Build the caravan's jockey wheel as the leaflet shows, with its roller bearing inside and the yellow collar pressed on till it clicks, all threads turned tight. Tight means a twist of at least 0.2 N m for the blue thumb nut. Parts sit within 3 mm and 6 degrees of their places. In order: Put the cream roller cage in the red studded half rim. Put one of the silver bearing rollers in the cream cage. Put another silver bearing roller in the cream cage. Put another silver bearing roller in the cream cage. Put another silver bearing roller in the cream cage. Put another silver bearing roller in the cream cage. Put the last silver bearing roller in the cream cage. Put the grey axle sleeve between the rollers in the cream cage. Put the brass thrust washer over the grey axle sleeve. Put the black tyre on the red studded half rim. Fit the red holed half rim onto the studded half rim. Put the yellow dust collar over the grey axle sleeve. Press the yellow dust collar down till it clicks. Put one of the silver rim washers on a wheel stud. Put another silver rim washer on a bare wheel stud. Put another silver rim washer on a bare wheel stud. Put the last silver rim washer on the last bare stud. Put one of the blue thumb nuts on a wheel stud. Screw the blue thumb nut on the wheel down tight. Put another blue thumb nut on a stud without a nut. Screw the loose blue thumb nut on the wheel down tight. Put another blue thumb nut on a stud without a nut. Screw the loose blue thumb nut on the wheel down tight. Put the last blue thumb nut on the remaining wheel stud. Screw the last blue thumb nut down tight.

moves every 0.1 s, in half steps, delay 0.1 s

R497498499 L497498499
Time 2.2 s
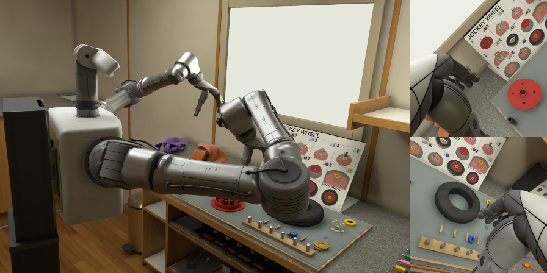C515 R549601513500600500588500547104t509490633i525612635m507613635r489613631e546572419 L513576622500600500412500453104t509510633i525388635m507387635r489387631e421564652

B501500506
B504501520
B508501537
B512502551
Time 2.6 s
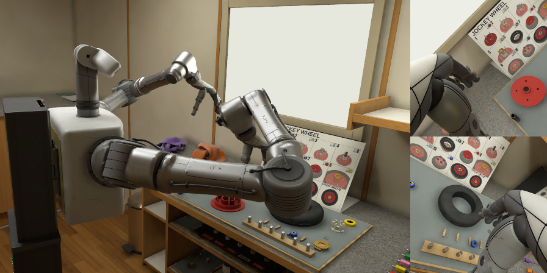C515 R549601522500600500585500552104t509490633i525612635m507613635r489613631e552572428 L507575629500600500415500448104t509510633i525388635m507387635r489387631e413564653

B513503559
B513503560
B512502555
B509501542
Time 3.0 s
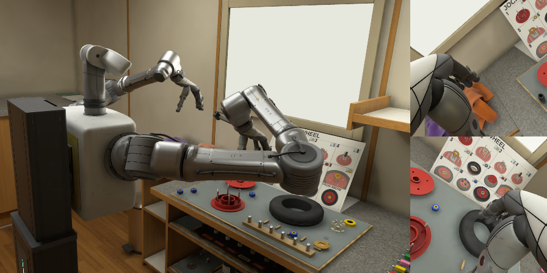C515 R546601551500600500575500566104t509490633i525612635m507613635r489613631e566572458 L486576648500600500425500434104t509510633i525388635m507387635r489387631e390564655

B505501525
hold
hold
hold
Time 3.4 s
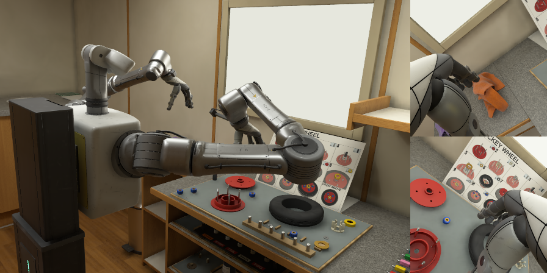C515 R545601557500600500572500569104t509490633i525612635m507613635r489613631e568571466 L480576652500600500428500431104t509510633i525388635m507387635r489387631e384564655

hold
hold
hold
hold
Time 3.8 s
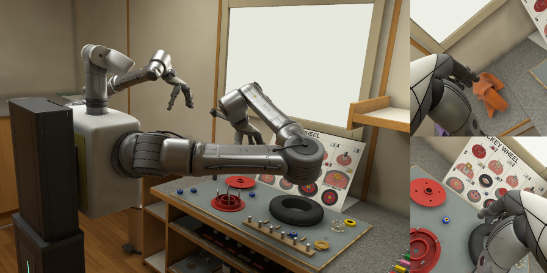C515 R545601557500600500572500569104t509490633i525612635m507613635r489613631e568572465 L481576652500600500428500431104t509510633i525388635m507387635r489387631e384564655

hold
R499496498 L499496498
R499488498e501492502 L497488499e504492501
R497474499e501476502 L497474499e504478501
R497460499e501464502 L497460497e503462501
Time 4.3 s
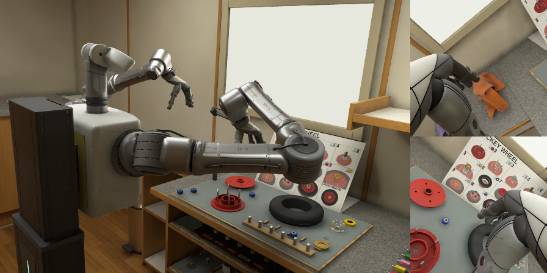C515 R545598557500600500572500569104t509490633i525612635m507613635r489613631e568569465 L481573652500600500428500431104t509510633i525388635m507387635r489387631e384561655

R497450499e501456502 L499450496e504454501
R497442499e501450504 L499442498e506450500
R499442498e501452504 L499442498e506452500
R499452498e501456502 L497450499e504456501
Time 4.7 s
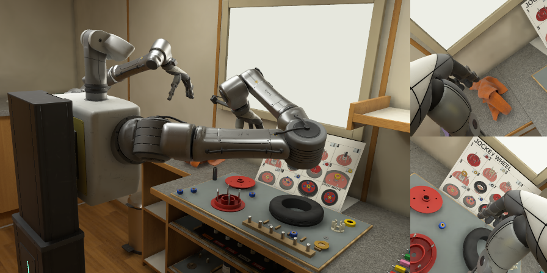C515 R545587557500600500572500569104t509490633i525612635m507613635r489613631e568558466 L481561652500600500428500431104t509510633i525388635m507387635r489387631e384550655

R499454498e501458502 L497454499e504458501
R497454499e501458502 L497454499e504458501
R497454497e501458502 L497454499e504458501
R497456497e501458502 L499456498e504458501
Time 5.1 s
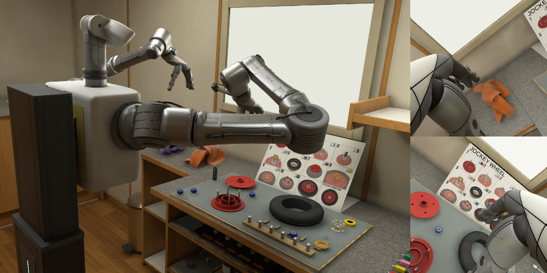C515 R545577557500600500572500569104t509490633i525612635m507613635r489613631e568548466 L481551652500600500428500431104t509510633i525388635m507387635r489387631e384540655

R499454498e501458502 L499454498e504458501
R499454498e501458502 L497454499e504458501
R497460499e501460502 L497460499e501460502
R497474499e500470500 L497472497e500468500
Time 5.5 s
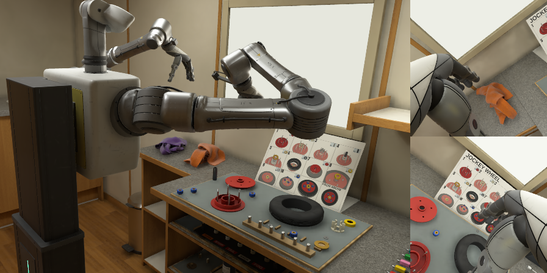C515 R545568557500600500572500569104t509490633i525612635m507613635r489613631e568539466 L481542652500600500428500431104t509510633i525388635m507387635r489387631e384531655

R497488499e500486500 Le503488501
Re501500502 L499496498
hold
hold
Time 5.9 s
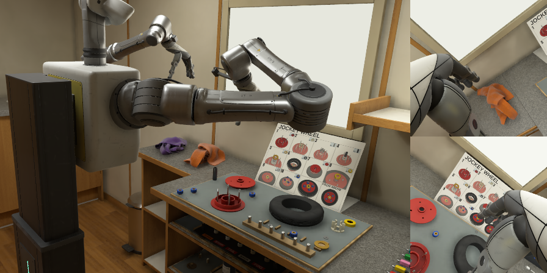C515 R545567557500600500572500569104t509490633i525612635m507613635r489613631e568537465 L481541652500600500428500431104t509510633i525388635m507387635r489387631e384529655

hold
hold
R495498497501500502500
R489502499502500506500
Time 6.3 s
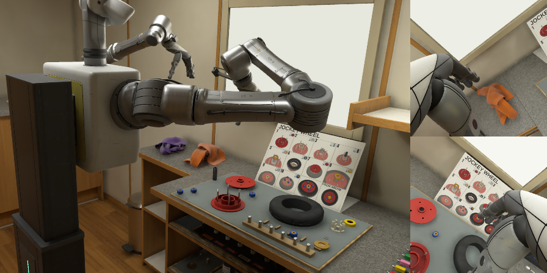C515 R544566557499600500572501569104t509490633i525612635m507613635r489613631e568537465 L481541652500600500428500431104t509510633i525388635m507387635r489387631e384529655

R480508502502498512500e500504500
R468514504505498522500e499504496
R456516506505498530500e499508492
R442518508506500540500e500514494
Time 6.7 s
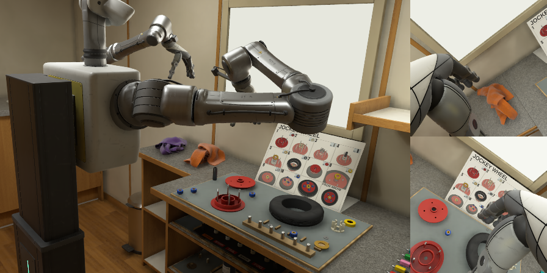C515 R537570558484599502570510570104t509490633i525612635m507613635r489613631e568538464 L481541652500600500428500431104t509510633i525388635m507387635r489387631e384529655

R432516509507502550500e500520494
R421510510508506558500e498518488 Le503502501
R415502510509512568500e498522486
R414486513508518579500e496522482
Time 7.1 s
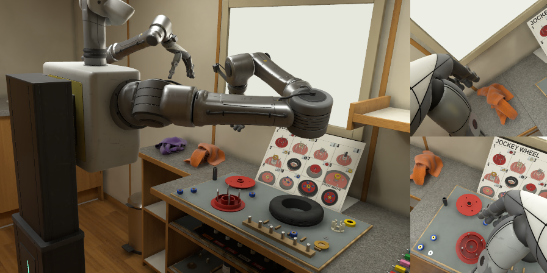C515 R519571561445583509564535568104t509490633i525612635m507613635r489613631e568541462 L481541652500600500428500431104t509510633i525388635m507387635r489387631e384529655

R418470518507524588500e497526478
R429452522503532596500e496530480 Le500498500
R448436529496542606500e495536483
R472424536488548615500e494538481
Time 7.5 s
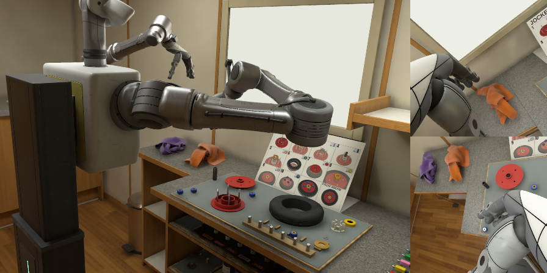C515 R503559567409530528540573556104t509490633i525612635m507613635r489613631e567546458 L481541652500600500428500431104t509510633i525388635m507387635r489387631e384529655

R501422542480554624500e492544482
R531424545470556631500e491552478
R559438542461556640500e487564479
R584460539453552649500e483568480
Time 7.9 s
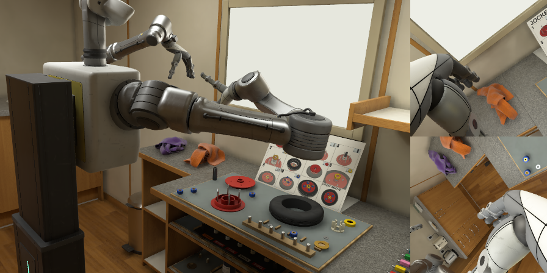C515 R509541578436460565474592531104t509490633i525612635m507613635r489613631e565555454 L481541652500600500428500431104t509510633i525388635m507387635r489387631e384529655

R601488533447546655500e479574481
R611518526441540659500
R617548519443538659500
R619572512448540653500
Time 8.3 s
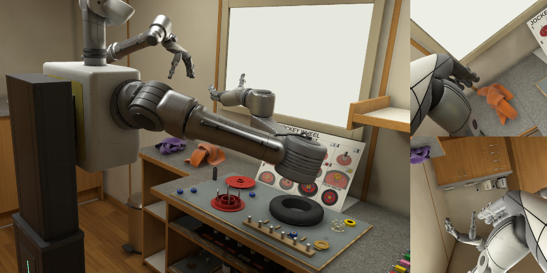C515 R536544586513467594406525522104t509490633i525612635m506613635r489613631e561569449 L481541652500600500428500431104t509510633i525388635m507387635r489387631e384529655

R621586504452542641500
R620594495455546623500e477550486
R617596484454550601500e482536491
R600594470451546578500e487528498
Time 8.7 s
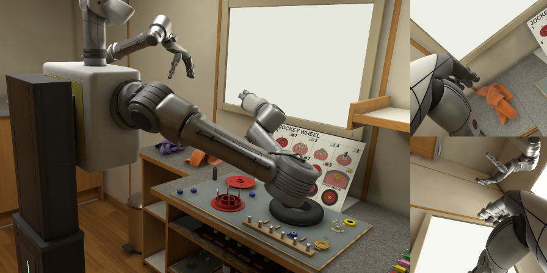C515 R564567586546531583430456556104t509490633i525612635m506613635r489613631e556579445 L481541652500600500428500431104t509510633i525388635m507387635r489387631e384529655

R578584461452540559500e491524505
R552574452450530547500e495520510
R529564447449520539500e497512511
R507556441450508535500e499508511
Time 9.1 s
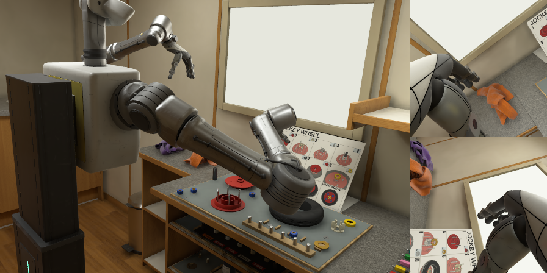C515 R577586575542574553462462584104t509490633i525612635m507613635r489613631e555582445 L481541652500600500428500431104t509510633i525388635m507387635r489387631e384529655

R489546438453500532500e501504510
R476536438457494528500e503504510
R468526439460490527500e504502511
R462516439466486524500e503500510
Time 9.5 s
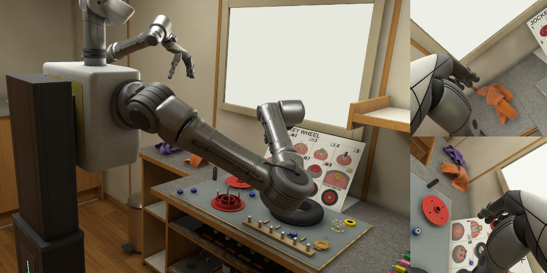C515 R572596561522594526464483592104t509490633i525612635m507613635r489613631e554583446 L481541652500600500428500431104t509510633i525388635m507387635r489387631e384529655

R460508441469482520500e503500510
R464504446473480519500e504502511
R468500451478482515500e502504512
R470496459481484512500e503500510
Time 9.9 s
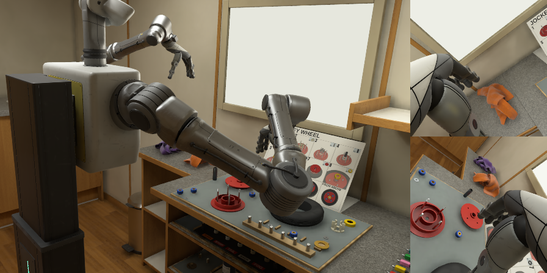C515 R564598548507599509453495588104t509490633i525612635m507613635r489613631e554584446 L481541652500600500428500431104t509510633i525388635m507387635r489387631e384529655

R475494466485486511500e503498510
R481494473490488507500e503500510
R488494481493492504500e502500508
R493496490495496504500
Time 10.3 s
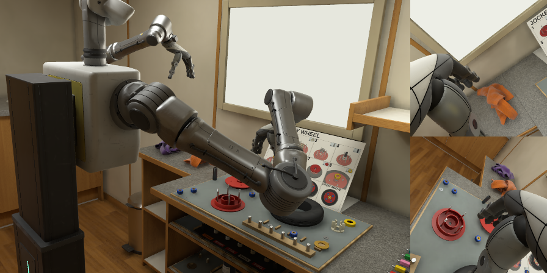C515 R560597542501600501446500584104t509490633i525612635m507613635r489613631e554584447 L481541652500600500428500431104t509510633i525388635m507387635r489387631e384529655

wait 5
R497498499
hold
hold
R497498499
Ri498500500m499490500r500496501
Ri495500500m498463491r499475499
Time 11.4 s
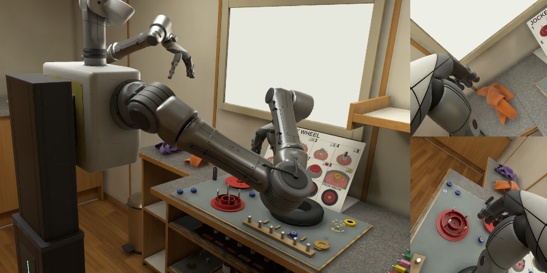C515 R560597541500600500445500584104t509490633i525612635m506612635r489613631e555584447 L481541652500600500428500431104t509510633i525388635m507387635r489387631e384529655

R497498499i493500500m499442467r499439478
Ri494500499m501450450r500437450
Rm501474461r502463445
Rm501493482r502491464
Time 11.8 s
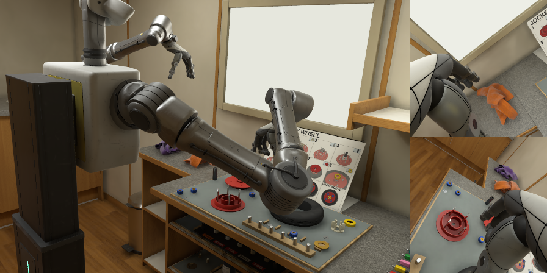C515 R560597541500600500446500584074t509490633i518609635m506550594r488545596e555584447 L481541652500600500428500431104t509510633i525388635m507387635r489387631e384529655

Rr501501488
Rm500500495r500500496
R503500497500502500500t501504501i499500500m500500495
R519510494500508500500t501508501i499497500
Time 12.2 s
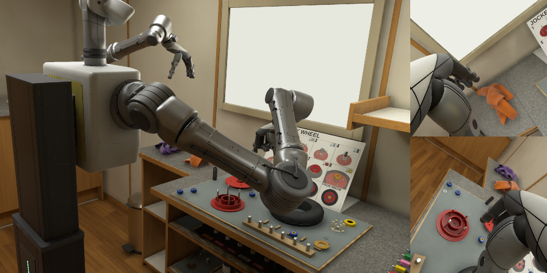C515 R560597541500600500446500584072t509490633i517608636m506547583r489544573e554584447 L481541652500600500428500431104t509510633i525388635m507387635r489387631e384529655

R541522491502516499500t502510501i500494500
R563534488502526499500t502510500i500491500
R577540484500532500500t501509500i500491500
R585544484499534498500t502509500i500491500
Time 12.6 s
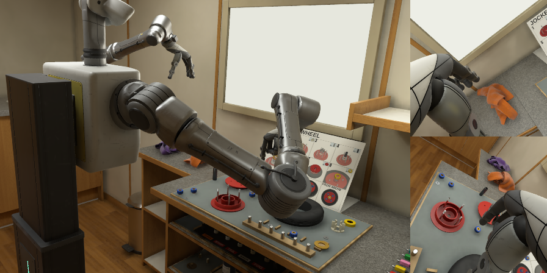C515 R571603540499600500459499591055t511502634i516599636m506547581r489544572e552586444 L481541652500600500428500431104t509510633i525388635m507387635r489387631e384529655

R587546483499536498500t502510500i500491500
R585546484499536498500t502510500i500491500
R585544484499536498500t502509500i500491500
R587544483499536498500t500500499i500500499
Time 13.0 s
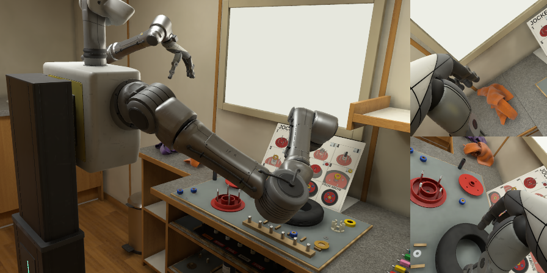C515 R590613536499600500484500599037t513514634i516587636m506547581r489544572e551588443 L481541652500600500428500431104t509510633i525388635m507387635r489387631e384529655

R587546483501536496500t500512498i501488498m500500498r500500498
R585546484501536496500t500498500i500496500m501500500r500500499
R585546484499536498500t500501500
R585544484499536498500i499500501m500500501r500500501
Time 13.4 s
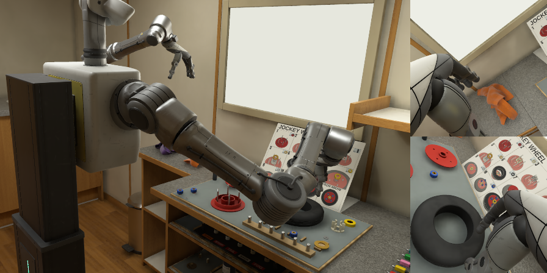C515 R609623533499600500510500599028t513519634i517580635m507547580r489544571e551590447 L481541652500600500428500431104t509510633i525388635m507387635r489387631e384529655

R579542485499534496500t501515498i502484497m500500498r500500499
R567536487499528496500t500501501i500500499m499500500r500500501
R549530491501522496500t500500501i500504500
R530530495501514496500m500500501r500500501
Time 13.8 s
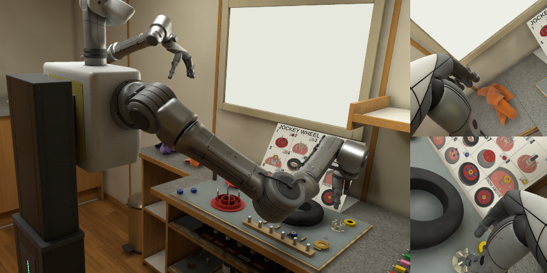C515 R625632530499600500532500595021t514524634i517575634m507547579r489544571e552592453 L481541652500600500428500431104t509510633i525388635m507387635r489387631e384529655

R514528498499508498500
R504516499
hold
hold
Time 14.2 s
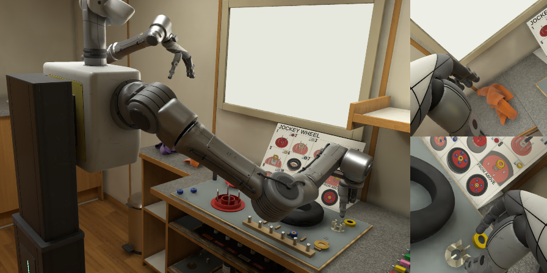C515 R629637530499600500537500593026t514521634i517580635m507547580r489544572e551593454 L481541652500600500428500431104t509510633i525388635m507387635r489387631e384529655

hold
hold
R494520500500502500500
R492542501
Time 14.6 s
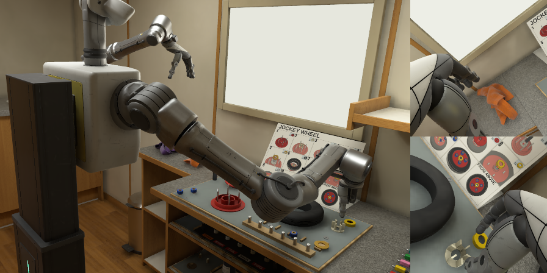C515 R628639530499600500538500593027t514521634i517580635m507547580r489544572e551594454 L481541652500600500428500431104t509510633i525388635m507387635r489387631e384529655

R494550500499502498500
R496544499
R496526499
hold
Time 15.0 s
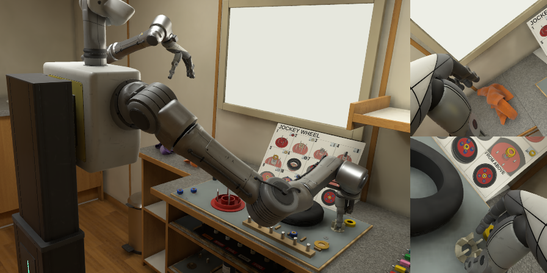C515 R628649530500600500539500592027t514521634i517580635m507547580r489544572e549598456 L481541652500600500428500431104t509510633i525388635m507387635r489387631e384529655

hold
Rt501503500i500499500
Rt501506500i499495500
Rt501506500
Rt501505500i500495500
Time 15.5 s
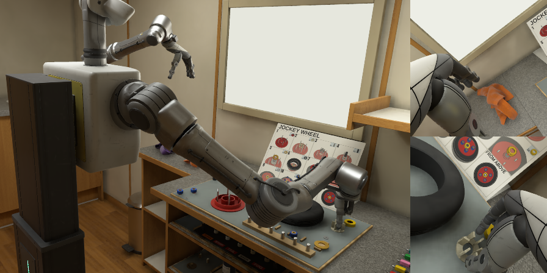C515 R628648530500600500539500592020t515526634i516577635m507547580r489544572e549598455 L481541652500600500428500431104t509510633i525388635m507387635r489387631e384529655

Rt501504500i500495500
Rt501504500i500495500
Rt501504500i500495500
Rt500504500i500495500
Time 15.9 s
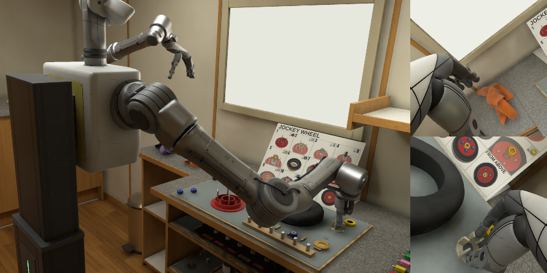C515 R628648530500600500539500592012t515531634i516571636m507547580r489544572e549598455 L481541652500600500428500431104t509510633i525388635m507387635r489387631e384529655

Rt501504500i501495500
Rt501504500i501494500
Rt500501500i500498500
Rt500505498i500495498m500500499r500500498
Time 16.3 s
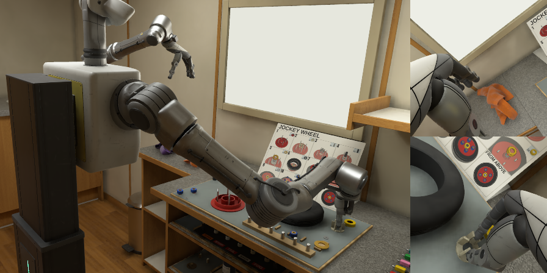C515 R628648530500600500539500592009t516533635i517568636m507547580r489544572e549597455 L481541652500600500428500431104t509510633i525388635m507387635r489387631e384529655

Rm500500497r500500497
Rt501507499i501494499m500500496r500500497
Rr500500497
Rm500500497r500501497
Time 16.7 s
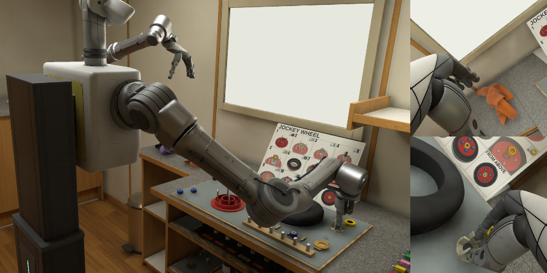C515 R628648530500600500539500592008t516534635i517567636m507547576r489544568e549597455 L481541652500600500428500431104t509510633i525388635m507387635r489387631e384529655

R497498499
R497496499t501506498i501493498m500500498
R497478499
R497458499
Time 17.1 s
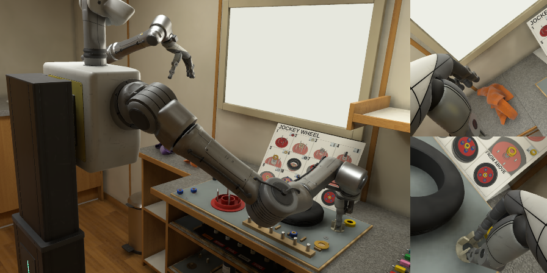C515 R628647530500600500539500592007t516534634i517567636m507547574r489545566e549597455 L481541652500600500428500431104t509510633i525388635m507387635r489387631e384529655

R498440501
R492430502
R478432509501494502500
R461446517501486502500
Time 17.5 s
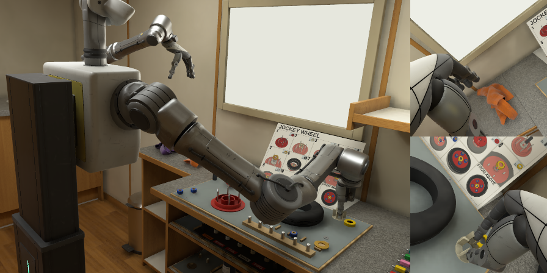C515 R626633531500600500537500593007t516534634i517567636m507547574r489545566e551593452 L481541652500600500428500431104t509510633i525388635m507387635r489387631e384529655

R441466525500478500500
R424482532500472500500
R404490543501466502500e490516501
R390492550501462502500e489520506
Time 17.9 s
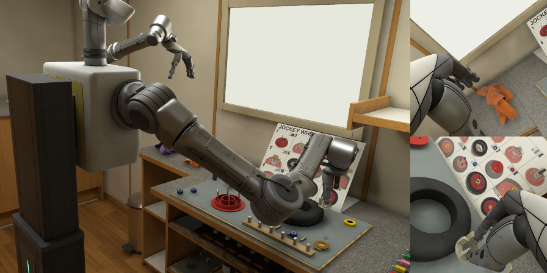C515 R610628538501600500518500598007t516534634i517567636m507547574r489545566e550594450 L481541652500600500428500431104t509510633i525388635m507387635r489387631e384529655

R382494552501460502500e490518509
R380492553501458502500
R380492553501456502500
R382494552501456502500
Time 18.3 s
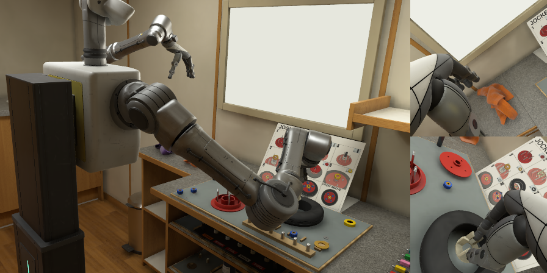C515 R585627549501600500487500599007t516534634i517567636m507547574r489545566e548597451 L481541652500600500428500431104t509510633i525388635m507387635r489387631e384529655

R383494554501458502500
R381492555499458503500
R381492555499458503500
R382492552501458502500e500516559
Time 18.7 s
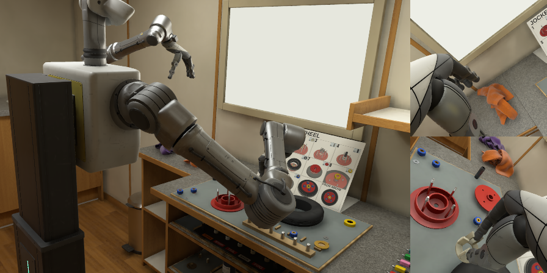C515 R563626559501600499461501592007t516534634i517567636m507547574r489545566e548599456 L481541652500600500428500431104t509510633i525388635m507387635r489387631e384529655

R389492548501460502500e497516562
R401494544501464502500
R419506536501472502500
R437522526501478502500
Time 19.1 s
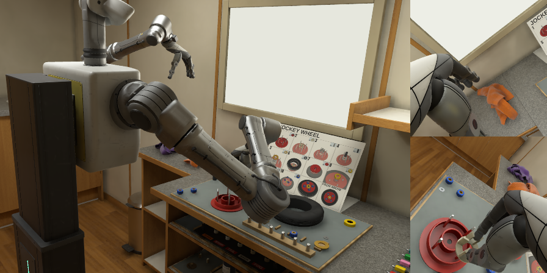C515 R539625569501600500435501576007t516534634i517567636m507547574r489545566e547602470 L481541652500600500428500431104t509510633i525388635m507387635r489387631e384529655

R461544517501486502500
R483560507
R496560499
R497552497
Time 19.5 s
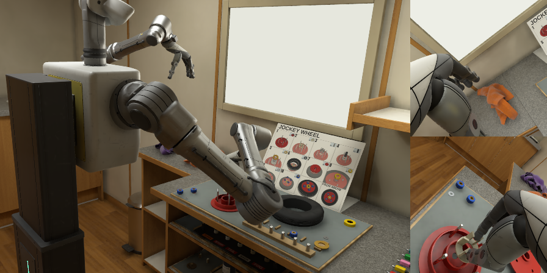C515 R534635572500600499431501572007t516534634i517567636m507547574r489545566e544605473 L481541652500600500428500431104t509510633i525388635m507387635r489387631e384529655

R499528496
R499508498
hold
hold
hold
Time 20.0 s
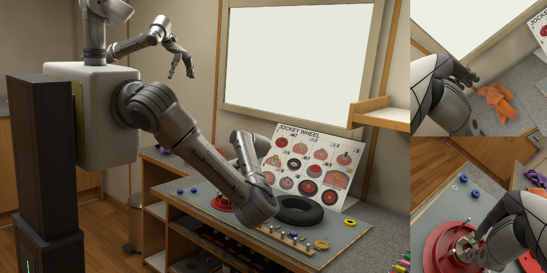C515 R534641572500600500431500572007t516534634i517567636m507547574r489545566e542608472 L481541652500600500428500431104t509510633i525388635m507387635r489387631e384529655

hold
R499500498500502500500
hold
R499502498
R499504498
R499506498
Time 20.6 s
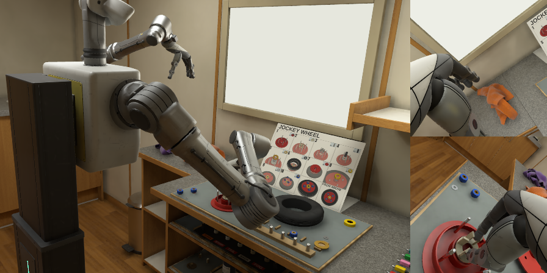C515 R534641572500600500431500573007t516534634i517567636m507547574r489545566e542608471 L481541652500600500428500431104t509510633i525388635m507387635r489387631e384529655

R499506498
Rt502507499i500494499r500500499
hold
hold
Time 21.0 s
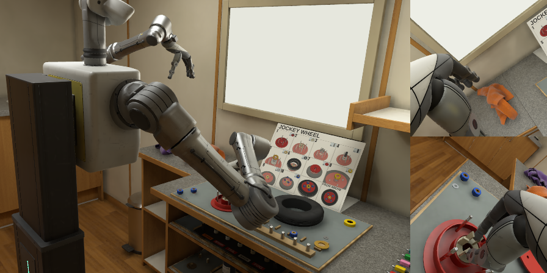C515 R534643572500600500431500573007t516534635i517567636m507547574r489545565e541609471 L481541652500600500428500431104t509510633i525388635m507387635r489387631e384529655

hold
R499506498
R499512498
R497512499
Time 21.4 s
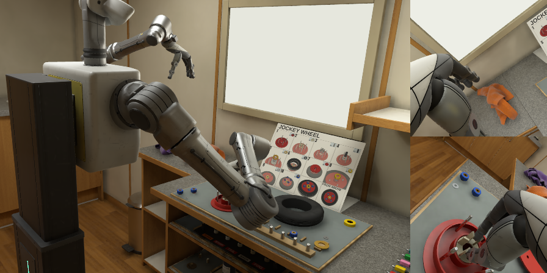C515 R534644572500600500431500573007t516534635i516567636m507547574r489545565e541609471 L481541652500600500428500431104t509510633i525388635m507387635r489387631e384529655

R497510499
R499508498
R499506498t502505499i501495498
Rt500502500i500498500
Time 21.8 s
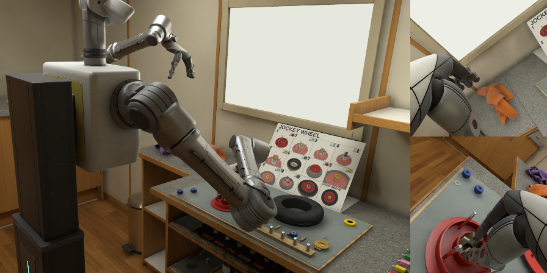C515 R534646572500600500431500573007t516534635i516567636m507547574r489545565e540610471 L481541652500600500428500431104t509510633i525388635m507387635r489387631e384529655

Rt500499500i500501500
hold
Rt500499500i500501500
Rt500499500
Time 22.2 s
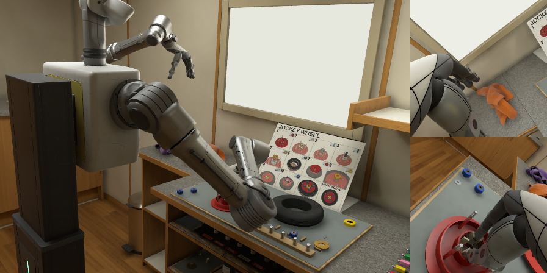C515 R534646572500600500431500573009t516533635i516568636m507547574r489545565e540610471 L481541652500600500428500431104t509510633i525388635m507387635r489387631e384529655

Rt499497500i499504500
Rt499493499i499508499m500500502r500500502
Rt499491499i500508498m500499503r500499504
Rt499491499i500507499m500499504r500499505
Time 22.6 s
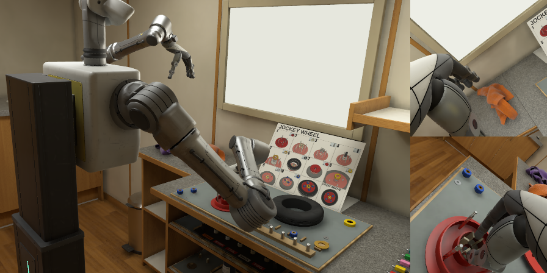C515 R534646572500600500431500573012t515531634i516571635m507547575r489545566e540610471 L481541652500600500428500431104t509510633i525388635m507387635r489387631e384529655

Rt499494500m500500502
Rt500501500m500500502r500500502
Rt501504500i500498500m500500502
Rt501504500i500497500m499500502r500500501
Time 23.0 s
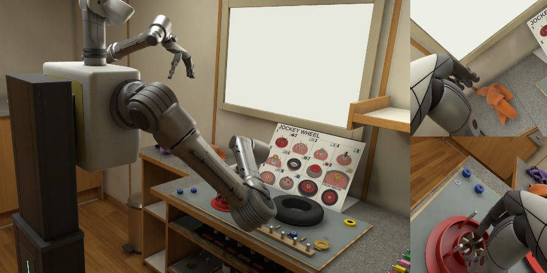C515 R534646572500600500431500573022t514524634i516577635m507546578r489544570e540610471 L481541652500600500428500431104t509510633i525388635m507387635r489387631e384529655

hold
Ri500497500m500501501
Rt500502500m500501500
Rt500503500m500501498r500500497
R499496498m500500497
R499482498m500500497r500500497
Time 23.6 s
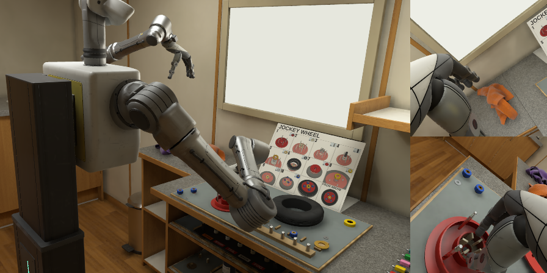C515 R534646572500600500431500573016t515529634i516575635m507547578r489544570e540610471 L481541652500600500428500431104t509510633i525388635m507387635r489387631e384529655

R499464498t500502499i500496499m500500497r500501497
R499446498t500498500i500500501m500500502r500500503e514488510
R499436498i500501501
R499442498
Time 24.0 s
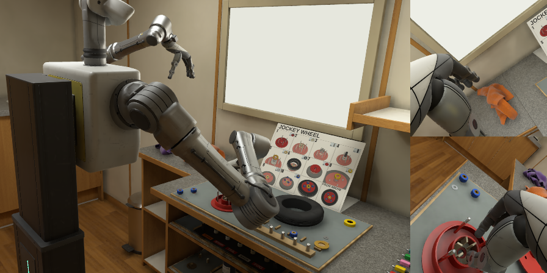C515 R534638572500600500431500573015t515529633i516573636m507547577r489544569e543607472 L481541652500600500428500431104t509510633i525388635m507387635r489387631e384529655

R499454498m500500502
R497474499m500500502
hold
hold
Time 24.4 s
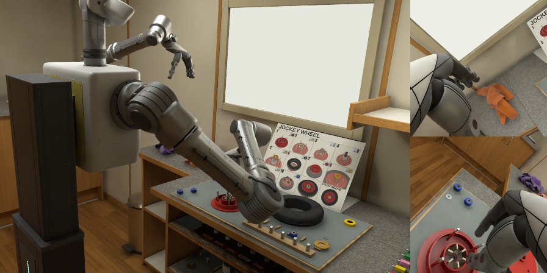C515 R534630572500600500431500573017t515528634i517574636m507547580r489544571e545605473 L481541652500600500428500431104t509510633i525388635m507387635r489387631e384529655

hold
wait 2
Re525468492
Re549434482
Re555418482
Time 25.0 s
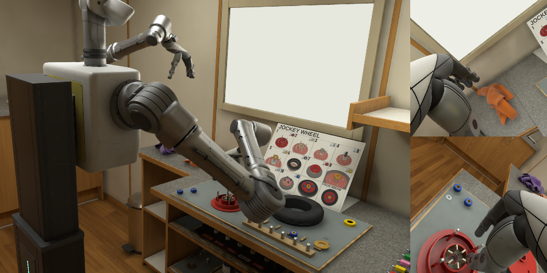C515 R533630572500600500431501573017t515528634i517574636m507547580r489544571e550598471 L481541652500600500428500431104t509510633i525388635m507387635r489387631e384529655

Re552414486
Re546414492
Re541412497
Re532424502
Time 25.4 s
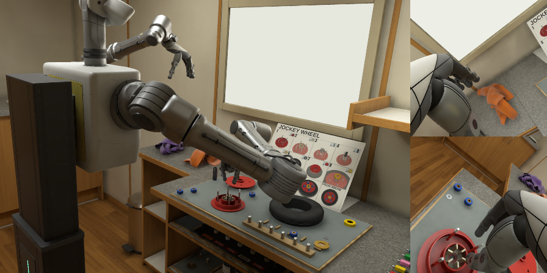C515 R533630572500600499431501573017t515528634i517574636m507547580r489544571e561579469 L481541652500600500428500431104t509510633i525388635m507387635r489387631e384529655

hold
Re505486503
hold
hold
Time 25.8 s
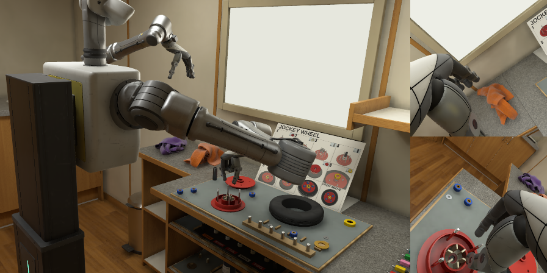C515 R534630572500600500431500573017t515528634i517574636m507547580r489544571e563574469 L481541652500600500428500431104t509510633i525388635m507387635r489387631e384529655

hold
R503486491t500502500i499497499
R509476481500504500500t500503500i500494499
R517482467500508500500t501515496i502482495m500500498r500500498
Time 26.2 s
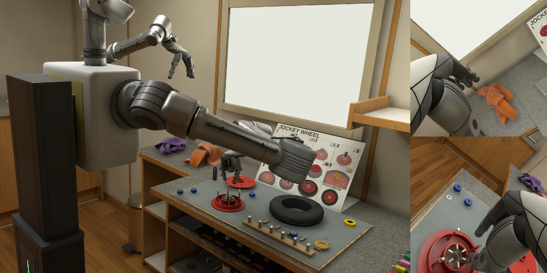C515 R534628571500600500432500573015t515529634i516573635m507547580r489544571e563572467 L481541652500600500428500431104t509510633i525388635m507387635r489387631e384529655

R524500450500510500500t500501500i500499500m500501500r500499500
R536510428500514500500t500506499i501495499m500500499r500500499
R547514412500520500500t499494502i499509502m500500501r500500501
R555518401500522500500i499505501
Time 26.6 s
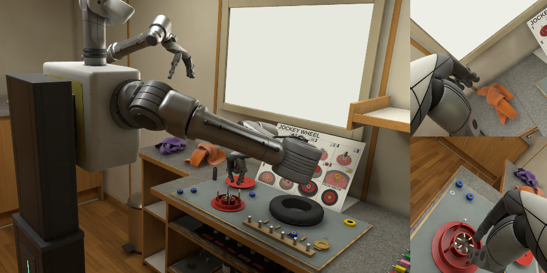C515 R541628559500600500439500579004t516535633i517564634m507547579r489543570e562568450 L481541652500600500428500431104t509510633i525388635m507387635r489387631e384529655

R555518396500522500500
R555518395500524500500
R553518397500524500500
R553516401500522500500
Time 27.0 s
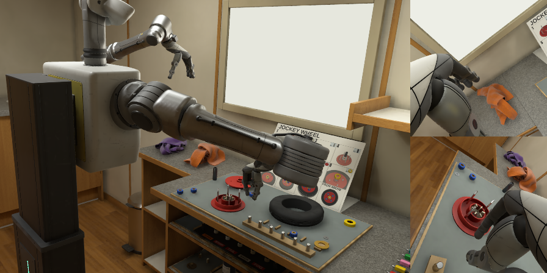C515 R554633536500600500454500589011t515531634i516570635m507547580r489543571e555558429 L481541652500600500428500431104t509510633i525388635m507387635r489387631e384529655

R549516409498520501500
R538516427497516499500
R527518447499512498500
R517526467e496494493
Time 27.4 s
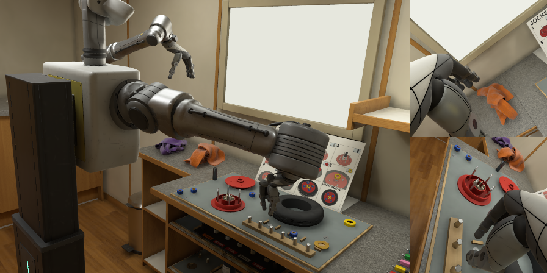C515 R563636520500600500466500594011t515531634i516570635m507547580r489543571e551551420 L481541652500600500428500431104t509510633i525388635m507387635r489387631e384529655

R507530483500502500500e501510502
R502520493
hold
R497498499
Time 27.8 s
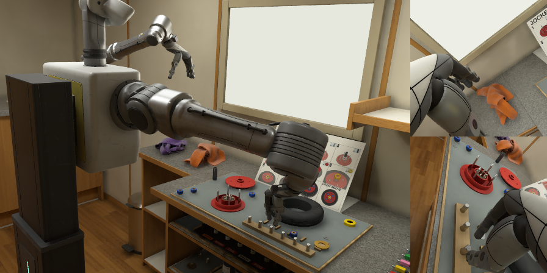C515 R566642515500600500469499595011t515531634i516570635m507547580r489543571e550551418 L481541652500600500428500431104t509510633i525388635m507387635r489387631e384529655

hold
R496500499
R496512501
R496522501
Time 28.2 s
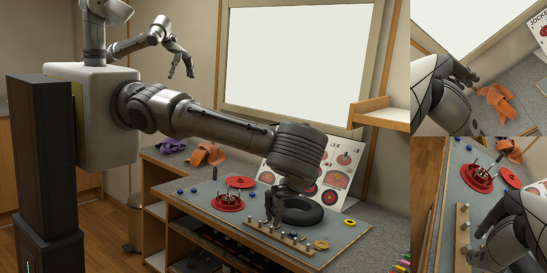C515 R566642515500600500469500595011t515531634i516570635m507547580r489543571e550552419 L481541652500600500428500431104t509510633i525388635m507387635r489387631e384529655

R497526499
R499522498
R497512499
hold
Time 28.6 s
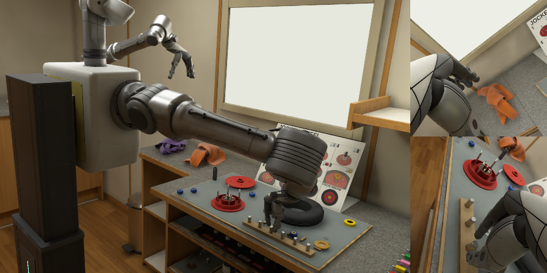C515 R566648515500600500469500595011t515531634i516570635m507547580r489543571e550556419 L481541652500600500428500431104t509510633i525388635m507387635r489387631e384529655

hold
Rt500501500i500499500
R498498501t500504500i500496500
hold
Rt501504500i501496500
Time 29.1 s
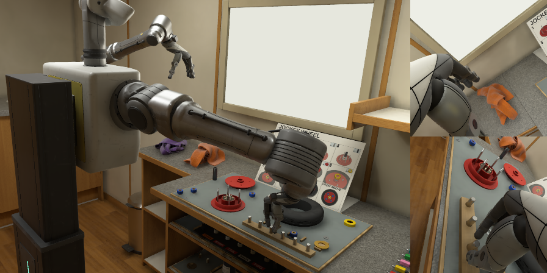C515 R566648515500600500469500595008t516533634i516568635m507547580r489543571e550556419 L481541652500600500428500431104t509510633i525388635m507387635r489387631e384529655

Rt501504500i501496500
Ri500496500
Rt500503500i500496500
Rt500501500
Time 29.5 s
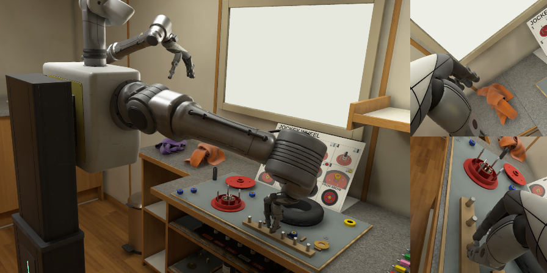C515 R566648515500600500469500595002t516537634i517564636m507547580r489543571e550556419 L481541652500600500428500431104t509510633i525388635m507387635r489387631e384529655

Rt500503499i501497499m500500499r500500499
Rt500505498i501495498m500500497r500500497
Rt501506498i501494498m500500496
Rt500506499r500500497
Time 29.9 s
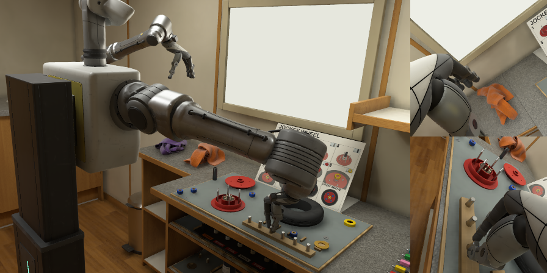C515 R566648515500600500469500595001t516538634i517562635m507547578r489544569e550556419 L481541652500600500428500431104t509510633i525388635m507387635r489387631e384529655

Rt500506499m500500497r500500497
Rt500506499m500500497r500500497
Rm500500497r500501497
hold
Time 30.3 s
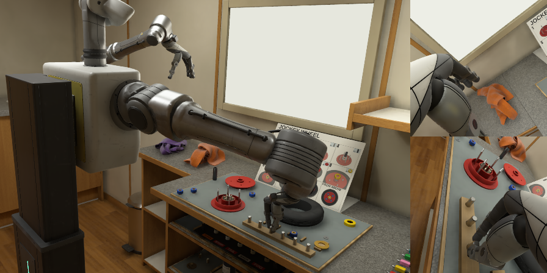C515 R566648515500600500469500595000t516538634i517562635m507547574r489544565e550556419 L481541652500600500428500431104t509510633i525388635m507387635r489387631e384529655

R497494499t500505498m500500498r500501499
R498490501
R498486501
R497482499
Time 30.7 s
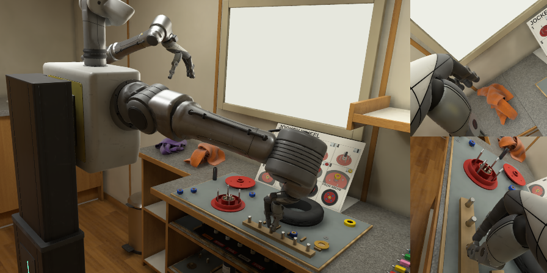C515 R566647515500600500469500595001t516538634i517562635m507547572r489545564e550555419 L481541652500600500428500431104t509510633i525388635m507387635r489387631e384529655

R497478499
R498472501
R498460501500502500500
R495450504500504500500
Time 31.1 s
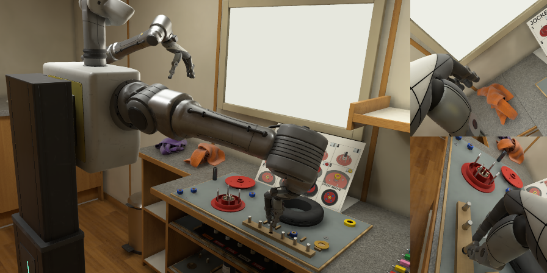C515 R566642515500600500469500595001t516538634i517562635m507547572r489545564e550552418 L481541652500600500428500431104t509510633i525388635m507387635r489387631e384529655

R488446521500512500500
R480452538498520501500
R471466555498530501500
R464480572500538500500
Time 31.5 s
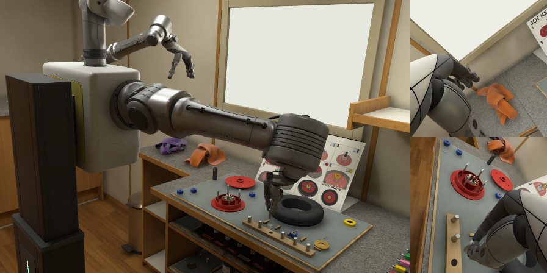C515 R563631521500600499480501598001t516538634i517562635m507547572r489545564e551548419 L481541652500600500428500431104t509510633i525388635m507387635r489387631e384529655

R455486590502548499500
R449486604502556499500
R447484609502562499500
R449480611501562497500
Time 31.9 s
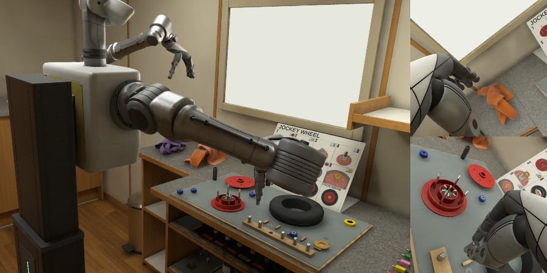C515 R553628541499600499517501599001t516538634i517562635m507547572r489545564e553574431 L481541652500600500428500431104t509510633i525388635m507387635r489387631e384529655

R450482608501560497500
R449484604501556497500
R454492588499548498500
R463500568499538498500
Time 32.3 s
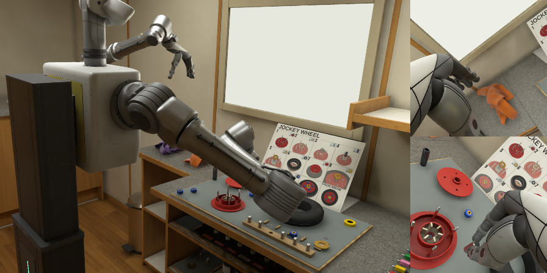C515 R543625564499600500557500582001t516538634i517562635m507547572r489545564e551596462 L481541652500600500428500431104t509510633i525388635m507387635r489387631e384529655

R473522548499526498500
R482544531500518500500
R492552513500510500500
R496546501
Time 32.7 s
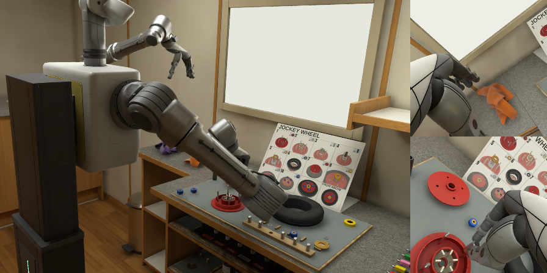C515 R538631573499600500572501570001t516538634i517562635m507547572r489545564e545605473 L481541652500600500428500431104t509510633i525388635m507387635r489387631e384529655

R499526496
hold
hold
hold
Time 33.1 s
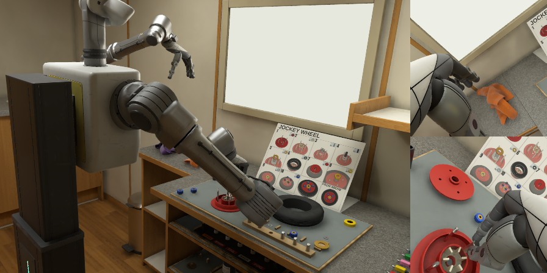C515 R538636573500600500572500570001t516538634i517562635m507547572r489545564e544606472 L481541652500600500428500431104t509510633i525388635m507387635r489387631e384529655

hold
hold
R501498497
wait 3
R499504498
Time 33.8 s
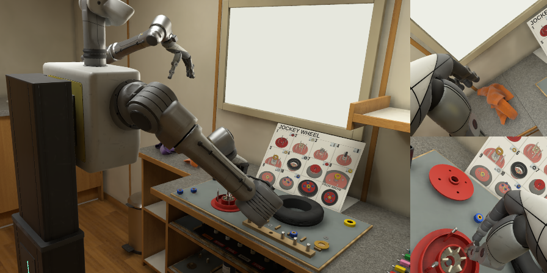C515 R538636573500600500572500570001t516538634i517562635m507547572r489545564e544606472 L481541652500600500428500431104t509510633i525388635m507387635r489387631e384529655

R501510496e501496496
R501514496
R499512498
R499510498
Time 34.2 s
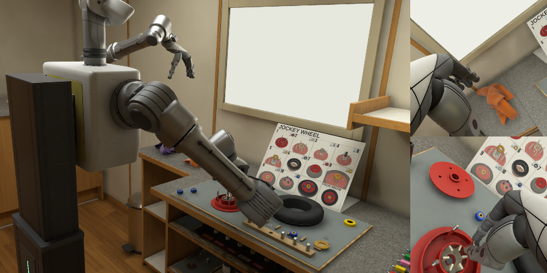C515 R539639573500600500572500570001t516538634i517562635m507547572r489545564e544606471 L481541652500600500428500431104t509510633i525388635m507387635r489387631e384529655

R499508498
R497506497
R495504497
R493502498
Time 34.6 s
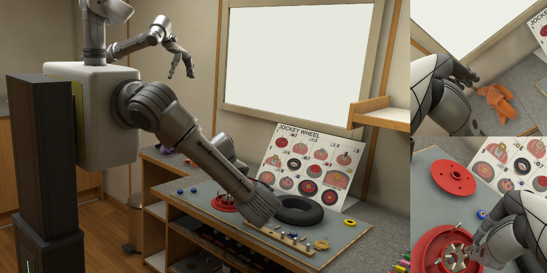C515 R538640573500600500572500570001t516538634i517562635m507547572r489545564e543607471 L481541652500600500428500431104t509510633i525388635m507387635r489387631e384529655

R495500497
R497502497
R499504496
R499506498
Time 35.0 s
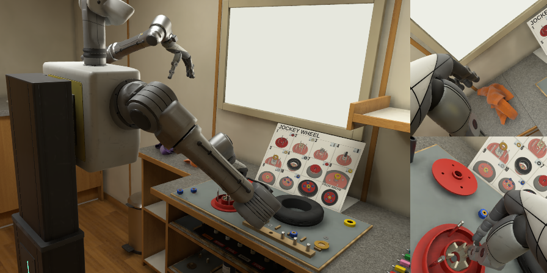C515 R538641573500600500572500570001t516538634i517562635m507547572r489545564e543607470 L481541652500600500428500431104t509510633i525388635m507387635r489387631e384529655

R499506498
hold
hold
hold
R499504498
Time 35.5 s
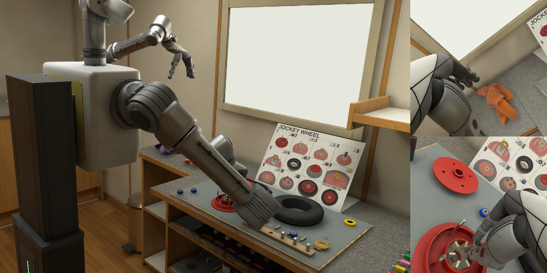C515 R538642573500600500572500570001t516538634i517562635m507547572r489545564e542608470 L481541652500600500428500431104t509510633i525388635m507387635r489387631e384529655

R502510499
R502512499
R501510497t500504499i500496499
R499506498t500501500i500499500
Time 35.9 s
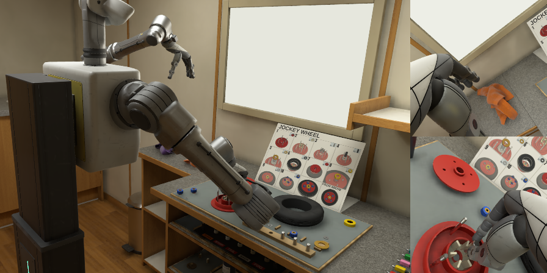C515 R538645573500600500572500570001t516538634i517562635m507547572r489545564e542608470 L481541652500600500428500431104t509510633i525388635m507387635r489387631e384529655

Rt500499500i500501500
hold
Rt500499500i500501500
Rt500499500i500501500
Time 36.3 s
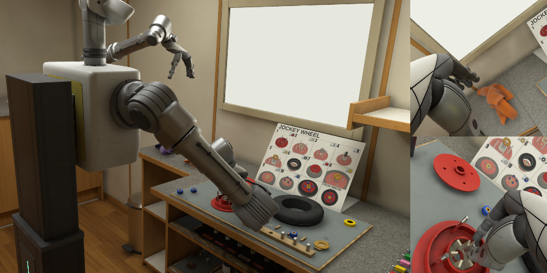C515 R538645573500600500572500570003t516536634i517563636m507547572r489545564e541609470 L481541652500600500428500431104t509510633i525388635m507387635r489387631e384529655

Rt500498500i500502500
Ri500502500
Ri500503500m500500502r500499503
Ri499503500r500499505
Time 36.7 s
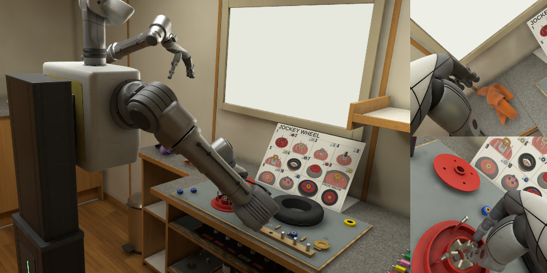C515 R538645573500600500572500570006t516535634i517565635m507547572r489545564e541609470 L481541652500600500428500431104t509510633i525388635m507387635r489387631e384529655

R499496498t500499500i499502500m500500502r500499505
R499480498m500500502r500500504
R499462498m500500502
R499446498m500500502e521478512
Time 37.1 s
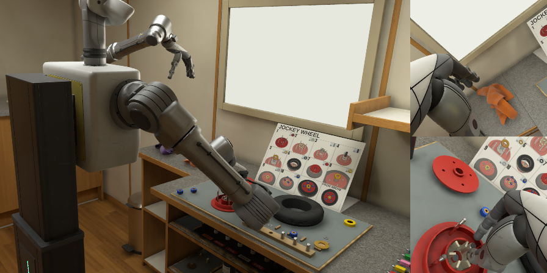C515 R538641573500600500572500570008t516534634i517567635m507547575r489544570e542607470 L481541652500600500428500431104t509510633i525388635m507387635r489387631e384529655

R500436494500496500500t500498500i500502500m499500502r500500501
R504444480500486500500t500497500i500503500m499500502
R508460466500474500500m500500502
R512482452500464500500m500500502
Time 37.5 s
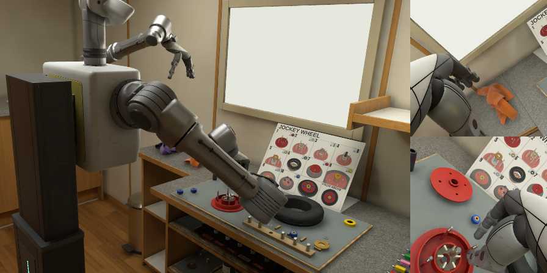C515 R539630569500600500564500577011t515531634i517570635m507547578r489544571e548601466 L481541652500600500428500431104t509510633i525388635m507387635r489387631e384529655

R515502441500456500500m500500502
R517512429501450502500m500500502
R520514424501444502500
R519514421500440500500
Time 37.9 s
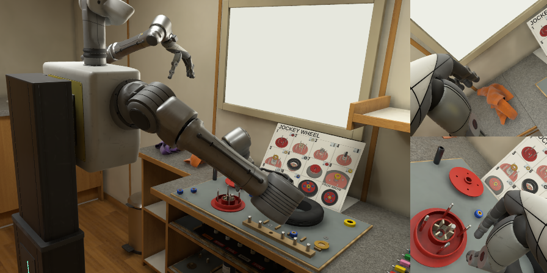C515 R543632555500600500532500595012t515531634i517571636m507547580r489544571e552587444 L481541652500600500428500431104t509510633i525388635m507387635r489387631e384529655

R519514421500440500500
R519514422501440502500
R521514426499444503500
R518514438501454502500
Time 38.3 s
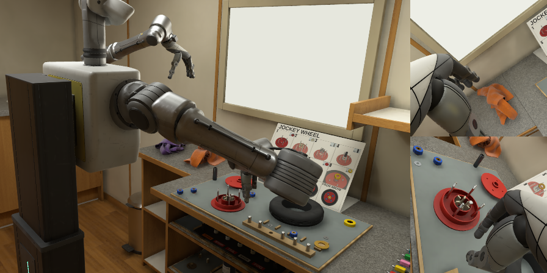C515 R547635539501600500488501599012t515531634i517571636m507547580r489544571e554564429 L481541652500600500428500431104t509510633i525388635m507387635r489387631e384529655

R514516451501464502500
R507524470501478502500
R503532484498488501500
R499522492
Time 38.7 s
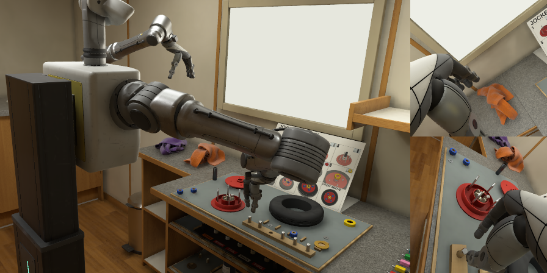C515 R550639532500600501470499596012t515531634i517571636m507547580r489544571e555557427 L481541652500600500428500431104t509510633i525388635m507387635r489387631e384529655

hold
hold
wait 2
R498500501
hold
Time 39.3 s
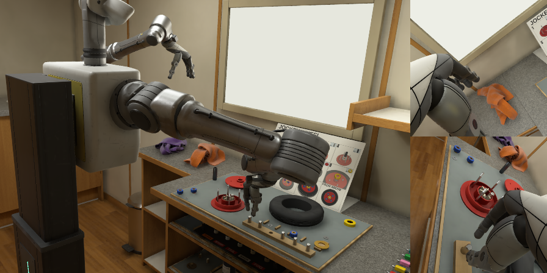C515 R550641532500600500469500595012t515531634i517571636m507547580r489544571e555558427 L481541652500600500428500431104t509510633i525388635m507387635r489387631e384529655

R498498501
hold
hold
hold
R496512499
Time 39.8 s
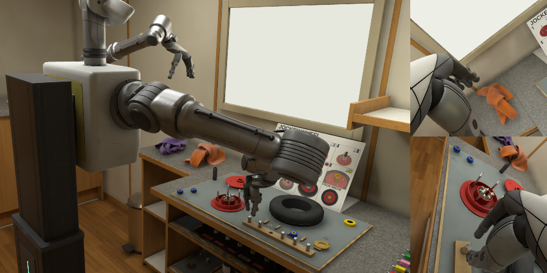C515 R550642532500600500469500595012t515531634i517571636m507547580r489544571e555558428 L481541652500600500428500431104t509510633i525388635m507387635r489387631e384529655

R496524501
R496526501
R497522499
R497514499
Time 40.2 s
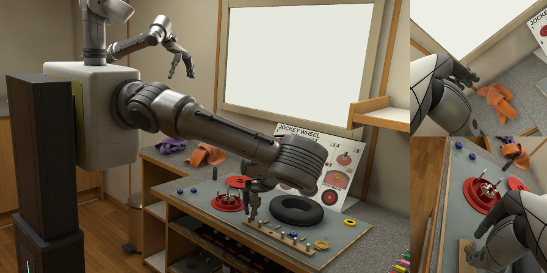C515 R550647532500600500469500595012t515531634i517571636m507547580r489544571e555562428 L481541652500600500428500431104t509510633i525388635m507387635r489387631e384529655

R497504499
hold
Rt500501500i500498500
Rt501504500i500495500
Ri500495500
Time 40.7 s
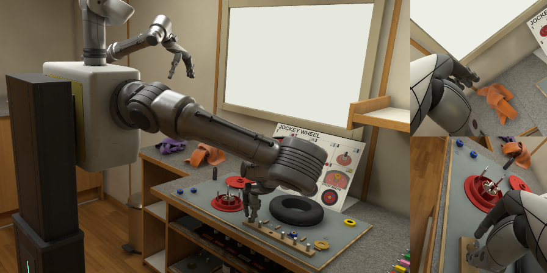C515 R550648532500600500469500595012t515531634i517570636m507547580r489544571e554562428 L481541652500600500428500431104t509510633i525388635m507387635r489387631e384529655

Rt500504500i500494500
Rt500503500i500494500
Rt501503501i501494500
Rt501503501i501494500
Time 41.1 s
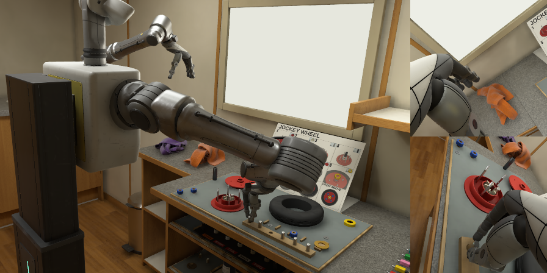C515 R550648532500600500469500595004t516536634i517563636m507547580r489544571e554562428 L481541652500600500428500431104t509510633i525388635m507387635r489387631e384529655

Rt500501499i501497499
Rt501505497i501494497m500500498r500500498
Rm500500496r500500497
Rt501508498i501493498r500500497
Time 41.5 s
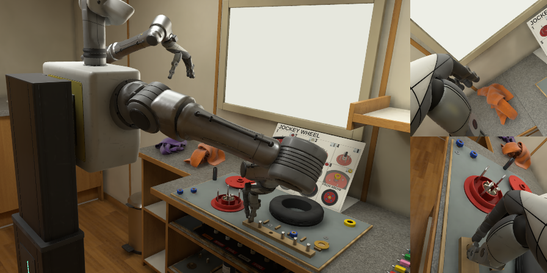C515 R550648532500600500469500595002t516536634i518561636m507547580r489544571e554562428 L481541652500600500428500431104t509510633i525388635m507387635r489387631e384529655

Rt501507499m500500497r500500497
Rm500500497r500500497
Rm500500497r500500497
hold
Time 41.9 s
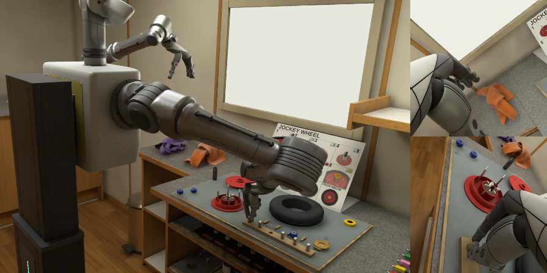C515 R550648532500600500469500595001t516537634i518561636m507547575r489544566e554562428 L481541652500600500428500431104t509510633i525388635m507387635r489387631e384529655

Rm500500497r500501498
R497494499
R497490499
R497486499
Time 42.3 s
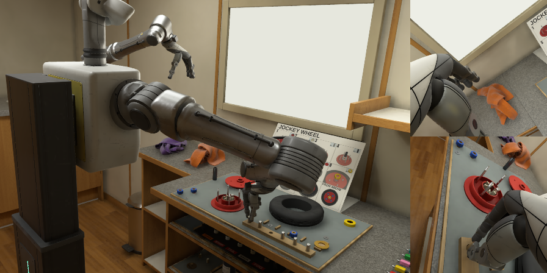C515 R549647532500600500469500595001t516537634i518560636m507547571r489545564e554562428 L481541652500600500428500431104t509510633i525388635m507387635r489387631e384529655

R498482501
R500478500
R499472498
R498458501
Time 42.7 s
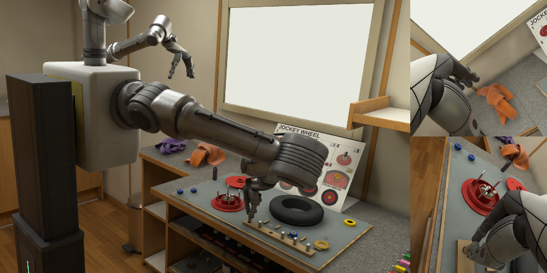C515 R550643532500600500469500595001t516537634i518560636m507547571r489545564e555560428 L481541652500600500428500431104t509510633i525388635m507387635r489387631e384529655

R495446506500504500500
R490444522500516500500
R484450541500528500500
R479466559500542500500
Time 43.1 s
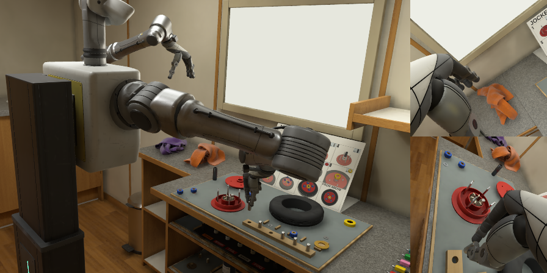C515 R548632535500600500477501597001t516537634i518560636m507547571r489545564e555555427 L481541652500600500428500431104t509510633i525388635m507387635r489387631e384529655

R475480573500552500500
R472484584502560499500
R470482591502566499500
R469482594501566497500e498608625
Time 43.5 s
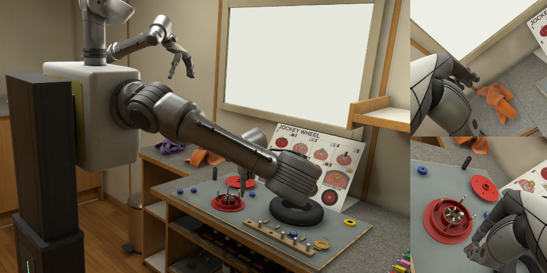C515 R543627554499600499524501597001t516537634i518560636m507547571r489545564e555579443 L481541652500600500428500431104t509510633i525388635m507387635r489387631e384529655

R470482591501564497500
R471484581499558498500
R475492567499548498500
R480518550499536498500
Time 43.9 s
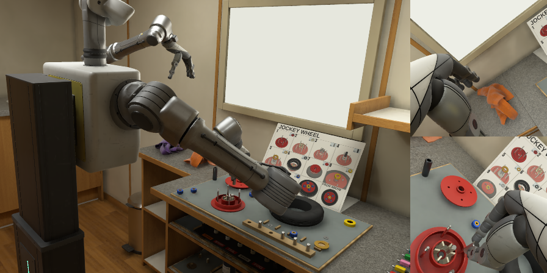C515 R537625572499600500562500578001t516537634i518560636m507547571r489545564e552595470 L481541652500600500428500431104t509510633i525388635m507387635r489387631e384529655

R486542534499526498500
R491552518499514498500
R497548503
R499530496
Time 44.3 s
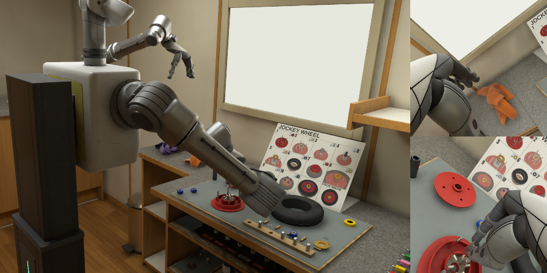C515 R535634577500600499571500570001t516537634i518560636m507547571r489545564e546603477 L481541652500600500428500431104t509510633i525388635m507387635r489387631e384529655

hold
hold
hold
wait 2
R501498497
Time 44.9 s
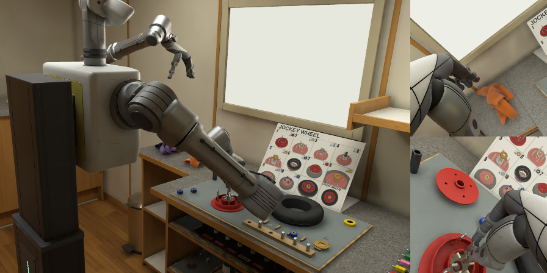C515 R535636577500600500571500570001t516537634i518560636m507547571r489545564e546604476 L481541652500600500428500431104t509510633i525388635m507387635r489387631e384529655

hold
Rt502507498i500494498
hold
Rt503507498
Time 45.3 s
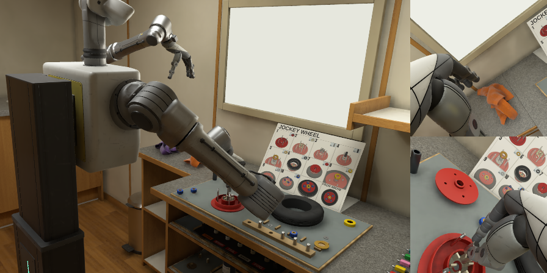C515 R535636577500600500571500570001t516537634i517561636m507547571r489545564e546603476 L481541652500600500428500431104t509510633i525388635m507387635r489387631e384529655

Rt503507498
R499504498t503507498e504496499
R499510498t503507498
R499512498t503506498
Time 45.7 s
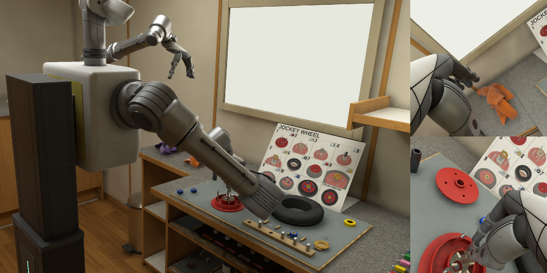C515 R536637577500600499571500570001t516537634i517561636m507547571r489545564e546603476 L481541652500600500428500431104t509510633i525388635m507387635r489387631e384529655

R497512499t503506498
R497510499t503506498
R499508496t503507499
R498506494t503507499
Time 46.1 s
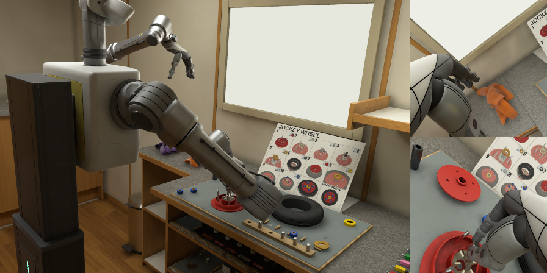C515 R535640577500600500571500570001t516537634i517561636m507547571r489545564e545604475 L481541652500600500428500431104t509510633i525388635m507387635r489387631e384529655

R498504492t503507499
R498502492t503507498
R498500494t503506498
R499502496t503506498
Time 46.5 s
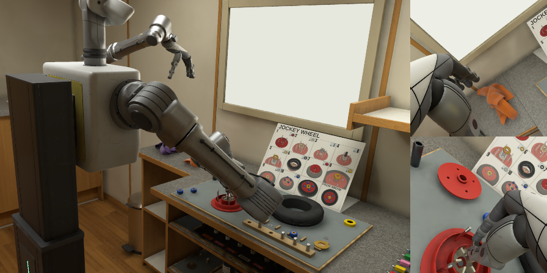C515 R535641576500600500571500570001t516537634i517561636m507547571r489545564e545605474 L481541652500600500428500431104t509510633i525388635m507387635r489387631e384529655

R499504498t503506498
R499506498t503506498
R499506498t503506498
R499504498t503506499
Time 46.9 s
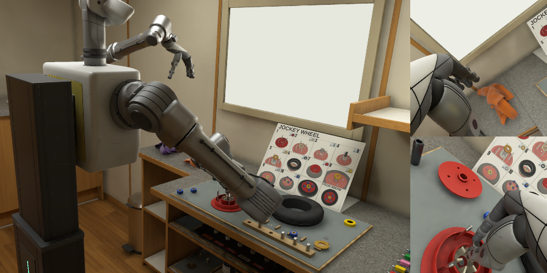C515 R535642576500600500571500570001t516537634i517561636m507547571r489545564e545605474 L481541652500600500428500431104t509510633i525388635m507387635r489387631e384529655

Rt503506499
Rt503507499
Rt503507498
Rt503507498
R500504500t503506498
R500510500t503506498
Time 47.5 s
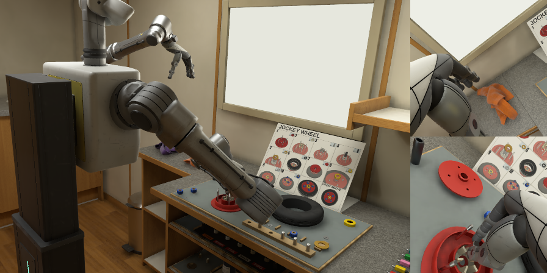C515 R535642576500600500571500570001t516537634i517561636m507547571r489545564e544605474 L481541652500600500428500431104t509510633i525388635m507387635r489387631e384529655

R500512500t503506498
R500510500t502505499i501495499
R500506500t500502500i500498500
Rt500499500i500500499
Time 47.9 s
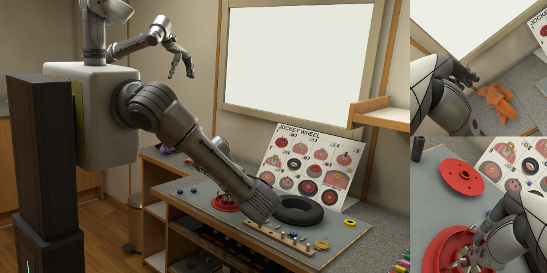C515 R535645576500600499571500570001t516537634i517561636m507547571r489545564e544606474 L481541652500600500428500431104t509510633i525388635m507387635r489387631e384529655

Ri500500499
Rt500499500i500501500
Rt500499500i500502500
Rt500497500i500503500
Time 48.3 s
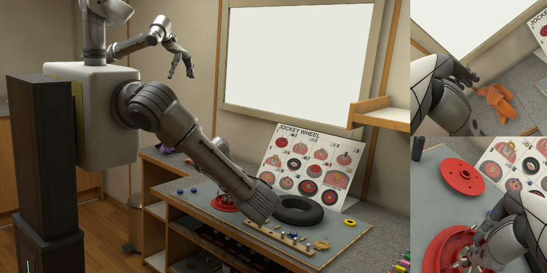C515 R535645576500600500571500570004t516535634i517562636m507547571r489545564e544606474 L481541652500600500428500431104t509510633i525388635m507387635r489387631e384529655

Ri499504500
Ri499505500m500500502r500499503
hold
R499496498m500500502
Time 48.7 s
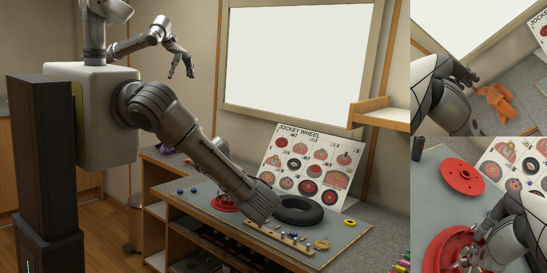C515 R535645576500600500571500570008t516533634i517567636m507547572r489544565e544606474 L481541652500600500428500431104t509510633i525388635m507387635r489387631e384529655

R499480496m500500502r500500501
R499462496m500500502r500500501
R501446496t500501500m500500502r500500503e520476510
R502438493500498500500t500499500i500502500m500500502r500500503
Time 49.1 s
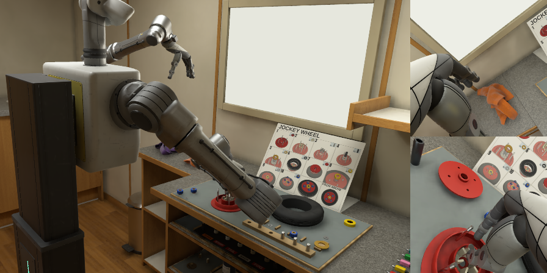C515 R535640576500600500571500570009t516533634i516568636m507547575r489544567e546604475 L481541652500600500428500431104t509510633i525388635m507387635r489387631e384529655

R508446479500494500500t500498500i500502500m500500502r500500503
R515460462500488500500i500502500m499500502
R522482443500482500500m499500502
R528500428500478500500m500500502
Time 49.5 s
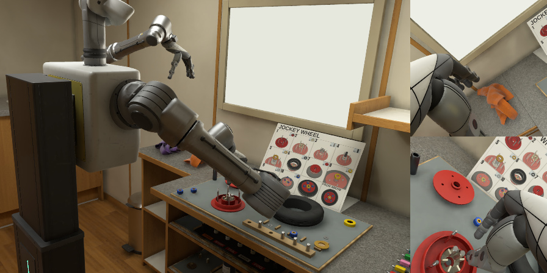C515 R538630570500600500567500575012t515531634i517570636m507547577r489544571e550597466 L481541652500600500428500431104t509510633i525388635m507387635r489387631e384529655

R535510411500474500500m500500502
R541514399500470500500m500500502e507426363
R543516392501466502500
R543516392501466502500
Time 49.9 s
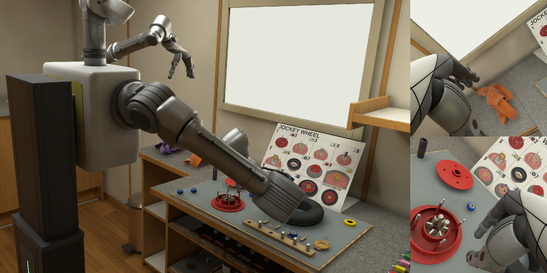C515 R545632554501600500552500585012t515531634i517571636m507547579r489544571e552588445 L481541652500600500428500431104t509510633i525388635m507387635r489387631e384529655

R541514399500468500500
R537512406500470500500
R531512425501476502500
R522516445501484502500
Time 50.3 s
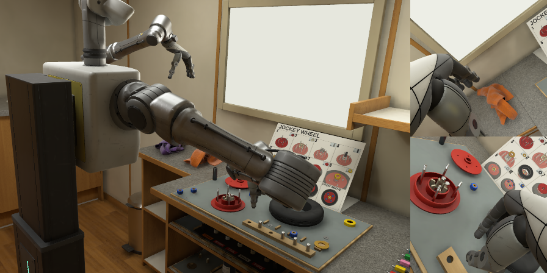C515 R555635530501600500527500596012t515531634i517571636m507547580r489544571e548562418 L481541652500600500428500431104t509510633i525388635m507387635r489387631e384529655

R513526467500490500500
R507532481
R502520493498498501500
hold
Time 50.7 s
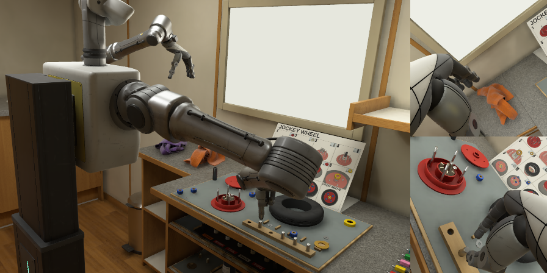C515 R558641523500600500521500598012t515531634i517571636m507547580r489544571e547560416 L481541652500600500428500431104t509510633i525388635m507387635r489387631e384529655

hold
R496498499
R496500499
R496512501
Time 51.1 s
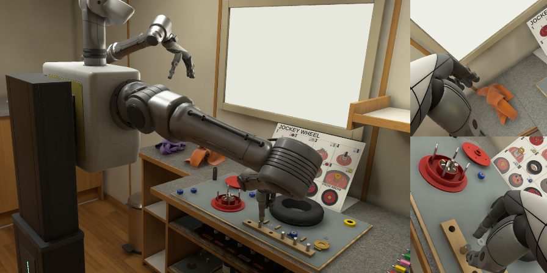C515 R558642523500600500521500598012t515531634i517571636m507547580r489544571e547560416 L481541652500600500428500431104t509510633i525388635m507387635r489387631e384529655

R496522501
R496526501
R496524501
R497512499
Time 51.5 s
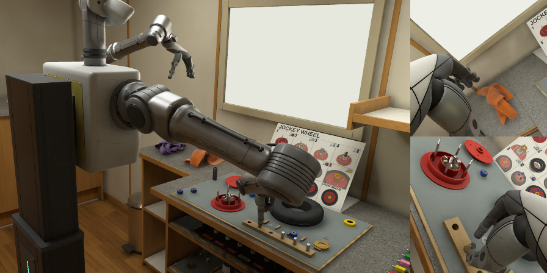C515 R558647524499600500521501598012t515531634i517571636m507547580r489544571e547565417 L481541652500600500428500431104t509510633i525388635m507387635r489387631e384529655

R497502499
hold
Rt500501500i500497500
Rt501504500i500494500
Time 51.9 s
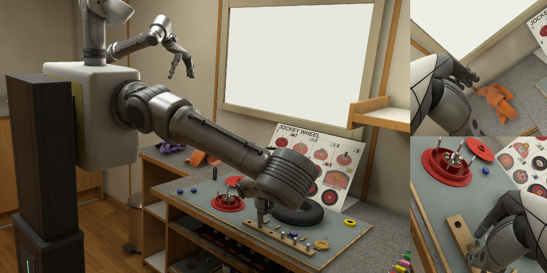C515 R558648524500600500521500598012t515531634i517570636m507547580r489544571e546565417 L481541652500600500428500431104t509510633i525388635m507387635r489387631e384529655

Ri500494500
Rt501504501i501494500
Rt501503501i501494500
Rt501504500i501494500
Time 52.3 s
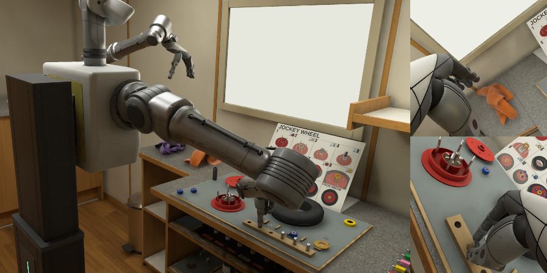C515 R558648524500600500521500598004t516535635i517563636m507547580r489544571e546565417 L481541652500600500428500431104t509510633i525388635m507387635r489387631e384529655

Rt501506500i500493500
Rt500504499i500496499
Rt501507498i501493497m500500497r500500498
Rr500500497
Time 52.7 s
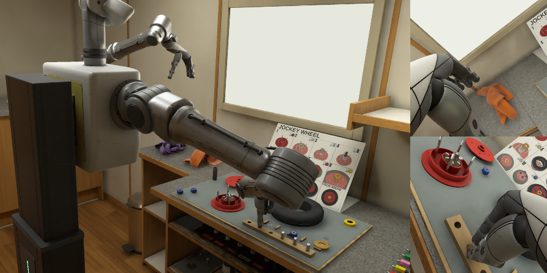C515 R558648524500600500521500598001t516537635i517561636m507547579r489544570e546565417 L481541652500600500428500431104t509510633i525388635m507387635r489387631e384529655

Rm500500496r500500497
Rt500507498m500500497r500500497
hold
Rt500506498m500500497r500501497
hold
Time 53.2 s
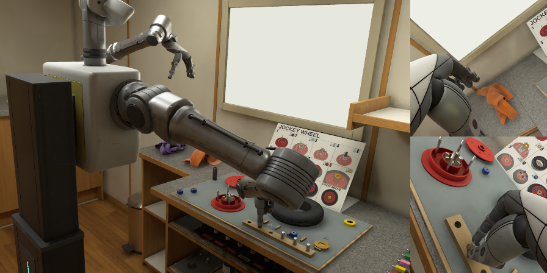C515 R558648524500600500521500598001t516537635i517561636m507547575r489544566e546565417 L481541652500600500428500431104t509510633i525388635m507387635r489387631e384529655

Rt500506498m500500497r500501498
hold
hold
R496498501
hold
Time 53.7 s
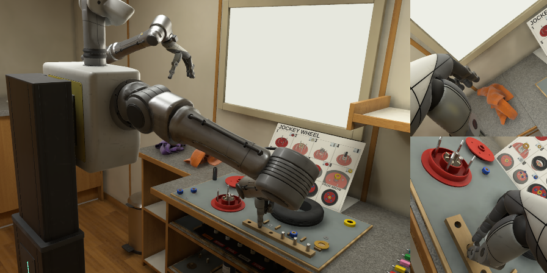C515 R558648524500600500521500598001t516537634i517561636m507548572r489545564e546566417 L481541652500600500428500431104t509510633i525388635m507387635r489387631e384529655

hold
hold
R499494498
R499488498
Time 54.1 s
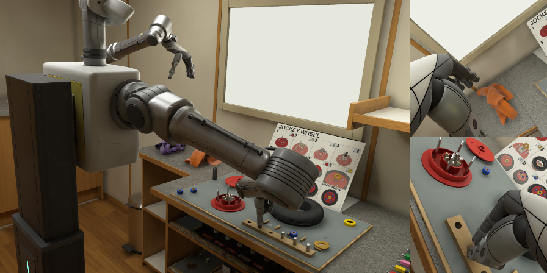C515 R557648524500600500521500598001t516537634i517561636m507548572r489545564e546566417 L481541652500600500428500431104t509510633i525388635m507387635r489387631e384529655

R498484501
R498482501t500507498
R497478499t500507498
R497474499t500506498
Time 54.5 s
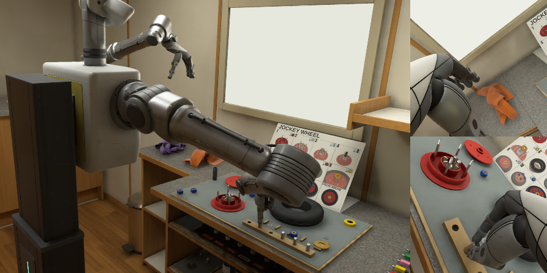C515 R558644524500600500521500598001t516537634i517561636m507548572r489545564e547563417 L481541652500600500428500431104t509510633i525388635m507387635r489387631e384529655

R493464504500502500500t500506499
R490458514500506500500t500506499
R482460529500512500500t500507498
R471468547500516500500t500507498
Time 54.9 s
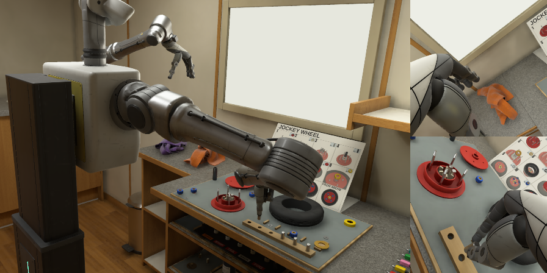C515 R556636527500600500525500597001t516537635i517561636m507548572r489545564e548561418 L481541652500600500428500431104t509510633i525388635m507387635r489387631e384529655

R457472568500524500500t500507498
R448472588500532500500t500506498e519600586
R441470598500536500500t500506498e520606615
R438468602499536498500t500506498e515604640
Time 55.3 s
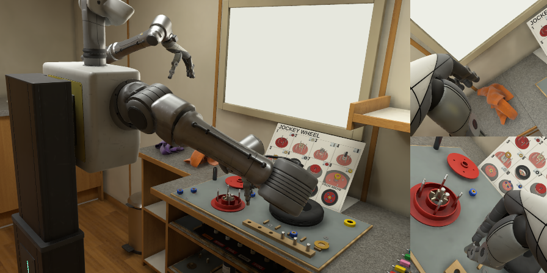C515 R545630545499600500546501589001t516537634i517561636m507548572r489545564e551580435 L481541652500600500428500431104t509510633i525388635m507387635r489387631e384529655

R439468599499534498500t500507498e509590654
R441470592499532498500t499507499e501572655
R449480577499528498500t499506499e493552637
R461494561500522500500t499506498
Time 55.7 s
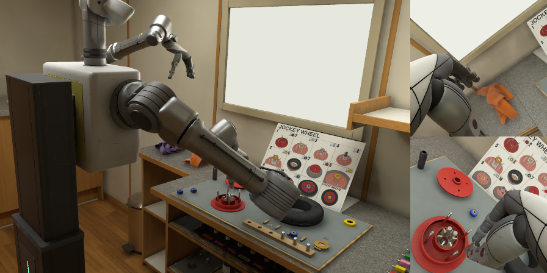C515 R534625563500600500564500577001t516537635i517561636m507548572r489545564e552594459 L481541652500600500428500431104t509510633i525388635m507387635r489387631e384529655

R475520539500516500500t499507498
R484544522500508500500t499507498
R492552509500504500500t499507498
R498546501t499506498
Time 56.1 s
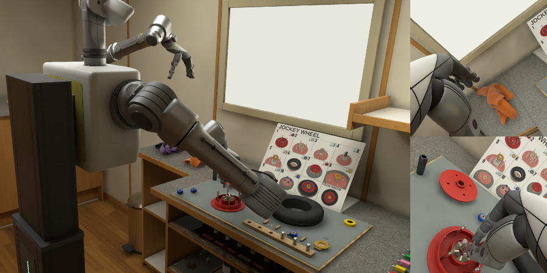C515 R529632571499600499572501569001t516537634i517561636m507548572r489545564e546603475 L481541652500600500428500431104t509510633i525388635m507387635r489387631e384529655

R499528496t499506498
Rt499506498
R499498498t499507498
Rt499507498
Rt499507499
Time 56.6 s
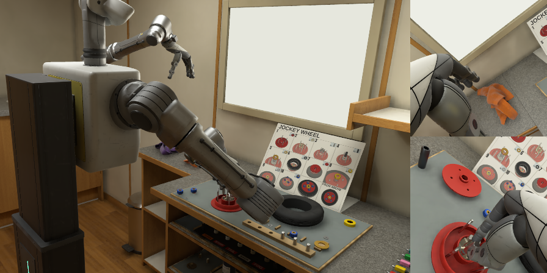C515 R529636571499600499572501569001t516537634i517561636m507548572r489545564e545605473 L481541652500600500428500431104t509510633i525388635m507387635r489387631e384529655

Rt499506499
Rt499506498
R501498497t499507498
Rt499507498
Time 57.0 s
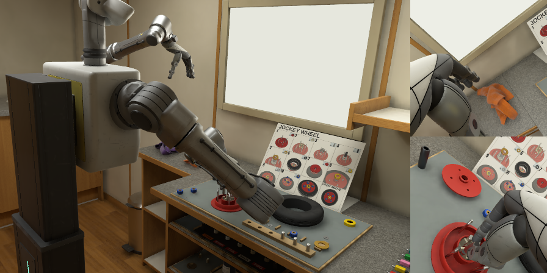C515 R529636571499600500572501569001t516537634i517561636m507548572r489545564e545605473 L481541652500600500428500431104t509510633i525388635m507387635r489387631e384529655

Rt499507498
Rt499506498
Rt499506498
R499502496t499506498
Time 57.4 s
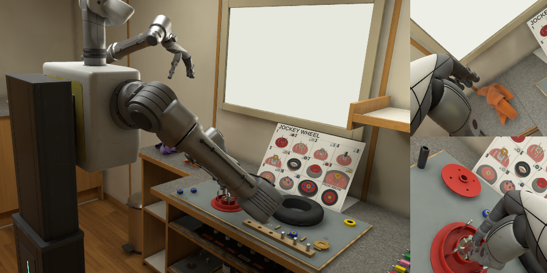C515 R529636571499600500572501569002t516537634i517561636m507548572r489545564e545605473 L481541652500600500428500431104t509510633i525388635m507387635r489387631e384529655

R499508496t499507498
R501510496t499507499
R499512496t499507499
R499512496t499506498
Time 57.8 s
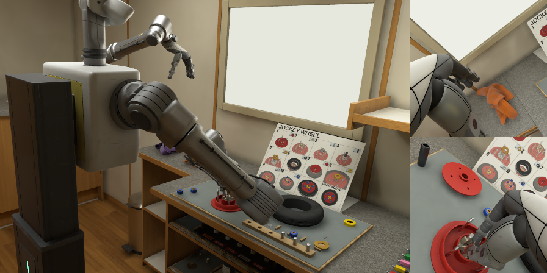C515 R529638570499600500572501569001t516537635i517561636m507548572r489545564e545605472 L481541652500600500428500431104t509510633i525388635m507387635r489387631e384529655

R499510498t499507498i501493498
R502508499t499507498e504496499
R502504499t499506498
R504500499502500499500t499507498
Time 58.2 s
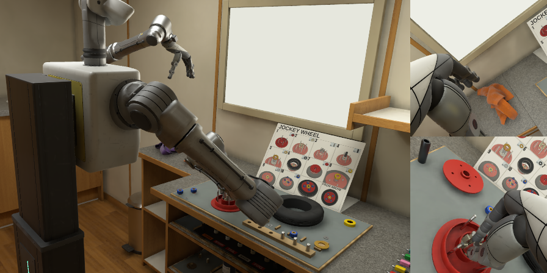C515 R530640571499600499572501569001t516537635i517561636m507548572r489545564e545605472 L481541652500600500428500431104t509510633i525388635m507387635r489387631e384529655

R504500499t499507498
R504502499t499507498
R502504499t499507498
R499504498t499507498
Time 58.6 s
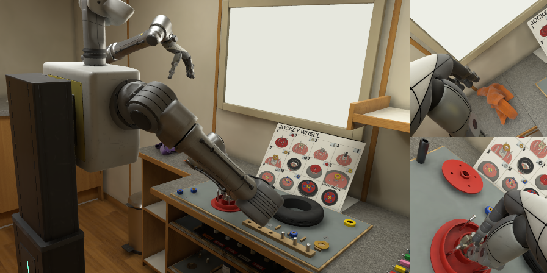C515 R531641571500600500572500569001t516537634i517560636m507548572r489545564e545605471 L481541652500600500428500431104t509510633i525388635m507387635r489387631e384529655

R497506499t499507498
R497506499t499507499
Rt499507499
Rt499507498
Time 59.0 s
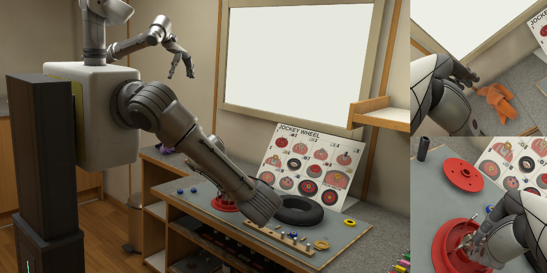C515 R530642571500600500572500569001t516537635i517560636m507548572r489545564e544606471 L481541652500600500428500431104t509510633i525388635m507387635r489387631e384529655

Rt499507498
Rt498507498
R499500498t498506498
R499506498t498506498
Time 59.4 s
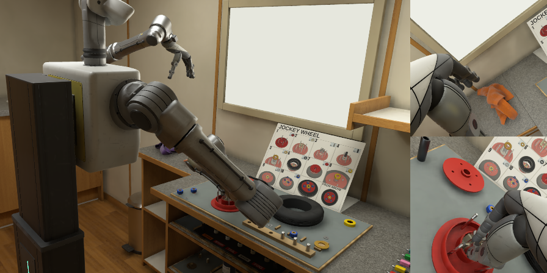C515 R530643571500600500572500569001t516537635i517561636m507548572r489545564e544606471 L481541652500600500428500431104t509510633i525388635m507387635r489387631e384529655

R497512499t498507498
R496512499t498507498
R497508497t499503499i500497499
Rt500499500i500500501
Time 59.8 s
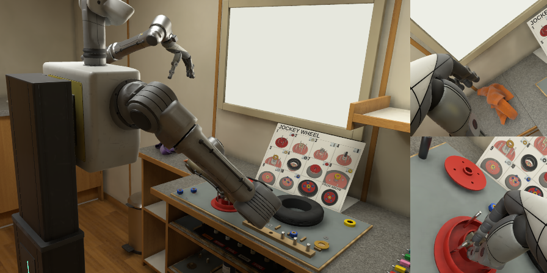C515 R530645571500600500572500569002t516536635i517560636m507548572r489545564e543607470 L481541652500600500428500431104t509510633i525388635m507387635r489387631e384529655

R499500498i500501500
hold
Rt500499500i500501499
Ri500502500
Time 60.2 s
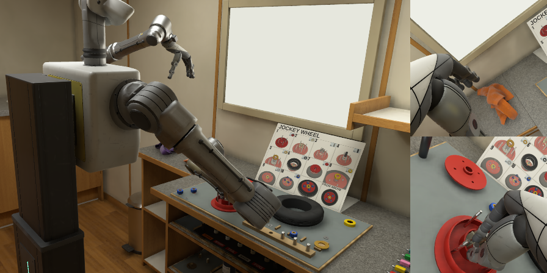C515 R530645571500600500572500569004t516535635i517561636m507548572r489545564e543607470 L481541652500600500428500431104t509510633i525388635m507387635r489387631e384529655

Rt499495500i499506500
Rt500497500i499508500m500500502r500499504
Rt500499500i499505500m500501504r500499505
Rt500502500m500501504r500499506
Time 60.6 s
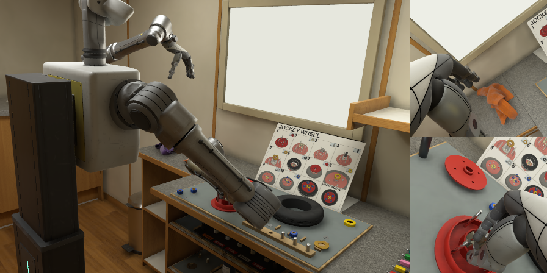C515 R530645571500600500572500569010t515531635i517566635m507548574r489544567e543607470 L481541652500600500428500431104t509510633i525388635m507387635r489387631e384529655

R499488498i499503500m500501504
R499470498
R501450497i500501500m500500502r500500501
R503436495i500499500e524474516
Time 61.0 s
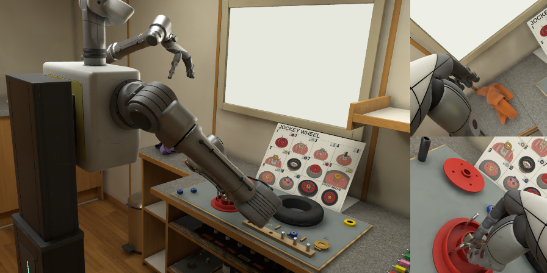C515 R530639571500600500572500569010t516533635i516569635m507549578r489544571e544606471 L481541652500600500428500431104t509510633i525388635m507387635r489387631e384529655

R509438482499498498500t500497499i500502500m500499501
R521454466499496498500m500499501
R532474448498494501500m500499501
R543494432499492503500m500499501
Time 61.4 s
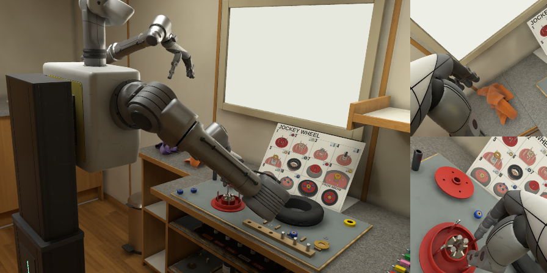C515 R534630564500600500570500571012t515531634i516570635m507548579r489544571e549599466 L481541652500600500428500431104t509510633i525388635m507387635r489387631e384529655

R554506418500492500500e510452388
R562510405500490500500m500500501e503436371
R566510397500490500500e495424365
R568512397500490500500e489414371
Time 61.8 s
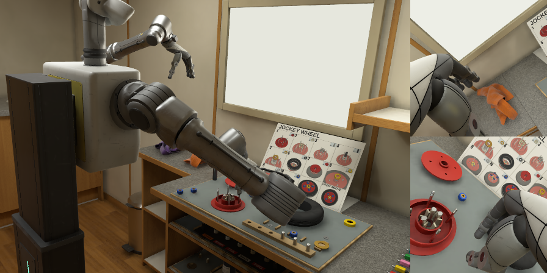C515 R548632545500600500565500576013t515530634i516571635m507547580r489544571e550586438 L481541652500600500428500431104t509510633i525388635m507387635r489387631e384529655

R568512397500488500500e482406384
R568512397500488500500e478398398
R565510400502490499500e475398416
R564510404502490499500
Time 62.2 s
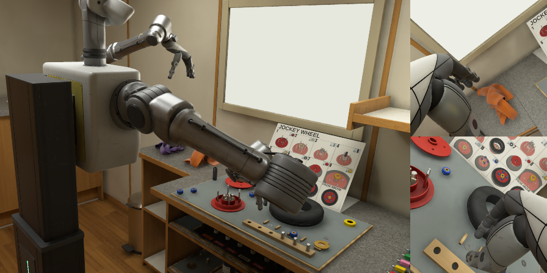C515 R563634523500600500558500582013t515530634i516571635m507547580r489544571e546564415 L481541652500600500428500431104t509510633i525388635m507387635r489387631e384529655

R555510415500492500500
R542510434500494500500
R528518455500496500500
R515530474
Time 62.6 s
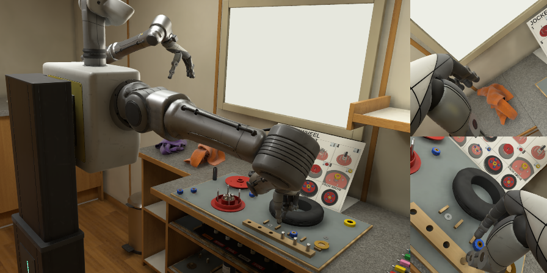C515 R573638508500600500553500585013t515530634i516571635m507547580r489544571e542551408 L481541652500600500428500431104t509510633i525388635m507387635r489387631e384529655

R507528487
R501514496
hold
hold
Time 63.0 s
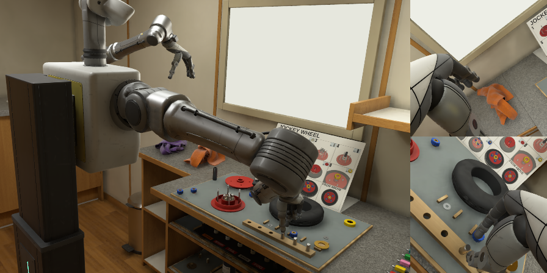C515 R574642507500600500553500585013t515530634i516571635m507547580r489544571e541553408 L481541652500600500428500431104t509510633i525388635m507387635r489387631e384529655

R496496501500498500500
hold
R497498499
hold
R497504499
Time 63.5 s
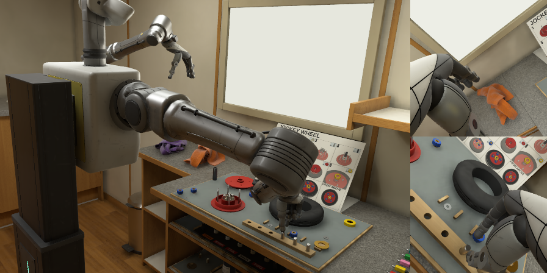C515 R574642507500600500553500585013t515530634i516571635m507547580r489544571e541553408 L481541652500600500428500431104t509510633i525388635m507387635r489387631e384529655

R496516501
R494526502
R494526502
R497518499
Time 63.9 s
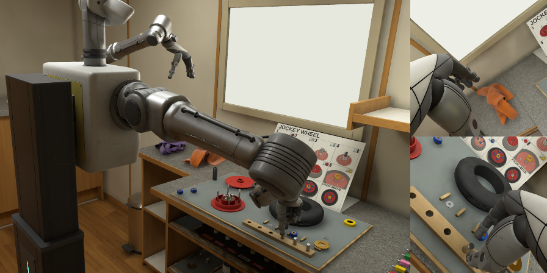C515 R574645507499600500553500585013t515530634i516571635m507547580r489544571e541557408 L481541652500600500428500431104t509510633i525388635m507387635r489387631e384529655

hold
hold
Ri500498500
Rt500504500i500495500
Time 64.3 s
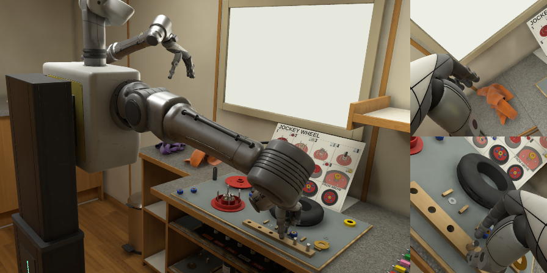C515 R574648507500600500553500585013t515530634i516570635m507547580r489544571e541559408 L481541652500600500428500431104t509510633i525388635m507387635r489387631e384529655

hold
Ri500495500
Rt501503500i501495500
Ri501495500
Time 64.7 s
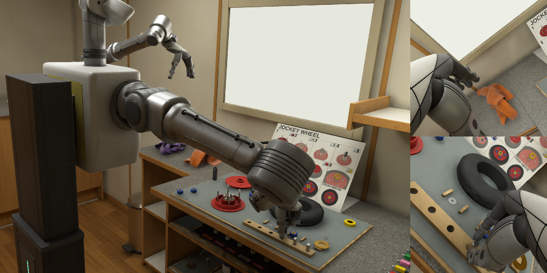C515 R574648507500600500553500585005t516534634i517564636m507547580r489544571e541559408 L481541652500600500428500431104t509510633i525388635m507387635r489387631e384529655

Rt501503501i501495500
Rt500503501i500495500
Rt500501500i500498499
Rt500504498i501494498m500500498r500500499
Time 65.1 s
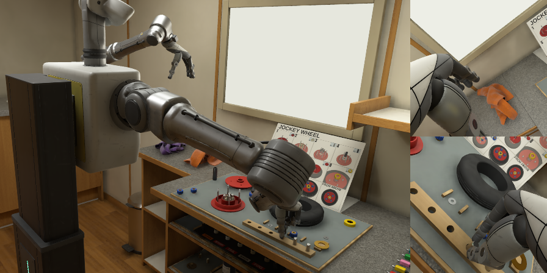C515 R574647507500600500553500585002t516536635i517561636m507547580r489544571e541559408 L481541652500600500428500431104t509510633i525388635m507387635r489387631e384529655

Rt500505498m500500496r500500497
Rt501507498i501493498
Rt501507498m500500497r500500497
Rt501507498m500500497r500500497
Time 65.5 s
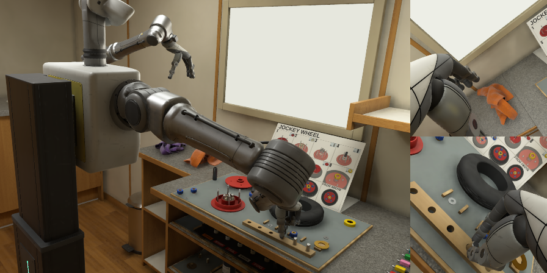C515 R574648507500600500553500585002t516536634i517560636m507547576r489544568e541559408 L481541652500600500428500431104t509510633i525388635m507387635r489387631e384529655

Rt500506498m500500497r500500497
Rt500506499m500500497r500501497
hold
R496498501
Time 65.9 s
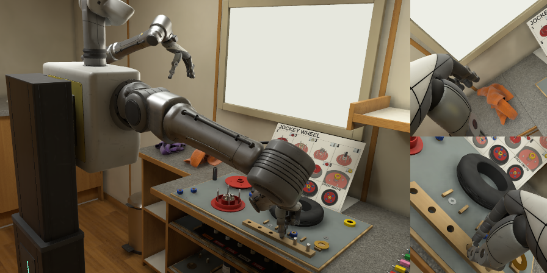C515 R574648507500600500553500585002t516536634i517560636m507548573r489545564e541559408 L481541652500600500428500431104t509510633i525388635m507387635r489387631e384529655

hold
hold
hold
R497494499
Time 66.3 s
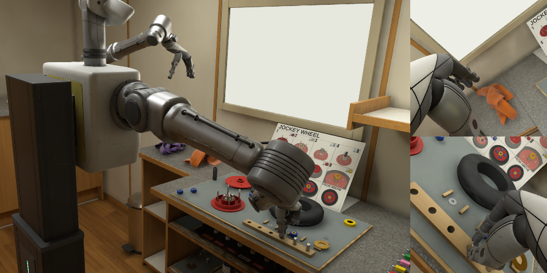C515 R574648507500600500553500585002t516536635i517560636m507548573r489545564e541559408 L481541652500600500428500431104t509510633i525388635m507387635r489387631e384529655

R497490499
R497486499
R497482499
R497478499
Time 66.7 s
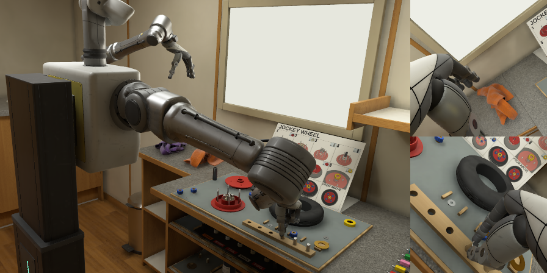C515 R574645507500600500553500585002t516536635i517560636m507548573r489545564e541557408 L481541652500600500428500431104t509510633i525388635m507387635r489387631e384529655

R498472501
R496462501
R495452504
R488446514500502500500
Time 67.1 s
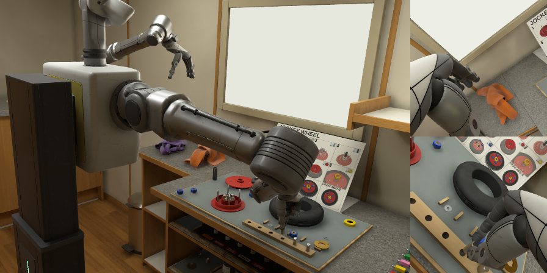C515 R573638507500600500553500585002t516536635i517560636m507548573r489545564e542550407 L481541652500600500428500431104t509510633i525388635m507387635r489387631e384529655

R478448530500504500500
R466464546500506500500
R458480559500506500500
R446486576500508500500e528576548
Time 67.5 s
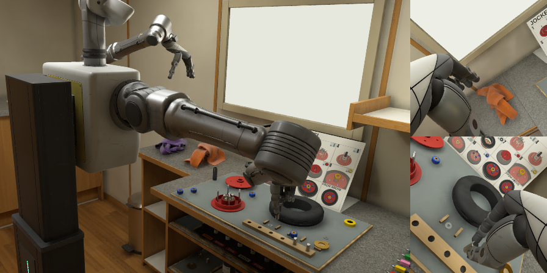C515 R567630517500600500556500583002t516536635i517560636m507548573r489545564e544553411 L481541652500600500428500431104t509510633i525388635m507387635r489387631e384529655

R439486591500508500500
R434486596500510500500t500507498m500500499
R434484596500510500500
R434484596500510500500
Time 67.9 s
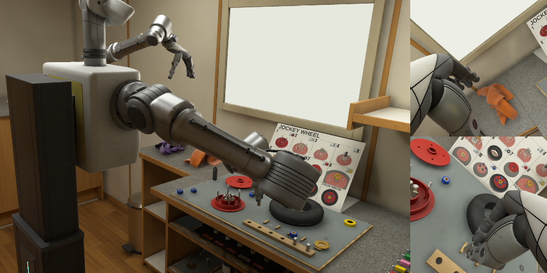C515 R554627537499600500562500578002t516536634i517560636m507548572r489545564e551574428 L481541652500600500428500431104t509510633i525388635m507387635r489387631e384529655

R434484596499510498500
R437486591499510498500e515570634
R441488586500508500500t500506498e507554628
R449494571500506500500t500506498e499542609
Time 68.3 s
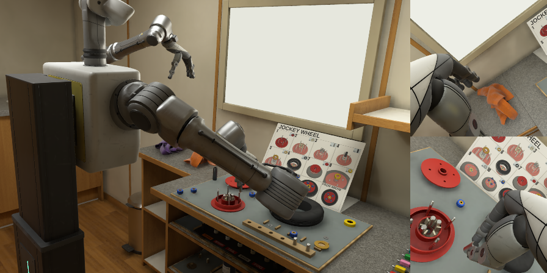C515 R540625557500600500568500574002t516536634i517560636m507548572r489545564e553590456 L481541652500600500428500431104t509510633i525388635m507387635r489387631e384529655

R459502557500506500500t500507498e492534587
R472524538t500507498e485530553
R482544523502502499500t500507498e481530525
R490550509t500507498e483526505
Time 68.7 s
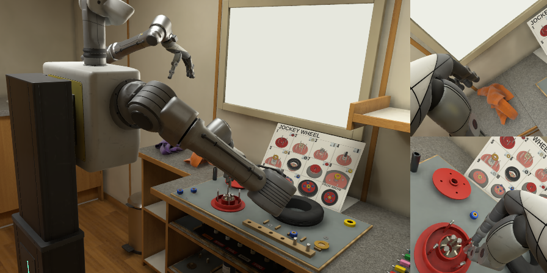C515 R533630567500600500570500571002t516536634i517560636m507548572r489545564e550598469 L481541652500600500428500431104t509510633i525388635m507387635r489387631e384529655

R498542501t500507498
R499526496t500507498
Rt500507498
Rt500507498
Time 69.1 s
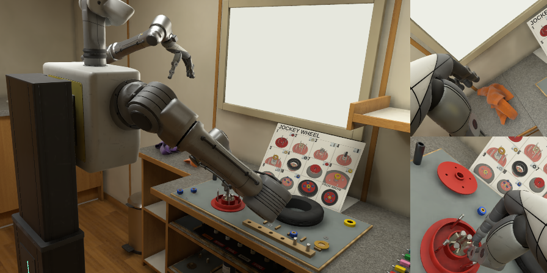C515 R533636567500600500570500571002t516536634i517560636m507548572r489545564e549600468 L481541652500600500428500431104t509510633i525388635m507387635r489387631e384529655

Rt500507498
Rt500507498
R499504498t500507498
R499510498t500507498
R499512498t500507498
R499512498t500507498
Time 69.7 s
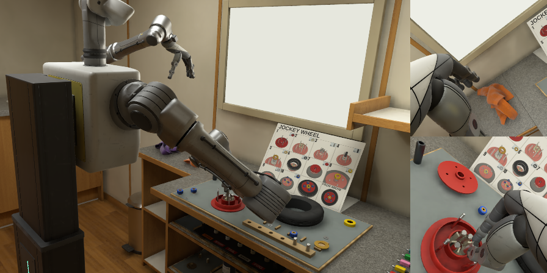C515 R533637567500600500570500571002t516536634i517560636m507548572r489545564e548601467 L481541652500600500428500431104t509510633i525388635m507387635r489387631e384529655

R499512498t500507498
R499510498t499507498
R500506500t499507498
R501502502t499507498
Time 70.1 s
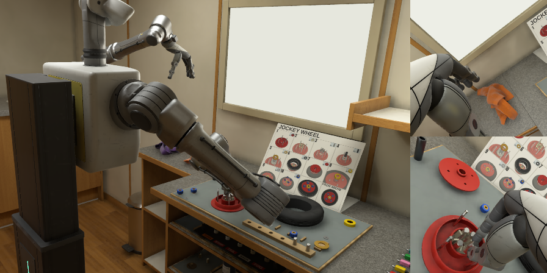C515 R533640567500600500570500571002t516536634i517560636m507548572r489545564e547602466 L481541652500600500428500431104t509510633i525388635m507387635r489387631e384529655

R501500504t499507498
R501500504t499507498
R501502502t499507498
R497504499t499507498
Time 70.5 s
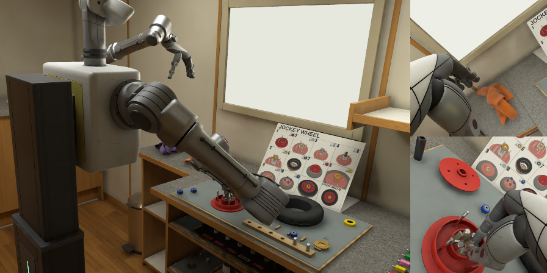C515 R533641568500600500570500571002t516536634i517560636m507548572r489545564e547602467 L481541652500600500428500431104t509510633i525388635m507387635r489387631e384529655

R497506497t499507498
R499506496t499507498
Rt499507498
Rt499507498
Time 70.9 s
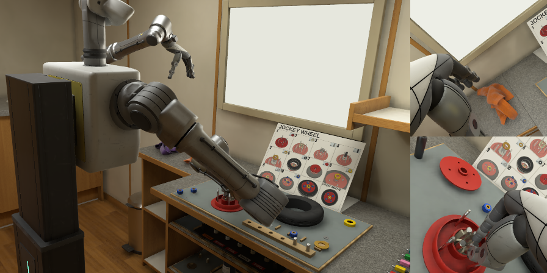C515 R533642568500600500570500571002t516536634i517560636m507548572r489545564e546603467 L481541652500600500428500431104t509510633i525388635m507387635r489387631e384529655

Rt499507498
Rt499507498
R499500498t499507498
R499504498t499507498
R499510496t499507498
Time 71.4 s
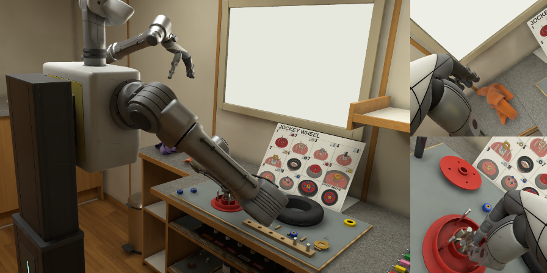C515 R533643568500600500570500571002t516536634i517560636m507548572r489545564e546603467 L481541652500600500428500431104t509510633i525388635m507387635r489387631e384529655

R499512496t499507498
R499510496t500505499i501495499
R497506497t500502500i500498500
Rt500499500i500500499
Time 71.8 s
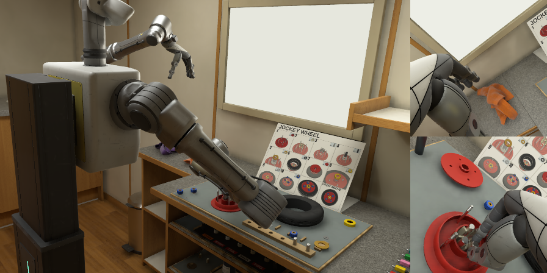C515 R533645568500600500570500571002t516536634i517561636m507548572r489545564e546604466 L481541652500600500428500431104t509510633i525388635m507387635r489387631e384529655

Ri500500499
R499498498t500499500i500501500
Ri500502500
Rt500497500i500503500
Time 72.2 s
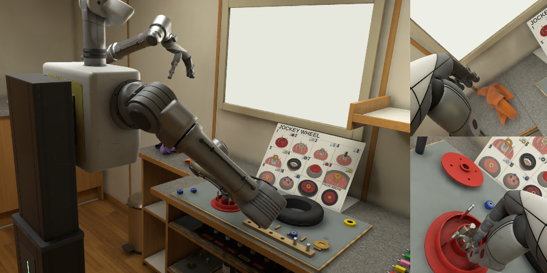C515 R533645568500600500570500571004t516534635i517562636m507548572r489545564e545604466 L481541652500600500428500431104t509510633i525388635m507387635r489387631e384529655

Ri499504500
Ri499505500m500500502r500499502
Rt500500499m500499505r500499504
R499496498t500501500m500499504
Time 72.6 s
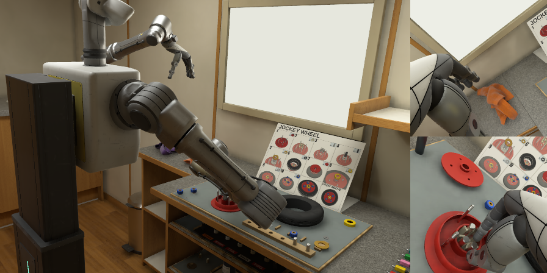C515 R533645568500600500570500571008t515532634i517566635m507547574r489544566e545604466 L481541652500600500428500431104t509510633i525388635m507387635r489387631e384529655

R499480498i499503500m500500502
R499462498t500501500m500500501r500500501e514482512
R501446497i500501500m500500502r500500502e521474514
R504438492t500499500i500502500m499500502r500500502e522472510
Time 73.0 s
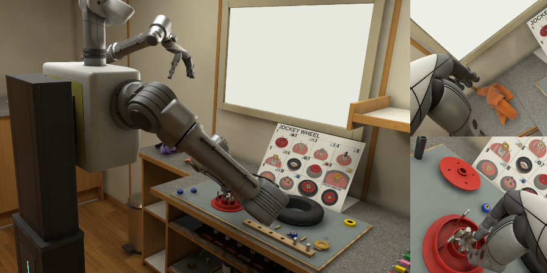C515 R533638568500600501570499571008t516533634i516568635m507547577r489544569e548601467 L481541652500600500428500431104t509510633i525388635m507387635r489387631e384529655

R512446477t500497500i500502500m499500502r500500502
R524458463m500500502r500500502
R536480447m500500502
R545498435
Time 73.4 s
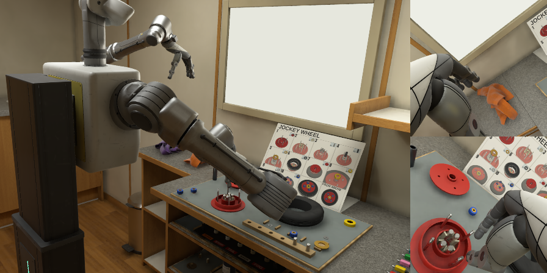C515 R538629561500600500570500571012t515531634i517570635m507547580r489544571e551595460 L481541652500600500428500431104t509510633i525388635m507387635r489387631e384529655

R552508420498498501500
R561510407e497438385
R563510402500498500500e492426381
R565508402e485420387
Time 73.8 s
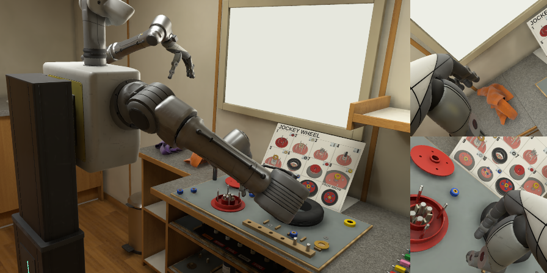C515 R551631542500600500569500572012t515531634i517570635m507547580r489544571e551582436 L481541652500600500428500431104t509510633i525388635m507387635r489387631e384529655

R565510402500498500500e481416399
R566510404e476414411
R566510404e474414424
R564510404500498500500e473414435
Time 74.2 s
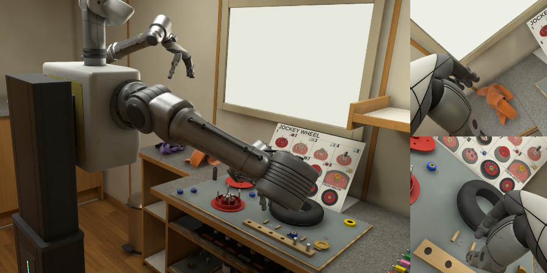C515 R566634521500600500568500573012t515531634i517570635m507547580r489544571e546563415 L481541652500600500428500431104t509510633i525388635m507387635r489387631e384529655

R561508407e476418451
R557508415e481430466
R545510431
R532512450499498498500
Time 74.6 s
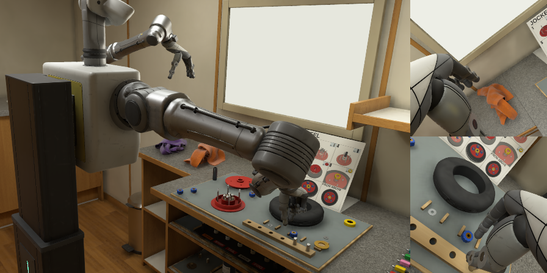C515 R579636503499600500567501574012t515531634i517570635m507547580r489544571e541548407 L481541652500600500428500431104t509510633i525388635m507387635r489387631e384529655

R518522469
R508530485
R502522493
hold
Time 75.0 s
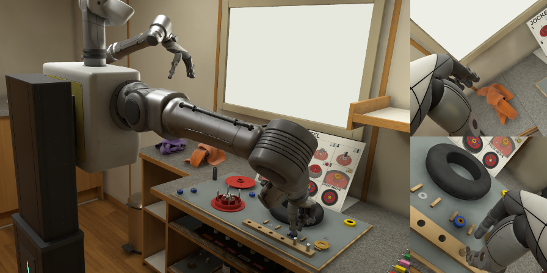C515 R582642499500600500567500575012t515531634i517570635m507547580r489544571e540549406 L481541652500600500428500431104t509510633i525388635m507387635r489387631e384529655

hold
hold
hold
R496510501
R494522502
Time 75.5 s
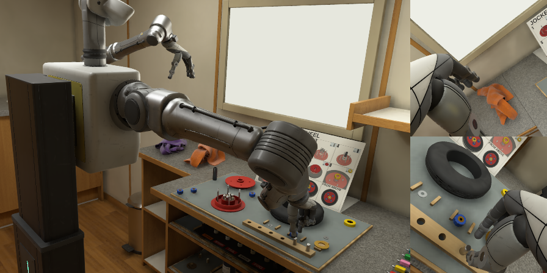C515 R582643499500600499567500575012t515531634i517570635m507547580r489544571e540551406 L481541652500600500428500431104t509510633i525388635m507387635r489387631e384529655

R496526499
R497522499
R497512499
hold
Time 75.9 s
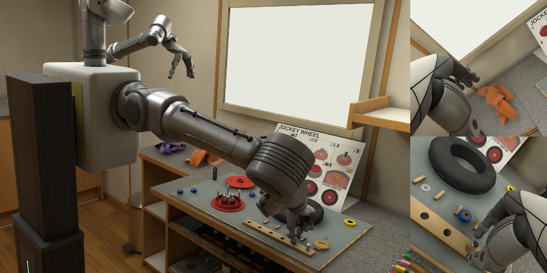C515 R582647499500600499567500574012t515531634i517570635m507547580r489544571e539556406 L481541652500600500428500431104t509510633i525388635m507387635r489387631e384529655

R498498501
Rt500502500i500499500
Rt501505500i500495500
hold
Rt500504500i500495500
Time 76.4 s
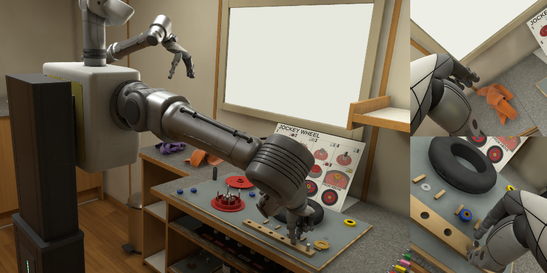C515 R582648499500600499567500574006t516534634i517566636m507547580r489544571e539556406 L481541652500600500428500431104t509510633i525388635m507387635r489387631e384529655

Rt501503500i501495500
Rt501503500i501495500
Rt501504500i501495500
Rt500501499i500498499
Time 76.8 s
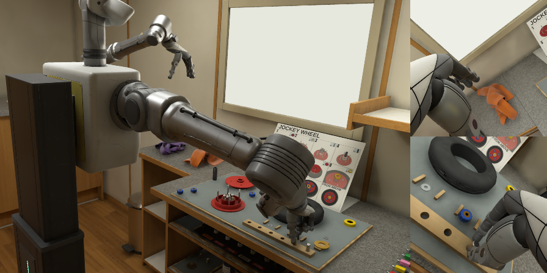C515 R582647499500600499567500574002t516537634i517562636m507547580r489544571e539556406 L481541652500600500428500431104t509510633i525388635m507387635r489387631e384529655

Rt500505499i500494498m500500497r500500498
Rt500505498r500500497
Rt501506498m500500496r500500497
Ri501495498m500500497r500500497
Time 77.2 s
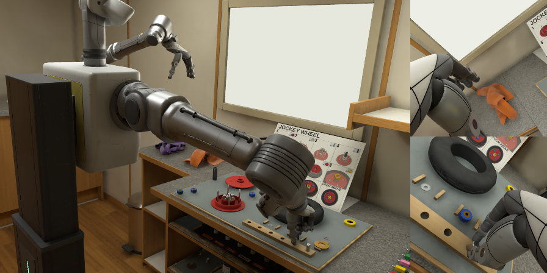C515 R582648499500600499567500574001t516537634i517561636m507547577r489544569e539556406 L481541652500600500428500431104t509510633i525388635m507387635r489387631e384529655

Rt500506499m500500497r500500497
Rt500506499m500500497r500500497
hold
Rm500500497r500501498
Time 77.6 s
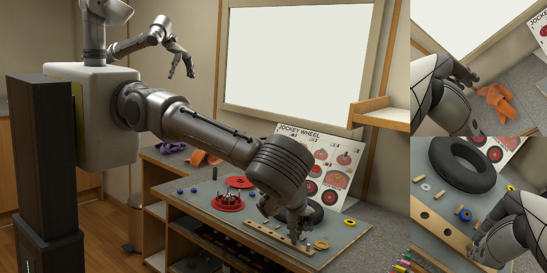C515 R582648499500600499567500574001t516537634i517562635m507547574r489544565e539556406 L481541652500600500428500431104t509510633i525388635m507387635r489387631e384529655

R497494499
R497490499
R497486499
R496482501
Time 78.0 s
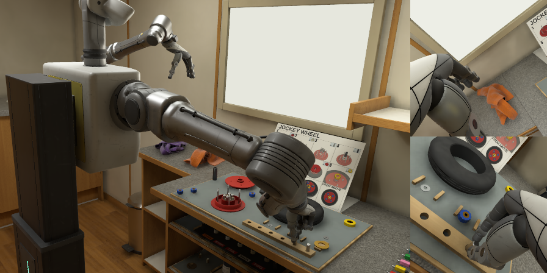C515 R582646499500600499567500575001t516538634i517562635m507547572r489545564e539555406 L481541652500600500428500431104t509510633i525388635m507387635r489387631e384529655

R496478501
R497472499
R496458501
R494446506500496500500
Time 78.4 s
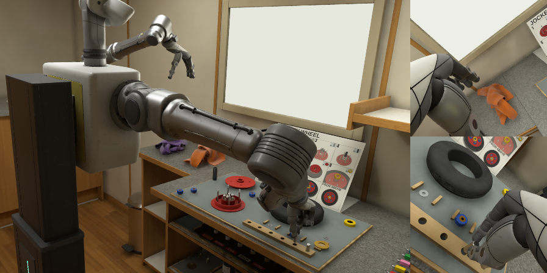C515 R582640499500600499567500574001t516538634i517562635m507547572r489545564e540548405 L481541652500600500428500431104t509510633i525388635m507387635r489387631e384529655

R485444519501486502500
R474450538500476500500
R462466558500464500500
R452482574500454500500
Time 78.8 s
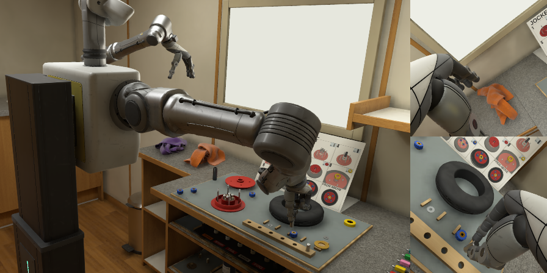C515 R577630507500600499553500585001t516538634i517562635m507547572r489545564e543541409 L481541652500600500428500431104t509510633i525388635m507387635r489387631e384529655

R442486590501446502500
R435486600501438502500
R431484606502434499500
R431484606502434499500
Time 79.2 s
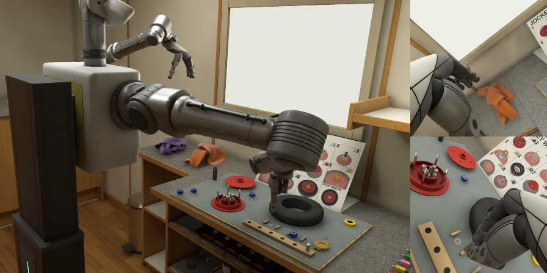C515 R565628525500600500517500599001t516538634i517562635m507547572r489545564e549545416 L481541652500600500428500431104t509510633i525388635m507387635r489387631e384529655

R431486606500434500500
R433486605500434500500e553522609
R435484605501436502500
R435484600501438502500
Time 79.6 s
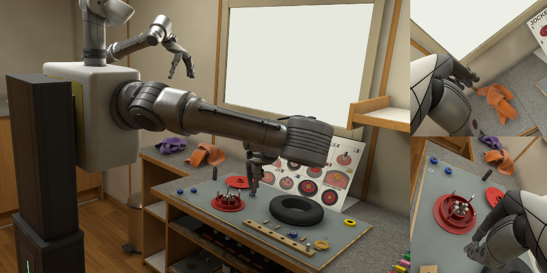C515 R549625551500600500462500593001t516538634i517562635m507547572r489545564e563552443 L481541652500600500428500431104t509510633i525388635m507387635r489387631e384529655

R441490586500446500500
R453498570500456500500
R465518549500468500500
R477540533500478500500
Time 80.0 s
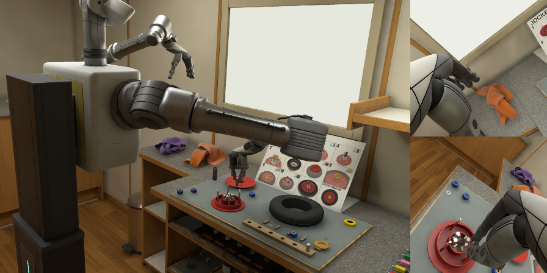C515 R539625566500600500435500576001t516538634i517562635m507547572r489545564e566556461 L481541652500600500428500431104t509510633i525388635m507387635r489387631e384529655

R488550514
R496548501
R499528498502500499500
R499508498
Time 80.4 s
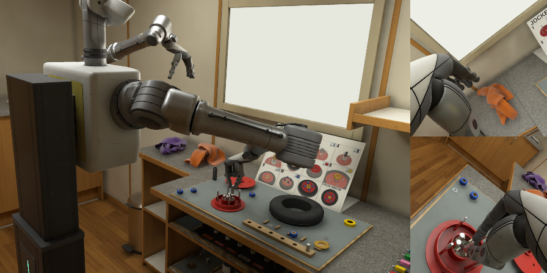C515 R537636569500600499430500571001t516538634i517562635m507547572r489545564e566564468 L481541652500600500428500431104t509510633i525388635m507387635r489387631e384529655

hold
hold
R499504498
R499510498
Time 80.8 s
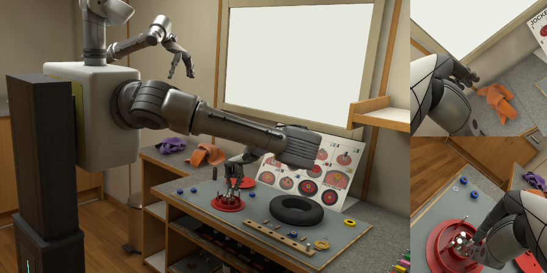C515 R537636569500600500430500571001t516538634i517562635m507547572r489545564e565565468 L481541652500600500428500431104t509510633i525388635m507387635r489387631e384529655

R499512496
R499512496
R497510499
R497508499
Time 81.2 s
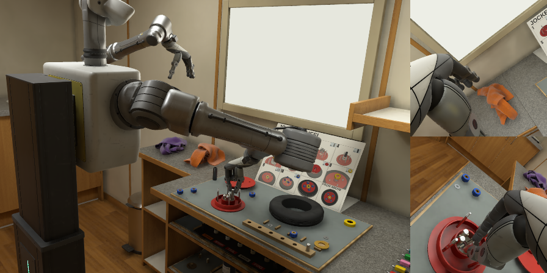C515 R537639569500600500430500571001t516538634i517562635m507547572r489545564e565566468 L481541652500600500428500431104t509510633i525388635m507387635r489387631e384529655

R498506501
R496504501
R494502502
R494500502
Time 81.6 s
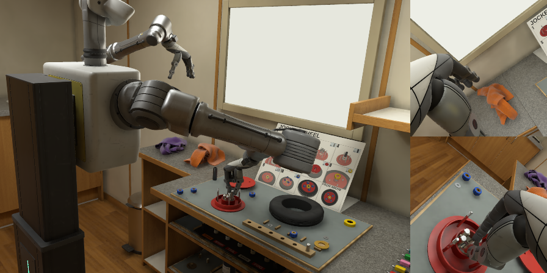C515 R537640569500600500430500571001t516538634i517562635m507547572r489545564e565567469 L481541652500600500428500431104t509510633i525388635m507387635r489387631e384529655

R496500501
R497504499
R499506498
R499506498
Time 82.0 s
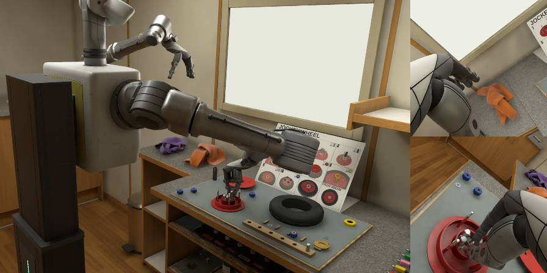C515 R537641569500600500430500571001t516538634i517562635m507547572r489545564e565568469 L481541652500600500428500431104t509510633i525388635m507387635r489387631e384529655

hold
R497500499
hold
hold
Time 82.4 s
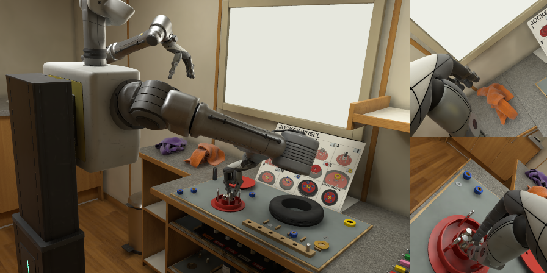C515 R536642569500600500430500571001t516538634i517562635m507547572r489545564e565568469 L481541652500600500428500431104t509510633i525388635m507387635r489387631e384529655

R499504496
R499510496
R501512496
R501510497t500504499i500496499
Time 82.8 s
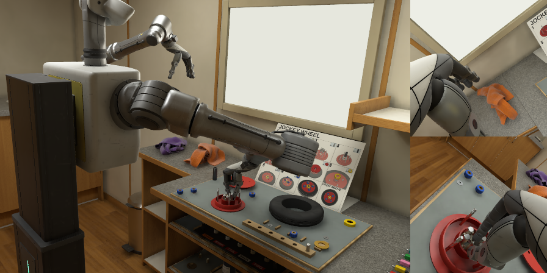C515 R537644569500600500430500571001t516538634i517562635m507547572r489545564e564569469 L481541652500600500428500431104t509510633i525388635m507387635r489387631e384529655

R499506498t500501500i500499500
Rt500499500i500501500
hold
Rt500499500i500501500
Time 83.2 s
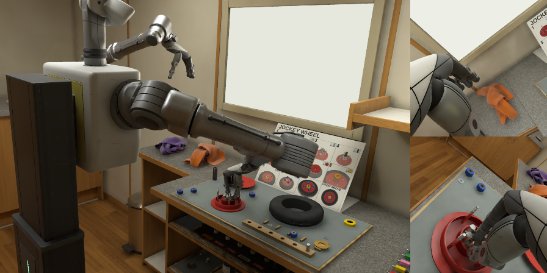C515 R537645569500600500430500571003t516536634i517563636m507547572r489545564e564570469 L481541652500600500428500431104t509510633i525388635m507387635r489387631e384529655

Rt500499500i500501500
Rt500497500i500503500
hold
Rt500499500i499503500m500500502r500500502
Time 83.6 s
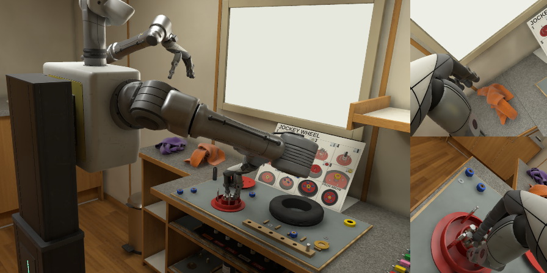C515 R537645569500600500430500571007t516534634i517565635m507547572r489545564e564570469 L481541652500600500428500431104t509510633i525388635m507387635r489387631e384529655

Ri499502500r500499504
R499494498m500500502r500499505
R499478498i500501500m500500502r500499505e505484503
R497460499m500500502e507476502
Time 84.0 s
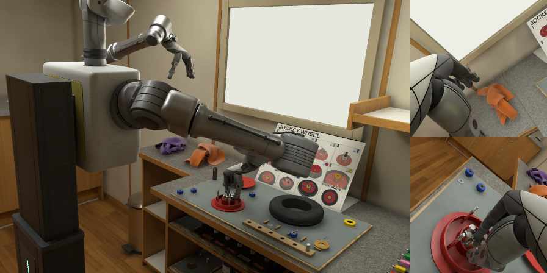C515 R537643569500600500430500571007t516534634i517567635m507547574r489544569e564568469 L481541652500600500428500431104t509510633i525388635m507387635r489387631e384529655

R499444496500502500500m500500502e508468499
R503436491500504500500t500498500i500501500m500500502r500500501
R512444477500514500500t499497500i499503500m500500502
R523462459501526502500m500500502
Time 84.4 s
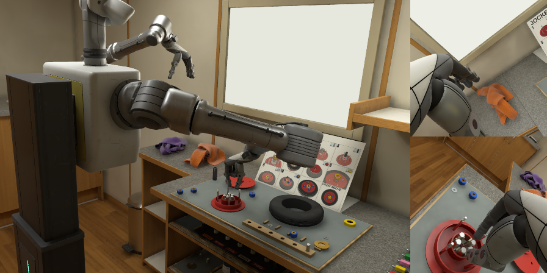C515 R538631567501600500434500575010t516532634i517569636m507547577r489543571e566561465 L481541652500600500428500431104t509510633i525388635m507387635r489387631e384529655

R534482443501536502500m500500502
R543498432500544500500m500500502
R552508419500554500500m500500502
R558510410500560500500
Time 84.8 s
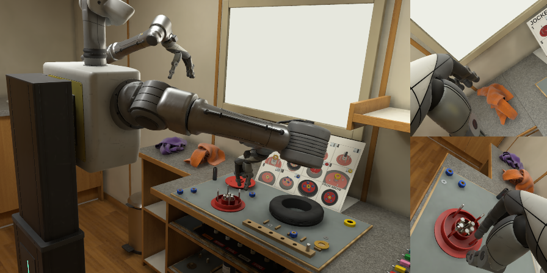C515 R548630553500600500462500592012t515531634i516571636m507547579r489543571e563556445 L481541652500600500428500431104t509510633i525388635m507387635r489387631e384529655

R558510406500562500500
R558510406500562500500
R559510408500562500500
R561510407499562498500
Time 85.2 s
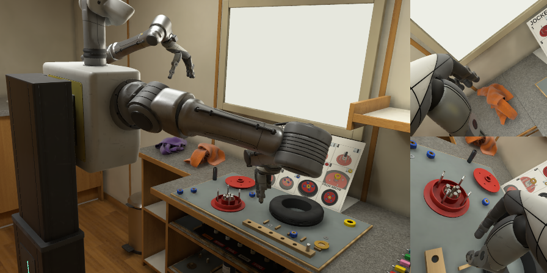C515 R561632533499600500508500600012t515531634i516571636m507547580r489543571e554553424 L481541652500600500428500431104t509510633i525388635m507387635r489387631e384529655

R559510408499562498500
R558510406499564498500
R561510407499564498500
R561510407500562500500
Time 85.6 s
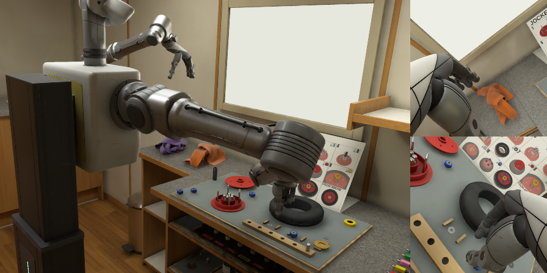C515 R575634513500600500552500585012t515531634i516571636m507547580r489543571e544550411 L481541652500600500428500431104t509510633i525388635m507387635r489387631e384529655

R560510410500560500500
R555510415497558499500e481492479
R545510429497548499500
R535512445499538498500
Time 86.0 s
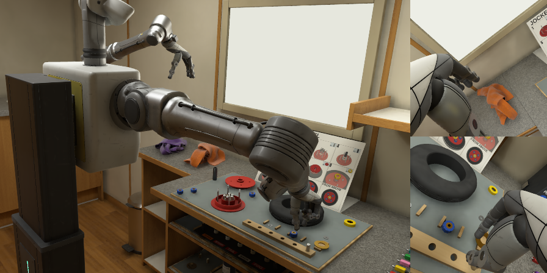C515 R587636495499600500582500558012t515531634i516571636m507547580r489543571e539546405 L481541652500600500428500431104t509510633i525388635m507387635r489387631e384529655

R521524466499524498500
R509532482499512498500
R503522491497506499500
hold
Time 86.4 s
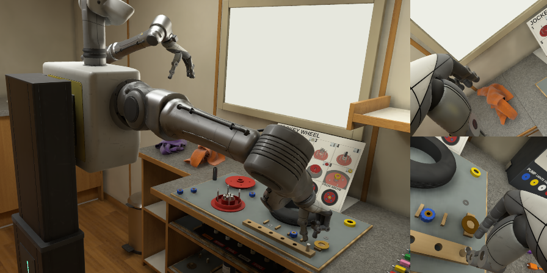C515 R590641490500600500588500547012t515531634i516571636m507547580r489543571e538552404 L481541652500600500428500431104t509510633i525388635m507387635r489387631e384529655

hold
hold
hold
R496510501
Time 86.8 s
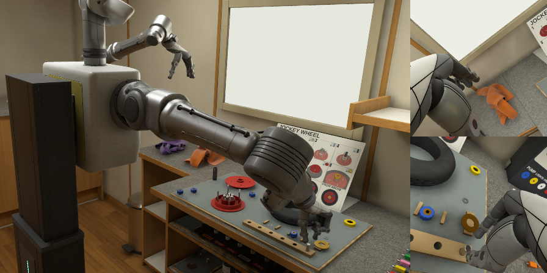C515 R590641490500600500588500547012t515531634i516571636m507547580r489543571e538552404 L481541652500600500428500431104t509510633i525388635m507387635r489387631e384529655

R494524502
R494528500
R496522499
R497512499
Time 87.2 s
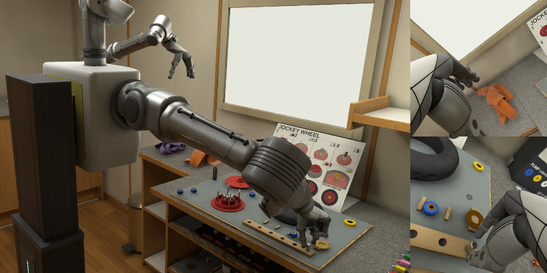C515 R590647490500600499588500547012t515531634i516571636m507547580r489543571e537558404 L481541652500600500428500431104t509510633i525388635m507387635r489387631e384529655

hold
hold
Rt500502500i500497500
Rt501505500i501494500
Rt501505500
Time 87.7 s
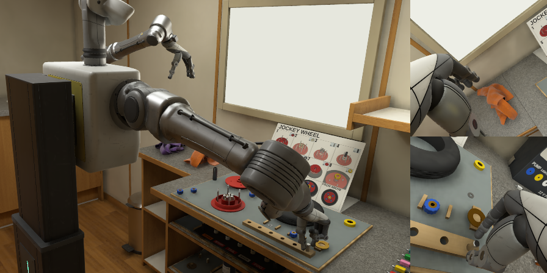C515 R590648490500600500588500547010t515532634i516570636m507547580r489543571e537558404 L481541652500600500428500431104t509510633i525388635m507387635r489387631e384529655

Rt501505500i501494500
Rt501505500i501494500
Rt501504500i501494500
Rt500501499i500498499
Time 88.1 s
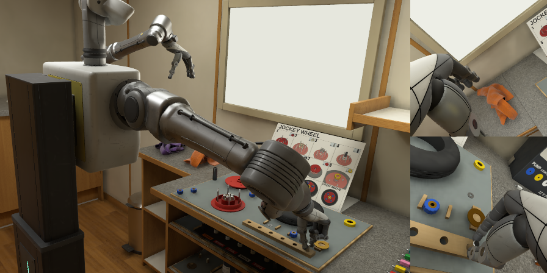C515 R590648490500600500588500547001t516537635i517563636m507547580r489543571e537558404 L481541652500600500428500431104t509510633i525388635m507387635r489387631e384529655

Rt500505498i500494498m500500499r500500498
Rt501506498m500500496r500500497
Rt501507498i501494498r500500497
Rt501506498m500500497r500500497
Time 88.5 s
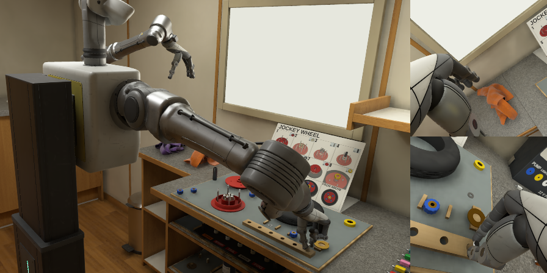C515 R590648490500600500588500547001t516538634i517562636m507547576r489543569e537558404 L481541652500600500428500431104t509510633i525388635m507387635r489387631e384529655

Rt500506498m500500497r500500497
Rt500506499m500500497r500500497
R498496501
R498494501m500500498r500501498
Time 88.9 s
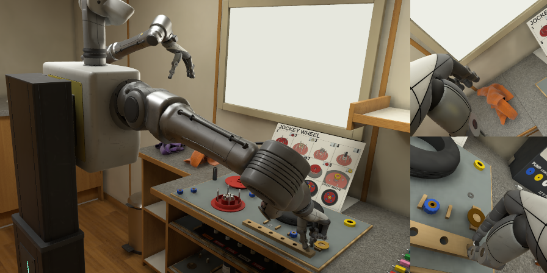C515 R590648490500600500588500547001t516538634i517562636m507547573r489543565e537558404 L481541652500600500428500431104t509510633i525388635m507387635r489387631e384529655

R497490499
R497484499
R498482501
R496478501
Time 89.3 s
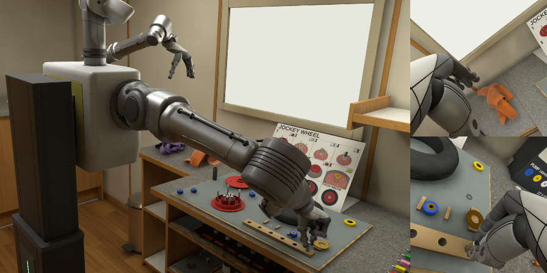C515 R590645490500600500588500547001t516538635i517562636m507547572r489544564e537556404 L481541652500600500428500431104t509510633i525388635m507387635r489387631e384529655

R496472501
R493464504500496500500
R486460515500490500500
R475466533500480500500
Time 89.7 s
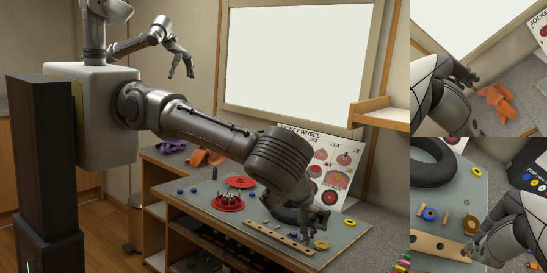C515 R588638492500600500587500550001t516538635i517562636m507547572r489544564e538550404 L481541652500600500428500431104t509510633i525388635m507387635r489387631e384529655

R464476551500468500500
R450482573500454500500
R436484590501442502500
R429482600501436502500
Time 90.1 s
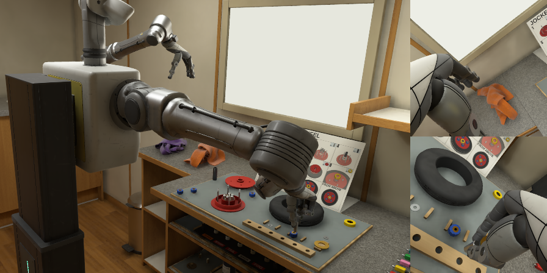C515 R580635504500600499570500571001t516538635i517562636m507547572r489544564e541549406 L481541652500600500428500431104t509510633i525388635m507387635r489387631e384529655

R428480603503436501500
R426480605503434501500
R426480605500434500500
R426480605500434500500
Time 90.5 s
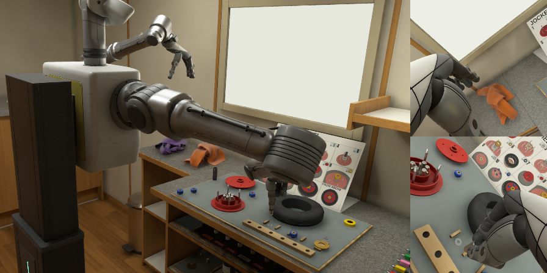C515 R563631529501600499523501597001t516538635i517562636m507547572r489544564e551554421 L481541652500600500428500431104t509510633i525388635m507387635r489387631e384529655

R424480606501434502500
R424480606501434502500e554508611
R426480605501434502500
R428478603501434502500
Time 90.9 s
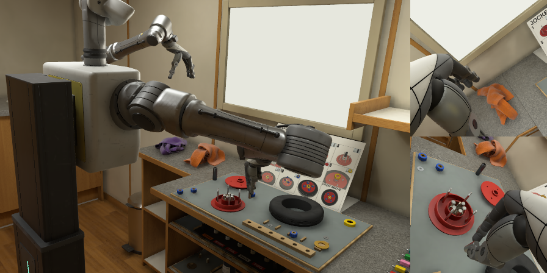C515 R549628549501600499480501598001t516538635i517562636m507547572r489544564e560557437 L481541652500600500428500431104t509510633i525388635m507387635r489387631e384529655

R429480600501436502500
R439484585501446502500
R450494568500458500500
R463518549502468499500
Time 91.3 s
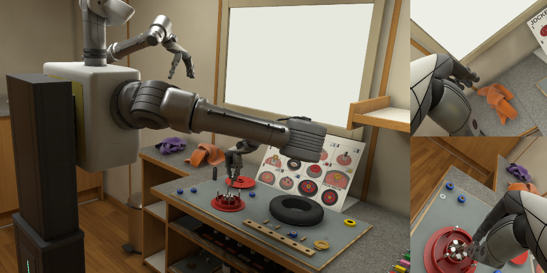C515 R534625571500600499437501578001t516538635i517562636m507547572r489544564e567559468 L481541652500600500428500431104t509510633i525388635m507387635r489387631e384529655

R474540531503478501500
R488550514501490502500
R497546503500498500500
R499526498
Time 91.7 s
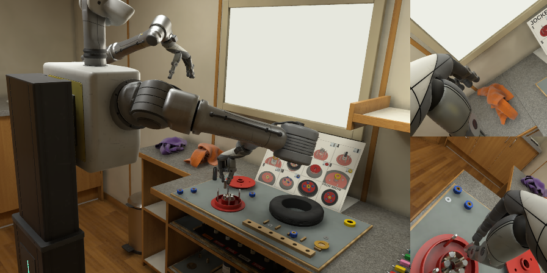C515 R530635576499600499429500571001t516538635i517562636m507547572r489544564e565565476 L481541652500600500428500431104t509510633i525388635m507387635r489387631e384529655

R499508496
hold
hold
R499504498
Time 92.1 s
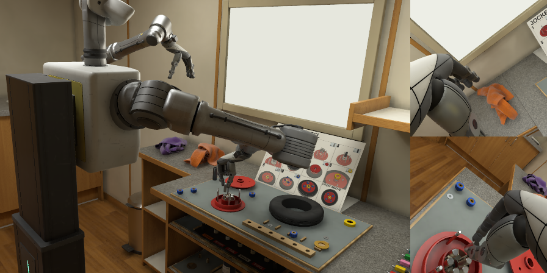C515 R530636575500600500430500571001t516538635i517562636m507547572r489544564e565566475 L481541652500600500428500431104t509510633i525388635m507387635r489387631e384529655

R499510496
R499512496
R499512498
R499510498
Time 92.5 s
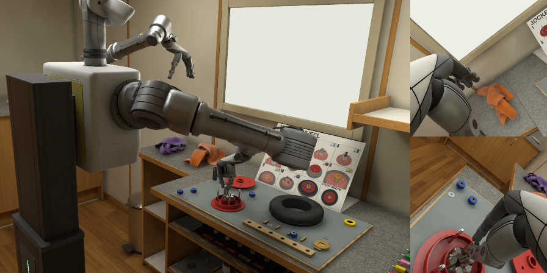C515 R530639575500600500430500571001t516538635i517562636m507547572r489544564e565568475 L481541652500600500428500431104t509510633i525388635m507387635r489387631e384529655

R499508498t500506498r500501500
R499504498
R501502496
R502502493
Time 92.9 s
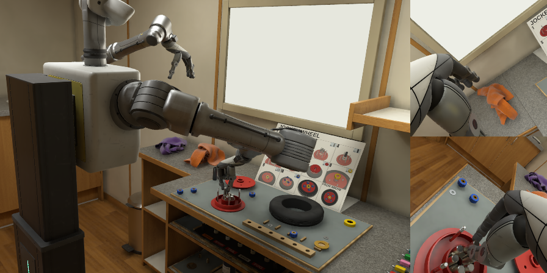C515 R531640575500600500430500571001t516538634i517562636m507547572r489545564e565569475 L481541652500600500428500431104t509510633i525388635m507387635r489387631e384529655

R503500495
R501502497
R499504498
R499506498
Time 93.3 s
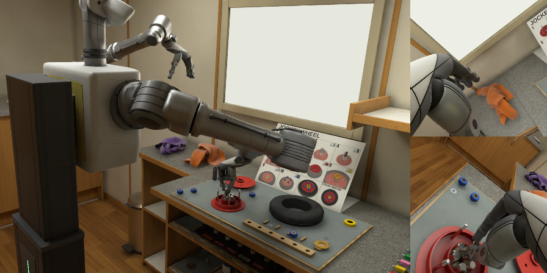C515 R531641574500600500430500571001t516538634i517562636m507547572r489545564e565569475 L481541652500600500428500431104t509510633i525388635m507387635r489387631e384529655

R499506498
Rt500506498
Rt500506498
Rt500506498
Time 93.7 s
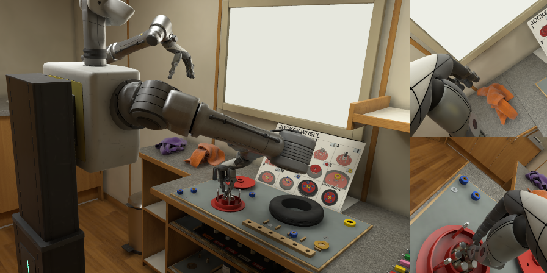C515 R531642574500600500430500571001t516538634i517562636m507547572r489545564e564570475 L481541652500600500428500431104t509510633i525388635m507387635r489387631e384529655

Rt500506498
R497500499t500506498
R497504499t500506498
R497510499t500506498
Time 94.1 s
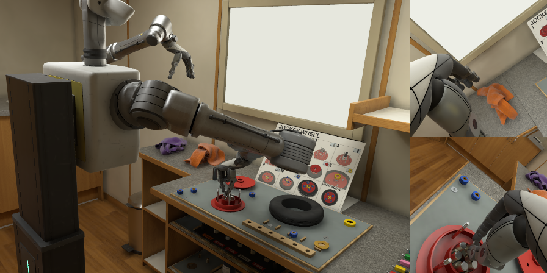C515 R531643575500600500430500571001t516538634i517562636m507547572r489545564e564570475 L481541652500600500428500431104t509510633i525388635m507387635r489387631e384529655

R497512499t500506499
R496510499t500505499i501496499
R496506499t500502500i500499500
Rt500500499i500501500
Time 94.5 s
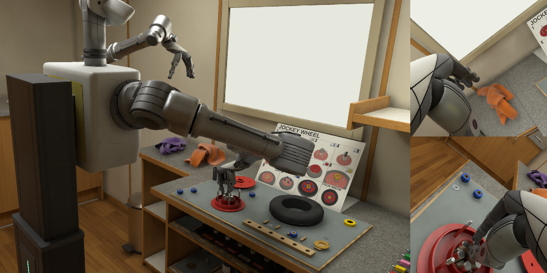C515 R531645575500600500430500571001t516538634i517563636m507547572r489545564e564572475 L481541652500600500428500431104t509510633i525388635m507387635r489387631e384529655

R499498498t500499500
Rt500499500i500501500
Rt500499500i500501500
Rt499497500i499503500
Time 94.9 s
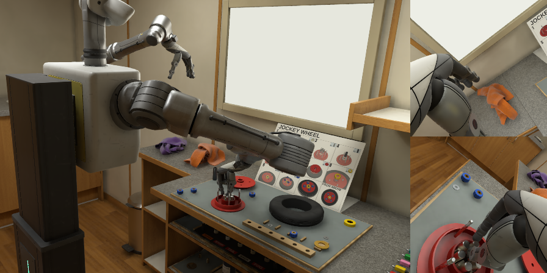C515 R531645575500600500430500571004t516536634i517564636m507547572r489545564e564572475 L481541652500600500428500431104t509510633i525388635m507387635r489387631e384529655

hold
Rt500498500i500503500m500500502r500499503
Ri500502500m500498504r500499505
R499496498m500498504r500499505
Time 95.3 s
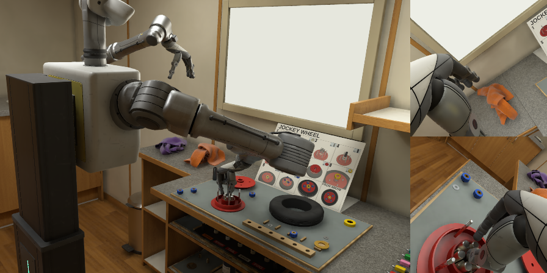C515 R531645575500600500430500571007t516534634i517567636m507547574r489544567e564572475 L481541652500600500428500431104t509510633i525388635m507387635r489387631e384529655

R499482498m500499504r500499504
R497466499
R497450499m499500502r500500502e509468501
R499440498m499501502r500500501
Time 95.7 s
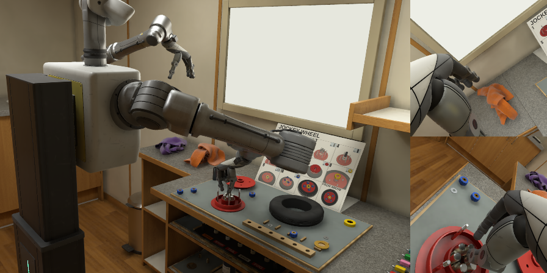C515 R531639575500600500430500571007t516534634i517568636m507546578r489543571e565568475 L481541652500600500428500431104t509510633i525388635m507387635r489387631e384529655

R499444498
R497458499
R499476498m500501501
hold
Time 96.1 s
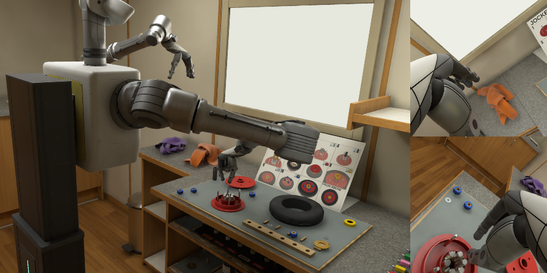C515 R531630575500600500430500571007t516534634i517568636m506547580r489544571e566562474 L481541652500600500428500431104t509510633i525388635m507387635r489387631e384529655

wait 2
R497498499
hold
Rt499495501i500507501m500500504
Rt497482503i500521503m499503522
Rt495468501i502533501m498526545
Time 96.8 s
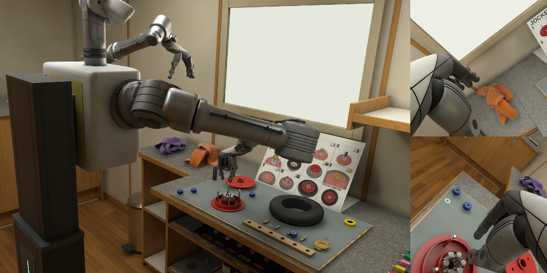C515 R531630575500600500430500571018t515527636i517576638m506547588r489544571e566562474 L481541652500600500428500431104t509510633i525388635m507387635r489387631e384529655

Rt494464498i505534498m498550547
Rt496473496i505524496m499560530
Rt498486497i507512497m502538508
Rm502519501
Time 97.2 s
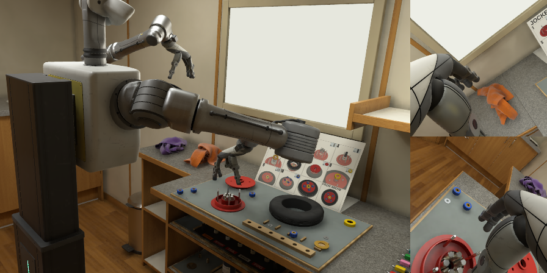C515 R531630575500600500430500571101t509491633i523610635m505606635r489544571e566562474 L481541652500600500428500431104t509510633i525388635m507387635r489387631e384529655

hold
R497496499t501504501i501502500m501496501 L497502497500502500500
R498486507t501507501i500499499m501490500 L490518495500512500500
R497476518t502510501i500495500m500489500 L484540495500524500500
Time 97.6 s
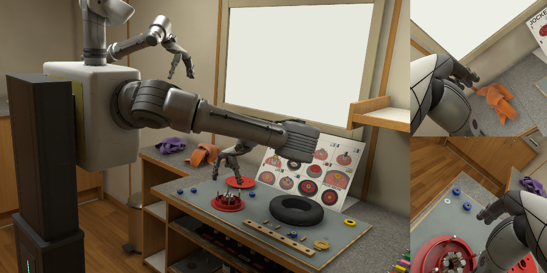C515 R531629575500600500430500571098t509494634i526609636m507606636r489544571e566562475 L480543652500600500425500434104t509510633i525388635m507387635r489387631e382530655

R493482536500498500500t502510500i500492500m500490500 L473566496500538500500
R491492551t502510500i500491500m500490500 L466588492500552500500
R490500560t502509500i500490500m500490500 L462600491499558498500
R490502562502498499500t502510500i500490500m500490500 L462604491497560499500
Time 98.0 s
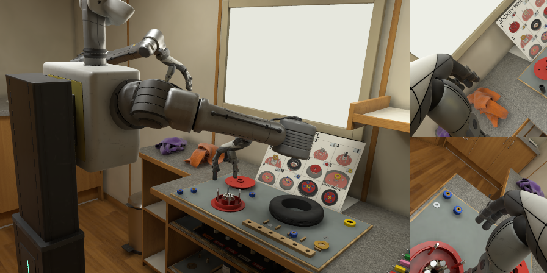C515 R529627586499600499429500570073t511506634i525597636m507593636r489544571e566563485 L474560650500600500407500464104t509510633i525388635m507387635r489387631e367538653

R490502562t502510500i500490500m500489500 L461604489498560501500
R492504561t502510500i500490500m500489500 L463604489500562500500
R492502561499498498500t502509500i500490500m500495500 L463604489499562498500
R492502561t500499500i500500499 L463602491499560498500
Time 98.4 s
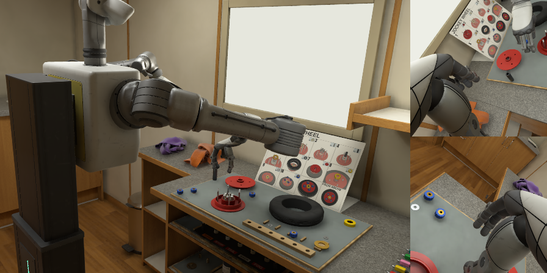C515 R527628600500600499428500569048t513519634i525584636m507580636r489544571e562565499 L466583648500600500400500510104t509510633i525388635m507387635r489387631e354546648

R492502561502498499500t500510499i500495499m500493498r500500499e479502567 L465598490500558500500
R492502561t500499500i500497500m500498500r500500501 L467590489500552500500
R492502561t501503500m500499500r500500501 L476568491500540500500
R492502561502498499500t500506499i500498500m500499500r500500501 L483544493500528500500
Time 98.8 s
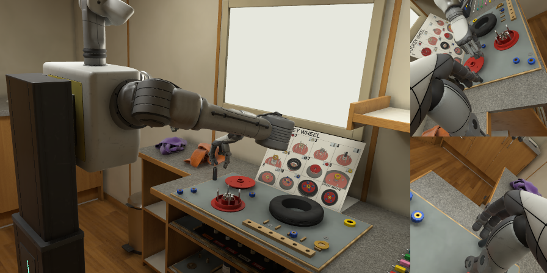C515 R525629614499600499427500568042t514521634i525580636m507578635r489543572e557565513 L459603647501600500411501546104t509510633i525388635m507387635r489387631e351553647

R492500561t502521495i499492498m500491497r500500497 L492520494501516502500
R490500560t500501500i500498500m500500499r500500499 L497504497
R491502557501498497500t499493501m500504501
R494504552i501503501 L499498496
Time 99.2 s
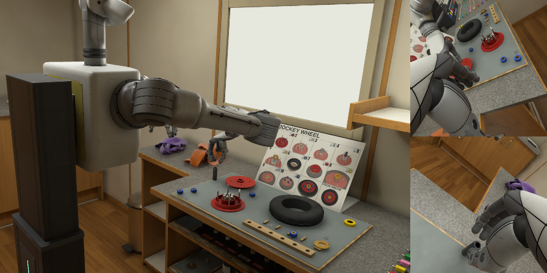C515 R524629626499600499426500568028t515531633i525576635m507574634r489543570e552566523 L458606647500600500415500552104t509510633i525388635m507387635r489387631e352555647

R495514537t499495501r500500501
R496524520
R500516506
R499504498
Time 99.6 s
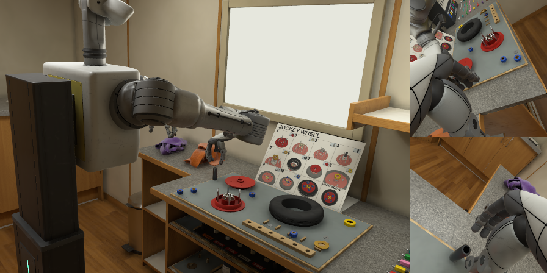C515 R523633634500600500426500567040t514523634i526578635m507578635r489543571e544568533 L458606647500600500415500552104t509510633i525388635m507387635r489387631e352555647

hold
hold
hold
hold
R501498496
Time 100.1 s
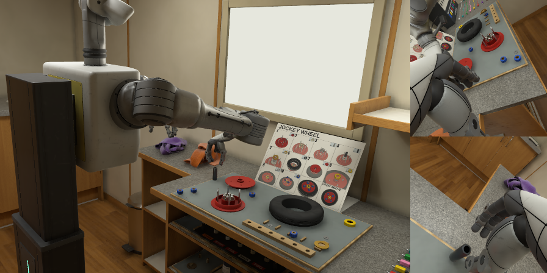C515 R523634634500600500426500567040t514523634i526578635m507578635r489543571e544568533 L458606647500600500414500552104t509510633i525388635m507387635r489387631e352555647

L501496496
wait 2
L499498496
hold
R499508496
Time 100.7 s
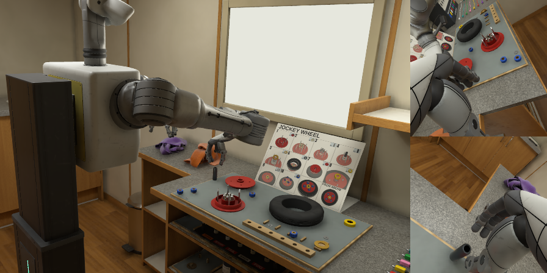C515 R523634634500600500426500567040t514523634i526578635m507578635r489543571e544568533 L458606646500600500415500552104t509510633i525388635m507387635r489387631e352555647

R498526494
R498538494e487516511
R499538496
R499526498
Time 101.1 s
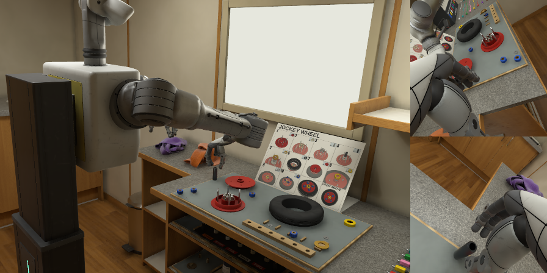C515 R523640634500600500426500567040t514523634i526578635m507578635r489543571e543571533 L458606646500600500414500552104t509510633i525388635m507387635r489387631e352555647

R499512498
hold
hold
R499496496t501504500i500496500m500497500
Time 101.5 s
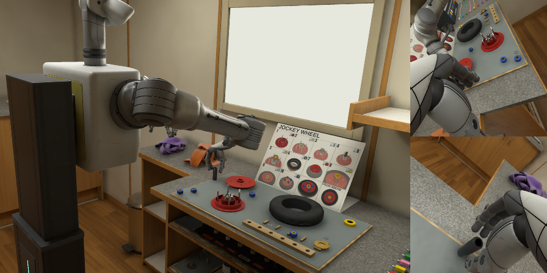C515 R523643634500600500426500567040t514523634i526578635m507578635r489543571e542572534 L458606646500600500414500552104t509510633i525388635m507387635r489387631e352555647

Rt501506500i500495500m500495500
Ri500495500m500495500
Rt501505500i500495500m500495500
Rt501504500i500495500m500495500
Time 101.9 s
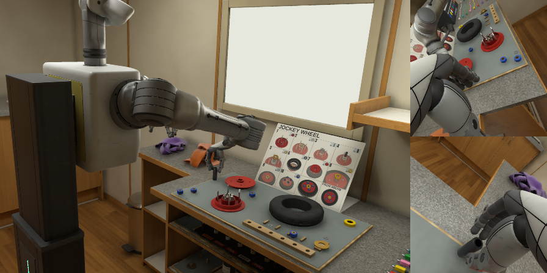C515 R523643634500600500426500567028t515529634i526572636m507573635r489543571e542572533 L458606646500600500414500552104t509510633i525388635m507387635r489387631e352555647

Rt501504500i500495500m500495500
Rt501504500i500494500m500495500
Rt501504500i500494500m500495500
Rt501504500i500494500m500495500
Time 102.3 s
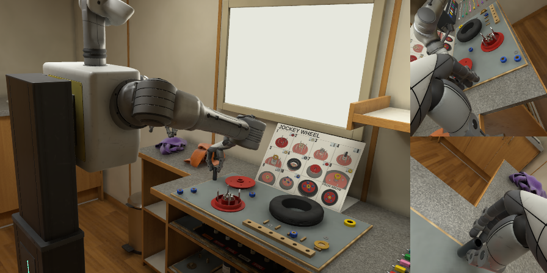C515 R523643634500600500426500567018t516533634i526566636m507567635r489543571e542572533 L458606646500600500414500552104t509510633i525388635m507387635r489387631e352555647

Rt501504500i500494500m500495500
Rt500499500i500499500m500495500
Rt500504499i499497499m500499499
Rt501510497i499496498m500498498r500500497
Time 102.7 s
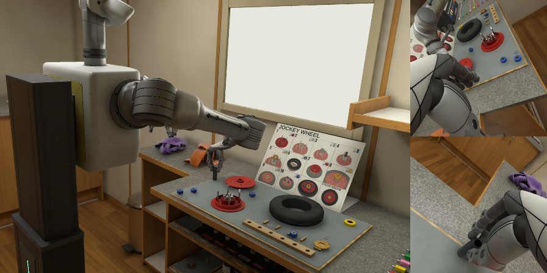C515 R523643634500600500426500567014t516533635i526563636m507563636r489543571e542572533 L458606646500600500414500552104t509510633i525388635m507387635r489387631e352555647

Rt501510497
Rt501510498m500497499r500500497
Rt501508498i499495499m500496499r500500497
Rt501508498r500500497
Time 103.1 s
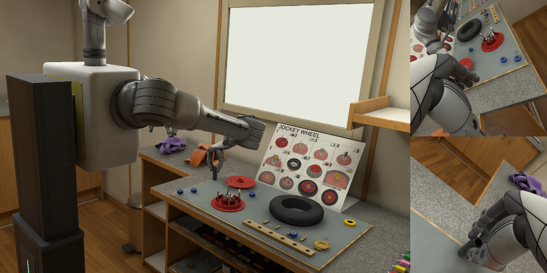C515 R523643634500600500426500567013t516535634i526563636m507564636r489544568e542572533 L458606646500600500414500552104t509510633i525388635m507387635r489387631e352555647

Rt501508498r500500497
Rt501509498r500501497
R499488496t501509498m499496498r500501497
R499470496r500501497
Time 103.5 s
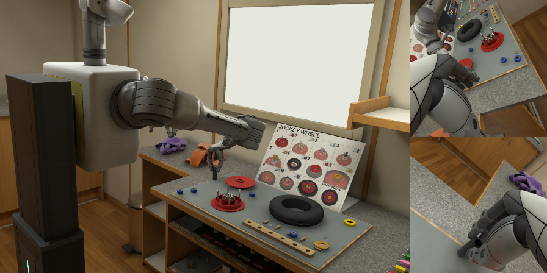C515 R523642634500600500426500567012t516535634i526563636m507564636r489544564e542572533 L458606646500600500414500552104t509510633i525388635m507387635r489387631e352555647

R501454491t501509497i498494498
R503446478t501509497r500501498
R506452458
R509466436501502502500
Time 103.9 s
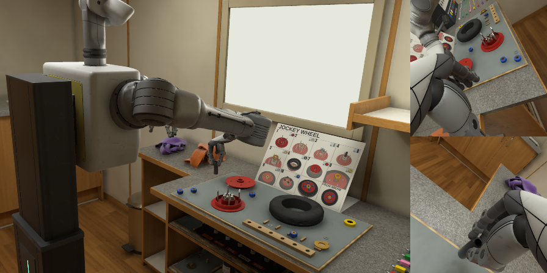C515 R523633631501600500426500567012t516535634i526563636m506563635r489545561e546569531 L458606646500600500415500552104t509510633i525388635m507387635r489387631e352555647

R515474414e551484423
R519474393498502501500
R519472381498504501500
R519470374
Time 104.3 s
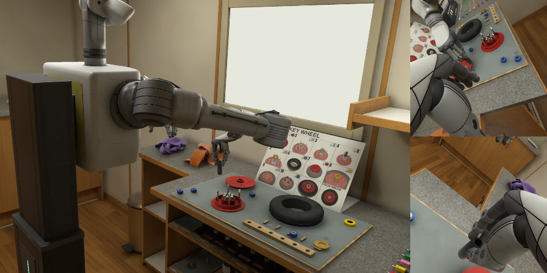C515 R527627608501600500428500569012t516535634i526563636m506563635r489546561e560564507 L458606646500600500414500552104t509510633i525388635m507387635r489387631e352555647

R519468374499504503500t500509498r500501499
R520470378499504503500t500509498
R517476390t500509498
R515484407498502501500t500510498e509476417
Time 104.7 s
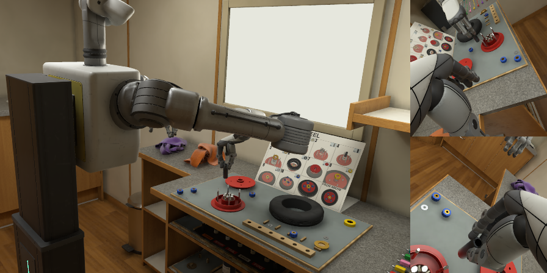C515 R531620583500600501429500571012t516535634i525563636m506563635r489547560e567559481 L458606646500600500414500552104t509510633i525388635m507387635r489387631e352555647

R511504429t500510498e504484440
R510530451t500510498
R505546471t500509497
R502550487498502501500t500509497
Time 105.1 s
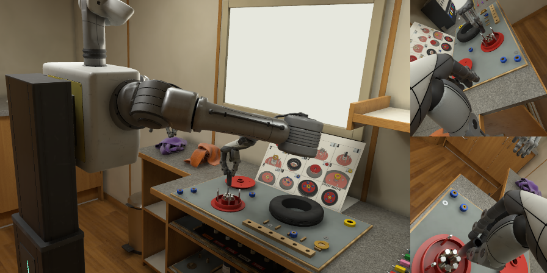C515 R534625572500600500430500571012t516535635i526563636m506563635r489547560e567559471 L458606646500600500414500552104t509510633i525388635m507387635r489387631e352555647

R499538496t500509497
R497518497t500510497
Rt500510498
Rt500509498
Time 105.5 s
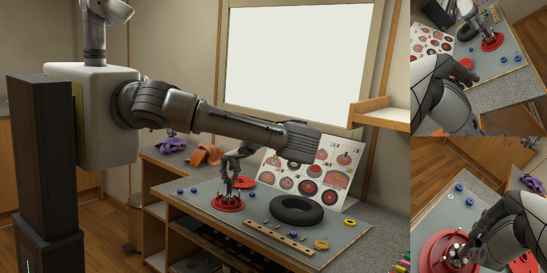C515 R534631571500600500430500572012t516535634i526563636m506563635r489547560e566562471 L458606646500600500414500552104t509510633i525388635m507387635r489387631e352555647

Rt500509498
R503498501499500503500t500510497m500497499
R503498503495500506500t500510497
R501500504493500504500t499510497
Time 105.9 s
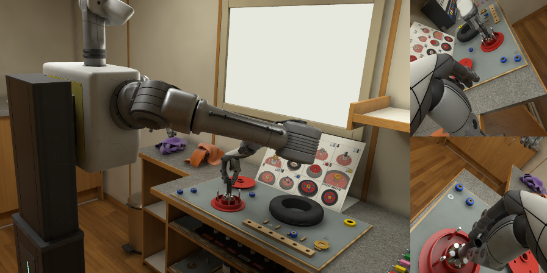C515 R534631572498600498431500572012t516535635i526563636m506563635r489547560e566562472 L458606646500600500414500552104t509510633i525388635m507387635r489387631e352555647

R499502503t499509498
R499504498t499509498
R499506496t499509498
R499508496t499510497
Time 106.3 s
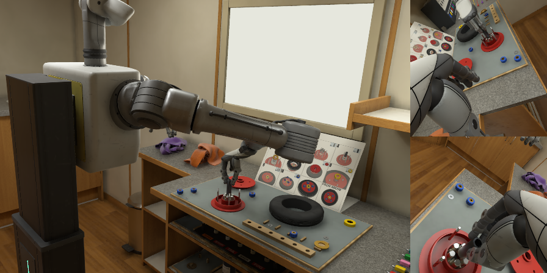C515 R534632572497600496430501572012t516535635i526563636m506563636r489547560e566562473 L458606646500600500414500552104t509510633i525388635m507387635r489387631e352555647

R499508498t499510497
R499506498t499510497
Rt499509497
Rt499509497
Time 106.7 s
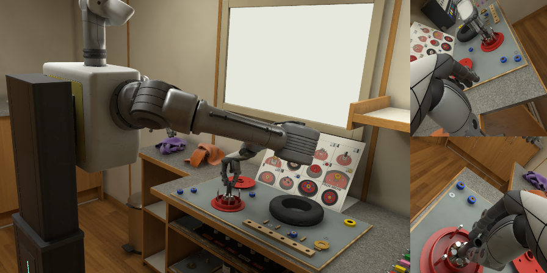C515 R534634572497600496430501572012t516535635i526563636m506563636r489547560e566563473 L458606646500600500414500552104t509510633i525388635m507387635r489387631e352555647

Rt499509498
Rt499509498
Rt499509498
Rt499510497
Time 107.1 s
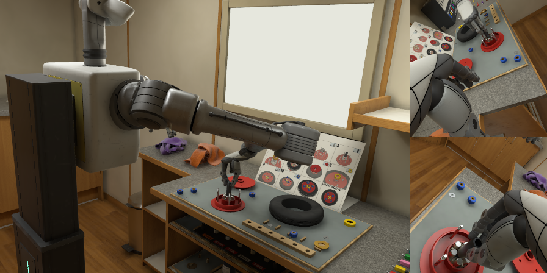C515 R534634572497600496430501572012t516535635i526563636m506563636r489547560e566563473 L458606646500600500414500552104t509510633i525388635m507387635r489387631e352555647

R499502498t498510497
R497512499t498509497
R497520499t498509498
R499522498t498509498
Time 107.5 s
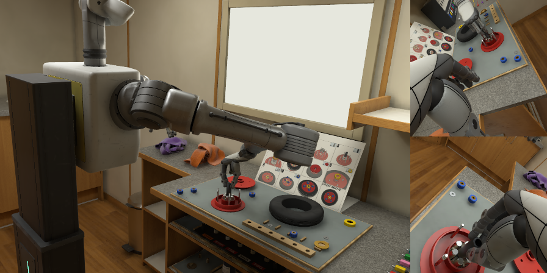C515 R534636572497600496430501572012t516535634i526563636m506563636r489547560e566564474 L458606646500600500414500552104t509510633i525388635m507387635r489387631e352555647

R501522496t498509497
R499518496t498510497
R499512498t498509497
R499508498t498509498
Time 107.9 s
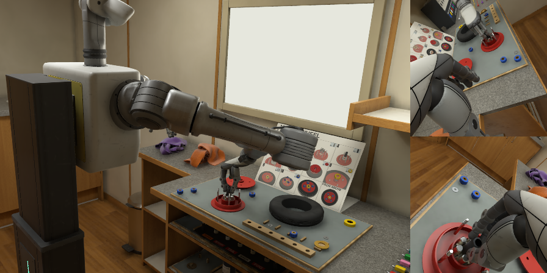C515 R534641572497600496430501572012t516535634i526563636m506563636r489547560e565567474 L458606646500600500414500552104t509510633i525388635m507387635r489387631e352555647

R499504498t499505499i500497499m500498499
Rt500501500i500500501m500499500
Rt500499500i500501500m500501500
hold
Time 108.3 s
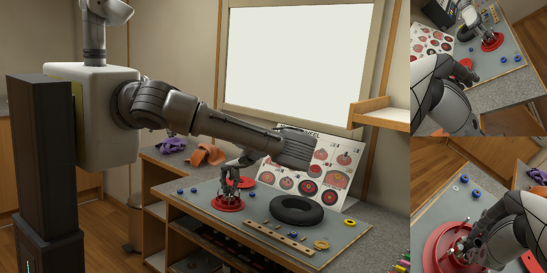C515 R534641572497600496430501572014t516533635i526564637m506564636r489547560e565568474 L458606646500600500414500552104t509510633i525388635m507387635r489387631e352555647

R499500498i500501499m500502499
Rt500499500i500502500m500502500
Rt499495499i499506500m500505500r500500501
Rt499493499i499510499m500508500r500498505
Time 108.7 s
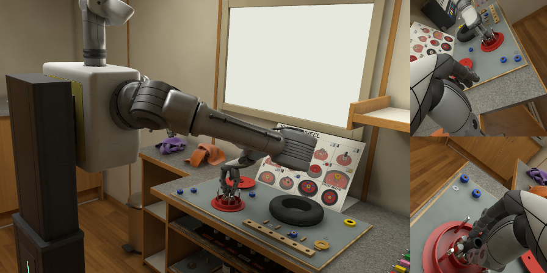C515 R534642572497600496430501572019t515531635i526566636m506567635r489547560e565568474 L458606646500600500414500552104t509510633i525388635m507387635r489387631e352555647

Ri500507499r500497507
Rt500498500r500497507
Rt500501500r500499506
Rr500500504
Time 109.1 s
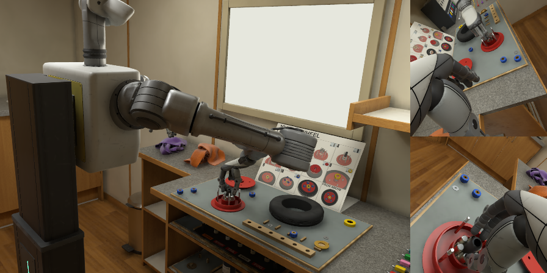C515 R534642572497600496430501572031t515527634i525573635m506573635r489543568e565568474 L458606646500600500414500552104t509510633i525388635m507387635r489387631e352555647

R499488498
R499470498r500500501
R502454493t499496500i500504500m500504500r500500501
R508444487t499493500i500508500m500508500e508464487
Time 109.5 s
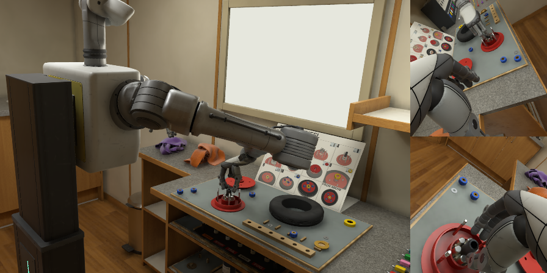C515 R534638572497600496430501572030t515528634i526573635m506574635r489543571e565566474 L458606646500600500414500552104t509510633i525388635m507387635r489387631e352555647

R520454477501502502500t498490500i500510500m500510500e507464477
R532474463501502502500t498489500i500511500m500511500
R546494448500504500500t498491500i500509500m500509500
R561506434502506499500
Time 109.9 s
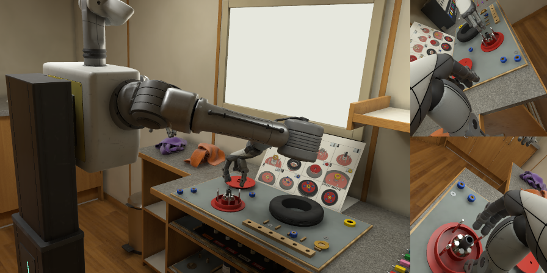C515 R541630565497600497432501573057t513515634i526587635m507587635r489543571e567559465 L458606646500600500414500552104t509510633i525388635m507387635r489387631e352555647

R570512423502506499500
R576516415499506498500
R580516414499506498500e488482443
R582516413499506498500e488482449
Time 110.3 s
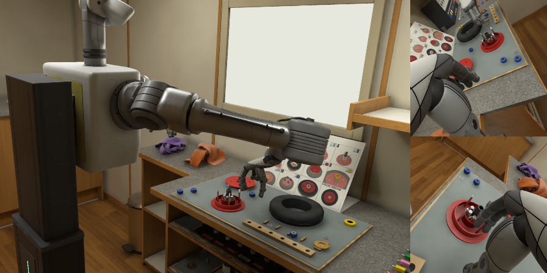C515 R558633548498600498435500576061t512512634i526589635m507590635r489543571e564555450 L458605646500600500414500552104t509510633i525388635m507387635r489387631e352555647

R582516413499506498500e486486450
R580516414499508498500e486492456
R580514414501508497500e486494462
R578516414501506497500e488496470
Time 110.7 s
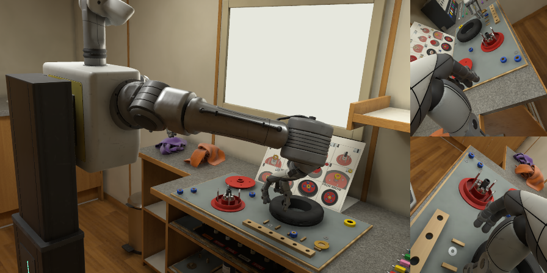C515 R576637529499600499440500580061t512512634i526590635m507590635r489543571e561552439 L458605646500600500414500552104t509510633i525388635m507387635r489387631e352555647

R578516414500506500500e491498480
R580516414500506500500e493504485
R579514418499506498500
R571514421499506498500
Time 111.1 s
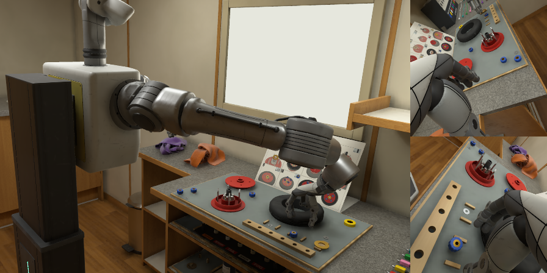C515 R594641511499600500443499582061t512512634i526590635m507590635r489543571e559552434 L458606646500600500414500552104t509510633i525388635m507387635r489387631e352555647

R559510435499506498500
R543508451499504498500
R524504471
R509500489
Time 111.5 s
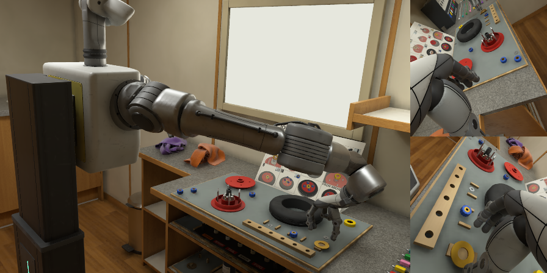C515 R604643500499600501446499584061t512512634i526590635m507590635r489543571e559554434 L458605646500600500414500552104t509510633i525388635m507387635r489387631e352555647

R499498498
hold
hold
hold
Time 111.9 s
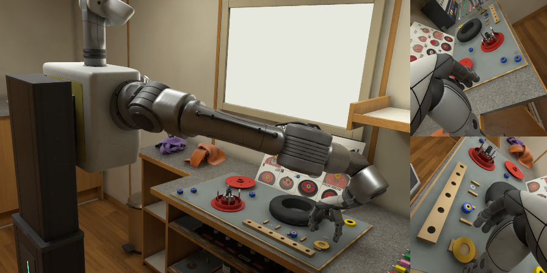C515 R604643500500600500446500584061t512512634i526590635m507590635r489543571e559555434 L458606646500600500414500552104t509510633i525388635m507387635r489387631e352555647

hold
R499498503
hold
hold
hold
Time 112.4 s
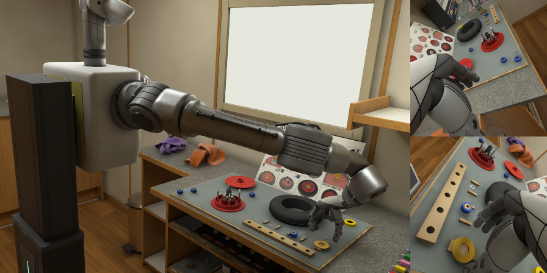C515 R604643500500600500446500584061t512512634i526590635m507590635r489543571e559555434 L458606646500600500414500552104t509510633i525388635m507387635r489387631e352555647

R494518500
R492538501
R496544501e504526520
R498538501
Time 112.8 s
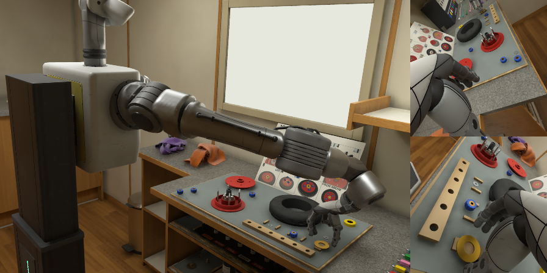C515 R604650500499600500446500584061t512512634i526590635m507590635r489543571e559559436 L458606646500600500414500552104t509510633i525388635m507387635r489387631e352555647

R498522501
hold
hold
Rt501503500i500498500m500498500
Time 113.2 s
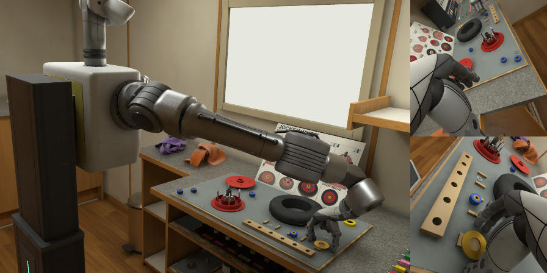C515 R604653501500600500446500584061t512512634i526590635m507590635r489543571e559560437 L458606646500600500414500552104t509510633i525388635m507387635r489387631e352555647

Rt501506500i500495500m500495500
Rt501506500i500495500
Rt501505500i500495500m500495500
Rt501504500i500495500m500495500
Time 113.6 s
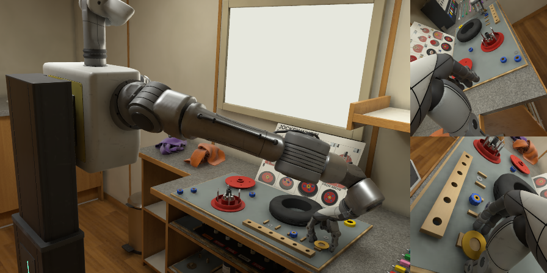C515 R604653501500600500446500584050t513518634i526584635m506585635r489543571e559560437 L458606646500600500414500552104t509510633i525388635m507387635r489387631e352555647

Ri500495500m500495500
R497498499t501503500i500495500m500495500
Rt501503500i500495500m500495500
Rt500499500i500495500m500495500
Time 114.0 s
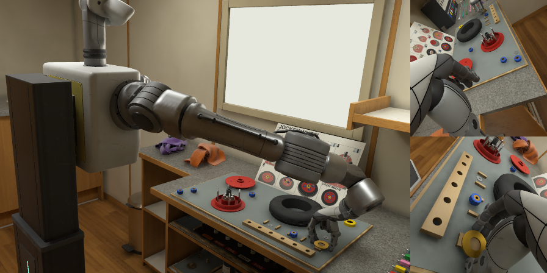C515 R604653501500600500446500584042t514521634i526579635m506579635r489543571e559560437 L458606646500600500414500552104t509510633i525388635m507387635r489387631e352555647

Rt500502500i500499500m500499500
Rt501507499i500499499m500499499r500500498
Rt501510498r500500497
Rt501509499i499497500m500497499r500500497
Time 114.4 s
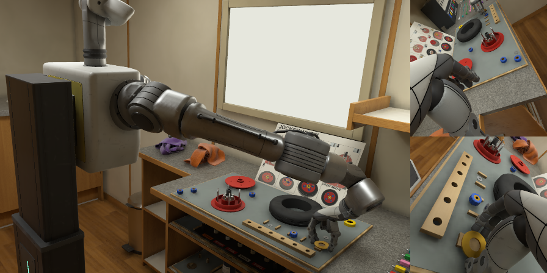C515 R604653501500600500446500584040t514522634i526579635m506578635r489543569e559560437 L458606646500600500414500552104t509510633i525388635m507387635r489387631e352555647

Rt500507499i499495500m500496499r500500497
Rt500506499m500495499r500500497
Rt500506499r500500497
Rt500507499m500496499r500501497
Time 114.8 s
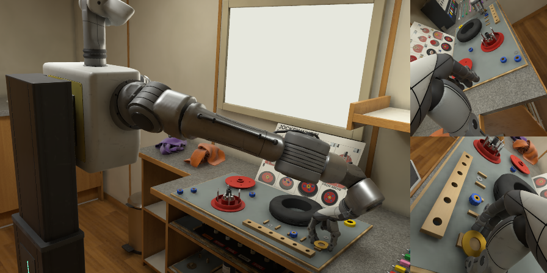C515 R604653501500600500446500584040t514522634i526578636m506578635r489544566e559560437 L458606646500600500414500552104t509510633i525388635m507387635r489387631e352555647

R497494499
R497480499
R498464501t500507499m500497499r500501498
R492452507
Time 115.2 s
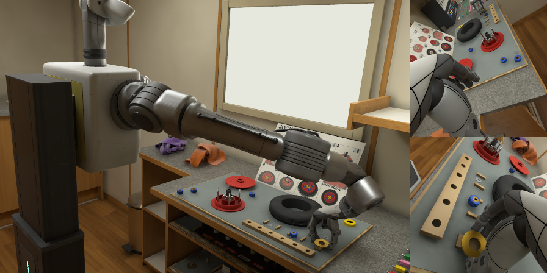C515 R604649501500600500446500584040t514522634i526578636m506577635r489545563e559558436 L458606646500600500414500552104t509510633i525388635m507387635r489387631e352555647

R483450514
R471464528500498500500
R458478541500496500500
R443484558500496500500e504488505
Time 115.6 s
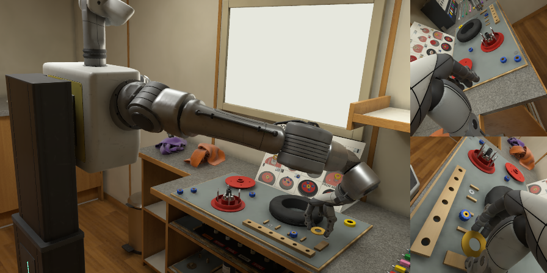C515 R598642506500600500445500583040t514522634i526578636m506577635r489545562e559553433 L458606646500600500414500552104t509510633i525388635m507387635r489387631e352555647

R431482572500494500500e506488511
R420480580501494502500e507494517
R417480583501494502500e512498525
R417482583502492499500
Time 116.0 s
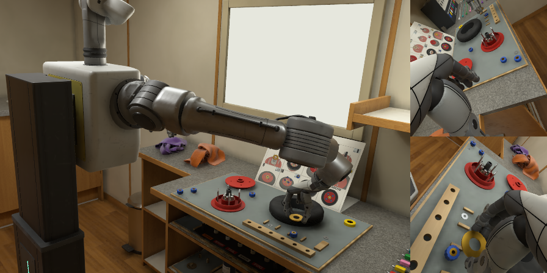C515 R582638523500600499441501581040t514522634i526578636m506577635r489545562e560551436 L458606646500600500414500552104t509510633i525388635m507387635r489387631e352555647

R417482583502492499500
R417480583503494501500
R417482583501494502500
R419482582500492500500e517516560
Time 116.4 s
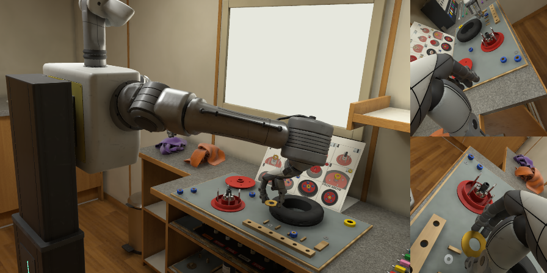C515 R566635539500600500437500578040t514522634i526578636m506577635r489545562e562552442 L458606646500600500414500552104t509510633i525388635m507387635r489387631e352555647

R419480582502492499500t500507499r500501500e516514564
R417480583503494501500t500507499e514516565
R419484580501494502500t500507499
R428484571502494499500t500507499
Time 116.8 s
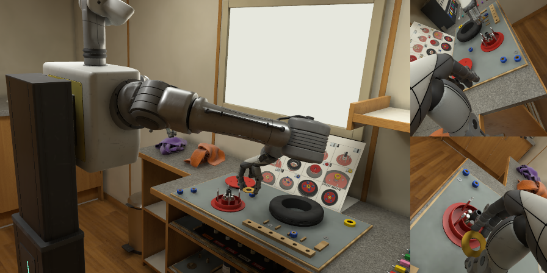C515 R546631559500600499433500574040t514522634i526578636m506577635r489546562e566557459 L458606646500600500414500552104t509510633i525388635m507387635r489387631e352555647

R439488559502494499500t500507499
R452504547t500507499
R463522537t500507499
R477534520502498499500t500507499
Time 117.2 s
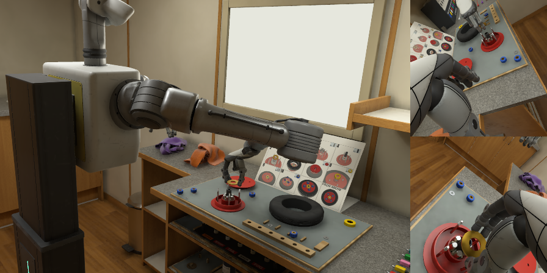C515 R535632571500600499431500572040t514522634i526578636m506577635r489546562e566562470 L458606646500600500415500552104t509510633i525388635m507387635r489387631e352555647

R490536507t500507499
R496524499t500507499
Rt500507499
Rt500507499
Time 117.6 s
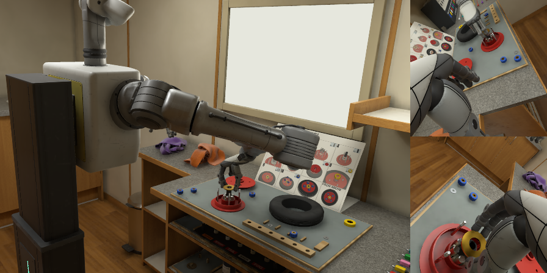C515 R534637572500600500430500572040t514522634i526578636m506577635r489546562e565566472 L458606646500600500414500552104t509510633i525388635m507387635r489387631e352555647

Rt500507499
Rt500507499
Rt500507499
R501498497t500507499
Rt500507499
Rt500507499
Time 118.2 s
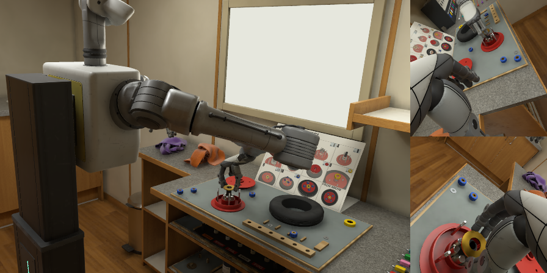C515 R534637572500600500430500572040t514522634i526578636m506577635r489546562e565566471 L458606646500600500414500552104t509510633i525388635m507387635r489387631e352555647

Rt500507499m500498500
Rt500507499
Rt500507499
R499500498t500507499m500497499
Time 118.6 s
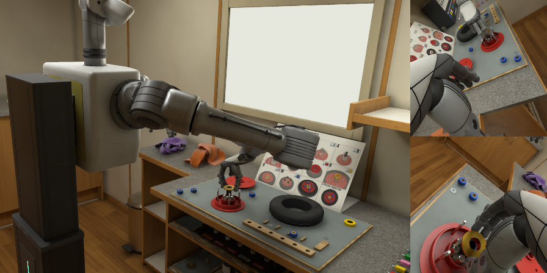C515 R534637572500600500430500572040t514522634i526578636m506578635r489546562e565566471 L458606646500600500414500552104t509510633i525388635m507387635r489387631e352555647

R497502499t500507499
R497504499t500507499
R497506499t500507499
R499508496t499507499
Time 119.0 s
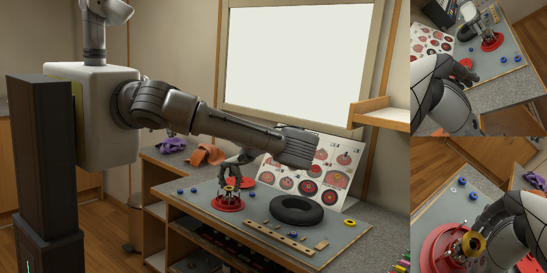C515 R534638572501600500430500572040t514522634i526578636m506578635r489546562e565566472 L458606646500600500414500552104t509510633i525388635m507387635r489387631e352555647

R499510496t499507499
R499514498t499507499
R499516498t499507499
R499516498t499507499
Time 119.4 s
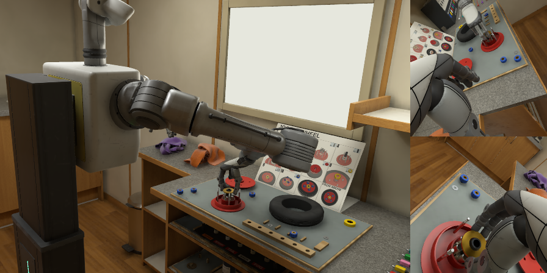C515 R534642572500600500430500572040t514522634i526578636m506578635r489546562e565568472 L458606646500600500414500552104t509510633i525388635m507387635r489387631e352555647

R499514498500500500500t499507499
R499510498t499507499
Rt499507499
Rt499507499
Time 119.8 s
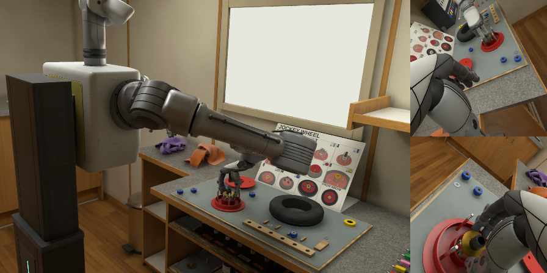C515 R534644572500600500430500572040t514522634i526578636m506578635r489546562e564570472 L458606646500600500414500552104t509510633i525388635m507387635r489387631e352555647

Rt499507499
Rt499507499
Rt500504500i500498500m500499500
Rt500501500i500499500m500499500
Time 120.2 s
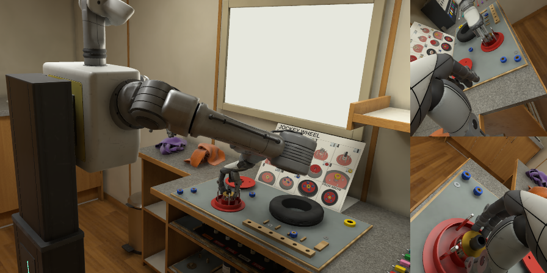C515 R534644572500600500430500572040t514522634i526578636m506578635r489546562e564570472 L458606646500600500414500552104t509510633i525388635m507387635r489387631e352555647

Rt500499500i500501500m500501500
hold
Rt500499500i500502500m500502500
Rt500499500
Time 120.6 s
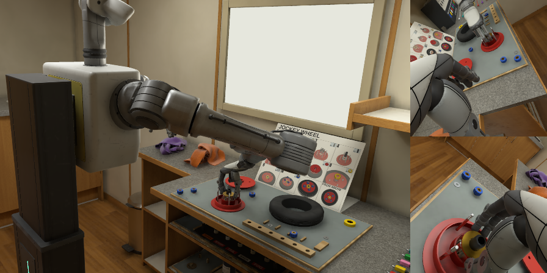C515 R534644572500600500430500572043t514520634i526579636m506579635r489546562e564570472 L458606646500600500414500552104t509510633i525388635m507387635r489387631e352555647

Rt499496500i500505500m500505500
Rt499495500i500506500m500506500r500498504
Rt500497500r500498507
Rr500498507
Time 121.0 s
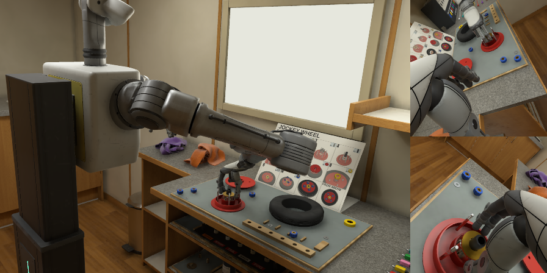C515 R534644572500600500430500572053t513516634i526585636m506584636r489545564e564570472 L458606646500600500414500552104t509510633i525388635m507387635r489387631e352555647

Rr500499505
hold
R499492496
R499476496r500500501e505482503
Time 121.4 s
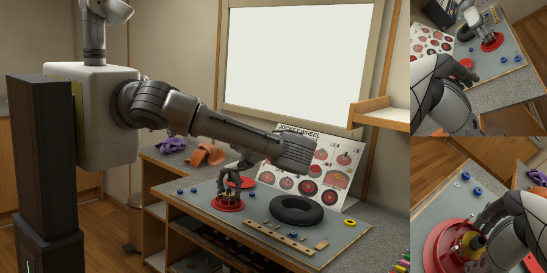C515 R534644572500600500430500572054t513516634i526586636m506586636r489543571e564570472 L458606646500600500414500552104t509510633i525388635m507387635r489387631e352555647

R499460498
R499448498
R499448498
R499454498
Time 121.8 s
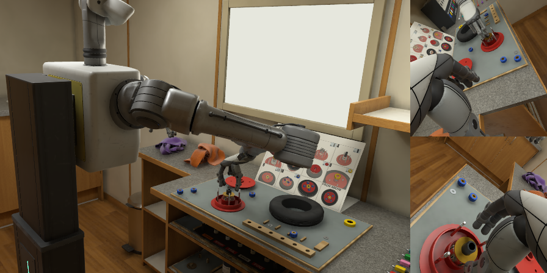C515 R534634572501600500430500572054t513516634i526586636m506586636r489543571e566563471 L458606646500600500414500552104t509510633i525388635m507387635r489387631e352555647

R499468498
hold
R499496498
hold
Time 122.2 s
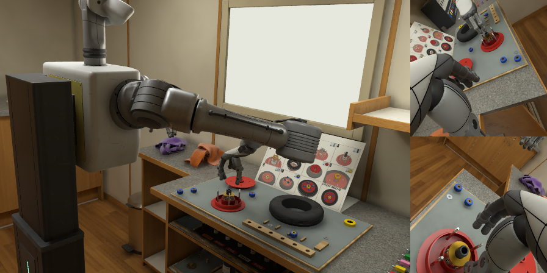C515 R534630572500600500430500572054t513516634i526586636m506586636r489543571e566561471 L458606646500600500414500552104t509510633i525388635m507387635r489387631e352555647

hold
Rt500499500i500501500
Rt499494501i500508501m500504500r500499505
Rt497485501i499517501m500513501r499501526
Rt497479499i499519500m500521500r498529553
Rt497481498i499517498m500522499r498559553
Ri500510498r500559531
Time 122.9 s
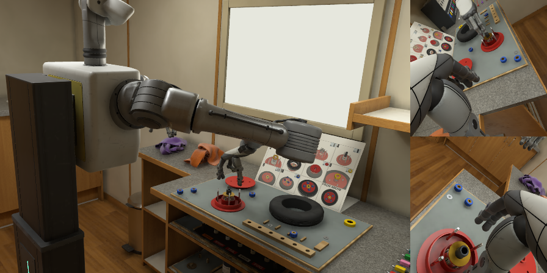C515 R534630572500600500430500572083t510502635i525602637m506598636r488546602e566561471 L458606646500600500414500552104t509510633i525388635m507387635r489387631e352555647

Rr501541506
Rm500502500r501520498
hold
R503492495500502500500t501505501i500497501m500495501r500496499
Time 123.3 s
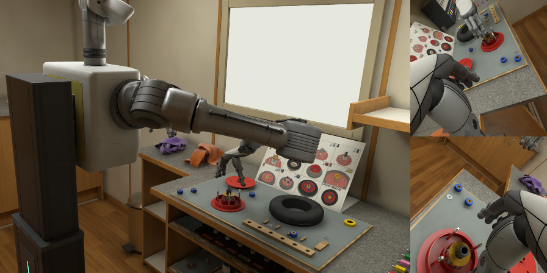C515 R534630572500600500430500572104t509490633i525612635m507613635r488611632e566561471 L458606646500600500414500552104t509510633i525388635m507387635r489387631e352555647

R512480490503504501500t501509501i500493501m500492500r500489500
R527478481503508501500t502511500i500490500m500489500r500488500
R545490469505512503500t502510500i500490500m500489500r500490500
R566504456508518504500t502509500i500491499m500489500r500495500
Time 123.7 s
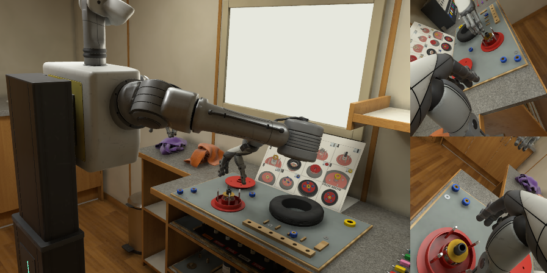C515 R538627570500600501433499575086t510501634i525603636m506603635r488601631e566558465 L458606646500600500415500552104t509510633i525388635m507387635r489387631e352555647

R589512442510526505500t501504500i500496500m500495500r500495500
R605512433510530505500t501504500i500496500m500495500r500496500e487486425
R608514430510530505500t499500500i500499500m500499500e485486431
R609514432512530505500t500510500i499494500m500497500e482492436
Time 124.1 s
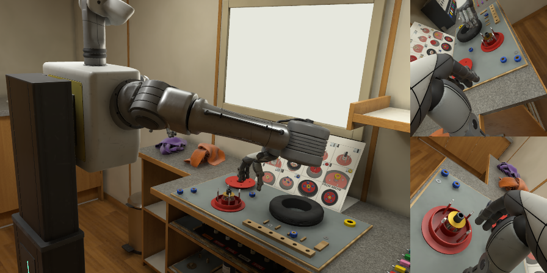C515 R558629558496600509449490586072t511507634i525596636m506594635r488594631e564556448 L458606646500600500414500552104t509510633i525388635m507387635r489387631e352555647

R609512432512532505500t500501500i500499500m500499500e483496447
R607512433510532505500t500502500i500499500
R605512433509530503500t500497500
R592512439509526503500i500499500
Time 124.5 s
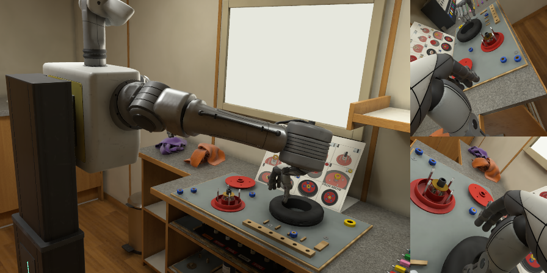C515 R579632546495598518469482593067t512511634i525593636m506593635r488593631e561555439 L458606646500600500414500552104t509510633i525388635m507387635r489387631e352555647

R571512452507522502500
R549518468504516501500
R528526483503508501500
R512524492502504499500
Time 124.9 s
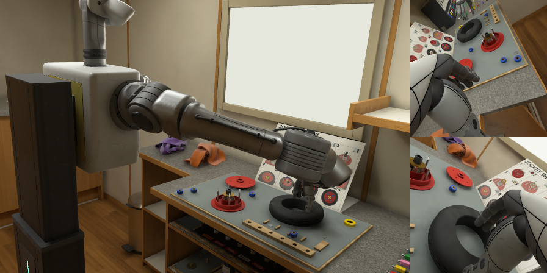C515 R597636535496597524486475596067t512509634i525593636m506593635r488593631e558560434 L458605646500600500414500552104t509510633i525388635m507387635r489387631e352555647

R503512497e502506508
hold
R497496499
hold
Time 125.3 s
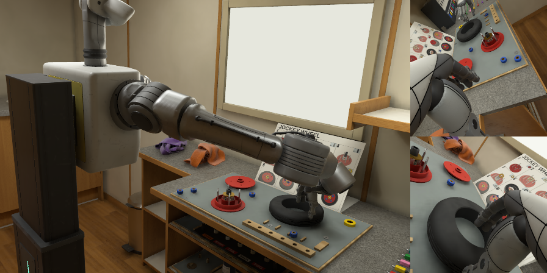C515 R598638535497597525487475596067t512509634i525593636m506593635r488593631e558561434 L458606646500600500414500552104t509510633i525388635m507387635r489387631e352555647

hold
hold
R496498501
hold
hold
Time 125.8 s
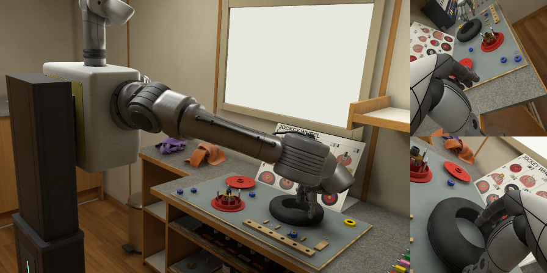C515 R598638535497597525487475596067t512509634i525593636m506593635r488593631e558561434 L458606646500600500414500552104t509510633i525388635m507387635r489387631e352555647

hold
R497522499
R496544499
R496550499
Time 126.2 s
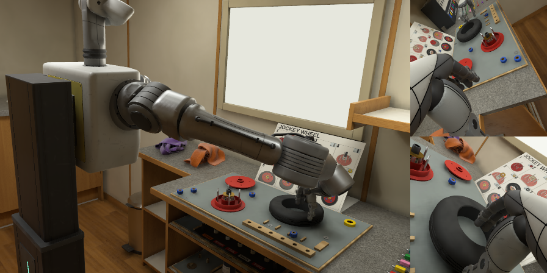C515 R597643535497597525487475596067t512509634i525593636m506593635r488593631e557564435 L458606646500600500414500552104t509510633i525388635m507387635r489387631e352555647

R497542499
R497524497
R497506499
hold
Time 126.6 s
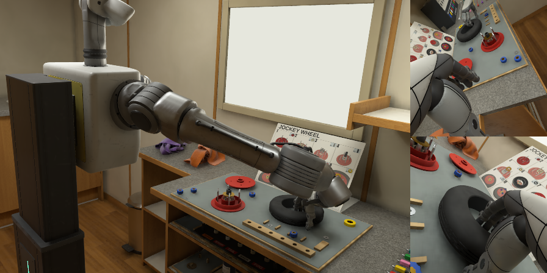C515 R597650535497597525486475596067t512509634i525593636m506593635r488593631e557568437 L458606646500600500414500552104t509510633i525388635m507387635r489387631e352555647

Rt500501500i500499500m500498500r500498500
Rt501504500i500496500m500495500r500495500
Ri500496500m500495500r500495500
Rt501504500i500496500m500495500r500495500
Rt501504500i500495500m500495500r500495500
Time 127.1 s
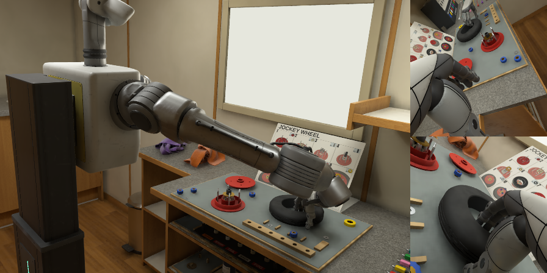C515 R597650535497597525487475596059t512513634i525588636m506588636r488588631e557568437 L458606646500600500414500552104t509510633i525388635m507387635r489387631e352555647

Rt501504500i500495500m500495500r500495500
Rt501504500i500495500m500495500r500495500
Rt501504500i500495500m500495500r500499500
Rt501504500i500495500m500495500r500501500
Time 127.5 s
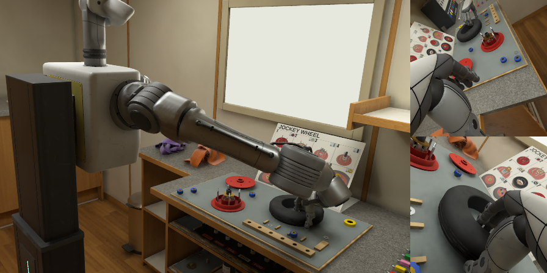C515 R597649535497597525486475596048t513518634i525582636m506581636r489584631e557568437 L458606646500600500414500552104t509510633i525388635m507387635r489387631e352555647

Rt501504500i500498500m500495500r500501500
Rt500499500i500500499m500494500
Rt500509499i500493499m500497499r500499500
Rt503530492i499481496m500492497r500496499
Rt505548482i498471492m500486495r500493499
Rt506551478i497469490m500484494r500492499
Rt506551477i497467489m499482493
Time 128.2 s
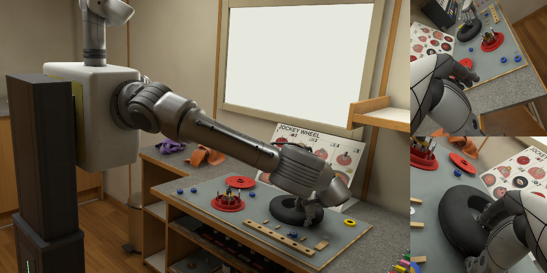C515 R597650535497597525487475596040t514523634i525580635m507578635r489584631e557568437 L458606646500600500414500552104t509510633i525388635m507387635r489387631e352555647

Rt506551477r500492499
Rt506550477m499481493
Rt506550477
R497494499t506550477
R497478499t506550477
R497458499t506550477e505474494
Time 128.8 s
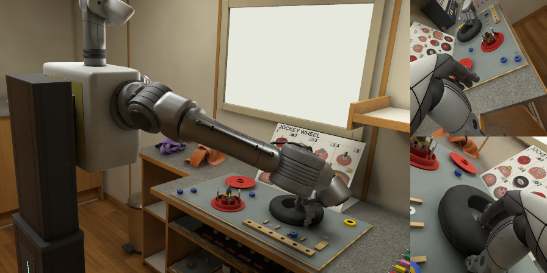C515 R597649535497597524486476596040t514523634i524580635m506578635r489583631e557567436 L458606646500600500414500552104t509510633i525388635m507387635r489387631e352555647

R498434501t506551477r500492499e505460490
R493420504504498501500t506551477m500482493e505456490
R476416510504492501500t506551477e503464491
R457428518504486501500t506551477e503474495
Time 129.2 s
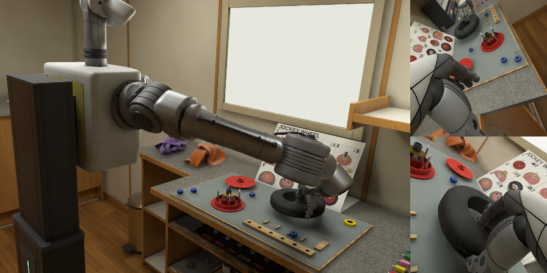C515 R596637535496597523485477596040t514522634i524580635m506578636r489583632e558557434 L459606646500600500415500552104t509510633i525388635m507387635r489387631e352555647

R439446526504478501500t506551477r500491498e503488501
R422462533504472501500t506551477e506500511
R408468542506468500500t506551477e508506518
R401468544506464500500t506551477e510508524
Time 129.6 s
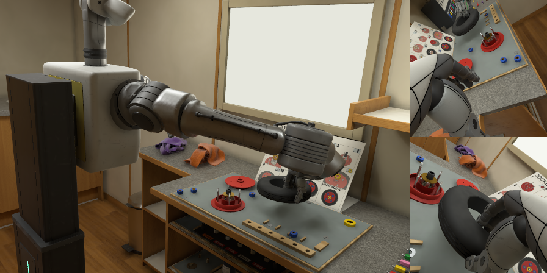C515 R582628541493597521469477592040t514522634i524580635m507578636r489583632e559554435 L459606646500600500414500552104t509510633i525388635m507387635r489387631e352555647

R397466545505464503500t506551477e512508530
R397466545505464503500t506551477e513512536
R404468541505466503500t506551477e512516538
R415474535505470503500t505551477e510520539
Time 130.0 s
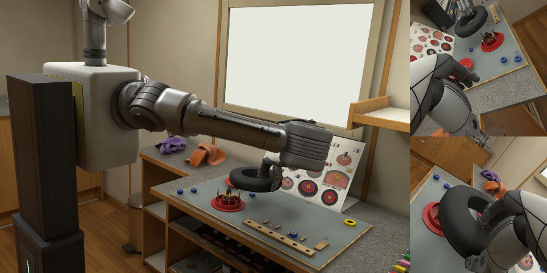C515 R561622550487597519445477581040t514522634i524580635m507578636r489583632e562555442 L458606646500600500414500552104t509510633i525388635m507387635r489387631e352555647

R430492531505476503500t505551477e508526539
R447514523505482503500t505551477e506534538
R468530512506490505500t505551477e502534525
R486536502506496505500t505551477e498530513
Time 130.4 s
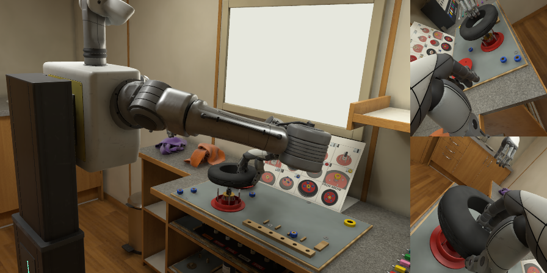C515 R547623556484597516433477570040t514522634i524580635m507578636r489583632e563560449 L458606646500600500414500552104t509510633i525388635m507387635r489387631e352555647

R495522497t505551477
Rt505551477
Rt505551477
R497492499t505551477
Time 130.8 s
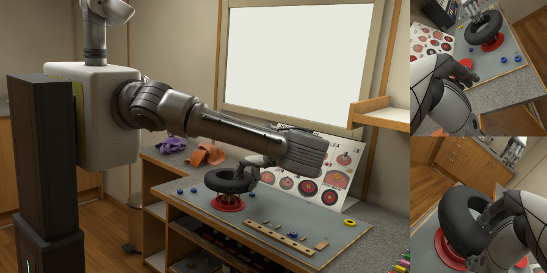C515 R546629557484597517432477570040t514522634i524580635m507578636r489583632e563562449 L458606646500600500415500552104t509510633i525388635m507387635r489387631e352555647

R497494499505500503500t505551477
R499498496510500505500t505551477
R499500496514500506500t505551477
R499506496512500505500t505551477
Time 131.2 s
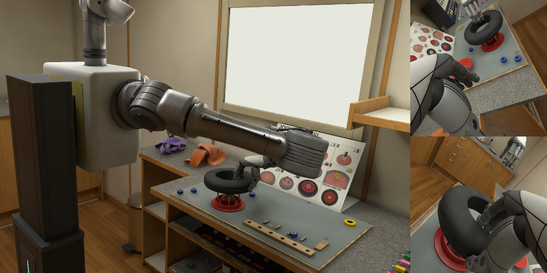C515 R546629557483597519432474569040t514522634i524580635m507578636r489583632e562563448 L458606646500600500414500552104t509510633i525388635m507387635r489387631e352555647

R499512496t505551477
R497520499t505551477
R497526499t505551477
R497530499t505551477
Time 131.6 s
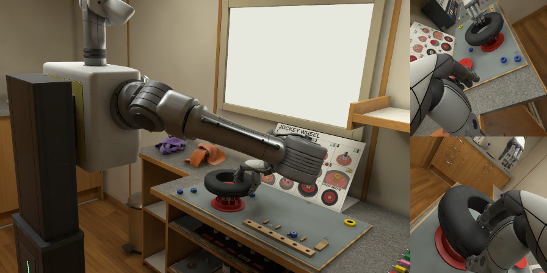C515 R546634557482596522432472568040t514522634i524580635m507578636r489583632e561567448 L458606646500600500414500552104t509510633i525388635m507387635r489387631e352555647

R497528497t505551477
R497524497t505551477
R499518496t505551477
R497512499t505551477
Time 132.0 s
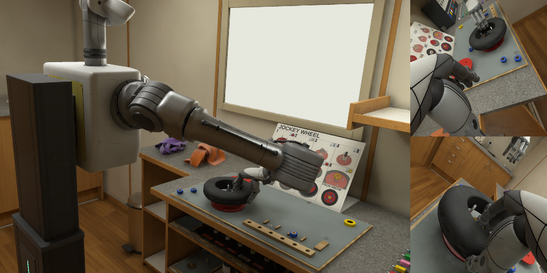C515 R546641556482596522433472568040t514522634i524580635m507578636r489583632e560572449 L458606646500600500414500552104t509510633i525388635m507387635r489387631e352555647

R497510499t505551477
R497508499t505551477
R497508499t505551477
R497508499t505551477e501506508
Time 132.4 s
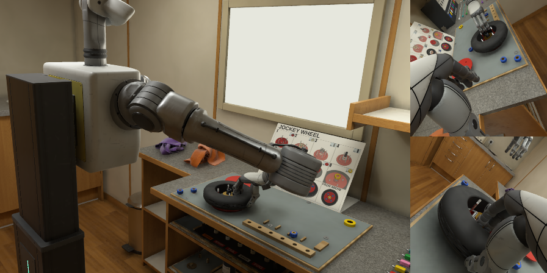C515 R546645557482596522432472568040t514522634i524580635m507578636r489583632e560574450 L458606646500600500414500552104t509510633i525388635m507387635r489387631e352555647

R499506496t505551477e501506508
R499504498505500503500t505551477e497510505
R497502499t505551477e495516506
R497498499t505551477e497512505
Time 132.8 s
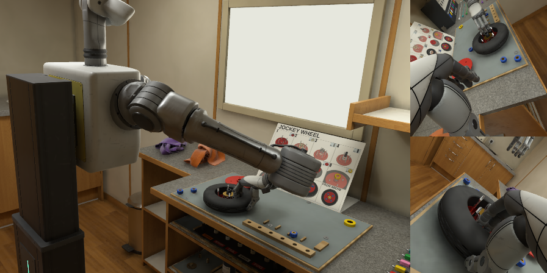C515 R546648557482596522433472568040t514522634i524580635m507578636r489583632e560575451 L458606646500600500414500552104t509510633i525388635m507387635r489387631e352555647

Rt504551477e499508503
Rt504551477
Rt504551477
R497500497500500500500t502540485i499476493m499486495r500493499
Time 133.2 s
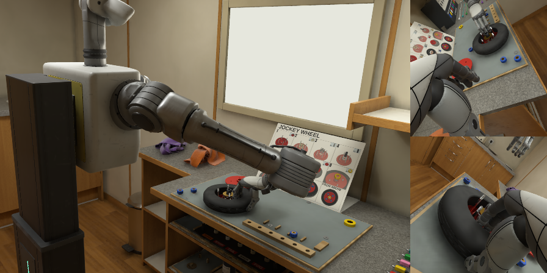C515 R546648557482596522433472568040t514522634i524580635m507578636r489583632e560575451 L458606646500600500414500552104t509510633i525388635m507387635r489387631e352555647

Rt500514497i500491498m500495498r500498500
Rt500499500i499500500m501500500r500501500
R499500496i499500500m500501500
Ri500501500r500501500
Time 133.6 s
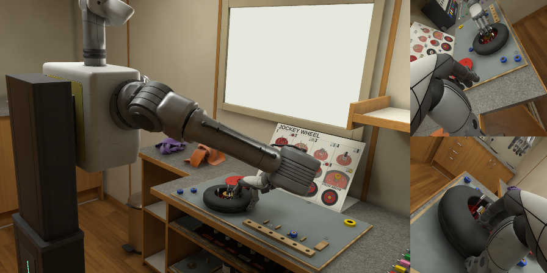C515 R546648557483596521432473568044t514520634i524581636m507579636r489584632e560574451 L458606646500600500414500552104t509510633i525388635m507387635r489387631e352555647

Rt500501500m500501500r500501500
Rt500498500i500502500m500503500r500503500
Rt499493500i500506500m500506500r500507499
Rt499493500i500508500m500506499r500508499
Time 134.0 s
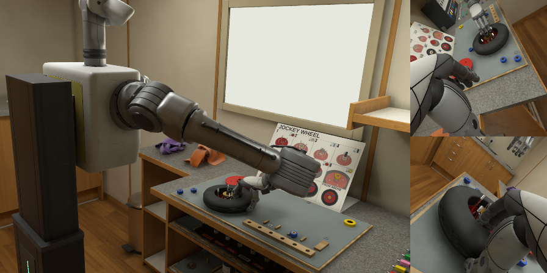C515 R546649557482596522433472568048t513519634i524584636m507582636r489586632e560575451 L458606646500600500414500552104t509510633i525388635m507387635r489387631e352555647

Rt499497500i501505500m500503499r500507499
Rt500501500i500500499
R499494498i500497500m500499500r499503500
R501488497t500502500i500497500
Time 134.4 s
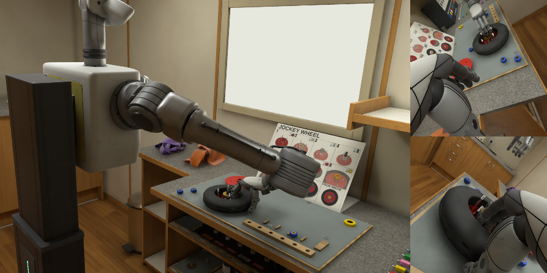C515 R546649556482596522432472568056t513515634i525589635m507586635r489593631e560575451 L458606646500600500415500552104t509510633i525388635m507387635r489387631e352555647

R499476498i500497500r499501500
R499462498497500499500r499500500
R498452501489500493500r499498500
R496448501483500485500r500497500
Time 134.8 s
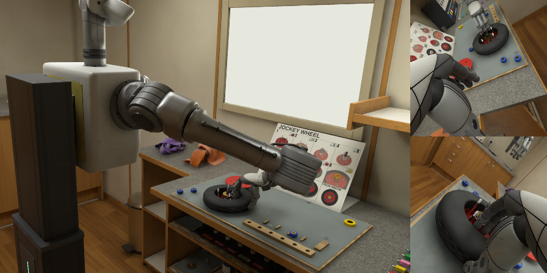C515 R546643556483596520432474569053t513516634i525585635m507585635r488595631e561569450 L458606646500600500414500552104t509510633i525388635m507387635r489387631e352555647

R495442504477500482500r501496500
R495440504477500482500r501496500
R496452501481500485500r500497500
R496466501486500488500r500497500
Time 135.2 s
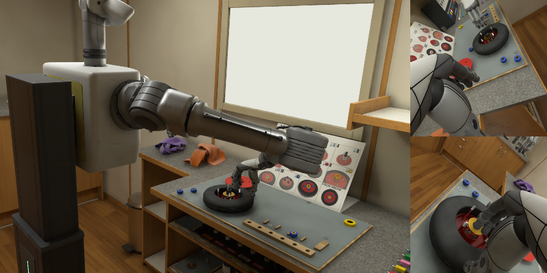C515 R546631557496600505430494571053t513516634i525585635m507585635r489590631e565558454 L458606646500600500414500552104t509510633i525388635m507387635r489387631e352555647

R497482499r500497500
R499492498r500497500
hold
hold
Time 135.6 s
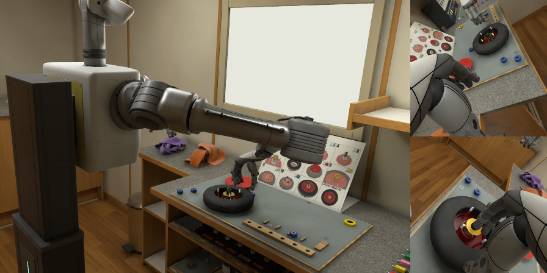C515 R546628556500600500430500571053t513516634i525585635m507585635r489586631e565556456 L458606646500600500415500552104t509510633i525388635m507387635r489387631e352555647

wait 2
Rt500499500i500501500m500499500
Rt499494501i499508502m499490497r500493499
Rt497485501i495518501m499472479r499472486
Rt497478500i494522499m500465458r500461465
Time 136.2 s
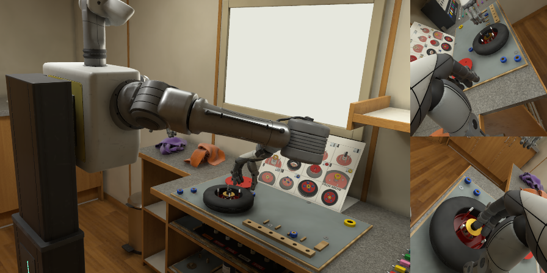C515 R546628557500600500430500571056t512513635i524591637m506578633r489581630e565556456 L458606646500600500414500552104t509510633i525388635m507387635r489387631e352555647

Rt497480498i493518497m501476453r501467450
Rm501491473r501487459
Ri498503499m501497490r501498477
Rm500499495
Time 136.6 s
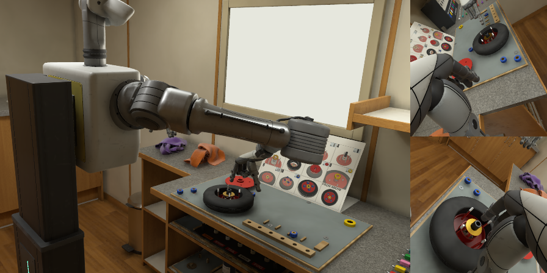C515 R546628557500600500430500571074t509490633i516612634m507547585r489544575e565556456 L458606646500600500414500552104t509510633i525388635m507387635r489387631e352555647

Rm500500495r500500496
Rr500500498
hold
Rt500503501i500496501
R502502512500502500500t501506501i500492501
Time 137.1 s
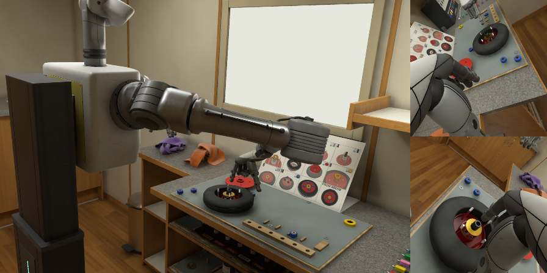C515 R546628556500600500430500571074t509490633i516612634m507547580r489544571e565556456 L458606646500600500414500552104t509510633i525388635m507387635r489387631e352555647

R505506534500504500500t502509501i500489501
R511510560503508501500t502510500i500489500
R515512581504512501500t502510500i500490500e504526572
R518516595504516501500t502509500i500495500e501528584
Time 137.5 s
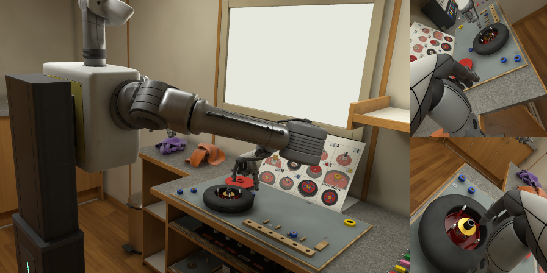C515 R548630566499600501433499574056t510501634i516598635m507547580r489544571e566561466 L458606646500600500414500552104t509510633i525388635m507387635r489387631e352555647

R518518603504516501500t501504500i500496500e497530591
R519518605504516501500t501504500
R519516607505516503500t500505500i500494500
R518516603504516501500t500499500i500499500
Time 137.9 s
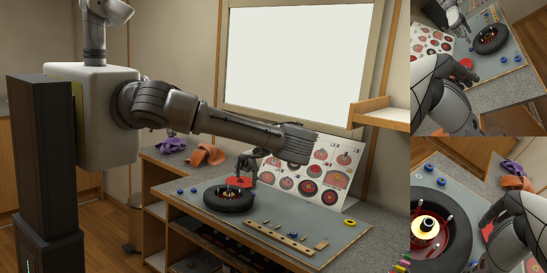C515 R552634589497600503442496581046t512508634i516593635m507547580r489544571e564567486 L458606646500600500415500552104t509510633i525388635m507387635r489387631e352555647

R518516597506516500500t500501500
R515514579506514500500
R511512560504510499500
R508516537504506499500
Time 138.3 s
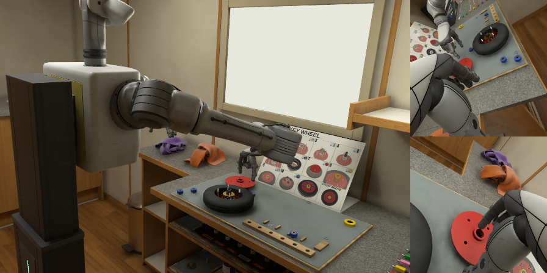C515 R555638609496600506451493587044t512509634i516592635m507547580r489544571e560572501 L458606646500600500415500552104t509510633i525388635m507387635r489387631e352555647

R506524519504504499500
R504520507
R500506500
hold
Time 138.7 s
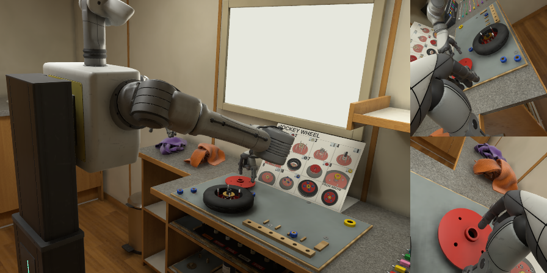C515 R556642613496600507453492588044t512510634i516592635m507547580r489544571e558574505 L458606646500600500414500552104t509510633i525388635m507387635r489387631e352555647

hold
hold
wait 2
R501498496
hold
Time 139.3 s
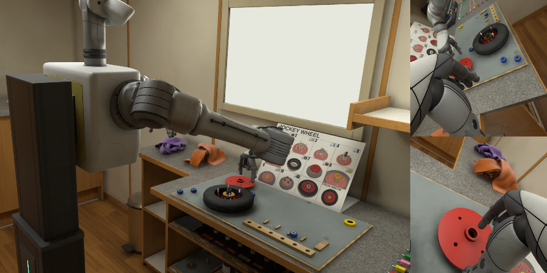C515 R556642613496600507453492588044t512510634i516592635m507547580r489544571e558574504 L458606646500600500414500552104t509510633i525388635m507387635r489387631e352555647

R501498496
hold
hold
R497516497
R497536497e489516518
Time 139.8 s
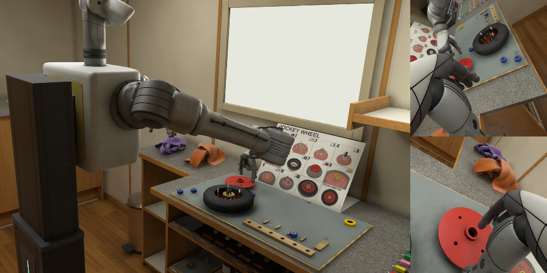C515 R556643613496600507453492588044t512510634i516592635m507547580r489544571e557575504 L458606646500600500414500552104t509510633i525388635m507387635r489387631e352555647

R499542496
R499534498
R497520497
hold
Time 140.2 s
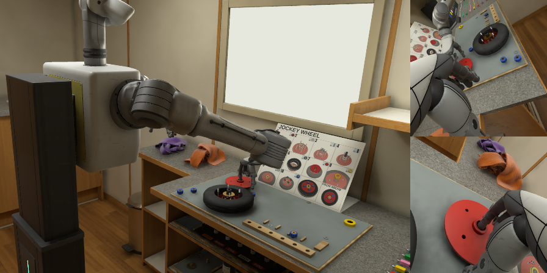C515 R556651613496600507453492588044t512510634i516592635m507547580r489544571e555578506 L458606646500600500414500552104t509510633i525388635m507387635r489387631e352555647

hold
Rt500499500i500498500
Rt501503500i500495500
Ri500495500
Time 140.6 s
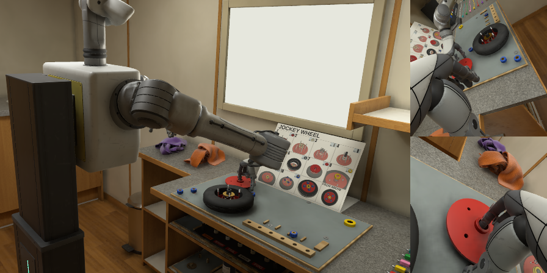C515 R556651613496600507453492588043t512510634i516590635m507547580r489544571e555578506 L458606646500600500414500552104t509510633i525388635m507387635r489387631e352555647

Ri500495500
Rt501502500i500495500
Rt501502500i499500500
Rt500502500i500501500
Rt500503500
hold
Rt500502500
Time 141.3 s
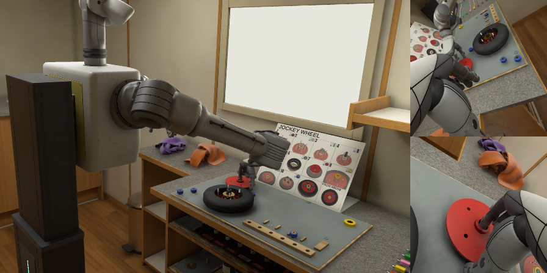C515 R556651613496600507453492588036t513516634i516588635m507547580r489544571e555578506 L458606646500600500415500552104t509510633i525388635m507387635r489387631e352555647

Rt500502500
Rt500502500
Rt500502500
Rt500502500
Rt500502500
Rt500498500
Rt500509499i501488499m500500498r500500499
Rt501522496i502476496m500500496r500500497
Rt502531493i503468493r500500497
Rt502530492i503470493m500500497r500500497
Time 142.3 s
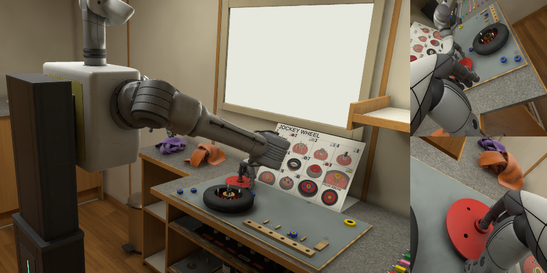C515 R556651613496600507453492588031t513519634i516585635m507547577r489544569e555578506 L458606646500600500414500552104t509510633i525388635m507387635r489387631e352555647

Rt503531492i504468492m500500497r500500497
Rt503531492m500500497r500500497
R499498496500500500500t502531492m500500497r500500497
Rt502531492m500500497r500501497
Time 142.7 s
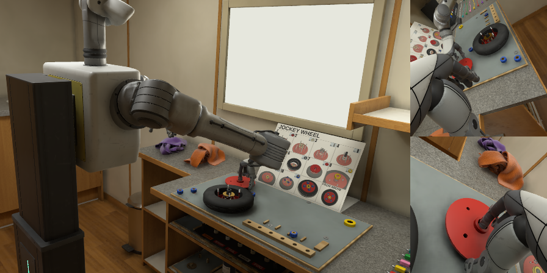C515 R556651613496600507453492588030t514520634i518585635m507547573r489544565e555578506 L458606646500600500415500552104t509510633i525388635m507387635r489387631e352555647

Rt502531492i502468492m500500497r500501497
R499488498t502531492m500500497r500501497
R499470498t502531492m500501497r500501498
R500450494t503531491r500501498
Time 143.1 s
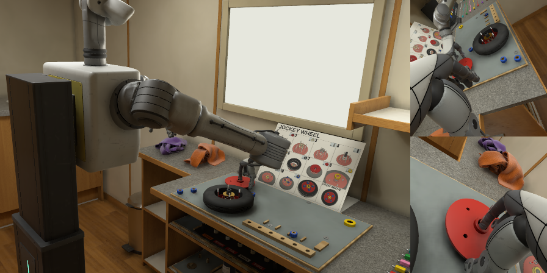C515 R556649613496600506453493588031t513520634i516585635m507547569r489545561e556577506 L458606646500600500414500552104t509510633i525388635m507387635r489387631e352555647

R496434487t503531491m500501498r500501499
R489432472t503531491r500501499
R483442453t503531492e524470450
R476456432503500501500t503531492e524476431
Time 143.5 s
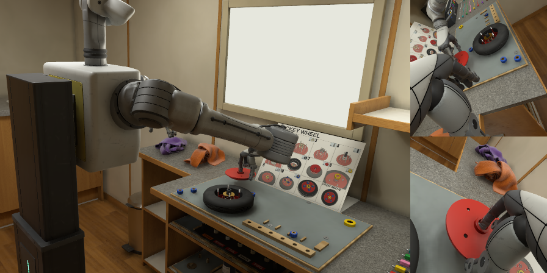C515 R554637608497600507453493588031t514520634i516585635m507548567r489546560e561570497 L458606646500600500415500552104t509510633i525388635m507387635r489387631e352555647

R471466417503500503500t503531492e521480416
R468470405t503531492
R467470401t503531492
R467470401503498503500t503531492
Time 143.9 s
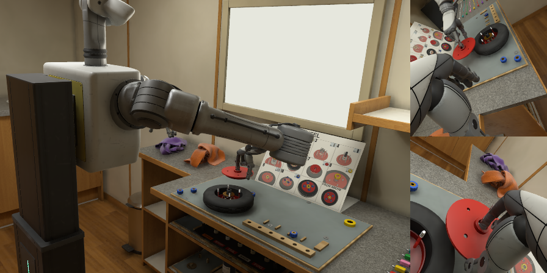C515 R549631591497600508453492588031t514520634i516585635m507548567r489546560e565567482 L458606646500600500414500552104t509510633i525388635m507387635r489387631e352555647

R467472401t502531492
R467474408t502531492
R470480419501500504500t502531492
R478498436t502531492
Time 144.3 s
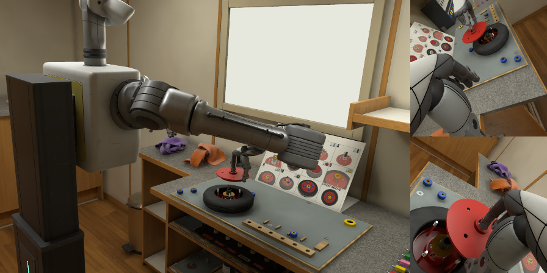C515 R541625569496599509453490588031t513520634i516585635m507548567r489546560e565561458 L458606646500600500414500552104t509510633i525388635m507387635r489387631e352555647

R485522452t502531492
R490540469501500502500t502531492
R493546485t502531492
R496534495t502531492
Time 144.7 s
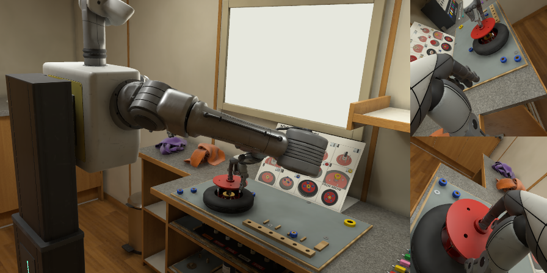C515 R539633562495599509453489588031t513520634i516585635m507548567r489546560e563564452 L458606646500600500414500552104t509510633i525388635m507387635r489387631e352555647

R497514499t502531492
Rt502531492
Rt502531492
Rt502531492
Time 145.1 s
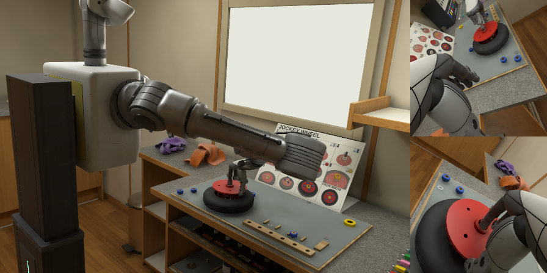C515 R539635562495599509453490588031t513520634i516585635m507548567r489546560e563565452 L458606646500600500414500552104t509510633i525388635m507387635r489387631e352555647

R499494498503500501500t502531492
R499496498t502531492
R497498499503500497500t502531492
R496500499503500495500t502531492
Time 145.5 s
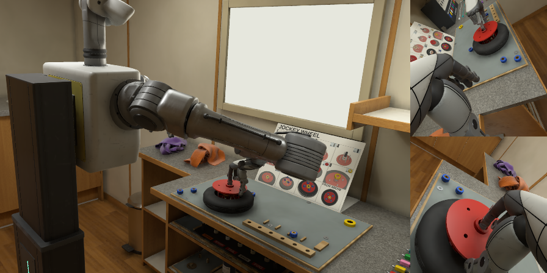C515 R539636562496599510453489588031t513520634i516585635m507548567r489546560e563566452 L458606646500600500414500552104t509510633i525388635m507387635r489387631e352555647

R496500499t502531492
R496500499t502531492
R497502499t502531492
R499502498t502531492
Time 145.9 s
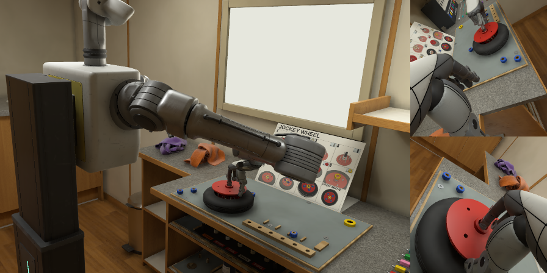C515 R539637563497599510453490588031t513520634i516585635m507548567r489546560e562567452 L458606646500600500414500552104t509510633i525388635m507387635r489387631e352555647

R499500498502498499500t501531492
R500498500t501531492
R497496499t501531492e502496508
R495496497501502502500t501531492e501498504
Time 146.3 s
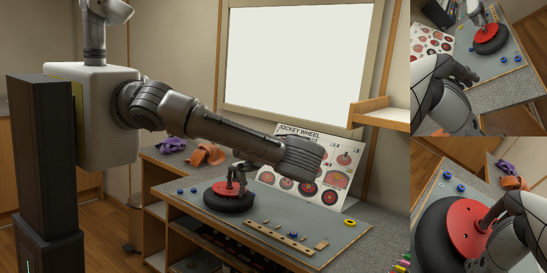C515 R539638563497599510452490587031t513520634i516585635m507548567r489546560e562567452 L458606646500600500414500552104t509510633i525388635m507387635r489387631e352555647

R497496497t501531492e501498504
R501498496502498499500t501531492e502496506
R501498497502498499500t501531492
Rt501531492
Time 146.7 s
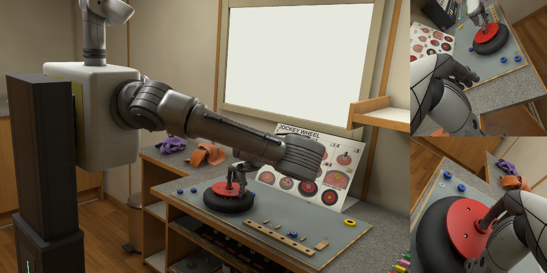C515 R539638562497599510452490587031t513520634i516585635m507548567r489546560e563566452 L458606646500600500414500552104t509510633i525388635m507387635r489387631e352555647

R497498499t501531492
Rt501531492
Rt501531492
Rt501531492
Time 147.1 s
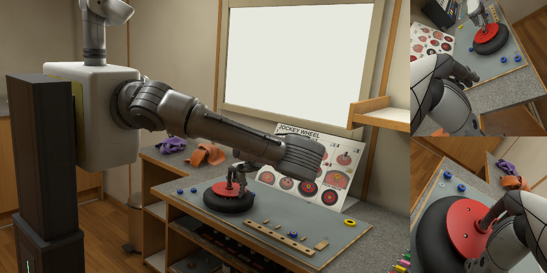C515 R539638563497599510452489587031t513520634i516585635m507548567r489546560e563567452 L458606646500600500414500552104t509510633i525388635m507387635r489387631e352555647

Rt501531492
Rt501531492
Rt501531492
R497500499t501531492
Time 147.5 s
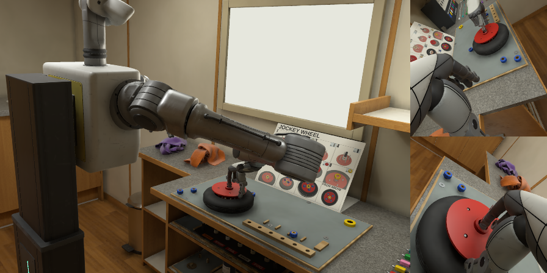C515 R539638563497599510452489587031t513520634i516585635m507548567r489546560e563567452 L458606646500600500414500552104t509510633i525388635m507387635r489387631e352555647

R497504499500502500500t500516497i502483497
Rt500501500i500500501
Rt500499500i500501500
hold
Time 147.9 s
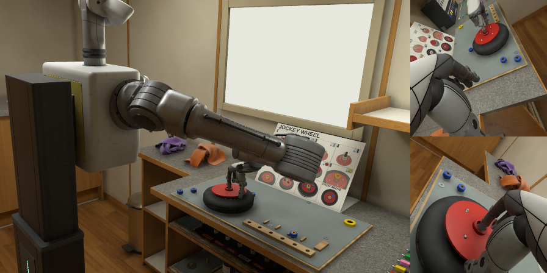C515 R539638563497599511453489588034t513518634i516587636m507548567r489546560e562567452 L458606646500600500414500552104t509510633i525388635m507387635r489387631e352555647

Rt500500499i500500499
Rt500499500i500501500
Rt499495500i500505500m500500501r500500501
Rt499494500i500506500m500499506r500498505
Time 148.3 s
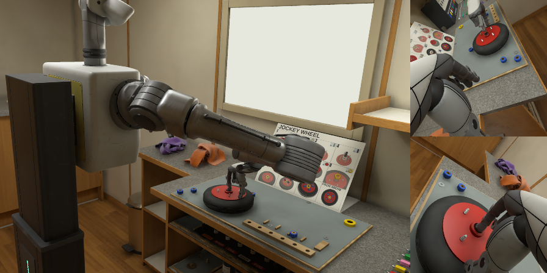C515 R539639563497599511453489588036t513516634i516588635m507548568r489546560e562567452 L458606646500600500414500552104t509510633i525388635m507387635r489387631e352555647

R499500498t499496500i500506500m500498508r500497507
Ri501502500m500498508r500497507
R499490498i500499500m500500506r500499506
R499476498t500501500m500501504
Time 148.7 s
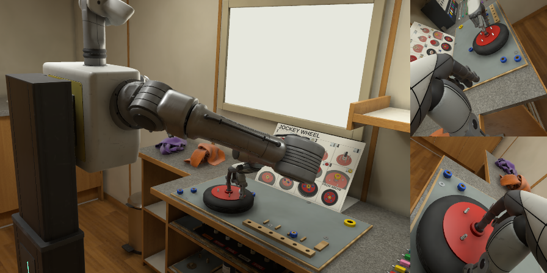C515 R539638563497599510453489588041t512512634i516592635m507546577r489543569e562567452 L458606646500600500414500552104t509510633i525388635m507387635r489387631e352555647

R497468499496500499500i500498500m500501503
R498466501491500497500i500498500r500500501
R498470501486500496500i500498500
R498476501486500496500i500498500
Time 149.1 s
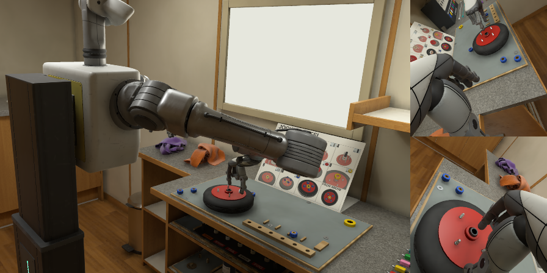C515 R539632562499600504453496588040t512513634i516590635m507547580r489543571e564563454 L458606646500600500414500552104t509510633i525388635m507387635r489387631e352555647

R498484501491500497500
R497490499
hold
hold
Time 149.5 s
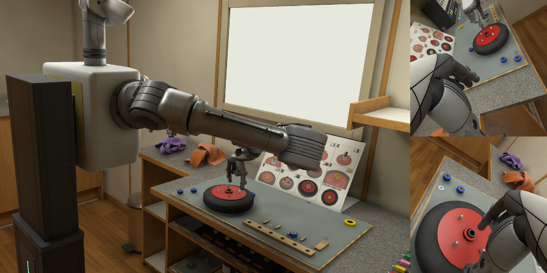C515 R539630563500600500453500588039t512513634i516589635m507547580r489543571e565561456 L458606646500600500414500552104t509510633i525388635m507387635r489387631e352555647

R499500498
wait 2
R498500501
hold
R497500499
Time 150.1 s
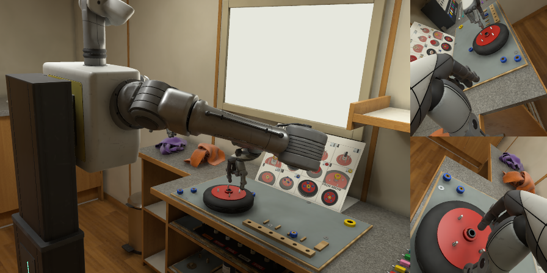C515 R539630563500600500453500588039t512513634i516589635m507547580r489543571e565561457 L458606646500600500414500552104t509510633i525388635m507387635r489387631e352555647

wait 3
Rt500497501i501504501m500500505
Rt498491501i504511501m499504523
Rt497483501i506517501m498528546
Rt497481499i506516500m500554547
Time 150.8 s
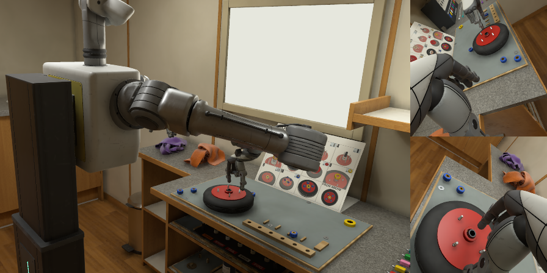C515 R538630563500600500453500588050t511507635i519597636m506548596r489543571e565561457 L458606646500600500414500552104t509510633i525388635m507387635r489387631e352555647

Rt498486498i506512499m501558529
Rm502536507
Rm501517500
hold
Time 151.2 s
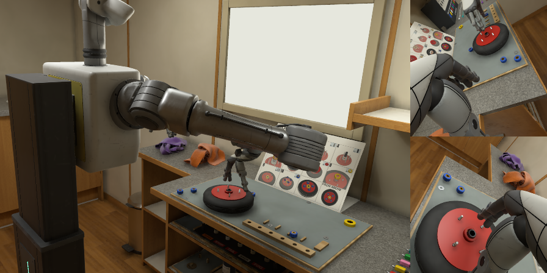C515 R538630563500600500453500588104t509490633i526612635m506608635r489543571e565561457 L458606646500600500414500552104t509510633i525388635m507387635r489387631e352555647

R501496497t500503501i500496501m500496501
R507486496500504500500t501506501i500493501m500490500
R517476495500512500500t501509501i500490501m500488500
R534484489500522500500t502510500i500490500m500489500
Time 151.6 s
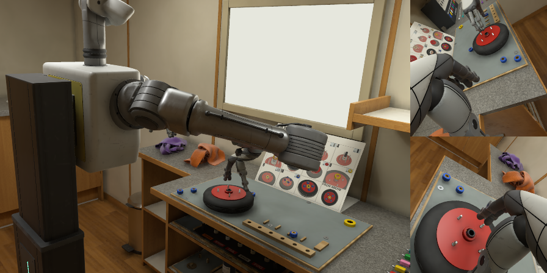C515 R540628563500600500455500589095t509494634i526606636m507604635r489543571e565560455 L458606646500600500414500552104t509510633i525388635m507387635r489387631e352555647

R551498484500532500500t502509500i500490500m500490500
R574508481500546500500t502509500i500491500m500489500
R590512478500556500500t502509500i500490500m500489500
R597512475502562499500t502510500i500490500m500495500
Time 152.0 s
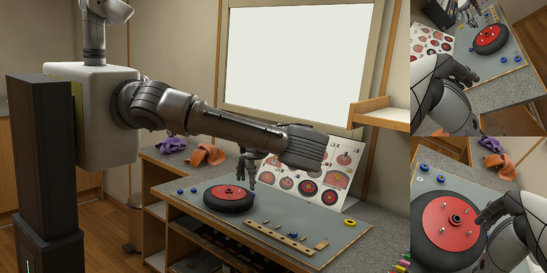C515 R553628560500600499482500598070t511506634i526593636m507590635r489543571e563561448 L458606646500600500414500552104t509510633i525388635m507387635r489387631e352555647

R601512474501564497500t501505500i500502500m500499500
R600512472499564498500t500510499i500496499m500493499r500500499
R599512475499564498500t500499500i500498500m500498500r500500501
R599514475501564497500t500501500i500496500
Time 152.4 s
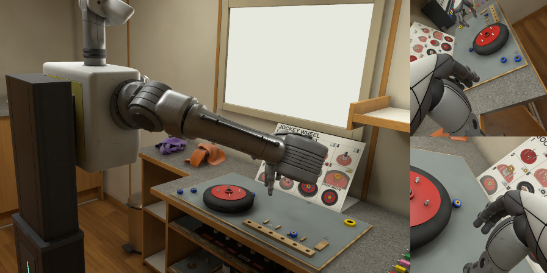C515 R575631555499600500529501596053t513516634i526588636m507583635r489543571e560566443 L458606646500600500414500552104t509510633i525388635m507387635r489387631e352555647

R599514475501564497500t500508500i500496500m500498500r500501500
R601512474499564498500t500502500i500499500m500501500r500501500
R602512476499564498500e501528531
R602512476499564496500i500501500
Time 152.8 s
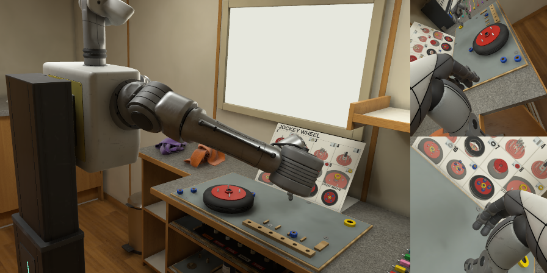C515 R597634550499600500570501571048t513519634i526584636m507583635r489544571e559573446 L458606646500600500414500552104t509510633i525388635m507387635r489387631e352555647

R599512475499566496500r500499500
R599512475499566498500
R600512477499564498500
R598512477499562498500
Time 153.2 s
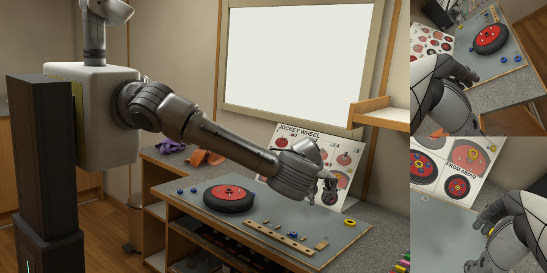C515 R617637545499600500593501536052t513517634i526585636m507585635r489543571e559577453 L458606646500600500414500552104t509510633i525388635m507387635r489387631e352555647

R593510477497560497500e508512584
R578508482497552497500e505504580
R561508487499542496500
R539518490499528498500
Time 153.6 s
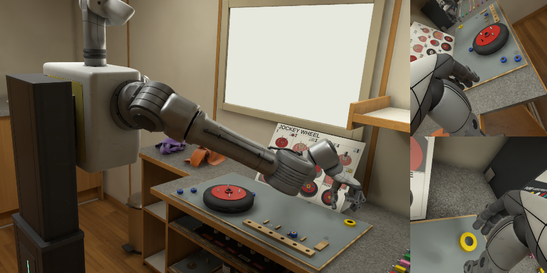C515 R639640540499600500599501489052t513517634i526585636m507585635r489543571e560580472 L458606646500600500414500552104t509510633i525388635m507387635r489387631e352555647

R521524493499514498500
R508518498499506498500
hold
hold
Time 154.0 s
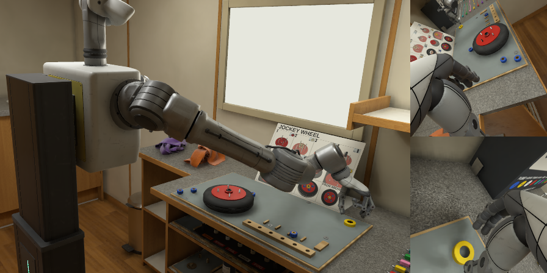C515 R643644539499600500598501479052t513517634i526585636m507585635r489543571e560582477 L458606646500600500415500552104t509510633i525388635m507387635r489387631e352555647

hold
hold
hold
R497496499
hold
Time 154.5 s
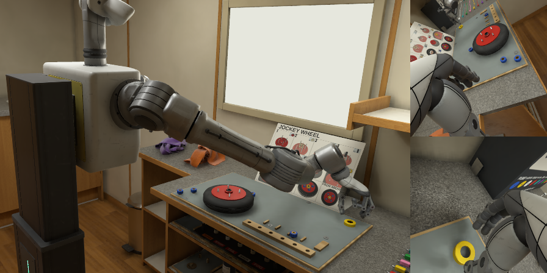C515 R643644540500600500598500479052t513517634i526585636m507585635r489543571e560582477 L458606646500600500414500552104t509510633i525388635m507387635r489387631e352555647

hold
hold
R495518497
R493536498
R493540498
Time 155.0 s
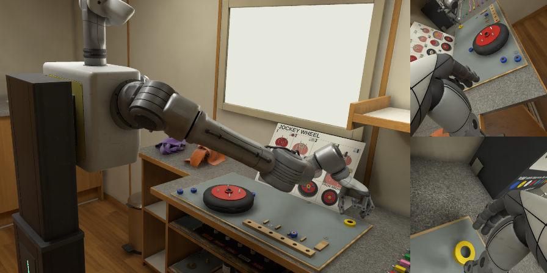C515 R642647539500600500598500479052t513517634i526585636m507585635r489543571e559584477 L458606646500600500414500552104t509510633i525388635m507387635r489387631e352555647

R497534499
R497520499
hold
hold
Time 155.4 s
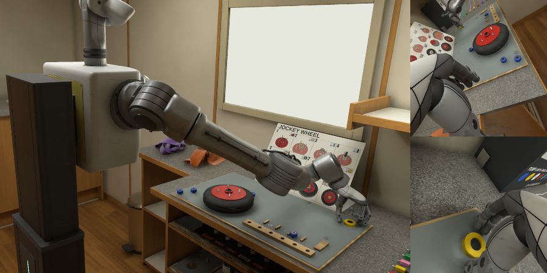C515 R642653540500600500598500479052t513517634i526585636m507585635r489543571e557586479 L458606646500600500414500552104t509510633i525388635m507387635r489387631e352555647

Rt500502500i500498500m500498500
Rt501505500i500494500m500495500
hold
Rt501505500i500494500m500495500
Rt501504500i500494500m500495500
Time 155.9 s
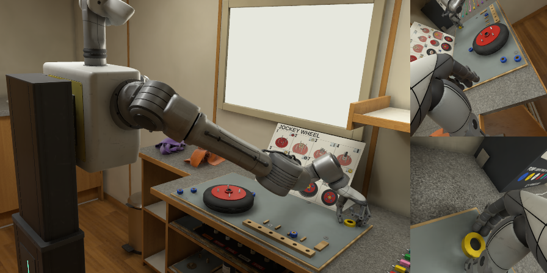C515 R642653539500600500598500479043t514521634i526579636m507580635r489543571e557586479 L458606646500600500414500552104t509510633i525388635m507387635r489387631e352555647

Rt501504500i500494500m500495500
Rt501504500i500494500m500495500
Rt500499500i500499500m500495500
Rt500501500i500498500m500499500
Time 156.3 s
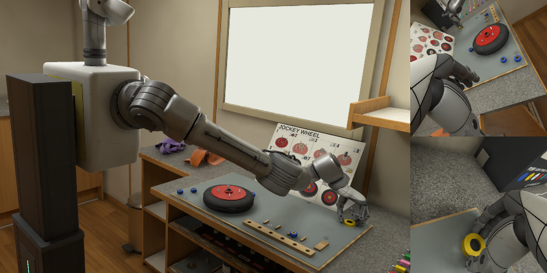C515 R642653540500600500598500479036t514522634i526574636m507574636r489543571e557586479 L458606646500600500414500552104t509510633i525388635m507387635r489387631e352555647

Rt501506499i499496499m500499499r500500499
Rt501512498i499494499m500498499r500500497
Rt501510498
Rt501510498m500496499r500500497
Rt501509498i499493498r500500497
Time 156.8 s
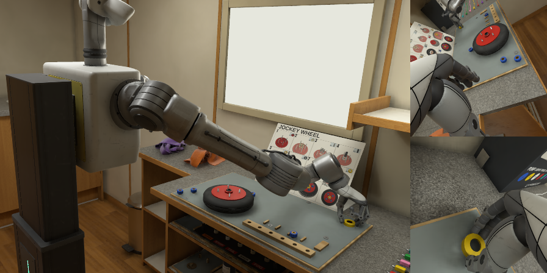C515 R642653540500600500598500479034t514524634i526573636m507574635r489543569e557586479 L458606646500600500414500552104t509510633i525388635m507387635r489387631e352555647

Rt501509498r500500497
Rt501510498r500500497
Rt501510499r500501497
R497496499t501511499r500501497
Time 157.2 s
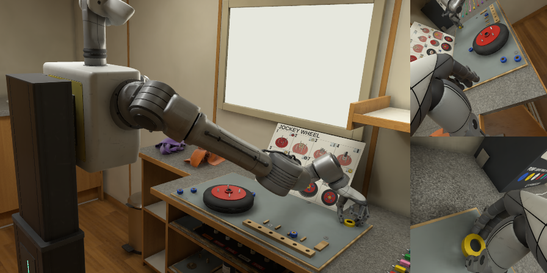C515 R642653539500600500598500479033t514524634i526573636m507574635r489543565e557586479 L458606646500600500414500552104t509510633i525388635m507387635r489387631e352555647

R497480499t501511498r500501497
R497460499t501512498m500496499r500501498
R488452502500496500500t501512498
R473456507500492500500t501512498r500502499e509482476
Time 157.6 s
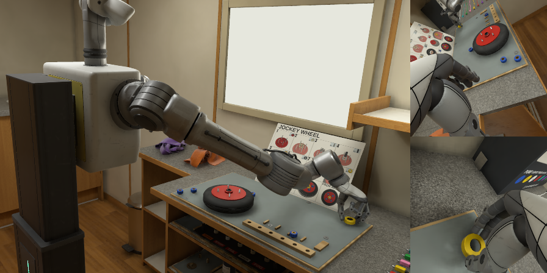C515 R642647540500600500598500479033t514524634i526573636m507574635r489545561e559584476 L458606646500600500414500552104t509510633i525388635m507387635r489387631e352555647

R451468511500488500500t501512497i499493498m500495498
R433480519500484500500t501512497
R410484527501476502500t501512497
R391484533501472502500t501512498
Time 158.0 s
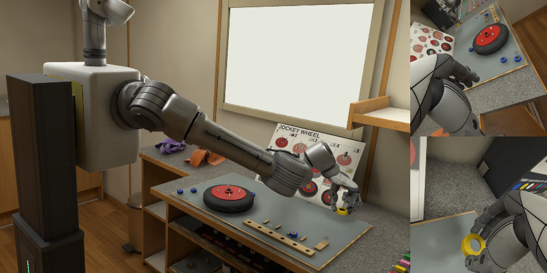C515 R632642542501600500599499488033t514524634i526573635m507574635r489546561e559583469 L458606646500600500414500552104t509510633i525388635m507387635r489387631e352555647

R379484536501470502500t501512498e494504466
R377484537499468503500t501512498e496500474
R377482537499468503500t501513498e495504485
R379484536501468502500t501513498e495508491
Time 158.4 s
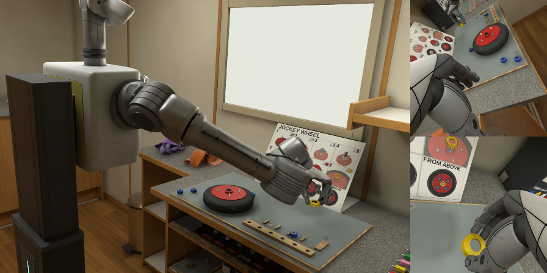C515 R608638550501600500600499510033t514524634i526573635m507573635r489546560e558584460 L458606646500600500414500552104t509510633i525388635m507387635r489387631e352555647

R379484536501468502500t501513498e496510499
R377484537499468503500t500513498e496512508
R377484537499468503500t500513497e495514518
R377484537501468502500t500513497e497514522
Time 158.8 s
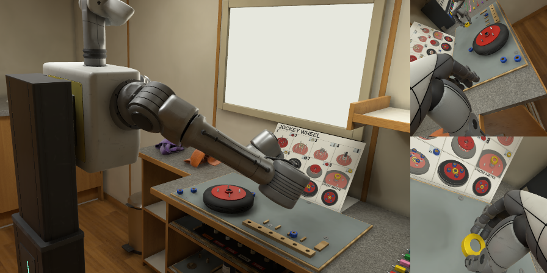C515 R578634559501600500593499536033t514524634i526573635m507574635r489546560e556587460 L458606646500600500414500552104t509510633i525388635m507387635r489387631e352555647

R377484537501468502500t500513497
R379484536499468503500t500512498
R386484536499468503500t500512498
R395486533501472502500t500513498e496514545
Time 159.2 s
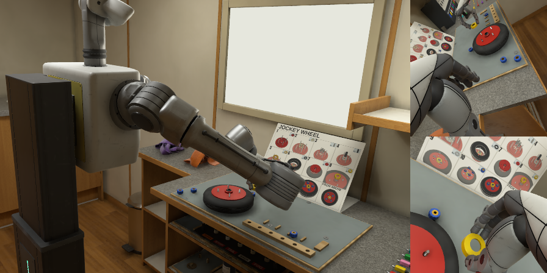C515 R553631566501600500583499556033t514524634i526573635m507574635r489546560e555591467 L458606646500600500414500552104t509510633i525388635m507387635r489387631e352555647

R414496525501478502500t500513497
R435506519501482502500t500513497
R459524511501488502500t500513497
R480534504t500513497
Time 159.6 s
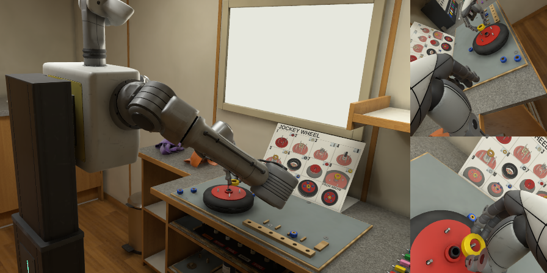C515 R535631572500600500573500569033t514524634i526573635m507574635r489546560e553595473 L458606646500600500415500552104t509510633i525388635m507387635r489387631e352555647

R492524501500498500500t500513498
Rt500513498
Rt500513498
R499500496501500502500t500513497
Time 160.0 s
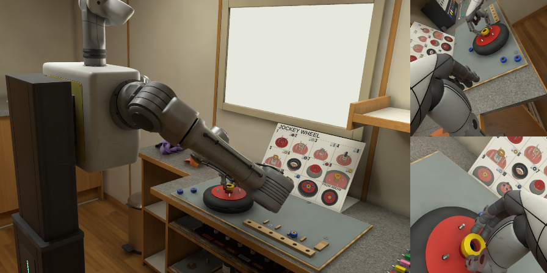C515 R534635572501600500572500570033t514524634i526573635m507574635r489546560e552596473 L458606646500600500414500552104t509510633i525388635m507387635r489387631e352555647

Rt500513497
R501498497t500513497
R502500499499500503500t500513497
R502502499498500507500t500513497
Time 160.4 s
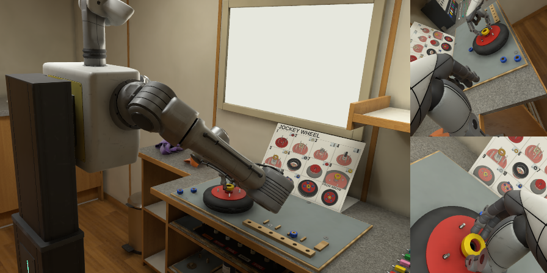C515 R534635572499600500572501570033t514524634i526573635m507574635r489546560e552596473 L458606646500600500414500552104t509510633i525388635m507387635r489387631e352555647

R499504498t500513497
R499506496t500513497
R499508496t500513497
R499508498t500513498
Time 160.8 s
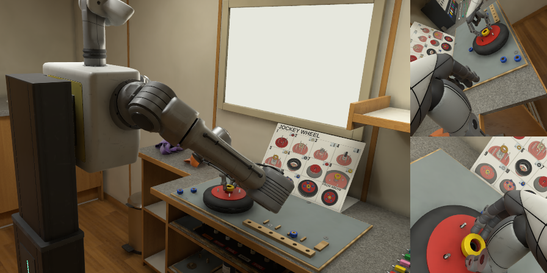C515 R534637572497600499572503570033t514524634i526573635m507574635r489546560e551597473 L458606646500600500414500552104t509510633i525388635m507387635r489387631e352555647

R499508498t500513498
R499508498t500513498
Rt500513497
Rt500513497
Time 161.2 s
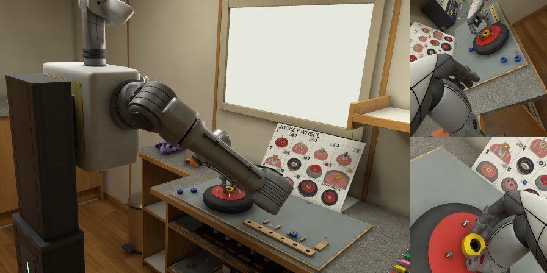C515 R534639572497600499572503570033t514524634i526573635m507574635r489546560e551598472 L458606646500600500414500552104t509510633i525388635m507387635r489387631e352555647

Rt500513497
Rt500513497
Rt500513497
Rt500513497
R501498496t499513497
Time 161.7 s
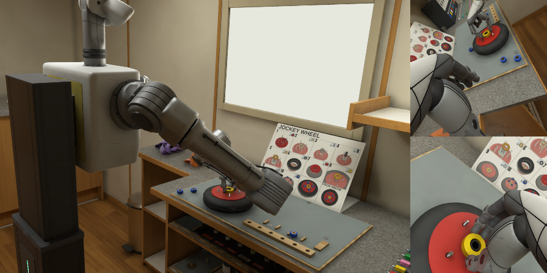C515 R534639572497600499572503570033t514524634i526573635m507574635r489546560e551598472 L458606646500600500414500552104t509510633i525388635m507387635r489387631e352555647

Rt499513497
Rt499513497
Rt499512498
Rt499512498
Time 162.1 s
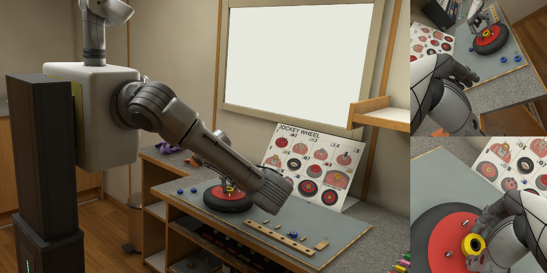C515 R534639572497600499572503570033t514525634i526573635m507574635r489546560e551598472 L458606646500600500414500552104t509510633i525388635m507387635r489387631e352555647

Rt499513497
Rt500507499i500497500m500498500
Rt500501500i500501500m500500501
Rt500499500m500501500
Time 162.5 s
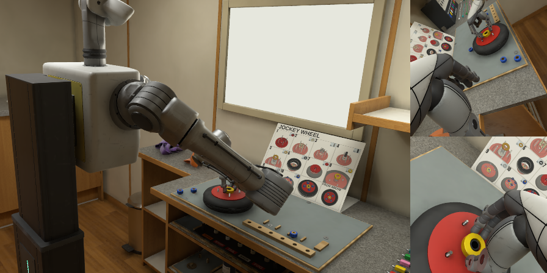C515 R534639572497600499572503570034t514524634i526574636m507575636r489546560e551598472 L458606646500600500414500552104t509510633i525388635m507387635r489387631e352555647

hold
Rt500499500i500501500m500501499
Rt500499500
Rt499495500i500505500m500505500
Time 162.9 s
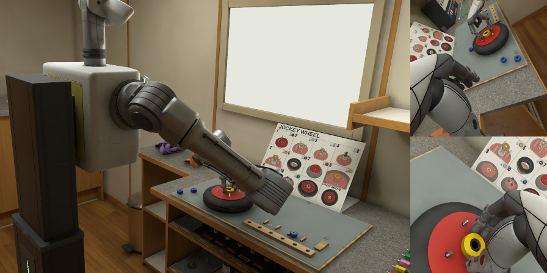C515 R534639572497600499572503570037t514523634i526575636m507576635r489546560e551598472 L458606646500600500414500552104t509510633i525388635m507387635r489387631e352555647

Ri500507500m500506500r500498505
Rt500497500r500499506
Rt500500499r500499506
Rt500501500r500499506
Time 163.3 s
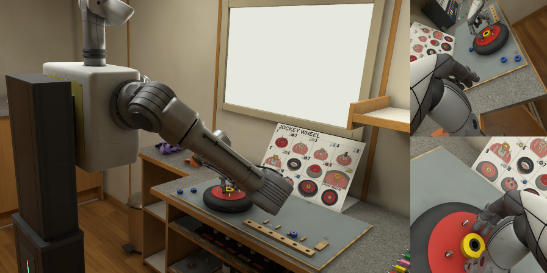C515 R534639572497600499572503570047t513519634i526582636m507582635r489545566e551598472 L458606646500600500414500552104t509510633i525388635m507387635r489387631e352555647

hold
R499496498501500497500r500499503
R499488496503500495500
R497484497502500493500
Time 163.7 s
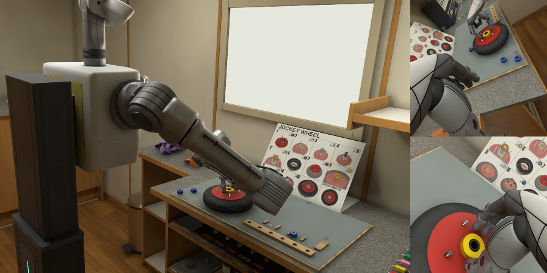C515 R534638572498600500572501570047t513519634i526582636m507582635r489544571e551598472 L458606646500600500414500552104t509510633i525388635m507387635r489387631e352555647

R499484496e506490506
R499488496
hold
hold
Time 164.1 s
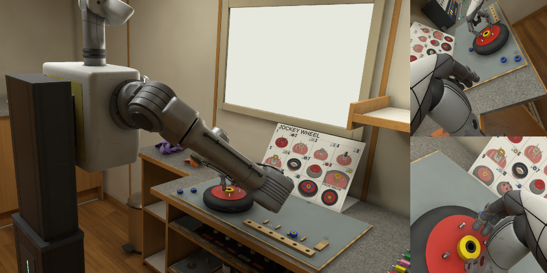C515 R534636572500600500572500570047t513519634i526582636m507582635r489544571e552596473 L458606646500600500414500552104t509510633i525388635m507387635r489387631e352555647

Rt500502500i500497500m500499500
Rt501506500i500494500m500495500
Rt501509500i500491500m500492500
Rt502510500i500490500m500490500
Rt502511500i500492500m500489500
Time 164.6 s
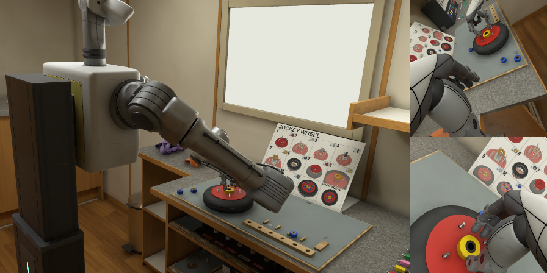C515 R534636572500600500572500570030t515528634i526573636m507574635r489544571e552596473 L458606646500600500414500552104t509510633i525388635m507387635r489387631e352555647

Rt501504500i500494500m500495500
Rt501503500i500495500m500495500
Rt500503499i499497499m500498499
Rt501516495i498492497m500492497r500500498
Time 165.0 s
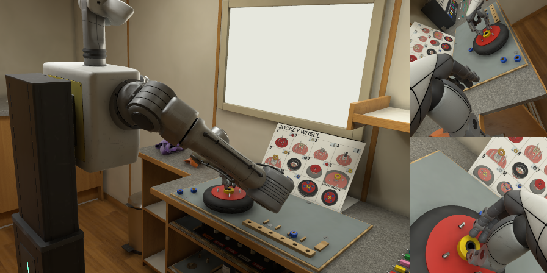C515 R534636572500600500572500570017t516534634i526566636m507567635r489544571e552596473 L458606646500600500414500552104t509510633i525388635m507387635r489387631e352555647

Rt500502500i500499500m500499500r500500501
Rt500506498i500496499m500497499r500500499
Rt499493502i501503501m500503502r500500501
R499500498r500500501
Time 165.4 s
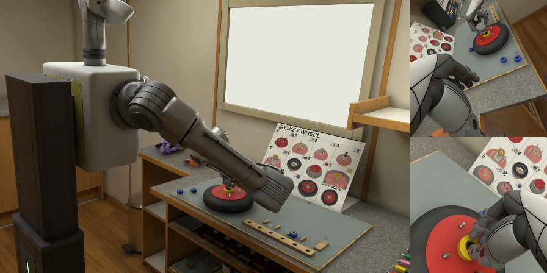C515 R534636572500600500572500570006t517541632i525562634m507563634r489544570e552596473 L458606646500600500414500552104t509510633i525388635m507387635r489387631e352555647

R499504498t499495502
R499508498
R499510498
R499512498
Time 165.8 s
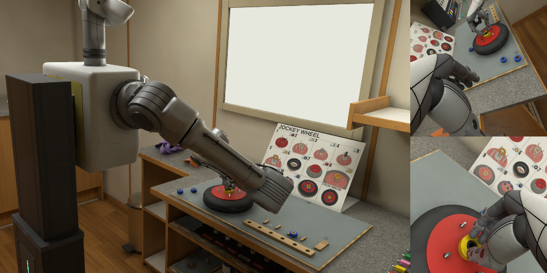C515 R534637572500600500572500570014t516535634i526565635m507565635r489544572e551597473 L458606646500600500414500552104t509510633i525388635m507387635r489387631e352555647

R499520496
R499526496i500501501
R501530496
R501532497
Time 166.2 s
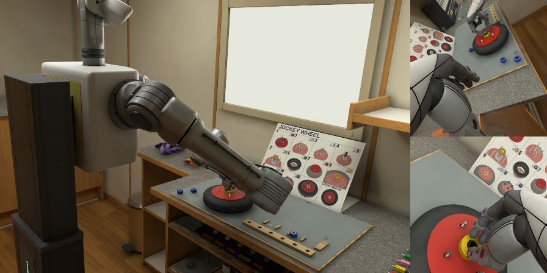C515 R534637572500600501572499570014t516536634i526565635m507566635r489544572e551597472 L458605646500600500415500552104t509510633i525388635m507387635r489387631e352555647

R501534497
hold
hold
R501522496t500500501i500502501
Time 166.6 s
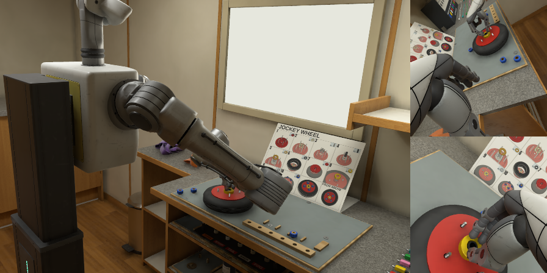C515 R534637572500600501571500570014t516535634i525564635m507565635r489544572e551597472 L458606646500600500415500552104t509510633i525388635m507387635r489387631e353555647

R501512496m501501501
R499502496
R499494496t500498500i500504500m500502500
R499492496t499494500i500508500m500506500
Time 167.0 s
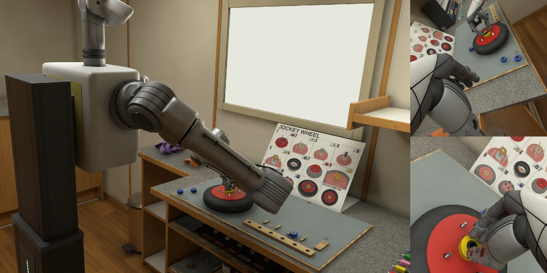C515 R534637572500600499572501570015t516535635i525566636m507566636r489544572e551597473 L458606647500600500414500552104t509510633i525388635m507387635r489387631e352555647

R499492496t499491500i500510500m499508500
Rt498490500i500509500m500510500
Rt498490500i500509500m500510500
Rm500508500
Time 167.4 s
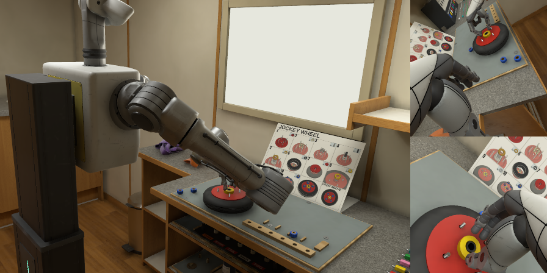C515 R534636572500600500572500570037t514524635i525578636m507577636r489544572e551597473 L458605646500600500414500552104t509510633i525388635m507387635r489387631e352555647

Ri500504500
hold
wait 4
R499500498
R499506498
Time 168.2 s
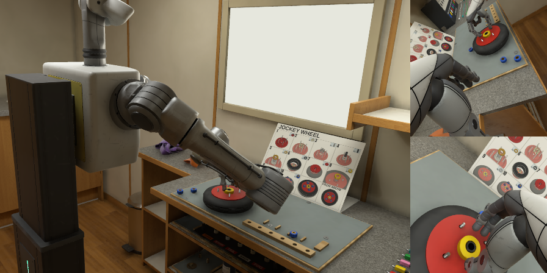C515 R534636572500600500572500570045t514521635i525582636m507582636r489544572e551597473 L458606646500600500414500552104t509510633i525388635m507387635r489387631e352555647

R499514496
R499516496e499500498
R501514497
hold
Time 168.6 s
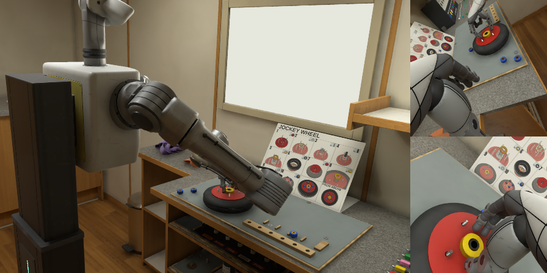C515 R534638572500600500572500570045t514521635i525582636m507582636r489544572e551598472 L458606646500600500414500552104t509510633i525388635m507387635r489387631e352555647

R499502498
hold
Rt501506500i500495500m500496500
Rt501508500i500494500m500494500
Ri500494500m500494500
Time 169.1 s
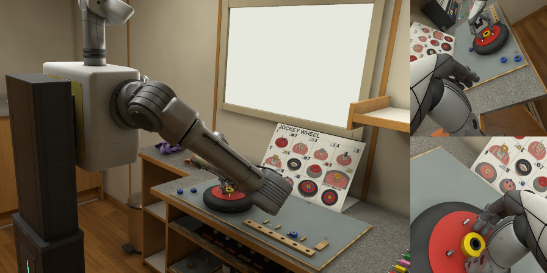C515 R534640572500600500572500570043t514522635i525581636m507581636r489544572e551598472 L458606646500600500414500552104t509510633i525388635m507387635r489387631e352555647

Rt500502499i500494499m500494499
Ri500499499m500494499
Rt501506498i500497499m500498499r500500499
Rt501507499r500500498
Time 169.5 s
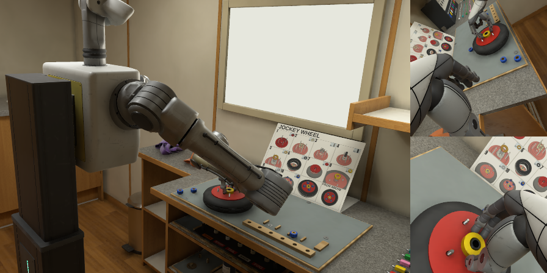C515 R534640572500600500572500570035t514524634i526576635m507574636r489544572e551598472 L458606646500600500414500552104t509510633i525388635m507387635r489387631e352555647

R499494496r500500497
R499492498
R499490498
hold
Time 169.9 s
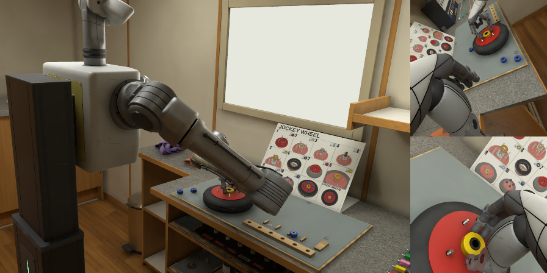C515 R534639572500600500572500570035t514525634i526576635m507576635r489544569e551598472 L458606646500600500414500552104t509510633i525388635m507387635r489387631e352555647

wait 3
Rt500503500r500500499
Rt500501500i500499500m500499500
Rt500499500i500501500m500501500r500500501
Rr500500501
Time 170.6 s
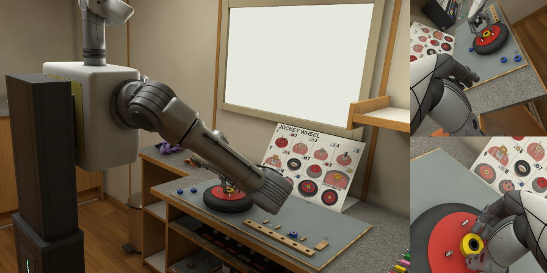C515 R534638572500600500572500570036t514525634i526576635m507577635r489544569e551597472 L458606646500600500414500552104t509510633i525388635m507387635r489387631e352555647

Rt500499500i500501500m500502500
Rt500499500i500502500
Rt500497500i500504500m500503500
Rt499495500i500505500m500505500r500500501
Rm500504500
Rr500500502
hold
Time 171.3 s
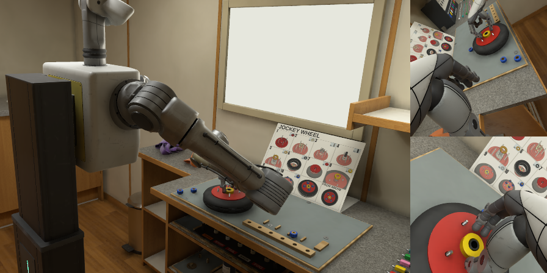C515 R534638572500600500572500570046t514520635i526582635m507582635r489543570e551597472 L458606646500600500414500552104t509510633i525388635m507387635r489387631e352555647

hold
R501496497
R501482497
R499466498
R499460498
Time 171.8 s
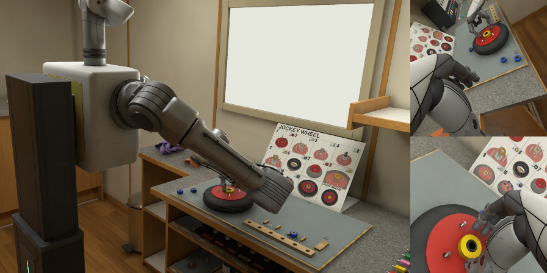C515 R534635572500600500572500570046t513520635i526582635m507582635r489544571e552596473 L458606646500600500414500552104t509510633i525388635m507387635r489387631e352555647

R499462498
R499476498
hold
hold
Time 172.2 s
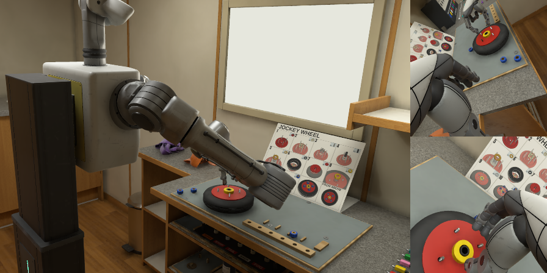C515 R534630572500600500572500570046t513520635i526582635m507582635r489544571e553594474 L458606646500600500414500552104t509510633i525388635m507387635r489387631e352555647

hold
R499498496t500499500i499502501m500499500
Rt499493501i498509502m499491496
Rt497482501i495520501m498475478
Rt496475499i492525498m499468458
Rt496478497i493520497m501478453
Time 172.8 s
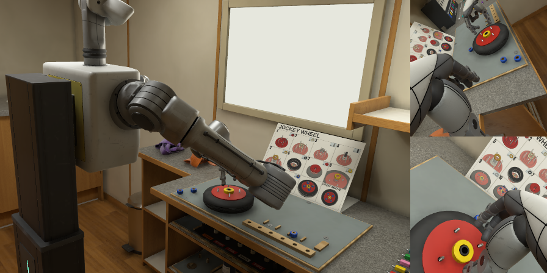C515 R534630572500600500572500570059t511503636i521602637m505555612r489544571e553594474 L458606646500600500414500552104t509510633i525388635m507387635r489387631e352555647

Rm501491473
Rm501499488
Rm501500496
Rt500499500
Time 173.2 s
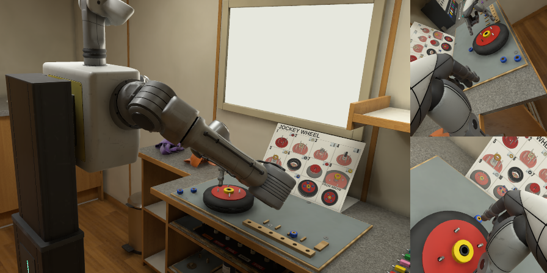C515 R534630572500600500572500570073t509490633i517612634m507547582r489544571e553594474 L458606646500600500414500552104t509510633i525388635m507387635r489387631e352555647

R496492499500498500500t501507501i499497501m500500498
R490480501501494502500t502510501i500493501
R480480502501490502500t502512501i500491501
R472494505500486500500t502511500i500490500
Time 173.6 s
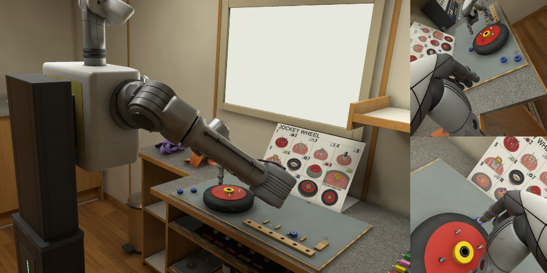C515 R532627572500600500569500573060t510500634i517605636m507547580r489544571e553593475 L458606646500600500414500552104t509510633i525388635m507387635r489387631e352555647

R468506506502484499500t502511497i500490500e500500506
R466510506503482501500t503511493i500490497
R466510505501482502500t503510490i500490493
R466508506501482502500t503509491i500490490
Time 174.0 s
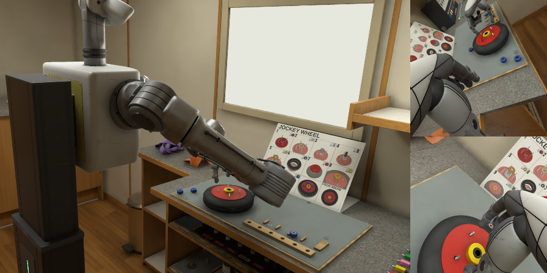C515 R524629574499600500559500581038t513515627i517591632m507547580r489544571e553594476 L458606646500600500414500552104t509510633i525388635m507387635r489387631e352555647

R466508506503482501500t502509495i500491491
R466508506503484501500t501508498i500491495
R468508506503484501500i501490498
R468510506501482502500t501503500i501495500
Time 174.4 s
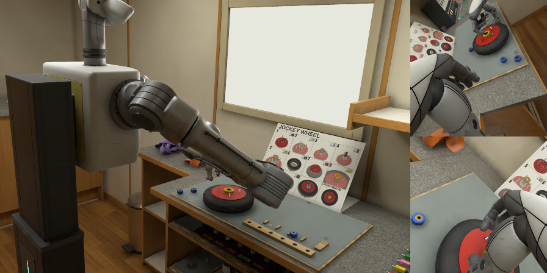C515 R517631576499600502548499588022t515524622i517578624m507547580r489544571e552596478 L458606646500600500414500552104t509510633i525388635m507387635r489387631e352555647

R468510504501482502500t501502500i501495500
R466508506503482501500t500503500i500496500
R466508506503484501500t499496500
R466510505501484502500t500504498i501490497m500500499r500500499e499500511
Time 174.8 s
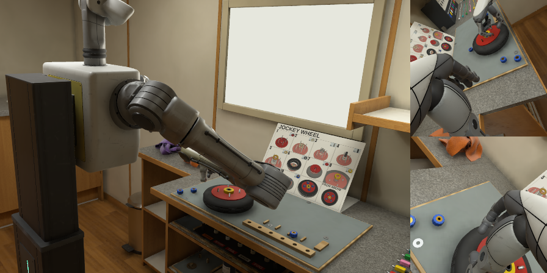C515 R510633578498600502536499593018t516526622i518573624m507547580r489544571e551597479 L458606646500600500414500552104t509510633i525388635m507387635r489387631e352555647

R468510504501482502500t500502500i500499500m500500501r500500501
R468508506503482501500t500504499i500498499m500500501
R468508506503484501500t501511498i502492497m500500498r500500498
R466510506501484502500t500502501i499502501m500500499r499500500
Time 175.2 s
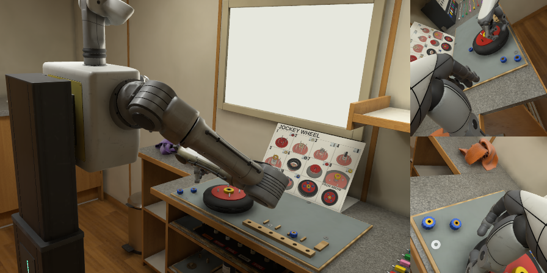C515 R503636579497600502524498597011t516530621i519567622m507547580r489544571e550598482 L458606646500600500414500552104t509510633i525388635m507387635r489387631e352555647

R466510506501482502500t500499501i499505502m500500501r500500501
R468508506503482501500m500500502
R468512506503484501500m500500501
R468518504501484502500
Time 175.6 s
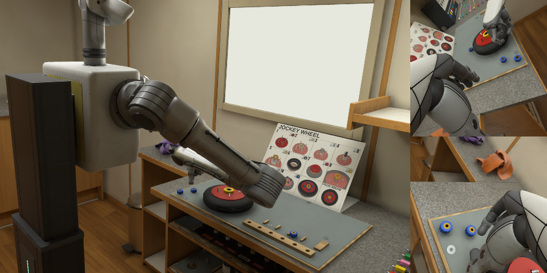C515 R496638581496600503512498599013t516530622i518572624m507547580r489544572e549598484 L458606646500600500414500552104t509510633i525388635m507387635r489387631e352555647

R474526504501486502500
R485534500
R493530498503496501500
R497514499
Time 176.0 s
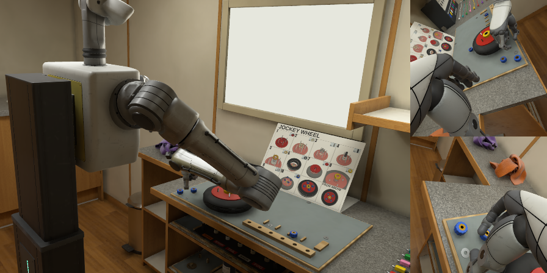C515 R492645582495600503504498600014t516530622i518572624m507547580r489544572e546602484 L458606646500600500414500552104t509510633i525388635m507387635r489387631e352555647

R499502498500500500500
hold
hold
R501512497e502500499
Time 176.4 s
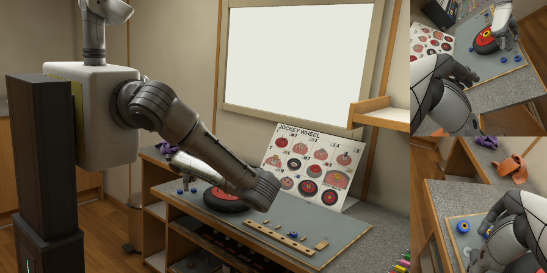C515 R491645582495600502504498600014t516530622i518572624m507547580r489544572e546602484 L458606646500600500414500552104t509510633i525388635m507387635r489387631e352555647

R504528499
R504540499
R501542497
R501534497
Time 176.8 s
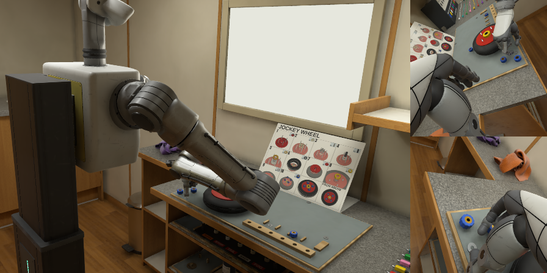C515 R492653583495600502503498600014t516530622i518572624m507547580r489544572e544605483 L458606646500600500414500552104t509510633i525388635m507387635r489387631e352555647

R501522497
R499510496
hold
hold
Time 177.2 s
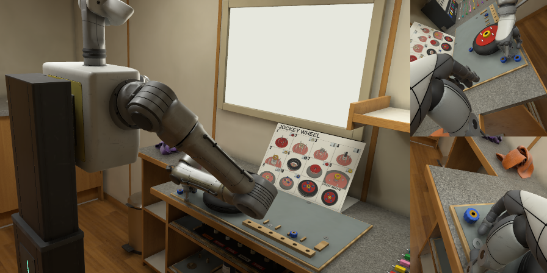C515 R492656583495600503504497600014t516530622i518572623m507547580r489544572e543606482 L458606646500600500414500552104t509510633i525388635m507387635r489387631e352555647

hold
Rt500503500i500497500
Rt501504500i501495500
Rt501504500
R501502497t501504500i501496500
Rt501504501i500496501
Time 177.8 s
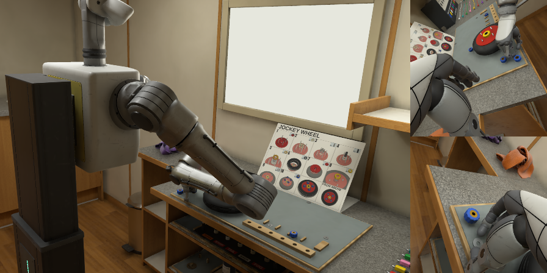C515 R492656583495600503504497600008t517533622i519568623m507547580r489544572e543606482 L458606646500600500414500552104t509510633i525388635m507387635r489387631e352555647

Ri500496501
Rt501504501i500496501
Rt501505500i501495500
Rt501505500i500495500
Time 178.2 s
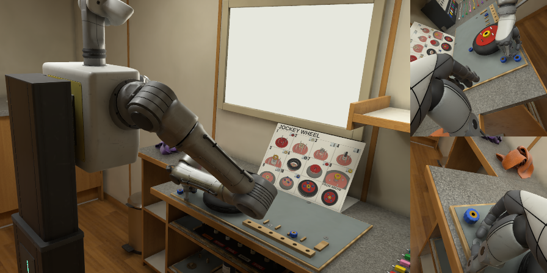C515 R492656583495600503504497600002t517538623i519564624m507547580r489544572e543606482 L458606646500600500414500552104t509510633i525388635m507387635r489387631e352555647

R501504496t500502499i500498499r500500499
Rt500505498i500496498m500500497r500500497
hold
Rm500500496r500500497
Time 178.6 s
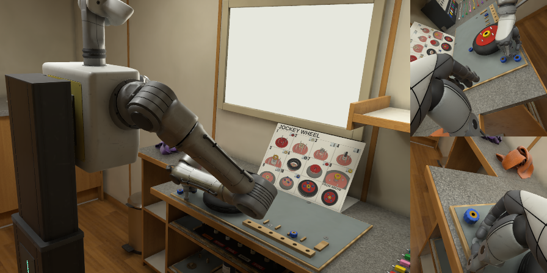C515 R492656583495600503503497600002t518538623i519564624m507547579r489544570e543606482 L458606646500600500414500552104t509510633i525388635m507387635r489387631e352555647

Rm500500497r500500497
Rm500500497r500500497
Rm500500497r500500497
hold
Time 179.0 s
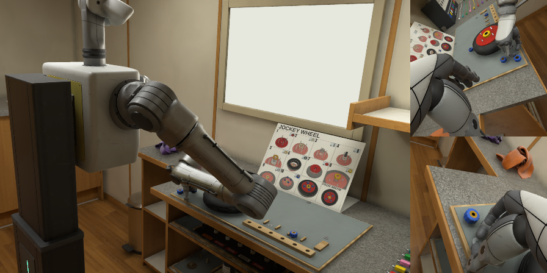C515 R492656583495600503503497600002t518538623i519564624m507547575r489544566e543606482 L458606646500600500414500552104t509510633i525388635m507387635r489387631e352555647

R501500496m500501497r500501498
R501492496
R501482497
R501476497t500504498
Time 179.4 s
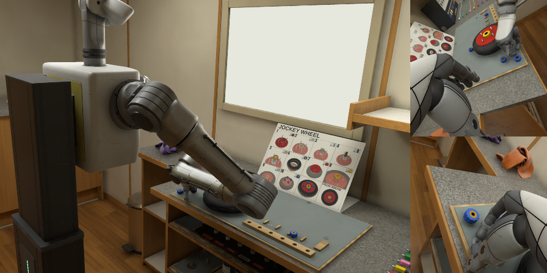C515 R492654582495600503504498600002t518538623i518565624m507548571r489545564e544606482 L458606646500600500414500552104t509510633i525388635m507387635r489387631e352555647

R499464498t500503499i501496498m500500501
R499446498t500503499r500500501e520472517
R501432497t500503499m500500502e527462519
R505426494500498500500t500503499e531458518
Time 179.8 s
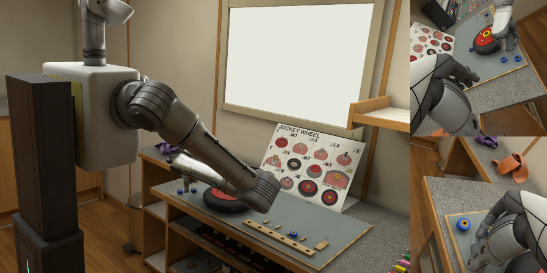C515 R492644582495600503504497600002t518538623i519564624m507548572r489545565e548600485 L458606646500600500414500552104t509510633i525388635m507387635r489387631e352555647

R518432490500492500500
R535446485500484500500
R557464476500476500500
R574476470500468500500
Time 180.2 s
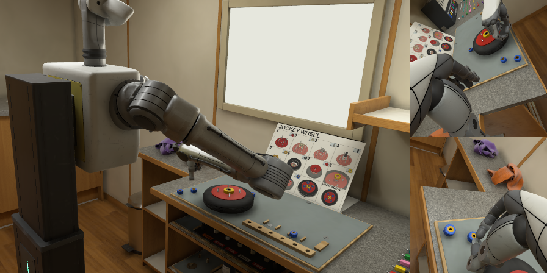C515 R500632580495600502492497600002t518538623i519564624m507548573r489545565e557588481 L458606646500600500414500552104t509510633i525388635m507387635r489387631e352555647

R581484466498464501500
R584486467498464501500
R575496472501470502500
R562512476501476502500t500504499
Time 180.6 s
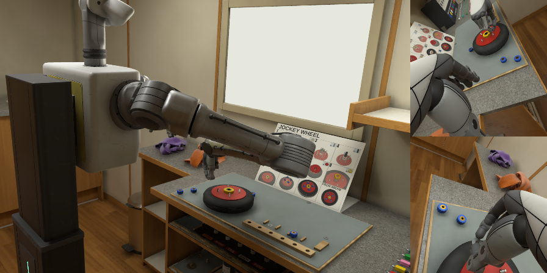C515 R517630573494600501467498595002t518538623i519564624m507548573r489545565e565567470 L458606646500600500414500552104t509510633i525388635m507387635r489387631e352555647

R543528482500482500500
R522538489500490500500t500505498i500496498m500500499r500500499
R506534494t500505498
R501516497t500504499
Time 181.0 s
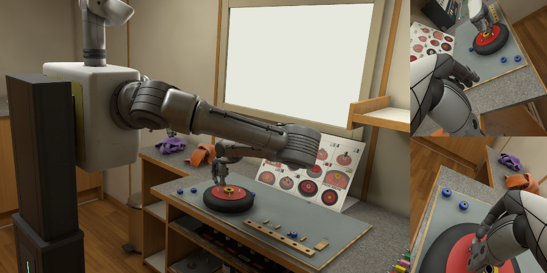C515 R523637571494600500459497591002t518538623i519564624m507548573r489545564e566565468 L458606646500600500414500552104t509510633i525388635m507387635r489387631e352555647

R499502498t500503499i501496499
Rr500500501
Rm500500501
R499500498
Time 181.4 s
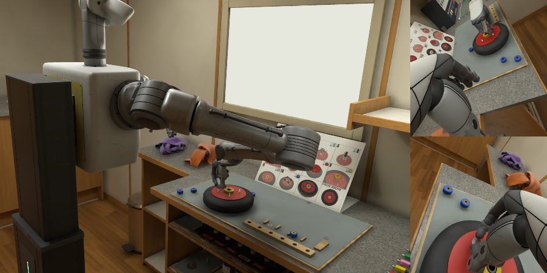C515 R523638571494600500459498591002t518538623i519564624m507548573r489545565e565565468 L458606646500600500414500552104t509510633i525388635m507387635r489387631e352555647

R500504500
R500506500
R499504498
R499504498e502494506
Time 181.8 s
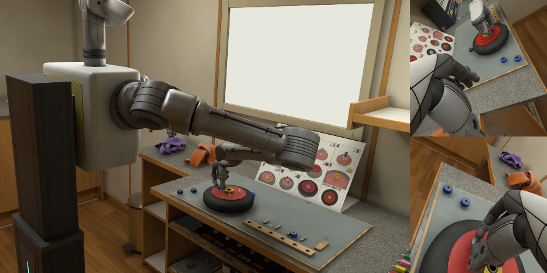C515 R523639571494600500459498591002t518538623i519564624m507548573r489545565e565566469 L458606646500600500414500552104t509510633i525388635m507387635r489387631e352555647

R499506498e502494506
R499506498e499504504
R499506498
R499506498
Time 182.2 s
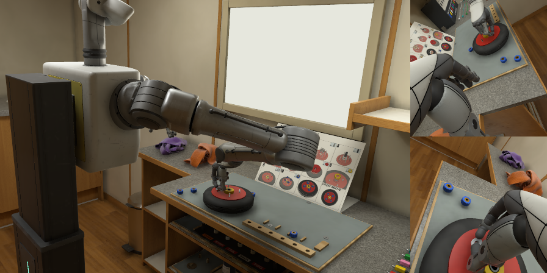C515 R523640572494600500459498591002t518538622i519564624m507548573r489545565e565566469 L458606646500600500414500552104t509510633i525388635m507387635r489387631e352555647

hold
hold
R499498496
hold
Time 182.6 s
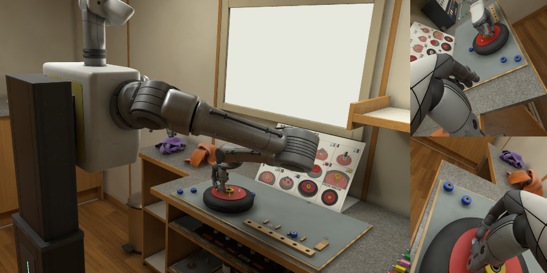C515 R523641572494600500459498591001t518538622i519564624m507548573r489545565e565566469 L458606646500600500414500552104t509510633i525388635m507387635r489387631e352555647

hold
R499502498
R499506498
R499506496
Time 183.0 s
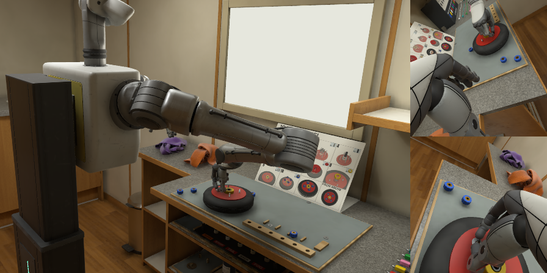C515 R523641572494600500459498591001t518538622i519564624m507548573r489545565e565567469 L458606646500600500414500552104t509510633i525388635m507387635r489387631e352555647

R499506496
Rt500501500i500499500
Rt500499500i500501500
hold
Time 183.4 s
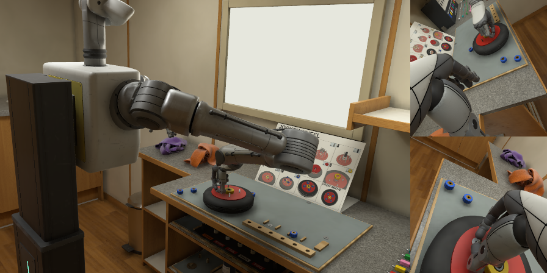C515 R523643571494600500459498591001t518539622i519564624m507548573r489545565e565568469 L458606646500600500414500552104t509510633i525388635m507387635r489387631e352555647

R499498498t500498500i500501500
Rt500498500i500502500m500500501r500500501
Rt499495500i499504500m500499503r500499503
Rt499494500i499505500m500499505r500499504
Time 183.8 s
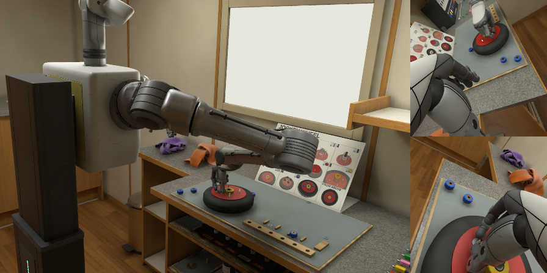C515 R523642571494600500459498591005t517536622i519567624m507548575r489544566e565568469 L458606646500600500414500552104t509510633i525388635m507387635r489387631e352555647

Ri499504499m500500505r500499504
Rr500500503
R499494498r500500502
R499478498
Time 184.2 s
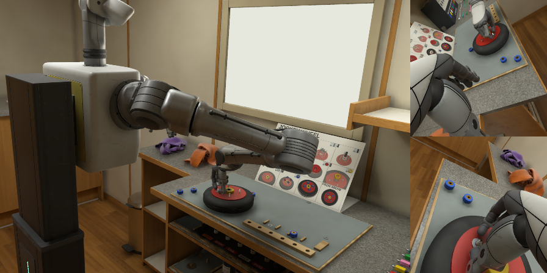C515 R523642571494600500459498591012t516531622i518571623m507547579r489544570e565567469 L458606646500600500414500552104t509510633i525388635m507387635r489387631e352555647

R501460497t500498500i500501500m500500501r500500501
R506446492500504500500
R515442487500512500500t500499500
R532460475500522500500
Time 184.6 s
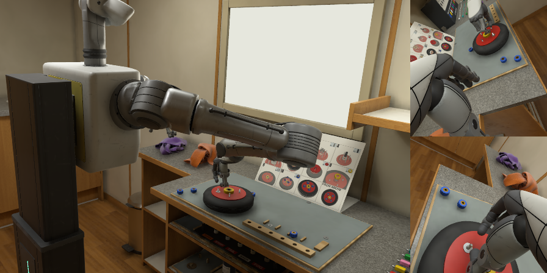C515 R525632570494600500463498593014t516530622i518572623m507547580r489544571e566561466 L458606646500600500415500552104t509510633i525388635m507387635r489387631e352555647

R550482465500532500500
R567500454500544500500
R581510443500554500500
R589514438500560500500
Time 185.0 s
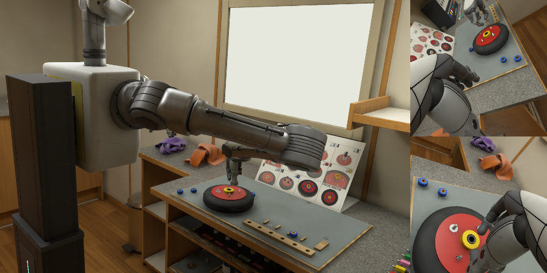C515 R539631561494600502494498600014t516530622i518572623m507547580r489544571e563562451 L458606646500600500414500552104t509510633i525388635m507387635r489387631e352555647

R595514436500564500500
R597516436502566499500
R596516434499566498500e474512445
R596516434499564498500e478508457
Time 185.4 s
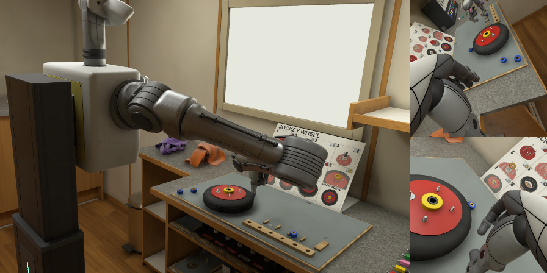C515 R560634548495600504541498591014t516530622i518572623m507547580r489544571e557565436 L458606646500600500414500552104t509510633i525388635m507387635r489387631e352555647

R597514436499564498500e481510466
R597514436499564498500e484514476
R597514436499566498500e489512485
R597516436499566498500
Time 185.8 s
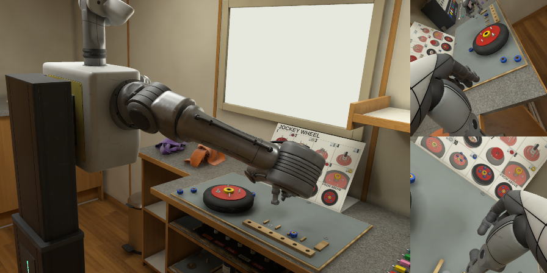C515 R582637535498600506579498561014t516530622i518572623m507547580r489544571e554566429 L458606646500600500414500552104t509510633i525388635m507387635r489387631e352555647

R595516436499564498500
R593514437499564498500
R590514440497562499500
R577512451497552499500
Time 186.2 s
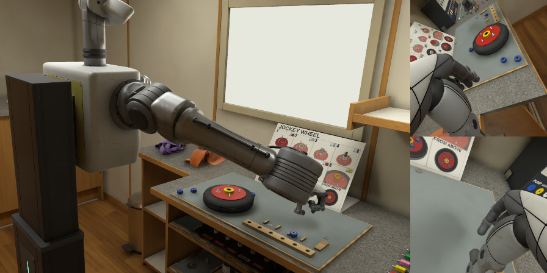C515 R603640521501600506598498519014t516530622i518572623m507547580r489544571e553570429 L458606646500600500414500552104t509510633i525388635m507387635r489387631e352555647

R557512463499540498500e507514523
R536520474499526498500e504516518
R519526486497514499500
R506518494497506499500
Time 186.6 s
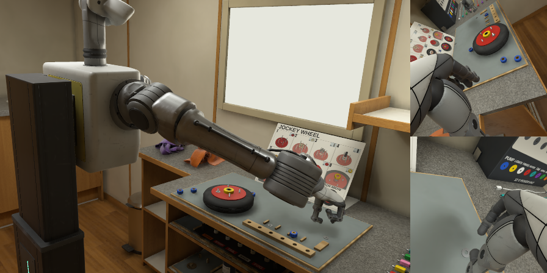C515 R612644516502600506600498498014t516530622i518572623m507547580r489544571e553572431 L458606646500600500414500552104t509510633i525388635m507387635r489387631e352555647

R501506497
hold
hold
hold
hold
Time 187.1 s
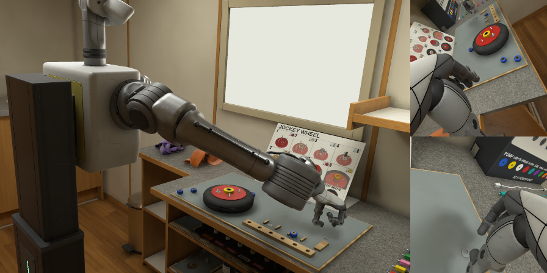C515 R612645515503600505600498497014t516530622i518572623m507547580r489544571e553574433 L458606646500600500414500552104t509510633i525388635m507387635r489387631e352555647

R498498501
R496498501
hold
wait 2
R499512498
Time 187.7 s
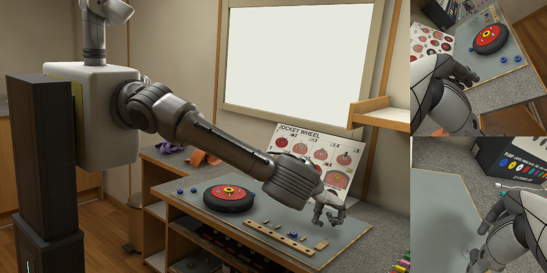C515 R612645516503600505600498497014t516530622i518572623m507547580r489544571e553574433 L458606646500600500414500552104t509510633i525388635m507387635r489387631e352555647

R499528498
R499540498
R499542498
R497534499
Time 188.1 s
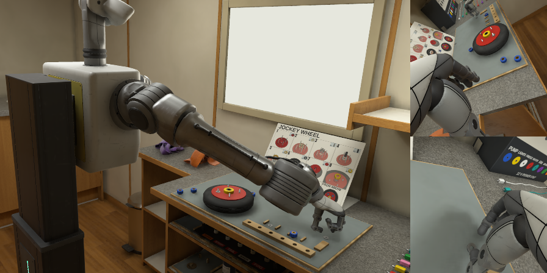C515 R612653516502600505600498497014t516530622i518572623m507547580r489544571e552579434 L458606646500600500414500552104t509510633i525388635m507387635r489387631e352555647

R497520499
R497510499
hold
hold
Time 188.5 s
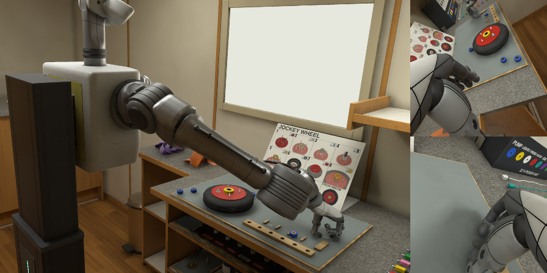C515 R612656516503600505600498497014t516530622i518572623m507547580r489544571e551581435 L458606646500600500414500552104t509510633i525388635m507387635r489387631e352555647

R499502498
Rt500501500i500499500
Rt500504500i500496500
hold
Rt501504500i501496500
Rt501504501i501496501
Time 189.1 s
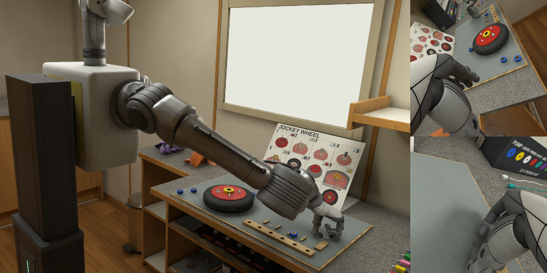C515 R613656516503600505600497497008t517533622i518568623m507547580r489544571e551581435 L458606646500600500414500552104t509510633i525388635m507387635r489387631e352555647

Rt500504501i500496501
Rt501504500i500496500
Rt501505500i500495500
Rt501505500i501495500
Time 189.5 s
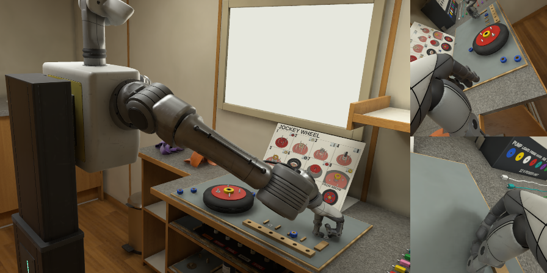C515 R613656516503600505600497497002t518537622i519564623m507547580r489544571e551581435 L458606646500600500414500552104t509510633i525388635m507387635r489387631e352555647

Rt500501500i500499500
Rt500504498i500497498m500500498r500500498
Rm500500496r500500497
Rt501505498i501495498r500500497
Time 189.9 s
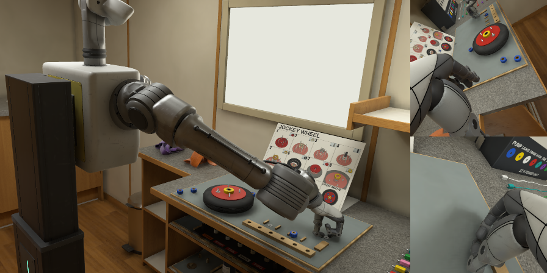C515 R613656516503600505600497497002t518538622i519564623m507547578r489544570e551581435 L458606646500600500414500552104t509510633i525388635m507387635r489387631e352555647

Rm500500497r500500497
Rm500500497r500500497
hold
Rm500500497r500501497
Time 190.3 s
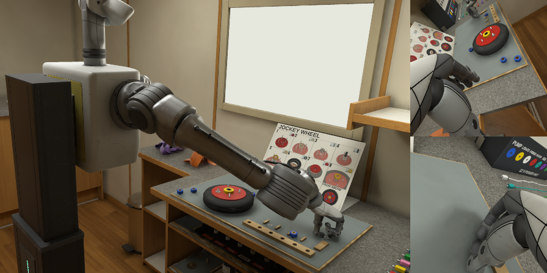C515 R613656516503600505600497497002t518538622i519564623m507548574r489544566e551581435 L458606646500600500414500552104t509510633i525388635m507387635r489387631e352555647

R497500499
R497494499
R497486499
R497476499
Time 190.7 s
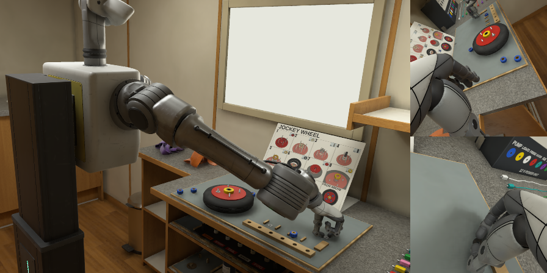C515 R612655516503600505600498497002t518538622i519564624m507548572r489545564e551580434 L458606646500600500414500552104t509510633i525388635m507387635r489387631e352555647

R497470499
R494458502500496500500e509472495
R487446511500492500500e510466493
R471450522500482500500e508470493
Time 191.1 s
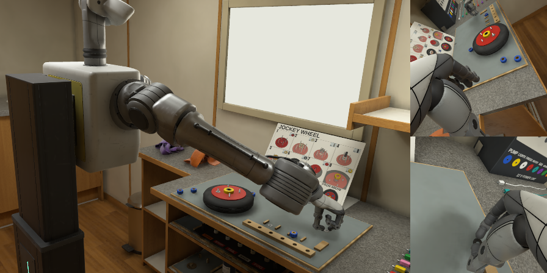C515 R611647517503600505600497500002t518538622i519564624m507548572r489545564e553575433 L458606646500600500414500552104t509510633i525388635m507387635r489387631e352555647

R456462535500472500500e507476496
R438472549500460500500
R424478560501450502500
R415480569501442502500
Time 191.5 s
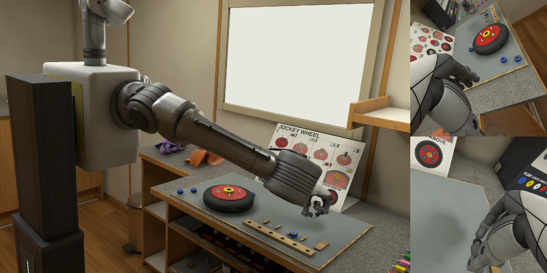C515 R598640527501600505596497528002t518538622i519564624m507548572r489545564e554570431 L458606646500600500414500552104t509510633i525388635m507387635r489387631e352555647

R408478575501438502500
R407478576501438502500e513492521
R407478576503438501500e517488526
R405478576503436501500
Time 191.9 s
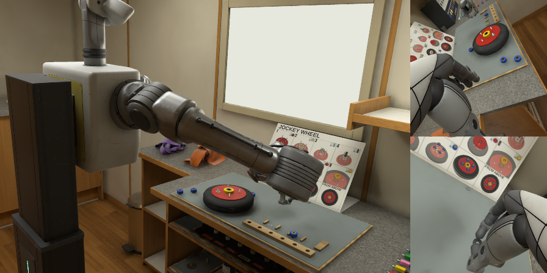C515 R579636543499600505574497568002t518538622i519564624m507548572r489545564e556569435 L458606646500600500414500552104t509510633i525388635m507387635r489387631e352555647

R405478576501436502500
R407478578501436502500
R408480575501438502500
R417482568501444502500
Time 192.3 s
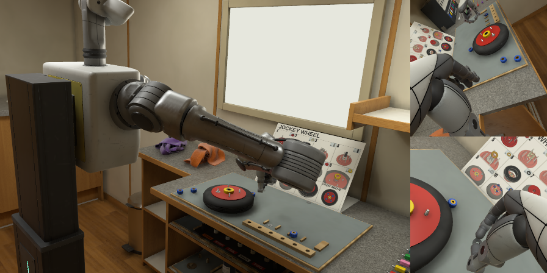C515 R558632559497600503535498594002t518538622i519564624m507548572r489545564e561567446 L458606646500600500414500552104t509510633i525388635m507387635r489387631e352555647

R428484558501452502500e522484562
R441500546503462501500e516492556
R455518535503470501500e507510548
R473534521501482502500e500522534
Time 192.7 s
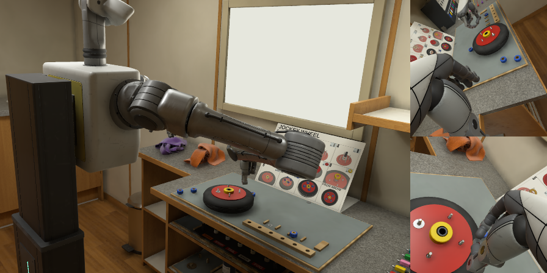C515 R545632570496600503505498600002t518538622i519564624m507548572r489545564e564567457 L458606646500600500415500552104t509510633i525388635m507387635r489387631e352555647

R488538510501492502500
R496526501
hold
hold
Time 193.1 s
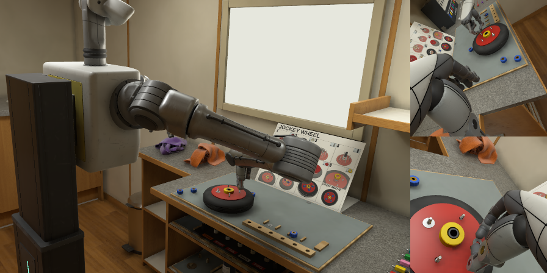C515 R544638571495600502502498600002t518538622i519564624m507548572r489545564e563570459 L458606646500600500414500552104t509510633i525388635m507387635r489387631e352555647

hold
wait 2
R501500496
hold
hold
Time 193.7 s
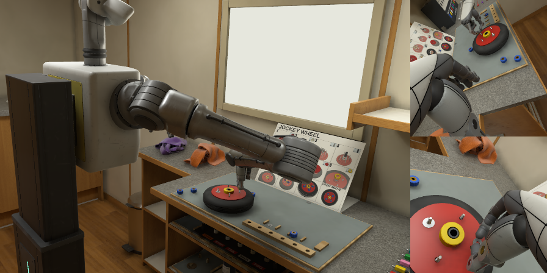C515 R544638571495600503502498600002t518538622i519564624m507548572r489545564e563570459 L458606646500600500414500552104t509510633i525388635m507387635r489387631e352555647

hold
R500500500
R500504500
R498504501
R497504499
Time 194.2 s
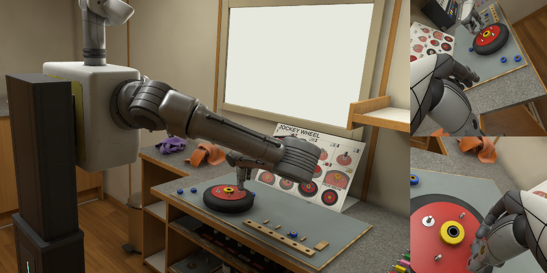C515 R544639571495600503502498600002t518538622i519564624m507548572r489545564e563571459 L458606646500600500414500552104t509510633i525388635m507387635r489387631e352555647

R499504498
R499506498
R499506498
R499506498
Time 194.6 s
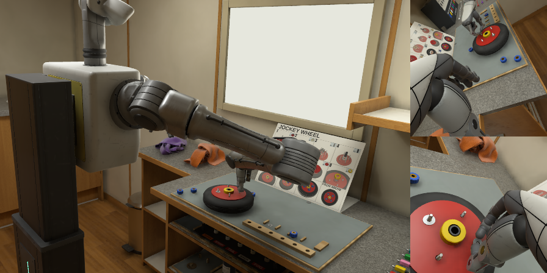C515 R544640571495600503502497600002t518538622i519564624m507548572r489545564e562572459 L458606646500600500414500552104t509510633i525388635m507387635r489387631e352555647

R499504498
hold
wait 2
R497502499
R497506499
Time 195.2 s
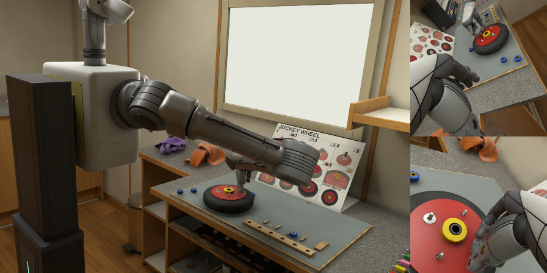C515 R544641571495600503502497600002t518538622i519564624m507548572r489545564e562572460 L458606646500600500414500552104t509510633i525388635m507387635r489387631e352555647

R499506498
R501504497t501504499i501496498
R499502496t500501500i500499500
Rt500499500i500501500
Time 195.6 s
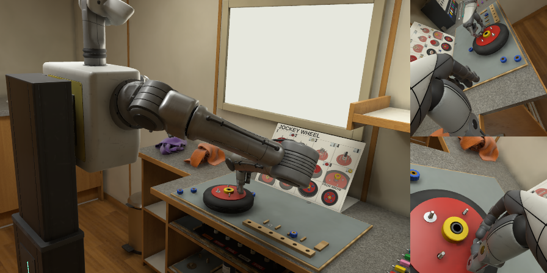C515 R544642571495600503502498600002t518538622i519564624m507548572r489545564e562573459 L458606646500600500414500552104t509510633i525388635m507387635r489387631e352555647

hold
Rt500498500i500502500
Rt499496500i499504500m500500503r500499503
Rt499494500i499505500m500499505r500499505
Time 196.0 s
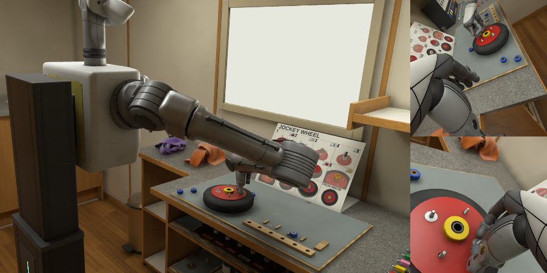C515 R544642571495600503502497600004t517536622i519566624m507548572r489545564e562573459 L458606646500600500414500552104t509510633i525388635m507387635r489387631e352555647

Rm499500506r500499506
Rm499500504
Rr500500502
R499496498m500500502r500500501
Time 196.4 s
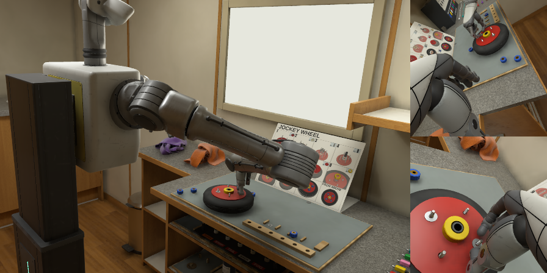C515 R544642571495600503502497600012t516531622i518570624m506547579r489543570e562573459 L458606646500600500414500552104t509510633i525388635m507387635r489387631e352555647

R499480498r500500501
R499460498t500499500i500501500
R506444500500504500500
R513440502500512500500
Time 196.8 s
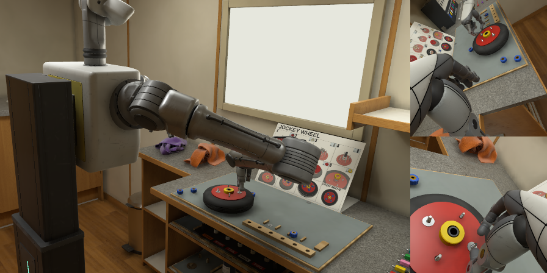C515 R545635571495600503503497600013t516530622i518571624m507547580r489543571e563569459 L458606646500600500414500552104t509510633i525388635m507387635r489387631e352555647

R526460502500524500500
R539484504500534500500
R554504506500544500500
R565512507500554500500e492536513
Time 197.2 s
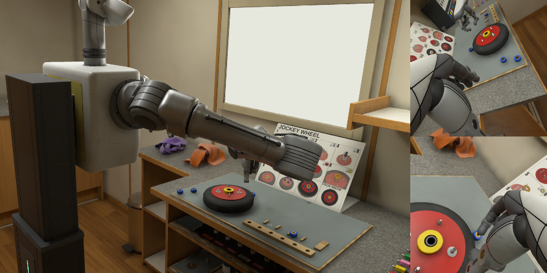C515 R553630573495600504527498596013t516530622i518572624m507547580r489543571e563570459 L458606646500600500414500552104t509510633i525388635m507387635r489387631e352555647

R571516507499560498500e490538522
R572516509499562498500
R574516510501562497500
R574518508501562497500
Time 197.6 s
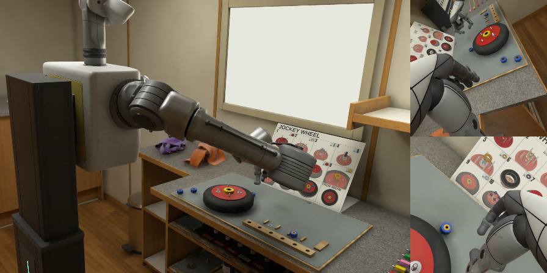C515 R569634575497600506567498575013t516530622i518572624m507547580r489543571e560578464 L458606646500600500414500552104t509510633i525388635m507387635r489387631e352555647

R574518508499562498500
R573516511499562498500e492528561
R573516511499564496500e490524568
R574516508499564496500e488524573
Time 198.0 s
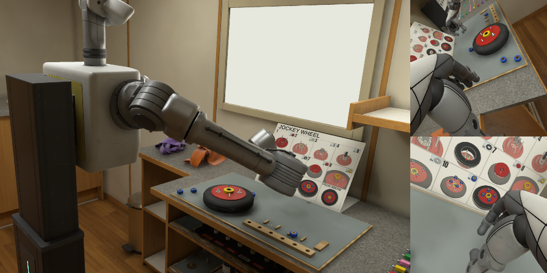C515 R585638578500600506593498536013t516530622i518572624m507547580r489543571e558585475 L458606646500600500414500552104t509510633i525388635m507387635r489387631e352555647

R574516510499562498500e485520578
R573518511499562498500e484514587
R574516510499562498500
R574516510499562498500
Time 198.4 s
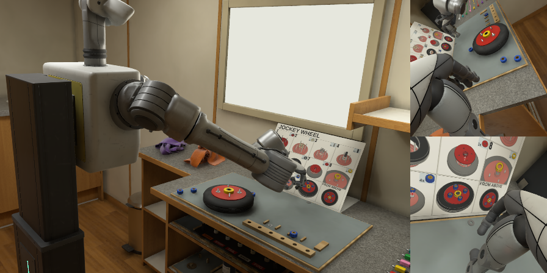C515 R600641580502600505600499496013t516530622i518572624m507547580r489543571e556587487 L458606646500600500414500552104t509510633i525388635m507387635r489387631e352555647

R570514509499560498500
R563512507499554496500
R548510506499542496500
R532506502499530498500
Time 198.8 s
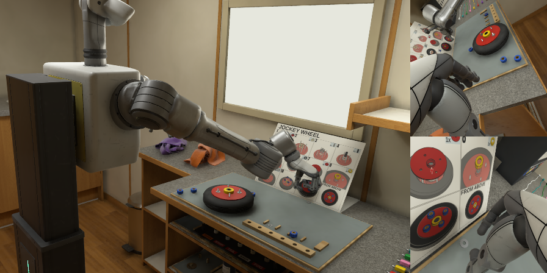C515 R615645583504600503588498453013t516530622i518572624m507547580r489543571e549585513 L458606646500600500415500552104t509510633i525388635m507387635r489387631e352555647

R516500499499516498500
hold
hold
hold
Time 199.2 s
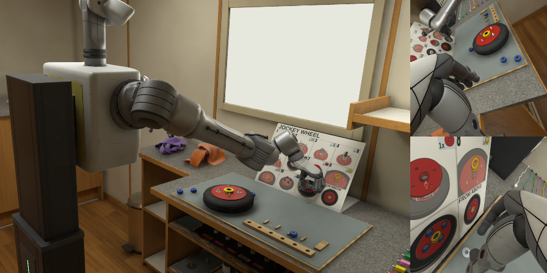C515 R618645583505600503585498447013t516530622i518572624m507547580r489543571e547584519 L458606646500600500414500552104t509510633i525388635m507387635r489387631e352555647

hold
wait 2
R497498497
hold
hold
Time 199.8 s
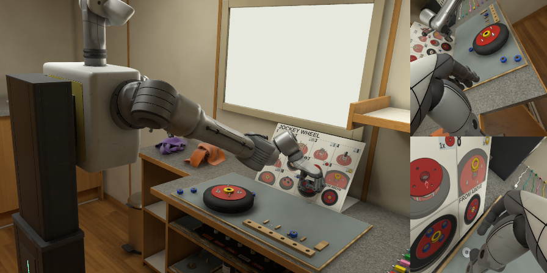C515 R617645583505600503585497447013t516530622i518572624m507547580r489543571e547584518 L458606646500600500414500552104t509510633i525388635m507387635r489387631e352555647

hold
R499514496
R498530494
R498540494
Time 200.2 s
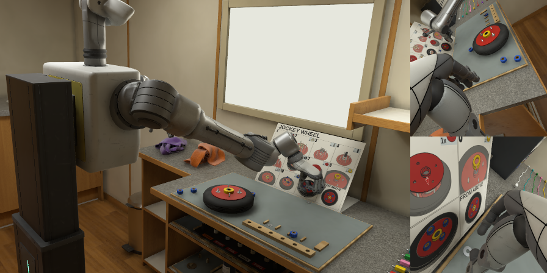C515 R617648583505600503585497447013t516530622i518572624m507547580r489543571e546584519 L458606646500600500414500552104t509510633i525388635m507387635r489387631e352555647

R499540496
R499532496
R498520494
R498510494
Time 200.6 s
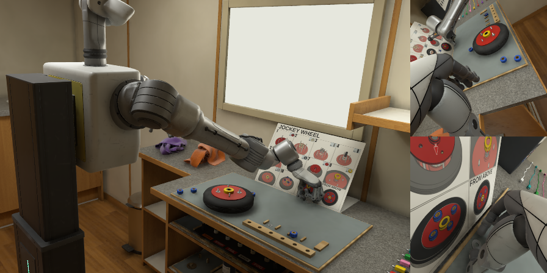C515 R618656583505600503585497447013t516530622i518572624m507547580r489543571e542587523 L458606646500600500414500552104t509510633i525388635m507387635r489387631e352555647

hold
hold
hold
Rt501503500i500497500
Rt501505500i500495500
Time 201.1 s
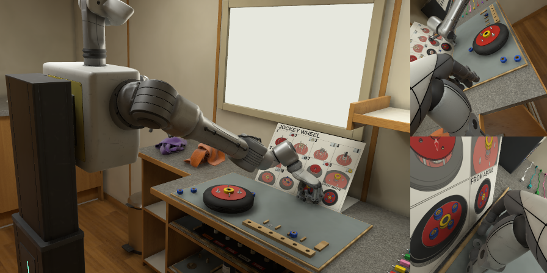C515 R618656583505600503585497447013t516530622i518571624m507547580r489543571e542587523 L458606646500600500414500552104t509510633i525388635m507387635r489387631e352555647

hold
Rt501504500i501495500
Rt501504500i501495500
Rt501504500
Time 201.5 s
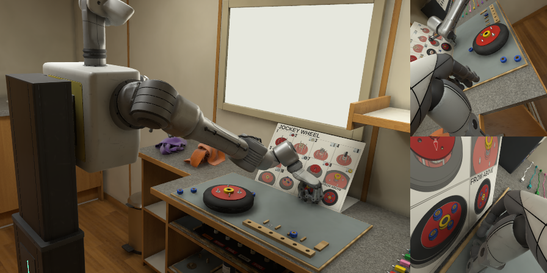C515 R618656583505600503585497447006t517535622i519567623m507547580r489543571e542587523 L458606646500600500415500552104t509510633i525388635m507387635r489387631e352555647

Rt501504500i500496500
Rt500499500i500501500
Rt500502499i500497499m500500499r500500499
Rt500503499m500500497r500500497
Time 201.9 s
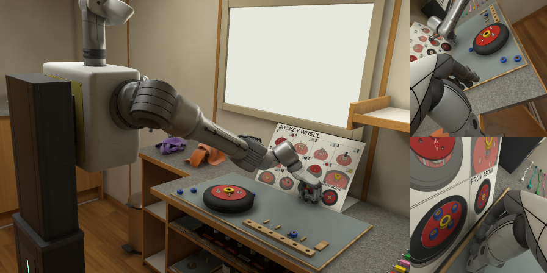C515 R618656583505600503585497447003t517537622i519565623m507547580r489543571e542587523 L458606646500600500414500552104t509510633i525388635m507387635r489387631e352555647

Rm500500496
Rr500500497
Rt500503499m500500497r500500497
Rt500503499m500500497r500500497
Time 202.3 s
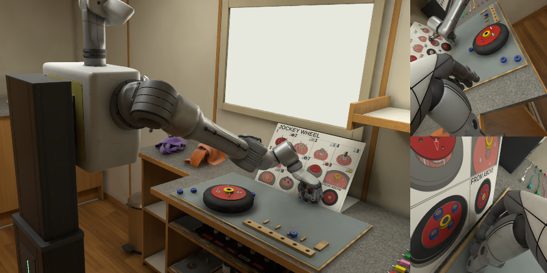C515 R618656583505600503585497447003t517537622i519565623m507547576r489543568e542587523 L458606646500600500414500552104t509510633i525388635m507387635r489387631e352555647

hold
R496496495t500503499m500501497r500501498
R496488495
R497480497
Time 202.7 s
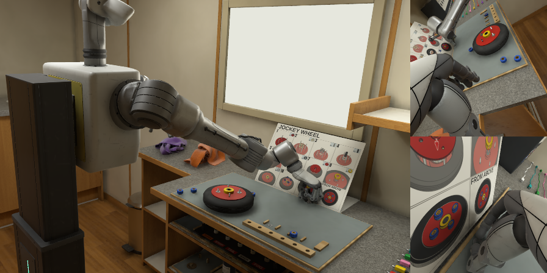C515 R618656583505600503585497447003t518537622i519565624m507548572r489544565e542587522 L458606646500600500414500552104t509510633i525388635m507387635r489387631e352555647

R497472497r500501500
R490464495500498500500t500502500m500499501e519488479
R477452495500494500500r500500501
R459452496500486500500
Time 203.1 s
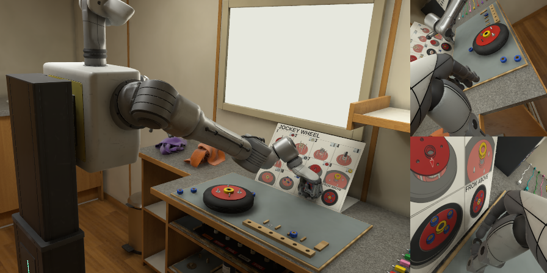C515 R616649583505600503585497448003t517537622i519564624m507547572r489545564e547586516 L458606646500600500414500552104t509510633i525388635m507387635r489387631e352555647

R439462498501478502500t500503499m500500501
R413474498501472502500
R392476498501464502500
R379476496499460503500t500504499i501496499e508520439
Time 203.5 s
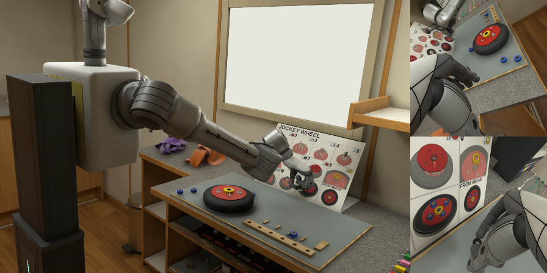C515 R601642583505600504593497464003t517537622i519564623m507547573r489545565e551591501 L458606646500600500414500552104t509510633i525388635m507387635r489387631e352555647

R375474496499458503500t500504499m500500499r500500499e505514450
R374474498499458503500t500504498e502512461
R374474500499458503500t500505498e499512471
R374476498499458503500t500505499e498510480
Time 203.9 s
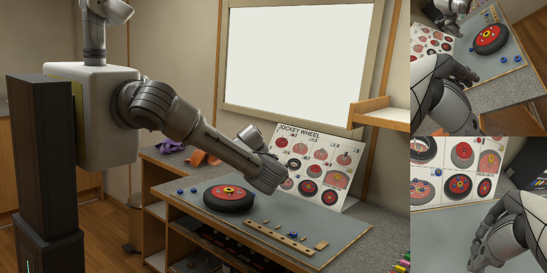C515 R574636582504600505600496494002t517537622i519564624m507547572r489545564e551594491 L458606646500600500414500552104t509510633i525388635m507387635r489387631e352555647

R374476498499458503500e496508489
R380476498499460503500e496508495
R391478499501462502500e495506504
R408490500501468502500e493508504
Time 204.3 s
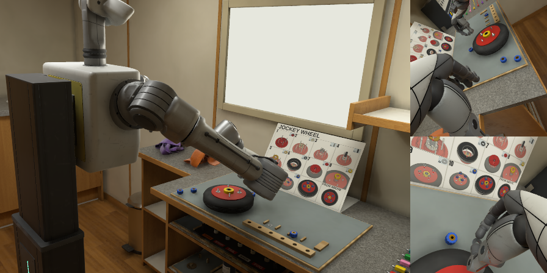C515 R548631582502600506597496524002t517538623i519564624m507547572r489545564e551595489 L458606646500600500415500552104t509510633i525388635m507387635r489387631e352555647

R426508498499474503500e491510505
R449524497499482503500
R472538498t500503498
R489534497501496502500t500503498
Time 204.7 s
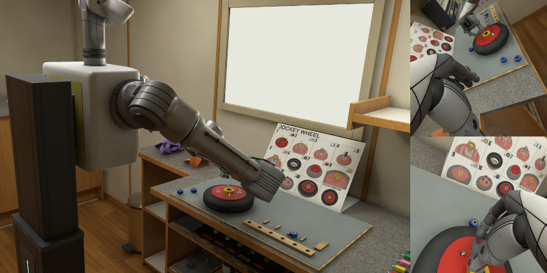C515 R534634582501600506592497540002t517538623i519564624m507547572r489545564e548599489 L458606646500600500414500552104t509510633i525388635m507387635r489387631e352555647

R497518497t500503498m500500501r500500501
Rt500503499
Rt500503499
hold
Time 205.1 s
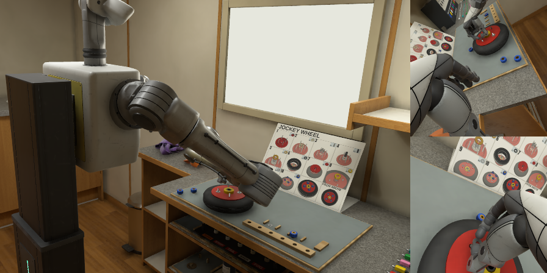C515 R533638582500600506591498541002t517537622i519564624m507547573r489545565e548600488 L458606646500600500414500552104t509510633i525388635m507387635r489387631e352555647

hold
hold
R501498497
hold
R501498497
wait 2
R502500499
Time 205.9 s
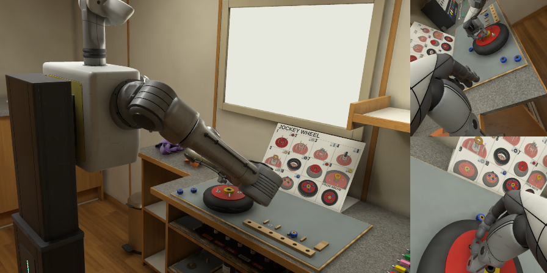C515 R533638582500600506591498541003t517537622i519564624m507547573r489545565e548599488 L458606646500600500414500552104t509510633i525388635m507387635r489387631e352555647

R503504501
R502504499
R499504498
R499504498
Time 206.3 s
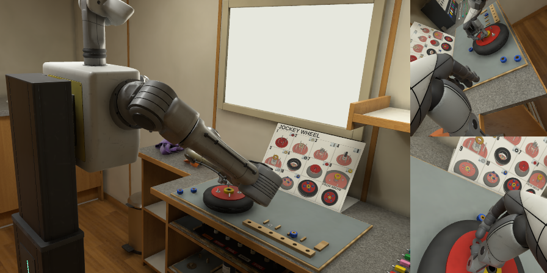C515 R534639583500600506591498541003t517537622i519564624m507547573r489545565e548600489 L458606646500600500414500552104t509510633i525388635m507387635r489387631e352555647

R499506498
R501506496
R501506496
hold
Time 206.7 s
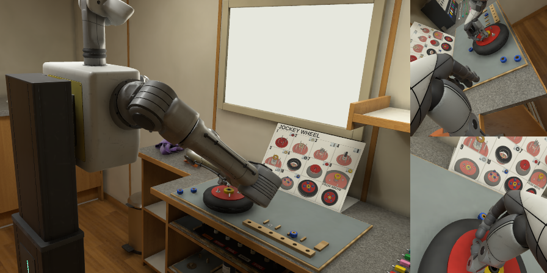C515 R534640582500600506591498541003t517537622i519564624m507547573r489545565e547600488 L458606646500600500414500552104t509510633i525388635m507387635r489387631e352555647

R499502498
R499500498
hold
hold
R499502498
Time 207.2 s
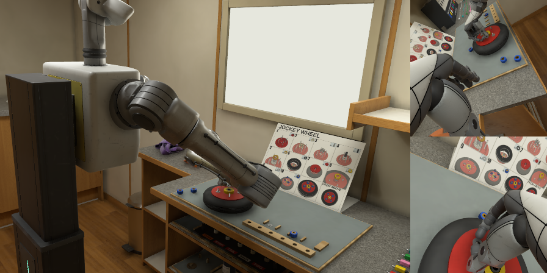C515 R534641582500600506591498541003t517537622i519564624m507547573r489545565e547601488 L458606646500600500414500552104t509510633i525388635m507387635r489387631e352555647

R499506498
R499506496
R501504496t500502499i500497498
Rt500501500i500499500
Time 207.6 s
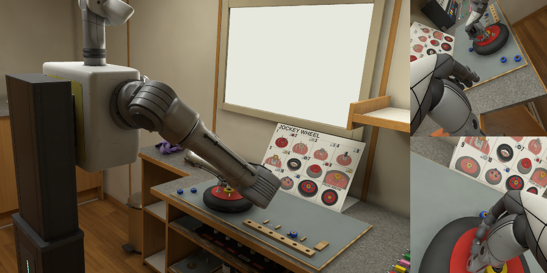C515 R534642582500600506591498541003t517537622i519564624m507547573r489545565e547601488 L458606646500600500414500552104t509510633i525388635m507387635r489387631e352555647

Rt500499500i500501500
hold
Ri500502500
Rt499496500i499505500m500500503r500499503
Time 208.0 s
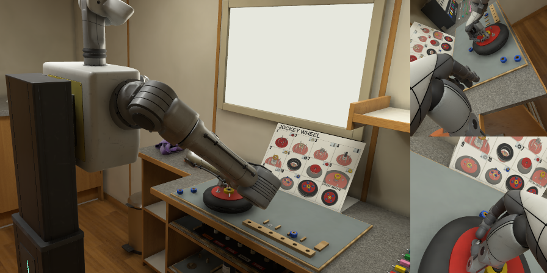C515 R534642582500600506591498541004t517536622i519565624m507547573r489545565e547601488 L458606646500600500414500552104t509510633i525388635m507387635r489387631e352555647

Rt499495500i499505500m500500505r500499504
Rm500500505r500499505
Rm500500504
Rr500500502
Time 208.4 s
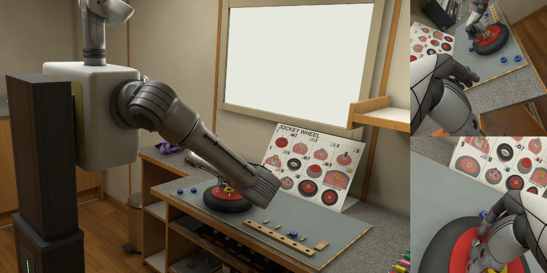C515 R534642582500600506591498541011t517532622i518570624m507547578r489543570e547601488 L458606646500600500414500552104t509510633i525388635m507387635r489387631e352555647

R499496498
R499480498e507488508
R499460498e512482511
R501446496e514478510
R505440490500498500500t500499500i500501500e518476505
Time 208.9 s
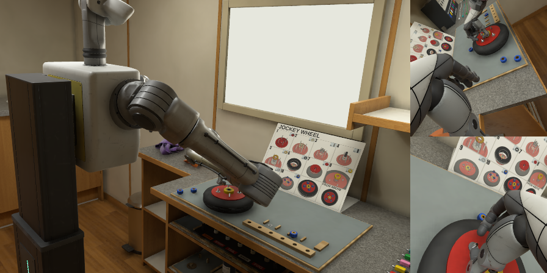C515 R534637582500600506591498541011t516531622i518570624m507547580r489543571e549598489 L458606646500600500414500552104t509510633i525388635m507387635r489387631e352555647

R515452474500492500500e522474478
R527470458500486500500t500499500e525472448
R536492440500482500500t500499500e526470418
R545510429500478500500e523468394
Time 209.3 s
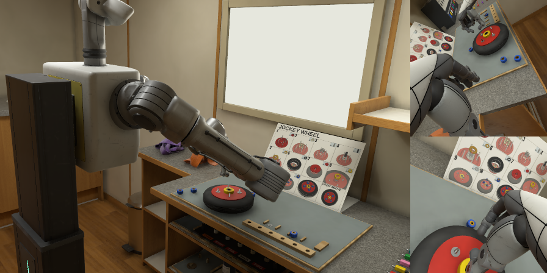C515 R537628578500600506589497546013t516530622i518571624m507547580r489543571e553594483 L458606646500600500414500552104t509510633i525388635m507387635r489387631e352555647

R555522415500472500500e518456371
R562524405500468500500e510442354
R565526400501468502500e500432355
R565526400501468502500e491424366
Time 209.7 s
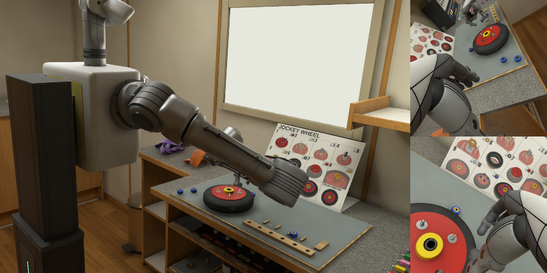C515 R551633558499600505576497565013t516530622i518571624m507547580r489543571e557580449 L458606646500600500414500552104t509510633i525388635m507387635r489387631e352555647

R562524405502468499500e486418385
R558524410502470499500e484422409
R547524429500476500500e486440437
R536524447500484500500e488466462
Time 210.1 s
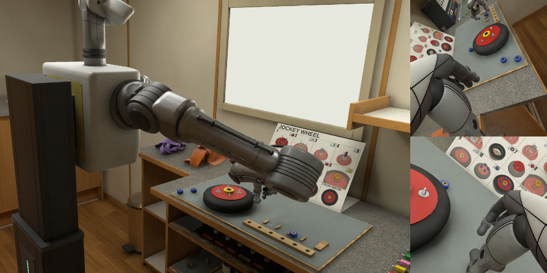C515 R564638538498600505559497581013t516530622i518571624m507547580r489543571e554564428 L458605646500600500414500552104t509510633i525388635m507387635r489387631e352555647

R521530466501490502500
R509534482501494502500
R502522493
hold
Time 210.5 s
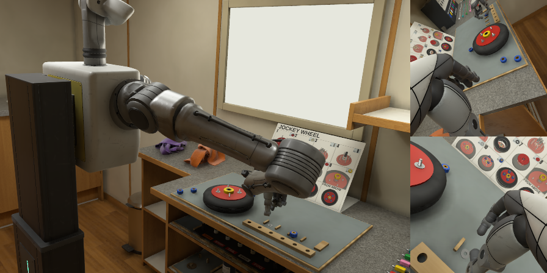C515 R568645532497600505553498585013t516530622i518571624m507547580r489543571e552564425 L458606646500600500414500552104t509510633i525388635m507387635r489387631e352555647

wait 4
R498498501
hold
hold
hold
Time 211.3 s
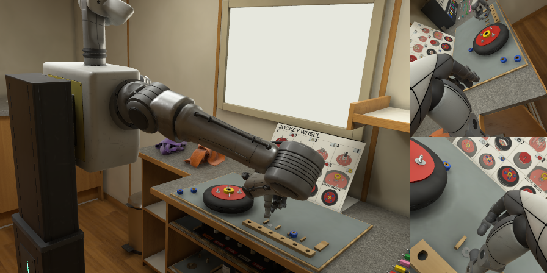C515 R568645533497600505553497585013t516530622i518571624m507547580r489543571e552564425 L458606646500600500414500552104t509510633i525388635m507387635r489387631e352555647

R496500495494500502500t499497500i499503500
R493500490487500504500t499494500i499507499
R492500488483500505500t499491500i499509499
R492502488483500507500t498490502i499510502
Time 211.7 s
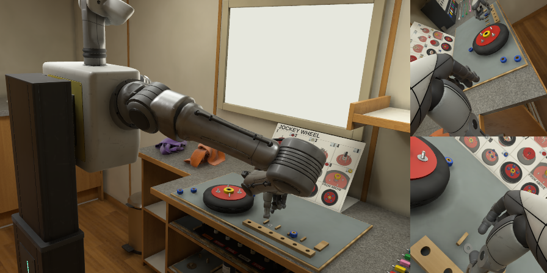C515 R567646531494600497553506585022t515524622i517578623m507547580r489543571e554562427 L458606646500600500414500552104t509510633i525388635m507387635r489387631e352555647

R494502487483500507500i499507502
R494500487483498505500
R491500486483498505500
R491504486485500507500
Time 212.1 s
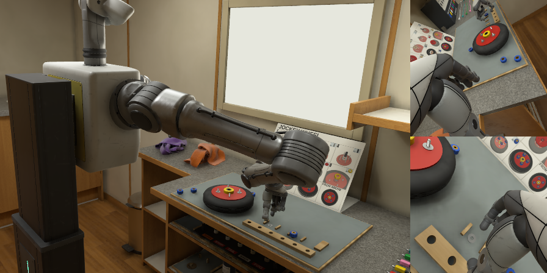C515 R565646528489598485552519584032t514517624i516584625m507547580r489543571e557559431 L458606646500600500414500552104t509510633i525388635m507387635r489387631e352555647

R493512490487500506500
R494516494490500503500
R497510497
hold
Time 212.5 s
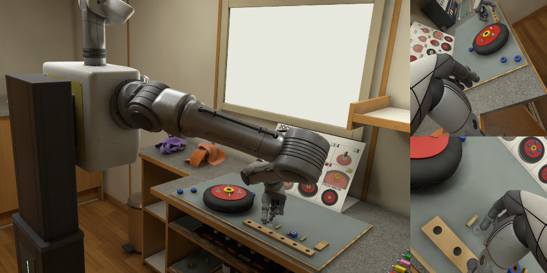C515 R564649526487597478551526582033t514517624i516585625m507547580r489543571e558559433 L458606646500600500414500552104t509510633i525388635m507387635r489387631e352555647

hold
R497508497
R499516496
R499520496
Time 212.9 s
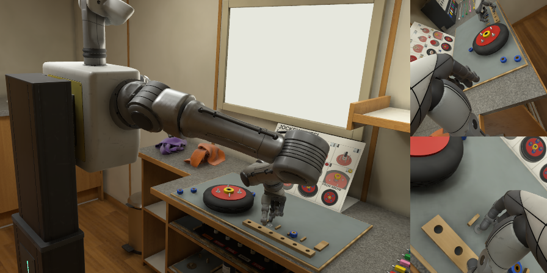C515 R564651526487597478551526582033t514517624i516585625m507547580r489543571e557561433 L458606646500600500414500552104t509510633i525388635m507387635r489387631e352555647

R499518496
R497510499500500500500
hold
hold
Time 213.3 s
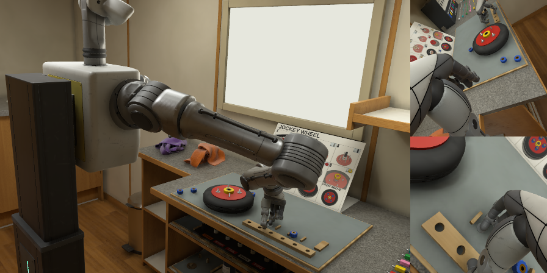C515 R564653526487597478551525582032t514517624i516583625m507547580r489543571e557562434 L458606646500600500414500552104t509510633i525388635m507387635r489387631e352555647

Ri500502501
hold
Ri500503502
R499502498
R506502506i500504502
R513502515
R519502519
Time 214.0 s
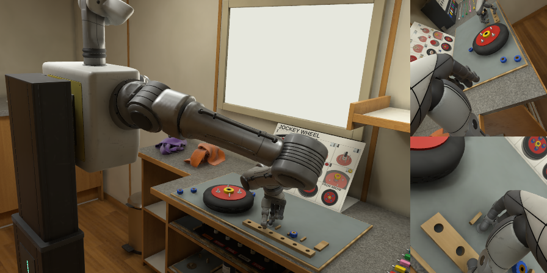C515 R565653527487597478551525582032t514517624i516583626m507547580r489543571e558563435 L458606646500600500414500552104t509510633i525388635m507387635r489387631e352555647

R516500518t501501498i500501499
R510488512500500500500t501505498i500497498
R506476505504500499500t501508498i500493498
R504474505508500498500t502510499i501490499
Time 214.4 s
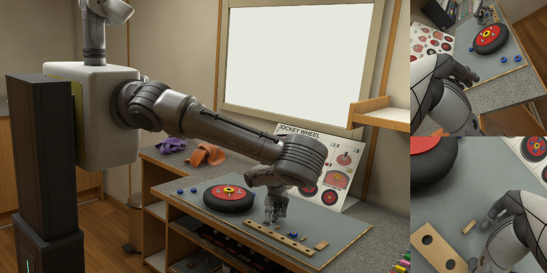C515 R568652531487597479551525582028t515520623i517582624m507547580r489543571e559562437 L458606646500600500415500552104t509510633i525388635m507387635r489387631e352555647

R504482505511500494500i501495500
R504488507513500494500t501505500i501495500
R503490510515500495500t500498500i501494499
R504490511515502495500t500499500i500499500e494504489
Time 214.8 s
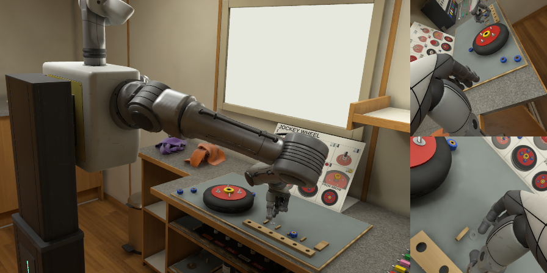C515 R570648532490599487552517584015t516529622i518573624m507547580r489543571e557562434 L458606646500600500414500552104t509510633i525388635m507387635r489387631e352555647

R506490511515502493500t500501500i500499500
R505490509515500493500i499501500
R504490507515500493500
R504490507513500494500
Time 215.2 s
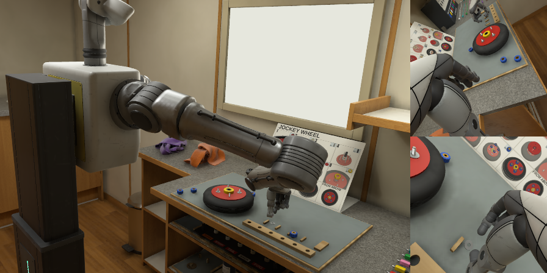C515 R571646535494600498553505585014t516529622i518571623m507547580r489543571e555564431 L458606646500600500414500552104t509510633i525388635m507387635r489387631e352555647

R502492508511500496500
R501496504508500498500
R500498500
hold
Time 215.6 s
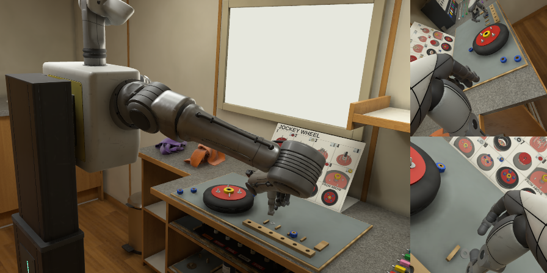C515 R572645537497600504553498585014t516529622i518572623m507547580r489543571e554565430 L458606646500600500414500552104t509510633i525388635m507387635r489387631e352555647

hold
hold
R497514497
R494530495
R494540495
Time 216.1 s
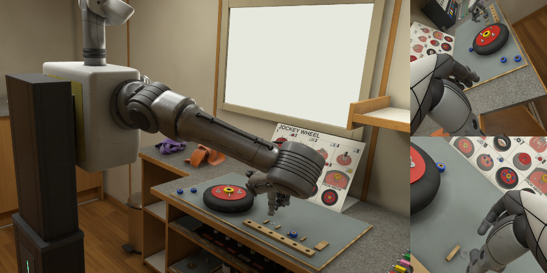C515 R572648537497600504553498585014t516529622i518572623m507547580r489543571e554568430 L458606646500600500414500552104t509510633i525388635m507387635r489387631e352555647

R497542497
R497534499
R497524499
hold
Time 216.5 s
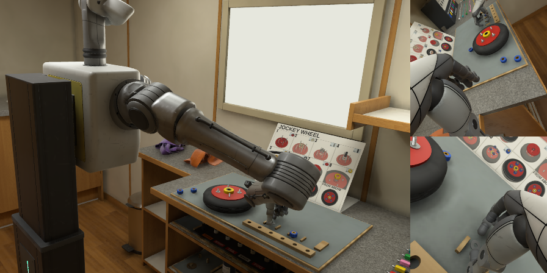C515 R571655537497600504553498585014t516529622i518572623m507547580r489543571e552573430 L458606646500600500414500552104t509510633i525388635m507387635r489387631e352555647

hold
R499502498
hold
Rt500501501i500499501
Rt501504501i501496501
hold
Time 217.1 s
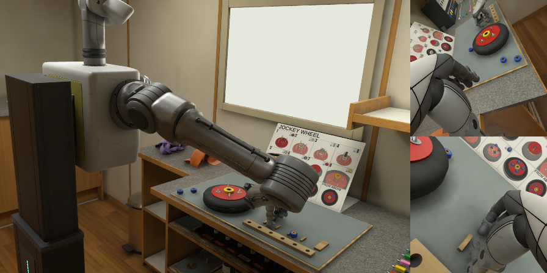C515 R571656537497600505553498585012t516530622i518571624m507547580r489543571e552574430 L458606646500600500414500552104t509510633i525388635m507387635r489387631e352555647

Rt501505500i501495500
Rt501505500i500495500
Rt501505500i500495500
Rt501505500i500496500
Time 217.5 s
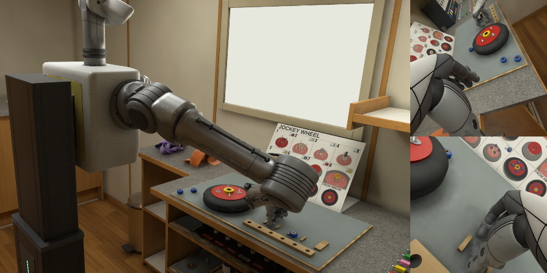C515 R571656537497600505553498585003t517536622i519565623m507547580r489543571e552574430 L458606646500600500414500552104t509510633i525388635m507387635r489387631e352555647

Rt501505500i501496500
Rt500501500i500499500
Rt500503499i500497499m500500499r500500499
R497504497i500496498m500500497r500500497
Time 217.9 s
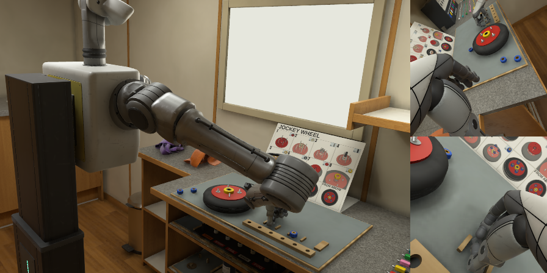C515 R571656537497600505553498585002t518538623i519564624m507547580r489543571e552574430 L458606646500600500414500552104t509510633i525388635m507387635r489387631e352555647

Rt500504499m500500496
Rr500500497
Rm500500497r500500497
Rm500500497r500500497
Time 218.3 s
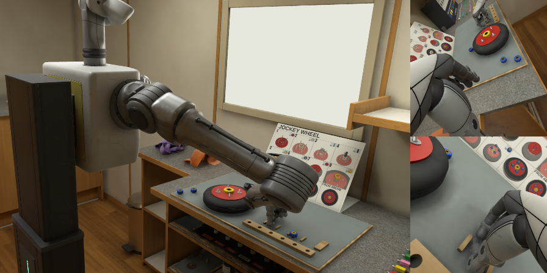C515 R571656537497600505553498585002t518538622i519565623m507547575r489544567e552574430 L458606646500600500414500552104t509510633i525388635m507387635r489387631e352555647

R499502496
R499494496t500504499m500501498r500501498
R499486496
R499478498
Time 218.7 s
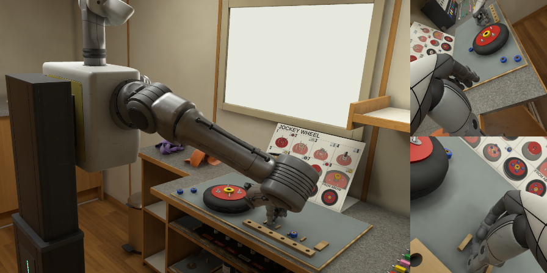C515 R571655536497600505553498585002t518538623i519564623m507548572r489544564e552573430 L458606646500600500414500552104t509510633i525388635m507387635r489387631e352555647

R498472501t500503499i501496499
R494458502500502500500t500503499r500500501
R487446506500506500500t500503499m500500501e511470501
R474446517500512500500t500503499e511482509
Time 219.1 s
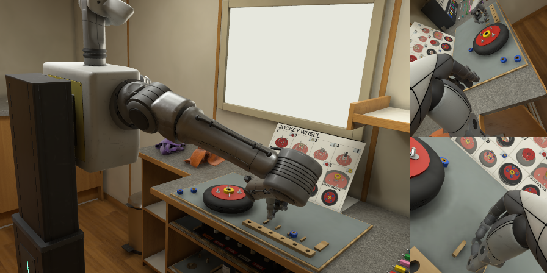C515 R570647537497600505555498584002t518538623i519564624m507548572r489544565e553568429 L458606646500600500414500552104t509510633i525388635m507387635r489387631e352555647

R456452527500518500500
R437460539500528500500
R423466549500534500500
R413466557500538500500
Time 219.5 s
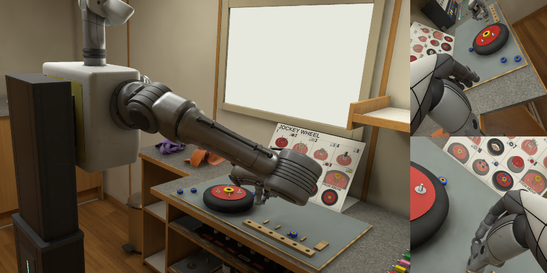C515 R558638545498600506570497572002t518538623i519564624m507548573r489545565e554575436 L458605646500600500414500552104t509510633i525388635m507387635r489387631e352555647

R406464561500542500500e502586613
R413466555500538500500t500505498i500495498
R425474547497532499500m500500499r500501499
R439494538497526499500
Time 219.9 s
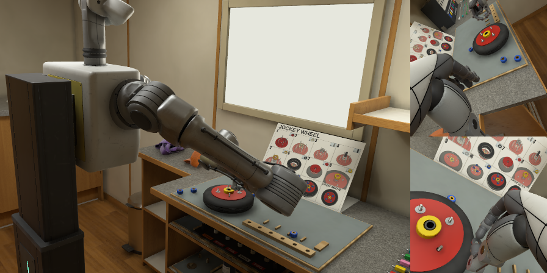C515 R540631557500600506587497549002t518538622i518564624m507548573r489545565e553592459 L458606646500600500415500552104t509510633i525388635m507387635r489387631e352555647

R453514530498520501500
R472532517498512501500e482534543
R487536506500506500500t500504499i501496498e488520516
R496524499t500503499e494510502
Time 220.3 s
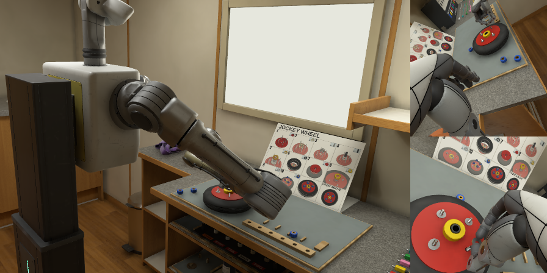C515 R533636561500600506592497540002t518538622i518564624m507548572r489545564e549600470 L458606646500600500415500552104t509510633i525388635m507387635r489387631e352555647

Rm500500501r500499501
hold
hold
hold
hold
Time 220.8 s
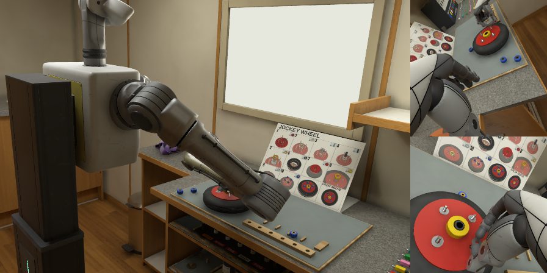C515 R533637561500600506592497540002t518538623i519564624m507548573r489545565e549601469 L458606646500600500414500552104t509510633i525388635m507387635r489387631e352555647

R501500496
hold
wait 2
R503502497
R506506498
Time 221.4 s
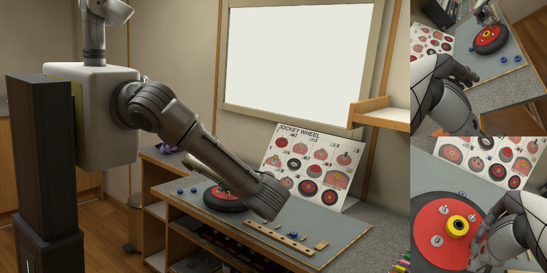C515 R533638561500600506592497540002t518538623i519564624m507548573r489545565e549601469 L458606646500600500414500552104t509510633i525388635m507387635r489387631e352555647

R504508499
R501506497
R499504496
R499504496
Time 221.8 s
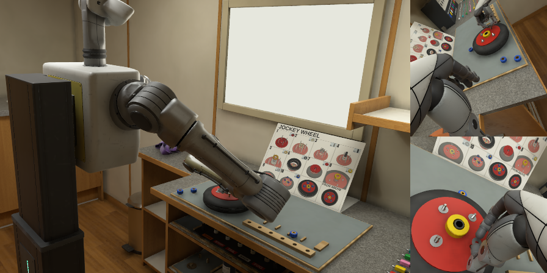C515 R534639561500600506592498540002t518538623i519564624m507548573r489545565e548601468 L458606646500600500414500552104t509510633i525388635m507387635r489387631e352555647

R499506498
R499508498
hold
hold
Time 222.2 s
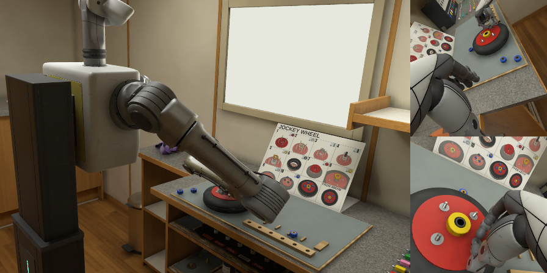C515 R534641561500600506592498540002t518538623i519564624m507548573r489545565e548602468 L458606646500600500414500552104t509510633i525388635m507387635r489387631e352555647

hold
R499502498
R501506497
R501506497
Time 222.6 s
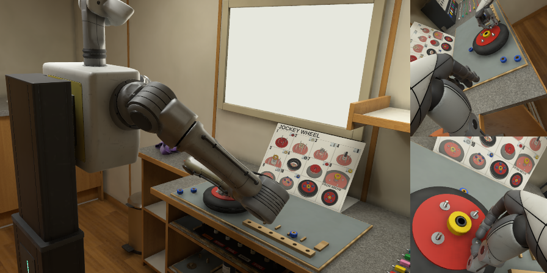C515 R534642561500600506592498540002t518538623i519564624m507548573r489544565e548602468 L458606646500600500414500552104t509510633i525388635m507387635r489387631e352555647

R499504498i500497499
R499502498t500501500i500499500
Rt500499500i500501500
hold
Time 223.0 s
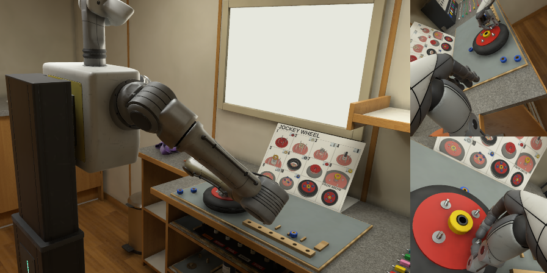C515 R534643561500600506592497540002t517538623i519564624m507548573r489544565e547602468 L458606646500600500414500552104t509510633i525388635m507387635r489387631e352555647

Ri500502500
Rt499496500i499504500m500499503r500499503
Rt499494500i499505500m500499505r500499504
Rm500500505r500499505
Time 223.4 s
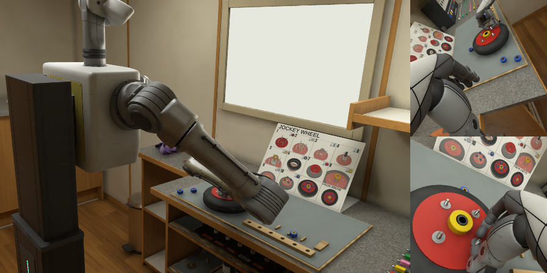C515 R534643561500600506592497540008t517534623i518568624m507547576r489544567e547602468 L458606646500600500414500552104t509510633i525388635m507387635r489387631e352555647

hold
Rm500500502r500500502
R499496498r500500501
R499484498m500500501
R499470498
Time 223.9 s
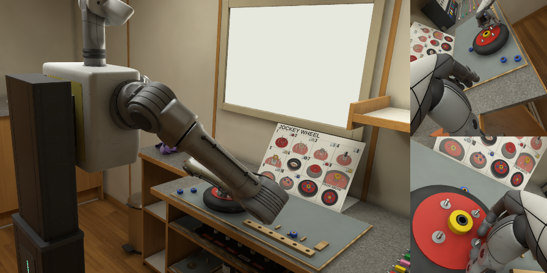C515 R534642561500600506592497540012t516531623i518570624m507547579r489543571e547602468 L458606646500600500414500552104t509510633i525388635m507387635r489387631e352555647

R499458498496500499500
R499452498492500501500e517478528
R500456500492500501500e517478528
R500464500494500500500e512484524
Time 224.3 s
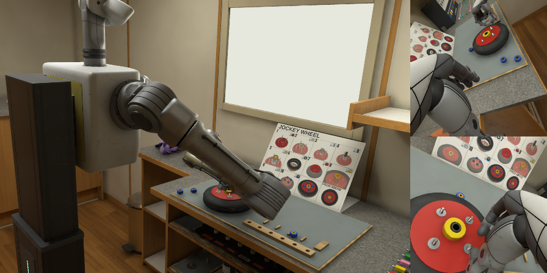C515 R534633561500600502592499540012t516531623i518570624m507547580r489543571e550598472 L458606646500600500414500552104t509510633i525388635m507387635r489387631e352555647

R499480498496500501500
hold
hold
hold
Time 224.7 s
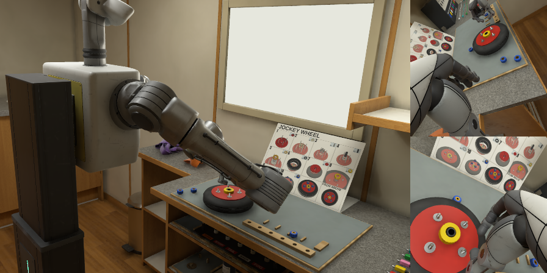C515 R534630561500600500592500540012t516531623i518570624m507547580r489543571e551597474 L458606646500600500414500552104t509510633i525388635m507387635r489387631e352555647

Ri500502501m499500501
Rt498493506i499511508m499501513
Rt495478512i502525513m498511535
Rt493466510i506535509m499541550
Rt495469504i504528502m500562540
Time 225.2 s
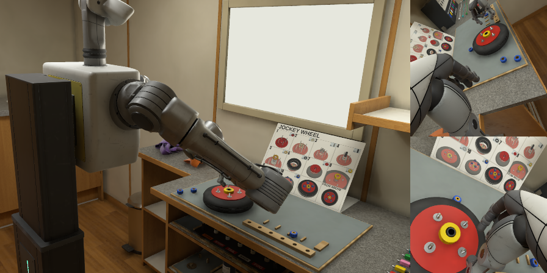C515 R534630561500600500592500540052t512510634i520597637m505559617r489543571e551597474 L458606646500600500414500552104t509510633i525388635m507387635r489387631e352555647

Rt497481499i506514499m502547518
Rt499491498i504505499m502529503
hold
hold
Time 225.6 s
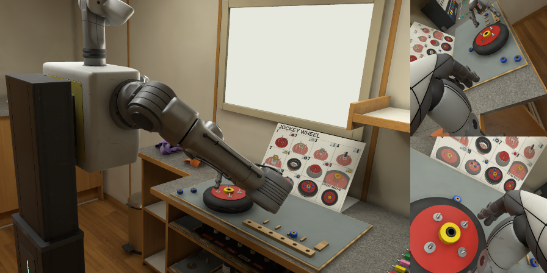C515 R534630561500600500592500540104t509491633i526612635m507612636r489543571e551597474 L458606646500600500414500552104t509510633i525388635m507387635r489387631e352555647

Re488516502
Re466544500
Re449564499
Re440568502
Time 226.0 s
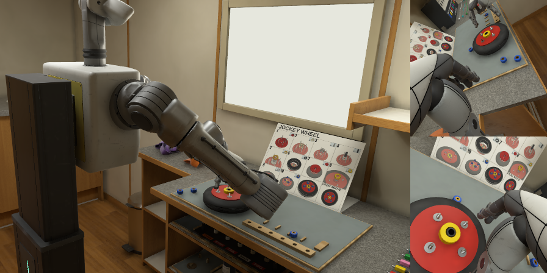C515 R534630561499600500592501540104t509490633i526612635m507613636r489543571e548602474 L458606646500600500414500552104t509510633i525388635m507387635r489387631e352555647

Re443558505
hold
hold
hold
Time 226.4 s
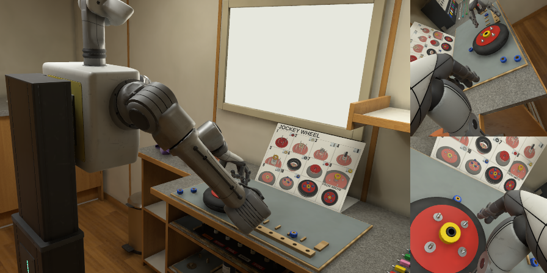C515 R534630561500600500592500540104t509490633i526612635m507613636r489543571e537613474 L458606646500600500414500552104t509510633i525388635m507387635r489387631e352555647

R505486503500492500500t501506501i500498501m500497500
R509474508500484500500t501509501i500495501m500493500
R517482515500472500500t502511500i500492500m500490499
R524496524500462500500t502510500i500490500m500490500
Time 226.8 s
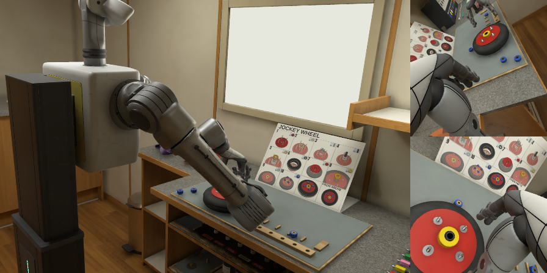C515 R536627564500600499586501551091t510499634i526606636m507606635r489543571e541609473 L458606646500600500414500552104t509510633i525388635m507387635r489387631e352555647

R528504529502456499500t502510500i500491499m500490500
R531506530502452499500t502510500i500491499m500490500
R532506530503450501500t502511500i500491500m500489500
R532504530503452501500t502511500i500490500m500489500
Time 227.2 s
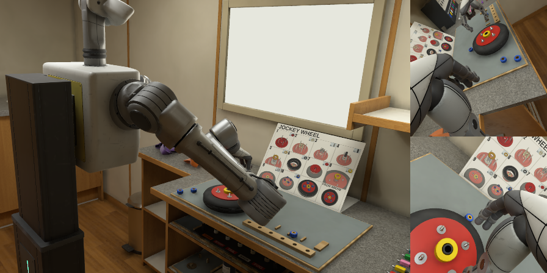C515 R542628571500600499564501577065t512512634i526593635m507593635r489543571e548602468 L458606646500600500414500552104t509510633i525388635m507387635r489387631e352555647

R531504530503452501500t502511500i500489500m500489500
R531506530502450499500i500489500m500489500
R531506532502450499500t500501500i500495500m500495500
R531506532503450501500t500501500i500496500m500496500
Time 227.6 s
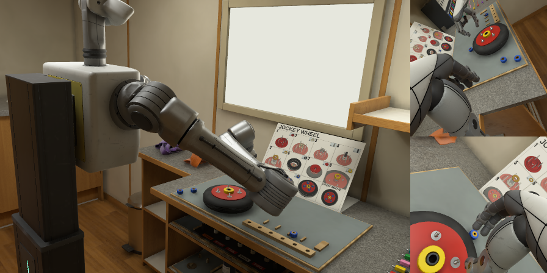C515 R549630578501600499531501595043t514522634i526581635m507580635r489543571e554593467 L458606646500600500414500552104t509510633i525388635m507387635r489387631e352555647

R533506531503450501500t500507499i500496499m500496499
R532504530503452501500t500499500i500499500m500499500
R531504530503452501500t500501500i500499500m500499500
R531508530502452499500t500498501m500501501
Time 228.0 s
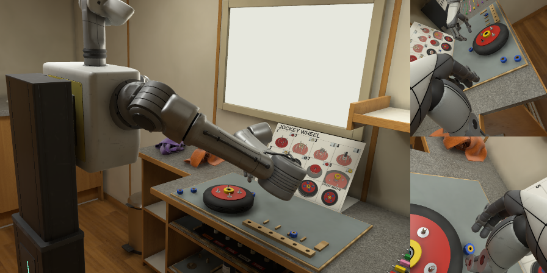C515 R555631585500600499495501600040t514523634i526579635m507578635r489543571e559583472 L458606646500600500414500552104t509510633i525388635m507387635r489387631e352555647

R528526529502458499500m500501500
R522542524501466502500
R512552511500480500500
R504546501502492499500
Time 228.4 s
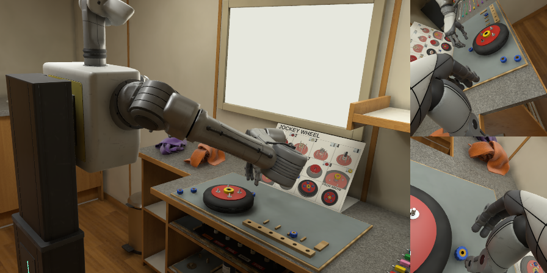C515 R560640591500600499470500595040t514523634i526578635m507579635r489543571e560581481 L458606646500600500414500552104t509510633i525388635m507387635r489387631e352555647

R501530496
hold
hold
hold
R497514499
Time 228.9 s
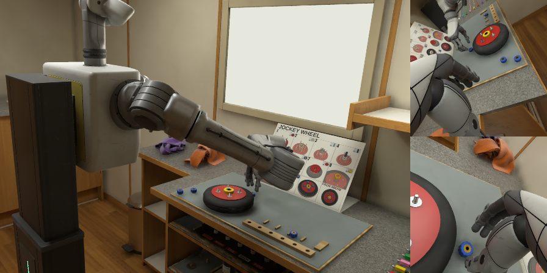C515 R560644591500600500469500595040t514523634i526578635m507579635r489543571e559583481 L458606646500600500414500552104t509510633i525388635m507387635r489387631e352555647

R497530499
R499534498
R501528497
R499516498
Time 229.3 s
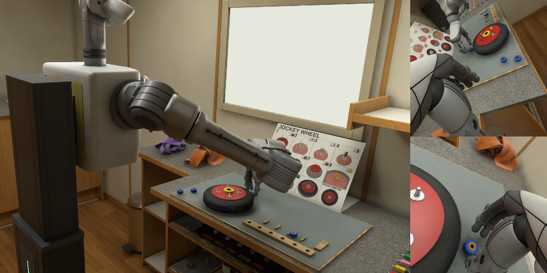C515 R560650591500600500469500595040t514523634i526578635m507579635r489543571e557586482 L458606646500600500414500552104t509510633i525388635m507387635r489387631e352555647

hold
hold
Rt500502500i500499500m500498500
Rt501505500i500496500m500495500
Rt501505500
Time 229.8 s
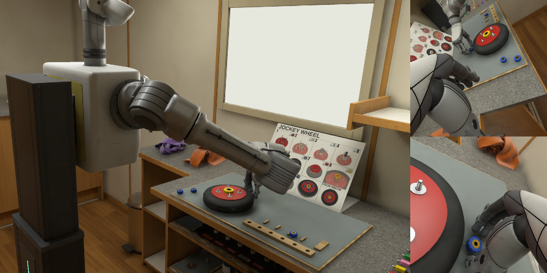C515 R560651591500600500469500595036t514525634i526577635m507577635r489543571e557587482 L458606646500600500414500552104t509510633i525388635m507387635r489387631e352555647

Rt501505500i500496500m500495500
Rt501504500i500496500m500495500
Rt501504500i500496500m500495500
Rt501504500i500496500m500495500
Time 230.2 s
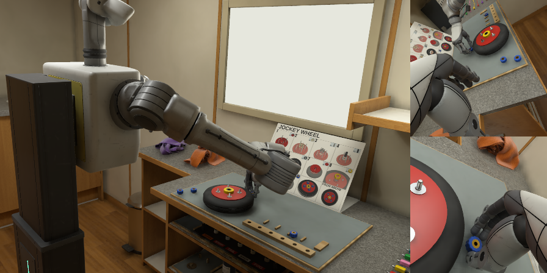C515 R560651591500600500469500595024t515531634i526571635m507570635r489543571e557586482 L458606646500600500414500552104t509510633i525388635m507387635r489387631e352555647

Rt501504500i500496500m500495500
Rt500499500i500496500m500498500
Rt500499500i500495500m500500499
Rt501505499i500499500m500498499
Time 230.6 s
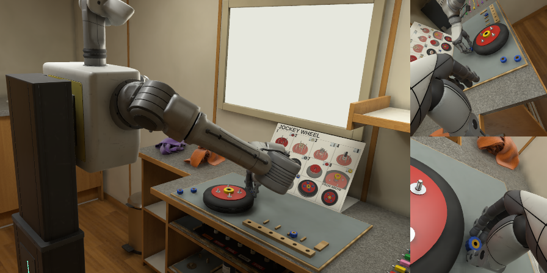C515 R560651591500600500469500595021t515530635i526567635m507568635r489543571e557586482 L458606646500600500414500552104t509510633i525388635m507387635r489387631e352555647

Rt501511497i499499499m500496498r500501498
Rt501512497m500495499r500500497
Rt501509498i499497499r500500497
Rt501508498r500500497
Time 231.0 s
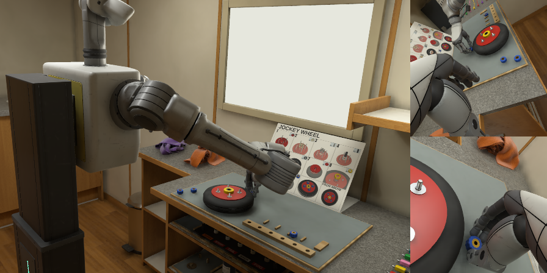C515 R560651591500600500469500595019t516533634i525569635m507568636r489543568e557586482 L458606646500600500414500552104t509510633i525388635m507387635r489387631e352555647

Rt500508498r500500497
Rt501508498r500500497
R499496498t501508498i500496499r500501497
R499480498t500509498m499494498r500501497
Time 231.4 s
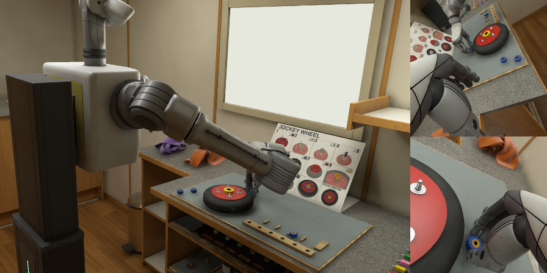C515 R560651591500600500469500595019t516533634i526569635m507568636r489544564e557586482 L458606646500600500414500552104t509510633i525388635m507387635r489387631e352555647

R499460498t500509498r500501497
R499440496t501509498
R497428497500498500500t501510498i499496499r500501498
R494426495500488500500t501510498
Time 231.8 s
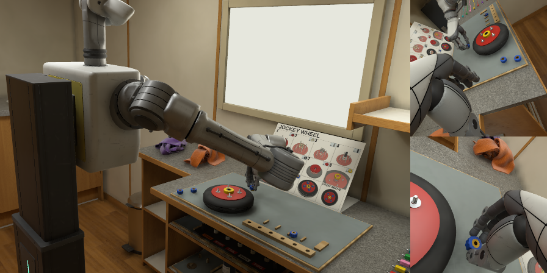C515 R560641591500600500469500595019t516533634i526568635m506567636r489545562e559583481 L458606646500600500414500552104t509510633i525388635m507387635r489387631e352555647

R487434493498474501500t501510497m500494497r499502499
R482458489498460501500t501511496i499495498
R477482486500446500500t500511496
R472494486500436500500t500511497
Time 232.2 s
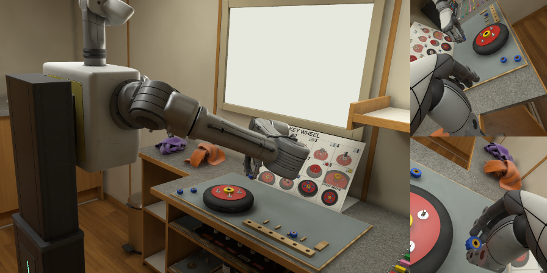C515 R557630589501600500443500582018t516533634i525568635m506567635r488547560e562574483 L458606646500600500414500552104t509510633i525388635m507387635r489387631e352555647

R468496485499428503500t500511497
R467494483499424503500t500511497
R467494481498424501500t500511497
R467496481498424501500t500511497e492486561
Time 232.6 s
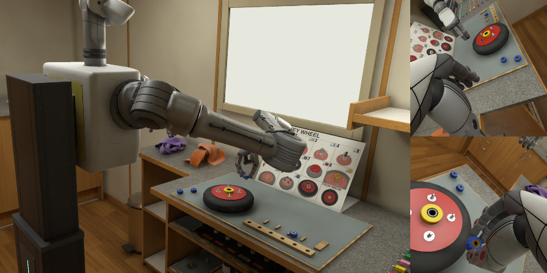C515 R550629585501600500409500541018t516533634i525568635m506567635r488547560e562572492 L458606646500600500415500552104t509510633i525388635m507387635r489387631e352555647

R465496484498424501500t500511497e490486566
R465496484498424501500t500511497e486490563
R467496483498424501500t500511497e484492562
R467496481498424501500t500511497e483494558
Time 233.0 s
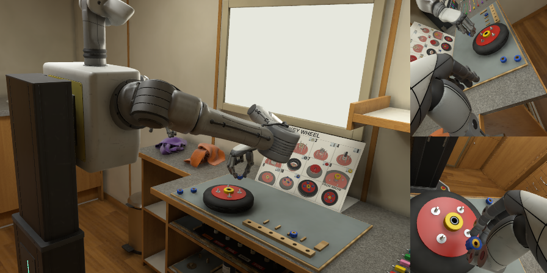C515 R543629582500600500401500486018t516533634i525568635m506567635r488547560e560570504 L458606646500600500414500552104t509510633i525388635m507387635r489387631e352555647

R467496481498424501500t500511497e483490554
R465496484500424500500t500511497e492460553
R467496483500424500500t500511497e496438554
R467496481498426501500t500511497e493428557
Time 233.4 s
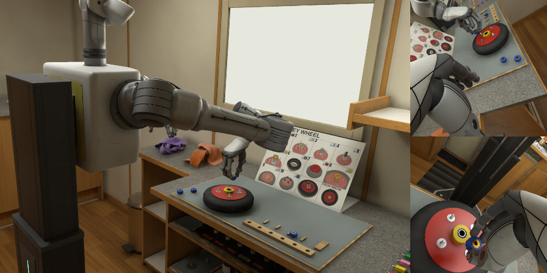C515 R536628579500600501424501434018t516533634i525568635m506567635r488547560e558562513 L458606646500600500414500552104t509510633i525388635m507387635r489387631e352555647

R467496481498426501500t499511497e488428556
R467494481500426500500t499511497e486438549
R469494481499426498500t499511497e483446545
R469496482499426498500t499511497e482456541
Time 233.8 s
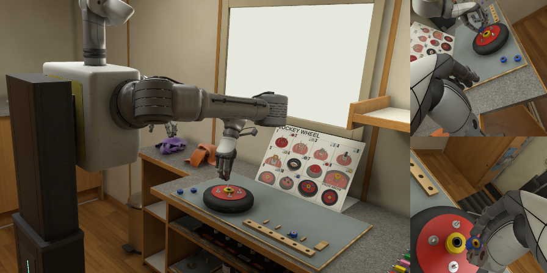C515 R529627575500600501471501404018t516533634i525568635m506567635r488547560e556548523 L458606646500600500414500552104t509510633i525388635m507387635r489387631e352555647

R469496482498430501500t499511497e483472533
R474500485498440501500t499511497e481470533
R479508488500452500500t499511497e485474526
R486524490500470500500t499511497e490500516
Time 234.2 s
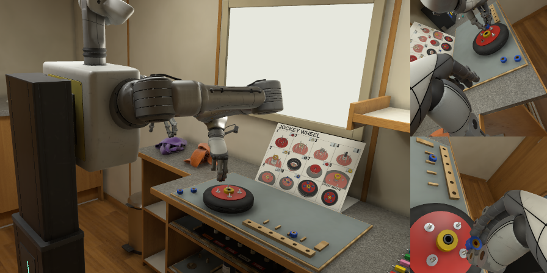C515 R524628573500600500513500401018t516533634i525568635m506567635r488547560e553542528 L458606646500600500414500552104t509510633i525388635m507387635r489387631e352554647

R494534494500486500500t499511497
R497524497500494500500t499511497
Rt499511497
R499500496t499511497
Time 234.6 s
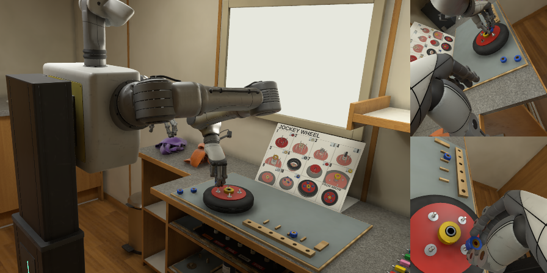C515 R523633572500600500524500403018t516533634i525568635m506567635r488547560e552543530 L458606646500600500415500552104t509510633i525388635m507387635r489387631e352555647

Rt499511497
Rt499511497
Rt498511497
R501500497t498511497
R503502497t498511497
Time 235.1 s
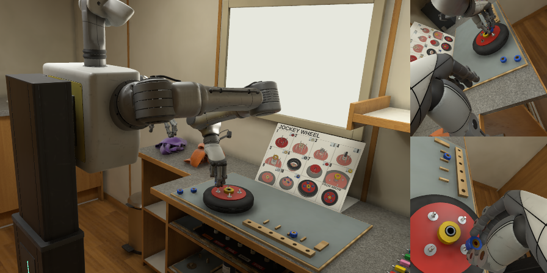C515 R523633572500600500524500403018t516533634i525568635m506567635r488547560e552544530 L458606646500600500414500552104t509510633i525388635m507387635r489387631e352555647

R503504497t498511497
R501506496t498511497m500494497
R499506496t498511497
R499506498t498511497
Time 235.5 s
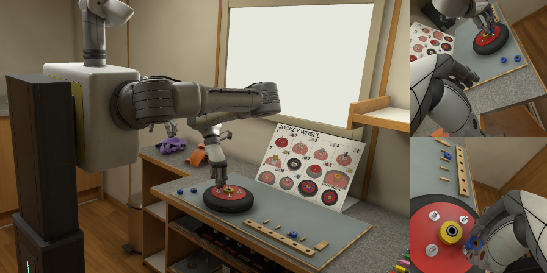C515 R523635572500600500524500403018t516533634i525568635m506567634r488547560e552545530 L458606646500600500414500552104t509510633i525388635m507387635r489387631e352555647

R501506497t498511497m500494498
R501506497t498511497
R499504498t498511497
Rt498511498
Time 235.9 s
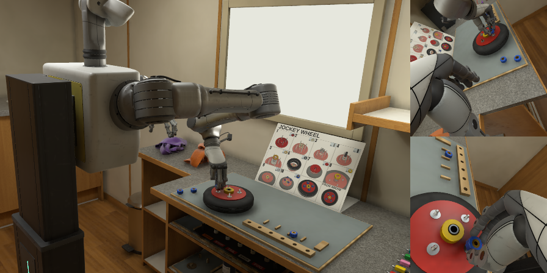C515 R523636572500600500524500403018t516533634i525568635m507567635r488547560e552546530 L458606646500600500414500552104t509510633i525388635m507387635r489387631e352555647

Rt498511497
Rt498511497
R501498496t498511497
R501500496t498511497
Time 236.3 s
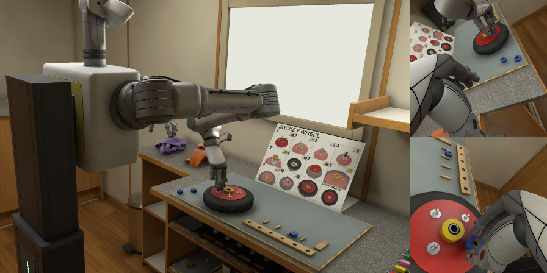C515 R523636572500600500524500403018t516533634i525568635m507567635r488547560e552546530 L458606646500600500414500552104t509510633i525388635m507387635r489387631e352555647

R499504498t498511497i500496499
R499504498500526500500t497511497
R501500496500574500500t497511497
R503500495500606500500t497511497e520512464
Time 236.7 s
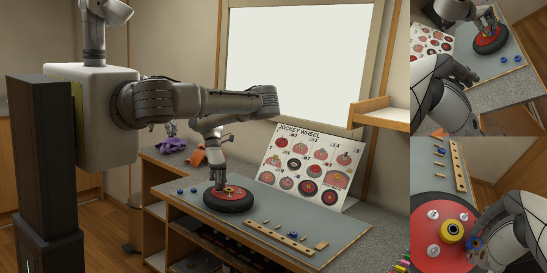C515 R523637572500600500499500400018t516533634i526567635m507567635r488547560e553548528 L458606646500600500414500552104t509510633i525388635m507387635r489387631e352555647

R503500495501616502500t497511497
R501498496503620501500t497512497i499497500e533506439
R501498496500620500500t497512497
R501500496501618502500t497512497e536504415
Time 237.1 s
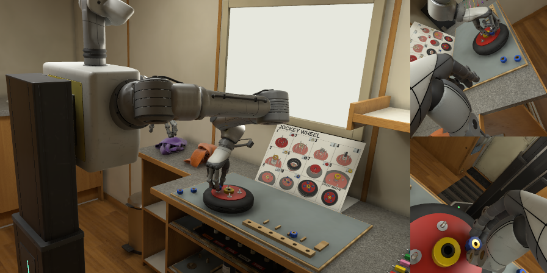C515 R523637572501600500422501438018t516532634i526567635m507567635r488547560e560549516 L458606646500600500414500552104t509510633i525388635m507387635r489387631e352555647

R501500496503618501500t497512497i499497499
R501500496503620501500t499506499i500498500m500497499e532484402
R501500496503620501500t500499500i500499500m500499500
R501498496503566501500i500501500m500501500
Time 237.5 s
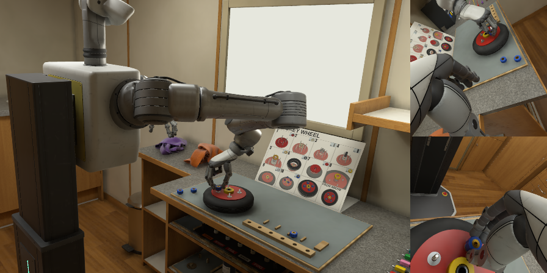C515 R523637572501600499402501522019t515532635i526568636m507567635r488547560e566545496 L458606646500600500414500552104t509510633i525388635m507387635r489387631e352555647

R501496496503470501500t500499500e495512518
R499498498501404502500t500499500i500501500m500500499
R497498499499384503500t500498500i500501500m500500499e471524595
R497498497500380500500t499496500i500503500m500503500
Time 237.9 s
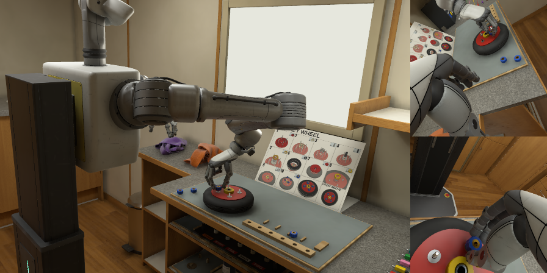C515 R524637572499600500404500473023t515530635i526570636m507569635r488547560e563548506 L458606647500600500414500552104t509510633i525388635m507387635r489387631e352555647

R499496496499380498500m500503500e460504599
R499498496499380498500t500498500
R499500498499380498500r500498505e460496578
R499502498499380496500t501506500i500495500m500497501r501496511
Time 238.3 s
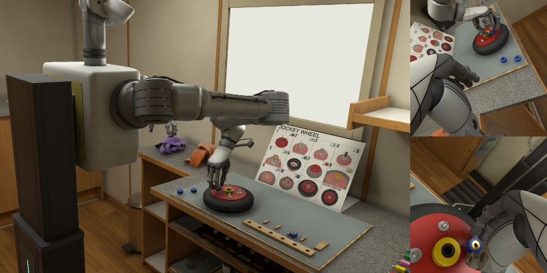C515 R523637572499600501460500408029t515528635i526572636m507572635r488546561e556549523 L458606646500600500415500552104t509510633i525388635m507387635r489387631e352555647

R499500498499380496500t501507500i500494500m500496501r501497510e469486554
R497500499499434498500i500494500m500495500
R499498496499528498500t500500499i500494500m500494500
R501498496501594497500t500503499i499498499m500499499
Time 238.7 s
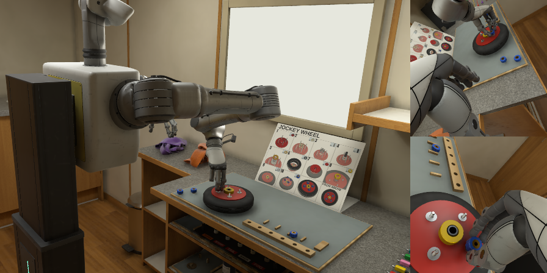C515 R523637572500600500498500400020t515531635i526567636m507567636r489543571e553548528 L458606646500600500415500552104t509510633i525388635m507387635r489387631e352555647

R501500496502614499500t501508498i499497499m500498499r500500499e527512452
R501500497501618502500t502514497i499496498m500497498r500500497
R499498498501620502500t502515496i499495498m500495498e535504426
R499498496500620500500t501514497i499494498r500500497
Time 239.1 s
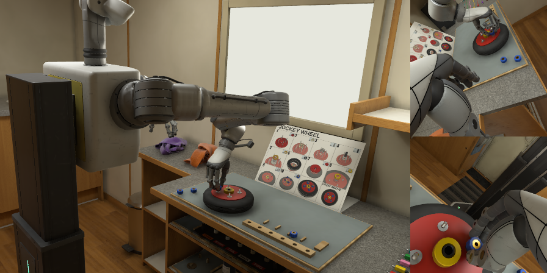C515 R523637572500600500429500429018t516532634i526566636m507568635r489543569e558549519 L458606646500600500414500552104t509510633i525388635m507387635r489387631e352555647

R499498496500618500500t501513497r500500497e534492409
R501498496503618501500t500506498i499497499m500497499r500500499
R501498496504620501500t500499500i499500500m500500501r500500502e526474404
R499496496503566501500i500501500m500501500r500500502
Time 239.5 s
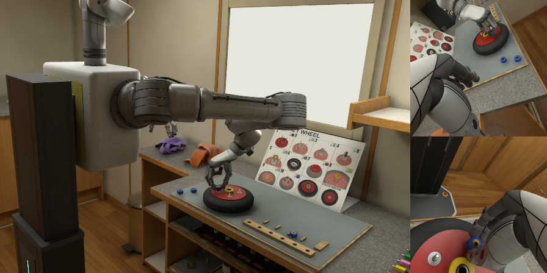C515 R523637572501600499402501522020t516532634i526567636m507568636r489543567e567545495 L458606646500600500414500552104t509510633i525388635m507387635r489387631e352555647

R499494496503470501500t500499500
R500498500503404501500t500499500i500501500m500500499e480528576
R500498500501384502500t500499500m500501500
R497498499500380500500t499496500i500504500m500503500e464516604
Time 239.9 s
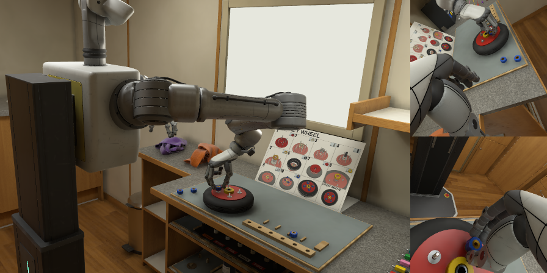C515 R524636572499600501404500473023t515531634i526569636m507570636r489543568e564548505 L458606647500600500414500552104t509510633i525388635m507387635r489387631e352555647

R497498497499380498500t500497500
R499498496499380496500i500503500r500500501e457500596
R499500496499380496500r500500502
R499500498499378498500t501505500i500495500m500495500r500500503e464490566
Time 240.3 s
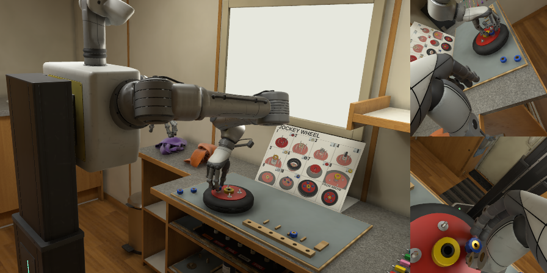C515 R523637572499600501460500408029t515528634i526572636m507573636r489543569e556549523 L458606646500600500415500552104t509510633i525388635m507387635r489387631e352555647

R499500498499380498500t501506500i500494500m500494500
Rt501506500i500493500m500494500
R499498496499528498500t500500499i500493499m500494499
R501500496499594498500t500504499i499497499m500498499e514512477
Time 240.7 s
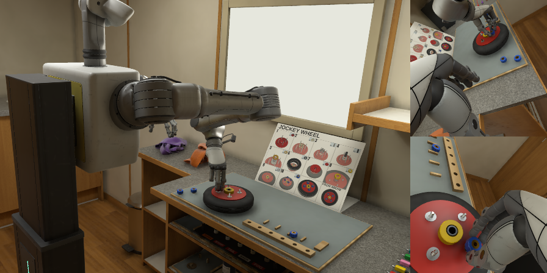C515 R523637572500600500498500400020t515530635i527567636m507567636r489543572e553548527 L458606646500600500415500552104t509510633i525388635m507387635r489387631e352555647

R503500497500614500500t501509497i499496498m500497498r500500498
R502498499502618499500t502515496i498496498m500497498r500500497e531510440
R499498498502620499500t501514497m500494498r500500497
R501498496501620502500t501512497i499494498r500500497e536502415
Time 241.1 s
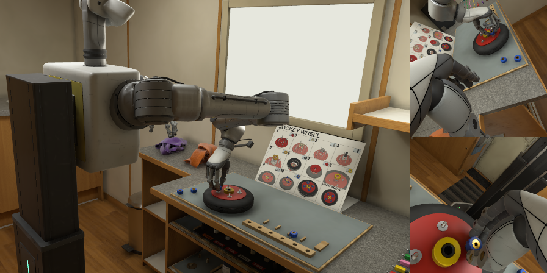C515 R523637572501600500422501438018t516533634i526567635m507567635r489543569e560550515 L458606646500600500414500552104t509510633i525388635m507387635r489387631e352555647

R501498496503618501500t501512497r500500497
R501498497502618499500t500506499i499497500m500497499r500500499e532482402
R501498496503620501500t500500499i499500500m500500499r500500502
R501496496503566501500t500499500i500501500m500501500
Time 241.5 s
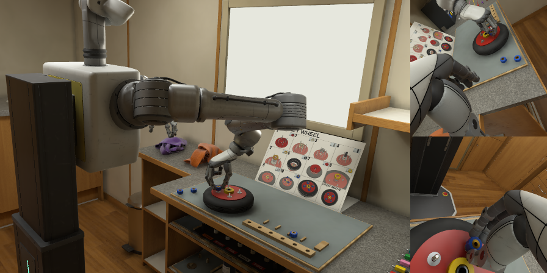C515 R523637572501600499402501522020t515532634i526567636m507568636r489543567e567546495 L458606646500600500414500552104t509510633i525388635m507387635r489387631e352555647

R501496496503470501500e495506523
R500496500503404501500t500499500i500501500m500500499
R498496501501384502500t500498500i500501500m500500499e471522595
R497498497500380500500t499497500i499503500m500503500
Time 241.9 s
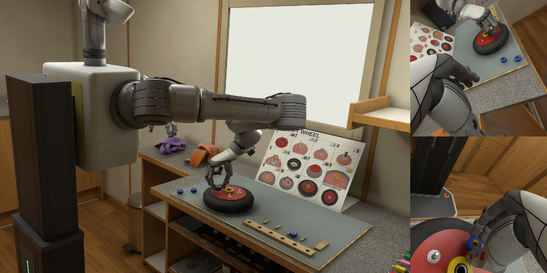C515 R523636572499600501404500473023t515531634i526569636m507570635r489543569e564549505 L458606647500600500414500552104t509510633i525388635m507387635r489387631e352555647

R499498496499380498500m500503500e460508599
R499498496499380496500t500499500i500503500m500503500
R499500498499380496500r500500501e459494582
R499502498499380498500t501504500i500495500m500495500r500500503
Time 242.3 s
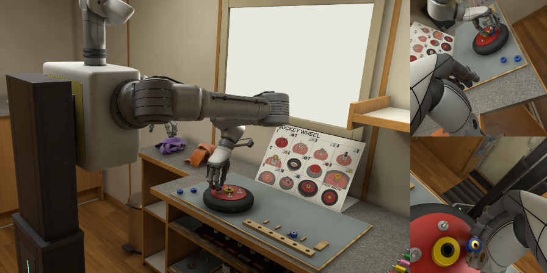C515 R523637572499600501460500408028t515529634i526572636m507573635r489543569e556549523 L458606646500600500415500552104t509510633i525388635m507387635r489387631e352555647

R499500498499380498500t501505500i500494500e470486551
R499498498499434498500i500493500m500494500
R501498496499528498500t500499500i500493500m500494500
R501500496501594497500t500503499i499496499m500498499
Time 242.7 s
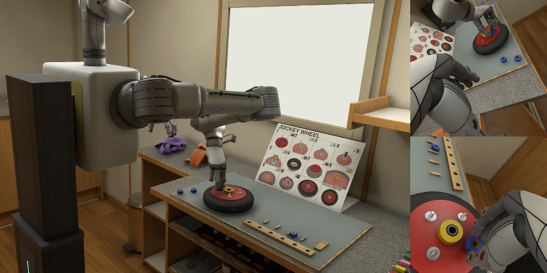C515 R523637572499600500498500400021t515530634i526567637m507567636r489543572e553548528 L458606646500600500414500552104t509510633i525388635m507387635r489387631e352555647

R501500497501614497500t501508498i499496498m499498498r500500498e525512454
R501498497500618500500t501513497i499496498m499496498r500500497
R501498497501620502500t501513497i499495498m500495498r500500497e535506426
R501498496503618501500t501512497i499494498r500500497
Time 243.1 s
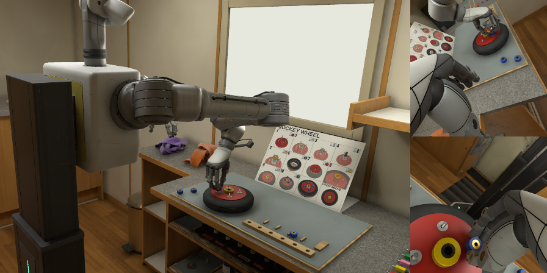C515 R523637572500600500422500438018t516532634i526566636m507567635r489544569e560550515 L458606646500600500414500552104t509510633i525388635m507387635r489387631e352555647

R501498496502618499500t501511497m500494498r500500497e534490409
R501498496503620501500t500506499i499497499m500497499r500500499
R501498496503620501500t500499500i500501500m499500500r500500502e525478406
R501498496503592501500m500501500
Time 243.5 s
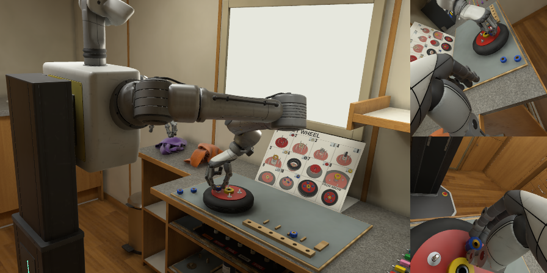C515 R523637572501600499402501522019t516532634i526567636m507568636r489543567e567546495 L458606646500600500414500552104t509510633i525388635m507387635r489387631e352555647

R499496496503544503500t500499500i500501500
Rt500499500m500500499
Rt500499500i500501500m500501500
Rt499497500i500503500m500503500
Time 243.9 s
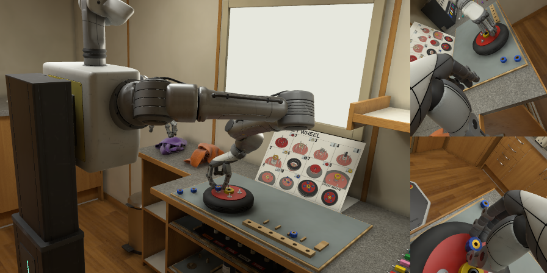C515 R523637572499600500408500540023t515530634i526568636m507570635r489544569e567545490 L458606646500600500414500552104t509510633i525388635m507387635r489387631e352555647

Ri500503500
Rt500498500i500503500
R499498498499474498500t500501500i499503500r500500501
R501498497499426498500t500501500r500500502e488522556
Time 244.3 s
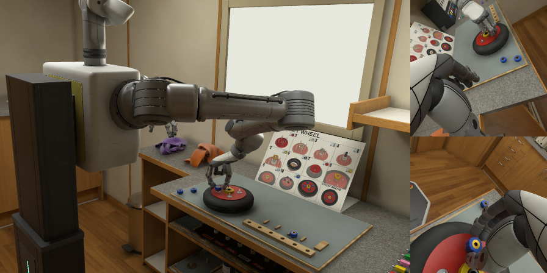C515 R523637571500600500406500533028t515528634i526572636m507572636r489544569e567545491 L458606646500600500414500552104t509510633i525388635m507387635r489387631e352555647

R500496500500394500500i499501500
R498496501500382500500e470520604
R497496499500380500500
R497496499497380499500e460506599
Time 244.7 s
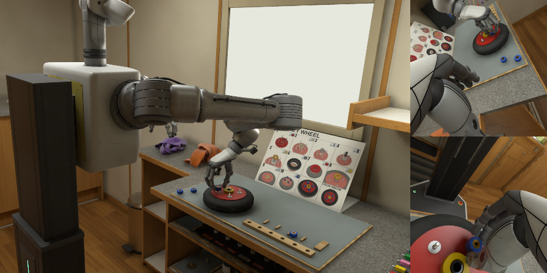C515 R524637572499600501412500453028t515529634i525573636m507572636r489544571e562550510 L458606647500600500415500552104t509510633i525388635m507387635r489387631e352555647

R497498499499380498500
R499500498499380498500e459496582
R499502498499380496500t501503500i500495500m500496500
R499500498499380496500t501505500i500494499m500494499e470488551
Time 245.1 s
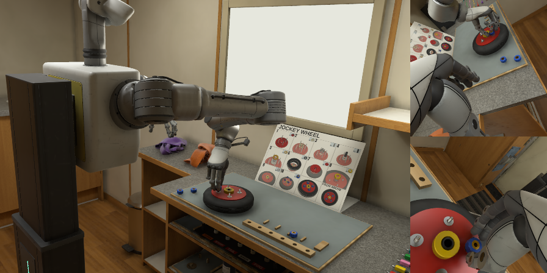C515 R523637572499600501482501402026t515530634i525572636m507572636r489544571e554549525 L458606646500600500415500552104t509510633i525388635m507387635r489387631e352555647

R499498498499434498500i500493499m500494499
R499498496499528498500t500499500i500494500m500494500
R501498496499594498500t500502500i500499500m500499500
R501498497500616500500t501508498i500499499m500498499r500500499e524512457
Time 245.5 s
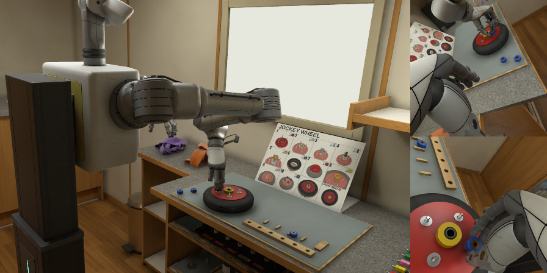C515 R523637572500600500477500403021t515529635i526567636m507567636r489544571e554550525 L458606646500600500415500552104t509510633i525388635m507387635r489387631e352555647

R502498499501618502500t502514497i499498499m499497498r500500497
R501498497501618502500t501514496i499496498m499495497e535504426
R501498496500620500500t501513496i499494498m499493497r500500497
R499498496502620499500t501512497r500500497e535494405
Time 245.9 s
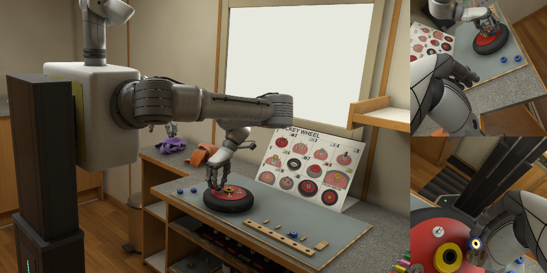C515 R523637572501600499410500456019t516532634i526568635m506567635r489544568e562550510 L458606646500600500414500552104t509510633i525388635m507387635r489387631e352555647

R501498496503618501500t500506499i500497500m500497499r500500499
R501498496503618501500t500500501i500500501m500501500r500500502e526472404
R501496496503566501500t500499500i500501500m500501500r500500502
R501496496503472501500m500501500
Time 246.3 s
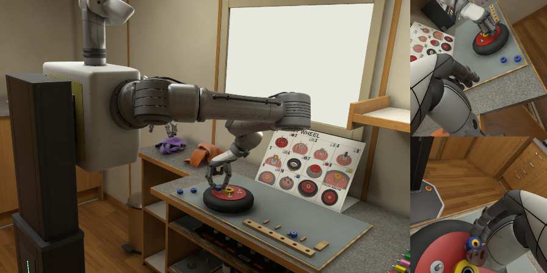C515 R523637572501600499404501528022t515531635i526569636m506570636r489544568e567545493 L458605646500600500414500552104t509510633i525388635m507387635r489387631e352555647

R499498498501406502500t500499500i499501500
R498498501501384502500t500498500i499502500m500501500e471522600
R497496499500380500500t500497500i500503500m500503500
R497496497499380498500e461502601
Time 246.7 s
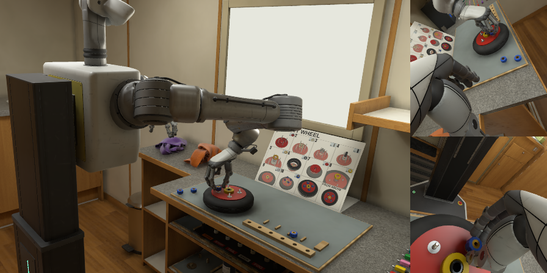C515 R524637572500600501412500453025t515530635i525571636m506571636r489544568e562550510 L458606647500600500415500552104t509510633i525388635m507387635r489387631e352555647

R499498496499378498500i500502500r500500501
R499500498499378498500r500500502e459498582
R499502498499380498500t501505500i500496500m501496500r500500503
R499500498499380496500t501506500i500494500m501494500
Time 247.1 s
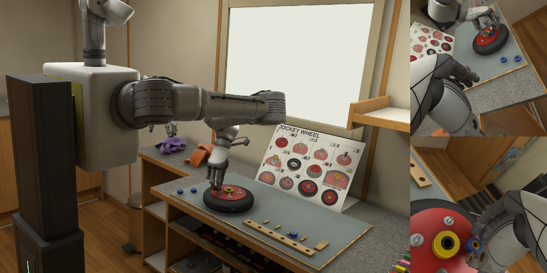C515 R523637572499600501481500402027t515529634i525572636m506572636r489544570e554550525 L458606646500600500415500552104t509510633i525388635m507387635r489387631e352555647

R499498498499432496500i500494500
R499498496499526498500t500499500i500494500m500494500e499498503
R501498496500592500500t500503499i500498499m500498499
R501498497500612500500t501509498i499497499m499497498r500500499
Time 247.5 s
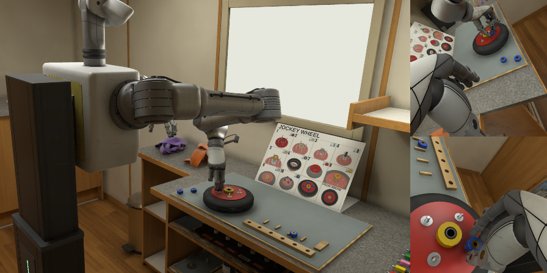C515 R523637572500600500478500402020t515530635i526566636m507567636r489544571e554549525 L458606646500600500415500552104t509510633i525388635m507387635r489387631e352555647

R501500497500616500500t502514496i499496498m499496497r500500497e529512445
R501498496500616500500t501514496i499495498m499495497
R501498496503616501500t501513497i499494498m500494498r500500497e535500420
R501498496503616501500t501512497r500500497
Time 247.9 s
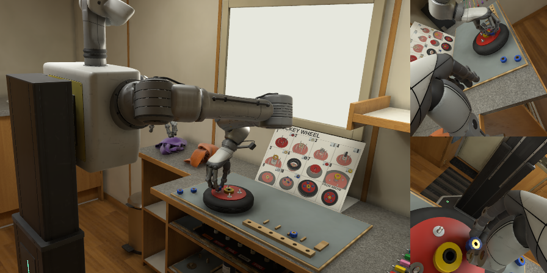C515 R523637572501600500412500453018t516533634i526567635m506567635r489544568e561550511 L458606646500600500414500552104t509510633i525388635m507387635r489387631e352555647

R501496496503616501500t501512497r500500497
R501498496503616501500t501512497r500500497e526480404
R501498496503604501500t500506499i499497499m500497499r500500499
R501498496503582501500t500499500i500499500m500499500r500500502e511464448
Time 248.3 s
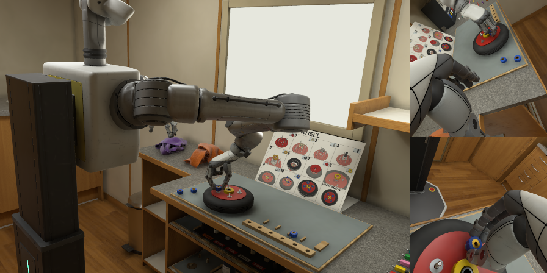C515 R524637572501600499406501534019t516533634i526567636m507568636r489544565e567546492 L458606646500600500414500552104t509510633i525388635m507387635r489387631e352555647

R501498497502568499500i500501500m500500499e506454473
R499498498502560499500t500499500m500500499
R499496496503520501500t500499500m500501500
R499496496503470501500t500498500i500501500m500501500e499520509
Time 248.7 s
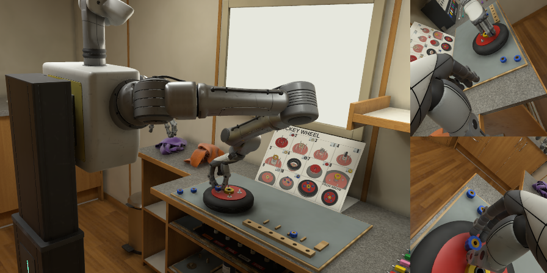C515 R524637572500600499425501566022t515531634i526569636m507569635r489544567e568538488 L458606646500600500414500552104t509510633i525388635m507387635r489387631e352555647

R499496496502444499500t499496500i500503500m500504500
R497496497500434500500t500497500
R497496497500416500500i499502499m500502500
R497498497500396500500r500500501
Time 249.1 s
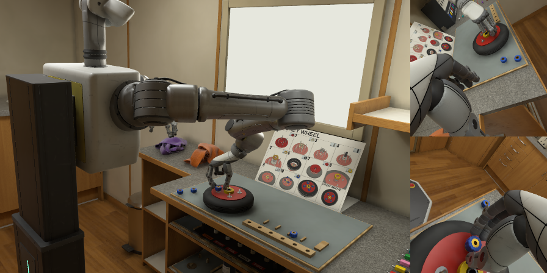C515 R524636572500600500402500522029t515528634i526572636m507573636r489544567e567546494 L458606646500600500415500552104t509510633i525388635m507387635r489387631e352555647

R497498499500384500500r500500503e471528601
R497498499498382501500
R497498499497382499500r500500503e461506603
R497500497499384496500
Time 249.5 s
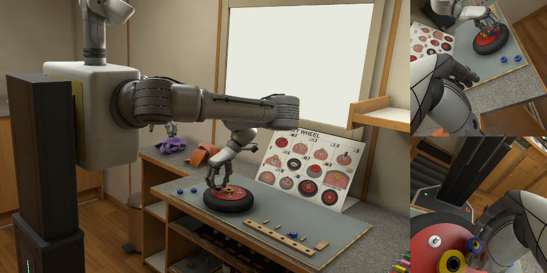C515 R523637572499600501420499440029t515528634i525573635m507573636r489544570e560550513 L458606646500600500415500552104t509510633i525388635m507387635r489387631e352555647

R499498498499384496500e460488584
R499500498499382498500t500502500m500498500e461480575
R501500497499382498500t501506500i500497501m500495500
R501500497499400496500m500495500e475488541
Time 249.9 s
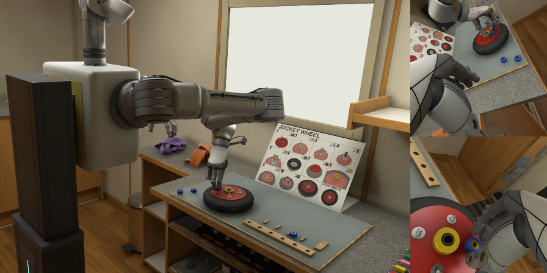C515 R523637572499600501482500402027t515529634i525573635m507572636r489544571e555548525 L458606646500600500415500552104t509510633i525388635m507387635r489387631e352554647

R501498497499480496500t500501500i500496500m500494500
R499498496499566498500i500494500m500497500
R501500496502608499500i500494500m500500499e523514459
R503500497502618499500i500497500
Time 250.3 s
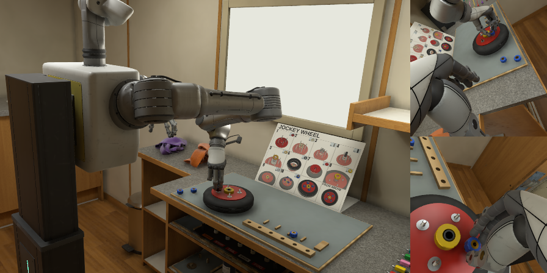C515 R523637572500600500467500406021t515530635i526567636m507567636r489544571e555548525 L458606646500600500415500552104t509510633i525388635m507387635r489387631e352555647

R501500497500620500500t501507499i500499499m500496499e533506437
R499498498500620500500t501511497i499497498m500493498r500500497
R499498498500620500500t501514497i499495498m500492498e537496411
R501498497503620501500t501509498i499496499m500495498r500500498
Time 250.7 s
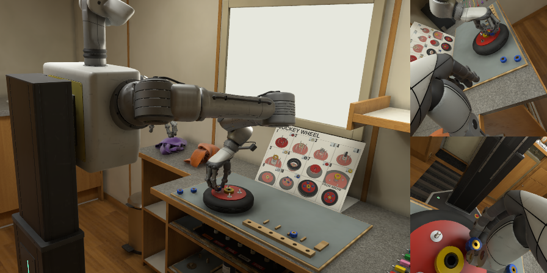C515 R523637572501600499410501456019t515532634i526567635m507567636r489544570e561549513 L458606646500600500414500552104t509510633i525388635m507387635r489387631e352555647

R501498496503618501500t500502500i500499500m500498500r500500501e529478405
R501498496503610501500t500498500i500501500m500501500r500500503
R499496496503570501500
Rt500498500i500501500m500501499r500500501
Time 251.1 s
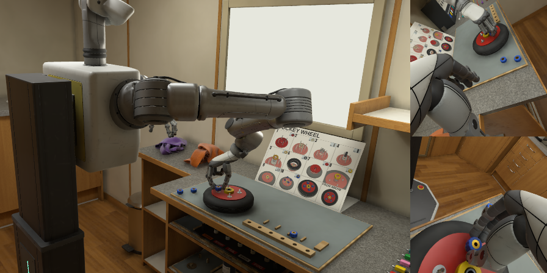C515 R523637572500600499408500539022t515530635i526568636m507569636r489544571e567543492 L458606646500600500414500552104t509510633i525388635m507387635r489387631e352555647

Ri500501500
Rt499497500i500503500m500503500
Ri500503500
Rt500498500i500503500m500503500
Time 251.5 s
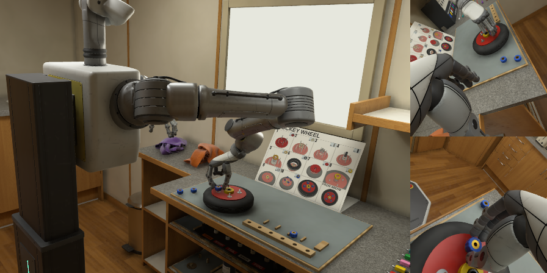C515 R523637572500600500408500540027t515528635i526570636m507571636r489544571e567542491 L458606646500600500415500552104t509510633i525388635m507387635r489387631e352555647

R499498498502492499500i500502500
R501498497500452500500t500501500
R501498497499408498500m499500500e483530572
R498496501500386500500
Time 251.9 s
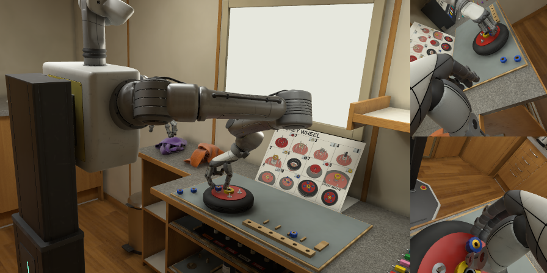C515 R524637571500600500400500506029t515528635i526572636m507573636r489544571e566546498 L458605646500600500414500552104t509510633i525388635m507387635r489387631e352555647

R496496501498380501500e467520601
R497498499497380499500
R499498496499380498500e458502599
R499500496499380498500
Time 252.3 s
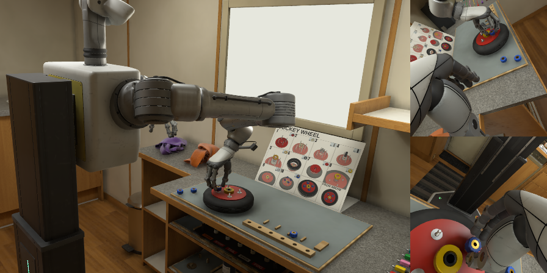C515 R523637572499600501432500426029t515528635i526572636m506573636r489544571e559549517 L458606646500600500415500552104t509510633i525388635m507387635r489387631e352555647

R499500498499380498500t501503500i500498500m500498500e462496571
R499500498499380496500t501506500i500494500m500495500
R499498498499398496500t501506500m500495500
R499498496499480498500t500501500i500494500m500494500e490500516
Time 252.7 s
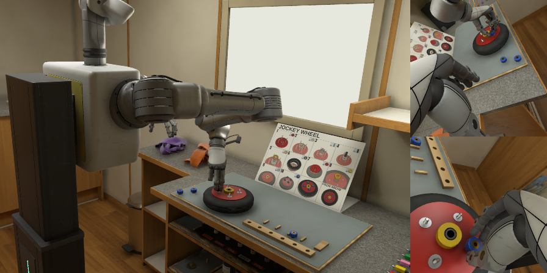C515 R523637572499600500510500401021t515531635i526568636m506569636r489544571e552548528 L458606646500600500415500552104t509510633i525388635m507387635r489387631e352555647

R501498496499568498500i500499500m500494500
R503500495500610500500t501504499i499498499m500499499e521510466
R501500497500618500500t501510498i499497499m500498499
R501498497500618500500t502514497i499494499m500497498r500500497
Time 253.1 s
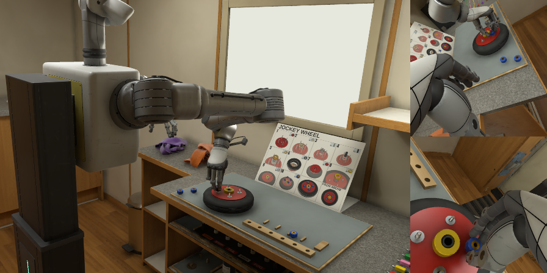C515 R523637572501600500447500415020t515531635i526567636m507567636r489544571e557549521 L458606646500600500415500552104t509510633i525388635m507387635r489387631e352555647

R501498496501618502500t502515496i499493498m500494497e536502421
R501498496503620501500t501513496r500500497
R501498496502620499500t501510497i499495498m500495498r500500498e533488406
R501498496503618501500t500503500i500498500m500498500r500500501
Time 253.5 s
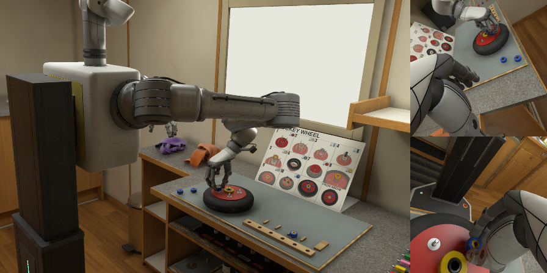C515 R523637572501600499401501488018t516533634i526567636m507567635r489544567e564547503 L458606646500600500414500552104t509510633i525388635m507387635r489387631e352555647

R501498496503602501500t500499500i500500501m500500501e519476422
R501496496503520501500t500499500i500501500m500501500
R499496496501432502500t500499500e488522548
R497498499501390502500t500498500i500501499m500500499
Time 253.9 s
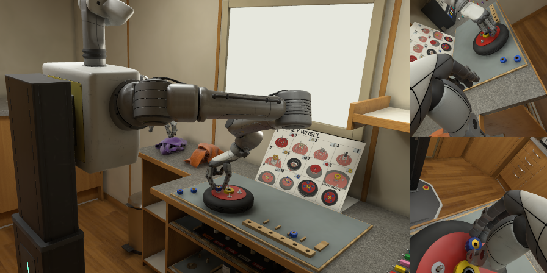C515 R524637571501600500401501516021t515532635i526568636m507569636r489544569e567545495 L458605646500600500414500552104t509510633i525388635m507387635r489387631e352555647

R498498501500382500500t499497500i500503500m500503500e467520601
R499498498499380498500t499495500i499506500m500505500r500500501
R499496496499380498500t500498500i499504500m500503500r500500502e458502599
R499500496499380498500m500501499
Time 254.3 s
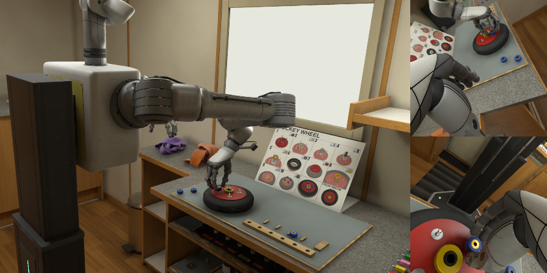C515 R523636572499600501432500426030t515527635i525573636m507573636r489544570e559549517 L458606646500600500415500552104t509510633i525388635m507387635r489387631e352555647

R499502496499380496500t501505499i500496499m500496499e460498573
R499500498499380496500t501508500i500494500m500494500r500500501
R499498498499396498500t501506500m500495500e474488544
R499500496499480498500t500499500i500495500m500495500
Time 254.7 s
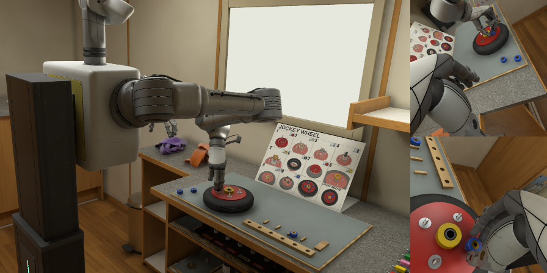C515 R523637572499600500510500401021t515531635i525569636m507569636r489544571e552548528 L458606646500600500414500552104t509510633i525388635m507387635r489387631e352554647

R501500496499568498500t500503499i500498499m500499499
R503500495499608498500t501508498i500497499m500498499r500500499e521514462
R501500497500618500500t501513497i499496499m500497498r500500497
R501498497500620500500t502515496i499496499m500495498e533504437
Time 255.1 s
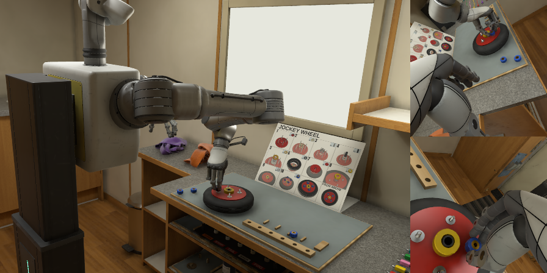C515 R523637572500600500447500415019t515532634i526567635m507567635r489544570e557550521 L458606646500600500414500552104t509510633i525388635m507387635r489387631e352555647

R501498496500620500500t501513496i499495498r500500497
R501498496502620499500t501513496r500500497e537496406
R500498494503618501500t501509498i499496499m500496499
R501498496503618501500t500503500i500499500m500499500r500500501e529476405
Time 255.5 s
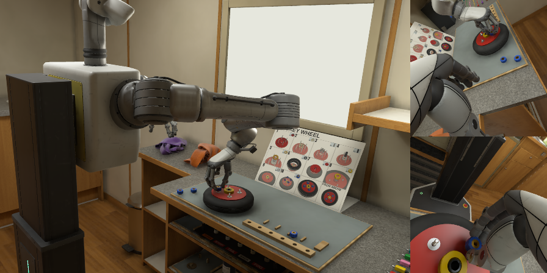C515 R523637572501600499401501488019t516533634i526568635m507567635r489544566e564549502 L458606646500600500414500552104t509510633i525388635m507387635r489387631e352555647

R501498496503602501500t500499500i500500501m500501500
R499496496503520501500i500501500r500500502
R499494496503432501500t500499500
R499498498500390500500t500499500i500501500m500500499e475528588
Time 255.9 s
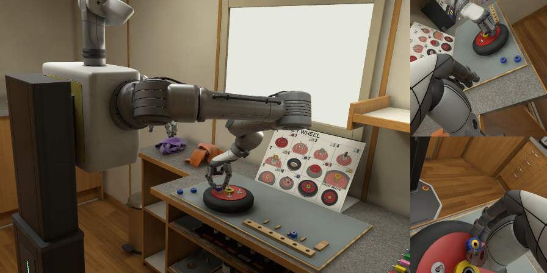C515 R523636572500600500400500506022t515531634i526569636m507569635r489544568e566548498 L458605646500600500414500552104t509510633i525388635m507387635r489387631e352555647

R497498499500380500500t499497500i500503500m500503500e468514603
R497498499500380500500t499497500i500503500m500503500
R499498496499380498500t500498500i500503500e460502592
R499498496499380496500r500500502
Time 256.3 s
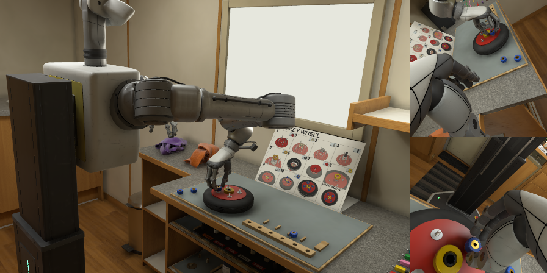C515 R523636572499600501432500426028t515529634i526572636m507572635r489544569e559550517 L458606646500600500415500552104t509510633i525388635m507387635r489387631e352555647

R499502496499380496500t501503500i500497500m500498500r500500503e461492575
R499502498499380498500t501506500i500494500m500495500
R502498499499396498500t500503500i500493500
R501498497499478496500t500500499i500493500m500495500
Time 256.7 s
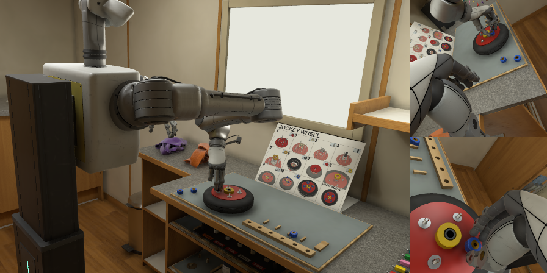C515 R523637572498600500502500400022t515531635i526569636m507569635r489544571e553549527 L458606646500600500415500552104t509510633i525388635m507387635r489387631e352555647

R501500496501566496500t500503499i500497499m500499500e508508485
R501500496502610499500t501508498i499496498m500498499r500500499
R501500497500618500500t501513497i499496498m500497498r500500497e527508452
R499498498500618500500t501514497i499495499m499495498
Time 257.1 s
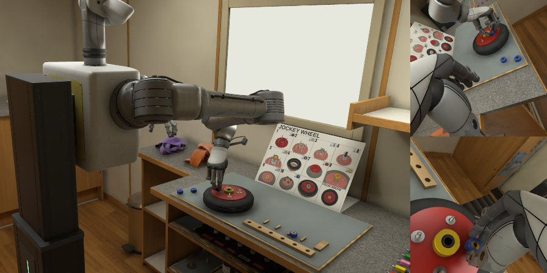C515 R523637572500600500447500415019t516532634i526566635m507568635r489544570e557550521 L458606646500600500414500552104t509510633i525388635m507387635r489387631e352555647

R499498496502618499500t501513497i499495498r500500497e536504421
R501498496503618501500t501511497i498494498r500500497e537496406
R501498496503620501500t501508498i499495499m500496499
R501498496503620501500t500503499i500499500m500499499r500500501e528482403
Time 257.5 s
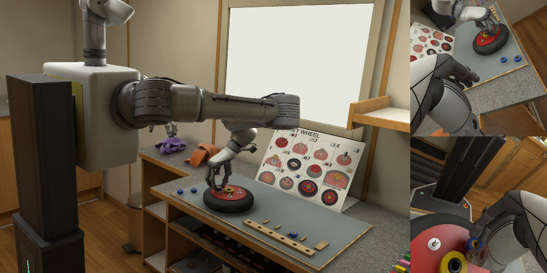C515 R523637572501600499401501489018t516533634i526567636m506568635r489544566e565549502 L458606646500600500414500552104t509510633i525388635m507387635r489387631e352555647

R499498496503602501500t500499500i501500500m501500500
R499496496503518501500i500501500m500501500r500500502
R499496496503430501500t500499500e487520552
R498498501501390502500t500499500i500501500m500501499
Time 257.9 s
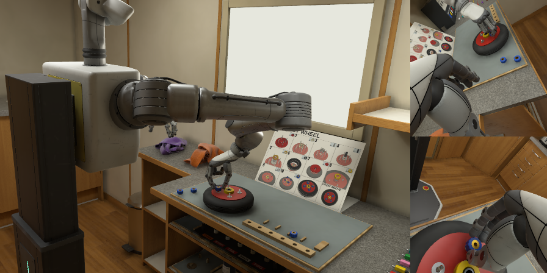C515 R523636571501600500401501516021t515532634i527568636m507570636r489544568e567546494 L458605646500600500414500552104t509510633i525388635m507387635r489387631e352555647

R498498501500382500500t499497500i500503500m500503499e468518598
R499498496500380500500t499496500i500503500
R498498494499380498500t500498500i500503500m500502500e458502599
R499500496499378498500i499503500r500500502
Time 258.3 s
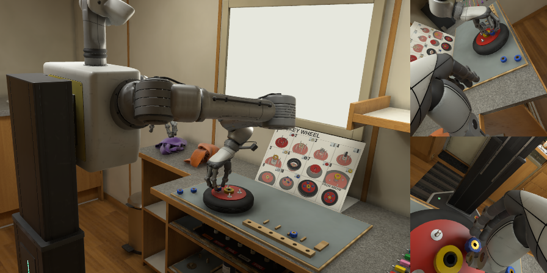C515 R523637572499600501424500435027t515528634i526571636m506572635r489544568e561550512 L458606647500600500415500552104t509510633i525388635m507387635r489387631e352555647

R499502498499378496500t500503500i499496499m500499500r500500503e461492575
R499502498499380496500t501505500i499493499m500496500
R501498497499388498500
R501498497499430498500t500499500i500495500m500496500
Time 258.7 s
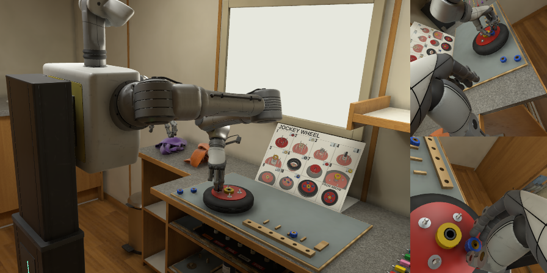C515 R523637572499600500512500401022t515531634i526568636m506569635r489544571e553549528 L458606647500600500415500552104t509510633i525388635m507387635r489387631e352555647

R499498496501474497500i500501500m500496501
R499498496501494497500i500501500m500496501
Rm500495500
R500500500500508500500t500502500i500498500m500499499
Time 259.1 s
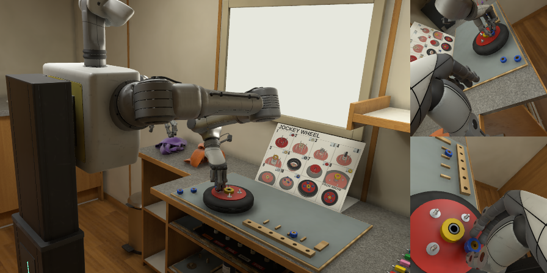C515 R523637572500600500524500403022t515529634i526568636m506566636r489544571e552548529 L458606646500600500415500552104t509510633i525388635m507387635r489387631e352555647

R501500497500550500500t501507499i500496499m500497498r500500499e504504492
R501498497502594499500t501508498m500496498r500500497
R501498497502614499500t501508498i499496499e523514459
R501498497501618502500t501509498i499496499m500495498r500500497e528510449
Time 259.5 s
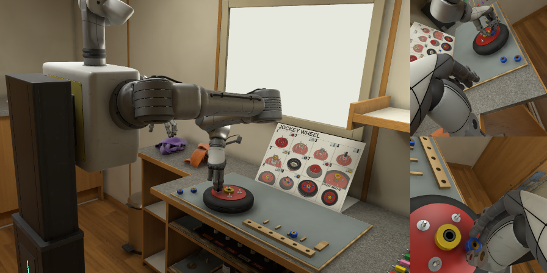C515 R523637572501600500467500406019t515531634i526567635m507566636r489544569e555550524 L458606646500600500414500552104t509510633i525388635m507387635r489387631e352555647

R501498497501620502500t501509498i499495499m500494498r500500497
R501498497501620502500t501510497i499494498m500493497r500500497e536504421
R501498496501620502500t500510497r500500497
R503498495502620499500t500508498i499496499m500495498e534492401
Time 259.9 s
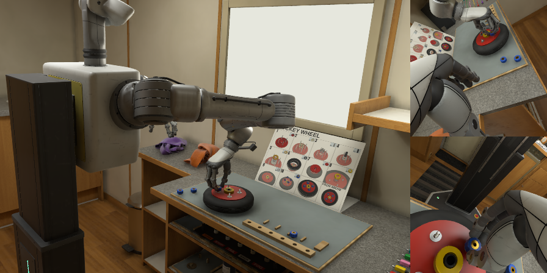C515 R523637572501600499406500466018t515532634i526566635m507566635r489544565e563550508 L458606646500600500414500552104t509510633i525388635m507387635r489387631e352555647

R503498495502620499500t500503500i500499500m500499500r500500501
R503498495503604501500t500499500i500501500m500501500e520476418
R501496496503520503500
R501496496503432501500t500499500i500501500m500500499e487520552
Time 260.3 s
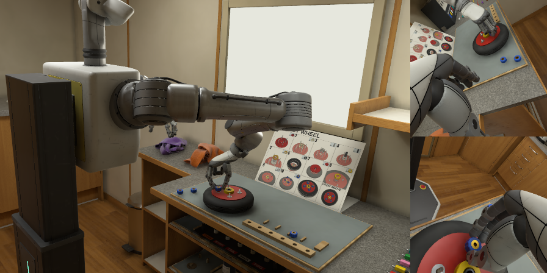C515 R523637572501600500403501524021t515531634i526568636m507569636r489544566e567546494 L458605646500600500414500552104t509510633i525388635m507387635r489387631e352555647

R500498500500390500500t500498500i500501500m500500499
R500498500498382501500t499497500i500503500m500502500e468514603
R499498496498380501500i500503500m500503500
R498496494499380498500t500499500e460506592
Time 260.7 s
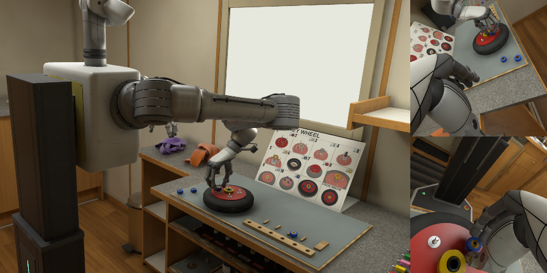C515 R523637572499600501418500443026t515528634i526571636m507571636r489544566e561550512 L458606647500600500415500552104t509510633i525388635m507387635r489387631e352555647

R499498496499382498500t500501500i500502500m500502500r500500501e460498584
R499502498499382498500i499497500m500497500r500500505
R499502498499380496500t501505501i499494500m500494500e466494559
R499500498499396496500i500494500
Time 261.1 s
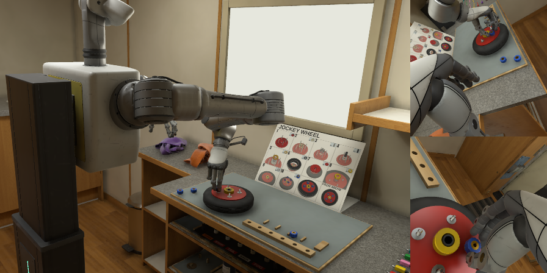C515 R523637572499600500493500400023t515530634i525569636m507569636r489544570e553549526 L458606646500600500415500552104t509510633i525388635m507387635r489387631e352555647

R499498498499478498500t501505500i500494500m500494500r500500501
R501498496501566497500t500503499i500497499m500498499e508506487
R503500495501606497500t501507498i499495498m500496498r500500498
R501500497500614500500t501512496i499495497m499495497r500500497e527508452
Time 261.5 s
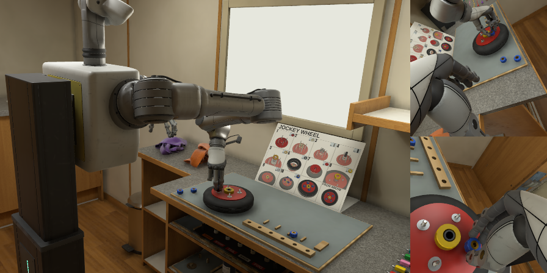C515 R523637572501600500469500405019t515531635i526566636m507567636r489544571e555550524 L458606646500600500415500552104t509510633i525388635m507387635r489387631e352555647

R501498497501616502500t501513496i499495498r500500497
R501498497501618502500t501512497r500500497
R501498496500618500500t501511497m500495498r500500497e534498416
R501498496502616499500t501511497i499494498r500500497
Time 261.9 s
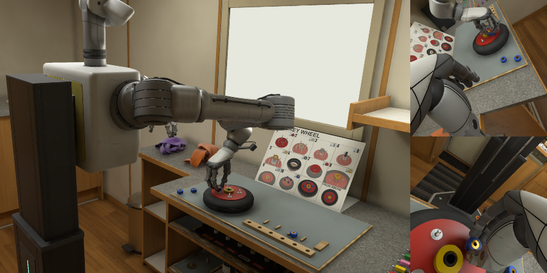C515 R523637572501600499407500463018t516532634i526566635m506567635r489544567e562550508 L458606646500600500414500552104t509510633i525388635m507387635r489387631e352555647

R501498496503616501500t501511497r500500497e529484405
R501498496503614501500t500508498i499495499m500496498
R501496496503594501500t500503500i499499500m500499500r500500501
R501496496503574501500t500499500i500501500m499500500e508462460
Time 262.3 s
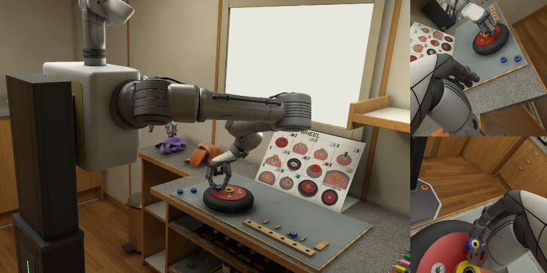C515 R523637572501600499409501540019t516532634i526567636m507567635r489544564e567545491 L458606646500600500414500552104t509510633i525388635m507387635r489387631e352555647

R501498497502566499500m500501500
R499498496502544499500t500499500e502472487
R499496496503494501500t500498500i499500500e501510496
R499496496503454501500t499497500i500503500m500502500e499546503
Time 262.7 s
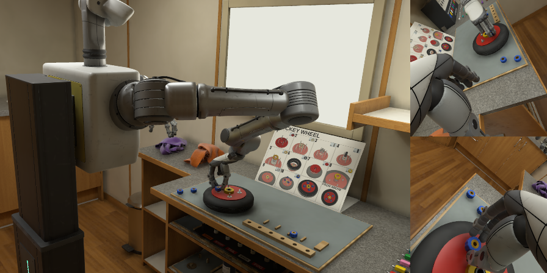C515 R524637572501600499422501563022t515531634i526569636m506569636r489544566e568540487 L458605646500600500414500552104t509510633i525388635m507387635r489387631e352555647

R497496497503440501500m500503500e496554514
R497496497500424500500m500503499
R497498497500402500500i500502500r500500501
R497496499500388500500m500501500r500500502e475526600
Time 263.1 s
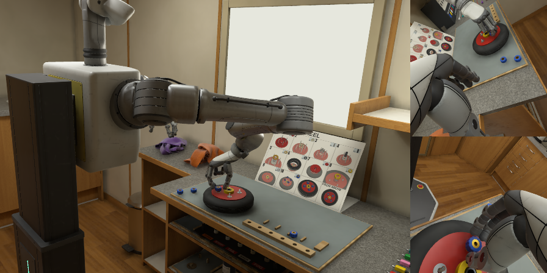C515 R524637571500600501400500510028t515529634i526572636m506572635r489544566e566550495 L458606646500600500414500552104t509510633i525388635m507387635r489387631e352555647

R498498501498384501500i499501500r500500504
R498498501497384499500r500500504e463508608
R497498499499384496500
R499498496499382496500r500500502e459486595
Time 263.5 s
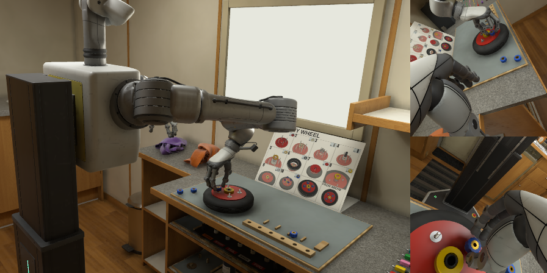C515 R523637572499600501428500431029t515528634i526573636m506573635r489544570e559552515 L458606646500600500415500552104t509510633i525388635m507387635r489387631e352555647

R499500496499382496500i500499500m500499500
R501500497499384496500t501504500i500496500m500496500e464486566
R501500497499386498500t501505500i500495500m500495500
R499498498499444498500i500494500m500495500
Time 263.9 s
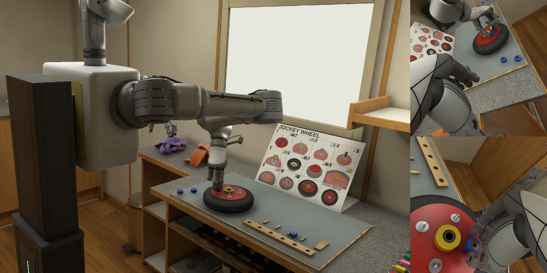C515 R523637572499600500506500400023t515531634i526570636m506570636r489544571e553549527 L458606646500600500415500552104t509510633i525388635m507387635r489387631e352554647

R499500498499538498500t500499500i500494500m500495500e501504497
R501500496499598498500i500499500m500495500
R501500497499616498500m500497500
R501498497502620499500t501506499i499497499m500498499e533508437
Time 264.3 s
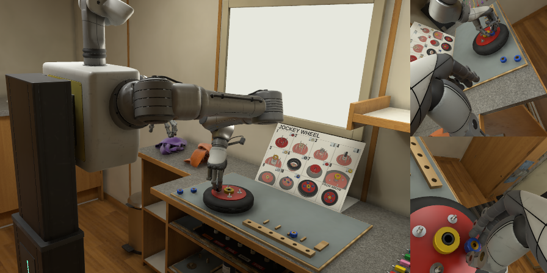C515 R523637572500600500455500411022t515529634i526567636m507566636r489544571e556551522 L458606646500600500415500552104t509510633i525388635m507387635r489387631e352555647

R501498497502620499500t501511497i499494498m500496497r500500497
R501498497500620500500t501514497i499492498m500494497e535498418
R501498497501620502500t501511497i499494498m500493497r500500497
R501498497503620501500t500505499i499497499m500497499r500500501e531484400
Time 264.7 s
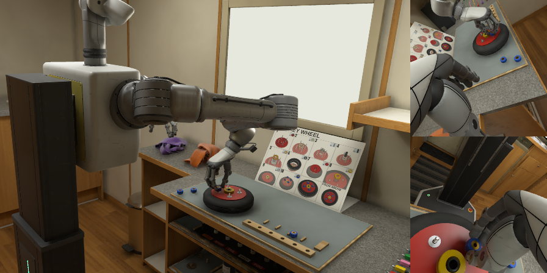C515 R523637572501600499405500468018t516532634i526566636m507567636r489544569e562550509 L458606646500600500414500552104t509510633i525388635m507387635r489387631e352555647

R501498497502618499500t500499500i500501500m500500501r500500502
R501496497503556501500m500501500
R501494497503462501500t500498500i500501500m500501500r500500501e493514525
R499496498502402499500t500498500e481520578
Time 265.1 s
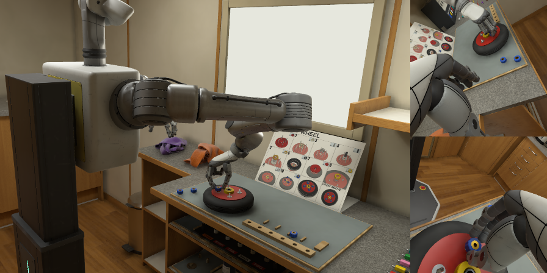C515 R523637571500600499403501522021t515531634i526568636m507569637r489544570e567547493 L458605646500600500414500552104t509510633i525388635m507387635r489387631e352555647

R500498500500384500500t500497500i500501500m500501499
R499498498500380500500t500497500i499503500m500503499e464514604
R499498496500380500500t500499500
R499498496499380498500e458498593
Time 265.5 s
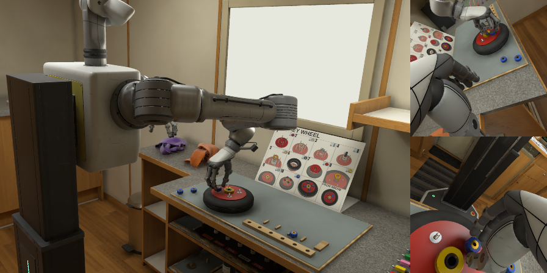C515 R523636572499600501426500433027t515528634i525571636m507572636r489544570e560551515 L458606647500600500415500552104t509510633i525388635m507387635r489387631e352555647

R499500496499380496500i500499500m500499500r500500501
R499500498499380496500t501504501i501494500m500495500e464492566
R499500498499380496500t501505501m500495500
R499498498499412496500t501505500i500493500m500494500
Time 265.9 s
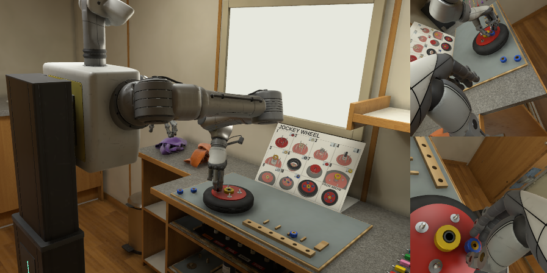C515 R523637572499600500506500400022t515530635i526567636m507568636r489544571e553549527 L458606646500600500415500552104t509510633i525388635m507387635r489387631e352555647

R499498498501460497500t500501499i500498499m500494499
Rt501503499i499496499m500499499
R501500497500498500500t501508498i499494498m500498498r500500499
Rt501513497i499493498m500497498r500500497
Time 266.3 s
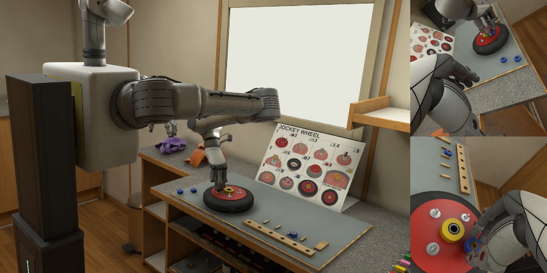C515 R523637572499600500524500403019t515531634i526566636m507566635r489544571e552549529 L458606646500600500415500552104t509510633i525388635m507387635r489387631e352555647

Rt501512498
R499498498501530497500t501511498r500500497e500500500
R501498497501576497500t501510498m500496499r500500497
R501500497500606500500t501511497i498493498r500500497
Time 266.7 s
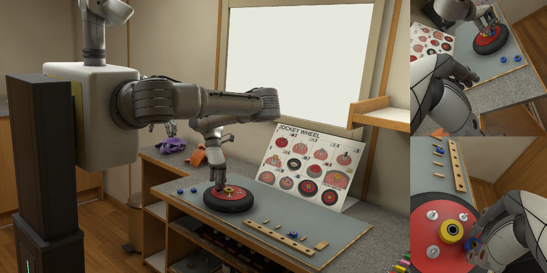C515 R523637572501600500507500400018t516532635i527566636m507567635r489544568e552548529 L458606646500600500414500552104t509510633i525388635m507387635r489387631e352555647

R501500497501614502500t501512497i498492498m499494498r500500497e524512457
R501500496501616502500t501513497r500501497
R501500496501616502500t501513496i498491497r500501497e535504426
R501500496501616502500t501513496r500501497
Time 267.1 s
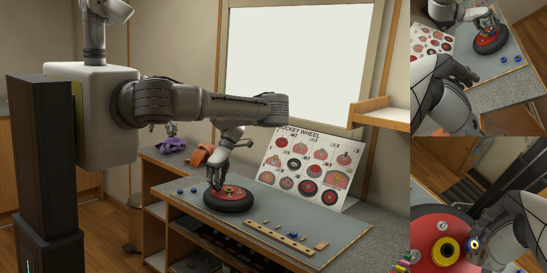C515 R523637572501600500423500436018t516532635i526566636m506566635r489545563e560550515 L458606646500600500414500552104t509510633i525388635m507387635r489387631e352555647

R501500496503616501500t501513496
R503500495502616499500t501513497r500501498e530488404
R503500495503618501500t501512497
R501498496503604501500t500506499i500496499m500497499e518470423
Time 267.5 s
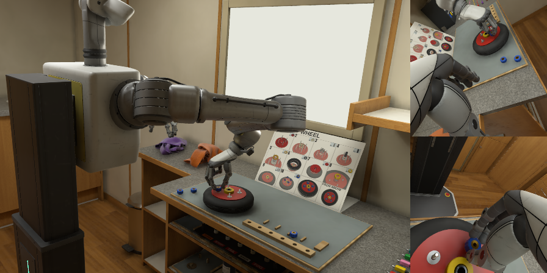C515 R523637572501600499402502518018t516533634i526566636m506566635r489546561e566548495 L458606646500600500414500552104t509510633i525388635m507387635r489387631e352555647

R501500496503582501500t500499500i500499500m500499500r500499501
R503500497503570501500i499500500m500500499e505460471
R501498496503556501500t500499500i499500500m500500499e503462484
R499498496503512501500t500499500i499500500m500501500e502488499
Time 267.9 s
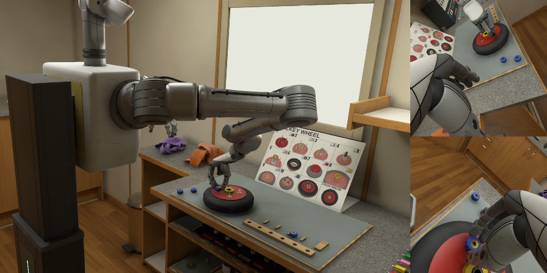C515 R524637572501600499425501566021t515532635i526568637m506568635r489545562e568539487 L458606646500600500414500552104t509510633i525388635m507387635r489387631e352555647

R499498496503464501500t500498500i500500499m500501500e499530504
R499498496500442500500t499495500i500504499m500505500r500500501
R499496496500428500500t500497500i500506499m500505500r500499505
R497496497500408500500t500499500i499505499r500499506
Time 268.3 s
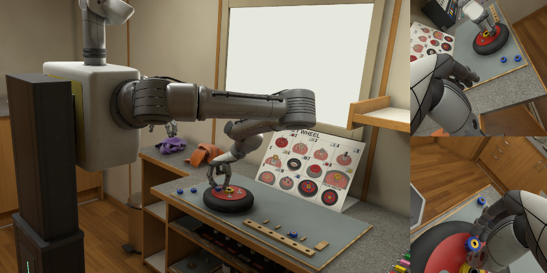C515 R524637572501600500406501534029t515528635i526572636m506572635r489544563e567545491 L458606646500600500415500552104t509510633i525388635m507387635r489387631e352555647

R495496497498392501500i500501500m500501500r500499506
R497498499498384501500r500500505e470524604
R497500499498384501500i500498500
R497498499497384499500r500500502e461504601
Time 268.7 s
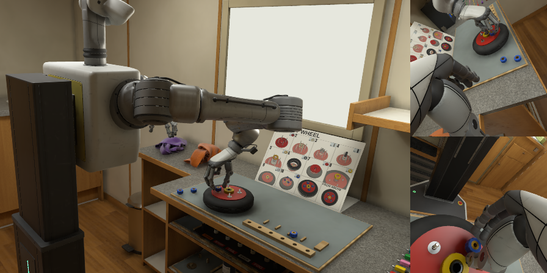C515 R523636572499600501412500453029t515528635i526573636m506573635r489544570e562551509 L458606646500600500415500552104t509510633i525388635m507387635r489387631e352555647

R499498498499384496500e460490592
R499500498499384496500e460482584
R499502496499382498500t501504500i500497500m501497500
R501500496499382498500t501506500i500495500m501495500e469486554
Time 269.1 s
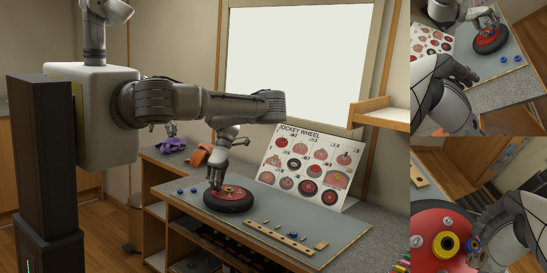C515 R523637572499600501479500402027t515529635i525572635m506573635r489543571e554549525 L458606646500600500415500552104t509510633i525388635m507387635r489387631e352555647

R501498497499420496500i500495500m500495500
R499498498499510496500t500501500i500495500m500495500
R499500496499584498500i500495500m500495500
R501500496500614500500t501504499i500499500m500499500e525514454
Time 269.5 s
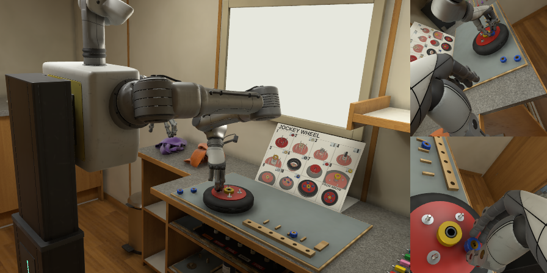C515 R523637572500600500482500402020t515531635i526567636m507567636r489543571e554548526 L458606646500600500414500552104t509510633i525388635m507387635r489387631e352555647

R501500497500620500500t501509498i499498499m500499499r500500499
R501500497500618500500t502514497i499497499m500497498r500500497e535504430
R501500496502618499500t501514496i499495498m500495497
R501498496503620501500t501513496r500500497e536494409
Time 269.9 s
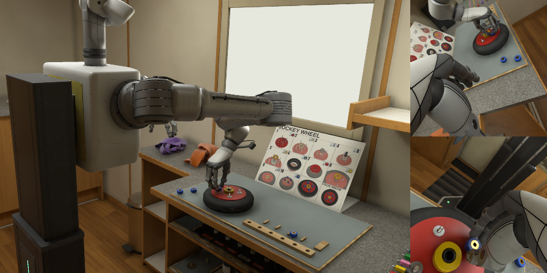C515 R523637572501600500412501452018t516533635i526567636m507567635r489543569e561549512 L458606646500600500414500552104t509510633i525388635m507387635r489387631e352555647

R501500496503620501500t501507498i499497499m500497499r500500499
R501500496503618501500t500501500i500499500m500499500r500500501e527476406
R499498496503582501500t500499500i500500501m500500501r500500502
R499496496503492501500t500499500i500501500m500501500
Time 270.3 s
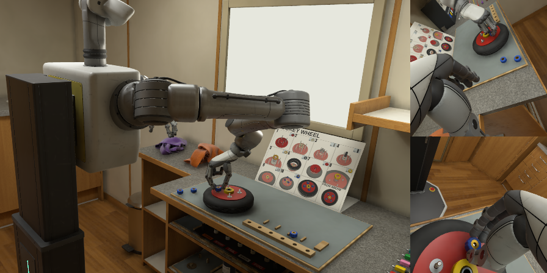C515 R523637572501600499404501528020t515532635i526568636m507569636r489543569e567544494 L458606646500600500414500552104t509510633i525388635m507387635r489387631e352555647

R499496498501416502500t500499500e484526562
R500498500501386502500t500498500i500502499m500501499
R498498501500380500500t499496500i500504500m500504500e465518601
R497498497499380498500i500504500
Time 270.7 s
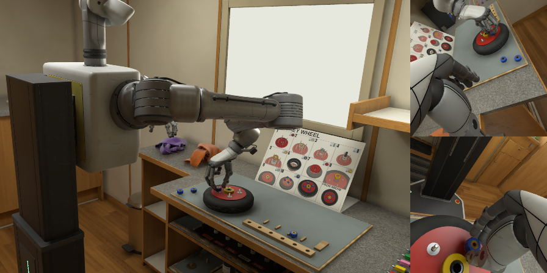C515 R524637572499600501410500457025t515530634i526570635m507571635r489543569e562549509 L458606647500600500415500552104t509510633i525388635m507387635r489387631e352555647

R499498496499380498500m500502500e458500593
R499500496499378498500r500500501
R499500498499378496500t501505500i500496500m500496500r500500502e463492568
R499502498499380496500t501506500i500494500m500495500
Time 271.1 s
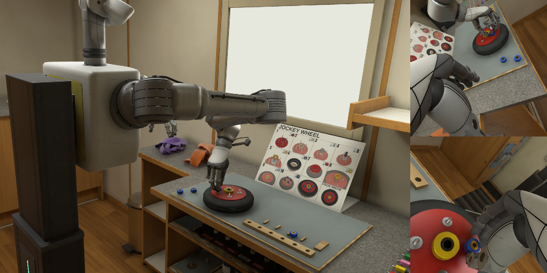C515 R523637572499600501477500403027t515529634i526572636m507572635r489543570e554548525 L458606646500600500415500552104t509510633i525388635m507387635r489387631e352555647

R501498497499418498500t501506500i500494500m500495500
R501498496499508498500t500501500i500494500m500494500e497502503
R501500496501584497500t500503499i500498499m499499499e511508482
R501500496500614500500t501508498i499497499m499498499r500500499
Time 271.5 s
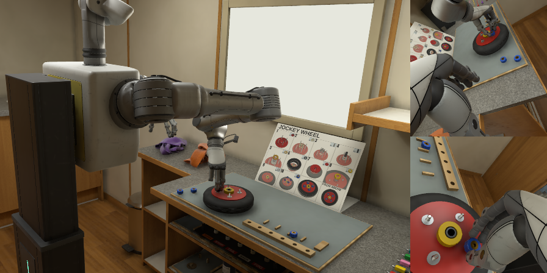C515 R523637572500600500482500402020t515531635i526566636m507567636r489543571e554548526 L458606646500600500414500552104t509510633i525388635m507387635r489387631e352555647

R499500498500618500500t501513497i499497499m499497498r500500497e530514442
R501498497500618500500t501514496i499496499m500495498
R501498496503620501500t501513496i499494498m500494498r500500497e538500415
R501498496503620501500t501512497r500500497
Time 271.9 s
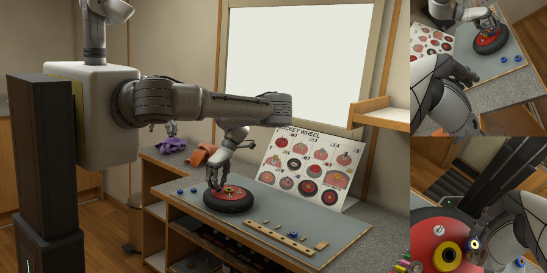C515 R523637572501600500412501452018t516533634i526567636m507568635r489544568e561549511 L458606646500600500414500552104t509510633i525388635m507387635r489387631e352555647

R501498496501620502500t500508498i499496499m500496499r500500499e531488406
R501500496503620501500t500501500i499500500m500499500r500500501
R499500496503582501500t500499500i500501500m500501500r500500502
R499498498503490501500t500498500i500502500e498508507
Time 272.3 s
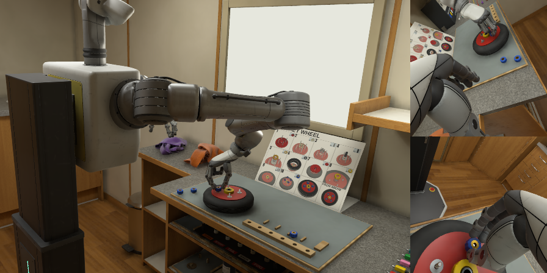C515 R523637571501600499403501525018t516533634i526566635m507569636r489543567e566546496 L458606646500600500414500552104t509510633i525388635m507387635r489387631e352555647

R500498500503416501500i500502500m500500499
R500498500501386502500t500498500i500502500m500501499e472524597
R497498499500380500500t499496500i500504500m500504500
R497496497499378498500i500504500m500504500e461506601
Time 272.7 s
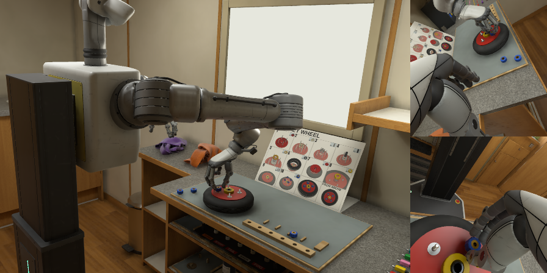C515 R524637572499600501410500457024t515531634i526570635m507571635r489544568e562549509 L458606647500600500414500552104t509510633i525388635m507387635r489387631e352555647

R497498497499378498500i500504500m500502500r500500501
R499500496499380498500i500502500r500500502e460498580
R499502498499380498500t501504500i500496500m500497500r500500503
R499500498499378496500t501505500i500495500m500495500e468490556
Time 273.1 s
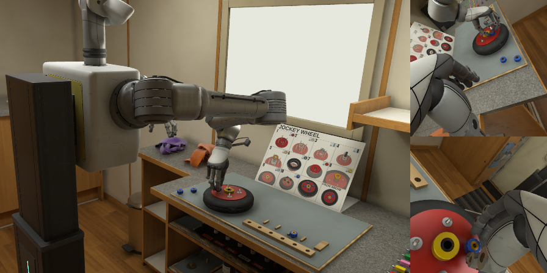C515 R523637572499600501477500403028t515529634i526573636m507572635r489543570e554549525 L458606646500600500415500552104t509510633i525388635m507387635r489387631e352555647

R499498498499398496500t501505500i499494500
R499496496499444498500t500499500i499494500m500495500
Ri500494500m500495500
Ri500499500m500495500
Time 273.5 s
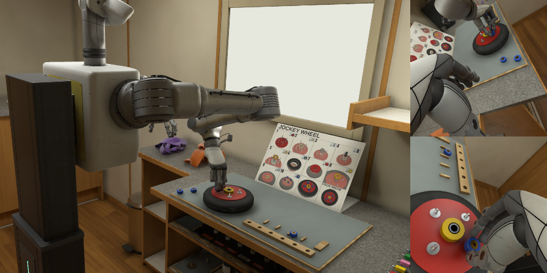C515 R523637572500600500523500403021t515530634i526567636m507567635r489544571e552547529 L458606646500600500414500552104t509510633i525388635m507387635r489387631e352555647

Rt500503500i500497499m500499500
R500500500500516500500t501508499i499496499m500499499r500500499
R500500500500562500500t501511497i499494498m500498498r500500497e505508490
R501500497500600500500t501510497m500496498
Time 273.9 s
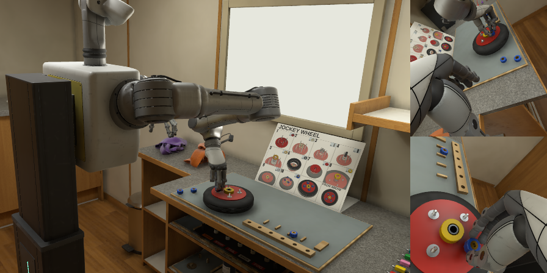C515 R523637572500600500503500400018t515532634i526566636m507567635r489544570e552548528 L458606646500600500414500552104t509510633i525388635m507387635r489387631e352555647

R501500496500614500500t501509498i499493498m500494498r500500497e524514457
R499500496501616502500t500509498m499492497r500500497
R497500499503616501500t500510498r500500497e533510433
R499502498503616501500t500505499i499498499m499494498r500500497e535500424
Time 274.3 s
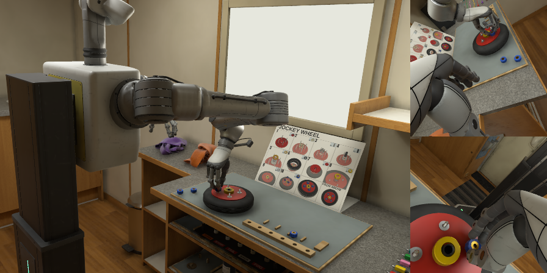C515 R523636572501600500426500433015t516534634i526563635m507566635r489544566e559550516 L458606646500600500415500552104t509510633i525388635m507387635r489387631e352555647

R499502498501616502500t500504499m500496498r500501497
R499504498501616502500t500502499m500498499r500500499e531496406
R501504497503616501500t500499500i500501501m500501500r500500501
R501504497504582501500i501503501r500499502e517484429
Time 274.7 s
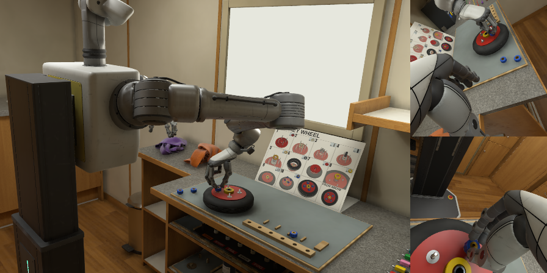C515 R523636572501600498401501513012t516536633i526561634m507566635r489544564e566547497 L458606646500600500414500552104t509510633i525388635m507387635r489387631e352555647

R501504497504498501500t500497500m500501500
R502502499503428501500i501504501m500501500r500500501e486522555
R498502501500402500500t500497500i500504501m500502500
R497502499500396500500t499495500i500506500m500505500e470516591
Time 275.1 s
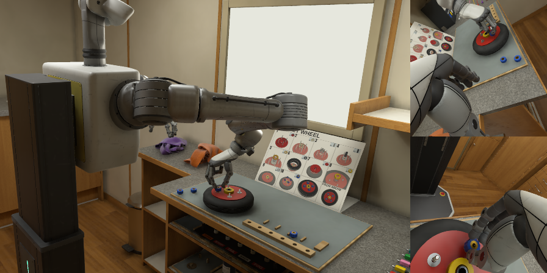C515 R524636572500600500401500483018t516533633i526565635m506568635r489543566e564549503 L458606647500600500414500552104t509510633i525388635m507387635r489387631e352555647

R498502494500396500500t499494500i500512500m500507500r500500502
R500500494499396498500t499496501i499513500r500500504e465506582
R499498496499396498500i499507501r500500504
R497498499499396498500i499500500r500500503e464494572
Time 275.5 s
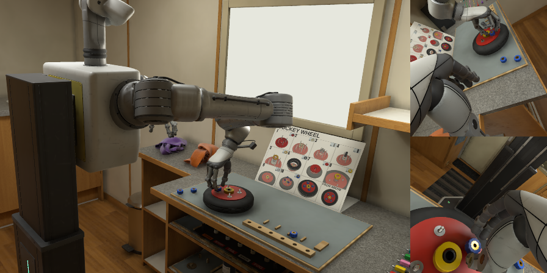C515 R524636572499600500433500426033t515527634i526577635m507574635r489543569e559550515 L458606646500600500415500552104t509510633i525388635m507387635r489387631e352555647

R497498499499396498500i500497500
R499498498499396498500
R501498496499396498500e478490536
R499500496499410498500
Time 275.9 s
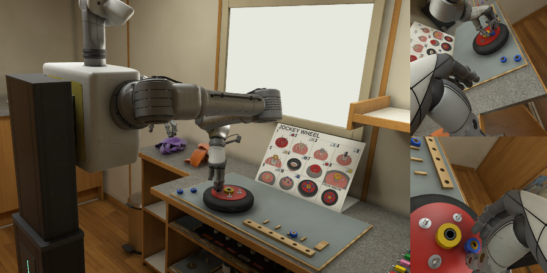C515 R524636572499600500512500401032t515527634i525575635m506575635r489543571e553548528 L458606646500600500414500552104t509510633i525388635m507387635r489387631e352555647

R497502497499450498500
R499506496
R501508497500496500500
R501506497
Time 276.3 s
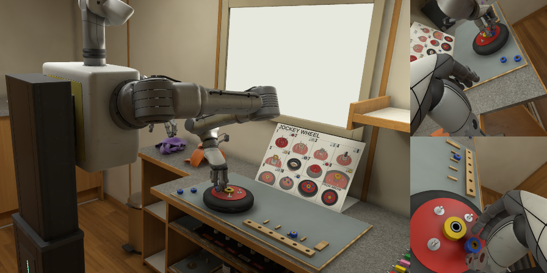C515 R523638572500600500533500406032t515527634i525575635m506575635r489543571e551548530 L458606646500600500414500552104t509510633i525388635m507387635r489387631e352555647

R499502498
hold
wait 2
R499500496
R497500497t500502500i500499500m500499500
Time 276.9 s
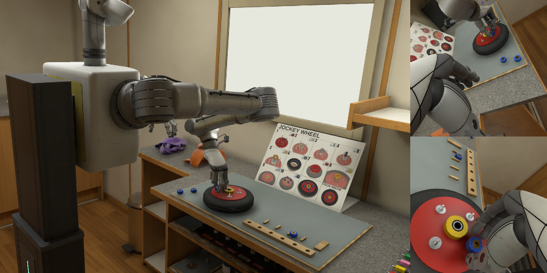C515 R523638572500600500534500406032t515527634i525575635m506575635r489543571e551548530 L458606646500600500414500552104t509510633i525388635m507387635r489387631e352555647

Rt501505500i500496500m500496500
Ri500496500
Rt501505500i500496500m500496500
Rt500499500i500496500m500496500
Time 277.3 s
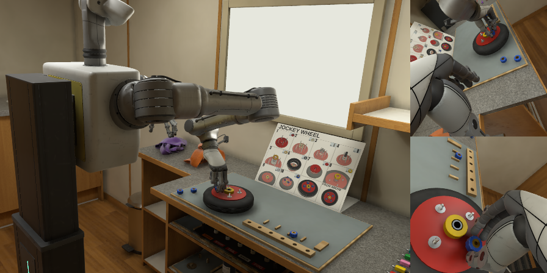C515 R523638572500600500534500406024t515531634i525571635m506571635r489543571e551548530 L458606646500600500414500552104t509510633i525388635m507387635r489387631e352555647

Rt500499500i500496500m500496500
Ri500498500m500496500
Ri500501500m500496500
Rm500498500
Rt501513497i499493499m500495498r500500499
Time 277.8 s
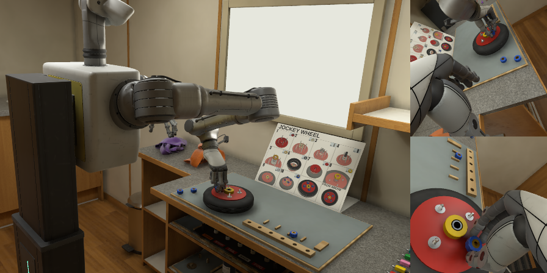C515 R523638572500600500534500406022t515530635i526569635m506567636r489543571e551548530 L458606646500600500415500552104t509510633i525388635m507387635r489387631e352555647

Rt502523493i498488497m500491496r500500497
Rt501516496i499492498m500493497
Rt501518494i499491496m500492496r500500497
R501504497t502521493i499489496m499490495r500500497
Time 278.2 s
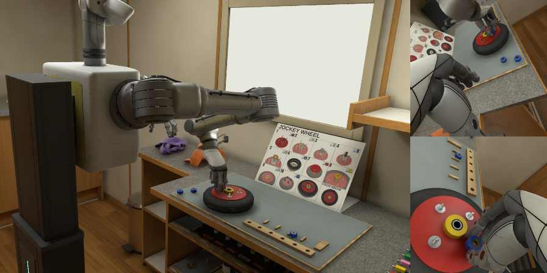C515 R523638572500600500534500406018t516533634i526567635m507566635r489543568e551548530 L458606646500600500414500552104t509510633i525388635m507387635r489387631e352555647

R501508497502506499500t502523492r500500497
R499506498502530499500t502524491i498488496m499490495r500500497
R501504497500554500500t502527490i497487496m500489495r500501497
R503504497500566500500t503529489i496484495m500488495r500501497e505510490
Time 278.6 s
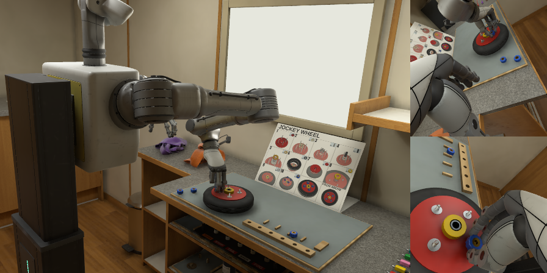C515 R523639572500600500514500401016t516534634i527568635m506564634r489544564e552550529 L458606646500600500414500552104t509510633i525388635m507387635r489387631e352555647

R503504497500570500500t503530488i496483494r500501497
R503504497501570502500t503530488m500488495r500501498
R503504495501566502500t503530487
R503504495501542502500t503530487r500502499
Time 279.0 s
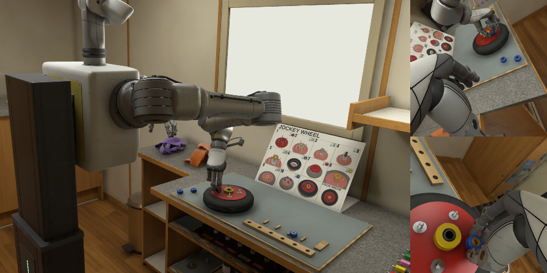C515 R523639572500600500465500406016t516534634i526567635m507564634r489545561e554552524 L458606646500600500414500552104t509510633i525388635m507387635r489387631e352555647

R503504495t503531487
R501504496500504500500t503531487
Rt503531488
Rt503531488
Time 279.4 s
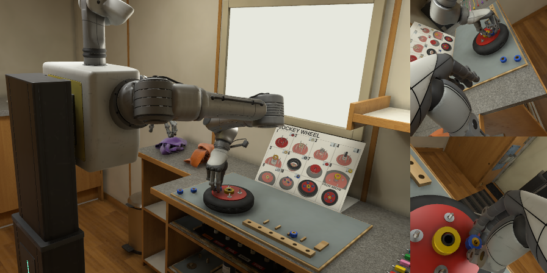C515 R523639572500600500459500409016t516534634i526567635m507564634r489547560e555552523 L458606646500600500414500552104t509510633i525388635m507387635r489387631e352555647

Rt503531487
Rt503531487m499489495
Rt503531487
R501504496500504500500t503531487
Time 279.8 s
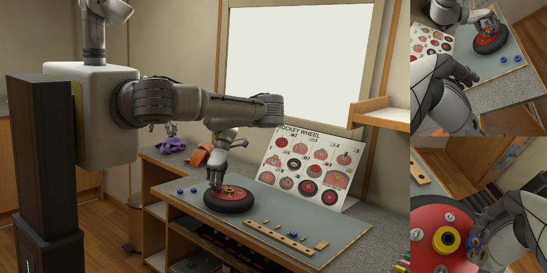C515 R523639572500600500459500409016t516534634i526567635m506564634r489547560e555552523 L458606646500600500415500552104t509510633i525388635m507387635r489387631e352555647

R501504496500520500500t502531487e503502495
R501504496501536502500t502531487i497483493
R501504496501528502500t502531487
Rt502531487
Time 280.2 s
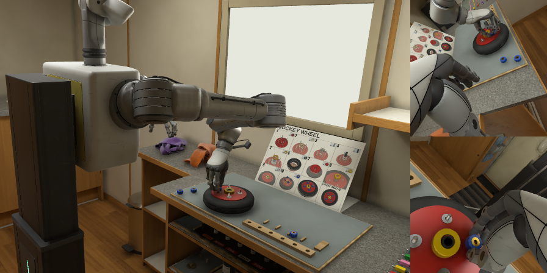C515 R523639572500600500445500417016t516534633i527567635m506564634r489547560e556552521 L458606646500600500414500552104t509510633i525388635m507387635r489387631e352555647

R500504494500504500500t502531488m500490496
Rt502531488
Rt502531487i496483494
Rt502531487
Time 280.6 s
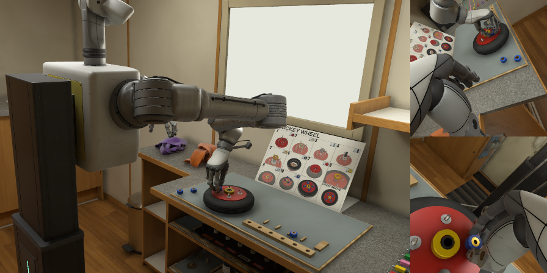C515 R523639572500600500444500417016t516534634i527567635m507564634r489547560e557552521 L458606646500600500414500552104t509510633i525388635m507387635r489387631e352555647

Rt502525491i497486496m499492497
Rt500510498i499494499m500497499
R501504496t500499500i500500499m501500500
Ri500501500m500501500
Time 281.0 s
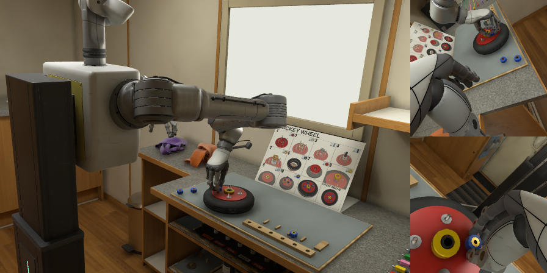C515 R523639572500600500444500417018t516532634i527568635m507564634r489547560e557552520 L458606646500600500415500552104t509510633i525388635m507387635r489387631e352555647

hold
Rt500500499i500501500m500501500
R501500496t500498500i500502500m500503500
hold
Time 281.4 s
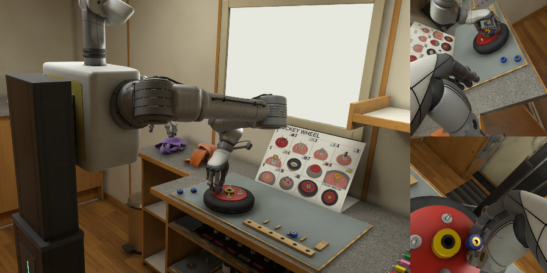C515 R523639572500600500444500417021t515530633i527570635m507566634r489547560e557552520 L458606646500600500415500552104t509510633i525388635m507387635r489387631e352555647

Rt500498500i500502500m500503500
R499494498t499496500i500505500m500506500r500498504
R499486498t500497500i499504500m500506501r500499505
R499476498i499502500r500499506
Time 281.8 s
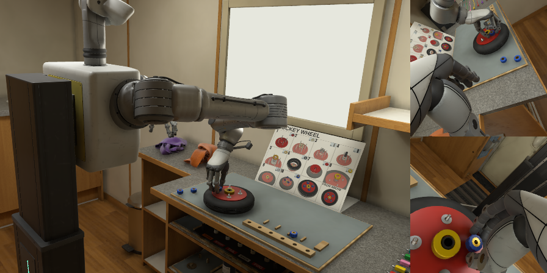C515 R523638572500600500443500417030t515527634i527574635m507572635r489545564e557552520 L458606646500600500415500552104t509510633i525388635m507387635r489387631e352555647

R499466496i499500500r500499506
R501460496m500501500r500499505
R501462497r500499504e501472504
R499476498r500499502e499484504
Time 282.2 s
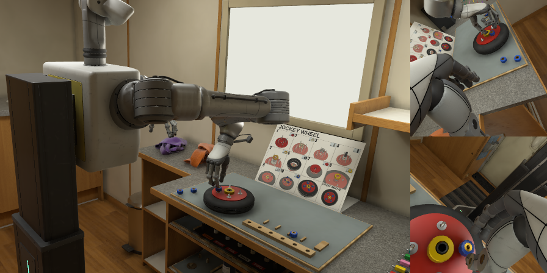C515 R523631572500600500444500417032t515526634i526574635m507574635r489544570e558547519 L458606646500600500414500552104t509510633i525388635m507387635r489387631e352555647

Re499498503
hold
hold
hold
Re499524498
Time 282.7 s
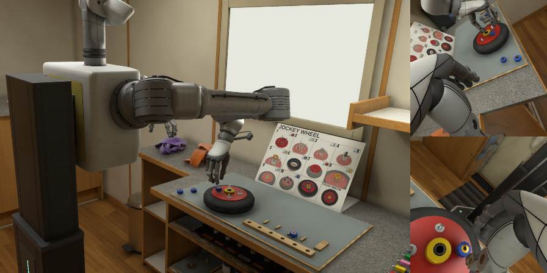C515 R523630572500600500443500418032t515526634i526574635m507575635r489543571e558546519 L458606646500600500414500552104t509510633i525388635m507387635r489387631e352555647

Re501552485
Re499566484
Re495564485
hold
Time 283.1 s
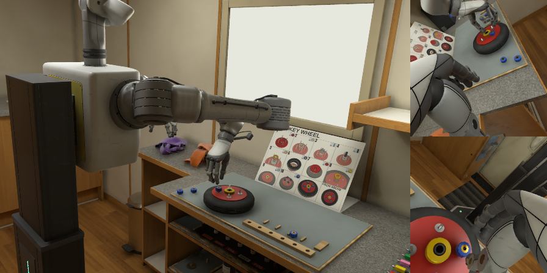C515 R523630572500600500443500418032t515526634i526574635m507575635r489543571e558558515 L458606646500600500414500552104t509510633i525388635m507387635r489387631e352555647

Re496516501
hold
hold
hold
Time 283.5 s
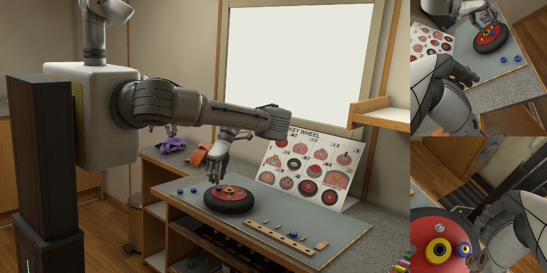C515 R523630572500600500443500418032t515526634i526574635m507575635r489543571e558560515 L458606646500600500414500552104t509510633i525388635m507387635r489387631e352555647

R497480499500506500500t500498500i500502500m500502500
R493466504500514500500t499496500i500504500m500504500
R485478513500524500500
R478502517500534500500
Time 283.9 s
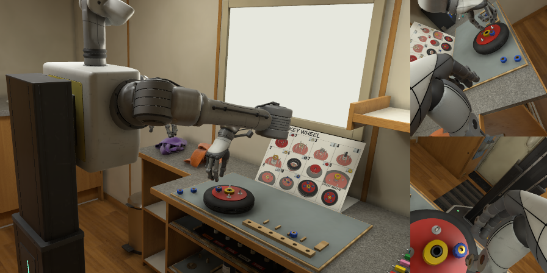C515 R522626573500600500438500422037t514524634i526577635m507577635r489543571e558558515 L458606646500600500415500552104t509510633i525388635m507387635r489387631e352555647

R471516526500546500500
R464520532500556500500
R463522535503562501500
R461524535503564501500
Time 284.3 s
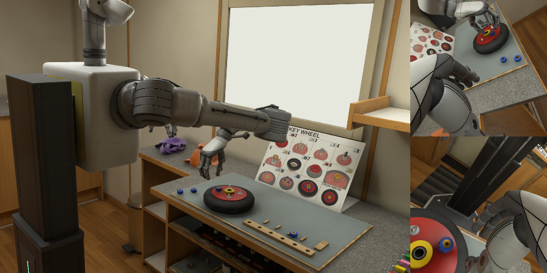C515 R515629580501600499414500449040t514523634i526578635m507579635r489543571e557563514 L458606646500600500414500552104t509510633i525388635m507387635r489387631e352555647

R461522535503564501500e499522490
R461522535503564501500e499520490
R461522535502564499500e498522488
R463524535502562499500e496524489
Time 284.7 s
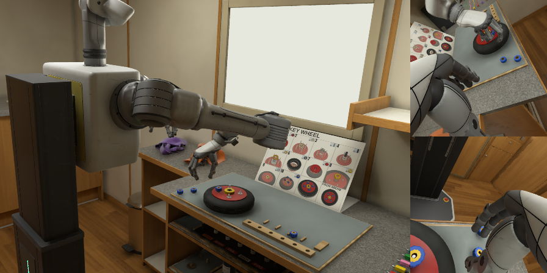C515 R506634588500600499400500495040t514523634i526578635m507579635r489543571e557567512 L458606646500600500414500552104t509510633i525388635m507387635r489387631e352555647

R467522529503554501500
R472518524504546501500
R481526514504532501500
R490534507503516501500
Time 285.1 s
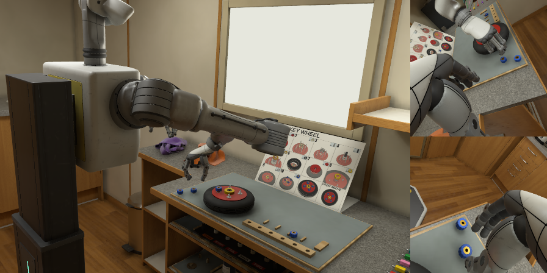C515 R500639594500600499405501530040t514523634i526578635m507579635r489543571e557571511 L458606646500600500414500552104t509510633i525388635m507387635r489387631e352555647

R496524501502508499500
hold
hold
hold
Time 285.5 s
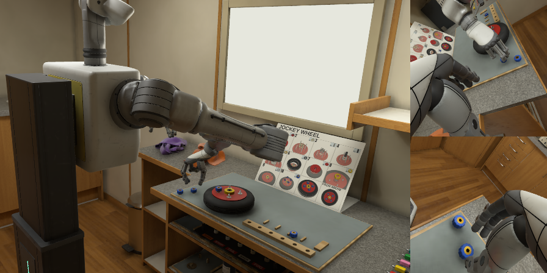C515 R499644596500600500407500538040t514523634i526578635m507579635r489543571e556574510 L458606646500600500414500552104t509510633i525388635m507387635r489387631e352555647

hold
R502514499
R504530501
R502534499
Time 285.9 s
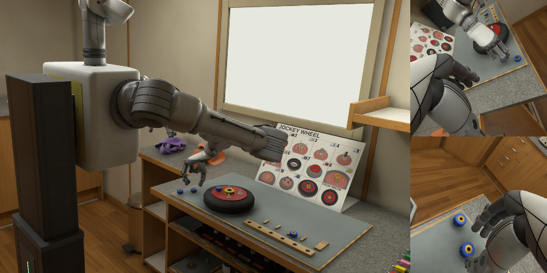C515 R499647596500600500407500538040t514523634i526578635m507579635r489543571e555576510 L458606646500600500414500552104t509510633i525388635m507387635r489387631e352555647

R501530497
R499518496
hold
hold
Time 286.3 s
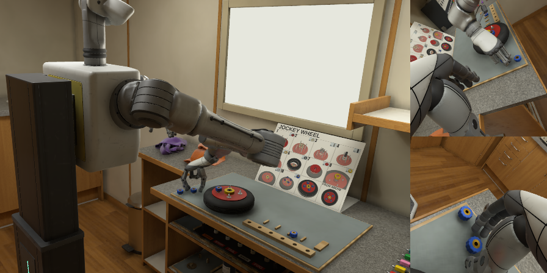C515 R499651596500600500407500538040t514523634i526578635m507579635r489543571e553579510 L458606646500600500414500552104t509510633i525388635m507387635r489387631e352555647

Rt500501500i500499500m500499500
Rt501504500i500495500m500495500
hold
Rt501504500i500495500m500495500
Ri500495500m500495500
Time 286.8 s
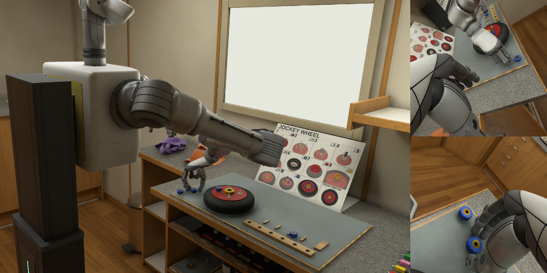C515 R499651596500600500407500538031t515527634i526573635m507574635r489543571e554579510 L458606646500600500414500552104t509510633i525388635m507387635r489387631e352555647

Rt500503501i500495500m500495500
Ri500495500m500495500
Rt501504500i500495500m500495500
Rt501505500i500495500m500495500
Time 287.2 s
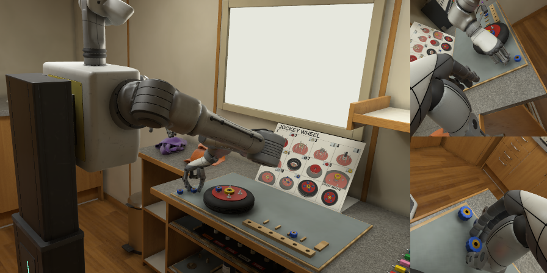C515 R499651596500600500407500538022t515529634i526567635m507567635r489543571e554579510 L458606646500600500414500552104t509510633i525388635m507387635r489387631e352555647

Rt500503500i500495500m500495500
Rt500503499i499499499m500499499
Rt501508498i499498499m500498499r500500499
Rt501513496i499496498m500497497r500500497
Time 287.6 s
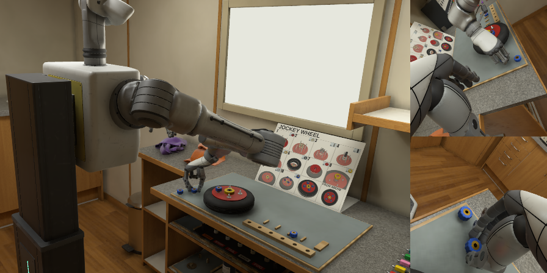C515 R499651596500600500407500538020t515529635i526565635m507566635r489543571e554579510 L458606646500600500414500552104t509510633i525388635m507387635r489387631e352555647

Rt501512497m500495498
Rt501512497i499493498m500494498r500500497
Rt501511497r500500497
Rt501511497r500500497
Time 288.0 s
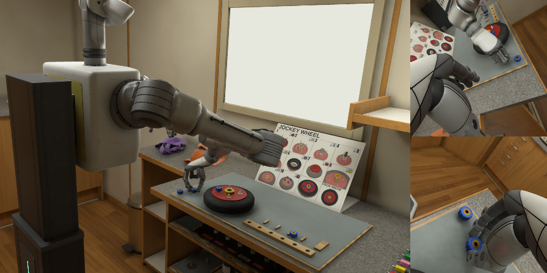C515 R499651596500600500407500538018t515532634i526566635m507566635r489544567e554579510 L458606646500600500414500552104t509510633i525388635m507387635r489387631e352555647

Rt501511497r500500497
Rt501511497r500501497
R501494497t501512497r500501497
R501478497t501512497r500501497
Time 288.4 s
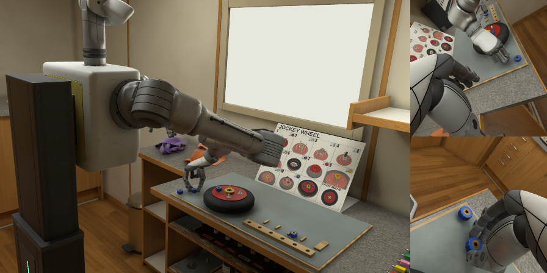C515 R499651596500600500407500538018t515531634i526565635m507566635r489544563e554578510 L458606646500600500414500552104t509510633i525388635m507387635r489387631e352555647

R501458496500498500500t501512497
R503438495500496500500t501512497i499494498r500501498e514462506
R508430491500490500500t501512497r499502499e516454505
R524438484500474500500t501512497
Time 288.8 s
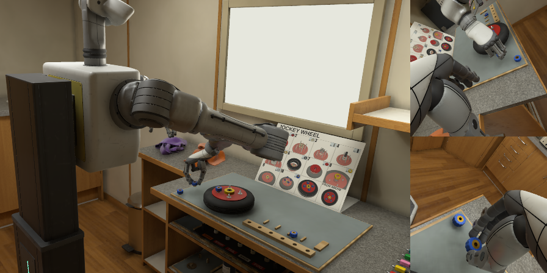C515 R500641596500600500406500535018t515531634i526565635m507566635r489545561e556574510 L458606646500600500414500552104t509510633i525388635m507387635r489387631e352555647

R542452472498456501500t501512497
R556464463498438501500t501512497
R564470459498428501500t501512497
R570474455498422501500t501512497
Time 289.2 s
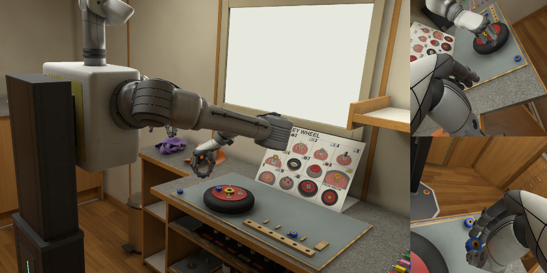C515 R512631589500600501400500493018t515531634i526565635m507566635r488547560e558564511 L458606646500600500414500552104t509510633i525388635m507387635r489387631e352555647

R573474454498420501500t501512497
R573474454497420499500t501512497e496470527
R572472454497420499500t501512497e497466524
R572472454497420499500t501512497e500460519
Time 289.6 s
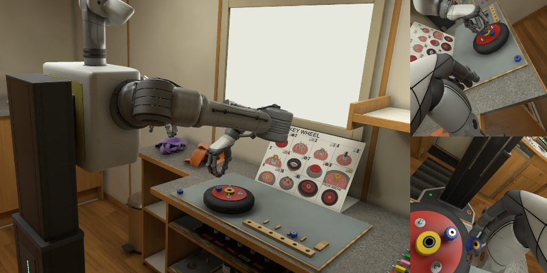C515 R527625580499600501422500438018t515531634i526565635m507566635r488547560e559558514 L458606646500600500414500552104t509510633i525388635m507387635r489387631e352555647

R570474455497422499500t501512497e502432520
R563480459497432499500t501512497e503422516
R552490467497444499500t501512497m499494497e500438513
R538518475499458498500t501512497e498480507
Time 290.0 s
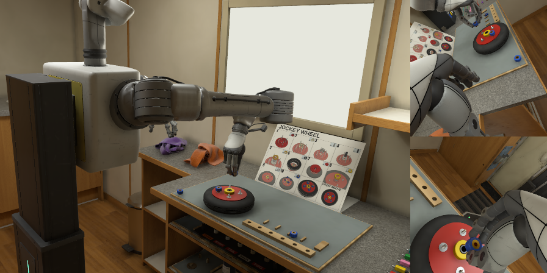C515 R539622572499600501457500410018t515531634i526565635m507566635r488547560e560547516 L458606646500600500414500552104t509510633i525388635m507387635r489387631e352555647

R526544481499472498500t501512497e495516510
R513558488499486498500t501512497
R505550494499494498500t501512497m500495498
R499528496t501512497
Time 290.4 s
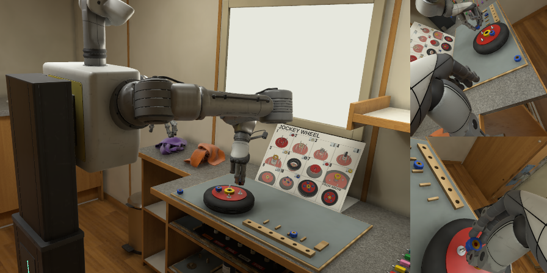C515 R544632570500600500474500403018t515531634i526565635m506565635r488547560e559549517 L458606646500600500414500552104t509510633i525388635m507387635r489387631e352555647

Rt501512497
Rt501512497
R501498497t501512497
R501500497t501512497
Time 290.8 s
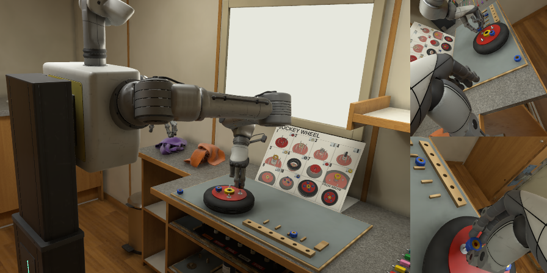C515 R544633570500600500475500403018t515531634i526565635m507565635r488547560e559549517 L458606646500600500414500552104t509510633i525388635m507387635r489387631e352555647

R500502494t501512497
R501504491t501512497
R502506493t501512497
R501506496t501512497
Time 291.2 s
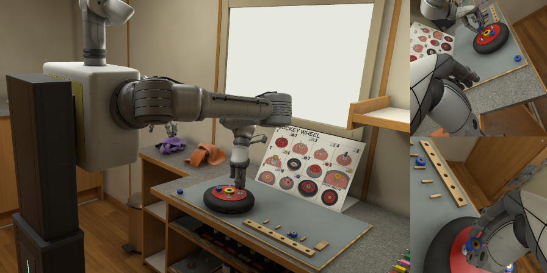C515 R545634569500600500475500403018t515531634i526565635m507565635r488547560e559550516 L458606646500600500414500552104t509510633i525388635m507387635r489387631e352555647

R499506496t500512497
R499506496t500512497
R501506497t500512497
R501506497t500512497
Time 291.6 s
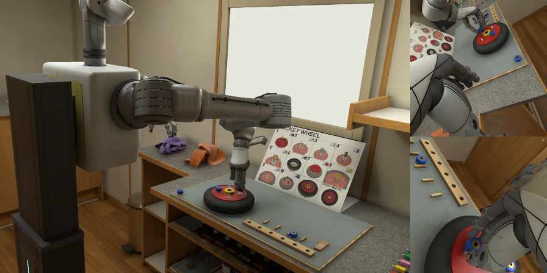C515 R545636569500600500475500403018t515531634i526565635m507565635r488547560e559551517 L458606646500600500414500552104t509510633i525388635m507387635r489387631e352555647

R499504496t500512497
R499500496t500512497
Rt500512497
Rt500512497
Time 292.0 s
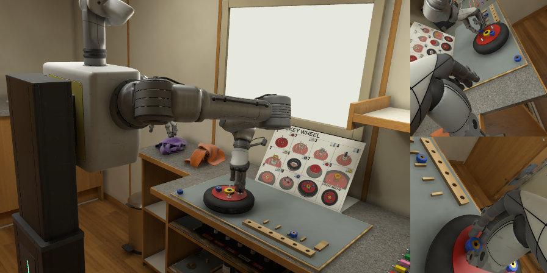C515 R545636569500600500475500403018t515531634i526565635m507565635r488547560e559552517 L458606646500600500414500552104t509510633i525388635m507387635r489387631e352555647

Rt500512497
R499502498t500512497
R499504498500508500500t500512497
R499502498500550500500t500512497e503506491
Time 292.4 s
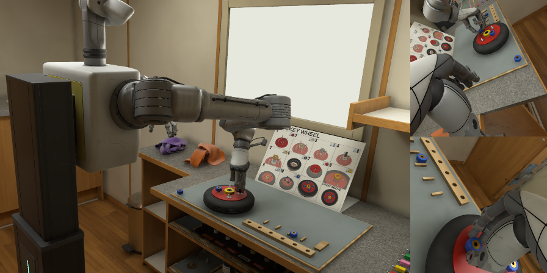C515 R544637569500600500474500403018t515531634i526565635m507565635r488547560e559552517 L458606646500600500414500552104t509510633i525388635m507387635r489387631e352555647

R501498497502594499500t500512497
R501498497502614499500t500512497e521506447
R501498497501620502500t500512497
R501498497501620502500t500512497e525502414
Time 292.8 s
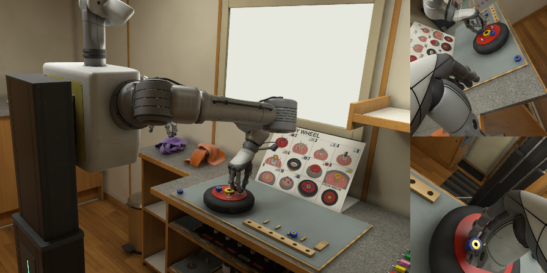C515 R544637569501600499413500451018t515531634i526565635m507566635r488547560e563553506 L458606646500600500415500552104t509510633i525388635m507387635r489387631e352555647

R501498497503620501500t500511497e525494406
R501498497502620499500t500511497
R503498495502616499500t500508498i499495499m500496499e517474400
R503498495504606501500t500503500i500498500m500498500
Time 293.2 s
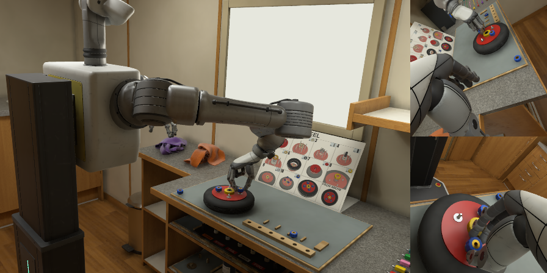C515 R544637569501600498407502536018t515532634i526566635m507566635r488547560e568549485 L458606646500600500414500552104t509510633i525388635m507387635r489387631e352555647

R503500495504596501500t500499500i500500499m500500499e506460439
R501498496503564501500i500500499m500500499e503452476
R501496496503500501500t500499500i499500500
R499496498502450499500t500498500i499501500m500500499e498524528
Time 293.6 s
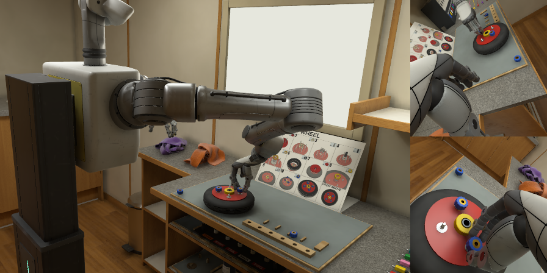C515 R545637569500600499429501570022t515531634i527568635m507569636r488547560e569542478 L458605646500600500414500552104t509510633i525388635m507387635r489387631e352555647

R497498499500424500500t499496500i499502500m500501500
R499496498500404500500t500497500m500502500e491538572
R499496496500388500500t500499500i500501500m500502500e485530593
R497498497498382501500t500501500
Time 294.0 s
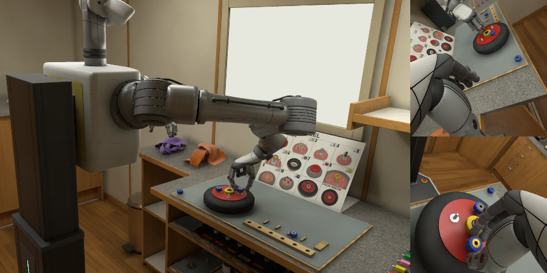C515 R545637569501600501400500509027t515527634i526570636m507571635r488547560e567549491 L458606646500600500415500552104t509510633i525388635m507387635r489387631e352555647

R496498499498382501500e472516612
R498498501497380499500i500501500m500501500r500499502
R500498500499380498500i500502500r500498505e468502592
R499500498499380498500m500501500r500499506
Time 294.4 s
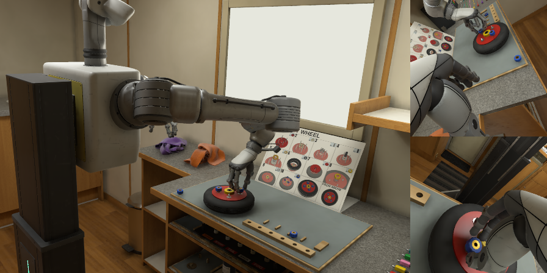C515 R545637569499600501430500428027t515528634i526571636m507572635r489546562e561551511 L458606646500600500415500552104t509510633i525388635m507387635r489387631e352555647

R499502498499382496500t500502500i499497500m500498500r501498509e474496558
R499500498499382496500t501505500i499494500m500495500
R499500498499402496500t501505500
R499498498499488496500t500499500i500494500m500495500e495498510
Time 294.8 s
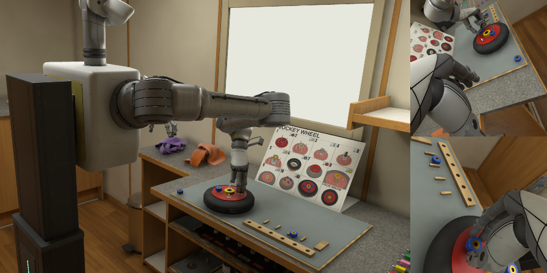C515 R545637569499600500505500400021t515531634i525568636m507568635r489544571e558550519 L458606646500600500415500552104t509510633i525388635m507387635r489387631e352555647

R499500496499574498500t500501500i500498500m500499500
R499500498500612500500t501506499i500497499m500498499r500500499e509514476
R501500497500618500500t501511497i499496498m500497498r500500497
R501498497502618499500t501513497i499494498m500495498e522506445
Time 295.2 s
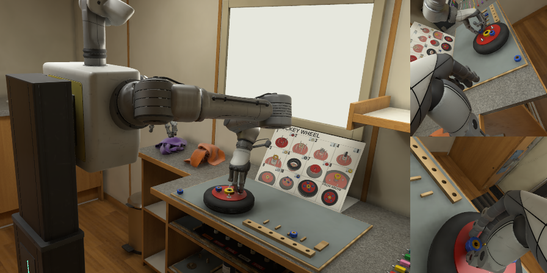C515 R545637569500600499440500420019t515532634i526566636m507567635r490544570e560551514 L458606646500600500415500552104t509510633i525388635m507387635r489387631e352555647

R501498496502618499500t501511497r500500497
R501498496503618501500t501511497i499493498m499494498r500500497e527498414
R501498496503618501500t501511497r500500497
R501498496502620499500t501511497r500500497e522480403
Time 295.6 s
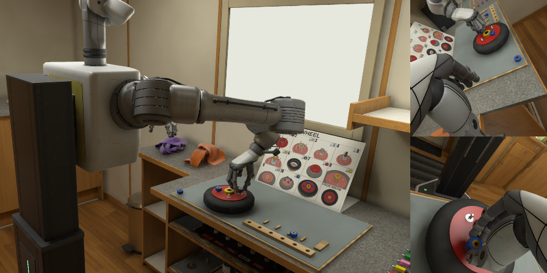C515 R545637569501600499400501496018t516532634i526566636m506567635r490544566e566550496 L458606646500600500414500552104t509510633i525388635m507387635r489387631e352555647

R501498496502616499500t500508498i499495498m500496498
R501498496503602501500t500502500i500499500m500499500r500500501
R501498496504588501500t500499500i500501500m501500500r500500502e506460446 Le507504502
R501498496504562499500m500501500
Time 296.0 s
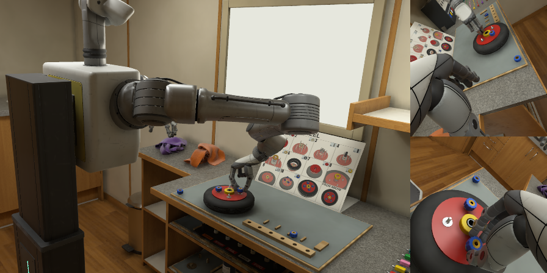C515 R545637569500600499426501567020t515532634i527567636m506568636r490544566e569543479 L458606646500600500414500552104t509510633i525388635m507387635r489387631e352555647

R499496496502498499500t500499500i500501500
R499496498502442499500t500498500i500501500m500500499
R497496499503412501500t499496500i500503500m500502499
R497498499500394500500t500497500
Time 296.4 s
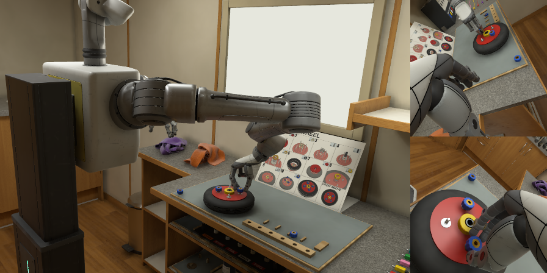C515 R545637569501600500415501553023t515530634i527570636m507570635r490544566e569544480 L458606646500600500414500552104t509510633i525388635m507387635r489387631e352555647

R497498497500382500500t500499500m500502500e483534604
R497496499500380500500r500500501
R497496499499380498500i499502499r500500503e472510612
R497498499497378499500r500500503
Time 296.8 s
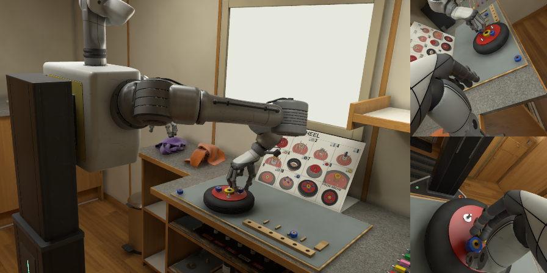C515 R545637569499600501408500460028t515528634i526572636m507572635r490544568e564551503 L458606646500600500415500552104t509510633i525388635m507387635r489387631e352555647

R499498498497378497500i499501500m500501500r500500503e468502590
R499502498499380496500
R499502498499380498500t501503500i500498500m500497500r500500502e476494556
R499500498499380498500t501505500i500494500m500496500
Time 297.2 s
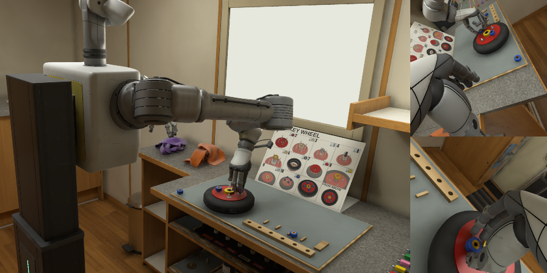C515 R545637569499600501473500404027t515529634i525573636m507572635r490544571e559551517 L458606646500600500415500552104t509510633i525388635m507387635r489387631e352555647

R499498498499424496500m500496500
R499498496499516496500t500499500i500495500m500496500
R501500496499588498500i500494500m500496501e503510491
R501500497500614500500i500499500m500496501
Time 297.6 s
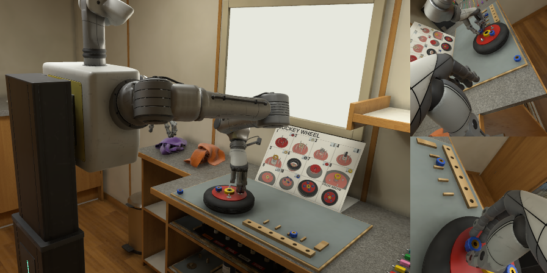C515 R544637569500600500474500403021t515530634i526567636m507567635r489544572e558551517 L458606646500600500414500552104t509510633i525388635m507387635r489387631e352555647

R501498497502618499500t500502500i500499500m500499500
R499498498502618499500t501507499i499497499m500498498r500500499e524508436
R501498497503618501500t501511498i499494498m500495497r500500497e526500424
R501498497503620501500t501513497i499493498m500494497
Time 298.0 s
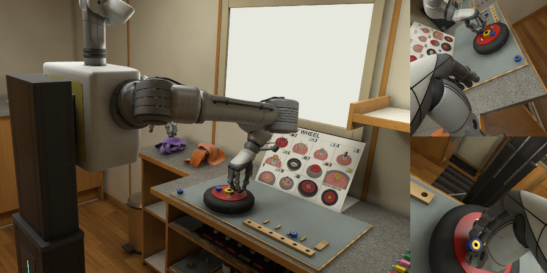C515 R544637569501600499409500459019t515531634i526566636m507567635r489544570e564552504 L458606646500600500414500552104t509510633i525388635m507387635r489387631e352555647

R501498497503620501500t501511497r500500497e524488404
R501498496502618499500t501511497r500500497
R501498496502612499500t500506499i499497499m500497499r500500499e514470412
R501498496504600499500t500501500i500499500m500499500r500500501
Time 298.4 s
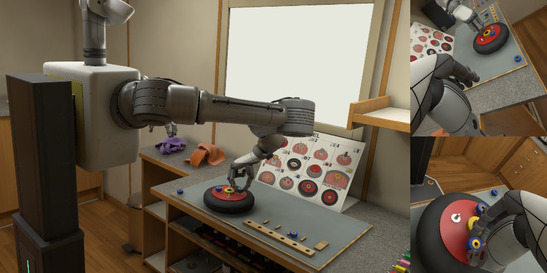C515 R545637569501600498410501544018t516532634i526566636m507567635r490544567e568547484 L458606646500600500414500552104t509510633i525388635m507387635r489387631e352555647

R501498496504590499500t500499500i500501500m500501500r500500502e504448455
R501498496504538501500t500499500e501486477
R499496498504466501500t500498500i499501500e498542501
R499498498503424501500t500498500i499501500m500500499
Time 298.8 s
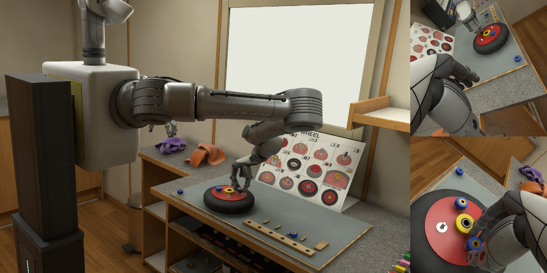C515 R545637569501600500424501565022t515531634i526568636m507569636r489544569e569545478 L458606646500600500414500552104t509510633i525388635m507387635r489387631e352555647

R499498496500402500500t499496500i500503499m500503499
R497496497500388500500i500503499m500504500e487528598
R497496497500382500500t500499500m500503500
R497496499497380499500r500500501e474514615
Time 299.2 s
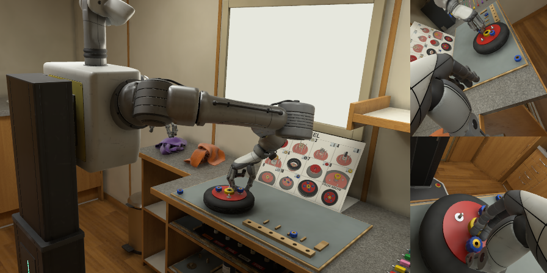C515 R545637569499600501400500492029t515527634i526572635m507572635r489544569e566552494 L458606646500600500415500552104t509510633i525388635m507387635r489387631e352555647

R497498499497380497500t500501500i500501500r500500502
R498498501499380496500e469490600
R499500498499380498500
R501500497499380496500t500502500i500499500m500499500r500500501e474486565
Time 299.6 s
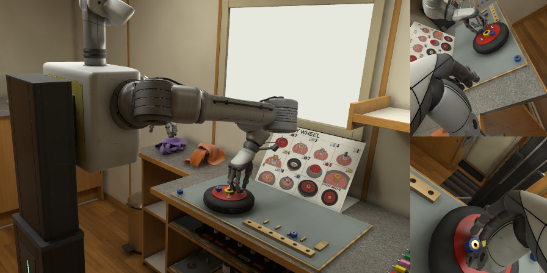C515 R545637569499600501444500417029t515528634i526573635m507573635r489544571e560552513 L458606646500600500415500552104t509510633i525388635m507387635r489387631e352555647

R501502497499380496500t501506500i500495500m500495500
R499498498499386496500
R499498498499424498500t500502500i499495500m500495500
R499498496499470498500t500500499i499495500m500495500
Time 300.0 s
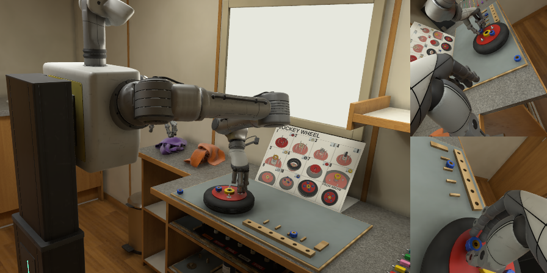C515 R544637569499600500512500401022t515531635i526568635m507569635r489544571e558550518 L458606646500600500415500552104t509510633i525388635m507387635r489387631e352555647

Rt500503499i500499500m500499500
Rt501509498i500498499m500499499r500500499
R500498500502504499500t501514497i499497498m500498498r500500497
R499498498502544499500t502515496i499495498m500496498e499504503
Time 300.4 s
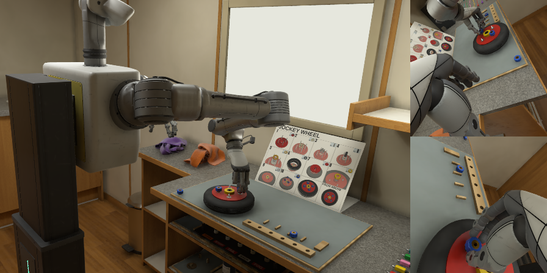C515 R544637569500600500517500401020t515532634i526568635m507568635r489544570e558550519 L458606646500600500414500552104t509510633i525388635m507387635r489387631e352555647

R501498496500590500500t501513497r500500497
R501498496500614500500t501512497r500500497
R501498496500620500500t501512497r500500497e515510462
R501498496500620500500t501512497r500500497
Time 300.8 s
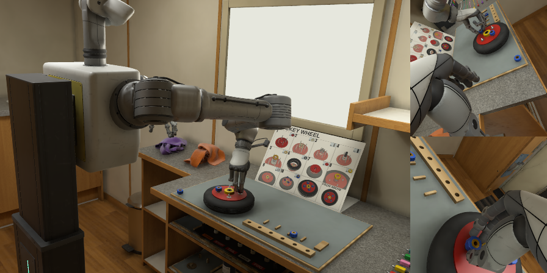C515 R544637569500600500454500411019t516532634i526567635m507567635r489544567e559552516 L458606647500600500414500552104t509510633i525388635m507387635r489387631e352555647

R501498496501618502500t501512497r500501497e524504431
R501498496503620501500t501512497r500501497
R501498496503620501500t501513497r500501497e527492406
R500498494503620501500t501512497
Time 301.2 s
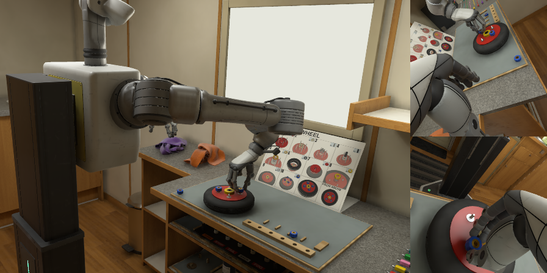C515 R545637569501600500400501491019t516532634i526567635m507567635r489545562e566551497 L458606646500600500415500552104t509510633i525388635m507387635r489387631e352555647

R500498494503618501500t501510498i499496499m500497499r500501499e517476402
R501498496503606501500t500504499i500498499m500499499r500500501
R501498496503592501500t500499500i500501500m500499500
R499498496503574501500m500500499
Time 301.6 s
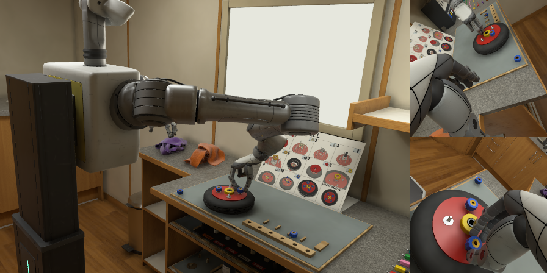C515 R545637569501600499424501564021t515532634i526569635m507569635r489545562e569544479 L458606646500600500414500552104t509510633i525388635m507387635r489387631e352555647

R499496496503514501500t500498500m500501500
R499496498502450499500i500501500
R499496498502416499500t500497500i500503500m500502500
R497496499501398502500e491536576
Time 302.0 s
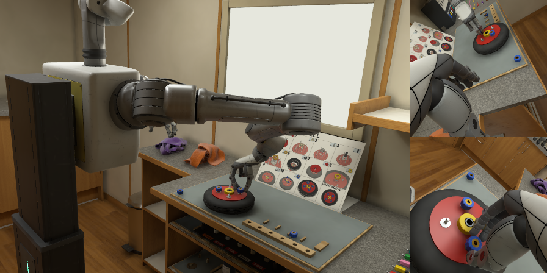C515 R545637569501600500412501547025t515530634i526571635m507571635r489545562e568547482 L458606646500600500414500552104t509510633i525388635m507387635r489387631e352555647

R497496497498386501500t500498500
R496496499498382501500e478522608
R497498499497382499500r500499504
R500498500499382498500m500501500r500499506e469506602
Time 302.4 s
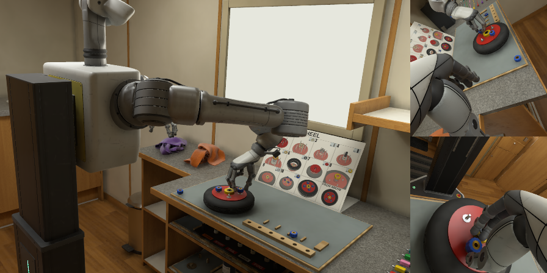C515 R545637569499600501407500463028t515528634i526572635m507572635r490545563e564552502 L458606646500600500415500552104t509510633i525388635m507387635r489387631e352555647

R499500498499380496500r500499506
R499500498499380496500r500500505e470496579
R501502497499382496500t501503500i500498500m500498500r500500503
R501500497499382496500t501506500i500495500m500495500
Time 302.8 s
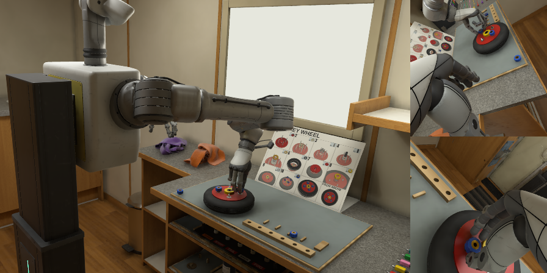C515 R545637569499600501470500405027t515529634i526572635m507572635r490544571e559552516 L458606646500600500415500552104t509510633i525388635m507387635r489387631e352555647

R499498498499410496500e488486529
R499498498499498496500t500500499i500495500m500495500
R501498497501580497500t500499499i500495500m500495500
R501500497502614499500t500502500i499499500m499500500
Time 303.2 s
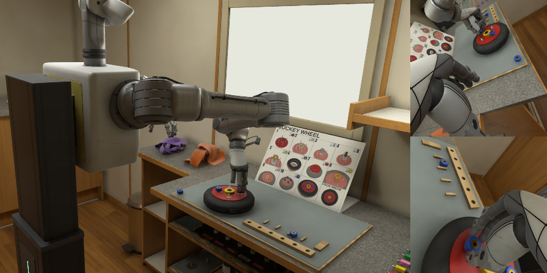C515 R544637569500600500489500401021t515530634i526567636m507567635r490544571e558550519 L458606646500600500414500552104t509510633i525388635m507387635r489387631e352555647

R503500497500618500500t501508499i499499499m499499499e516512457
R501498497500618500500t501512498i499497498m499497498r500500497
R499498498500620500500t501513497i499494498m500494498e525500427
R501498496502620499500t501512497m500494498r500500497
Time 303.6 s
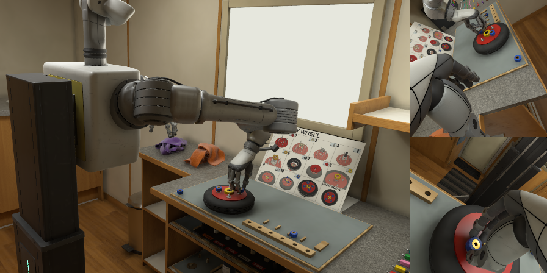C515 R545637569501600499411500455019t515532634i526567635m506567635r490544569e563553505 L458606646500600500414500552104t509510633i525388635m507387635r489387631e352555647

R501496496502620499500t501512497r500500497e525490402
R501496496503620501500t500512497r500500497
R501498496503616501500t500508498i499496499m500496499r500500499e515472403
R501498496503604501500t500502500i500499500m500499500r500500501
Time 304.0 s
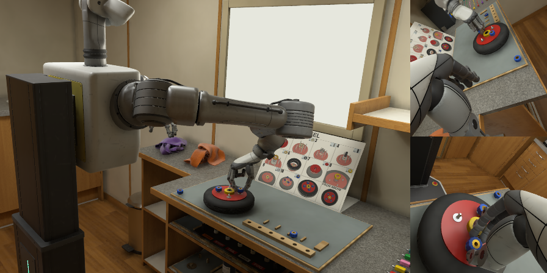C515 R545637569501600499408501540019t516532634i526567635m507567635r490544566e568549484 L458606646500600500414500552104t509510633i525388635m507387635r489387631e352555647

R501498497504594499500t500499500i500501500m500500499r500500502e505454444
R499496498504554499500t500499500m500500499e503452482
R499496496503488501500t500498500i500501500m500500499
R499496498501442502500i500501500m500501500e498530532
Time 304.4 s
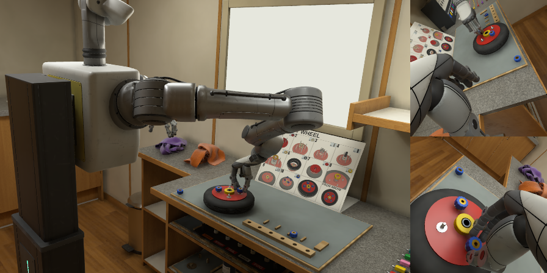C515 R545637569501600499427501569022t515531635i526569636m507569635r490544567e569542479 L458606646500600500414500552104t509510633i525388635m507387635r489387631e352555647

R497496499501420502500t499496500i500503500m500503500
R499496496500402500500t500497500i500503499e491534576
R497498497500388500500
R496496499500380500500m500501500r500500502e477524606
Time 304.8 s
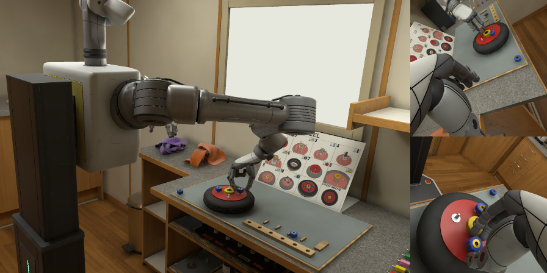C515 R545637569500600501400500505028t515528635i526572635m507572635r490544567e567549493 L458606646500600500415500552104t509510633i525388635m507387635r489387631e352555647

R497498499499380498500t500501500i499501501r500500503
R500498500497380499500e468506603
R499500498497380497500r500500502
R501500497499380496500e472496570
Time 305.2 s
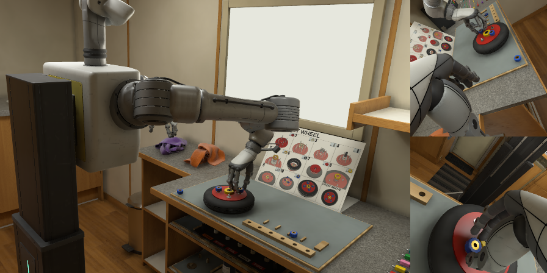C515 R544637569499600501434500425028t515528635i525573636m507573635r490544570e561551512 L458606646500600500415500552104t509510633i525388635m507387635r489387631e352555647

R501500497499382496500t501504500i500496500m500497500
R499498498499382496500t501506500i500494500m500495500e482488541
R499498498499416496500t501506500i500493500m500495500
R501498497499506498500t500501500i500493500m500495500
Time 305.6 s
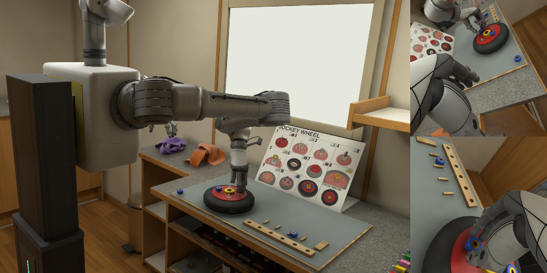C515 R545637569499600500506500400021t515531635i525568636m507568636r490544571e558549519 L458606646500600500415500552104t509510633i525388635m507387635r489387631e352555647

R501500496501582497500i500499499m500495500
R501500496501610497500t501505499i500496499m500499500e511514474
R501500497500614500500t501511498i499496499m500498499r500500499
R499500498501616502500t502515496i499494498m500496497r500500497e521506447
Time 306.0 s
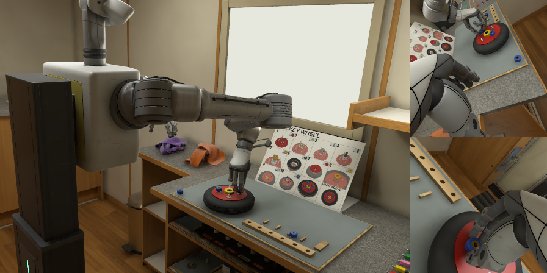C515 R544637569500600500439500421019t515531635i526566636m507567636r490544571e560551513 L458606646500600500414500552104t509510633i525388635m507387635r489387631e352554647

R501498497502616499500t502516496i499493498m500494497
R501498496502616499500t502515496r500500497e527498414
R501498496503616501500t501514496r500500497
R501498496503616501500t501514496r500500497e520486405
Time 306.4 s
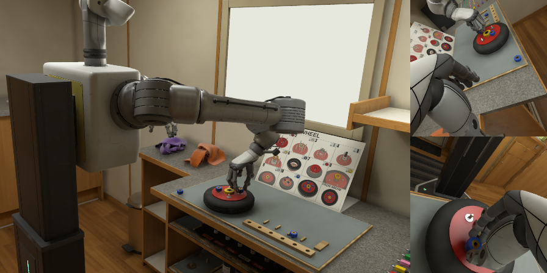C515 R545637569501600499400501496018t516532635i526566636m507567635r490544567e566550495 L458606646500600500414500552104t509510633i525388635m507387635r489387631e352555647

R501498496502612499500t501508498i499496499m500497499r500500499
R501498496502604499500t500501500i500499500m500499500r500500502e510464426
R501498496504590499500t500499500i500500499m500500499
R499498496504522501500t500499500i500500499m500500499e501502477
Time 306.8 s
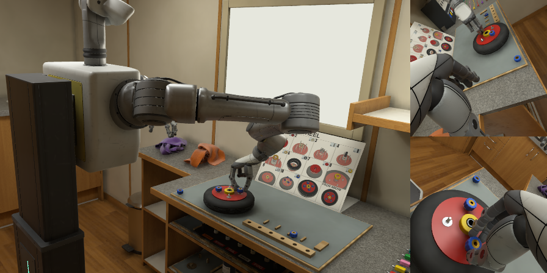C515 R545637569501600498426502567020t515532635i527567636m507569636r490544567e569542480 L458606646500600500414500552104t509510633i525388635m507387635r489387631e352555647

R499496496503442501500t500499500i499501500m500500499
R499498498500400500500t500499500i499501500m500501500
R497498499500386500500t499496500i500504500m500504500
R497498497500384500500i500506499m500505500r500500501e481524605
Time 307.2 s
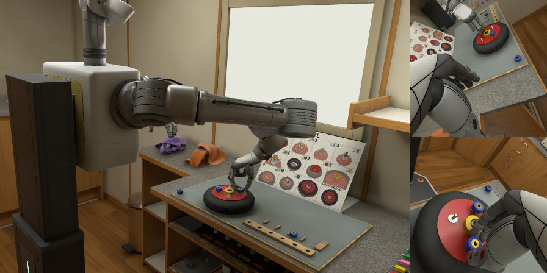C515 R545637569500600500401500513024t515530635i526570636m507571635r490544568e567551490 L458606646500600500414500552104t509510633i525388635m507387635r489387631e352555647

R497496497500384500500t500498499i499505499r500500502
R499496498499382498500i499501500m500501500r500500503e471506601
R499498498499382496500m500499500e469490600
R499500498499384496500
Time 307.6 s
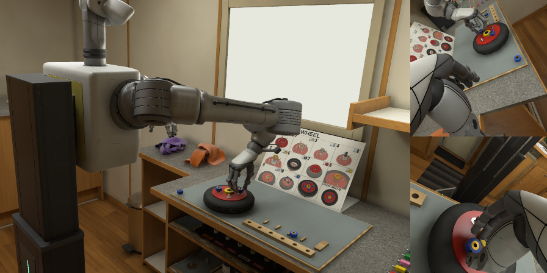C515 R545637569499600502419500441030t515528634i526574635m507574635r490544570e563553505 L458606646500600500415500552104t509510633i525388635m507387635r489387631e352555647

R501500497499384496500i500499500e474490565
R501502497499382496500t501504500i500496500m500496500
R501498497499384496500i500494500m500495500e484486536
R499498498499418496500i500494500m500495500
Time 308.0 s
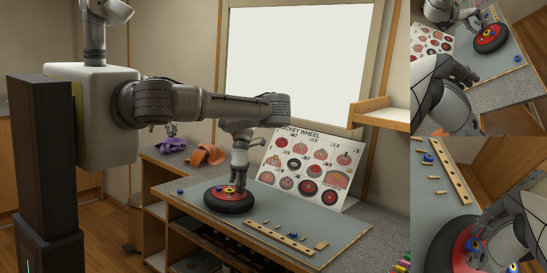C515 R544637569498600500503500400024t515530634i526570636m507570635r489544571e558549519 L458606646500600500415500552104t509510633i525388635m507387635r489387631e352555647

R499498498501464496500t500499500i500494500m500495500
Ri500499500m500495500
Rm500498500
Rt501506499i499496499
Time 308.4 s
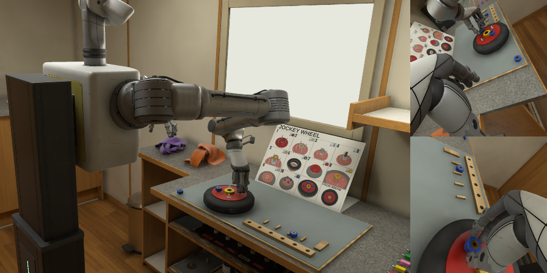C515 R544637569500600500518500402022t515529634i526567636m507566636r489544571e558549519 L458606646500600500414500552104t509510633i525388635m507387635r489387631e352555647

R502498499500534500500t501510498i499494498m499497498r500500498
R502498499500580500500t501511498i499493498m499495498r500500497
R501500497500608500500t501510498i499493498m499494497r500500497e507514481
R501498496502616499500t500510498i499493498r500500497
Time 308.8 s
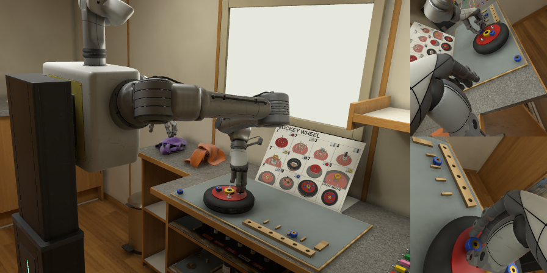C515 R545637569500600500470500405019t515532634i526566636m506566635r490544568e558551517 L458606646500600500414500552104t509510633i525388635m507387635r489387631e352555647

R501498496502616499500t500510498r500500497e520508452
R501498496501616502500t500510498r500500497
R501498497501618502500t500510497r500500497e526502423
R501498497503618501500t500510497r500501497
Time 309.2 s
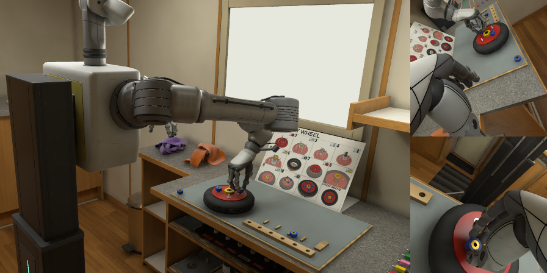C515 R544637569501600499408501462018t515531634i526566636m506566635r490544564e564551504 L458606646500600500414500552104t509510633i525388635m507387635r489387631e352555647

R501498496503616501500t500510497r500501497e524490402
R503498495503616501500t500509498m500496499e519474408
R503498495503612501500t500504499i499497499m500498499r500499500
R503498495502604499500t500499500i500501500m500500499r500499502
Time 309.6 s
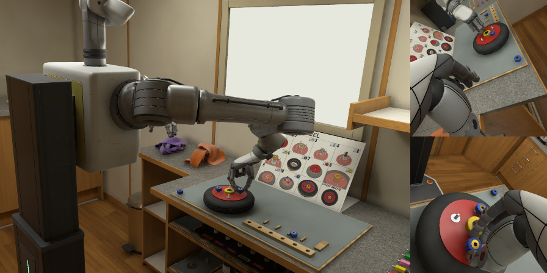C515 R545637569501600499410501544019t515532634i526566636m506566635r490545562e568546484 L458606646500600500414500552104t509510633i525388635m507387635r489387631e352555647

R501498496503568501500m500500499
R501496496503488501500t500499500m500500499e499524496
R501496497503422501500t500499500i500501500m500501500
R499498498501394502500t500497500i500501500m500501500
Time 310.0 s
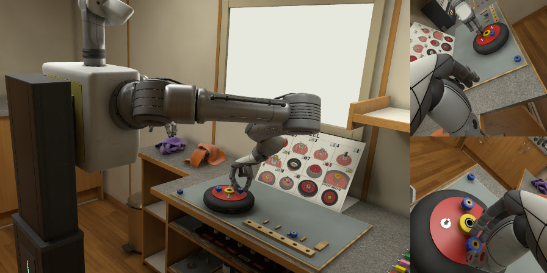C515 R545637569501600500411501545022t515530634i526569636m506569635r490544564e568548482 L458605646500600500414500552104t509510633i525388635m507387635r489387631e352555647

R497498497500386500500i500502499m500502500e484530602
R497496497500384500500m500502500
R497496497497384499500t500501500e473510607
R499498498497384499500t500501500i500502500m500502500r500500501e470498604
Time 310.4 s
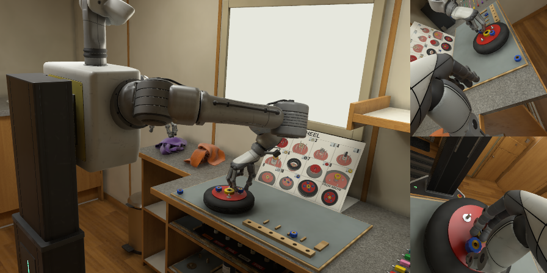C515 R545637569499600501407500462027t515528634i526571635m506571635r490544564e564553502 L458606646500600500415500552104t509510633i525388635m507387635r489387631e352555647

R500498500497384499500i499502500r500500504e469488594
R499500498499384496500r500500506
R499500498499384496500t500502500i500498500m501498500r500500506e476490556
R499500496499384496500t501504500i500496500m501496500
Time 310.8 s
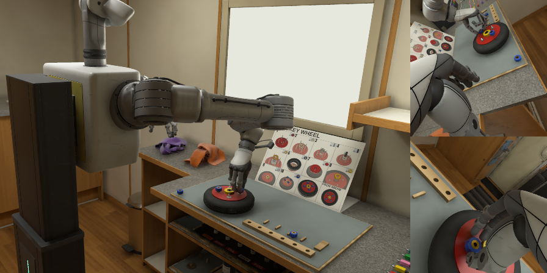C515 R545637569499600501469500405027t515529634i526572635m506572635r490544570e559551516 L458606646500600500414500552104t509510633i525388635m507387635r489387631e352555647

R499498496499406498500i500496500m500496500
R501498497499488498500t500499500i500495500m500495500e495500510
R501500497499572498500i500495500m500495500
R501500497499608498500i500495500e508512479
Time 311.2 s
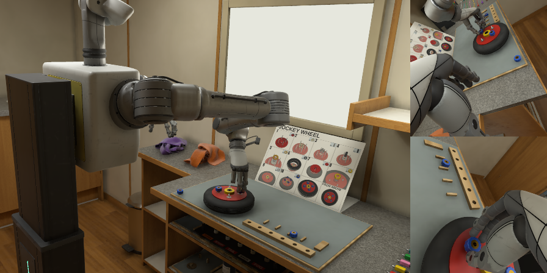C515 R544637569500600500481500402021t515530634i526567636m507567635r490544571e558551518 L458606646500600500414500552104t509510633i525388635m507387635r489387631e352554647

R501498497500614500500t500504499i499499499m500499499
R501498497502616499500t501509498i499498498m500497498r500500498e522506449
R499498498502618499500t501513497i499496498m499495497r500500497
R499498498502616499500t501511498r500500497e526498418
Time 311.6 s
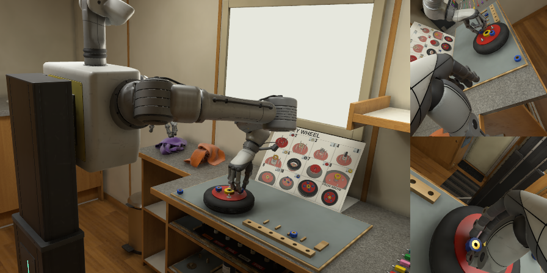C515 R544637569501600500413500450019t515531634i526567635m507567635r490544569e563552506 L458606646500600500414500552104t509510633i525388635m507387635r489387631e352555647

R501498497503616501500t500510498r500500497
R501498496503616501500t500509498r500500497e522486403
R501498496503616501500t500507498i499497499m500497499r500500498
R501498497503608501500t500502500i500499500m500499500r500500501e511466417
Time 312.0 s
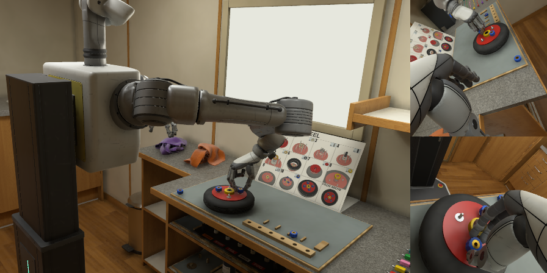C515 R545637569501600499406501534019t516532634i526567635m506567635r490544566e568548486 L458606646500600500414500552104t509510633i525388635m507387635r489387631e352555647

R501498497502598499500t500499500i500501500m501500500r500500502
R499496498502538499500m500500499e502494472
R499494496503456501500t500498500m500500499
R501498497503406501500i500501500m499501500
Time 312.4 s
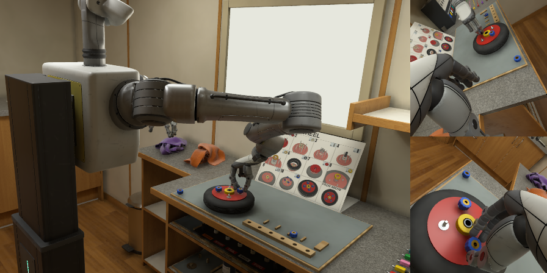C515 R545637569501600499417501555022t515531634i526569635m507569635r490544568e568546480 L458605646500600500414500552104t509510633i525388635m507387635r489387631e352555647

R497498499501388502500t500498500i500501500m500501500e487536586
R497498497500384500500t500499500m500501500
R497494499499384498500e476512610
R497496497497384499500
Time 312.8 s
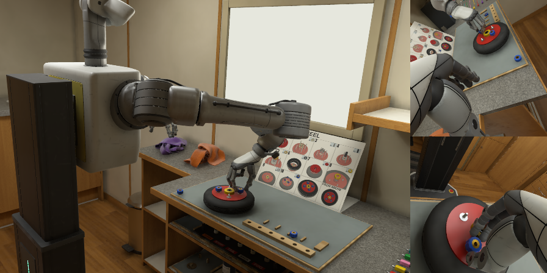C515 R545637569500600501401500485025t515529634i526570635m506570635r490544568e566552494 L458606646500600500415500552104t509510633i525388635m507387635r489387631e352555647

R497498499497384499500i500502500m500501500r500500501e469496600
R499500498499382498500m500502500r500500502e470488589
R501500497499382496500
R501500497499384496500i500496500m500497500r500500503e477492553
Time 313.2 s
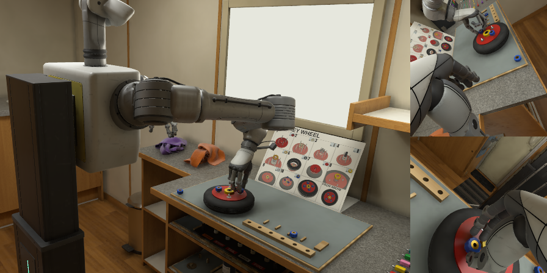C515 R545637569499600501457500410027t515529634i526572635m506572635r490544569e559551515 L458606647500600500415500552104t509510633i525388635m507387635r489387631e352555647

R499498498499384496500
R499498498499436496500i499495500m500496500
R499498498501528497500i499495500m500496500
R501500497501594497500i499500500m500496500e506510486
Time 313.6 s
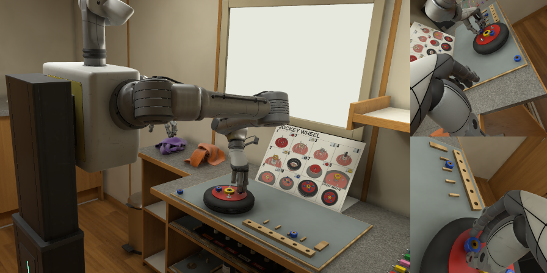C515 R544637569500600500492500400022t515529634i526567636m506567635r489544571e558550518 L458606646500600500415500552104t509510633i525388635m507387635r489387631e352555647

R501500497500616500500m500496500
R501498497500618500500t500503499i500497499m500499499e518508452
R501498497500618500500t500507498i500494498m500497498r500500498
R501498497503618501500t501511497i499492498m500495497r500500497e526500424
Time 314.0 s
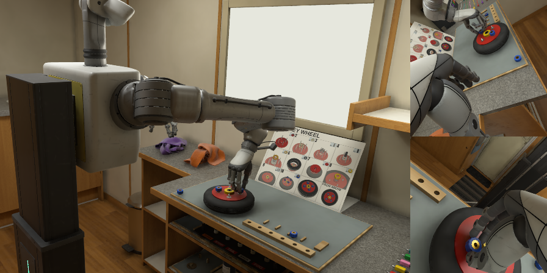C515 R545637569501600499419500442020t515531633i526566635m506567635r489544571e562552508 L458606646500600500414500552104t509510633i525388635m507387635r489387631e352555647

R501498496503618501500t500510498r500500497
R501496496502620499500t500509498r500500497e524490404
R501498497502620499500t500509498r500500497e519478402
R501498497504610501500t500504499i500497499m500498499r500500499
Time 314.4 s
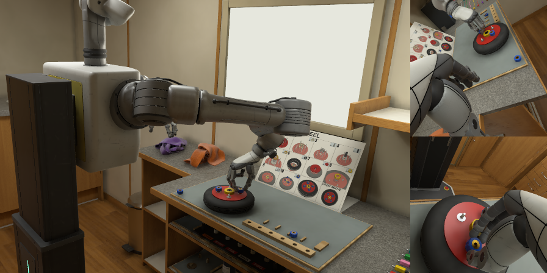C515 R545637569501600498404501527018t516532633i526566635m507567635r490544567e567548488 L458606646500600500414500552104t509510633i525388635m507387635r489387631e352554647

R501498496504596501500t500499500i500499500m500499500r500500502e508464432
R503498497504586499500i500500499m500501500
R501496497502538499500t500499500i499500500
R499496496503470501500t500498500i499500500
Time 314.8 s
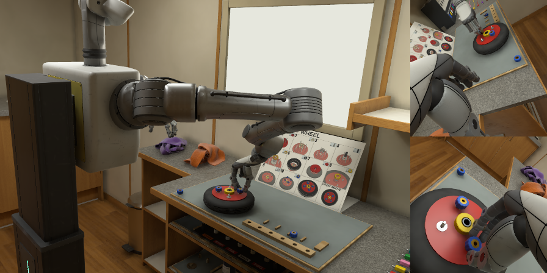C515 R545637569500600499432501574022t515531633i526568636m507569635r489544569e569541478 L458606646500600500414500552104t509510633i525388635m507387635r489387631e352555647

R499496496502428499500i499500500m500501500
R497496497502404499500i500500499
R497498497500388500500t500501500e487540590
R497498497498380501500m500501499
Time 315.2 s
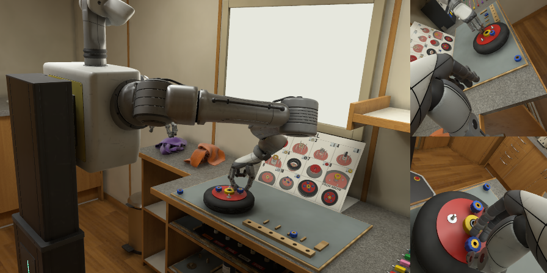C515 R545637569500600501401500516024t515530633i526569635m507570635r489544569e567550489 L458606646500600500414500552104t509510633i525388635m507387635r489387631e352555647

R497498499497380499500m500500499e474514611
R497498499497380499500t500501500
R499496498497380499500i500501500m500501500e469502594
R499500498499380498500
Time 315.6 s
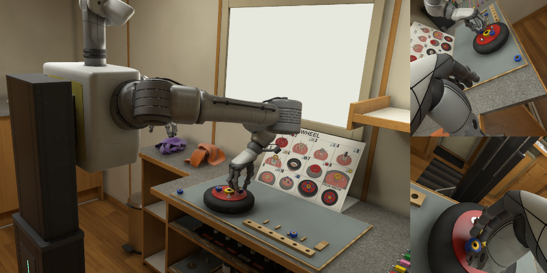C515 R545637569499600501425499433024t515530633i526569635m507570634r489544569e562552509 L458606646500600500415500552104t509510633i525388635m507387635r489387631e352555647

R499502498499380496500t500498501i500500501m500501501r500499503e472494565
R499502496499380496500i500496500m500497501
R501498497499384496500i500495500r500500502
R499498498499420496500i500494500m500495500e493486517
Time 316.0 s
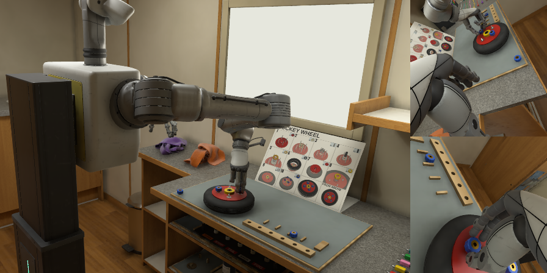C515 R545637569499600500504500400024t515528634i526567636m507569635r490543572e558551518 L458606646500600500415500552104t509510633i525388635m507387635r489387631e352555647

R499498498501466497500i499500500m500495500
Rm500495500
Rt500503500i499496499m500499500
Rt501507499i500493499m500498499r500500499
Rt501511497i499492498m500496497r500500497
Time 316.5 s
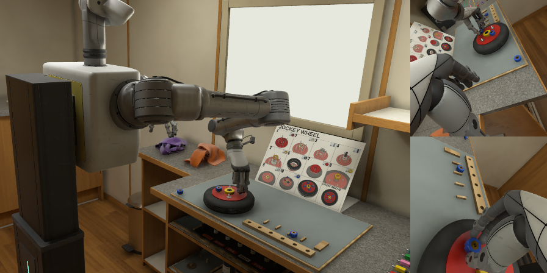C515 R545637569500600500518500402021t515529634i526566636m507566636r490544572e558549519 L458606646500600500415500552104t509510633i525388635m507387635r489387631e352555647

R499498498500504500500t501512497i499492498m500494497
R499500498500540500500t501511497r500500497
R499500498500584500500t501510498r500500497
R501498497500608500500t501510497i498492497r500500497e507516481
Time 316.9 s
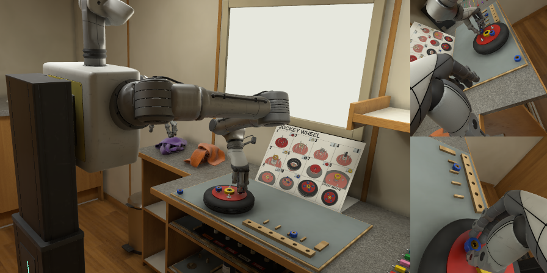C515 R544637569500600500498500400018t515531634i526565636m507566635r490544568e558551518 L458606646500600500414500552104t509510633i525388635m507387635r489387631e352555647

R501498497500616500500t501510497r500500497
R501500497502616499500t501510497r500500497e520508450
R501498497502616499500t501510498m500495498r500501497
R503498497501616502500t501510498r500501497e526500423
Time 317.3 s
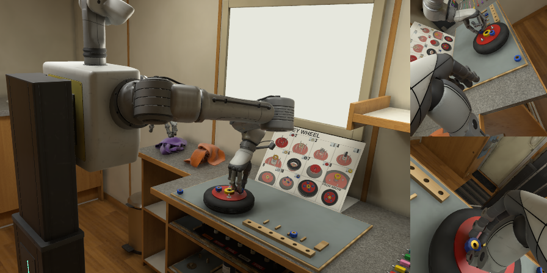C515 R544637569501600500424501436018t515531634i526565636m507565635r490544564e562552507 L458606646500600500414500552104t509510633i525388635m507387635r489387631e352555647

R503498497503618501500t501510498
R503498497503618501500t501511497r500501498e524488402
R503498495503616501500t501509498i499493498m500496499
R503498495503610501500t500504499i500497499m500498499r500501500e513470414
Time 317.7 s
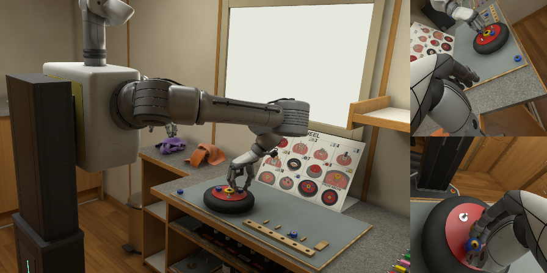C515 R544637569501600499401501517018t515531634i526565636m507566635r490545561e568549488 L458606646500600500414500552104t509510633i525388635m507387635r489387631e352555647

R503498495502602499500t500499500i499500500m500500499r500499501
R503498495503560501500i499501500m500500499e503490455
R501496496503480501500t500498500m500500499
R501496496502420499500i500501500
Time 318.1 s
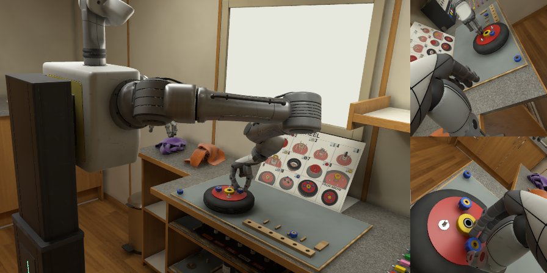C515 R545637569501600499424501565022t515530634i526568636m507568635r490544562e568547479 L458605646500600500414500552104t509510633i525388635m507387635r489387631e352555647

R499498498501394502500t500497500i500501499m500501500
R499498498499386503500i500502499m500503500
R497496497498384501500e478516608
R497496497499384498500t500501500
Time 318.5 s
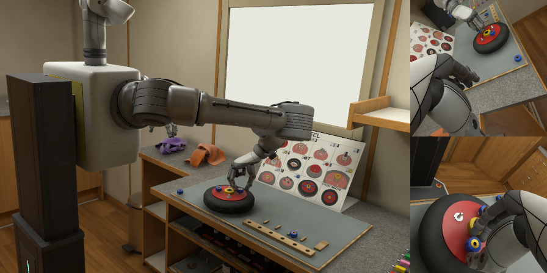C515 R545637569499600501400500492027t515528634i526570635m507570635r490544562e565553497 L458606646500600500415500552104t509510633i525388635m507387635r489387631e352555647

R497498497499384498500i500502500m500502500r500500503e471494601
R499498498497384497500i500502500r500499506e470486591
R502500499499384496500r500499506
R501502497499384496500t500502500i500497500m500498500r500499507e477492553
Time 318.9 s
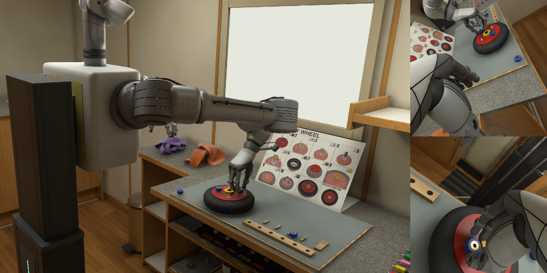C515 R545637569499600501442500419028t515529634i526572635m507573635r490544566e560552514 L458606646500600500415500552104t509510633i525388635m507387635r489387631e352555647

R499500496499384496500t501504500i500495500m500495500
R499496498499412498500
R499498498499500498500t500499500i500495500m500495500
R501500497499580498500i500495500m500495500e502508493
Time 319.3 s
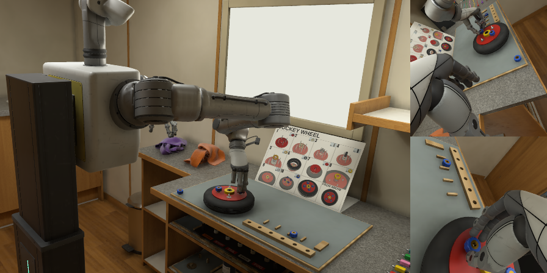C515 R544637569499600500506500400021t515531634i526568635m507568635r490543572e558551518 L458606646500600500415500552104t509510633i525388635m507387635r489387631e352555647

R501500497499614498500t500499500i500499500m499500500
R501500497500620500500t500506499i499498499m499499499r500501499e516510459
R499498498502620499500t501510498i499497498m499496498r500500497
R499498498502618499500t501512497i499495498m500494497r500500497e525502427
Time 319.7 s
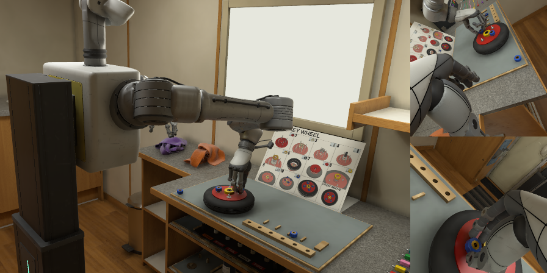C515 R545637569500600500430500428021t515531634i526567635m506568635r490543571e562552509 L458606646500600500415500552104t509510633i525388635m507387635r489387631e352555647

R499498496503620501500t501510497r500500497
R499498496503620501500t500510498i499494499m500494498r500500497e525490402
R501496497503620501500t500510498r500500497
R501496497503616501500t500507499i499497499m500496499r500500499e515474403
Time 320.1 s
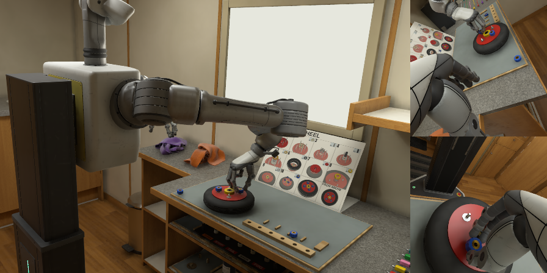C515 R545637569501600499400501509019t515532634i526566635m507567635r490543567e567550489 L458606646500600500414500552104t509510633i525388635m507387635r489387631e352555647

R501498497503604501500t500501499i500499499m500499499r500500501
R501498497502594499500t500499499i500500499m500500499r500500502e505450450
R499496498504550499500t500499500i500501500
R499496498504478501500t500498500m500500499e499528496
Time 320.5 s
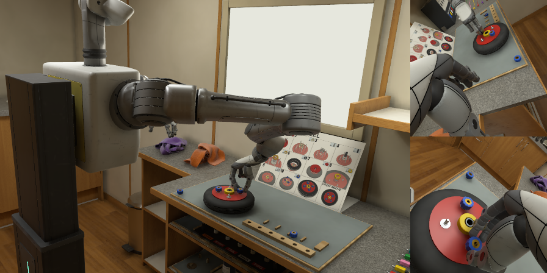C515 R545637569501600498431502573021t515531633i527568635m507569635r490543568e569541478 L458605646500600500414500552104t509510633i525388635m507387635r489387631e352554647

R499498496503430501500i499501500m500501500
R499496496501404502500m500502500
R497496499500388500500i500501499
R497496499498380501500e480524609
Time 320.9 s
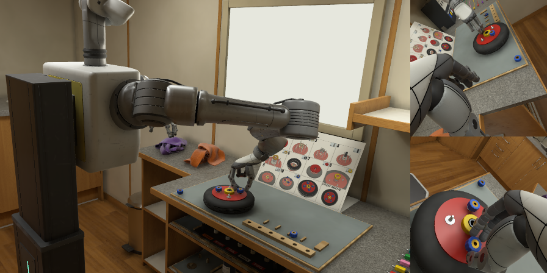C515 R545637569500600501404500527025t515530634i526570636m507571635r490543568e567552488 L458606646500600500414500552104t509510633i525388635m507387635r489387631e352555647

R497496499497380499500
R497496499497380499500i500502500m500501500r500500501e471506606
R497498499497380499500r500500502e469488600
R499500498499380498500t500499501i500502501r500500502
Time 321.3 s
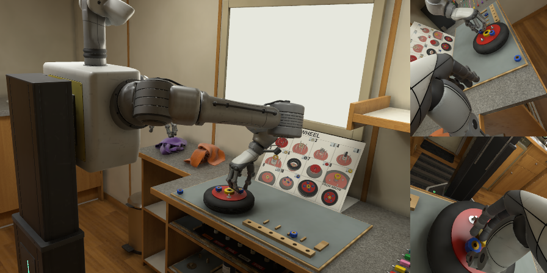C515 R545637569499600501419500442026t515530633i526571635m507571635r490543568e562553509 L458606646500600500415500552104t509510633i525388635m507387635r489387631e352555647

R499500498499380498500i499501501r500500503e473490567
R499500496499380496500t500503501i499497501m500496501r500500502
R499498498499386496500t501505500i500495500e486486534
R499500496499460498500t501506500i500494500m500495500
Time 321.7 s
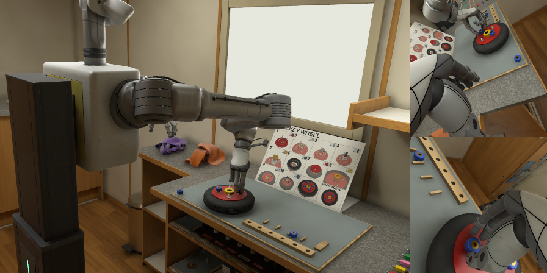C515 R545637569499600501493501400024t515530635i525571636m507570636r490543571e558550518 L458606646500600500415500552104t509510633i525388635m507387635r489387631e352555647

R499498496499554498500t500501500i500494500m500494500
R501500497499604498500i500499500m500494500e507512481
R503500497500618500500t501504499i500497499m500499499
R501500497500620500500t501509498i499496499m500498498r500500499e520508450
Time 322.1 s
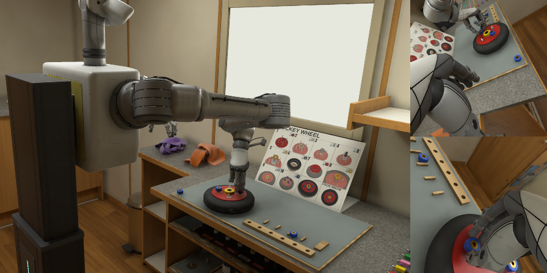C515 R544637569500600500456500410020t515530635i526567636m507566637r490543571e560552514 L458606646500600500414500552104t509510633i525388635m507387635r489387631e352555647

R501498497500620500500t501513497i499494498m500496497r500500497
R501498496503618501500t502515496i499493498m500494497e527498420
R501498496503618501500t501514497r500500497
R501498496502620499500t501513496r500500497
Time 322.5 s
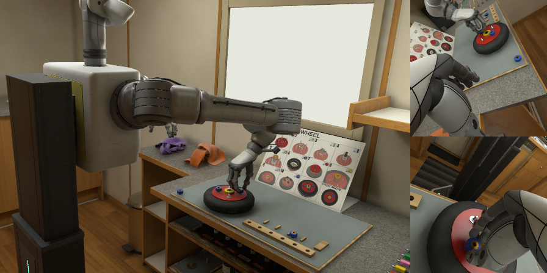C515 R544637569501600500403500478018t515532635i526566636m507566635r490543569e566551497 L458606646500600500414500552104t509510633i525388635m507387635r489387631e352555647

R501498496502620499500t501511497i498495498m499495498e518476398
R501498496503608501500t500505499i499498499m500498499r500500501
R503498495503596501500t500499500i501500500m501500500e507460435
R501498496504574501500i501500500m501500500e503456463
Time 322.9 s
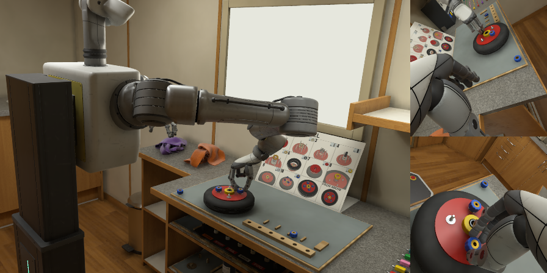C515 R545637569500600498418501558019t516532635i526567636m507567635r490543567e569544479 L458606646500600500414500552104t509510633i525388635m507387635r489387631e352555647

R499496496504510499500t500498500m500500499e500502487
R497496497502448499500i499501500m499500499
R499498496501414502500t500497500i499502500m499501500
R499498498501396502500t499496500i499506500m500504500r500500501
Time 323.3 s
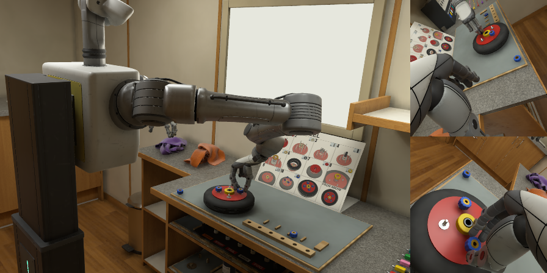C515 R545637569501600500416501554022t515531635i527569636m507569635r490543568e568548482 L458606646500600500414500552104t509510633i525388635m507387635r489387631e352555647

R497498497500386500500t500498500i499505499m500504500r500500502e484532602
R495496497499380498500i499503499m500503500r500500502
R497496499497380499500i499500500m500501500r500500502e472512610
R500498500497382497500i500499500e469496608
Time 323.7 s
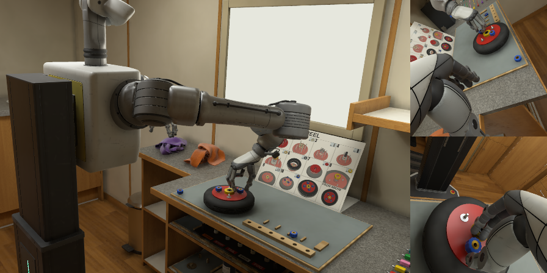C515 R545637569499600501404500471030t515528634i526574635m507573635r490543570e564554502 L458606646500600500415500552104t509510633i525388635m507387635r489387631e352555647

R500498500499382496500m500499500e470486596
R499500498499380496500
R501502497499380496500t501504500i500497500m500497500e476494556
R501500497499380496500t501506500i500496500m500495500
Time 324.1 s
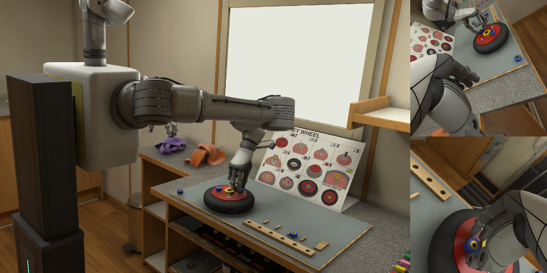C515 R544637569498600501462500408029t515528634i526573635m507572635r489543571e559551516 L458606646500600500415500552104t509510633i525388635m507387635r489387631e352555647

R499498498499400496500i500495500m500495500e488484529
R499498498501446496500t500500499i500495500m500495500
R501498497501482497500t500500499i500495500m500495500
Rt501504499i500499499m500499499
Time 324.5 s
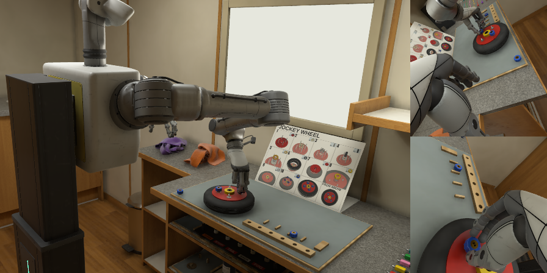C515 R544637569499600500518500402021t515530634i526568636m507567636r489543571e558549519 L458606646500600500415500552104t509510633i525388635m507387635r489387631e352555647

Rt501509499i499498499m500498499r500500499
R500500500499518498500t501514497i499497499m500497498r500500497
R499500498499562498500t501514497i499495499m500495498
R501500496502600499500t501513497r500500497
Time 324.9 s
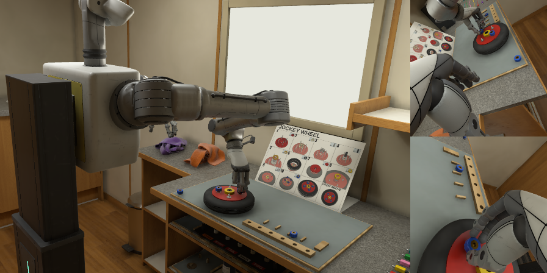C515 R544637569500600500508500400019t516533634i526568636m507567635r490543569e558550519 L458606646500600500414500552104t509510633i525388635m507387635r489387631e352555647

R503500495502614499500t501512497i499493498m499494497r500500497e512512471
R503500495501616502500t501512497r500500497
R501500496501618502500t501512497i499494498r500500497e521508447
R501500496501618502500t501512497m500495498r500501497
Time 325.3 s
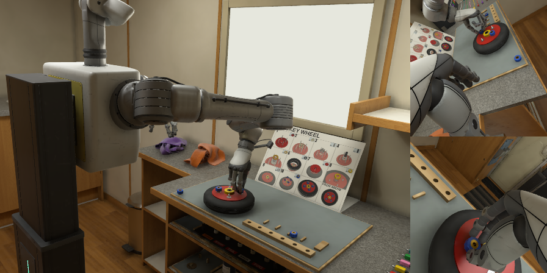C515 R544637569500600500431500427018t516533634i526568635m506567635r490543565e562552510 L458606646500600500414500552104t509510633i525388635m507387635r489387631e352555647

R500500494501618502500t501512497r500501497e526500416
R500500494501616502500t501512497m500496499r500501497
R500500494503616501500t501513497e521486401
R500500494503614501500t500508498i499497499m500497499
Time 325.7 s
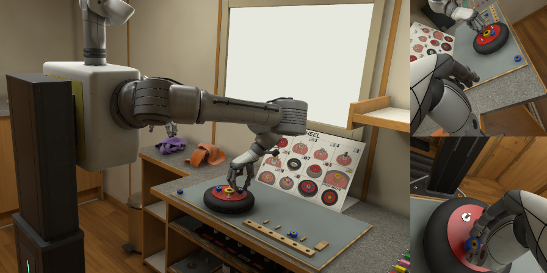C515 R545637569501600499400501506018t516533635i526567635m506566635r489545562e567550490 L458606646500600500414500552104t509510633i525388635m507387635r489387631e352555647

R500500494503608501500t500501500i500499500m500499500r500500501e510468419
R501500496503592501500t500499500i500501500m500500499
R499498496503522501500t500499500m500500499e500508481
R499496496501444502500t500499500i500501500m500500499
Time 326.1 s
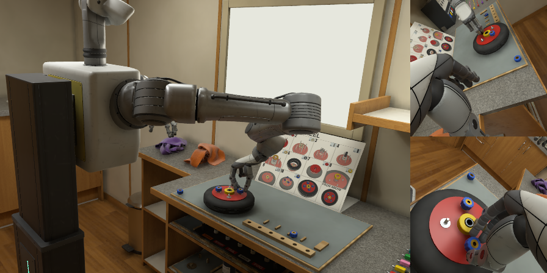C515 R545637569501600499425501566020t515532635i526569635m506568635r489545562e569544479 L458605646500600500414500552104t509510633i525388635m507387635r489387631e352555647

R499498498501402502500t500498500i500501500m500501500
R497498499500388500500t499496500i500503500m500503500e487532597
R497498497500384500500m500504500
R497496497497384499500i500501500
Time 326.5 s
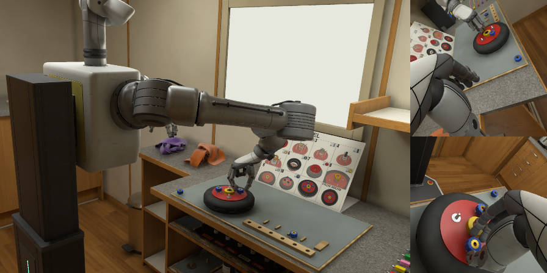C515 R545637569500600501401500513024t515530635i526570635m506569635r489545562e567552489 L459606646500600500414500552104t509510633i525388635m507387635r489387631e352555647

R497496499497384499500r500499503e471502606
R500496500499384498500t500501500i499500500r500499506e470486598
R500500500499384496500i500501500m500500501r500499506
R501502497499384496500t501503500i500499500m500501501r500500506e474492565
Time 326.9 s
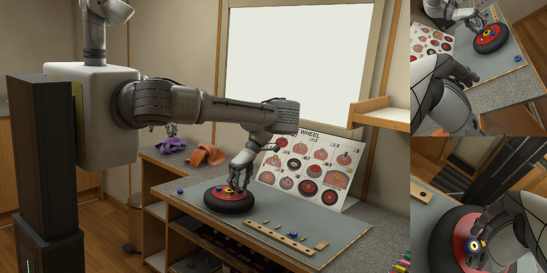C515 R545636569499600501434500425028t515528635i525572635m506572635r490544567e560552512 L458606646500600500415500552104t509510633i525388635m507387635r489387631e352555647

R501502497499384496500t501506500i500495500m500497501
R501500497499388496500t501507500m500495500e486484534
R499498496499454496500t500501500i500495500m500495500
R499498496501548497500t500501499i500494500m500494500
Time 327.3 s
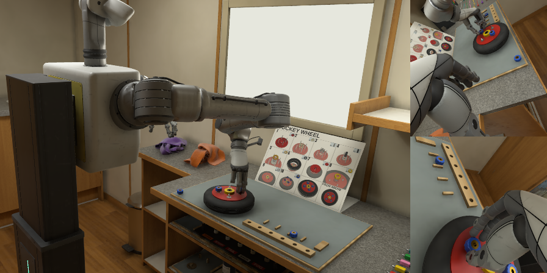C515 R544637569499600500508500400022t515531635i526568636m506569636r490544571e558550519 L458606646500600500414500552104t509510633i525388635m507387635r489387631e352555647

R501500497501604497500i500499500m500495500
R503500497500618500500m500494499e513510469
R501500497500618500500t501505499i499496499m500498499
R501498497502618499500t501510498i499494499m500496498r500500498
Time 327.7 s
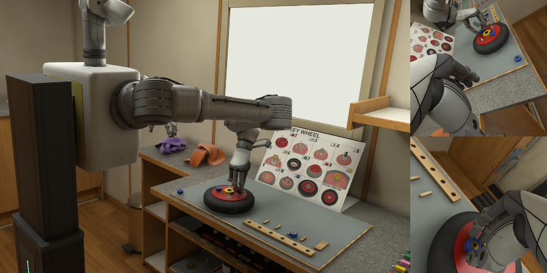C515 R544637569500600500439500421021t515530635i526567636m506566636r490544571e561552511 L458606646500600500415500552104t509510633i525388635m507387635r489387631e352555647

R501498497502620499500t501514497i499492498m500494497r500500497e526504418
R501498497503620501500t501514497m500493497r500500497e526492410
R501498497503620501500t501513497r500500497
R501498497502620499500t501511497r500500497e519476400
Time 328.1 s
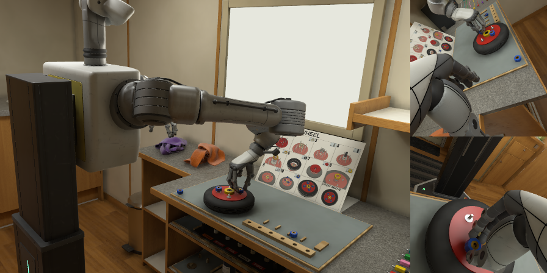C515 R544637569501600499400501497018t515532635i526565636m507567636r490544568e567551492 L458606646500600500414500552104t509510633i525388635m507387635r489387631e352555647

R501498497502610499500t500505499i499497499m500497499r500500499
R503498497502598499500t500499500i499500500m499500500r500500502
R503498497504580501500i500501500e504454459
R502496499504516501500t500498500i500501500m500499499e500498487
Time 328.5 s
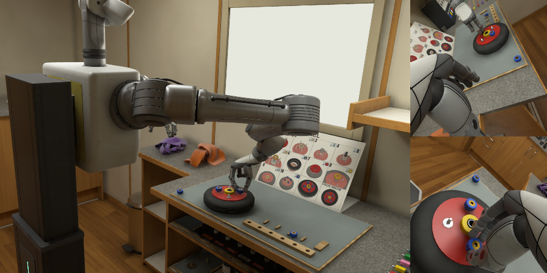C515 R545637569501600498427502568020t515532635i526566636m507569637r490544568e569542478 L458605646500600500414500552104t509510633i525388635m507387635r489387631e352555647

R502496499504450499500i500502500m500499499
R501498497502414499500t500497500i499502500m500501499
R499498498501394502500t499495500i499505499m500505499
R497498497500384500500t500497500i499505499m500505499r500500502
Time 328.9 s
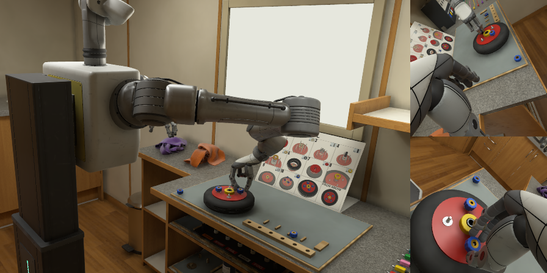C515 R545637569501600500407501537025t515529635i526570636m507570636r490544569e568551486 L458606646500600500414500552104t509510633i525388635m507387635r489387631e352555647

R495496497500380500500t500500499e478518610
R497496499497380499500t500502500i500501500m500501500r500500502
R498496501497380499500i500499500m500499500e469496606
R497498499499380498500e470486596
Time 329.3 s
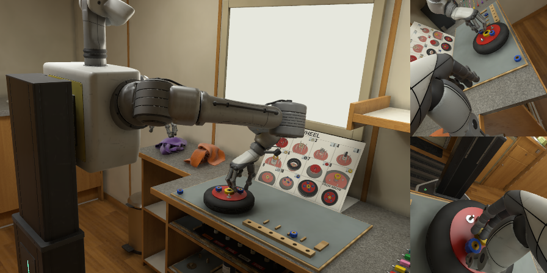C515 R545637569499600501413500451030t515528634i526574635m507574635r489544571e562553507 L458606646500600500415500552104t509510633i525388635m507387635r489387631e352555647

R499500498499380496500
R501502497499380496500t501503500i500497500m500498500e476494556
R501500497499380498500t501506500i500495500m500496500
R499498498499412498500i500495500m500496500
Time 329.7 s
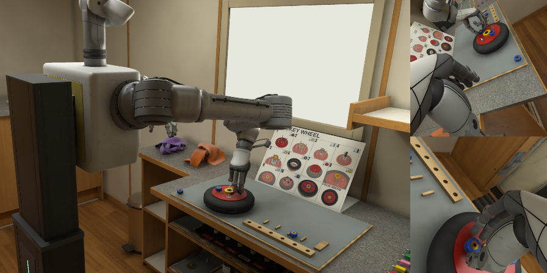C515 R545637569499600500482500402026t515530635i526572635m507572635r489544571e558551518 L458606646500600500415500552104t509510633i525388635m507387635r489387631e352555647

R499498498499492498500t500501500i500495500m500495500
R499498496499560498500i500495500m500495500e501504496
R501500496499586498500i499500500m500495500
R501500497500590500500t500501499i499504499m500504500
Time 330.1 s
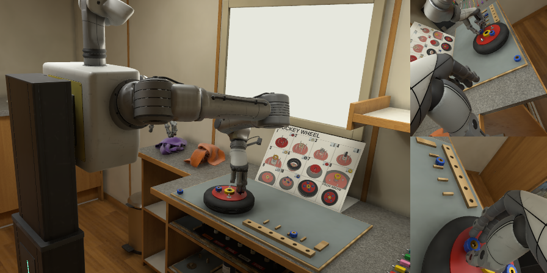C515 R544637569500600500477500403020t515530635i526566636m507567635r489544571e559551517 L458606646500600500414500552104t509510633i525388635m507387635r489387631e352555647

R501500497502590499500t500499499i499508499m500507500e513508469
R501498497502562499500t500502499i500503500m500504500
R501494496500490500500t500498500i501503501m500504500
R499494498500430500500t499497500i501502500m500503500
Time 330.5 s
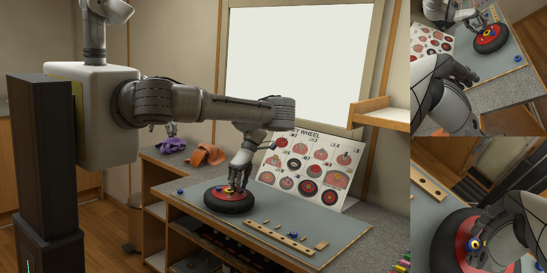C515 R545637569500600500433500426026t515530634i525572635m507572636r489544571e560552513 L458606646500600500414500552104t509510633i525388635m507387635r489387631e352554647

R498496501500406500500i500502500e483494539
R497498499500402500500
R499498498500402500500e489486526
R501500496500418500500
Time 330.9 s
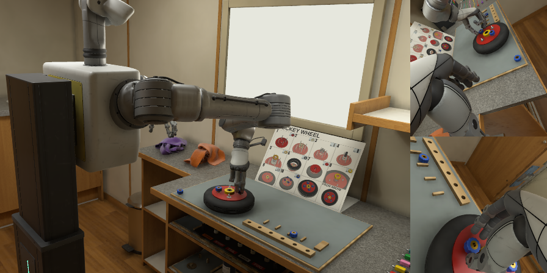C515 R544637569499600500494500400032t515527634i525575636m507575636r489544571e558550519 L458606647500600500414500552104t509510633i525388635m507387635r489387631e352555647

R499502496499454498500
R499506498
R499508498
R499506498
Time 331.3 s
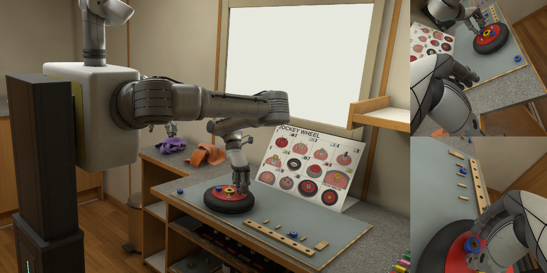C515 R545638569500600499523499403032t515527634i525575636m507575636r489544571e557550520 L458606646500600500415500552104t509510633i525388635m507387635r489387631e352555647

hold
hold
hold
Rt500502500i500498500m500498500
Rt501505500i500495500m500495500
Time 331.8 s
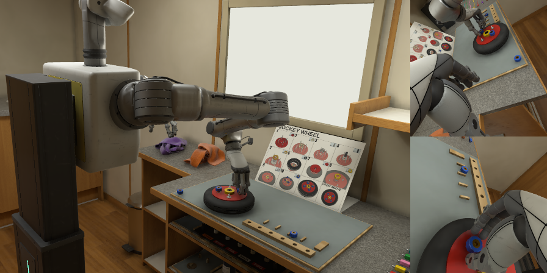C515 R544638569500600499523499403032t515527634i525574636m507575636r489544571e557550520 L458606646500600500414500552104t509510633i525388635m507387635r489387631e352555647

Ri500495500m500495500
Rt501504500i500494500m500494500
Rt500499500i500494500m500494500
Ri500494500m500494500
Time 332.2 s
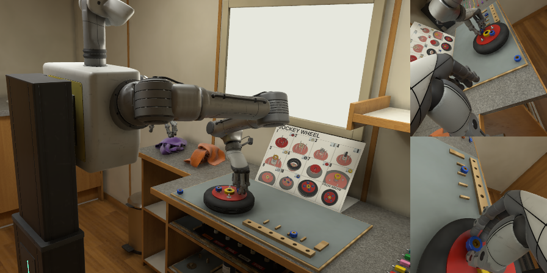C515 R545638569500600499523499403022t515531634i525569636m507569636r489544571e557550520 L458606646500600500414500552104t509510633i525388635m507387635r489387631e352555647

Rt500501499i500498499m500499499
Rt501514496i499493497m500494496r500500499
Rt503527491i498488495m499489494r500500497
Rt504534487i497484494m499485493
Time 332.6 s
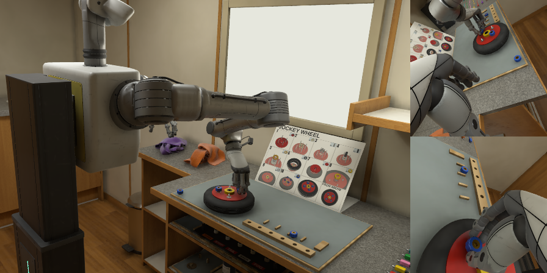C515 R545638569500600499523499403018t515532634i526566635m507566635r489544570e557550520 L458606646500600500415500552104t509510633i525388635m507387635r489387631e352555647

Rt503532488i497484494r500500497
R499502496t503531488r500500497
R501506496503504501500t503531488i497483494r500500497
R501506497503526501500t503531487r500500497
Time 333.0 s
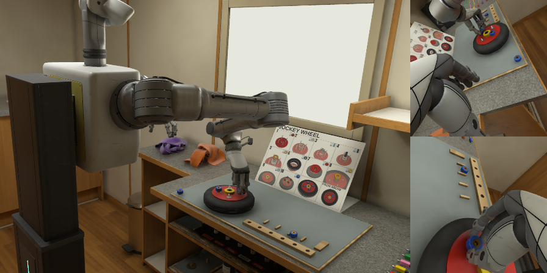C515 R544639569500600500522500403017t516533634i526566635m506566635r490544566e557550519 L458606646500600500414500552104t509510633i525388635m507387635r489387631e352555647

R499506498500550500500t503531488r500501497
R499506498500562500500t503531487r500501497
R501506497500566500500t503531487r500501497
R501506497501566502500t503531487e503510491
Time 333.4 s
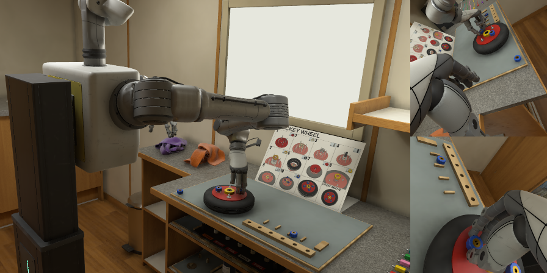C515 R544639569501600500481500402016t516533634i527566635m506565635r489545562e558553518 L458606646500600500414500552104t509510633i525388635m507387635r489387631e352555647

R501506497501562502500t502531488r499501498
R501506496501540502500t502530488r499502499
Rt502530488
Rt502531487
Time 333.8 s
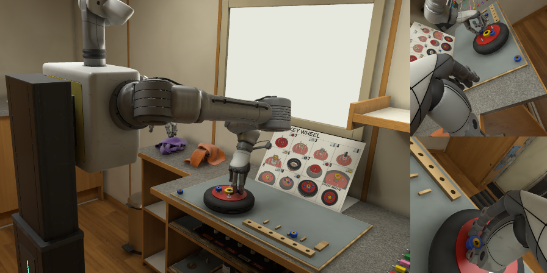C515 R544639569500600500455500411016t516533634i527566635m506565635r489546560e559553516 L458606646500600500414500552104t509510633i525388635m507387635r489387631e352555647

Rt502531487
Rt502524491i497487495m500489495
Rt500508498i499496499m500496499
Rt500499500i500501500m499500500
Rm500501500
R501504497500502500500i500501500
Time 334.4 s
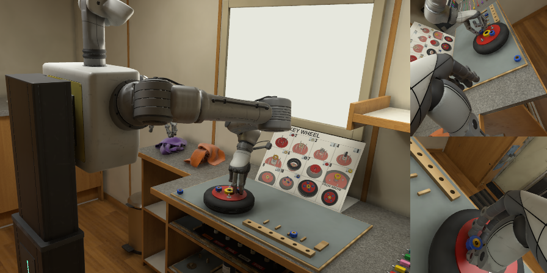C515 R544639569500600500455500411020t515531634i528567635m506566635r489547560e559554516 L458606646500600500414500552104t509510633i525388635m507387635r489387631e352555647

Rt500500499i500501500m500501500
Rt500498500i500503500m500503500
hold
Rt500498500i500503500m500503500
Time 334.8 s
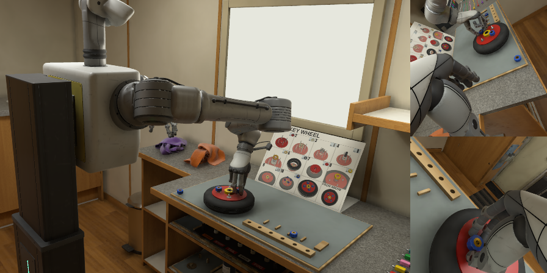C515 R545639569500600500454500411023t515530634i528569635m506569635r489547560e559554516 L458606646500600500415500552104t509510633i525388635m507387635r489387631e352555647

R499494496t499497500i499505500m500505500r500498504
R499486496r501497507
R499474498i499503500r501497507
R499464498i499501500r500499506
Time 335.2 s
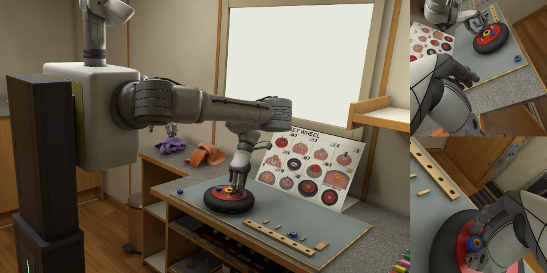C515 R545638569500600500454500411031t515527634i527574636m506574635r489544565e559552515 L458606646500600500415500552104t509510633i525388635m507387635r489387631e352555647

R499460498r500500504
R499464496r500500503
R499478496
hold
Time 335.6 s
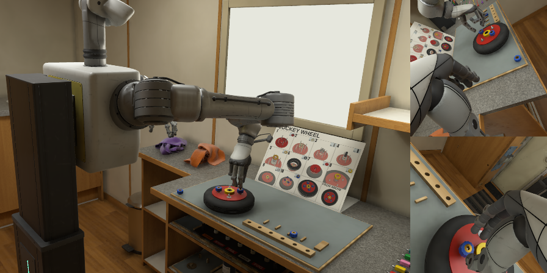C515 R544630569500600500454500411032t515526634i526575636m506574635r489544571e560548514 L458606646500600500414500552104t509510633i525388635m507387635r489387631e352555647

hold
hold
Re498508501
Re498534494
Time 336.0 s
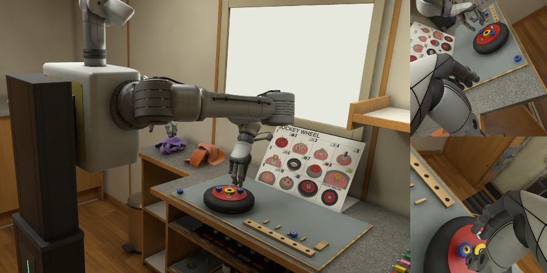C515 R544630569500600500454500411032t515526634i526575636m506574635r489544571e560548514 L458606646500600500414500552104t509510633i525388635m507387635r489387631e352555647

Re496558489
Re494566487
Re491564486
Re491548492
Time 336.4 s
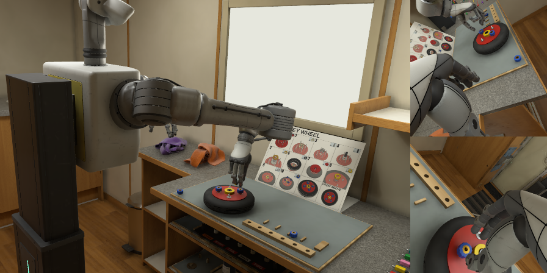C515 R544630569500600500454500411032t515526634i526575636m506574635r489544571e560558511 L458606646500600500414500552104t509510633i525388635m507387635r489387631e352555647

hold
R499498498
hold
hold
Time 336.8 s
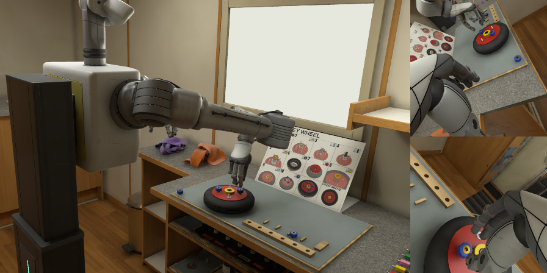C515 R545630569500600500454500411032t515526634i526575636m506574635r489544571e559564510 L458606646500600500414500552104t509510633i525388635m507387635r489387631e352555647

R494480500500504500500t500499501i500501500m501502501e502480508
R484464503500508500500t499496501i500504500m501504501e506454513
R467472508500518500500e504450518
R450492516500528500500t500498500e498458521
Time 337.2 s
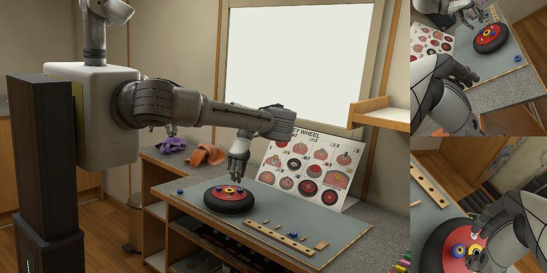C515 R541625571500600500448500415038t514523635i526578636m507578636r489544571e560556511 L458606646500600500414500552104t509510633i525388635m507387635r489387631e352555647

R430508524500538500500e493474525
R411518530501548502500e490502522
R398522535503556501500e489532512
R390526537503560501500e487546511
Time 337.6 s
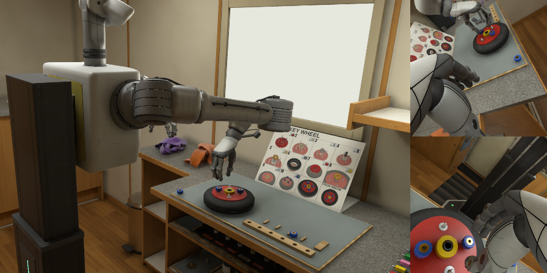C515 R523628577501600499422500437039t514523634i526579636m507578636r489544571e559555515 L458606646500600500414500552104t509510633i525388635m507387635r489387631e352555647

R389526540503560501500
R389526540503560501500
R393524538503558503500
R401522533503554503500
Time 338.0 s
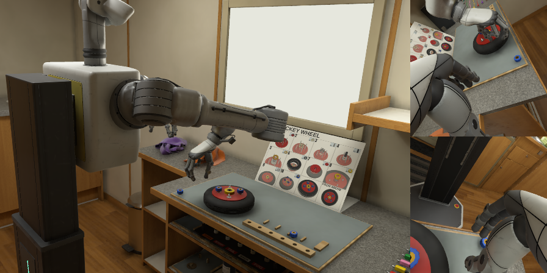C515 R499634586501600499403501476039t514523634i526579636m507578636r489544571e555563518 L458606646500600500415500552104t509510633i525388635m507387635r489387631e352555647

R420524525503544501500e485526513
R439526519503532501500e487520512
R464534511503520501500
R480538504503510503500
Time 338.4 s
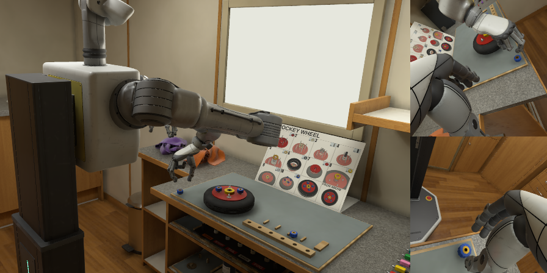C515 R486640591501600499400501501039t514523634i526579636m507578636r489544571e552568521 L458606646500600500415500552104t509510633i525388635m507387635r489387631e352555647

R492524501
hold
hold
hold
R503514497
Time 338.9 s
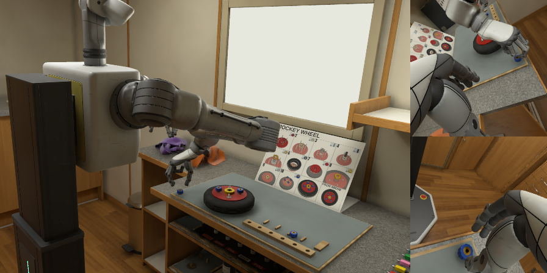C515 R485644591500600500400500503039t514523634i526579636m507578636r489544571e552571521 L458606646500600500415500552104t509510633i525388635m507387635r489387631e352555647

R506530498
R504534499
R501530497
R499516498
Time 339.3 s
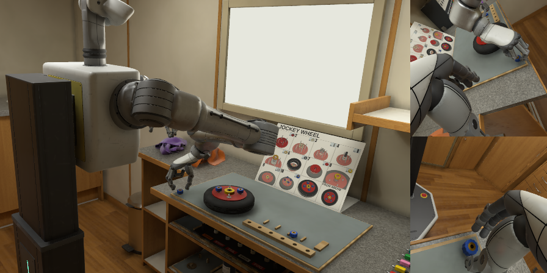C515 R485650591499600500400500503039t514523634i526579636m507578636r489544571e550575520 L458606646500600500414500552104t509510633i525388635m507387635r489387631e352555647

R499504496
hold
Rt501503500i500498500m500497500
Rt501506500i500494500m500494500
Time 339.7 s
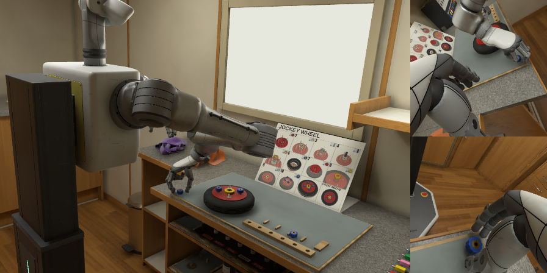C515 R485651591500600500400500503039t514523634i526579636m507578636r489544571e550575520 L458606646500600500414500552104t509510633i525388635m507387635r489387631e352555647

Rt501506500
Rt501505500i500494500m500494500
Rt501505500i500494500m500494500
Rt501504500i500494500m500494500
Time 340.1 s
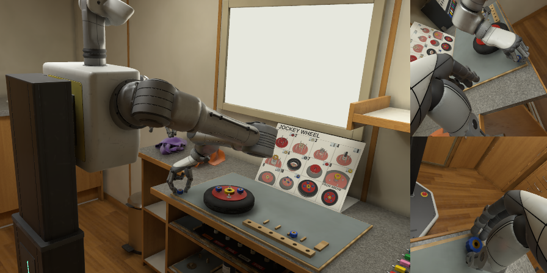C515 R485651591500600500400500503025t515530634i526572636m507571636r489544571e550575520 L458606646500600500414500552104t509510633i525388635m507387635r489387631e352555647

Rt501504500i500494500m500494500
Rt500500499i500494500m500499499
Rt500503499i500498499m499497498
Rt501508498i499498499m499496498r500500499
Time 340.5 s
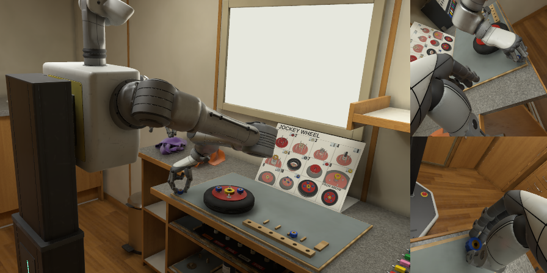C515 R485651591500600500400500503021t515530635i526566636m507567636r489544571e550575520 L458606646500600500414500552104t509510633i525388635m507387635r489387631e352555647

Rt501513497i499497498m500494498r500500497
Rt501511498i499497499m500496499
Rt501509498i499496499r500500497
Rt501509498m500495498r500500497
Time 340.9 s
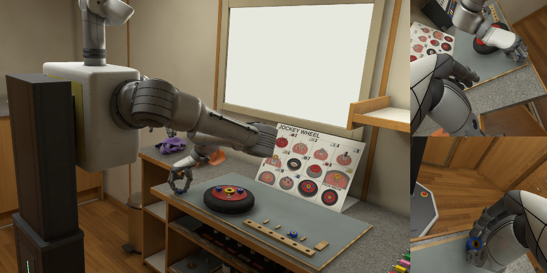C515 R485651591500600500400500503019t516532634i526567635m507567636r489544568e550575520 L458606646500600500414500552104t509510633i525388635m507387635r489387631e352555647

Rt501509498r500500497
hold
Rt500509498r500501497
R501496497
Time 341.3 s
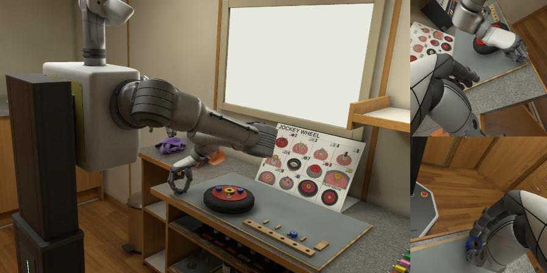C515 R485651591500600500400500503019t515532634i526567636m507567636r489544565e550575520 L458606646500600500414500552104t509510633i525388635m507387635r489387631e352555647

R501480497
R501462497t500509498r500501498
R508448491500494500500t500509498
R516442484500486500500t500509498r500501498
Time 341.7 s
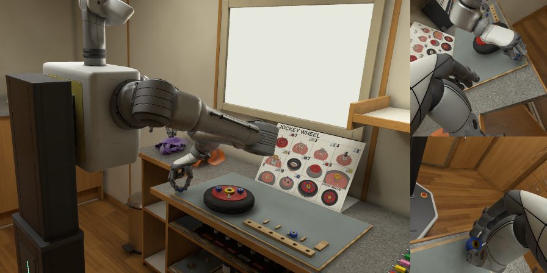C515 R486646591500600500400500502019t515532634i526567636m507567636r489545562e552571520 L458606646500600500414500552104t509510633i525388635m507387635r489387631e352555647

R534450475500474500500t500510497r500501499e514464498
R551462463500462500500t500511497i499495498e515462495
R572464450498446501500t500512497m499494498
R586462441497434499500t500512497i499494498
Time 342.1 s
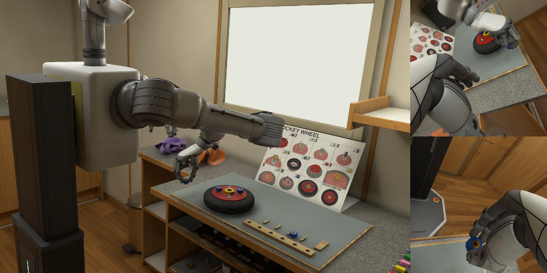C515 R495636585500600501402500479018t516532634i526566635m507567636r489546561e556563517 L458606646500600500414500552104t509510633i525388635m507387635r489387631e352555647

R593460435497428499500t500512497
R594458432497428499500t500512497
R595460434497428499500t500512497e515458483
R589464438497432499500t500512497e515458481
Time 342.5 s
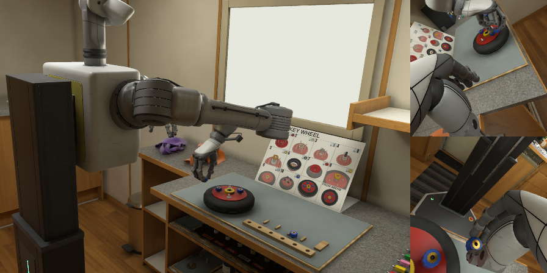C515 R512628574500600501422501438018t516532634i526566635m506567636r489546561e559557513 L458606646500600500414500552104t509510633i525388635m507387635r489387631e352555647

R575472447497442499500t500512497e512466484
R559486456497454499500t500512497e508466491
R545512469497466499500t500512497e503474501
R529536478497476499500t500512497e499502503
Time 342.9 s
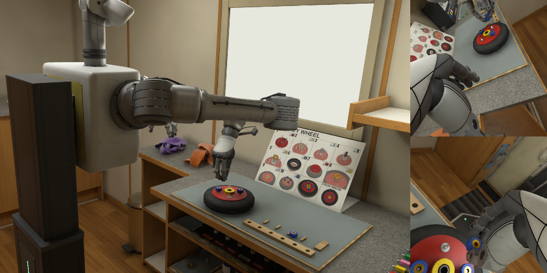C515 R529623563499600501455500411018t516532634i526566635m506567636r489546561e562549508 L458606646500600500414500552104t509510633i525388635m507387635r489387631e352555647

R515548487499488498500t500512497e495524506
R505546494t500512497
R501528496t499512497
Rt499510497i499495499m500495498
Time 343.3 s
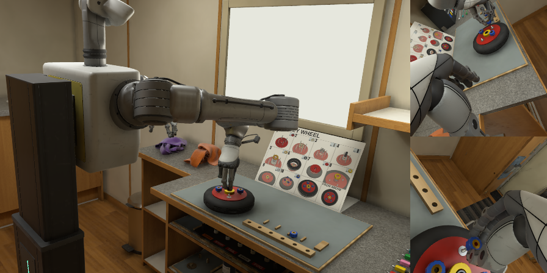C515 R533633560500600500465500406018t516532634i526566635m506567636r489546561e562552509 L458606646500600500414500552104t509510633i525388635m507387635r489387631e352555647

Rt499508498i499496499
Rt499508498
Rt499509498m500496499
R501500497t499509498
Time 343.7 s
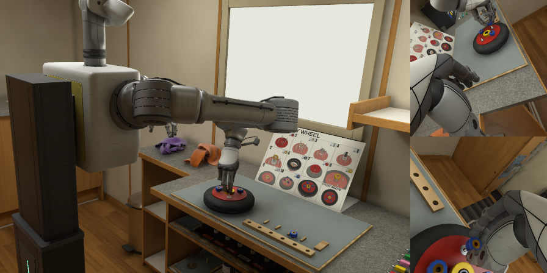C515 R533633560500600500465500406019t515532634i525567635m506567636r489546561e562552509 L458606646500600500414500552104t509510633i525388635m507387635r489387631e352555647

R501502497t499509498
R499504498t499509498
R499506496t498509498
R499506496t498509498
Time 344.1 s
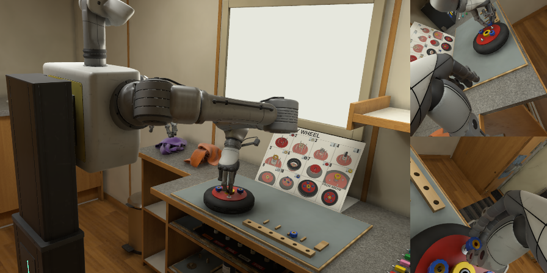C515 R533634560500600500465500406019t515532634i525567635m507567636r489546561e562553509 L458606646500600500414500552104t509510633i525388635m507387635r489387631e352555647

R499506496t498509498
R499508498t498509497
R499508498t498509497
Rt498509498
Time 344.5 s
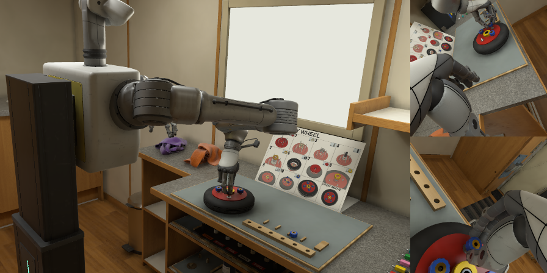C515 R533636560500600500465500406019t516532634i525567635m507567636r489546561e562554509 L458606646500600500414500552104t509510633i525388635m507387635r489387631e352555647

Rt498508498m500495498
Rt498508498
Rt498509498
Rt498509498
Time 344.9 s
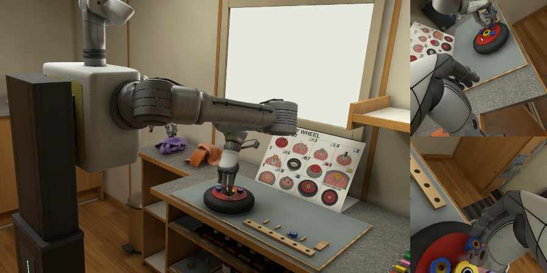C515 R533636560500600500465500406019t515532634i525567635m507567636r489546561e562554509 L458606646500600500414500552104t509510633i525388635m507387635r489387631e352555647

R501502497t497509498
R501504497500508500500t497509498
R499504496500548500500t497509498
R499500496500594500500t497508498e515504449
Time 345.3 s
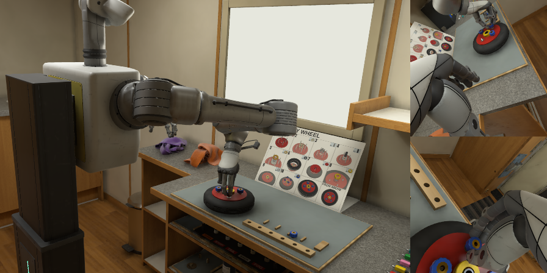C515 R533637560500600500458500409019t516532635i525567635m507567636r489546561e562555507 L458606646500600500414500552104t509510633i525388635m507387635r489387631e352555647

R499498498503614501500t497510497
R499500498503618501500t497511497i499495499m500495498
R499500498501618502500t497512496i499494498m500494498e518498404
R499498498501618502500t497512496
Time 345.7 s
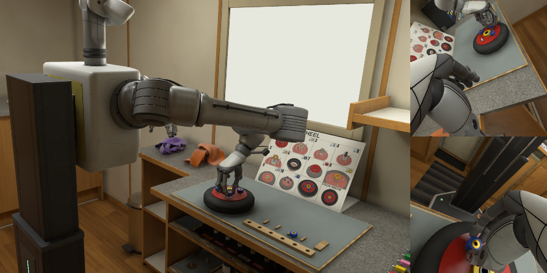C515 R533637560501600500404501471018t516532634i525567636m507567636r489546561e567555489 L458606646500600500415500552104t509510633i525388635m507387635r489387631e352555647

R501498497502620499500t497512496
R501500497502618499500t497512497e504478400
R501500496504604499500t497512497
R501498496504590501500t497512497
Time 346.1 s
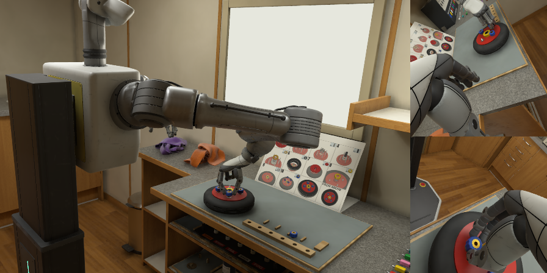C515 R533637560501600498416502554018t516533634i526567635m507567636r489546561e568551469 L458605646500600500414500552104t509510633i525388635m507387635r489387631e352555647

R497500497503586501500t497511497e482558424
R497500497503586501500t497511496e466612414
R499498496504590499500t497512497
R497498497503600497500t497512497
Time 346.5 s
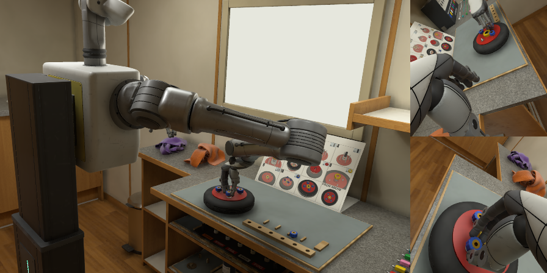C515 R533637560499600498466501594018t516533634i526567635m507567636r489546561e562568453 L458606646500600500414500552104t509510633i525388635m507387635r489387631e352555647

R497500499501610497500t497511497
R497500499501618497500t497511496
R497498499501620497500t497511497
R499498498501620496500t498505499i500497500m500497499
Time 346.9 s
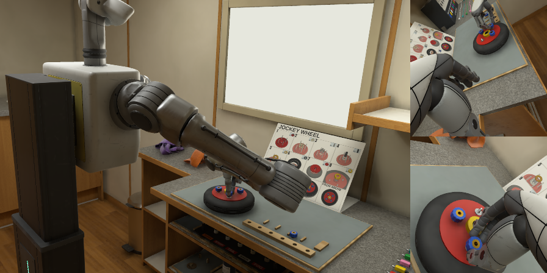C515 R533637560498600499546501589018t516533634i526567635m507567636r489546561e550595455 L458606646500600500414500552104t509510633i525388635m507387635r489387631e352555647

R499498498499618496500t500500501i500501500m500501500e433604607
R497496499499558496500
R497496499499462496500t500500499m500501500
R501496496499400498500i500501500m500501500e559412421
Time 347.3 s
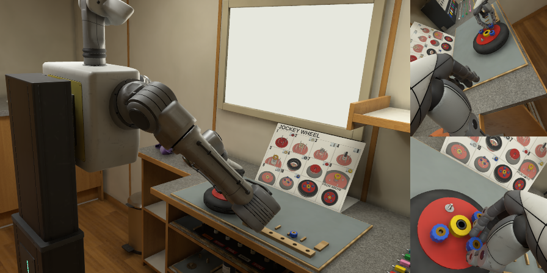C515 R533637560499600500586500551021t515531635i526568635m507569636r489546561e545604464 L458606647500600500415500552104t509510633i525388635m507387635r489387631e352555647

R500496494500382500500t500499499i500502500m500501500
R499496496501380502500t499497500i500504500m500504500
R499496498501380502500i500504500e559366467
R499494498503388501500t500499500i500502500
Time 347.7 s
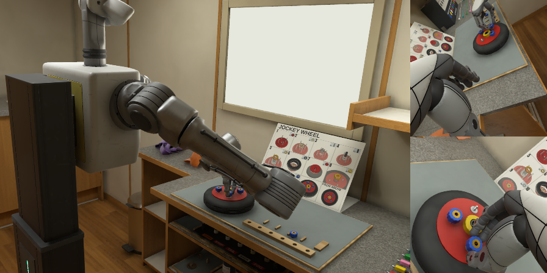C515 R533637560501600498517502599026t515529634i526571635m507571636r489546561e558579451 L458605646500600500414500552104t509510633i525388635m507387635r489387631e352555647

R502494499503400503500i500501500m500502499r500498504
R501496497501408504500m500501499r500499506
R503496497501410502500r500499505
R502496499501408502500r500499503e520448577
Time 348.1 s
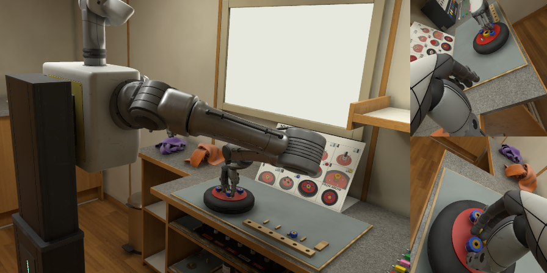C515 R533637560501600499446501584028t515528634i526572635m507573635r489545565e566556461 L458606646500600500414500552104t509510633i525388635m507387635r489387631e352555647

R498496501499402503500r500499503
R494494500498390501500
R494494500498382501500r500500502
R496496501499380503500r500500502e492514614
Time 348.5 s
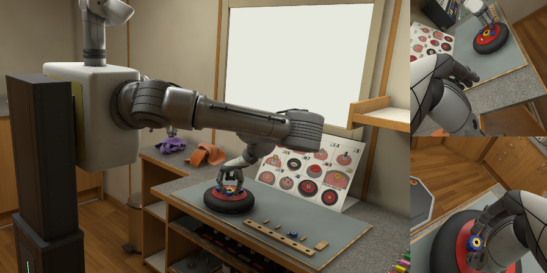C515 R533637560501600500403501523029t515528634i526573635m507573635r489544569e567556479 L458606646500600500415500552104t509510633i525388635m507387635r489387631e352555647

R496496501498380501500
R496496499497378499500r500500502
R497498499497378499500e478500602
R499500498497380499500
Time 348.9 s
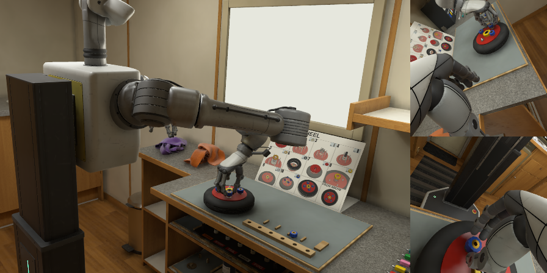C515 R533637560500600501421501439029t515528634i526573635m507573635r489544571e564557500 L458606646500600500415500552104t509510633i525388635m507387635r489387631e352555647

R497500499497380499500t500502500i500497500m500497500e477490579
R497500499499380498500t501504500i500495500m500495500e478466576
R499498498499424498500i500495500m500495500e484444562
R499498496497516499500t500503500i500495500m500495500e497464518
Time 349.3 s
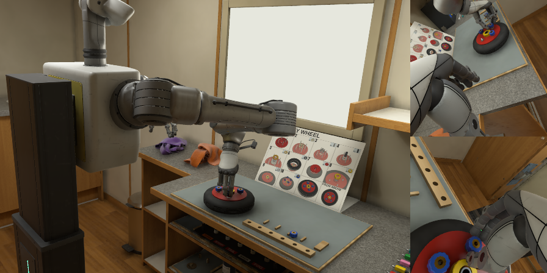C515 R533637560499600501493501400022t515531634i526569635m507570635r489544571e560550514 L458606646500600500415500552104t509510633i525388635m507387635r489387631e352555647

R499498496497588499500t500498500i500499500m500495500
R501498497500614500500t500503499i499498499m500499499
R501498497503618501500t501508498i499496498m500498498r500500497
R501498497501620502500t501513497i499495498m499496497
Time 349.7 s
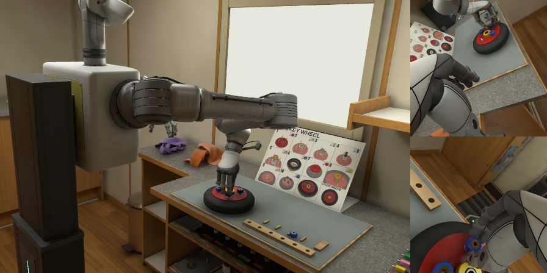C515 R533637560501600500437500423021t515531634i526568635m507568636r489544571e564551504 L458606646500600500415500552104t509510633i525388635m507387635r489387631e352555647

R499498496501620502500t501511497r500500497e521504407
R499498496502618499500t501510498i499495499r500500497
R499498496502618499500t500505499i499497500m500498500r500500499e514488397
R501498496503618501500t500501500i500499500m501500500r500500501e508478401
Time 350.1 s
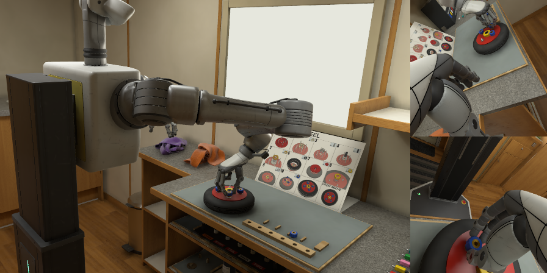C515 R533637560501600499400501501019t516533634i526567635m506567634r489544567e568549483 L458606646500600500414500552104t509510633i525388635m507387635r489387631e352555647

R499496496503572501500t500499500i500501500m501501500r500500502
R499496498503480501500t500499500m500501500
R498496501503410501500t500499500i500501500e495522571
R498496501501384502500t500498500i500501500m500501500
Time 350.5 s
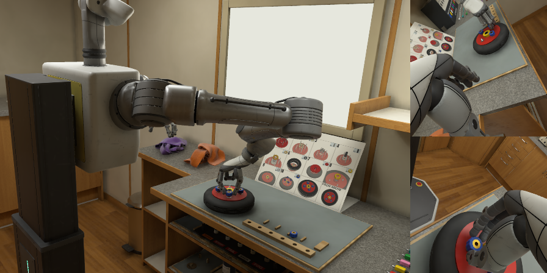C515 R533637560501600500403501523022t515531634i526569635m507570635r489544569e568549482 L458605646500600500414500552104t509510633i525388635m507387635r489387631e352555647

R497496499500380500500i500501499e484514608
R497498497499380498500i500501499
R497498497499378498500t500501500e475502600
R497500497497378499500t500501500i500502501m500501500r500500501
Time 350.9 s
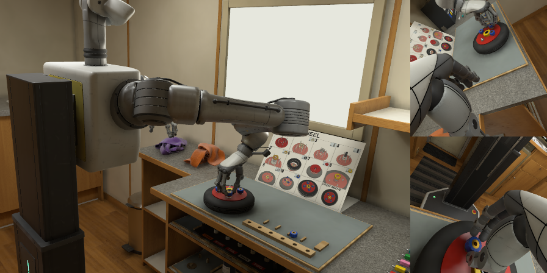C515 R533637560500600501421500439025t515530634i526570635m507570635r489544569e564551502 L458606646500600500415500552104t509510633i525388635m507387635r489387631e352555647

R499500498499380496500t500503500i500499501m500497500r500500503e474496577
R499500498499380498500t500500501i500497500m500495500
R499498498499424498500t500499500i500494500
R499498498499518498500t500499500i500495500m499500500
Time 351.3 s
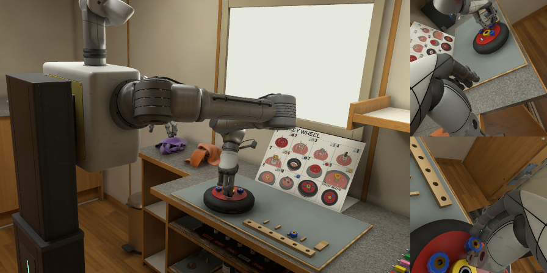C515 R533637560499600501487500401022t515531634i526570635m507568635r489544571e561550512 L458606646500600500415500552104t509510633i525388635m507387635r489387631e352555647

R501500497499590498500t500504499i499499500m500498499e509506476
R503500497500616500500t501509498i499498498m500497498r500500498
R501498497500620500500t501513497i499496498m500495498r500500497
R499498496500618500500t501511497i499495498m500494498r500500497e521506422
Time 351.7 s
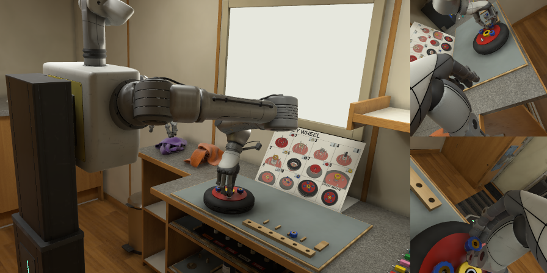C515 R533637560500600500436500423020t516532634i526568635m507567635r489544571e564552503 L458606646500600500415500552104t509510633i525388635m507387635r489387631e352555647

R499498496502618499500t501510498r500500497e522492409
R499498496503620501500t500510498r500500497
R501498496503620501500t500506499i499498500m500497499r500500499e514490397
R501498497503620501500t500501500i500501500m499500500r500500502
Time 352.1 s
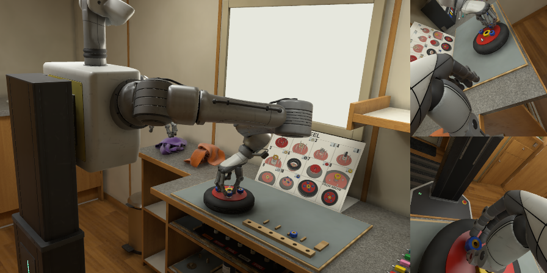C515 R533637560501600499400501501019t516532634i526567635m507566635r489544567e568549483 L458606646500600500414500552104t509510633i525388635m507387635r489387631e352555647

R499498496503598501500t500500499m500501500e504474425
R499498496503550501500t500499500i500501500
Ri500501500m500501500
R497498499t500499500i500501500
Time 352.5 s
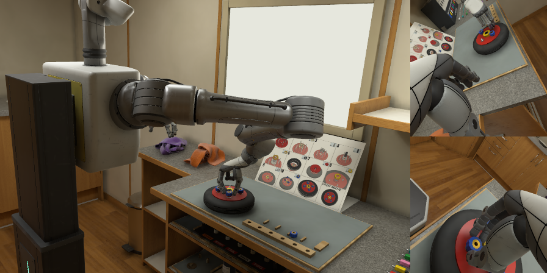C515 R533637560500600499415501553022t515531634i526569635m507569636r489544569e569546473 L458605646500600500414500552104t509510633i525388635m507387635r489387631e352555647

Rt500498500i500502500m500502500
R499498496502478499500
R499496496500432500500
R497496499500396500500i500501500m500502500r500500501
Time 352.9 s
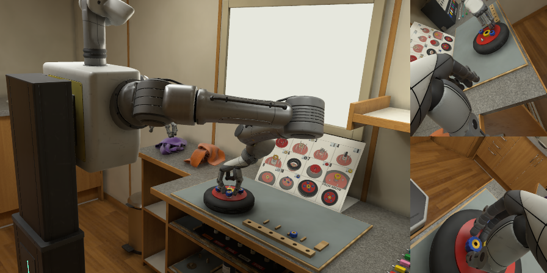C515 R533637560501600500409501542026t515529634i526571635m507571636r489544569e568548477 L458605646500600500415500552104t509510633i525388635m507387635r489387631e352555647

R499496503500382500500e490522606
R498498501498380501500i500501500r500500502
R497496499497380499500e478510610
R497498499497380499500
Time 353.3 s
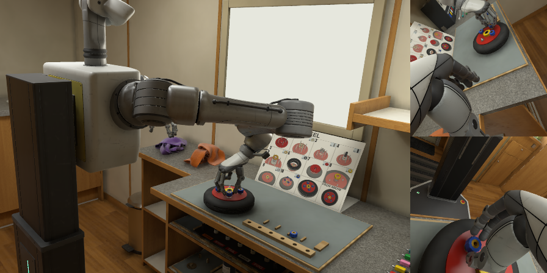C515 R533637560499600501409500458027t515529634i526572635m507572636r489544571e565551498 L458606647500600500415500552104t509510633i525388635m507387635r489387631e352555647

R499500498499380498500e474496590
R501502497499382498500t501503500i500498500m500496500
R501500497499382496500t501505500i500496500m500495500r500499500
R499500498499424496500i500496500m500495500
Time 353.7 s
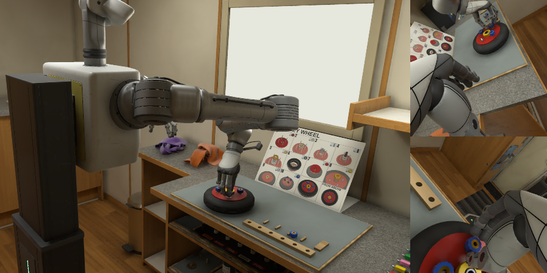C515 R533637560499600501475500403025t515530634i526571635m507570636r489544571e561551512 L458606646500600500415500552104t509510633i525388635m507387635r489387631e352555647

R499498498499516498500t500499500i500496500m500494500e499502503
R501500496499590498500t500502499i499500500m500498499
R501500496500614500500t501507498i499498499m500497498r500500499e516508453
R501498497500618500500t501513497i499497499m500497498r500500497
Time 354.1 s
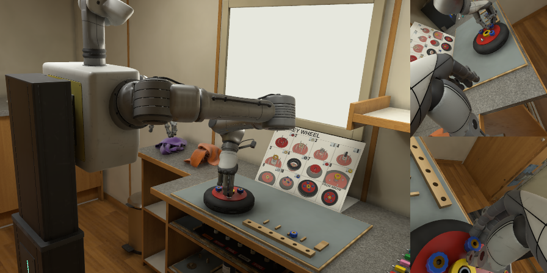C515 R533637560500600500456500410021t515531634i526569635m507567636r489543571e562551507 L458606646500600500415500552104t509510633i525388635m507387635r489387631e352555647

R501498497500620500500t501513497i499496499m500496498e522500424
R501498496501620502500t501511497i499495499r500500497
R501498496503618501500t501511497m499495498r500500497
R501498496502618499500t501511497r500500497e514486399
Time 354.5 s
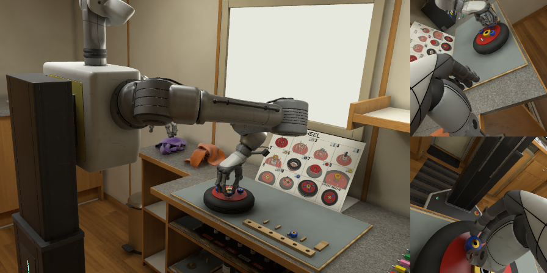C515 R533637560501600499403500477019t516533634i525568635m507567635r489543567e567551489 L458606646500600500414500552104t509510633i525388635m507387635r489387631e352555647

R501498496502618499500t501511497r500500497
R499498496503612501500t501511497r500501497e504468415
R499498496503594501500t500510497r500501497e502464439
R499498496503580501500t500510497
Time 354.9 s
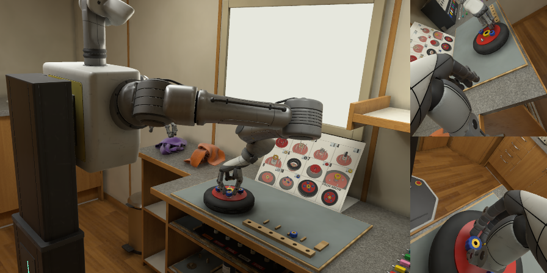C515 R533637560501600498418502557019t516533634i525569635m506567635r489544563e569544472 L458605646500600500414500552104t509510633i525388635m507387635r489387631e352555647

R497498497503574501500t500510497r500501498e491544432
R494498495504578501500t500510497
R496498495504586499500t500511497r500501499
R497498497504596499500t500511497r500502499
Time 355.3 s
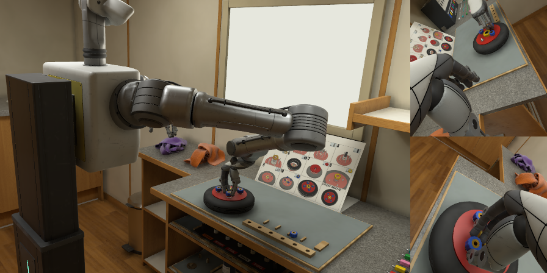C515 R533637560500600498462502592019t516533634i525568635m506567635r489545561e565558457 L458606646500600500415500552104t509510633i525388635m507387635r489387631e352555647

R496498499504606499500t500510497
R496498499504616499500t500510497
R497496499501620497500t500510497
R498496501501618497500t500505499i500497499m500498499
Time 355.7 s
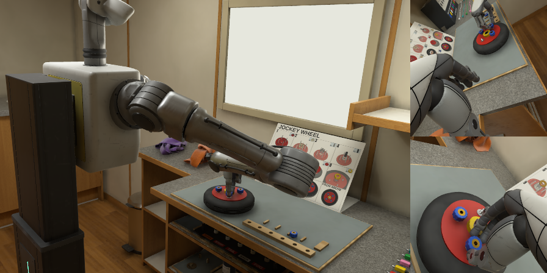C515 R533637560499600499530501595019t516533634i525568635m506567635r489547560e558579453 L458605646500600500414500552104t509510633i525388635m507387635r489387631e352555647

R498498501501618497500t500499500i500499500m500499500e449608598
R497496499501594497500i500501500m500501500
R497496499499546496500
Rt500500499i500502500m500501500
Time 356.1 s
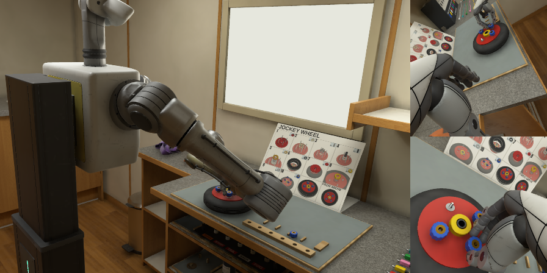C515 R533637560499600501591501541022t515531634i525569635m506568635r489547560e547602470 L458606646500600500415500552104t509510633i525388635m507387635r489387631e352555647

R499498498499502498500t500499500i500502500m500501500
Rt500498500i500502500m500502500
R499496498500474500500
R499496498500426500500i500501500m500503500r500498503e542432434
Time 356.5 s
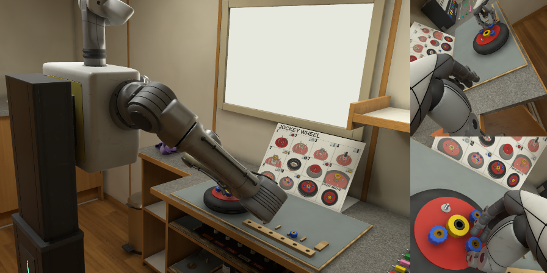C515 R533637560500600500591500541025t515530634i525571635m506570635r489547560e548601469 L458606646500600500414500552104t509510633i525388635m507387635r489387631e352555647

R499496496500392500500i500501500r500497507
R500496494501382502500r500497507
R501496496501380504500r500499506e546376439
R499496498503380503500r500500504
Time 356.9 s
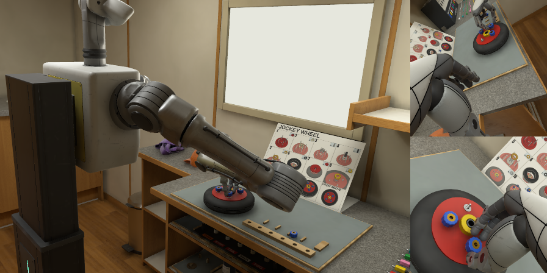C515 R533637560501600498536502593027t515529634i525572635m506572635r489543567e559578454 L458605646500600500414500552104t509510633i525388635m507387635r489387631e352555647

R499496498503390503500r500500503
R499496498503406503500
R501494497501416504500m501500500r500500501
R503494497501422502500
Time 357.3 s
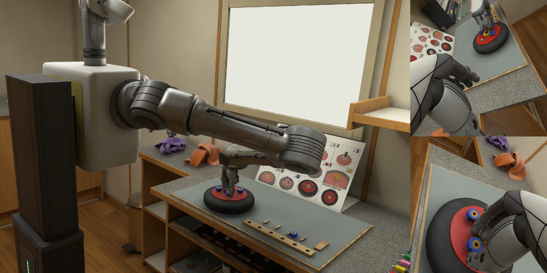C515 R533637560501600499460501592027t515529634i525572635m506572635r489543571e567553460 L458606646500600500414500552104t509510633i525388635m507387635r489387631e352555647

R504496499501424502500e515434573
R500496500498424501500e506492559
R494494500499416503500
R495496497499398503500
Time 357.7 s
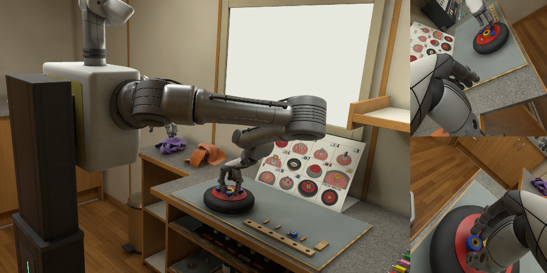C515 R534637560501600500417501555028t515529634i525572635m507572635r489544571e568547473 L458606646500600500415500552104t509510633i525388635m507387635r489387631e352555647

R496496499499384503500
R496496501498380501500e489520611
R496498501498380501500
R497498499497380499500e478508608
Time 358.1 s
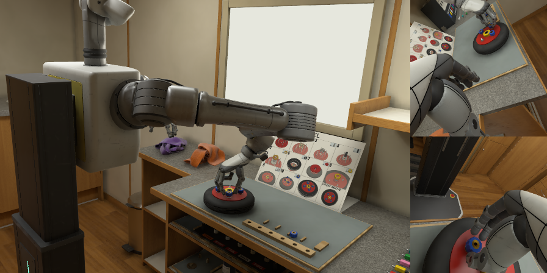C515 R533637560500600501403500474028t515529634i525572635m507572635r489544571e566552493 L458606646500600500414500552104t509510633i525388635m507387635r489387631e352555647

R497498499497380499500e475492600
R497500499499380498500e473484594
R499502498499380498500t500501501i500497500m500497500
R499500498499380498500t500503501i500495500m500495500
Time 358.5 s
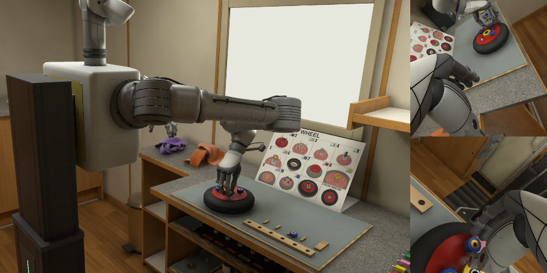C515 R533637560499600501460501408028t515529634i525572635m507572635r489544571e561550511 L458606646500600500415500552104t509510633i525388635m507387635r489387631e352555647

R499498498497426499500t501504500i500495500m500495500
R499498496497518499500t501505500i500495500m500495500e499500503
R499500496499590498500t500501500i500499500m500499500
R501500497500616500500t500505499i500498499m499498499e518508450
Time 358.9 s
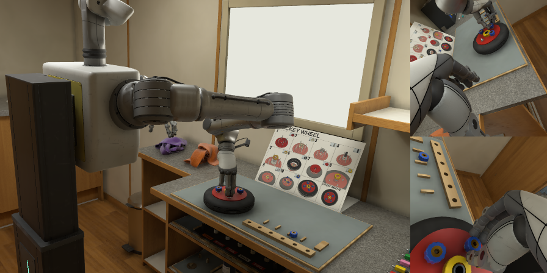C515 R533637560500600500481500402021t515531635i526568636m507568636r489544571e561550511 L458606646500600500415500552104t509510633i525388635m507387635r489387631e352555647

R501500497500620500500t501510497i499496498m499496497r500500497
R499500496500620500500t501513496i499494498m499494497e522504424
R499498496503618501500t501512497r500500497
R501498496503618501500t501512497r500500497e520492404
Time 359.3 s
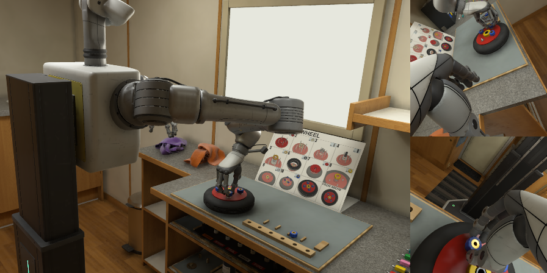C515 R533637560501600499412501453019t516532634i526568635m506567635r489544568e566551495 L458606646500600500414500552104t509510633i525388635m507387635r489387631e352554647

R501498496503620501500t500506498i499497499m500497499r500500499
R499498496503620501500t500501500i500499500m501500500r500500501e510476400
R499496496503574501500t500499500i500501500m500501500r500500502
R499494496503482501500m500501500
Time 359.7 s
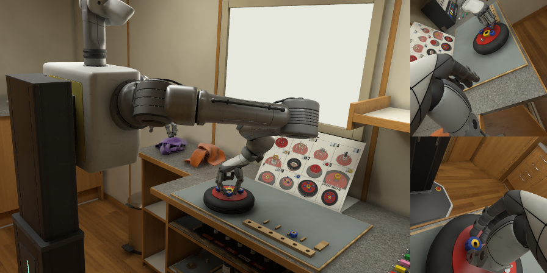C515 R533637560501600499406501535021t515531634i526568635m507568635r489544568e569546478 L458605646500600500414500552104t509510633i525388635m507387635r489387631e352555647

R499496498501412502500t500499500i500501500m500501500
R498498501501386502500i500502500e488524600
R498498501500380500500t500498500i500503500m500502500
R497496497499380498500m500502499e478508603
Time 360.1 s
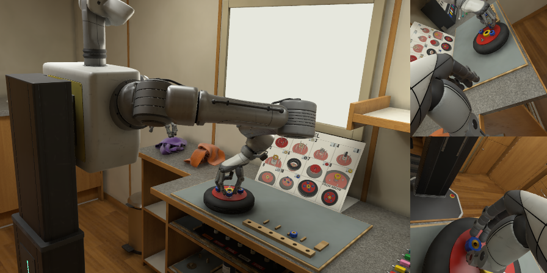C515 R533637560500600501403500474024t515530634i526570635m507570635r489544568e566551494 L458606647500600500414500552104t509510633i525388635m507387635r489387631e352555647

R497498497497380499500
R499500498497380499500m500502500r500500502e472500591
R499502498499380498500t501504500i500497500m500497501r500500503
R499500498499380498500t501506500i500495500e478492557
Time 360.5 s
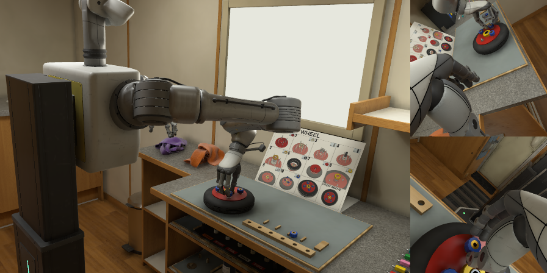C515 R533637560499600501449500414027t515529634i526572635m506572635r489544569e563551508 L458606646500600500415500552104t509510633i525388635m507387635r489387631e352555647

R499498498499426498500m500496500
R497500497499518498500t500499500i500495500m500495500
R499500496499588498500t500503499i499498499m500498499
R501500496500614500500t501508498i499497499m500498499r500500499e516512453
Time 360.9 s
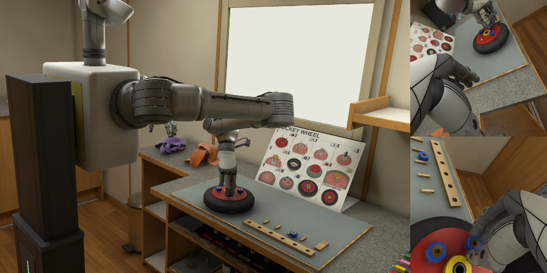C515 R533637560500600500480500402020t515531635i526568636m507567636r489544571e561551511 L458606646500600500414500552104t509510633i525388635m507387635r489387631e352555647

R501500497500618500500t501513496i499496498m500497498r500500497
R499498498501620502500t501514496m500496498e522504424
R499498496503620501500t501512497i499495499r500500497
R498498494503618501500t501512497r500500497e520492404
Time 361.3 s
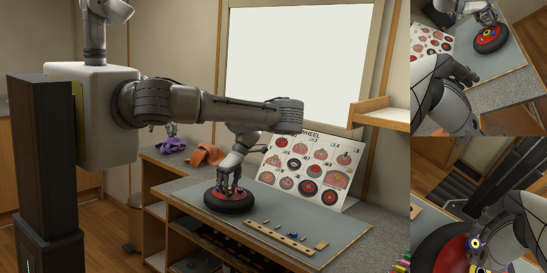C515 R533637560501600499412500453018t516533634i526568635m507567635r489544569e566551495 L458606646500600500414500552104t509510633i525388635m507387635r489387631e352554647

R499498496503618501500t500506498i499497499m500498499r500500499
R499498496503620501500t500501500i500500499m500500501r500500501e510478398
R499496496503574501500t500500499i500501500m500501500r500500502
R499494496503480501500t500499500i500501500m500501500
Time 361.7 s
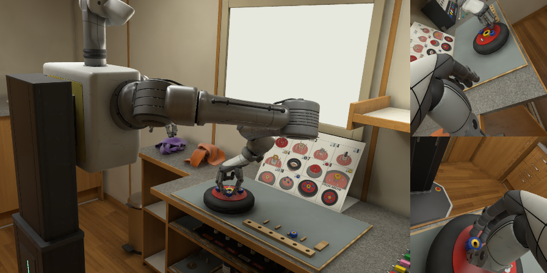C515 R533637560501600499404501529019t516532634i526568635m507568635r489544567e568548479 L458606646500600500414500552104t509510633i525388635m507387635r489387631e352555647

R497496499502410499500i500501500m500501499
R499498503500384500500t500499500i500502500e488520602
R498498501498380501500t500498500i500503500m500502500
R497496497498380501500e478506603
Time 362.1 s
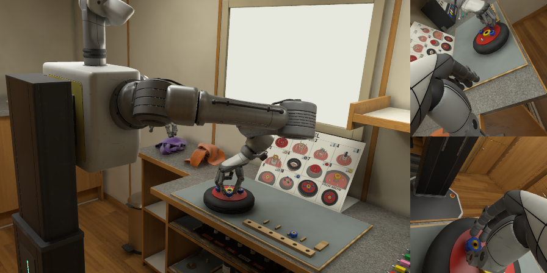C515 R533637560500600501403500474023t515531634i526570635m507570635r489544568e566551494 L458606646500600500414500552104t509510633i525388635m507387635r489387631e352555647

R497498497500380500500m500502500r500500501
R499500498499380498500i500501500r500500502e474498584
R499502498499380496500t500503500i500498500m500497500r500500503
R499500498499378496500t501505500i500496500m500496500e478490562
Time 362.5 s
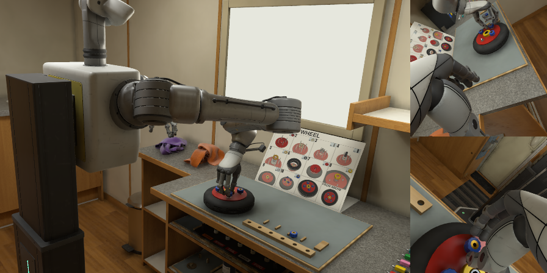C515 R533637560499600501449500414027t515529634i526572635m507572635r489544569e563551507 L458606646500600500415500552104t509510633i525388635m507387635r489387631e352555647

R499500498499424498500m500496500
R499498496499518498500t500499500i500496500m500496500
R501498496500588500500t500502500i499499500m500499500
R501500497500614500500t501507498i499498499m500498499r500500498e516508453
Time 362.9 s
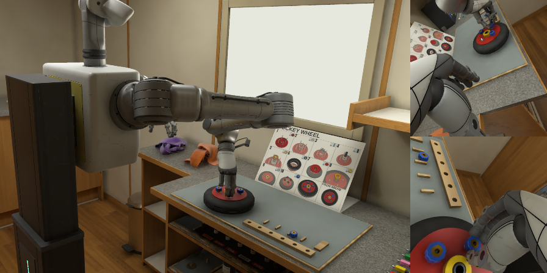C515 R533637560500600500480500402021t515531634i526568635m507567635r489544572e561551511 L458606646500600500414500552104t509510633i525388635m507387635r489387631e352555647

R501500497500620500500t501512497i499497499m500497498r500500497
R499498498500620500500t501512497i499496499m500496498r500500497
R499498496501620502500t501511497i499495499m500495498r500500497e522502409
R501498496503620501500t501511497r500500497
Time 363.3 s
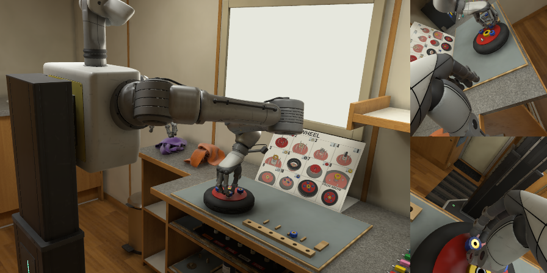C515 R533637560501600499412500453019t516533634i526568635m507568635r489544569e566551495 L458606646500600500414500552104t509510633i525388635m507387635r489387631e352555647

R499498496503618501500t500506498i500498499m500498499r500500499e515486401
R499498496503618501500t500501500i500500499m499500500r500500502
R499498496503598501500t500499500i500501500m500501500
R497496497503550501500i500501500m500501500
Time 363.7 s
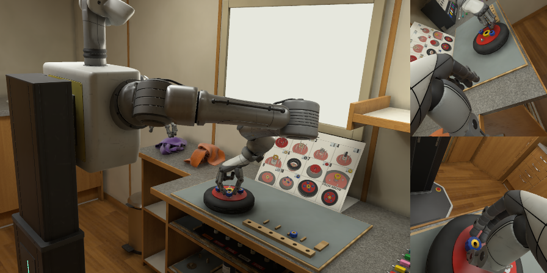C515 R533637560501600499404501528020t516532634i526568635m507568635r489544567e568548479 L458606646500600500414500552104t509510633i525388635m507387635r489387631e352555647

R497496499503514501500t500499500i500501501m500501500
Ri500502500m500501500
Rt500499500i500502500m500502500
R499500496502478499500e500500521
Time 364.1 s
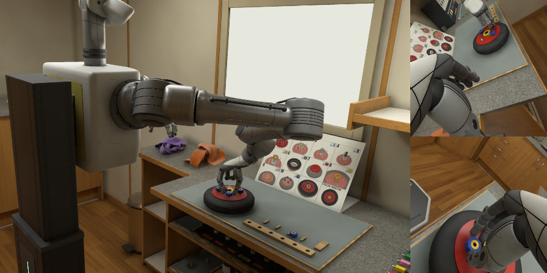C515 R533637560500600499413500549024t515530634i526570635m506570635r489544569e568547473 L458606646500600500414500552104t509510633i525388635m507387635r489387631e352555647

R499498496501432497500i500501500
R499496498499396498500i500501500m500501500r500500501
R498496501498382501500m500501500e488520609
R498496501498380501500t500499500m500501500r500500502
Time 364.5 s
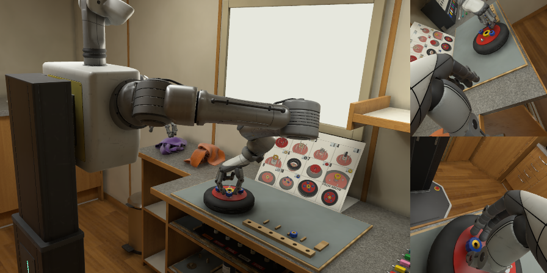C515 R533637560501600500400501507026t515530634i526572635m507571635r489544569e568550483 L458606646500600500414500552104t509510633i525388635m507387635r489387631e352555647

R498496501498380501500
R497498499499380498500m500501500e475504598
R497500497499380498500
R499500498499380496500t500503500i500498500m500497500e475496573
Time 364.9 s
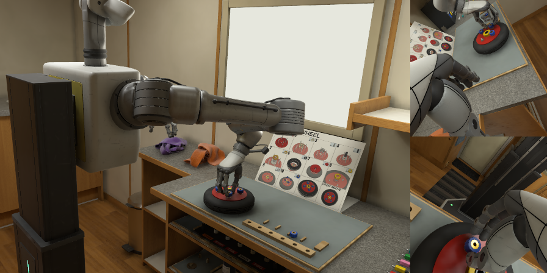C515 R533637560499600501440501420027t515529634i526572635m507572635r489544571e563551507 L458606646500600500415500552104t509510633i525388635m507387635r489387631e352555647

R499500498499380496500t501505500i500496500m500496500
R499498498497424499500i500496500m500496500
R499498498499518498500t500499500i500496500m500496500
R501500497499590498500i499500500m500496500e509504476
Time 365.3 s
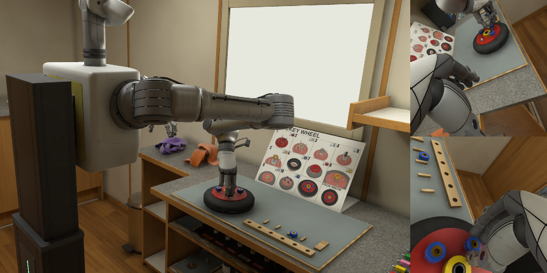C515 R533637560499600500499500400021t515532634i526569635m507569635r489544571e560551513 L458606646500600500414500552104t509510633i525388635m507387635r489387631e352555647

R501500496500616500500m500498500
R501498497500620500500t501506499i499498499
R501498497500620500500t501510498i500495499m500497498r500500497e522504424
R501498497503620501500t501513497i500494499m500496498
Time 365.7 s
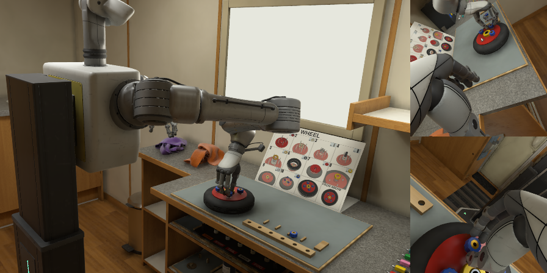C515 R533637560501600500424500435021t515531634i525568635m507567636r489544571e565552500 L458606646500600500415500552104t509510633i525388635m507387635r489387631e352555647

R501498496503620501500t501511497m500495498r500500497e519494402
R501498496503618501500t501511497r500500497
R501498496503620501500t501511497r500500497e509478403
R501498496503612501500t501511497i499494498r500500497
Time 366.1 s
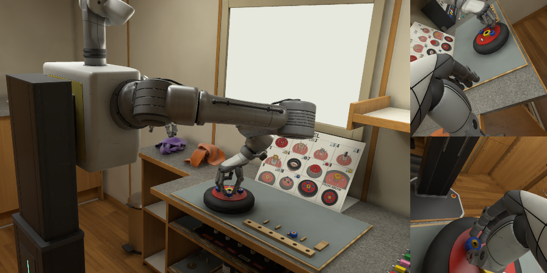C515 R533637560501600499402501517018t516533634i526567635m507567635r489544567e568548479 L458606646500600500414500552104t509510633i525388635m507387635r489387631e352555647

R501498496502598499500t501510497r500501497
R499500496503584501500t500510498r500501497e496502436
R495498497503580501500t500509498r500501497e487560420
R495498497503584501500t500510498e475604416
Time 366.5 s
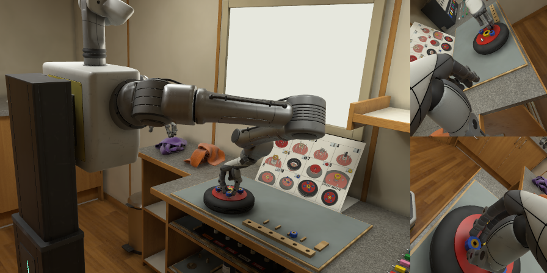C515 R533637560500600498436502577018t516533634i526567635m507567635r489545563e568550463 L458606646500600500414500552104t509510633i525388635m507387635r489387631e352555647

R496498495504588499500t501511497r500501498
R497498497504598499500t501511497i499495499
R496500499504610499500t501510497r500501499
R497498499503618497500t501510497
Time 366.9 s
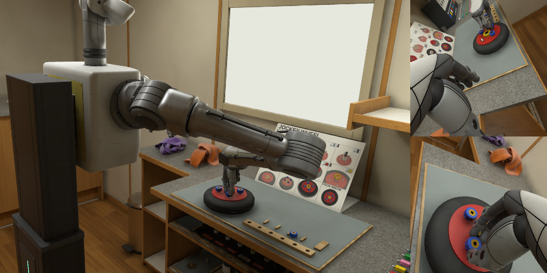C515 R533637560499600498501502600018t516533634i526568635m507567635r489546560e560575452 L458606646500600500414500552104t509510633i525388635m507387635r489387631e352555647

R497498499503620497500t500509498
R498498501501620497500t500504499i499497499m500498499e448620580
R498498501499620498500t500499500i500500499m500501500
R497498499499586496500i500501500
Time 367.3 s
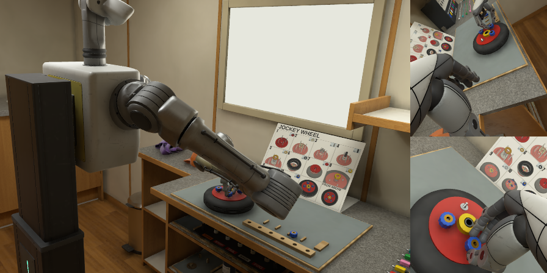C515 R533637560498600500578501563019t515532634i526567635m507567635r489546560e548601466 L458606646500600500414500552104t509510633i525388635m507387635r489387631e352555647

R497496499499536496500
Rt500499500i500501500m500501500
R499498496t500499500i500502500m500502500
Rt500497500i500503500m500503500
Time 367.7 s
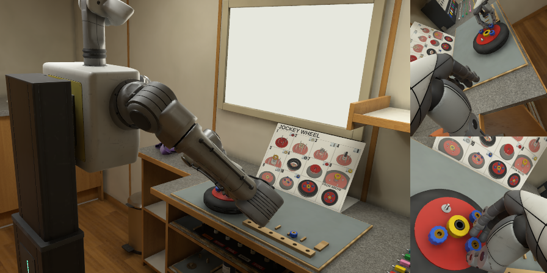C515 R533637560500600500592501540022t515531634i526569635m507569635r489546560e545605470 L458606646500600500415500552104t509510633i525388635m507387635r489387631e352555647

Rt500498500
R500496500500466500500t500499500i500502500m500502500r500499503e526466469
R499496498500418500500r500498506
R501496496500390500500r500497507e558396406
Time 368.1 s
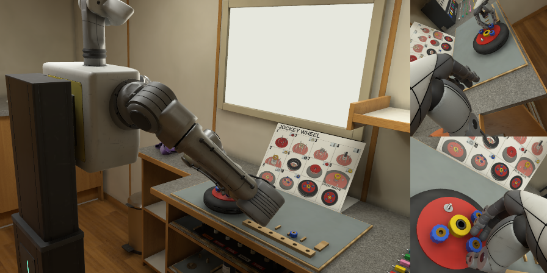C515 R533637560500600499587500548027t515528634i526572635m507572635r489546561e547603468 L458606647500600500414500552104t509510633i525388635m507387635r489387631e352555647

R500496494501380502500r500499506
R501496496501380504500r500500505
R499496498503380503500r500500503
R499496498503390503500
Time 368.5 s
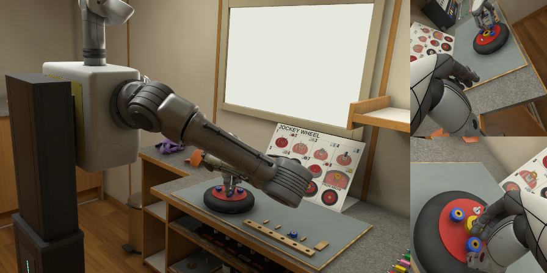C515 R533637560501600498510502600028t515529634i526572635m507573635r489544570e561573453 L458606646500600500414500552104t509510633i525388635m507387635r489387631e352555647

R501496497501406504500r500500501
R502496499501414504500
R502494499501418504500
R502494499501420502500e514452571
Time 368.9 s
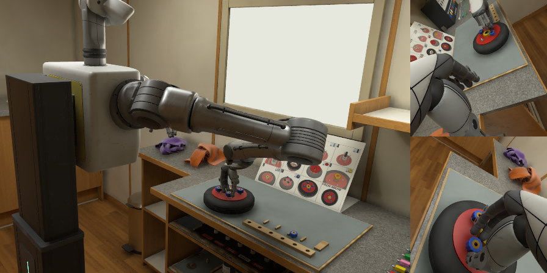C515 R533637560501600500442501582027t515529634i526572635m507572635r489544571e568550464 L458606646500600500414500552104t509510633i525388635m507387635r489387631e352555647

R500496500500416500500m500501500e505508561
R496496499499402503500
R495496497497388503500
R496496499498380501500
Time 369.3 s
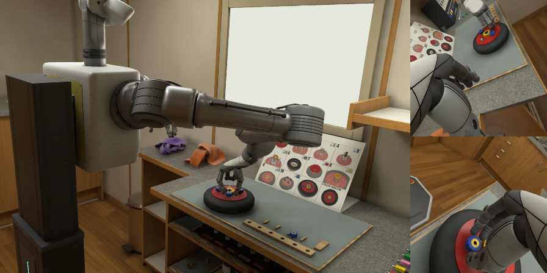C515 R533637560501600501404501527028t515529634i526572635m507573635r489544571e568553479 L458606646500600500414500552104t509510633i525388635m507387635r489387631e352555647

R496496501498380501500e486510616
R496496501498380501500
R497498499497380499500e477496606
R499500496497380499500e475488598
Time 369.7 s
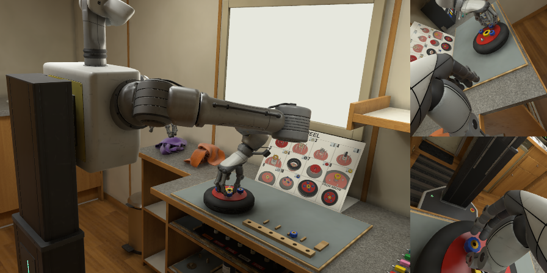C515 R533637560499600501419500442028t515529634i526572635m507573635r489544571e564554500 L458606646500600500415500552104t509510633i525388635m507387635r489387631e352555647

R499500498497380499500t500502500i500498500m500498500
R499500498499382498500t501505500i500495500m500495500e478492564
R497500499499398498500e482466556
R499498498499478498500t501504500i500495500m500495500
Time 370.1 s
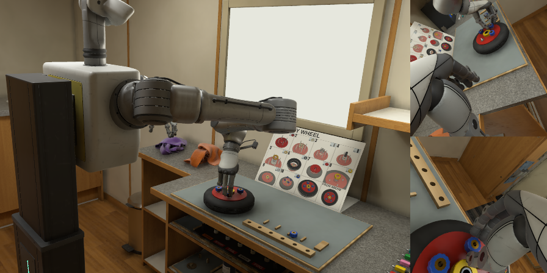C515 R533637560499600501492500400022t515531634i526569635m507570635r489544571e560550514 L458606646500600500414500552104t509510633i525388635m507387635r489387631e352555647

R499498496499564498500t500499500i499499500m500495500e504494492
R501500496500606500500t500501500i499498500m500499500
R501500497500614500500t501507498i499497499m500499499r500500499
R501500497500616500500t501512497i499495498m500497498r500500497
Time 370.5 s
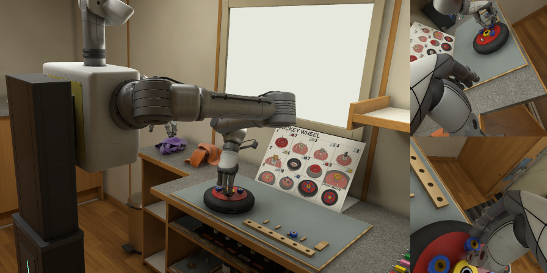C515 R533637560500600500450500414021t515531635i526568636m507568636r489544571e563550507 L458606646500600500415500552104t509510633i525388635m507387635r489387631e352555647

R499498496501616502500t501513496i499494498m500495497
R499498496503616501500t501512497r500500497
R501498496503616501500t501512497r500500497e517492402
R499498496503616501500t501512497m499495499r500500497
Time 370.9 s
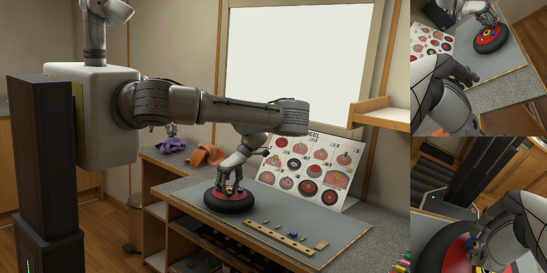C515 R533637560501600499402501482019t516533634i526568635m507567635r489544568e567550488 L458606646500600500414500552104t509510633i525388635m507387635r489387631e352555647

R499498496503614501500t501509498i499496499m500496499
R499498496503600501500t500503500i500498500m500499500r500500501e503474424
R499500498503584501500t500499500i500501500m500500499r500500502
R499498498503570501500m500500499
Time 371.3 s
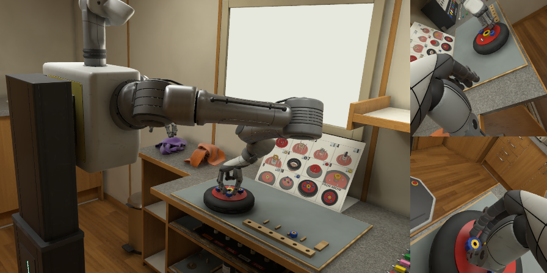C515 R533637560501600499418501557020t516533634i526568636m507568635r489544566e569544472 L458605646500600500414500552104t509510633i525388635m507387635r489387631e352555647

R499498496503518501500t500499499m500501499
R497498497502460499500t500499500i500501500m500501500e500516521
R497496499502432499500t500497500i500502500m500503500
R497496497501414502500i500502499
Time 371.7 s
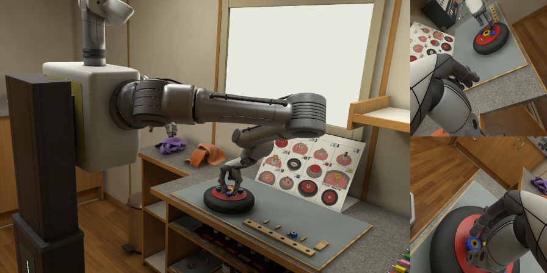C515 R533637560501600499418501557023t515531634i526570636m507570635r489544567e569546473 L458606646500600500414500552104t509510633i525388635m507387635r489387631e352555647

R497496499500394500500r500500501
R496498499498384501500i500501500r500500502
R497498499497380499500r500500503e485514612
R498498501497380499500
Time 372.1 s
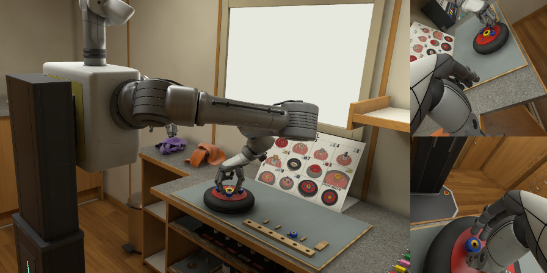C515 R533637560500600501402500482028t515529634i526572635m507572635r489544569e567552491 L458606646500600500415500552104t509510633i525388635m507387635r489387631e352555647

R498496501497380499500r500500502e476502602
R499500498499380496500e474484596
R501502497499382496500i500499500m500500501
R501500497499382496500t501504500i500495500m500497501e478490562
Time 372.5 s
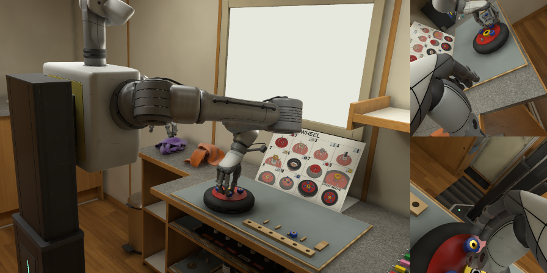C515 R533637560499600501452500412028t515529634i526572636m507572635r489544571e562550510 L458606646500600500415500552104t509510633i525388635m507387635r489387631e352555647

R501500497499384496500i500495500m500496500
R501500497499450496500t501504500i500494500m500494500
R501498497499546498500t500499500i500494500m500494500e503504491
R501500497501602497500i499499500m500495500
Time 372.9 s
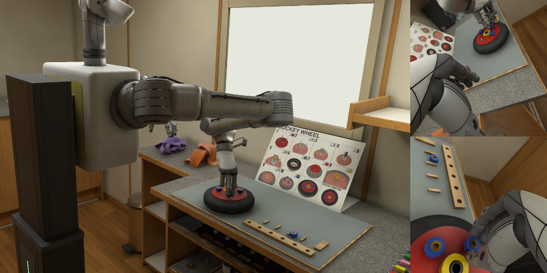C515 R533637560500600500501500400020t515531634i526568636m507567636r489544571e560549514 L458606646500600500415500552104t509510633i525388635m507387635r489387631e352555647

R501500497501618497500t500502500i499497499m500499499e517508455
R501500497500620500500t501507499i499496498m500497498r500500499
R502498499501620502500t501512497i499493498m500496497r500500497e523502426
R501498497502620499500t501513497m499494498
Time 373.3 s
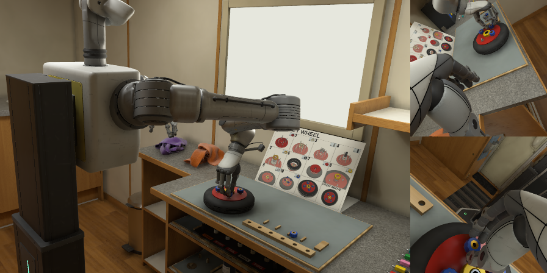C515 R533637560500600499425500434019t515531634i526566636m507567635r489544571e565550501 L458606646500600500414500552104t509510633i525388635m507387635r489387631e352555647

R501498497502620499500t501511497m499495498r500500497
R501498496503618501500t500504499i499497499m500498499r500500501e515488401
R501498496503616501500t500499500i500500499m501500500r500500502
R501498496503550501500t500499500i500501500m501501500
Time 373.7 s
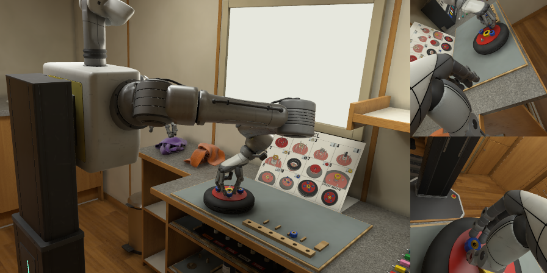C515 R533637560501600499401501517019t515532634i526567636m507567635r489544569e568547480 L458606646500600500414500552104t509510633i525388635m507387635r489387631e352555647

R499496496503454501500t500498500m500501500
R500498500500398500500i500501500e490520589
R499498503500384500500t500497500i500502500m500502500
R497498499500380500500t499497500i500504500m500504500e479508607
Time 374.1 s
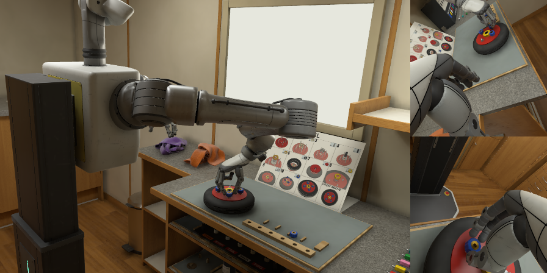C515 R533637560500600501402500483023t515530634i526569636m507569636r489544570e567550492 L458606646500600500414500552104t509510633i525388635m507387635r489387631e352555647

R499498496499380498500t500498500m500503500
R499498496499380496500t500501500i500503500m500502500e474498590
R499500498499380496500i499498500m500498500r500500501
R499502498499380496500t501505500i499494500m500495500e476494564
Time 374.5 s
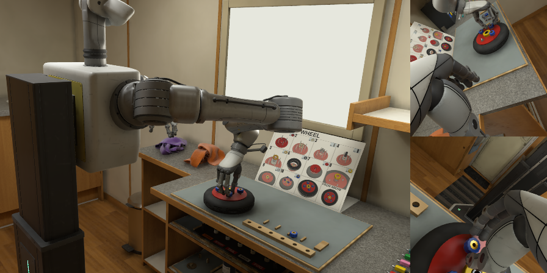C515 R533637560499600501452500412028t515528634i526572636m507572636r489544570e562550510 L458606646500600500415500552104t509510633i525388635m507387635r489387631e352555647

R501500497499382496500t501505500m500494500
R501498497499416496500t501505500i500493499m500494499
R499498498499464498500t500501500i500497499m500499499
Rt500505498i499495498m499497498
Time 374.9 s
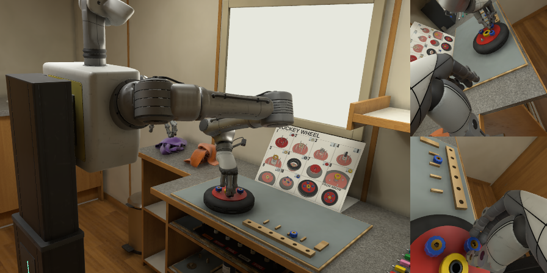C515 R533637560499600500520500402020t515531635i526568636m507567636r489544571e559549516 L458606646500600500414500552104t509510633i525388635m507387635r489387631e352555647

Rt501510497i499494498m499496498r500500497
Rt501512497i499493498m500495498
Rt501511497r500500497
Rt501510498i499492498r500500497
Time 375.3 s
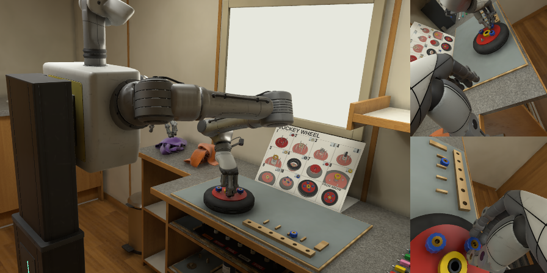C515 R533637560499600500520500402019t516533634i526568636m507567635r489544568e559549516 L458606646500600500414500552104t509510633i525388635m507387635r489387631e352555647

Rt500510497r500500497
Rt500510497r500500497
Rt500510497r500501497
R501498497500506500500t500510497r500501497
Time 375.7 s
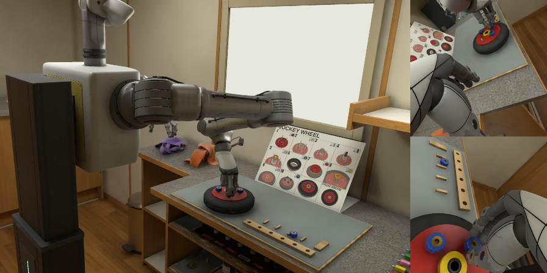C515 R533637560500600500520500402018t516533634i526567636m507567635r489544565e559549516 L458606646500600500414500552104t509510633i525388635m507387635r489387631e352555647

R501500497502548499500t500510497r500501497
R501500497502594499500t500510497r500501498e509508476
R501498497500614500500t500510498r500501498
R499498496500618500500t500510498r500501499
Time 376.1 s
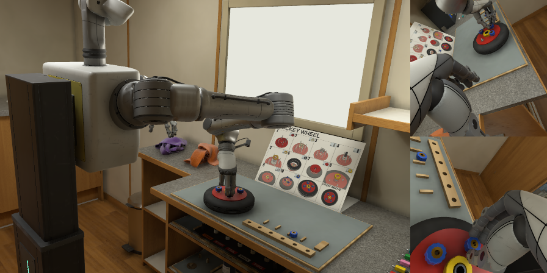C515 R533637560500600500475500403018t516533634i527567636m507567635r489545561e561550511 L458606646500600500414500552104t509510633i525388635m507387635r489387631e352555647

R501500496501620502500t500510498e522506432
R501500496501620502500t501510497
R499498496501620502500t501511497
R501500496503620501500t501511497e519492400
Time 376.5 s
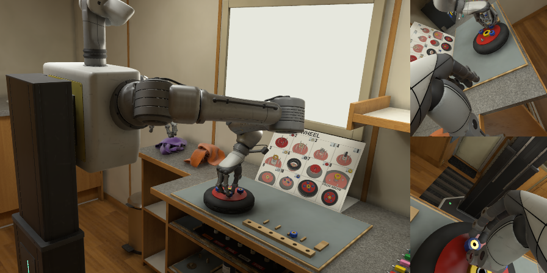C515 R533637560501600499409501458018t516532634i526566636m507566635r489546560e566551494 L458606646500600500414500552104t509510633i525388635m507387635r489387631e352555647

R501500496503620501500t501511497i498494498
R501498496503618501500t501511497
R501500496503600501500t501510497e504472425
R501500496503582501500t501510498
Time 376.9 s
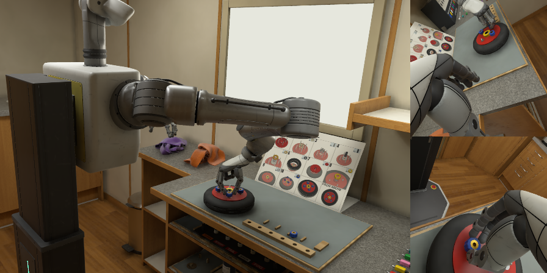C515 R533637560501600499406502534018t516533634i526567636m507567635r489546560e568547478 L458606646500600500414500552104t509510633i525388635m507387635r489387631e352555647

R501500496503574501500t500510498i499492498
R497500497503574501500t500509498e493534437
R494500495503574501500t500509497i498492497e485580421
R496500495504574501500t501510497
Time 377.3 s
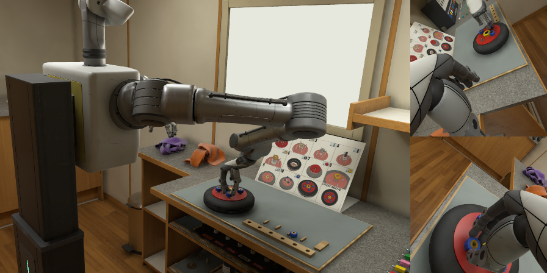C515 R533637560500600498446502584018t516533634i526566636m507566635r489546560e567551462 L458606646500600500415500552104t509510633i525388635m507387635r489387631e352555647

R496500495502584499500t501511497
R495500497502602499500t500510497i499493498
R497500497504616499500t500510497
R497498497503620497500t500510497
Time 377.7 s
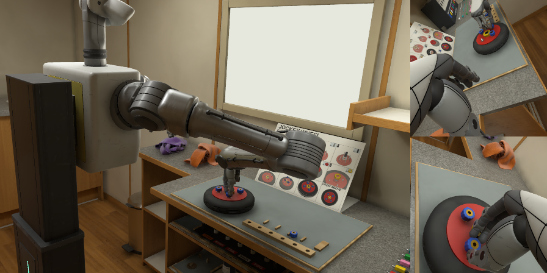C515 R533637560499600498511502599018t516533634i526567635m507567635r489546560e560576453 L458606646500600500414500552104t509510633i525388635m507387635r489387631e352555647

R497500499501620497500t500505499i499496499m500498499e453622563
R497500499501620497500t500499500i499500500m500499500
R497498499501594497500t500499500m500501500e457584583
R497498499499546498500t500499500i500501500
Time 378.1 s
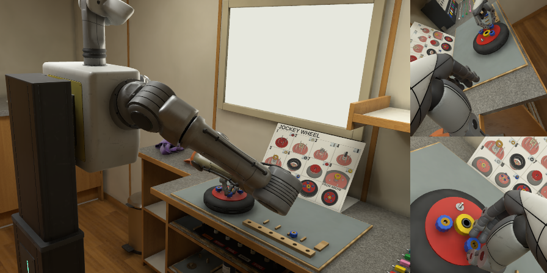C515 R533637560499600501583501556019t516532634i526567636m507568635r489546560e550598467 L458606646500600500414500552104t509510633i525388635m507387635r489387631e352555647

R497500497t500499500i500501500m500501500
R499500496499502498500t500499500i500502500
Rt500497500i500503500m500503500
Ri500503499m500503499
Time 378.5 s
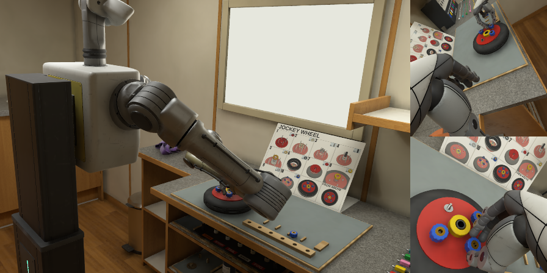C515 R533637560500600500589500546022t515531634i526569636m507569635r489546560e549600469 L458606646500600500415500552104t509510633i525388635m507387635r489387631e352555647

R499498498500474500500t500499500
R499496498500426500500i500502500m500501500r500498505
R499496496500392500500r500499506e549398415
R500496494501382502500r500499506
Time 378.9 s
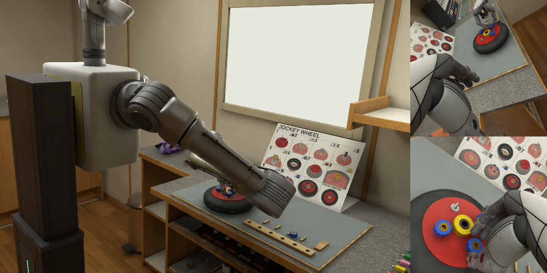C515 R533637560500600499567500574027t515529634i526572635m507572635r489545563e555588459 L458606646500600500414500552104t509510633i525388635m507387635r489387631e352555647

R501496496501380502500r500499506
R499496498501380504500m500501500
R499496498501390504500r500499503
R502494499503410503500e537372549
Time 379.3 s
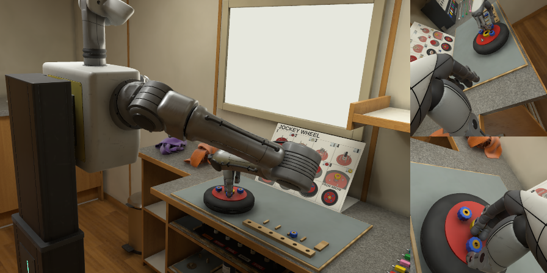C515 R533637560501600498485502599027t515529634i526572635m507573635r489544570e564562456 L458606646500600500414500552104t509510633i525388635m507387635r489387631e352555647

R502494499503422503500r500500501
R506494498501426502500e519406580
R504496499500428500500e510456564
R497496499500426500500e503510549
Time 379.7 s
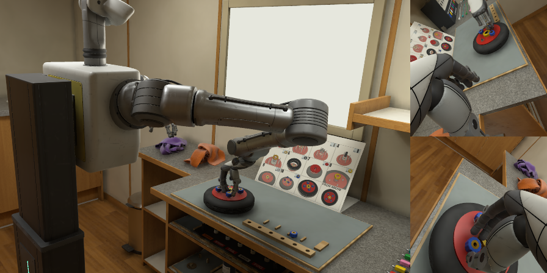C515 R534637560501600500433501574028t515529634i526572635m507573635r489543571e568544469 L458606646500600500415500552104t509510633i525388635m507387635r489387631e352555647

R496494499499420503500
R496496499499404503500
R496496499498388501500e494524600
R496498499498382501500
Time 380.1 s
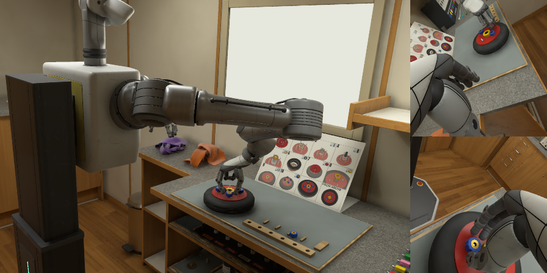C515 R533637560501600501402500518028t515529634i526572635m507573635r489544571e568550483 L458606646500600500414500552104t509510633i525388635m507387635r489387631e352555647

R498496501498380501500
R497498499497380499500e478508608
R497498499497380499500e474490605
R497498499497382499500e474484590
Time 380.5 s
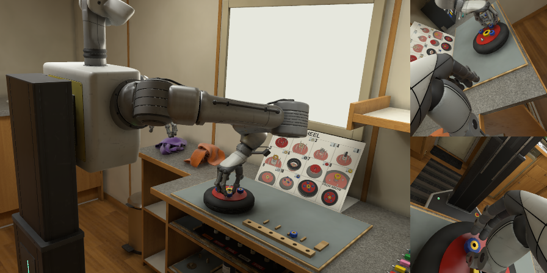C515 R533637560500600501424500434028t515529634i526572635m507573635r489544571e564551504 L458606646500600500415500552104t509510633i525388635m507387635r489387631e352555647

R499500498499382498500i500498500m500498500
R499500498499380498500t501503500i500495500m500496500e477492560
R499500498499402498500i500495500m500496500
R499498498499488498500t500503501i500495500m500496501
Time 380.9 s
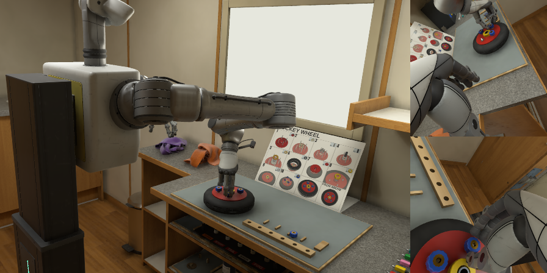C515 R533637560499600501501501400023t515531634i526569636m507570635r489544571e560548515 L458606646500600500415500552104t509510633i525388635m507387635r489387631e352554647

R499498498499574498500t500503501i500499500m500496501
R501500497500612500500t500498500m500495500e514510464
R501500496500618500500t500503499i499497499m499498499
R501498497500618500500t501508498i499495499m499497498r500500499e521506435
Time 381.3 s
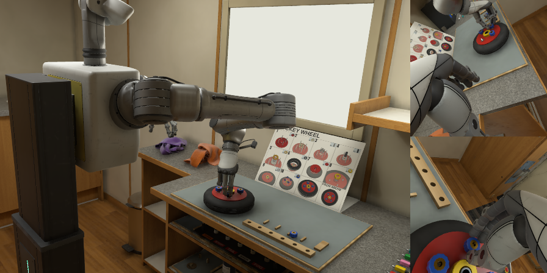C515 R533637560500600500462500408021t515531635i526568636m507567636r489544571e562550511 L458606646500600500414500552104t509510633i525388635m507387635r489387631e352555647

R499498498501620502500t501513497i499494498m499495497r500500497
R499498498503620501500t501513496i499494498m500494497e522496409
R499500496503618501500t501508498i499496499m500496499
R501500496503618501500t500502500i500499500m500499500r500500501e514484397
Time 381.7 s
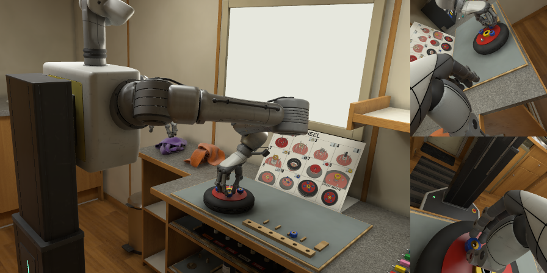C515 R533637560501600499404501471018t516533634i526566635m507567635r489544569e566550494 L458606646500600500414500552104t509510633i525388635m507387635r489387631e352555647

R501498496503600501500t500499500i500501500m500501500r500500502
R499496498503526501500t500499500i500502500m500501500
R500496500503450501500t500498500i500502500e496516541
R501498502501418502500t500498500i500502500m500500499
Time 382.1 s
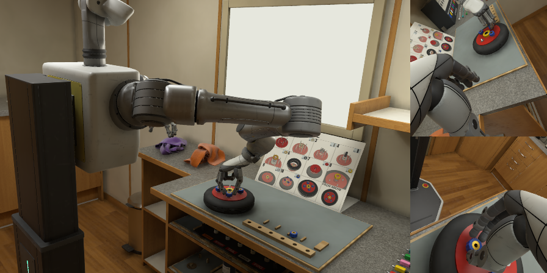C515 R533636560501600500403501523021t515532634i526568635m507570636r489544570e568548482 L458605646500600500414500552104t509510633i525388635m507387635r489387631e352555647

R498498501501412502500t499496500i500504500m500503499e489516579
R497498497500410500500t499495500i500506500m500506500r500500501
R497498497499418498500t500497500m500505500e485502578
R497502497499450498500
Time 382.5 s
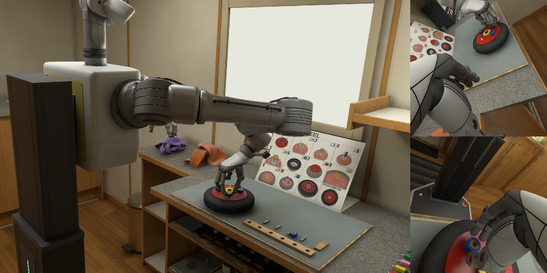C515 R533636560500600501408500460030t515527634i526573635m507574635r489544571e566550497 L458606646500600500415500552104t509510633i525388635m507387635r489387631e352555647

R499506498
R501508496
R501506496
hold
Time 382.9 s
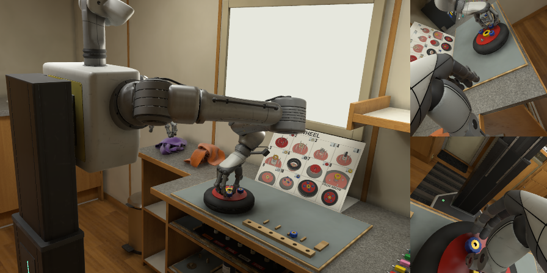C515 R533638560500600500415500448032t515527634i526575635m507575635r489544571e565550499 L458606646500600500415500552104t509510633i525388635m507387635r489387631e352555647

R499500498
hold
hold
R499500498
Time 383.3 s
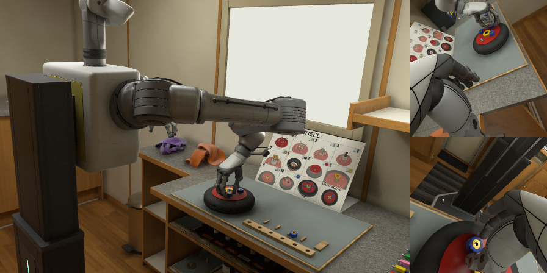C515 R533638560500600500415500448032t515527634i526575635m507575635r489544571e565551500 L458606646500600500414500552104t509510633i525388635m507387635r489387631e352555647

R500500500t500502500i500498500m500498500
Rt501505500i500495500m500495500
Ri500495500
Rt501504500i500495500m500495500
Rt501504500i500495500m500495500
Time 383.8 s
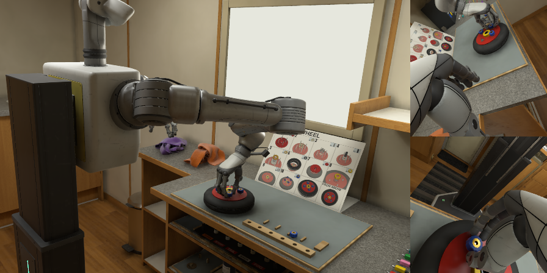C515 R533638560500600500415500448023t515531634i526570635m507570635r489544571e565551500 L458606646500600500414500552104t509510633i525388635m507387635r489387631e352555647

Rt500499500i500495500m500495500
Ri499499500m500495500
Rt501512497i498494498m500495498r500500499
Rt503526492i498488496m499491495r500500497
Rt503531489i498486495m499488494
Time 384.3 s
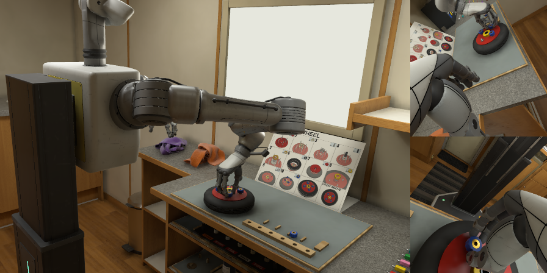C515 R533638560500600500415500448019t515532634i525567636m507566636r489544571e565551500 L458606646500600500414500552104t509510633i525388635m507387635r489387631e352555647

Rt503529489i498486495m499488494r500500497
R499502496t503529489i497484494m500487494r500500497
R499506496500504500500t503529489r500500497
R499506496500528500500t503531488i497483494m500486494r500500497
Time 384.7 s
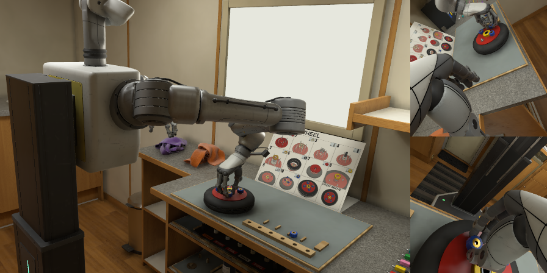C515 R533639560500600500414500448017t516533634i526566635m507566635r489544566e565551500 L458606646500600500414500552104t509510633i525388635m507387635r489387631e352555647

R499506496500554500500t503533486m499485493r500501497
R501506496501566502500t503533486r500501497
R501506496501570502500t504533486r500501497e510498444
R501506496500570500500t503533486r500501498
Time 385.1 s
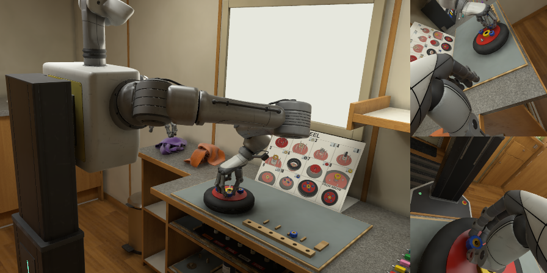C515 R533639561500600500401500484016t516534634i527566635m507566635r489545563e567552492 L458606646500600500414500552104t509510633i525388635m507387635r489387631e352555647

R501506496502566499500t503533486r500501498
R501504496503542501500t503533486r500502499
Rt503532486i495482493
Rt503532486
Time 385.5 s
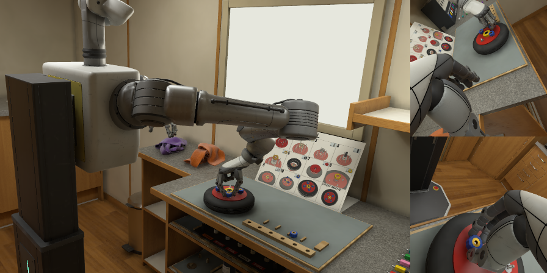C515 R533639561500600500402500520016t516534634i527567636m507566635r489547560e568550482 L458606646500600500414500552104t509510633i525388635m507387635r489387631e352555647

Rt503532486
R501506496500506500500t503532487
R501506496500522500500t503532487
R501504496500536500500t503532487e502490479
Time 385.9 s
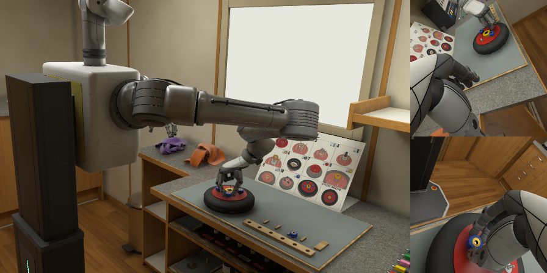C515 R533639561500600500404500526016t516534634i526567636m507566635r489547560e568549480 L458606646500600500415500552104t509510633i525388635m507387635r489387631e352555647

R501504496500528500500t503532487
Rt503532487
Rt503532487
Rt503532487
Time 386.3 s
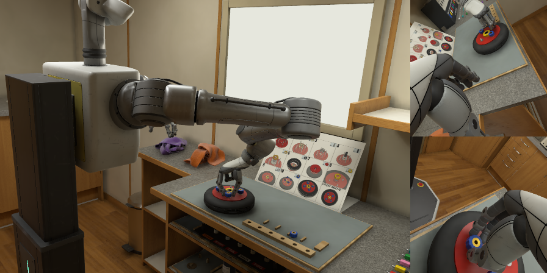C515 R533639561500600500407500537016t516534634i526567636m507565635r489547560e568548478 L458606646500600500414500552104t509510633i525388635m507387635r489387631e352555647

Rt502525491i497485495m499489495
Rt501509498i499495499m500496499
Rt500499500i500501500m500501500
hold
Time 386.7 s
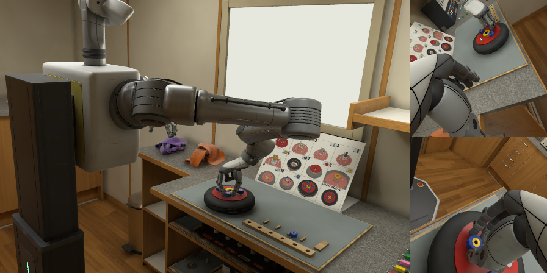C515 R533639561500600500407500537019t516533634i527568636m507567635r489547560e568548478 L458606646500600500414500552104t509510633i525388635m507387635r489387631e352555647

Ri499501500
Rt500499500m500501500
Rt500497500i500502500m500503500
Ri500503500m500503500
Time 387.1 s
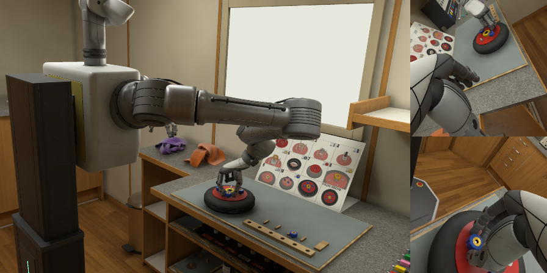C515 R533639560500600500407500538022t515531634i526570636m507569635r489547560e568548478 L458606646500600500415500552104t509510633i525388635m507387635r489387631e352555647

R501500497i500503500m500503500
Ri500501500m500501500
R499498498t500499500i500501499m500501500r500498505
R499492498t500497500i500502499m500503500r500497507
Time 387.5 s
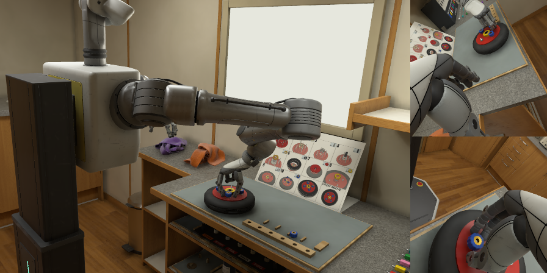C515 R533640560500600500407500538027t515529634i526573636m507571635r489546561e568548478 L458606646500600500414500552104t509510633i525388635m507387635r489387631e352555647

R499486498r500497507
R499474498r500499506
R499464498m500501500
R497462497i499500500
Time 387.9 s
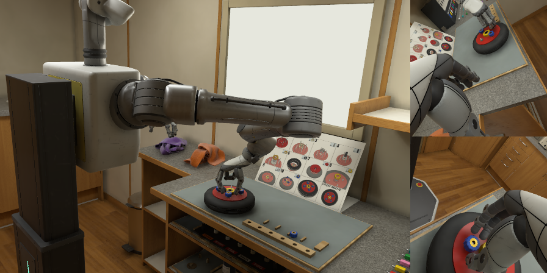C515 R533634560500600500407500538032t515527634i526575635m507574635r489544570e569545476 L458606646500600500414500552104t509510633i525388635m507387635r489387631e352555647

R497466497r500500501
R499478498
hold
R499498498
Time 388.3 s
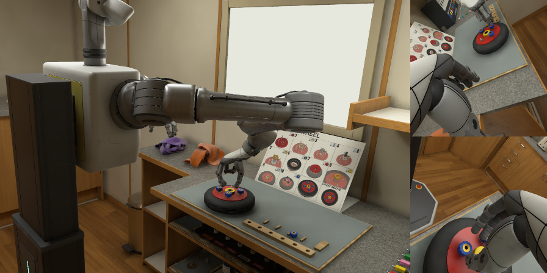C515 R533630560500600500407500538032t515527634i525575635m507574635r489544571e569543475 L458606646500600500414500552104t509510633i525388635m507387635r489387631e352555647

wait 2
Re499524496
Re496554482
Re493574477
Re490576480
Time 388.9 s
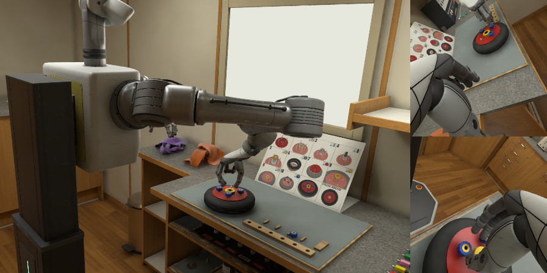C515 R533630560500600500407500538032t515527634i525575635m507574635r489544571e568552472 L458606646500600500414500552104t509510633i525388635m507387635r489387631e352555647

Re486576483
Re483580485
Re478582490
Re477574495
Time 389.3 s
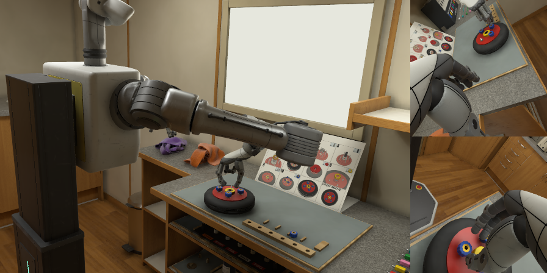C515 R533630560500600500407500538032t515527634i525575635m507574635r489544571e564569468 L458606646500600500414500552104t509510633i525388635m507387635r489387631e352555647

hold
hold
hold
R506486492t500498500i500502500m500502500
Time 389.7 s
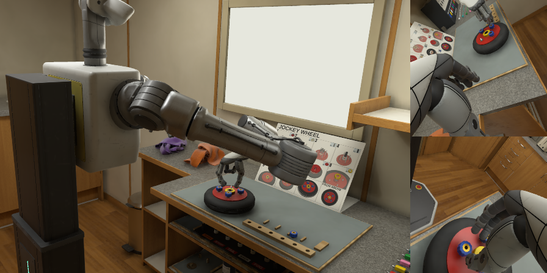C515 R533630560500600500407500538032t515527634i525575635m507574635r489544571e563573467 L458606646500600500414500552104t509510633i525388635m507387635r489387631e352555647

R514476483500498500500t499496500i500504500m500504500
R528486470500496500500
R544504459500496500500
R562516443500494500500
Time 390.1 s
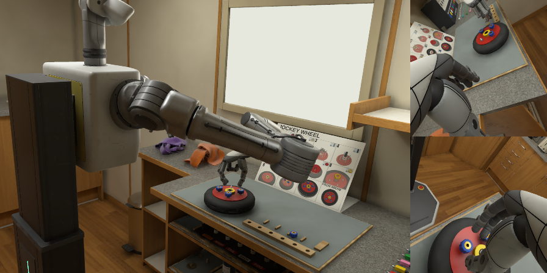C515 R538627556500600500407500536039t514523634i525579635m507578635r489544571e563570462 L458606646500600500415500552104t509510633i525388635m507387635r489387631e352555647

R576520428500492500500
R584522421500492500500
R587522418499490498500
R587522416499490498500
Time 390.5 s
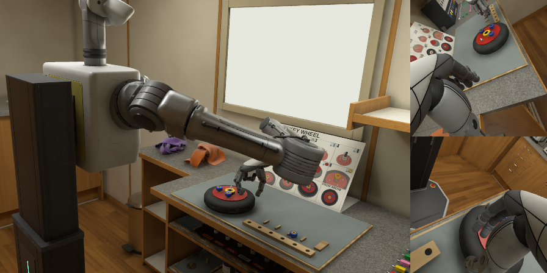C515 R555632541500600500405499531040t514523634i525579635m507578635r489544571e562567452 L458606646500600500414500552104t509510633i525388635m507387635r489387631e352555647

R587522418498492501500
R585524418497492499500
R581522424499490498500e499492492
R568518436499492498500
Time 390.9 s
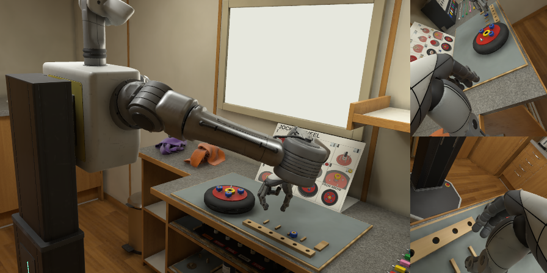C515 R574637523499600501403499524040t514523634i525579635m507578635r489544571e561566446 L458606646500600500414500552104t509510633i525388635m507387635r489387631e352555647

R550516453497494499500
R530522469
R514528485
R505518494
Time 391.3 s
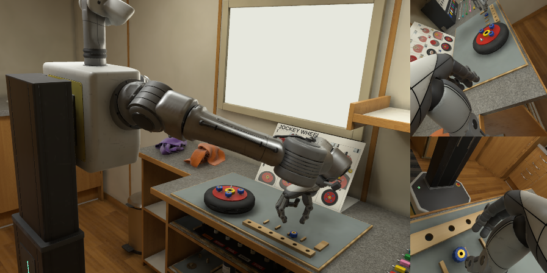C515 R584642515499600500402499521040t514523634i525579635m507578635r489544571e561567447 L458606646500600500414500552104t509510633i525388635m507387635r489387631e352555647

R501504497
hold
R497498499
hold
hold
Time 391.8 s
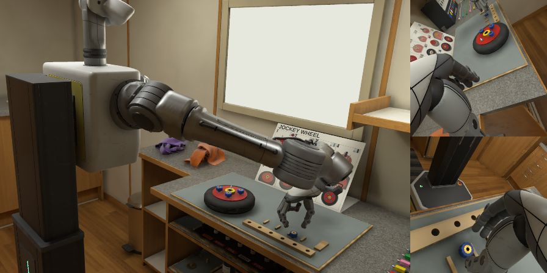C515 R585644514500600500402500521040t514523634i525579635m507578635r489544571e561567447 L458606646500600500414500552104t509510633i525388635m507387635r489387631e352555647

hold
R496498501
hold
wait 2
R499514498
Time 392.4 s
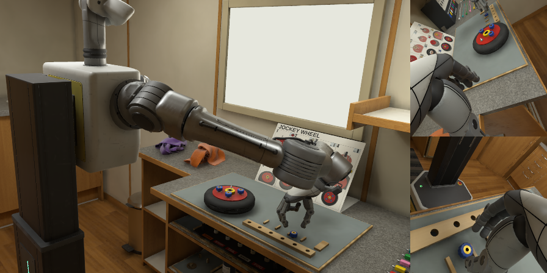C515 R584644514500600500402500521040t514523634i525579635m507578635r489544571e561567447 L458606646500600500414500552104t509510633i525388635m507387635r489387631e352555647

R499528498
R500534500
R500530500
R499516498
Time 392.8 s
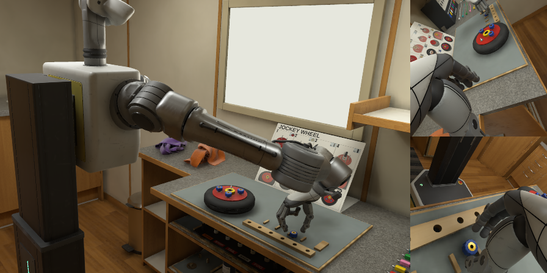C515 R585650514500600500402500521040t514523634i525579635m507578635r489544571e560571449 L458606646500600500414500552104t509510633i525388635m507387635r489387631e352555647

hold
hold
R497498499t500502500i500499500m500499500
Rt501506500i500496500m500495500
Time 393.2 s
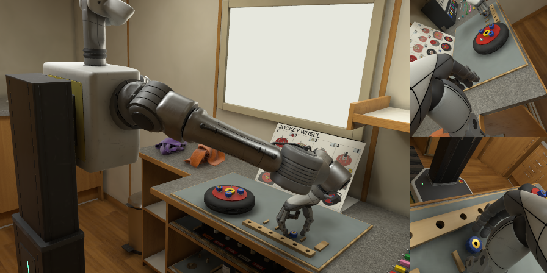C515 R585651514500600500402500521039t514523634i525579635m507578635r489544571e560572449 L458606646500600500414500552104t509510633i525388635m507387635r489387631e352555647

Rt501505500
Rt501504500i500496500m500495500
Rt501503500i500496500m500501500
Rt500503500i500496500m500501500
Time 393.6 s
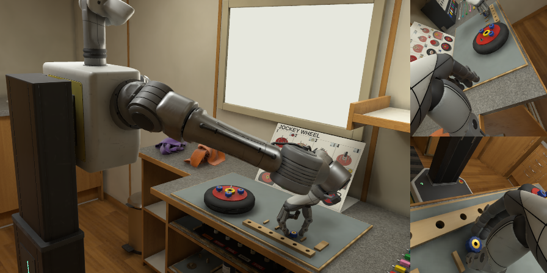C515 R585651514500600500402500521029t515529634i525574635m507575636r489544571e560572449 L458606646500600500414500552104t509510633i525388635m507387635r489387631e352555647

Rt501503500i500496500m500501500
Rt501503500i500496500
Rt501503500i500496500
Rt501503500i500495500
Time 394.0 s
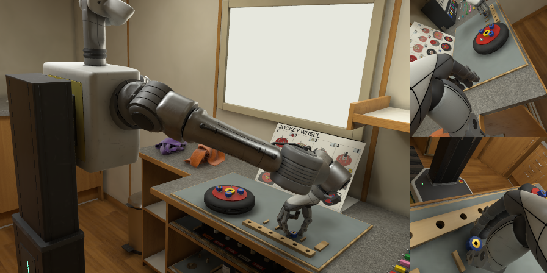C515 R585651514500600500402500521025t515532634i525569635m507576635r489544571e560572449 L458606646500600500414500552104t509510633i525388635m507387635r489387631e352555647

Rt500501500i500499500m500498500
Rt500506498i500498499m500496499r500500498
Rt500508498i499498499r500500497
Rt501508498i499495499m500495499r500500497
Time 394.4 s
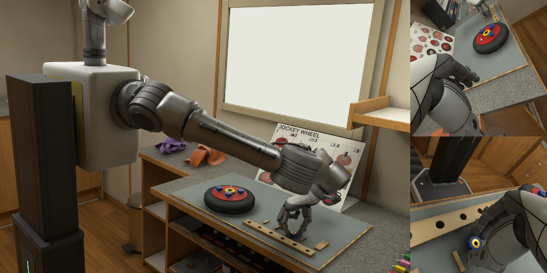C515 R585651514500600500402500521022t516534634i526569636m507575635r489544569e560572449 L458606646500600500414500552104t509510633i525388635m507387635r489387631e352555647

Rt500507498m500494498r500500497
Rt500506498i499494498r500500497
Rt500506498r500500497
R499496498t500506498r500501497
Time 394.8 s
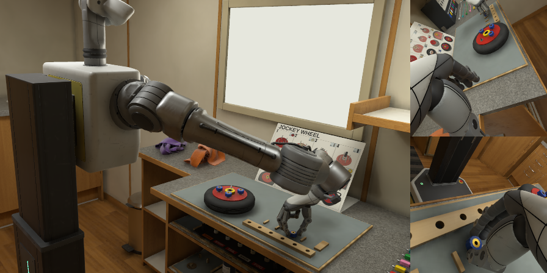C515 R584651514500600500402500521022t516533633i525568635m507574635r489544565e560572449 L458606646500600500414500552104t509510633i525388635m507387635r489387631e352555647

R499480498t500508498r500501497
R498460501t500509498i499494498r500501497
R490446509502494499500t500509498r500501497
R483444520500488500500t500509498
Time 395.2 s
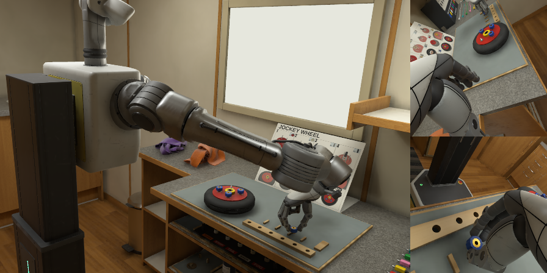C515 R584644515500600500402500519020t516534634i525569635m507570634r489545562e561568447 L458606646500600500415500552104t509510633i525388635m507387635r489387631e352555647

R472456538500482500500t500509498r500501499e513484527
R459470557500474500500t500507498
R444476576500464500500t500505499i500495499m499500500
R432476591500456500500t500505499
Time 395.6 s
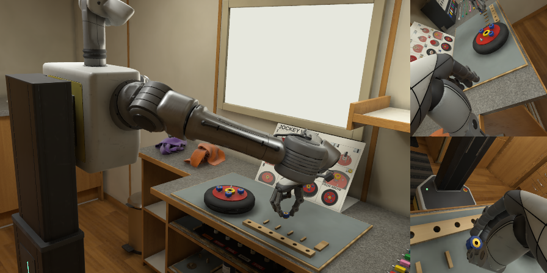C515 R576637527500600500400500500020t516534634i526569635m507570634r489546561e563567456 L458606646500600500414500552104t509510633i525388635m507387635r489387631e352555647

R428474598500452500500t500506498
R427472601501452502500t500507498i499494499m500498500
R425472601501452502500t500508498e506490624
R427474601500452500500t500509498i498493498e505460628
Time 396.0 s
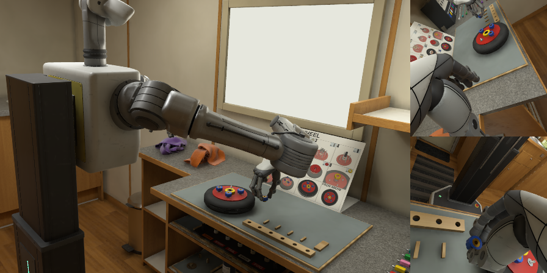C515 R560631549500600500407500464019t516534634i526569636m506570634r489546561e565569478 L458606646500600500415500552104t509510633i525388635m507387635r489387631e352555647

R427472601500452500500t500509498i498492498m500497499e497450635
R428472596500452500500t500510498e485456637
R435476588500456500500t500510498e476458623
R444482574500464500500t500510497e471460608
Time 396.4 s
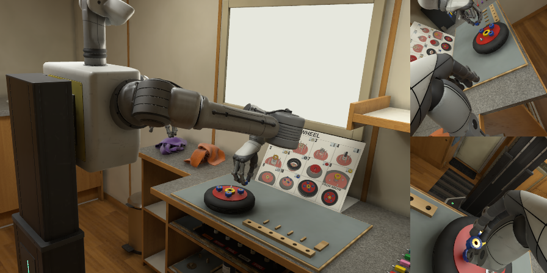C515 R544626570500600499425500433019t516534634i526569636m506569634r489546561e562558506 L458606646500600500415500552104t509510633i525388635m507387635r489387631e352555647

R454498561502470499500t500510497e468470592
R466518544503476501500t500509498m500499500e469488573
R481534525503486501500t500506498i499494498
R492540509502496499500t500507498i499493498
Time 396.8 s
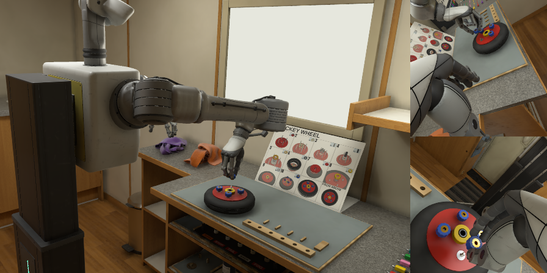C515 R537629581500600500438500421019t516534634i526569636m506569635r489546561e556555521 L458606646500600500415500552104t509510633i525388635m507387635r489387631e352555647

R497528499t500506498i499494498
Rt500507498
Rt500507498
Rt500507498
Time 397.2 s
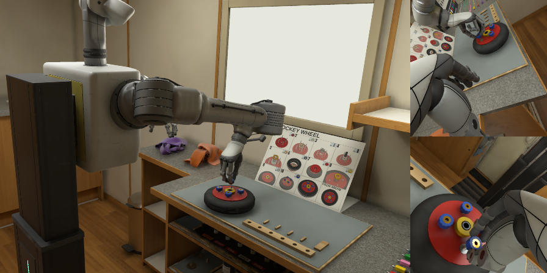C515 R536633581500600500438500421019t516534634i526568635m506569635r489546561e555557522 L458606646500600500415500552104t509510633i525388635m507387635r489387631e352555647

Rt500507498
Rt500507499
R501498496t500507499
R503498495t500507498
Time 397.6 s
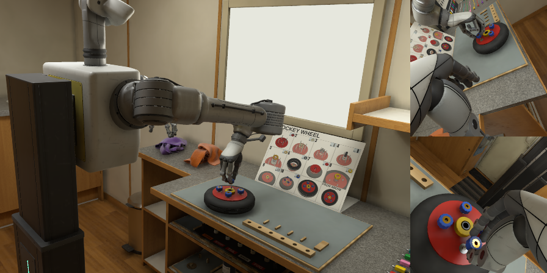C515 R536633581500600500438500421019t516533634i526568635m506569635r489546561e555557521 L458606646500600500414500552104t509510633i525388635m507387635r489387631e352555647

Rt500507498
Rt500507498
R499498496t500507498
Rt500507498
R501500496t500507498
R503504495t500507498
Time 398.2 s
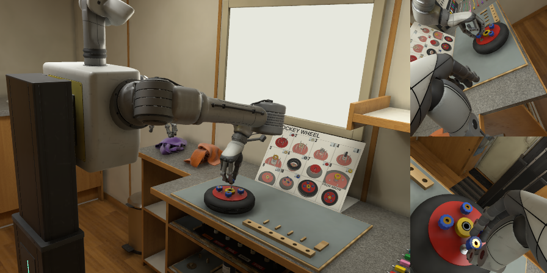C515 R537633581500600500438500421019t516533634i526568635m506569635r489546561e555557521 L458606646500600500414500552104t509510633i525388635m507387635r489387631e352555647

R503506495t500507498
R499504496t500507498
R499504496t500507498
R499506498t500507498
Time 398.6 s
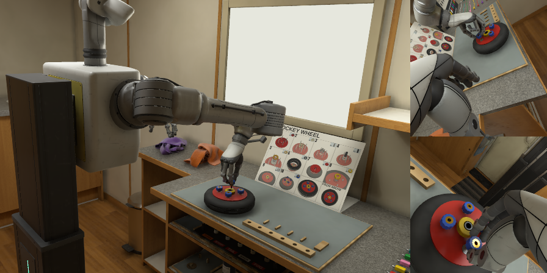C515 R537634581500600500438500421019t516533634i526568635m506569635r489546561e555558521 L458606646500600500414500552104t509510633i525388635m507387635r489387631e352555647

R499508498t500507499
R499506496t500507499
R501504496t500507498
Rt500507498
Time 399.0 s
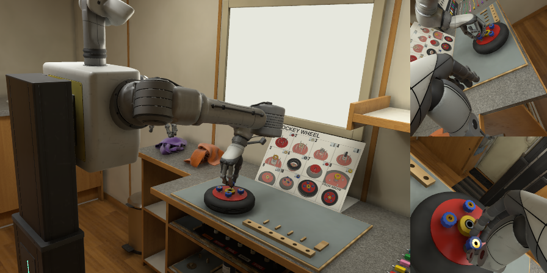C515 R537636581500600500438500421019t516533634i526568635m506569634r489546561e555559521 L458606646500600500414500552104t509510633i525388635m507387635r489387631e352555647

Rt500507498
R499498498t500507498
Rt500507498
R499500498t500507498
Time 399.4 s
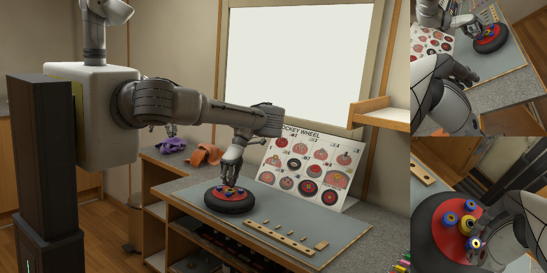C515 R537636581500600500438500421019t516533634i526568635m506569634r489546561e555559521 L458606646500600500414500552104t509510633i525388635m507387635r489387631e352555647

R499502496t500507498
R499504496500526500500t499507499
R499500496500572500500t500508498e519504460
R498500494500606500500t500509498
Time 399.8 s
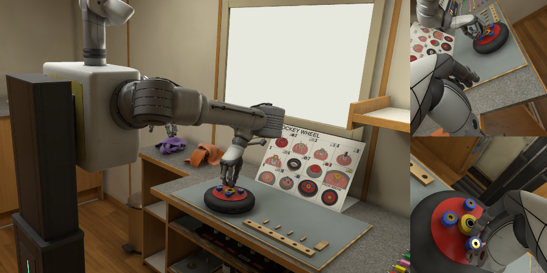C515 R537637581500600500427500431019t516533634i526568635m506569634r489546561e557560517 L458606646500600500415500552104t509510633i525388635m507387635r489387631e352555647

R498500494503618501500t500511497i499494499m500499499e537504411
R498500494503620501500t500511497m500498499
R499500496503618501500t500511497
R499500496503612501500t500512497i499494498e523490400
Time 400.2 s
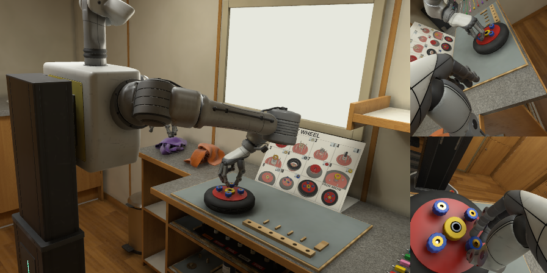C515 R537637580501600499401501511019t516533634i526567636m506568634r489546561e564560496 L458606646500600500414500552104t509510633i525388635m507387635r489387631e352555647

R501500496503602501500t500512497
R501500496503594501500t500511497i499493498
R497500497503590501500t500511497e502516434
R495500497504586501500t500510497e486578429
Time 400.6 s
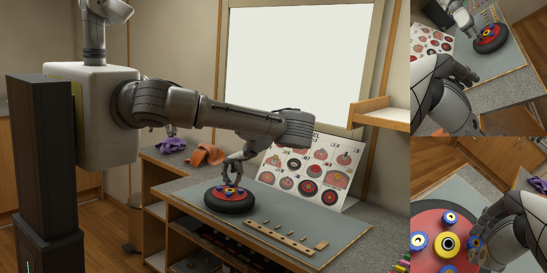C515 R537637580500600498435502576018t516534634i526568636m506569634r489546561e567558480 L458606646500600500414500552104t509510633i525388635m507387635r489387631e352555647

R495500497504586499500t500510497e464634432
R497500497502600499500t500511497
R497500499501614497500t500511497
R497500499503620497500t500511497
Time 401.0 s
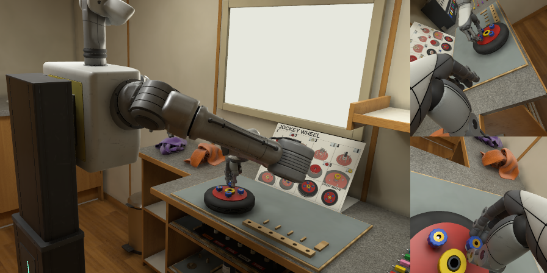C515 R537637580499600498500502600018t516534634i526568636m506569634r489546561e558584470 L458606646500600500414500552104t509510633i525388635m507387635r489387631e352555647

R497500499503620497500t500508498i499495498
R500500500501620497500t500502500i500499500m500499500
R500498500499598496500t500499500i500501500m500501500
R499496498499512496500
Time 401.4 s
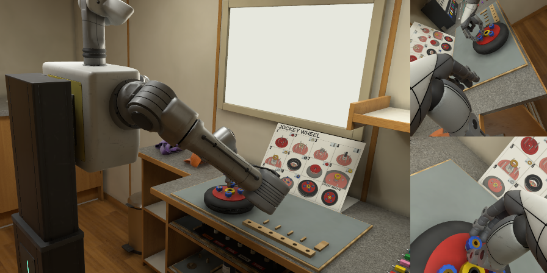C515 R537637580498600501571501571019t516533634i526568635m506568634r489546561e548601478 L458606646500600500414500552104t509510633i525388635m507387635r489387631e352555647

R499496498499428496500t500500499i500502500m500502500e545448450
R502496493499390498500m500502500
R502496493500382500500t500498500i500503500m500503500
R499496496501380502500m500501500
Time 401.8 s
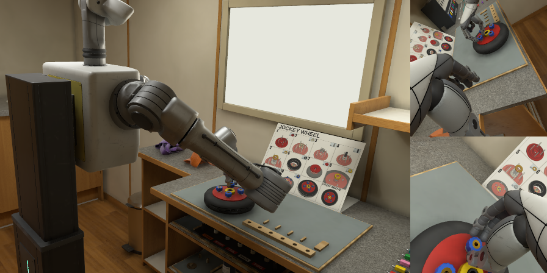C515 R537637580501600499537501593023t515531634i526570636m506571634r489546561e555590471 L458605646500600500415500552104t509510633i525388635m507387635r489387631e352555647

R499496498501384502500
R502494499503394501500i500501500m500498500r500500501
R504496499501402502500i500502500m500499501r500498504
R504496499501404502500m500501501r500499506
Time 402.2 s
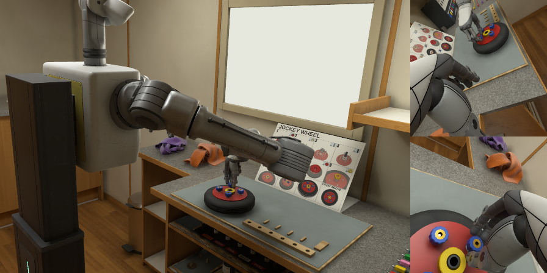C515 R537637580501600499457501590026t515529634i526572636m506571634r489546561e565566476 L458606646500600500414500552104t509510633i525388635m507387635r489387631e352555647

R500494500501402502500i499500500r500499506
R497494499499400503500r500499506
R496494499499390503500t500499500
R496496499499384503500r500499503
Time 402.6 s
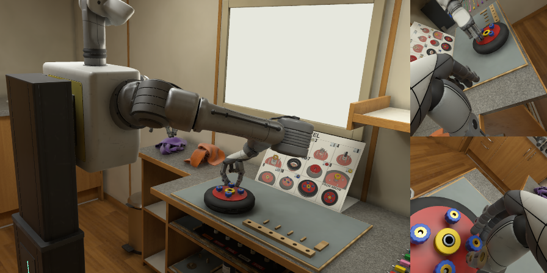C515 R537637580501600500407501538027t515529634i525573636m506572635r489544569e564563492 L458606646500600500415500552104t509510633i525388635m507387635r489387631e352555647

R496496499498382501500
R497496499497380499500
R497498499497380499500e459490609
R497498497497380499500e461482596
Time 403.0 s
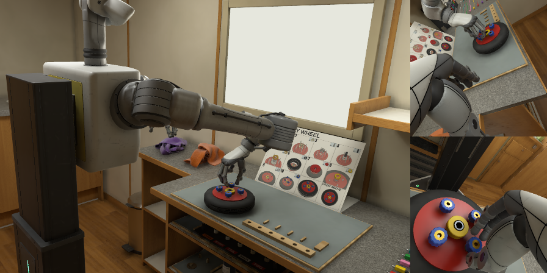C515 R537637580500600501412500453028t515528634i525572636m506572635r489543571e557563514 L458606646500600500415500552104t509510633i525388635m507387635r489387631e352555647

R497498499497380499500e465456587
R499500498499382498500t500503500i500497500m501498500e470442577
R501500497499382498500t501505500i500494500m501495500e474436558
R501498496497410499500t501505500
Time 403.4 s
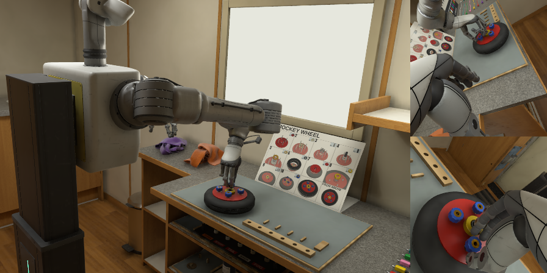C515 R537637581499600501480501402025t515530634i525571636m507571635r489543571e552552528 L458606646500600500415500552104t509510633i525388635m507387635r489387631e352555647

R501496496497496499500t500502500i500494500m500495500e492488515
R499498496499576498500i500498500m500499500e503506495
R501500497500608500500t501507498i500497499m499498499r500500499
R501500497500614500500t501512497i499496498m499497498r500500497e521514462
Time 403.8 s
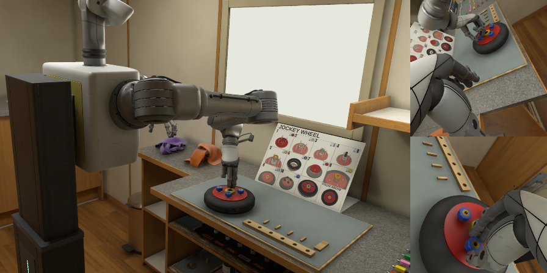C515 R537637580500600500469500405021t515531635i526567636m507568636r489543571e553552527 L458606646500600500415500552104t509510633i525388635m507387635r489387631e352554647

R499498496500616500500t501513497i499494498m500495498
R499496496501616502500t501512497r500500497
R501498496503616501500t501512497i499493498m500495498r500500497
R501498496503616501500t501512496i499494498r500500497
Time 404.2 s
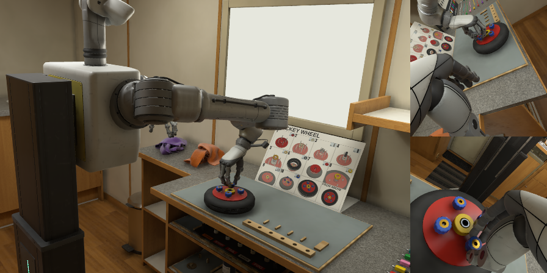C515 R537637581501600499407501462019t516532634i526567636m507567635r489543567e561553511 L458606646500600500415500552104t509510633i525388635m507387635r489387631e352555647

R501498496503616501500t501512497r500500497e534486401
R501498496503614501500t501508498i499496499m500497499r500500499
R501498496503604501500t500502500i500499500m500499500r500500501e520464424
R501498496503592501500t500499500i500501500m500501500r500500502
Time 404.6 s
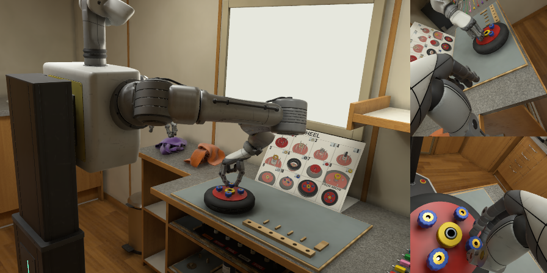C515 R537637581501600499411502545019t516533634i526568636m507568635r489543565e567548493 L458606646500600500414500552104t509510633i525388635m507387635r489387631e352555647

R499496496503544501500t500499500
R499496496503474501500t500499500e497534503
R499498496502428499500t500499500i500501500m500501500
R497496497501404502500t499496500i500503500m500503500
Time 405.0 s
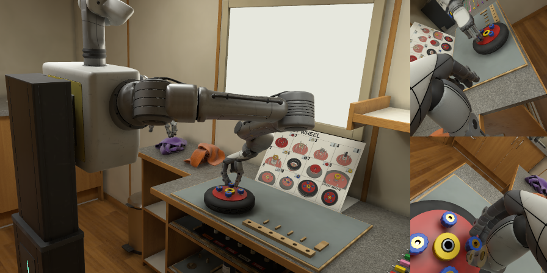C515 R537637580501600499421501561022t515531634i526569636m507569635r489543566e567547490 L458605646500600500414500552104t509510633i525388635m507387635r489387631e352555647

R497496499500390500500t500497500i500504500m500504500e474534596
R497496499500384500500i500502500
R497496499499384498500i500502500m500501500r500500502e461510609
R497498499497384499500i499500500r500500504e456496606
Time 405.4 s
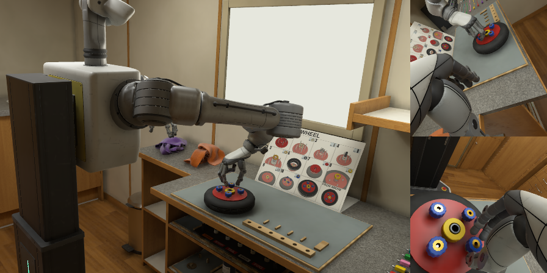C515 R537636580500600501403500477029t515528634i526573636m507573635r489543566e561555511 L458606646500600500415500552104t509510633i525388635m507387635r489387631e352555647

R499498498497384499500e456488598
R499500498499384496500r500500503
R501500497499382496500t500502500i500497500m500499500e464490564
R501500496499384496500t501505500i500494500m500495500
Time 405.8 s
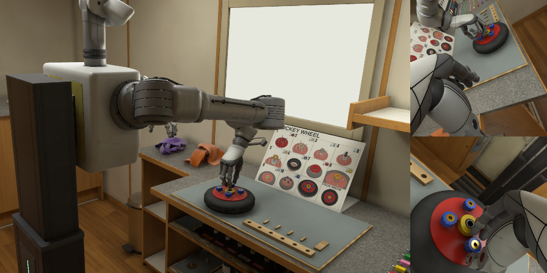C515 R537637581499600501454500411029t515528634i525573636m507573635r489543571e553553527 L458606646500600500415500552104t509510633i525388635m507387635r489387631e352555647

R501500497499390496500t501505500i500494500
R499500498499426496500t500502500i500493500m500495500e488490521
Rt500499500i500493500m500495500
R499498496501494497500i500498499m500495500
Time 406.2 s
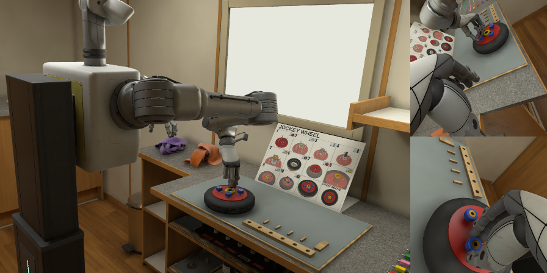C515 R537637580499600500517500401021t515530635i526567637m507568636r489543571e551551530 L458606646500600500415500552104t509510633i525388635m507387635r489387631e352555647

Rt501504499i499496498m500499499
Rt501510498i499495498m500499499r500500499
R500498500500500500500t501512497i499494498m500498498r500500497
Rt501510498
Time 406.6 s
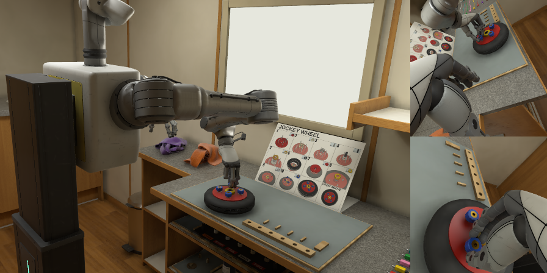C515 R537637580500600500518500402020t515530634i526566636m507567635r489543571e551550530 L458606646500600500415500552104t509510633i525388635m507387635r489387631e352555647

R499498498500522500500t501509498i499493498r500500497
R499498496502568499500t501509498i499492498m500496499r500500497
R501498496502602499500t501509498r500500497e509516482
R501498497500612500500t501510498r500500497
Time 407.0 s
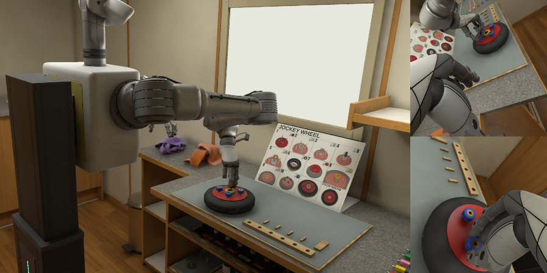C515 R537637580500600500485500401019t515532634i527566636m507566635r489543566e552552528 L458606646500600500414500552104t509510633i525388635m507387635r489387631e352555647

R501498497501614502500t501512497i498492498m499496498r500501497e524512457
R501498496501616502500t501512497m499495498r500501497
R501498496501616502500t501512497r500501497e537504423
R501498496503616501500t501513496r500501498
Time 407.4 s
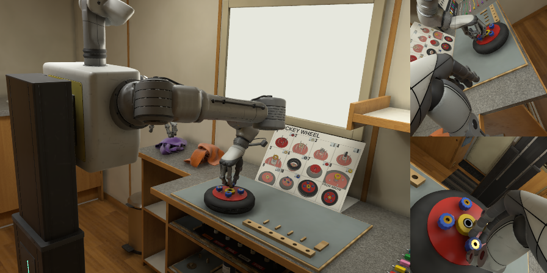C515 R537637580501600500421500438018t515531634i526565636m506566635r489544563e557554519 L458606646500600500414500552104t509510633i525388635m507387635r489387631e352555647

R501498496502614499500t501513496i498492497m500496498e536488409
R501498496502614499500t501513496r500502499
R501498496503610501500t501507498i499496498m500498499r500501500e526472410
R503498495504598501500t500501500i500499500m500499500r500499500
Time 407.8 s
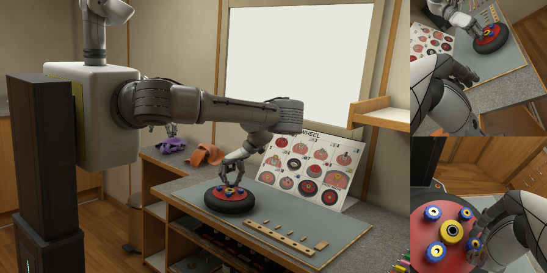C515 R537637581501600499405501530018t515532634i526566636m506566635r489546561e566549496 L458606646500600500414500552104t509510633i525388635m507387635r489387631e352555647

R503498495504586499500t500499500i500500501m500501500
R501496496503538501500i500500501
R499496496503470501500t500498500i500500499
R499498496502426499500m500501500
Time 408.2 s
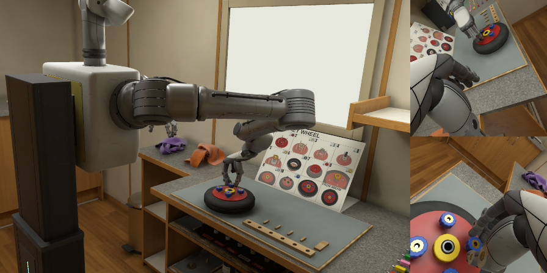C515 R537637580500600499425501566021t515531634i527568637m506568635r489545561e567546490 L458605646500600500414500552104t509510633i525388635m507387635r489387631e352555647

R497498497500404500500t499495500i499503499m500504500
R497498497500390500500t500497500i499506499m500505500r500499505e474530596
R497496497500384500500t500499500i499506499r500499506
R497496499497384499500i500502500r500500507
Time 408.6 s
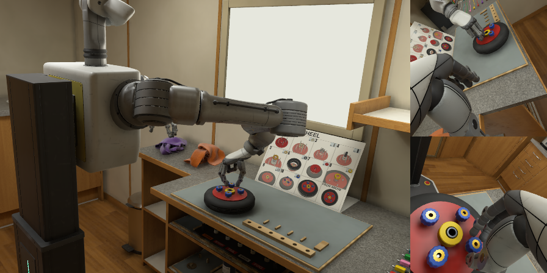C515 R537637580500600501400500498030t515527634i526572636m506572635r489544564e563553506 L458606646500600500415500552104t509510633i525388635m507387635r489387631e352555647

R500498500497384499500t500502500r500500505e455508602
R501500497499384496500t500501500r500500504
R501500497499384496500e458494580
R501502497499384496500t500501500i500497500m501499500
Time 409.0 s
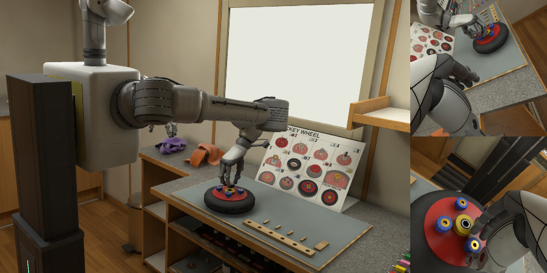C515 R537637580499600501437500423029t515528634i526573636m506573635r489543570e554554524 L458606647500600500415500552104t509510633i525388635m507387635r489387631e352555647

R502500499501384496500t500501500i500494500m501495500
R499500498501394496500i500493500m500495500e480474538
R501500497499472496500i500493499m500495500e487466525
R501498497499560496500t500499500i500498499m500495500
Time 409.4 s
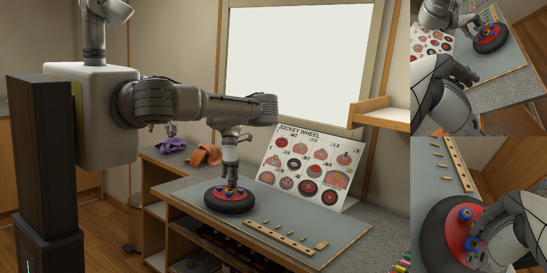C515 R536637580499600500507500400023t515529634i526568636m507569635r489544571e551549530 L458606646500600500415500552104t509510633i525388635m507387635r489387631e352555647

R502498499501604497500m500495500e511510482
R501498497502614499500m500495500
R501498497500616500500t500505500i499497500m500498499
R501498497501616502500t501509498i499495499m499496497r500500498
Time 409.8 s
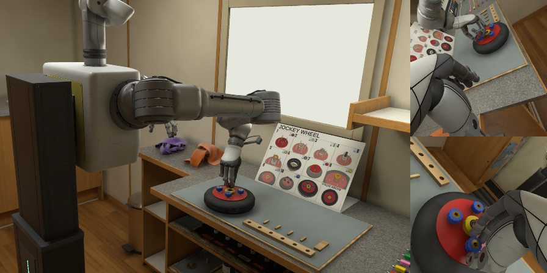C515 R537637580501600500437500422022t515528634i526567635m507566637r489544571e556551523 L458606646500600500415500552104t509510633i525388635m507387635r489387631e352555647

R501498497503616501500t501513497i499494498m499494496r500500497e539504418
R501498497502616499500t501511497i499494498r500500497
R501498496502616499500t501511497i499493498m500494498r500500497e536484401
R503496495503616501500t500508498i499494499m500496499
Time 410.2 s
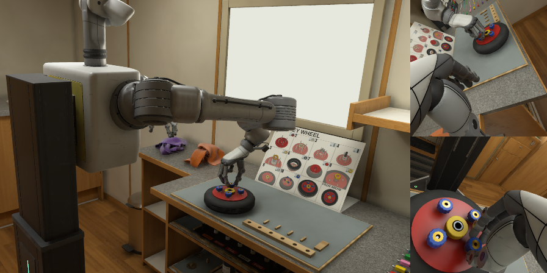C515 R537637581501600499400501498018t515531634i526565635m506565635r489544568e564550504 L458606646500600500414500552104t509510633i525388635m507387635r489387631e352555647

R503496495503604501500t500503500i499498500m500498500r500501500e521464422
R503498495504590499500t500499500i500500499m500500499r500500502
R501498496504568499500i500501499m500500499
R499496496503504501500t500498500m500500499
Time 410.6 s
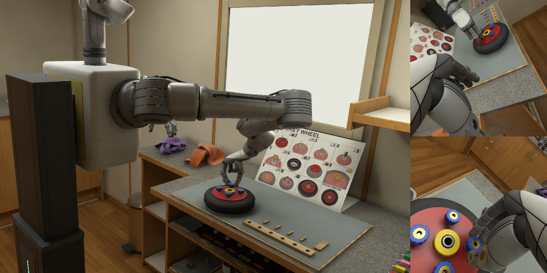C515 R537637581501600499424502565021t515531634i527567635m507568635r489544568e567541492 L458606646500600500414500552104t509510633i525388635m507387635r489387631e352554647

R499496496503442501500i500501500m500500499
R499496496503410501500t500497500i500502500m500501499
R499496496500394500500t500498500m500502500e479540578
R497498497500384500500t500500499i499501500
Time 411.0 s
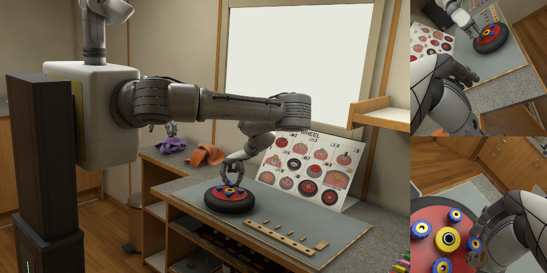C515 R537637580500600500404500529025t515528634i527569635m507570635r489544568e565550500 L458606646500600500414500552104t509510633i525388635m507387635r489387631e352555647

R497496499500382500500t500501500e462520604
R497498499497384499500
R499498498499384496500i500502500m500502500r500500501e456504594
R499500498499384496500r500500502
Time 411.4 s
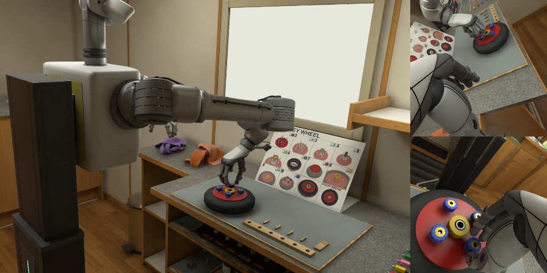C515 R537637580499600501416500445025t515529634i526570635m507570635r489544569e557553519 L458606646500600500415500552104t509510633i525388635m507387635r489387631e352555647

R501500497499382496500i500502500e461494569
R501502496499382496500t500503500i500496500m500496500r500500502
R501498496499382496500t501505500e479486534
R499498498499434498500i500495500m500496500
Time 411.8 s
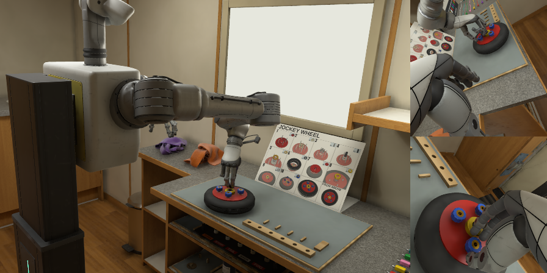C515 R537637580499600501488500401024t515530634i526570635m507570635r489544571e551551529 L458606646500600500415500552104t509510633i525388635m507387635r489387631e352555647

R499498498499528498500t500499500i500495500m500495500
R501500496499592498500t500499500i499500500e507514487
R501500497500612500500m500498500
R501498497500614500500t501507499i499498499e524510457
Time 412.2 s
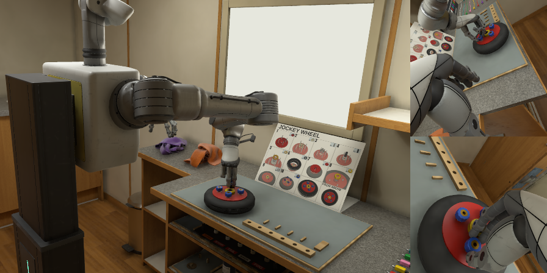C515 R537637580500600500463500407022t515529634i526567636m507566636r489544571e553553526 L458606646500600500415500552104t509510633i525388635m507387635r489387631e352555647

R499498498502616499500t501511498i500494499m500497498r500500497
R501498497502616499500t501514496i500493498m500495497e537502425
R501498496503616501500t501512497m500494497r500500497
R501498496503616501500t501512497m500494498r500500497e537490404
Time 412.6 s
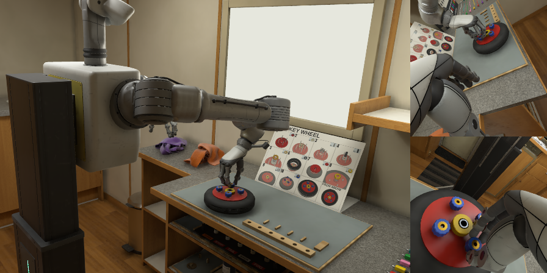C515 R537637581501600499405501468018t515532634i526566635m507566635r489544569e561553510 L458606646500600500414500552104t509510633i525388635m507387635r489387631e352554647

R501498496502616499500t501512497r500500497
R501498496502608499500t500506499i499497499m500497499r500500499e525466419
R501498496503596501500t500499500i500499500m500500499r500500502
R501498496504584501500i500501500
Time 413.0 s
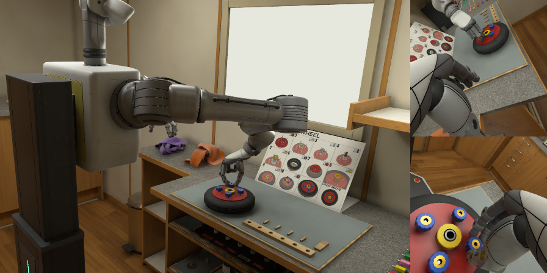C515 R537637581501600498413502548019t515532634i526566635m507567635r489544566e567545493 L458606646500600500414500552104t509510633i525388635m507387635r489387631e352555647

R501496496504532501500t500499500m500501500
R499494496503464501500t500499500
R499496496500424500500t500498500i500501500m500501500
R497498497500402500500t500497500i500502500m500502500e482546569
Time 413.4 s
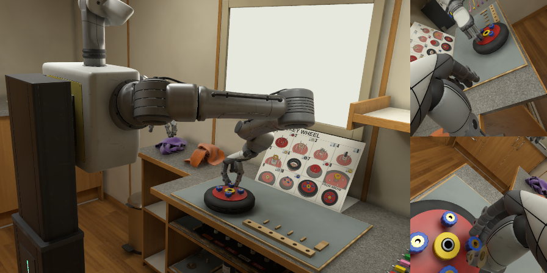C515 R537637580500600499415501553022t515530634i527568635m507569635r489544568e567548494 L458606646500600500414500552104t509510633i525388635m507387635r489387631e352555647

R497498497500390500500t500498500i500502499m500502499
R497496497500384500500e466524603
R497498499499384498500i499502500m500502500r500500501
R499498498499384498500r500500502e457506602
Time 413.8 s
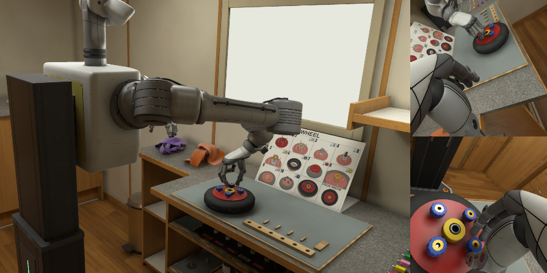C515 R537636580499600501403500475027t515528634i527571635m507571635r489544568e560553512 L458606646500600500415500552104t509510633i525388635m507387635r489387631e352555647

R499498498499384496500r500500502
R501500497499384496500i500501500r500500502e459496576
R501502497499384496500t500502500i500499500m500499500
R501500497499384496500t501505500i500496500m500495500e471490549
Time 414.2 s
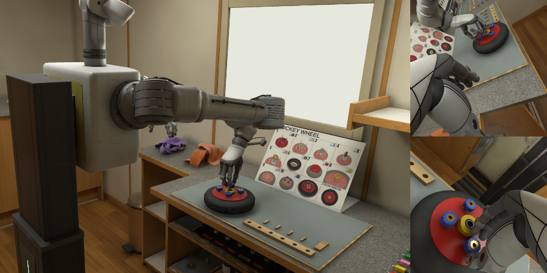C515 R537637580498600501456500410028t515528634i526572635m507572635r489544571e553553527 L458606646500600500414500552104t509510633i525388635m507387635r489387631e352554647

R500498500501390496500t501505500
R499498498501432496500t500501500i500496500m500495500
R499498496501474496500t500499500i500495500m500495500
Ri499500500m500495500
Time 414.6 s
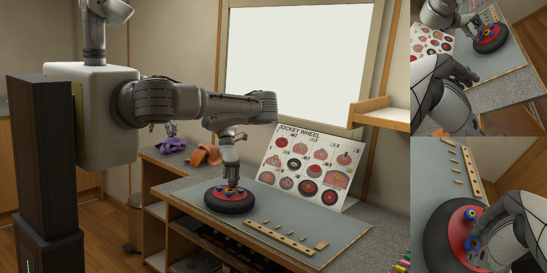C515 R537637580499600500517500401022t515530635i526568635m507567635r489544571e551551530 L458606646500600500414500552104t509510633i525388635m507387635r489387631e352555647

Rt501506499i499499500m500500499
R502500499500508500500t501512498i499498499m499499499r500500497
R502500499500548500500t501510498
R501498497500592500500t501507498r500500497e505514488
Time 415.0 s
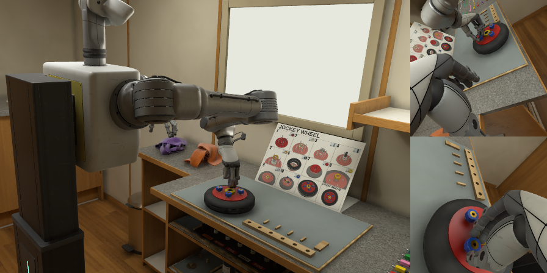C515 R537637580500600500516500401020t515531635i525568636m507567635r489544570e551551530 L458606646500600500414500552104t509510633i525388635m507387635r489387631e352555647

R503498495500612500500t500507498i500496499m500497499r500500497
R503500495500616500500t500508498r500500497e521512462
R503498495500616500500t501509497i499495498m500497498r500500497
R501498496500616500500t501511497m500496498r500501497e535504430
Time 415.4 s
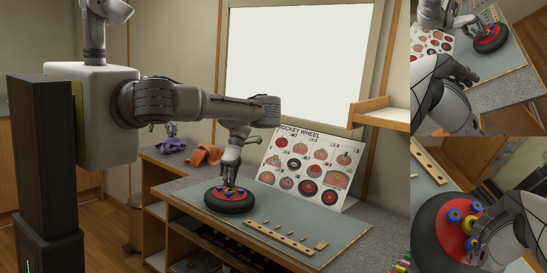C515 R537637581501600500436500423019t515532634i526568635m506566635r489544566e556554522 L458606646500600500414500552104t509510633i525388635m507387635r489387631e352555647

R502498493503618501500t501512497i499495498r500501497
R502498493503618501500t501512497r500501497e539492406
R502498493503616501500t500511497
R500498494503614501500t500509498i499496499m500497499e529474407
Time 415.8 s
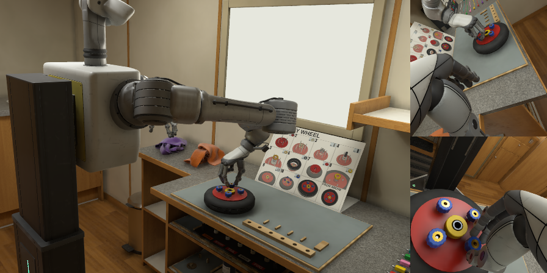C515 R537637581501600500400501499019t516532634i526568635m506566635r489545562e564552502 L458606646500600500414500552104t509510633i525388635m507387635r489387631e352555647

R500498494503604501500t500503500i500498500m500499500r500500501
R500498494503592501500t500499500i499500500m500501500
R498496494503564501500i500501500
R498496494503498501500t500499500
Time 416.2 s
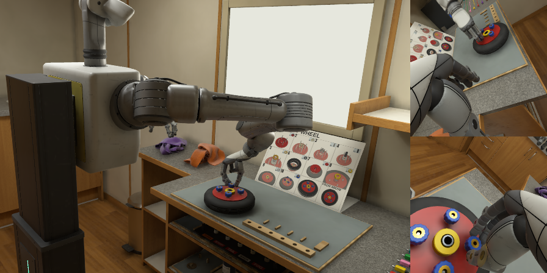C515 R537637581501600499425501566021t515531634i525569635m506568635r489545562e568543490 L458606646500600500414500552104t509510633i525388635m507387635r489387631e352555647

R499496496501438502500t500499500i500501500m500500499
R499498498501408502500t500498500i500502500m500501500
R499498498500394500500m500501499e477536585
R497496497500386500500i500501500
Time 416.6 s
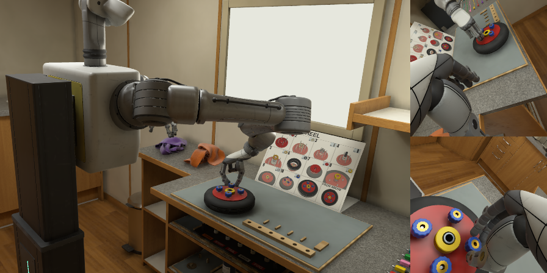C515 R537637580500600501403500526024t515530634i525571635m506569635r489545563e565552500 L458606646500600500414500552104t509510633i525388635m507387635r489387631e352555647

R497496497497384499500i500499500e461516609
R499498498497384499500i500499500m500502500r500499502
R500498500499384498500i500501500r500499505e455504596
R499498498499384496500i500501500m500502501
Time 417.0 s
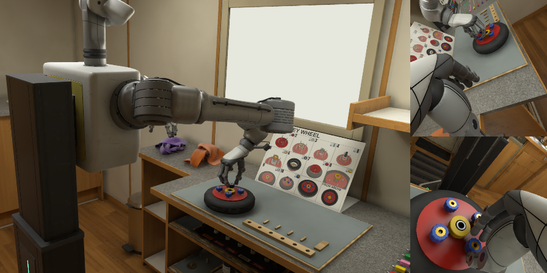C515 R537637580499600501412500452025t515529634i525571635m506570634r489545563e559554515 L458606646500600500415500552104t509510633i525388635m507387635r489387631e352555647

R501500497499384496500i501500500r500499506e464494564
R501502497499384496500i500496500m501498501
R501500497501384496500i500495500m500495500r500500503e480480536
R501498497501444496500i500495500m500495500e485466532
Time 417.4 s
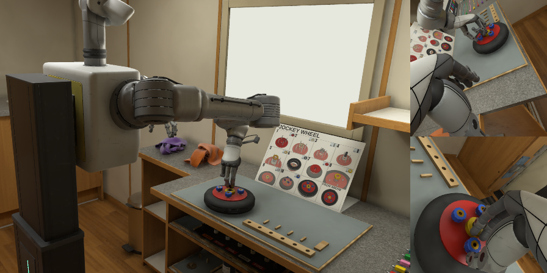C515 R537637580498600500490500400025t515529634i526569635m507571636r489543570e551552529 L458606646500600500415500552104t509510633i525388635m507387635r489387631e352555647

R501498497499536496500i500495500m500495500
R502498499499596498500i499500500m500495500e505506490
R502498499502614499500i499501500m500495500
R501500497502616499500t500503500i499497499m500498499
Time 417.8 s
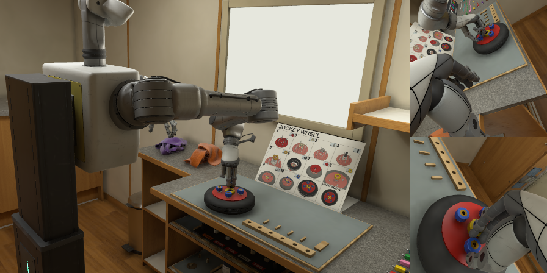C515 R537637580500600500462500408022t515529634i526567636m507566636r489544571e553550527 L458606646500600500414500552104t509510633i525388635m507387635r489387631e352554647

R501500496500616500500t501507499i500494499m500496498r500500499
R501498497500616500500t501511497i499492498m500494497r500500497
R501498497502618499500t501512497e540496414
R503498497502616499500t501512497i499493498m499493497r500500497
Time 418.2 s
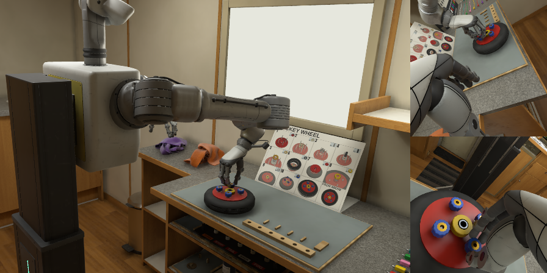C515 R537637581501600499405500469019t515531634i526566636m507566636r489544569e561551511 L458606646500600500414500552104t509510633i525388635m507387635r489387631e352555647

R503498497503616501500t501511497r500500497e532474404
R503498495504608501500t500505499i500497499m500497499r500500499
R503498495504596499500t500499500i499500500m501500500r500500502
R503498495502582499500i499501500m501500500e509448463
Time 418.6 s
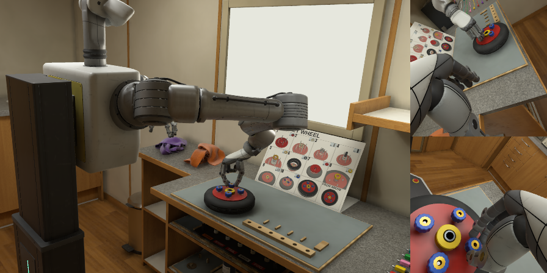C515 R537637581501600499413501549019t515531634i526566636m507566636r489544567e567544494 L458606646500600500414500552104t509510633i525388635m507387635r489387631e352555647

R501496496503524501500t500499500m500500499
R501496496503456501500t500499500i500500499m500500499
R501498496502418499500t500498500i500500499m500501499
R499496496500398500500t499497500i500502500m500503500e481548571
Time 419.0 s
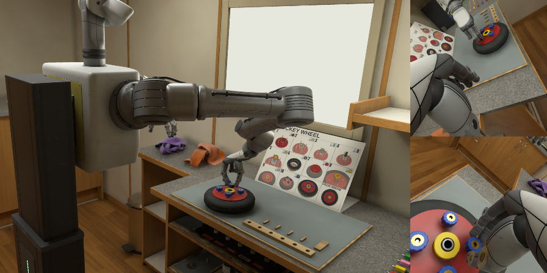C515 R537637581500600499413501550023t515530634i526569636m507568636r489544569e566547495 L458606646500600500414500552104t509510633i525388635m507387635r489387631e352555647

R497498497500388500500i500502500
R497498497500384500500t500499500e464524604
R499498496497384499500t500501500m500501500
R499496498499384498500i500502500m500502500r500500501e456504600
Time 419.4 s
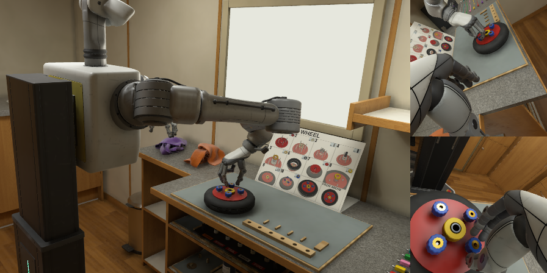C515 R537636580499600501405500470028t515527634i526571636m507571636r489544569e560553514 L458606646500600500415500552104t509510633i525388635m507387635r489387631e352555647

R499500498499384498500r500500502
R502500499499384496500e460496572
R501502497498384494500t500502501i500496500m500496500
R499500498501384496500t501504501i500494500m500494500r500500501e475488541
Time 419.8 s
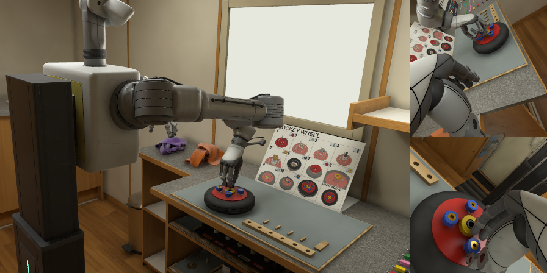C515 R537637580498600500461500408028t515528634i526573636m507573636r489544571e552552528 L458606646500600500415500552104t509510633i525388635m507387635r489387631e352555647

R499500498501412496500t501505500i500494500m500494500
R501498497501498496500i500494500m500494500
R501500497499578498500t500501499i500499499m500494499e503512491
R501500497500610500500t501504499i499497499m499498499
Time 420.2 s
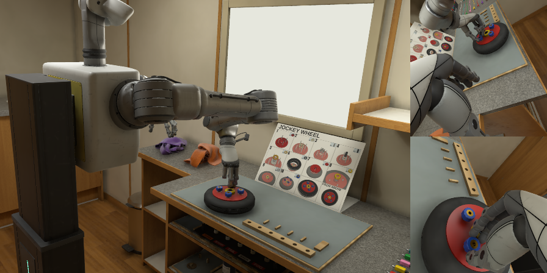C515 R537637580500600500499500400020t515531635i526567636m507567636r489544571e551551529 L458606646500600500415500552104t509510633i525388635m507387635r489387631e352555647

R501500497500616500500t501510498i499496499m499497498r500500499e523512459
R503500497502616499500t501514497i499494499m499495498r500500497
R503498497502616499500t502515496i499494498m500495498e536502430
R503498495500618500500t501514497i499493498r500500497
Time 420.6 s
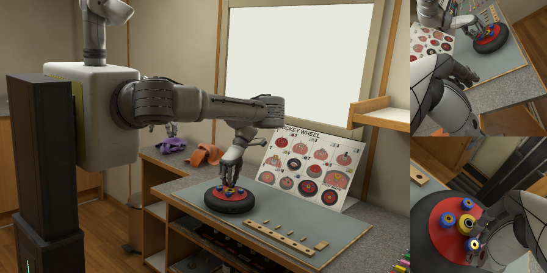C515 R537637581500600500418500442018t515532635i526567636m506566636r489544569e558553517 L458606646500600500414500552104t509510633i525388635m507387635r489387631e352555647

R501498496500618500500t501513497r500500497e537492411
R503498495502616499500t501513496m500494497r500500497
R502498493503612501500t501509498i499496499m500496499r500500499e528472409
R500498494503600501500t500502500i500499500m500499500r500500501
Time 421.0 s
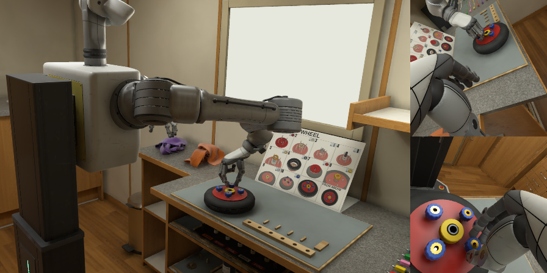C515 R537637581501600499403501525018t516532634i526567636m507566636r489544566e566549497 L458606646500600500414500552104t509510633i525388635m507387635r489387631e352555647

R501500496502590499500t500499500i500500499m499500500r500500502
R500498494504552499500t500499500i500500499m500500499
R500496494504484501500t500499500i499500500m500500499
R499496496503432501500t500498500i499501500m500500499
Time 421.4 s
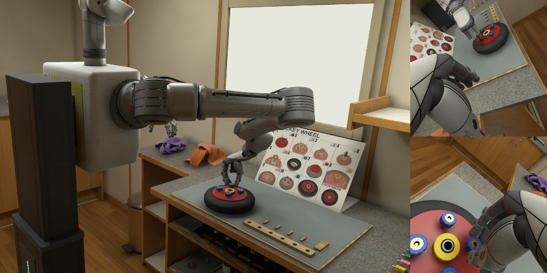C515 R537637580501600499425501566022t515531635i526568636m507569636r489544568e567544491 L458606646500600500414500552104t509510633i525388635m507387635r489387631e352555647

R497496499501404502500t499496500i499503500m500502500
R497496499500390500500i500505499m500506499r500500502e475534592
R497498497500386500500t500499499
R497496499499384498500i500502500m500502500r500500503e460516607
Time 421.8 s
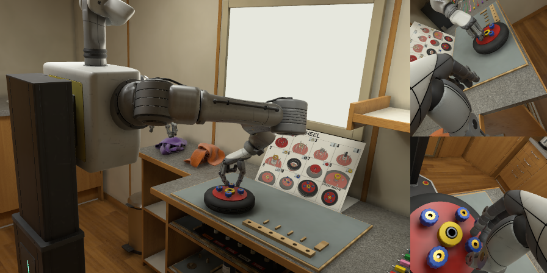C515 R537637580500600501400500500029t515527635i526572635m507572635r489544569e563552506 L458606646500600500415500552104t509510633i525388635m507387635r489387631e352555647

R499498498497384497500i500499500
R499498498499384496500t500501500i500499500e455502596
R499500498499384496500
R501500497499384496500t500500501i500499500m500498499e464494564
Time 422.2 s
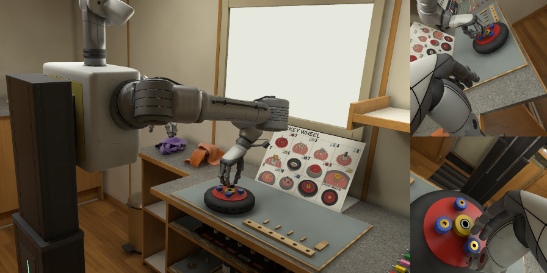C515 R537637580498600501435500424029t515528634i526573635m507573636r489544571e555553524 L458606646500600500415500552104t509510633i525388635m507387635r489387631e352554647

R501502497499384496500t500503500i500496500m500495499
R502500499501386496500t501505500m500495500e480484536
R501498497501422496500t501506500i500495500m500496500
R499498498501468496500t500499500i500495500m500496500
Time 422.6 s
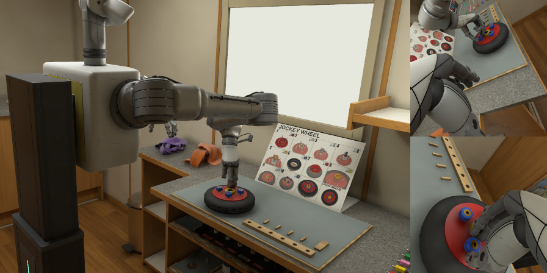C515 R537637580499600500512500401022t515531634i526569635m507568635r489544571e551550530 L458606646500600500415500552104t509510633i525388635m507387635r489387631e352555647

Rt500499500i500495500m500495500
R501498497t500503499i500499500m501500500
R501498497500504500500t501509498i499498499m500499499r500500499
R502500499500540500500t501513497i499496498m500497498r500500497
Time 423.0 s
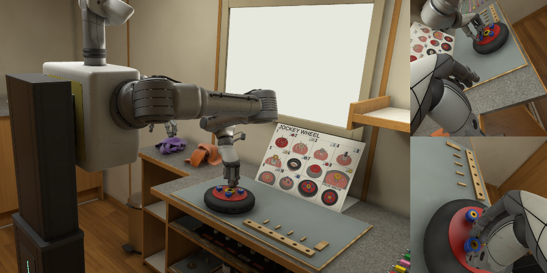C515 R537637580500600500518500402021t515530635i526567636m507567635r489544571e551550530 L458606646500600500415500552104t509510633i525388635m507387635r489387631e352555647

R501500497502584499500t501514497i499494498m499495498
R501498496502608499500t501512497r500500497e512516479
R501498496500616500500t501512497r500500497
R503498495501618502500t501512497r500500497e528512449
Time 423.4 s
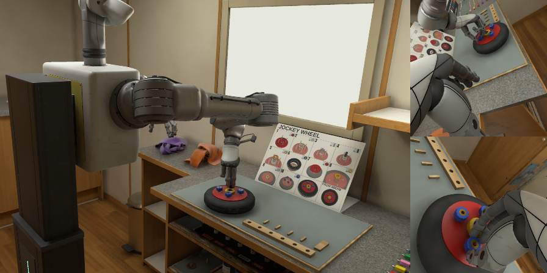C515 R537637581500600500468500405019t515532634i526567635m506566635r489544568e552553527 L458606647500600500414500552104t509510633i525388635m507387635r489387631e352555647

R501498496501616502500t501512497r500500497
R501498496500616500500t501512497r500501497e537500423
R501498496502618499500t501512497r500501497
R500498494503618501500t500512497r500501497e537490398
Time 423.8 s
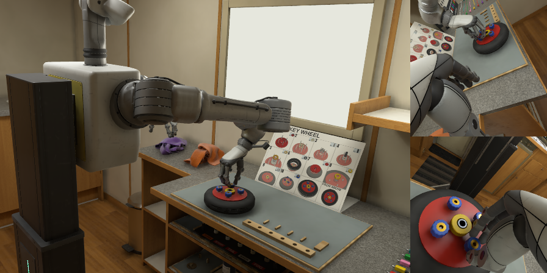C515 R537637581501600499404501473019t515532634i526567635m506566635r489544563e562553509 L458606646500600500414500552104t509510633i525388635m507387635r489387631e352555647

R502498493503616501500t500510498i499495499m500497499e530478404
R500498494503606501500t500504499i500498499m500499499r500500501
R501498496503592501500t500499500i500500499m500499500e515462441
R501498496503574501500i500501500m500500499
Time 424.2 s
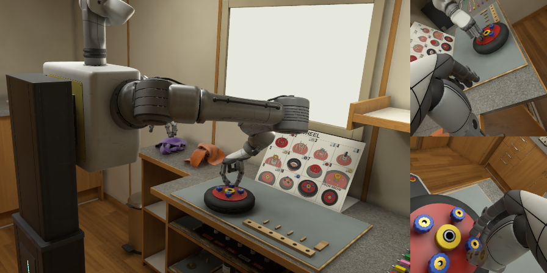C515 R537637581501600499414502552019t515532634i526567635m506567635r489545562e567546492 L458606646500600500414500552104t509510633i525388635m507387635r489387631e352554647

R499498496503512501500t500499500m500500499
R499496496503448501500t500498500i500501500m500500499
R499496498501412502500t500497500i500502500m500501500
R499496498500396500500t499497500i500503500m500503500
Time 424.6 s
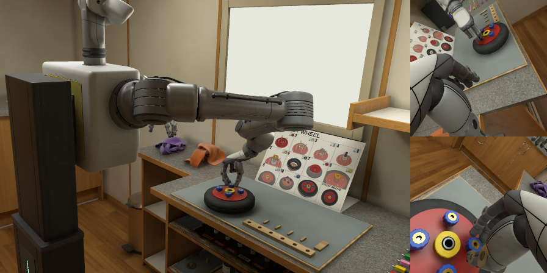C515 R537637580501600500412501547023t515530634i526569635m506569635r489545563e566550495 L458606646500600500414500552104t509510633i525388635m507387635r489387631e352555647

R497498497500388500500e471526600
R497498497500384500500m500502500
R498496501499384498500i500501500r500499503e458510606
R500498500499384496500r500499506
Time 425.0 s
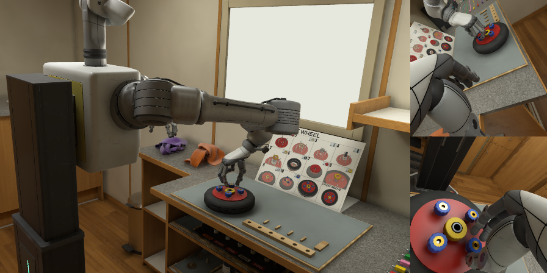C515 R537637580499600501406499466028t515528634i526572636m506571635r489545563e559554514 L458606646500600500415500552104t509510633i525388635m507387635r489387631e352555647

R501498497499384496500t500501500m501501501r500499506e458498585
R501500496497384497500i499500500r500500505
R501500497499384496500t501504500i499496500m501498500r500500503e468492556
R499502498501384496500t501506500i500494500m500494500
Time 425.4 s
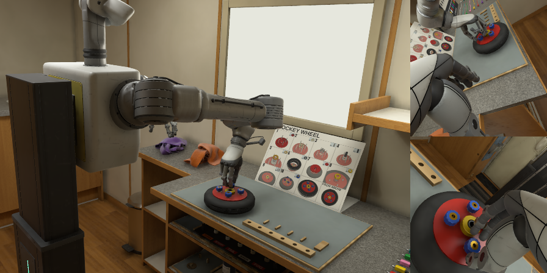C515 R537637580498600501455500410028t515528634i526573636m507572636r489544570e554554525 L458606646500600500415500552104t509510633i525388635m507387635r489387631e352555647

R500498500501428496500t500501500e483468533
R499498498499518496500i500494500m500495500e492476515
R503498497499588498500i500499500m500494500e503498497
R503500497500612500500m500494500
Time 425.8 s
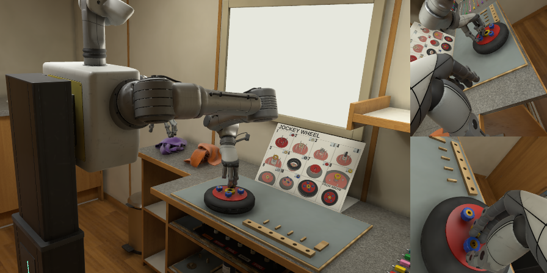C515 R536637580500600500486500401021t515529635i526567636m507566636r489544571e551549529 L458606646500600500415500552104t509510633i525388635m507387635r489387631e352555647

R501498497502616499500t501504499i499497499m500499499
R501498497502618499500t501508498i499494498m499497497r500500499
R503500497500618500500t501513497i499492498m499495497r500500497
R503498497500616500500t501513497m499494497e538500415
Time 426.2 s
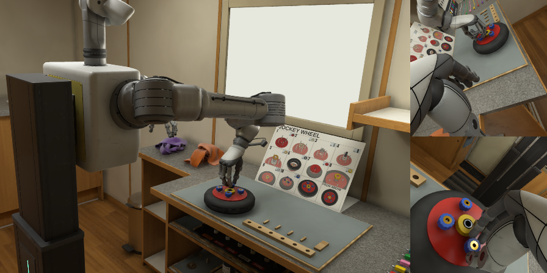C515 R536637580500600500416500446019t515530634i526566636m507566635r489544571e559552516 L458606646500600500414500552104t509510633i525388635m507387635r489387631e352555647

R503498497502616499500t501513497r500500497
R503498495502618499500t501512497r500500497e534482401
R503498495503612501500t500507499i499496499m500497499r500500499e527468412
R503498495503598501500t500501500i500499500m500499500r500500501
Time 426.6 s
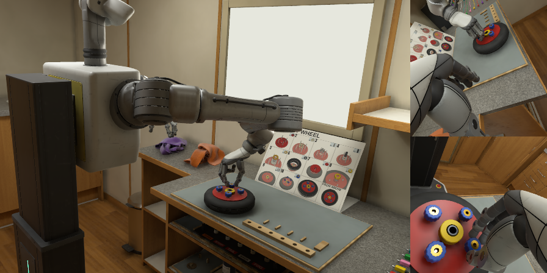C515 R537637581501600499402501518018t515531634i526565636m506566635r489544567e565549501 L458606646500600500414500552104t509510633i525388635m507387635r489387631e352555647

R503498495502588499500t500499500i500501500m500501500r500500502e511442461
R501498496503540501500t500499500
R501496496503470501500t500498499i500500499m500500499
R501496496503424501500t500498500i500500499
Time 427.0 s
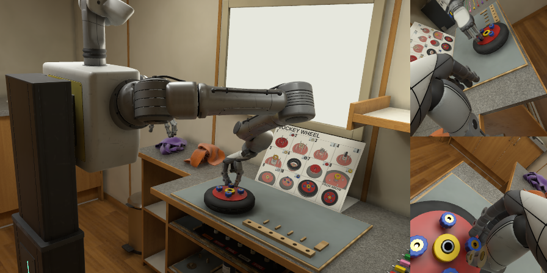C515 R537637580500600499424501565022t515530634i527568636m506568636r489544568e567543493 L458606646500600500414500552104t509510633i525388635m507387635r489387631e352555647

R499496496503400501500t499496500i500503500m500503500
R497498497500390500500t500497500i499503500m500503500e473542588
R497498497497386499500t500499500i499503500m500503500e464524606
R497496499499384498500t500501500m500503500r500500501
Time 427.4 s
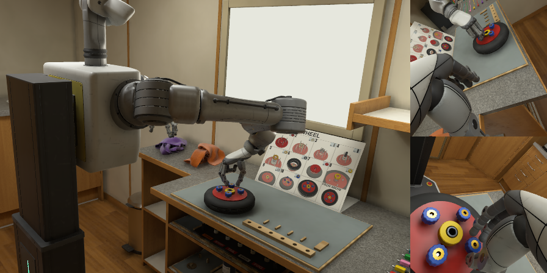C515 R537637580500600501400500496028t515527634i526571636m506571636r489544568e562552508 L458606646500600500415500552104t509510633i525388635m507387635r489387631e352555647

R499498498499384498500i500502500m500502500r500500502e456508600
R499500498497384497500t500501500r500500502
R499500498499384496500t500501500e458496580
R502500499499384496500t500502500i500497500m501498500r500500501
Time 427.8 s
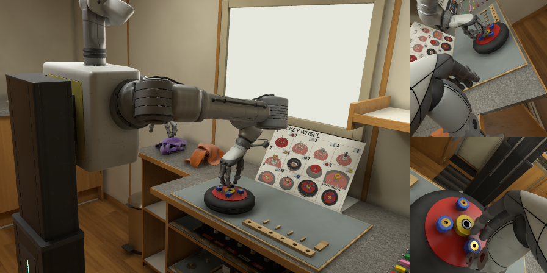C515 R536637580499600501439500421029t515528634i526573636m506573636r489544570e554552525 L458606646500600500415500552104t509510633i525388635m507387635r489387631e352555647

R501500497499384496500t501505500i500494500m501495500
R501500497501400496500t501505500i500494500m500495500e482488531
R501498497501480496500t500499500i500493500m500494500
R501498497499566498500t500499500i500493500m500494500
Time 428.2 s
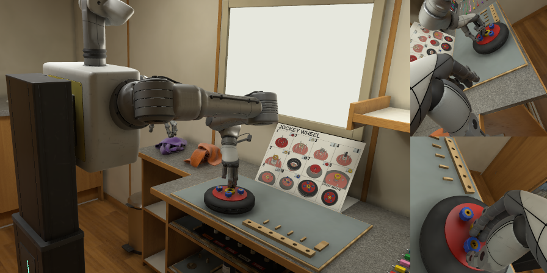C515 R537637580499600500507500400021t515531634i526568636m507568636r489544571e551551530 L458606646500600500415500552104t509510633i525388635m507387635r489387631e352555647

R501500497500606500500i499498500m500494500e512516477
R501500497502614499500t500504499i499497499m500499499
R502500499501616497500t501508498i499495498m500497498r500500499e528508449
R502498499500616500500t501512497i499493497m500495497r500500497
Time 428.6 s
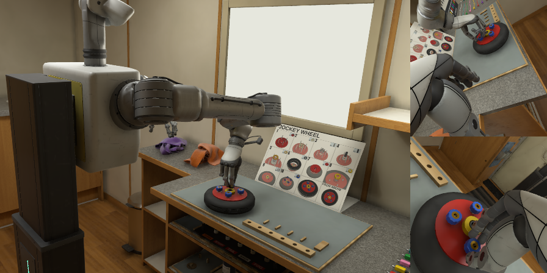C515 R537637580500600500436500424020t515530634i526565636m507566636r489544571e556553522 L458606646500600500415500552104t509510633i525388635m507387635r489387631e352555647

R501498497502616499500t501512497i498492497m499494497e539498416
R503498497502616499500t501512497r500500497e539488410
R503498497503616501500t501511497i498493498r500500497
R503498497503614501500t500508498i499495498m500496498e529474407
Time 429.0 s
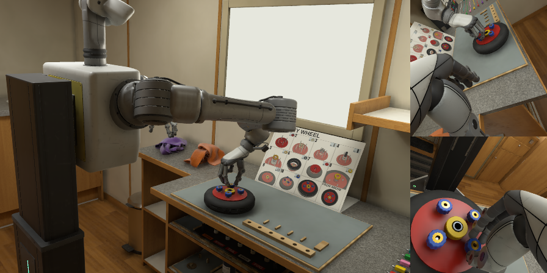C515 R537637581501600499400501500018t515531634i526565636m506565635r489544567e564551503 L458606646500600500414500552104t509510633i525388635m507387635r489387631e352555647

R503498495502602499500t500503500i500498500m500499500r500500501
R503498495504590499500t500499500i500499500m501500500
R501498496504562499500i500500499r500500502
R499496496503498501500t500498500i499500499m500500499
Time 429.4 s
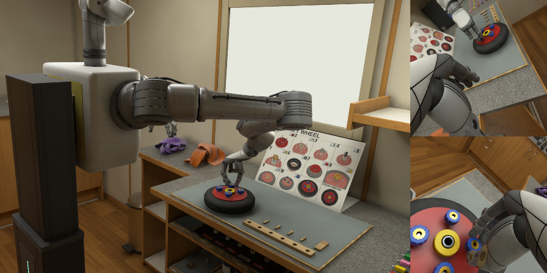C515 R537637581501600499425501566021t515531634i527567636m507568636r489544568e567542491 L458606646500600500414500552104t509510633i525388635m507387635r489387631e352555647

R499496496502438499500t500498500m499500499
R499496496502406499500t499496500i500502500m499502499
R499496496500392500500t500498500i500503500m500503500e477540585
R497498497500384500500
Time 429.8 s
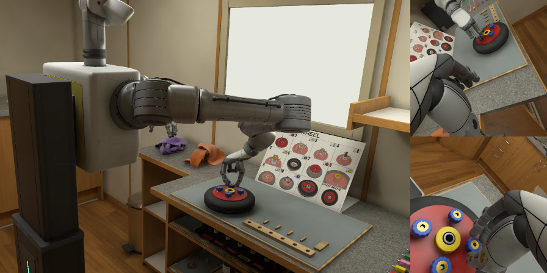C515 R537637580501600500403500526026t515527634i526569636m506569635r489544568e565551500 L458606646500600500414500552104t509510633i525388635m507387635r489387631e352555647

R497496499500382500500t500502500e461518609
R497498499497384499500i500503500m500502500r500500502
R497498499499384496500t500501500e456502598
R499500498499382496500r500500502
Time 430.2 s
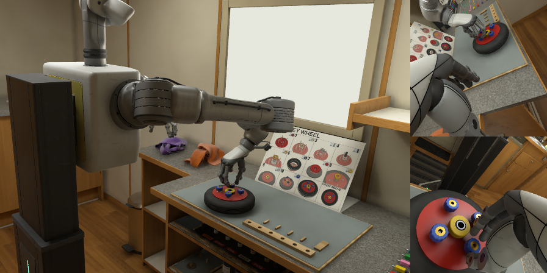C515 R537636580499600501417500444027t515529634i526572636m506572635r489544569e557553520 L458606646500600500415500552104t509510633i525388635m507387635r489387631e352555647

R501500497499382496500i500499500r500500502e462496567
R501502497499382496500t501503500i500495500m500496500
R501500497499382498500t501504500i500494500e479486534
R499498498499412498500t501504500i500494500m500496500
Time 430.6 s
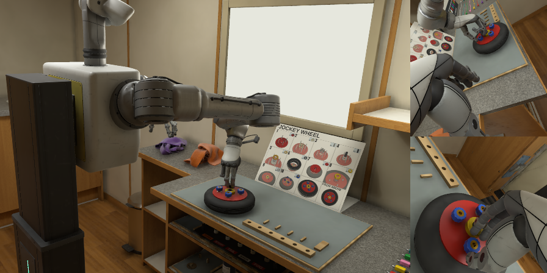C515 R537637580499600500490500400024t515530634i526570636m506570635r489544571e551552529 L458606646500600500415500552104t509510633i525388635m507387635r489387631e352555647

R499498498499460496500t500499500i499494500m500496500
Ri499498499m500496500
Rm500495500
Rt500501500i500496499m501500500
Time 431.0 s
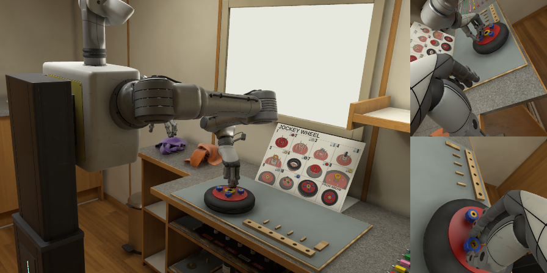C515 R537637580500600499518499402021t515529634i526567636m506566635r489544571e551551530 L458606646500600500414500552104t509510633i525388635m507387635r489387631e352555647

Rt500506499i500494499m500499499r500500499
Rt501510498i499492498m500497498r500500497
Rt501512497i498491497m500495497
R501498497502528499500t501511497m500495498r500500497
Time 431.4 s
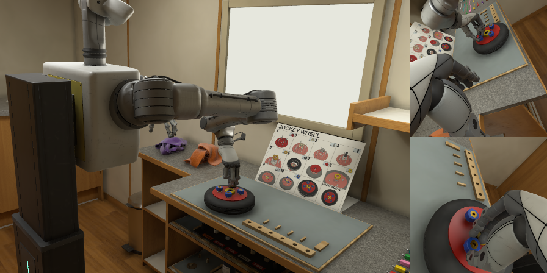C515 R537637580500600499518499402019t515531634i526567636m507565635r489544569e551551530 L458606646500600500414500552104t509510633i525388635m507387635r489387631e352555647

R501498497502576499500t501510497r500500497
R501498497501606502500t500510498r500500497e509514482
R501498497501616502500t500510498r500500497
R501498496500618500500t500510498r500501497e526510456
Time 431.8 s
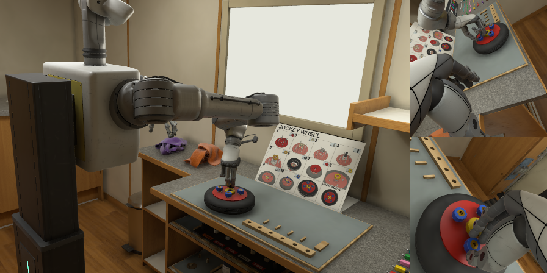C515 R537637581500600500452500412018t515531634i526566636m507565635r489544565e553553526 L458606646500600500414500552104t509510633i525388635m507387635r489387631e352555647

R501498496500616500500t501510498r500501497
R501498496501616502500t501511497i499492498r500501497e537506423
R501498496503618501500t501511497e539494412
R503498495503618501500t501511497m500497499r500501498
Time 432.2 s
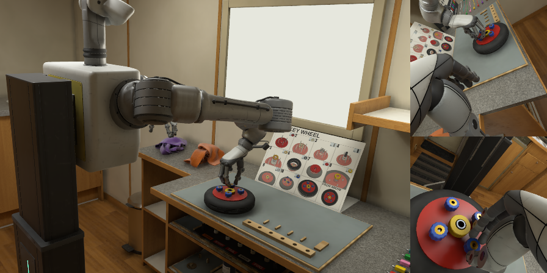C515 R537637581501600500402501480018t515531634i526565636m507565635r489545562e561553510 L458606646500600500414500552104t509510633i525388635m507387635r489387631e352555647

R503498495503616501500t501511497e532482402
R500498494503608501500t500505499i499497499m500498499
R500498494503596501500t500499500i500499500m500499500r500499501e516460438
R501500496503582501500i500501500m500500499
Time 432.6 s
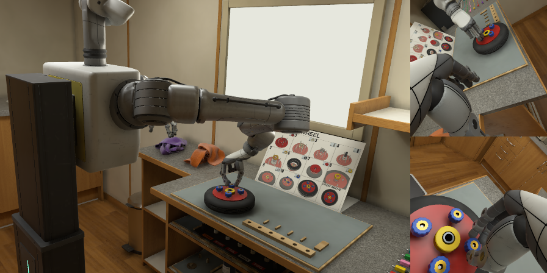C515 R537637581501600499417502556019t515531634i526566636m507566635r489545561e567546492 L458606646500600500414500552104t509510633i525388635m507387635r489387631e352555647

R501498496503526501500t500498500m500500499
R501496496503458501500t500498500i500501499m500500499
R499498496501418502500t500498500i500501500m500501500
R497498497499398503500t499497500i499503500m500503500
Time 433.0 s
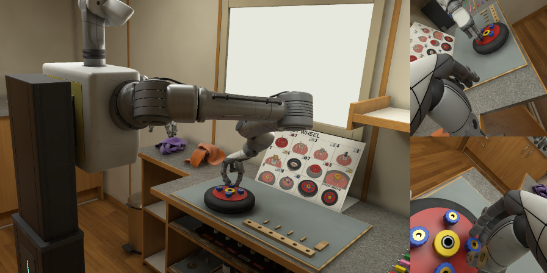C515 R537637581501600500410501543023t515529634i527568636m507568635r489545562e567549494 L458606646500600500414500552104t509510633i525388635m507387635r489387631e352555647

R497498497498388501500i499503500e471536593
R497496499500384500500t500499500
R497496499499384498500t500501500i500503499m500502500r500499504e459508608
R499498498497384497500r500499506
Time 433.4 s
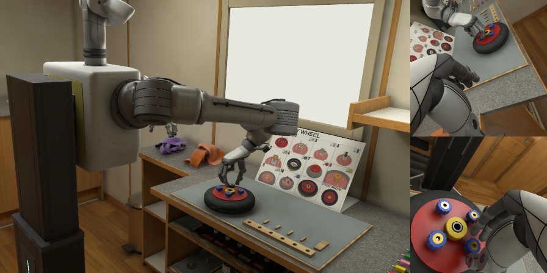C515 R537637580499600501408500460028t515527634i526572636m507571635r489544563e560554513 L458606646500600500415500552104t509510633i525388635m507387635r489387631e352554647

R499498498497384497500i500501500r500499506e456498587
R501500497499384496500r500500505
R501500497499384496500t500502500i500498500m500498500r500500504e468492556
R501500497499384496500t501505500i500495500m500496500
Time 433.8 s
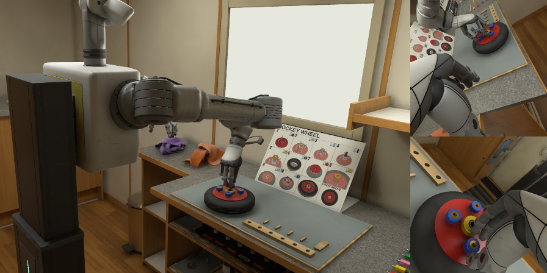C515 R537637580499600501471500404028t515528634i526572636m507572635r489543570e553553527 L458606646500600500415500552104t509510633i525388635m507387635r489387631e352555647

R499498498499414496500i500495500
R499500498499500498500t501504500i500495500m500496500e493500511
R501500497501578497500t500499500i500494500m500496500e504508492
R503500497501610497500i500499500m500496501
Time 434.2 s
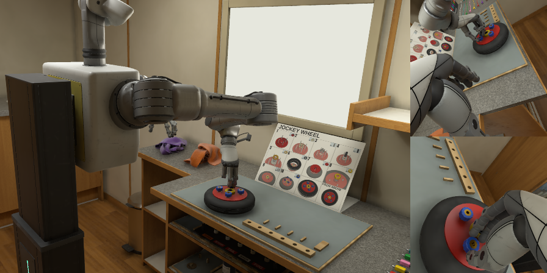C515 R537637581500600500479500402020t515531634i526567636m507567635r489543571e552552528 L458606646500600500414500552104t509510633i525388635m507387635r489387631e352555647

R501500496500614500500t500501500i499498499m499500500e521514462
R501500497501616502500t501507499i499498499m500499499r500500499
R501498497502618499500t501512498i499495499m500497498r500500497e536504430
R501498496502616499500t501514497i499494499m500495498
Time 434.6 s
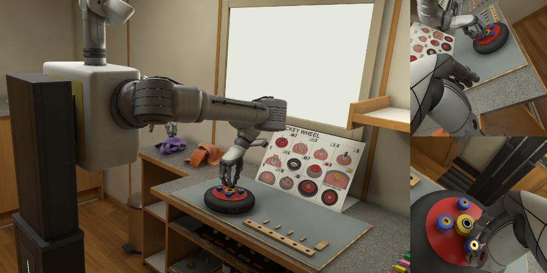C515 R537637581501600500412501452019t515531634i526567636m507566635r489544570e559554516 L458606646500600500414500552104t509510633i525388635m507387635r489387631e352555647

R501498496503616501500t501512496i499494498r500500497e537494406
R501498496503616501500t501513496i499493498m500494498r500500497
R501498496503612501500t501508498i499496499m500496499r500500498e527478406
R501498496503604501500t500502500i500499500m500499500r500500501
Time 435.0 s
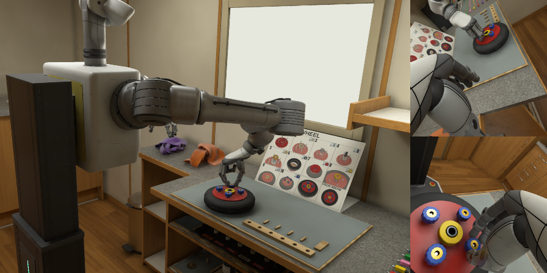C515 R537637581501600499406501535018t516532634i526566636m507566635r489544566e566550496 L458606646500600500414500552104t509510633i525388635m507387635r489387631e352555647

R501500496502594499500t500499501i500501500m500501500r500500502e513446450
R499498496503548501500t500499500e506450486
R499496496503480501500t500499500i499501500m500500499
R499496498503438501500t500499500i500501500m500500499e493536530
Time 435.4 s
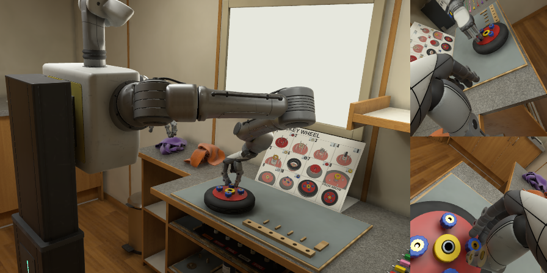C515 R537637580501600499422501563021t515531635i526568636m507568636r489544568e567543491 L458605646500600500414500552104t509510633i525388635m507387635r489387631e352555647

R497498497501416502500t499496500i500504500m500503500
R497498497500400500500i500504500m500504500e478538583
R497498497500388500500t500498500i500505500r500500501
R497496499500384500500t500501500r500500502e462520606
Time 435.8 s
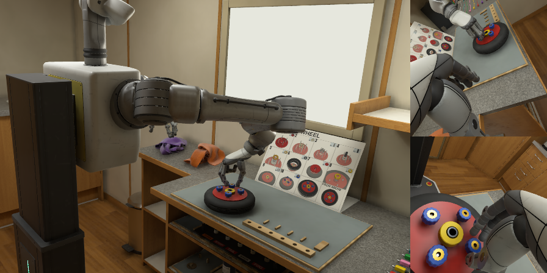C515 R537637580500600501400500497029t515527635i526572636m507572635r489544568e563551505 L458606646500600500415500552104t509510633i525388635m507387635r489387631e352555647

R497498499499382498500i500501499r500500502
R499498498499382496500r500500502e455504596
R499498498497382497500
R499500498499384496500e461496569
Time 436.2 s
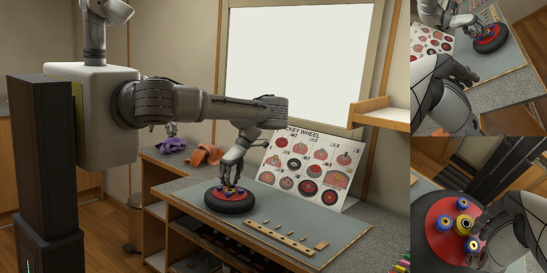C515 R537637580499600501438500421028t515528635i526573635m507572635r489543571e555553523 L458606646500600500415500552104t509510633i525388635m507387635r489387631e352555647

R501502496499384498500t501505499i499497500m500497500
R501498497499382498500t501506499m500495500e479488534
R499498498499434496500t501506500i500496500
R499498498499528496500t500499500i500496500m500495500
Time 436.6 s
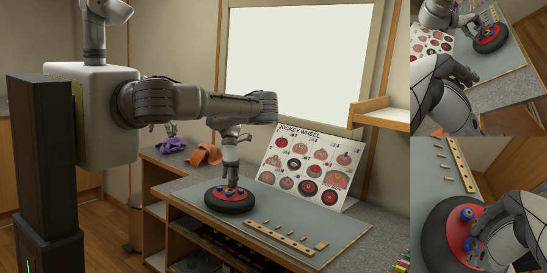C515 R537637581499600500505500400021t516532634i525570635m507568635r489544571e551550530 L458606646500600500415500552104t509510633i525388635m507387635r489387631e352555647

R501500496499594498500m500495500e507514487
R501500496500616500500t500502500i500501500m499500500
R501498497500618500500t501508499i499500500m500500499
R501498497502618499500t502514497i499497499m500498498r500500497e534506437
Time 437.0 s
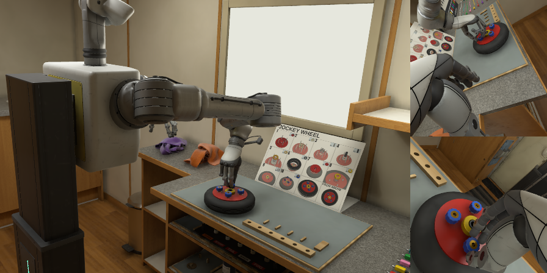C515 R537637581500600500434500425021t515531635i526569635m507566635r489544571e555553523 L458606646500600500414500552104t509510633i525388635m507387635r489387631e352555647

R503498495502618499500t501514496i499495499m500495498
R502498493503618501500t501513497r500500497e540496408
R499498492503618501500t500506499i500498500m500499500r499500500
R499500492503618501500t500499500i499500500m500502500r500500502e532474402
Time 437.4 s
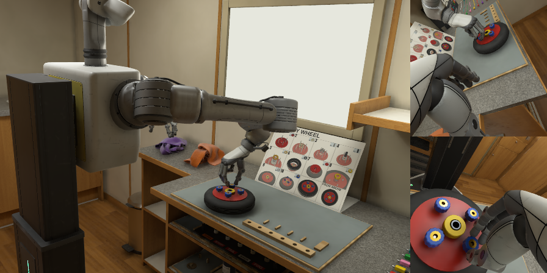C515 R537637581502600499400502503017t516533635i525568635m507564634r489544568e564551504 L458606646500600500414500552104t509510633i525388635m507387635r489387631e352554647

R498500492503574503500i500501500e517484442
R498498494501496504500t500499500m500502500e499506503
R499498498501440502500i500502500m500501500e485524551
R498498501500420500500t500499500i500502500m500502500
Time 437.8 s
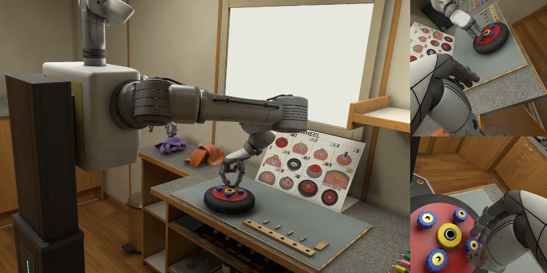C515 R537636580500600500401500514021t515531635i525570635m507567634r489544570e565550501 L458606646500600500414500552104t509510633i525388635m507387635r489387631e352555647

R497500499500436500500t499495500i500505500m500505501
R497502497500468500500i500505500m500507501r500500501
R498506494i500503500
R501508496t500499499r500500501
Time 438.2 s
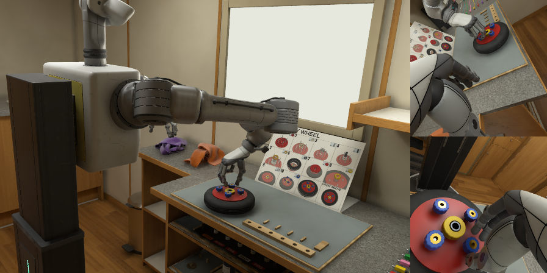C515 R537637580500600500401500485032t515526635i525575635m507573635r489544571e562553508 L458606646500600500415500552104t509510633i525388635m507387635r489387631e352555647

R501506497
Rm500501500
hold
hold
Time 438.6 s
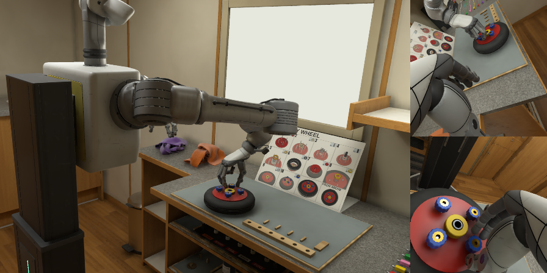C515 R537638581500600500401500485032t515526634i525575635m507575635r489544571e562554508 L458606646500600500414500552104t509510633i525388635m507387635r489387631e352555647

hold
R501498496
R501498496t500501500i500499500m500498500
Rt501504500i500495500m500495500
Rm500495500
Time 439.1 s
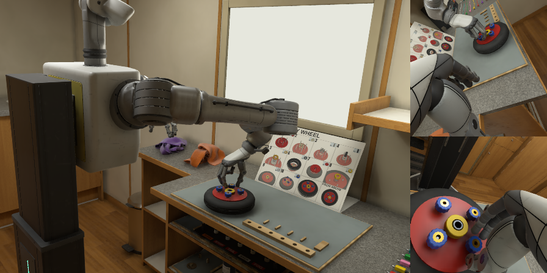C515 R537638580500600500401500485030t515527634i525573635m507573635r489544571e562554508 L458606646500600500414500552104t509510633i525388635m507387635r489387631e352555647

Ri500495500m500495500
Rt500503501i500495500m500495500
Ri500495500m500495500
Rt501504500i500499500m500495500
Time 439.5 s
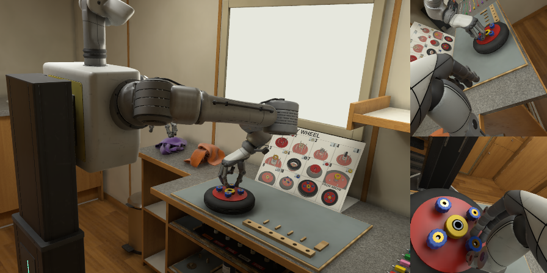C515 R537638580500600500401500485021t515530634i525568636m507567636r489544571e562554508 L458606646500600500414500552104t509510633i525388635m507387635r489387631e352555647

Rt501507498i500496499m500497499
Rt502519494i499490497m499492496r500500498
Rt502524491i498487495m499489494r500500497
Rt502523492i498488496r500500497
R499502496t502524492i498487496m500488495r500500497
R499506496500504500500t502524492r500500497
R499506496500528500500t502526491i497486496r500500497e505498484
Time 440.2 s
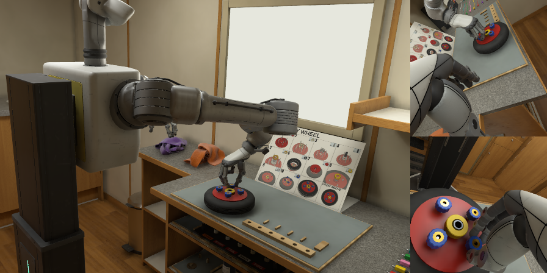C515 R537639580500600500401500485017t516533634i526566635m507565635r489544567e562554508 L458606646500600500414500552104t509510633i525388635m507387635r489387631e352555647

R501506496500554500500t503530489i497485495m499487494r500501497
R501506496502566499500t504533487i497484494m499485493r500501497
R501506496502570499500t504534486r500501497e517486446
R501506496501570502500t504534486r500501497
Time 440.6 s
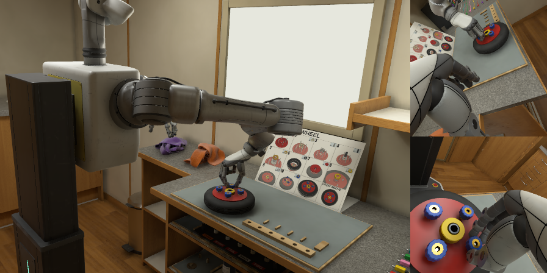C515 R537639580501600500403501524017t516532634i527565635m507565635r489545563e565550498 L458606646500600500414500552104t509510633i525388635m507387635r489387631e352555647

R501506496501566502500t504534486
R500506494500542500500t504534486r500501499
R498504494t504534486r500501499
Rt504534486
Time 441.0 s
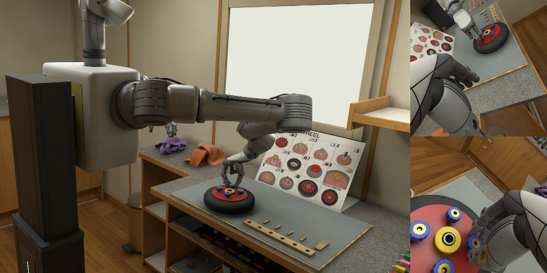C515 R537639580501600499418501557016t516532634i527565635m508565635r489546561e567547492 L458606646500600500414500552104t509510633i525388635m507387635r489387631e352555647

Rt504534486
R499506496501506502500t504534486
R499506496500522500500t504534486e501486497
R499506496500536500500t504534486i495484494
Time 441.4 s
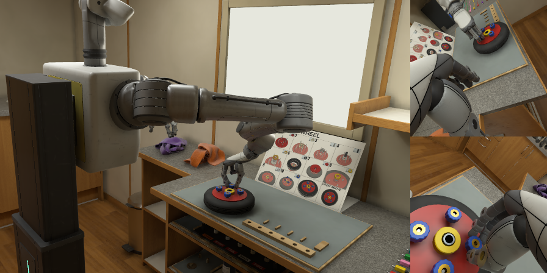C515 R537639580500600500420500560016t516532634i527565635m508564635r489546560e567545491 L458606646500600500415500552104t509510633i525388635m507387635r489387631e352555647

R498504494500528500500t505534486i495483493
Rt505533486m498487494
R496504495t505533486m498488494
Rt505533486
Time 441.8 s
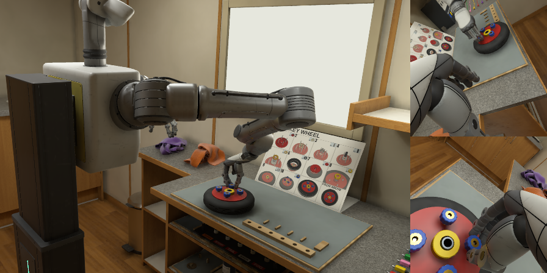C515 R538639580500600499429501571015t516533634i526566636m507562634r489546560e568542490 L458606646500600500414500552104t509510633i525388635m507387635r489387631e352555647

Rt505533486m499489495
Rt504533486m500489495
Rt503527490i497485494m500491496
Rt501510497i499494498m500497498
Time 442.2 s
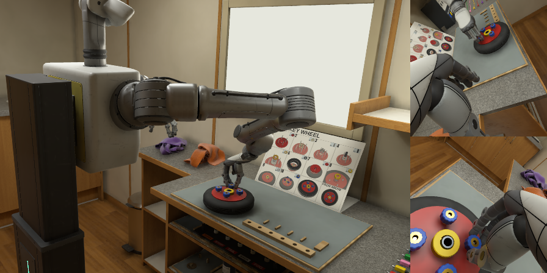C515 R538639580500600500429501571015t516533634i527567635m507562634r489546560e568542490 L458606646500600500414500552104t509510633i525388635m507387635r489387631e352555647

Rt500499500i499500500m499500500
Ri500501500m500501500
Rm500501500
Rt500501500i500501500m500501500
Rt500499500i500503500m500503500
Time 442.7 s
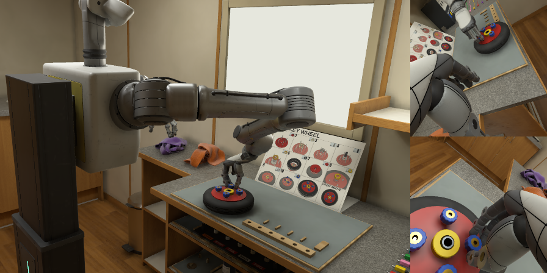C515 R537639580500600499430501571019t515530634i527568636m506564634r489546560e568542490 L458606646500600500414500552104t509510633i525388635m507387635r489387631e352555647

Rt500497499i500504500m500504500
Ri500503500m500504500
Rt500499500r500499501
Rt500499501i499502500m500505501r500498505
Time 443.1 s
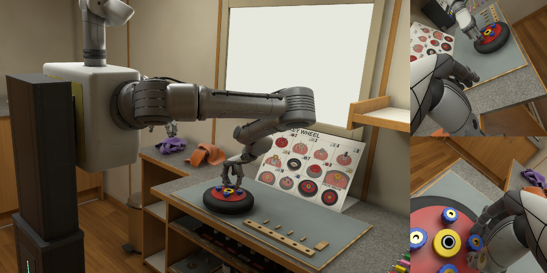C515 R537639580500600499430501571026t515528633i527572636m506568634r489546560e568543490 L458606646500600500414500552104t509510633i525388635m507387635r489387631e352555647

R499494498t500498501i499503500m501506501r500499507
R499486498t500499500r500500507
R499472496r500499506
R499460496m500501500
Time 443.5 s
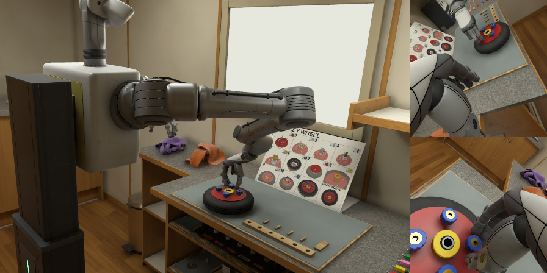C515 R537638580500600499430501571032t515527634i526575636m507574635r489545568e568541490 L458606646500600500414500552104t509510633i525388635m507387635r489387631e352555647

R505448488502502499500t499496500i500504500m500504500r500499503
R512442477t499493500i500507500m500508500e502464468
R525454461500506500500t498490500i500510500m500510500e503470455
R536468447499508503500t498489500i500510500m500511500e501476445
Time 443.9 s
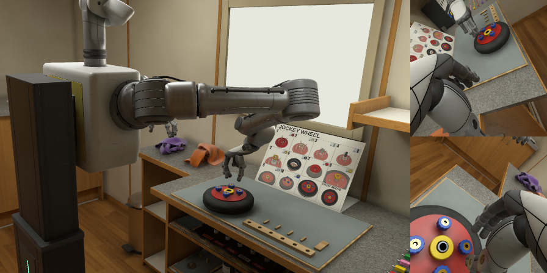C515 R539627577501600501431500572042t514522634i526580636m507580635r489544571e568534482 L458606646500600500414500552104t509510633i525388635m507387635r489387631e352555647

R546476427499510503500
R554478414500512500500
R560478405500514500500t500499500
R563476402500514500500e484478411
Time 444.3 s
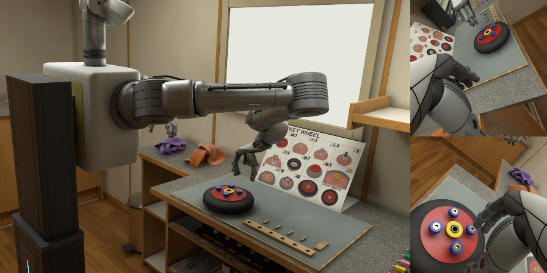C515 R550622561500600500437500578060t512513634i526588636m507589635r489544571e567529463 L458606646500600500415500552104t509510633i525388635m507387635r489387631e352555647

R563476400498514501500
R563476402498514501500
R561478407498514501500
R555480415498512501500
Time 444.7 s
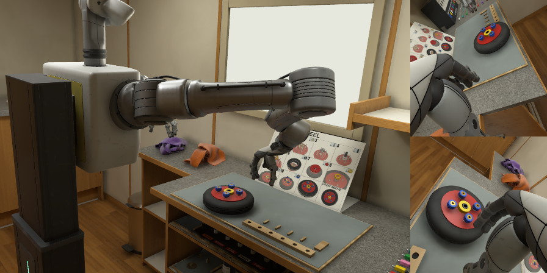C515 R563617542500600500445500583060t512513634i526588636m507589635r489544571e563526447 L458606646500600500414500552104t509510633i525388635m507387635r489387631e352555647

R542484434498510501500
R531488452500506500500
R515494474499504498500
hold
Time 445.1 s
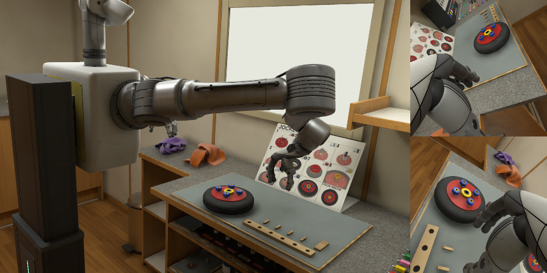C515 R573614527500600501451499587060t512513634i526588636m507589635r489544571e558523434 L458606646500600500414500552104t509510633i525388635m507387635r489387631e352555647

R498498501498500501500
hold
hold
hold
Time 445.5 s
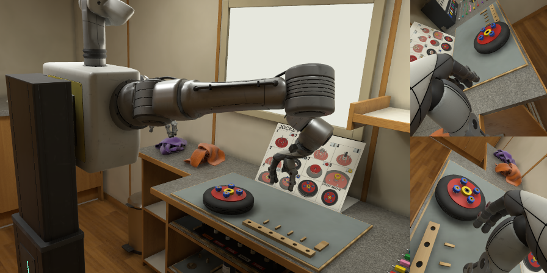C515 R573614527500600500452500588060t512513634i526588636m507589635r489544571e558523435 L458606646500600500415500552104t509510633i525388635m507387635r489387631e352555647

hold
hold
R498498501e502492508
Re502494508
hold
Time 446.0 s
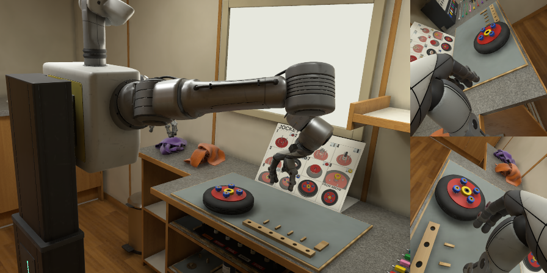C515 R573613527500600500452500588060t512513634i526588636m507589635r489544571e558522435 L458606646500600500414500552104t509510633i525388635m507387635r489387631e352555647

hold
R497498499
hold
hold
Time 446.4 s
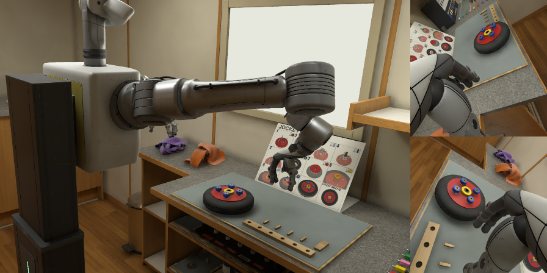C515 R573613527500600500452500588060t512513634i526588636m507589635r489544571e558522435 L458606646500600500414500552104t509510633i525388635m507387635r489387631e352555647

hold
hold
hold
hold
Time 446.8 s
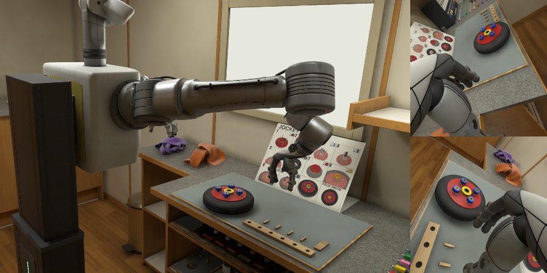C515 R573613527500600500452500588060t512513634i526588636m507589635r489544571e558522435 L458606646500600500414500552104t509510633i525388635m507387635r489387631e352555647

done
